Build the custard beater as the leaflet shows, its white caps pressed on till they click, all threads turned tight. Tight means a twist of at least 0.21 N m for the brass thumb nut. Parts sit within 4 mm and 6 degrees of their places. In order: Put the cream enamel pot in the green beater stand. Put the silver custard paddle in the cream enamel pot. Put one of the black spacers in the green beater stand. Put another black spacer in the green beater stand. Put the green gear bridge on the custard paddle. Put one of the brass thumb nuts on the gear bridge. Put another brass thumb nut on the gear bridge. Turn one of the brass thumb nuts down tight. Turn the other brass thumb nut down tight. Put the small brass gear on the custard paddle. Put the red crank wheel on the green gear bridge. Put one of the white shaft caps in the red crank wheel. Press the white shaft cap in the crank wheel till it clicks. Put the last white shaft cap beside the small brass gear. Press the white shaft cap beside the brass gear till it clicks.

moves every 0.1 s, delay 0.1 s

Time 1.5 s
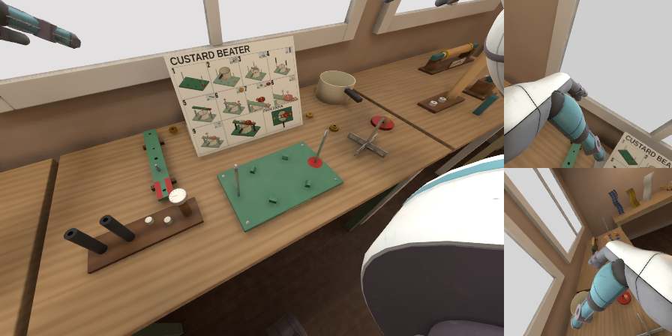C550 R591515387476549584596498528119t521486652i530630654m506630655e657566305 L416523340535557574590500457119t521513652i530370654m506370654e365566220 E461550

hold
B496499497
B485496490
B470492481
B456488472
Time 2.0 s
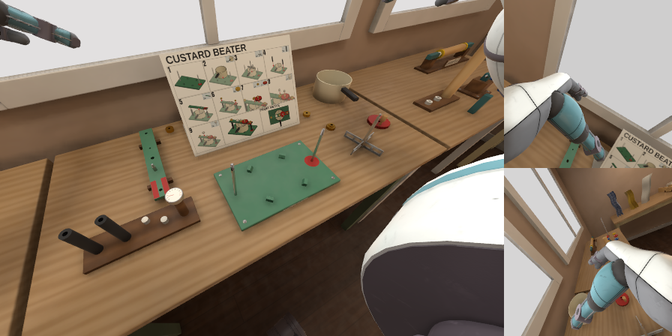C550 R591515387477549584596497528119t521486652i530630654m506630655e657566306 L416524340536557574590499457119t521513652i530370654m506370654e365566218 E461550

B446486465
B440485462
B440485462
B444486465
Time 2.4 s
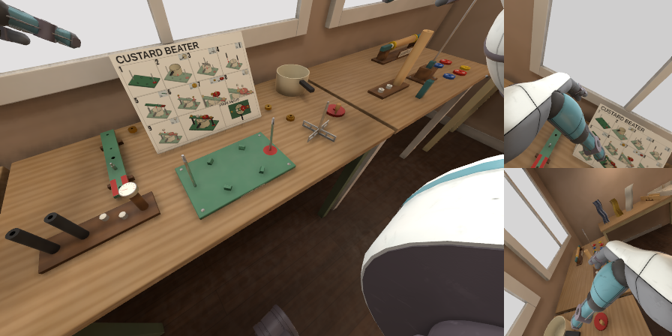C550 R591516387476549584596498528119t521486652i530630654m506630655e653566308 L416523340536557574590500457119t521513652i530370654m506370654e361566219 E461550

B453488470
B466491478
B481495487
hold
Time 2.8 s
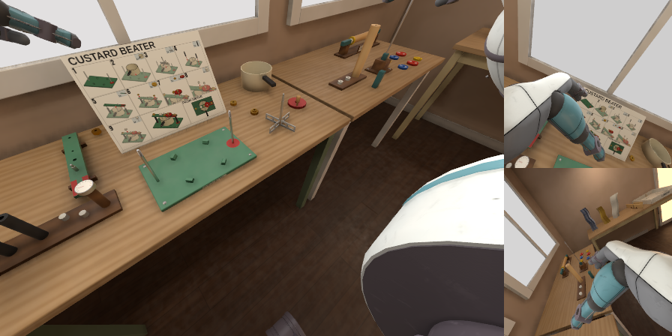C550 R591516387476548584596498529119t521486652i530630654m506630655e655567306 L416522340535557574590500457119t521514652i530370654m506370654e363566220 E461550

hold
hold
hold
hold
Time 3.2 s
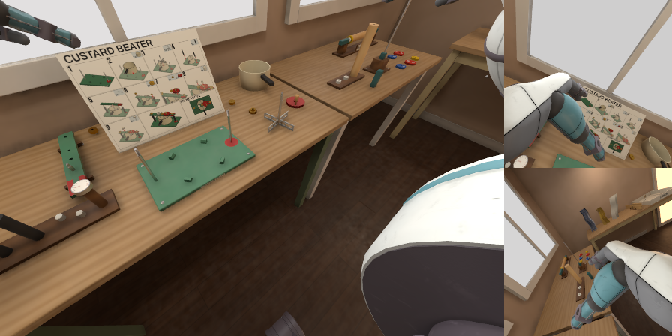C550 R591515387476549584596498529119t521486652i530630654m506630655e658566304 L416523340536557574590499457119t521514652i530370654m506370654e366566219 E461550

hold
hold
hold
hold
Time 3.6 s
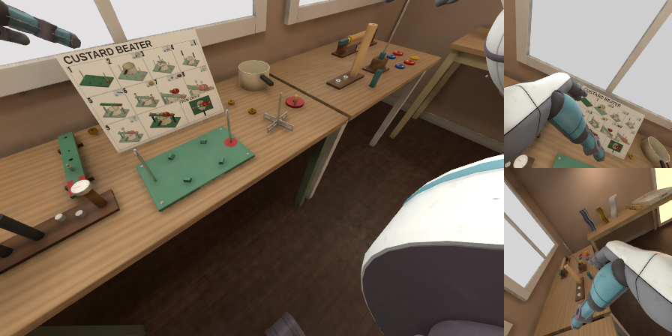C550 R591515387476549584596498529119t521486652i530630654m506630655e658566305 L416523340535557574590500457119t521514652i530370654m506370654e365566220 E461550

hold
hold
R500496500e495504505 L500496500e505505506
R500490500e490505510 L500490500e511508512
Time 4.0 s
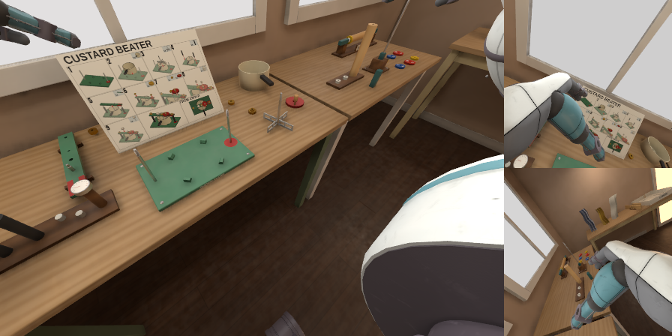C550 R591515387476549584596498529119t521486652i530630654m506630655e657566305 L416523340535557574590500457119t521514652i530370654m506370654e365566220 E461550

R500483500e491497510 L501482500e516506514
R501478500e496484505 L501477500e517499513
R500472499e500474502 L501471499e517493514
R500470499e502471502 L500470499e515490514
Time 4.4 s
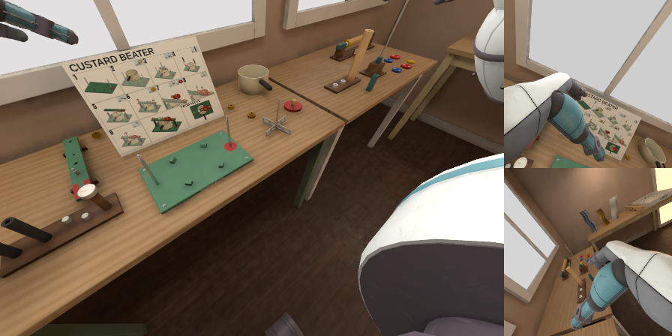C550 R590515388476549584596498528119t521486652i530630654m506630655e653572309 L415522341536557574590500457119t521514652i530370654m506370654e369575226 E461550

R500472499e502472502 L500472500e514488512
R500474500e502473501 L500474501e512487509
R500476500501500500500e502474499 L500476500e511486507
R500477500e502475499 L500477500e510486505
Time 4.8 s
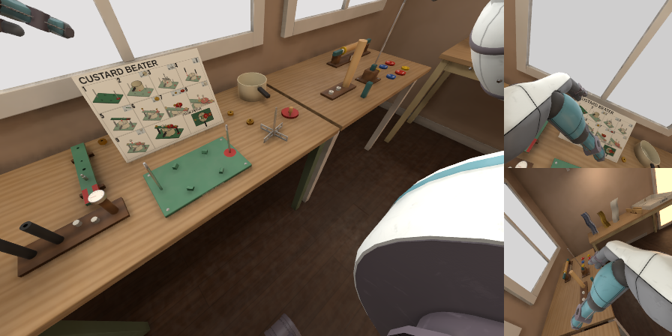C550 R589513390476549584596498528119t521486652i530630654m506630655e652570312 L413520343536557574590500457119t521514652i530370654m506370654e373580233 E461550

R500477500e502475500 L500477500501500501500e510486506
R500478500e501477501 L500479500e510487506
R500480500e501479500 L500481500e510488505
R500480500e501479500 L500480500e510486505
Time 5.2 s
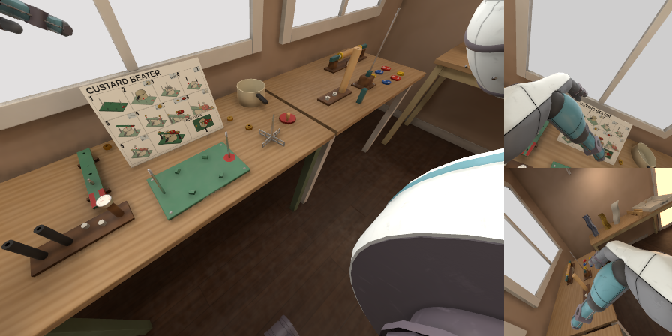C550 R588513392476548584596498528119t521486652i530630654m506630655e652569314 L412520345535557574590501457119t521514652i530370654m506370654e376583237 E461550

R500480500e501478500 L501480500e511487506
R500481500e501479500 L500481500e512488506
R499483501e501480499 L500484501e515491506
R499486501499500500500e501481497 L500488501499500499500e517494504
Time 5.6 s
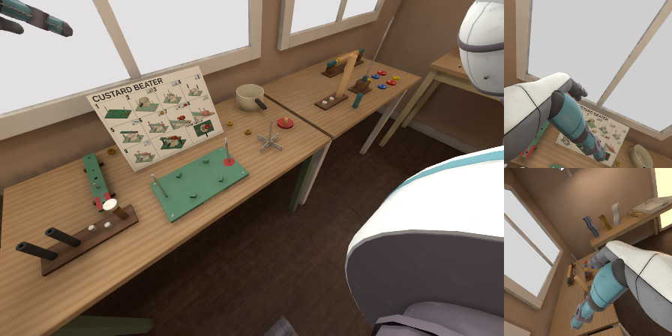C550 R586514393476548584596498528119t521486652i530630654m506630655e651569315 L410521347535557574590501457119t521514652i530370654m506370654e379587241 E461550

R499493501e501488497 L499495501e517501505
L499500501e512505505
Le505506504
hold
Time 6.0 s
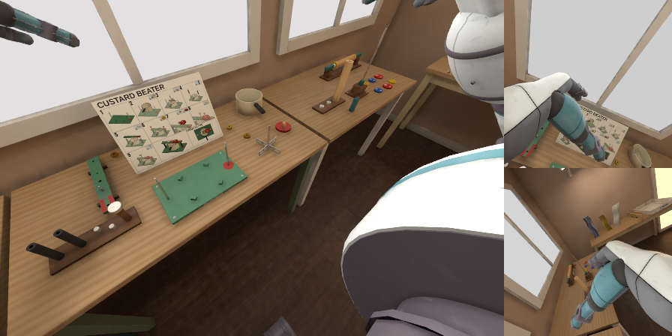C550 R584517395476549584596498528119t521486652i530630654m506630655e650570316 L409525348536557574590499457119t521514652i530370654m506370654e384592244 E461550

R500499500
hold
E502499
E519494
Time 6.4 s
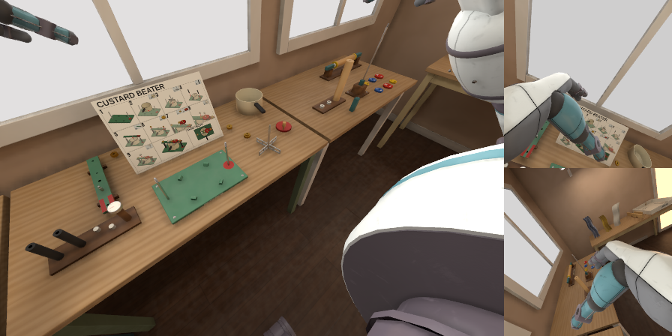C550 R585517395476549584596498528119t521486652i530630654m506630655e650570316 L409524348536557574590499457119t521514652i530370654m506370654e384592245 E461550

E548485
E580475
E600469
E599470
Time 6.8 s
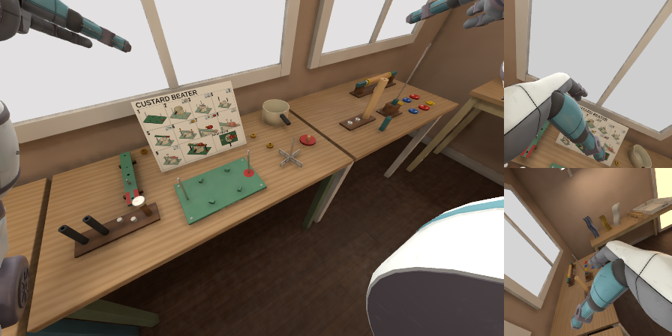C547 R615518375493549587600498509119t521486652i530630654m506630655e664571285 L434525363549557565580500440119t521514652i530370654m506370654e389593267 E472547

E575477
hold
hold
hold
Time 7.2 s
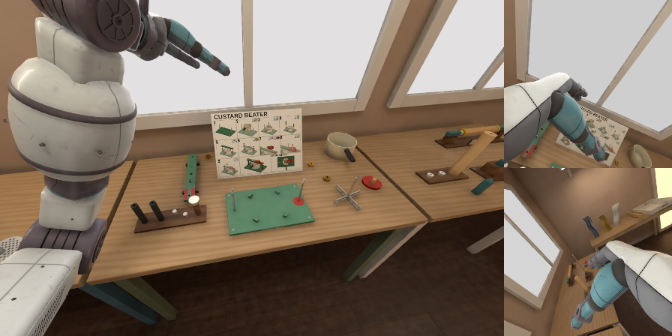C541 R653520334519549585598498479119t521486652i530630654m506630655e672573233 L477527377567557548558500419119t521514652i530370654m506370654e405595298 E490541

hold
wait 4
R500501501
R499502504500499500500
R497504506499498500500
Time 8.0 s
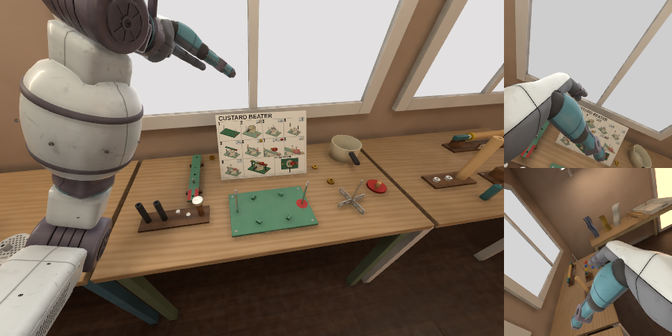C541 R654520332520549585597498478119t521486652i530630654m506630655e672573231 L479527377567557547557500418119t521514652i530370654m506370654e406595299 E490541

R496507509499498501500e499503504
R494509511499498501500e498505507
R493510514499497501500e498506508
R491511516499496501500e498505508
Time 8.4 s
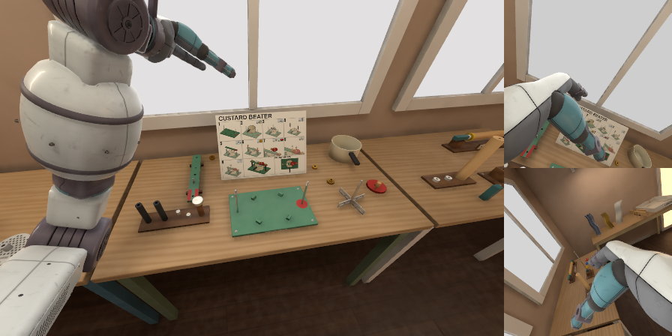C541 R652523336517550585598499481119t521486652i530630654m506630655e672574232 L479528377567557547557500418119t521514652i530370654m506370654e406595299 E490541

R490513518498496502500e498506511
R488515519498496502500e497506512
R486517521498495501500e496507512
R484518523498494501500e496508512
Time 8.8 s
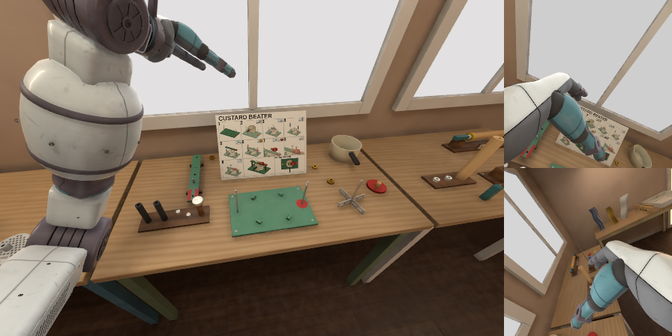C541 R648529343512553584599500486119t521486652i530630654m506630655e671576236 L479527377567557547557500418119t521514652i530370654m506370654e406595299 E490541

R482518525498493502500e496508514
R480519526498493502500e495507516
R478520526498493502500e495507516
R476521527498493501500e494507517
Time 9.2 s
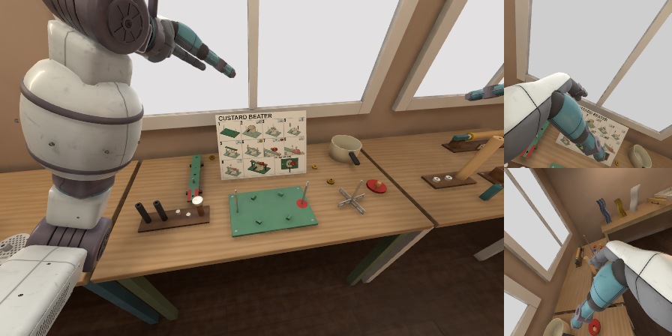C541 R640537353503555583600502495119t521486652i530630654m506630655e669578242 L479527377567557547557500418119t521514652i530370654m506370654e406595299 E490541

R473522527498492501500e494507517
R471521527498491501500e493505519
R469522527498491501500e493507519
R468521527498491501500e492505521
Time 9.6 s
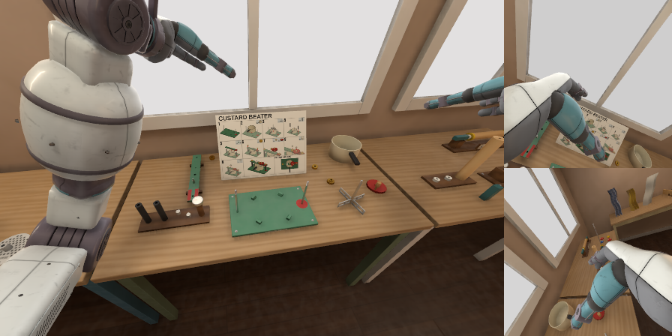C541 R628546364493558581600503506119t521486652i530630654m506630655e667580249 L479527377567557547557500418119t521514652i530370654m506370654e406595299 E490541

R467521526498491501500e492503521
R466521524497491501500e493503520
R465521523498491500500e493502519
R464520522498491500500e493501520
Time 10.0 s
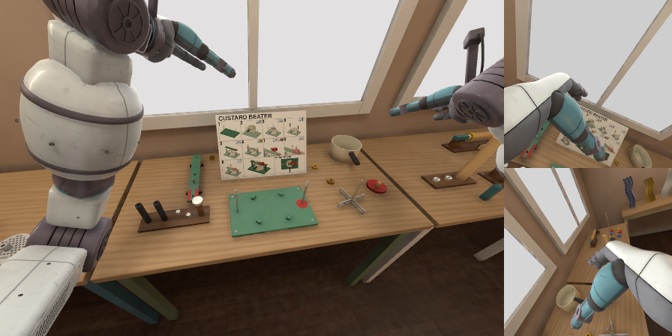C541 R614555375483561577598504518119t521486652i530630654m506630655e665581258 L479527377567557547557500418119t521514652i530370654m506370654e406595299 E490541

R465520520498492499500e493500519
R465520518498492499500e494498518
R466519517498492499500e494497517
R467519515498492499500e494497517
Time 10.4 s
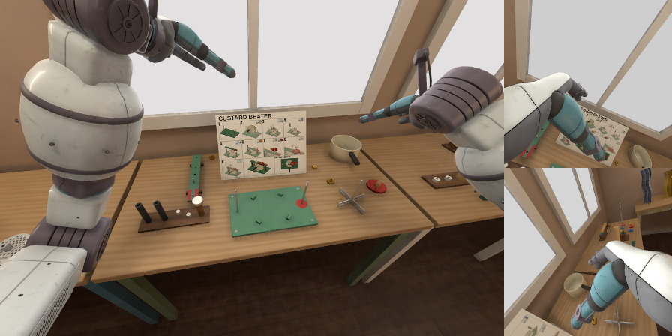C541 R599563382476564573596503528119t521486652i530630654m506630655e662581266 L479528377567557547557500418119t521514652i530370654m506370654e406595299 E490541

R469517514498492499500e495496515
R471518512498492499500e495495514
R473516511498493499500e496494513
R475516509498494499500e497494512
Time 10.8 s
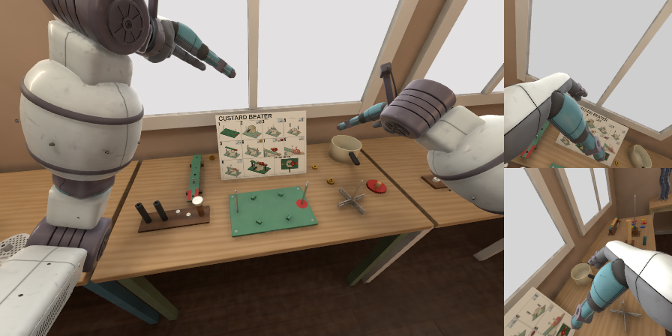C541 R587570388470567568592502538119t521486652i530630654m506630655e659580273 L479528377567557547557500418119t521514652i530370654m506370654e406595299 E490541

R477514508499494499500e497493511
R480514507499495499500e497494510
R482511505499495499500e497494509
R484510504499496499500e498494508
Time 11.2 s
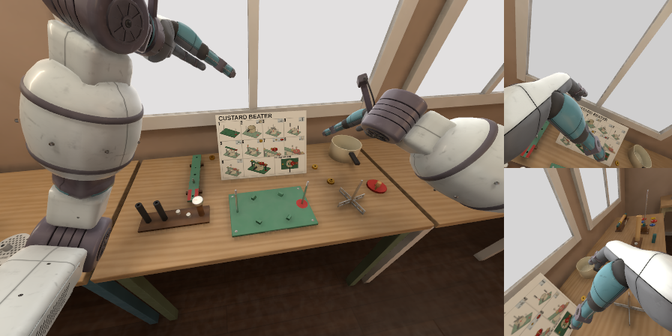C541 R577576391467568565590501544119t521486652i530630654m506630655e657577278 L479527377567557547557500418119t521514652i530370654m506370654e406595299 E490541

R487509503499496498500e497495507
R489508503499497499500e498495506
R491506503499498499500e499496505
R494506502499498499500e499497503
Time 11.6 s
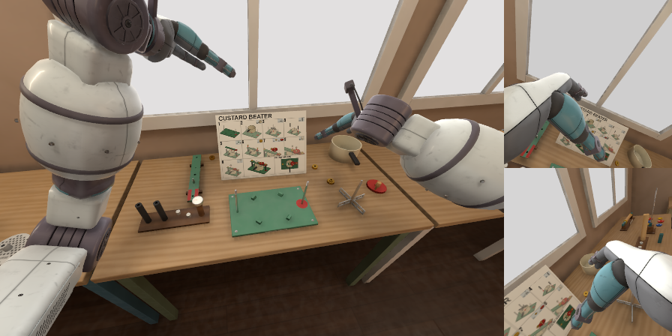C541 R572580392465570562587500549119t521486652i530630654m506630655e656575281 L479527377567557547557500418119t521514652i530370654m506370654e406595299 E490541

R496503501e500498502
R498502500
hold
hold
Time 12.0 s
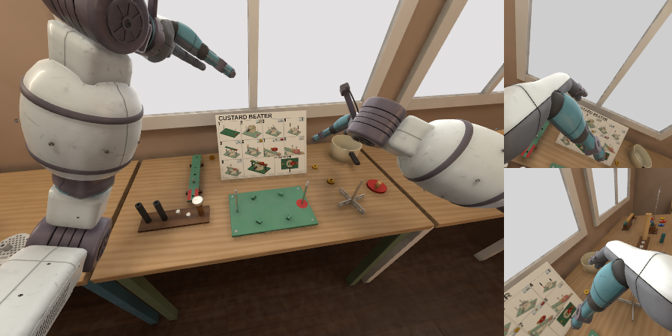C541 R570581392465571561587500550119t521486652i530630654m506630655e656574282 L479527377567557547557500418119t521514652i530370654m506370654e406595299 E490541

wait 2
Rt500498500i500503499m500501500
Rt500489496i500513494m500507496
Rt500480489i500523486m500518489
Rt501474482i500526479m500522484
Rt500479483i500518484m500520484
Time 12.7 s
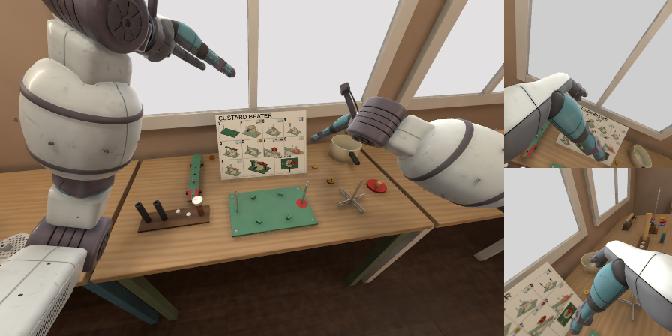C541 R570581392465571561587500550119t521477648i530640649m506637650e656574282 L479527377567557547557500418119t521514652i530370654m506370654e406595299 E490541

Ri500510490m500510490
Rt499495494i500504495m500508492
hold
hold
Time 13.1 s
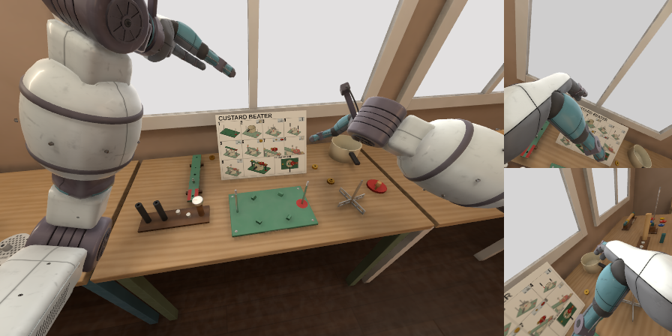C541 R570581392465571561587500550119t521456631i530659632m506657634e656574282 L479527377567557547557500418119t521514652i530370654m506370654e406595299 E490541

R505503506499499499500
R511508514498498498500
R519514523497496497500
R524519530495494495500
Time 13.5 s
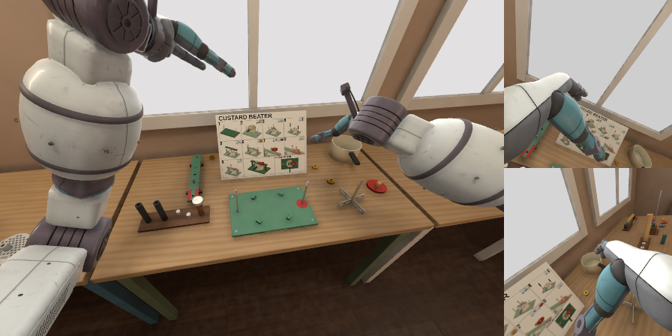C541 R572582395465572560586499551119t521455630i530660630m506660631e656574282 L479527377567557547557500418119t521514652i530370654m506370654e406595300 E490541

R529521534494492493500
R531522537493491492500e500494503
R532522538493490491500
R531521539492490490500
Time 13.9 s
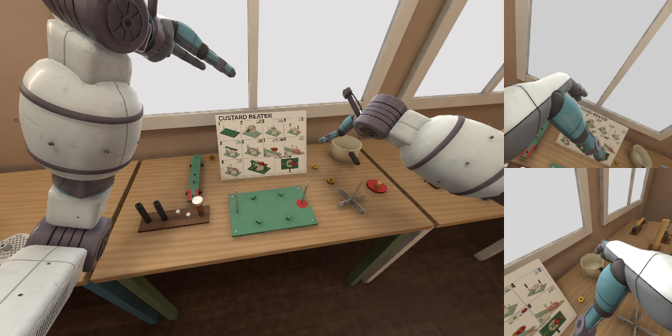C541 R583591408466580550580496560119t521455630i530660630m506660631e656573282 L479527377567557547557500418119t521514652i530370654m506370654e406595299 E490541

R531522539492489490500
R530522539492489490500
R531523539492489489500
R530522539491489489500
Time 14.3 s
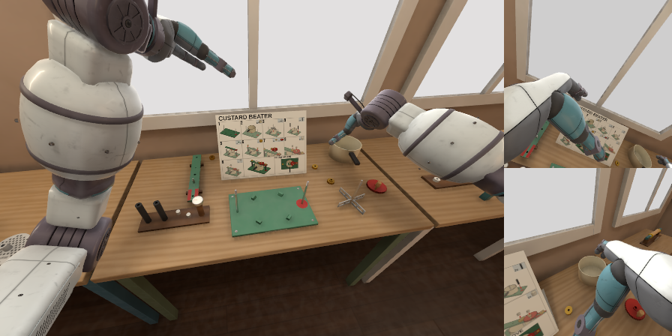C541 R596600423471589535569494572119t521455630i530660630m506660631e653573287 L479527377567557547557500418119t521514652i530370654m506370654e406595299 E490541

R531522539491489489500e480499527
R530522539492489489500e477499529
R530522539492490489500e474498530
R529523539493490489500
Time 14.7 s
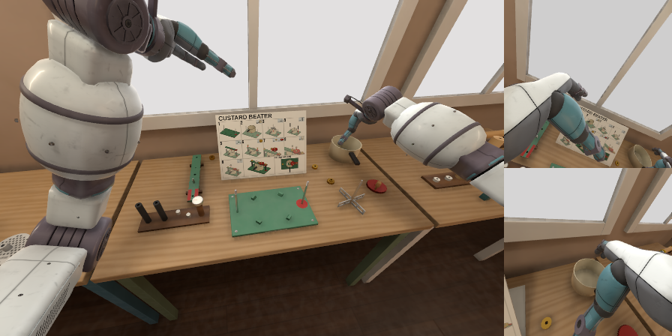C541 R608610438481596519555495583119t521455630i530660630m506660631e645574298 L479527377567557547557500418119t521514652i530370654m506370654e406595299 E490541

R530523539493490490500
R529524538494491491500
R525525532495493492500
R519527525496494493500
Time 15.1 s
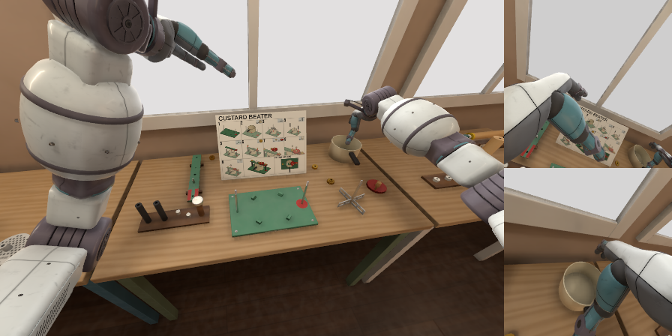C541 R620620453492599506543498590119t521455630i530660630m506660631e630573312 L479527377567557547557500418119t521514652i530370654m506370654e406595299 E490541

R511525516497496494500
R505519509499497496500
R501511504500498497500
R501505502
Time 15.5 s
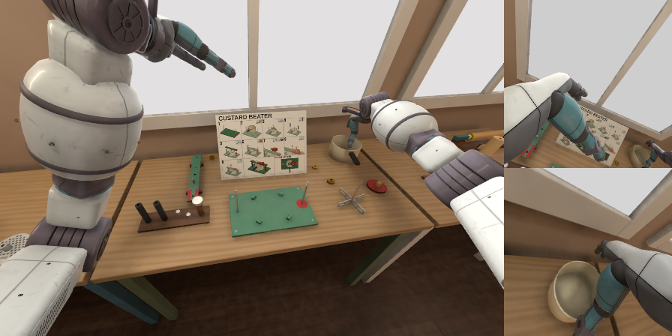C541 R626630460498600500536501593119t521455630i530660630m506660631e618572321 L479527377567557547557500418119t521514652i530370654m506370654e406595299 E490541

hold
R500500500
hold
R500503500
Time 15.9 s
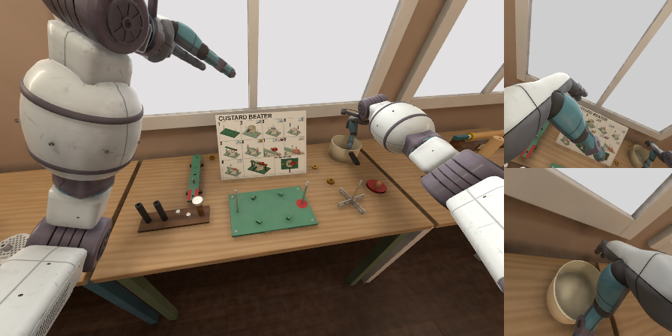C541 R626631461500600500535500594119t521455630i530660630m506660631e617572322 L479527377567557547557500418119t521514652i530370654m506370654e406595299 E490541

R500511502500501500500
R500518504t500503502i500498503m500498503
R500519503t500506504i500495505m500495505
R500515501i500495505m500495505
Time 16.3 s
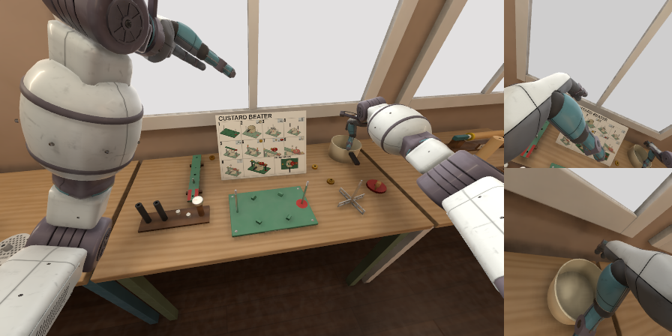C541 R626635462500600500536500593119t521456630i530659631m506660632e615573323 L479527377567557547557500418119t521514652i530370654m506370654e406595299 E490541

Rt500505505i500494506m500494505
R501502500t500503506i500495505m500495505
Rt500503505i500494505m500495505
Rt500504504i500493505m500495504
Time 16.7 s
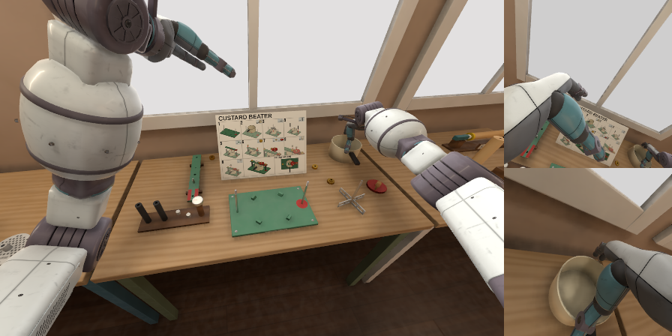C541 R626639462500600500536500593119t521462636i530653638m506653639e613574323 L479527377567557547557500418119t521514652i530370654m506370654e406595299 E490541

Rt500504502i500494505m500494504
Ri500495504m500494504
Rt500503501i500494504m500495504
Ri500493504m500496504
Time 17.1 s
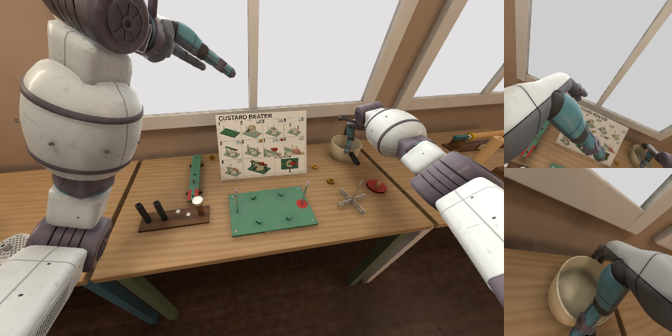C541 R626639462500600500536500593119t521467640i530645644m506646644e613574323 L479527377567557547557500418119t521514652i530370654m506370654e406595299 E490541

Rt500502501i500494504m500496504
Ri500498502m500495504
Ri500501499m500494503
Rt500503502m500493504
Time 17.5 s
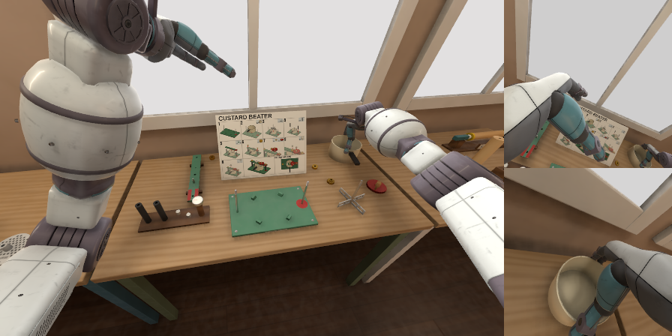C541 R626639462500600500536500593119t522469642i530640648m506641649e613574323 L479527377567557547557500418119t521514652i530370654m506370654e406595299 E490541

Rt500504503m500494503
Rt500504503i500499501m500499500
Rt500509503i500492503m500495500
Rt500518505i500485505m500491500
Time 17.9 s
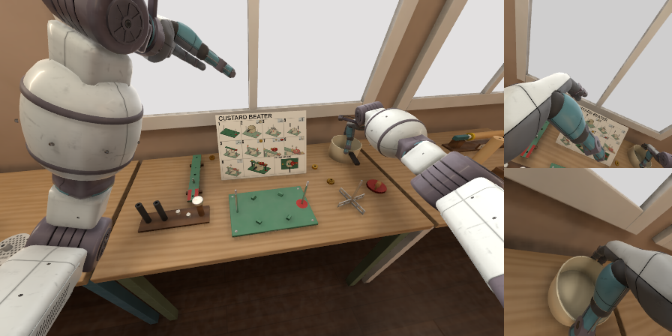C541 R626639462500600500536500593119t522472644i530641646m506638652e614575323 L479527377567557547557500418119t521514652i530370654m506370654e406595299 E490541

Rt500524507i499481506m500487502
Rm500487502
Rt499524507i499480507m500484503
R499492500m501485503
R499481500
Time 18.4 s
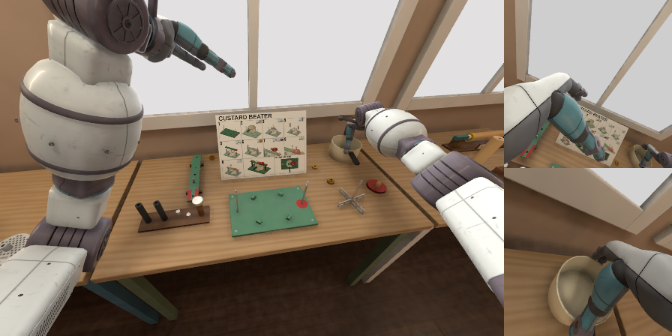C541 R626639462500600500536500593119t522475645i530639648m505637651e613574323 L479527377567557547557500418119t521514652i530370654m506370654e406595299 E490541

R499469498e514487496
R498459494
R495456483
R489458470499499501500t497524506m501485502
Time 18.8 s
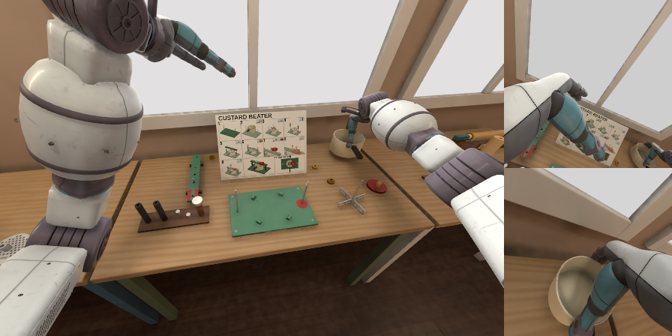C541 R626626460500600501536499593119t522475646i530639648m506637652e619571321 L479527377567557547557499418119t521514652i530370654m506370654e406595299 E490541

R483465461499498501500
R477469458499498501500
R469473460498498501500
R463475463498498502500
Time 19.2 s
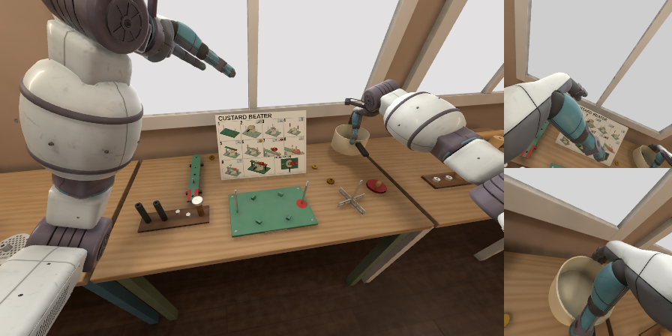C541 R618613445500600501534499594119t522475646i530639648m506637652e634570309 L479527377567557547557500418119t521514652i530370654m506370654e406595299 E490541

R458478466498498502500e515494487
R457480468498498502500t498523506e511494491
R455482469498498502500e506496495
R454482470498498502500e502498498
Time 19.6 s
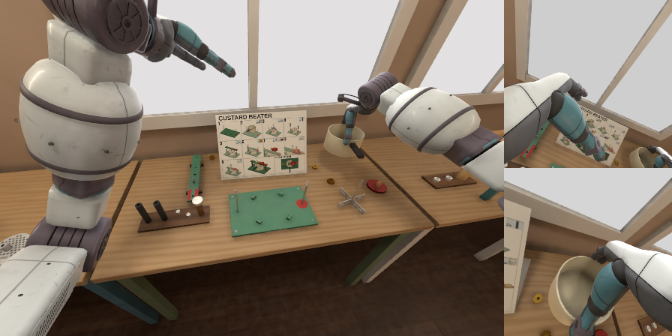C541 R602604431499600500532500595119t522475646i530639648m506637652e642568303 L479527377567557547557499418119t521514652i530370654m506370654e406595299 E490541

R453482471498498502500e500497501
R453483472498498501500
R452484472498498501500
R451483472498497501500t498522506m501484503
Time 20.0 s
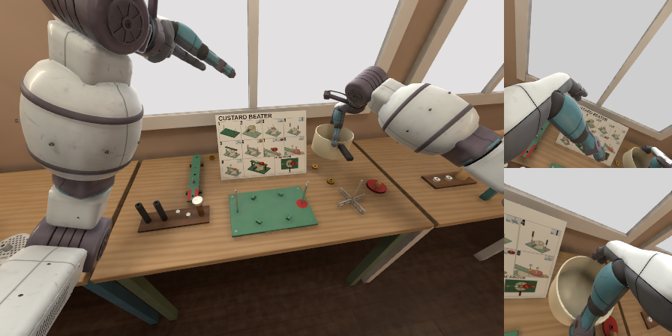C541 R584598419498600499530501595119t522475646i530639648m506637652e643568302 L479527377567557547557499418119t521514652i530370654m506370654e406595299 E490541

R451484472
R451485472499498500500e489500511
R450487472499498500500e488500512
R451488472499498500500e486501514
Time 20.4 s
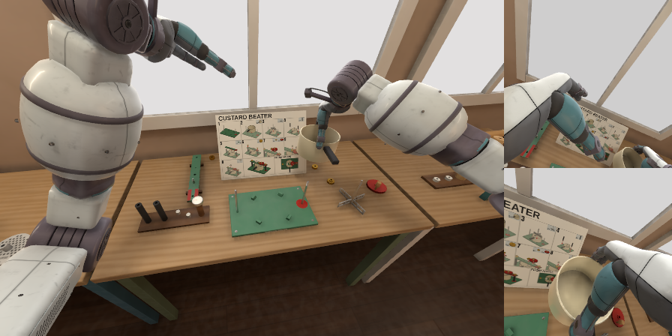C541 R564593408497600499527502596119t522475645i530639648m506637652e640569305 L479528377567557547557500418119t521514652i530370654m506370654e406595299 E490541

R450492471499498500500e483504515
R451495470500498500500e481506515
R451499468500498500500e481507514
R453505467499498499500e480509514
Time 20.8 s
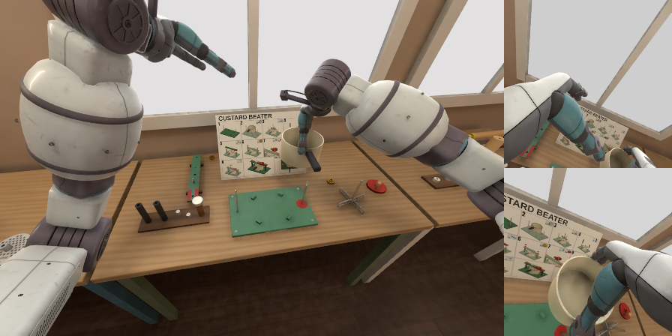C541 R545590396497600500525501597119t522475645i530639648m506637652e634570310 L479527377567557547557500418119t521514652i530370654m506370654e406595299 E490541

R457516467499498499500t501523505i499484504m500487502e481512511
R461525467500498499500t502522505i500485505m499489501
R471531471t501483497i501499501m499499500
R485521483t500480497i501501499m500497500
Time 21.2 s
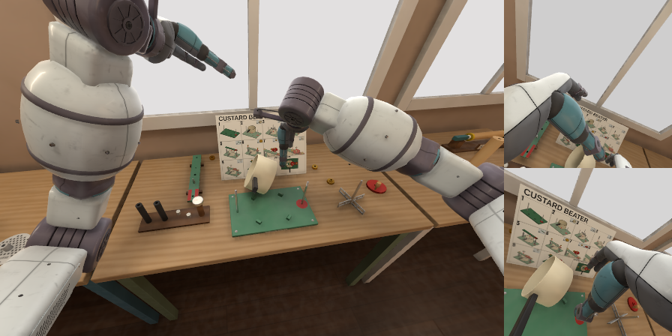C541 R528598382499600500522500598089t522506654i529613657m506617655e627575314 L479528377567557547557499418119t521514652i530370654m506370654e406596299 E490541

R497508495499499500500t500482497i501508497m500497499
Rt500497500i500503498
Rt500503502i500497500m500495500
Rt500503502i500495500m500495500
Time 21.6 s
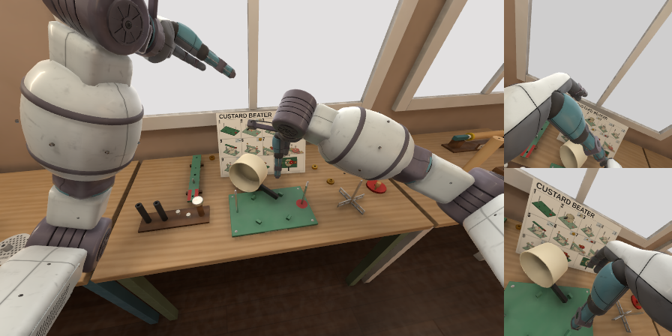C541 R526601380499600500521501598110t521485651i530618655m506614654e625578314 L479528377567557547557500418119t521514652i530370654m506370654e406596299 E490541

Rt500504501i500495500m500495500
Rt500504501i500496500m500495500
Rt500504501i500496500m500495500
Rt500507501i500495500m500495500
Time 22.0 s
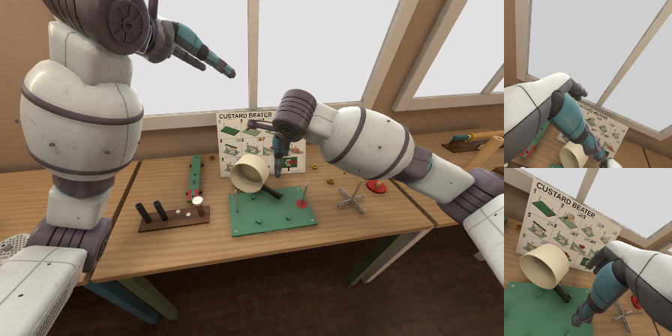C541 R526601380499600499521501598100t521490653i530612655m506608654e625578314 L479528377567557547557500418119t521514652i530370654m506370654e406596299 E490541

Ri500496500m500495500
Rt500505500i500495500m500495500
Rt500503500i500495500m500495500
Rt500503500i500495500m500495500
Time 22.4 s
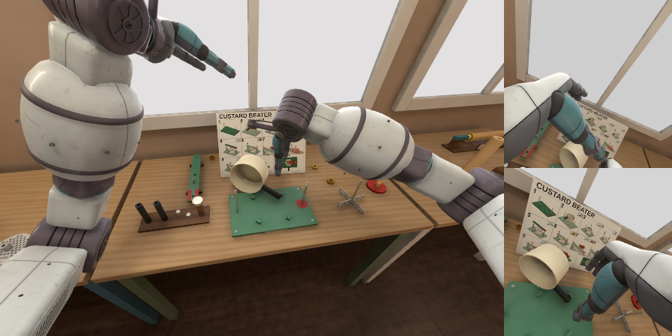C541 R526601380499600499521501598086t521497654i530606655m506602654e625578314 L479528377567557547557500418119t521514652i530370654m506370654e406596299 E490541

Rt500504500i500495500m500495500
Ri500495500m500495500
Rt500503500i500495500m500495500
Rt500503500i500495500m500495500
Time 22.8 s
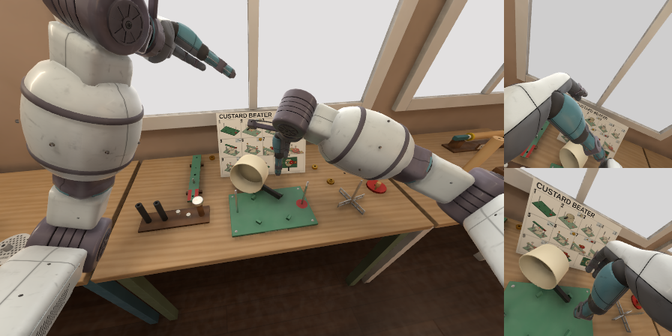C541 R526601380499600499521501598076t522501654i530600655m506595654e625578314 L479528377567557547557500418119t521514652i530370654m506370654e406596299 E490541

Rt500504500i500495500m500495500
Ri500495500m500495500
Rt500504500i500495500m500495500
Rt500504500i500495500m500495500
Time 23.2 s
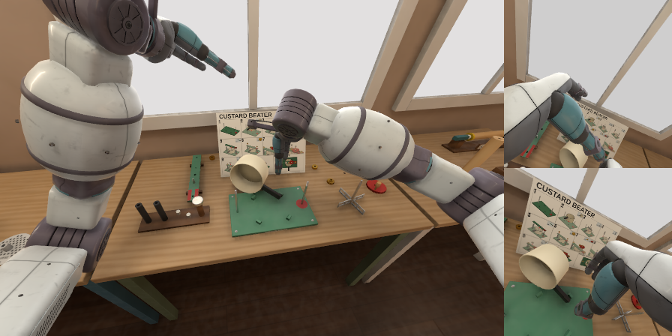C541 R526601380499600499521501598066t522505654i530594655m506589654e625578314 L479528377567557547557500418119t521514652i530370654m506370654e406596299 E490541

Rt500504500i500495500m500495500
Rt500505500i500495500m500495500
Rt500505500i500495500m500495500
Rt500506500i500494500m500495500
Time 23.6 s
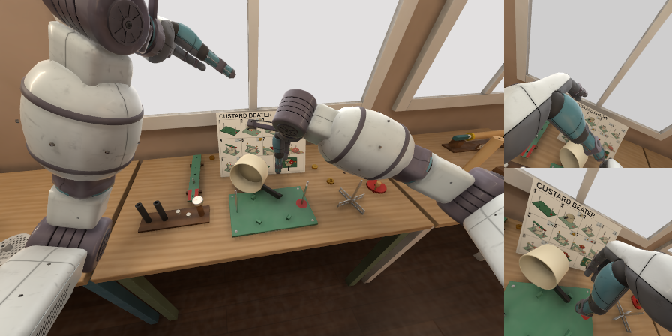C541 R526601380499600499521501598055t522510654i530588655m506583654e625578314 L479528377567557547557500418119t521514652i530370654m506370654e406596299 E490541

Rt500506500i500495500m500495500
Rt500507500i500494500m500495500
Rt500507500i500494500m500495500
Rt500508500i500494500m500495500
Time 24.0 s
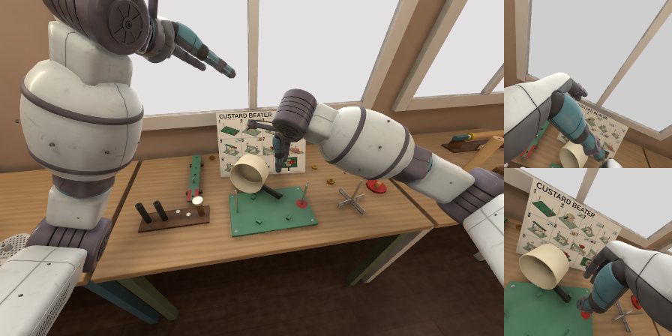C541 R526601380499600499521501598041t522518654i530581655m506577655e625578314 L479528377567557547557500418119t521514652i530370654m506370654e406596299 E490541

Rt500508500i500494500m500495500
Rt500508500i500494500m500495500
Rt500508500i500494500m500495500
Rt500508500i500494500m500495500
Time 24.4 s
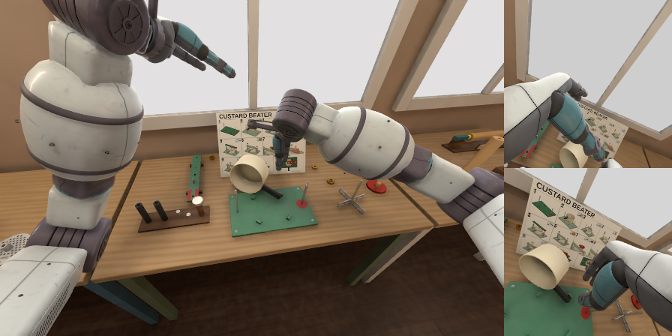C541 R526601380499600499521501598025t522527654i530573655m506571655e625578314 L479528377567557547557500418119t521514652i530370654m506370654e406596299 E490541

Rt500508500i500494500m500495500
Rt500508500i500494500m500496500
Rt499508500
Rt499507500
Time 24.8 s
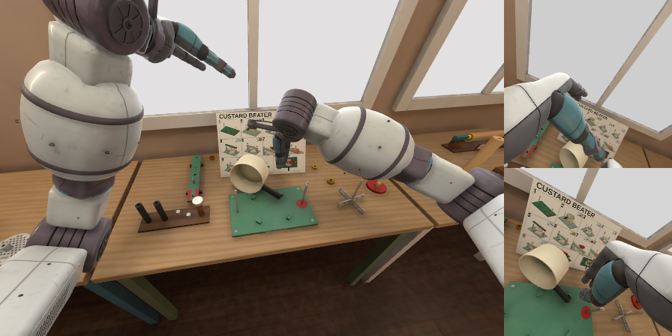C541 R526601380499600499521501598009t522536654i530566655m506565655e625578314 L479528377567557547557500418119t521514652i530370654m506370654e406596299 E490541

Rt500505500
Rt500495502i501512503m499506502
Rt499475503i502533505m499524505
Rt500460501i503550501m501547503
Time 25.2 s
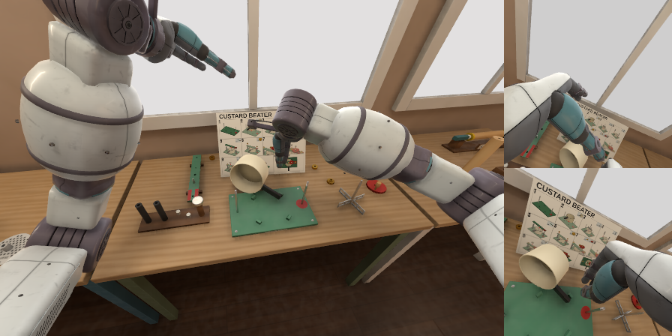C541 R526601380499600499521501598011t521538655i530571657m506568656e625578314 L479528377567557547557500418119t521514652i530370654m506370654e406596299 E490541

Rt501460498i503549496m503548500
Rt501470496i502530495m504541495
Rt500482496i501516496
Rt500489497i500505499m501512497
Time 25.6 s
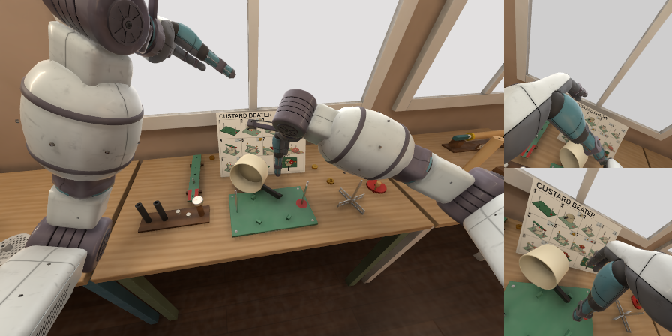C541 R526601380499600499521501598109t522494654i533624655m508623656e625578314 L479528377567557547557500418119t521514652i530370654m506370654e406596299 E490541

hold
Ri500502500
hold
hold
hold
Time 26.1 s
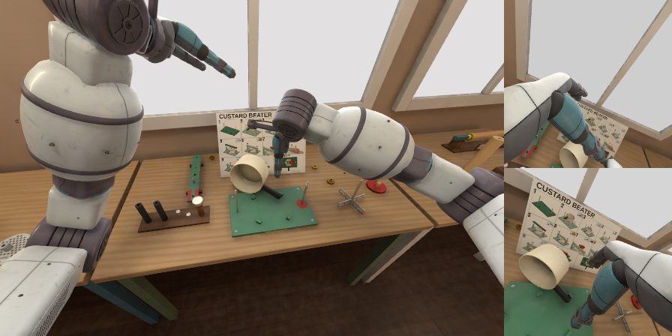C541 R526601380499600499521501598119t522486652i533627654m509630654e625578314 L479528377567557547557500418119t521514652i530370654m506370654e406596299 E490541

R500504500t500508502i500499500m500498500
R500507501500501501500t500511502i500495500m500494500
R501510502500501502500t500514501i500493500m500491500
R502511502500501503500t500513500i501494499m500489500
R502514502500501504500t500511500m500489500
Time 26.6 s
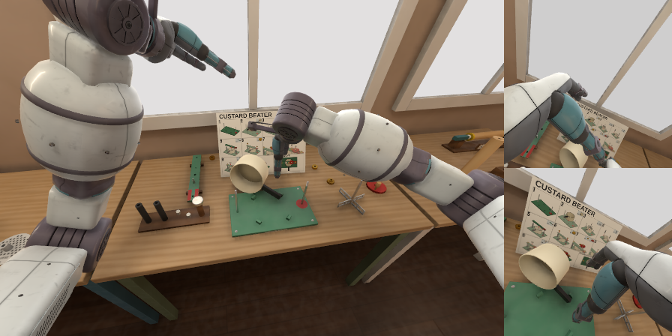C541 R526603380498600499522501598105t522497654i533620657m509624654e625579313 L479528377567557547557500418119t521514652i530370654m506370654e406596299 E490541

R502515502500502505500t500510500i500495499m500489500
R502516503500502505500t500510500i500493499m500489500
R502518503500502506500t500511500i500490500m500489500
R502518503500502506500t500511500i500489500m500489500
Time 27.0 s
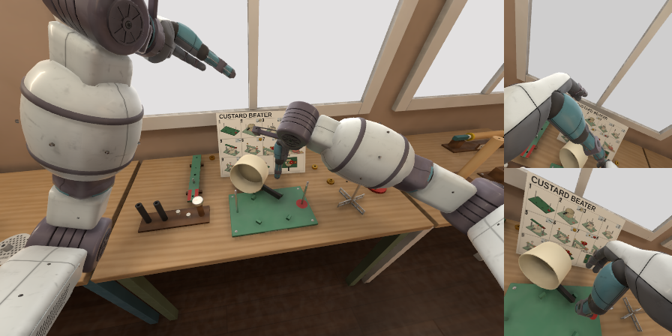C541 R527609381492600499524503597081t522510653i534613655m509611654e628583310 L479528377567557547557500418119t521514652i530370654m506370654e406596299 E490541

R502519503500503507500t500510500i500489500m500489500
R502518503500503507500t500508500i500489500m500489500e508506489
R503519503500503507500t500506500i500489500m500490500
R503518503500503507500t500501500i500495500m500495500
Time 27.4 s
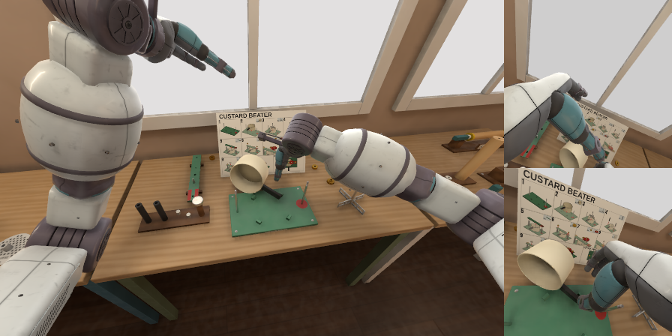C541 R527617382482598499527506596055t522522653i534599655m509597654e630586306 L479528377567557547557500418119t521514652i530370654m506370654e406596299 E490541

R502519502499503507500t500502500i500495500m500497500
R502518502500502507500i500498500
R502519503500502507500t500510498i500494499m500494499
R501519503500503506500t499500500i500499500m501500500
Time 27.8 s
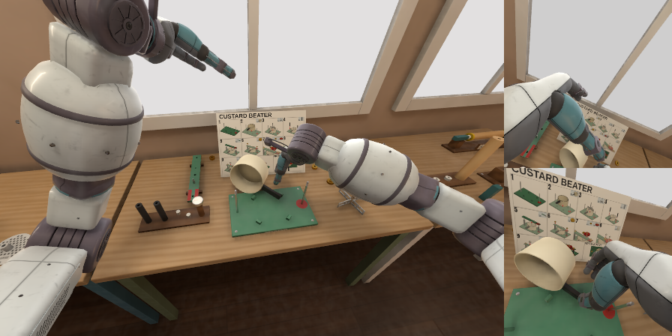C541 R527624383473596499530509595046t522525653i534592655m509591654e633590301 L479528377567557547557500418119t521514652i530370654m506370654e406596299 E490541

R500517502500503506500t500499500i500499500m500501500
R498516501500502505500
R498515501500501504500
R497512501500501504500t500499500e501504497
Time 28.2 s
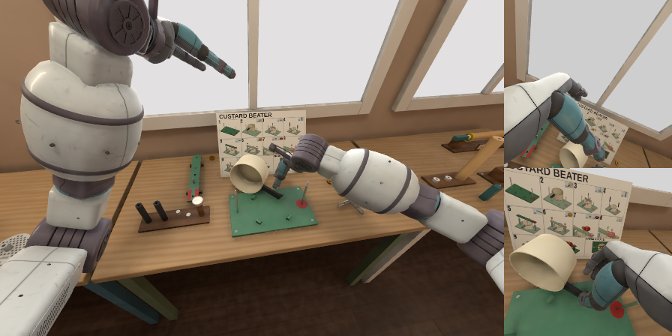C541 R527631384465594500532512594043t521527653i534590655m509590654e635593297 L479528377567557547557500418119t521514652i530370654m506370654e406596299 E490541

R497511500500502503500e501503498
R497509500500501502500
R497507500500501502500
R498505500
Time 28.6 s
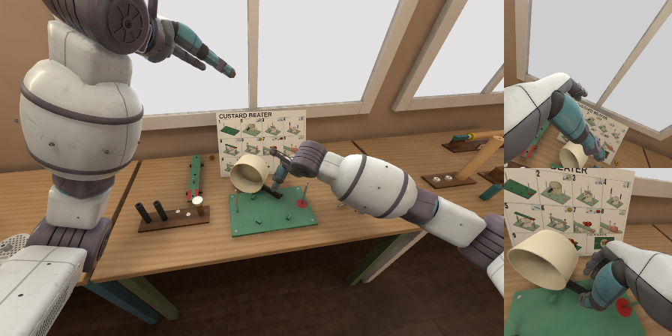C541 R526635384461592500533514593044t521526653i534590655m509591654e635595296 L479527377567557547557500418119t521514652i530370654m506370654e406595299 E490541

R498504499
R499502500
hold
hold
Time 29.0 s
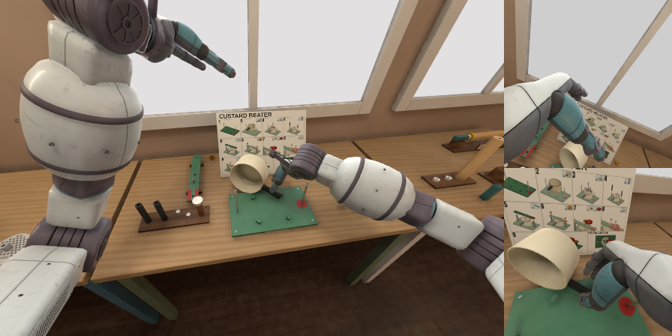C541 R525637384460592500533514593044t521526653i534590655m509591654e634596296 L479527377567557547557500418119t521514652i530370654m506370654e406595299 E490541

hold
R497507500500500501500
R494515500499500501500
R493518500
R494515501t500501500i500498500m500499500
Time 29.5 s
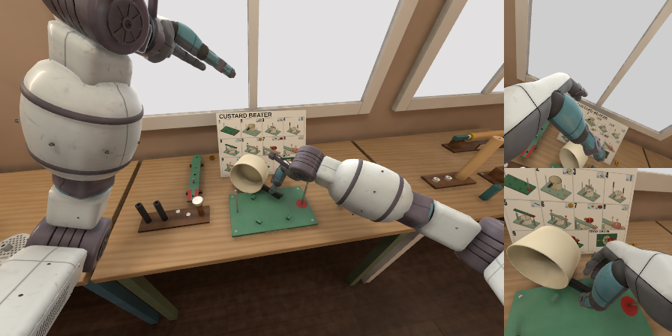C541 R524640385460591500533515593044t521526653i534590655m509591654e633597296 L479527377567557547557500418119t521514652i530370654m506370654e406595299 E490541

R495513500t500505500i500495500m500496500
R495511500
R497506500t500504500i500495500m500496500
R499502500t500504500i500495500m500496500
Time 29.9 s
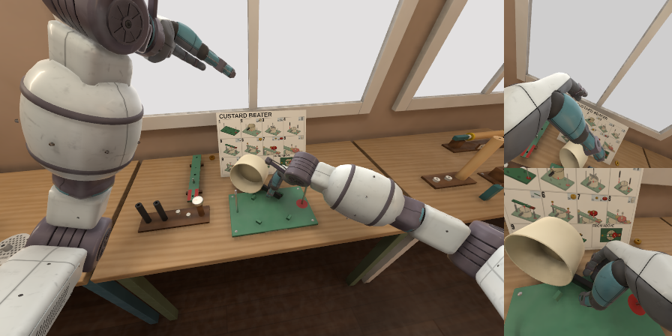C541 R522645385460591499533515593037t522529653i534586655m509588654e631600295 L479527377567557547557500418119t521514652i530370654m506370654e406595299 E490541

Ri500495500m500496500
Rt500504500i500495500m500496500
Rt500504500i500495500m500496500
Rt500504500i500495500m500496500
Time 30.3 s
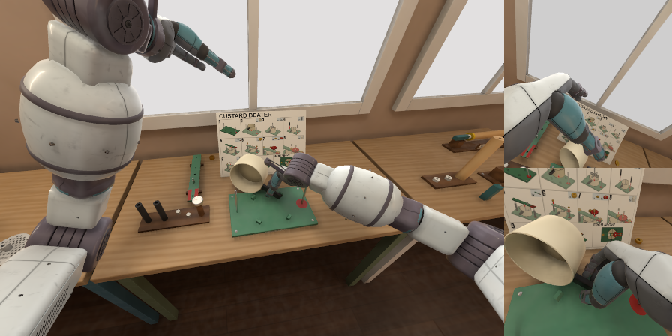C541 R521646385459591499533515593028t522533653i534580655m509583654e631601295 L479527377567557547557500418119t521514652i530370654m506370654e406595299 E490541

Rt500504500i500495500m500496500
Rt500504500i500495500m500496500
Rt499504500i500495500m500496500
Rt499504500i500499500m500496500
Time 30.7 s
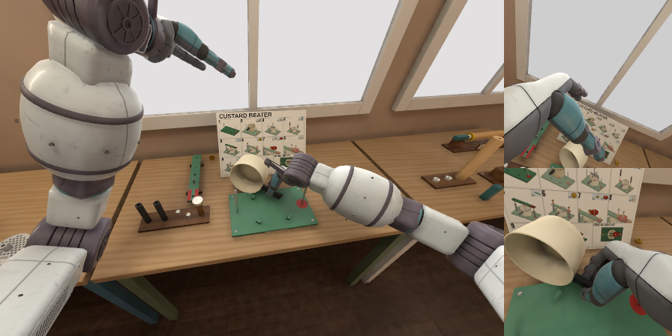C541 R521646385460591499533515593018t522538653i534574655m509578654e631601295 L479527377567557547557500418119t521514652i530370654m506370654e406595299 E490541

Rt500499500m500496500
Rt500499500m500496501
Rm500495500
Rt500502500i500498500m500500499
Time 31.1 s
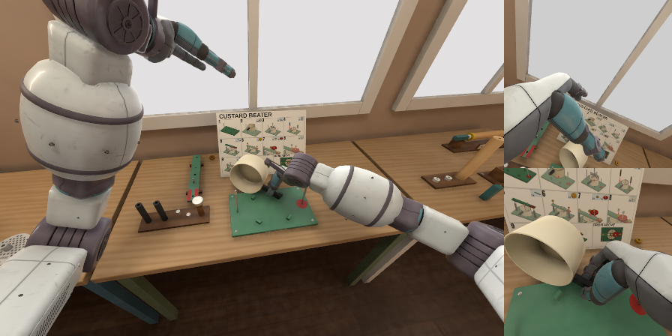C541 R521646385460591499533515593015t521538653i534574655m509574655e631601295 L479527377567557547557500418119t521514652i530370654m506370654e406595299 E490541

Rt501513497i499494498m500496497
Rt502524492i498489496m499492495
Rt503530489i497486494m499488494
R500496500
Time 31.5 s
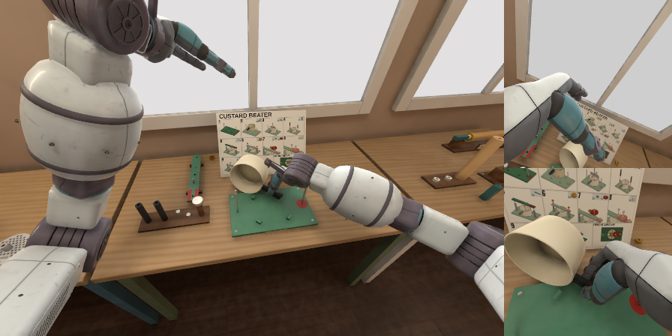C541 R521646385460591499533515593011t521541653i534572654m509572654e631601295 L479527377567557547557500418119t521514652i530370654m506370654e406595299 E490541

R500489500i498486495m499487495
R500483500
R500481500e502491504
R500485500e502492503
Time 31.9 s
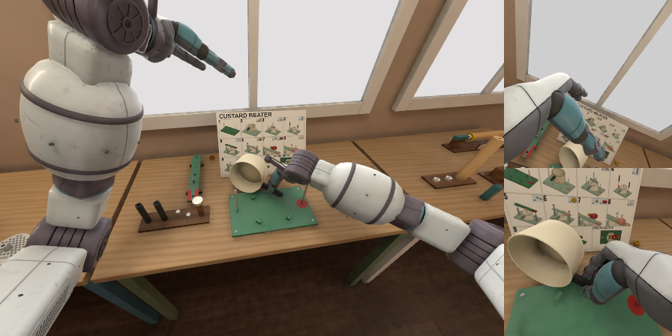C541 R521642384460592499533515593010t522542653i534573655m508572654e631600296 L479527377567557547557500418119t521514652i530370654m506370654e406595299 E490541

Ri497484494e502495502
R500498500
hold
R500498500501500501500
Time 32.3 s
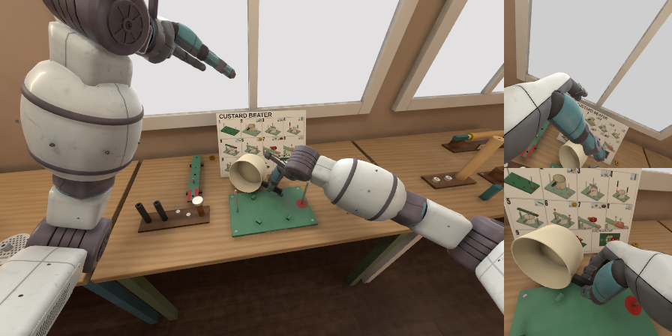C541 R521639385460592499533515593010t522542653i534573655m508571654e631598297 L479528377567557547557500418119t521514652i530370654m506370654e406596299 E490541

hold
hold
R496497495499503499500
R491495490498507498500
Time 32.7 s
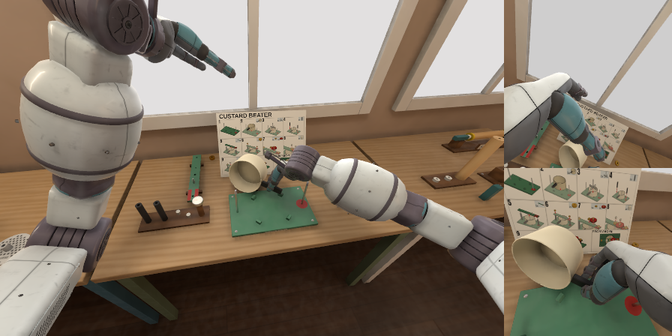C541 R521639384460592500534515593010t522542653i534573655m508571654e631598297 L479528377567557547557500418119t521514652i530370654m506370654e406595299 E490541

R486492486496510496500
R485490486494511495500t502527490i497483493m500489495
R485488487492512494500
R486487489490512494500
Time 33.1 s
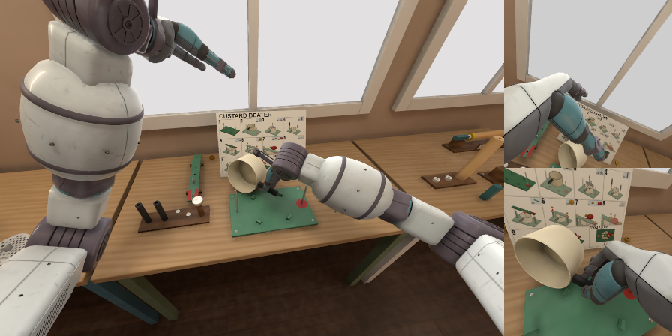C541 R517636379465594499547519586010t522542653i534573655m509571654e625600302 L479528377567557547557500418119t521514652i530370654m506370654e406595299 E490541

R485486492489513495500
R485485494488513495500e464497526
R486485495486513496500e467489528
R487485497486513497500e471482528
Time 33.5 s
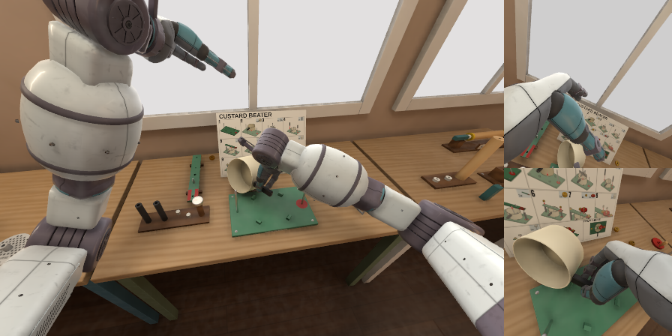C541 R511631375470595489563528572010t522542653i534573655m509571654e611601311 L479528377567557547557500418119t521514652i530370654m506370654e406595299 E490541

R488486500486513498500e475478526
R488486501486513499500e480473525
R490487503486514500500e486468523
R491488503487514501500e489469520
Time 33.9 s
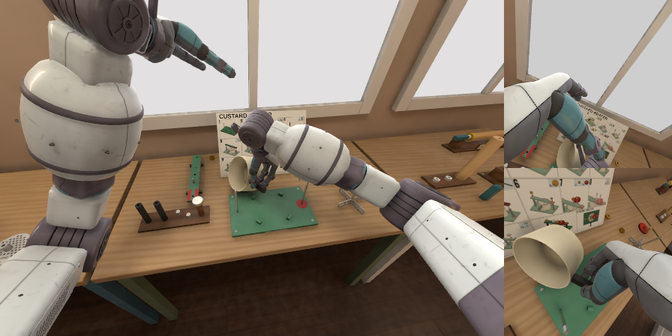C541 R506626375469592476576539552010t522542653i534573655m509571654e601593321 L479528377567557547557500418119t521514652i530370654m506370654e406595299 E490541

R493488505488514503500e491473516
R495489505488513504500t501527490m499490496e492480512
R496490506488514505500e495483509
R497492506489514505500e497484507
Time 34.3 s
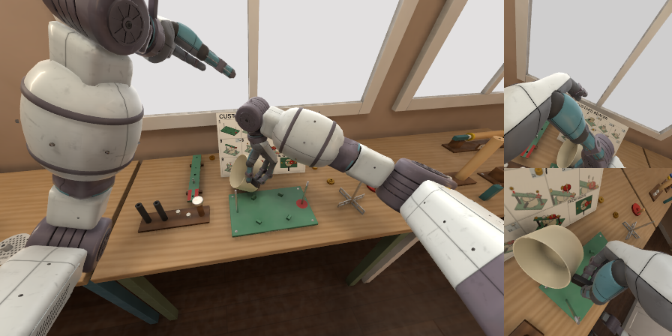C541 R503622376460585466582550528010t522542653i534573655m509571654e597582328 L479528377567557547557500418119t521514652i530370654m506370654e406595299 E490541

R498493506491512505500e501484505
R499494505493510505500e504484504
R500496503495508504500e505487503
R501497502497505503500e504491502
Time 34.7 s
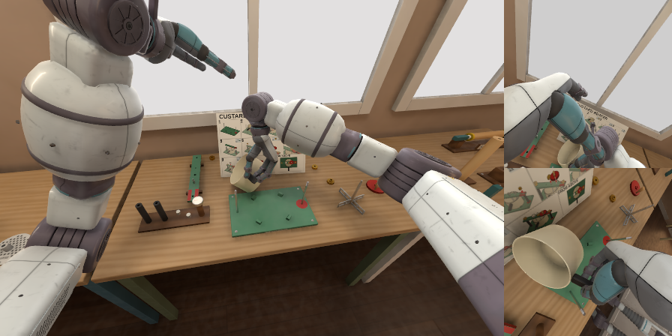C541 R501619378449577463582557507010t522542653i534573655m509571654e597576330 L479528377567557547557500418119t521514652i530370654m506370654e406596299 E490541

hold
R501499500500501500500
hold
hold
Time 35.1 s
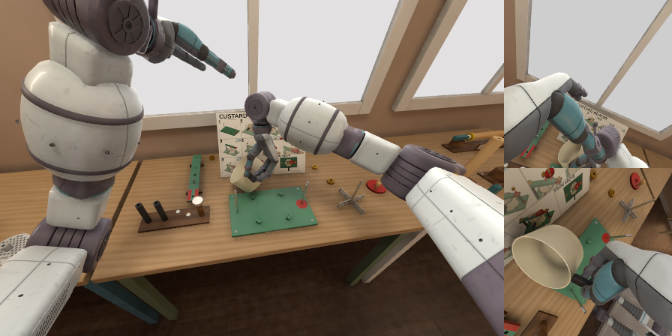C541 R501619378446576463581559503010t522542653i534573655m509571654e598574330 L479528377567557547557500418119t521514652i530370654m506370654e406596299 E490541

R500499501499502502500e503496500
R501498501497505504500e506494500
R502497502495509506500e511492498
R503497502494512508500e515491497
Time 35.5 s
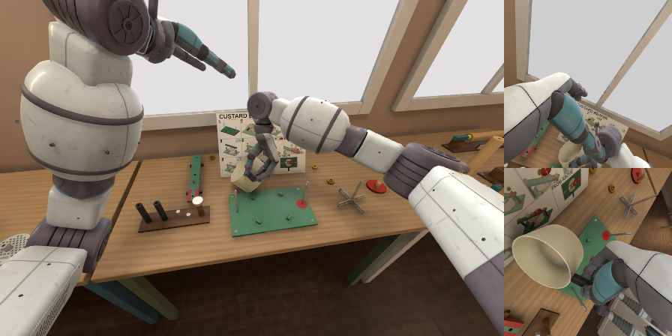C541 R501618379442572463579562497010t522542653i534573655m509571654e599573330 L479528377567557547557500418119t521514652i530370654m506370654e406596299 E490541

R504497502494514510500e520492494
R506498501495514511500e523500490
R507499498497514512500e526508485
R508499496498514512500e529512481
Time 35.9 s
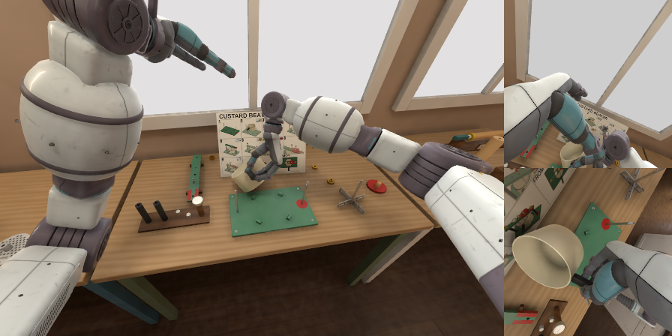C541 R502617380426560470567571477010t522542653i534573655m509571654e606570328 L479528377567557547557500418119t521514652i530370654m506370654e406595299 E490541

R509499494499514513500e532513477
R510500492500513514500t500526490m499490496
R511502490502513515500
R511505488504512515500
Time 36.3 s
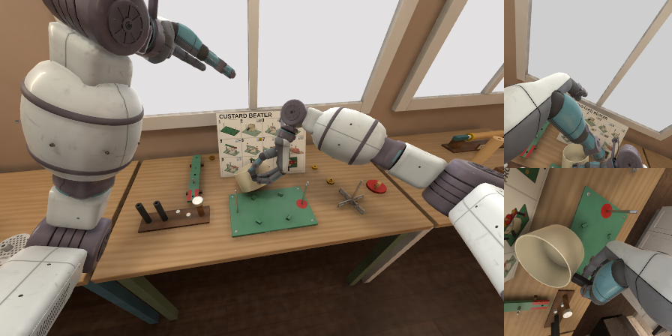C541 R504617378412545484548581465010t523542653i534574655m509571654e619576319 L479528377567557547557499418119t521514652i530370654m506370654e406596299 E490541

R511506485506511515500
R511507484507509515500
R510507484507507514500
R509507487507506512500
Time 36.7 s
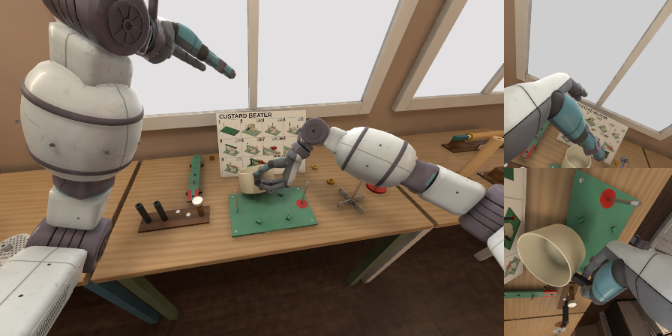C541 R508619373404527500525590465010t523542653i534574655m509571654e633582305 L479528377567557547557499418119t521514652i530370654m506370654e406596299 E490541

R506505490505504508500
R504503493504502506500t498526490i496481493m500492496
R501501496
hold
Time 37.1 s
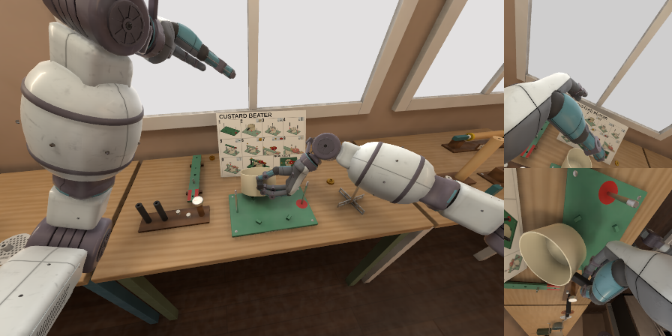C541 R510621370401516506513594469010t523542653i533574655m509571654e641584296 L479528377567557547557500418119t521514652i530370654m506370654e406596299 E490541

hold
hold
R506498495502499500500
R511496490503498501500
R514494487503497501500t497526490i498480492
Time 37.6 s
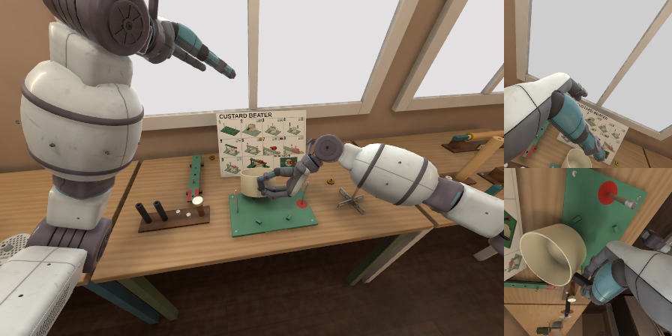C541 R512620368401516506514595471010t523542653i533574655m509571654e643584294 L479528377567557547557499418119t521514652i530370654m506370654e406596299 E490541

R513495486503497501500
R513496487503497501500
R513498486504496501500
R513499486504496501500
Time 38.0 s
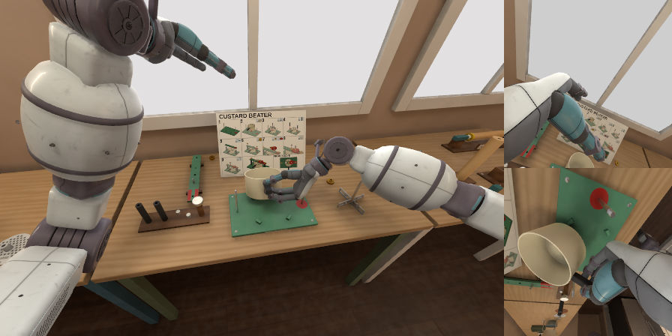C541 R517619363401514502513596474010t524542653i535574655m509571654e648582289 L479528377567557547557500418119t521514652i530370654m506370654e406596299 E490541

R512500485504496501500
R512501485504496501500
R511502485504496501500
R510503484504497501500
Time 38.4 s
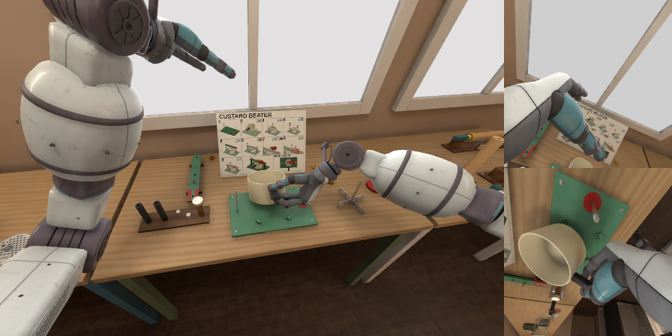C541 R522620357401514497514597479010t524542653i535574655m509571654e653579284 L479528377567557547557500418119t521514652i530370654m506370654e406596299 E490541

R507503483504498501500t495526489m499493497e512490487
R505504483504499501500
R503503485504499501500
R502502491503500501500
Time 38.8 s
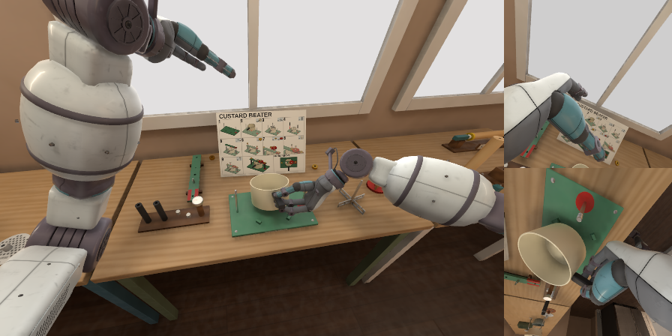C541 R525621350401513495513598483010t523542653i535574655m509571654e657576279 L479528377567557547557499418119t521514652i530370654m506370654e406595299 E490541

R501500496
hold
hold
hold
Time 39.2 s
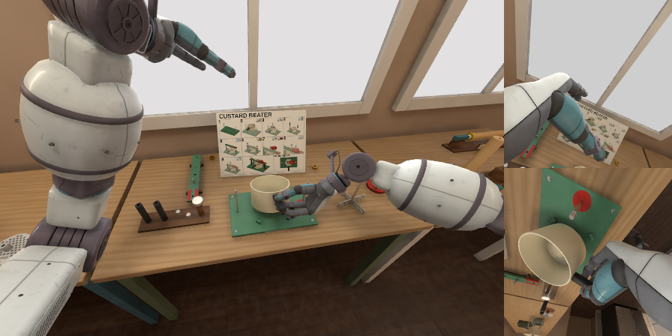C541 R525621349401512496513598484010t523542653i535574655m509571654e659575277 L479528377567557547557500418119t521514652i530370654m506370654e406595299 E490541

R501505496505500501500
R501511491508501502500
R502515488510501502500
R502514488511501502500
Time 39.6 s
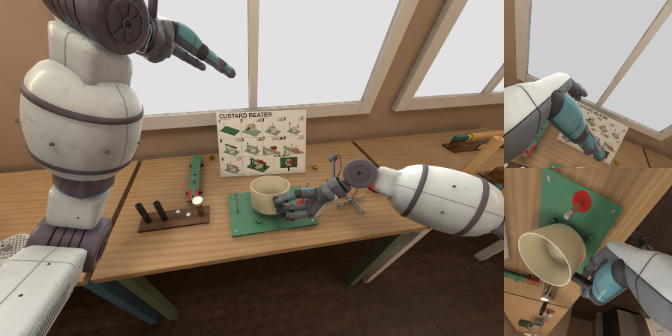C541 R526624347401511497511599490010t523542653i535574655m509571654e660574275 L479528377567557547557499418119t521514652i530370654m506370654e406595299 E490541

R501515490511501502500
R501515490511501502500
R501513492509501502500
R501509494507501501500
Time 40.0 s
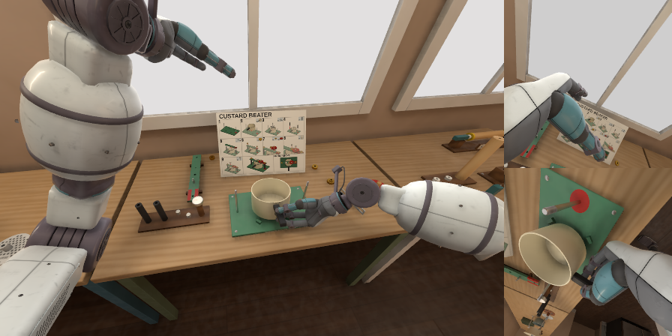C541 R526631343400509499509600504010t523542653i535574655m509571654e663574269 L479528377567557547557499418119t521514652i530370654m506370654e406595299 E490541

R500505497505500501500
R500502499503500500500
hold
R500498500t495526490m499494498
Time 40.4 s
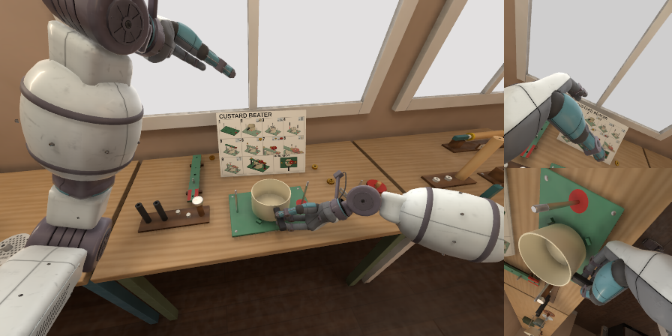C541 R526633342400508500508599508010t523542653i535574655m509571654e663574268 L479528377567557547557500418119t521514652i530370654m506370654e406595299 E490541

hold
hold
hold
R501502499503500501500
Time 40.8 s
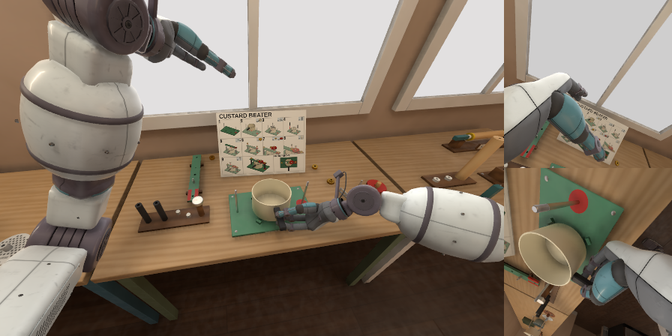C541 R526633342400508500508599507010t523542653i535574655m509571654e663574268 L479528377567557547557500418119t521514652i530370654m506370654e406595299 E490541

R501504498504500501500
R501505497504500501500
R501505497504499501500
R501505498504499501500
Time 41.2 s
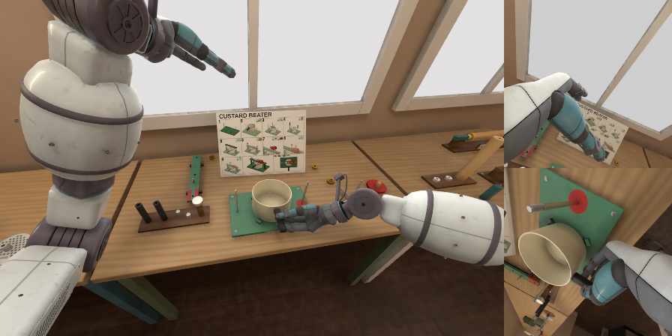C541 R526634341400507500507599510010t523542653i535574655m509571654e664574267 L479528377567557547557500418119t521514652i530370654m506370654e406595299 E490541

R501505498503500501500
R500505498
R500505497
R500504498502500501500
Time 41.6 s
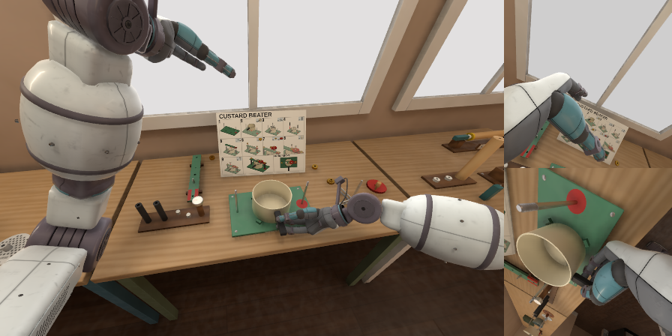C541 R527637340400506500506599513010t522542653i535574655m509571654e664574266 L479528377567557547557500418119t521514652i530370654m506370654e406595299 E490541

Rt495526490i495480492
R500501499
hold
hold
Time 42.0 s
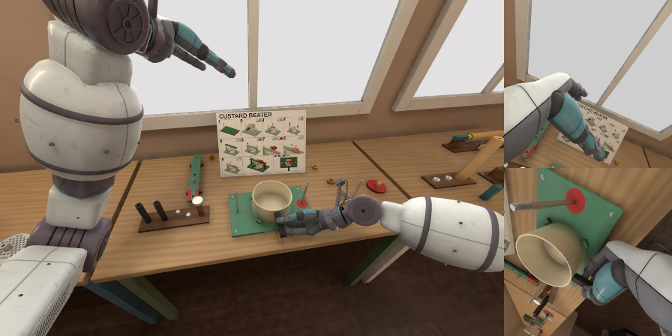C541 R527638340400506500506599514010t521542653i533573655m509571654e664575266 L479528377567557547557500418119t521514652i530370654m506370654e406595299 E490541

Rt497524491i498481492
R500500500499500500500t498512497i499491497m500497499
Rt500500499i499500500m500500501
Rt500499500i499501500m500501500
Ri500501500
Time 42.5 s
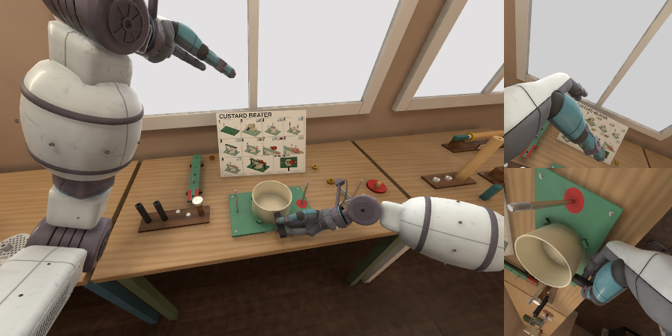C541 R527638340400506500506599512012t521541653i533574655m509572655e664575266 L479528377567557547557500418119t521514652i530370654m506370654e406595299 E490541

Ri500501500m500501499
Rt500499500i500501500m500502500
Rt500495500i500506500m500506500
Rt500491500i501510499m500510500
Ri501508500m500509500
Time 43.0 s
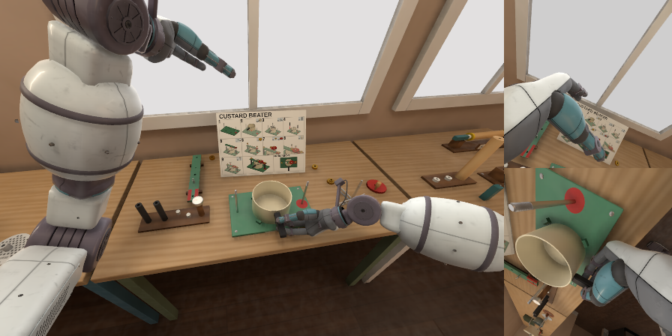C541 R527638340400506500506599513018t521538653i532577655m509575655e664575266 L479528377567557547557500418119t521514652i530370654m506370654e406595299 E490541

Rt500496500i501504500
hold
Rt501501500
R500499500
hold
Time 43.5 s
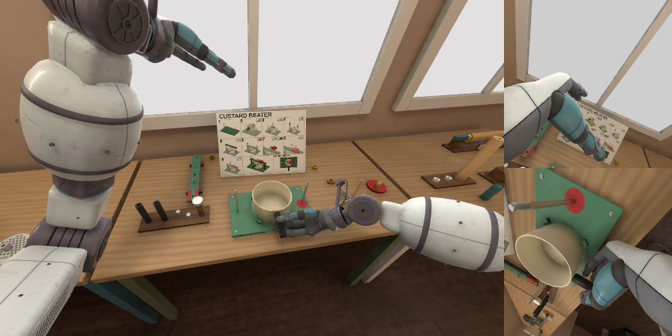C541 R527638340400506500506599513033t521531653i534585655m509584655e664575266 L479528377567557547557500418119t521514652i530370654m506370654e406595299 E490541

R500499500
hold
R507499500
R519500500
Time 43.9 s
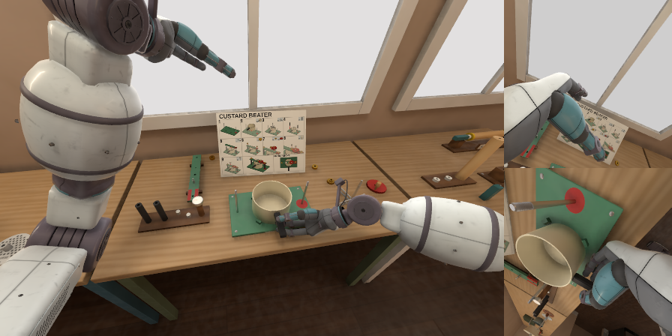C541 R527637340400506500506599513032t522532653i534584655m509584655e664575266 L479528377567557547557500418119t521514652i530370654m506370654e406595299 E490541

R530501499500501499500
R536500499501501497500
R539494501503502493500
R539486504504503488500
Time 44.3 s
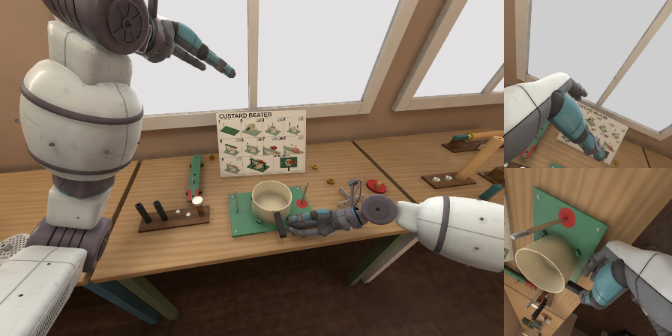C541 R539637340400509501509599513032t522532653i534584655m509584655e667568261 L479527377567557547557500418119t521514652i530370654m506370654e406595299 E490541

R536480506505504484500
R532478507506503482500
R523484506504502486500
R511492504502501493500
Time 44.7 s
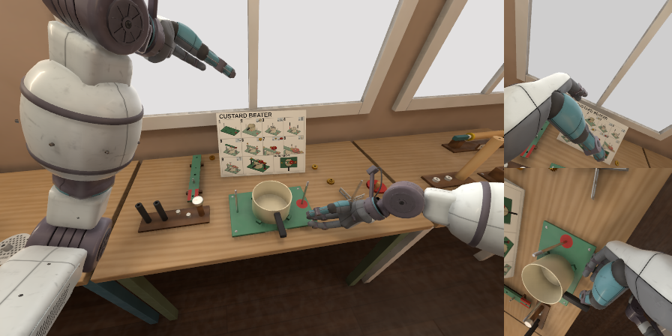C541 R553631342405530507531593520032t522532653i534584655m509584655e672552256 L479527377567557547557500418119t521514652i530370654m506370654e406595299 E490541

hold
hold
hold
hold
Rt500494502i499508502m500495496
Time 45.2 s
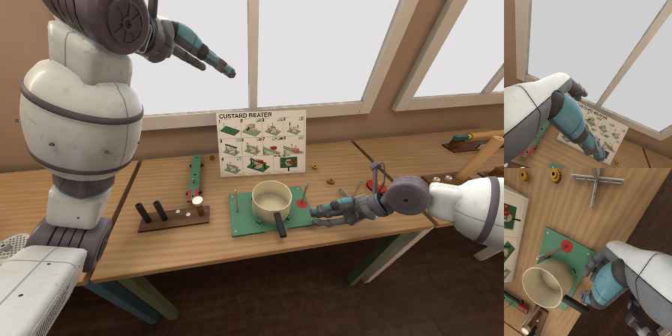C541 R555630343406533508534592520032t522532653i534584655m509584655e673550255 L479528377567557547557500418119t521514652i530370654m506370654e406595299 E490541

Rt499480503i496522503m499479481
Rt499465501i492534501m499471460
Rt500463497i490531497m499477447
Rt501473496i493524495m501490463
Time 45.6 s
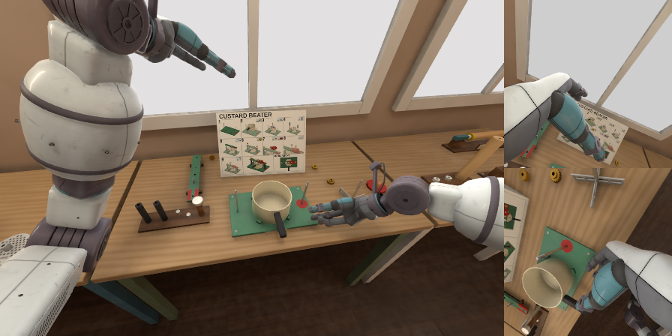C541 R555630343406533508534592520058t521506656i528613658m507558625e672550255 L479527377567557547557500418119t521514652i530370654m506370654e406595299 E490541

Ri495512496m501500479
Ri498506498m501501492
hold
hold
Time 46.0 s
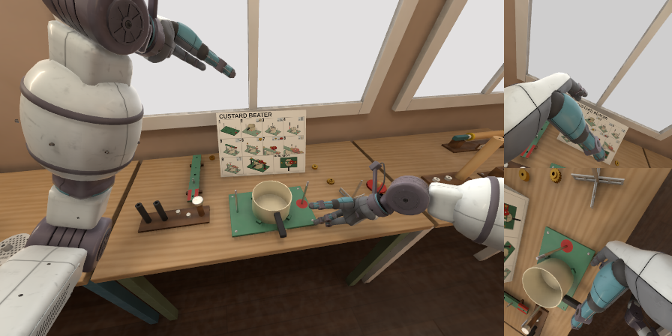C541 R555630343406533508534592520085t522487652i522629653m508554594e673550255 L479527377567557547557500418119t521514652i530370654m506370654e406595299 E490541

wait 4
R505500503501501498500t500502501i500491502
R510499506502502495500t500506501i500488502
R514498508502503492500t500509501i500486501
R515498509503503491500t500511501i500488500
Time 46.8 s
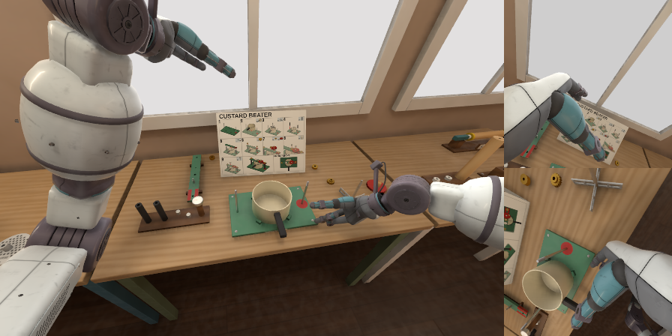C541 R557630344407535510536591521080t522488652i522622655m509554593e673549255 L479528377567557547557500418119t521514652i530370654m506370654e406595299 E490541

R517498511504503489500t500511501i500489500
R517497511504503488500t500507499i500490500
R516496511505503487500t500504498i500489500
R515495510505503487500t500506499i500489500
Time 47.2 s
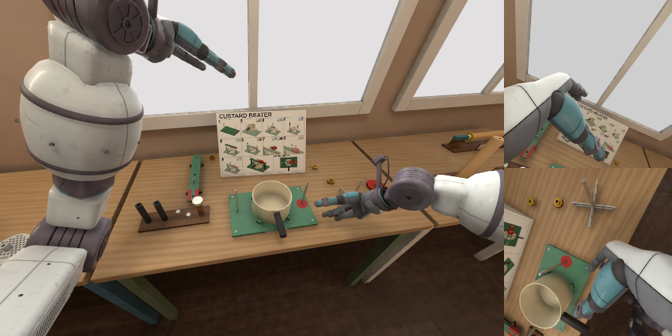C541 R564630349413548515550583524059t522502654i522607655m509554593e673548255 L479527377567557547557500418119t521514652i530370654m506370654e406595299 E490541

R514495509505504488500t500508500i500489500
R514494509505504488500t499510500i500489500
R513494509505504487500t500511500i501489500
R512493509505504487500t500512500i501489500
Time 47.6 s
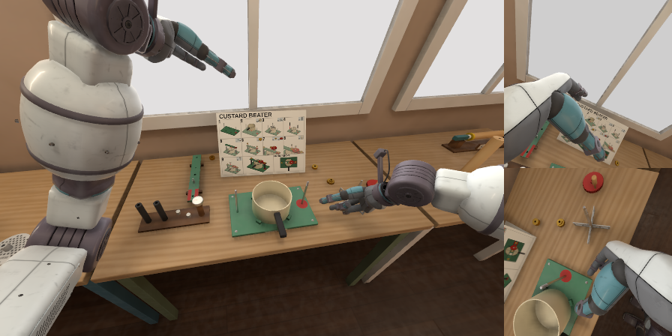C541 R570628353424560523565572526044t522510653i522593655m509554593e673548255 L479528377567557547557500418119t521514652i530370654m506370654e406595299 E490541

R512494509506504488500t500511500i500495500
R512494508506504488500t500511500i500495500
R512494507506505488500t500510500
R512493508506505488500t500511500
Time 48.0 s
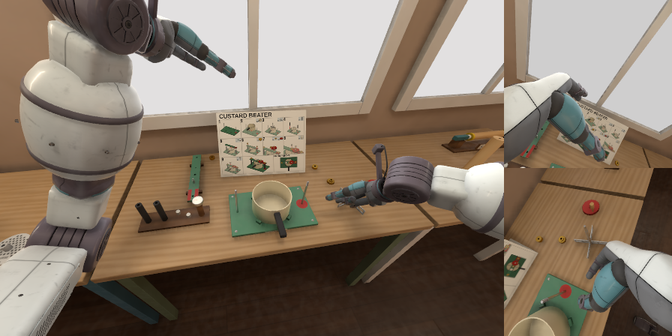C541 R576626357437570533577557528026t521523653i523584655m509554593e672550257 L479528377567557547557500418119t521514652i530370654m506370654e406595299 E490541

R513493508506506489500t500502499i500496499
R513493508506506489500t501509498i502488497m500500497
R514493507506507489500t500501500i500500501m500500501e496508508
R515493507506507489500t500502501i500503501m500500501e495508509
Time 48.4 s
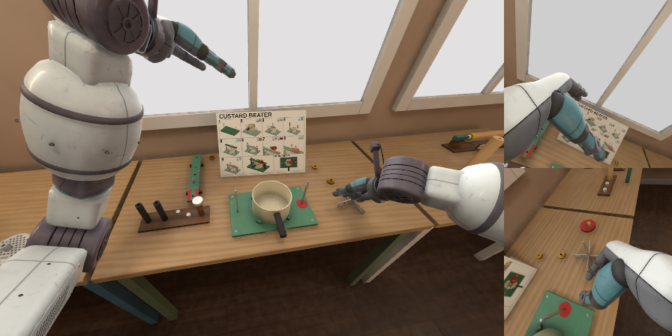C541 R582623360451576543587542525014t522532652i524578654m509554592e671554259 L479527377567557547557500418119t521514652i530370654m506370654e406595299 E490541

R515494507506508490500t500500501i500503501e496508508
R516496505505508490500t500501500i500502500
R518495504505509490500i499502500
R519496503505509490500
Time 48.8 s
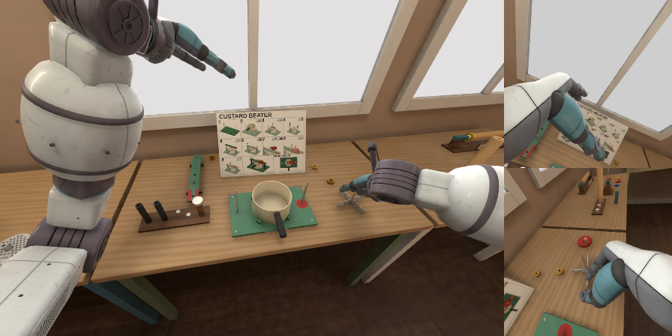C541 R589621364467578554594527518013t522534653i524579655m509554593e670557262 L479528377567557547557500418119t521514652i530370654m506370654e406596299 E490541

R520498504506510491500
R520501505505509491500
R519505507505509491500
R516509509504508491500
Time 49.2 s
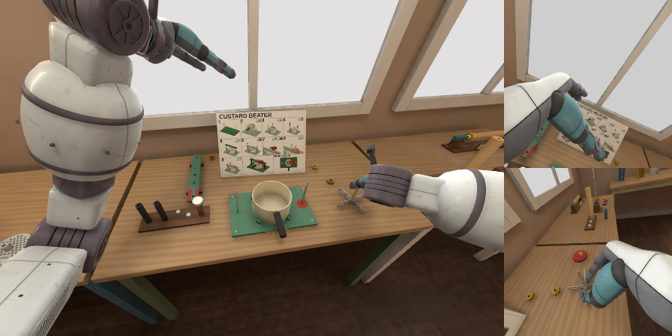C541 R598620366484576563599514507013t522534653i523581655m509554593e668560264 L479528377567557547557500418119t521514652i530370654m506370654e406596299 E490541

R510512510503507492500
R506513510503505494500
R503511508502503495500
R502508506502502496500
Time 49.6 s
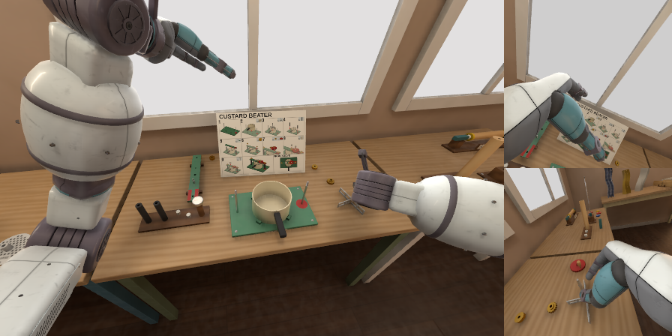C541 R603624370499574567600503498013t522534653i523581655m509554593e665568267 L479528377567557547557500418119t521514652i530370654m506370654e406596299 E490541

hold
hold
hold
hold
R502506505
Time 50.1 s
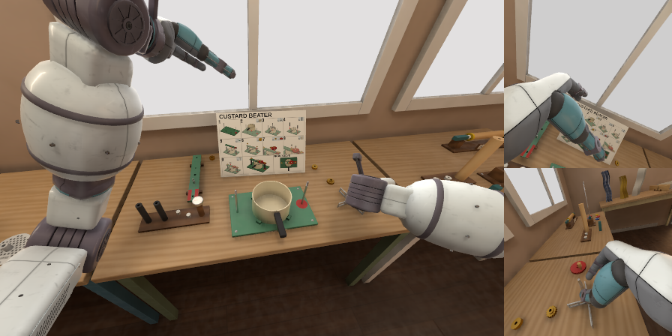C541 R604626371502573568600500497013t522534653i523581655m509554593e664571269 L479528377567557547557500418119t521514652i530370654m506370654e406596299 E490541

R505512509500501501500
R505515511
R504513510t499501500i500498500
R502511508t500504500i501495500e497503505
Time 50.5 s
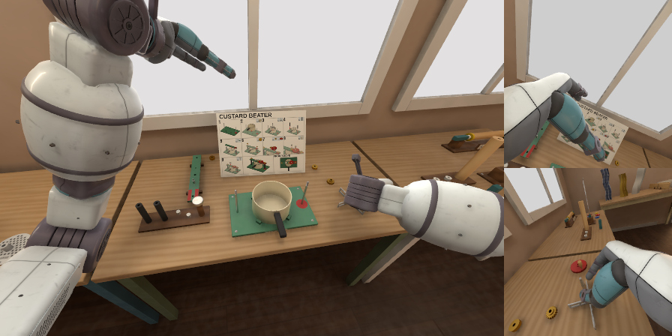C541 R606629374502573568600501496013t522534653i523581655m509554593e663573269 L479528377567557547557500418119t521514652i530370654m506370654e406596299 E490541

R502509506
R501505504t500504500i501495500
Rt499503500i500495500
Rt499503500i500495500
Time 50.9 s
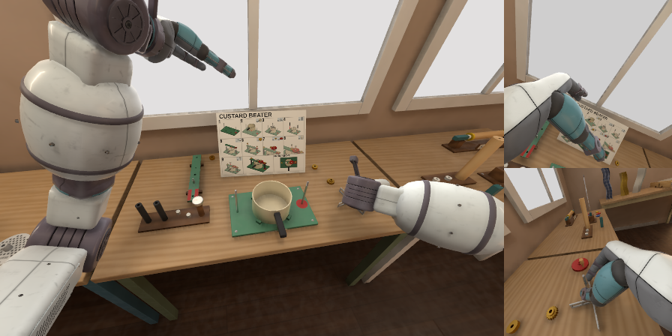C541 R606633377502573568600501496007t522538653i524577655m509554593e662574271 L479528377567557547557500418119t521514652i530370654m506370654e406595299 E490541

Rt500503500i501495500
Rt500503500i501495500
Rt500503500i500495500
Rt500504500i500495500
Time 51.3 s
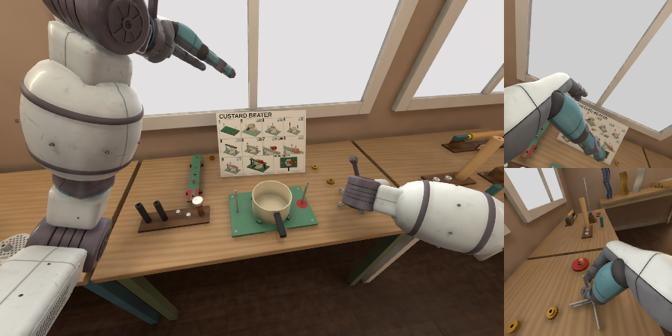C541 R606633377502573568600501496001t521542653i525571655m509554593e662574271 L479528377567557547557500418119t521514652i530370654m506370654e406595299 E490541

Rt500501500i500497499
Rt501505498i501494497m500500498
R500495500t501509497i502491496m500499496
R500484500t501510497i502490497
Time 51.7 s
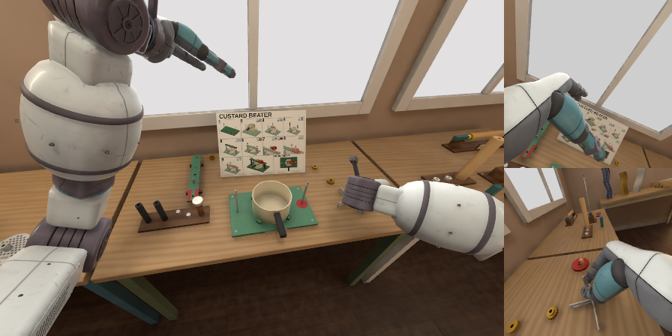C541 R606633377502573568600501496000t521542653i524569655m509554593e662574271 L479528377567557547557500418119t521514652i530370654m506370654e406595299 E490541

R498472500500498500500m500500496
R496464500500495500500m500500496
R487462500500492500500m500500496
R474463500500488500500t502510497m500500496
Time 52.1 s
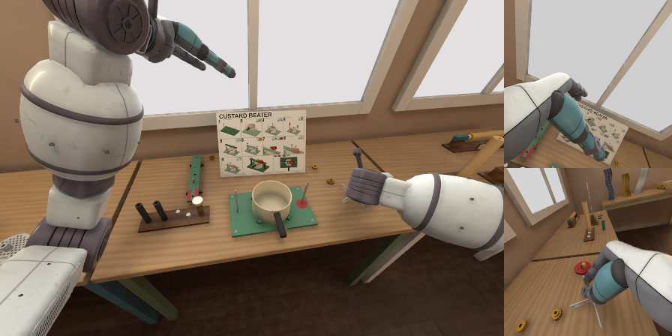C541 R605624377500573568600501499000t521543653i525568655m509554587e664570270 L479528377567557547557500418119t521514652i530370654m506370654e406595299 E490541

R462467500499484501500
R457468499500482501500m500500496e500491504
R458469499500481501500e501490503
R460470497500481502500m500500497e502489501
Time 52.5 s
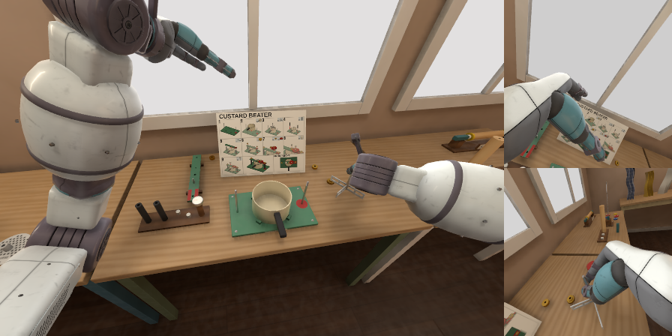C541 R591609377486573566598501519000t521543653i525568655m509554583e664566271 L479528377567557547557500418119t521514652i530370654m506370654e406596299 E490541

R463469497500481502500i501490496m500501498e504488499
R465469497500480502500
R466471497500480501500m500502498
R465474496501480501500
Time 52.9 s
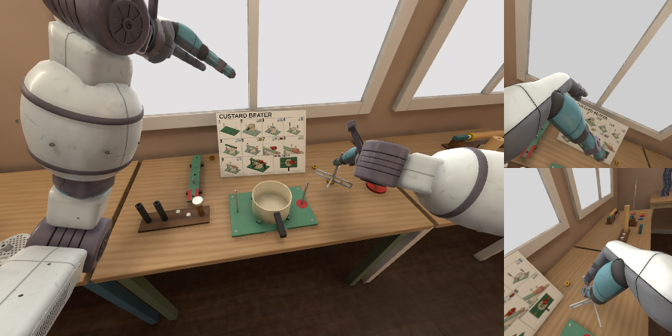C541 R575597375469573560590502544000t521543653i525568655m509555580e665562272 L479528377567557547557500418119t521514652i530370654m506370654e406596299 E490541

R463478496501480501500
R461484496501481501500
R458490497500481501500
R456497497500480500500e493506512
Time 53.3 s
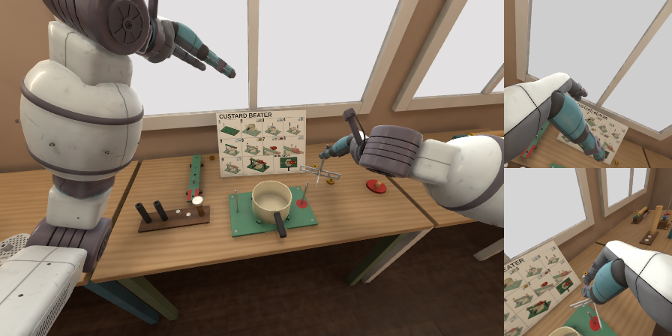C541 R560588373454573550575502566000t521543653i525568655m509556579e664561273 L479528377567557547557500418119t521514652i530370654m506370654e406596299 E490541

R456505497501480500500e492508512
R455512496501481500500e491513513
R454519495500481500500e488517515
R453522496500481500500
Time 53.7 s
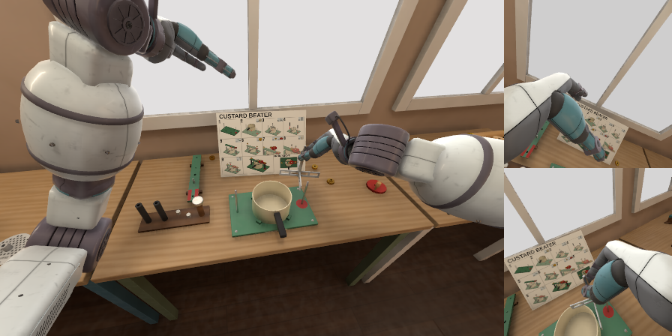C541 R541589370443573537555501584000t521543653i525568655m509556578e661565278 L479528377567557547557500418119t521514652i530370654m506370654e406596299 E490541

R458527497500482500500
R466531498501485501500
R478530498500489501500
R490525499500493501500
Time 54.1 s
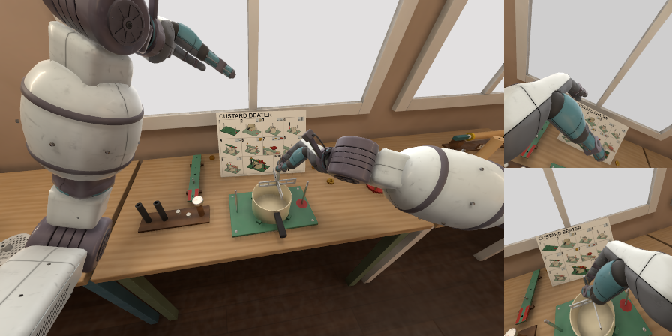C541 R524599368436574522533500594000t521543653i525568655m509556578e655573284 L479528377567557547557500418119t521514652i530370654m506370654e406595299 E490541

R498515500500496500500
R500508500
hold
R500501500
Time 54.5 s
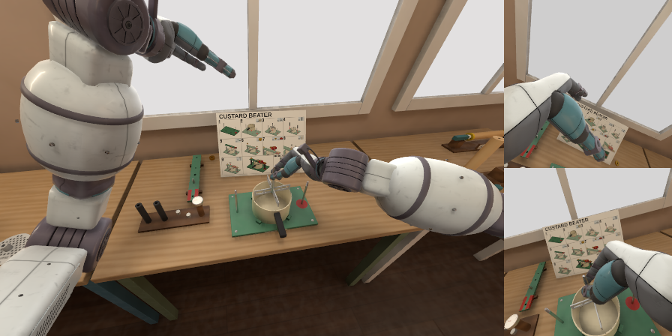C541 R521606368435574517526500597000t521543653i525568655m509556578e654576284 L479528377567557547557500418119t521514652i530370654m506370654e406596299 E490541

hold
hold
hold
R500502500499503501500
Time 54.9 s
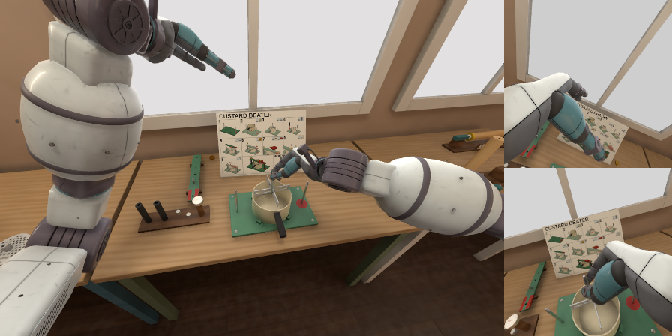C541 R521606368435574517526500597000t521543653i525568655m509556578e654576283 L479528377567557547557500418119t521514652i530370654m506370654e406596299 E490541

R500505500498505501500
R500514500498505501500
R500522501499504500500e497508500
R500529500499502500500
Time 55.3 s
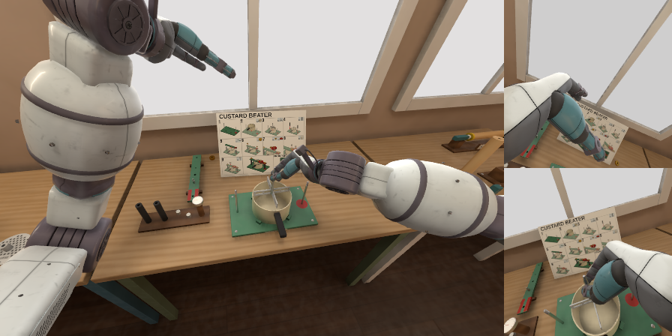C541 R522609368435573519531502595000t521543653i525568655m509556578e653578284 L479528377567557547557500418119t521514652i530370654m506370654e406596299 E490541

R500530501t504510497i501492497
R500533501
R501531501t501506499i501497499
R502525500
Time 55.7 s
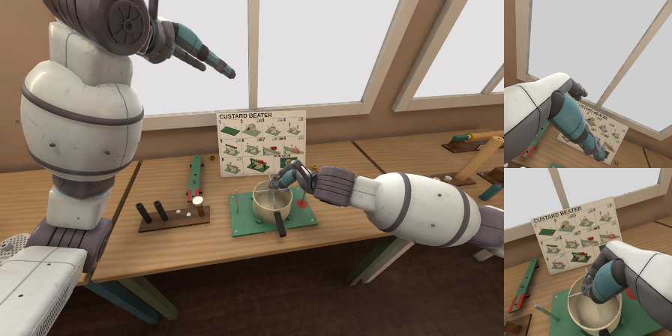C541 R521620368435573520532503595000t523546652i526562653m509556578e652583283 L479528377567557547557500418119t521514652i530370654m506370654e406596299 E490541

R502518500t499506499
R501511500i500495498
R500506501t499506498
hold
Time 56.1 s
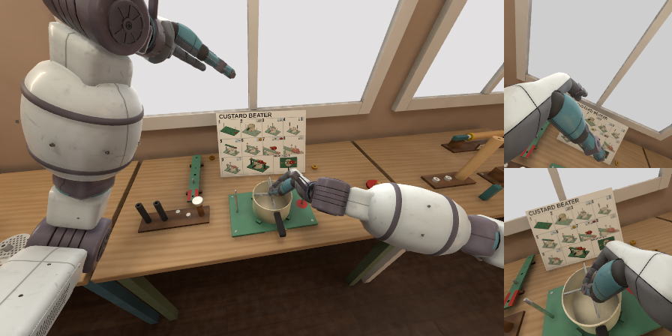C541 R521628368435573520533503594000t523548652i526562653m509556578e651586281 L479528377567557547557500418119t521514652i530370654m506370654e406596299 E490541

hold
R501502501
Rt500504499
hold
R501501500
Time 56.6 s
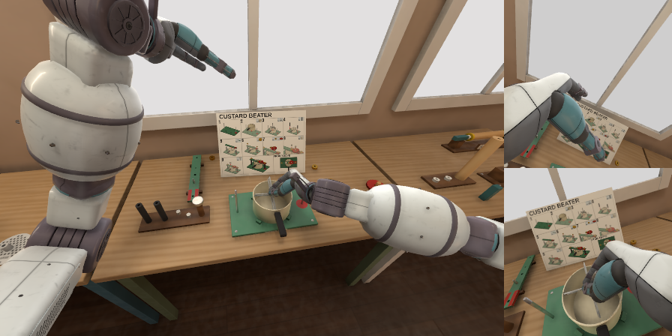C541 R521629368435573520533503594000t522549651i526561652m509556578e651587281 L479528377567557547557500418119t521514652i530370654m506370654e406596299 E490541

R501499498
R502498496e503495500
R502498494e503494500
R501499494
hold
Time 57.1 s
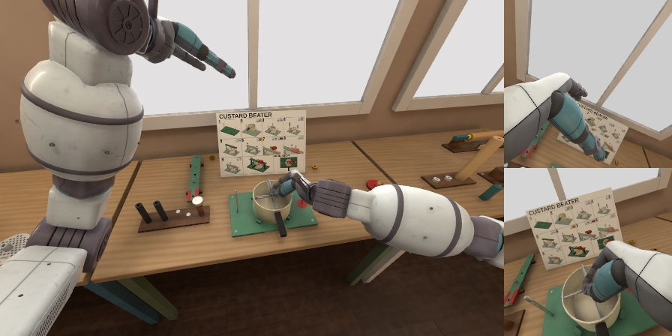C541 R522628367435573520533503594000t521549652i526561652m509556578e652585280 L479528377567557547557500418119t521514652i530370654m506370654e406596299 E490541

Ri501495499
hold
Rt502506498
Ri501493498
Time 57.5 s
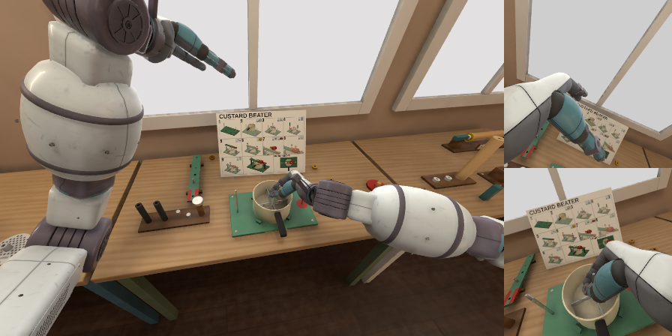C541 R522628366435573520533503594000t520548652i526563654m509556578e652585280 L479528377567557547557500418119t521514652i530370654m506370654e406595299 E490541

Rt502507498
R500500501t502504499i500497499m500499502
R500501502t502495500i499509500m500499507
R500501502t501488501i497522503m500499512
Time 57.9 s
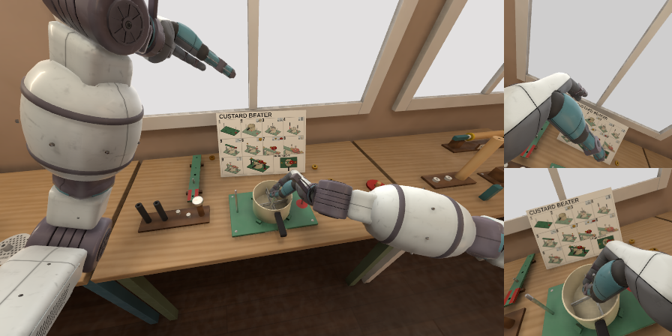C541 R522628366435573520533503594000t520547652i526562654m509555579e652585280 L479528377567557547557500418119t521514652i530370654m506370654e406596299 E490541

R501501502t501486501i497521502m500501509
R501501502t500490501i498514500m500500504
R501501503m500500503
R500501503i500501499
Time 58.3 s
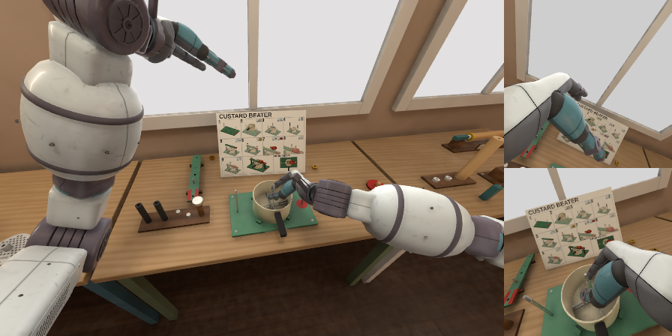C541 R522628367435573520533503594015t521534653i523583655m509555590e652585281 L479528377567557547557500418119t521514652i530370654m506370654e406596299 E490541

R500501503
R500501502i500499500m500500502
R500501502
R500500502
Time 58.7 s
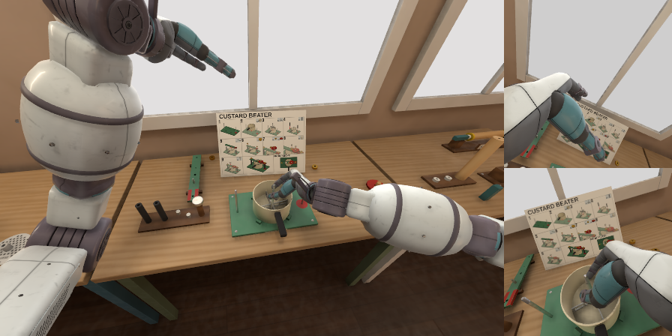C541 R522629368435573520533503594016t521533653i523584655m509555592e652585281 L479528377567557547557500418119t521514652i530370654m506370654e406595299 E490541

hold
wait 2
R502500499t500502500
R503500498t500505500i500497500
R503500498
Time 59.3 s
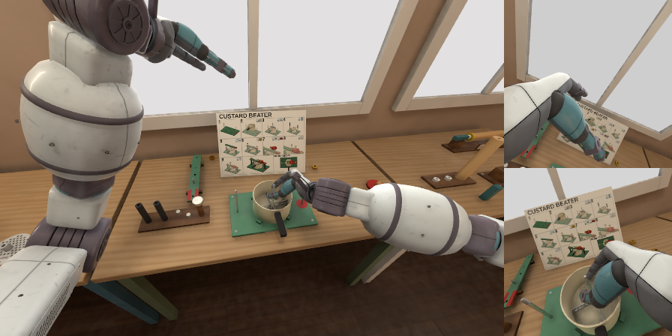C541 R522629368435573520533503594015t521533653i523583655m509555593e652585281 L479528377567557547557500418119t521514652i530370654m506370654e406595299 E490541

Rt500504500i500497500
Rt500504500i501497500
Rt500504500i501497500
Rt500504500i501497500
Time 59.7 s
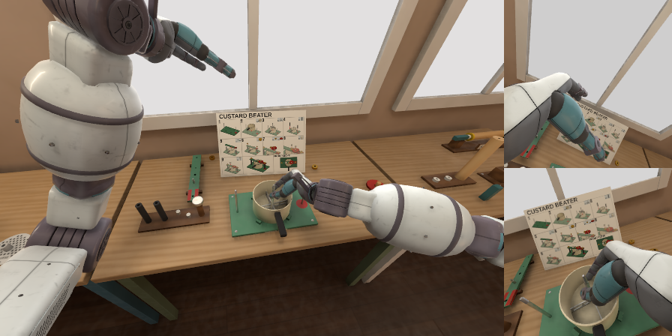C541 R523629368435573520533503594008t522539653i523580655m509555593e652585280 L479528377567557547557500418119t521514652i530370654m506370654e406596299 E490541

Rt500504500i500496500
Rt500504500
Rt500504500i500496500
Rt499504500i500496500
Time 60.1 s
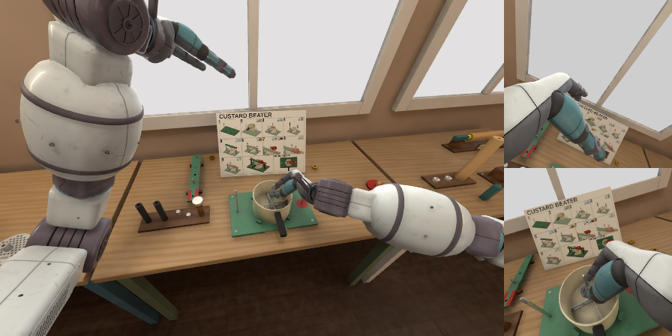C541 R523629368435573520533503594002t522543653i524576655m509555593e653585280 L479528377567557547557500418119t521514652i530370654m506370654e406596299 E490541

Rt499505500i500496500
Rt500501500i500500499
Rt501504498i501497498m500500499
Rt501508497i501493498m500499496
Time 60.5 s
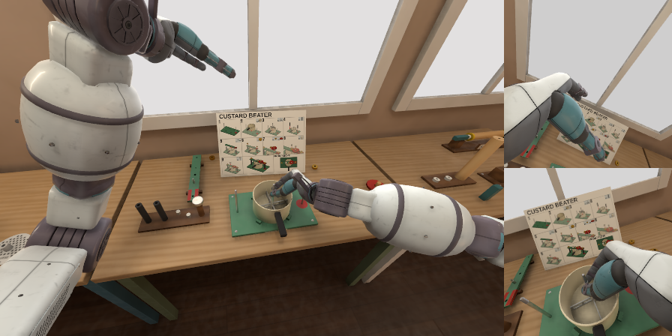C541 R523629368435573520533503594000t521546654i524573655m509555593e653585280 L479528377567557547557500418119t521514652i530370654m506370654e406596299 E490541

Rt501510496i501490497
Rt501509497m500500496
Rt501509497m500500496
R500498500500502500500i501492498m500500496
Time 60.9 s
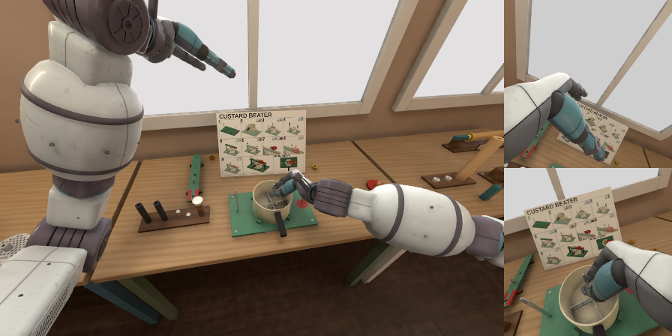C541 R523629368435573520533503594000t521547653i524572654m509554589e653585280 L479528377567557547557500418119t521514652i530370654m506370654e406595299 E490541

R498498499501504500500m500500496
R497498497502506500500m500500496
R496500497502507500500
R497500498502507500500m500500496
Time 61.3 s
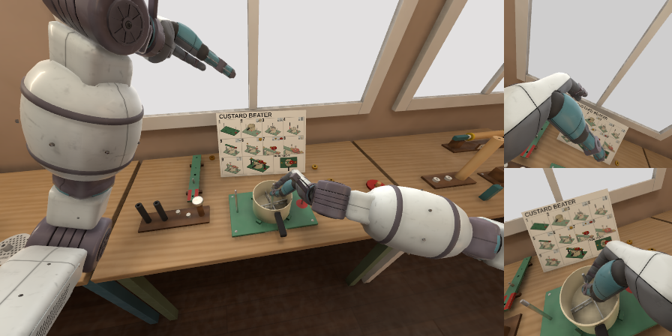C541 R522628368436573524537502593000t521547653i524572655m509554584e651587280 L479528377567557547557500418119t521514652i530370654m506370654e406595299 E490541

hold
R499499499501502500500
Rm500501498
hold
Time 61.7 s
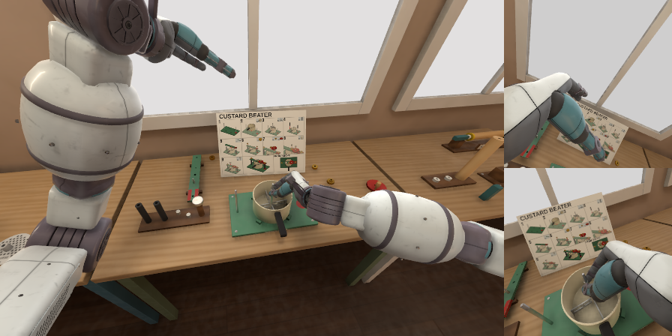C541 R522628367438572529543501590000t521547653i524572655m509555580e649590281 L479528377567557547557500418119t521514652i530370654m506370654e406595299 E490541

hold
R500500500500502500500
R500500499500505500500
R499500498500506500500
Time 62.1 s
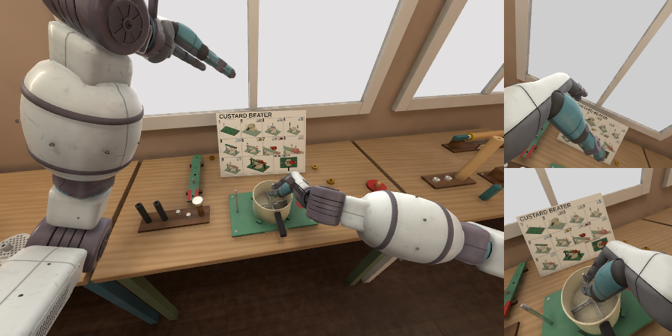C541 R522628367438572530544500590000t521547653i524572655m509556579e649591281 L479528377567557547557500418119t521514652i530370654m506370654e406595299 E490541

R499501498500506500500
R499502499500505500500
R500503500
hold
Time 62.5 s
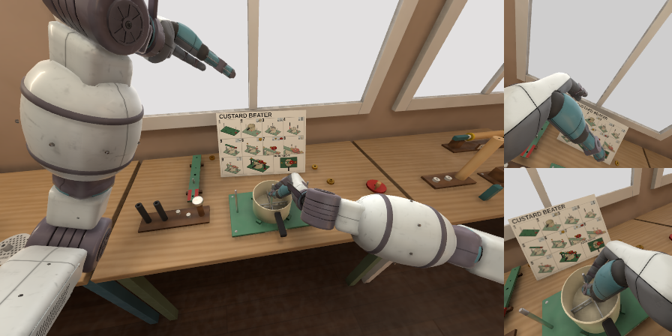C541 R522628367440572535551501586000t521547653i524572655m509556579e647595281 L479528377567557547557500418119t521514652i530370654m506370654e406596299 E490541

hold
hold
Lm500501500
Li497500500m500518500
Li494500500m500550485
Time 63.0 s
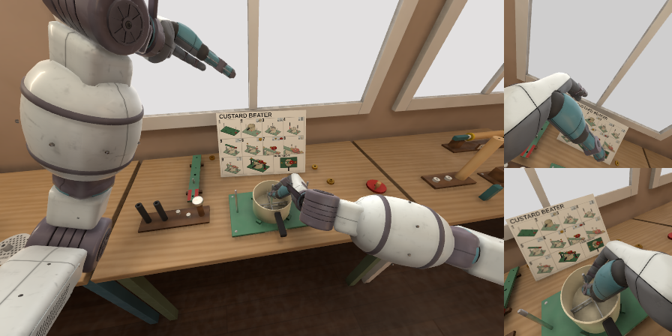C541 R522629367441572536552501585000t521547653i524572655m509556579e646595281 L479528377567557547557500418119t521514652i530370654m506371654e406596299 E490541

Li493500499m502567457
Li494500499m503554442
Rt503509497 Lm503526455
Li499500500
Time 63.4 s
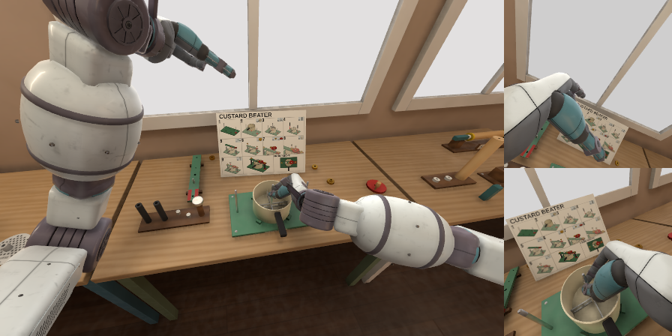C541 R522629367441572536552501585000t521547653i524572655m509556579e646595281 L479528377567557547557500418087t521514652i522371653m508442606e406596299 E490541

Lm500501493
hold
Lm500500499
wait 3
Rt502508498 L493508496500499500500t500499500i500506501
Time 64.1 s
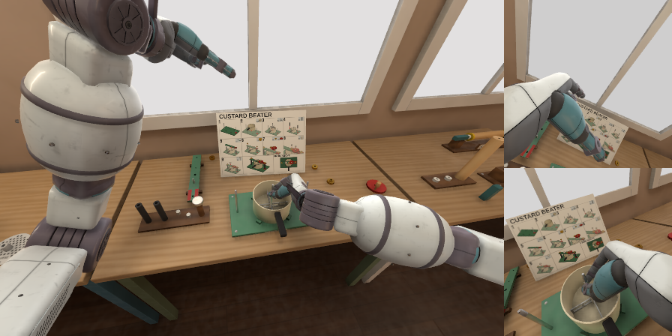C541 R522629367441572536552501585000t522547653i524572655m509556579e646595281 L479528377567557547557500418085t521514652i522371653m509445593e406596299 E490541

Rt501503499i501496499 L486517493t500496501i500511502
R500499500t500499500i500501500 L477528488500497500500t500493501i500513501
L472533486499496501500t500491501i500511501
L469537484499496501500t500490500i500510500
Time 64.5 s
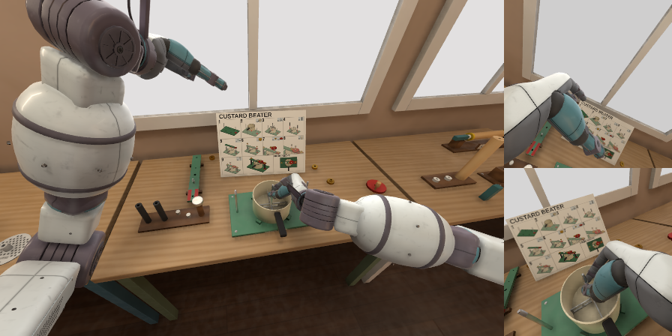C541 R522629367441572535552501585000t522545653i524573655m509556579e646595281 L472536374566557549560500420073t522508653i522383654m509445593e402601294 E490541

R500499500t500499500i499501500e500497502 L468538483499495501500t500489500i500510500
R500499500t500498500i499502500e500497502 L467540483499495501500t500489500i500511500
R501497499t500493500i499506500m500500502e501497501 L467539483499494501500t500489500i500511500
R505490496t500489500i499509500m500501505e505493499 L468540483499494501500t500489500i500511500e477524452
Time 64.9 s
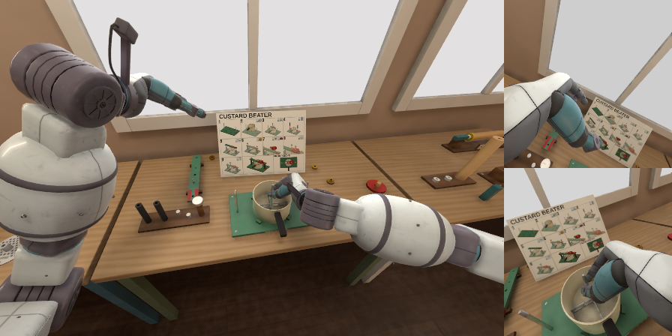C541 R522628367441572536552501585001t522544653i524575655m509556579e646594282 L459551367562559552565500424054t522495653i522396655m509445593e393613278 E490541

R510481494t500488500i499510500m500499505e510486497 L468540483499494501500t500489500i500511500e478522451
R514472491i499506500m500499509e514480495 L468539483499494501500t500489500i501511500e480520449
R517470491500501500500e516477493 L468539482499493501500t500489500i500505500
R523468495501504500500m499501505e517475492 L468539483499493501500t499490500i500505500
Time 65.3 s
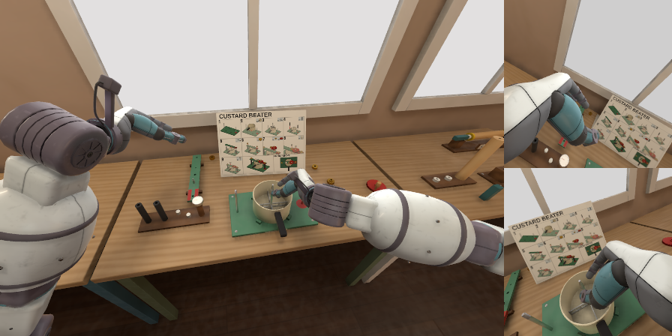C541 R526620364441572536552501585018t521532653i523585655m509554587e650589281 L445567360556560557571499430034t522482653i522410655m509445593e385622258 E490541

R531472501501507501500m499500503e518473489 L468540483498493501500t500490500i500503500
R539480511501509501500 L468540484498493501500t500499500i500505500
R545489520501511501500m500500502 L468539483499493502500t501491498i502514497m500500497
R548495525502513501500m500500502 L468540483499493502500t500499500i500501500m499500500
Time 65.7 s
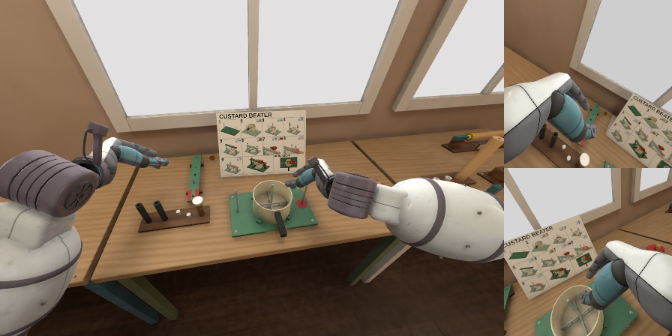C541 R540610367444571543560500580019t521531653i522585655m508554591e658579276 L432583353550561561578499437023t522473653i522414655m509445593e380629236 E490541

R547496526502514501500 L467540484499493501500i500499500m500500501
R547496526502515501500e509486492 L468539484499493501500t500492499i500504499m500500499e497506446
R547497526503515501500e507487494 L467540484499494501500t500499501i500497501m500500501e498503447
R547496525503515501500e506489494 L468540483499494501500e500502449
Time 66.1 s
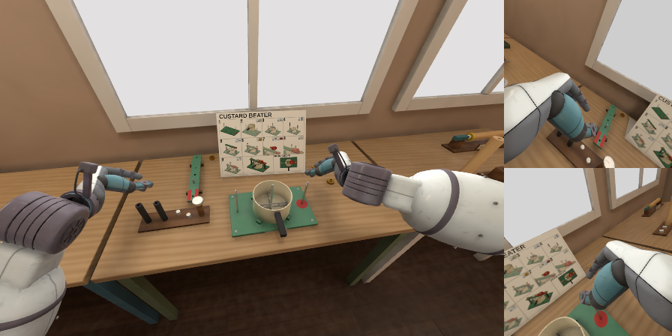C541 R559608378452569554575500567019t521531653i522585655m508554593e662572271 L418599346543563565583500445014t522467652i523420653m509445592e378633213 E490541

R547497525502515501500e504493496 L468540484499494501500e504502451
R547496526502514501500 L469540485499494501500t500502500e506502455
R546497526502513501500 L470541489499495501500i499499500e509502461
R542497523502511501500 L477540497499495501500e512506475
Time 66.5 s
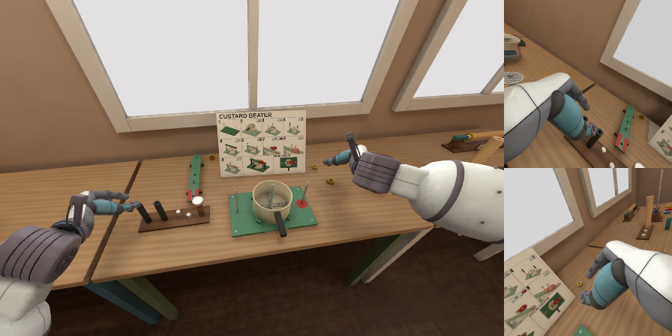C541 R579606389462566565586500551019t521531653i522585655m508554593e665568269 L405616340538564567587500451019t522470654i523415655m508445593e379633193 E490541

R536496520501509500500 L486533506500496501500e513508491
R527498515501506500500 L495525511
R518499511501504500500 L499516512500498500500
R509499505 L501507508
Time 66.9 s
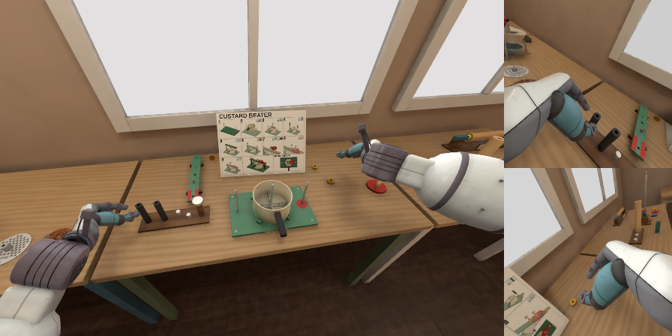C541 R592605396468564570591500541019t521531653i522585655m508554593e666566268 L400628342534565568589500455020t521470653i522414655m508445593e383635187 E490541

hold
hold
hold
hold
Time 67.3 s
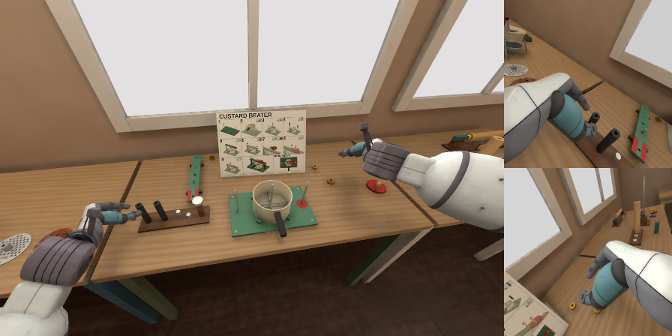C541 R594605397469564570591500540019t521531653i522585655m508554593e666565268 L400629344534565568590500456020t521470653i522414655m508445593e385637189 E490541

R500501500 L499506505500500501500
L499511510
L500514513
L501512512t500498500i500503500
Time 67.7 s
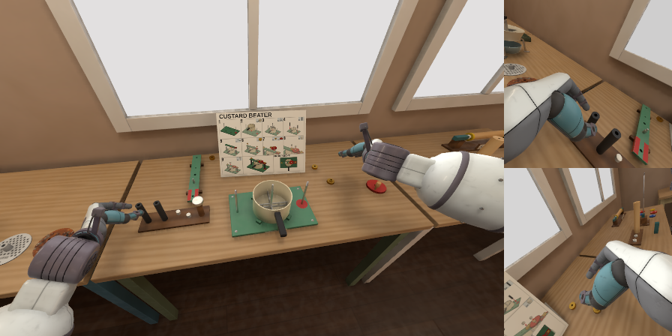C541 R594605397469564570592500540019t521531653i522585655m508554593e666565268 L400632346533565568590501456020t521470653i522414655m508445593e386638190 E490541

L503510510t500494500i501506500
L503508508i501506500
L502505504t500495500i501506500
Lt500496500i501506500
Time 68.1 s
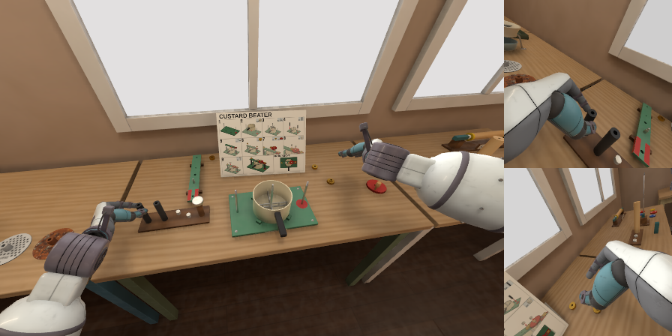C541 R594605397469564570592500540019t521531653i522585655m508554593e666565268 L401636350533565568590501456012t522465653i523420655m508445593e388640193 E490541

Lt500496500i501506500
L500500500t500496500i501506500
Lt500497499i500504499
Lt501492498i501508497m500500497
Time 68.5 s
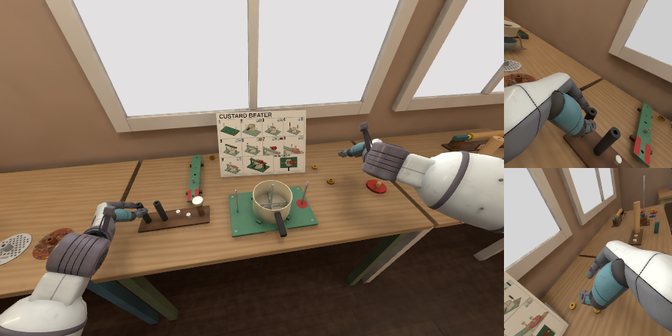C541 R594605397469564570591500540019t521531653i522585655m508554593e666565268 L401636350533565568590501456008t522463654i524424656m508445593e389640193 E490541

Lt501487496i502513495m500501496
Lt501486496
Lt501485496i502514496m500500496
L500494500m500500496e495497503
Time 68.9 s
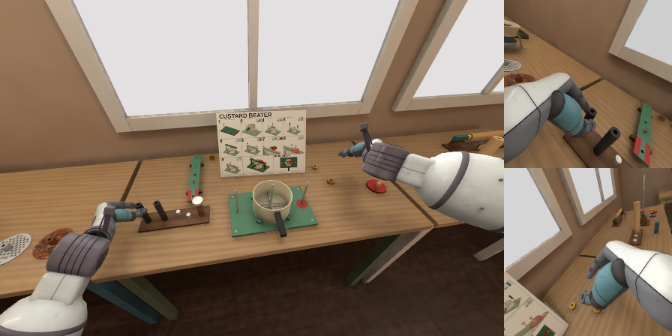C541 R594605397469564570591500540019t521531653i522585655m508554593e666565268 L401637350533565568590501456005t521462653i524426655m508446590e389640193 E490541

L500483500m500500496e492495507
L500473502m500500496e489494513
L502466505500501500500e488493519
L509469515499502500500t503486496m500500496e490494530
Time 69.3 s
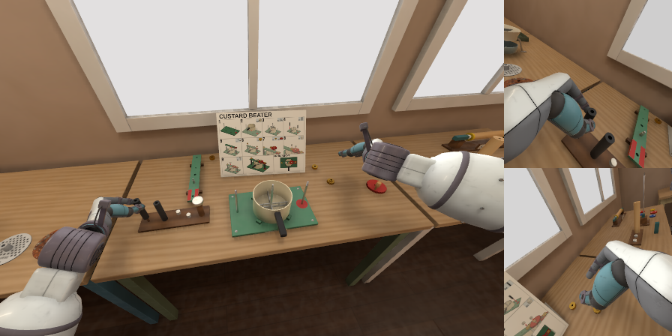C541 R594605397469564570591500540019t521531653i522585655m508554593e666565268 L401629351533565569590501456005t520461653i524426655m508446584e386639195 E490541

L519476529499504500500
L528485539499505500500m500500496
L534490541499505499500
L540489533499505499500m500499498e516505547
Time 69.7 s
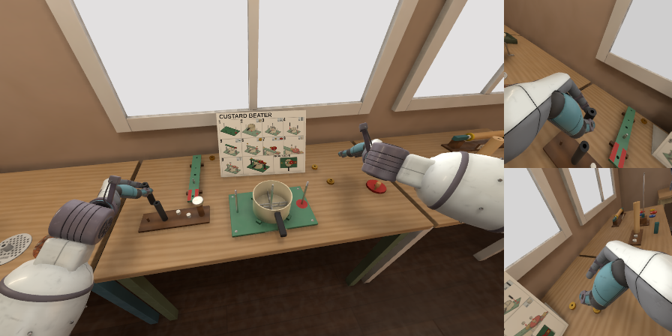C541 R594605397469564570592500540019t521531653i522585655m508554593e666566268 L410620362537566566587500451005t520461653i524425655m508446580e385638211 E490541

L546487522500505499500e516504539
L549485510500506500500e515504530
L551484501500507499500e516504524
L551483496500507499500e515503521
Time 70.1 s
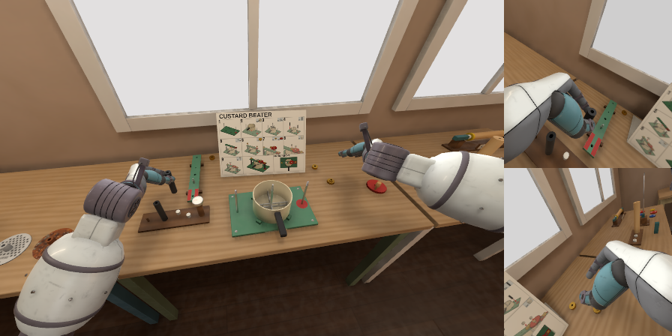C541 R594605397469564570592500540019t521531653i522585655m508554593e666565268 L428615370542566562583499444005t520461653i524425655m508445579e391640228 E490541

L551482494500508499500e514502519
L550482493500509500500e513501520
L550482492500509500500t504487496e514501520
L549481492501509500500e514500521
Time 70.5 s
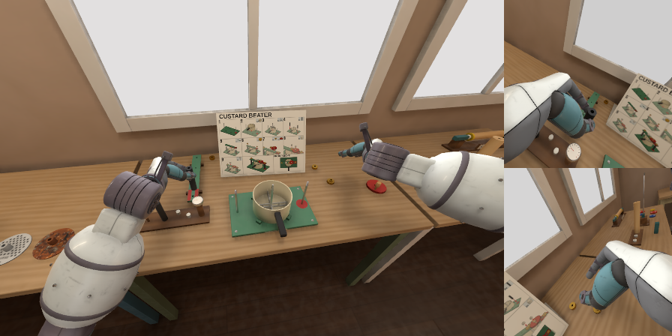C541 R594605397469564570592500540019t521531653i522585655m508554593e666565268 L449608368549566557576499436005t520461653i524425655m508445579e397641236 E490541

L549479492501510500500e515499523
L549480492501510500500e517499524
L550480492501509500500e520499525
L547486492500508500500e520500521
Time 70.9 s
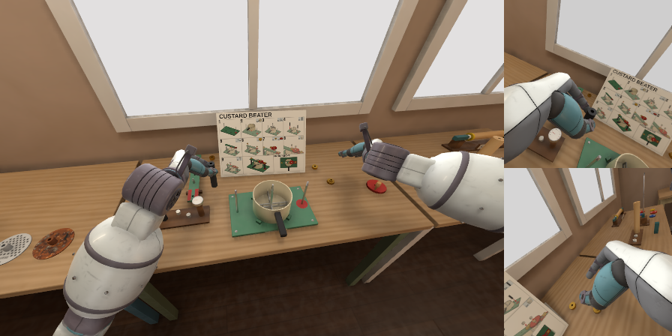C541 R594605397469564570592500540019t521531653i522585655m508554593e666565268 L470600364556565552568500426005t521461653i524425655m508445579e404641245 E490541

L541496493500507500500e518502513
L529507495500505500500e512504502
L515513497e504505493
L504513499500502500500
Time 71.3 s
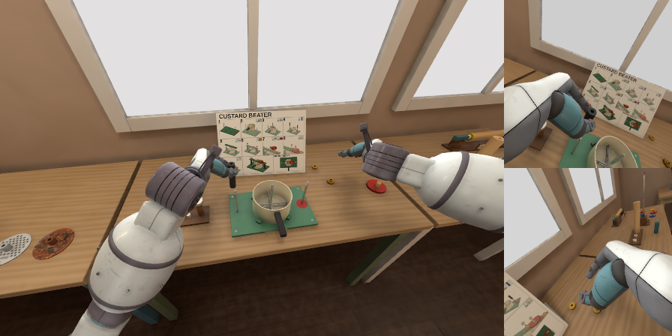C541 R594605397469564570592500540019t521531653i522585655m508554593e665566268 L485599362559565547562501421005t521461653i524425655m508445579e411642251 E490541

hold
hold
L500500500t504487497
hold
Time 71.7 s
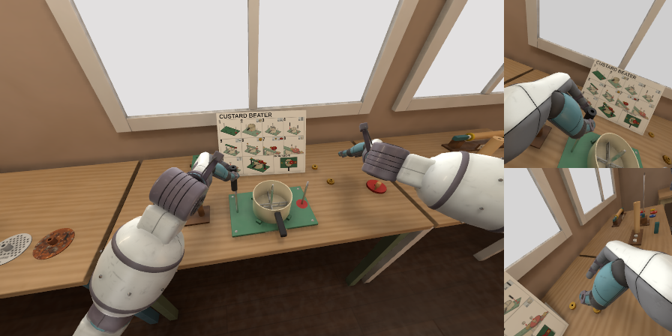C541 R594605397469564570591500540019t521531653i522585655m508554593e666565268 L485602362560565546561501420005t521461653i524425655m508445579e411642249 E490541

hold
L501502499501500499500
L502504498502500498500
L502505497502500498500
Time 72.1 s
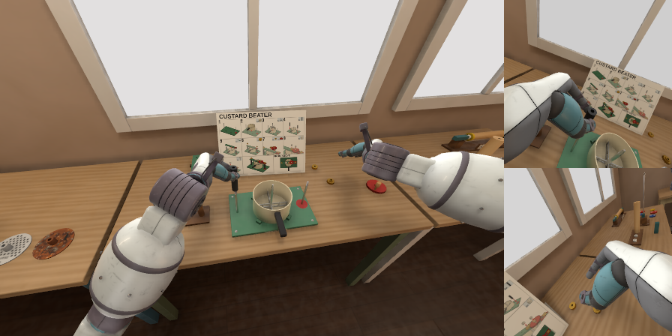C541 R594605397469564570591500540019t521531653i522585655m508554593e666565268 L486602362560565547561501420006t522461653i524426655m508445579e411643248 E490541

L501506498
L500506500
L500507501
L500500500
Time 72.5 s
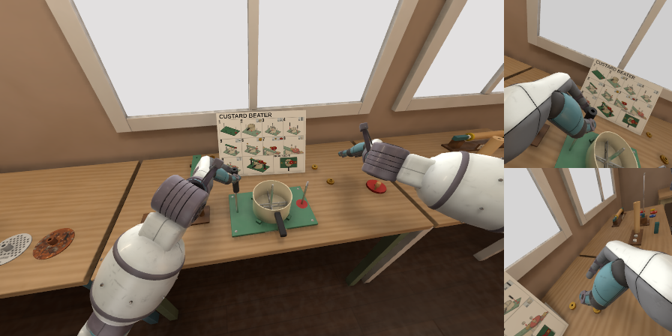C541 R594605397469564570591500540019t521531653i522585655m508554593e666566268 L486604361561563548561502420005t523461653i524426655m508445579e411644245 E490541

hold
L500499501
hold
hold
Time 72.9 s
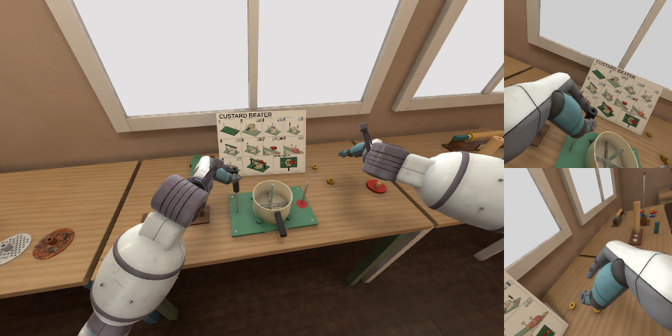C541 R594605397469564570591500540019t521531653i522585655m508554593e666565267 L486604361561563548561501420005t523461653i524426655m508445579e411644245 E490541

hold
L499497500
L498496499
hold
hold
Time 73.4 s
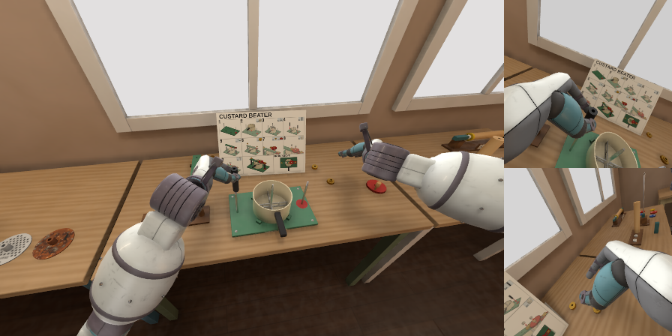C541 R594605397469564570591500540019t521531653i522585655m508554593e666565268 L486603361561563548561501420005t523461653i524426655m508445579e411644246 E490541

hold
L500501500
L500503500500500501500t500487496i502514495
L499505500
L499505500
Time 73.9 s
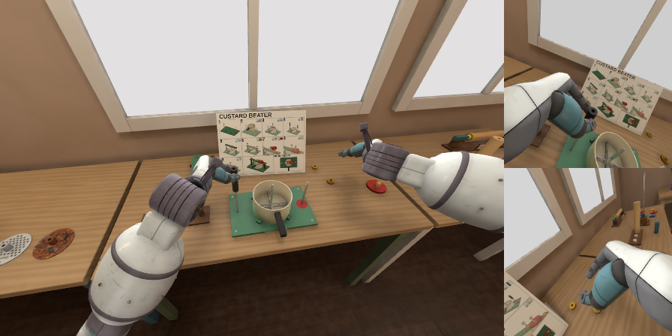C541 R594605397469564570591500540019t521531653i522585655m508554593e666565268 L485603361561563548561502420005t523461653i524426655m508445579e411644245 E490541

L500506500
L500500500
hold
hold
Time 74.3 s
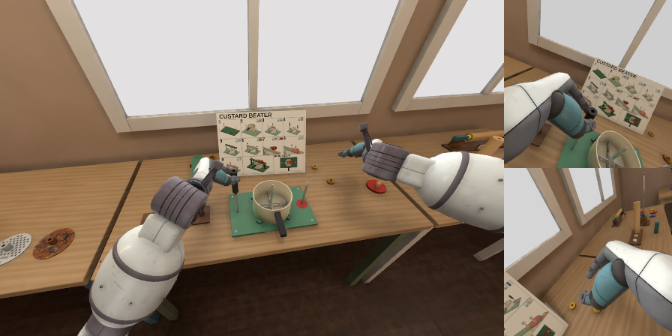C541 R594605397469564570591500540019t521531653i522585655m508554593e666565268 L485605361561564548561502420005t522461653i524426655m508445579e411644244 E490541

hold
hold
hold
L501498501499500500500
L501496501498499500500
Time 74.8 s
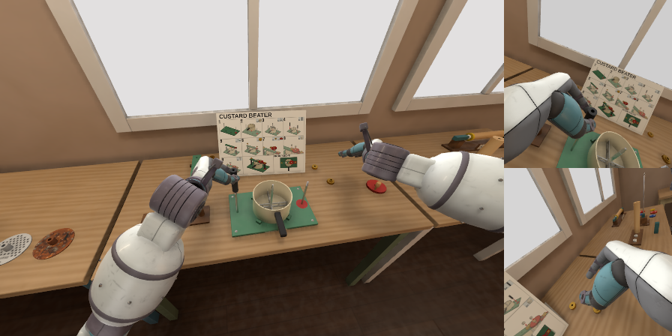C541 R594605397469564570591500540019t521531653i522585655m508554593e666565268 L485604361561564548561502420005t522461653i524426655m508445579e411644245 E490541

L501496501498499500500
L501498501498500501500
hold
L500500500499500500500
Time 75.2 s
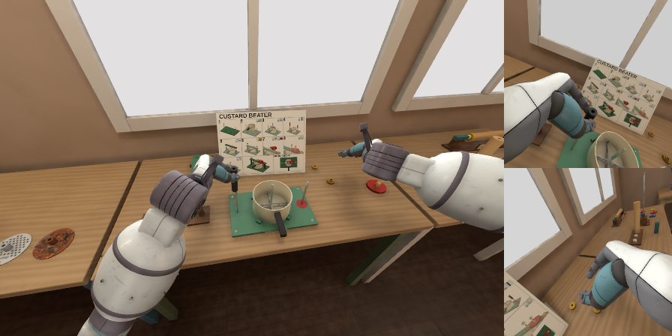C541 R594605397469564570592500540019t521531653i522585655m508554593e666565268 L486603361560565546561500421005t522461653i524426655m508445579e412644248 E490541

hold
hold
hold
L500501500500500499500
L500503500500501497500
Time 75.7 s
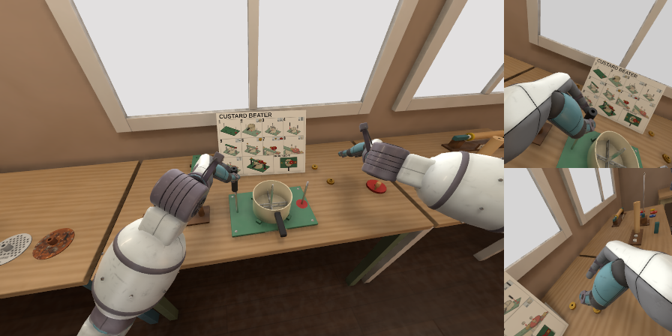C541 R594605397469564570591500540019t521531653i522585655m508554593e666565268 L486603361560565546561499421005t522461653i524426655m508445579e412643248 E490541

L500504500499501497500
L499505500
L500505500500500499500
L500507500
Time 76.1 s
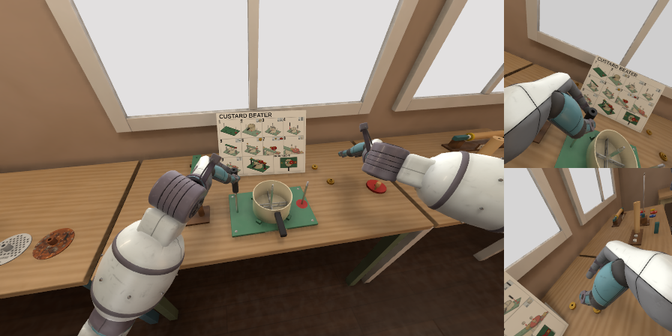C541 R594605397469564570591500540019t521531653i522585655m508554593e666565268 L486604361563564545560497420005t522461653i524426655m508445579e412644246 E490541

L500506499
L500506499
L500504500
hold
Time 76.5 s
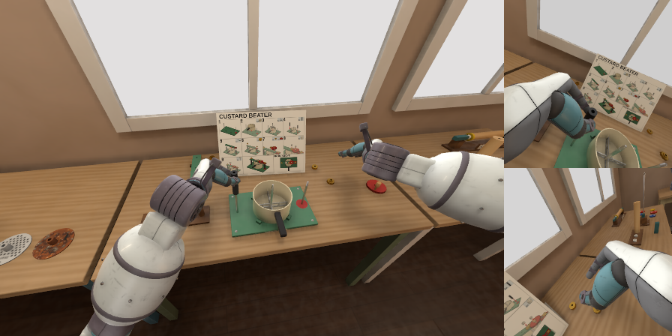C541 R594605397469564570591500540019t521531653i522585655m508554593e666565268 L486607361563563545560496420005t521461653i524426655m508445579e412645244 E490541

L500500500
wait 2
L500507500
L500515500e497502490
L500525500e496504483
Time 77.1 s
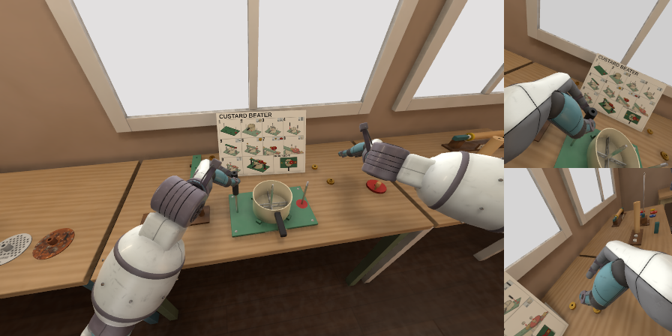C541 R594605397469564570591500540019t521531653i522585655m508554593e666565268 L486608361563563545560497420005t521461653i524426655m508445579e412645243 E490541

L500534500e497506478
L500541501e499508475
L500537501e499507477
L500534499e499505478
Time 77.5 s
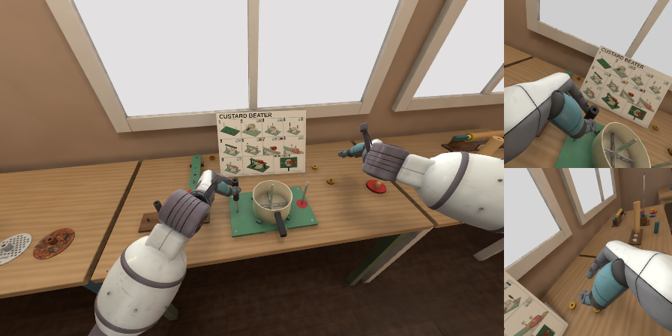C541 R594605397469564570591500540019t521531653i522585655m508554593e666565268 L486620361563563545560496420005t522461653i524426654m508445579e411648235 E490541

L500533499e500505480
L500527499e500504484
L500522500e500503488
L500512500e500501493
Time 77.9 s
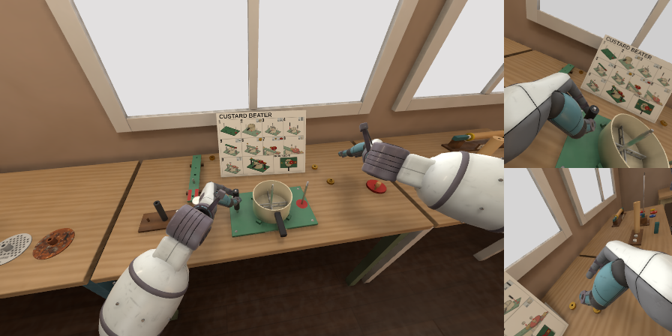C541 R594605397469564570591500540019t521531653i522585655m508554593e666565268 L486633361563563545560496420005t523461653i524426655m508445579e411649228 E490541

L500507499e500501496
Le500500498
hold
L500499500
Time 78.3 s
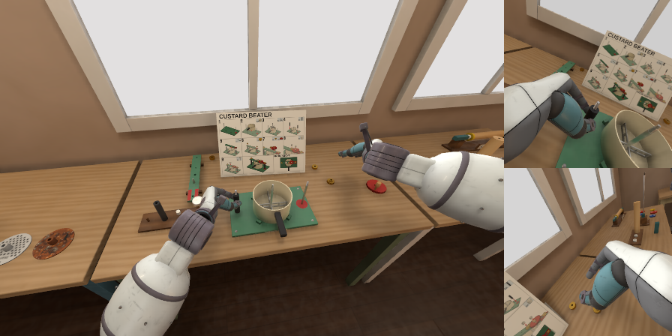C541 R594605397469564570591500540019t521531653i522585655m508554593e666565268 L486636361563563545560496420005t523461653i524426655m508445579e411650226 E490541

hold
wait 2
Lt500491498i502511497
Lt500497499i500504499
Lt500501500i500499500
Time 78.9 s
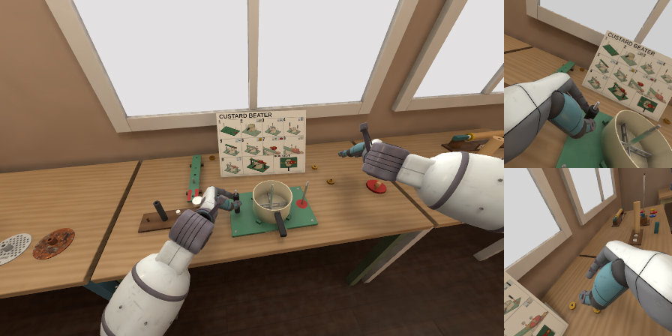C541 R594605397469564570591500540019t521531653i522585655m508554593e666566268 L486636361563563545560496420006t522461653i524426655m508445579e411650226 E490541

hold
Lt500501500i500499500
hold
Lt500503500i499498500
Lt500508500i499491499m500500502
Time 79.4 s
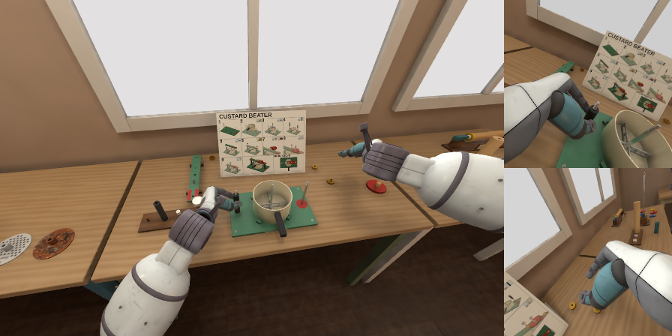C541 R594605397469564570591500540019t521531653i522585655m508554593e666566268 L486636361563563545560496420008t522463653i524424655m508445579e411650226 E490541

Lt500508500i499490499m500500505
Li499492500m500503507
Lt499501500m500501509
Lm500500508
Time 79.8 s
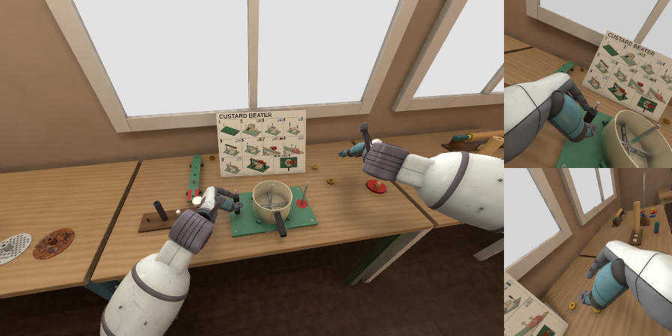C541 R594605397469564570591500540019t521531653i522585655m508554593e666566268 L486636361563563545560496420020t522471653i523414654m508446584e411650226 E490541

Li500501500
Li500501500
L500499500m500500502
Lm500500502
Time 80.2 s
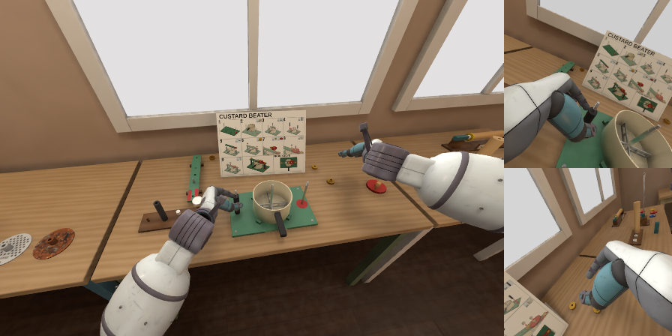C541 R594605397469564570591500540019t521531653i522585655m508554593e666566268 L486636361563563545560496420020t521470653i522413655m509446591e411650226 E490541

L499497499
L495491496
L489482492
L485475490
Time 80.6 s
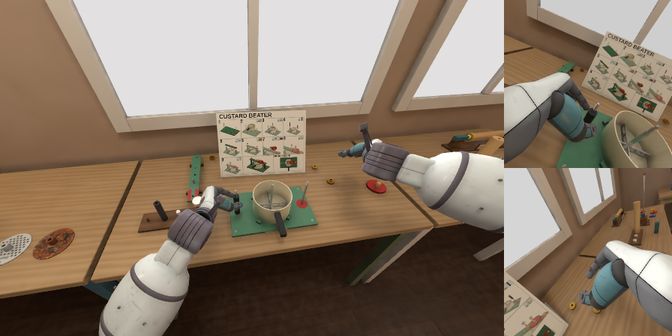C541 R594605397469564570591500540019t521531653i522585655m508554593e666565268 L485635360563563545560496420020t521470653i522413655m509446593e410650226 E490541

L482472488500499501500e483493502
L476472487500498501500e481492500
L469475486499496502500e479491496
L460483486499495502500e476490489
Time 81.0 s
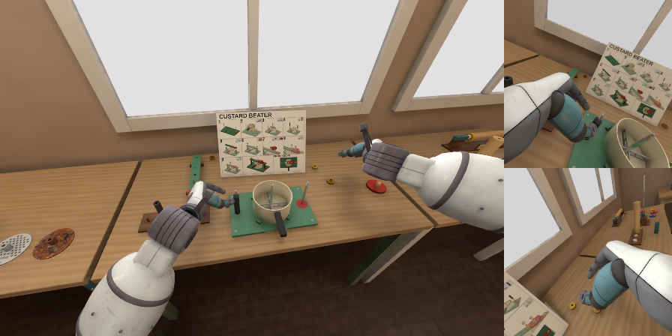C541 R594605397469564570591500540019t521531653i522585655m508554593e666565268 L477624356562564546562497421020t521470653i522413655m509446593e404647226 E490541

L453493487498494502500e473489482
L449500488498493502500e473490477
L448500489499492503500e475489477
L448502489498491504500e476488476
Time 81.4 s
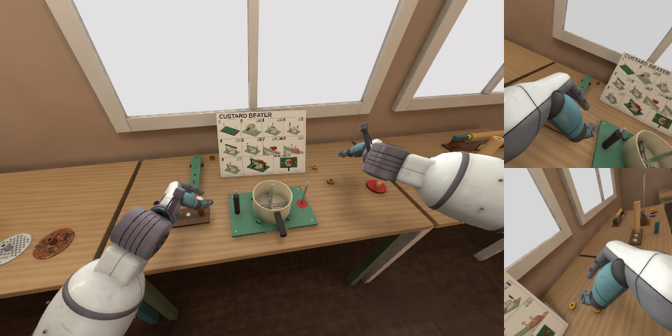C541 R594605397469564570591500540019t521531653i522585655m508554593e666565268 L459620350556566550568497427020t521470653i522413655m509446593e394643219 E490541

L448501489498491504500e478487477
L449500489498491503500e479487477
L449502489498491503500e479487477
L449501490498492503500e480486477
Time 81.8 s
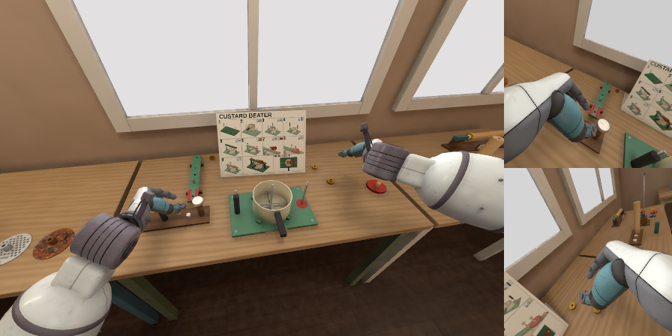C541 R594605397469564570591500540019t521531653i522585655m508554593e666565268 L437621346547570554577499436020t521470653i522413655m509446593e385638209 E490541

L450503491498492503500e482486478
L460510499499493503500
L473517507499494503500
L488519512499496502500
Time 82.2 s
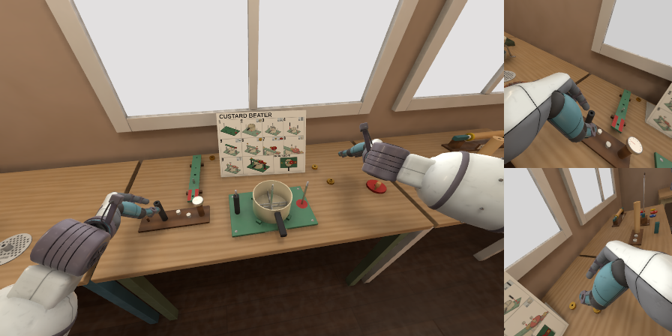C541 R594605397469564570591500540019t521531653i522585655m508554593e666565268 L418622343538573557583500444020t521470653i522413655m509446593e378633200 E490541

L497515512
L501509507
hold
L500500500500499500500
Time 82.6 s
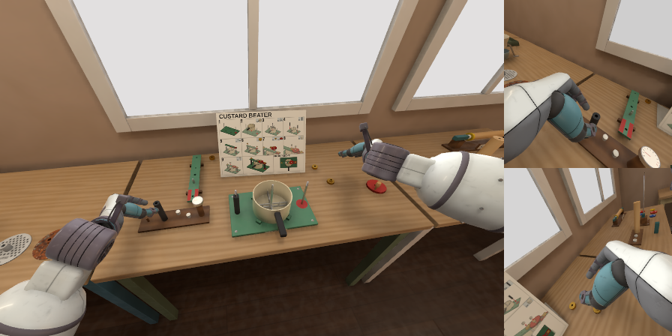C541 R594605397469564570591500540019t521531653i522585655m508554593e666565267 L414628347535574558585501447020t521470653i522413655m509446593e380635201 E490541

hold
hold
L501505505
L501510510
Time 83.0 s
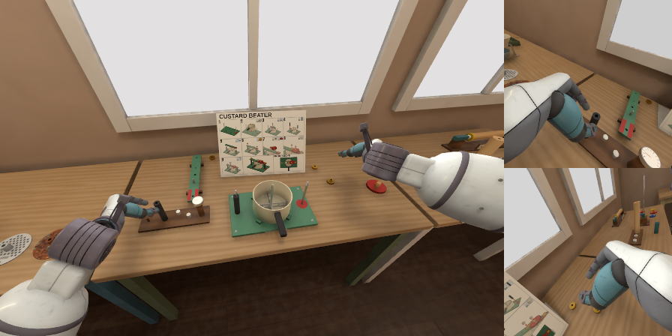C541 R594605397469564570591500540019t521531653i522585655m508554593e666565268 L414629347535574558585501448020t521470653i522413655m509446593e381635201 E490541

L502514512e504503507
L502513511i500502500
L503512509t500496500i501505500
L503509507i501505500
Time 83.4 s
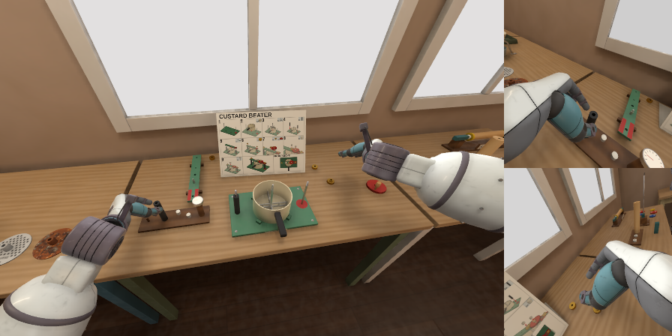C541 R594605397469564570592500540019t521531653i522585655m508554593e666565268 L415633351535574558585501448020t521470653i522414655m509446593e382636204 E490541

L503506503i501506500
L501502501t500497500i500505500
Lt500497500i500505500
Li500505500
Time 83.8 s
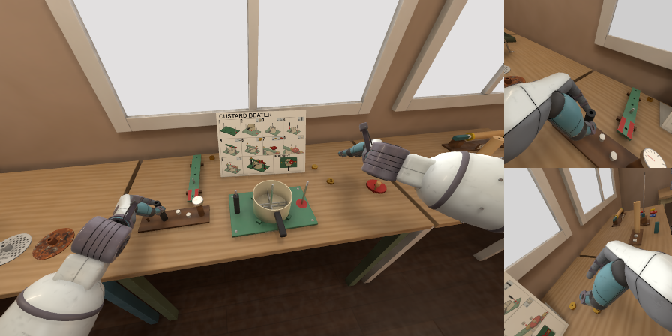C541 R594605397469564570591500540019t521531653i522585655m508554593e666565268 L416636353535574558585501448013t521466653i524420655m509446593e384637205 E490541

Lt500497500i501505500
Lt500497500i501506500
Lt500498500i500503499
Lt501493498i501507497m500500497
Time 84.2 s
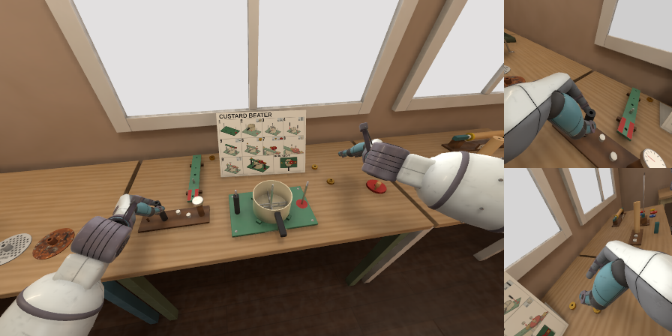C541 R594605397469564570591500540019t521531653i522585655m508554593e666565268 L416636353535574558585501448008t522464653i524425655m509446593e384637205 E490541

Lt501487497i502512496m500501496
L500494500t501486496i502513496
L500483500i502513496m500500496
L502472501t501486497i502514496m500500496
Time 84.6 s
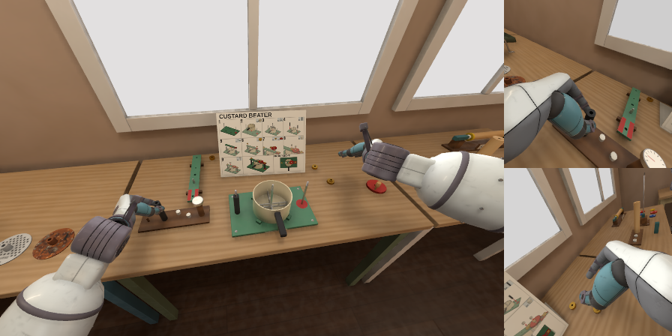C541 R594605397469564570591500540019t521531653i522585655m508554593e666565268 L416635353535574558585501448006t521463653i524426655m509447590e384637205 E490541

L505465502499502500500m500500496e491492520
L515464504499503500500m500500496e493493527
L528465507500504500500e501497535
L542470510500505500500m500500496e511503540
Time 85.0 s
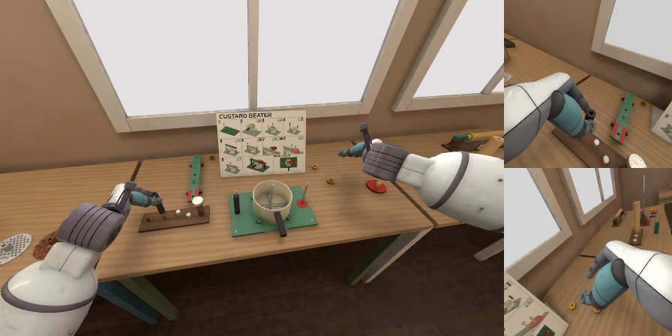C541 R594605397469564570592500540019t521531653i522585655m508554593e666566268 L418622354536574557584501446006t521463653i524426655m509446585e381635213 E490541

L547472512500506500500e516503544
L548475512500506500500t503486496m500500497e519503544
L548477511500507500500e520502543
L549478511500507499500m500499498e522501542
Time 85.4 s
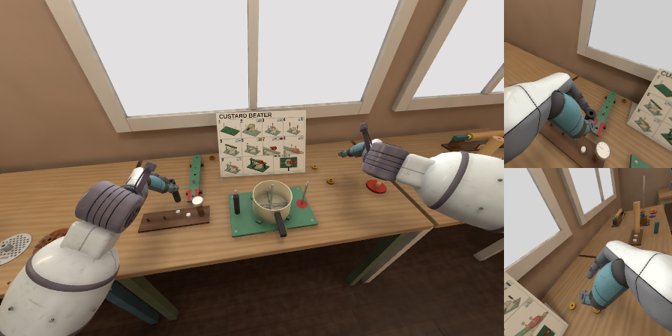C541 R594605397469564570592500540019t521531653i522585655m508554593e666566268 L436611358540574554580501440006t521463653i524426655m509446581e387636229 E490541

L550480510500507499500e524500541
L551482510500507500500e526500539
L552484509500508500500t503489497i502511496m500499499e527499536
L552486508500508499500t503488497i502512496e527498534
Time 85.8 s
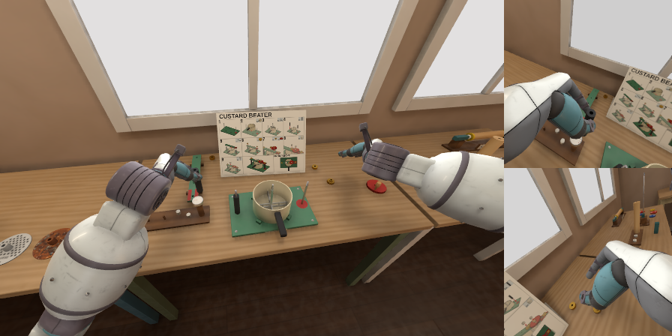C541 R594605397469564570592500540019t521531653i522585655m508554593e666566268 L457603362545574550574501433006t521463653i524426655m509445579e397637246 E490541

L553489507500509499500i502513496e527498531
L553491507500509500500t502486496i502513496e528498529
L554492507500509500500e529497527
L554493506500509499500e529497525
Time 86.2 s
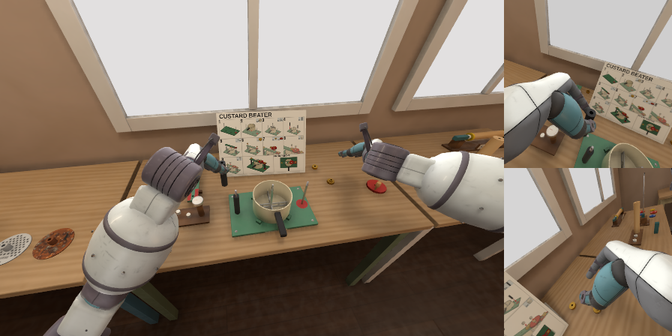C541 R594605397469564570592500540019t521531653i522585655m508554593e666566268 L479598365550574545566501424007t522463653i524426655m509444578e408636260 E490541

L554494506500510499500e529496523
L554495506500510499500e525494523
L554495507501510500500e512484528
L554496506500509500500e502475533
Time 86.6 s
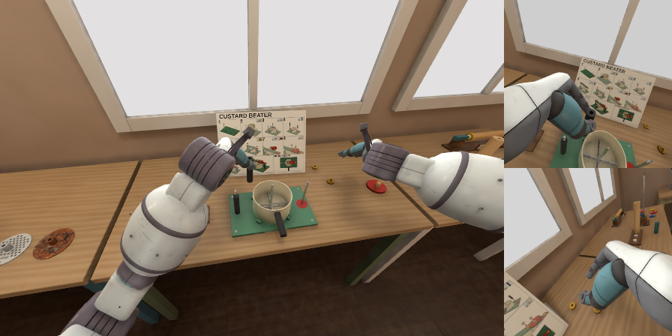C541 R594605397469564570592500540019t521531653i522585655m508554593e666566268 L501595368556574537555500417007t522463653i524426655m509444578e419634270 E490541

L553495506500509499500e500471535
L554496507500509499500e501469535
L554497507500509499500e512475530
L554497507500509499500e525484524
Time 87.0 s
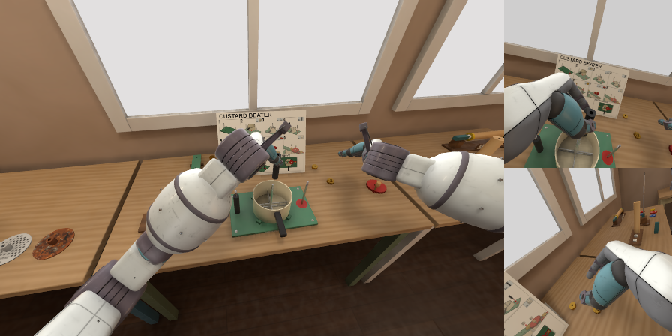C541 R594605397469564570592500540019t521531653i522585655m508554593e666566268 L524594370560574530544501410007t522463653i524426655m509444578e421623284 E490541

L554499507500508499500e534492518
L549505506500507500500e531496512
L539512506500505499500e524500505
L525519504500504499500
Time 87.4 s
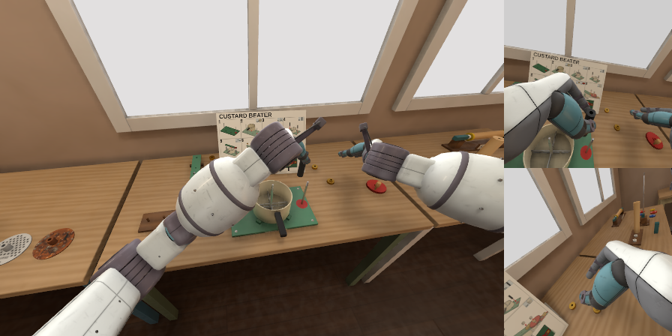C541 R594605397469564570592500540019t521531653i522585655m508554593e665566268 L545593373563574523534501406007t522463653i524426655m509444578e432618293 E490541

L511519502
L502513500
L499507500500501500500
hold
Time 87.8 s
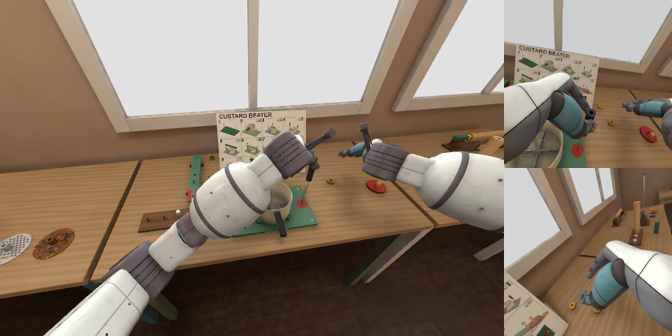C541 R594605397469564570592500540019t521531653i522585655m508554593e666565268 L552600373564574521530500405007t522463653i524426655m509444578e436620292 E490541

L499500500500500500500
hold
L500501500
L500503500
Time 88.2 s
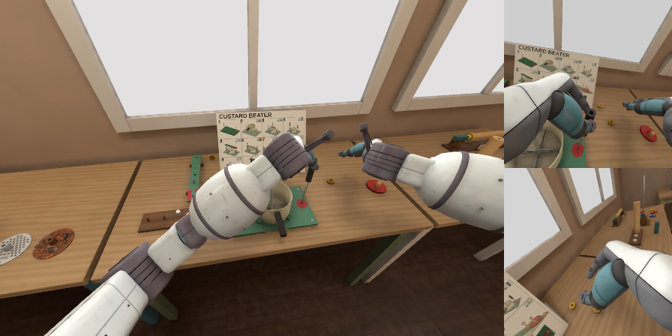C541 R594605397469564570591500540019t521531653i522585655m508554593e666565268 L552601373564574521530501405007t522463653i524426655m509444578e436620291 E490541

L499505499
L499506499
L499506499
L500505500
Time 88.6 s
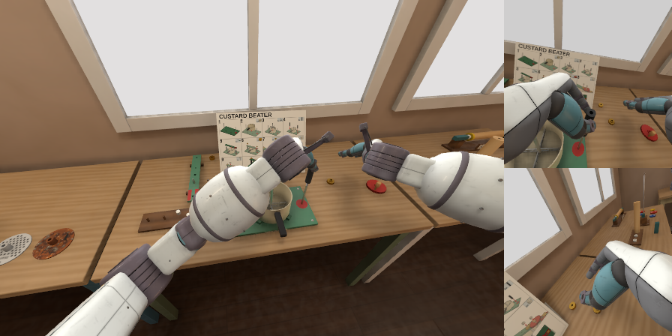C541 R594605397469564570591500540019t521531653i522585655m508554593e666565268 L552602373564574521530501405007t522463653i524426655m509444578e435621290 E490541

L500505500
L500506500
L500506500
L500506500
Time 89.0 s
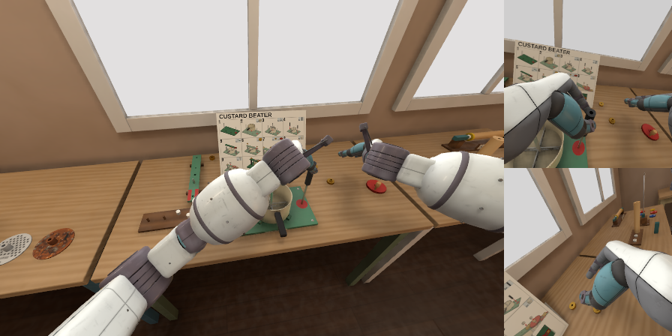C541 R594605397469564570591500540019t521531653i522585655m508554593e666565268 L552605373564574521530501405007t522463653i524426655m509444578e435622289 E490541

hold
hold
hold
L500507500e497501498
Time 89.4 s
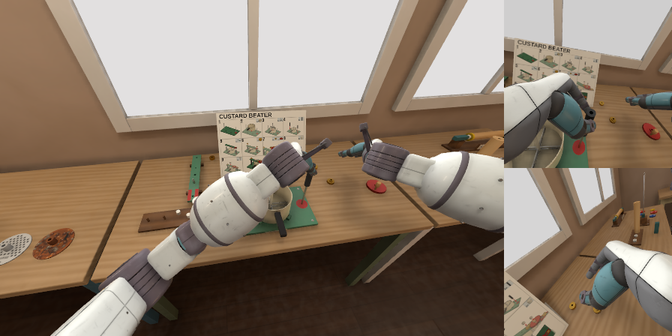C541 R594605397469564570591500540019t521531653i522585655m508554593e666565268 L552606373564574521530501405007t522463653i524426655m509444578e435623288 E490541

L500515500e495505494
L500525500e495509490
L500530499500500499500e496512487
L500534500e495513485
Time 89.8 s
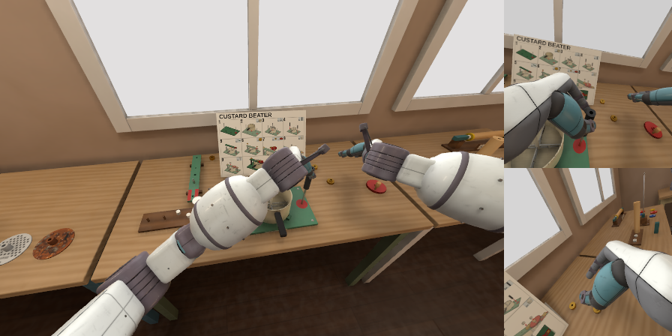C541 R594605397469564570591500540019t521531653i522585655m508554593e666566268 L552612373564574520530500405007t522463653i524426655m509444578e434625287 E490541

L500535500e496513485
L500535500e497512486
L500533499e497511486
L500528500e498508489
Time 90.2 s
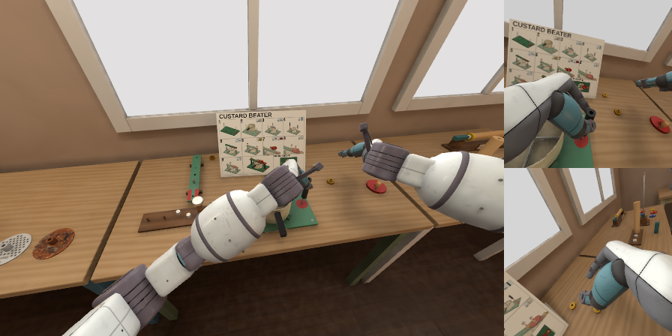C541 R594605397469564570591500540019t521531653i522585655m508554593e666565268 L552625373565573521530500405007t522463653i524426655m509444578e432630281 E490541

L500520500
L500512500
L500506500
L500502500
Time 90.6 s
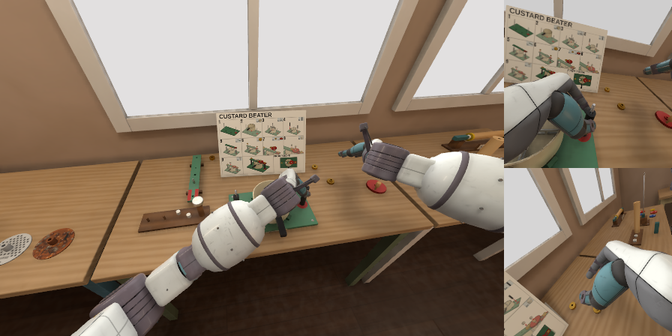C541 R594605397469564570591500540019t521531653i522585655m508554593e666565268 L552635373565573521530500405007t522463653i524426655m509444578e432633277 E490541

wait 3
Lt501493498i501507498
L500500500t499500500i500501500
L500499500t500501500i500499500
hold
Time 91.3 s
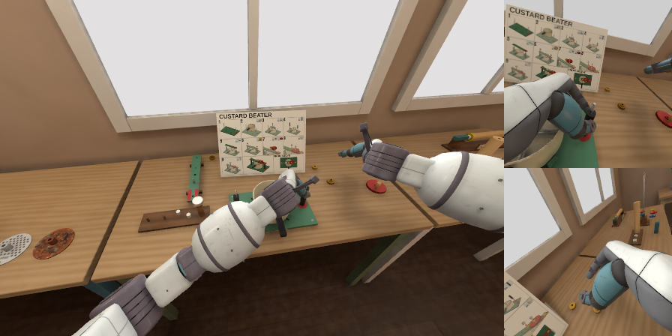C541 R594605397469564570591500540019t521531653i522585655m508554593e666565268 L552635373565573521530500405009t521464653i524425655m509444578e432633277 E490541

L501499500t500501500i500499500
L500497500i500499500
L495489498t500505500i499495500m500500501
L489479497t500508500i498489499m500500502
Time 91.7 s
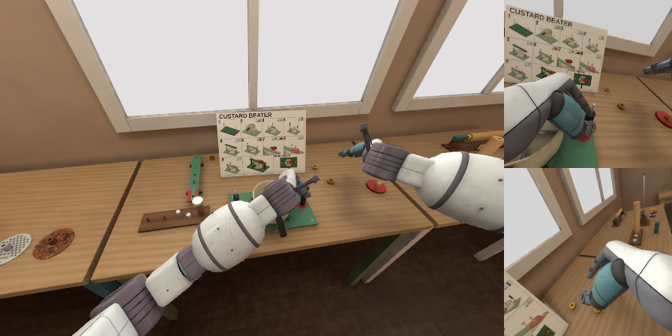C541 R594605397469564570591500540019t521531653i522585655m508554593e666565268 L552634373565573521530500405011t521465653i524423655m509444578e432633277 E490541

L484472496t500507500m500501509e486491507
L483471495t500503500i499494500m500501506
L488480497t500499500m500502509
L496493498500501501500
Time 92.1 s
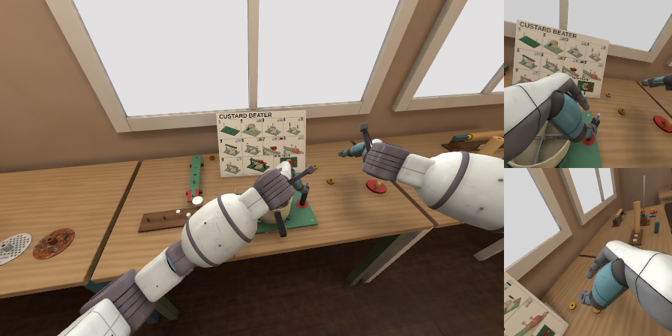C541 R594605397469564570591500540019t521531653i522585655m508554593e666565268 L546623371565573521530500405022t521472653i522413655m509446586e427630279 E490541

hold
Lm500500503
Lm500499502
Lt500501500i500498500m500499502
Lt500510502i500488502m499501512
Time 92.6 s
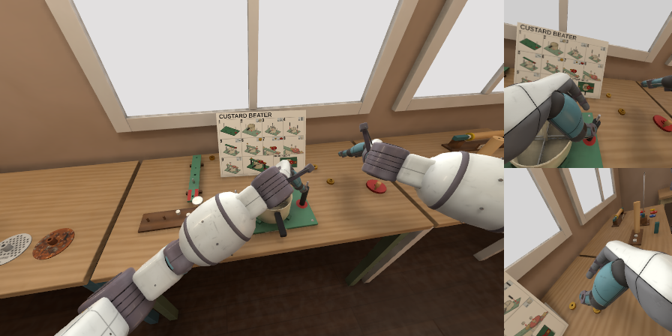C541 R594605397469564570591500540019t521531653i522585655m508554593e666565268 L546623371565574521529501404020t521471653i522413655m509447591e426629279 E490541

Lt500524503i505473502m498485540
Lt500536500i509465499m497450558
Lt501529498m501425548
Lt500521496i507483497
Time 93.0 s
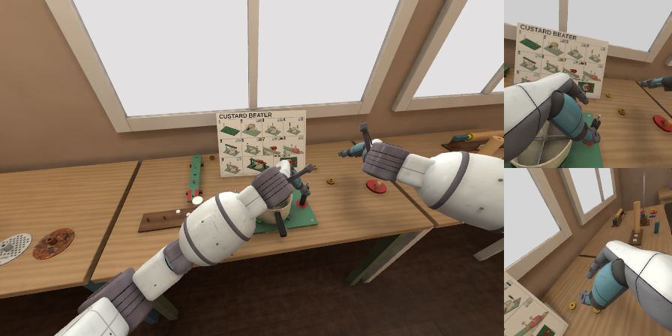C541 R594605397469564570591500540019t521531653i522585655m508554593e666565268 L546623371565574521529501404062t521493656i526387657m507433632e426629279 E490541

Li504492498m503467503
Lm501489499
hold
hold
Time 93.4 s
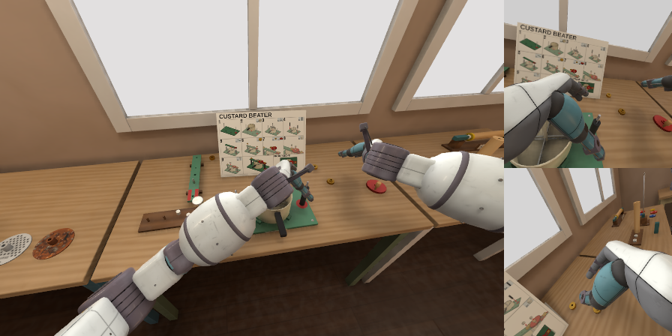C541 R594605397469564570591500540019t521531653i522585655m508554593e666565268 L546623371565574521529501404119t521513652i533370654m509371655e426629279 E490541

hold
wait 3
L491497508501502501500t500491502i500505501m500503500
L480494517502506502500t500488502i500509501m500507500
L468491526503510504500t500486502i500511501m500510500e465475513
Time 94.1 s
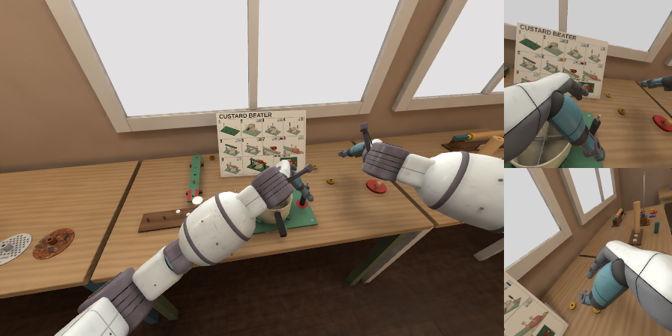C541 R594605397469564570591500540019t521531653i522585655m508554593e666565268 L545623372564574520528501404119t521513652i534372654m509370655e425629280 E490541

L462490530503513506500t500488500i500511500m500511500e458468516
L457490533504516507500t500490500i500510500m500511500e455463516
L456492532504517507500t500491500i500510500m500511500e456462512
L455494528504518507500t500491500i500510500m500511500
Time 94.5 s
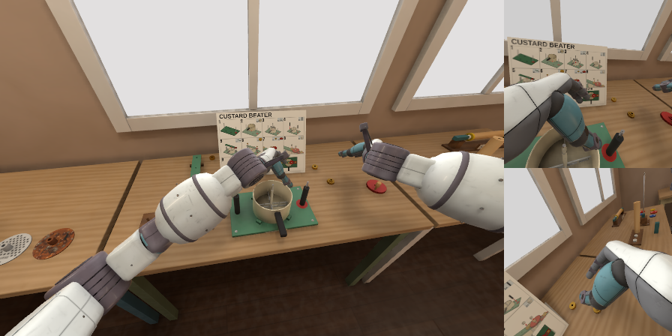C541 R594605397469564570591500540019t521531653i522585655m508554593e666565268 L531619382561578513511507401091t521496654i534386655m509383655e410617285 E490541

L456496524504518507500t500490500i500510500m500511500
L456501521505518507500t500491500i500510500m500511500
L457503518505518507500t500499500i500504500m500505500
L458505516505518507500t500499500i500504500m500505500
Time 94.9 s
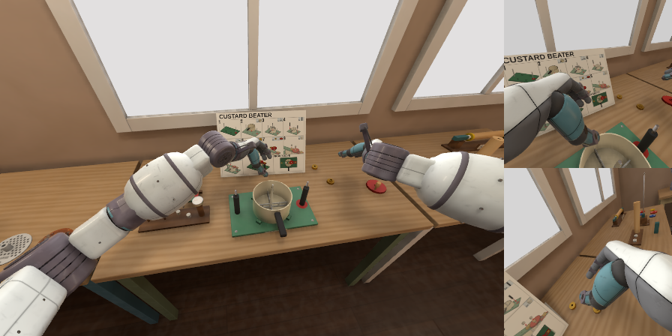C541 R594605397469564570591500540019t521531653i522585655m508554593e666566268 L513619392555584503485514402066t521485654i533399655m509397655e395603288 E490541

L460505514504517507500t500499500m500504500
L460507513504517507500
L461508511505518507500t500501500m500501500
L461508511505518508500t500496499i500503499m500502499
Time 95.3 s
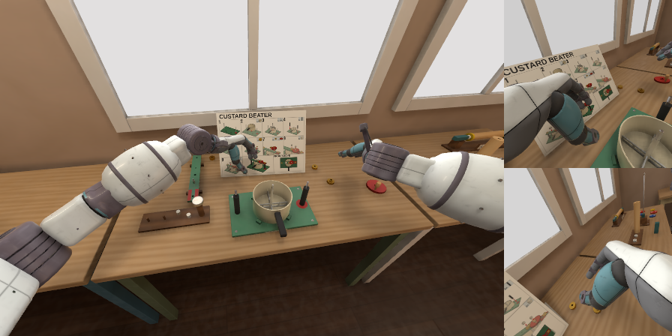C541 R594605397469564570591500540019t521531653i522585655m508554593e666566268 L496621398546589497461517410061t521483654i533402655m509402655e387593289 E490541

L463508510505518508500t500499500i500501500m501500500
L462508510505517508500t500497500i500501500m500501500e498489505
L462510509505517508500t500499500i500499500m500499500
L462509510505517508500t500499500i500499500
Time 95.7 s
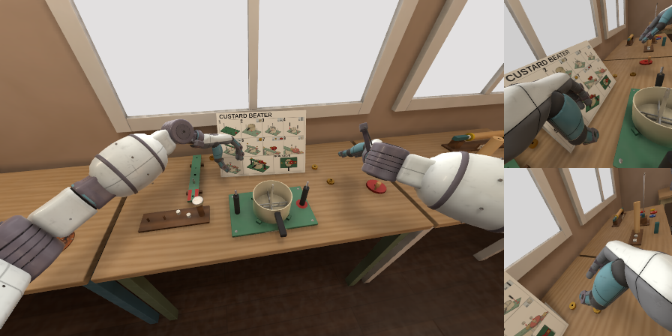C541 R594605397469564570591500540019t521531653i522585655m508554593e666566268 L480625402535593493438518424058t521482653i533404655m509403654e385589290 E490541

L462510510505518508500
L461511510504518509500t500501500
L460511510504517509500
L459511510505517509500
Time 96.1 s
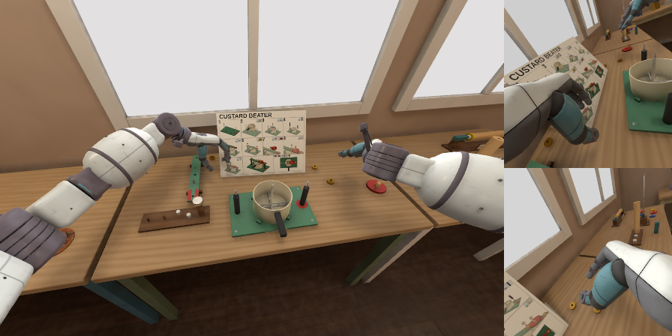C541 R594605397469564570592500540019t521531653i522585655m508554593e666566268 L463629405523597493419515443057t521481653i533403655m509402654e387587293 E490541

L457513510505517508500e507486512
L455515511505517508500
L454517511505517509500
L460522510504515508500
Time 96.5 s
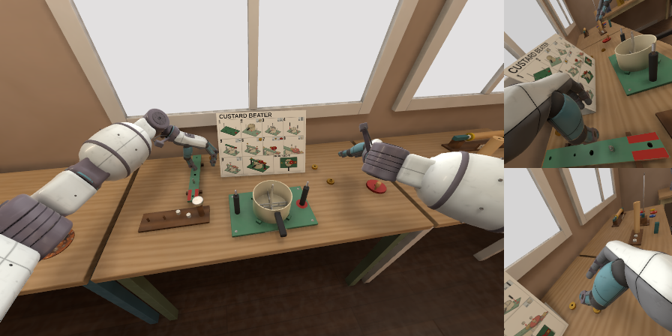C541 R594605397469564570592500540019t521531653i522585655m508554593e666566268 L445634410511599496407509465058t521481653i533403655m509402654e390582297 E490541

L470525508503512507500
L483524505502509505500
L495519503502506504500
L500511501
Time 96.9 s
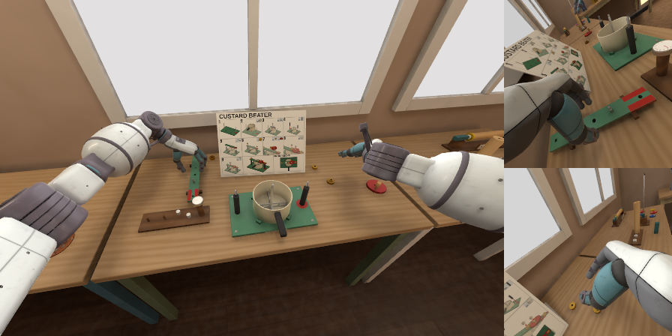C541 R594605397469564570592500540019t521531653i522585655m508554593e666565268 L432643413502600500402502482058t521481653i533403655m509402654e397579302 E490541

hold
hold
hold
hold
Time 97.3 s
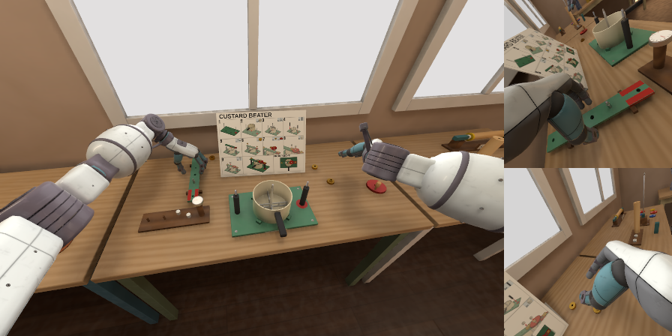C541 R594605397469564570591500540019t521531653i522585655m508554593e666565268 L432646413500600501401500485058t521481653i533403655m509402654e399580303 E490541

L504509501
L507517502t500498500i500502500m500501500
L506520502t500495500i500505500m500505500
L502515501t500495500i500505500
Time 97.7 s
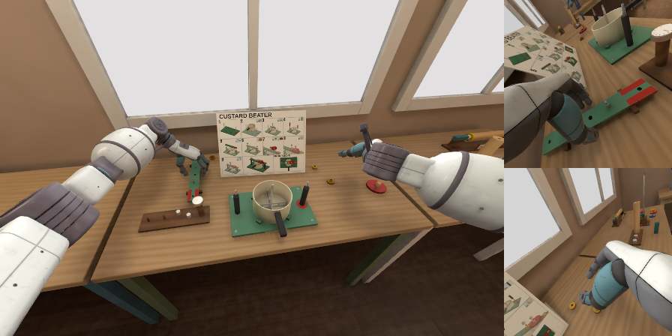C541 R594605397469564570592500540019t521531653i522585655m508554593e666565268 L433651413500600500401500485057t521481653i533404655m509403654e401581304 E490541

L500509500t500495500i500505500m500505500
Lt500496500i500505500m500504500
Lt500496500i500505500m500504500
Lt500496500i500505500m500504500
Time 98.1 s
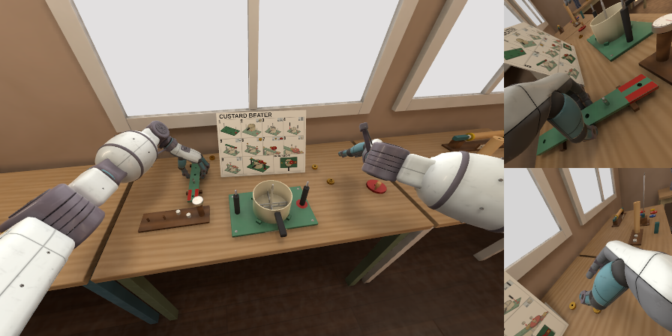C541 R594605397469564570591500540019t521531653i522585655m508554593e666565268 L434654413500600500401500484045t522475653i533410655m509409654e403583304 E490541

Lt500496500i500506500m500504500
Lt500501500i500501500m500504501
Lt500498499i500502499m500499500
Lt500489498i499505499m500503499
Lt501480496i499510498m500507497
L500493500t502475494i499513497m500511496
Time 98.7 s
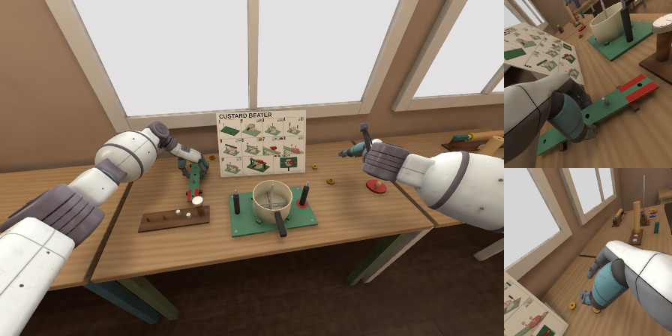C541 R594605397469564570591500540019t521531653i522585655m508554593e666565268 L433654413500600501401500484040t521473653i534413655m509412654e403583304 E490541

L501483500
L502470500500499500500i499514497e486488497
L505459499500495500500i498514497m499511497
L513455497499490501500
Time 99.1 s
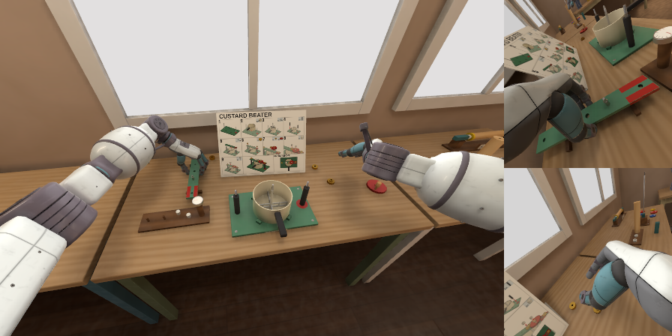C541 R594605397469564570591500540019t521531653i522585655m508554593e666565267 L434646413500600501401500483038t521472653i534414655m510413654e400581303 E490541

L526455495498486500500
L535457495498483500500
L539458494498481500500e484489494
L540463492497481501500e487487496
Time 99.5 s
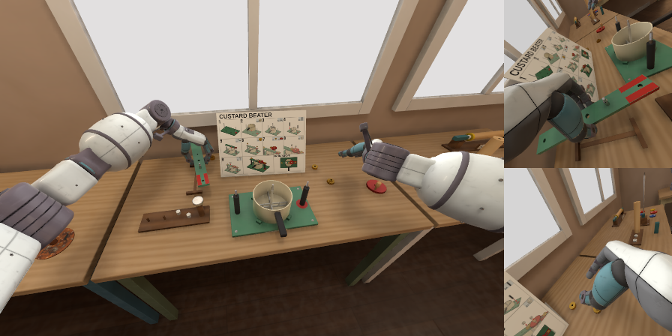C541 R594605397469564570591500540019t521531653i522585655m508554593e666565267 L445629412499600498407498463038t521472653i534414655m509413654e391577300 E490541

L539467490497481501500e490488497
L539474487497480501500e492492497
L539476484498480500500e493492498
L539482481499480500500e494494498
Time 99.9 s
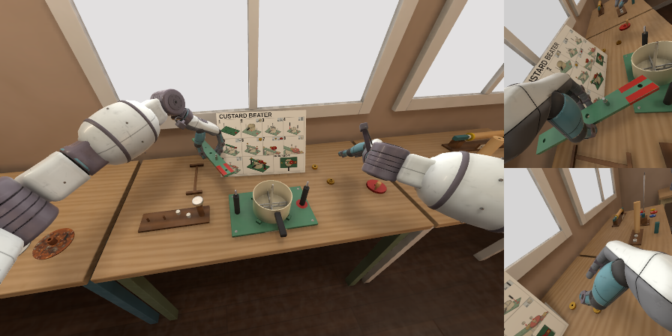C541 R594605397469564570591500540019t521531653i522585655m508554593e666565267 L461616407498600494421494439038t521472653i534414655m509413654e387572299 E490541

L537486478499481501500e496495499
L537489477500481501500e498496500
L537493475500480501500e501498501
L536496474501480501500e503500502
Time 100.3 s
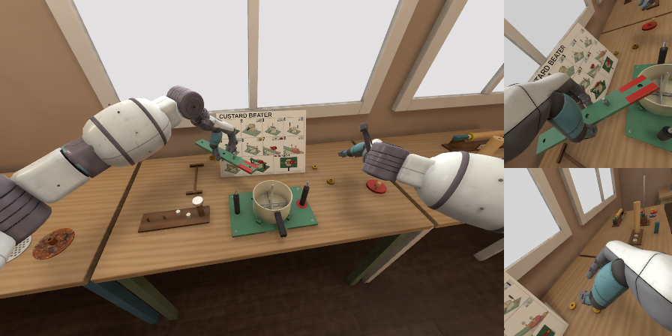C541 R594605397469564570591500540019t521531653i522585655m508554593e666565268 L476611399498600492440493420038t521472653i534414655m509413654e385570298 E490541

L536497473501481501500e507502504
L536498472502481501500e511504506
L537498472502480501500e516505509
L538499471502480501500e520506511
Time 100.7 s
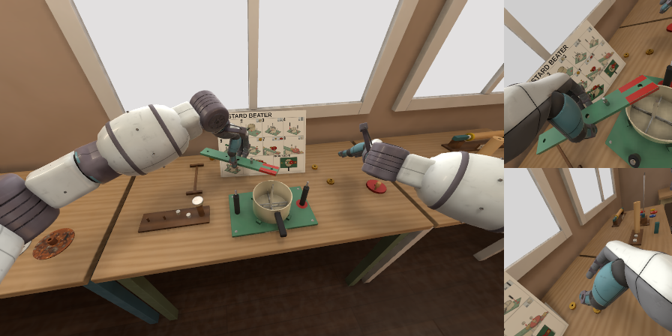C541 R594605397469564570591500540019t521531653i522585655m508554593e666566268 L490611388498600494464494407038t521472653i534414655m509413654e388571300 E490541

L539498471503481500500e525507513
L541497471503481500500e531506516
L544498469503481500500e539507518
L544503471502482501500e543509518
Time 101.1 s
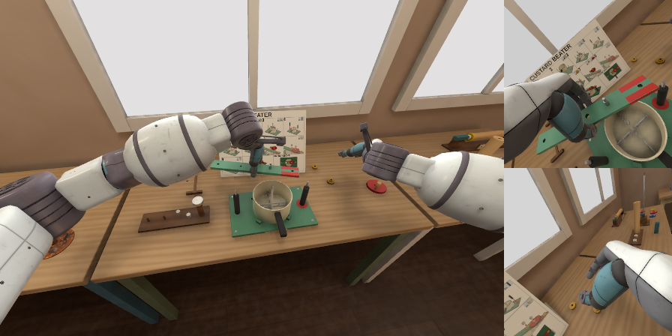C541 R594605397469564570592500540019t521531653i522585655m508554593e666565268 L507610376499600498491498400038t521472653i534414655m509413654e397574304 E490541

L539511475502484501500e541512514
L527519483501487501500e532514508
L513520492500491500500t503476494e519513502
L503515498e508508499
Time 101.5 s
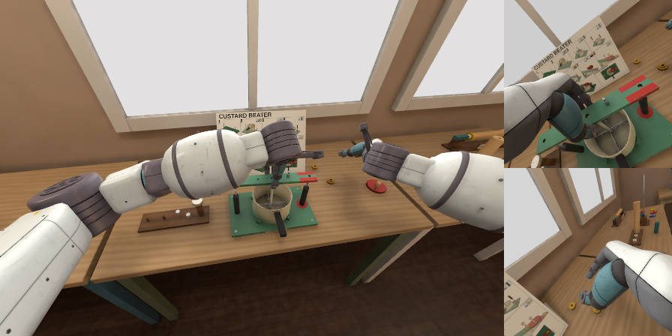C541 R594605397469564570592500540019t521531653i522585655m508554593e665566268 L520615368499600501512501401038t521472653i534414655m509413654e412579310 E490541

Le502504499
L499501500500500500500
L500499500
hold
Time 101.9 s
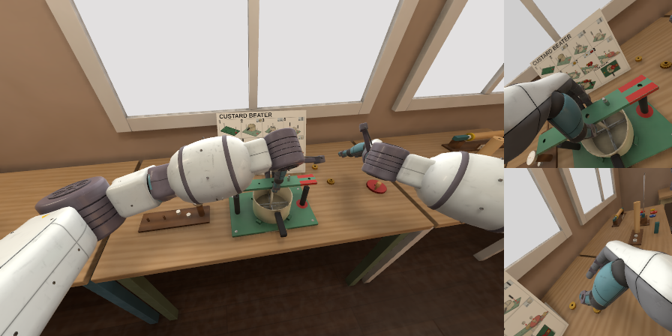C541 R594605397469564570592500540019t521531653i522585655m508554593e666565268 L520619367499600500515500401038t522472653i534414655m509413654e414582310 E490541

hold
L500501500500499500500
L500503501500498499500
L500505500
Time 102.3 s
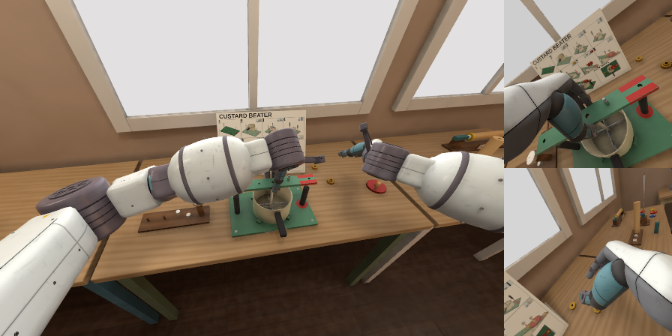C541 R594605397469564570591500540019t521531653i522585655m508554593e666565268 L521619367499600500515500401038t522472653i534414655m509413654e414582310 E490541

L500505500
L500505500
L500505500
L500505500
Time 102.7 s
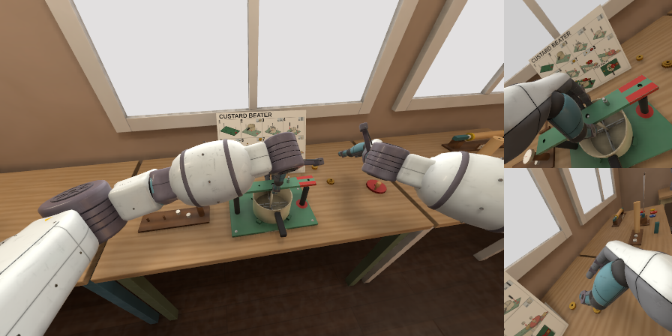C541 R594605397469564570591500540019t521531653i522585655m508554593e666565268 L521622368500600500516500401038t522472653i534414655m509413654e414584309 E490541

L500505500
L500505500
L500505499
L500505500501500500500e498501499
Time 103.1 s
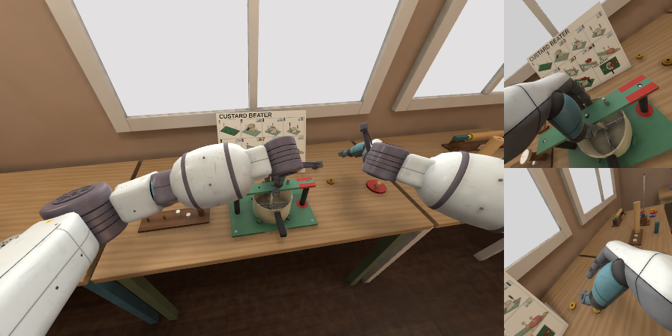C541 R594605397469564570591500540019t521531653i522585655m508554593e666565268 L521624368500600500516500401038t522472653i534414655m509413654e414585308 E490541

L500505500e498500499
L500505500e499501499
L500505499e500502499
L500505500e500503499
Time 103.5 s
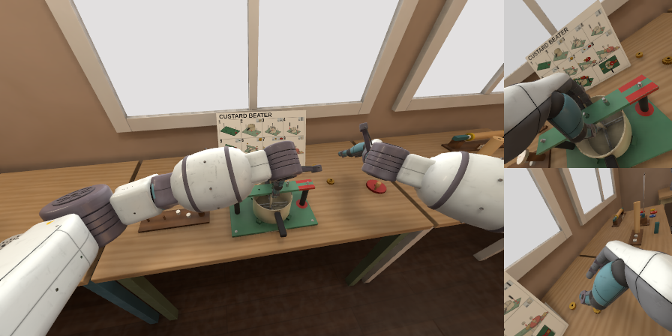C541 R594605397469564570591500540019t521531653i522585655m508554593e666565268 L521627368500600501516501401038t522472653i534414655m509413654e414586308 E490541

L500504500e499502499
L500505500e500502499
L500504500e499502499
Le500501499
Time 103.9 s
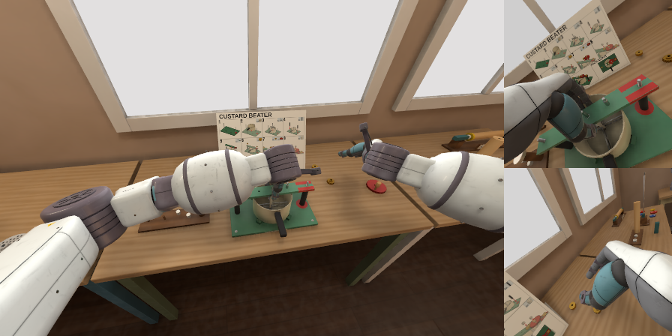C541 R594605397469564570591500540019t521531653i522585655m508554593e666566268 L521629368500600501516501401038t522472653i534414655m509413654e414587307 E490541

L500499500
hold
hold
hold
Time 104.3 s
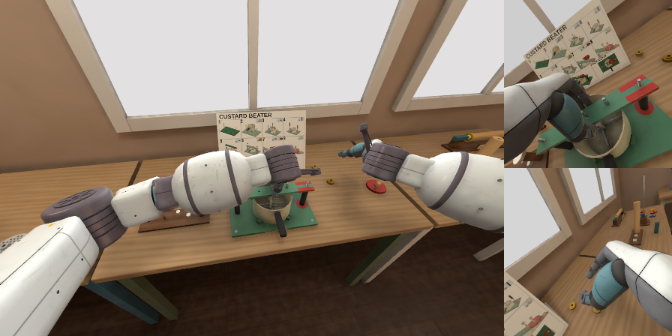C541 R594605397469564570591500540019t521531653i522585655m508554593e666566268 L521629368500600501516501401040t521473653i534413655m509413655e414587307 E490541

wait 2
L500500500t502484497i499509498m500507497
Lt500496500i500502500m500502500
Lt500501500i500499500m500499500
hold
Li500499500m500499500
Lt500500499i500499500m500499500
Lt500503500i500496500m500496500
Lt500507500i500491500m500492500
Lt500508500i500492499
L500499500t500504500i500496499
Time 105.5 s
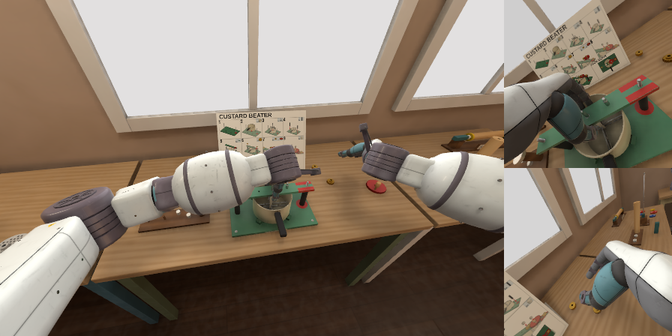C541 R594605397469564570591500540019t521531653i522585655m508554593e666566268 L521629368500600501516501401052t521479653i534406655m509406655e414587307 E490541

hold
Lt500499500
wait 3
L500499500
L500496500
L500485500
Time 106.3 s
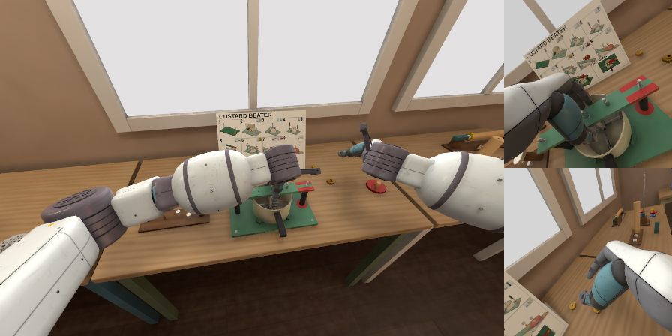C541 R594605397469564570591500540019t521531653i522585655m508554593e666566268 L521629368500600501516501401056t521481653i534404654m509403655e414587307 E490541

L499475499t500497500i500502500m500503500
L494466499t500495500i500505500m500505500e495484505
L485467498m500505500e486483502
L468474497500501500500t500496500i500504500m500505500e470486494
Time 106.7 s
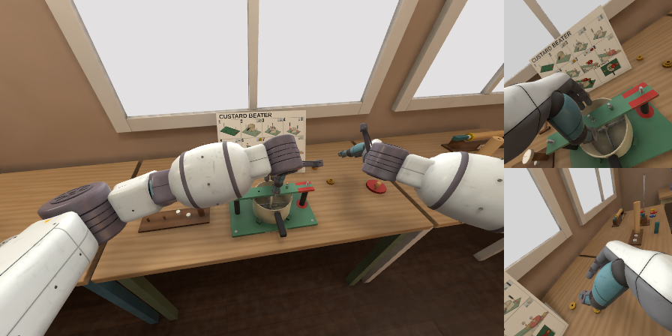C541 R594605397469564570591500540019t521531653i522585655m508554593e666566268 L520620368500600501516501401052t521479653i534406654m509406655e413583309 E490541

L454483497t500496500i500504500m500504500e458490486
L446486501499502500500e453490481
L446484506499502500500i500501500m500502499e455487480
L448482510500502501500t500501500m500501500e458485480
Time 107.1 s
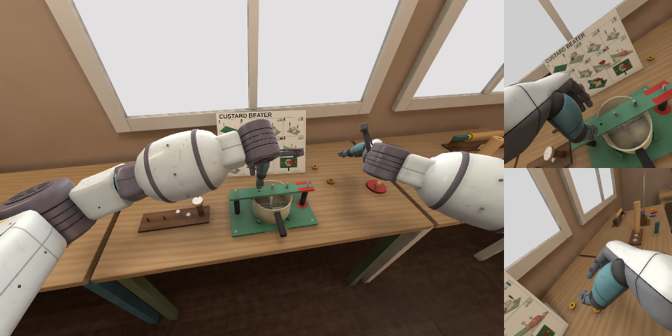C541 R594605397469564570591500540019t521531653i522585655m508554593e666565268 L504611367500600501515501401042t522474653i534411654m509411655e399578304 E490541

L450481513500502501500t500499500e462485481
L451479515500503501500t500492499i499504500m500504499e465484481
L451481517t499500500i500499500m500499500e468485481
L452485522500502500500t500501500i500500501e472487482
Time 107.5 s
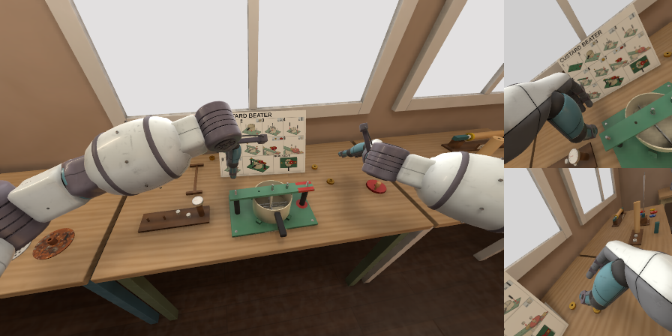C541 R594605397469564570591500540019t521531653i522585655m508554593e666565268 L483604372499600501511501401039t522472653i534412654m509413654e383572296 E490541

L455492528500502500500t500503501e478491484
L459501536500503501500m500499500e485495489
L466508541i500501499e493498494
L472517544500502500500e501503500
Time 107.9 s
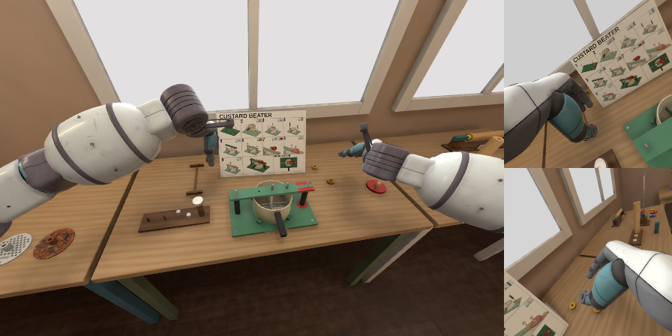C541 R594605397469564570591500540019t521531653i522585655m508554593e666565268 L465600383499600501508501400041t521473653i534411655m509411654e374568290 E490541

L478520546e507505504
L483527546501502500500e512508508
L487529546e516508512
L491531546501501500500e521509515
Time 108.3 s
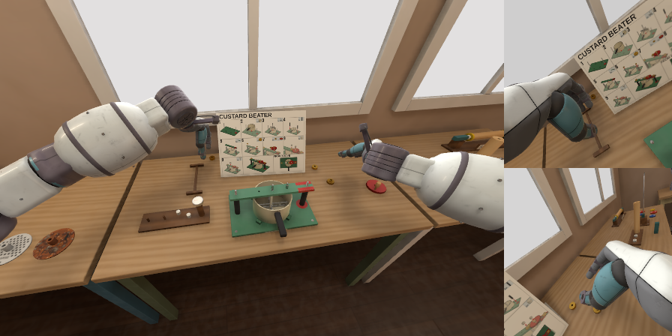C541 R594605397469564570592500540019t521531653i522585655m508554593e666566268 L454608401499600500505500400040t521473654i534412654m509411654e376569291 E490541

L494532546e525510516
L495532546501501500500e528509517
L495534545501501500500e530509518
L496534545501501500500e534508520
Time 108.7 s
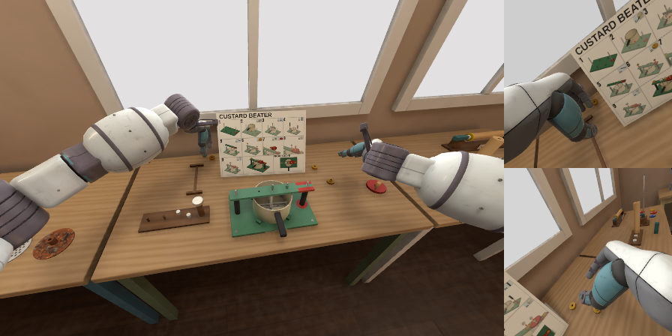C541 R594605397469564570592500540019t521531653i522585655m508554593e666566268 L451620419499600500504500400040t521473654i534412654m509411654e386572298 E490541

L497535545
L497535544501501500500
L497536541
L498535535
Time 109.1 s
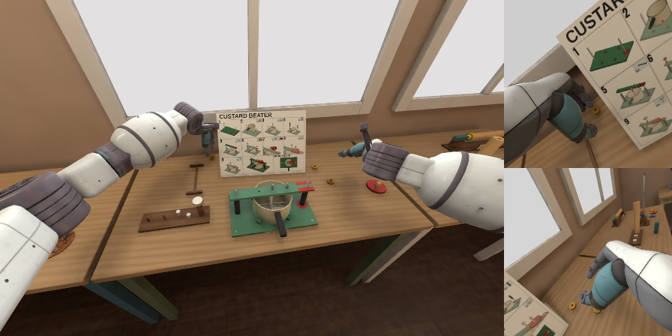C541 R594605397469564570592500540019t521531653i522585655m508554593e666566268 L448634437499600499502499400040t521473654i534412654m509411654e401575306 E490541

L499532526501500500500
L500526516
L501518508
L502510503
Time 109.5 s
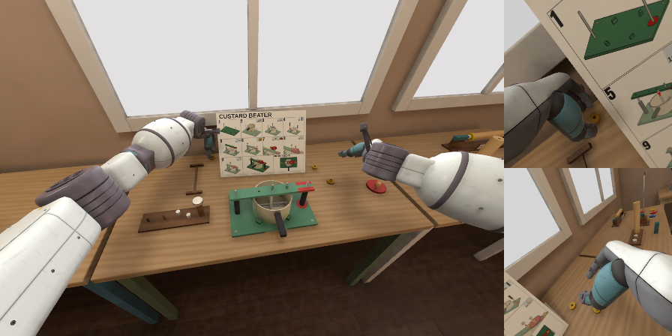C541 R594605397469564570592500540019t521531653i522585655m508554593e666566268 L447646448500600499502499400040t521473654i534412654m509411654e417577312 E490541

hold
hold
hold
hold
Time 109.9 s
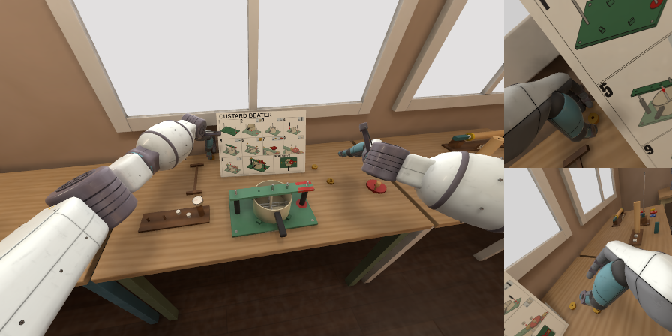C541 R594605397469564570592500540019t521531653i522585655m508554593e666566268 L447648449500600500502500400040t521473654i534412654m509411654e420578313 E490541

L500508502500501501500
L499515505t500497499m500501500
L500518504t500493499i500503500m500505500
L500514502
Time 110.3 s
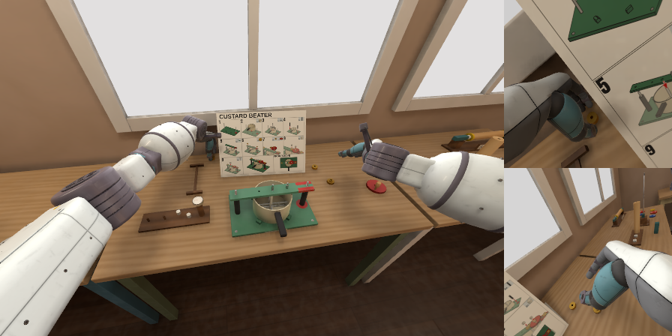C541 R594605397469564570592500540019t521531653i522585655m508554593e666566268 L447651450499600500501500400040t521472654i534412654m509412654e423578314 E490541

L500509500t500496500i500503500m500505500
Lt500497500i500503500m500505500
Li500503500m500505500
Lt500497500i500503500m500505500
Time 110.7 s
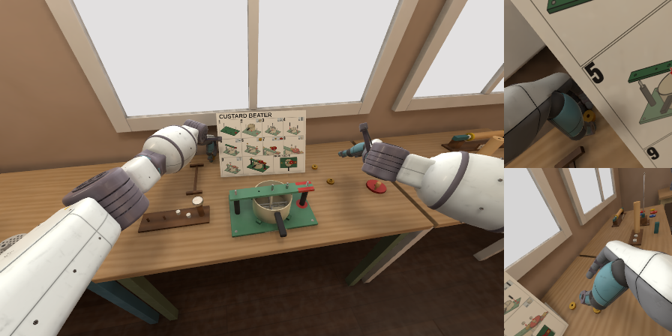C541 R594605397469564570591500540019t521531653i522585655m508554593e666566268 L447655451499600500501500400029t521466653i534416654m509418654e425579314 E490541

Lt500497500i500503500m500505500
Lt500496500i500503500m500505500
Lt500501500i500503500m500500501
Li500504501m500499500
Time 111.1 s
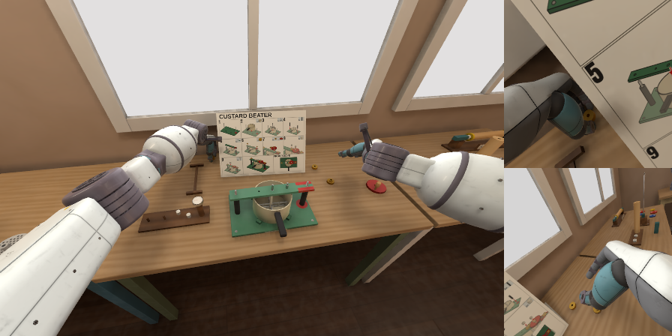C541 R594605397469564570591500540019t521531653i522585655m508554593e666566268 L447655451499600500501500400023t521464653i534419654m509423655e425579314 E490541

Lt500497499i500499500m500502499
Lt501489498i499502499m500506498
Lt501483496i499504498m499508497
Lt501485496
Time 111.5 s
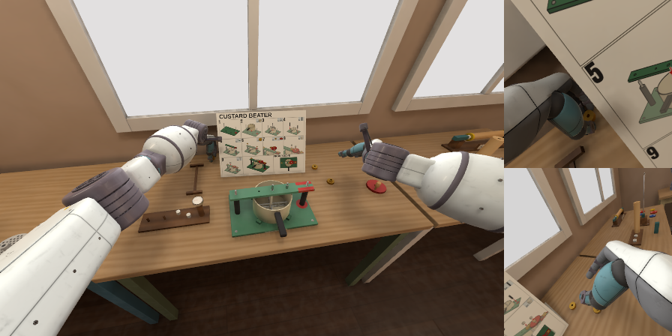C541 R594605397469564570591500540019t521531653i522585655m508554593e666566268 L447655451499600500501500400022t521464653i533420654m509424654e425579314 E490541

Li499506498
Lm500507497
L500495500
L500484500t500489498
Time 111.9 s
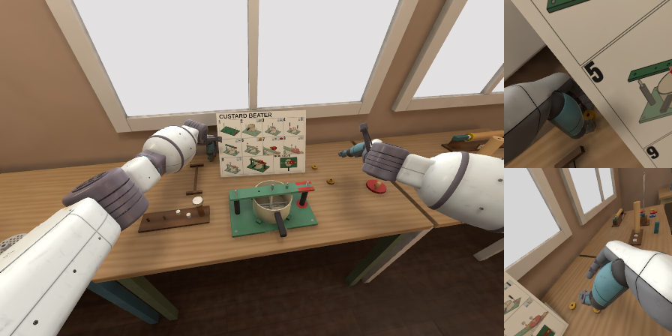C541 R594605397469564570591500540019t521531653i522585655m508554593e666566268 L447655451499600500501500400019t522462653i533420654m508424654e425579314 E490541

L500472496e477490497
L501465486500501500500e461490492
L502465472500502500500t501486496
L503470458499503500500t501484495i499507498m500508497
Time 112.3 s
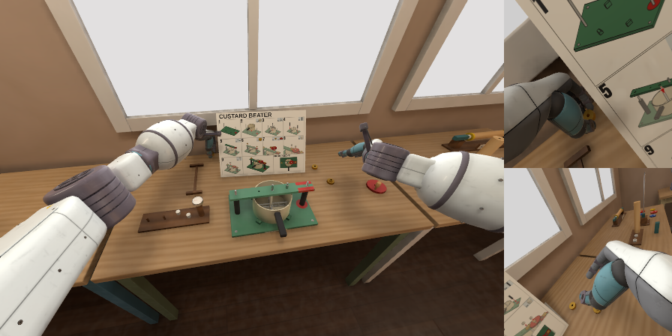C541 R594605397469564570591500540019t521531653i522585655m508554593e666565267 L447646448498600500500500400020t522463653i533420654m509424654e416576312 E490541

L503475449499504500500t501482495i499508498m500509497
L504479446499504501500t501483495e448501471
L504480445499504501500e454498473
L505480445498504501500m499509496e460496474
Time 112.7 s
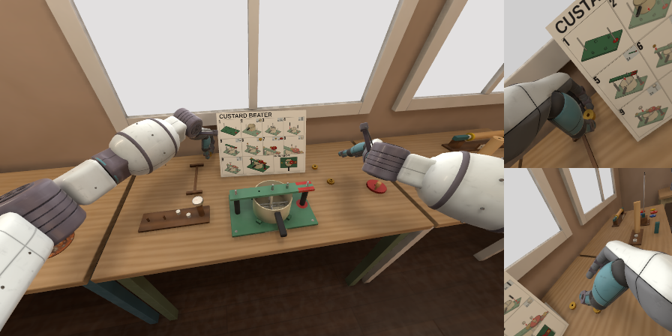C541 R594605397469564570591500541019t521531653i522585655m508554593e666565267 L449635430497600501496501400019t522462653i533420654m509424655e394577301 E490541

L505482444498504500500e464497475
L505482445498504501500e467495475
L505482445498504501500e469494476
L505481445498505501500e472493477
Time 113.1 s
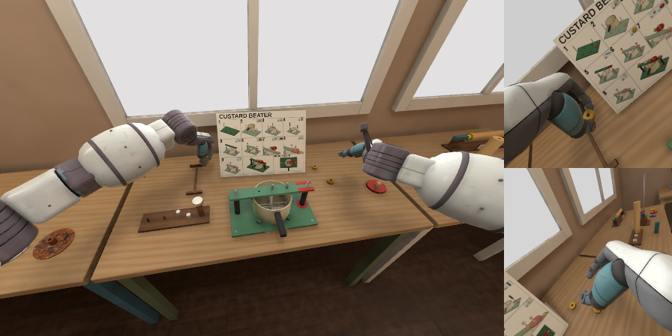C541 R594605397469564570591500540019t521531653i522585655m508554593e666565268 L450628408495600501491500400019t522462653i533420654m509425654e378576290 E490541

L506482444497505501500e474493477
L507482445498505501500e476493478
L509483445498505500500e479493480
L511485445498505500500e481494481
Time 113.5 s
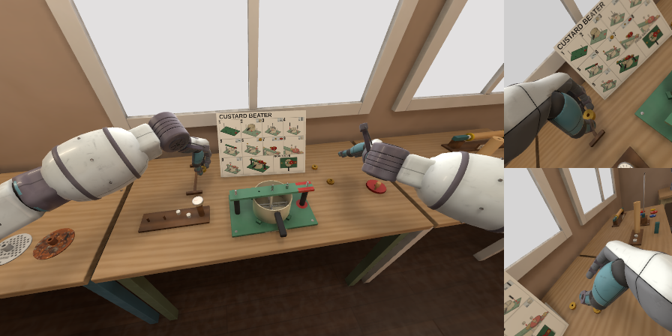C541 R594605397469564570591500540019t521531653i522585655m508554593e666565268 L453620386494600500484499401019t522462653i533420654m509425654e367574281 E490541

L514484446498505500500e484493483
L517486446498505500500e488495486
L521487447498505500500e491497490
L526490449498505499500e496499495
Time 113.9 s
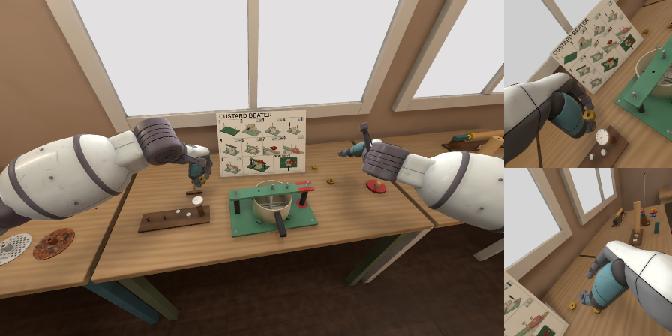C541 R594605397469564570591500540019t521531653i522585655m508554593e666565268 L458614364494600500478498403019t522462653i533420654m509425654e360571273 E490541

L531494453499505499500e502502502
L538497458499505499500e510506510
L545503465499505499500e519511519
L551506475499504499500e526515526
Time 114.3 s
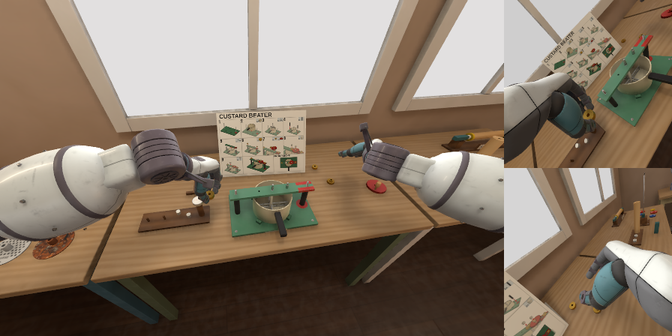C541 R594605397469564570591500540019t521531653i522585655m508554593e666565268 L471611344495600500471498404019t522462653i533420654m509425654e360572273 E490541

L554511483499504499500e534517531
L556512492499505499500e539517533
L547509506500505498500e535512528
L530502525500504498500t500483495e524504521
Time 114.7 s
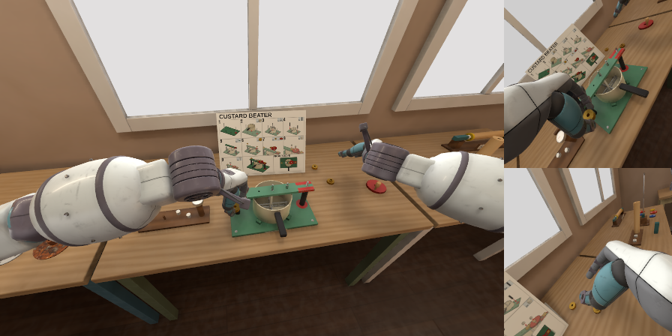C541 R594605397469564570592500540019t521531653i522585655m508554593e666566268 L492614337496600500465498406019t522462653i533420654m509425654e373579285 E490541

L506495540500504498500e508494510
L484489546500504498500e492488499
L470491543501503498500e483488490
L468498538501502499500e483492488
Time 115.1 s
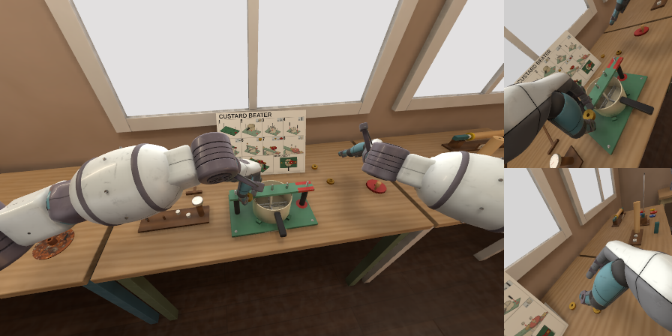C541 R594605397469564570592500540019t521531653i522585655m508554593e665565267 L497613350498600499459498409019t522462653i533420654m509425654e378577290 E490541

L475507529501502499500e488498489
L486514517
L494515507501501500500
hold
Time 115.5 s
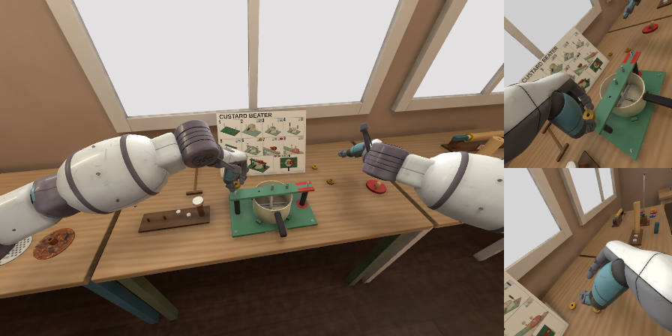C541 R594605397469564570592500540019t521531653i522585655m508554593e666566268 L487615362499600500457499410019t521462653i533421654m509424654e374576286 E490541

hold
L500499500
hold
hold
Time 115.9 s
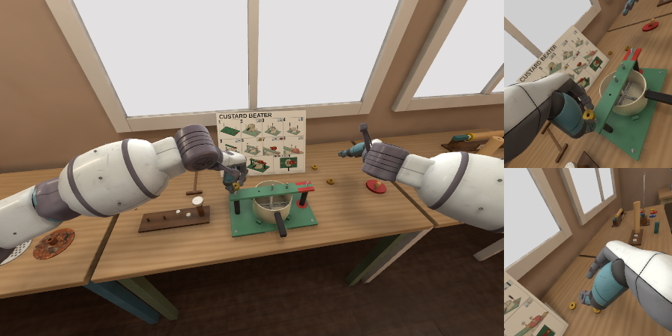C541 R594605397469564570591500540019t521531653i522585655m508554593e666566268 L487618362499600500457500410019t521462653i533421654m509424654e374577286 E490541

L500502500500500501500
L500505499500500502500
L500506499
L500506499
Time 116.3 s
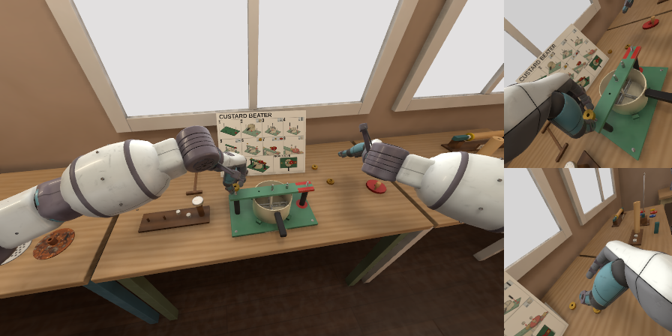C541 R594605397469564570591500540019t521531653i522585655m508554593e666566268 L487619362497600500457499410019t521462653i533421654m509424654e374578286 E490541

L500505500
L500506500
L500505501
L500506500
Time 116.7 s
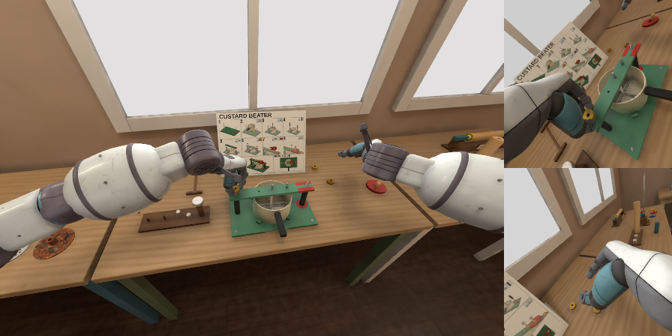C541 R594605397469564570591500540019t521531653i522585655m508554593e666566268 L487621362497600500457499410019t521462653i533421654m509424654e374579286 E490541

L500505500
L500506500
L500506500
hold
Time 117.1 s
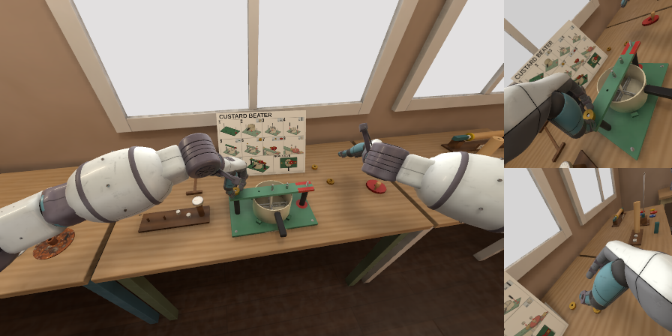C541 R594605397469564570591500540019t521531653i522585655m508554593e666566268 L487624362497600500457499410019t521462653i533421654m509425654e374580285 E490541

L500500500
hold
hold
hold
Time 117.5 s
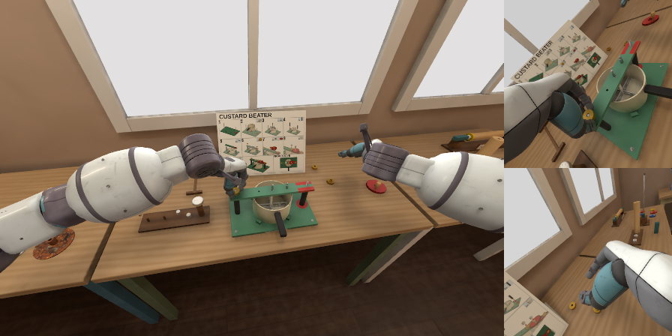C541 R594605397469564570591500540019t521531653i522585655m508554593e666566268 L487624362497600500457499410019t521462653i533421654m509425654e374580285 E490541

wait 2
Ri500501500
Rt500494502i501508502m500501506
Rt500480503i501521503m499505527
Rt500466501i504533501m498532552
Rt500464498i508533498m499561554
Rt500474496i509523496m502569533
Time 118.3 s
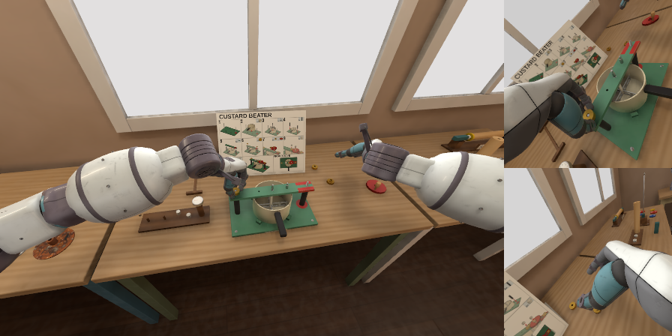C541 R594605397469564570591500540050t521513656i524607658m507560622e666566268 L487624362497600500457499410019t521462653i533421654m509425654e374580285 E490541

Rt500486497i507512497m503541510
Rm502522500
hold
hold
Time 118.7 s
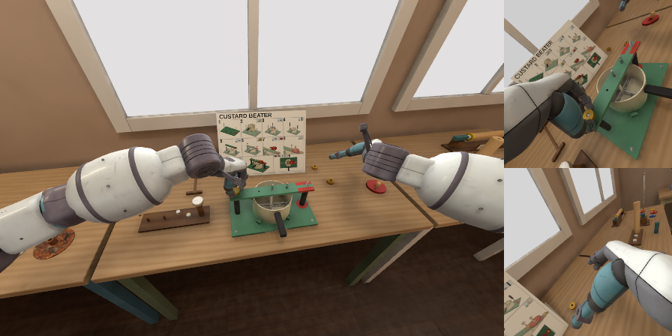C541 R594605397469564570591500540119t521486652i533630654m509625655e666566268 L487624362497600500457499410019t521462653i533421654m509425654e374580285 E490541

R498504505498499499500t500502501i500498501m500498500
R496509510496498497500t500505502i500495501m500493500
R494513515495496496500t500508502i500492501m500490500
R494515517494495495500t500510501i500490500m500489500
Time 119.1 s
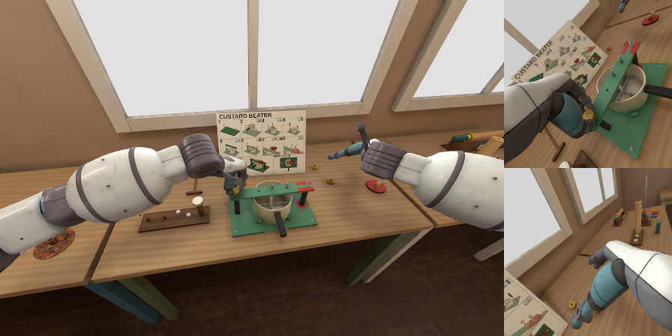C541 R593607399469566568591499542119t521488652i533627654m509627655e664568270 L487624362497600501457499410019t521462653i533421654m509425654e374580285 E490541

R493515518492494494500t500511500i500490500m500489500
R493516518491494493500t500510500i500490500m500489500
R493515519491494493500t500509500i500490500m500489500
R493515518491494493500t500509500i500489500m500489500
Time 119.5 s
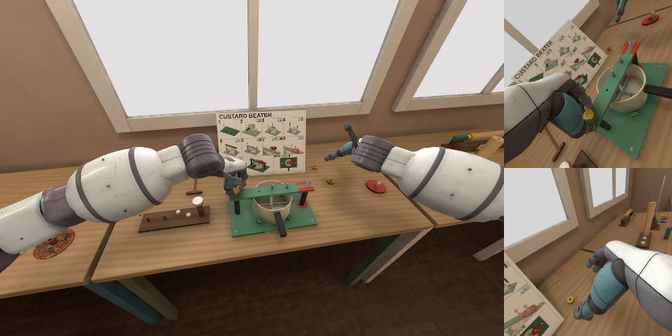C541 R590613406470575559587496549092t521501654i533614655m509613655e660573276 L487624362497600500457499410019t521462653i533421654m509425654e374580285 E490541

R494514517492494493500t500510500i501490500m500489500
R494514516491494493500t500509500i501490500m500489500e487505519
R494513516491494493500t500509500i500489500m500489500
R494512517491494493500t500509500i500489500m500489500 Lt499484495m500508497
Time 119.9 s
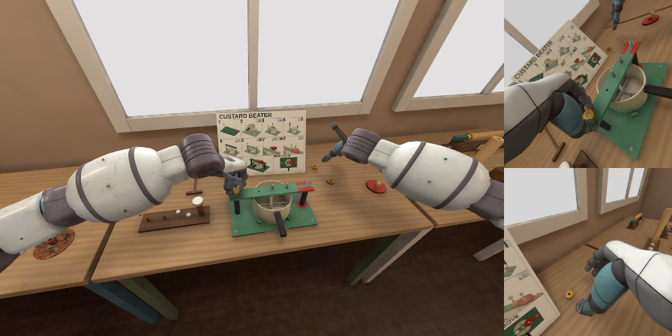C541 R588620412474585546582495557068t521512654i534601655m509599655e654577284 L487624362497600500457499410019t521462653i533421654m509425654e374580285 E490541

R493514516491494493500t500509500i500494500m500494500
R493514516491494493500t500509500i500495500m500496500
R493514516491494493500t500500499m500498499
R493513517492493493500t500503499i500494499m500496499
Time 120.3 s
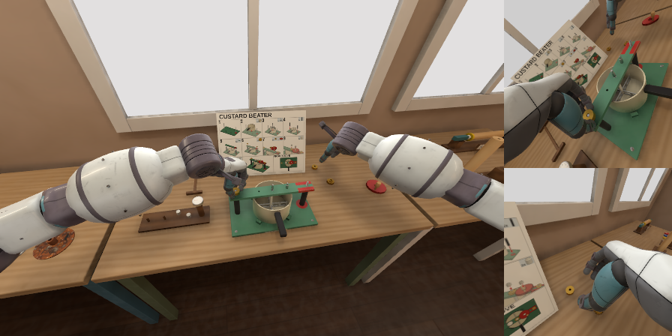C541 R585626418479592532576495564047t521523654i534591655m509590655e647580292 L487624362497600501457499410019t521462653i533421654m509425654e374580285 E490541

R493514517492493493500i500498500m500499500
R494514517491494492500t500501500i500499500
R493516517491494492500t500504500i500499500m500499500
R492517518491494493500t500500501i500501500m500501500e477500523
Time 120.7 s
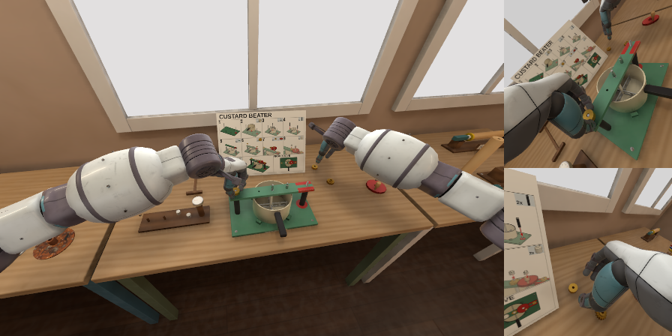C541 R583632425486597519570496572042t521525653i534588655m509587655e639582300 L487624362497600501457499410019t521462653i533421654m509425654e374580285 E490541

R494519516492494493500i500501500
R496518514493495494500t500501500i500501500
R498519509494496495500
R499517506495496496500
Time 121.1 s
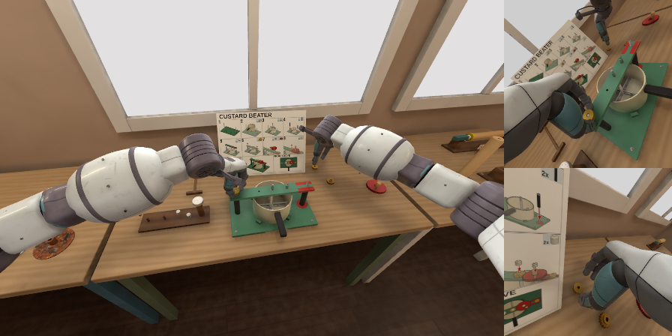C541 R581639430495600506563499578043t521525654i534588655m509588655e630582309 L487623362497600501457499410019t521462653i533421654m509425654e374580285 E490541

R500514504497497497500t500501500
R500510503498498498500
R501506501
hold
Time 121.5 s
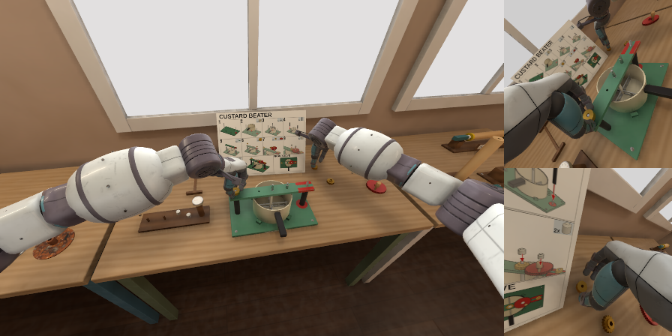C541 R581646432499600500560500580041t522527653i534588655m509588655e625584311 L487623362497600501457499410019t521462653i533421654m509425654e374580285 E490541

hold
hold
R501509502500500499500
R502517504t500502500i500498500m500498500 Lt501483495
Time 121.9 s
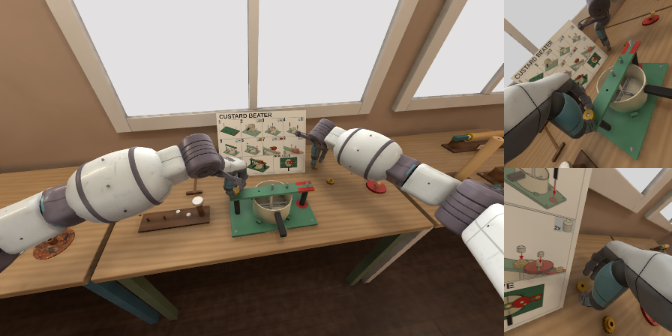C541 R581646432500600500559500580040t522527653i534588655m509588655e625584311 L487623362497600501457499410019t521462653i533421654m509425654e374580285 E490541

R501521503t500505500i500495500m500495500
R501516501i500495500m500495500
R500509500t500505500i500495500m500495500
R501503500t500504500i500495500m500495500
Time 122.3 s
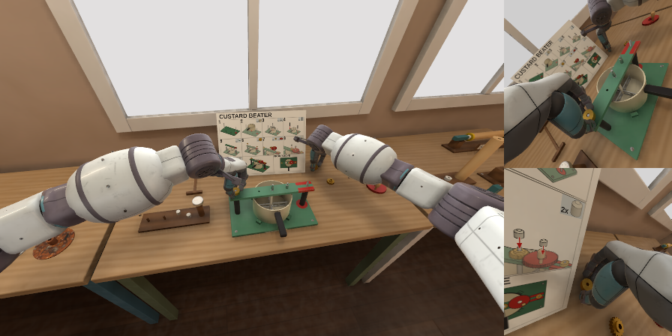C541 R581653433500600500559500580032t522532653i534583655m509584655e623587312 L487623362497600501457499410019t521462653i533421654m509425654e374580285 E490541

Rt500504500i500495500m500495500
Rt499504500i500495500m500495500
Rt499504500i500495500m500495500
Rt500499500i500500499m500495500
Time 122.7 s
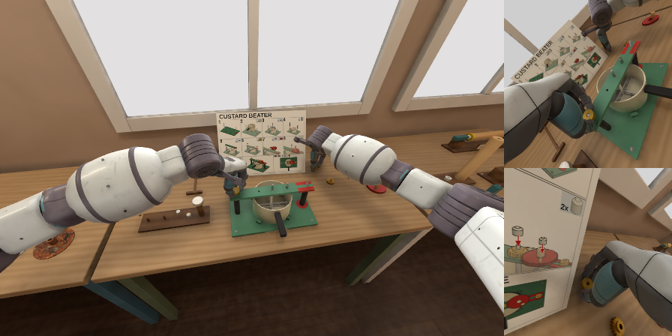C541 R581653433500600500559500580023t522535654i534579655m509578655e623587312 L487623362497600501457499410019t521462653i533421654m509425654e374580285 E490541

Rt501507498i499497498m500497498
Rt502515496i499494498m500495497
hold
R500494500e502494501
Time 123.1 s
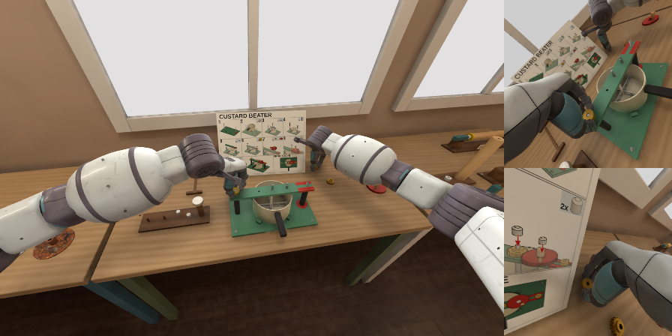C541 R581654433500600500559500580021t522536653i534578654m509577654e623587312 L487623362497600501457499410019t521462653i533421654m509425654e374580285 E490541

R500484500t500513497i499493498
R499472499500498500500i499492498m499494498
R497466494500494500500i499493498m499495498
R493463485500489500500t501514496i498492498m500494497
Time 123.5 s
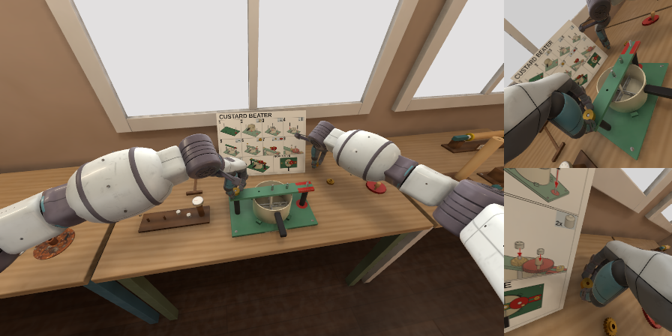C541 R581646433501600500558500582021t521536653i534578655m509577654e625584312 L487624362497600500457499410019t521462653i533421654m509425654e374580285 E490541

R487466473500485500500t502516495i498491497m500493497e528484484
R483472465499482500500t502518495m500492497e530484481
R481477462499482501500i499490497e529486479
R482480463499482501500e526488479
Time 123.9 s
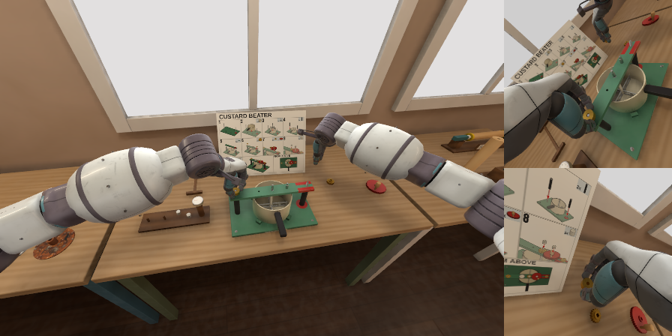C541 R576633422501600501539499592020t521537653i534578654m509577654e635578306 L487624362497600501457499410019t521462653i533421654m509424654e374580285 E490541

R483481465499481501500e524488480
R483481466499481501500e521487482
R484482466499481500500e520487482
R484482467499481500500e518486483
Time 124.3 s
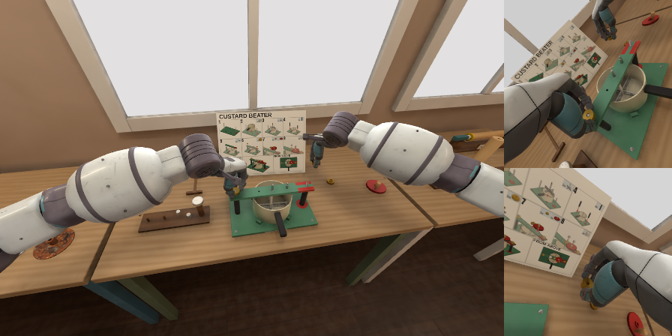C541 R569625407501600501515499599020t521537653i534578654m509577654e645573298 L487623362497600500457499410019t521462653i533421654m509425654e374580285 E490541

R484483467499481501500
R483482466499482501500
R483482465499482501500
R482480464499481501500
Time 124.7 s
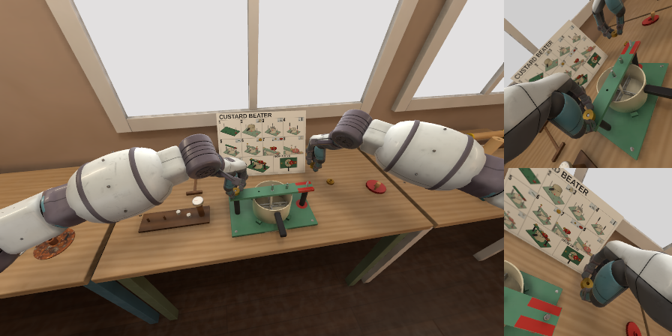C541 R563618394502600502489498599020t521537653i534578654m509577654e652568291 L487624362497600500457499410019t521462653i533421654m509425654e374580285 E490541

R482479462499481501500
R482485463499482501500
R484497467499485500500
R488509477499488500500
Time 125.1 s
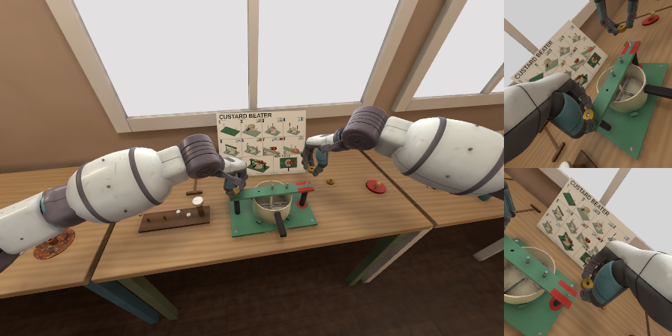C541 R556611379501600502464498593020t521537653i534578654m509577654e657564285 L487624362497600501457499410019t521462653i533421654m509424654e374580285 E490541

R493515488498492501500
R498514496499495501500
hold
R500502500
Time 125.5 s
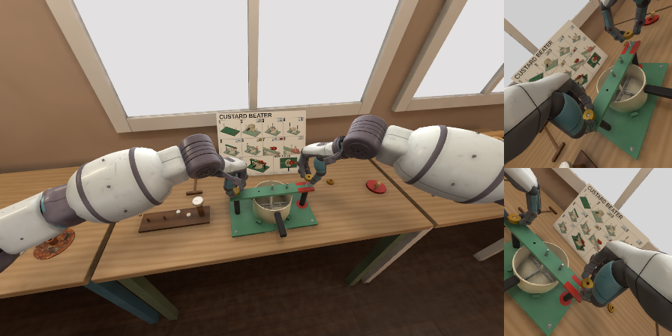C541 R553616374501600502454499589020t521537653i534578654m509577654e658564283 L487624362497600500457499410019t521462653i533421654m509425654e374580285 E490541

hold
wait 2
R501502500499500502500
R501504500499500504500
R501506500e503497497
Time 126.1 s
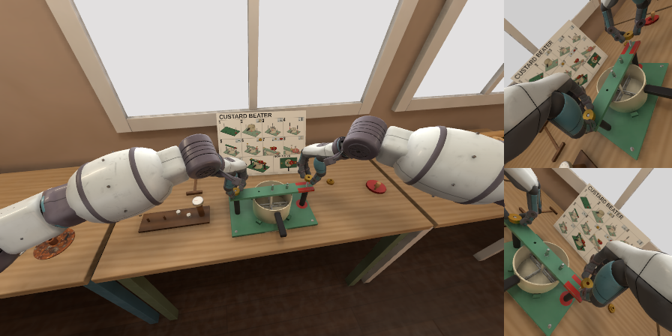C541 R553616374500600501454499589020t521537653i534578654m509577654e659564282 L487624362497600501457499410019t521462653i533421654m509425654e374580285 E490541

R501506500500500502500
R500506500
R500506500t503518495
R500506500
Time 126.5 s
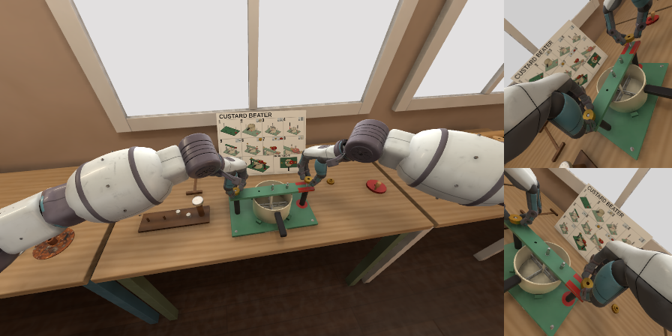C541 R553618374497600501454498589020t521537653i534578654m509577654e660563281 L487623362497600501457499410019t521462653i533421654m509425654e374580285 E490541

R500506500
R500506500
R500507500
R500506500
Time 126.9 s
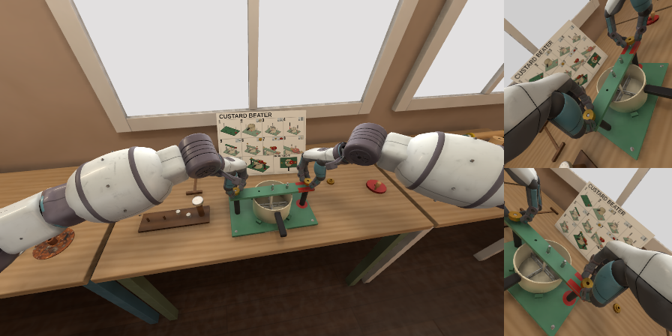C541 R553621374497600501454498589020t522537653i534578654m509576654e660564281 L487623362497600501457499410019t521462653i533421654m509425654e374580285 E490541

R500504500
R500500500 L500500500
Lt502484495i499509497
hold
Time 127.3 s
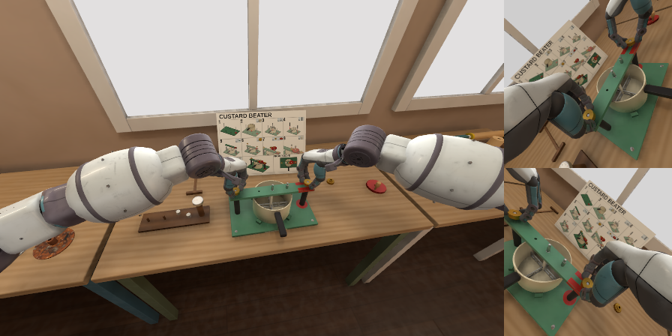C541 R554621374497600501454498589020t522537653i534578654m509576654e660564281 L487623362497600501457499410019t521462653i533421654m509424654e374580285 E490541

hold
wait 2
R498500500500502497500 L500500500500507499500
R498500500500504495500 L500500501499516498500
R498500500500506496500t502517495i498491497m499494497 L500500501499528498500t501485496i499507498
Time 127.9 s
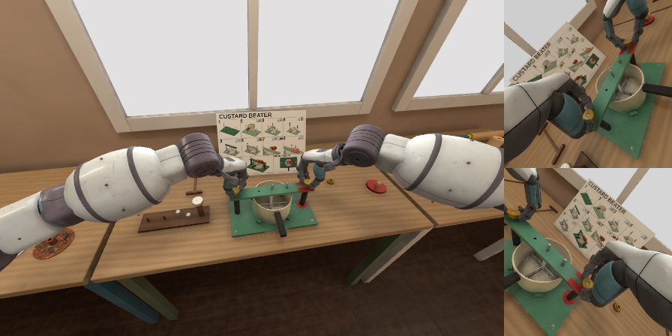C541 R553621374499600501456499590020t522537653i534577654m509576654e659564281 L487623362498600501451499413019t521462653i534421654m509425654e374580285 E490541

R499500500500508499500 L501500500499537498500e489472502
R499500500500509500500 L501500500499540499500e492459509
R500500500500509500500 L501500500499540499500e500464513
R500500500500509500500 L501500500499539499500
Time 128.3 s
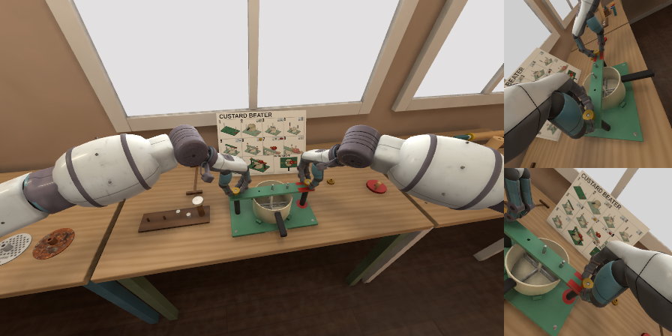C541 R553621374501600500466500594020t521536653i534577654m508576654e658566283 L487623362499600500415499447019t521462653i534421654m509425654e370570285 E490541

R500500500500509500500 L500500500499539499500
R500500500500509499500 L501500500499541500500
R500500500500510499500 L501500500499544501500m500506498e529505523
R499500500500511499500t503516496i499492498m500494498 L501500500499549501500
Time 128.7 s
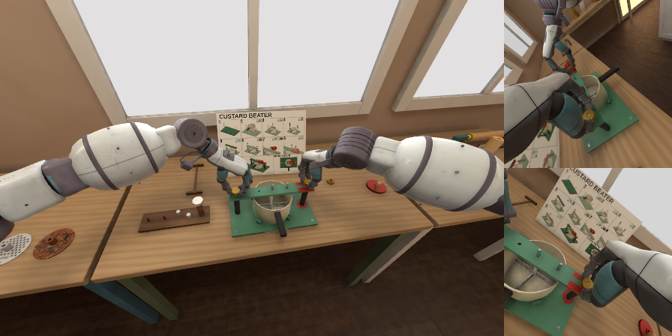C541 R553622374501600500478500598020t521536653i534577654m508576654e657567285 L487623362500600501400500500019t522462653i534421654m509425654e375568291 E490541

R499500499500511500500 L501500500499553501500e543498532
R500500499500512500500 L501500500499556501500
R500500499500512500500 L501500500500556501500e550491533
R499500500500512499500 L501500499500556502500
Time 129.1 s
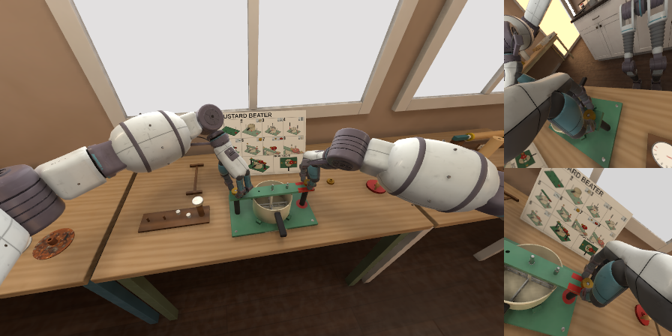C541 R553622374500600500495500600020t521537653i534578654m508577654e655569287 L487623362501600501427500568019t522462653i534421654m509425654e391568303 E490541

R499500500500512499500t502512497i499493498m500495498 L501500499500554503500t500489497i499505499m500505498e547478528
R499500500500510500500t501504499i500498499m500498499 L501500500500547503500t500496499i500502499m500502499e539472523
R499500499500507500500t501500500i500501500m500501500 L500500500500536503500t499500500i500499500m500499500
R499500499500497500500t501500500 L500500500500515502500t499501500m500499500
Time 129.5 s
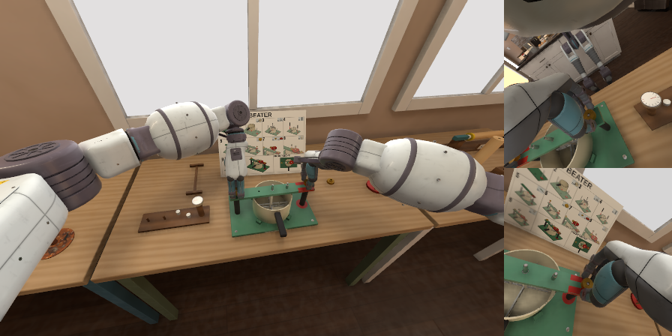C541 R553622374500600500510500600022t521536653i534578654m509577654e652572289 L488623362501600500487500599020t523463653i534420654m509424655e408561313 E490541

R500500500500486499500t500499500i500501500m500501500 L499500500500493502500t499501500i499500500m500499500e497499499
R500500500500471500500t500499500i500501500 L498500500500472501500t499501500i500499500m500498500
R500500500499460500500t500497500i500503500m500503500e518479481 L498500500500460500500t500503500i500497500m500496500e469506486
R502500500499457501500t500495500i500506500m500507500 L498500500500456500500t500506500i500493500m500492500
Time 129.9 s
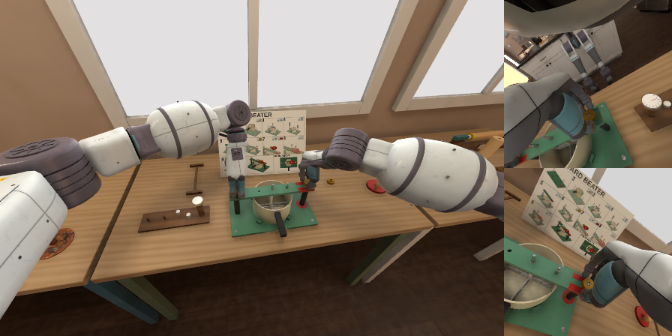C541 R553622374501600500484500599025t521535653i534580654m509579655e654570287 L488623362499600500472500596024t522465653i534419654m509423655e408560314 E490541

R501499501499459501500t500496500m500508500e512478490 L498499500501459500500i500495500m500492500
R501499501499462502500t500498500m500505500 L499501500501462499500t500503500m500495500
R501498502500463502500m500501500 L499500501501463499500i500501501e465505479
R501500501500464501500 L498500500500463499500t500499500
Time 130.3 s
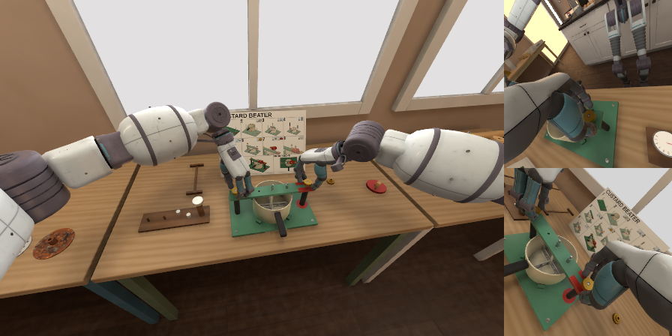C541 R553621374502600500433501575035t521530653i534585654m509587655e659562283 L488623363499600501425499566035t522470653i534413654m509415655e395562307 E490541

R501500501499464501500 L498500499500463499500e465499477
R500500501498463501500i499500500 L498501499501462498500
R499499501499460501500 L498500500501460499500
R499500501499458500500e480509526 L499501499501458499500e469491477
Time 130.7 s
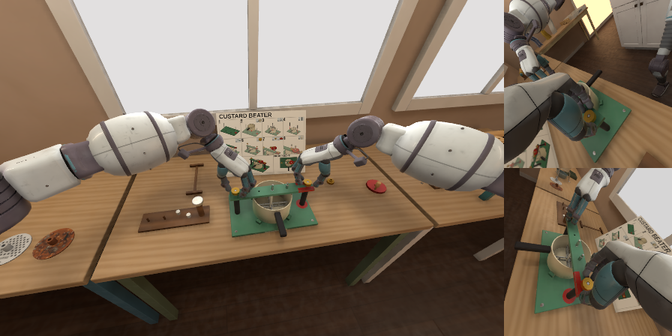C541 R553621374501600501405501532035t521530653i534585654m509586654e657563286 L487623363499600500402499520034t522469653i534414655m509415655e382562298 E490541

R499499501499458500500 L500499499501458499500
R500499502499460500500e475506531 L500499499502461499500
R500500501498463500500 L499500499502464498500
R499499501498464499500 L500500499501464499500e488512486
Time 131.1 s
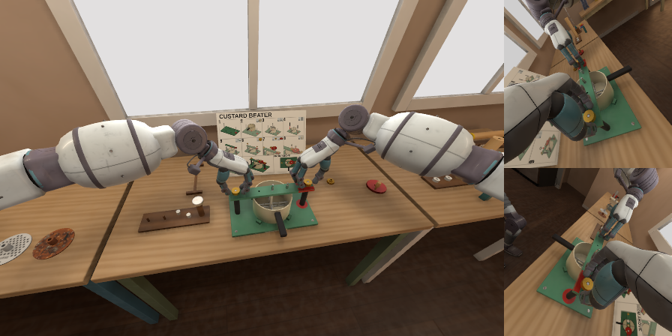C541 R553621374500600502403501476035t521530653i533585654m509586654e648566296 L487623362499600500406499465034t522469653i534415655m509415655e372557291 E490541

R499500500499463499500 L500500499501463499500e495535486
R498500501499461499500 L500500499501462500500e503552487
R499500501499460499500t500502500i500498500m501498500 L499500500502460500500t500498500i500504500m500502500e510555490
R499499501499457499500t500505500i500496500m501495500 L499500500502456500500t500495500i500507500m500505500
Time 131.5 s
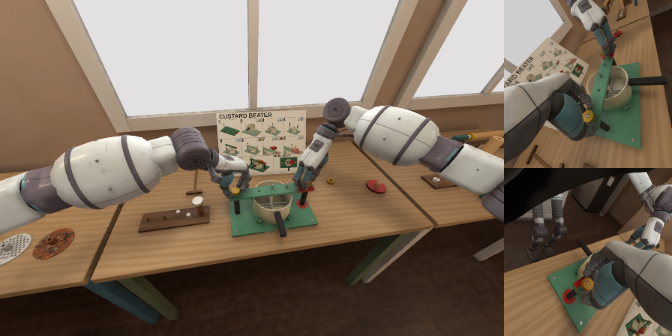C541 R553622374500600501428501431035t521530653i533585654m509586654e638569307 L487623362499600499436499423034t522469653i534415655m509415655e370568286 E490541

R499500500499453499500i500496500m500495500e466498528 L500500500502453500500m500505500
R498500500499455499500t500505500i500495500m500495500e470486527 L501499500502454500500t500495500i500507500m500505500
R499500500499460498500t500504500i500495500m500495500e477477523 L501499500502459501500t499496500i499502500m500505500
Rt500499500i500495500m500495500 Lt499500500m500505500
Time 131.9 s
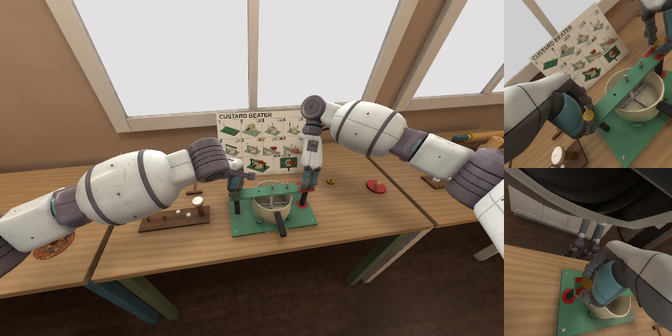C541 R553622374499600501480501402025t522535653i533581655m509580655e625567318 L487623362501600500493500400023t522465654i534422655m509420655e377581287 E490541

R501500500500500498500i500501500m500495500 L500500500501500502500t500498499i499504499m500501499
R501500500500526499500t500505499i500497499m500498499e514499491 L499500500500524501500t501492498i499508498m500503498
R501500501501545500500t501512497i499494498m499496497 L500500500500541501500t502486496i499510497m499505497
R502500501501552500500t502518495i499491497m499493496 L499499500500548500500t502483495i499511496m499507497
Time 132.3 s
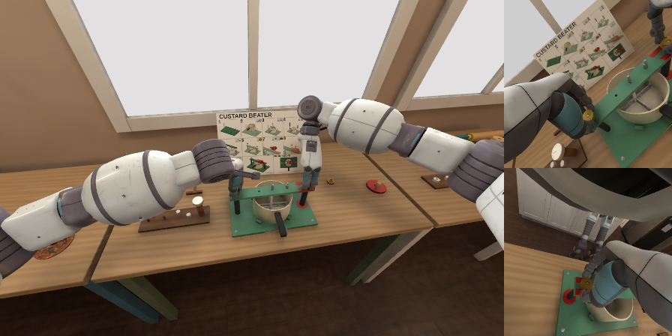C541 R553622374501600500471501404023t521535653i534579655m509578655e625563319 L487623362499600500484500401020t522464653i534423655m509422654e379582289 E490541

R502499500501550501500i499492498e536499470 L499499500500546500500i498510497
R502499499501546501500 L500499501500543499500i498510497e485477495
R501499499501543501500t503515496 L500499501500540499500t501485496e490465504
R501499499501541501500i498492498 L500499501499538499500e495458510
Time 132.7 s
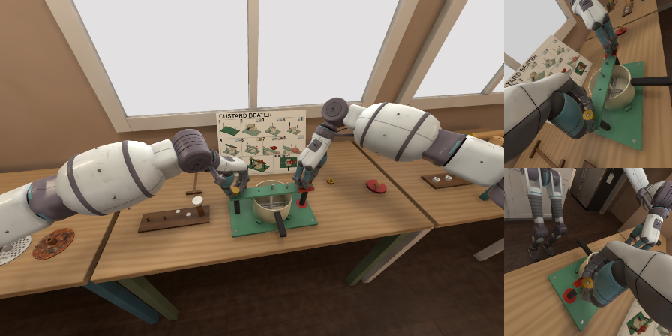C541 R553622375502600500418502443020t520538653i534578654m508576653e638563309 L487624362498600501429499430018t522463653i534424655m508424653e371574284 E490541

R501499499501540502500 L500499501499537499500
R501499499501541502500 L500499501499537499500
R500500498501542501500 L500499501499538500500e516503514
R500499498502541501500 L500499501499539500500
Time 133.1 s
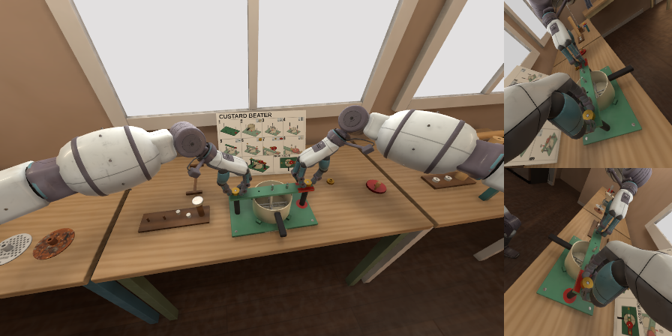C541 R553622375502600500400502496020t520537653i534578655m508576653e649561297 L487624362499600501403500474018t521463653i534424655m508424653e371565288 E490541

R500499498502538501500 L501499501499537500500
R500500498501537501500 L501499501500534500500e525503520
R499499499501536500500 L501499501500533501500
R499499498501536500500 L501499501500533501500
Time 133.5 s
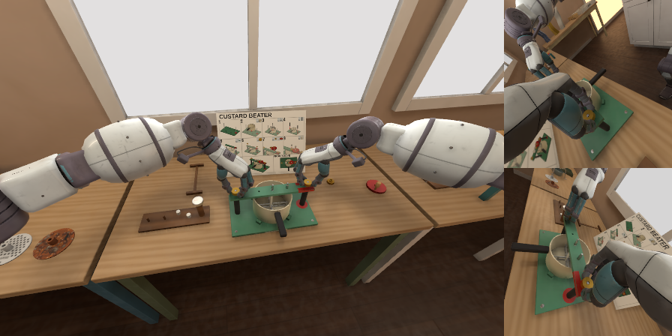C541 R554622374501600499412501548020t520537653i534578655m508576653e657557287 L487624362500600501403500523018t522463653i534424655m508424653e380567295 E490541

R499500498501535500500t505516496i499492497m500495498e505507490 L501499501499534501500
R498500499501535500500e501519493 L501499501499534501500
R498500499501538500500e495530498 L501499501500536501500
R498499499502542500500e489538503 L501499500500539501500m500504499e536491522
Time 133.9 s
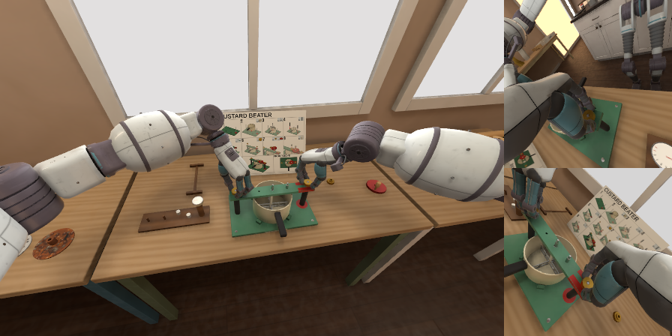C541 R554622374501600499445501584019t520537653i534578654m508576654e659560283 L487624362500600500424500565018t522463653i534423655m508424653e391567303 E490541

R498499499502544499500t504511497i499495499m500496499 L501499500500540501500t500489497i499508498m500503499
R497499500502542499500t501503500i500498500m500499500 L502499500500538502500t500497499i500502499m500501499
R497499500501534499500t500499500i500499500m500500499 L501499500500531502500t500501500i500499500m500500499e528491515
R498499500501513499500i500501500m500501500 L501499500500513502500m500499500
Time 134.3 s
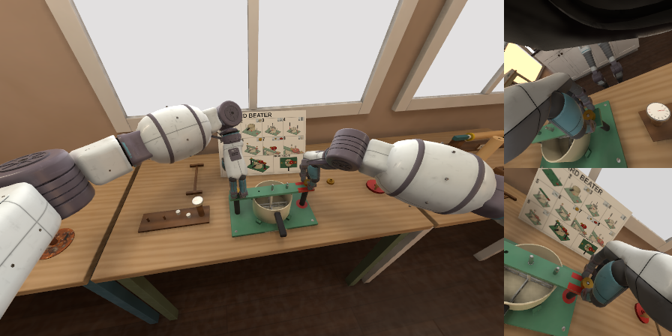C541 R553622374500600500500500600021t520537653i534578654m508577654e654572286 L487624362501600500467500595020t522464653i535423655m508424653e404564311 E490541

R499499500500491499500t500499500 L500499500500492501500t499500500i499499500
R500499499500471500500t500499500i500502500m500501500 L500499500500473500500t499501500m500498500
R500499500500460500500t500497500i500504500m500503500 L499500500500462500500t500503500i499497500m500496500e468506483
R500499500500457501500t500495500i500505500m500506500 L499500500500460500500t500506500i499493499m500494500
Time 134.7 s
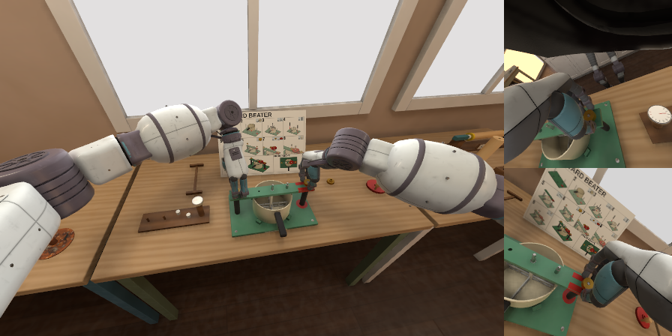C541 R553622374501600500482500598024t520535653i534579654m508579654e654572286 L488623362499600500452500588024t522465653i534420655m508422653e404564311 E490541

R500499500499459501500t501496500m501507500e511474493 L499499500501462499500t500507500i500492499m500495501
R501500501499462501500i499503500m501504500e508471499 L499500500501465499500t500503500i500496500m501496501
R502499502499464501500 L499500500501466499500t500499500
R501500501499464502500t501500500 L499500500500466499500t500498500e469501479
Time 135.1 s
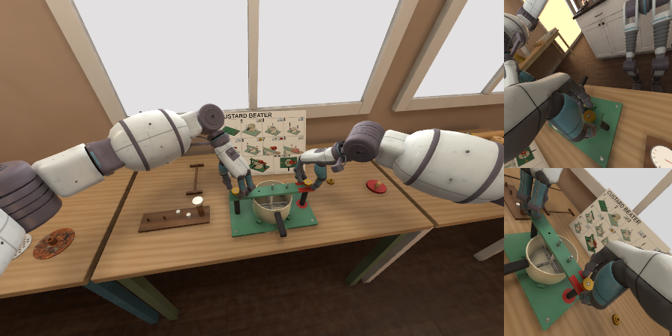C541 R553622374502600501432501574034t520531653i534584654m509586654e659563283 L487623363498600500415498553036t521471653i534413655m509416654e391566303 E490541

R500500501499463502500 L500500499500466498500i500501500
R500499501499463501500e489504516 L500499500501465498500
R499499501499460500500 L499500500501463499500e471486480
R499500501498458500500 L498500500501461499500
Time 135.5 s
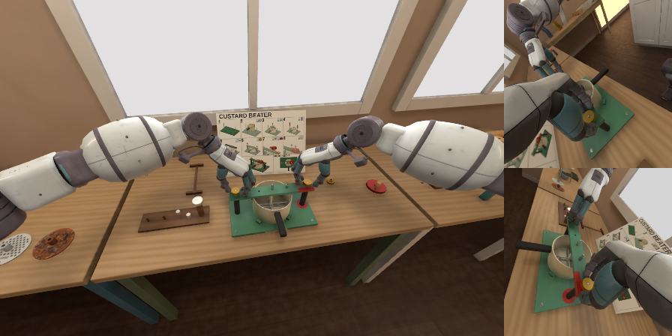C541 R553622374501600501405501531034t521531653i533585654m509585654e656562286 L487623362499600500400499506034t522469653i534414655m509415654e379566295 E490541

R499501500498457500500 L499500499501461499500
R499500501498459500500 L500500499501462499500e482498484
R499499501498460500500 L501500499501463499500e490518485
R499499501498459499500 L501500498502462499500e497542484
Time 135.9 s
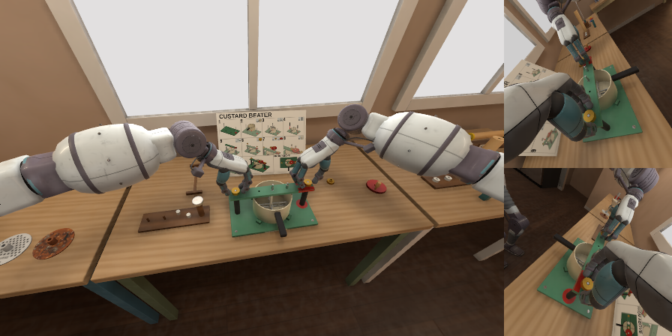C541 R553622374500600501404501473034t521531653i533585654m509585654e648567297 L487623362499600499411499454034t522469653i534414655m509415654e371560289 E490541

R499500500499457499500e466503534 L500501499502459500500e505552486
R498500500499454499500t500502500i500499500m500499500 L499501500501456500500t500498500i500503500m500502500
R499500500499451498500t500505500i500496500m500496500 L500499500501454500500t500495500i500506500m500505500
R499501500499448498500e462497533 L501499500502452500500i500506500
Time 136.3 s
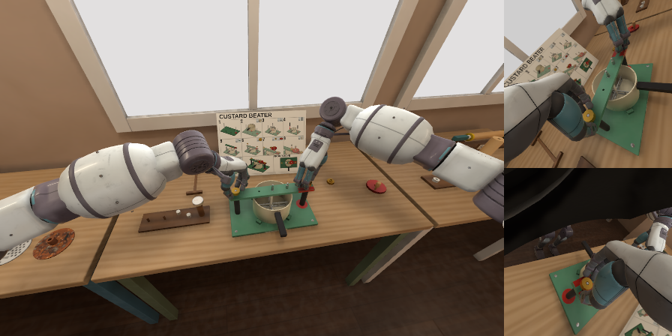C541 R553622375499600501437501423033t521532653i533585654m509585654e635569309 L487623362500600499451499413032t522468653i534416655m509416654e372577284 E490541

R499501500498452498500t500504500i500496500m500496500e469485529 L501500500502456501500t500496500i500506500m500505500
R499499500499460498500t500504500i500496500m500496500e477472525 L501500500501462501500t500496500i500507500m500505500
R500499500499474498500t500504500i500496500m500496500e486476515 L501499499501476501500t500501500i500502500m500505500
Rt500504500i500501500m500496500 L501500499501489502500m500505500
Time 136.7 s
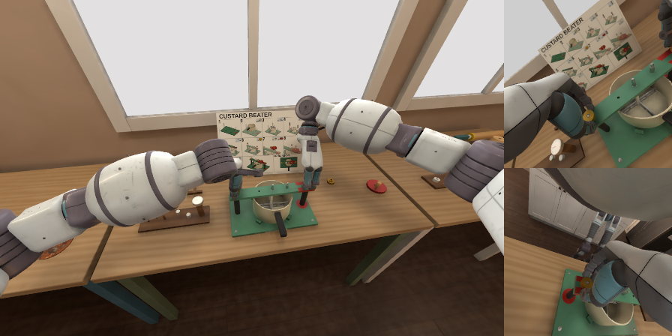C541 R552622374500600501493501400024t521537653i534581655m509580654e624564320 L487623362501600500506499400023t521465654i534422655m509422655e381584289 E490541

Rt500499500m500499501 Lt501494499i499505499m500502499
R500500500t501505499i500496499m500499500 Lt501487497i499508497m499505497
Rt501511497i499493498m500497498 Lt502481495i499511497m499507496
R500500500500503500500t501509498i500494499 L500500500500503500500m499508497
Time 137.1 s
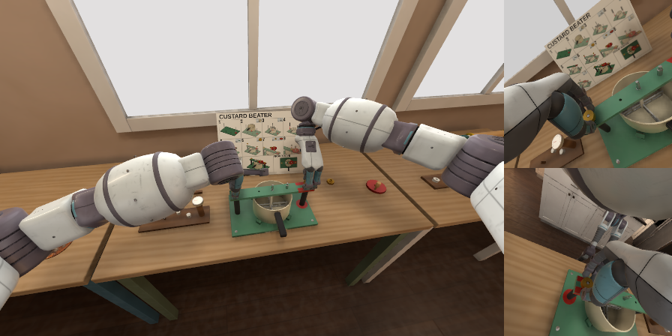C541 R552622374501600500498500400022t521538653i534581655m509578655e622561322 L487624362499600500510500401021t521464653i534423655m509423654e384585291 E490541

R501500500501509501500i499495499e508491497 L500500500500509500500
R502500499501521502500t501510497m499496499e517487491 L500500500499520501500
R502500499501539502500t502511497i499494499 L500500500499536501500m500507497
R502500499500550501500t503513496i499493498m499495498 L500500500499547500500
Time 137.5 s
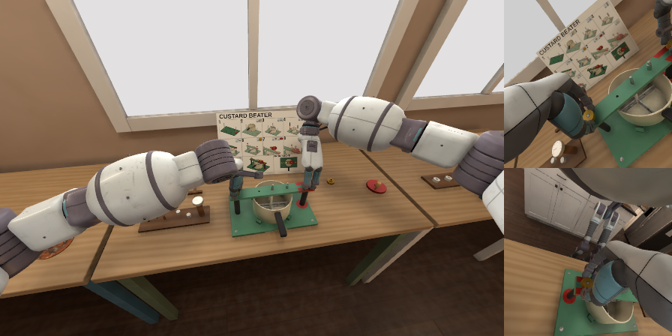C541 R553622374500600501478501402020t520538653i534580655m509578654e625559320 L487623362498600500491500400020t521464653i535424655m509423654e381584289 E490541

R501500499500552501500t503515496i499492498m500495498 L499500500499549499500
R501500499500549501500 L499501500499546499500e483480493
R501500499500546502500m500495498 L500500500499542499500e488468502
R501500499500543502500 L500500500499540499500e492457509
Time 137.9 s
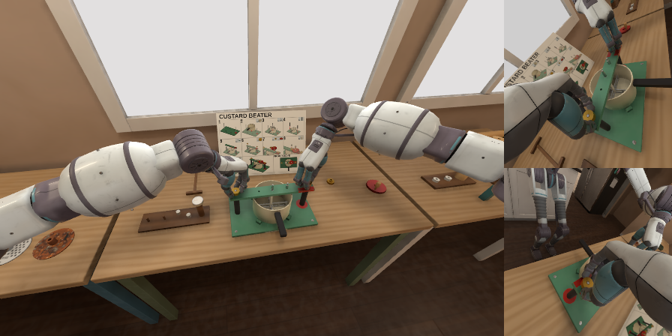C541 R553622374501600501420501440019t520539653i534579655m509577653e638560310 L487623362498600500432499427020t521464653i535424655m509423654e372576284 E490541

R501500499501541502500 L500500501499538499500e500467512
R501500498501541501500 L500500501498538499500
R500500498501542501500 L500501501498538500500
R500500499501541502500 L500501501499538500500
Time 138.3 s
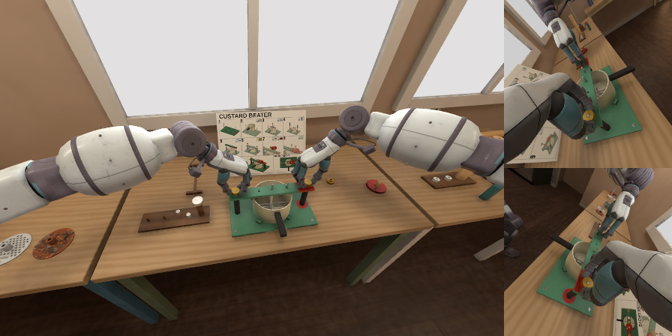C541 R553622374501600501400501493019t520539653i534579655m509577653e650557297 L487623362499600500404499472020t521464653i535424655m509423654e371564289 E490541

R500500498501539502500e520488474 L500500500499536500500e522505517
R500500498501536501500 L500500500499534500500
R500500499500535501500 L500500501499532501500
R499500499500534501500 L500501501499532501500
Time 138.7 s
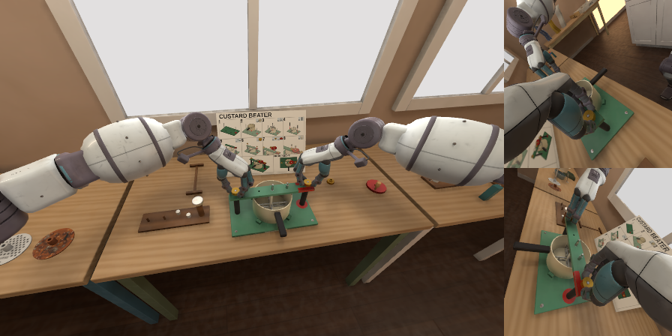C541 R554622374500600501411500545019t521539653i534579655m509577653e658553287 L487623362500600500402500521020t521464653i535424655m509423654e379567295 E490541

R499500498501534500500e505505490 L500500501499531501500e529497521
R499500499501533500500e502515492 L500500501499531501500
R498501499501534500500e498524496 L500500500500532502500
R498501499500538500500e494526502 L501501500500536502500
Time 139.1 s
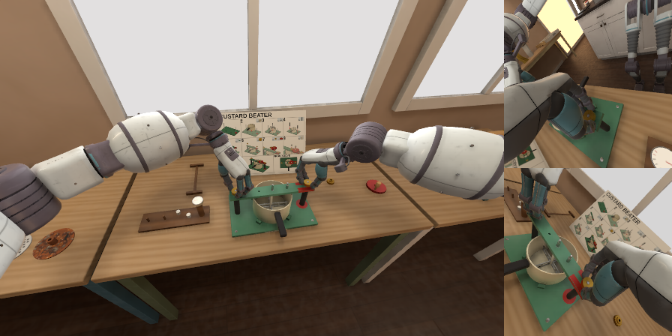C541 R554622374499600500441499581019t520539653i534580655m509577653e660556283 L487624362500600500421500561020t521464653i535424655m509423654e390567303 E490541

R498500499501542500500 L501501500500539502500
R498500500501542500500t502508498i499496499m500497499 L501500500499539501500t500491498i499505499m500503499
R498500500501539499500t501500500i500499500m500499500 L501500500499536501500t499500500i500501500m500499500e532489517
R498500500500525499500t500499500i500501500m500501500 L501500500500523502500i500499500e520480513
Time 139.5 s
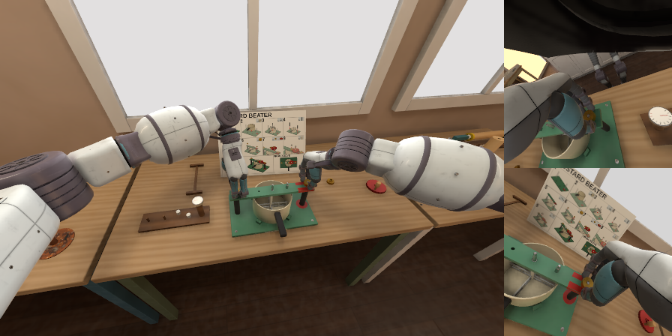C541 R553622374498600501493499600020t520538653i534580655m509577654e657564285 L488624362501600500462501593021t522465653i535424655m509423654e403565310 E490541

R499500500500504499500i500501500 L500500501501503502500t500501500m500499500e503482505
R500500500500483499500t501500500i500502500m500501500 L499500500501483502500i500499500m500499500
R500500500500467499500t501500500i500502500m500501500 L499501500500469501500t500501500m500498500
R500500500500459500500t500495500i500505500m500506500 L498500500500462500500t500505500i499495499m500495500
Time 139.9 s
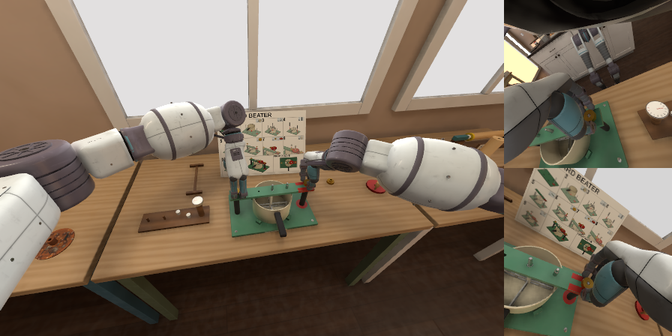C541 R553622374499600501492499600023t520536653i534581655m508579654e655566288 L488624362498600500460499592024t521466653i535421656m509422654e405560313 E490541

R500499500500458501500t500493500i500504500m500508500e513481486 L498500500501461499500t500507500i499492499m500494500
R501499500500461501500t501494500m501508500 L499499500501464499500t500504500i499494499m500495500
R501499501500464501500t501498500m501502501 L499500500501466499500t501500500
R501500501500465501500 L499500500500467499500t500498500
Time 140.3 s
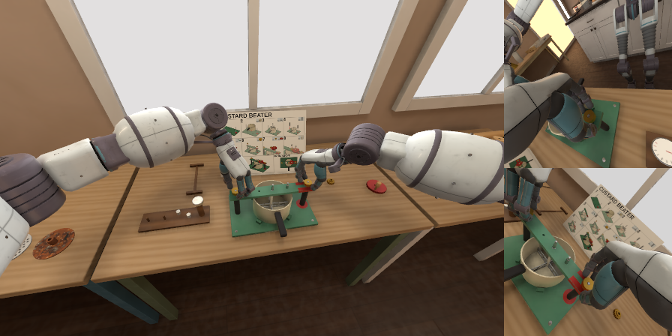C541 R553622373500600501440499580036t521530653i534585655m509587654e660560283 L488623362498600500420499560036t521472653i534415655m509416654e393563305 E490541

R501499502500465501500i499500500 L499500500501466499500e469500479
R500499501500464501500 L499499500501466499500t500499500
R499499501500463501500e489505516 L499499500501466499500
R499500500500460500500 L499500500501463499500
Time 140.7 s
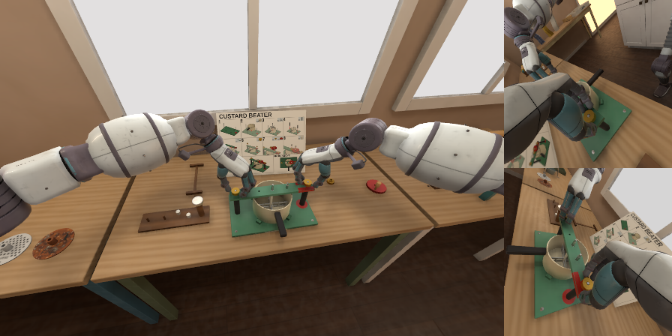C541 R553622374499600502409499542035t521531653i533585655m509586655e658560285 L487623362498600500402498518034t521470653i534415655m509415654e382563298 E490541

R500500501499458500500e480505528 L499500500501461499500e474488481
R500501501499457500500 L499500499501460499500
R499500501499458499500 L500499499502461499500e483500484
R499500500499459499500 L500500499502462499500e490524484
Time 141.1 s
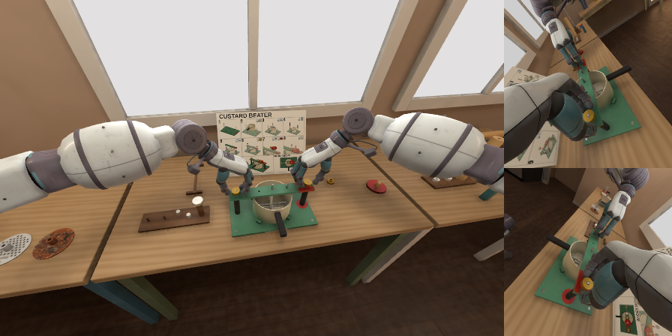C541 R554622374498600502401499485035t521531653i533585655m509586655e651562294 L487623362498600499406498465034t521470653i534415655m509415654e372559291 E490541

R499499501499458499500 L500500499501461499500e498547484
R499500501499455499500 L500500499501458500500e508562485
R498500501500452499500t500502500i500497500m500497500 L499500500502455500500t500497500i500502500m500502500e516556491
R499500500500450498500t500505500i500494500m500494500 L499500501502453501500t500494500i500505500m500505500
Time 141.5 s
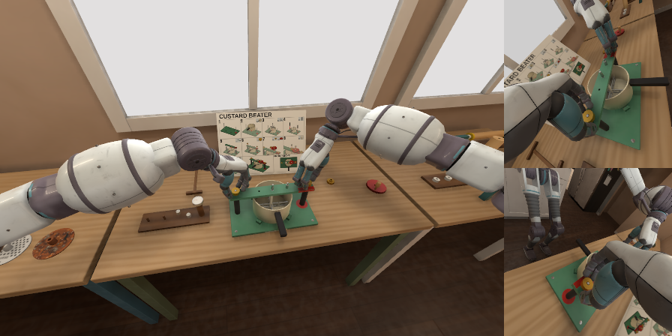C541 R553622374498600502427500432034t521531653i533585655m509586655e640565307 L487623362499600498439498421034t521469653i534415655m509415654e371574285 E490541

R499500499500449498500e464495532 L500499500502452501500
R499499500500453498500t500504500i500494500m500494500e470481528 L501498500502456501500t500495500i500505500m500505500
R499500500500463498500t500501500i500494500m500494500e479471522 L501500500502465501500t500495500i500505500m500505500
R500500500499484498500t500499500i500499500m500494500 L500499500502485501500t500499500i499500500m500505500
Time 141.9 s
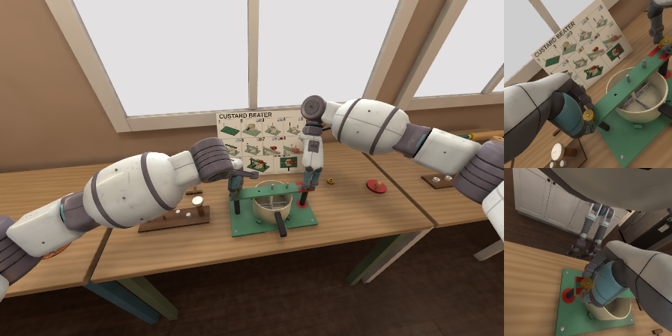C541 R553622374498600502484501401024t521535653i534580655m509579655e626563318 L487624362500600499497499400023t521464654i534420655m509421654e380587287 E490541

R501500500499507498500t500503499i500496499m499498499 L500500500501507501500t501500500m500505500
R502501501500532499500t501510498i499494498m499497498e518500487 L500500501500529501500t501495499i499503499m500502499
R502500501500548500500t501516496i499491497m499494496 L500500501499544501500t501488497i499508498m500503498
R502500500500553501500t502515496m500492496 L500500500499549500500t501482495i499510498m500505497
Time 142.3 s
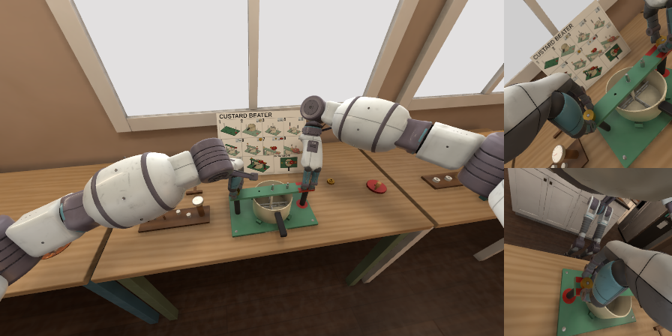C541 R553622374500600502466501406021t521537653i534579655m509577655e627558319 L487624362498600499479499402021t522464654i533420655m509424654e380586287 E490541

R502500499500550502500t502515496i498489497m500491497 L500500500500547499500t501482495i499510498
R502499499500547502500 L501499501500544498500m500506497e486472499
R502500499500544502500m499492497 L501499501499541499500e490460508
R502500499500543501500i499491497 L500499501499539499500e497461513
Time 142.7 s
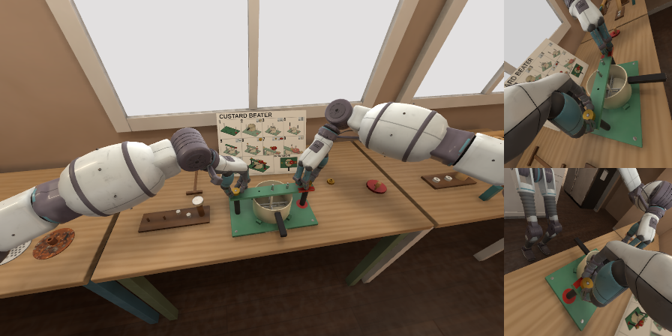C541 R553622374500600501414501449019t520537653i534578655m509576655e641559307 L487624362498600500424499435019t521462653i534421655m509424654e372578284 E490541

R502500499500543501500 L500499501499539499500m499506498
R501500499500543502500 L501499501498539500500
R501500498501543502500 L501500501498539500500
R501500498501540501500 L501500500499537500500e523503519
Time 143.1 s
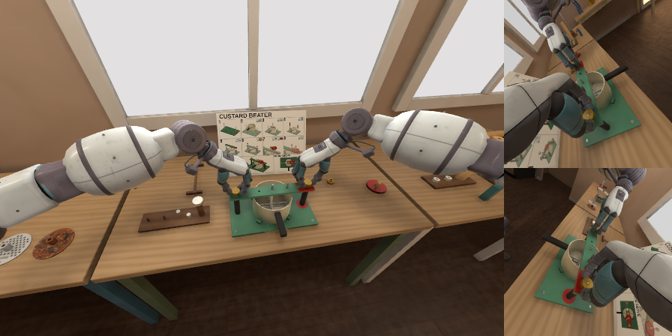C541 R553622374500600501400500506019t520537653i534578655m508576654e652557295 L487624362499600500401499483019t521462653i534421655m508424654e373568289 E490541

R501500498501537501500 L501499500499535500500
R501500498500535501500 L501499500499533501500
R500500498500535501500 L501500500499532501500
R500500498500534501500 L501500500499532501500e529497521
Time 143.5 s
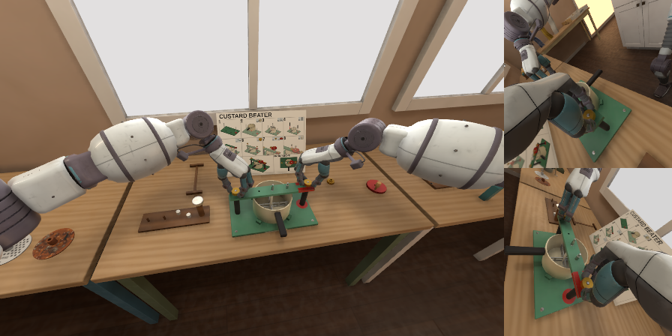C541 R554622374500600500416500554019t520537653i534578655m508576654e659554286 L487624362500600500405500531018t522462653i534421655m508424654e382570296 E490541

R499500497501533501500t504515496i498490497m500493497e503512491 L501499500499531501500t500483495
R499500498501534500500e499522495 L501499500500532502500
R499500498500538500500e495528500 L501500500500535502500
R498500498501542500500 L501500499500539502500
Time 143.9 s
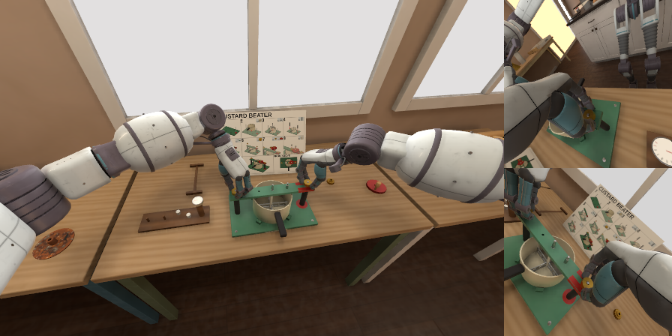C541 R554622374499600500450499587019t520537653i534578655m509576654e660558283 L487624363500600500427500569018t522462653i534421655m508424654e393569304 E490541

R498500498501542500500t502509498i499494499m500496499 L501499499499539502500t500491498i499505499m500503499
R498499498501540500500t500501500i500499500m500499500 L502499499499537502500t500499500i500501500m500501500e533483519
R498499499500528499500t500499500i500501500m500501500 L501499500499526502500t500501500i500499500m500499500e522476515
R498500499500507499500 L501499500500506501500
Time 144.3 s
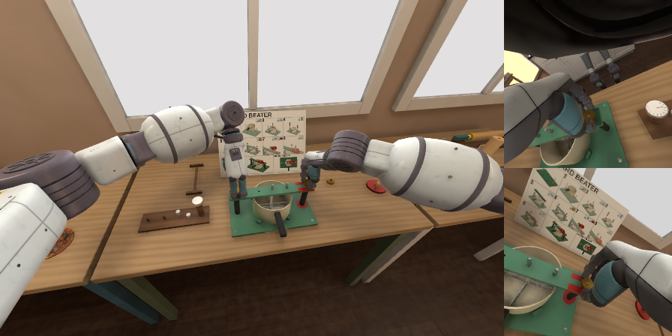C541 R553622373498600501504499600021t520536653i534579655m509577655e655566287 L488624362500600500471500596020t522463654i534421655m508424654e406565311 E490541

R499500499500484499500t501499500i500501500m500501500 L499500499500485501500t499500500i500499500m500498500
R500500499501468499500i500501500m500501500 L498500499501470501500t500501500m500498500e475504488
R500500500500459500500t500496500i500505500m500504500 L498500499501462501500t500504499i500496499m500495500
R501499500500458501500t501495500i500506499m500508499e513479486 L499499500500461500500t500506499i499495499m500493500e466512479
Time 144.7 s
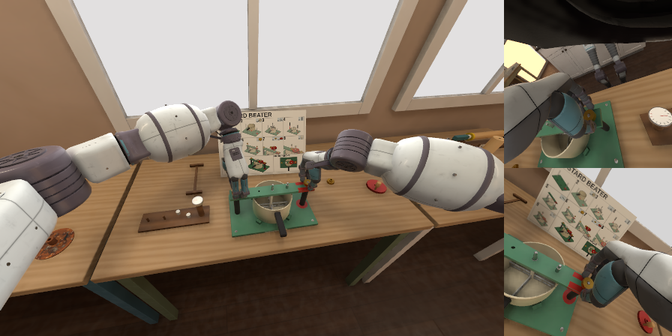C541 R553622373500600501479499598024t520535653i534581655m509579655e656565286 L488623362499600500450499586024t521465654i534419655m508422654e403563311 E490541

R501499500500461501500t501496500m500508499 L499500500500464499500t500506499
R501499501500464501500i500502500m500505500 L499500500501466499500t500503500m501496500
R500500501500465501500m500500501 L499500500501466499500
R500499501500465501500m500498500 L499500500501467499500t500499500i500501500e470501479
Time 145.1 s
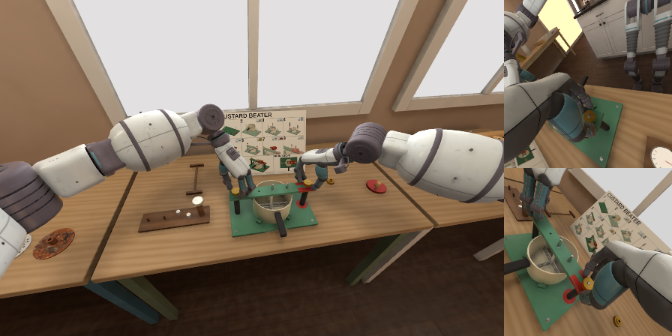C541 R553622374500600501431499573035t521531653i534586655m509587654e660559282 L488623362498600500414498551035t521471653i533414655m509415654e391566303 E490541

R500499501500465501500 L499500500500467499500
R500500501499464500500i500499500 L499500499501466499500t500499500
R500501501499461500500e485508522 L499501499501463499500e472495479
R499500501499458500500e480506528 L498500500501461500500
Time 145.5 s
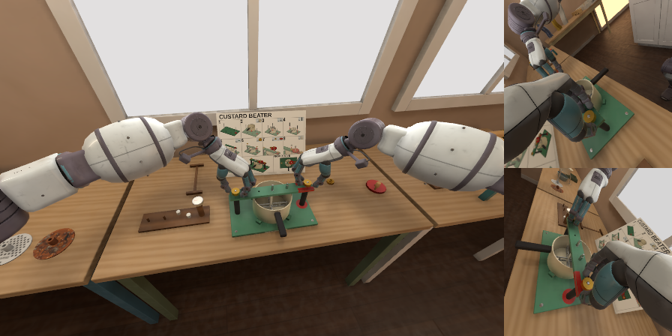C541 R553622374500600502405499531034t521531653i534585655m509585654e657561286 L487624362498600500400498507034t521470653i533415654m509415654e380567295 E490541

R499500501499457500500 L499500500501460499500
R499500501499458500500 L500500499501461499500e482503483
R499500500499459499500e472508533 L500501498501462499500e490525483
R499500500499457499500 L500500499501461500500e500547483
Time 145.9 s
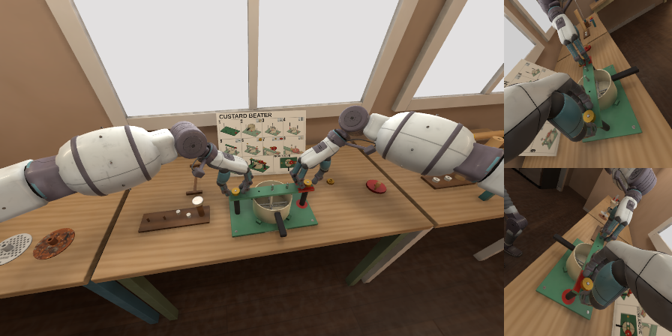C541 R553622374498600502404499473034t521531653i534585655m509585654e649564297 L487623362499600499411498454034t521469653i533415654m509415654e371563289 E490541

R499499500500454498500 L500500500502457500500e508552486
R499500501500451498500t500502500i500497500m500498500 L499500500502454500500t500498500i500502500m500502500
R499500500499449498500t500504500i500494500m500496500 L500500500502452501500t500496500i500505500m500504500
R499500500499448498500t500504500m500496500e462496533 L500499500502452501500t500496500m500504500
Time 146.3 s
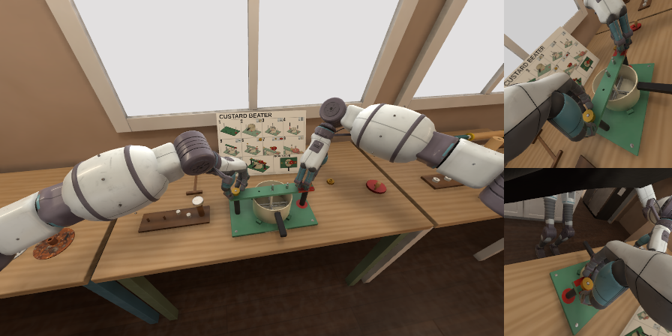C541 R553622374498600502439501421032t521532653i534584655m509584654e636566310 L487624362500600499452499412032t521469653i533416655m509416654e373580284 E490541

R499500500499453498500t500504500i500494500m500496500e470482528 L501500500502456501500t500496500i500505500m500504500
R500500500500462498500t500504500i500494500m500496500e478473523 L500500500502463501500t500496500i500505500m500504500
R500499500500477498500i499499499m500496500e487478514 L501499500501478501500t500500501i500505500m500504500
Rt500499500i499499499m500496500 L500499500501491501500t500502500i500499500m500504500
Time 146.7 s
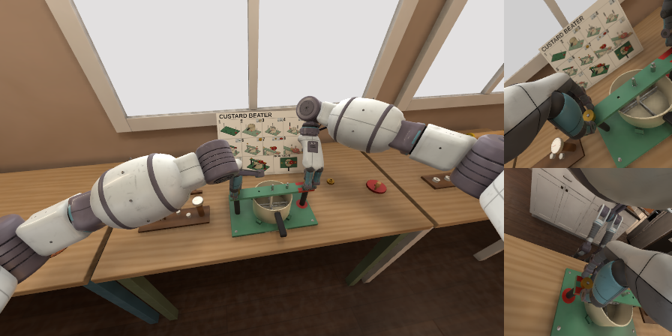C541 R553623374498600501494501400023t521536653i535579656m509579654e625560320 L487624362500600499507499400023t521465653i534421655m509421654e383588288 E490541

Rt500501500i499496499m501500500 Lt500497499i500502499m500501499
Rt501506499i499493499m500498499 L500500500t501490497i499505498m500503498
Rt501513497i499490498m500495498 Lt501485496i499508498m499505497
R500500500500504500500t502517495i499488497m499492497 L500500500500504501500m499506498
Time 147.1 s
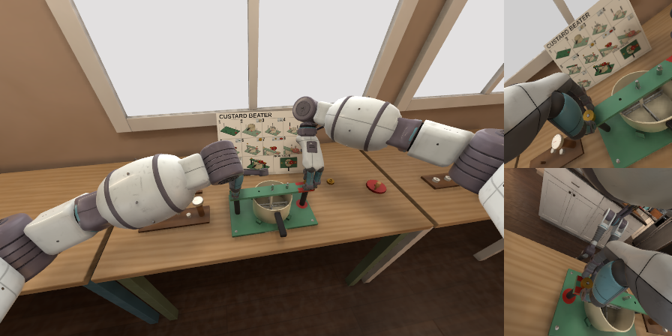C541 R553623374499600501498501400022t521536653i534579655m509578654e623558322 L487624362499600500510500400021t521464653i534422654m509422654e385588290 E490541

R500500501500511500500 L500500500500510501500t501490498i499505499m500504499
R500500501500525500500 L500500500499523501500
R500500501500542500500e525502481 L499501500499539500500
R501500500500551501500 L499501501499548500500t501489497i499507498m500504498
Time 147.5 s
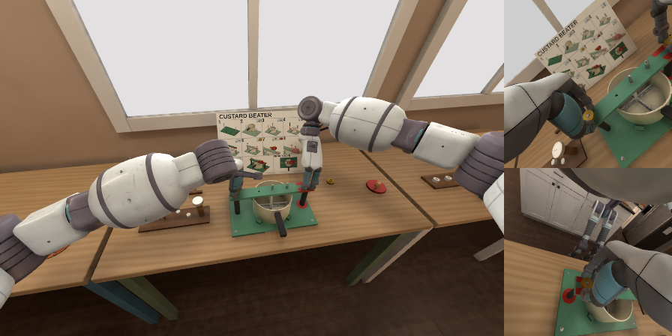C541 R553623374500600501475501403020t521538653i535578655m509577654e625559320 L487624362498600500488499401020t521463653i534423655m509422654e382587288 E490541

R501500500500551501500i497488497e537499469 L499500501499548499500t501487497m500505498
R501500500500548501500 L500501501499545499500t501485496i499508497m499506498e483478495
R501500500500546501500 L500501501499542499500e487465504
R501500500500544502500 L500500501498540499500e493460510
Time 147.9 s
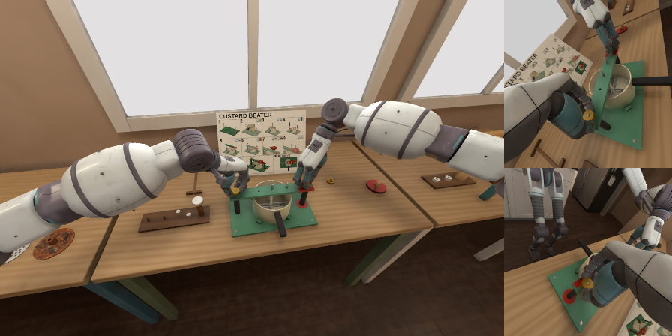C541 R553622374501600501419501442020t521537653i534577656m508576654e638558309 L487624362497600501430499429020t521463653i534423654m509423653e373579284 E490541

R501500500501543502500 L500500501498539499500m500505498e502470513
R501500499501543502500 L500500501498539499500
R501500499501543501500 L500501501498540499500
R501500499501541501500 L500500501498539500500
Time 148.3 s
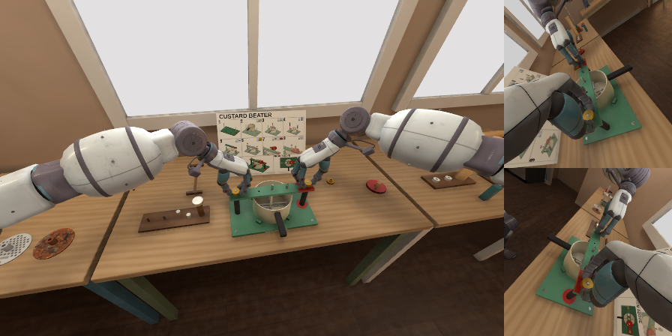C541 R553622374500600500400500499020t520537653i534577656m508576654e650556297 L487624362498600501403498476019t521463653i534423654m508423653e372568289 E490541

R500500499501538501500e518488476 L501500501499536500500e523502519
R500500499501536501500 L501500501499533500500
R500500499501535500500 L501500500499532501500
R500500498501534500500t504517496i498489496m500495498 L501500500498532501500
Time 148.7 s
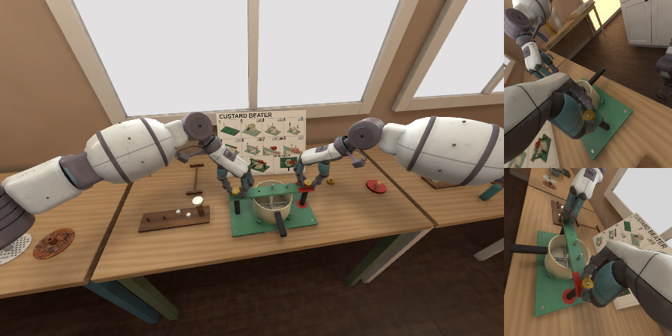C541 R553622374500600500413500549020t520537653i534577656m508576654e658552287 L487624363499600501403499525019t521463653i534423654m508423653e381569295 E490541

R499500498500534500500e505509490 L501500500498532501500e529496521
R499501498500534501500e501519493 L501500500499532501500
R499501498501536500500e497527497 L501500500499534501500
R498500499501539500500e493529503 L501500500499537501500
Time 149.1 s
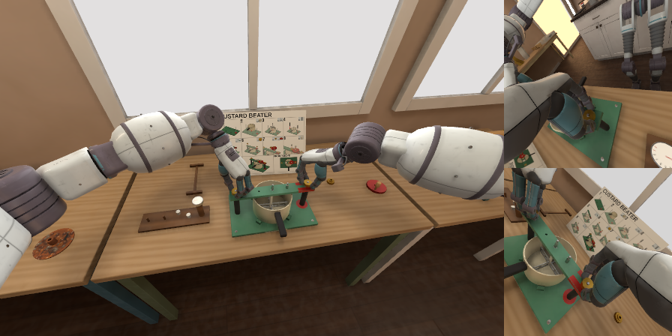C541 R553622374499600500445500584020t520537653i534577655m508577654e660555283 L487624362500600500423499564019t521462653i534423654m508423653e391569303 E490541

R498500499501542500500t504513496i498491497m500495498 L501500500499539502500t501489497i498507498m500504499
R498500499501541499500t502505499i499497499m500498499 L501500500500538502500t500496499i499503500m500501500e534490519
R498500499501536499500t500499500i500501500m500501500 L501500500499533502500t500501500i500499500m500499500e528479517
R498500499500517499500 L501500500499516501500e514480510
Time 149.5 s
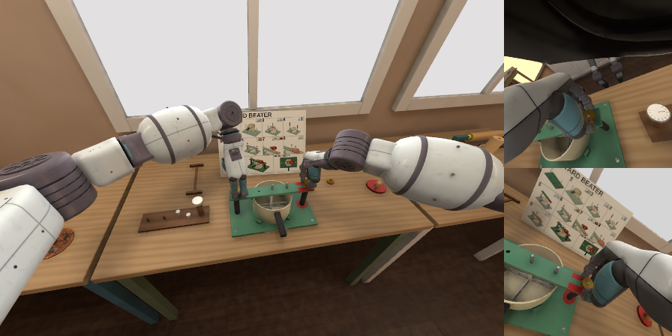C541 R553622374499600501498499600021t520536653i534577655m508577654e656565287 L487624362500600500466500594020t521463653i534422655m508423654e404566311 E490541

R498500500500495499500t501499500i500501500 L500500500500496501500m500499500
R499500500500475499500i500501500m500501500 L499500499500477501500t500501500i500499500m500499500
R500500500500463500500t501498500i500503500m500502500 L499500499501465500500t500503500i500498500m500497500e471507486
R501499500500458500500t501494500i500507500m500507500 L499500500501460500500t500504500i500495500m500496500
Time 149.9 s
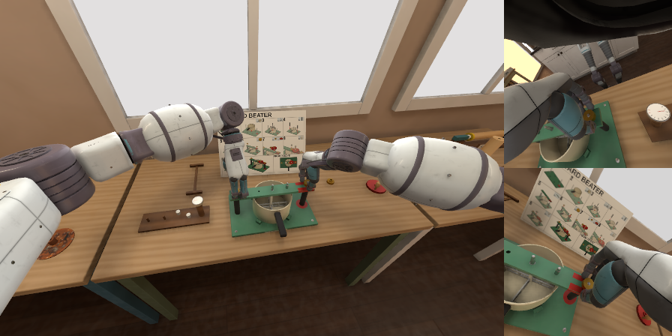C541 R553622374500600501486499599025t520534653i535579655m508579654e655565288 L487624362498600500456500590024t521465653i534420654m508421654e405562312 E490541

R501499500500460501500t501495500e511482488 L499499500501462500500i500497500
R501500500500463501500t501498500i499504499m500504500 L499500500500465499500i500498500m500497500e468511479
R502499502500464501500 L499499501501467499500i500499500
R500500501500464501500m501500500 L499501500501467499500i499499500m501498501
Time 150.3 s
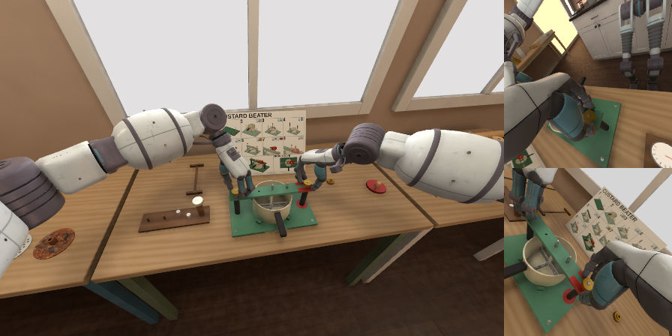C541 R553622374500600501436499577035t521530653i534585655m508585654e659559283 L487624363498600500417498556031t521468653i534417654m508417654e392564305 E490541

R500499502500465502500 L499499500501467499500t500501500i499499500e470500479
R500500501499465501500 L499500499501467499500
R500500501499462500500 L499499500501465499500i500499500m500499500
R499500500499459500500e483505525 L500501499501462499500e473493479
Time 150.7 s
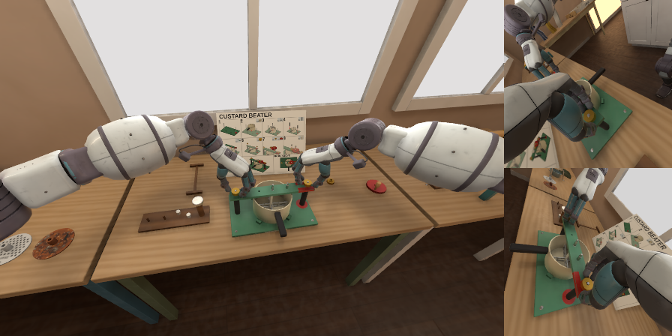C541 R553622374499600501407499537035t521531653i534585654m509585654e658560286 L487623363497600500401497513033t521469653i533416654m509415655e381565297 E490541

R499500501499457500500 L499500500501460499500
R499499501500458500500 L499499499502461499500
R499500500499459500500e473509532 L500500499502462499500e486512483
R499500500499459499500 L501500499502462499500e494536483
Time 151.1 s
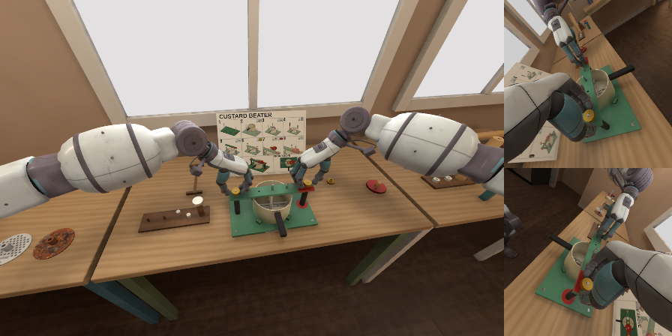C541 R553622374498600502402499480035t521531653i534585654m509585654e650563296 L487624362498600499408498460034t521469653i534415654m509415654e372562290 E490541

R499500501499456499500 L500501499501459499500e504555484
R499501501500452498500t500501500 L499501500501456500500m500501500e510548490
R499500501500450498500t500504500i500497500m500496500 L499500500502453501500t500497500i500504500m500504500
R498499500500448498500t500505500i500496500m500495500e461498534 L501498500502451501500t500496500m500505500
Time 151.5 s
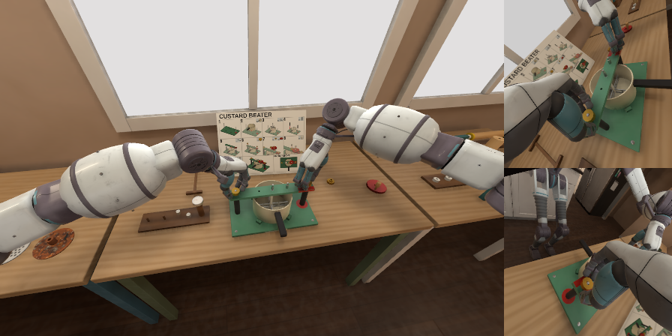C541 R553622374498600502433500426034t521531653i534585654m509585654e638565308 L487624362499600498445498416034t521469653i534415654m509415654e372579284 E490541

R499500499499451498500t500505500e465490531 L501500499502453501500i500504500m500505500
R499499500499457498500t500504500i500496500m500495500e473476526 L501500500502459501500t500497500i500505500m500505500
R500499500499473498500t500504500i500496500m500495500e484474517 L500500500502475501500t500497500m500505500
R500500500500495498500t500499500i500496500m500495500 L501500500501496501500t500502500i500505500m500505500
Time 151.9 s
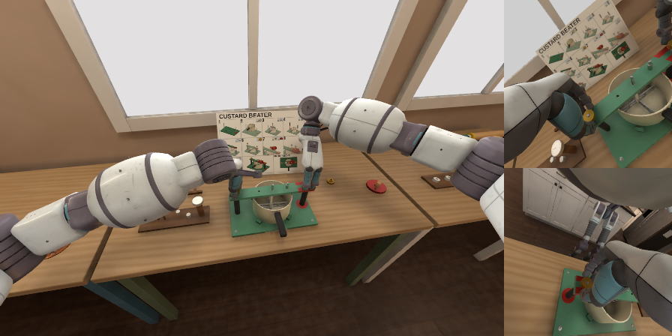C541 R552623374497600501490501401024t522536653i534581654m509579654e625561319 L487624362500600499503499400024t521465653i534421655m509422655e381586288 E490541

R501500500500520498500t500503499i500499499m500499499 L500500500500519502500t501500500i500501500m500501500
R502500500500542499500t501510497i499497499m499497498e525502481 L500500500499539501500t501494499i499503499m500502499
R502500500500552500500t502517495i499494498m499495497 L500500500499548500500t501487497i499506498m500505497
R502500499500552501500 L500500500499548499500t501484496i499509497m499507497
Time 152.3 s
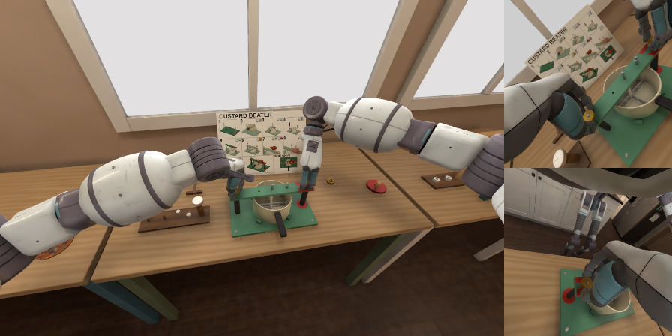C541 R553623374500600501457501410021t521538653i534581654m509578654e628559318 L487624362498600499471499404021t522464653i534421655m509424654e379585286 E490541

R501500499500548502500i499492498m500494498 L500499500499545499500e483478495
R501499499500545502500 L500499500499542499500m500507497e488463505
R500499499500543501500 L500499501499540499500e493459510
R500499498500543501500 L500499501499539499500t501486496e501470512
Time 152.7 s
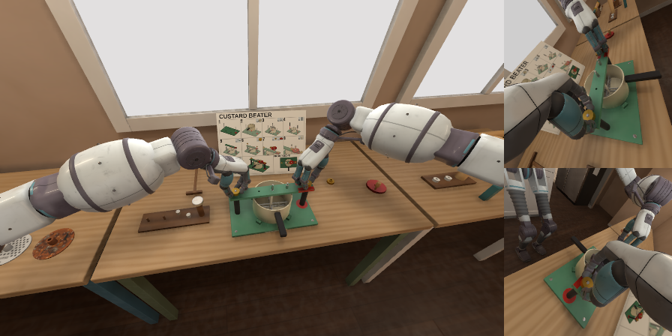C541 R553623375500600501411500455019t521539652i534580654m509576654e642559306 L487624362497600500421498439019t522463653i534423654m509425654e371574285 E490541

R500500498501543501500 L500499501499539499500
R500500498501542502500 L500499501498539499500
R500499498501540502500 L500499501498538500500
R499499499500538501500 L500499500499536500500e523503519
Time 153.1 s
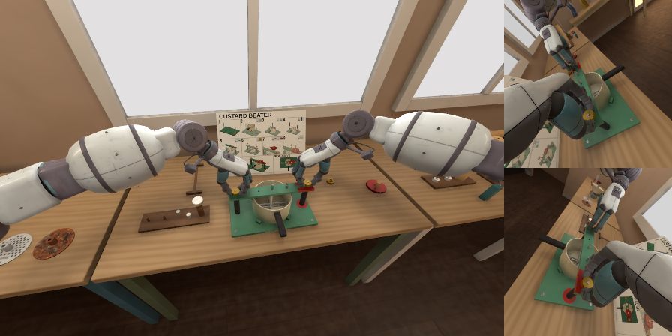C541 R553623375500600500401500512019t521538652i534579654m509576654e653556294 L487624363498600500401499489018t522463653i534422654m509425654e374568290 E490541

R499500498500536501500 L500499500499534500500
R499500498501535501500 L500499500499532500500
R498500498501534500500 L500499500499532501500
R498500498501534500500e504506491 L500499500499531501500e528495521
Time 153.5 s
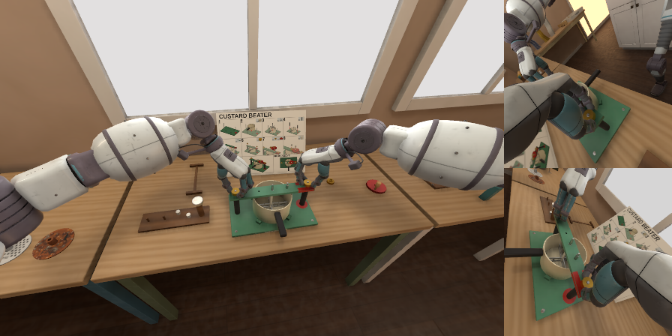C541 R554622374499600500419499558019t520538652i534579654m509576654e659553286 L487624362499600501406499535018t522462652i534422654m509425654e383569297 E490541

R498500499501534500500e501516494 L500499500499531501500
R498500499501535500500t504515496i498493498m500496498e497526497 L500499500499533501500
R497500499500539500500 L500499500499536501500
R497500499500542500500t504512497i499494498 L500499500499539501500t500488497i498507498m499506498
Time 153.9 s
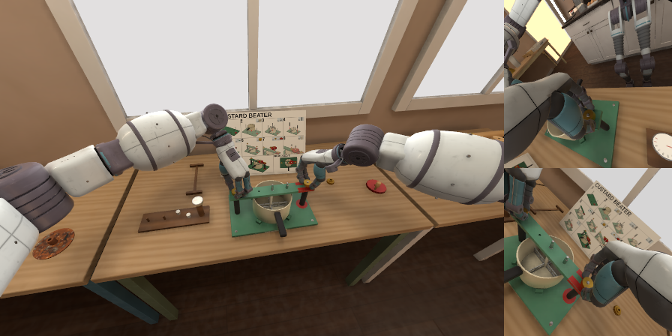C541 R554623374499600500455500589019t520538652i534579654m509576653e659559283 L487624363500600500432500573018t522462652i534422654m509424654e394568305 E490541

R497499500501542500500t502505499i500497500m500498500 L500499500499538501500t500495499i499503499m500502499e534490519
R497499500501537499500t500499500i501500500m500500501 L501499500500534502500t500501500i500499500m500499500e529483517
R497499500501519499500i500501500m500501500 L501499500500517502500e515480511
R498500500501498499500i500501500 L500499500500497501500t500501500m500499500e498485502
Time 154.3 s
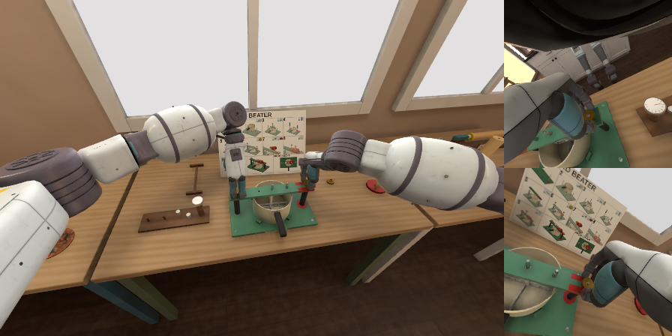C541 R553622374498600500507500600021t520537653i534579654m509577654e654566288 L488624362499600500475500597021t523464653i534421655m509424654e407564312 E490541

R499500500500477499500t501500500i500502500m500501499 L499500500500478500500i500500499m500499500e482496493
R500500500500464500500t501499500i500503500m500502500 L499499500501466500500t500502500i500498500m500498500
R500500500500458500500t500496500i500504500m500504500 L498500500501460500500t500505500i500495500m500494500
R500499500500459501500m500504500e511485487 L498500500501461499500t499507500i499495500m500493500
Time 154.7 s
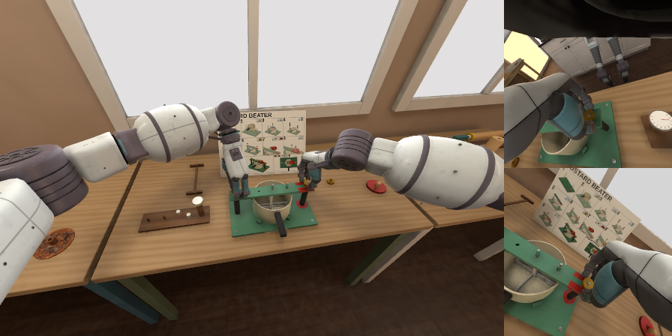C541 R553623374500600501473499596025t521535653i534582654m509580654e657563286 L488624363498600500445499584025t522465653i535419654m509421654e402562311 E490541

R501499500500462501500i500501500 L499500500500464499500t499505500e467512479
R502499501500465501500t500499500i500501500m500503500 L499500500500466499500t499501500
R501500501500465501500t501499500 L500501500501467499500
R500498502500465501500 L499499500502467499500e470499479
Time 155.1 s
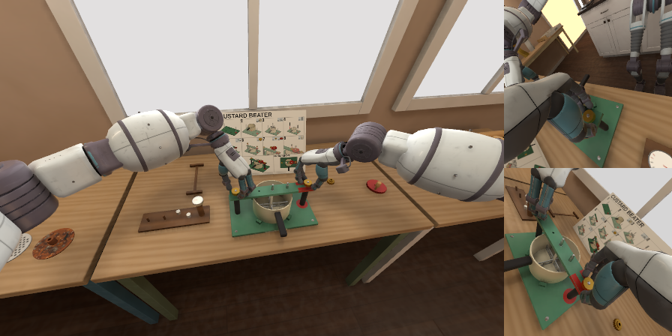C541 R553622374500600501428499569031t520532653i534584654m509584654e660559283 L487623362497600499412498547035t521470653i534415654m509415654e390565303 E490541

R499500501499465501500i499501500 L499500499501466499500
R499500501499463501500 L499500500501464499500
R499501500499459500500m500501501e483505524 L500501499501462499500e472494479
R500500501499457500500 L500500500502460498500
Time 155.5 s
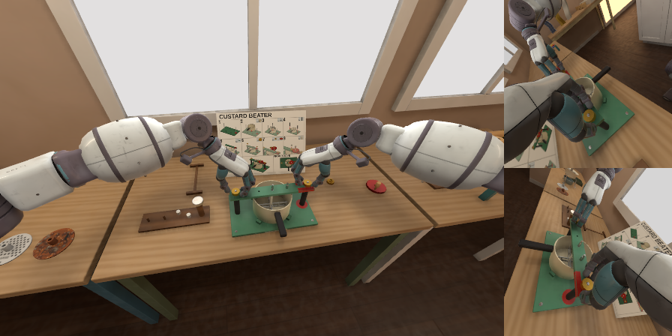C541 R553622374499600502403499525033t521532653i533585654m509585654e657561287 L487624363497600499400497501034t521470653i534415654m509415654e379565295 E490541

R499499501499458500500 L500499499502461498500
R499500500499459499500e473509532 L500500499501462499500e485509484
R499500500499458499500 L500499499501462499500e493531484
R499500500499456499500 L500500499502459499500e502553483
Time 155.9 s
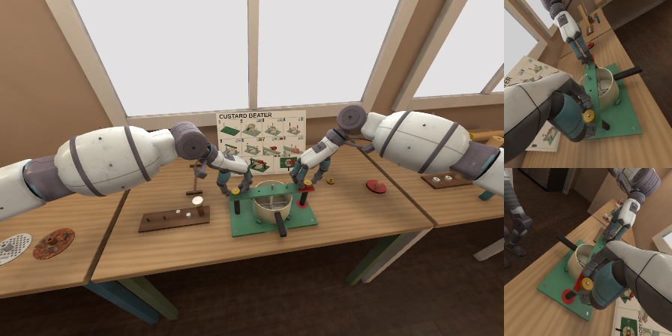C541 R553622375498600502405499468034t521532653i533585654m509586655e648564298 L487624362498600499414497450034t521470653i534415654m509415654e371563289 E490541

R498500500499453499500t500499501m500499500 L499500499502456500500i500499500e508549488
R498499500500450498500t500502501i500497501m500496500 L500500500502453500500t500497500i500502500m500503500
R499499500500448498500t500504500i500496500m500495499e461499534 L501499500502451500500t500496500i500503500m500504500
R500500500499450497500t500506500i500495500m500494500e465492530 L501499500502453500500m500504500
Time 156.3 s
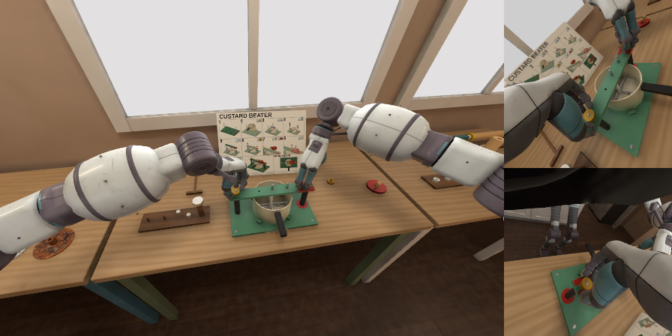C541 R553622375497600502445500416032t521532654i533584655m509583655e634566311 L487624362499600499459498409032t521468653i534415654m509416654e374580284 E490541

R500500500499456497500t500505500i500494500m500495500e472476527 L502500499502459501500t500497500i500504500m500504500
R499500500500468498500t500504500m500496500e482473519 L501500500502470501500t500497500m500504500
R500499500500483498500t500505500i500500499m500495500 L501500499501484501500t500502500i500504500m500504500
Rt500505500i500500499m500495500 Li500504500m500504500
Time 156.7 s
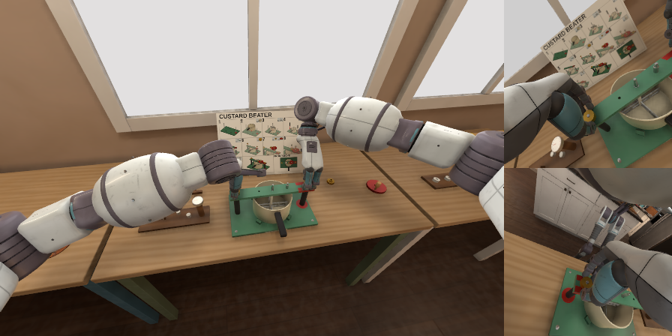C541 R552623374498600501496501400022t521537653i534581656m509578655e624559321 L487624362500600499508500400025t521466653i534419654m509422654e383586290 E490541

Rt500501500i500497499m501500500 Lm500504500
Rt501506498i499493499m500498498 Lt501495499i500501499m500501499
Rt501512496i499490498m500495497 Lt501488498i499503499m500503498
Rt502517494i499488497m499492496 Lt502482496i499505498m500506497
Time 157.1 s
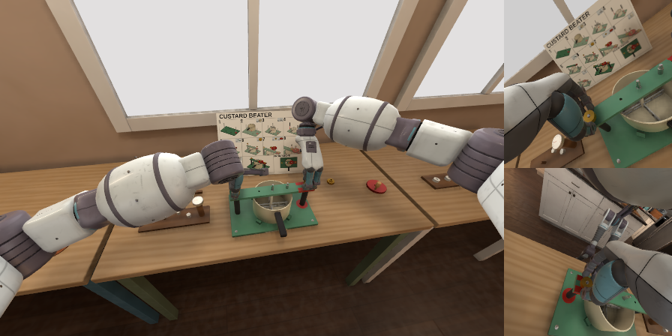C541 R552623374499600501498501400020t521538653i534581655m509577654e623558322 L487624362499600500510500400023t521466653i534421654m509423654e384587290 E490541

R501500500500501500500t502516495 Lt501490498i499503499m500504498
R501500500500507500500 L500500501501506500500i499504499m500505498
R502500500500516500500 L501500501501514500500
R502500500500532500500m500493498e519501486 L501501500500530500500t501490498i500505499
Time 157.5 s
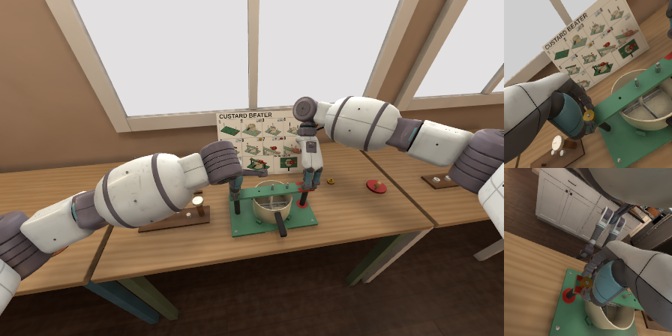C541 R552623374499600501492501400018t520539653i535579655m509576654e623558322 L487624362499600500505500400021t521464653i533422654m509424654e384587290 E490541

R502500500500547501500 L500501500499544500500t501488497m499505498
R502500500500553501500e537500470 L500500500499549500500t502486497i499506499m499506498
R502500500500551501500 L500501501499547499500i499506498
R502500499500547501500t505517495 L501501501499544499500t501486497i499507498m500507498e486474499
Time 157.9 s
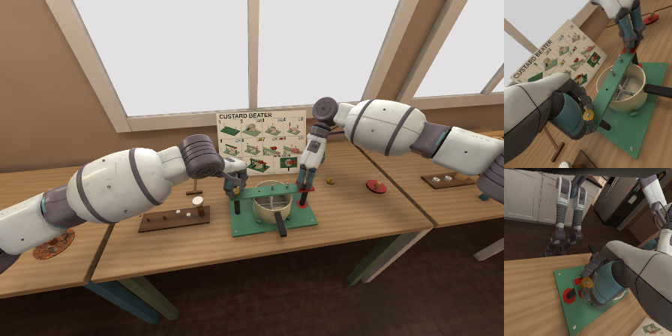C541 R553623375500600501436501424018t519538653i535579655m509576654e633559314 L487624362497600500449499414020t521463653i534422654m508424654e375581285 E490541

R502500499500544502500 L501501501499541499500i499508498m500507498e490463507
R502500499500542502500e532493467 L500501501499538499500e496461512
R502500499500541501500 L500501501498537499500
R501500498501541501500 L500501500498538499500
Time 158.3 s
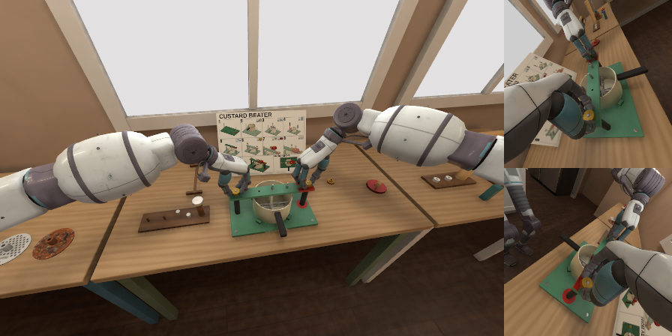C541 R553622375500600500403500474018t520538653i535578655m509575654e646557302 L487624362498600501411499454019t521463653i534422654m508425654e370567287 E490541

R501500498501542501500 L501501500498539500500
R500500498501540501500e522489472 L501501500498537500500e523504518
R500500498500537501500 L501501500498534500500
R500500497500534501500t506517495 L500501500499532500500
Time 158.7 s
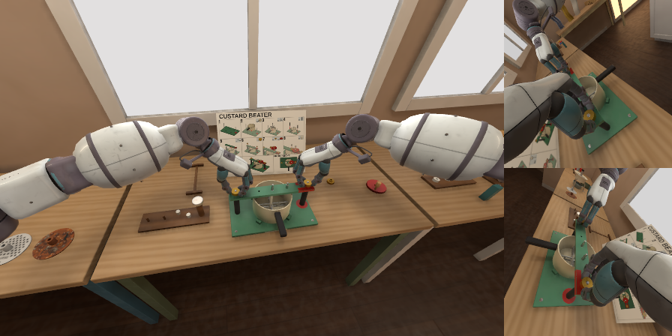C541 R553623375500600500404500529018t520538653i535578655m509575654e655554291 L487624363499600501400499505019t521463653i534422654m508425654e376568292 E490541

R499500497500534501500 L500501500499531501500e525500519
R499500497501533500500 L500501500499531501500
R498500497501533500500e504509491 L501501500499531501500
R498500497500534500500e501519494 L501501500499531501500
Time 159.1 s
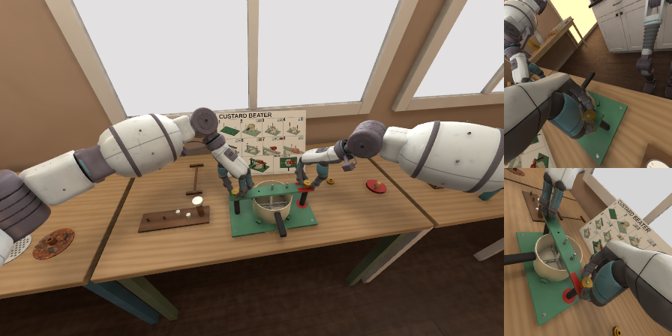C541 R554623374500600500428500569018t521538653i535579655m509575654e659552285 L487624363500600501412500547019t521463653i534422654m508425654e386568299 E490541

R497501498500537500500e497528498 L500501500499534502500
R497500498501540500500e492530504 L500501500499538502500
R497500498501542500500t504513497i498493498m500495498 L500501500499539502500t501489497i499506498m500504498
R496500499501540500500t502504499i499498499m500498499 L500501500499537502500t500496499i500502499m500502499e533491518
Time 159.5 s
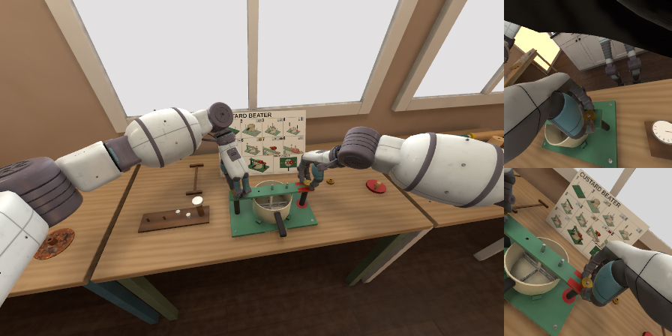C541 R554623374499600500472499596018t521538653i535579655m509575654e658561284 L487624363500600500444500583019t521463653i534422654m508425654e398567307 E490541

R496500499500534500500t500499500i500501500m500501500 L500501500500532501500t500501500i500499500m500499500e527483516
R496500499500515499500 L500501500500514501500e511480509
R497500500500494499500t501500500m500501500 L499500500500493501500t500501500i500499500m500499500
R498500500500474499500t501500500i500501500m500501500 L498501500500475501500t500501500m500499500e480499492
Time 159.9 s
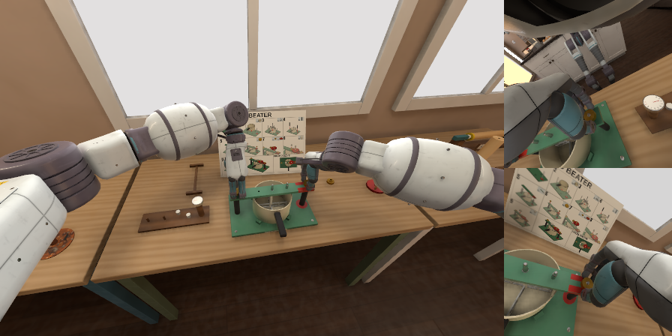C541 R553623374499600501506500600022t520536653i534580655m509577654e653567289 L488624362499600500473500596022t521465653i534420655m508424654e407561313 E490541

R499499500500462500500t501498500i500503500m500502500 L498500500500464500500t500503500i500497500m500497500
R500499500500457501500t501494500i500506500m500508500e515480482 L499499500501460500500t500505500i499494500m500491500e466513480
R500499500500460501500t501493500m500509500 L499499500501462499500t500504500i499493500m501490500
R501499501500463501500t501496500i499503500m500507499 L499499500501465499500i499497500m501494500
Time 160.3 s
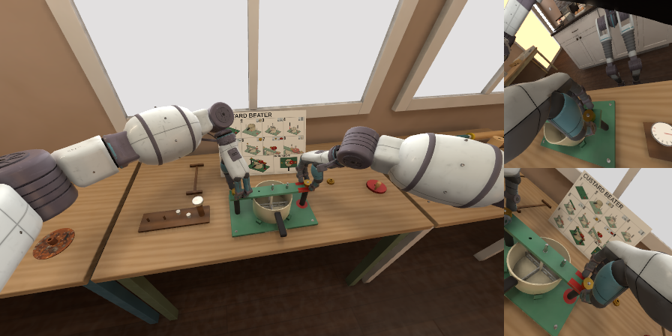C541 R553623374500600500456500590031t521532653i534584655m509583655e658562284 L487624363498600500432498573031t521468653i534416654m508418654e398563308 E490541

R501501500500465501500t500499500m500502500 L499501500500466499500m501499500e468504480
R501500501500465502500t500501500m500499500e499495504 L500500500500466499500m500501500
R500500501500465502500 L500500500501466499500
R500499502500464501500 L499498500501466499500
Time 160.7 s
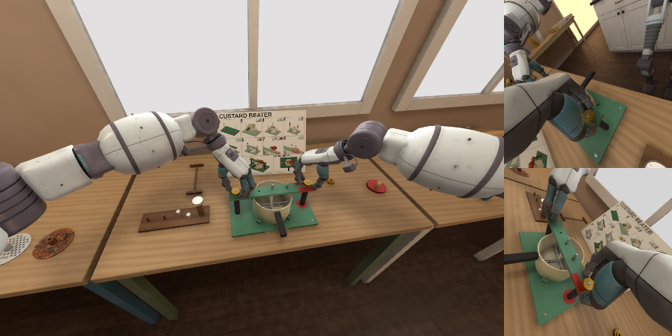C541 R553622374500600501419499558036t521530653i534586655m509586654e659559283 L487624362498600500406498535035t521470653i533414654m509414654e386564300 E490541

R500500501499462500500m500499500 L499499499501464499500e472495479
R500500501499459500500e482506525 L499500499501461498500
R499500501499457500500 L500500500501460498500
R499500500499458500500 L500500499501461498500
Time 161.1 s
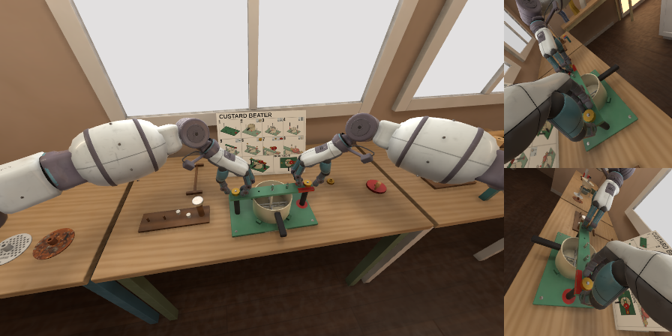C541 R553623374499600501400499508035t521530653i533586655m509585654e655561290 L487624363498600500401498484035t521470653i533414654m509414654e375562293 E490541

R499500500499459500500e473509532 L501499499501462499500e487513484
R499500500500458499500 L500499499502461499500e494538483
R498500501500455499500 L500500499502458499500e504555484
R498500501500453498500t500501500i500499500m500499500 L499500500502455500500t500499500e510547491
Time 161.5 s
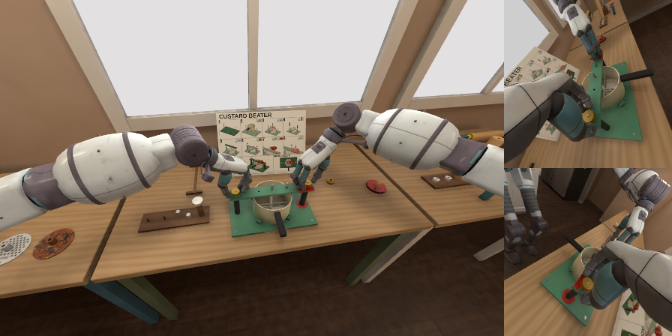C541 R553623374498600502413499451035t521530653i533586655m509585654e644564302 L487624362498600499423498436035t521470653i533414654m509414654e370567287 E490541

R499499500499450498500t500505500i500495500m500496500 L500499500502452500500t500496500i501504500m500504500
R499500500499448498500m500495500e461500533 L501499500502451500500t500495500
R499500500499451498500t500505500i500495500m500495500e466489530 L502499500502454500500i500504500m500504500
R499500500500458498500t500504500i500495500m500495500e475473525 L502499500502460500500t500496500i500505500m500504500
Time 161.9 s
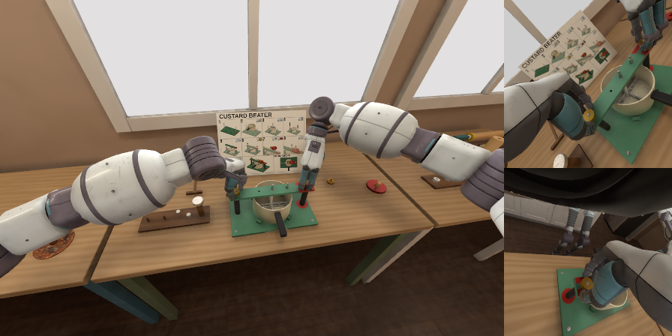C541 R553623374497600501464500407026t521535653i534581655m509581654e630565315 L487624362499600499478499402028t521466653i534418654m509418654e376582286 E490541

R500500500500476498500t500504500i500499500m500495500e486473516 L501499500501477501500t500496500i500505500m500504500
R501499500500498498500t500499500m500495500 L500499500501498501500t501501500i500505500m500504500
R502500500500523499500t500500499i500497499m500499500 L500500500500521501500i500502500m500505500
R502501500500543499500t501507498i499494498m500498498 L500500500500539501500i499500500e473483485
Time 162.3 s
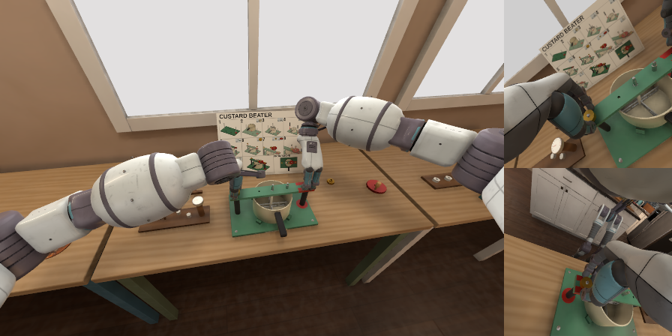C541 R552623374498600501487501401023t521536653i534581655m509577655e624557321 L487624362499600500499500400023t521466653i534422655m509422654e383586289 E490541

R502500500499552500500t501514496i499492498m500495497 L500500500499548500500m500505500
R502499500499551501500t502518496i499491498m500492497 L500499500499548499500t500496499i499503499m500501499
R502500499500548501500 L500500500499545499500t501490498i500507498m500503498e484478495
R501499499500545501500t504516496 L501500500499541499500t501484496i499510497m500505497e488464504
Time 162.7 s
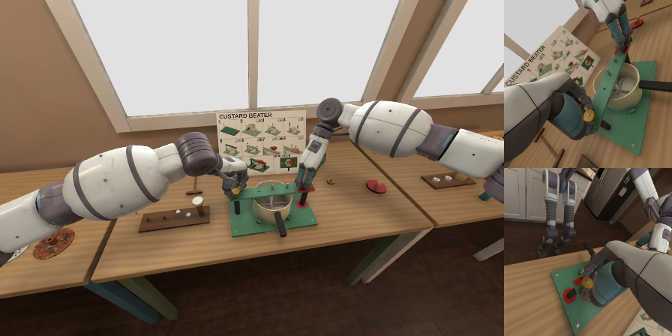C541 R553623375500600500427500431020t520538653i534579655m509576654e635559312 L487624362497600500440499420022t521465653i533421655m509425654e373579284 E490541

R501499498500543501500 L500499500499539499500t501484496i499510497m500507497e494460510
R501500498500541502500 L500499500498538499500e502472512
R501500498501541502500 L500499500498538499500
R500500498501542501500 L500499500498538499500
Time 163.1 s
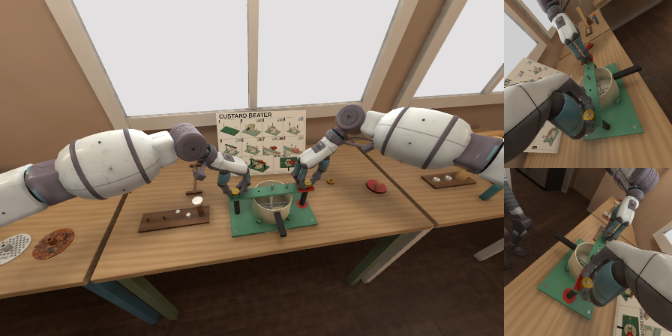C541 R553623375500600500401500483019t520538653i535579655m509576654e648557300 L487624362498600501407498463019t521463653i534422655m509426654e371566287 E490541

R500500498500541501500 L500499500499538500500t502486496
R499500498500538501500 L501499500499536500500e523503519
R499500498501536501500 L500499500499533501500
R499500498501535500500 L500499500499532501500
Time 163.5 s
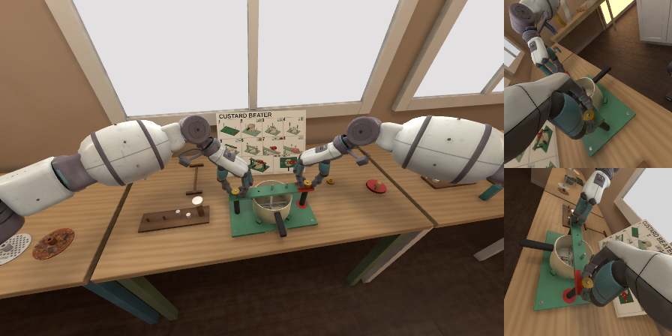C541 R553623374500600500407500537019t520537653i535578655m509576654e656554289 L487624363499600500401499514019t521463653i534422655m509426654e378568294 E490541

R499500498500534500500t505517495 L500499500499531501500
R498500498500534501500e505506490 L500499500499531501500e527496519
R498500498501534501500e502516492 L500499500500531501500
R497500498501536500500e498524497 L500499500500533501500
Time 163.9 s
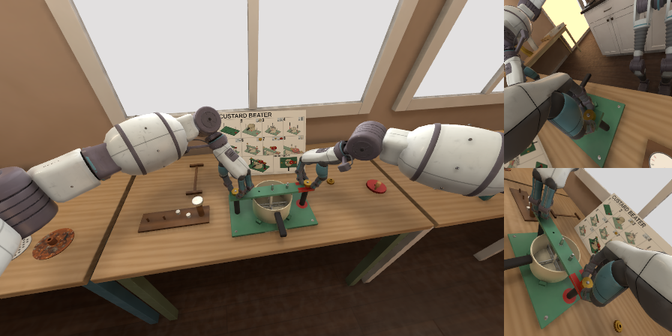C541 R554623374499600500435500576019t520537653i534578655m509576654e660554284 L487624363499600500416499555019t521463653i534422655m509426654e388568301 E490541

R497500498501540500500e493527503 L499499500499536501500t502487497i498509498m499506498
R496500499501542500500t505514497i498493498m499495498 L499499500499539501500t502489497i498508498m500505498
R497500499500541499500t502506499i499497499m500498499 L500499500499538501500t501496499i499503499m500502499
R496499500500537499500t501500500i500501500m501500500 L500499500500534501500t500501500i500500499m501500500e528485516
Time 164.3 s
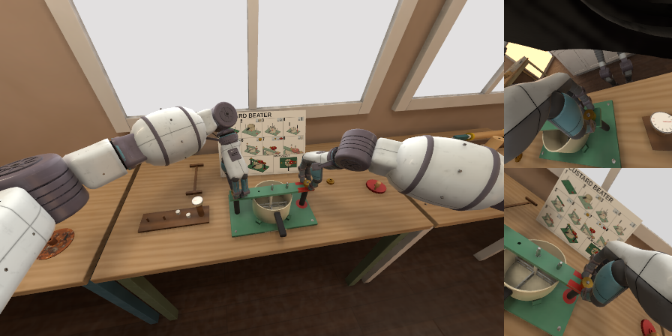C541 R553623374498600500483499599019t520537653i534578655m509576654e657563284 L487624363500600500454500589019t522463653i534421655m509425654e401566309 E490541

R497499500501520499500t500499500m501501500 L499499500500517502500m500499500e513478510
R498499500501498499500i500501500m500501500 L499499500500497502500t500501500i500499500
R499500499500477499500i500502500 L498500500500477501500m500499499e482496493
R499500500500464500500t500498500i500503500m500502500 L498500500501465500500t500503500i500499500m500499499
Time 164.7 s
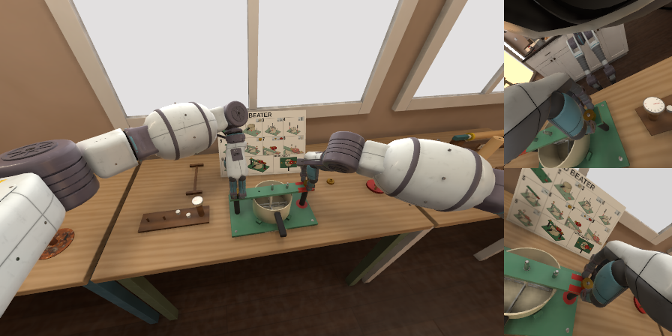C541 R553623374499600501500499600023t520535653i534579655m509578655e653567289 L488624362498600500468500595023t522464653i534419655m509423655e407560313 E490541

R499499500500458501500t501494500i500506500m500508500e516479483 L498499500501460499500t500506500i500495500m500493500e464512480
R500499500500459501500t501493500i500506500m500509500 L499500500501461499500t500505500i500495499m500492499
R501499501500463501500t501496500 L499501500501464499500t500502500i500496500m500492500
R501500501500465501500t501500500i499501500m500502500e502492499 L500500500501465499500i500499500m500497500
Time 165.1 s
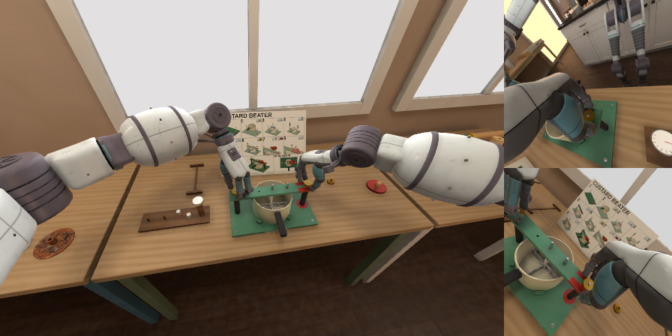C541 R553622374500600501447499585035t521530653i534585655m509586655e659560283 L487624363497600500426498567034t522470653i534415654m509416654e396563307 E490541

R501500501500465501500m500499500 L500500500501466498500m500500501
R500499501500465501500 L500499500501466498500e469499479
R499499501499465501500i500499500 L500500499501466498500
R500499501499463501500 L500499500501464498500
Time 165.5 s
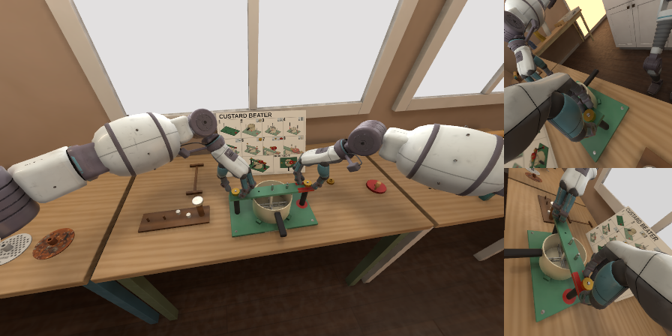C541 R553622374500600502413499550035t521531653i533586655m509586655e659559284 L487624363497600500404497527034t522469653i534414655m509414655e384564299 E490541

R500500501499460500500e483505524 L500500500501461498500e472492479
R499501501499457500500 L500500499501459498500
R499499501499457500500 L500499499501460498500
R499500500499459499500e473509532 L500500498501461498500e485509483
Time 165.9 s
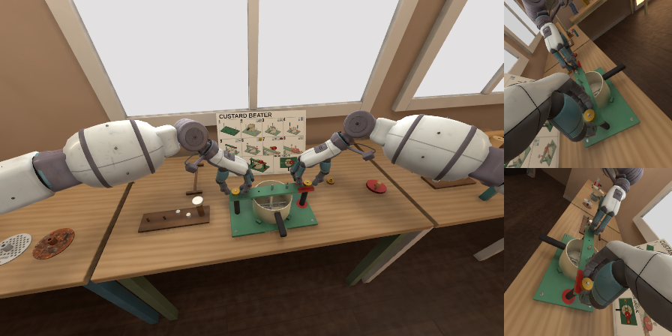C541 R553622375498600502400499496034t522531653i534585655m509586655e653561292 L487624363497600500404497474034t522469653i534414655m509415655e374561292 E490541

R499500500499459499500 L501499499501461498500e492532483
R499500500499456499500 L501500498502459498500e501553483
R499500500499453498500 L500500499502456499500t500501500e508550489
R499500500500451498500t500504500i500496500m500496500 L501499500502453499500t500498500i499504500m500504500
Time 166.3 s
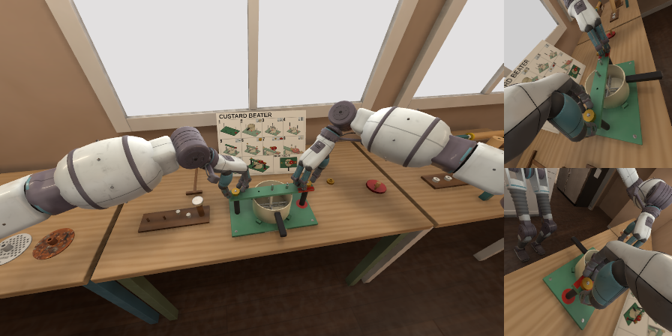C541 R553623375497600502420499440034t522531653i534585655m509586655e642565305 L487624362498600499431498427034t522469653i534414655m509415655e371570286 E490541

R499499500500449498500t500505500i500495500m500495500e461499534 L502498500502451500500t500496500i499505500m500505500
R499500500499450498500t500505500i500495500m500495500e465491530 L502499499502452500500m500505500
R499499500499456497500t500504500i500495500m500495500e471477527 L502500499502458500500i500505500m500505500
R500500500500468497500t500504500i500499500m500495500e481474520 L501501499502469500500t499497500i500505500m500505500
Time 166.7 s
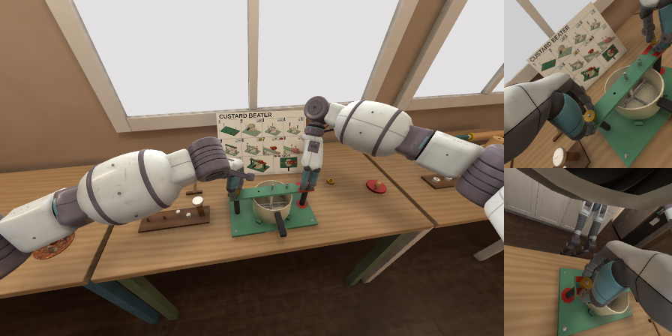C541 R552623375497600501476500403025t522535653i534581655m509581655e628564317 L487624362499600499490499401026t522466653i533419655m509420655e378582287 E490541

R500499500500483498500t500499500m500495500 L501499500502484500500t500502500i500505500m500505500
Rm500495500 Li501500500m500505500
Rt500505499i499494499m500498499 Li500499500m500506500
Rt501512497i499492498m500496498 Lt500498500i500502499m500501499
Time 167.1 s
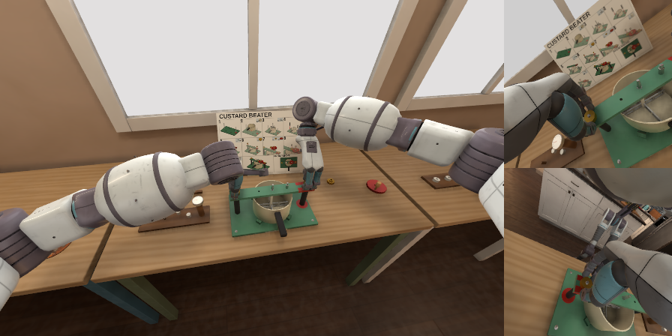C541 R552623374498600501498501400023t522535653i534581655m509576655e623558322 L487624362499600500510501401024t521468653i534422655m509425655e384585291 E490541

Rt501517495i499489497m500494496 Lt501492499i499505499m500503498
R501500500500501499500t501518494i499488496m499492496 Lt501487498i499508498m500505497
R502500500500507499500t503526491i498484495m499488494 L502500499499506500500t502481495i498510497m499509496
R502500500500515499500t503527491i497484495 L502501499499515499500t502480495i498510497m499509496
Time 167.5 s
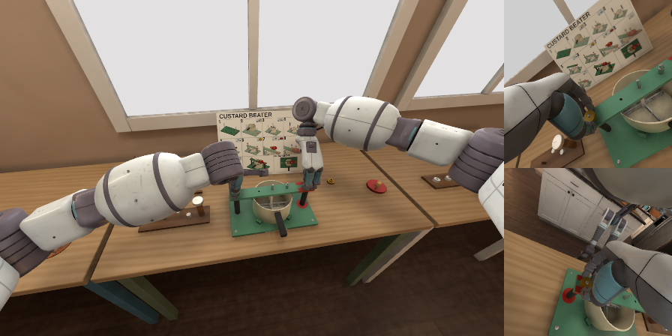C541 R552623374499600501496501400018t521539653i534580655m509576654e623558322 L487624362499600500510501400020t521466653i534423655m509426654e384585291 E490541

R502500500500531500500e518500487 L502501499499530499500t502479494i498512496m499511495
R502500500500547500500t505527491 L501501499499544500500t503479494
R502499500501553501500 L501501499499549500500t504477493i498514496m500512495e473479485
R502499499501551501500 L501501499499547499500t504474491i498515495m500513494
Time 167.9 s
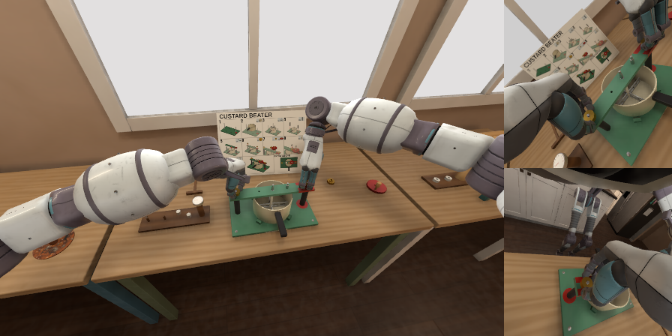C541 R553623375501600501450501413018t520539653i534579655m509575653e629558317 L487624362498600500464499407019t520464653i534423654m508426654e377581286 E490541

R502500499500547502500e536497467 L501501499499543498500t504473491i498516495e486474498
R502500499500544502500 L502501498499541498500m499514494e491462507
R502500498500541502500 L501500499499539499500t505473491e498462512
R501500498501541501500 L501500499499538500500
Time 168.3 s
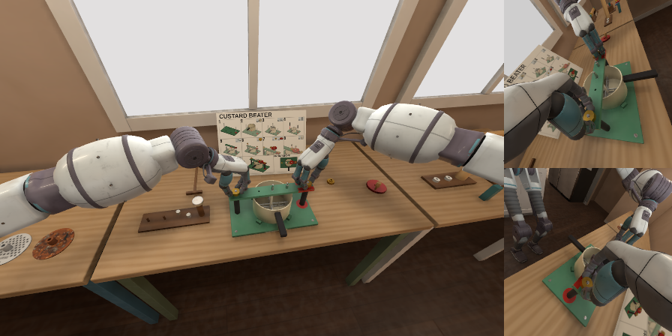C541 R553623375501600501408501460018t520539653i534579655m509575653e643557305 L487624362499600501418499443018t519464653i535425654m509426654e371570285 E490541

R501500498501542501500 L500501499498538500500
R500500498501542501500 L500501499498538500500e518505515
R500500498501540502500 L500501499499536500500
R500500498501536501500 L501501499499534500500
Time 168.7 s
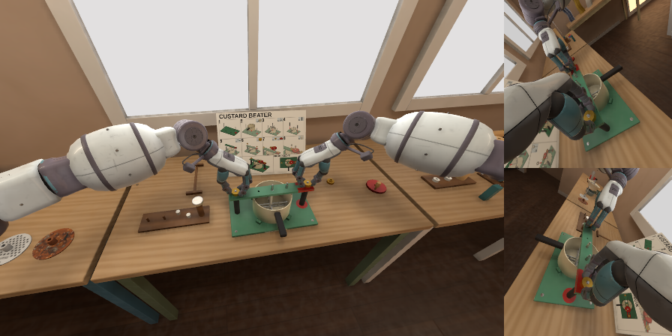C541 R553623375501600500401501517018t520539653i534579655m509575653e653555293 L487624363500600500400500493017t519464653i535425655m508427654e374566291 E490541

R500500498501534501500t506527490i498484495m499489495e513490482 L500501499499532501500t507472491m499512495e524502519
R499500498501534500500 L500501499499531501500
R499500498501534500500 L500501499499531501500
R498500498500533501500e504511491 L500501499499531501500
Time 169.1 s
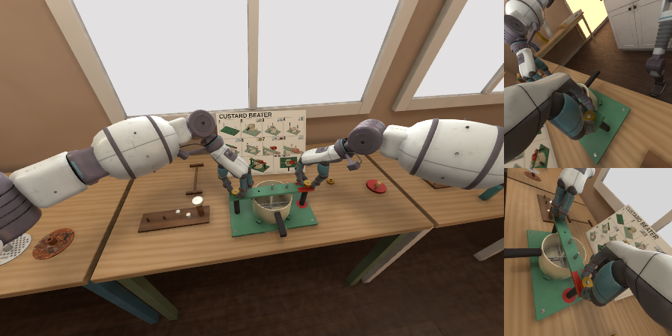C541 R554623374500600500420500560017t520539653i534579655m508575654e659551286 L488624362500600500407500537017t521464653i535425655m508428654e383567298 E490541

R498500498501533501500e501521493 L500501499499532502500
R497500498501536500500e496529498 L500501499500534502500
R497500499501541500500t508527490m500489496e491529505 L500501500500537502500
R497500499501543500500t506521493i498488496m500492497 L499501500500539501500t504478493i497512496m500507497
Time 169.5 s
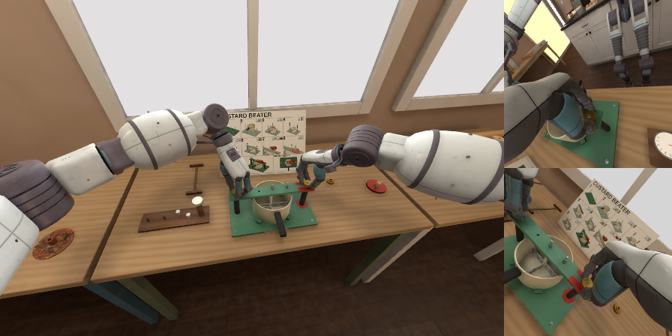C541 R554623374499600500458500591017t519539653i534579655m508575653e659558283 L488624362500600500433500574017t521464653i535424655m508429654e394567305 E490541

R497499499501541500500t502507498i499496499m500497499 L499501500499538501500t501492498i499504499m500502499e533491518
R496499500500534499500t499500500i500501500m499500500 L499501500499532502500t499500500i500501500m500499500e527483516
R496499500500515499500t499500500m500501500 L499500500500513502500t499501500i501500500m500498500e512480510
R498499500500494499500t501500500i500501500 L499500500501493502500i500500499
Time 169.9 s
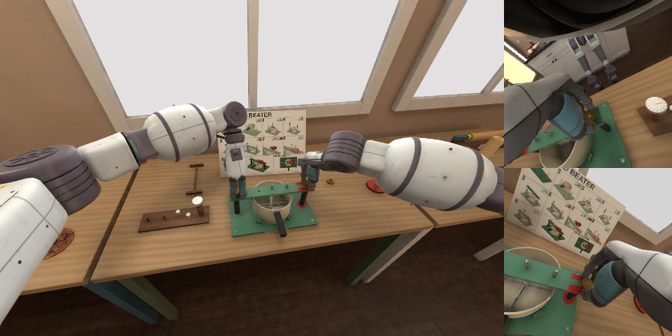C541 R553623374499600500508500600021t518537653i534580655m508576654e654566289 L488624362500600499475501597019t522466653i535423655m508429654e407563312 E490541

R499500499500474499500t502500500i500502500m500501500 L498500500501475501500t499501500i499500499m500498500e479499491
R499500500500462500500t502499499i500503500m500503499 L498501500500464500500t500503500i499498500m500497500
R500499500500458501500t502494500i500506500m500507500 L498500501500460500500t500506500i499492500m500490500
R500500500500460501500t502493500i500505500m501508500e510483489 L498500501500462500500t500505500i499491500m501486500
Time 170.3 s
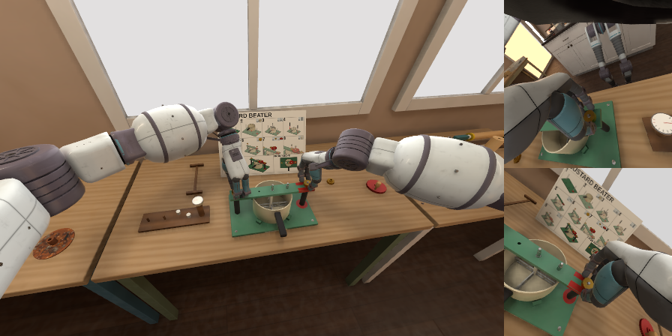C541 R553623374500600501470500595025t520535653i534582655m508579654e657563286 L488624362499600499442500582024t521468653i535421655m508425654e401561310 E490541

R501500501500463501500t502495500i500503499m501507500 L499499501501465500500t500502500i499494500m501490501
R502499501500464501500t501499500i499500500m501502500 L499499500501466499500t501498500i500499500m501496501
R501499501500464501500 L499500500501467499500i500501500
R500499501500465501500 L498500500501467499500
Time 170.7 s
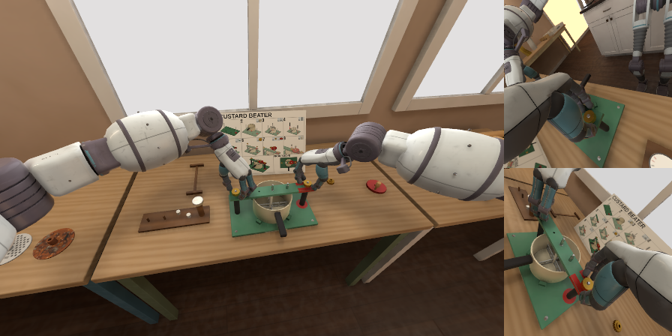C541 R553623374500600501426499567036t521530653i534586654m509586654e659559283 L488624362498600499411499545036t521471653i534414655m509414655e389564303 E490541

R499500501499465501500 L499499500501466499500t500499500
R499500501499462500500 L499499500501464499500e471494479
R499500501499459500500e482505526 L499500500501461499500
R499499501499457500500 L499500500501460499500
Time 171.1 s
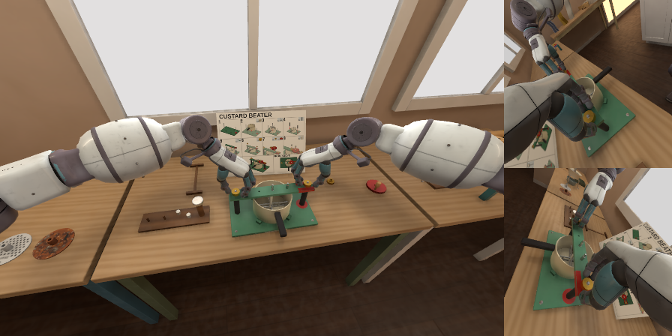C541 R553623374500600502403499522034t522531653i533585655m509586654e656561287 L487624362498600499400498499034t522469653i534415655m509415655e378563295 E490541

R499499501499458500500e475505532 L499499499501461499500
R499500500499460500500 L500499499501463499500e487510485
R499500500499460499500 L500499500502463499500e494534484
R499500500499457498500 L500501500502460499500e502556483
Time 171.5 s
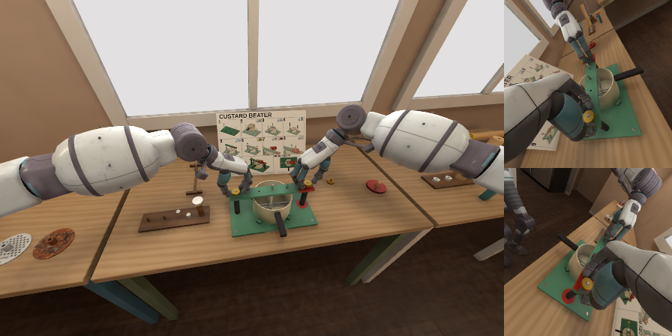C541 R553623374498600502406499466034t522531653i533585655m509586654e647563299 L487624362499600499415498448034t521469653i534415655m509415655e370560289 E490541

R498500501499455498500t500499501i500499500 L499500500502457500500m500501500e512561487
R498500501499452498500t500503501i500496500m500497501 L499500500501454500500t500497500i500504500m500504500e519550495
R499500500499449498500t500504500i500495500m500496500 L500499500501452501500t500495500i500505500m500505500
R499499500499450498500t500506500i500495500m500495500e465493530 L500499501502453501500i500505500m500505500
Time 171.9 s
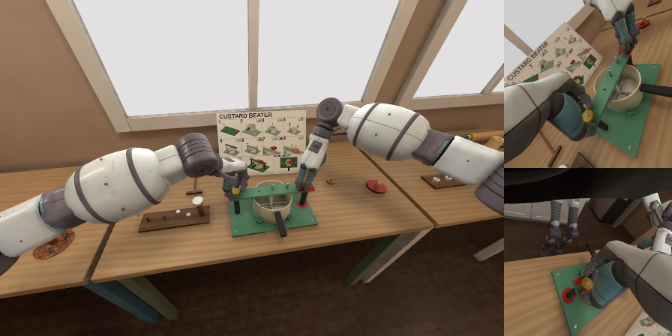C541 R553623375498600502445501416032t522531654i533583655m509584655e635565311 L487624362500600498459498409031t522468653i534417655m509417655e374582284 E490541

R499500499499456498500t500506500i500499500m500495500e473480525 L501500500502459501500t500496500i500505500m500505500
R500499500500471498500m500495500e483474518 L501499500502473501500t500496500i500501500m500505500
R501499500500494498500t500499500m500495500 L500499500501493501500t500501500m500505500
R501501500500518499500t500501500i500498500m500499500e509495495 L500500500500516501500t501496499i499503499m500502499
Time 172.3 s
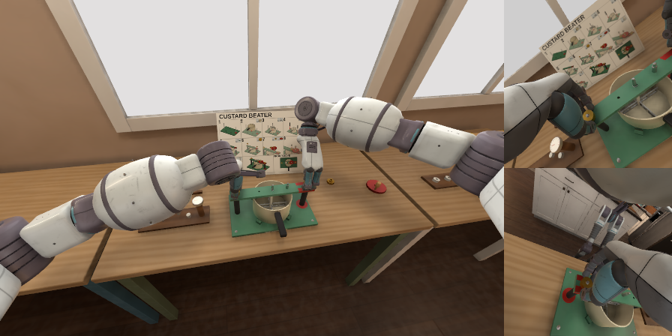C541 R552623374499600501493501400023t522537654i533582655m509579655e624559321 L487624362500600500505500400023t521465654i534421655m509422655e383589288 E490541

R501501500500539500500t501511497i500493498m499496498 L500500501500537501500t502485496i499509498m500506497
R502500500500551500500t502523493i499489497m499491496 L500500500500547501500t502475492i498514496m500510495
R502500499499552501500t503531489i498485495m499487494 L500500500500548500500t502472490i498515495m499512494e476478489
R502499499500549501500t505529489 L500500501499546499500
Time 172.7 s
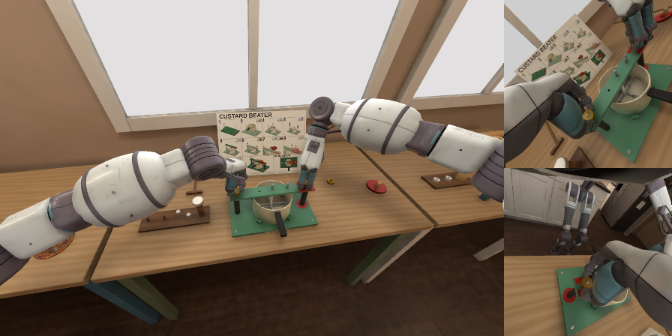C541 R553623375501600501443501418019t520538653i534579654m509576654e631558316 L487624362498600500457499410019t522462653i534422654m509424654e377585285 E490541

R501499499500546501500t506529490i498486496 L501500501499543499500t502473490i498515495m499512495e487465504
R500499498501544502500t507528490 L500499501499541499500e493459511
R500499498501543502500 L500499501499539499500t501473491e501467514
R500499498501543502500 L501499501498539499500
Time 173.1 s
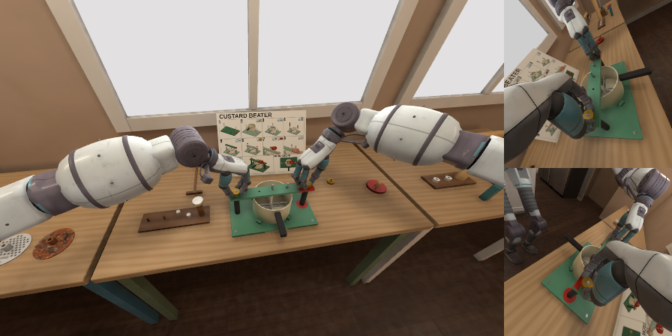C541 R553623375501600501405501468018t519539653i535578654m509576653e645558303 L487625362498600500414499449017t524461653i534423654m508426654e371572285 E490541

R500499498500543501500 L501499501499540499500
R499499498501542501500 L501499501499540500500
R499499498501539501500t508529490 L502499500499537500500t497473490e524502520
R499499498501536501500 L502499500499534500500
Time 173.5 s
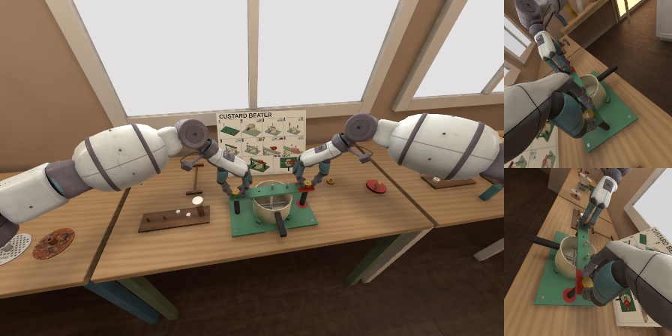C541 R554623374501600500403501526018t519539653i535578654m509576653e655555291 L487624362499600500400499501016t527461653i534423654m507427653e376570291 E490541

R499499498501535501500 L502499500499533500500t494474490m501508496
R498500498501534501500i496486495 L502499499499533501500
R498500498501534500500e504506491 L502499499499533501500e529496521
R497500499501534500500e501515495 L501499499499532501500t491474490
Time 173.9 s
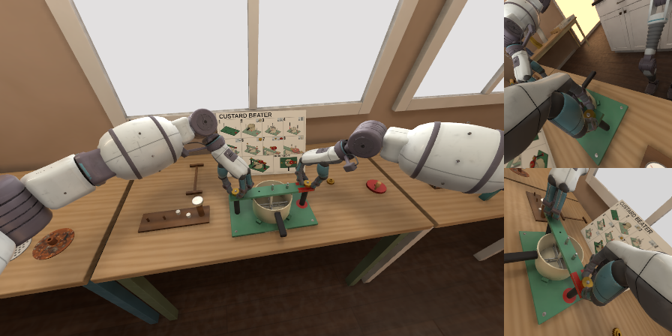C541 R554623374500600500426500567018t519539653i534579654m509576653e659553284 L487624363500600500410500544016t528461653i534423654m508427653e386571299 E490541

R497500499501536500500t509529489e497525498 L501499499499535501500
R497499499501540500500 L501499498499539501500
R497499500501544500500t507524492i498488496m500492497 L500499497499542501500t494479493i498514496m501504498
R497499500501543500500t503509498i499496499m500497499 L500499498500541501500t495492498i499505499m500501500e534488519
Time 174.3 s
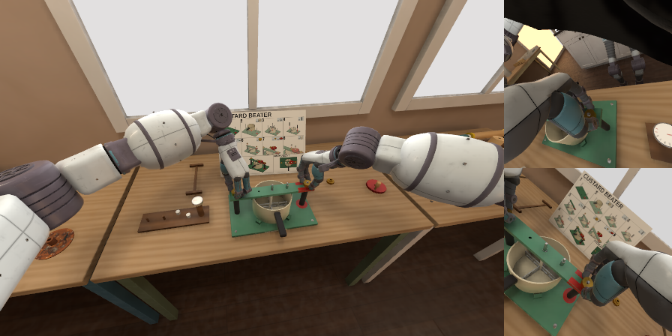C541 R553623373499600500469500595018t520539653i534579654m509575653e658560283 L488624363500600500441500580016t531461653i534421655m508429653e397568307 E490541

R497499500501537499500t499500500i500501500m500501500 L499499498500537501500t498500500i500500499m500498500e528476518
R498498500501521499500t500499500e487513514 Lt495500500i500500499
R499499500501503499500i500501500 L499500500500503501500t497500500i500499500m500499500e502489503
R499499500500487499500t501500500i500501500m500500499 L499500499500487501500t499500500m500499500e490499496
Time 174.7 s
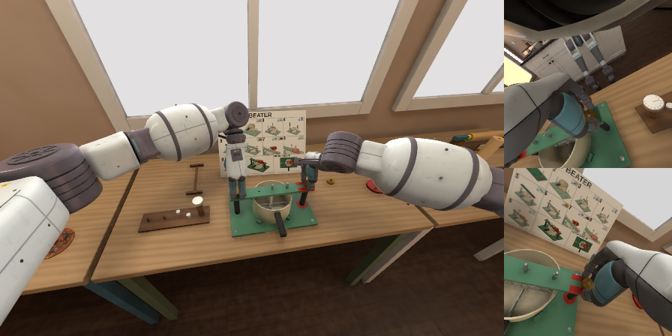C541 R553623374499600501509499600022t518536653i534580654m509578654e653566290 L488624362500600500475500597019t530463653i534420654m508427653e408562313 E490541

R499499500500477499500t501498500i500503500m500502500 L499499500500477500500t499502499i500497500m500497500
R500499500500473500500t501493500i500507500m500507500 L498500500500472500500t497506500i500494500m500491500
R500499500500472501500t502493499i500506500m500508500 L499499500500471500500t494506500i500495500m501488501
R500499500500471501500i500503500m501507500 L499499500500470500500t493505500i499498500
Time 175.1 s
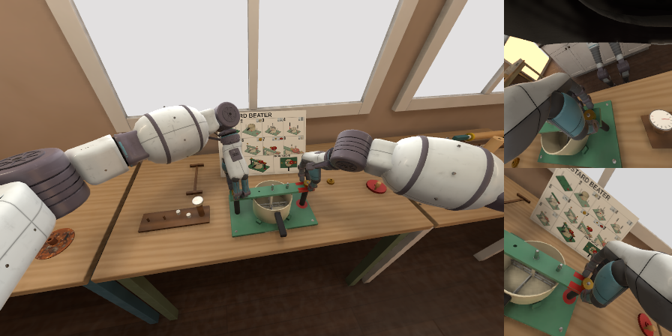C541 R553623374500600501478499598031t519532653i534585654m509582654e656564286 L488624363499600500447499585029t528467653i534415655m508421653e402563310 E490541

R501500500500471501500t502504500i500499500m501500501 L500500500500470499500t494498500i499502500m501499501
R501500501500471501500i500496500m500497501 L499499500501470499500t497494500i500506500m501504501
R501500501500472501500 L499500500501471499500i500505500
R501500501500475501500t500504500i500496500m500495500 L499500500500475499500t500495500i500505500m500505500
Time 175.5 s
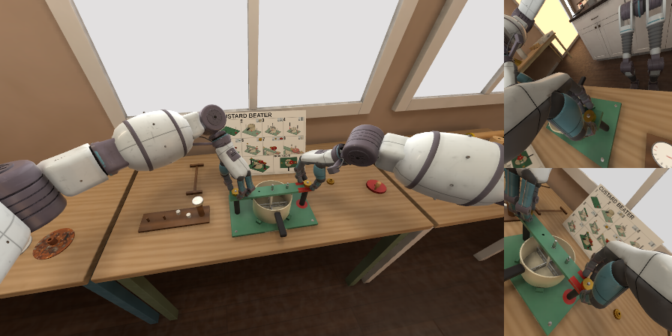C541 R553622374500600501441499581030t521534653i534584654m509584654e659561283 L487624362498600500418499557028t521466653i534418655m509418655e392566304 E490541

R500500501499480500500t500504500i500496500m500495500 L500500500500480499500t500496500i500506500m500506500
R500500501499488500500t499500500i500496500m500495500 L501500500500487499500t500499500m500506500
Rt500498500i500496500m500495500 Lt500501500i500501500m500506500e494498496
Ri500496500m500495500 Lt501495499i499504499m500502499
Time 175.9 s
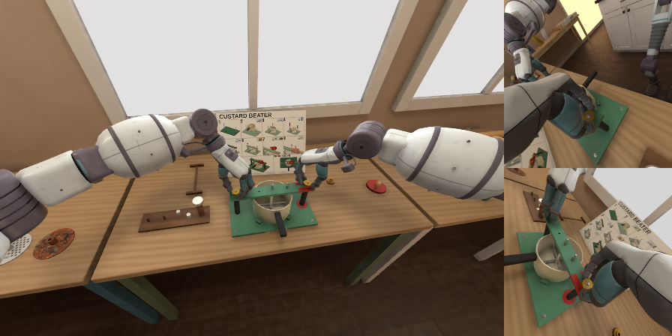C541 R553622374500600501423499564024t522535653i534579654m509579655e659560283 L488624362499600499406499535022t521465654i534422655m509424655e385568299 E490541

Ri500496500m500499500 Lt502483496i498508498m499505497
Rt500501500i499500500m500499499 Lt503476493i498511496m499508495
Rt501511498i499496499m500495498 Lt503478493
R501501499500502500500t502520495i498492497m499491496 L500500500500501500500i498512497m500508497
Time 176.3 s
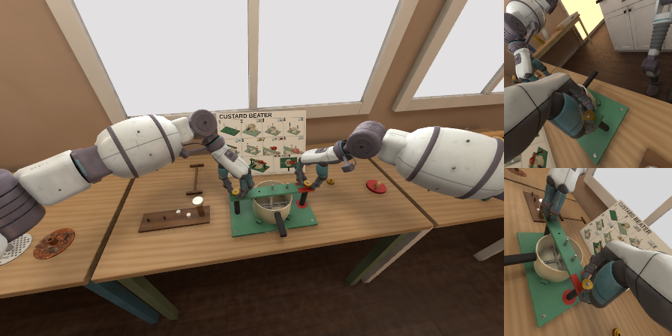C541 R553623374500600501423499564023t522534653i534577655m509577654e659560283 L487625362499600499406500535018t521463653i534423655m508425654e385567299 E490541

R501501499500511500500t502521494i499491497m499490496 L500500500500511500500t503476492i498513496m500510496
R502501499500522500500i499490497m499489496 L501500500500522500500t503474491i498515495m500511495
R502501499500528500500t503520494i498489497e502498498 L501500500500529500500t502480494i498513496m500509496
R501500499500530500500t504522493i498488496m500487495 L501500500500531501500t500477493i498513496m500509497
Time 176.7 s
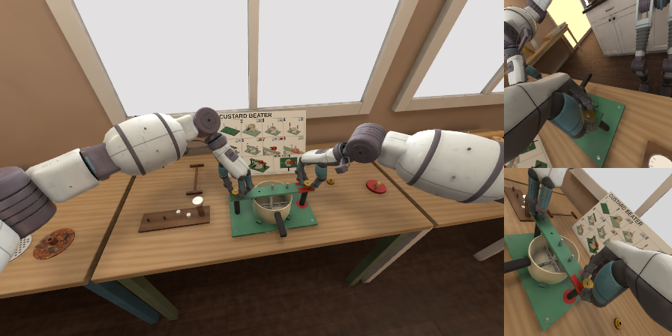C541 R553623374499600501437499578018t519538652i534576654m508576654e660560282 L487625363500600500415500553017t524462653i534423655m509426654e388568301 E490541

R501500499500531500500t506525492i497487496m500485494 L501500499500531501500t498474491i497515495m500509496e528493518
R501500500500531500500t507526491i497486495m499484493 L500500499500530501500t496471490i497517494m500509496
R501500500501524499500 L499500498500524501500t493471489
R501500499501517499500t509526491 L499500498499517501500t490472490
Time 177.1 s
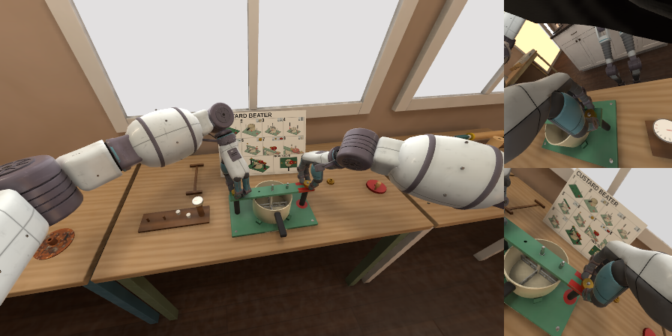C541 R553623373498600501474499596017t517538652i535575654m509576655e658562284 L488624363500600500442500582015t532461653i534421655m508429653e398566308 E490541

R500499499500497500500 L499500500500497500500t487472490i497519494m500505498
hold
Lt485473489
L500500499
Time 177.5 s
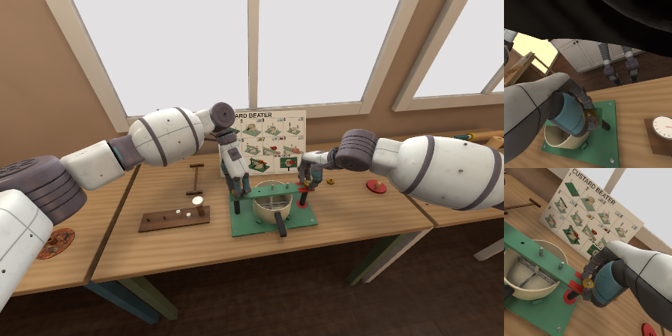C541 R553623374499600501473498596017t518539652i535576654m508576655e658562284 L488624363500600500442500581015t531461653i534421655m508429654e400567308 E490541

Rt509526491 Lt485473489m501506496
R500499500500502500500
R500499500499508499500 Lt484473489
R500499500499514498500
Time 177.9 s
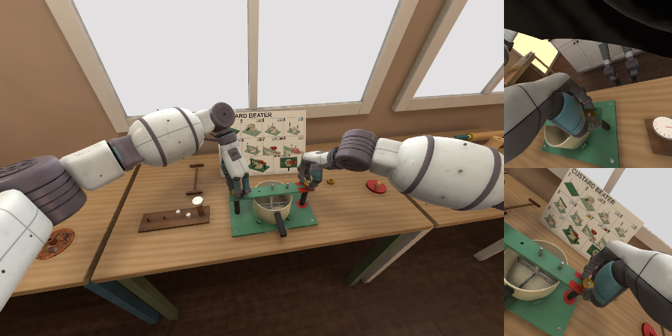C541 R553623374498600501475499597017t519538652i535576654m508576654e658563284 L488624363500600500442500581016t531461653i534421655m508429653e400567308 E490541

R500499500499518498500 Lt482473489m500506497
R501499500500517499500t511526491
R500500500500496500500 L500500500500500500500
Rt513527491i496486495
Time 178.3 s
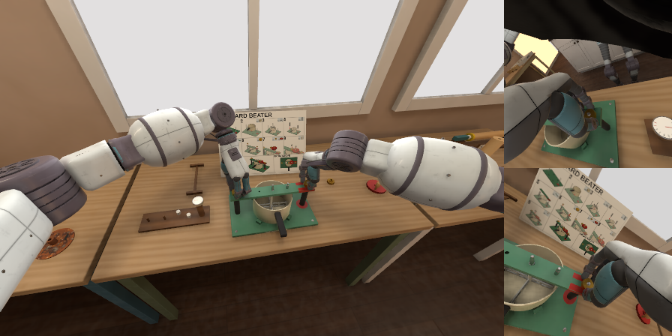C541 R553623374500600500494500600017t517538652i535575654m508576655e655565288 L488624363501600500441501581014t519460652i534420656m508429653e400567308 E490541

Lt500476492i497521493m501507498
Lt516484496i497518494m500508497
hold
R500500499500501500500t507519494i498489496m500490495 Lt516483495i496519494m499509496
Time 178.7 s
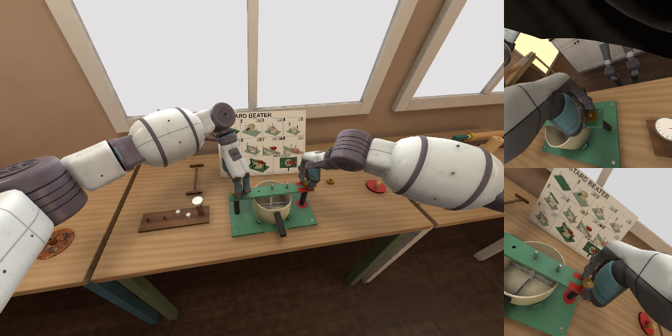C541 R553623374500600500484500599017t520538653i534576654m508575654e656565286 L489624363501600500441501581000t508448648i535423655m509432652e400567308 E490541

R500499499t502506499i499497499m500497499 Lm499509496
Rt500499500i500501500m500501500 L497501500
Lt515482494i495521493m499510495
Rt500499500
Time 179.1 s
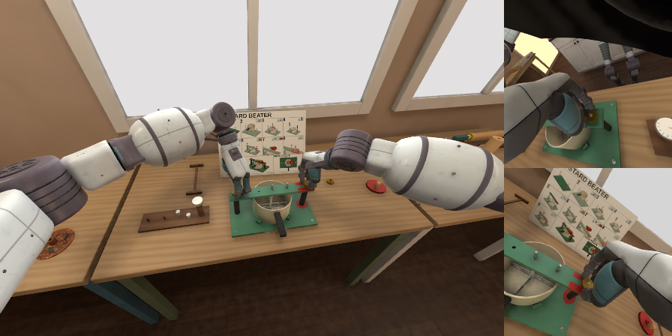C541 R553623374499600500485499599021t520537653i534578655m508577655e656564286 L489624363501600500441501581000t508448648i535423656m508433653e400567308 E490541

Ri499500500m500500499
Rt501497500i499502500m500503500
Rt501493500i499507500m500509500
Ri499508499m501510499
Rt501496500m501506499
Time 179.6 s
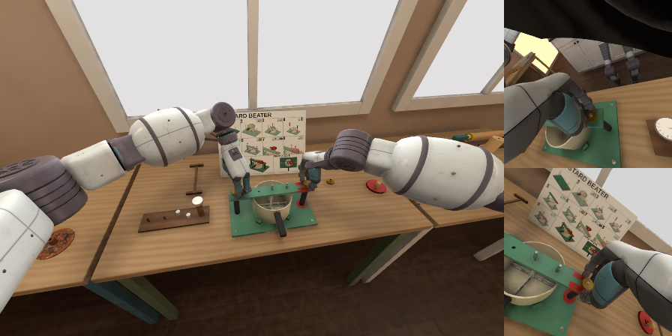C541 R553622374500600500485500599031t520532653i533583655m508583655e656565286 L489624363501600500442501581000t508448648i535423656m508433652e400567308 E490541

Ri500502500m501502500
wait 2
Rm500499500
R499499500
hold
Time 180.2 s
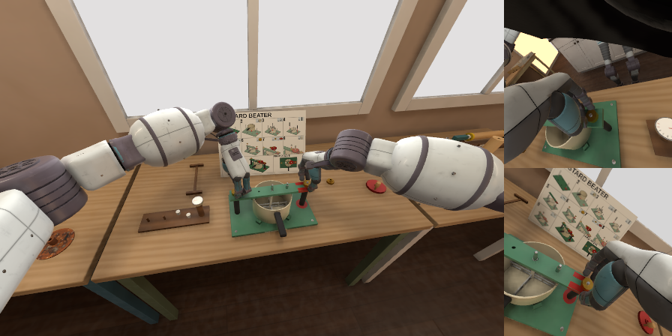C541 R553622374500600500485500599037t521529653i533587655m509587654e656565286 L489624363501600500442501581000t508448648i535423656m508433652e400567308 E490541

R499496501
R500487501
R501477501
R504471503
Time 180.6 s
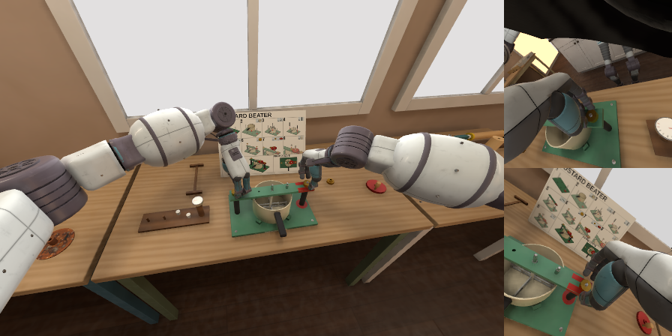C541 R553619374499600500485499599037t521529653i533587655m509586654e656564286 L489624363501600500442501581000t508448648i535423656m508433652e400567308 E490541

R507473506
R506483506500501500500
hold
hold
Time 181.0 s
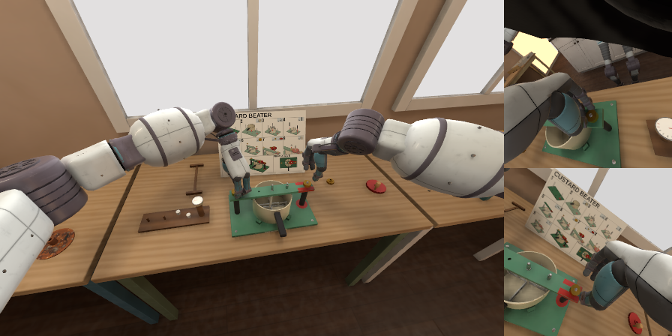C541 R555610375499600500486499599037t521529653i533587655m509586654e657561286 L489624363501600500442501581000t508448648i535423656m508433652e400567309 E490541

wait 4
R499499501
hold
R499500500
hold
hold
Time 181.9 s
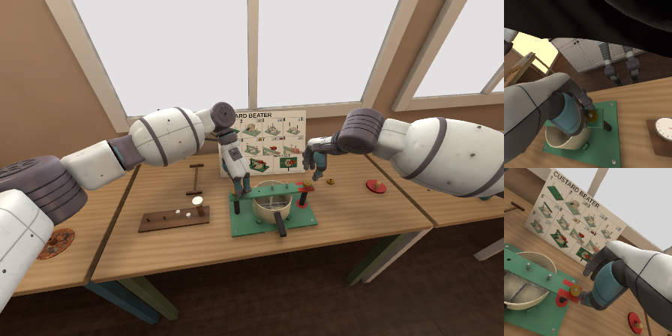C541 R555610375499600500486499599037t521529653i533587655m509586654e657561286 L489624363501600500442501581000t508448648i535423656m508433652e400567308 E490541

Rt500499501i500502501m500499499
Rt500489503i498514503m499488493
Rt500473502i494527502m498471470
Rt501467500i491532499m499471453
Rt501469497i494525497m500484453
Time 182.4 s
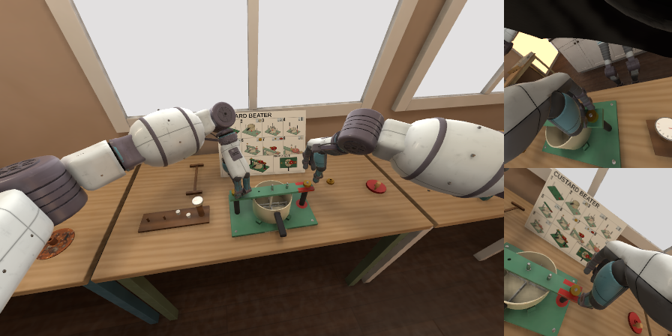C541 R555610375499600500486499599048t521518655i531601658m508572644e657561286 L489624363501600500442501581000t508448648i535423656m508433652e400567308 E490541

Rt500480496i494516496m501495472
Ri496509497m501499486 Lt515482494
Rt500496499m501499493 Li496521493m500509496
hold
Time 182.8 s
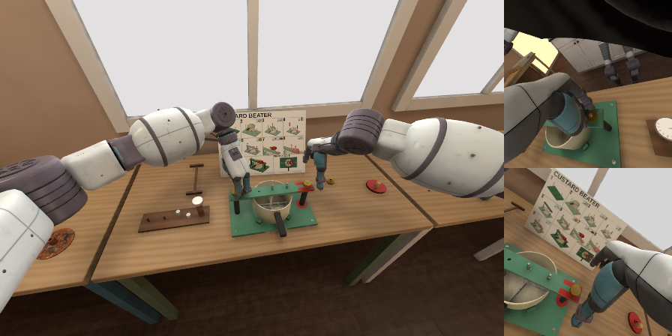C541 R555610375499600501486499599083t521487652i523628654m508554597e657561286 L489624363501600500442501581000t508448648i535423656m508433652e400567308 E490541

L499500500500500500500
Lt515481493
Lt515480493m499510495
Lm499509495
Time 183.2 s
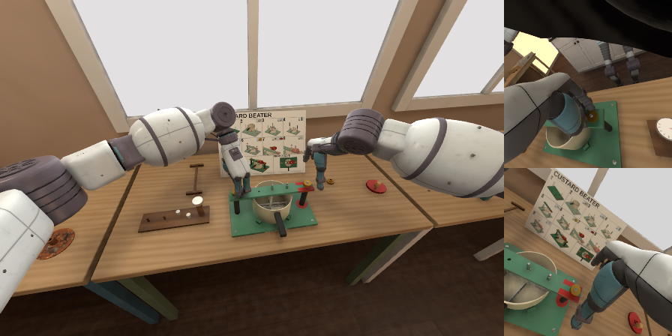C541 R555610375500600500486499599086t521486652i522630653m509554593e657561286 L489624363501600500442501581000t509449649i535424656m509433653e400567308 E490541

Lm498510495
R501501502t500503501i500497501 L497501501t514482495i496519493m499508496
R504504504t500506501i500494502 L496501501t511497499i498508496m499497499
R508508506t500509501i500491502 L495501501t512515503i499495498m500487501
R512511509t500510501i500490501 Lt511522504i499492499m500481502
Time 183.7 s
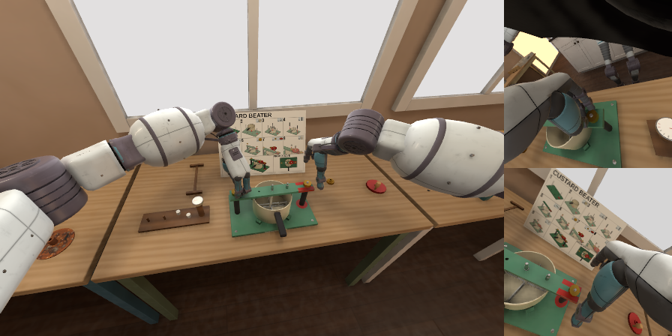C541 R556611376500600500486499599079t521491653i522626654m509554593e657561286 L489624363501600500442501581002t509449649i535423656m509432653e400567308 E490541

R514513511t500511500i500489500 Lt512523504i500490499m501483502
R517515513500501500500t500511500i500490500 L497501500t510517502i499492499
R519516514t500511500i500490500 L499494500t503505501i499497500m500497500
R521517516500501500500t500509499i500490497 L501482500t500499500
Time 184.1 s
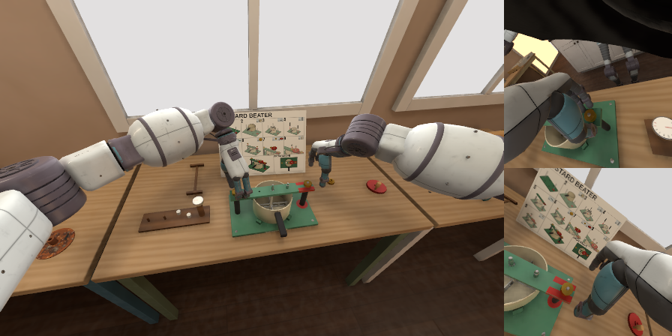C541 R563617381500600500486500599059t522504653i522612655m509554593e658561284 L488624363501600500442501581041t523474653i534412654m509413654e400567308 E490541

R521518516500501499500t500509495i500489492 L501473500501502501500t498496500i500502500m500501500
R521518516t501511488i501490487 L500471500502505503500e503480506
R521517515501501500500t502511483i502491484 L499475502504509505500
R522517516501502500500t502506487i503491488 L497483504506512507500t500499500
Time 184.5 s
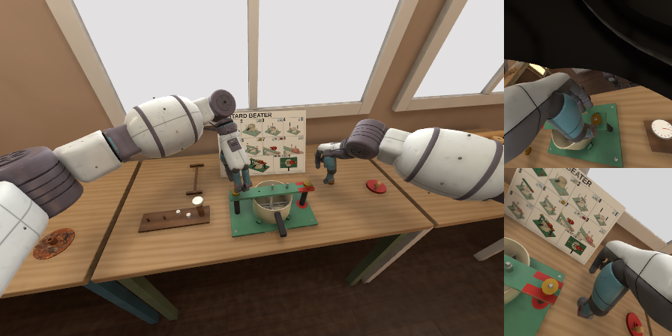C541 R571624388500600500487500599037t522518646i523597644m509554593e659563283 L488614363498600502445497584037t521471653i533414654m509414654e400562309 E490541

R522519516t501504491i501496494 L495492506508514509500
R521518516t501505496i500501501 L493497507510515509500
R521518516500501500500t501509496i500499501m500500499e500501500 L492499507511515510500
R521517516500502500500t500499500i501498499m499500500e499501502 L492502506511514510500
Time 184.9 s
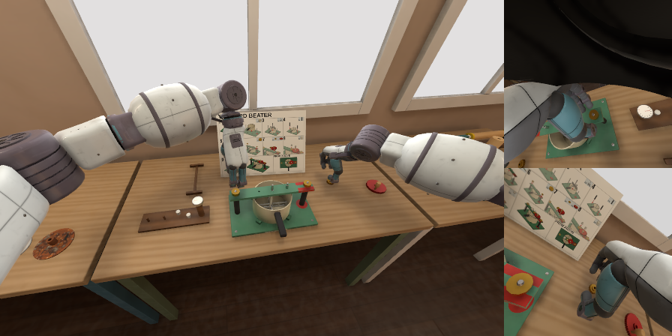C541 R580631394500600500489500599028t524525634i524592637m509554593e659564282 L485610366489598515464482591036t521471653i534414654m509414654e403555312 E490541

R521517516t499500500i501497498 L493502506511513510500e503484503
R521517516t500502499i501496497m500500499 L494503505511513510500
R521518515501501499500t500501500i499500500m501500500 L494502505511513510500
R519519515i499501500 L494503504510512511500
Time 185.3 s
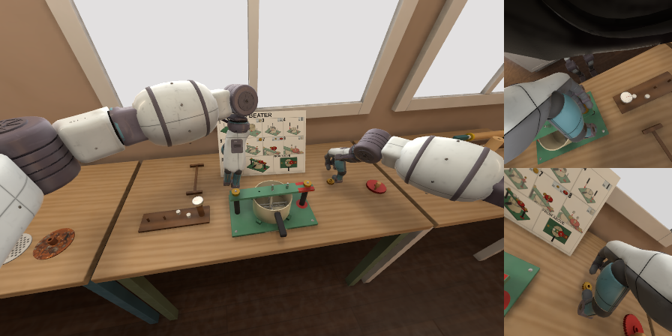C541 R588638401500600500491500600023t524528633i525588634m508554592e658565283 L482611370480592534486463592036t521471653i534414654m509414654e404549313 E490541

R516519513m500500501 L493502505510512511500
R512519511500501500500i500501500 L494502505510512511500
R508518508 L494502504510512512500e503483502
R504516505 L493501504510512512500e506473503
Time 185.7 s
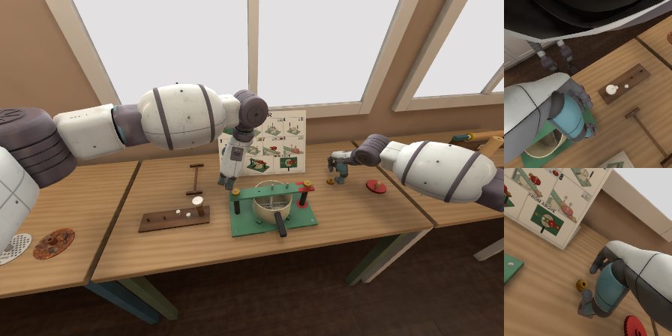C541 R594646406501600500492500600025t524527633i525590635m509554593e657568284 L479612372474583550508450586036t521471653i534414654m509414654e405545314 E490541

R502513503 L492500503510512512500e505470502
R500510502 L491501501509512512500e504477501
R500508501 L489502500508512513500
L488500500507512514500
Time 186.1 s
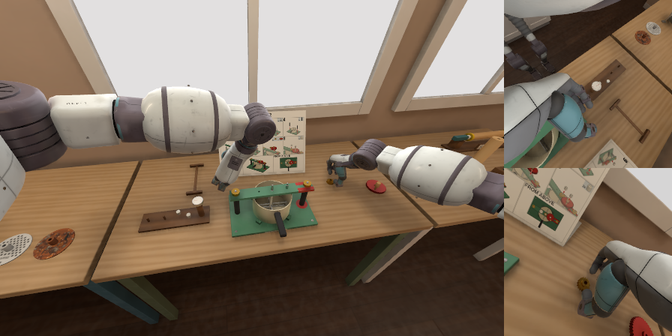C541 R595651408501600500492500600025t524527633i525590635m508554593e655570286 L475612374470570565532443576036t521471653i534414654m509414654e406535315 E490541

L488500499507512514500
L489500498506512514500
L488500499505512514500
L487500499504512514500
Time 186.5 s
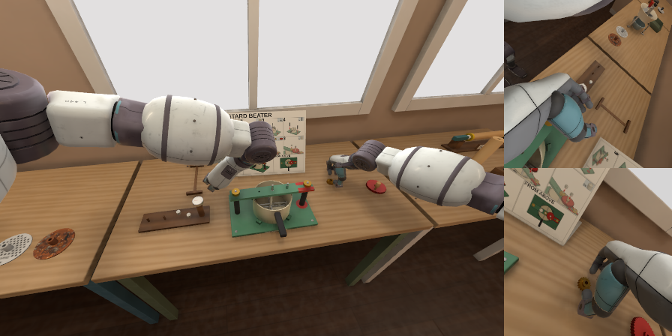C541 R595652408501600500492500600025t524527633i525590635m508554593e655570286 L470612374471557576555445563036t521471653i534414654m509414654e407531315 E490541

R500500500500501500500 L486500498503513515500
L486499498501513515500
L485499498499513514500
L484498498497513514500
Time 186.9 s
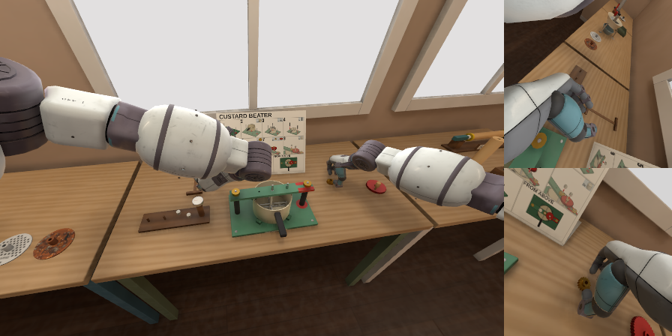C541 R595652408501600500493500600025t524527633i525590635m508554593e655570286 L464611374475549583576457549036t521471653i534414654m509414654e408526315 E490541

L483498498496513513500
L483497499495513512500
L482497499493514511500
L482497498492514511500
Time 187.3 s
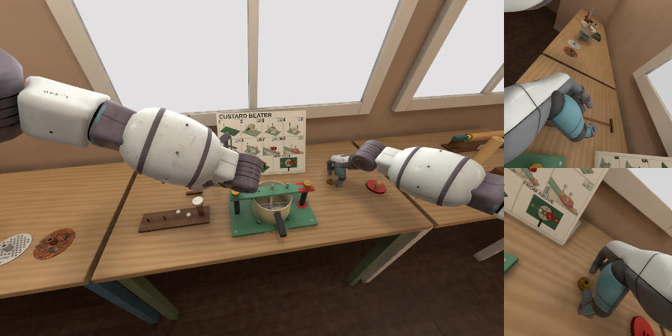C541 R595652408501600500493500600025t524527633i525590635m508554593e655570286 L458610373482551584590474535036t521471653i534414654m509414654e405520313 E490541

L481497498491515510500
L481496499491515508500
L479496499491515507500e474484482
L478496499492516507500e470484479
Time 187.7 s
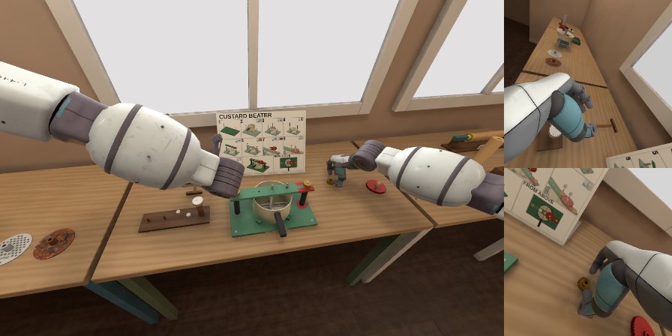C541 R595652408501600500493500600025t524527633i525590635m508554593e655570286 L451609373493559580598490517036t521471653i534414654m509414654e399512308 E490541

L477497498494516507500
L479496498496515506500
L483497498498512504500
L488498499500508503500
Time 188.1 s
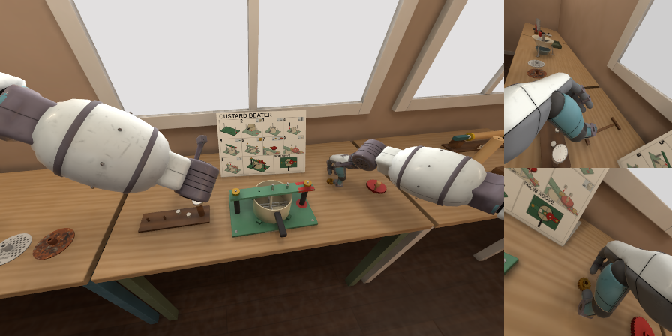C541 R595651408501600500493500600025t524527633i525590635m508554593e655570286 L442608372504566575600499495036t521471653i534414654m509414654e389506299 E490541

L493499499501505502500
L497500500
hold
hold
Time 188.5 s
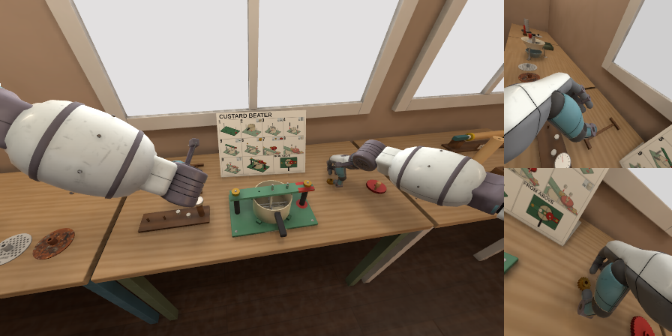C541 R595651408501600500493500600025t524527633i525590635m508554593e655570286 L440608371507565575599501489036t521471653i534414654m509414654e384503296 E490541

hold
hold
hold
R501500500
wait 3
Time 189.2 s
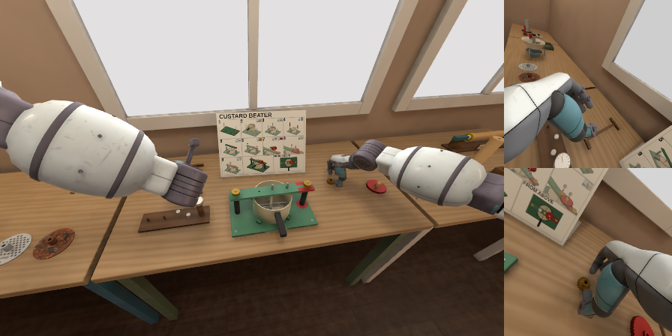C541 R595651408501600500493500600025t524527633i525590635m508554593e655570285 L440608371507565576599501489036t521471653i534414654m509414654e384504296 E490541

R500509502
R500517505t500502500i500498500
R499520504t500505500i501495500
R500515502
R500509499i501495500
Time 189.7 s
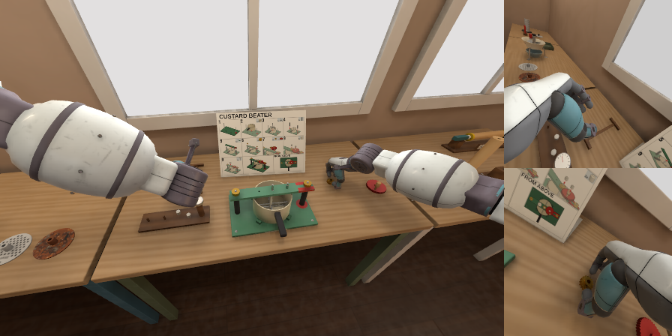C541 R595656409500600500493500600022t524529633i525588635m508554593e653573287 L440608371507565576599501489036t521471653i534414654m509414654e384504296 E490541

R500504499501500500500t500502500i500495500
hold
Rt500502500i500496501
R501501500t500503500i501496501
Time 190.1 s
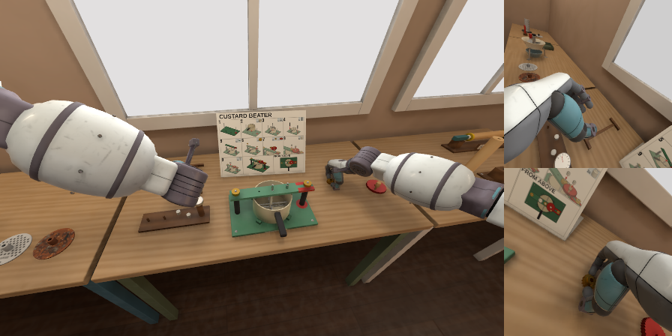C541 R595659409500600501493499600015t524533634i526582635m508554593e653574287 L440607371507565576599501489036t521471653i534414654m509414654e384504296 E490541

Rt500499500i500500501
Rt500500499i500499500m500500499
Rt500502498i500497498m500500496
Rt500505498i500496498
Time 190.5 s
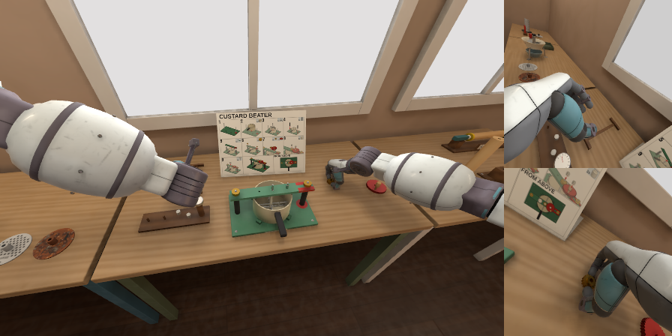C541 R595658409500600501493499600015t524532634i526580635m508554593e653574287 L440608371507565576599501489036t521471653i534414654m509414654e384504296 E490541

R500495500m500500496
R499482500t501505499i501495499m500500496
R497469500500497500500m500500496e505485499
R492461497500492500500m500500496e507481498
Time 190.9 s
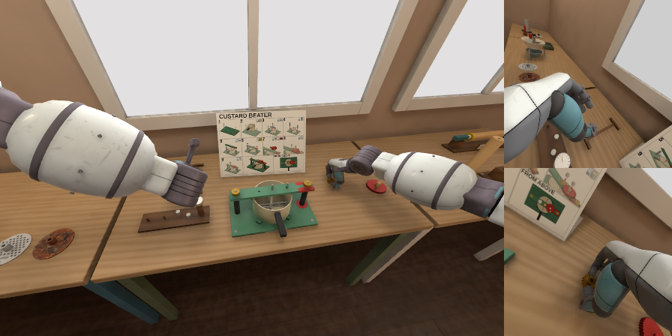C541 R595656409500600501493499600012t524534633i526580634m509554588e654573286 L440608371507565576599501489036t521471653i534414654m509414654e384503296 E490541

R482461492500488500500t500505498m500500496
R470465485499484500500
R463470482499482500500i500494498m500500496
R461474481499481500500
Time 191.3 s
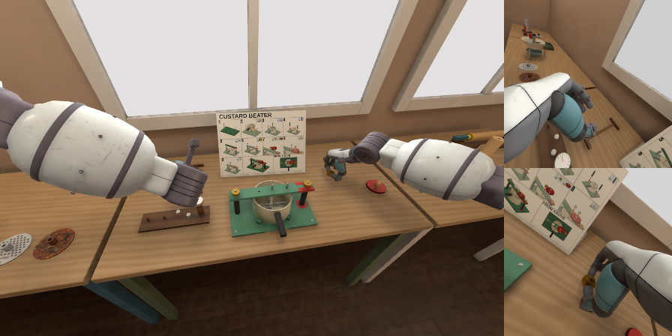C541 R588641406501600501478499598012t524535633i526579635m509554583e656567285 L440608371507565576599501489036t521471653i534414654m509414654e384504296 E490541

R463478482500480501500
R464479483500480501500i501494498m500501498
R465480484499481501500e497494507
R465480485499481501500
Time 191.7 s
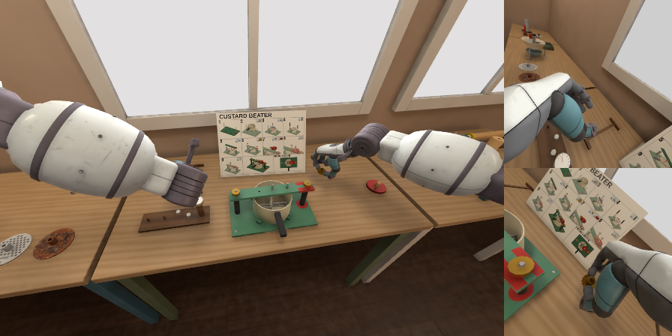C541 R574632398501600502453499588012t524535633i526579635m509555580e657564286 L440608371507565576599501489036t521471653i534414654m509414654e384504296 E490541

R466481486499480501500
R466482485499480500500
R466483485499481500500
R466483485499481501500
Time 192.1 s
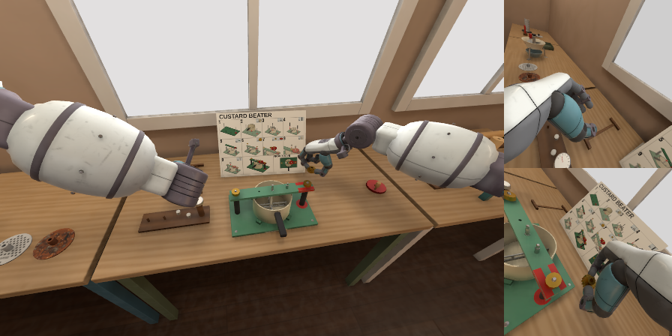C541 R560624392501600501431500572012t524535633i526579635m509555579e654563289 L440608371507565576599501489036t521471653i534414654m509414654e384504296 E490541

R465484484499480501500
R465484483499480501500e488501516
R464486482499481500500e487500517
R463487481500481500500e485502518
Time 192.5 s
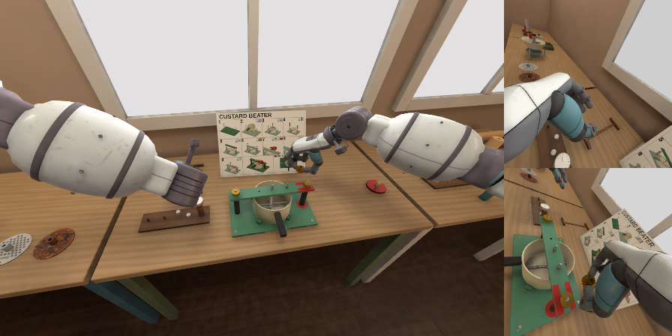C541 R546617385500600501414499550012t524535633i526579635m509555579e650564295 L440608371507565576599501489036t521471653i534414654m509414654e384504296 E490541

R460490478500481500500e484504518
R458492476499481501500e482506519
R460498476499482500500e482507518
R467509479499485500500
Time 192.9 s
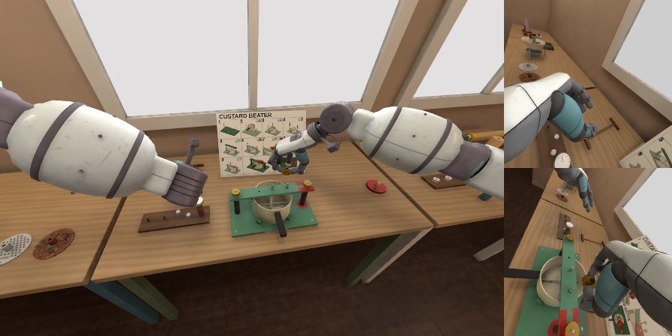C541 R530613376500600502403500526012t524535633i526579635m509555579e644565302 L440608371507565576599501489036t521471653i534414654m509414654e384504296 E490541

R477517485499488500500
R489518493499492501500
R497513498500496501500
R500506500
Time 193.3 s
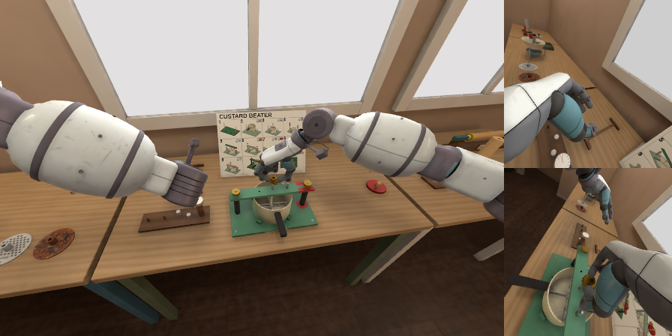C541 R520618369500600501400500508012t524535633i526579635m509555579e638569306 L440608371507565576599501489036t521471653i534414654m509414654e385504296 E490541

hold
R500500500
hold
hold
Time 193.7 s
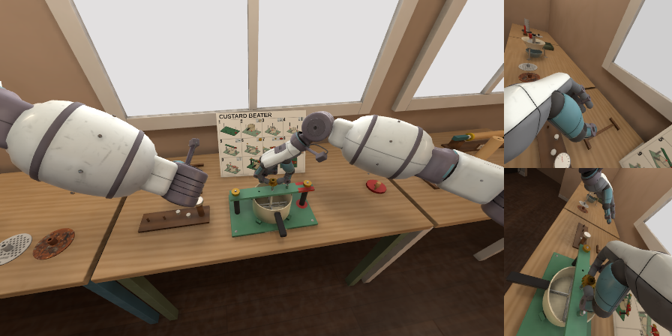C541 R520620370499600501400499507012t524535633i526579635m509555579e638570306 L440608371507565576599501489036t521471653i534414654m509414654e384504296 E490541

R500501500500502501500
R500503500500505502500
R500505500500505502500
R500505500500503501500
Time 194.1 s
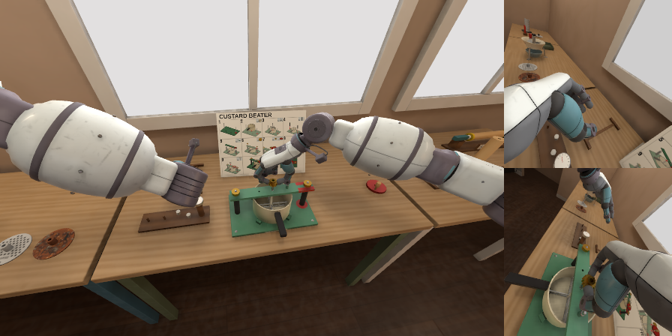C541 R520620369498600501401498510012t524535633i526579635m509555579e639571305 L440608371507565576599501489036t521471653i534414654m509414654e384504296 E490541

R500506500t501504499
R500506500
R500506500
R501506500
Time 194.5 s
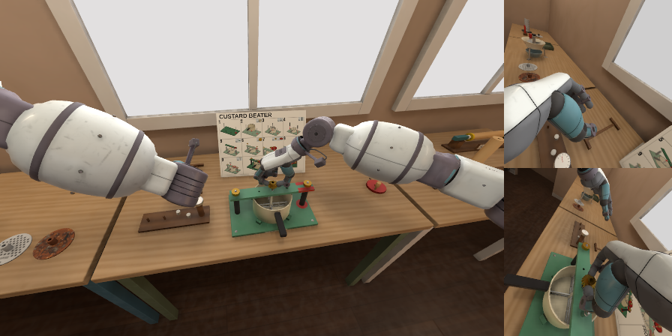C541 R520623369497600501401497513012t524535633i526579635m509555579e639572305 L440608371507565576599501489036t521471653i534414654m509414654e384504296 E490541

R501506500
R500506500
R500506500
R500507500
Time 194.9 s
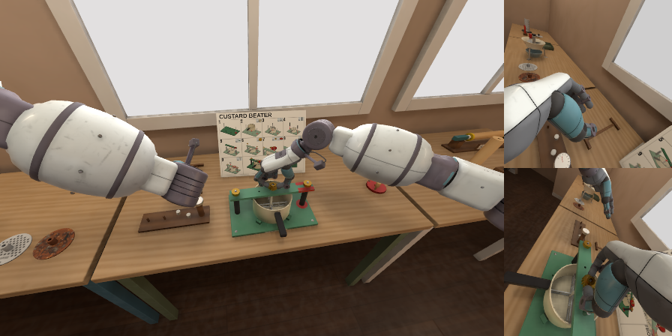C541 R520625370497600501401497513012t525535633i526579635m509555579e639573304 L440608371507565576599501489036t521471653i534414654m509414654e384504296 E490541

R500506500
R500506500
R500506501
R501506501
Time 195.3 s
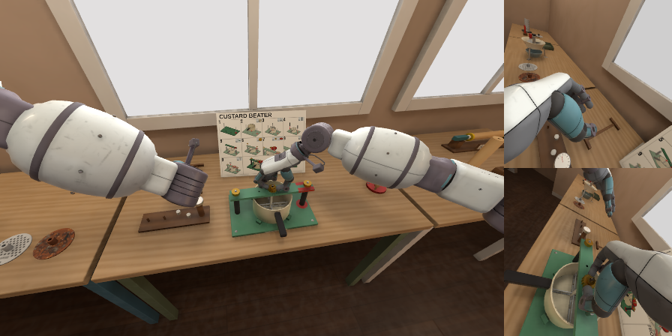C541 R520627369498600501401497513012t525534633i526579635m509555579e639574304 L440608371507565576599501489036t521471653i534414654m509414654e384504296 E490541

R500500500500500500500
hold
R500499501
hold
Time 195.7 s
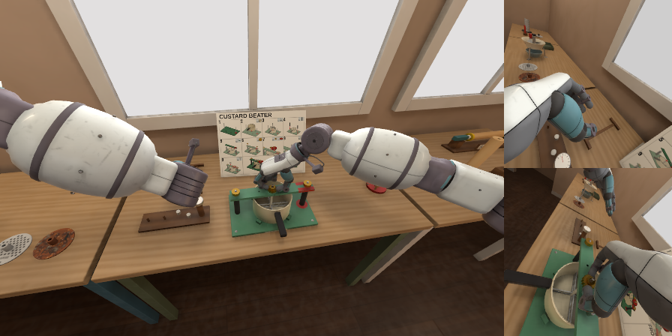C541 R520628369498600501401498514012t526534633i526579635m509555579e639574304 L440608371507565576599501489036t521471653i534414654m509414654e384504296 E490541

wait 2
Rt499504499i501495498
Rt499501499i500498499
R501499501t500499500i500501500
hold
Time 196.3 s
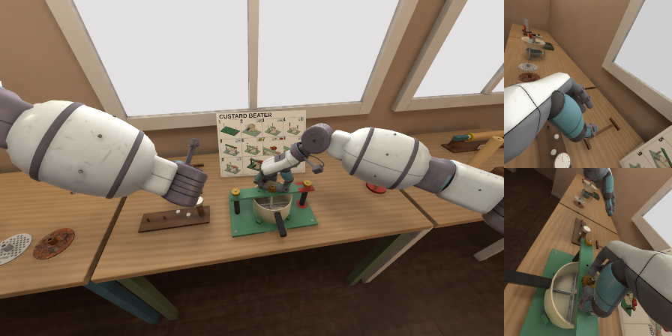C541 R520628369498600501401497514013t526534634i526579635m509555579e639574304 L440608371507565576599501489036t521471653i534414654m509414654e384504296 E490541

Rt500499500i500501500
Rt499499500
Rt499496500i500502499
Rt498492500i499507499m500499503
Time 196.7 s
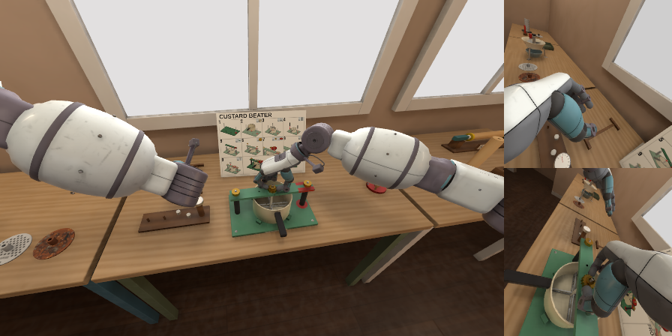C541 R520628370498600501401498513015t527533634i526581635m509555579e639574304 L440608371507565576599501489036t521471653i534414654m509414654e384504296 E490541

Rt498490501i499509500m500500507
Rt497491501m500500507
Rt497494499i500503500m500500508
Rt496497499m500500507
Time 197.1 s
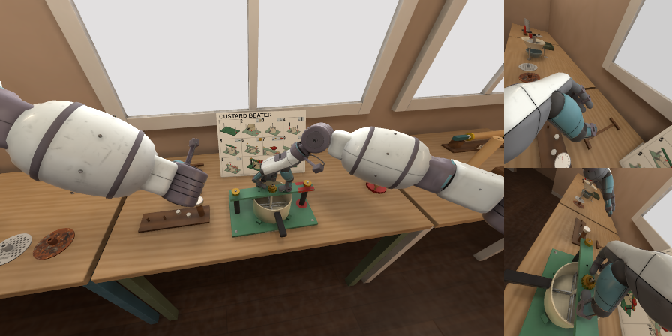C541 R520628370498600501401498513028t526524634i525589635m509555584e639574304 L440608371507565576599501489036t521471653i534414654m509414654e384504296 E490541

Rt497499499m500499506
R500500500t497501499
Rt498502499m500500502
Rt498503499
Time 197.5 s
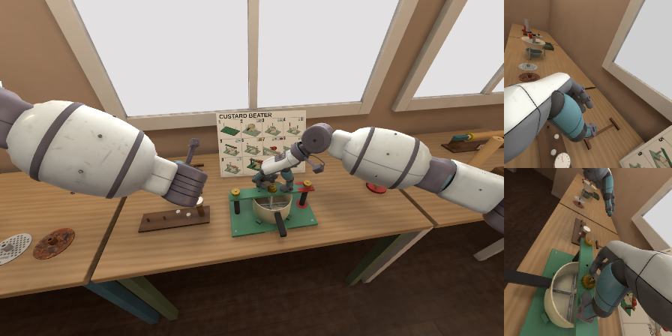C541 R520628369498600501401497514030t524522633i525590635m509554592e639574304 L440608371507565576599501489036t521471653i534414654m509414654e384504296 E490541

R500498500t498503499
R500488499t498503499
R500476499
R503467500500503501500t499502500
R506467501500507502500t501501501
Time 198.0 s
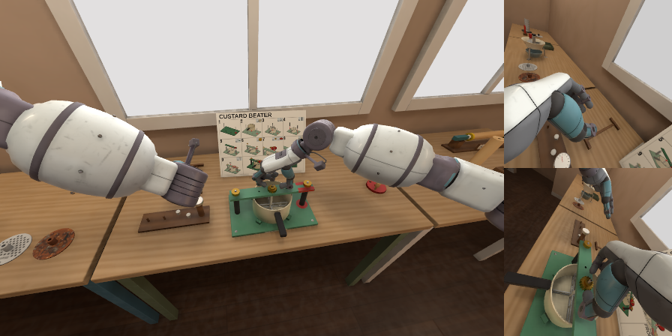C541 R520623369498600501401497513027t522525632i525590635m509555593e640572304 L440608371507565576599501489036t521471653i534414654m509414654e384504296 E490541

R506478501499506502500
Rt502501501
R500499500
R499501500500500500500
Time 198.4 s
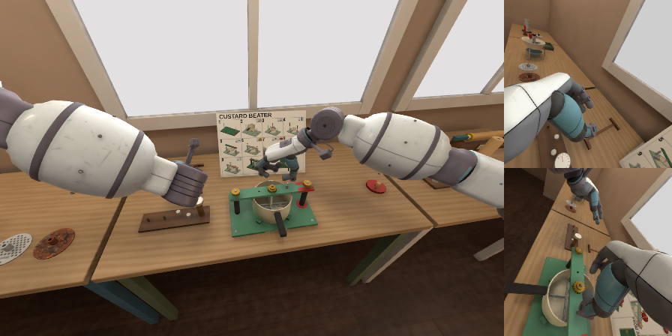C541 R522614370495600501402495520026t523526633i525590635m509555593e642569303 L440607371507565576599501489036t521471653i534414654m509414654e384504296 E490541

R500500500
Rt500499501i499501502
Rt501494509i498508511
Rt501481518i497522518
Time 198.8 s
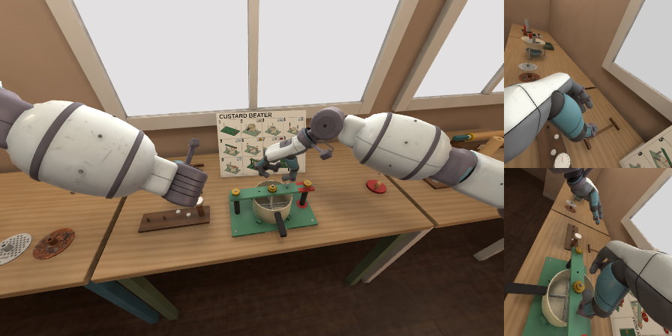C541 R522614369495600501402495520025t524527633i525590635m509555593e642569302 L440608371507565576599501489036t521471653i534414654m509414654e384504296 E490541

Rt499472519i497529516
Rt498467510i499530506
Ri500517500
Rt498488498
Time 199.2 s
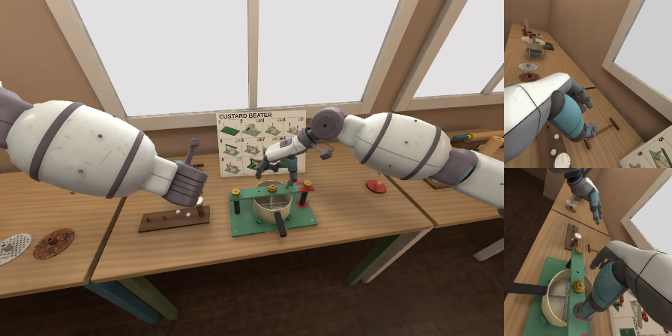C541 R522614369495600501402495520070t524498654i521622654m509555593e642569302 L440608371507565576599501489036t521471653i534414654m509414654e384504296 E490541

hold
hold
R505495506500504501500t499507501i500497501
R512490512501508502500t500510501i500494502
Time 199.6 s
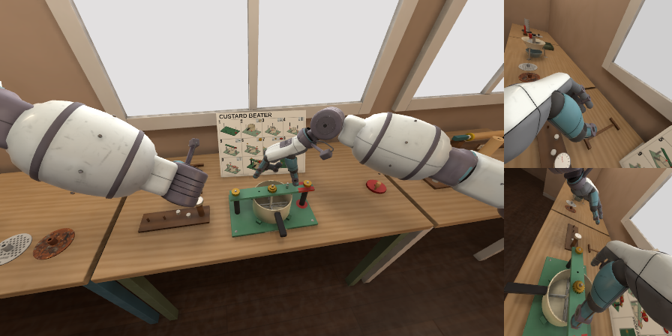C541 R522614369495600501402495520085t522487652i521629653m509555593e642569302 L440608371507565576599501489036t521471653i534414654m509414654e384504296 E490541

R518486517501513504500t500512501i500491502e513489489
R520485518502516505500t500511500i500490501
R521485518502518505500t500511500i500490500
R521489516502518505500t500511500i500490499
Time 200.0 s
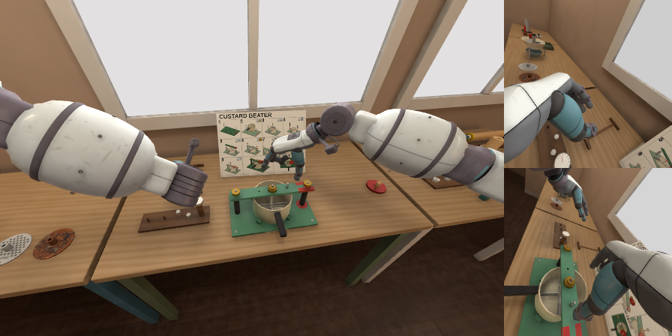C541 R528609376491600503407490536067t522500653i522619655m509555593e647566299 L440608371507565576599501489036t521471653i534414654m509414654e384504296 E490541

R522493514502519505500t500511500i500490500
R522496513503519505500t500512500i500490500
R522500511503519505500t500511500i500490500
R522502509503519505500t500510500i500489500
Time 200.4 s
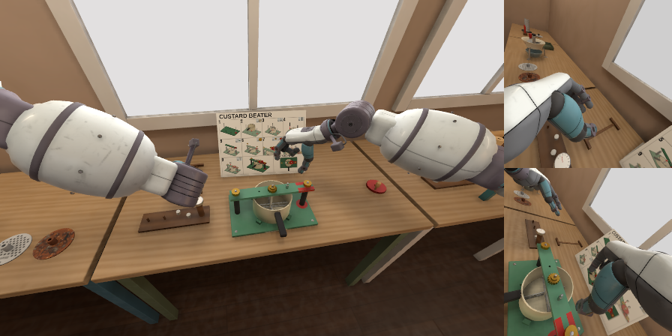C541 R536605382486599509420483558047t522513653i522607655m509555593e653563291 L440608371507565576599501489036t521471653i534414654m509414654e384504296 E490541

R522504507503519506500t500509500i500489500
R521506506503518506500t499508500i500489500
R521507506503518505500t500508500i501489500
R520508505503519505500t500499500i500498500
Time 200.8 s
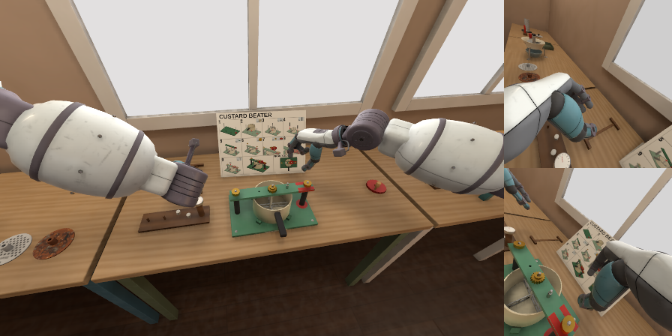C541 R545607386481597517440475576029t522525653i522593655m509555593e659562283 L440608371507565576599501489036t521471653i534414654m509414654e384504296 E490541

R520508505503519505500t501504499i501494499m500500498
R519509504503519506500t500500499i500498500m500499500
R518509504503519506500t499504500i500496500m500500501e506502488
R518509503503519506500m500500501
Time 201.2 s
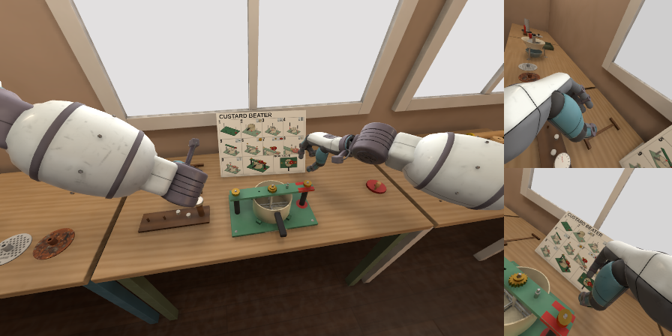C541 R553609388479594525464468588021t522529653i523586654m509554592e662563277 L440608371507565576599501489036t521471653i534414654m509414654e384504296 E490541

R518509503503518506500t500503501
R518510503503518506500t501502500i501496500m500500499
R518511503502519506500t500501500i500499500m499500500
R518511503502519506500m500500501
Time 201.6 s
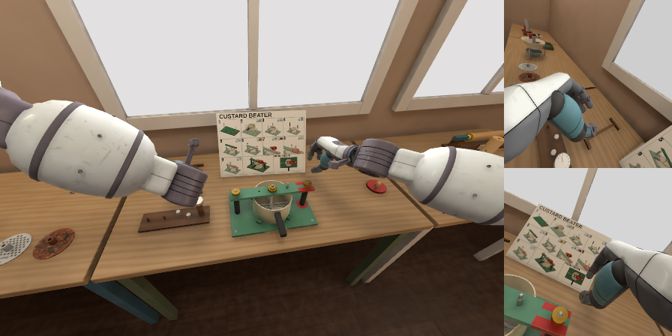C541 R560613390478591534490463592018t521531653i523584655m509554593e664565273 L440607371507565576599501489036t521471653i534414654m509414654e384503296 E490541

R519510503503519506500m500500501
R519510503503519506500
R519510503502519506500
R519511502502518506500
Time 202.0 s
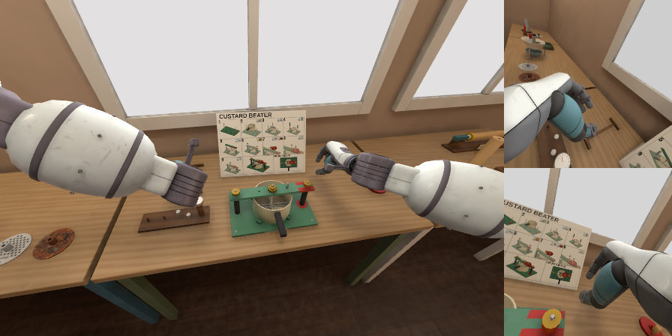C541 R568617391479588543518460590017t521532653i523584655m509554593e664569271 L440607371507565576599501489036t521471653i534414654m509414654e384503296 E490541

R520511502502518506500
R521511502502519507500e496510501
R521511502501519507500e496509502
R522511502501519507500
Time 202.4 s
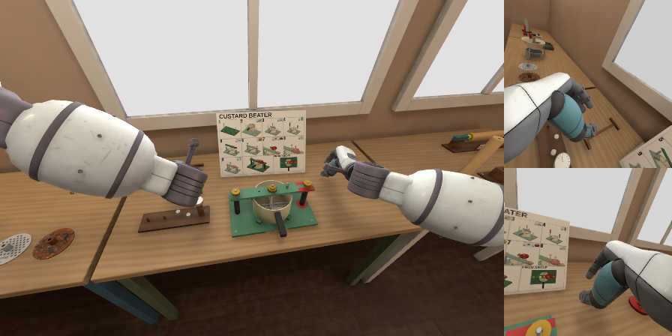C541 R576621393482585550544461581017t521532653i523584655m509554593e663573270 L440608371507565576599501489036t521471653i534414654m509414654e384504296 E490541

R523511501501518506500
R524510501501518507500
R526509500500519507500
R527509500500519507500
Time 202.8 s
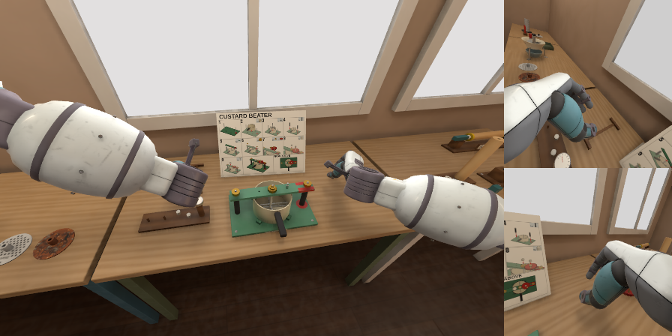C541 R586625394487582555567466566017t521532653i523584655m509554593e661577270 L440608371507565576599501489036t521471653i534414654m509414654e384504296 E490541

R529509499499518507500
R530508498499518507500e500501500
R533506496499519507500
R534505495499519507500
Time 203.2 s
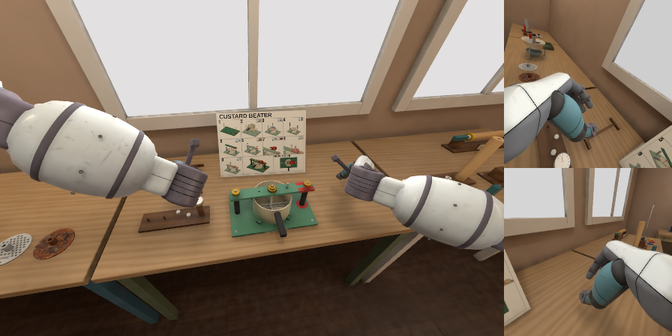C541 R598628393492581558585475547017t521532653i523584655m509554593e661579269 L440608371507565576599501489036t521471653i534414654m509414654e384504296 E490541

R536503494499518507500
R537502492498518507500
R538500491498518507500
R540501491498519507500e505490496
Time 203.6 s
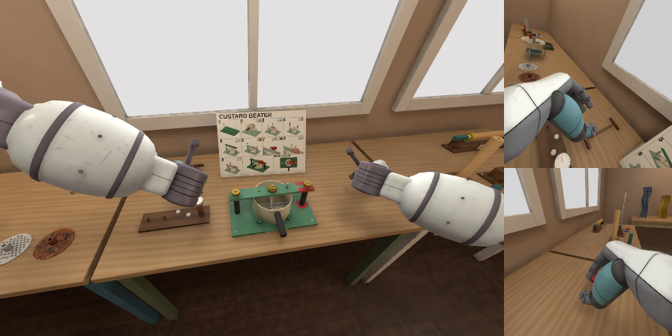C541 R613630391498582558596485524017t521532653i523584655m509554593e662578267 L440608371507565576599501489036t521471653i534414654m509414654e384504296 E490541

R542503492498519506500e505490497
R541505494498518506500
R534512498498516505500
R526516503499515504500
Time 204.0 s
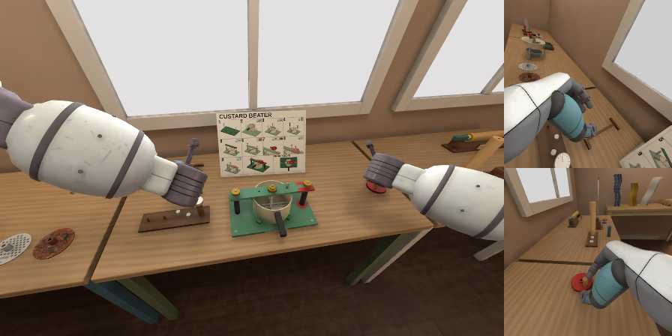C541 R629631388504583556600495499017t521532653i523584655m509554593e664574266 L440608371507565576599501489036t521471653i534414654m509414654e384504296 E490541

R515517506500511503500
R507513507500507502500
R503507504
hold
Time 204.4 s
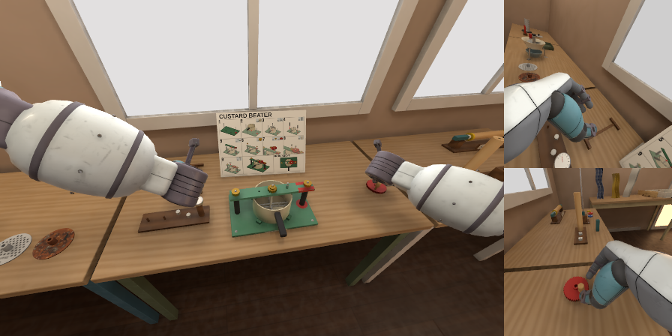C541 R637637389509584554599501483017t521532653i523584655m509554593e662578267 L440607371507565576599501489036t521471653i534414654m509414654e384503296 E490541

hold
hold
hold
R502507504
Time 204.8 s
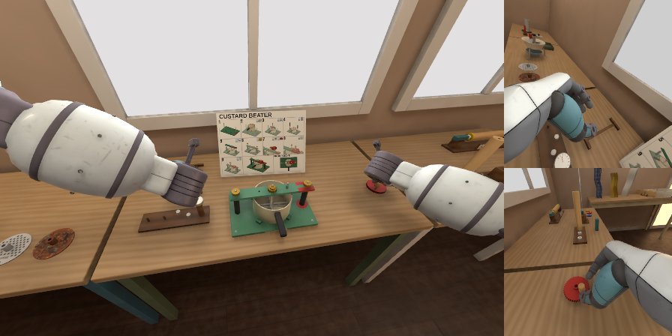C541 R638637390509584554598501482017t521532653i523584655m509554593e661579268 L440607371507565576599501489036t521471653i534414654m509414654e384503296 E490541

R505513507500501499500
R506517508
R505515507t500502500i500498500
R503513506500500500500t500505500i500495500
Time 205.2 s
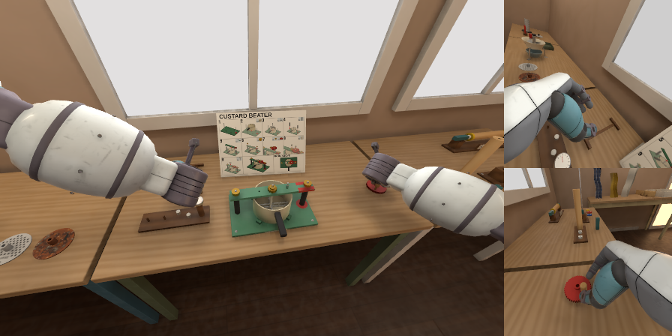C541 R639642392510584554598500481017t521532653i523584655m509554593e660582269 L440607371507565576599501489036t521471653i534414654m509414654e384503296 E490541

R502510505t500505500
R501506503t500505500i501495500
Rt500504500i501495500
Rt500504500i501495500
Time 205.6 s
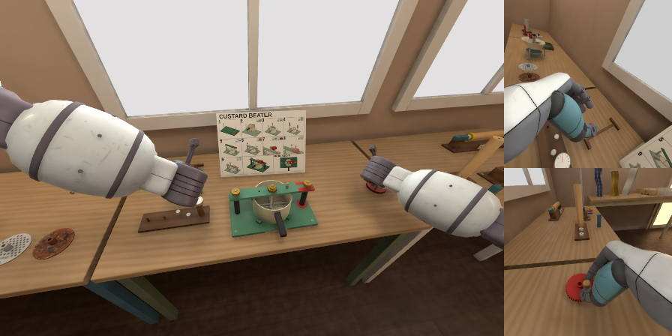C541 R640646394510584554598500481010t521537653i523579655m509554593e658585270 L440607371507565576599501489036t521471653i534414654m509414654e384503296 E490541

Rt500499500i500495500
Ri500495500
Rt500503499i500498499
Rt500510497i501493497m500500497
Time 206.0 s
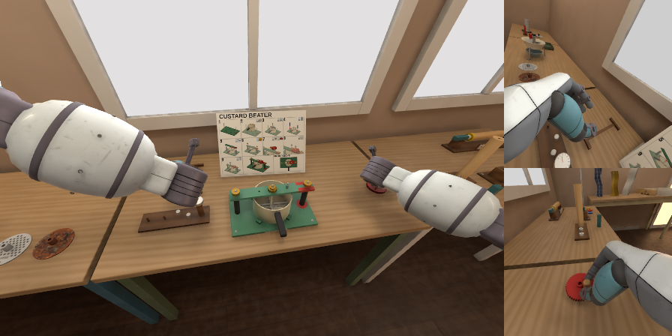C541 R640646394510584554598500481006t521537653i524574655m509554593e658585270 L440607371507565576599501489036t521471653i534414654m509414654e384503296 E490541

Rt501517496i502488495m500499496
Rt502517496i503485495
R500493500t502515496m500500496e502494501
R500482500m500500496e504489501
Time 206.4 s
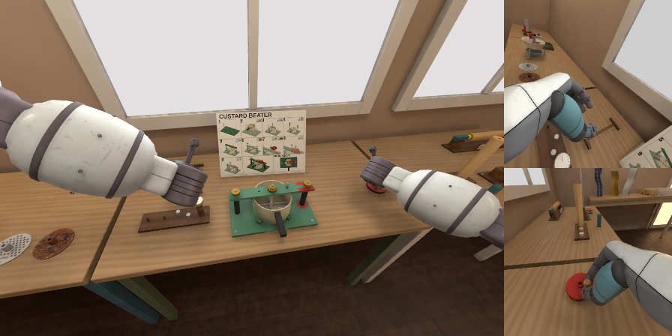C541 R640646394510584554598500481002t521541653i524573654m509554590e658585270 L440607371507565576599501489036t521471653i534414654m509414654e384503296 E490541

R498470500500498500500i502484495m500500496e507484499
R494463498500495500500m500500496e509481496
R484461495499491500500e510480495
R468465491499488499500m500500496e508482496
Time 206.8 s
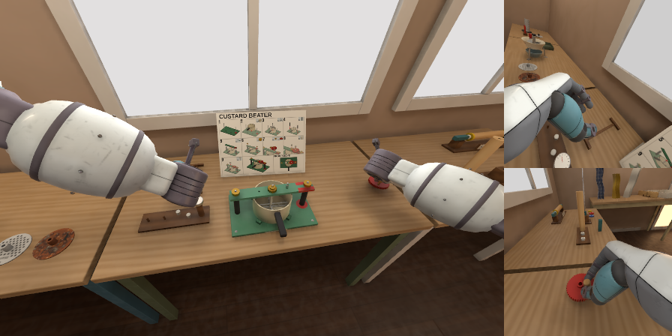C541 R639636394509584554599500484002t521541653i524573655m509554585e661579269 L440608371507565576599501489036t521471653i534414654m509414654e384504296 E490541

R455473489499484499500
R450477488498482499500t503514496m500500496
R449480488498481499500
R450480489498481499500m500501498
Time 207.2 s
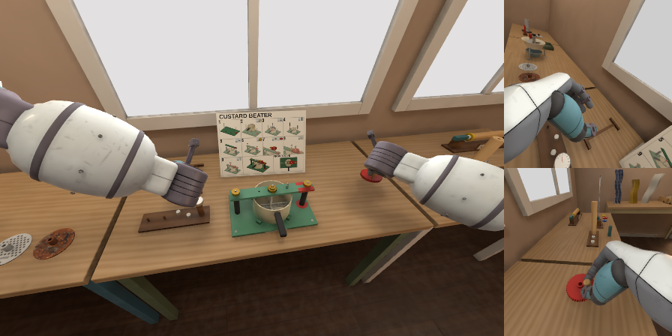C541 R623624390499585553600498505002t521541653i524573655m509554581e663574268 L440608371507565576599501489036t521471653i534414654m509414654e384504296 E490541

R451481491498480499500e502493501
R452482492498480499500e502493502
R453483492498480500500
R454483492499480501500
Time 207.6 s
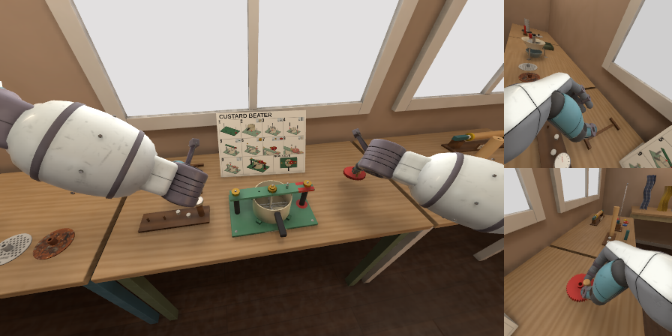C541 R602616385488586549595496531003t521541653i524573655m509555579e664572269 L440608371507565576599501489036t521471653i534414654m509414654e384504296 E490541

R454484492499479502500
R454484491499479502500
R453484490500480502500e499497504
R453484490501480503500
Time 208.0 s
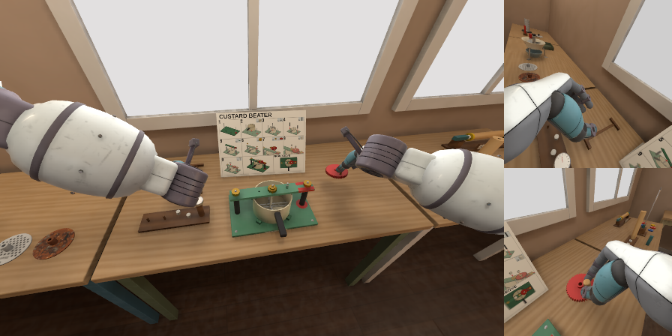C541 R583610381474587542582498557003t521541653i524573655m509555579e663571270 L440608371507565576599501489036t521471653i534414654m509414654e384504296 E490541

R452485488501480503500
R450486485501480503500
R449486482501480503500
R449487481501481503500e495505509
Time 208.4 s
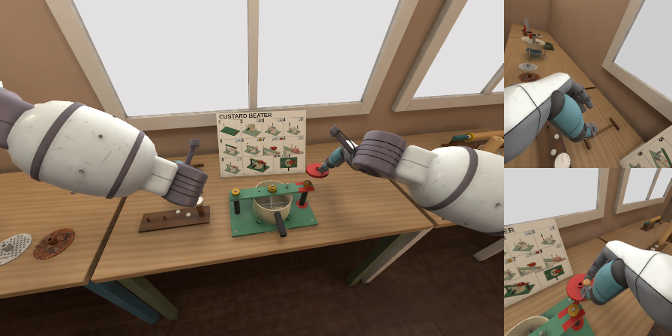C541 R563604375462586534564498577003t521541653i524573655m509555579e662572272 L440608371507565576599501489036t521471653i534414654m509414654e384504296 E490541

R453494481501483503500
R459504483501486502500
R472513488500489502500
R486516494500493502500
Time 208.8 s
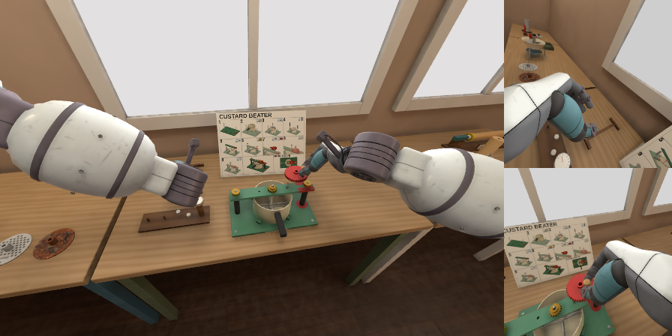C541 R544602367453585525544499590003t521541653i524573655m509555579e659576276 L440608371507565576599501489036t521471653i534414654m509414654e385504296 E490541

R497514498500496501500
hold
hold
hold
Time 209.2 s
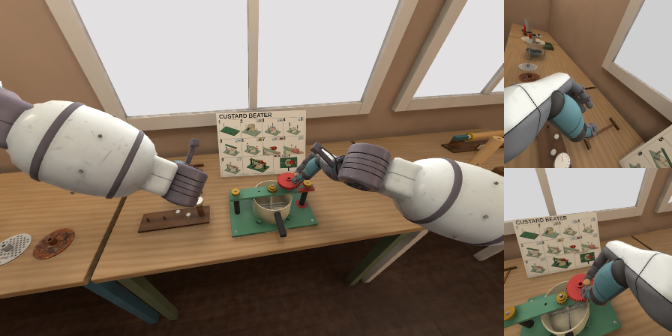C541 R540607365450584521538499593003t521541653i524573655m509555579e658578275 L440608371507565576599501489036t521471653i534414654m509414654e384504296 E490541

hold
R500500500
R500502499502502503500
R499504498503504505500
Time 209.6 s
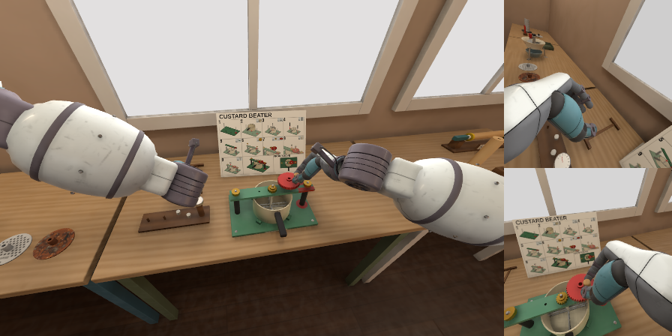C541 R540607365450584521538499592003t521541653i524573655m509555579e658578275 L440608371507565576599501489036t521471653i534414654m509414654e384504296 E490541

R499505497
R499505498501502503500
R500506499
R500507500
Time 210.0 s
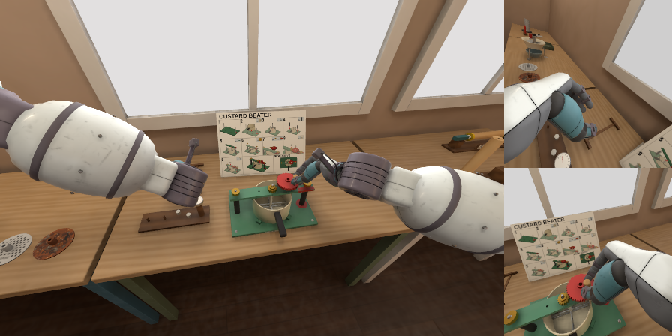C541 R540609365447581526542499591003t521541653i524573655m509555579e659579273 L440608371507565576599501489036t521471653i534414654m509414654e384504296 E490541

R500505500501500500500
R500505500
R500506499
R500506500
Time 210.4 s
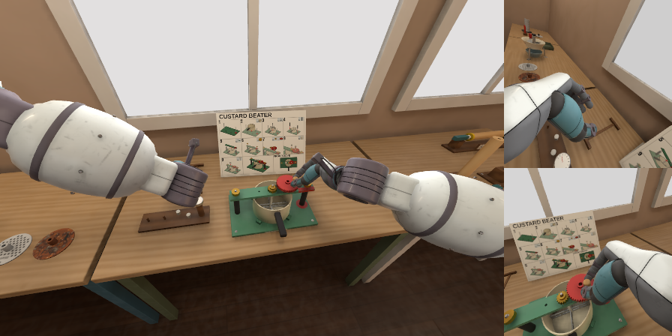C541 R540611365446580526542498591003t521541653i524573655m509555579e659580272 L440608371507565576599501489036t521471653i534414654m509414654e384504296 E490541

R500506500
R500506500t504515496i502485495m500501499
R500506500e500499500
R500506500
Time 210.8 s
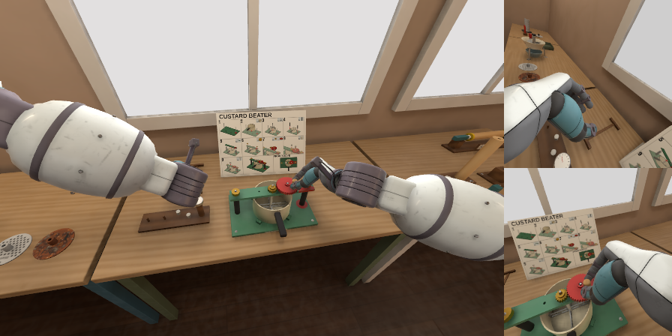C541 R540614365447580526542498591003t522541653i524573655m509555579e659581271 L440608371507565576599501489036t521471653i534414654m509414654e384504296 E490541

R500505500
R500505500
R500503501
R500500500
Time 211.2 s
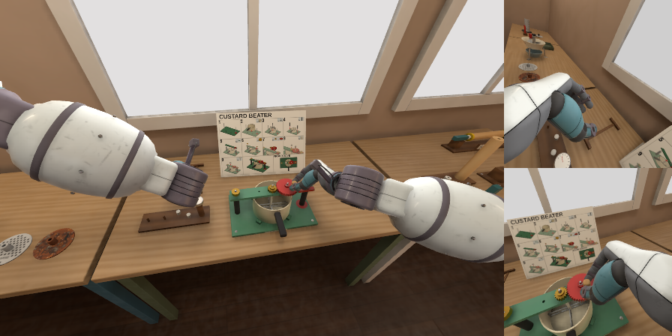C541 R540616365446580526542498591003t522541653i524573655m509556578e659582271 L440608371507565576599501489036t521471653i534414654m509414654e384504296 E490541

hold
R500500501
hold
hold
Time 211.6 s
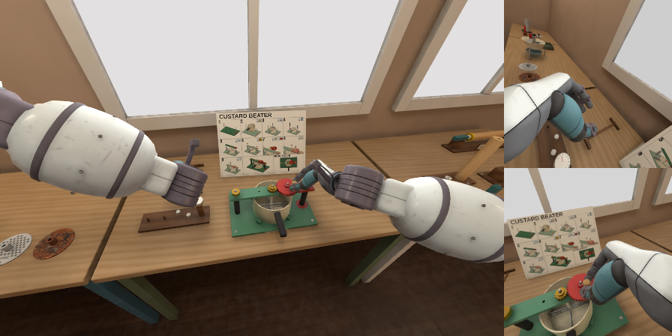C541 R540616365446580526542498591003t522540653i524573655m509556578e659582271 L440608371507565576599501489036t521471653i534414654m509414654e384504296 E490541

hold
R501500501500498500500
R501500502500496500500
R501500502500496500500
R501501501500497500500
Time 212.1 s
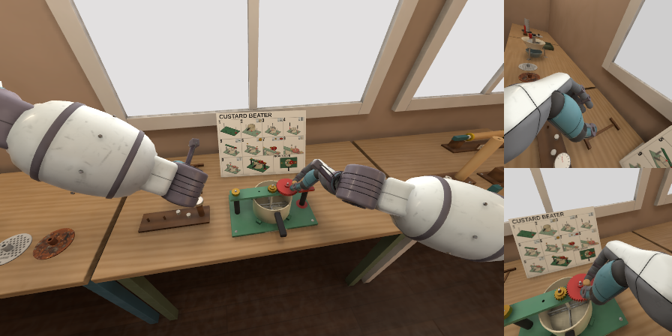C541 R540616365446580525539498592004t522540653i524573655m509556578e660580271 L440608371507565576599501489036t521471653i534414654m509414654e384504296 E490541

hold
hold
hold
R500500501t501515495i502486495 L489496498500498500500
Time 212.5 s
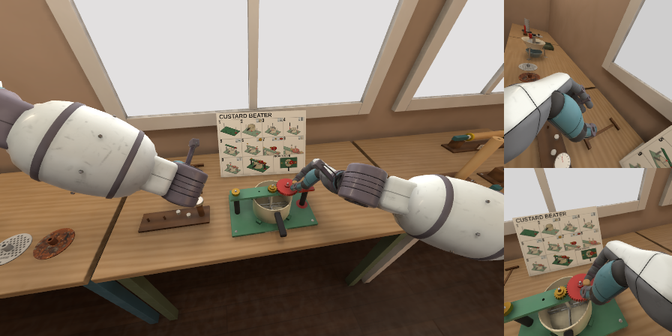C541 R540616365445580523537498593003t522540653i524573655m509556578e660579270 L440608371507565576599501489036t521471653i534414654m509414654e384504296 E490541

L477490496500494500500
L464484494500489500500
L457481493500486500500
L452479493500487500500
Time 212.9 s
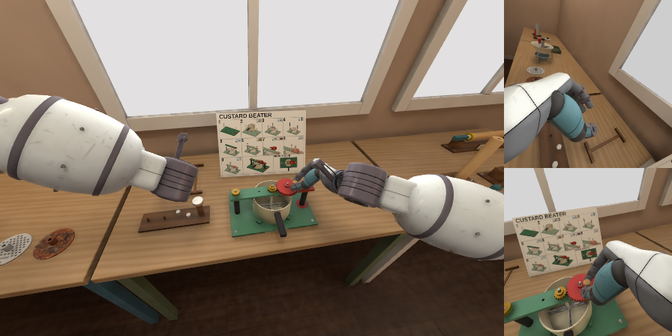C541 R540616365445580523537498593003t521541653i524573655m509556578e660579270 L429603370499565576600501500036t521471653i534414654m509414654e380502292 E490541

L451479493500490500500
L453481492500494500500e469495465
L457485492e464506462
L467489494500498500500e468512468
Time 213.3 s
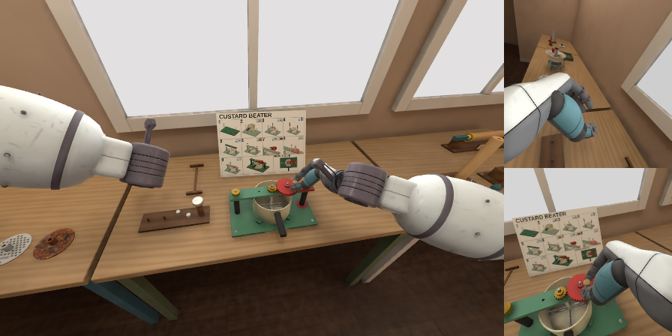C541 R540616365445580523537498593003t521540653i524573655m509556578e660579270 L410595366490565575599501512036t521471653i534414654m509414654e369498279 E490541

Rt502512497i502489496 L477493496e481507479
Rt501504499i501496499 L489497499e493501491
Rt500499500i500501500 Le499499498
hold
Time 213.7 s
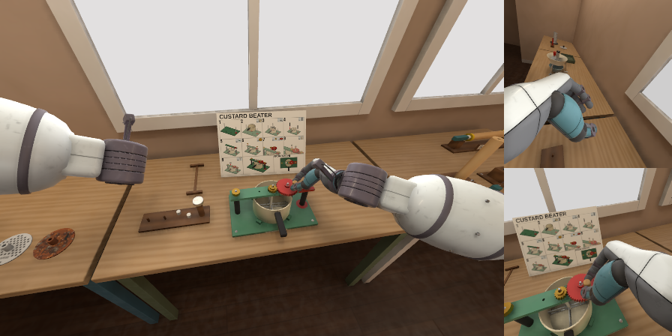C541 R540616365445580523537498593004t521540653i524573655m509556578e660579270 L401593365490565575599501513036t521471653i534414654m509414654e360501269 E490541

Rt500499500
Rt500499500i500501500
Rt500497500i499503500
Rt500493500i499508500m500498503
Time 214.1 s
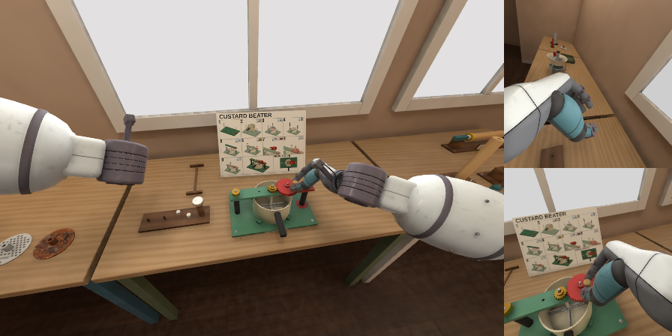C541 R540616365445580523537498593007t521538653i524575655m509556578e660579270 L401593365489565575599501513036t521471653i534414654m509414654e360501269 E490541

Rt500493500i498509500m500499505
Rt500496500i499507500m500499510
Rm500501507
Rm500500504
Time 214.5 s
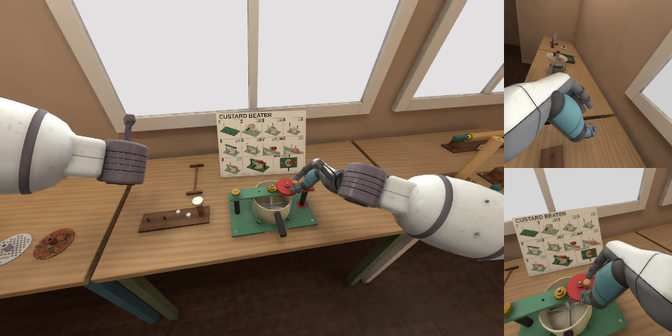C541 R540616365445580523537498593017t521532653i523584655m509554585e660579270 L401593365489565575599501513036t521471653i534414654m509414654e360501270 E490541

Rm500500503
Rm500500503
R500499500
Rm500500503
R501497499m500500503
R505489498
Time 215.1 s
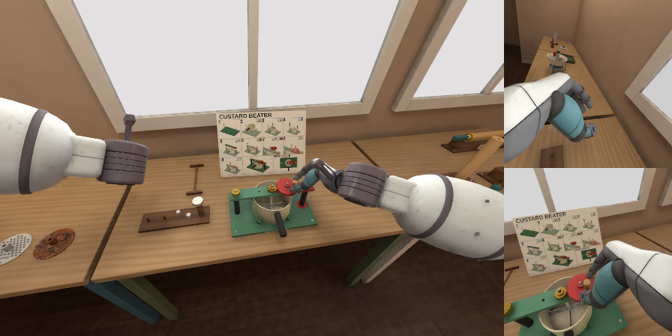C541 R540616365445580523537498593018t521532653i523585655m509554590e660579270 L401593365489565575599501513036t521471653i534414654m509414654e360501270 E490541

R509479496
R513471495
R511468494499499500500t500501500i500498500
R499468498500496499500t500502500i500497500
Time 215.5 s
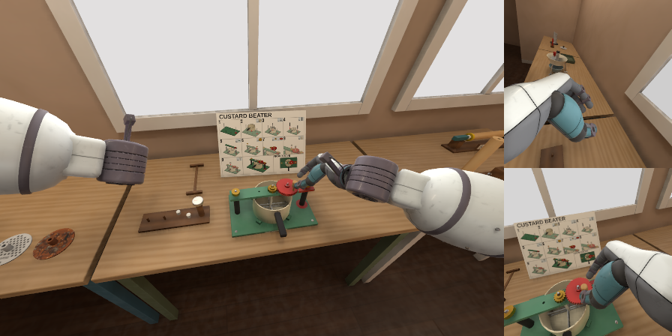C541 R543609364445580524537498593018t521532653i523585655m509554593e663573269 L401593365490565575599501513036t521471653i534414654m509414654e360501269 E490541

R484473502500492499500t501507499i501492499m500500498 L500500500
R465485508500489499500t500501500i500498500m499500500e481519528
R453496512499487500500i500501500m500500501e473529536
R446505511500486502500e467533537
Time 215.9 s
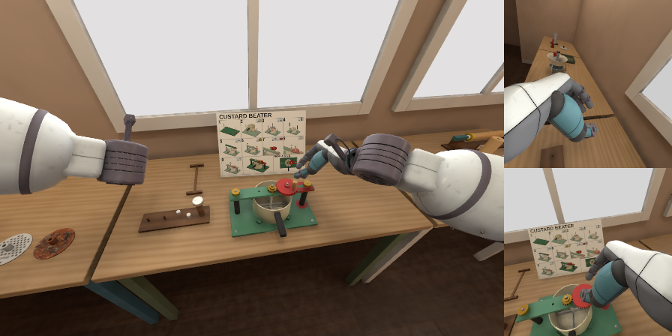C541 R538598364445581519528498596011t522536653i523579654m509554592e661573274 L401593365489565575599501513036t521471653i534414654m509414654e360501270 E490541

R446509507500484503500
R447513498501483504500
R449516492501483504500
R452521486502483503500e479522513
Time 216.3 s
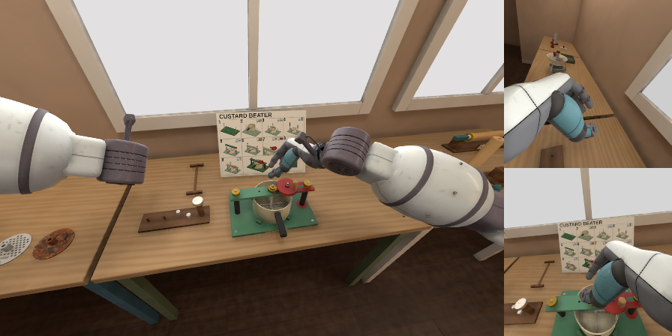C541 R516601366440580505507498600014t521534653i523582655m509554593e648585286 L401592365489565575599501513036t521471653i534414654m509414654e360501269 E490541

R454523482503482502500e481519511
R456525478504483501500e481519508
R457526475505484500500e480520508
R458526472506485497500
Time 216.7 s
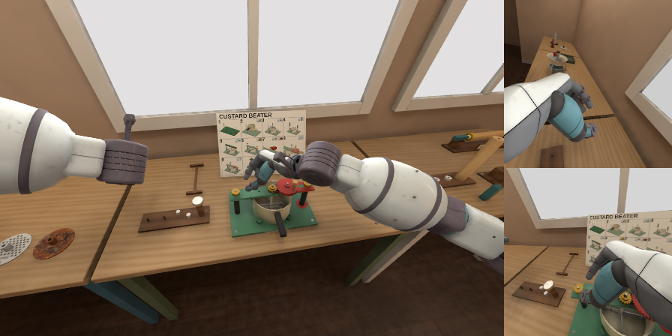C541 R497610359438578493483495598014t521534653i523582655m509554593e639594292 L401593365489565575599501513036t521471653i534414654m509414654e360501269 E490541

R459527471506486495500
R458525473507487492500
R456525476507488489500
R453523480507489487500e453515527
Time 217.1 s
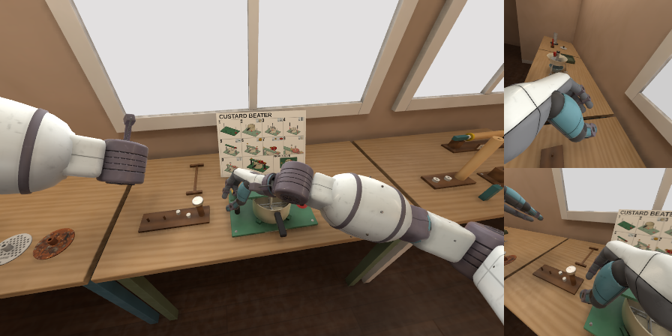C541 R480620347446583489463488592014t521534653i523582655m509554593e628602296 L401592365489565575599501513036t521471653i534414654m509414654e360501270 E490541

R451522486507491486500e447512531
R449520494507492485500e440507534
R449517503507493484500e434502536
R449511515507493483500e432493537
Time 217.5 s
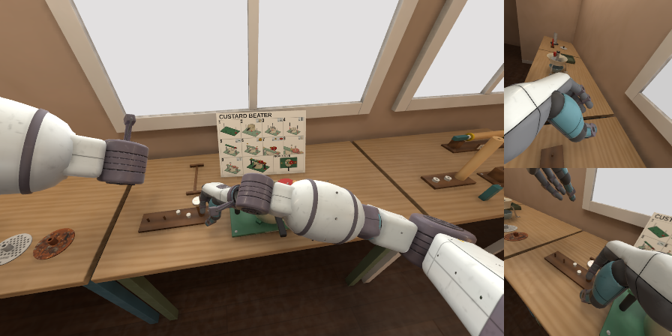C541 R461630341464593491449488585014t521534653i523582655m509554593e607608308 L401593365489565575599501513036t521471653i534414654m509414654e360501270 E490541

R451509524506493483500e432486536
R452507531505493485500e434481532
R455508532504494487500e439481526
R462511530503494490500e449485518
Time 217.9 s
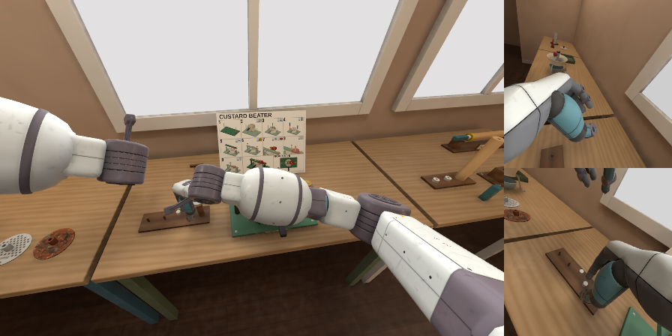C541 R442635350487599497438494578014t521534653i523582655m509554593e580603322 L401593365489565575599501513036t521471653i534414654m509414654e360501270 E490541

R470516524502495492500e461490511
R482518516502496495500
R491516508
R498510503501499500500
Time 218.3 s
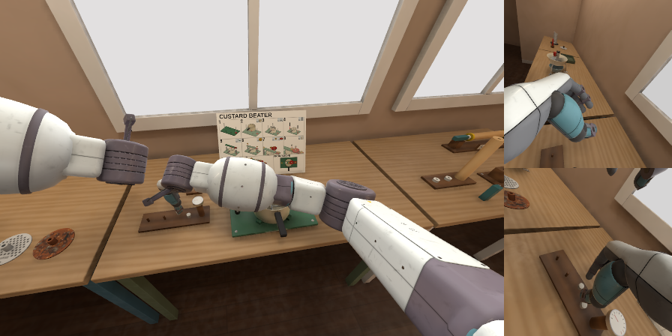C541 R429641359500600499432501573014t521534653i523582655m509554593e562598327 L402592365489565575599501513036t521471653i534414654m509414654e361501269 E490541

hold
hold
hold
R499510503
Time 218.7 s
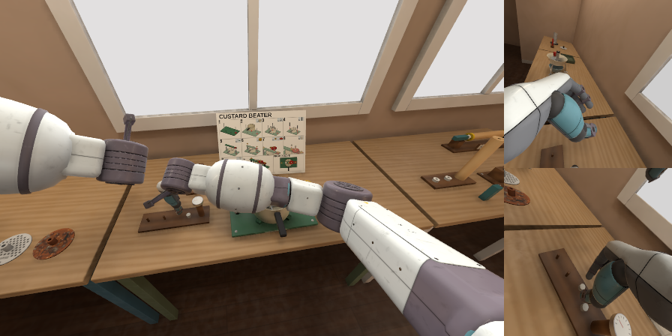C541 R429643360500600500431500573014t521534653i523582655m509554593e561599327 L401592365489565575599501513036t521471653i534414654m509414654e360501269 E490541

R498518505t500501500i500498500
R498521503t500504500i500495500
R499515501
R500509499t500504500i501495500
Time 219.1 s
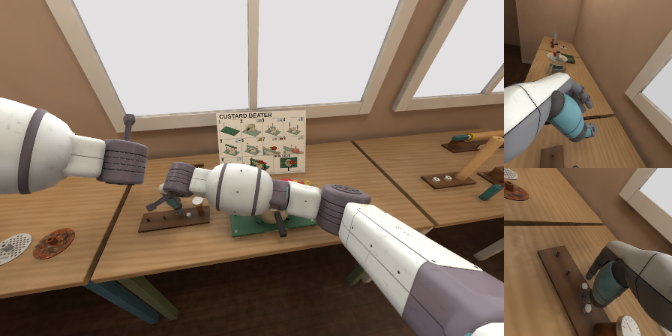C541 R428649362500600500431500573012t521535653i523581655m509554593e560601326 L401592365489565575599501513036t521471653i534414654m509414654e360501269 E490541

R500503500501500500500t500504500i501495500
Ri501495500
Rt500504500i501495500
Rt500504500i501494500
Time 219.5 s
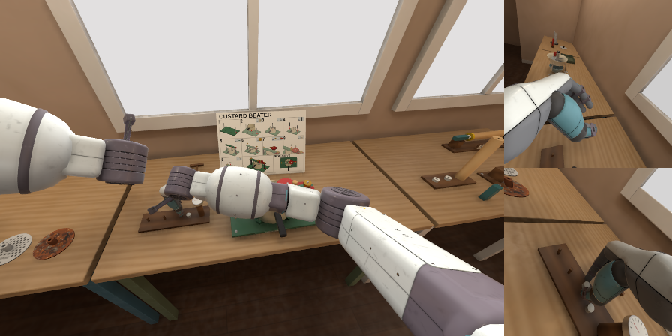C541 R428651362500600501431500573005t521540653i524575655m509554593e560602325 L401592365489565575599501513036t521471653i534414654m509414654e360501269 E490541

Rt500501500i500497499
Rt501505498i501493497m500500497
Rt501510497i501490496m500499496
Rt501511496i502489496
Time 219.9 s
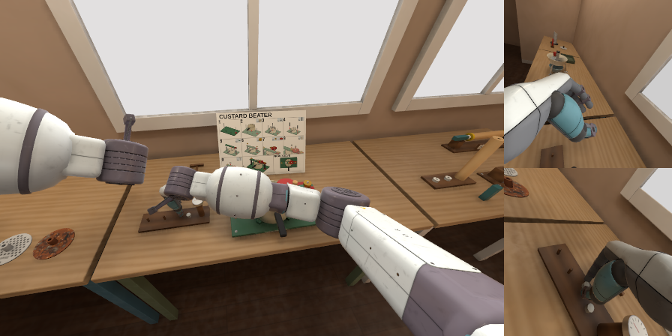C541 R428651362500600501431499573003t521540653i524573655m509554593e560602325 L401592365489565575599501513036t521471653i534414654m509414654e360501269 E490541

R500494500t501511497m500500496
R500483500m500500496e501490505
R502469503500498500500m500500496e504483509
R506461508500494500500m500500496e509477512
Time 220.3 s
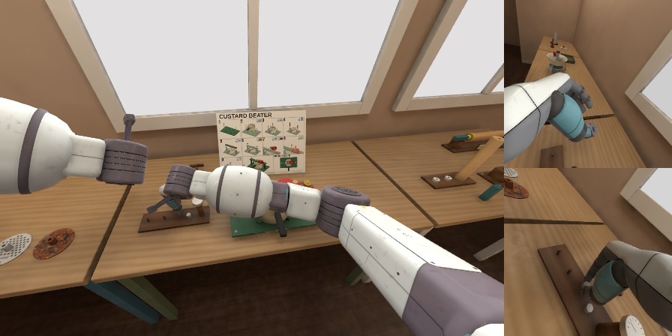C541 R428648362500600500431500573001t521541653i525572654m509554587e561601326 L401592365489565575599501513036t521471653i534414654m509414654e360501269 E490541

R514459515500490500500e516475513
R523460525500487500500m500500496e524472513
R533464530499485500500e532472510
R541469530499483500500m500500496e538474506
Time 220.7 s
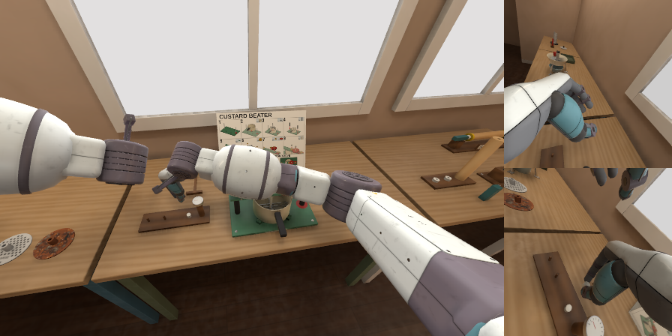C541 R433632367500600501423499564001t521541653i525572654m509554583e566591331 L401592365490565575599501513036t521471653i534414654m509414654e360501269 E490541

R547474523500482500500e543478502
R552480516500481500500e547483497
R555485508499480500500m500502499e548487493
R556487504499480500500e547489490
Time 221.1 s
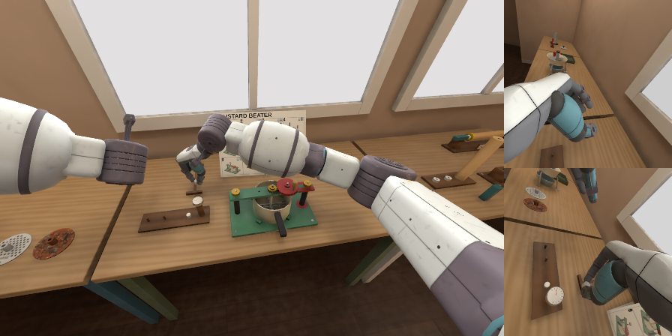C541 R451621377500600502410499543001t521541653i525572654m509554579e583582332 L401593365490565575599501513036t521471653i534414654m509414654e360501269 E490541

R556492500499480500500e544491488
R556494498499480500500
R555494496499480500500
R555495495499480499500
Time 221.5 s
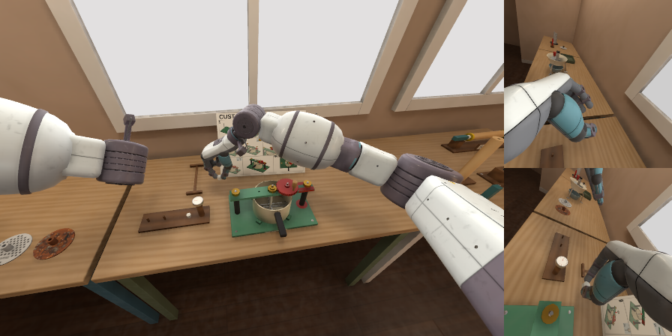C541 R473617378499600503401498516002t521541653i525572654m509556579e601579328 L401593365490565575599501513036t521471653i534414654m509414654e360501269 E490541

R556494495499479499500
R557494495499479499500e531492486
R558493494498480499500e530490486
R558492494498481499500e528490486
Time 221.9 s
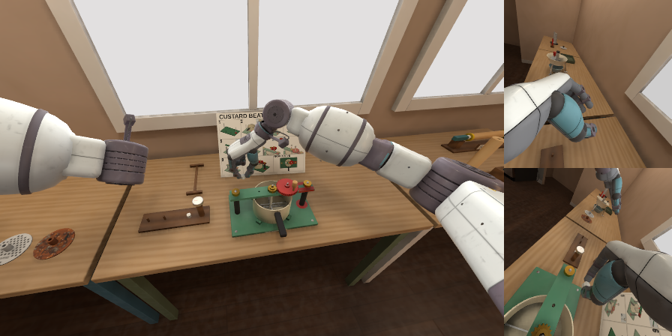C541 R496615376498600503401499488002t521541653i525572654m509556579e615576322 L401593365490565575599501513036t521471653i534414654m509414654e360501269 E490541

R558490493498482499500e526491485
R558488492499482499500e525490485
R554492492499484499500e523491486
R548501493498486499500e519494487
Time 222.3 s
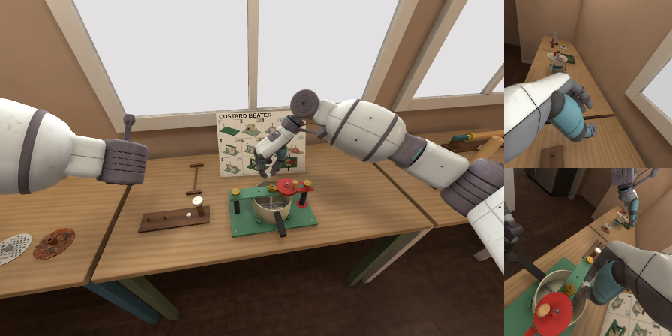C541 R519610373498600503407499463002t521541653i525572654m509556579e627573315 L401593365490565575599501513036t521471653i534414654m509414654e360501269 E490541

R535511495498490498500
R518516498499493499500
R506516499499496499500
R500510500
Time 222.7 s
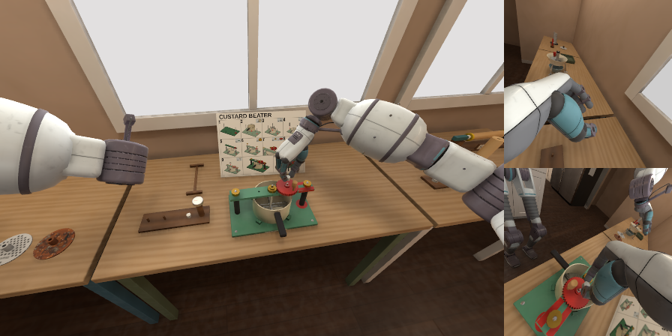C541 R533613371498600502414499449002t521541653i525572654m509556579e632572311 L401593365490565575599501513036t521471653i534414654m509414654e360501270 E490541

hold
R500500500
hold
R501500500
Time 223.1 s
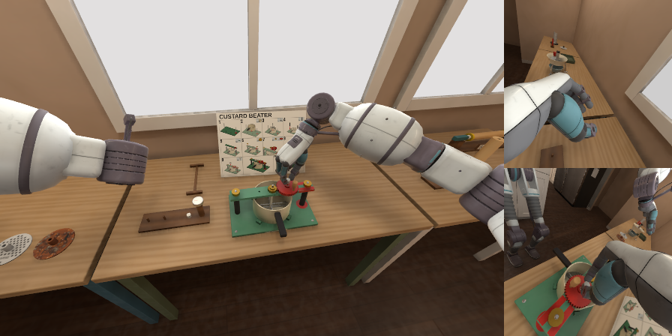C541 R533615371499600501415500448002t521541653i525572654m509556579e632573311 L401593365489565575599501513036t521471653i534414654m509414654e360501269 E490541

L500500500
hold
hold
Rt502511497i501490497
hold
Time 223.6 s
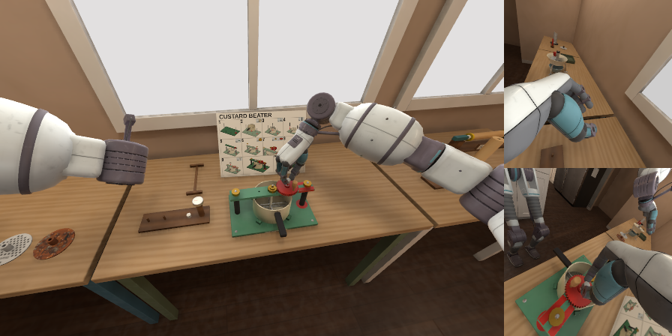C541 R533615371499600501415500448002t521541653i525572654m509556579e632573311 L401593365489565575599501513036t521471653i534414654m509414654e360501269 E490541

hold
R501502500
R501504500
R501506501500499501500
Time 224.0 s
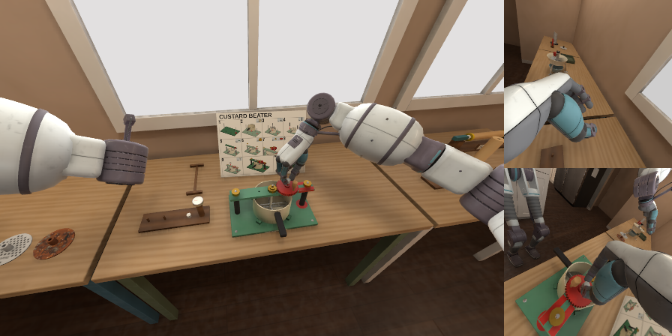C541 R534616371499600501415500448002t522542653i524573655m509556579e632573311 L401593365489565575599501513036t521471653i534414654m509414654e360501269 E490541

R500506501
R500506500
R500506500
R500506500
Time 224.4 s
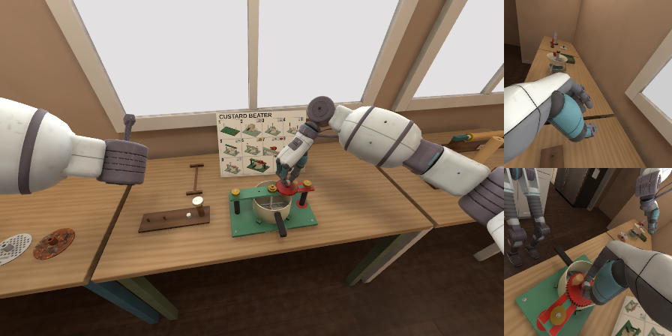C541 R534618371498600501415499447002t522542653i524573655m509556579e632574310 L401593365489565575599501513036t521471653i534414654m509414654e360501269 E490541

R500504500
R500500500
hold
hold
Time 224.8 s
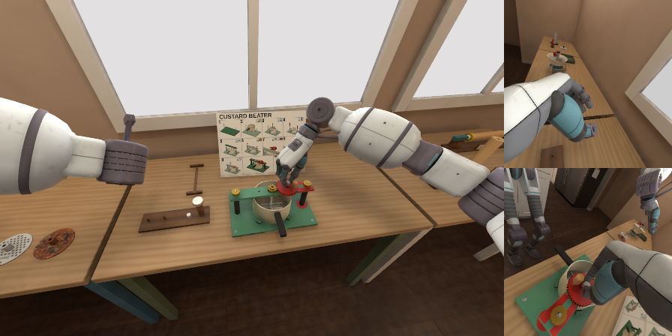C541 R534618371498600501415499447002t522542653i524573655m509556579e632574310 L401593365489565575599501513036t521471653i534414654m509414654e360501270 E490541

hold
hold
hold
Rt501507498i501492498
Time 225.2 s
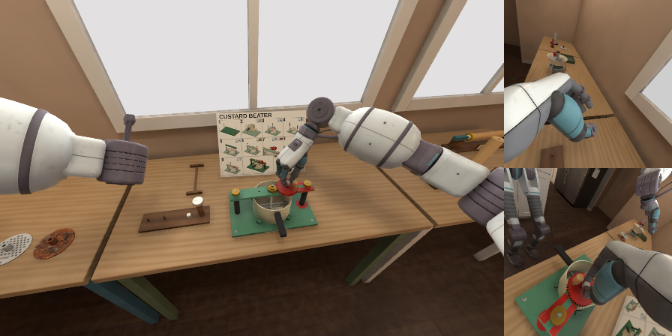C541 R534618371498600501415499447002t522542653i524573655m509556579e632574310 L401593365489565575599501513036t521471653i534414654m509414654e360501270 E490541

R500500500t500502499i500498499
Rt500499500i500501500
hold
Rt500499500i500501500
Ri500501500
Rt500497500i499503500
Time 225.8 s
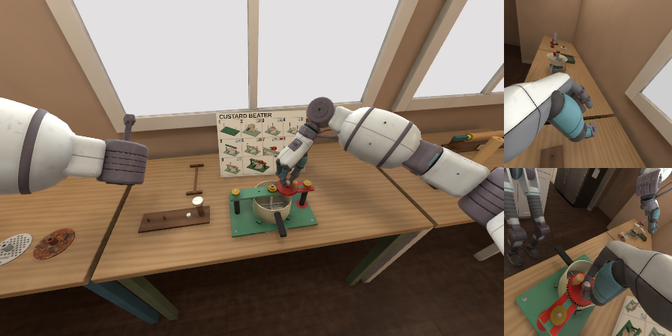C541 R534618371498600501415499447005t521540653i524575655m509556579e632574310 L401593365489565575599501513036t521471653i534414654m509414654e360501269 E490541

Rt500496500i499504500
Rm500500501
Ri499503500m500498505
R500499500i500502500m500496507
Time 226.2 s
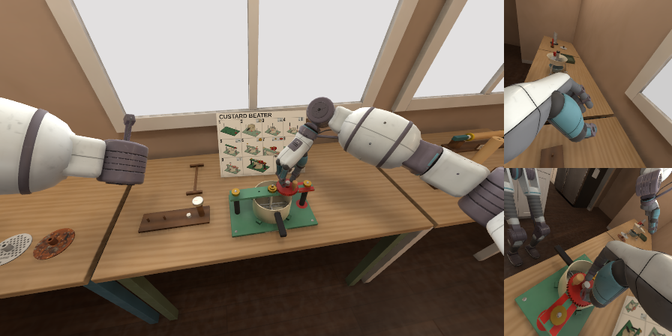C541 R534618371498600501415499447011t521536653i523578655m509556579e632574310 L401593365489565575599501513036t521471653i534414654m509414654e360501269 E490541

R500497500m500500507
R500496500m500500504
R500495500m500500503
R500495500m500500503
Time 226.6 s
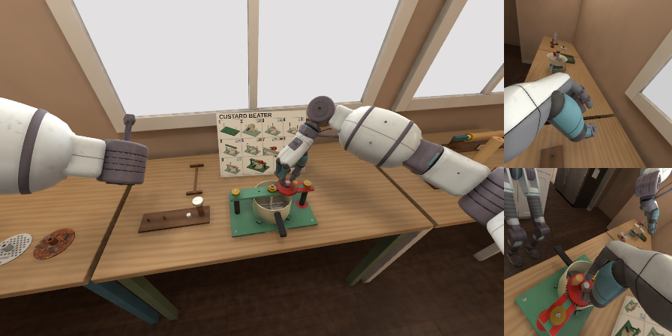C541 R534617371498600501415499447011t521536653i523580655m509554587e632574310 L401593365489565575599501513036t521471653i534414654m509414654e360501269 E490541

R500494500
R500494500t500500501i500498500m499501505
R500495500t500503501i500495500
R500496501t500504500
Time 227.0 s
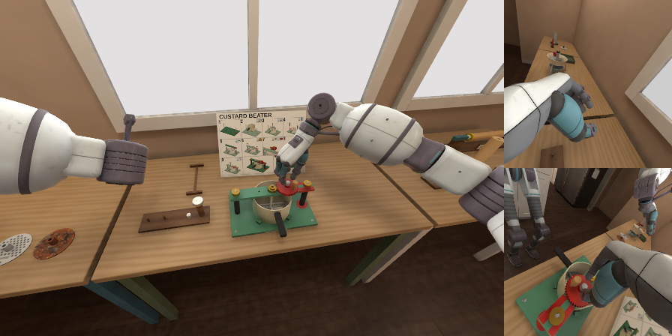C541 R534615371498600501415499447011t521536653i523579655m509554591e632573311 L401593365489565575599501513036t521471653i534414654m509414654e360501269 E490541

Rt500506500i500495500
R500500500t500505500i501495500
R500502500t500504500i501495500
R500503500t500505500i501494500
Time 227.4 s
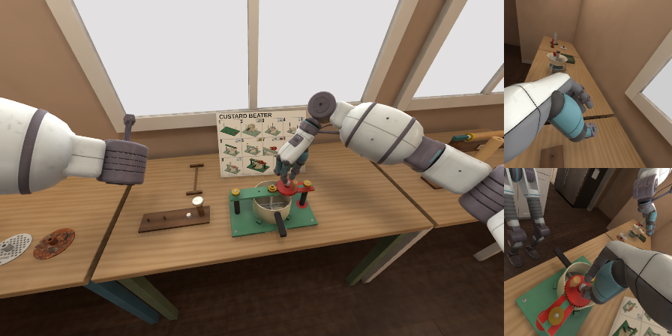C541 R534615371498600501415499447002t521542653i524573655m508554593e632573311 L401593365489565575599501513036t521471653i534414654m509414654e360501269 E490541

R499503500t500505500i501495500
R500504500t500505500i500494500
R500504500t500505500
R500503500t500505500i500498500
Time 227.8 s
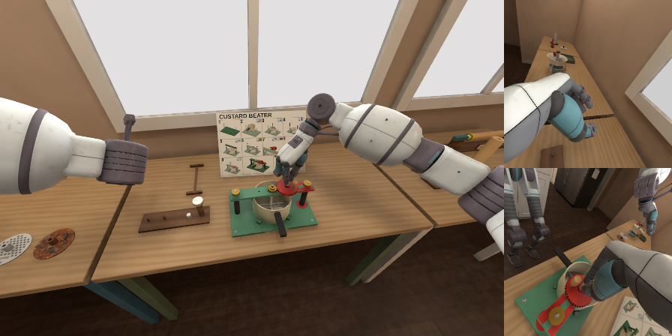C541 R534616371498600501415499447000t521547653i525567656m508554593e632574311 L401593365489565575599501513036t521471653i534414654m509414654e360501269 E490541

R500504500t500506498i501493498m500500499
R500505500m500500498
R500506500m501500497
Rt501505498i501494498m501500497
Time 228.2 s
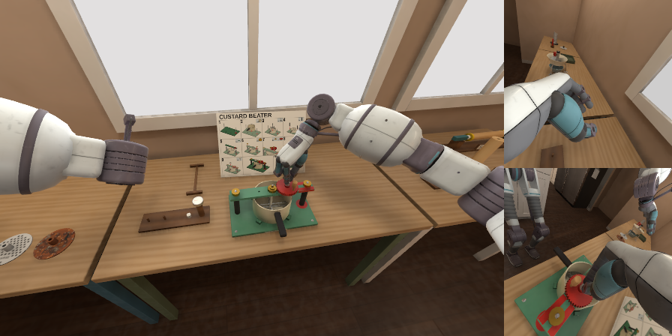C541 R533616371498600501415499447000t521548653i525566655m508554592e632574311 L401593365489565575599501513036t521471653i534414654m509414654e360501270 E490541

R501507501
R501508501
R501509500
R501510500
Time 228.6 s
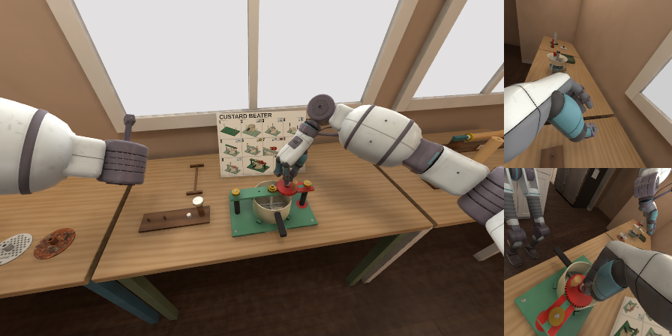C541 R533616371498600501415499447000t521547653i525565655m509554589e632574311 L401593365489565575599501513036t521471653i534414654m509414654e360501270 E490541

R501510501
R501510501
R501511501
R501512501
R501513501
R501514501
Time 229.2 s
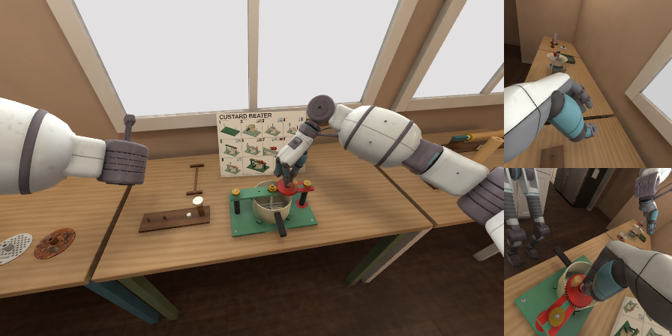C541 R533617372498600501415499447000t521547653i525565655m509554589e632574311 L401592365490565575599501513036t521471653i534414654m509414654e360501270 E490541

R501515501
hold
R501513501
R501511501
R501508501
R501506501
R501504501
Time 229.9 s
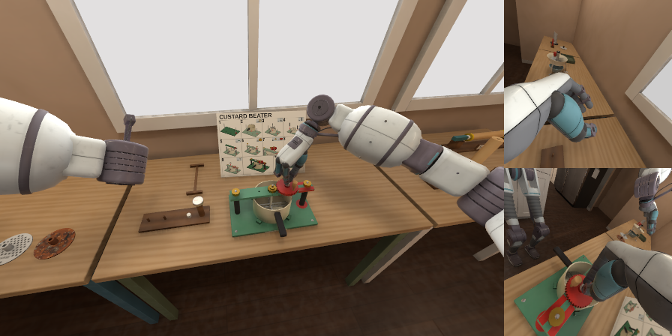C541 R533616371498600501415499447000t521547653i525565655m509554589e632574311 L401592365489565575599501513036t521471653i534414654m509414654e360501270 E490541

R501501501
R501499501
R501497500
R501497500m500500499
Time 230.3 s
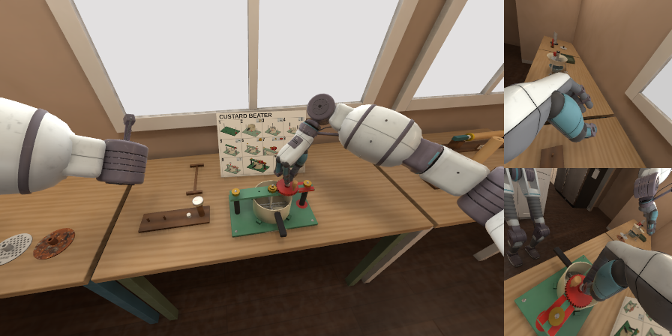C541 R533616371498600501415499447000t522549653i525565655m509554589e632574311 L401592365489565575599501513036t521471653i534414654m509414654e360501269 E490541

R500498500i501494498
Rt500506498i501493498
Rt500507498m500500499
R500500500t501508498i502492497m500500499
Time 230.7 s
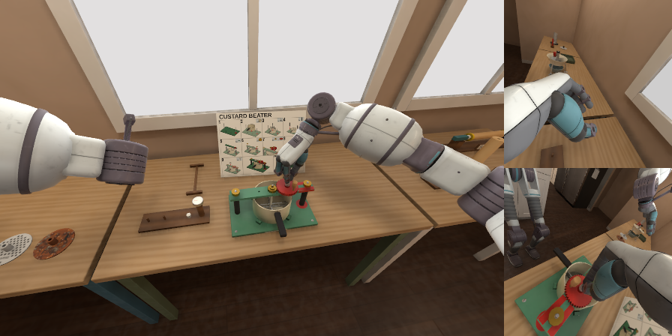C541 R533615371498600501415499447000t521549653i525564655m509554588e632574311 L401592365489565575599501513036t521471653i534414654m509414654e360501269 E490541

Rt501510497i502490496m500500498
Rt502511497i502489496
Rt501512496i501488496 Li500498501
Ri502488496m500500499 Lt500507502i499490503m499508495
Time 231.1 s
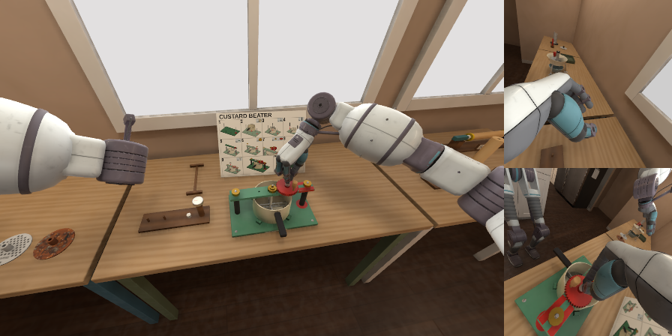C541 R533615371498600501415499447000t521550653i526564655m509554586e632574311 L401592365489565575599501513036t521471653i534414654m509414654e360501269 E490541

Ri502487495m500500499 Lt500522503i496475503m498525477
Rt502513495i503487495m500500498 Lt500531501i491466499m498530456
Ri503487495 Lt501532498i493469496m500521447
Rt502514494i503486494 Lt500524496i492480496
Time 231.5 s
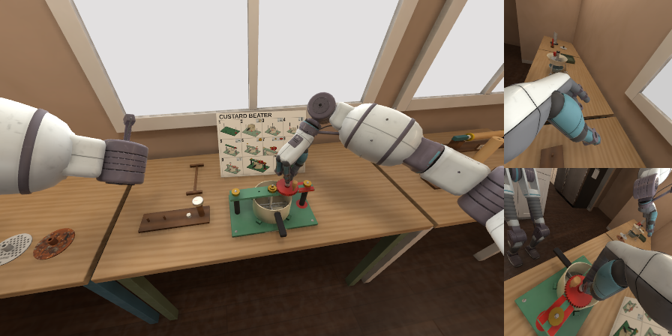C541 R533615371498600501415499447000t521550653i526564655m509554585e632574311 L401592365489565575599501513061t521495656i528384656m507443621e360501269 E490541

Rm500500499 Lm501501486
Rt501514493i501485493 Lm501500495
Rm500500499
R500496500t500512494i500486494 L501501500t500494501i499502501
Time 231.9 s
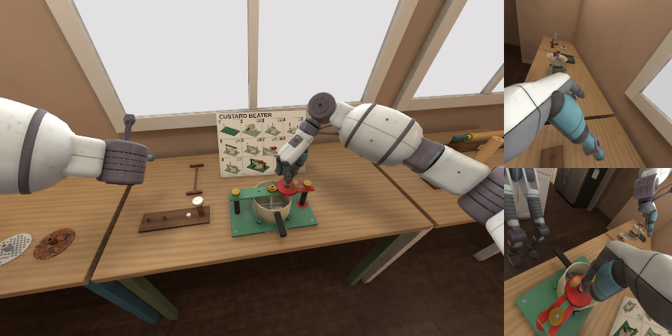C541 R534615371498600501415499447000t522550651i530563654m509554584e632574311 L401592365489565575599501513084t521513652i522371653m508446595e360501269 E490541

R500485500t499501498i498497498m500500503e501491503 L505504500500501500500t500491501i499505501m500500499
R500474501500502500500t498487500i497513501m499500507 L509507499500502499500t500488501i500508501
R501469501499505502500t498480501i497522502m499501508 L513510499500502498500t500489500i500510501
R503472502498508504500i498522502m500500506 L515512499500503497500t500489500i500510500
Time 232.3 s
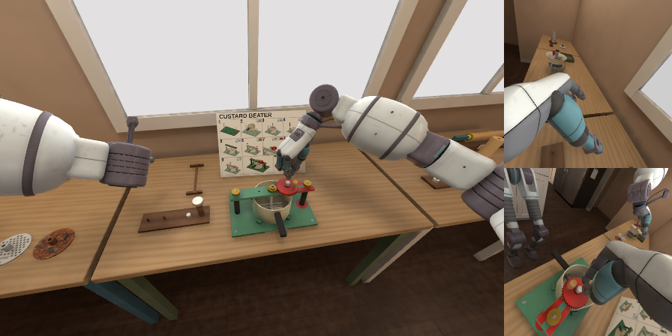C541 R534608371498600501414499449000t521544651i528568654m509554588e632571311 L404594365491565576599500511070t521502653i521378654m509446593e361501270 E490541

R508479506497513506500t499490501i497513501 L517515498499505496500t500489500i500510500
R513487510496516507500t500498501i497503500 L518516498499506495500t500489500i500510500
R516492512495518507500t500501501m500500501 L517516497499507493500t500489500i500511500
R516495512496517507500t501502501i499498500e518498482 L515516497499507493500t500489500i500511500
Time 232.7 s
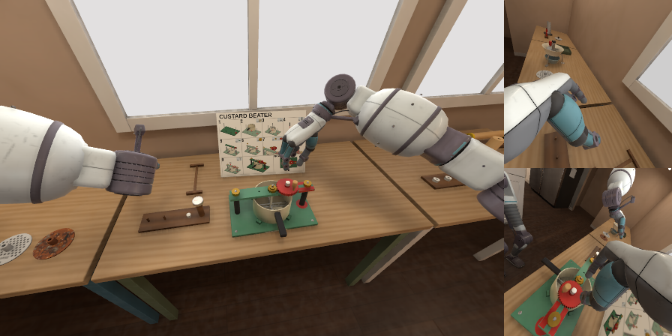C541 R537600374490599497407490465019t520530652i525585656m509554592e637569308 L411600364500566575600494505050t521489653i521391655m509446593e361504273 E490541

R516498511496518507500t501502500i499498499e520496480 L512517496499508493500t500490500i500511500
R515498511496518508500t501502500e519498480 L511518496499508493500t500491500i500511500
R515499510496518508500 L509520495499508492500t500492500i501511500
R515499510497517508500 L509520495499507492500t500491500i501511500
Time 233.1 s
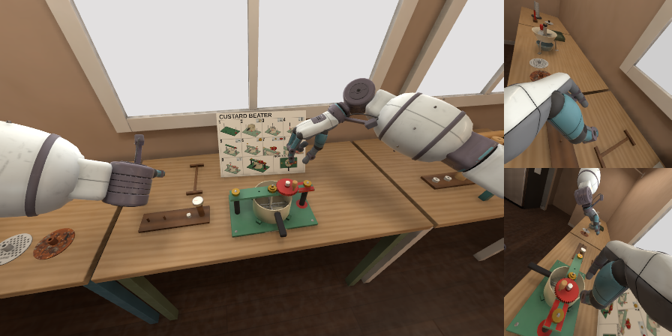C541 R543598378479598495403478491016t521533653i523583655m509554593e644568301 L417608363514566574599485495031t521477653i521405655m509446593e359508271 E490541

R514499510497518507500t500501500 L508522494499508493500t500491500i501511500
R513499509496518507500 L508524493500508494500t500500499i500502500
R514499509496518507500 L507527491500507495500t501491498i501510498m500500498
R513499509497517508500 L507528491501506497500t500499500i500501500m499500500
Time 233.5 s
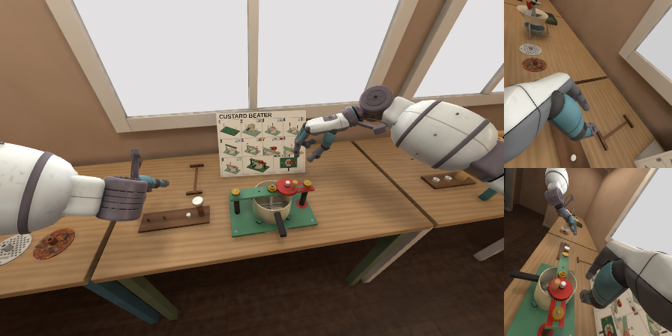C541 R548597382468595496406469516015t521534653i523583655m509554593e651568293 L421617360528565571596475484019t521470653i523415655m509446593e354514267 E490541

R513499509497518508500 L508528490501504499500t500498501i500502501m500500501
R513499508497518507500t500501500 L510526489502503502500t500501501i500499501m500500501
R513499508496518507500 L512524488502501504500t501488497i502513497m500500498
R513500508496518508500e514490480 L514523487502500506500t500499500i500500499m500499500
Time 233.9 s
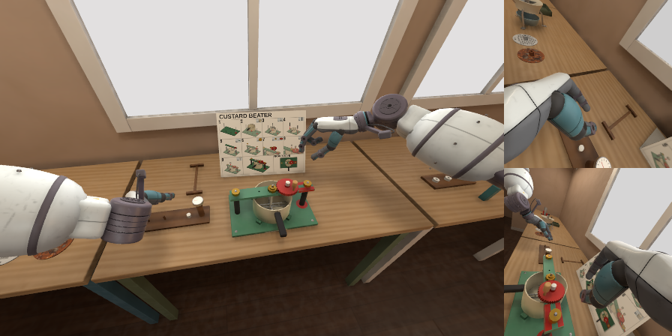C541 R553597386458591501417462540014t521534653i523583655m509554593e657567285 L425628356532563570595476479015t522467653i523418655m509446593e354522269 E490541

R512499508497518508500 L516522486502499507500i499497500m500500501
R511499507497517507500 L518520484502498509500i499493502
R512499507497517507500 L520517483502497509500
R511499507496518507500 L522514483502497509500
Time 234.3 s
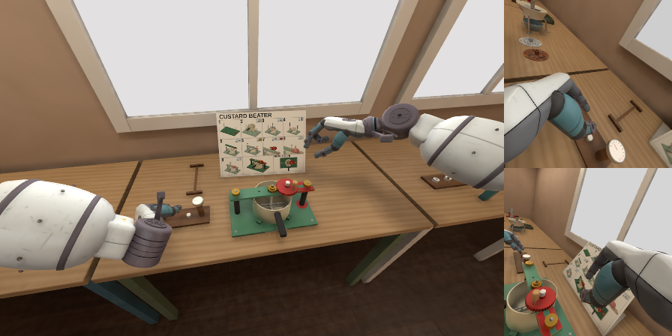C541 R557596390450586507434457561014t521534653i523583655m509554593e662563278 L431636350524565573597487480014t522466653i523418655m509446593e361529280 E490541

R512500507496518507500 L522514485502498508500
R511499507497518507500 L519514490501499507500
R511500507497518507500 L513516499501499506500
R510499507497518507500 L507515505
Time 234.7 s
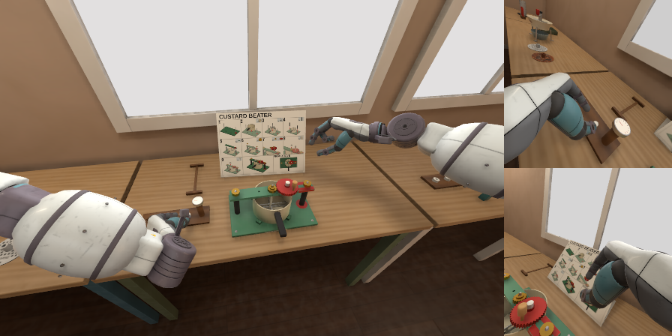C541 R561595393444581515456455578014t521534653i523583655m509554593e665559272 L439642345515565574598498482014t521466653i523418655m509446593e371537292 E490541

R510500506497516506500 L502513507500500502500
R509499505497515506500 L500509507
R508498505497514506500 L499506506
R507499504497513505500 L500504504
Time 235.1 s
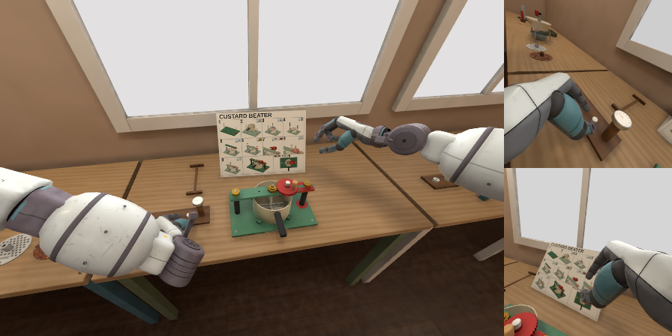C541 R565595396441577524478456587014t521534653i523583655m509554593e668554268 L440646348513565575598501482014t521466653i523418655m509446593e376542296 E490541

R508500505497512505500 L500503503
R508500506497514506500
R509499507497515506500 L500501501500500501500
R510498507497517506500
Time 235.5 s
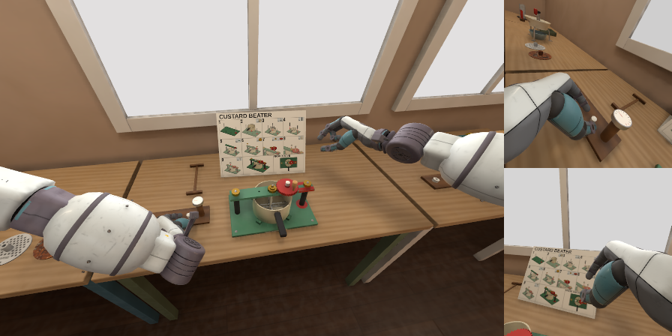C541 R568595398440574532498459591014t521534653i523583655m509554593e668554266 L440647349513565575598501482014t521466653i523418655m509446593e377542297 E490541

R510498508496518507500
R510499508496518507500
R511498509496518507500
R511498508496519507500
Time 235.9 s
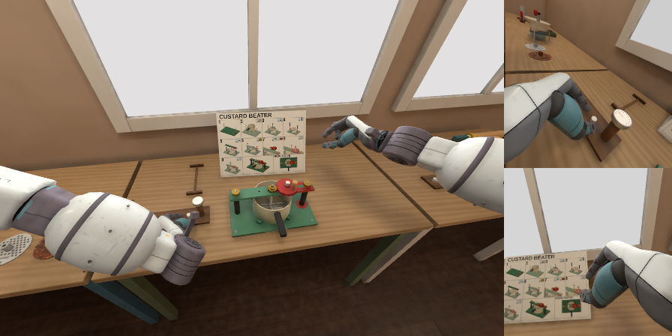C541 R572594402442570542523465591014t521534653i523583655m509554593e668559265 L440648349513565575598501482014t521466653i523418655m509446593e377542297 E490541

R511498508496519507500
R511499509497518507500
R511499509496518507500
R511499509496518507500
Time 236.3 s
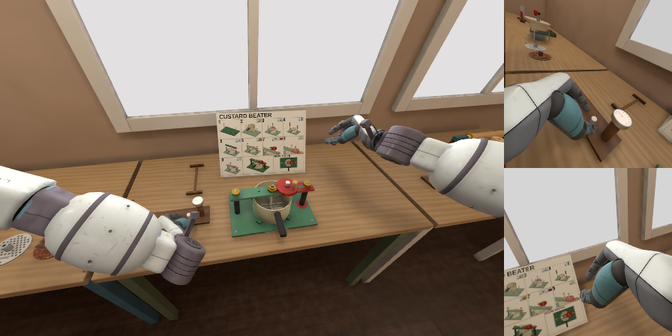C541 R577593406446566552549474583014t521534653i523583655m509554593e667564266 L440648349513565575598501482014t521466653i523418655m509446593e377542297 E490541

R511498509496518507500
R511499510496518507500
R512499511495519507500
R512499511495518506500
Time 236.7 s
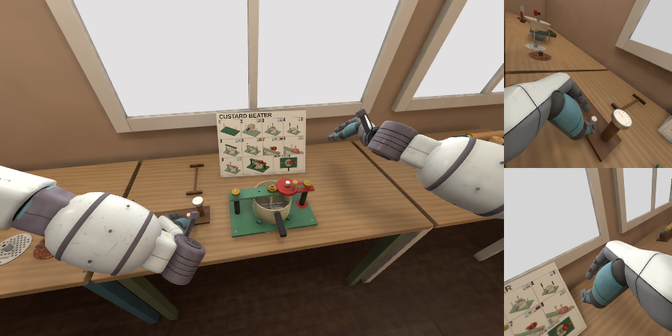C541 R582592410454564561570485569014t521534653i523583655m509554593e663571270 L440648349513565575598501482014t521466653i523418655m509446593e377542297 E490541

R512498512495518506500e486515519
R512498512496516506500
R512498511496514505500
R509499508497511504500
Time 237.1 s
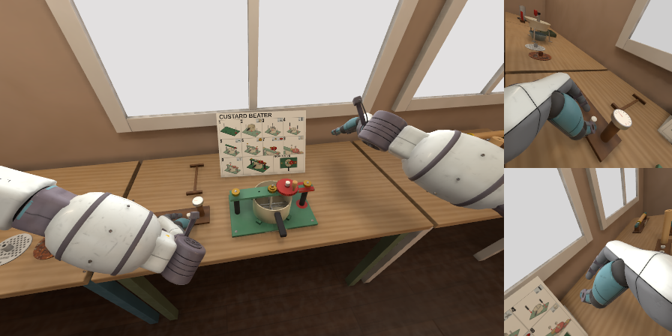C541 R588591415463564567586496552014t521534653i523583655m509554593e658577276 L440648349513565575598501482014t521466653i523418655m509446593e377542297 E490541

R506499506498508503500
R503500503
R501500502
hold
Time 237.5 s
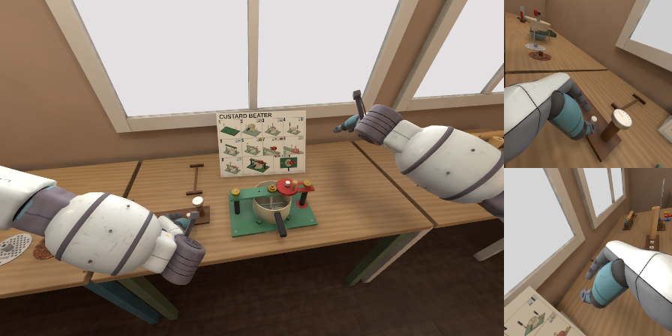C541 R591590417466564569590500544014t521534653i523583655m509554593e655580280 L440648349513565575598501482014t521466653i523418655m509446593e377542297 E490541

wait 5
R500499500
hold
R500499500500501500500
hold
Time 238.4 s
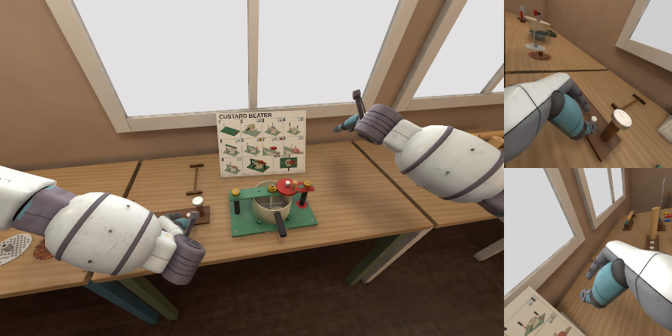C541 R591590417467564569590500544014t521534653i523583655m509554593e655580281 L440648349513565575598501482014t521466653i523418655m509446593e377542297 E490541

hold
L498505505
L496510510500500499500
L496512513
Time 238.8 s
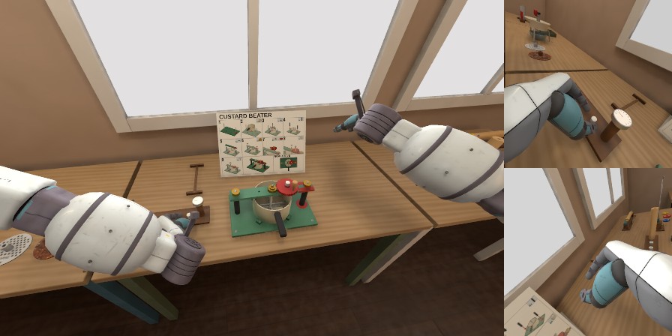C541 R591590417467564569590500543014t521534653i523583655m509554593e654580281 L440648349513565575598501482014t521466653i523418655m509446593e377543297 E490541

L498511512t500497500i500503500
L500509510t500494500i501506500
L500508508
Lt500495500i501506500
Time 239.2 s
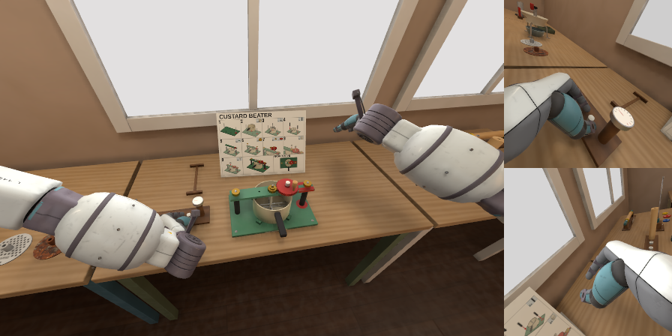C541 R591590417467565569590500543014t521534653i523583655m509554593e654580281 L439653354513565575598501482011t522464653i523420655m509446593e378545298 E490541

L501502501t499496500i500506500
R499501500 Lt498496500i500506500
Lt499498500i500501500
Lt499496498i501505498m500500499
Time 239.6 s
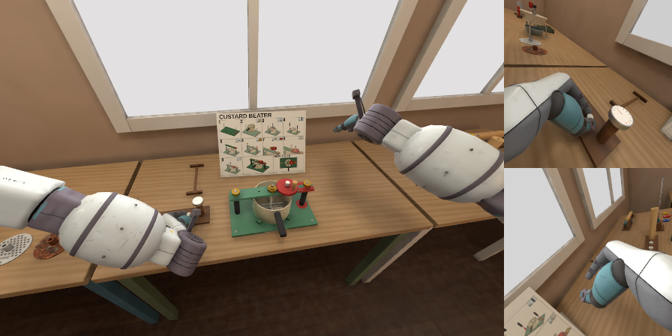C541 R591590417467564569590500543014t521534653i523583655m509554593e654580281 L439654355513565575598500482003t523460654i524426656m509446593e379546298 E490541

Lt499491497i501509497m500501496
Lt500488496i502512496
Lm500500496
Lm500500496
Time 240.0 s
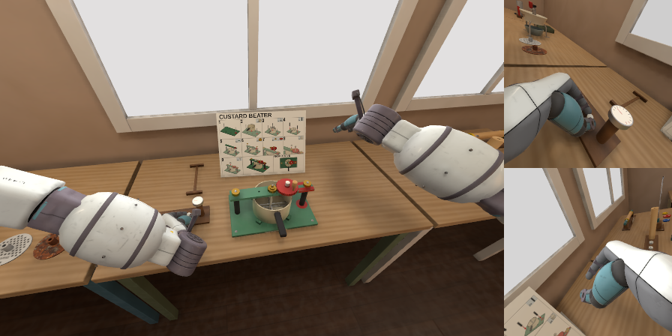C541 R590591417467564569590500543014t521534653i523583655m509554593e654580281 L439654355513565575598500482001t523459653i524428655m509446590e379546298 E490541

L499495500t499488497m500500496
L500483500m500500496
L500475493500500499500t500490497i501509497m500500496
L500474481499500498500t501494498i501506498m500500496
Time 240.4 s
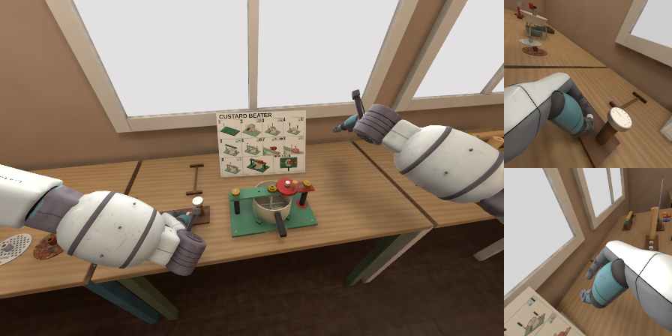C541 R590590417467564569590500543014t521534653i523583655m509554593e654580281 L439651355513565575598500482001t521458653i524428655m509446586e378544298 E490541

L498488467497501495500t502495499i501505499m500500496
L498504457496501492500m500499497
L501513453495500488500t502493498i501506498
L508508456494499485500t501494498i500505498
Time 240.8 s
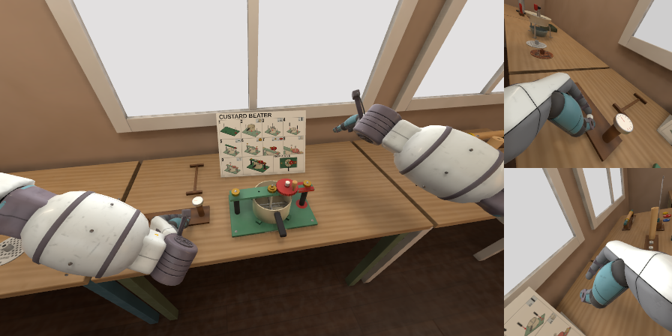C541 R590590417467564569590500543014t521534653i523583655m509554593e654580281 L439646344518567572598493481002t522459653i524428655m509446581e371540292 E490541

L516493474493499483500t501493498i500506498
L523476498492500482500t501492498i501507498e486477484
R501500500 L526463519493500483500t501491498i501508498m500499499
L526458529493500485500t501490497i501510497
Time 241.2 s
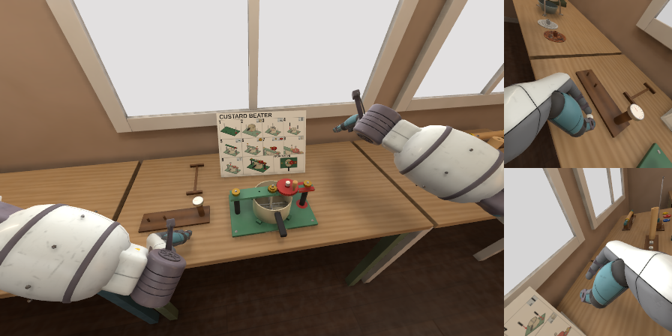C541 R591590417467564569590500543014t521534653i523583655m509554593e655580281 L445644332532567567594470485002t522459653i524427655m509445580e364539284 E490541

L526460532495501488500t502489497i502511496
L528461533497502491500i502512496m500500499
L532464531499503495500
L537466530501503499500t501489497
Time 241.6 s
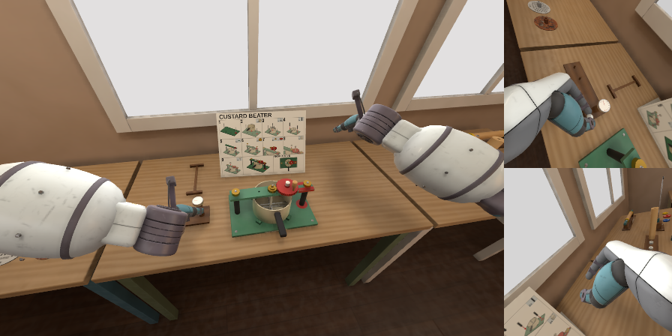C541 R591590417467564569590500543014t521534653i523583655m509554593e654580281 L456628344544565562587453487002t522458653i524428655m509444579e364526283 E490541

L542471527503504503500
L546475524505504508500t501490497i501510497
L550480520507505511500t501493498i501506498
L553484517508505514500t501495499i501504499m500500501
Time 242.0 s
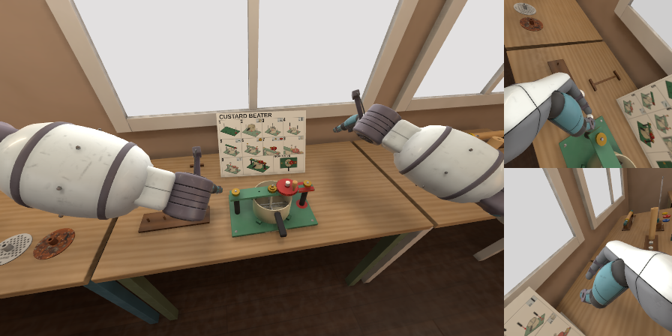C541 R591590417467565569590500543014t521534653i523583655m509554593e654580281 L472616355545564562588457481002t522458653i524428655m509444579e377518295 E490541

L555489514509505516500i501505499
L557493511509505517500m500500502
L557497509509505516500t501493498i501507498m500500501
L557499509508505514500t501494498i501506498
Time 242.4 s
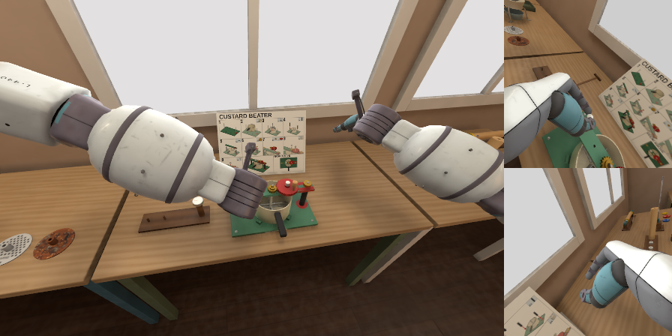C541 R591590417467565569590500543014t521534653i523583655m509554593e654580281 L494611362536566566593479470002t523459653i524427655m509444580e406514312 E490541

L553503508506504512500t501495499
L545510507504503508500
L532516504503502505500i500505499m500501501
L516518503t500494498
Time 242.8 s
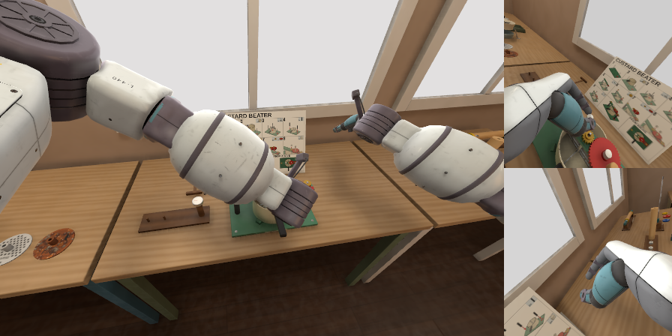C541 R590590417467565569590500543014t521534653i523583655m509554593e654580281 L515612365528566570593498464003t523459653i525428655m509444580e434515320 E490541

L505514501
Li501506498
Lt501496499i501506498
L500500500
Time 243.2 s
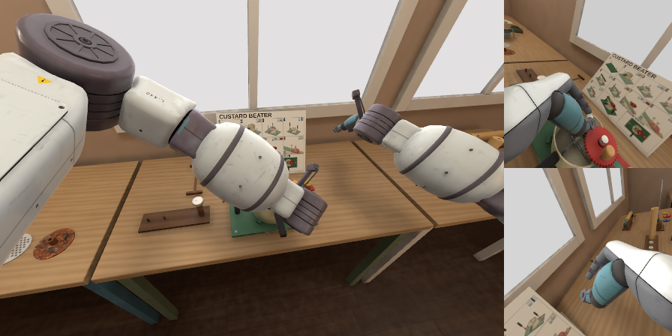C541 R591590417467565569590500543014t521534653i523583655m509554593e654580281 L519618366528565571593500463002t523458653i524427655m509445581e441520322 E490541

hold
Lt500495499
hold
L499501499500500501500
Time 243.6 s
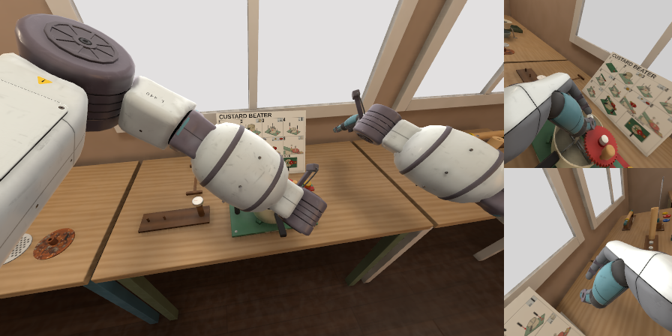C541 R591590417467564569590500543014t521534653i523583655m509554593e654580281 L519618366528565571593500463002t523459653i524428655m509445581e440520322 E490541

L499503498
L499505498
L500506499
L500506500
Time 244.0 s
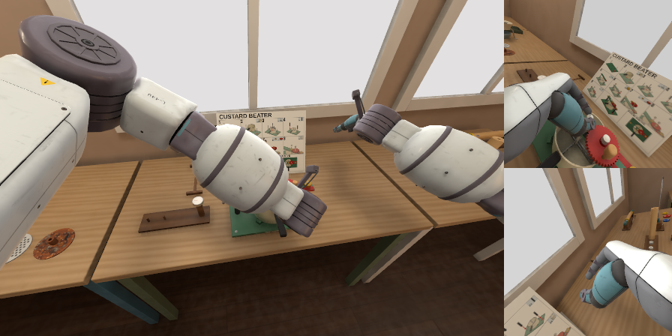C541 R591590417467564569590500543014t521534653i523583655m509554593e654580281 L519619366527565571593501463002t523459653i524428655m509445581e441520322 E490541

L500506500
L500506500
L500505500
L500500500t500494498
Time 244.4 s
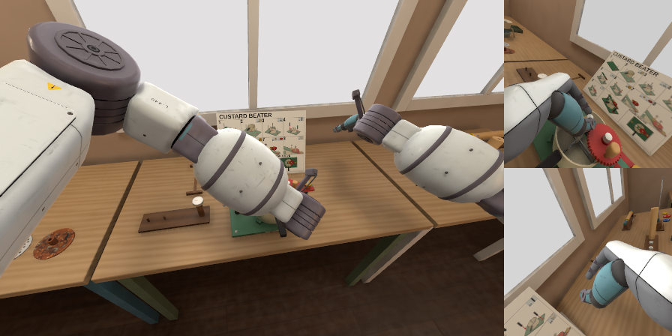C541 R591590417467564569590500543014t521534653i523583655m509554593e654580281 L519621366527565571593501463002t523459653i524428655m509445581e441522322 E490541

Lt500493498
Li501506498m500499499
hold
hold
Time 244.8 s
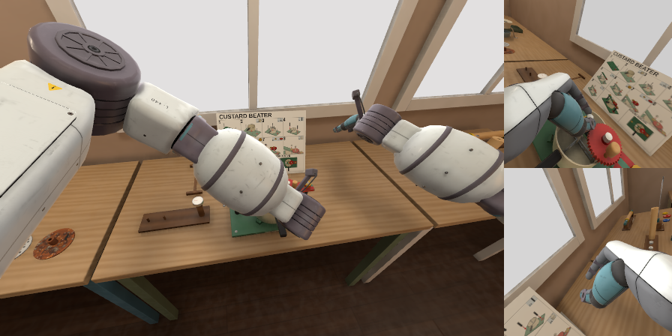C541 R591590417467564569590500543014t521534653i523583655m509554593e654580281 L519621366527565571593501463002t523459653i524428655m509445581e441522322 E490541

hold
Lt500494499i501505499
L500500500t500498500i500502500
L500499500t500501500i500499500
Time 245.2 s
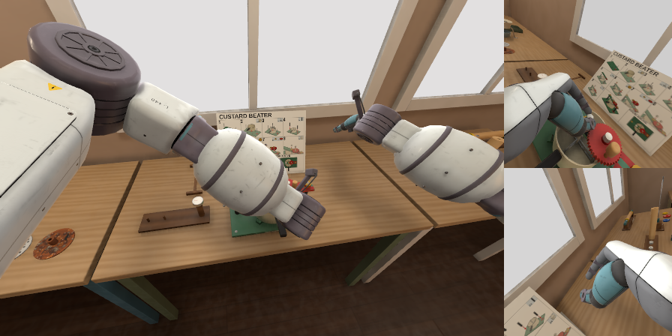C541 R591590417467564569590500543014t521534653i523583655m509554593e654580281 L519621366527565571593501463003t523459653i524427655m509444580e441522322 E490541

L500497500
L500496500
L501495501t500501500i500499500
L501495501t500502500i499498500
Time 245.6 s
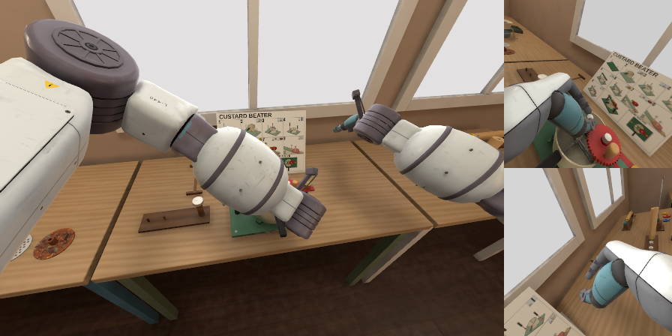C541 R591590417467564569590500543014t521534653i523583655m509554593e654580281 L519620365527565571593501463005t523460653i524426655m509444580e441521322 E490541

L501495501t500505500i499493500m500500502
L500495501t499499500i500501500m500501513
L500495501t499495500i501505500
L500496501i501505500
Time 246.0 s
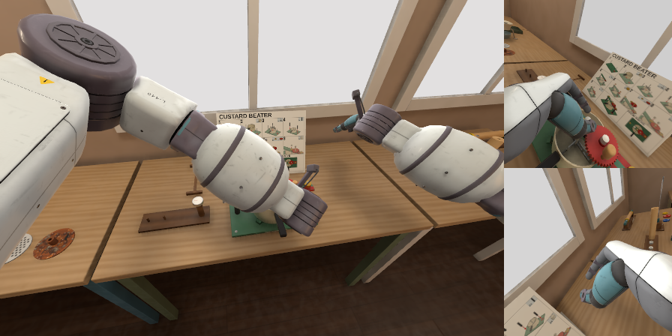C541 R591590417467564569590500543014t521534653i523583655m509554593e654580281 L519618366527565571593501463008t522463653i524423655m509446588e441520322 E490541

Lt499495500i500506500
Lt499495500i500505500
L500501500i501506500
L500502500t500495500i501506500
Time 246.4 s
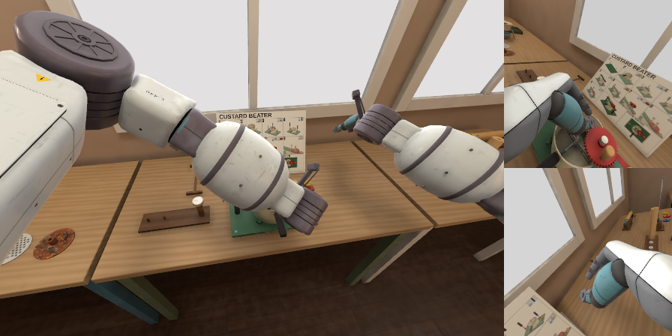C541 R591590417467564569590500543014t521534653i523583655m509554593e654580281 L519617366527565571593501463000t521456653i524431655m509445593e441519322 E490541

L500504500t500495500
L500504500t500495500
L500505500t500496499i500505499
L500506500t500495498i501507498m500500498
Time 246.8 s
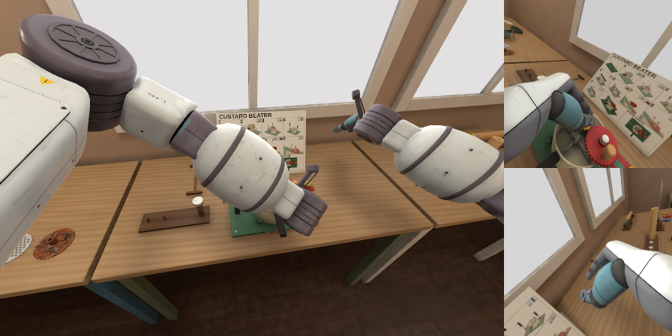C541 R591590417467564569590500543014t521534653i523583655m509554593e654580281 L519618366527565571593501463000t522451654i525434656m509445593e441520322 E490541

L500508501m500501497
L500509501m500501496
L500511501
L500513501m500500498
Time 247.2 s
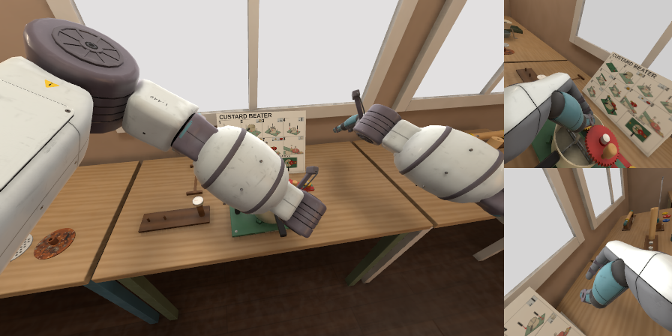C541 R591590417467564569590500543014t521534653i523583655m509554593e654580281 L519619366527565571593501463000t524452653i525436655m509446590e442521323 E490541

L500514501
L500516502
L501518502
L500502502500500500500
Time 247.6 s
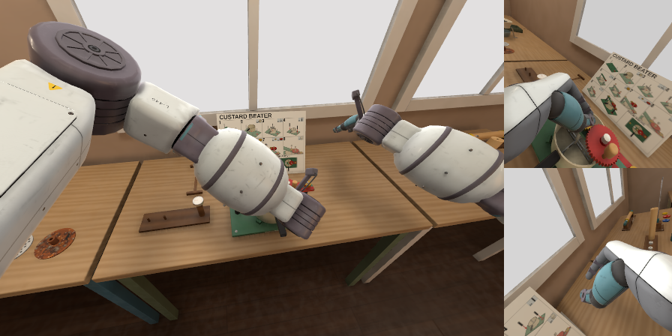C541 R591590417467564569590500543014t521534653i523583655m509554593e654580282 L519620367528564572593501463000t525452653i526436655m509446588e442522323 E490541

L501501502498500501500
R500502503
Lt499493498i501506498
hold
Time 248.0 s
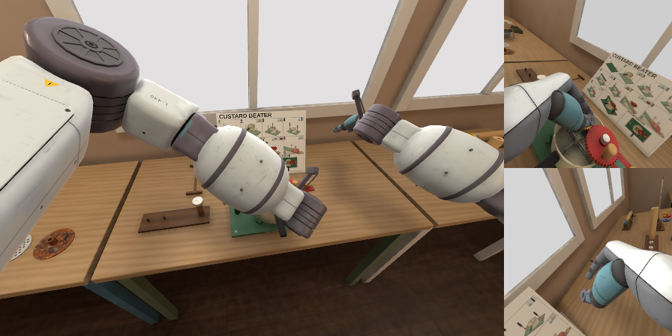C541 R590591417467564569590500543014t521534653i523583655m509554593e654580281 L519619366527565571593501463000t523452653i525436655m509446588e442521322 E490541

L500504501
L500503501
L501497501499501500500
L501490501
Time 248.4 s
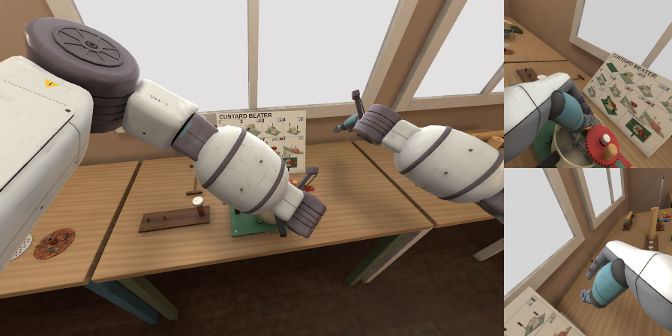C541 R590590417467564569590500543014t521534653i523583655m509554593e654580281 L519619366527565571593502463000t523453653i526437655m509446588e442521322 E490541

L501484501t499491498i500506498
L500482500t499494499i499501500m500500501
L500487499i500501500
Lm500500502
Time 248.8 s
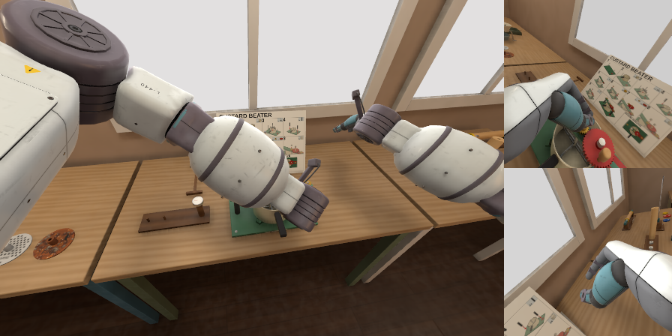C541 R590590417467564569590500543014t521534653i523583655m509554593e654580281 L519613366528565570593501462000t522452654i525436655m509446589e440516321 E490541

Lt500493498i501506498m500500501
Lt500494499i500504499
Lt500496499i500502499
Lt500498499i500499500m500500501
L500500500i500499500m500500502
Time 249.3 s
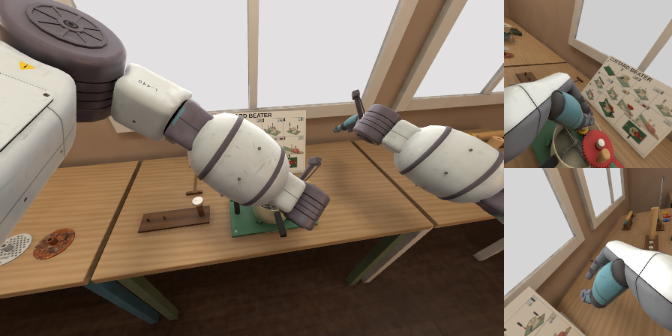C541 R590591417467564569590500543014t521534653i523583655m509554593e654580281 L519612366528565570593501462000t521452654i525436655m509446590e440515321 E490541

hold
hold
Lt500496499
hold
hold
hold
hold
Lt500497499
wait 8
Li501498501
hold
hold
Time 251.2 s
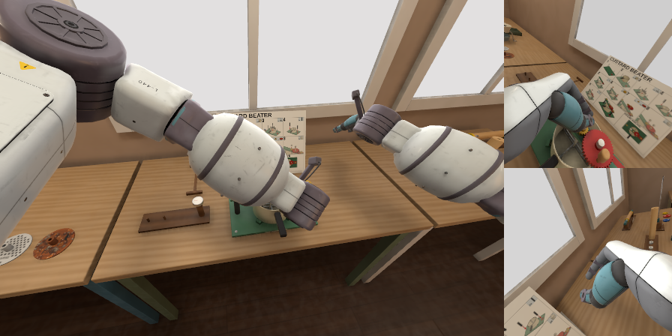C541 R590591417467564569590500543014t521534653i523583655m509554593e654580281 L519612366528565570593501462000t521453654i526435655m509446592e440515321 E490541

Lt500496498i500501499m500500499
Lt501490497i501508497m500500498
Lm500500496
Lt500497499i500498500m500500496
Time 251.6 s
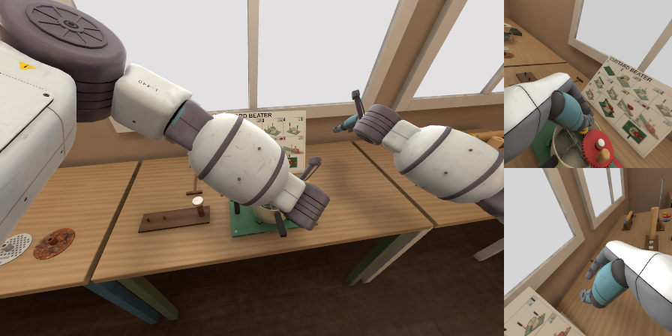C541 R590591417467564569590500543014t521534653i523583655m509554593e654580281 L519612366528565570593501462000t521452653i526437655m509446591e440515321 E490541

Lt500498499i499496501m500500497
Lm500499500
Lt500497499m500500502
Li500498500
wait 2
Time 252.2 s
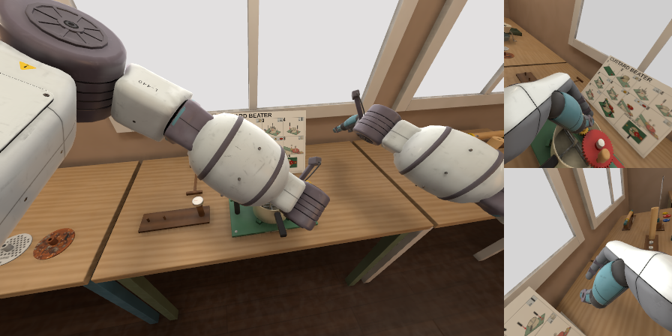C541 R590591417467564569590500543014t521534653i523583655m509554593e654580281 L519612366528565570593501462000t521453653i526437655m509446589e440515321 E490541

hold
hold
hold
Lt500497499
hold
hold
hold
Lm500500499
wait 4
Li500497500
hold
hold
L500498499
L498490494t500500499i500495501
L495480488i500494501m500500502
L493473483t500504499i499486502m500500504
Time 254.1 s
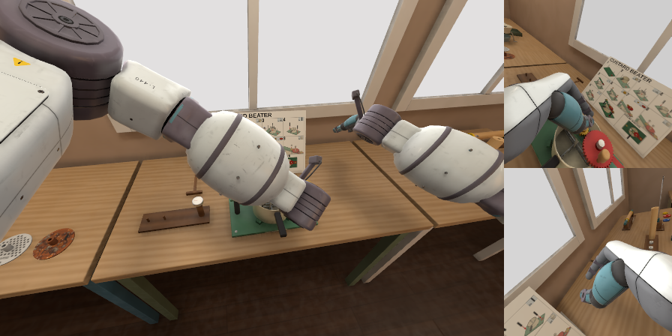C541 R590591417467564569590500543014t521534653i523583655m509554593e654580281 L519610365528565570593501462000t521454653i527437655m509446588e439514321 E490541

L490470481t500508500i498486501m500500504
L483467481499500498500t500510500i498485500
L474467483498500496500t500511501i497485500
L461471487497501491500t500510500i498488499
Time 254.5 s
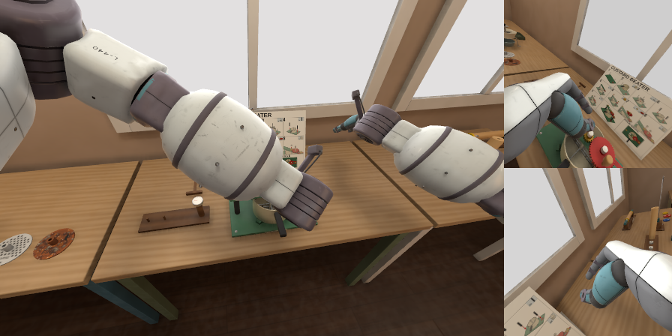C541 R590591417467564569590500543014t521534653i523583655m509554593e654580281 L514597357529565570593499462007t520462652i525423656m509446593e433506318 E490541

L450478491496502488500t500510500i498490499
L443491494495503485500t501510500i499492498
L442504495494503485500t501510500i499491499e414499458
R500500500 L445517494495503488500i499493500e432501460
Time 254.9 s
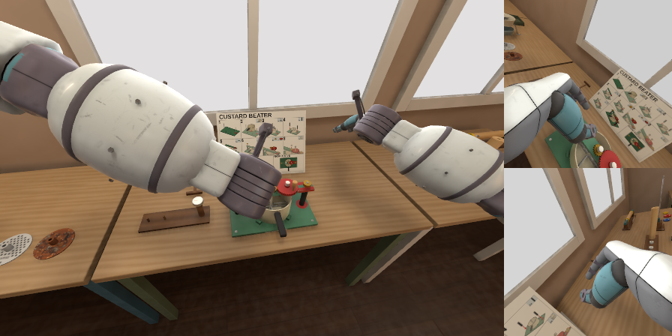C541 R590591417467564569590500543014t521534653i523583655m509554593e655580281 L495590353542563565590481460025t521474653i523410655m509446593e404500306 E490541

L449523494497501492500i499497500e444506465
L453529493498498498500e459516476
L455532493500496503500t500500501
L458534492502494509500e484527497
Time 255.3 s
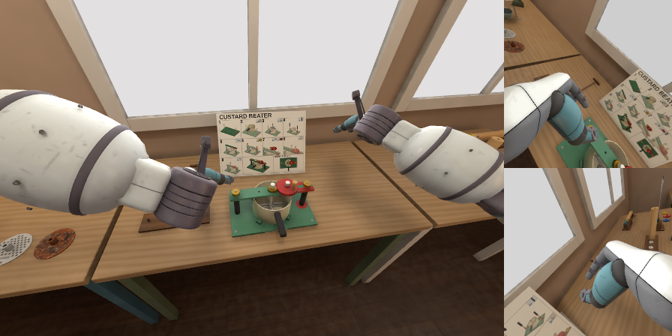C541 R591591417467564569590500543014t521534653i523583655m509554593e654580281 L474600350548562563588472461033t521479653i522406655m509446593e380503292 E490541

L460536491503493513500e496530506
L464541491504492515500
L468541493505492515500
L475541501504493513500
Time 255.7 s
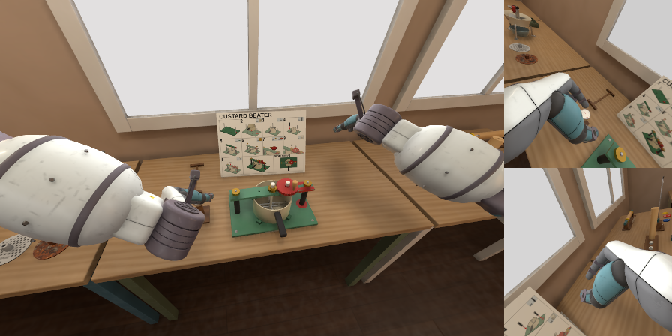C541 R591590417467564569590500543014t521534653i523583655m509554593e655580281 L458615347531565569594489468032t521479654i522406655m509446593e376514293 E490541

L483537509503494509500
L491528514502496505500
L496517512501498503500
L499507508
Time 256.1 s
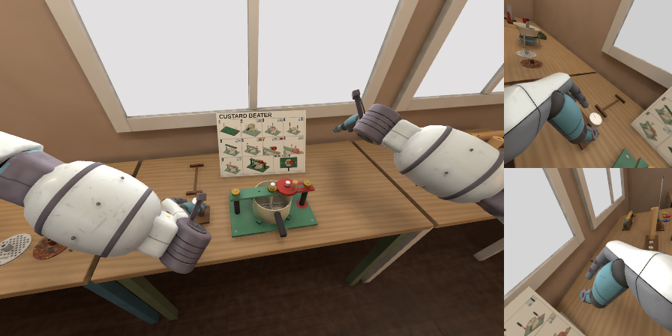C541 R591590417467565569590500543014t521534653i523583655m509554593e654580281 L451628350519565573597500474032t521479654i522406655m509446593e382524299 E490541

hold
hold
hold
hold
L498506506
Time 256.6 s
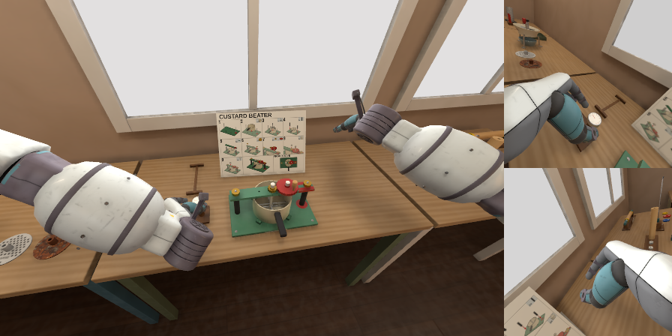C541 R591590417467564569590500543014t521534653i523583655m509554593e654580281 L451629351518565573597501475032t521479654i522406655m509446593e383525301 E490541

L497510511
L498513513
L499512512500499499500t500498500i500501500
L500511510t500494500i500504500
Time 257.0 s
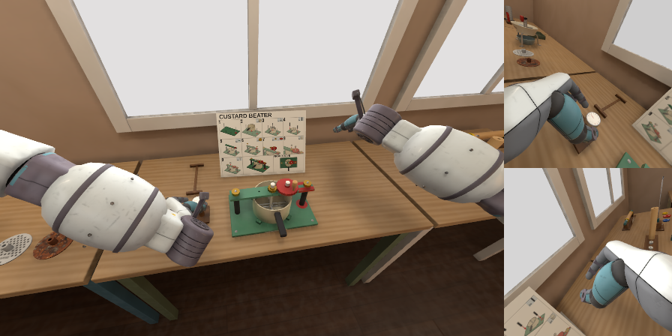C541 R591590417467565569590500543014t521534653i523583655m509554593e654580281 L450633355518565573597501475032t521479654i522406655m509446593e384527302 E490541

L501508509
L501505505t500495500i500504500
Lt500495499i500504500
Lt500500499i501504500
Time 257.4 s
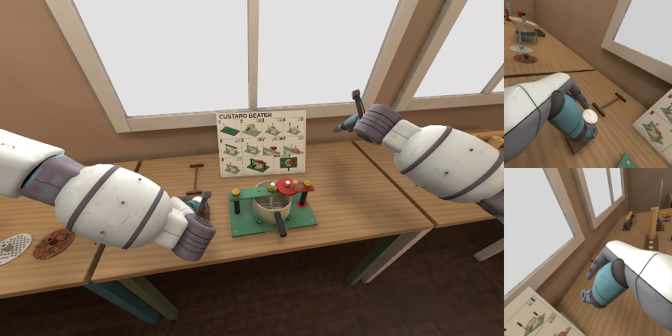C541 R591590417467565569590500543014t521534653i523583655m509554593e654580281 L450636358518565574597501476025t521473654i522409655m509446593e385530303 E490541

Lt500501500i501504500
Li501504500
Li500504500
Li500504500
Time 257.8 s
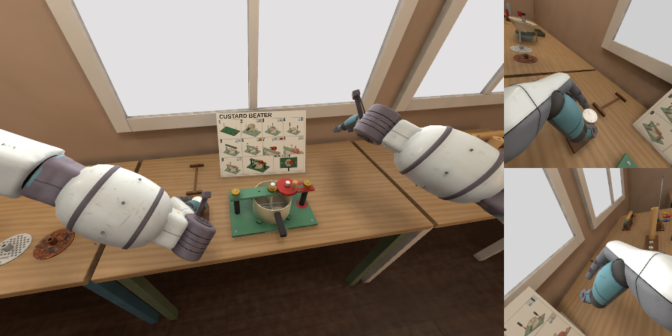C541 R591590417467564569590500543014t521534653i523583655m509554593e654580281 L450636358518565574597501475023t521473653i523414655m509446593e385530303 E490541

Li500504500
Lt500496500i500502500
Lt501490498i501506498m500500498
Lt501485497i501511497m500501496
Lt501485497i502513497
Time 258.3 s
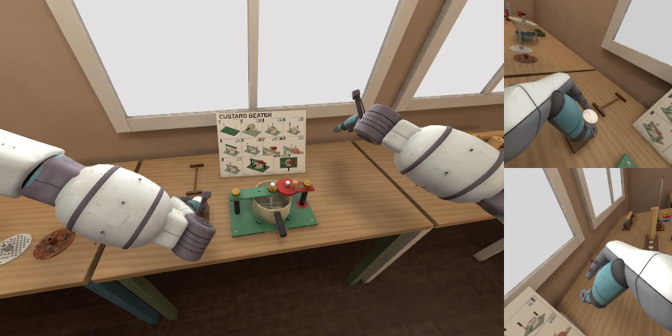C541 R591590417467564569590500543014t521534653i523583655m509554593e654580281 L450636358518565574597501475020t522472653i523417654m509446592e385530303 E490541

Li502514497m500500496
Lm500500496
L500495500m500500496
L500484500m500500496
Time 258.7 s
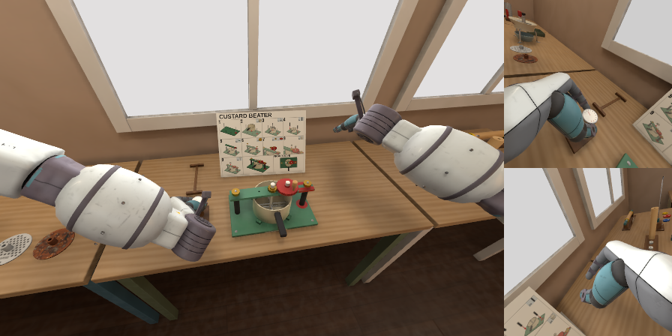C541 R591590417467564569590500543014t521534653i523583655m509554593e654580281 L450636358518565573597501475019t521471653i523417655m509446586e385530303 E490541

L500473500
L500468500m500500496
L500466500
L501465500
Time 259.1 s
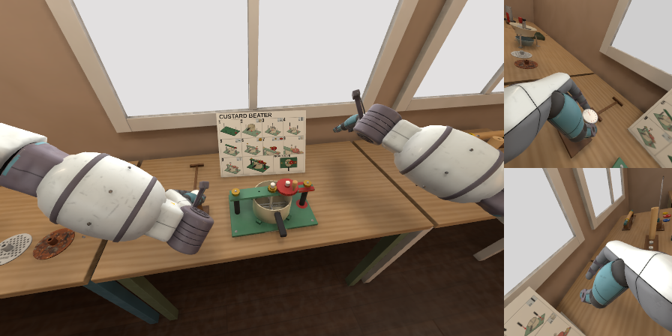C541 R591590417467564569590500543014t521534653i523583655m509554593e654580281 L450626358518565573597501476019t521471653i523417655m509446582e383523300 E490541

L507465501m500499498
L518464502
L533466503
L545472504m500499499
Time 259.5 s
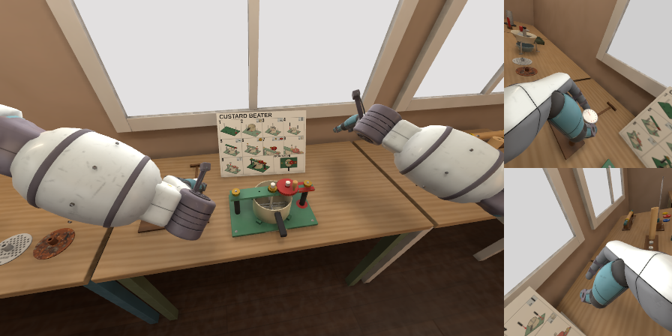C541 R591590417467564569590500543014t521534653i523583655m509554593e655580281 L455611359518565574597500476019t521471653i523417655m509445580e383513298 E490541

L552479506
L554481506
L555482505e550486522
L554482505e559478519
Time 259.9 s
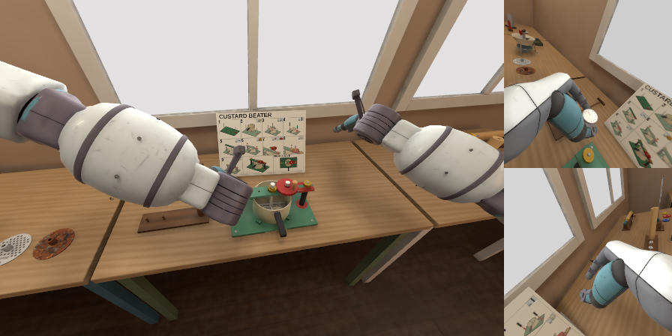C541 R591591417467565569590500543014t521534653i523583655m509554593e654580281 L475602361518566573597501476020t521471653i523417655m509445579e398509306 E490541

L556486505500501500500e557483517
L556494505
L551506504
L539519504
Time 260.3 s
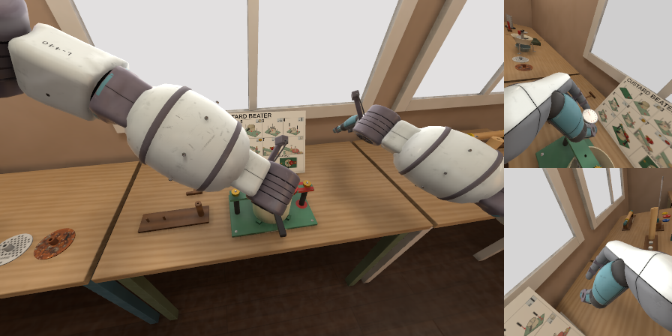C541 R590591417467565569590500543014t521534653i523583655m509554593e654580281 L498598363518566573597501475020t521471653i523417655m509445579e420504314 E490541

L526525503
L512524501
L503516500
L499508499
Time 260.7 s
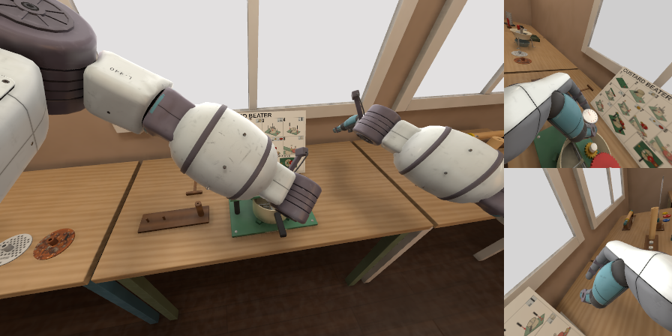C541 R590591417467565569590500543014t521534653i523583655m509554593e654580281 L507608364518566573597501475020t521471653i523417655m509445579e433512319 E490541

hold
hold
hold
L500501501
L500502500500499500500
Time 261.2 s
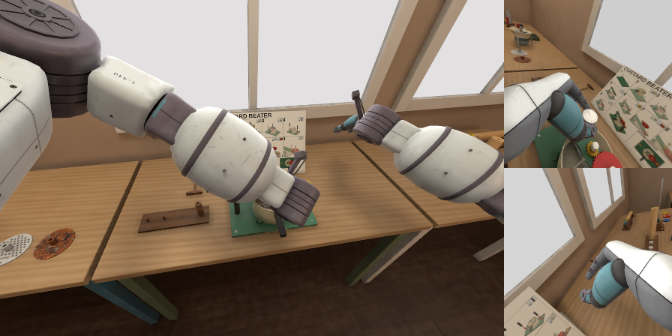C541 R590591417467564569590500543014t521534653i523583655m509554593e654580281 L507609364518565573597501475020t521471653i523417655m509445579e433513320 E490541

L500505500500498499500
L501506500
L500506500501499500500
L500506500
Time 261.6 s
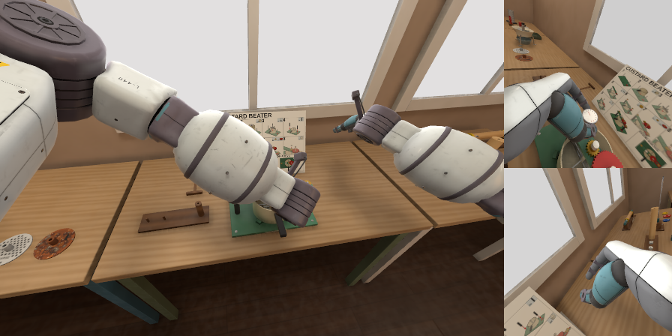C541 R591591417467565569590500543014t521534653i523583655m509554593e654580281 L507611364518565574597500477020t521471653i523417655m509445579e434515320 E490541

L500506500
L500505501
L500504500
L500502500
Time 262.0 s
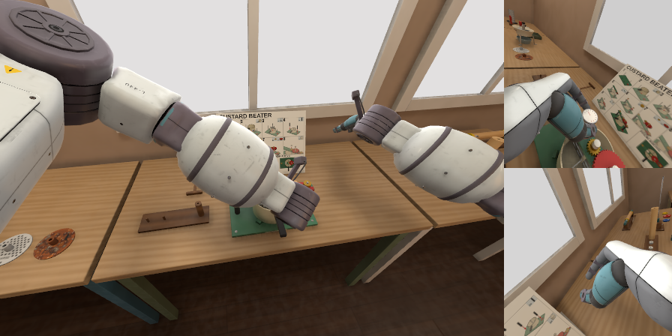C541 R590591417467564569590500543014t521534653i523583655m509554593e654580281 L507613364517565574597501477020t521471653i523417655m509445579e435516321 E490541

hold
hold
hold
hold
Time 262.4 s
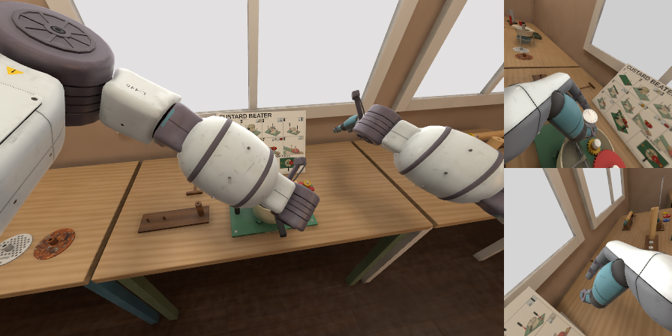C541 R590591417467564569590500543014t521534653i523583655m509554593e654580281 L507613364517565574597501477020t521471653i523417655m509445579e435517321 E490541

hold
L500506499499500500500
L500513499
L500522499
L500526499
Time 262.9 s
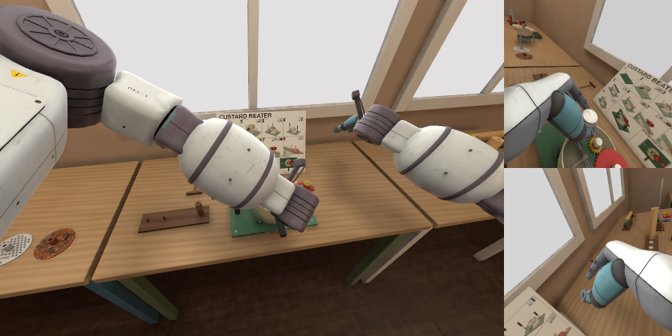C541 R591591417467564569590500543014t521534653i523583655m509554593e654580281 L507616364517565574597500477020t521471653i523417655m509445579e435518321 E490541

L500525499
L500519500500500499500
L500511500
L500505499
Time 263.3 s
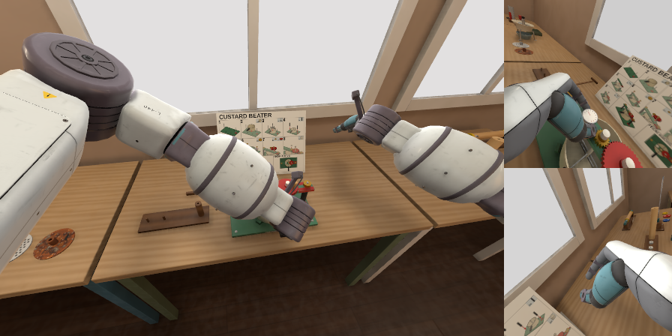C541 R590591417467565569590500543014t521534653i523583655m509554593e654580281 L507625364517565574597500477020t521471653i523417655m509445579e437525322 E490541

L500503499
L500502500
hold
hold
L500500500t500493499i501507499
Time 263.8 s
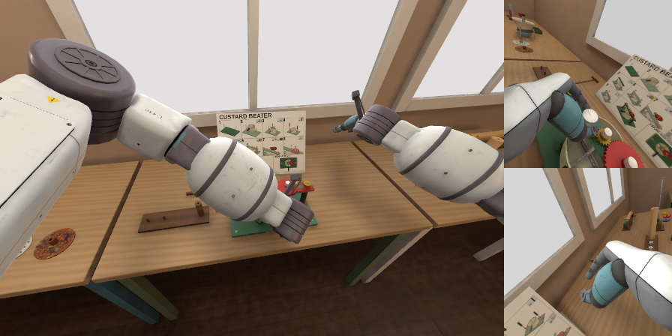C541 R590591417467564569590500543014t521534653i523583655m509554593e654580281 L507626364518565574597499477020t523471653i523417655m509445579e437526323 E490541

L500499499t501500500i500501500
Lt500501500i500499500
L500499500
Lt500501500i500499500
L500497499t500501500
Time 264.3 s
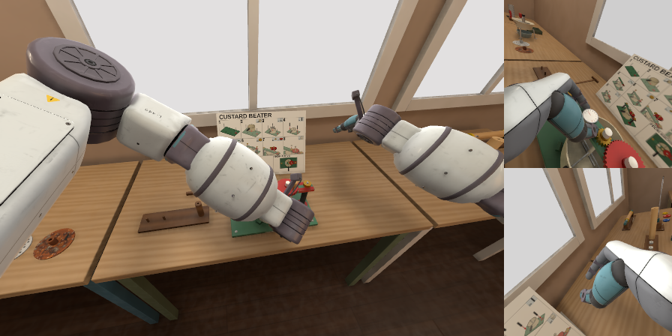C541 R591591417467564569590500543014t521534653i523583655m509554593e654580281 L507626363518565574597500477022t523473653i523415655m509445579e437526322 E490541

L498489493t500505500i499495500m500500501
L497480487t499506500i499492500m500501506
L495472482t499504500m500500507
L493470480t499501500m500500507
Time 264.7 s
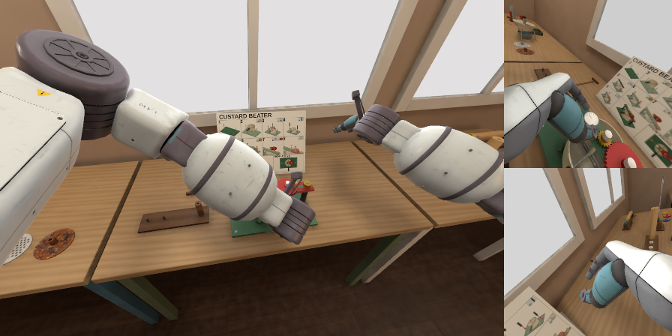C541 R590591417467564569590500543014t521534653i523583655m509554593e654580281 L506622361518565574597499477028t523477653i522411655m509445580e436523322 E490541

L482471485500499501500t499499500m500500507
L469475492500498501500m500500506
L456484504500497500500m500500505
L448493512500497500500
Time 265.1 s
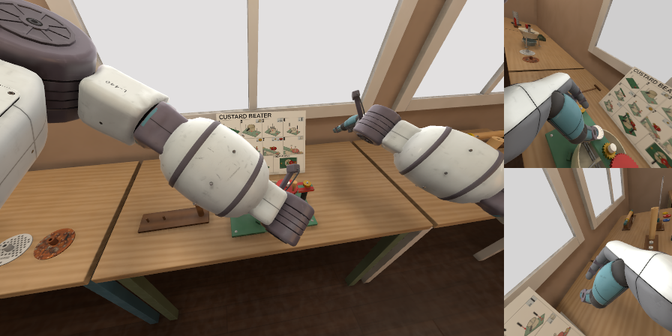C541 R590591417467564569590500543014t521534653i523583655m509554593e654580281 L499610355516565574598500478031t522478653i522407655m509445590e428514319 E490541

L444499517500496501500
L445499517500496501500
L446499517500496501500
L446498516500497501500
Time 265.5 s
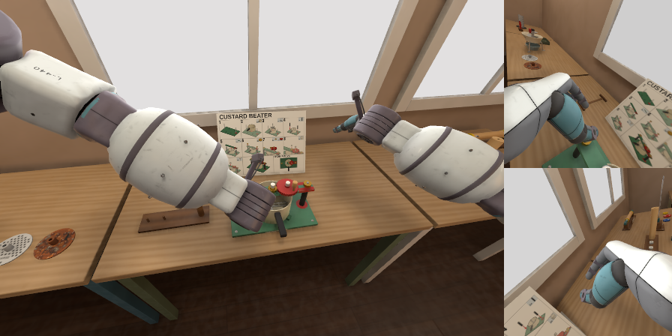C541 R591591417467564569590500543014t521534653i523583655m509554593e655580281 L478608360513565575598501483031t522477653i522407655m509445592e411509312 E490541

L446499516500497500500
L446498516500497500500
L450499515500497501500
L457499513500497501500
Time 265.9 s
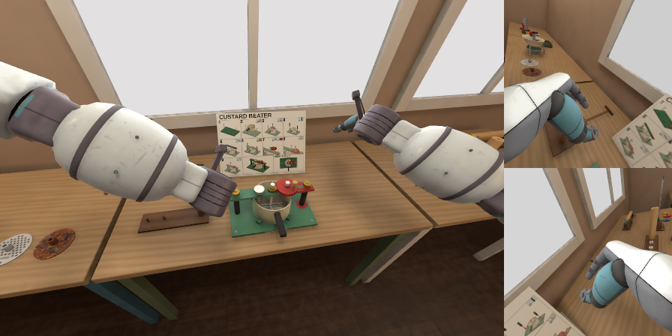C541 R591591417467564569590500543014t521534653i523583655m509554593e654580281 L456608367510565575599501487031t522477653i522407655m509445592e394505303 E490541

L469499509
L479499506
L490499503
L496500501
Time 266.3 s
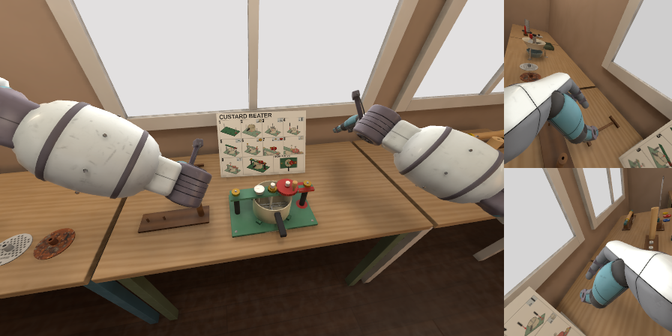C541 R591591417467564569590500543014t521534653i523583655m509554593e654580281 L442608371507566575599501489031t522477653i522407655m509445592e385504297 E490541

hold
hold
hold
hold
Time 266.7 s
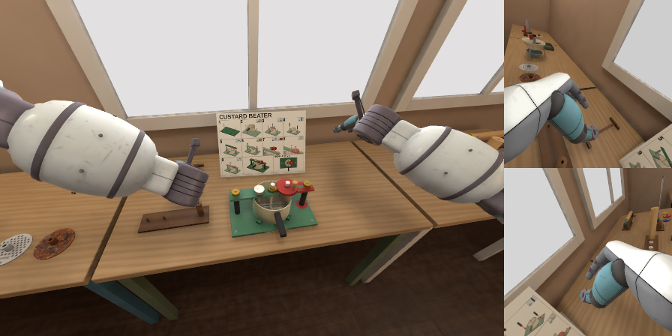C541 R590591417467564569590500543014t521534653i523583655m509554593e654580281 L440608371507566575599502489031t522477653i522407655m509445592e384504296 E490541

hold
hold
hold
hold
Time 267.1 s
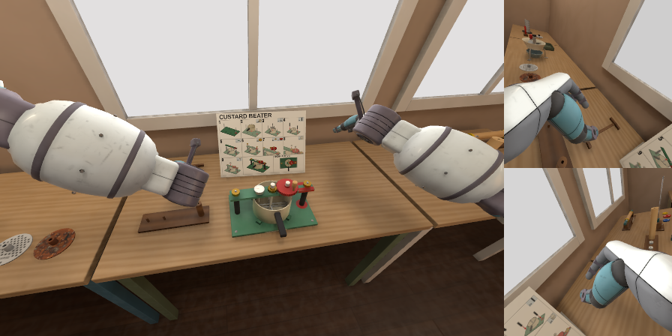C541 R591591417467564569590500543014t521534653i523583655m509554593e654580281 L440608371507566575599502489031t522477653i522407655m509445592e385504296 E490541

done
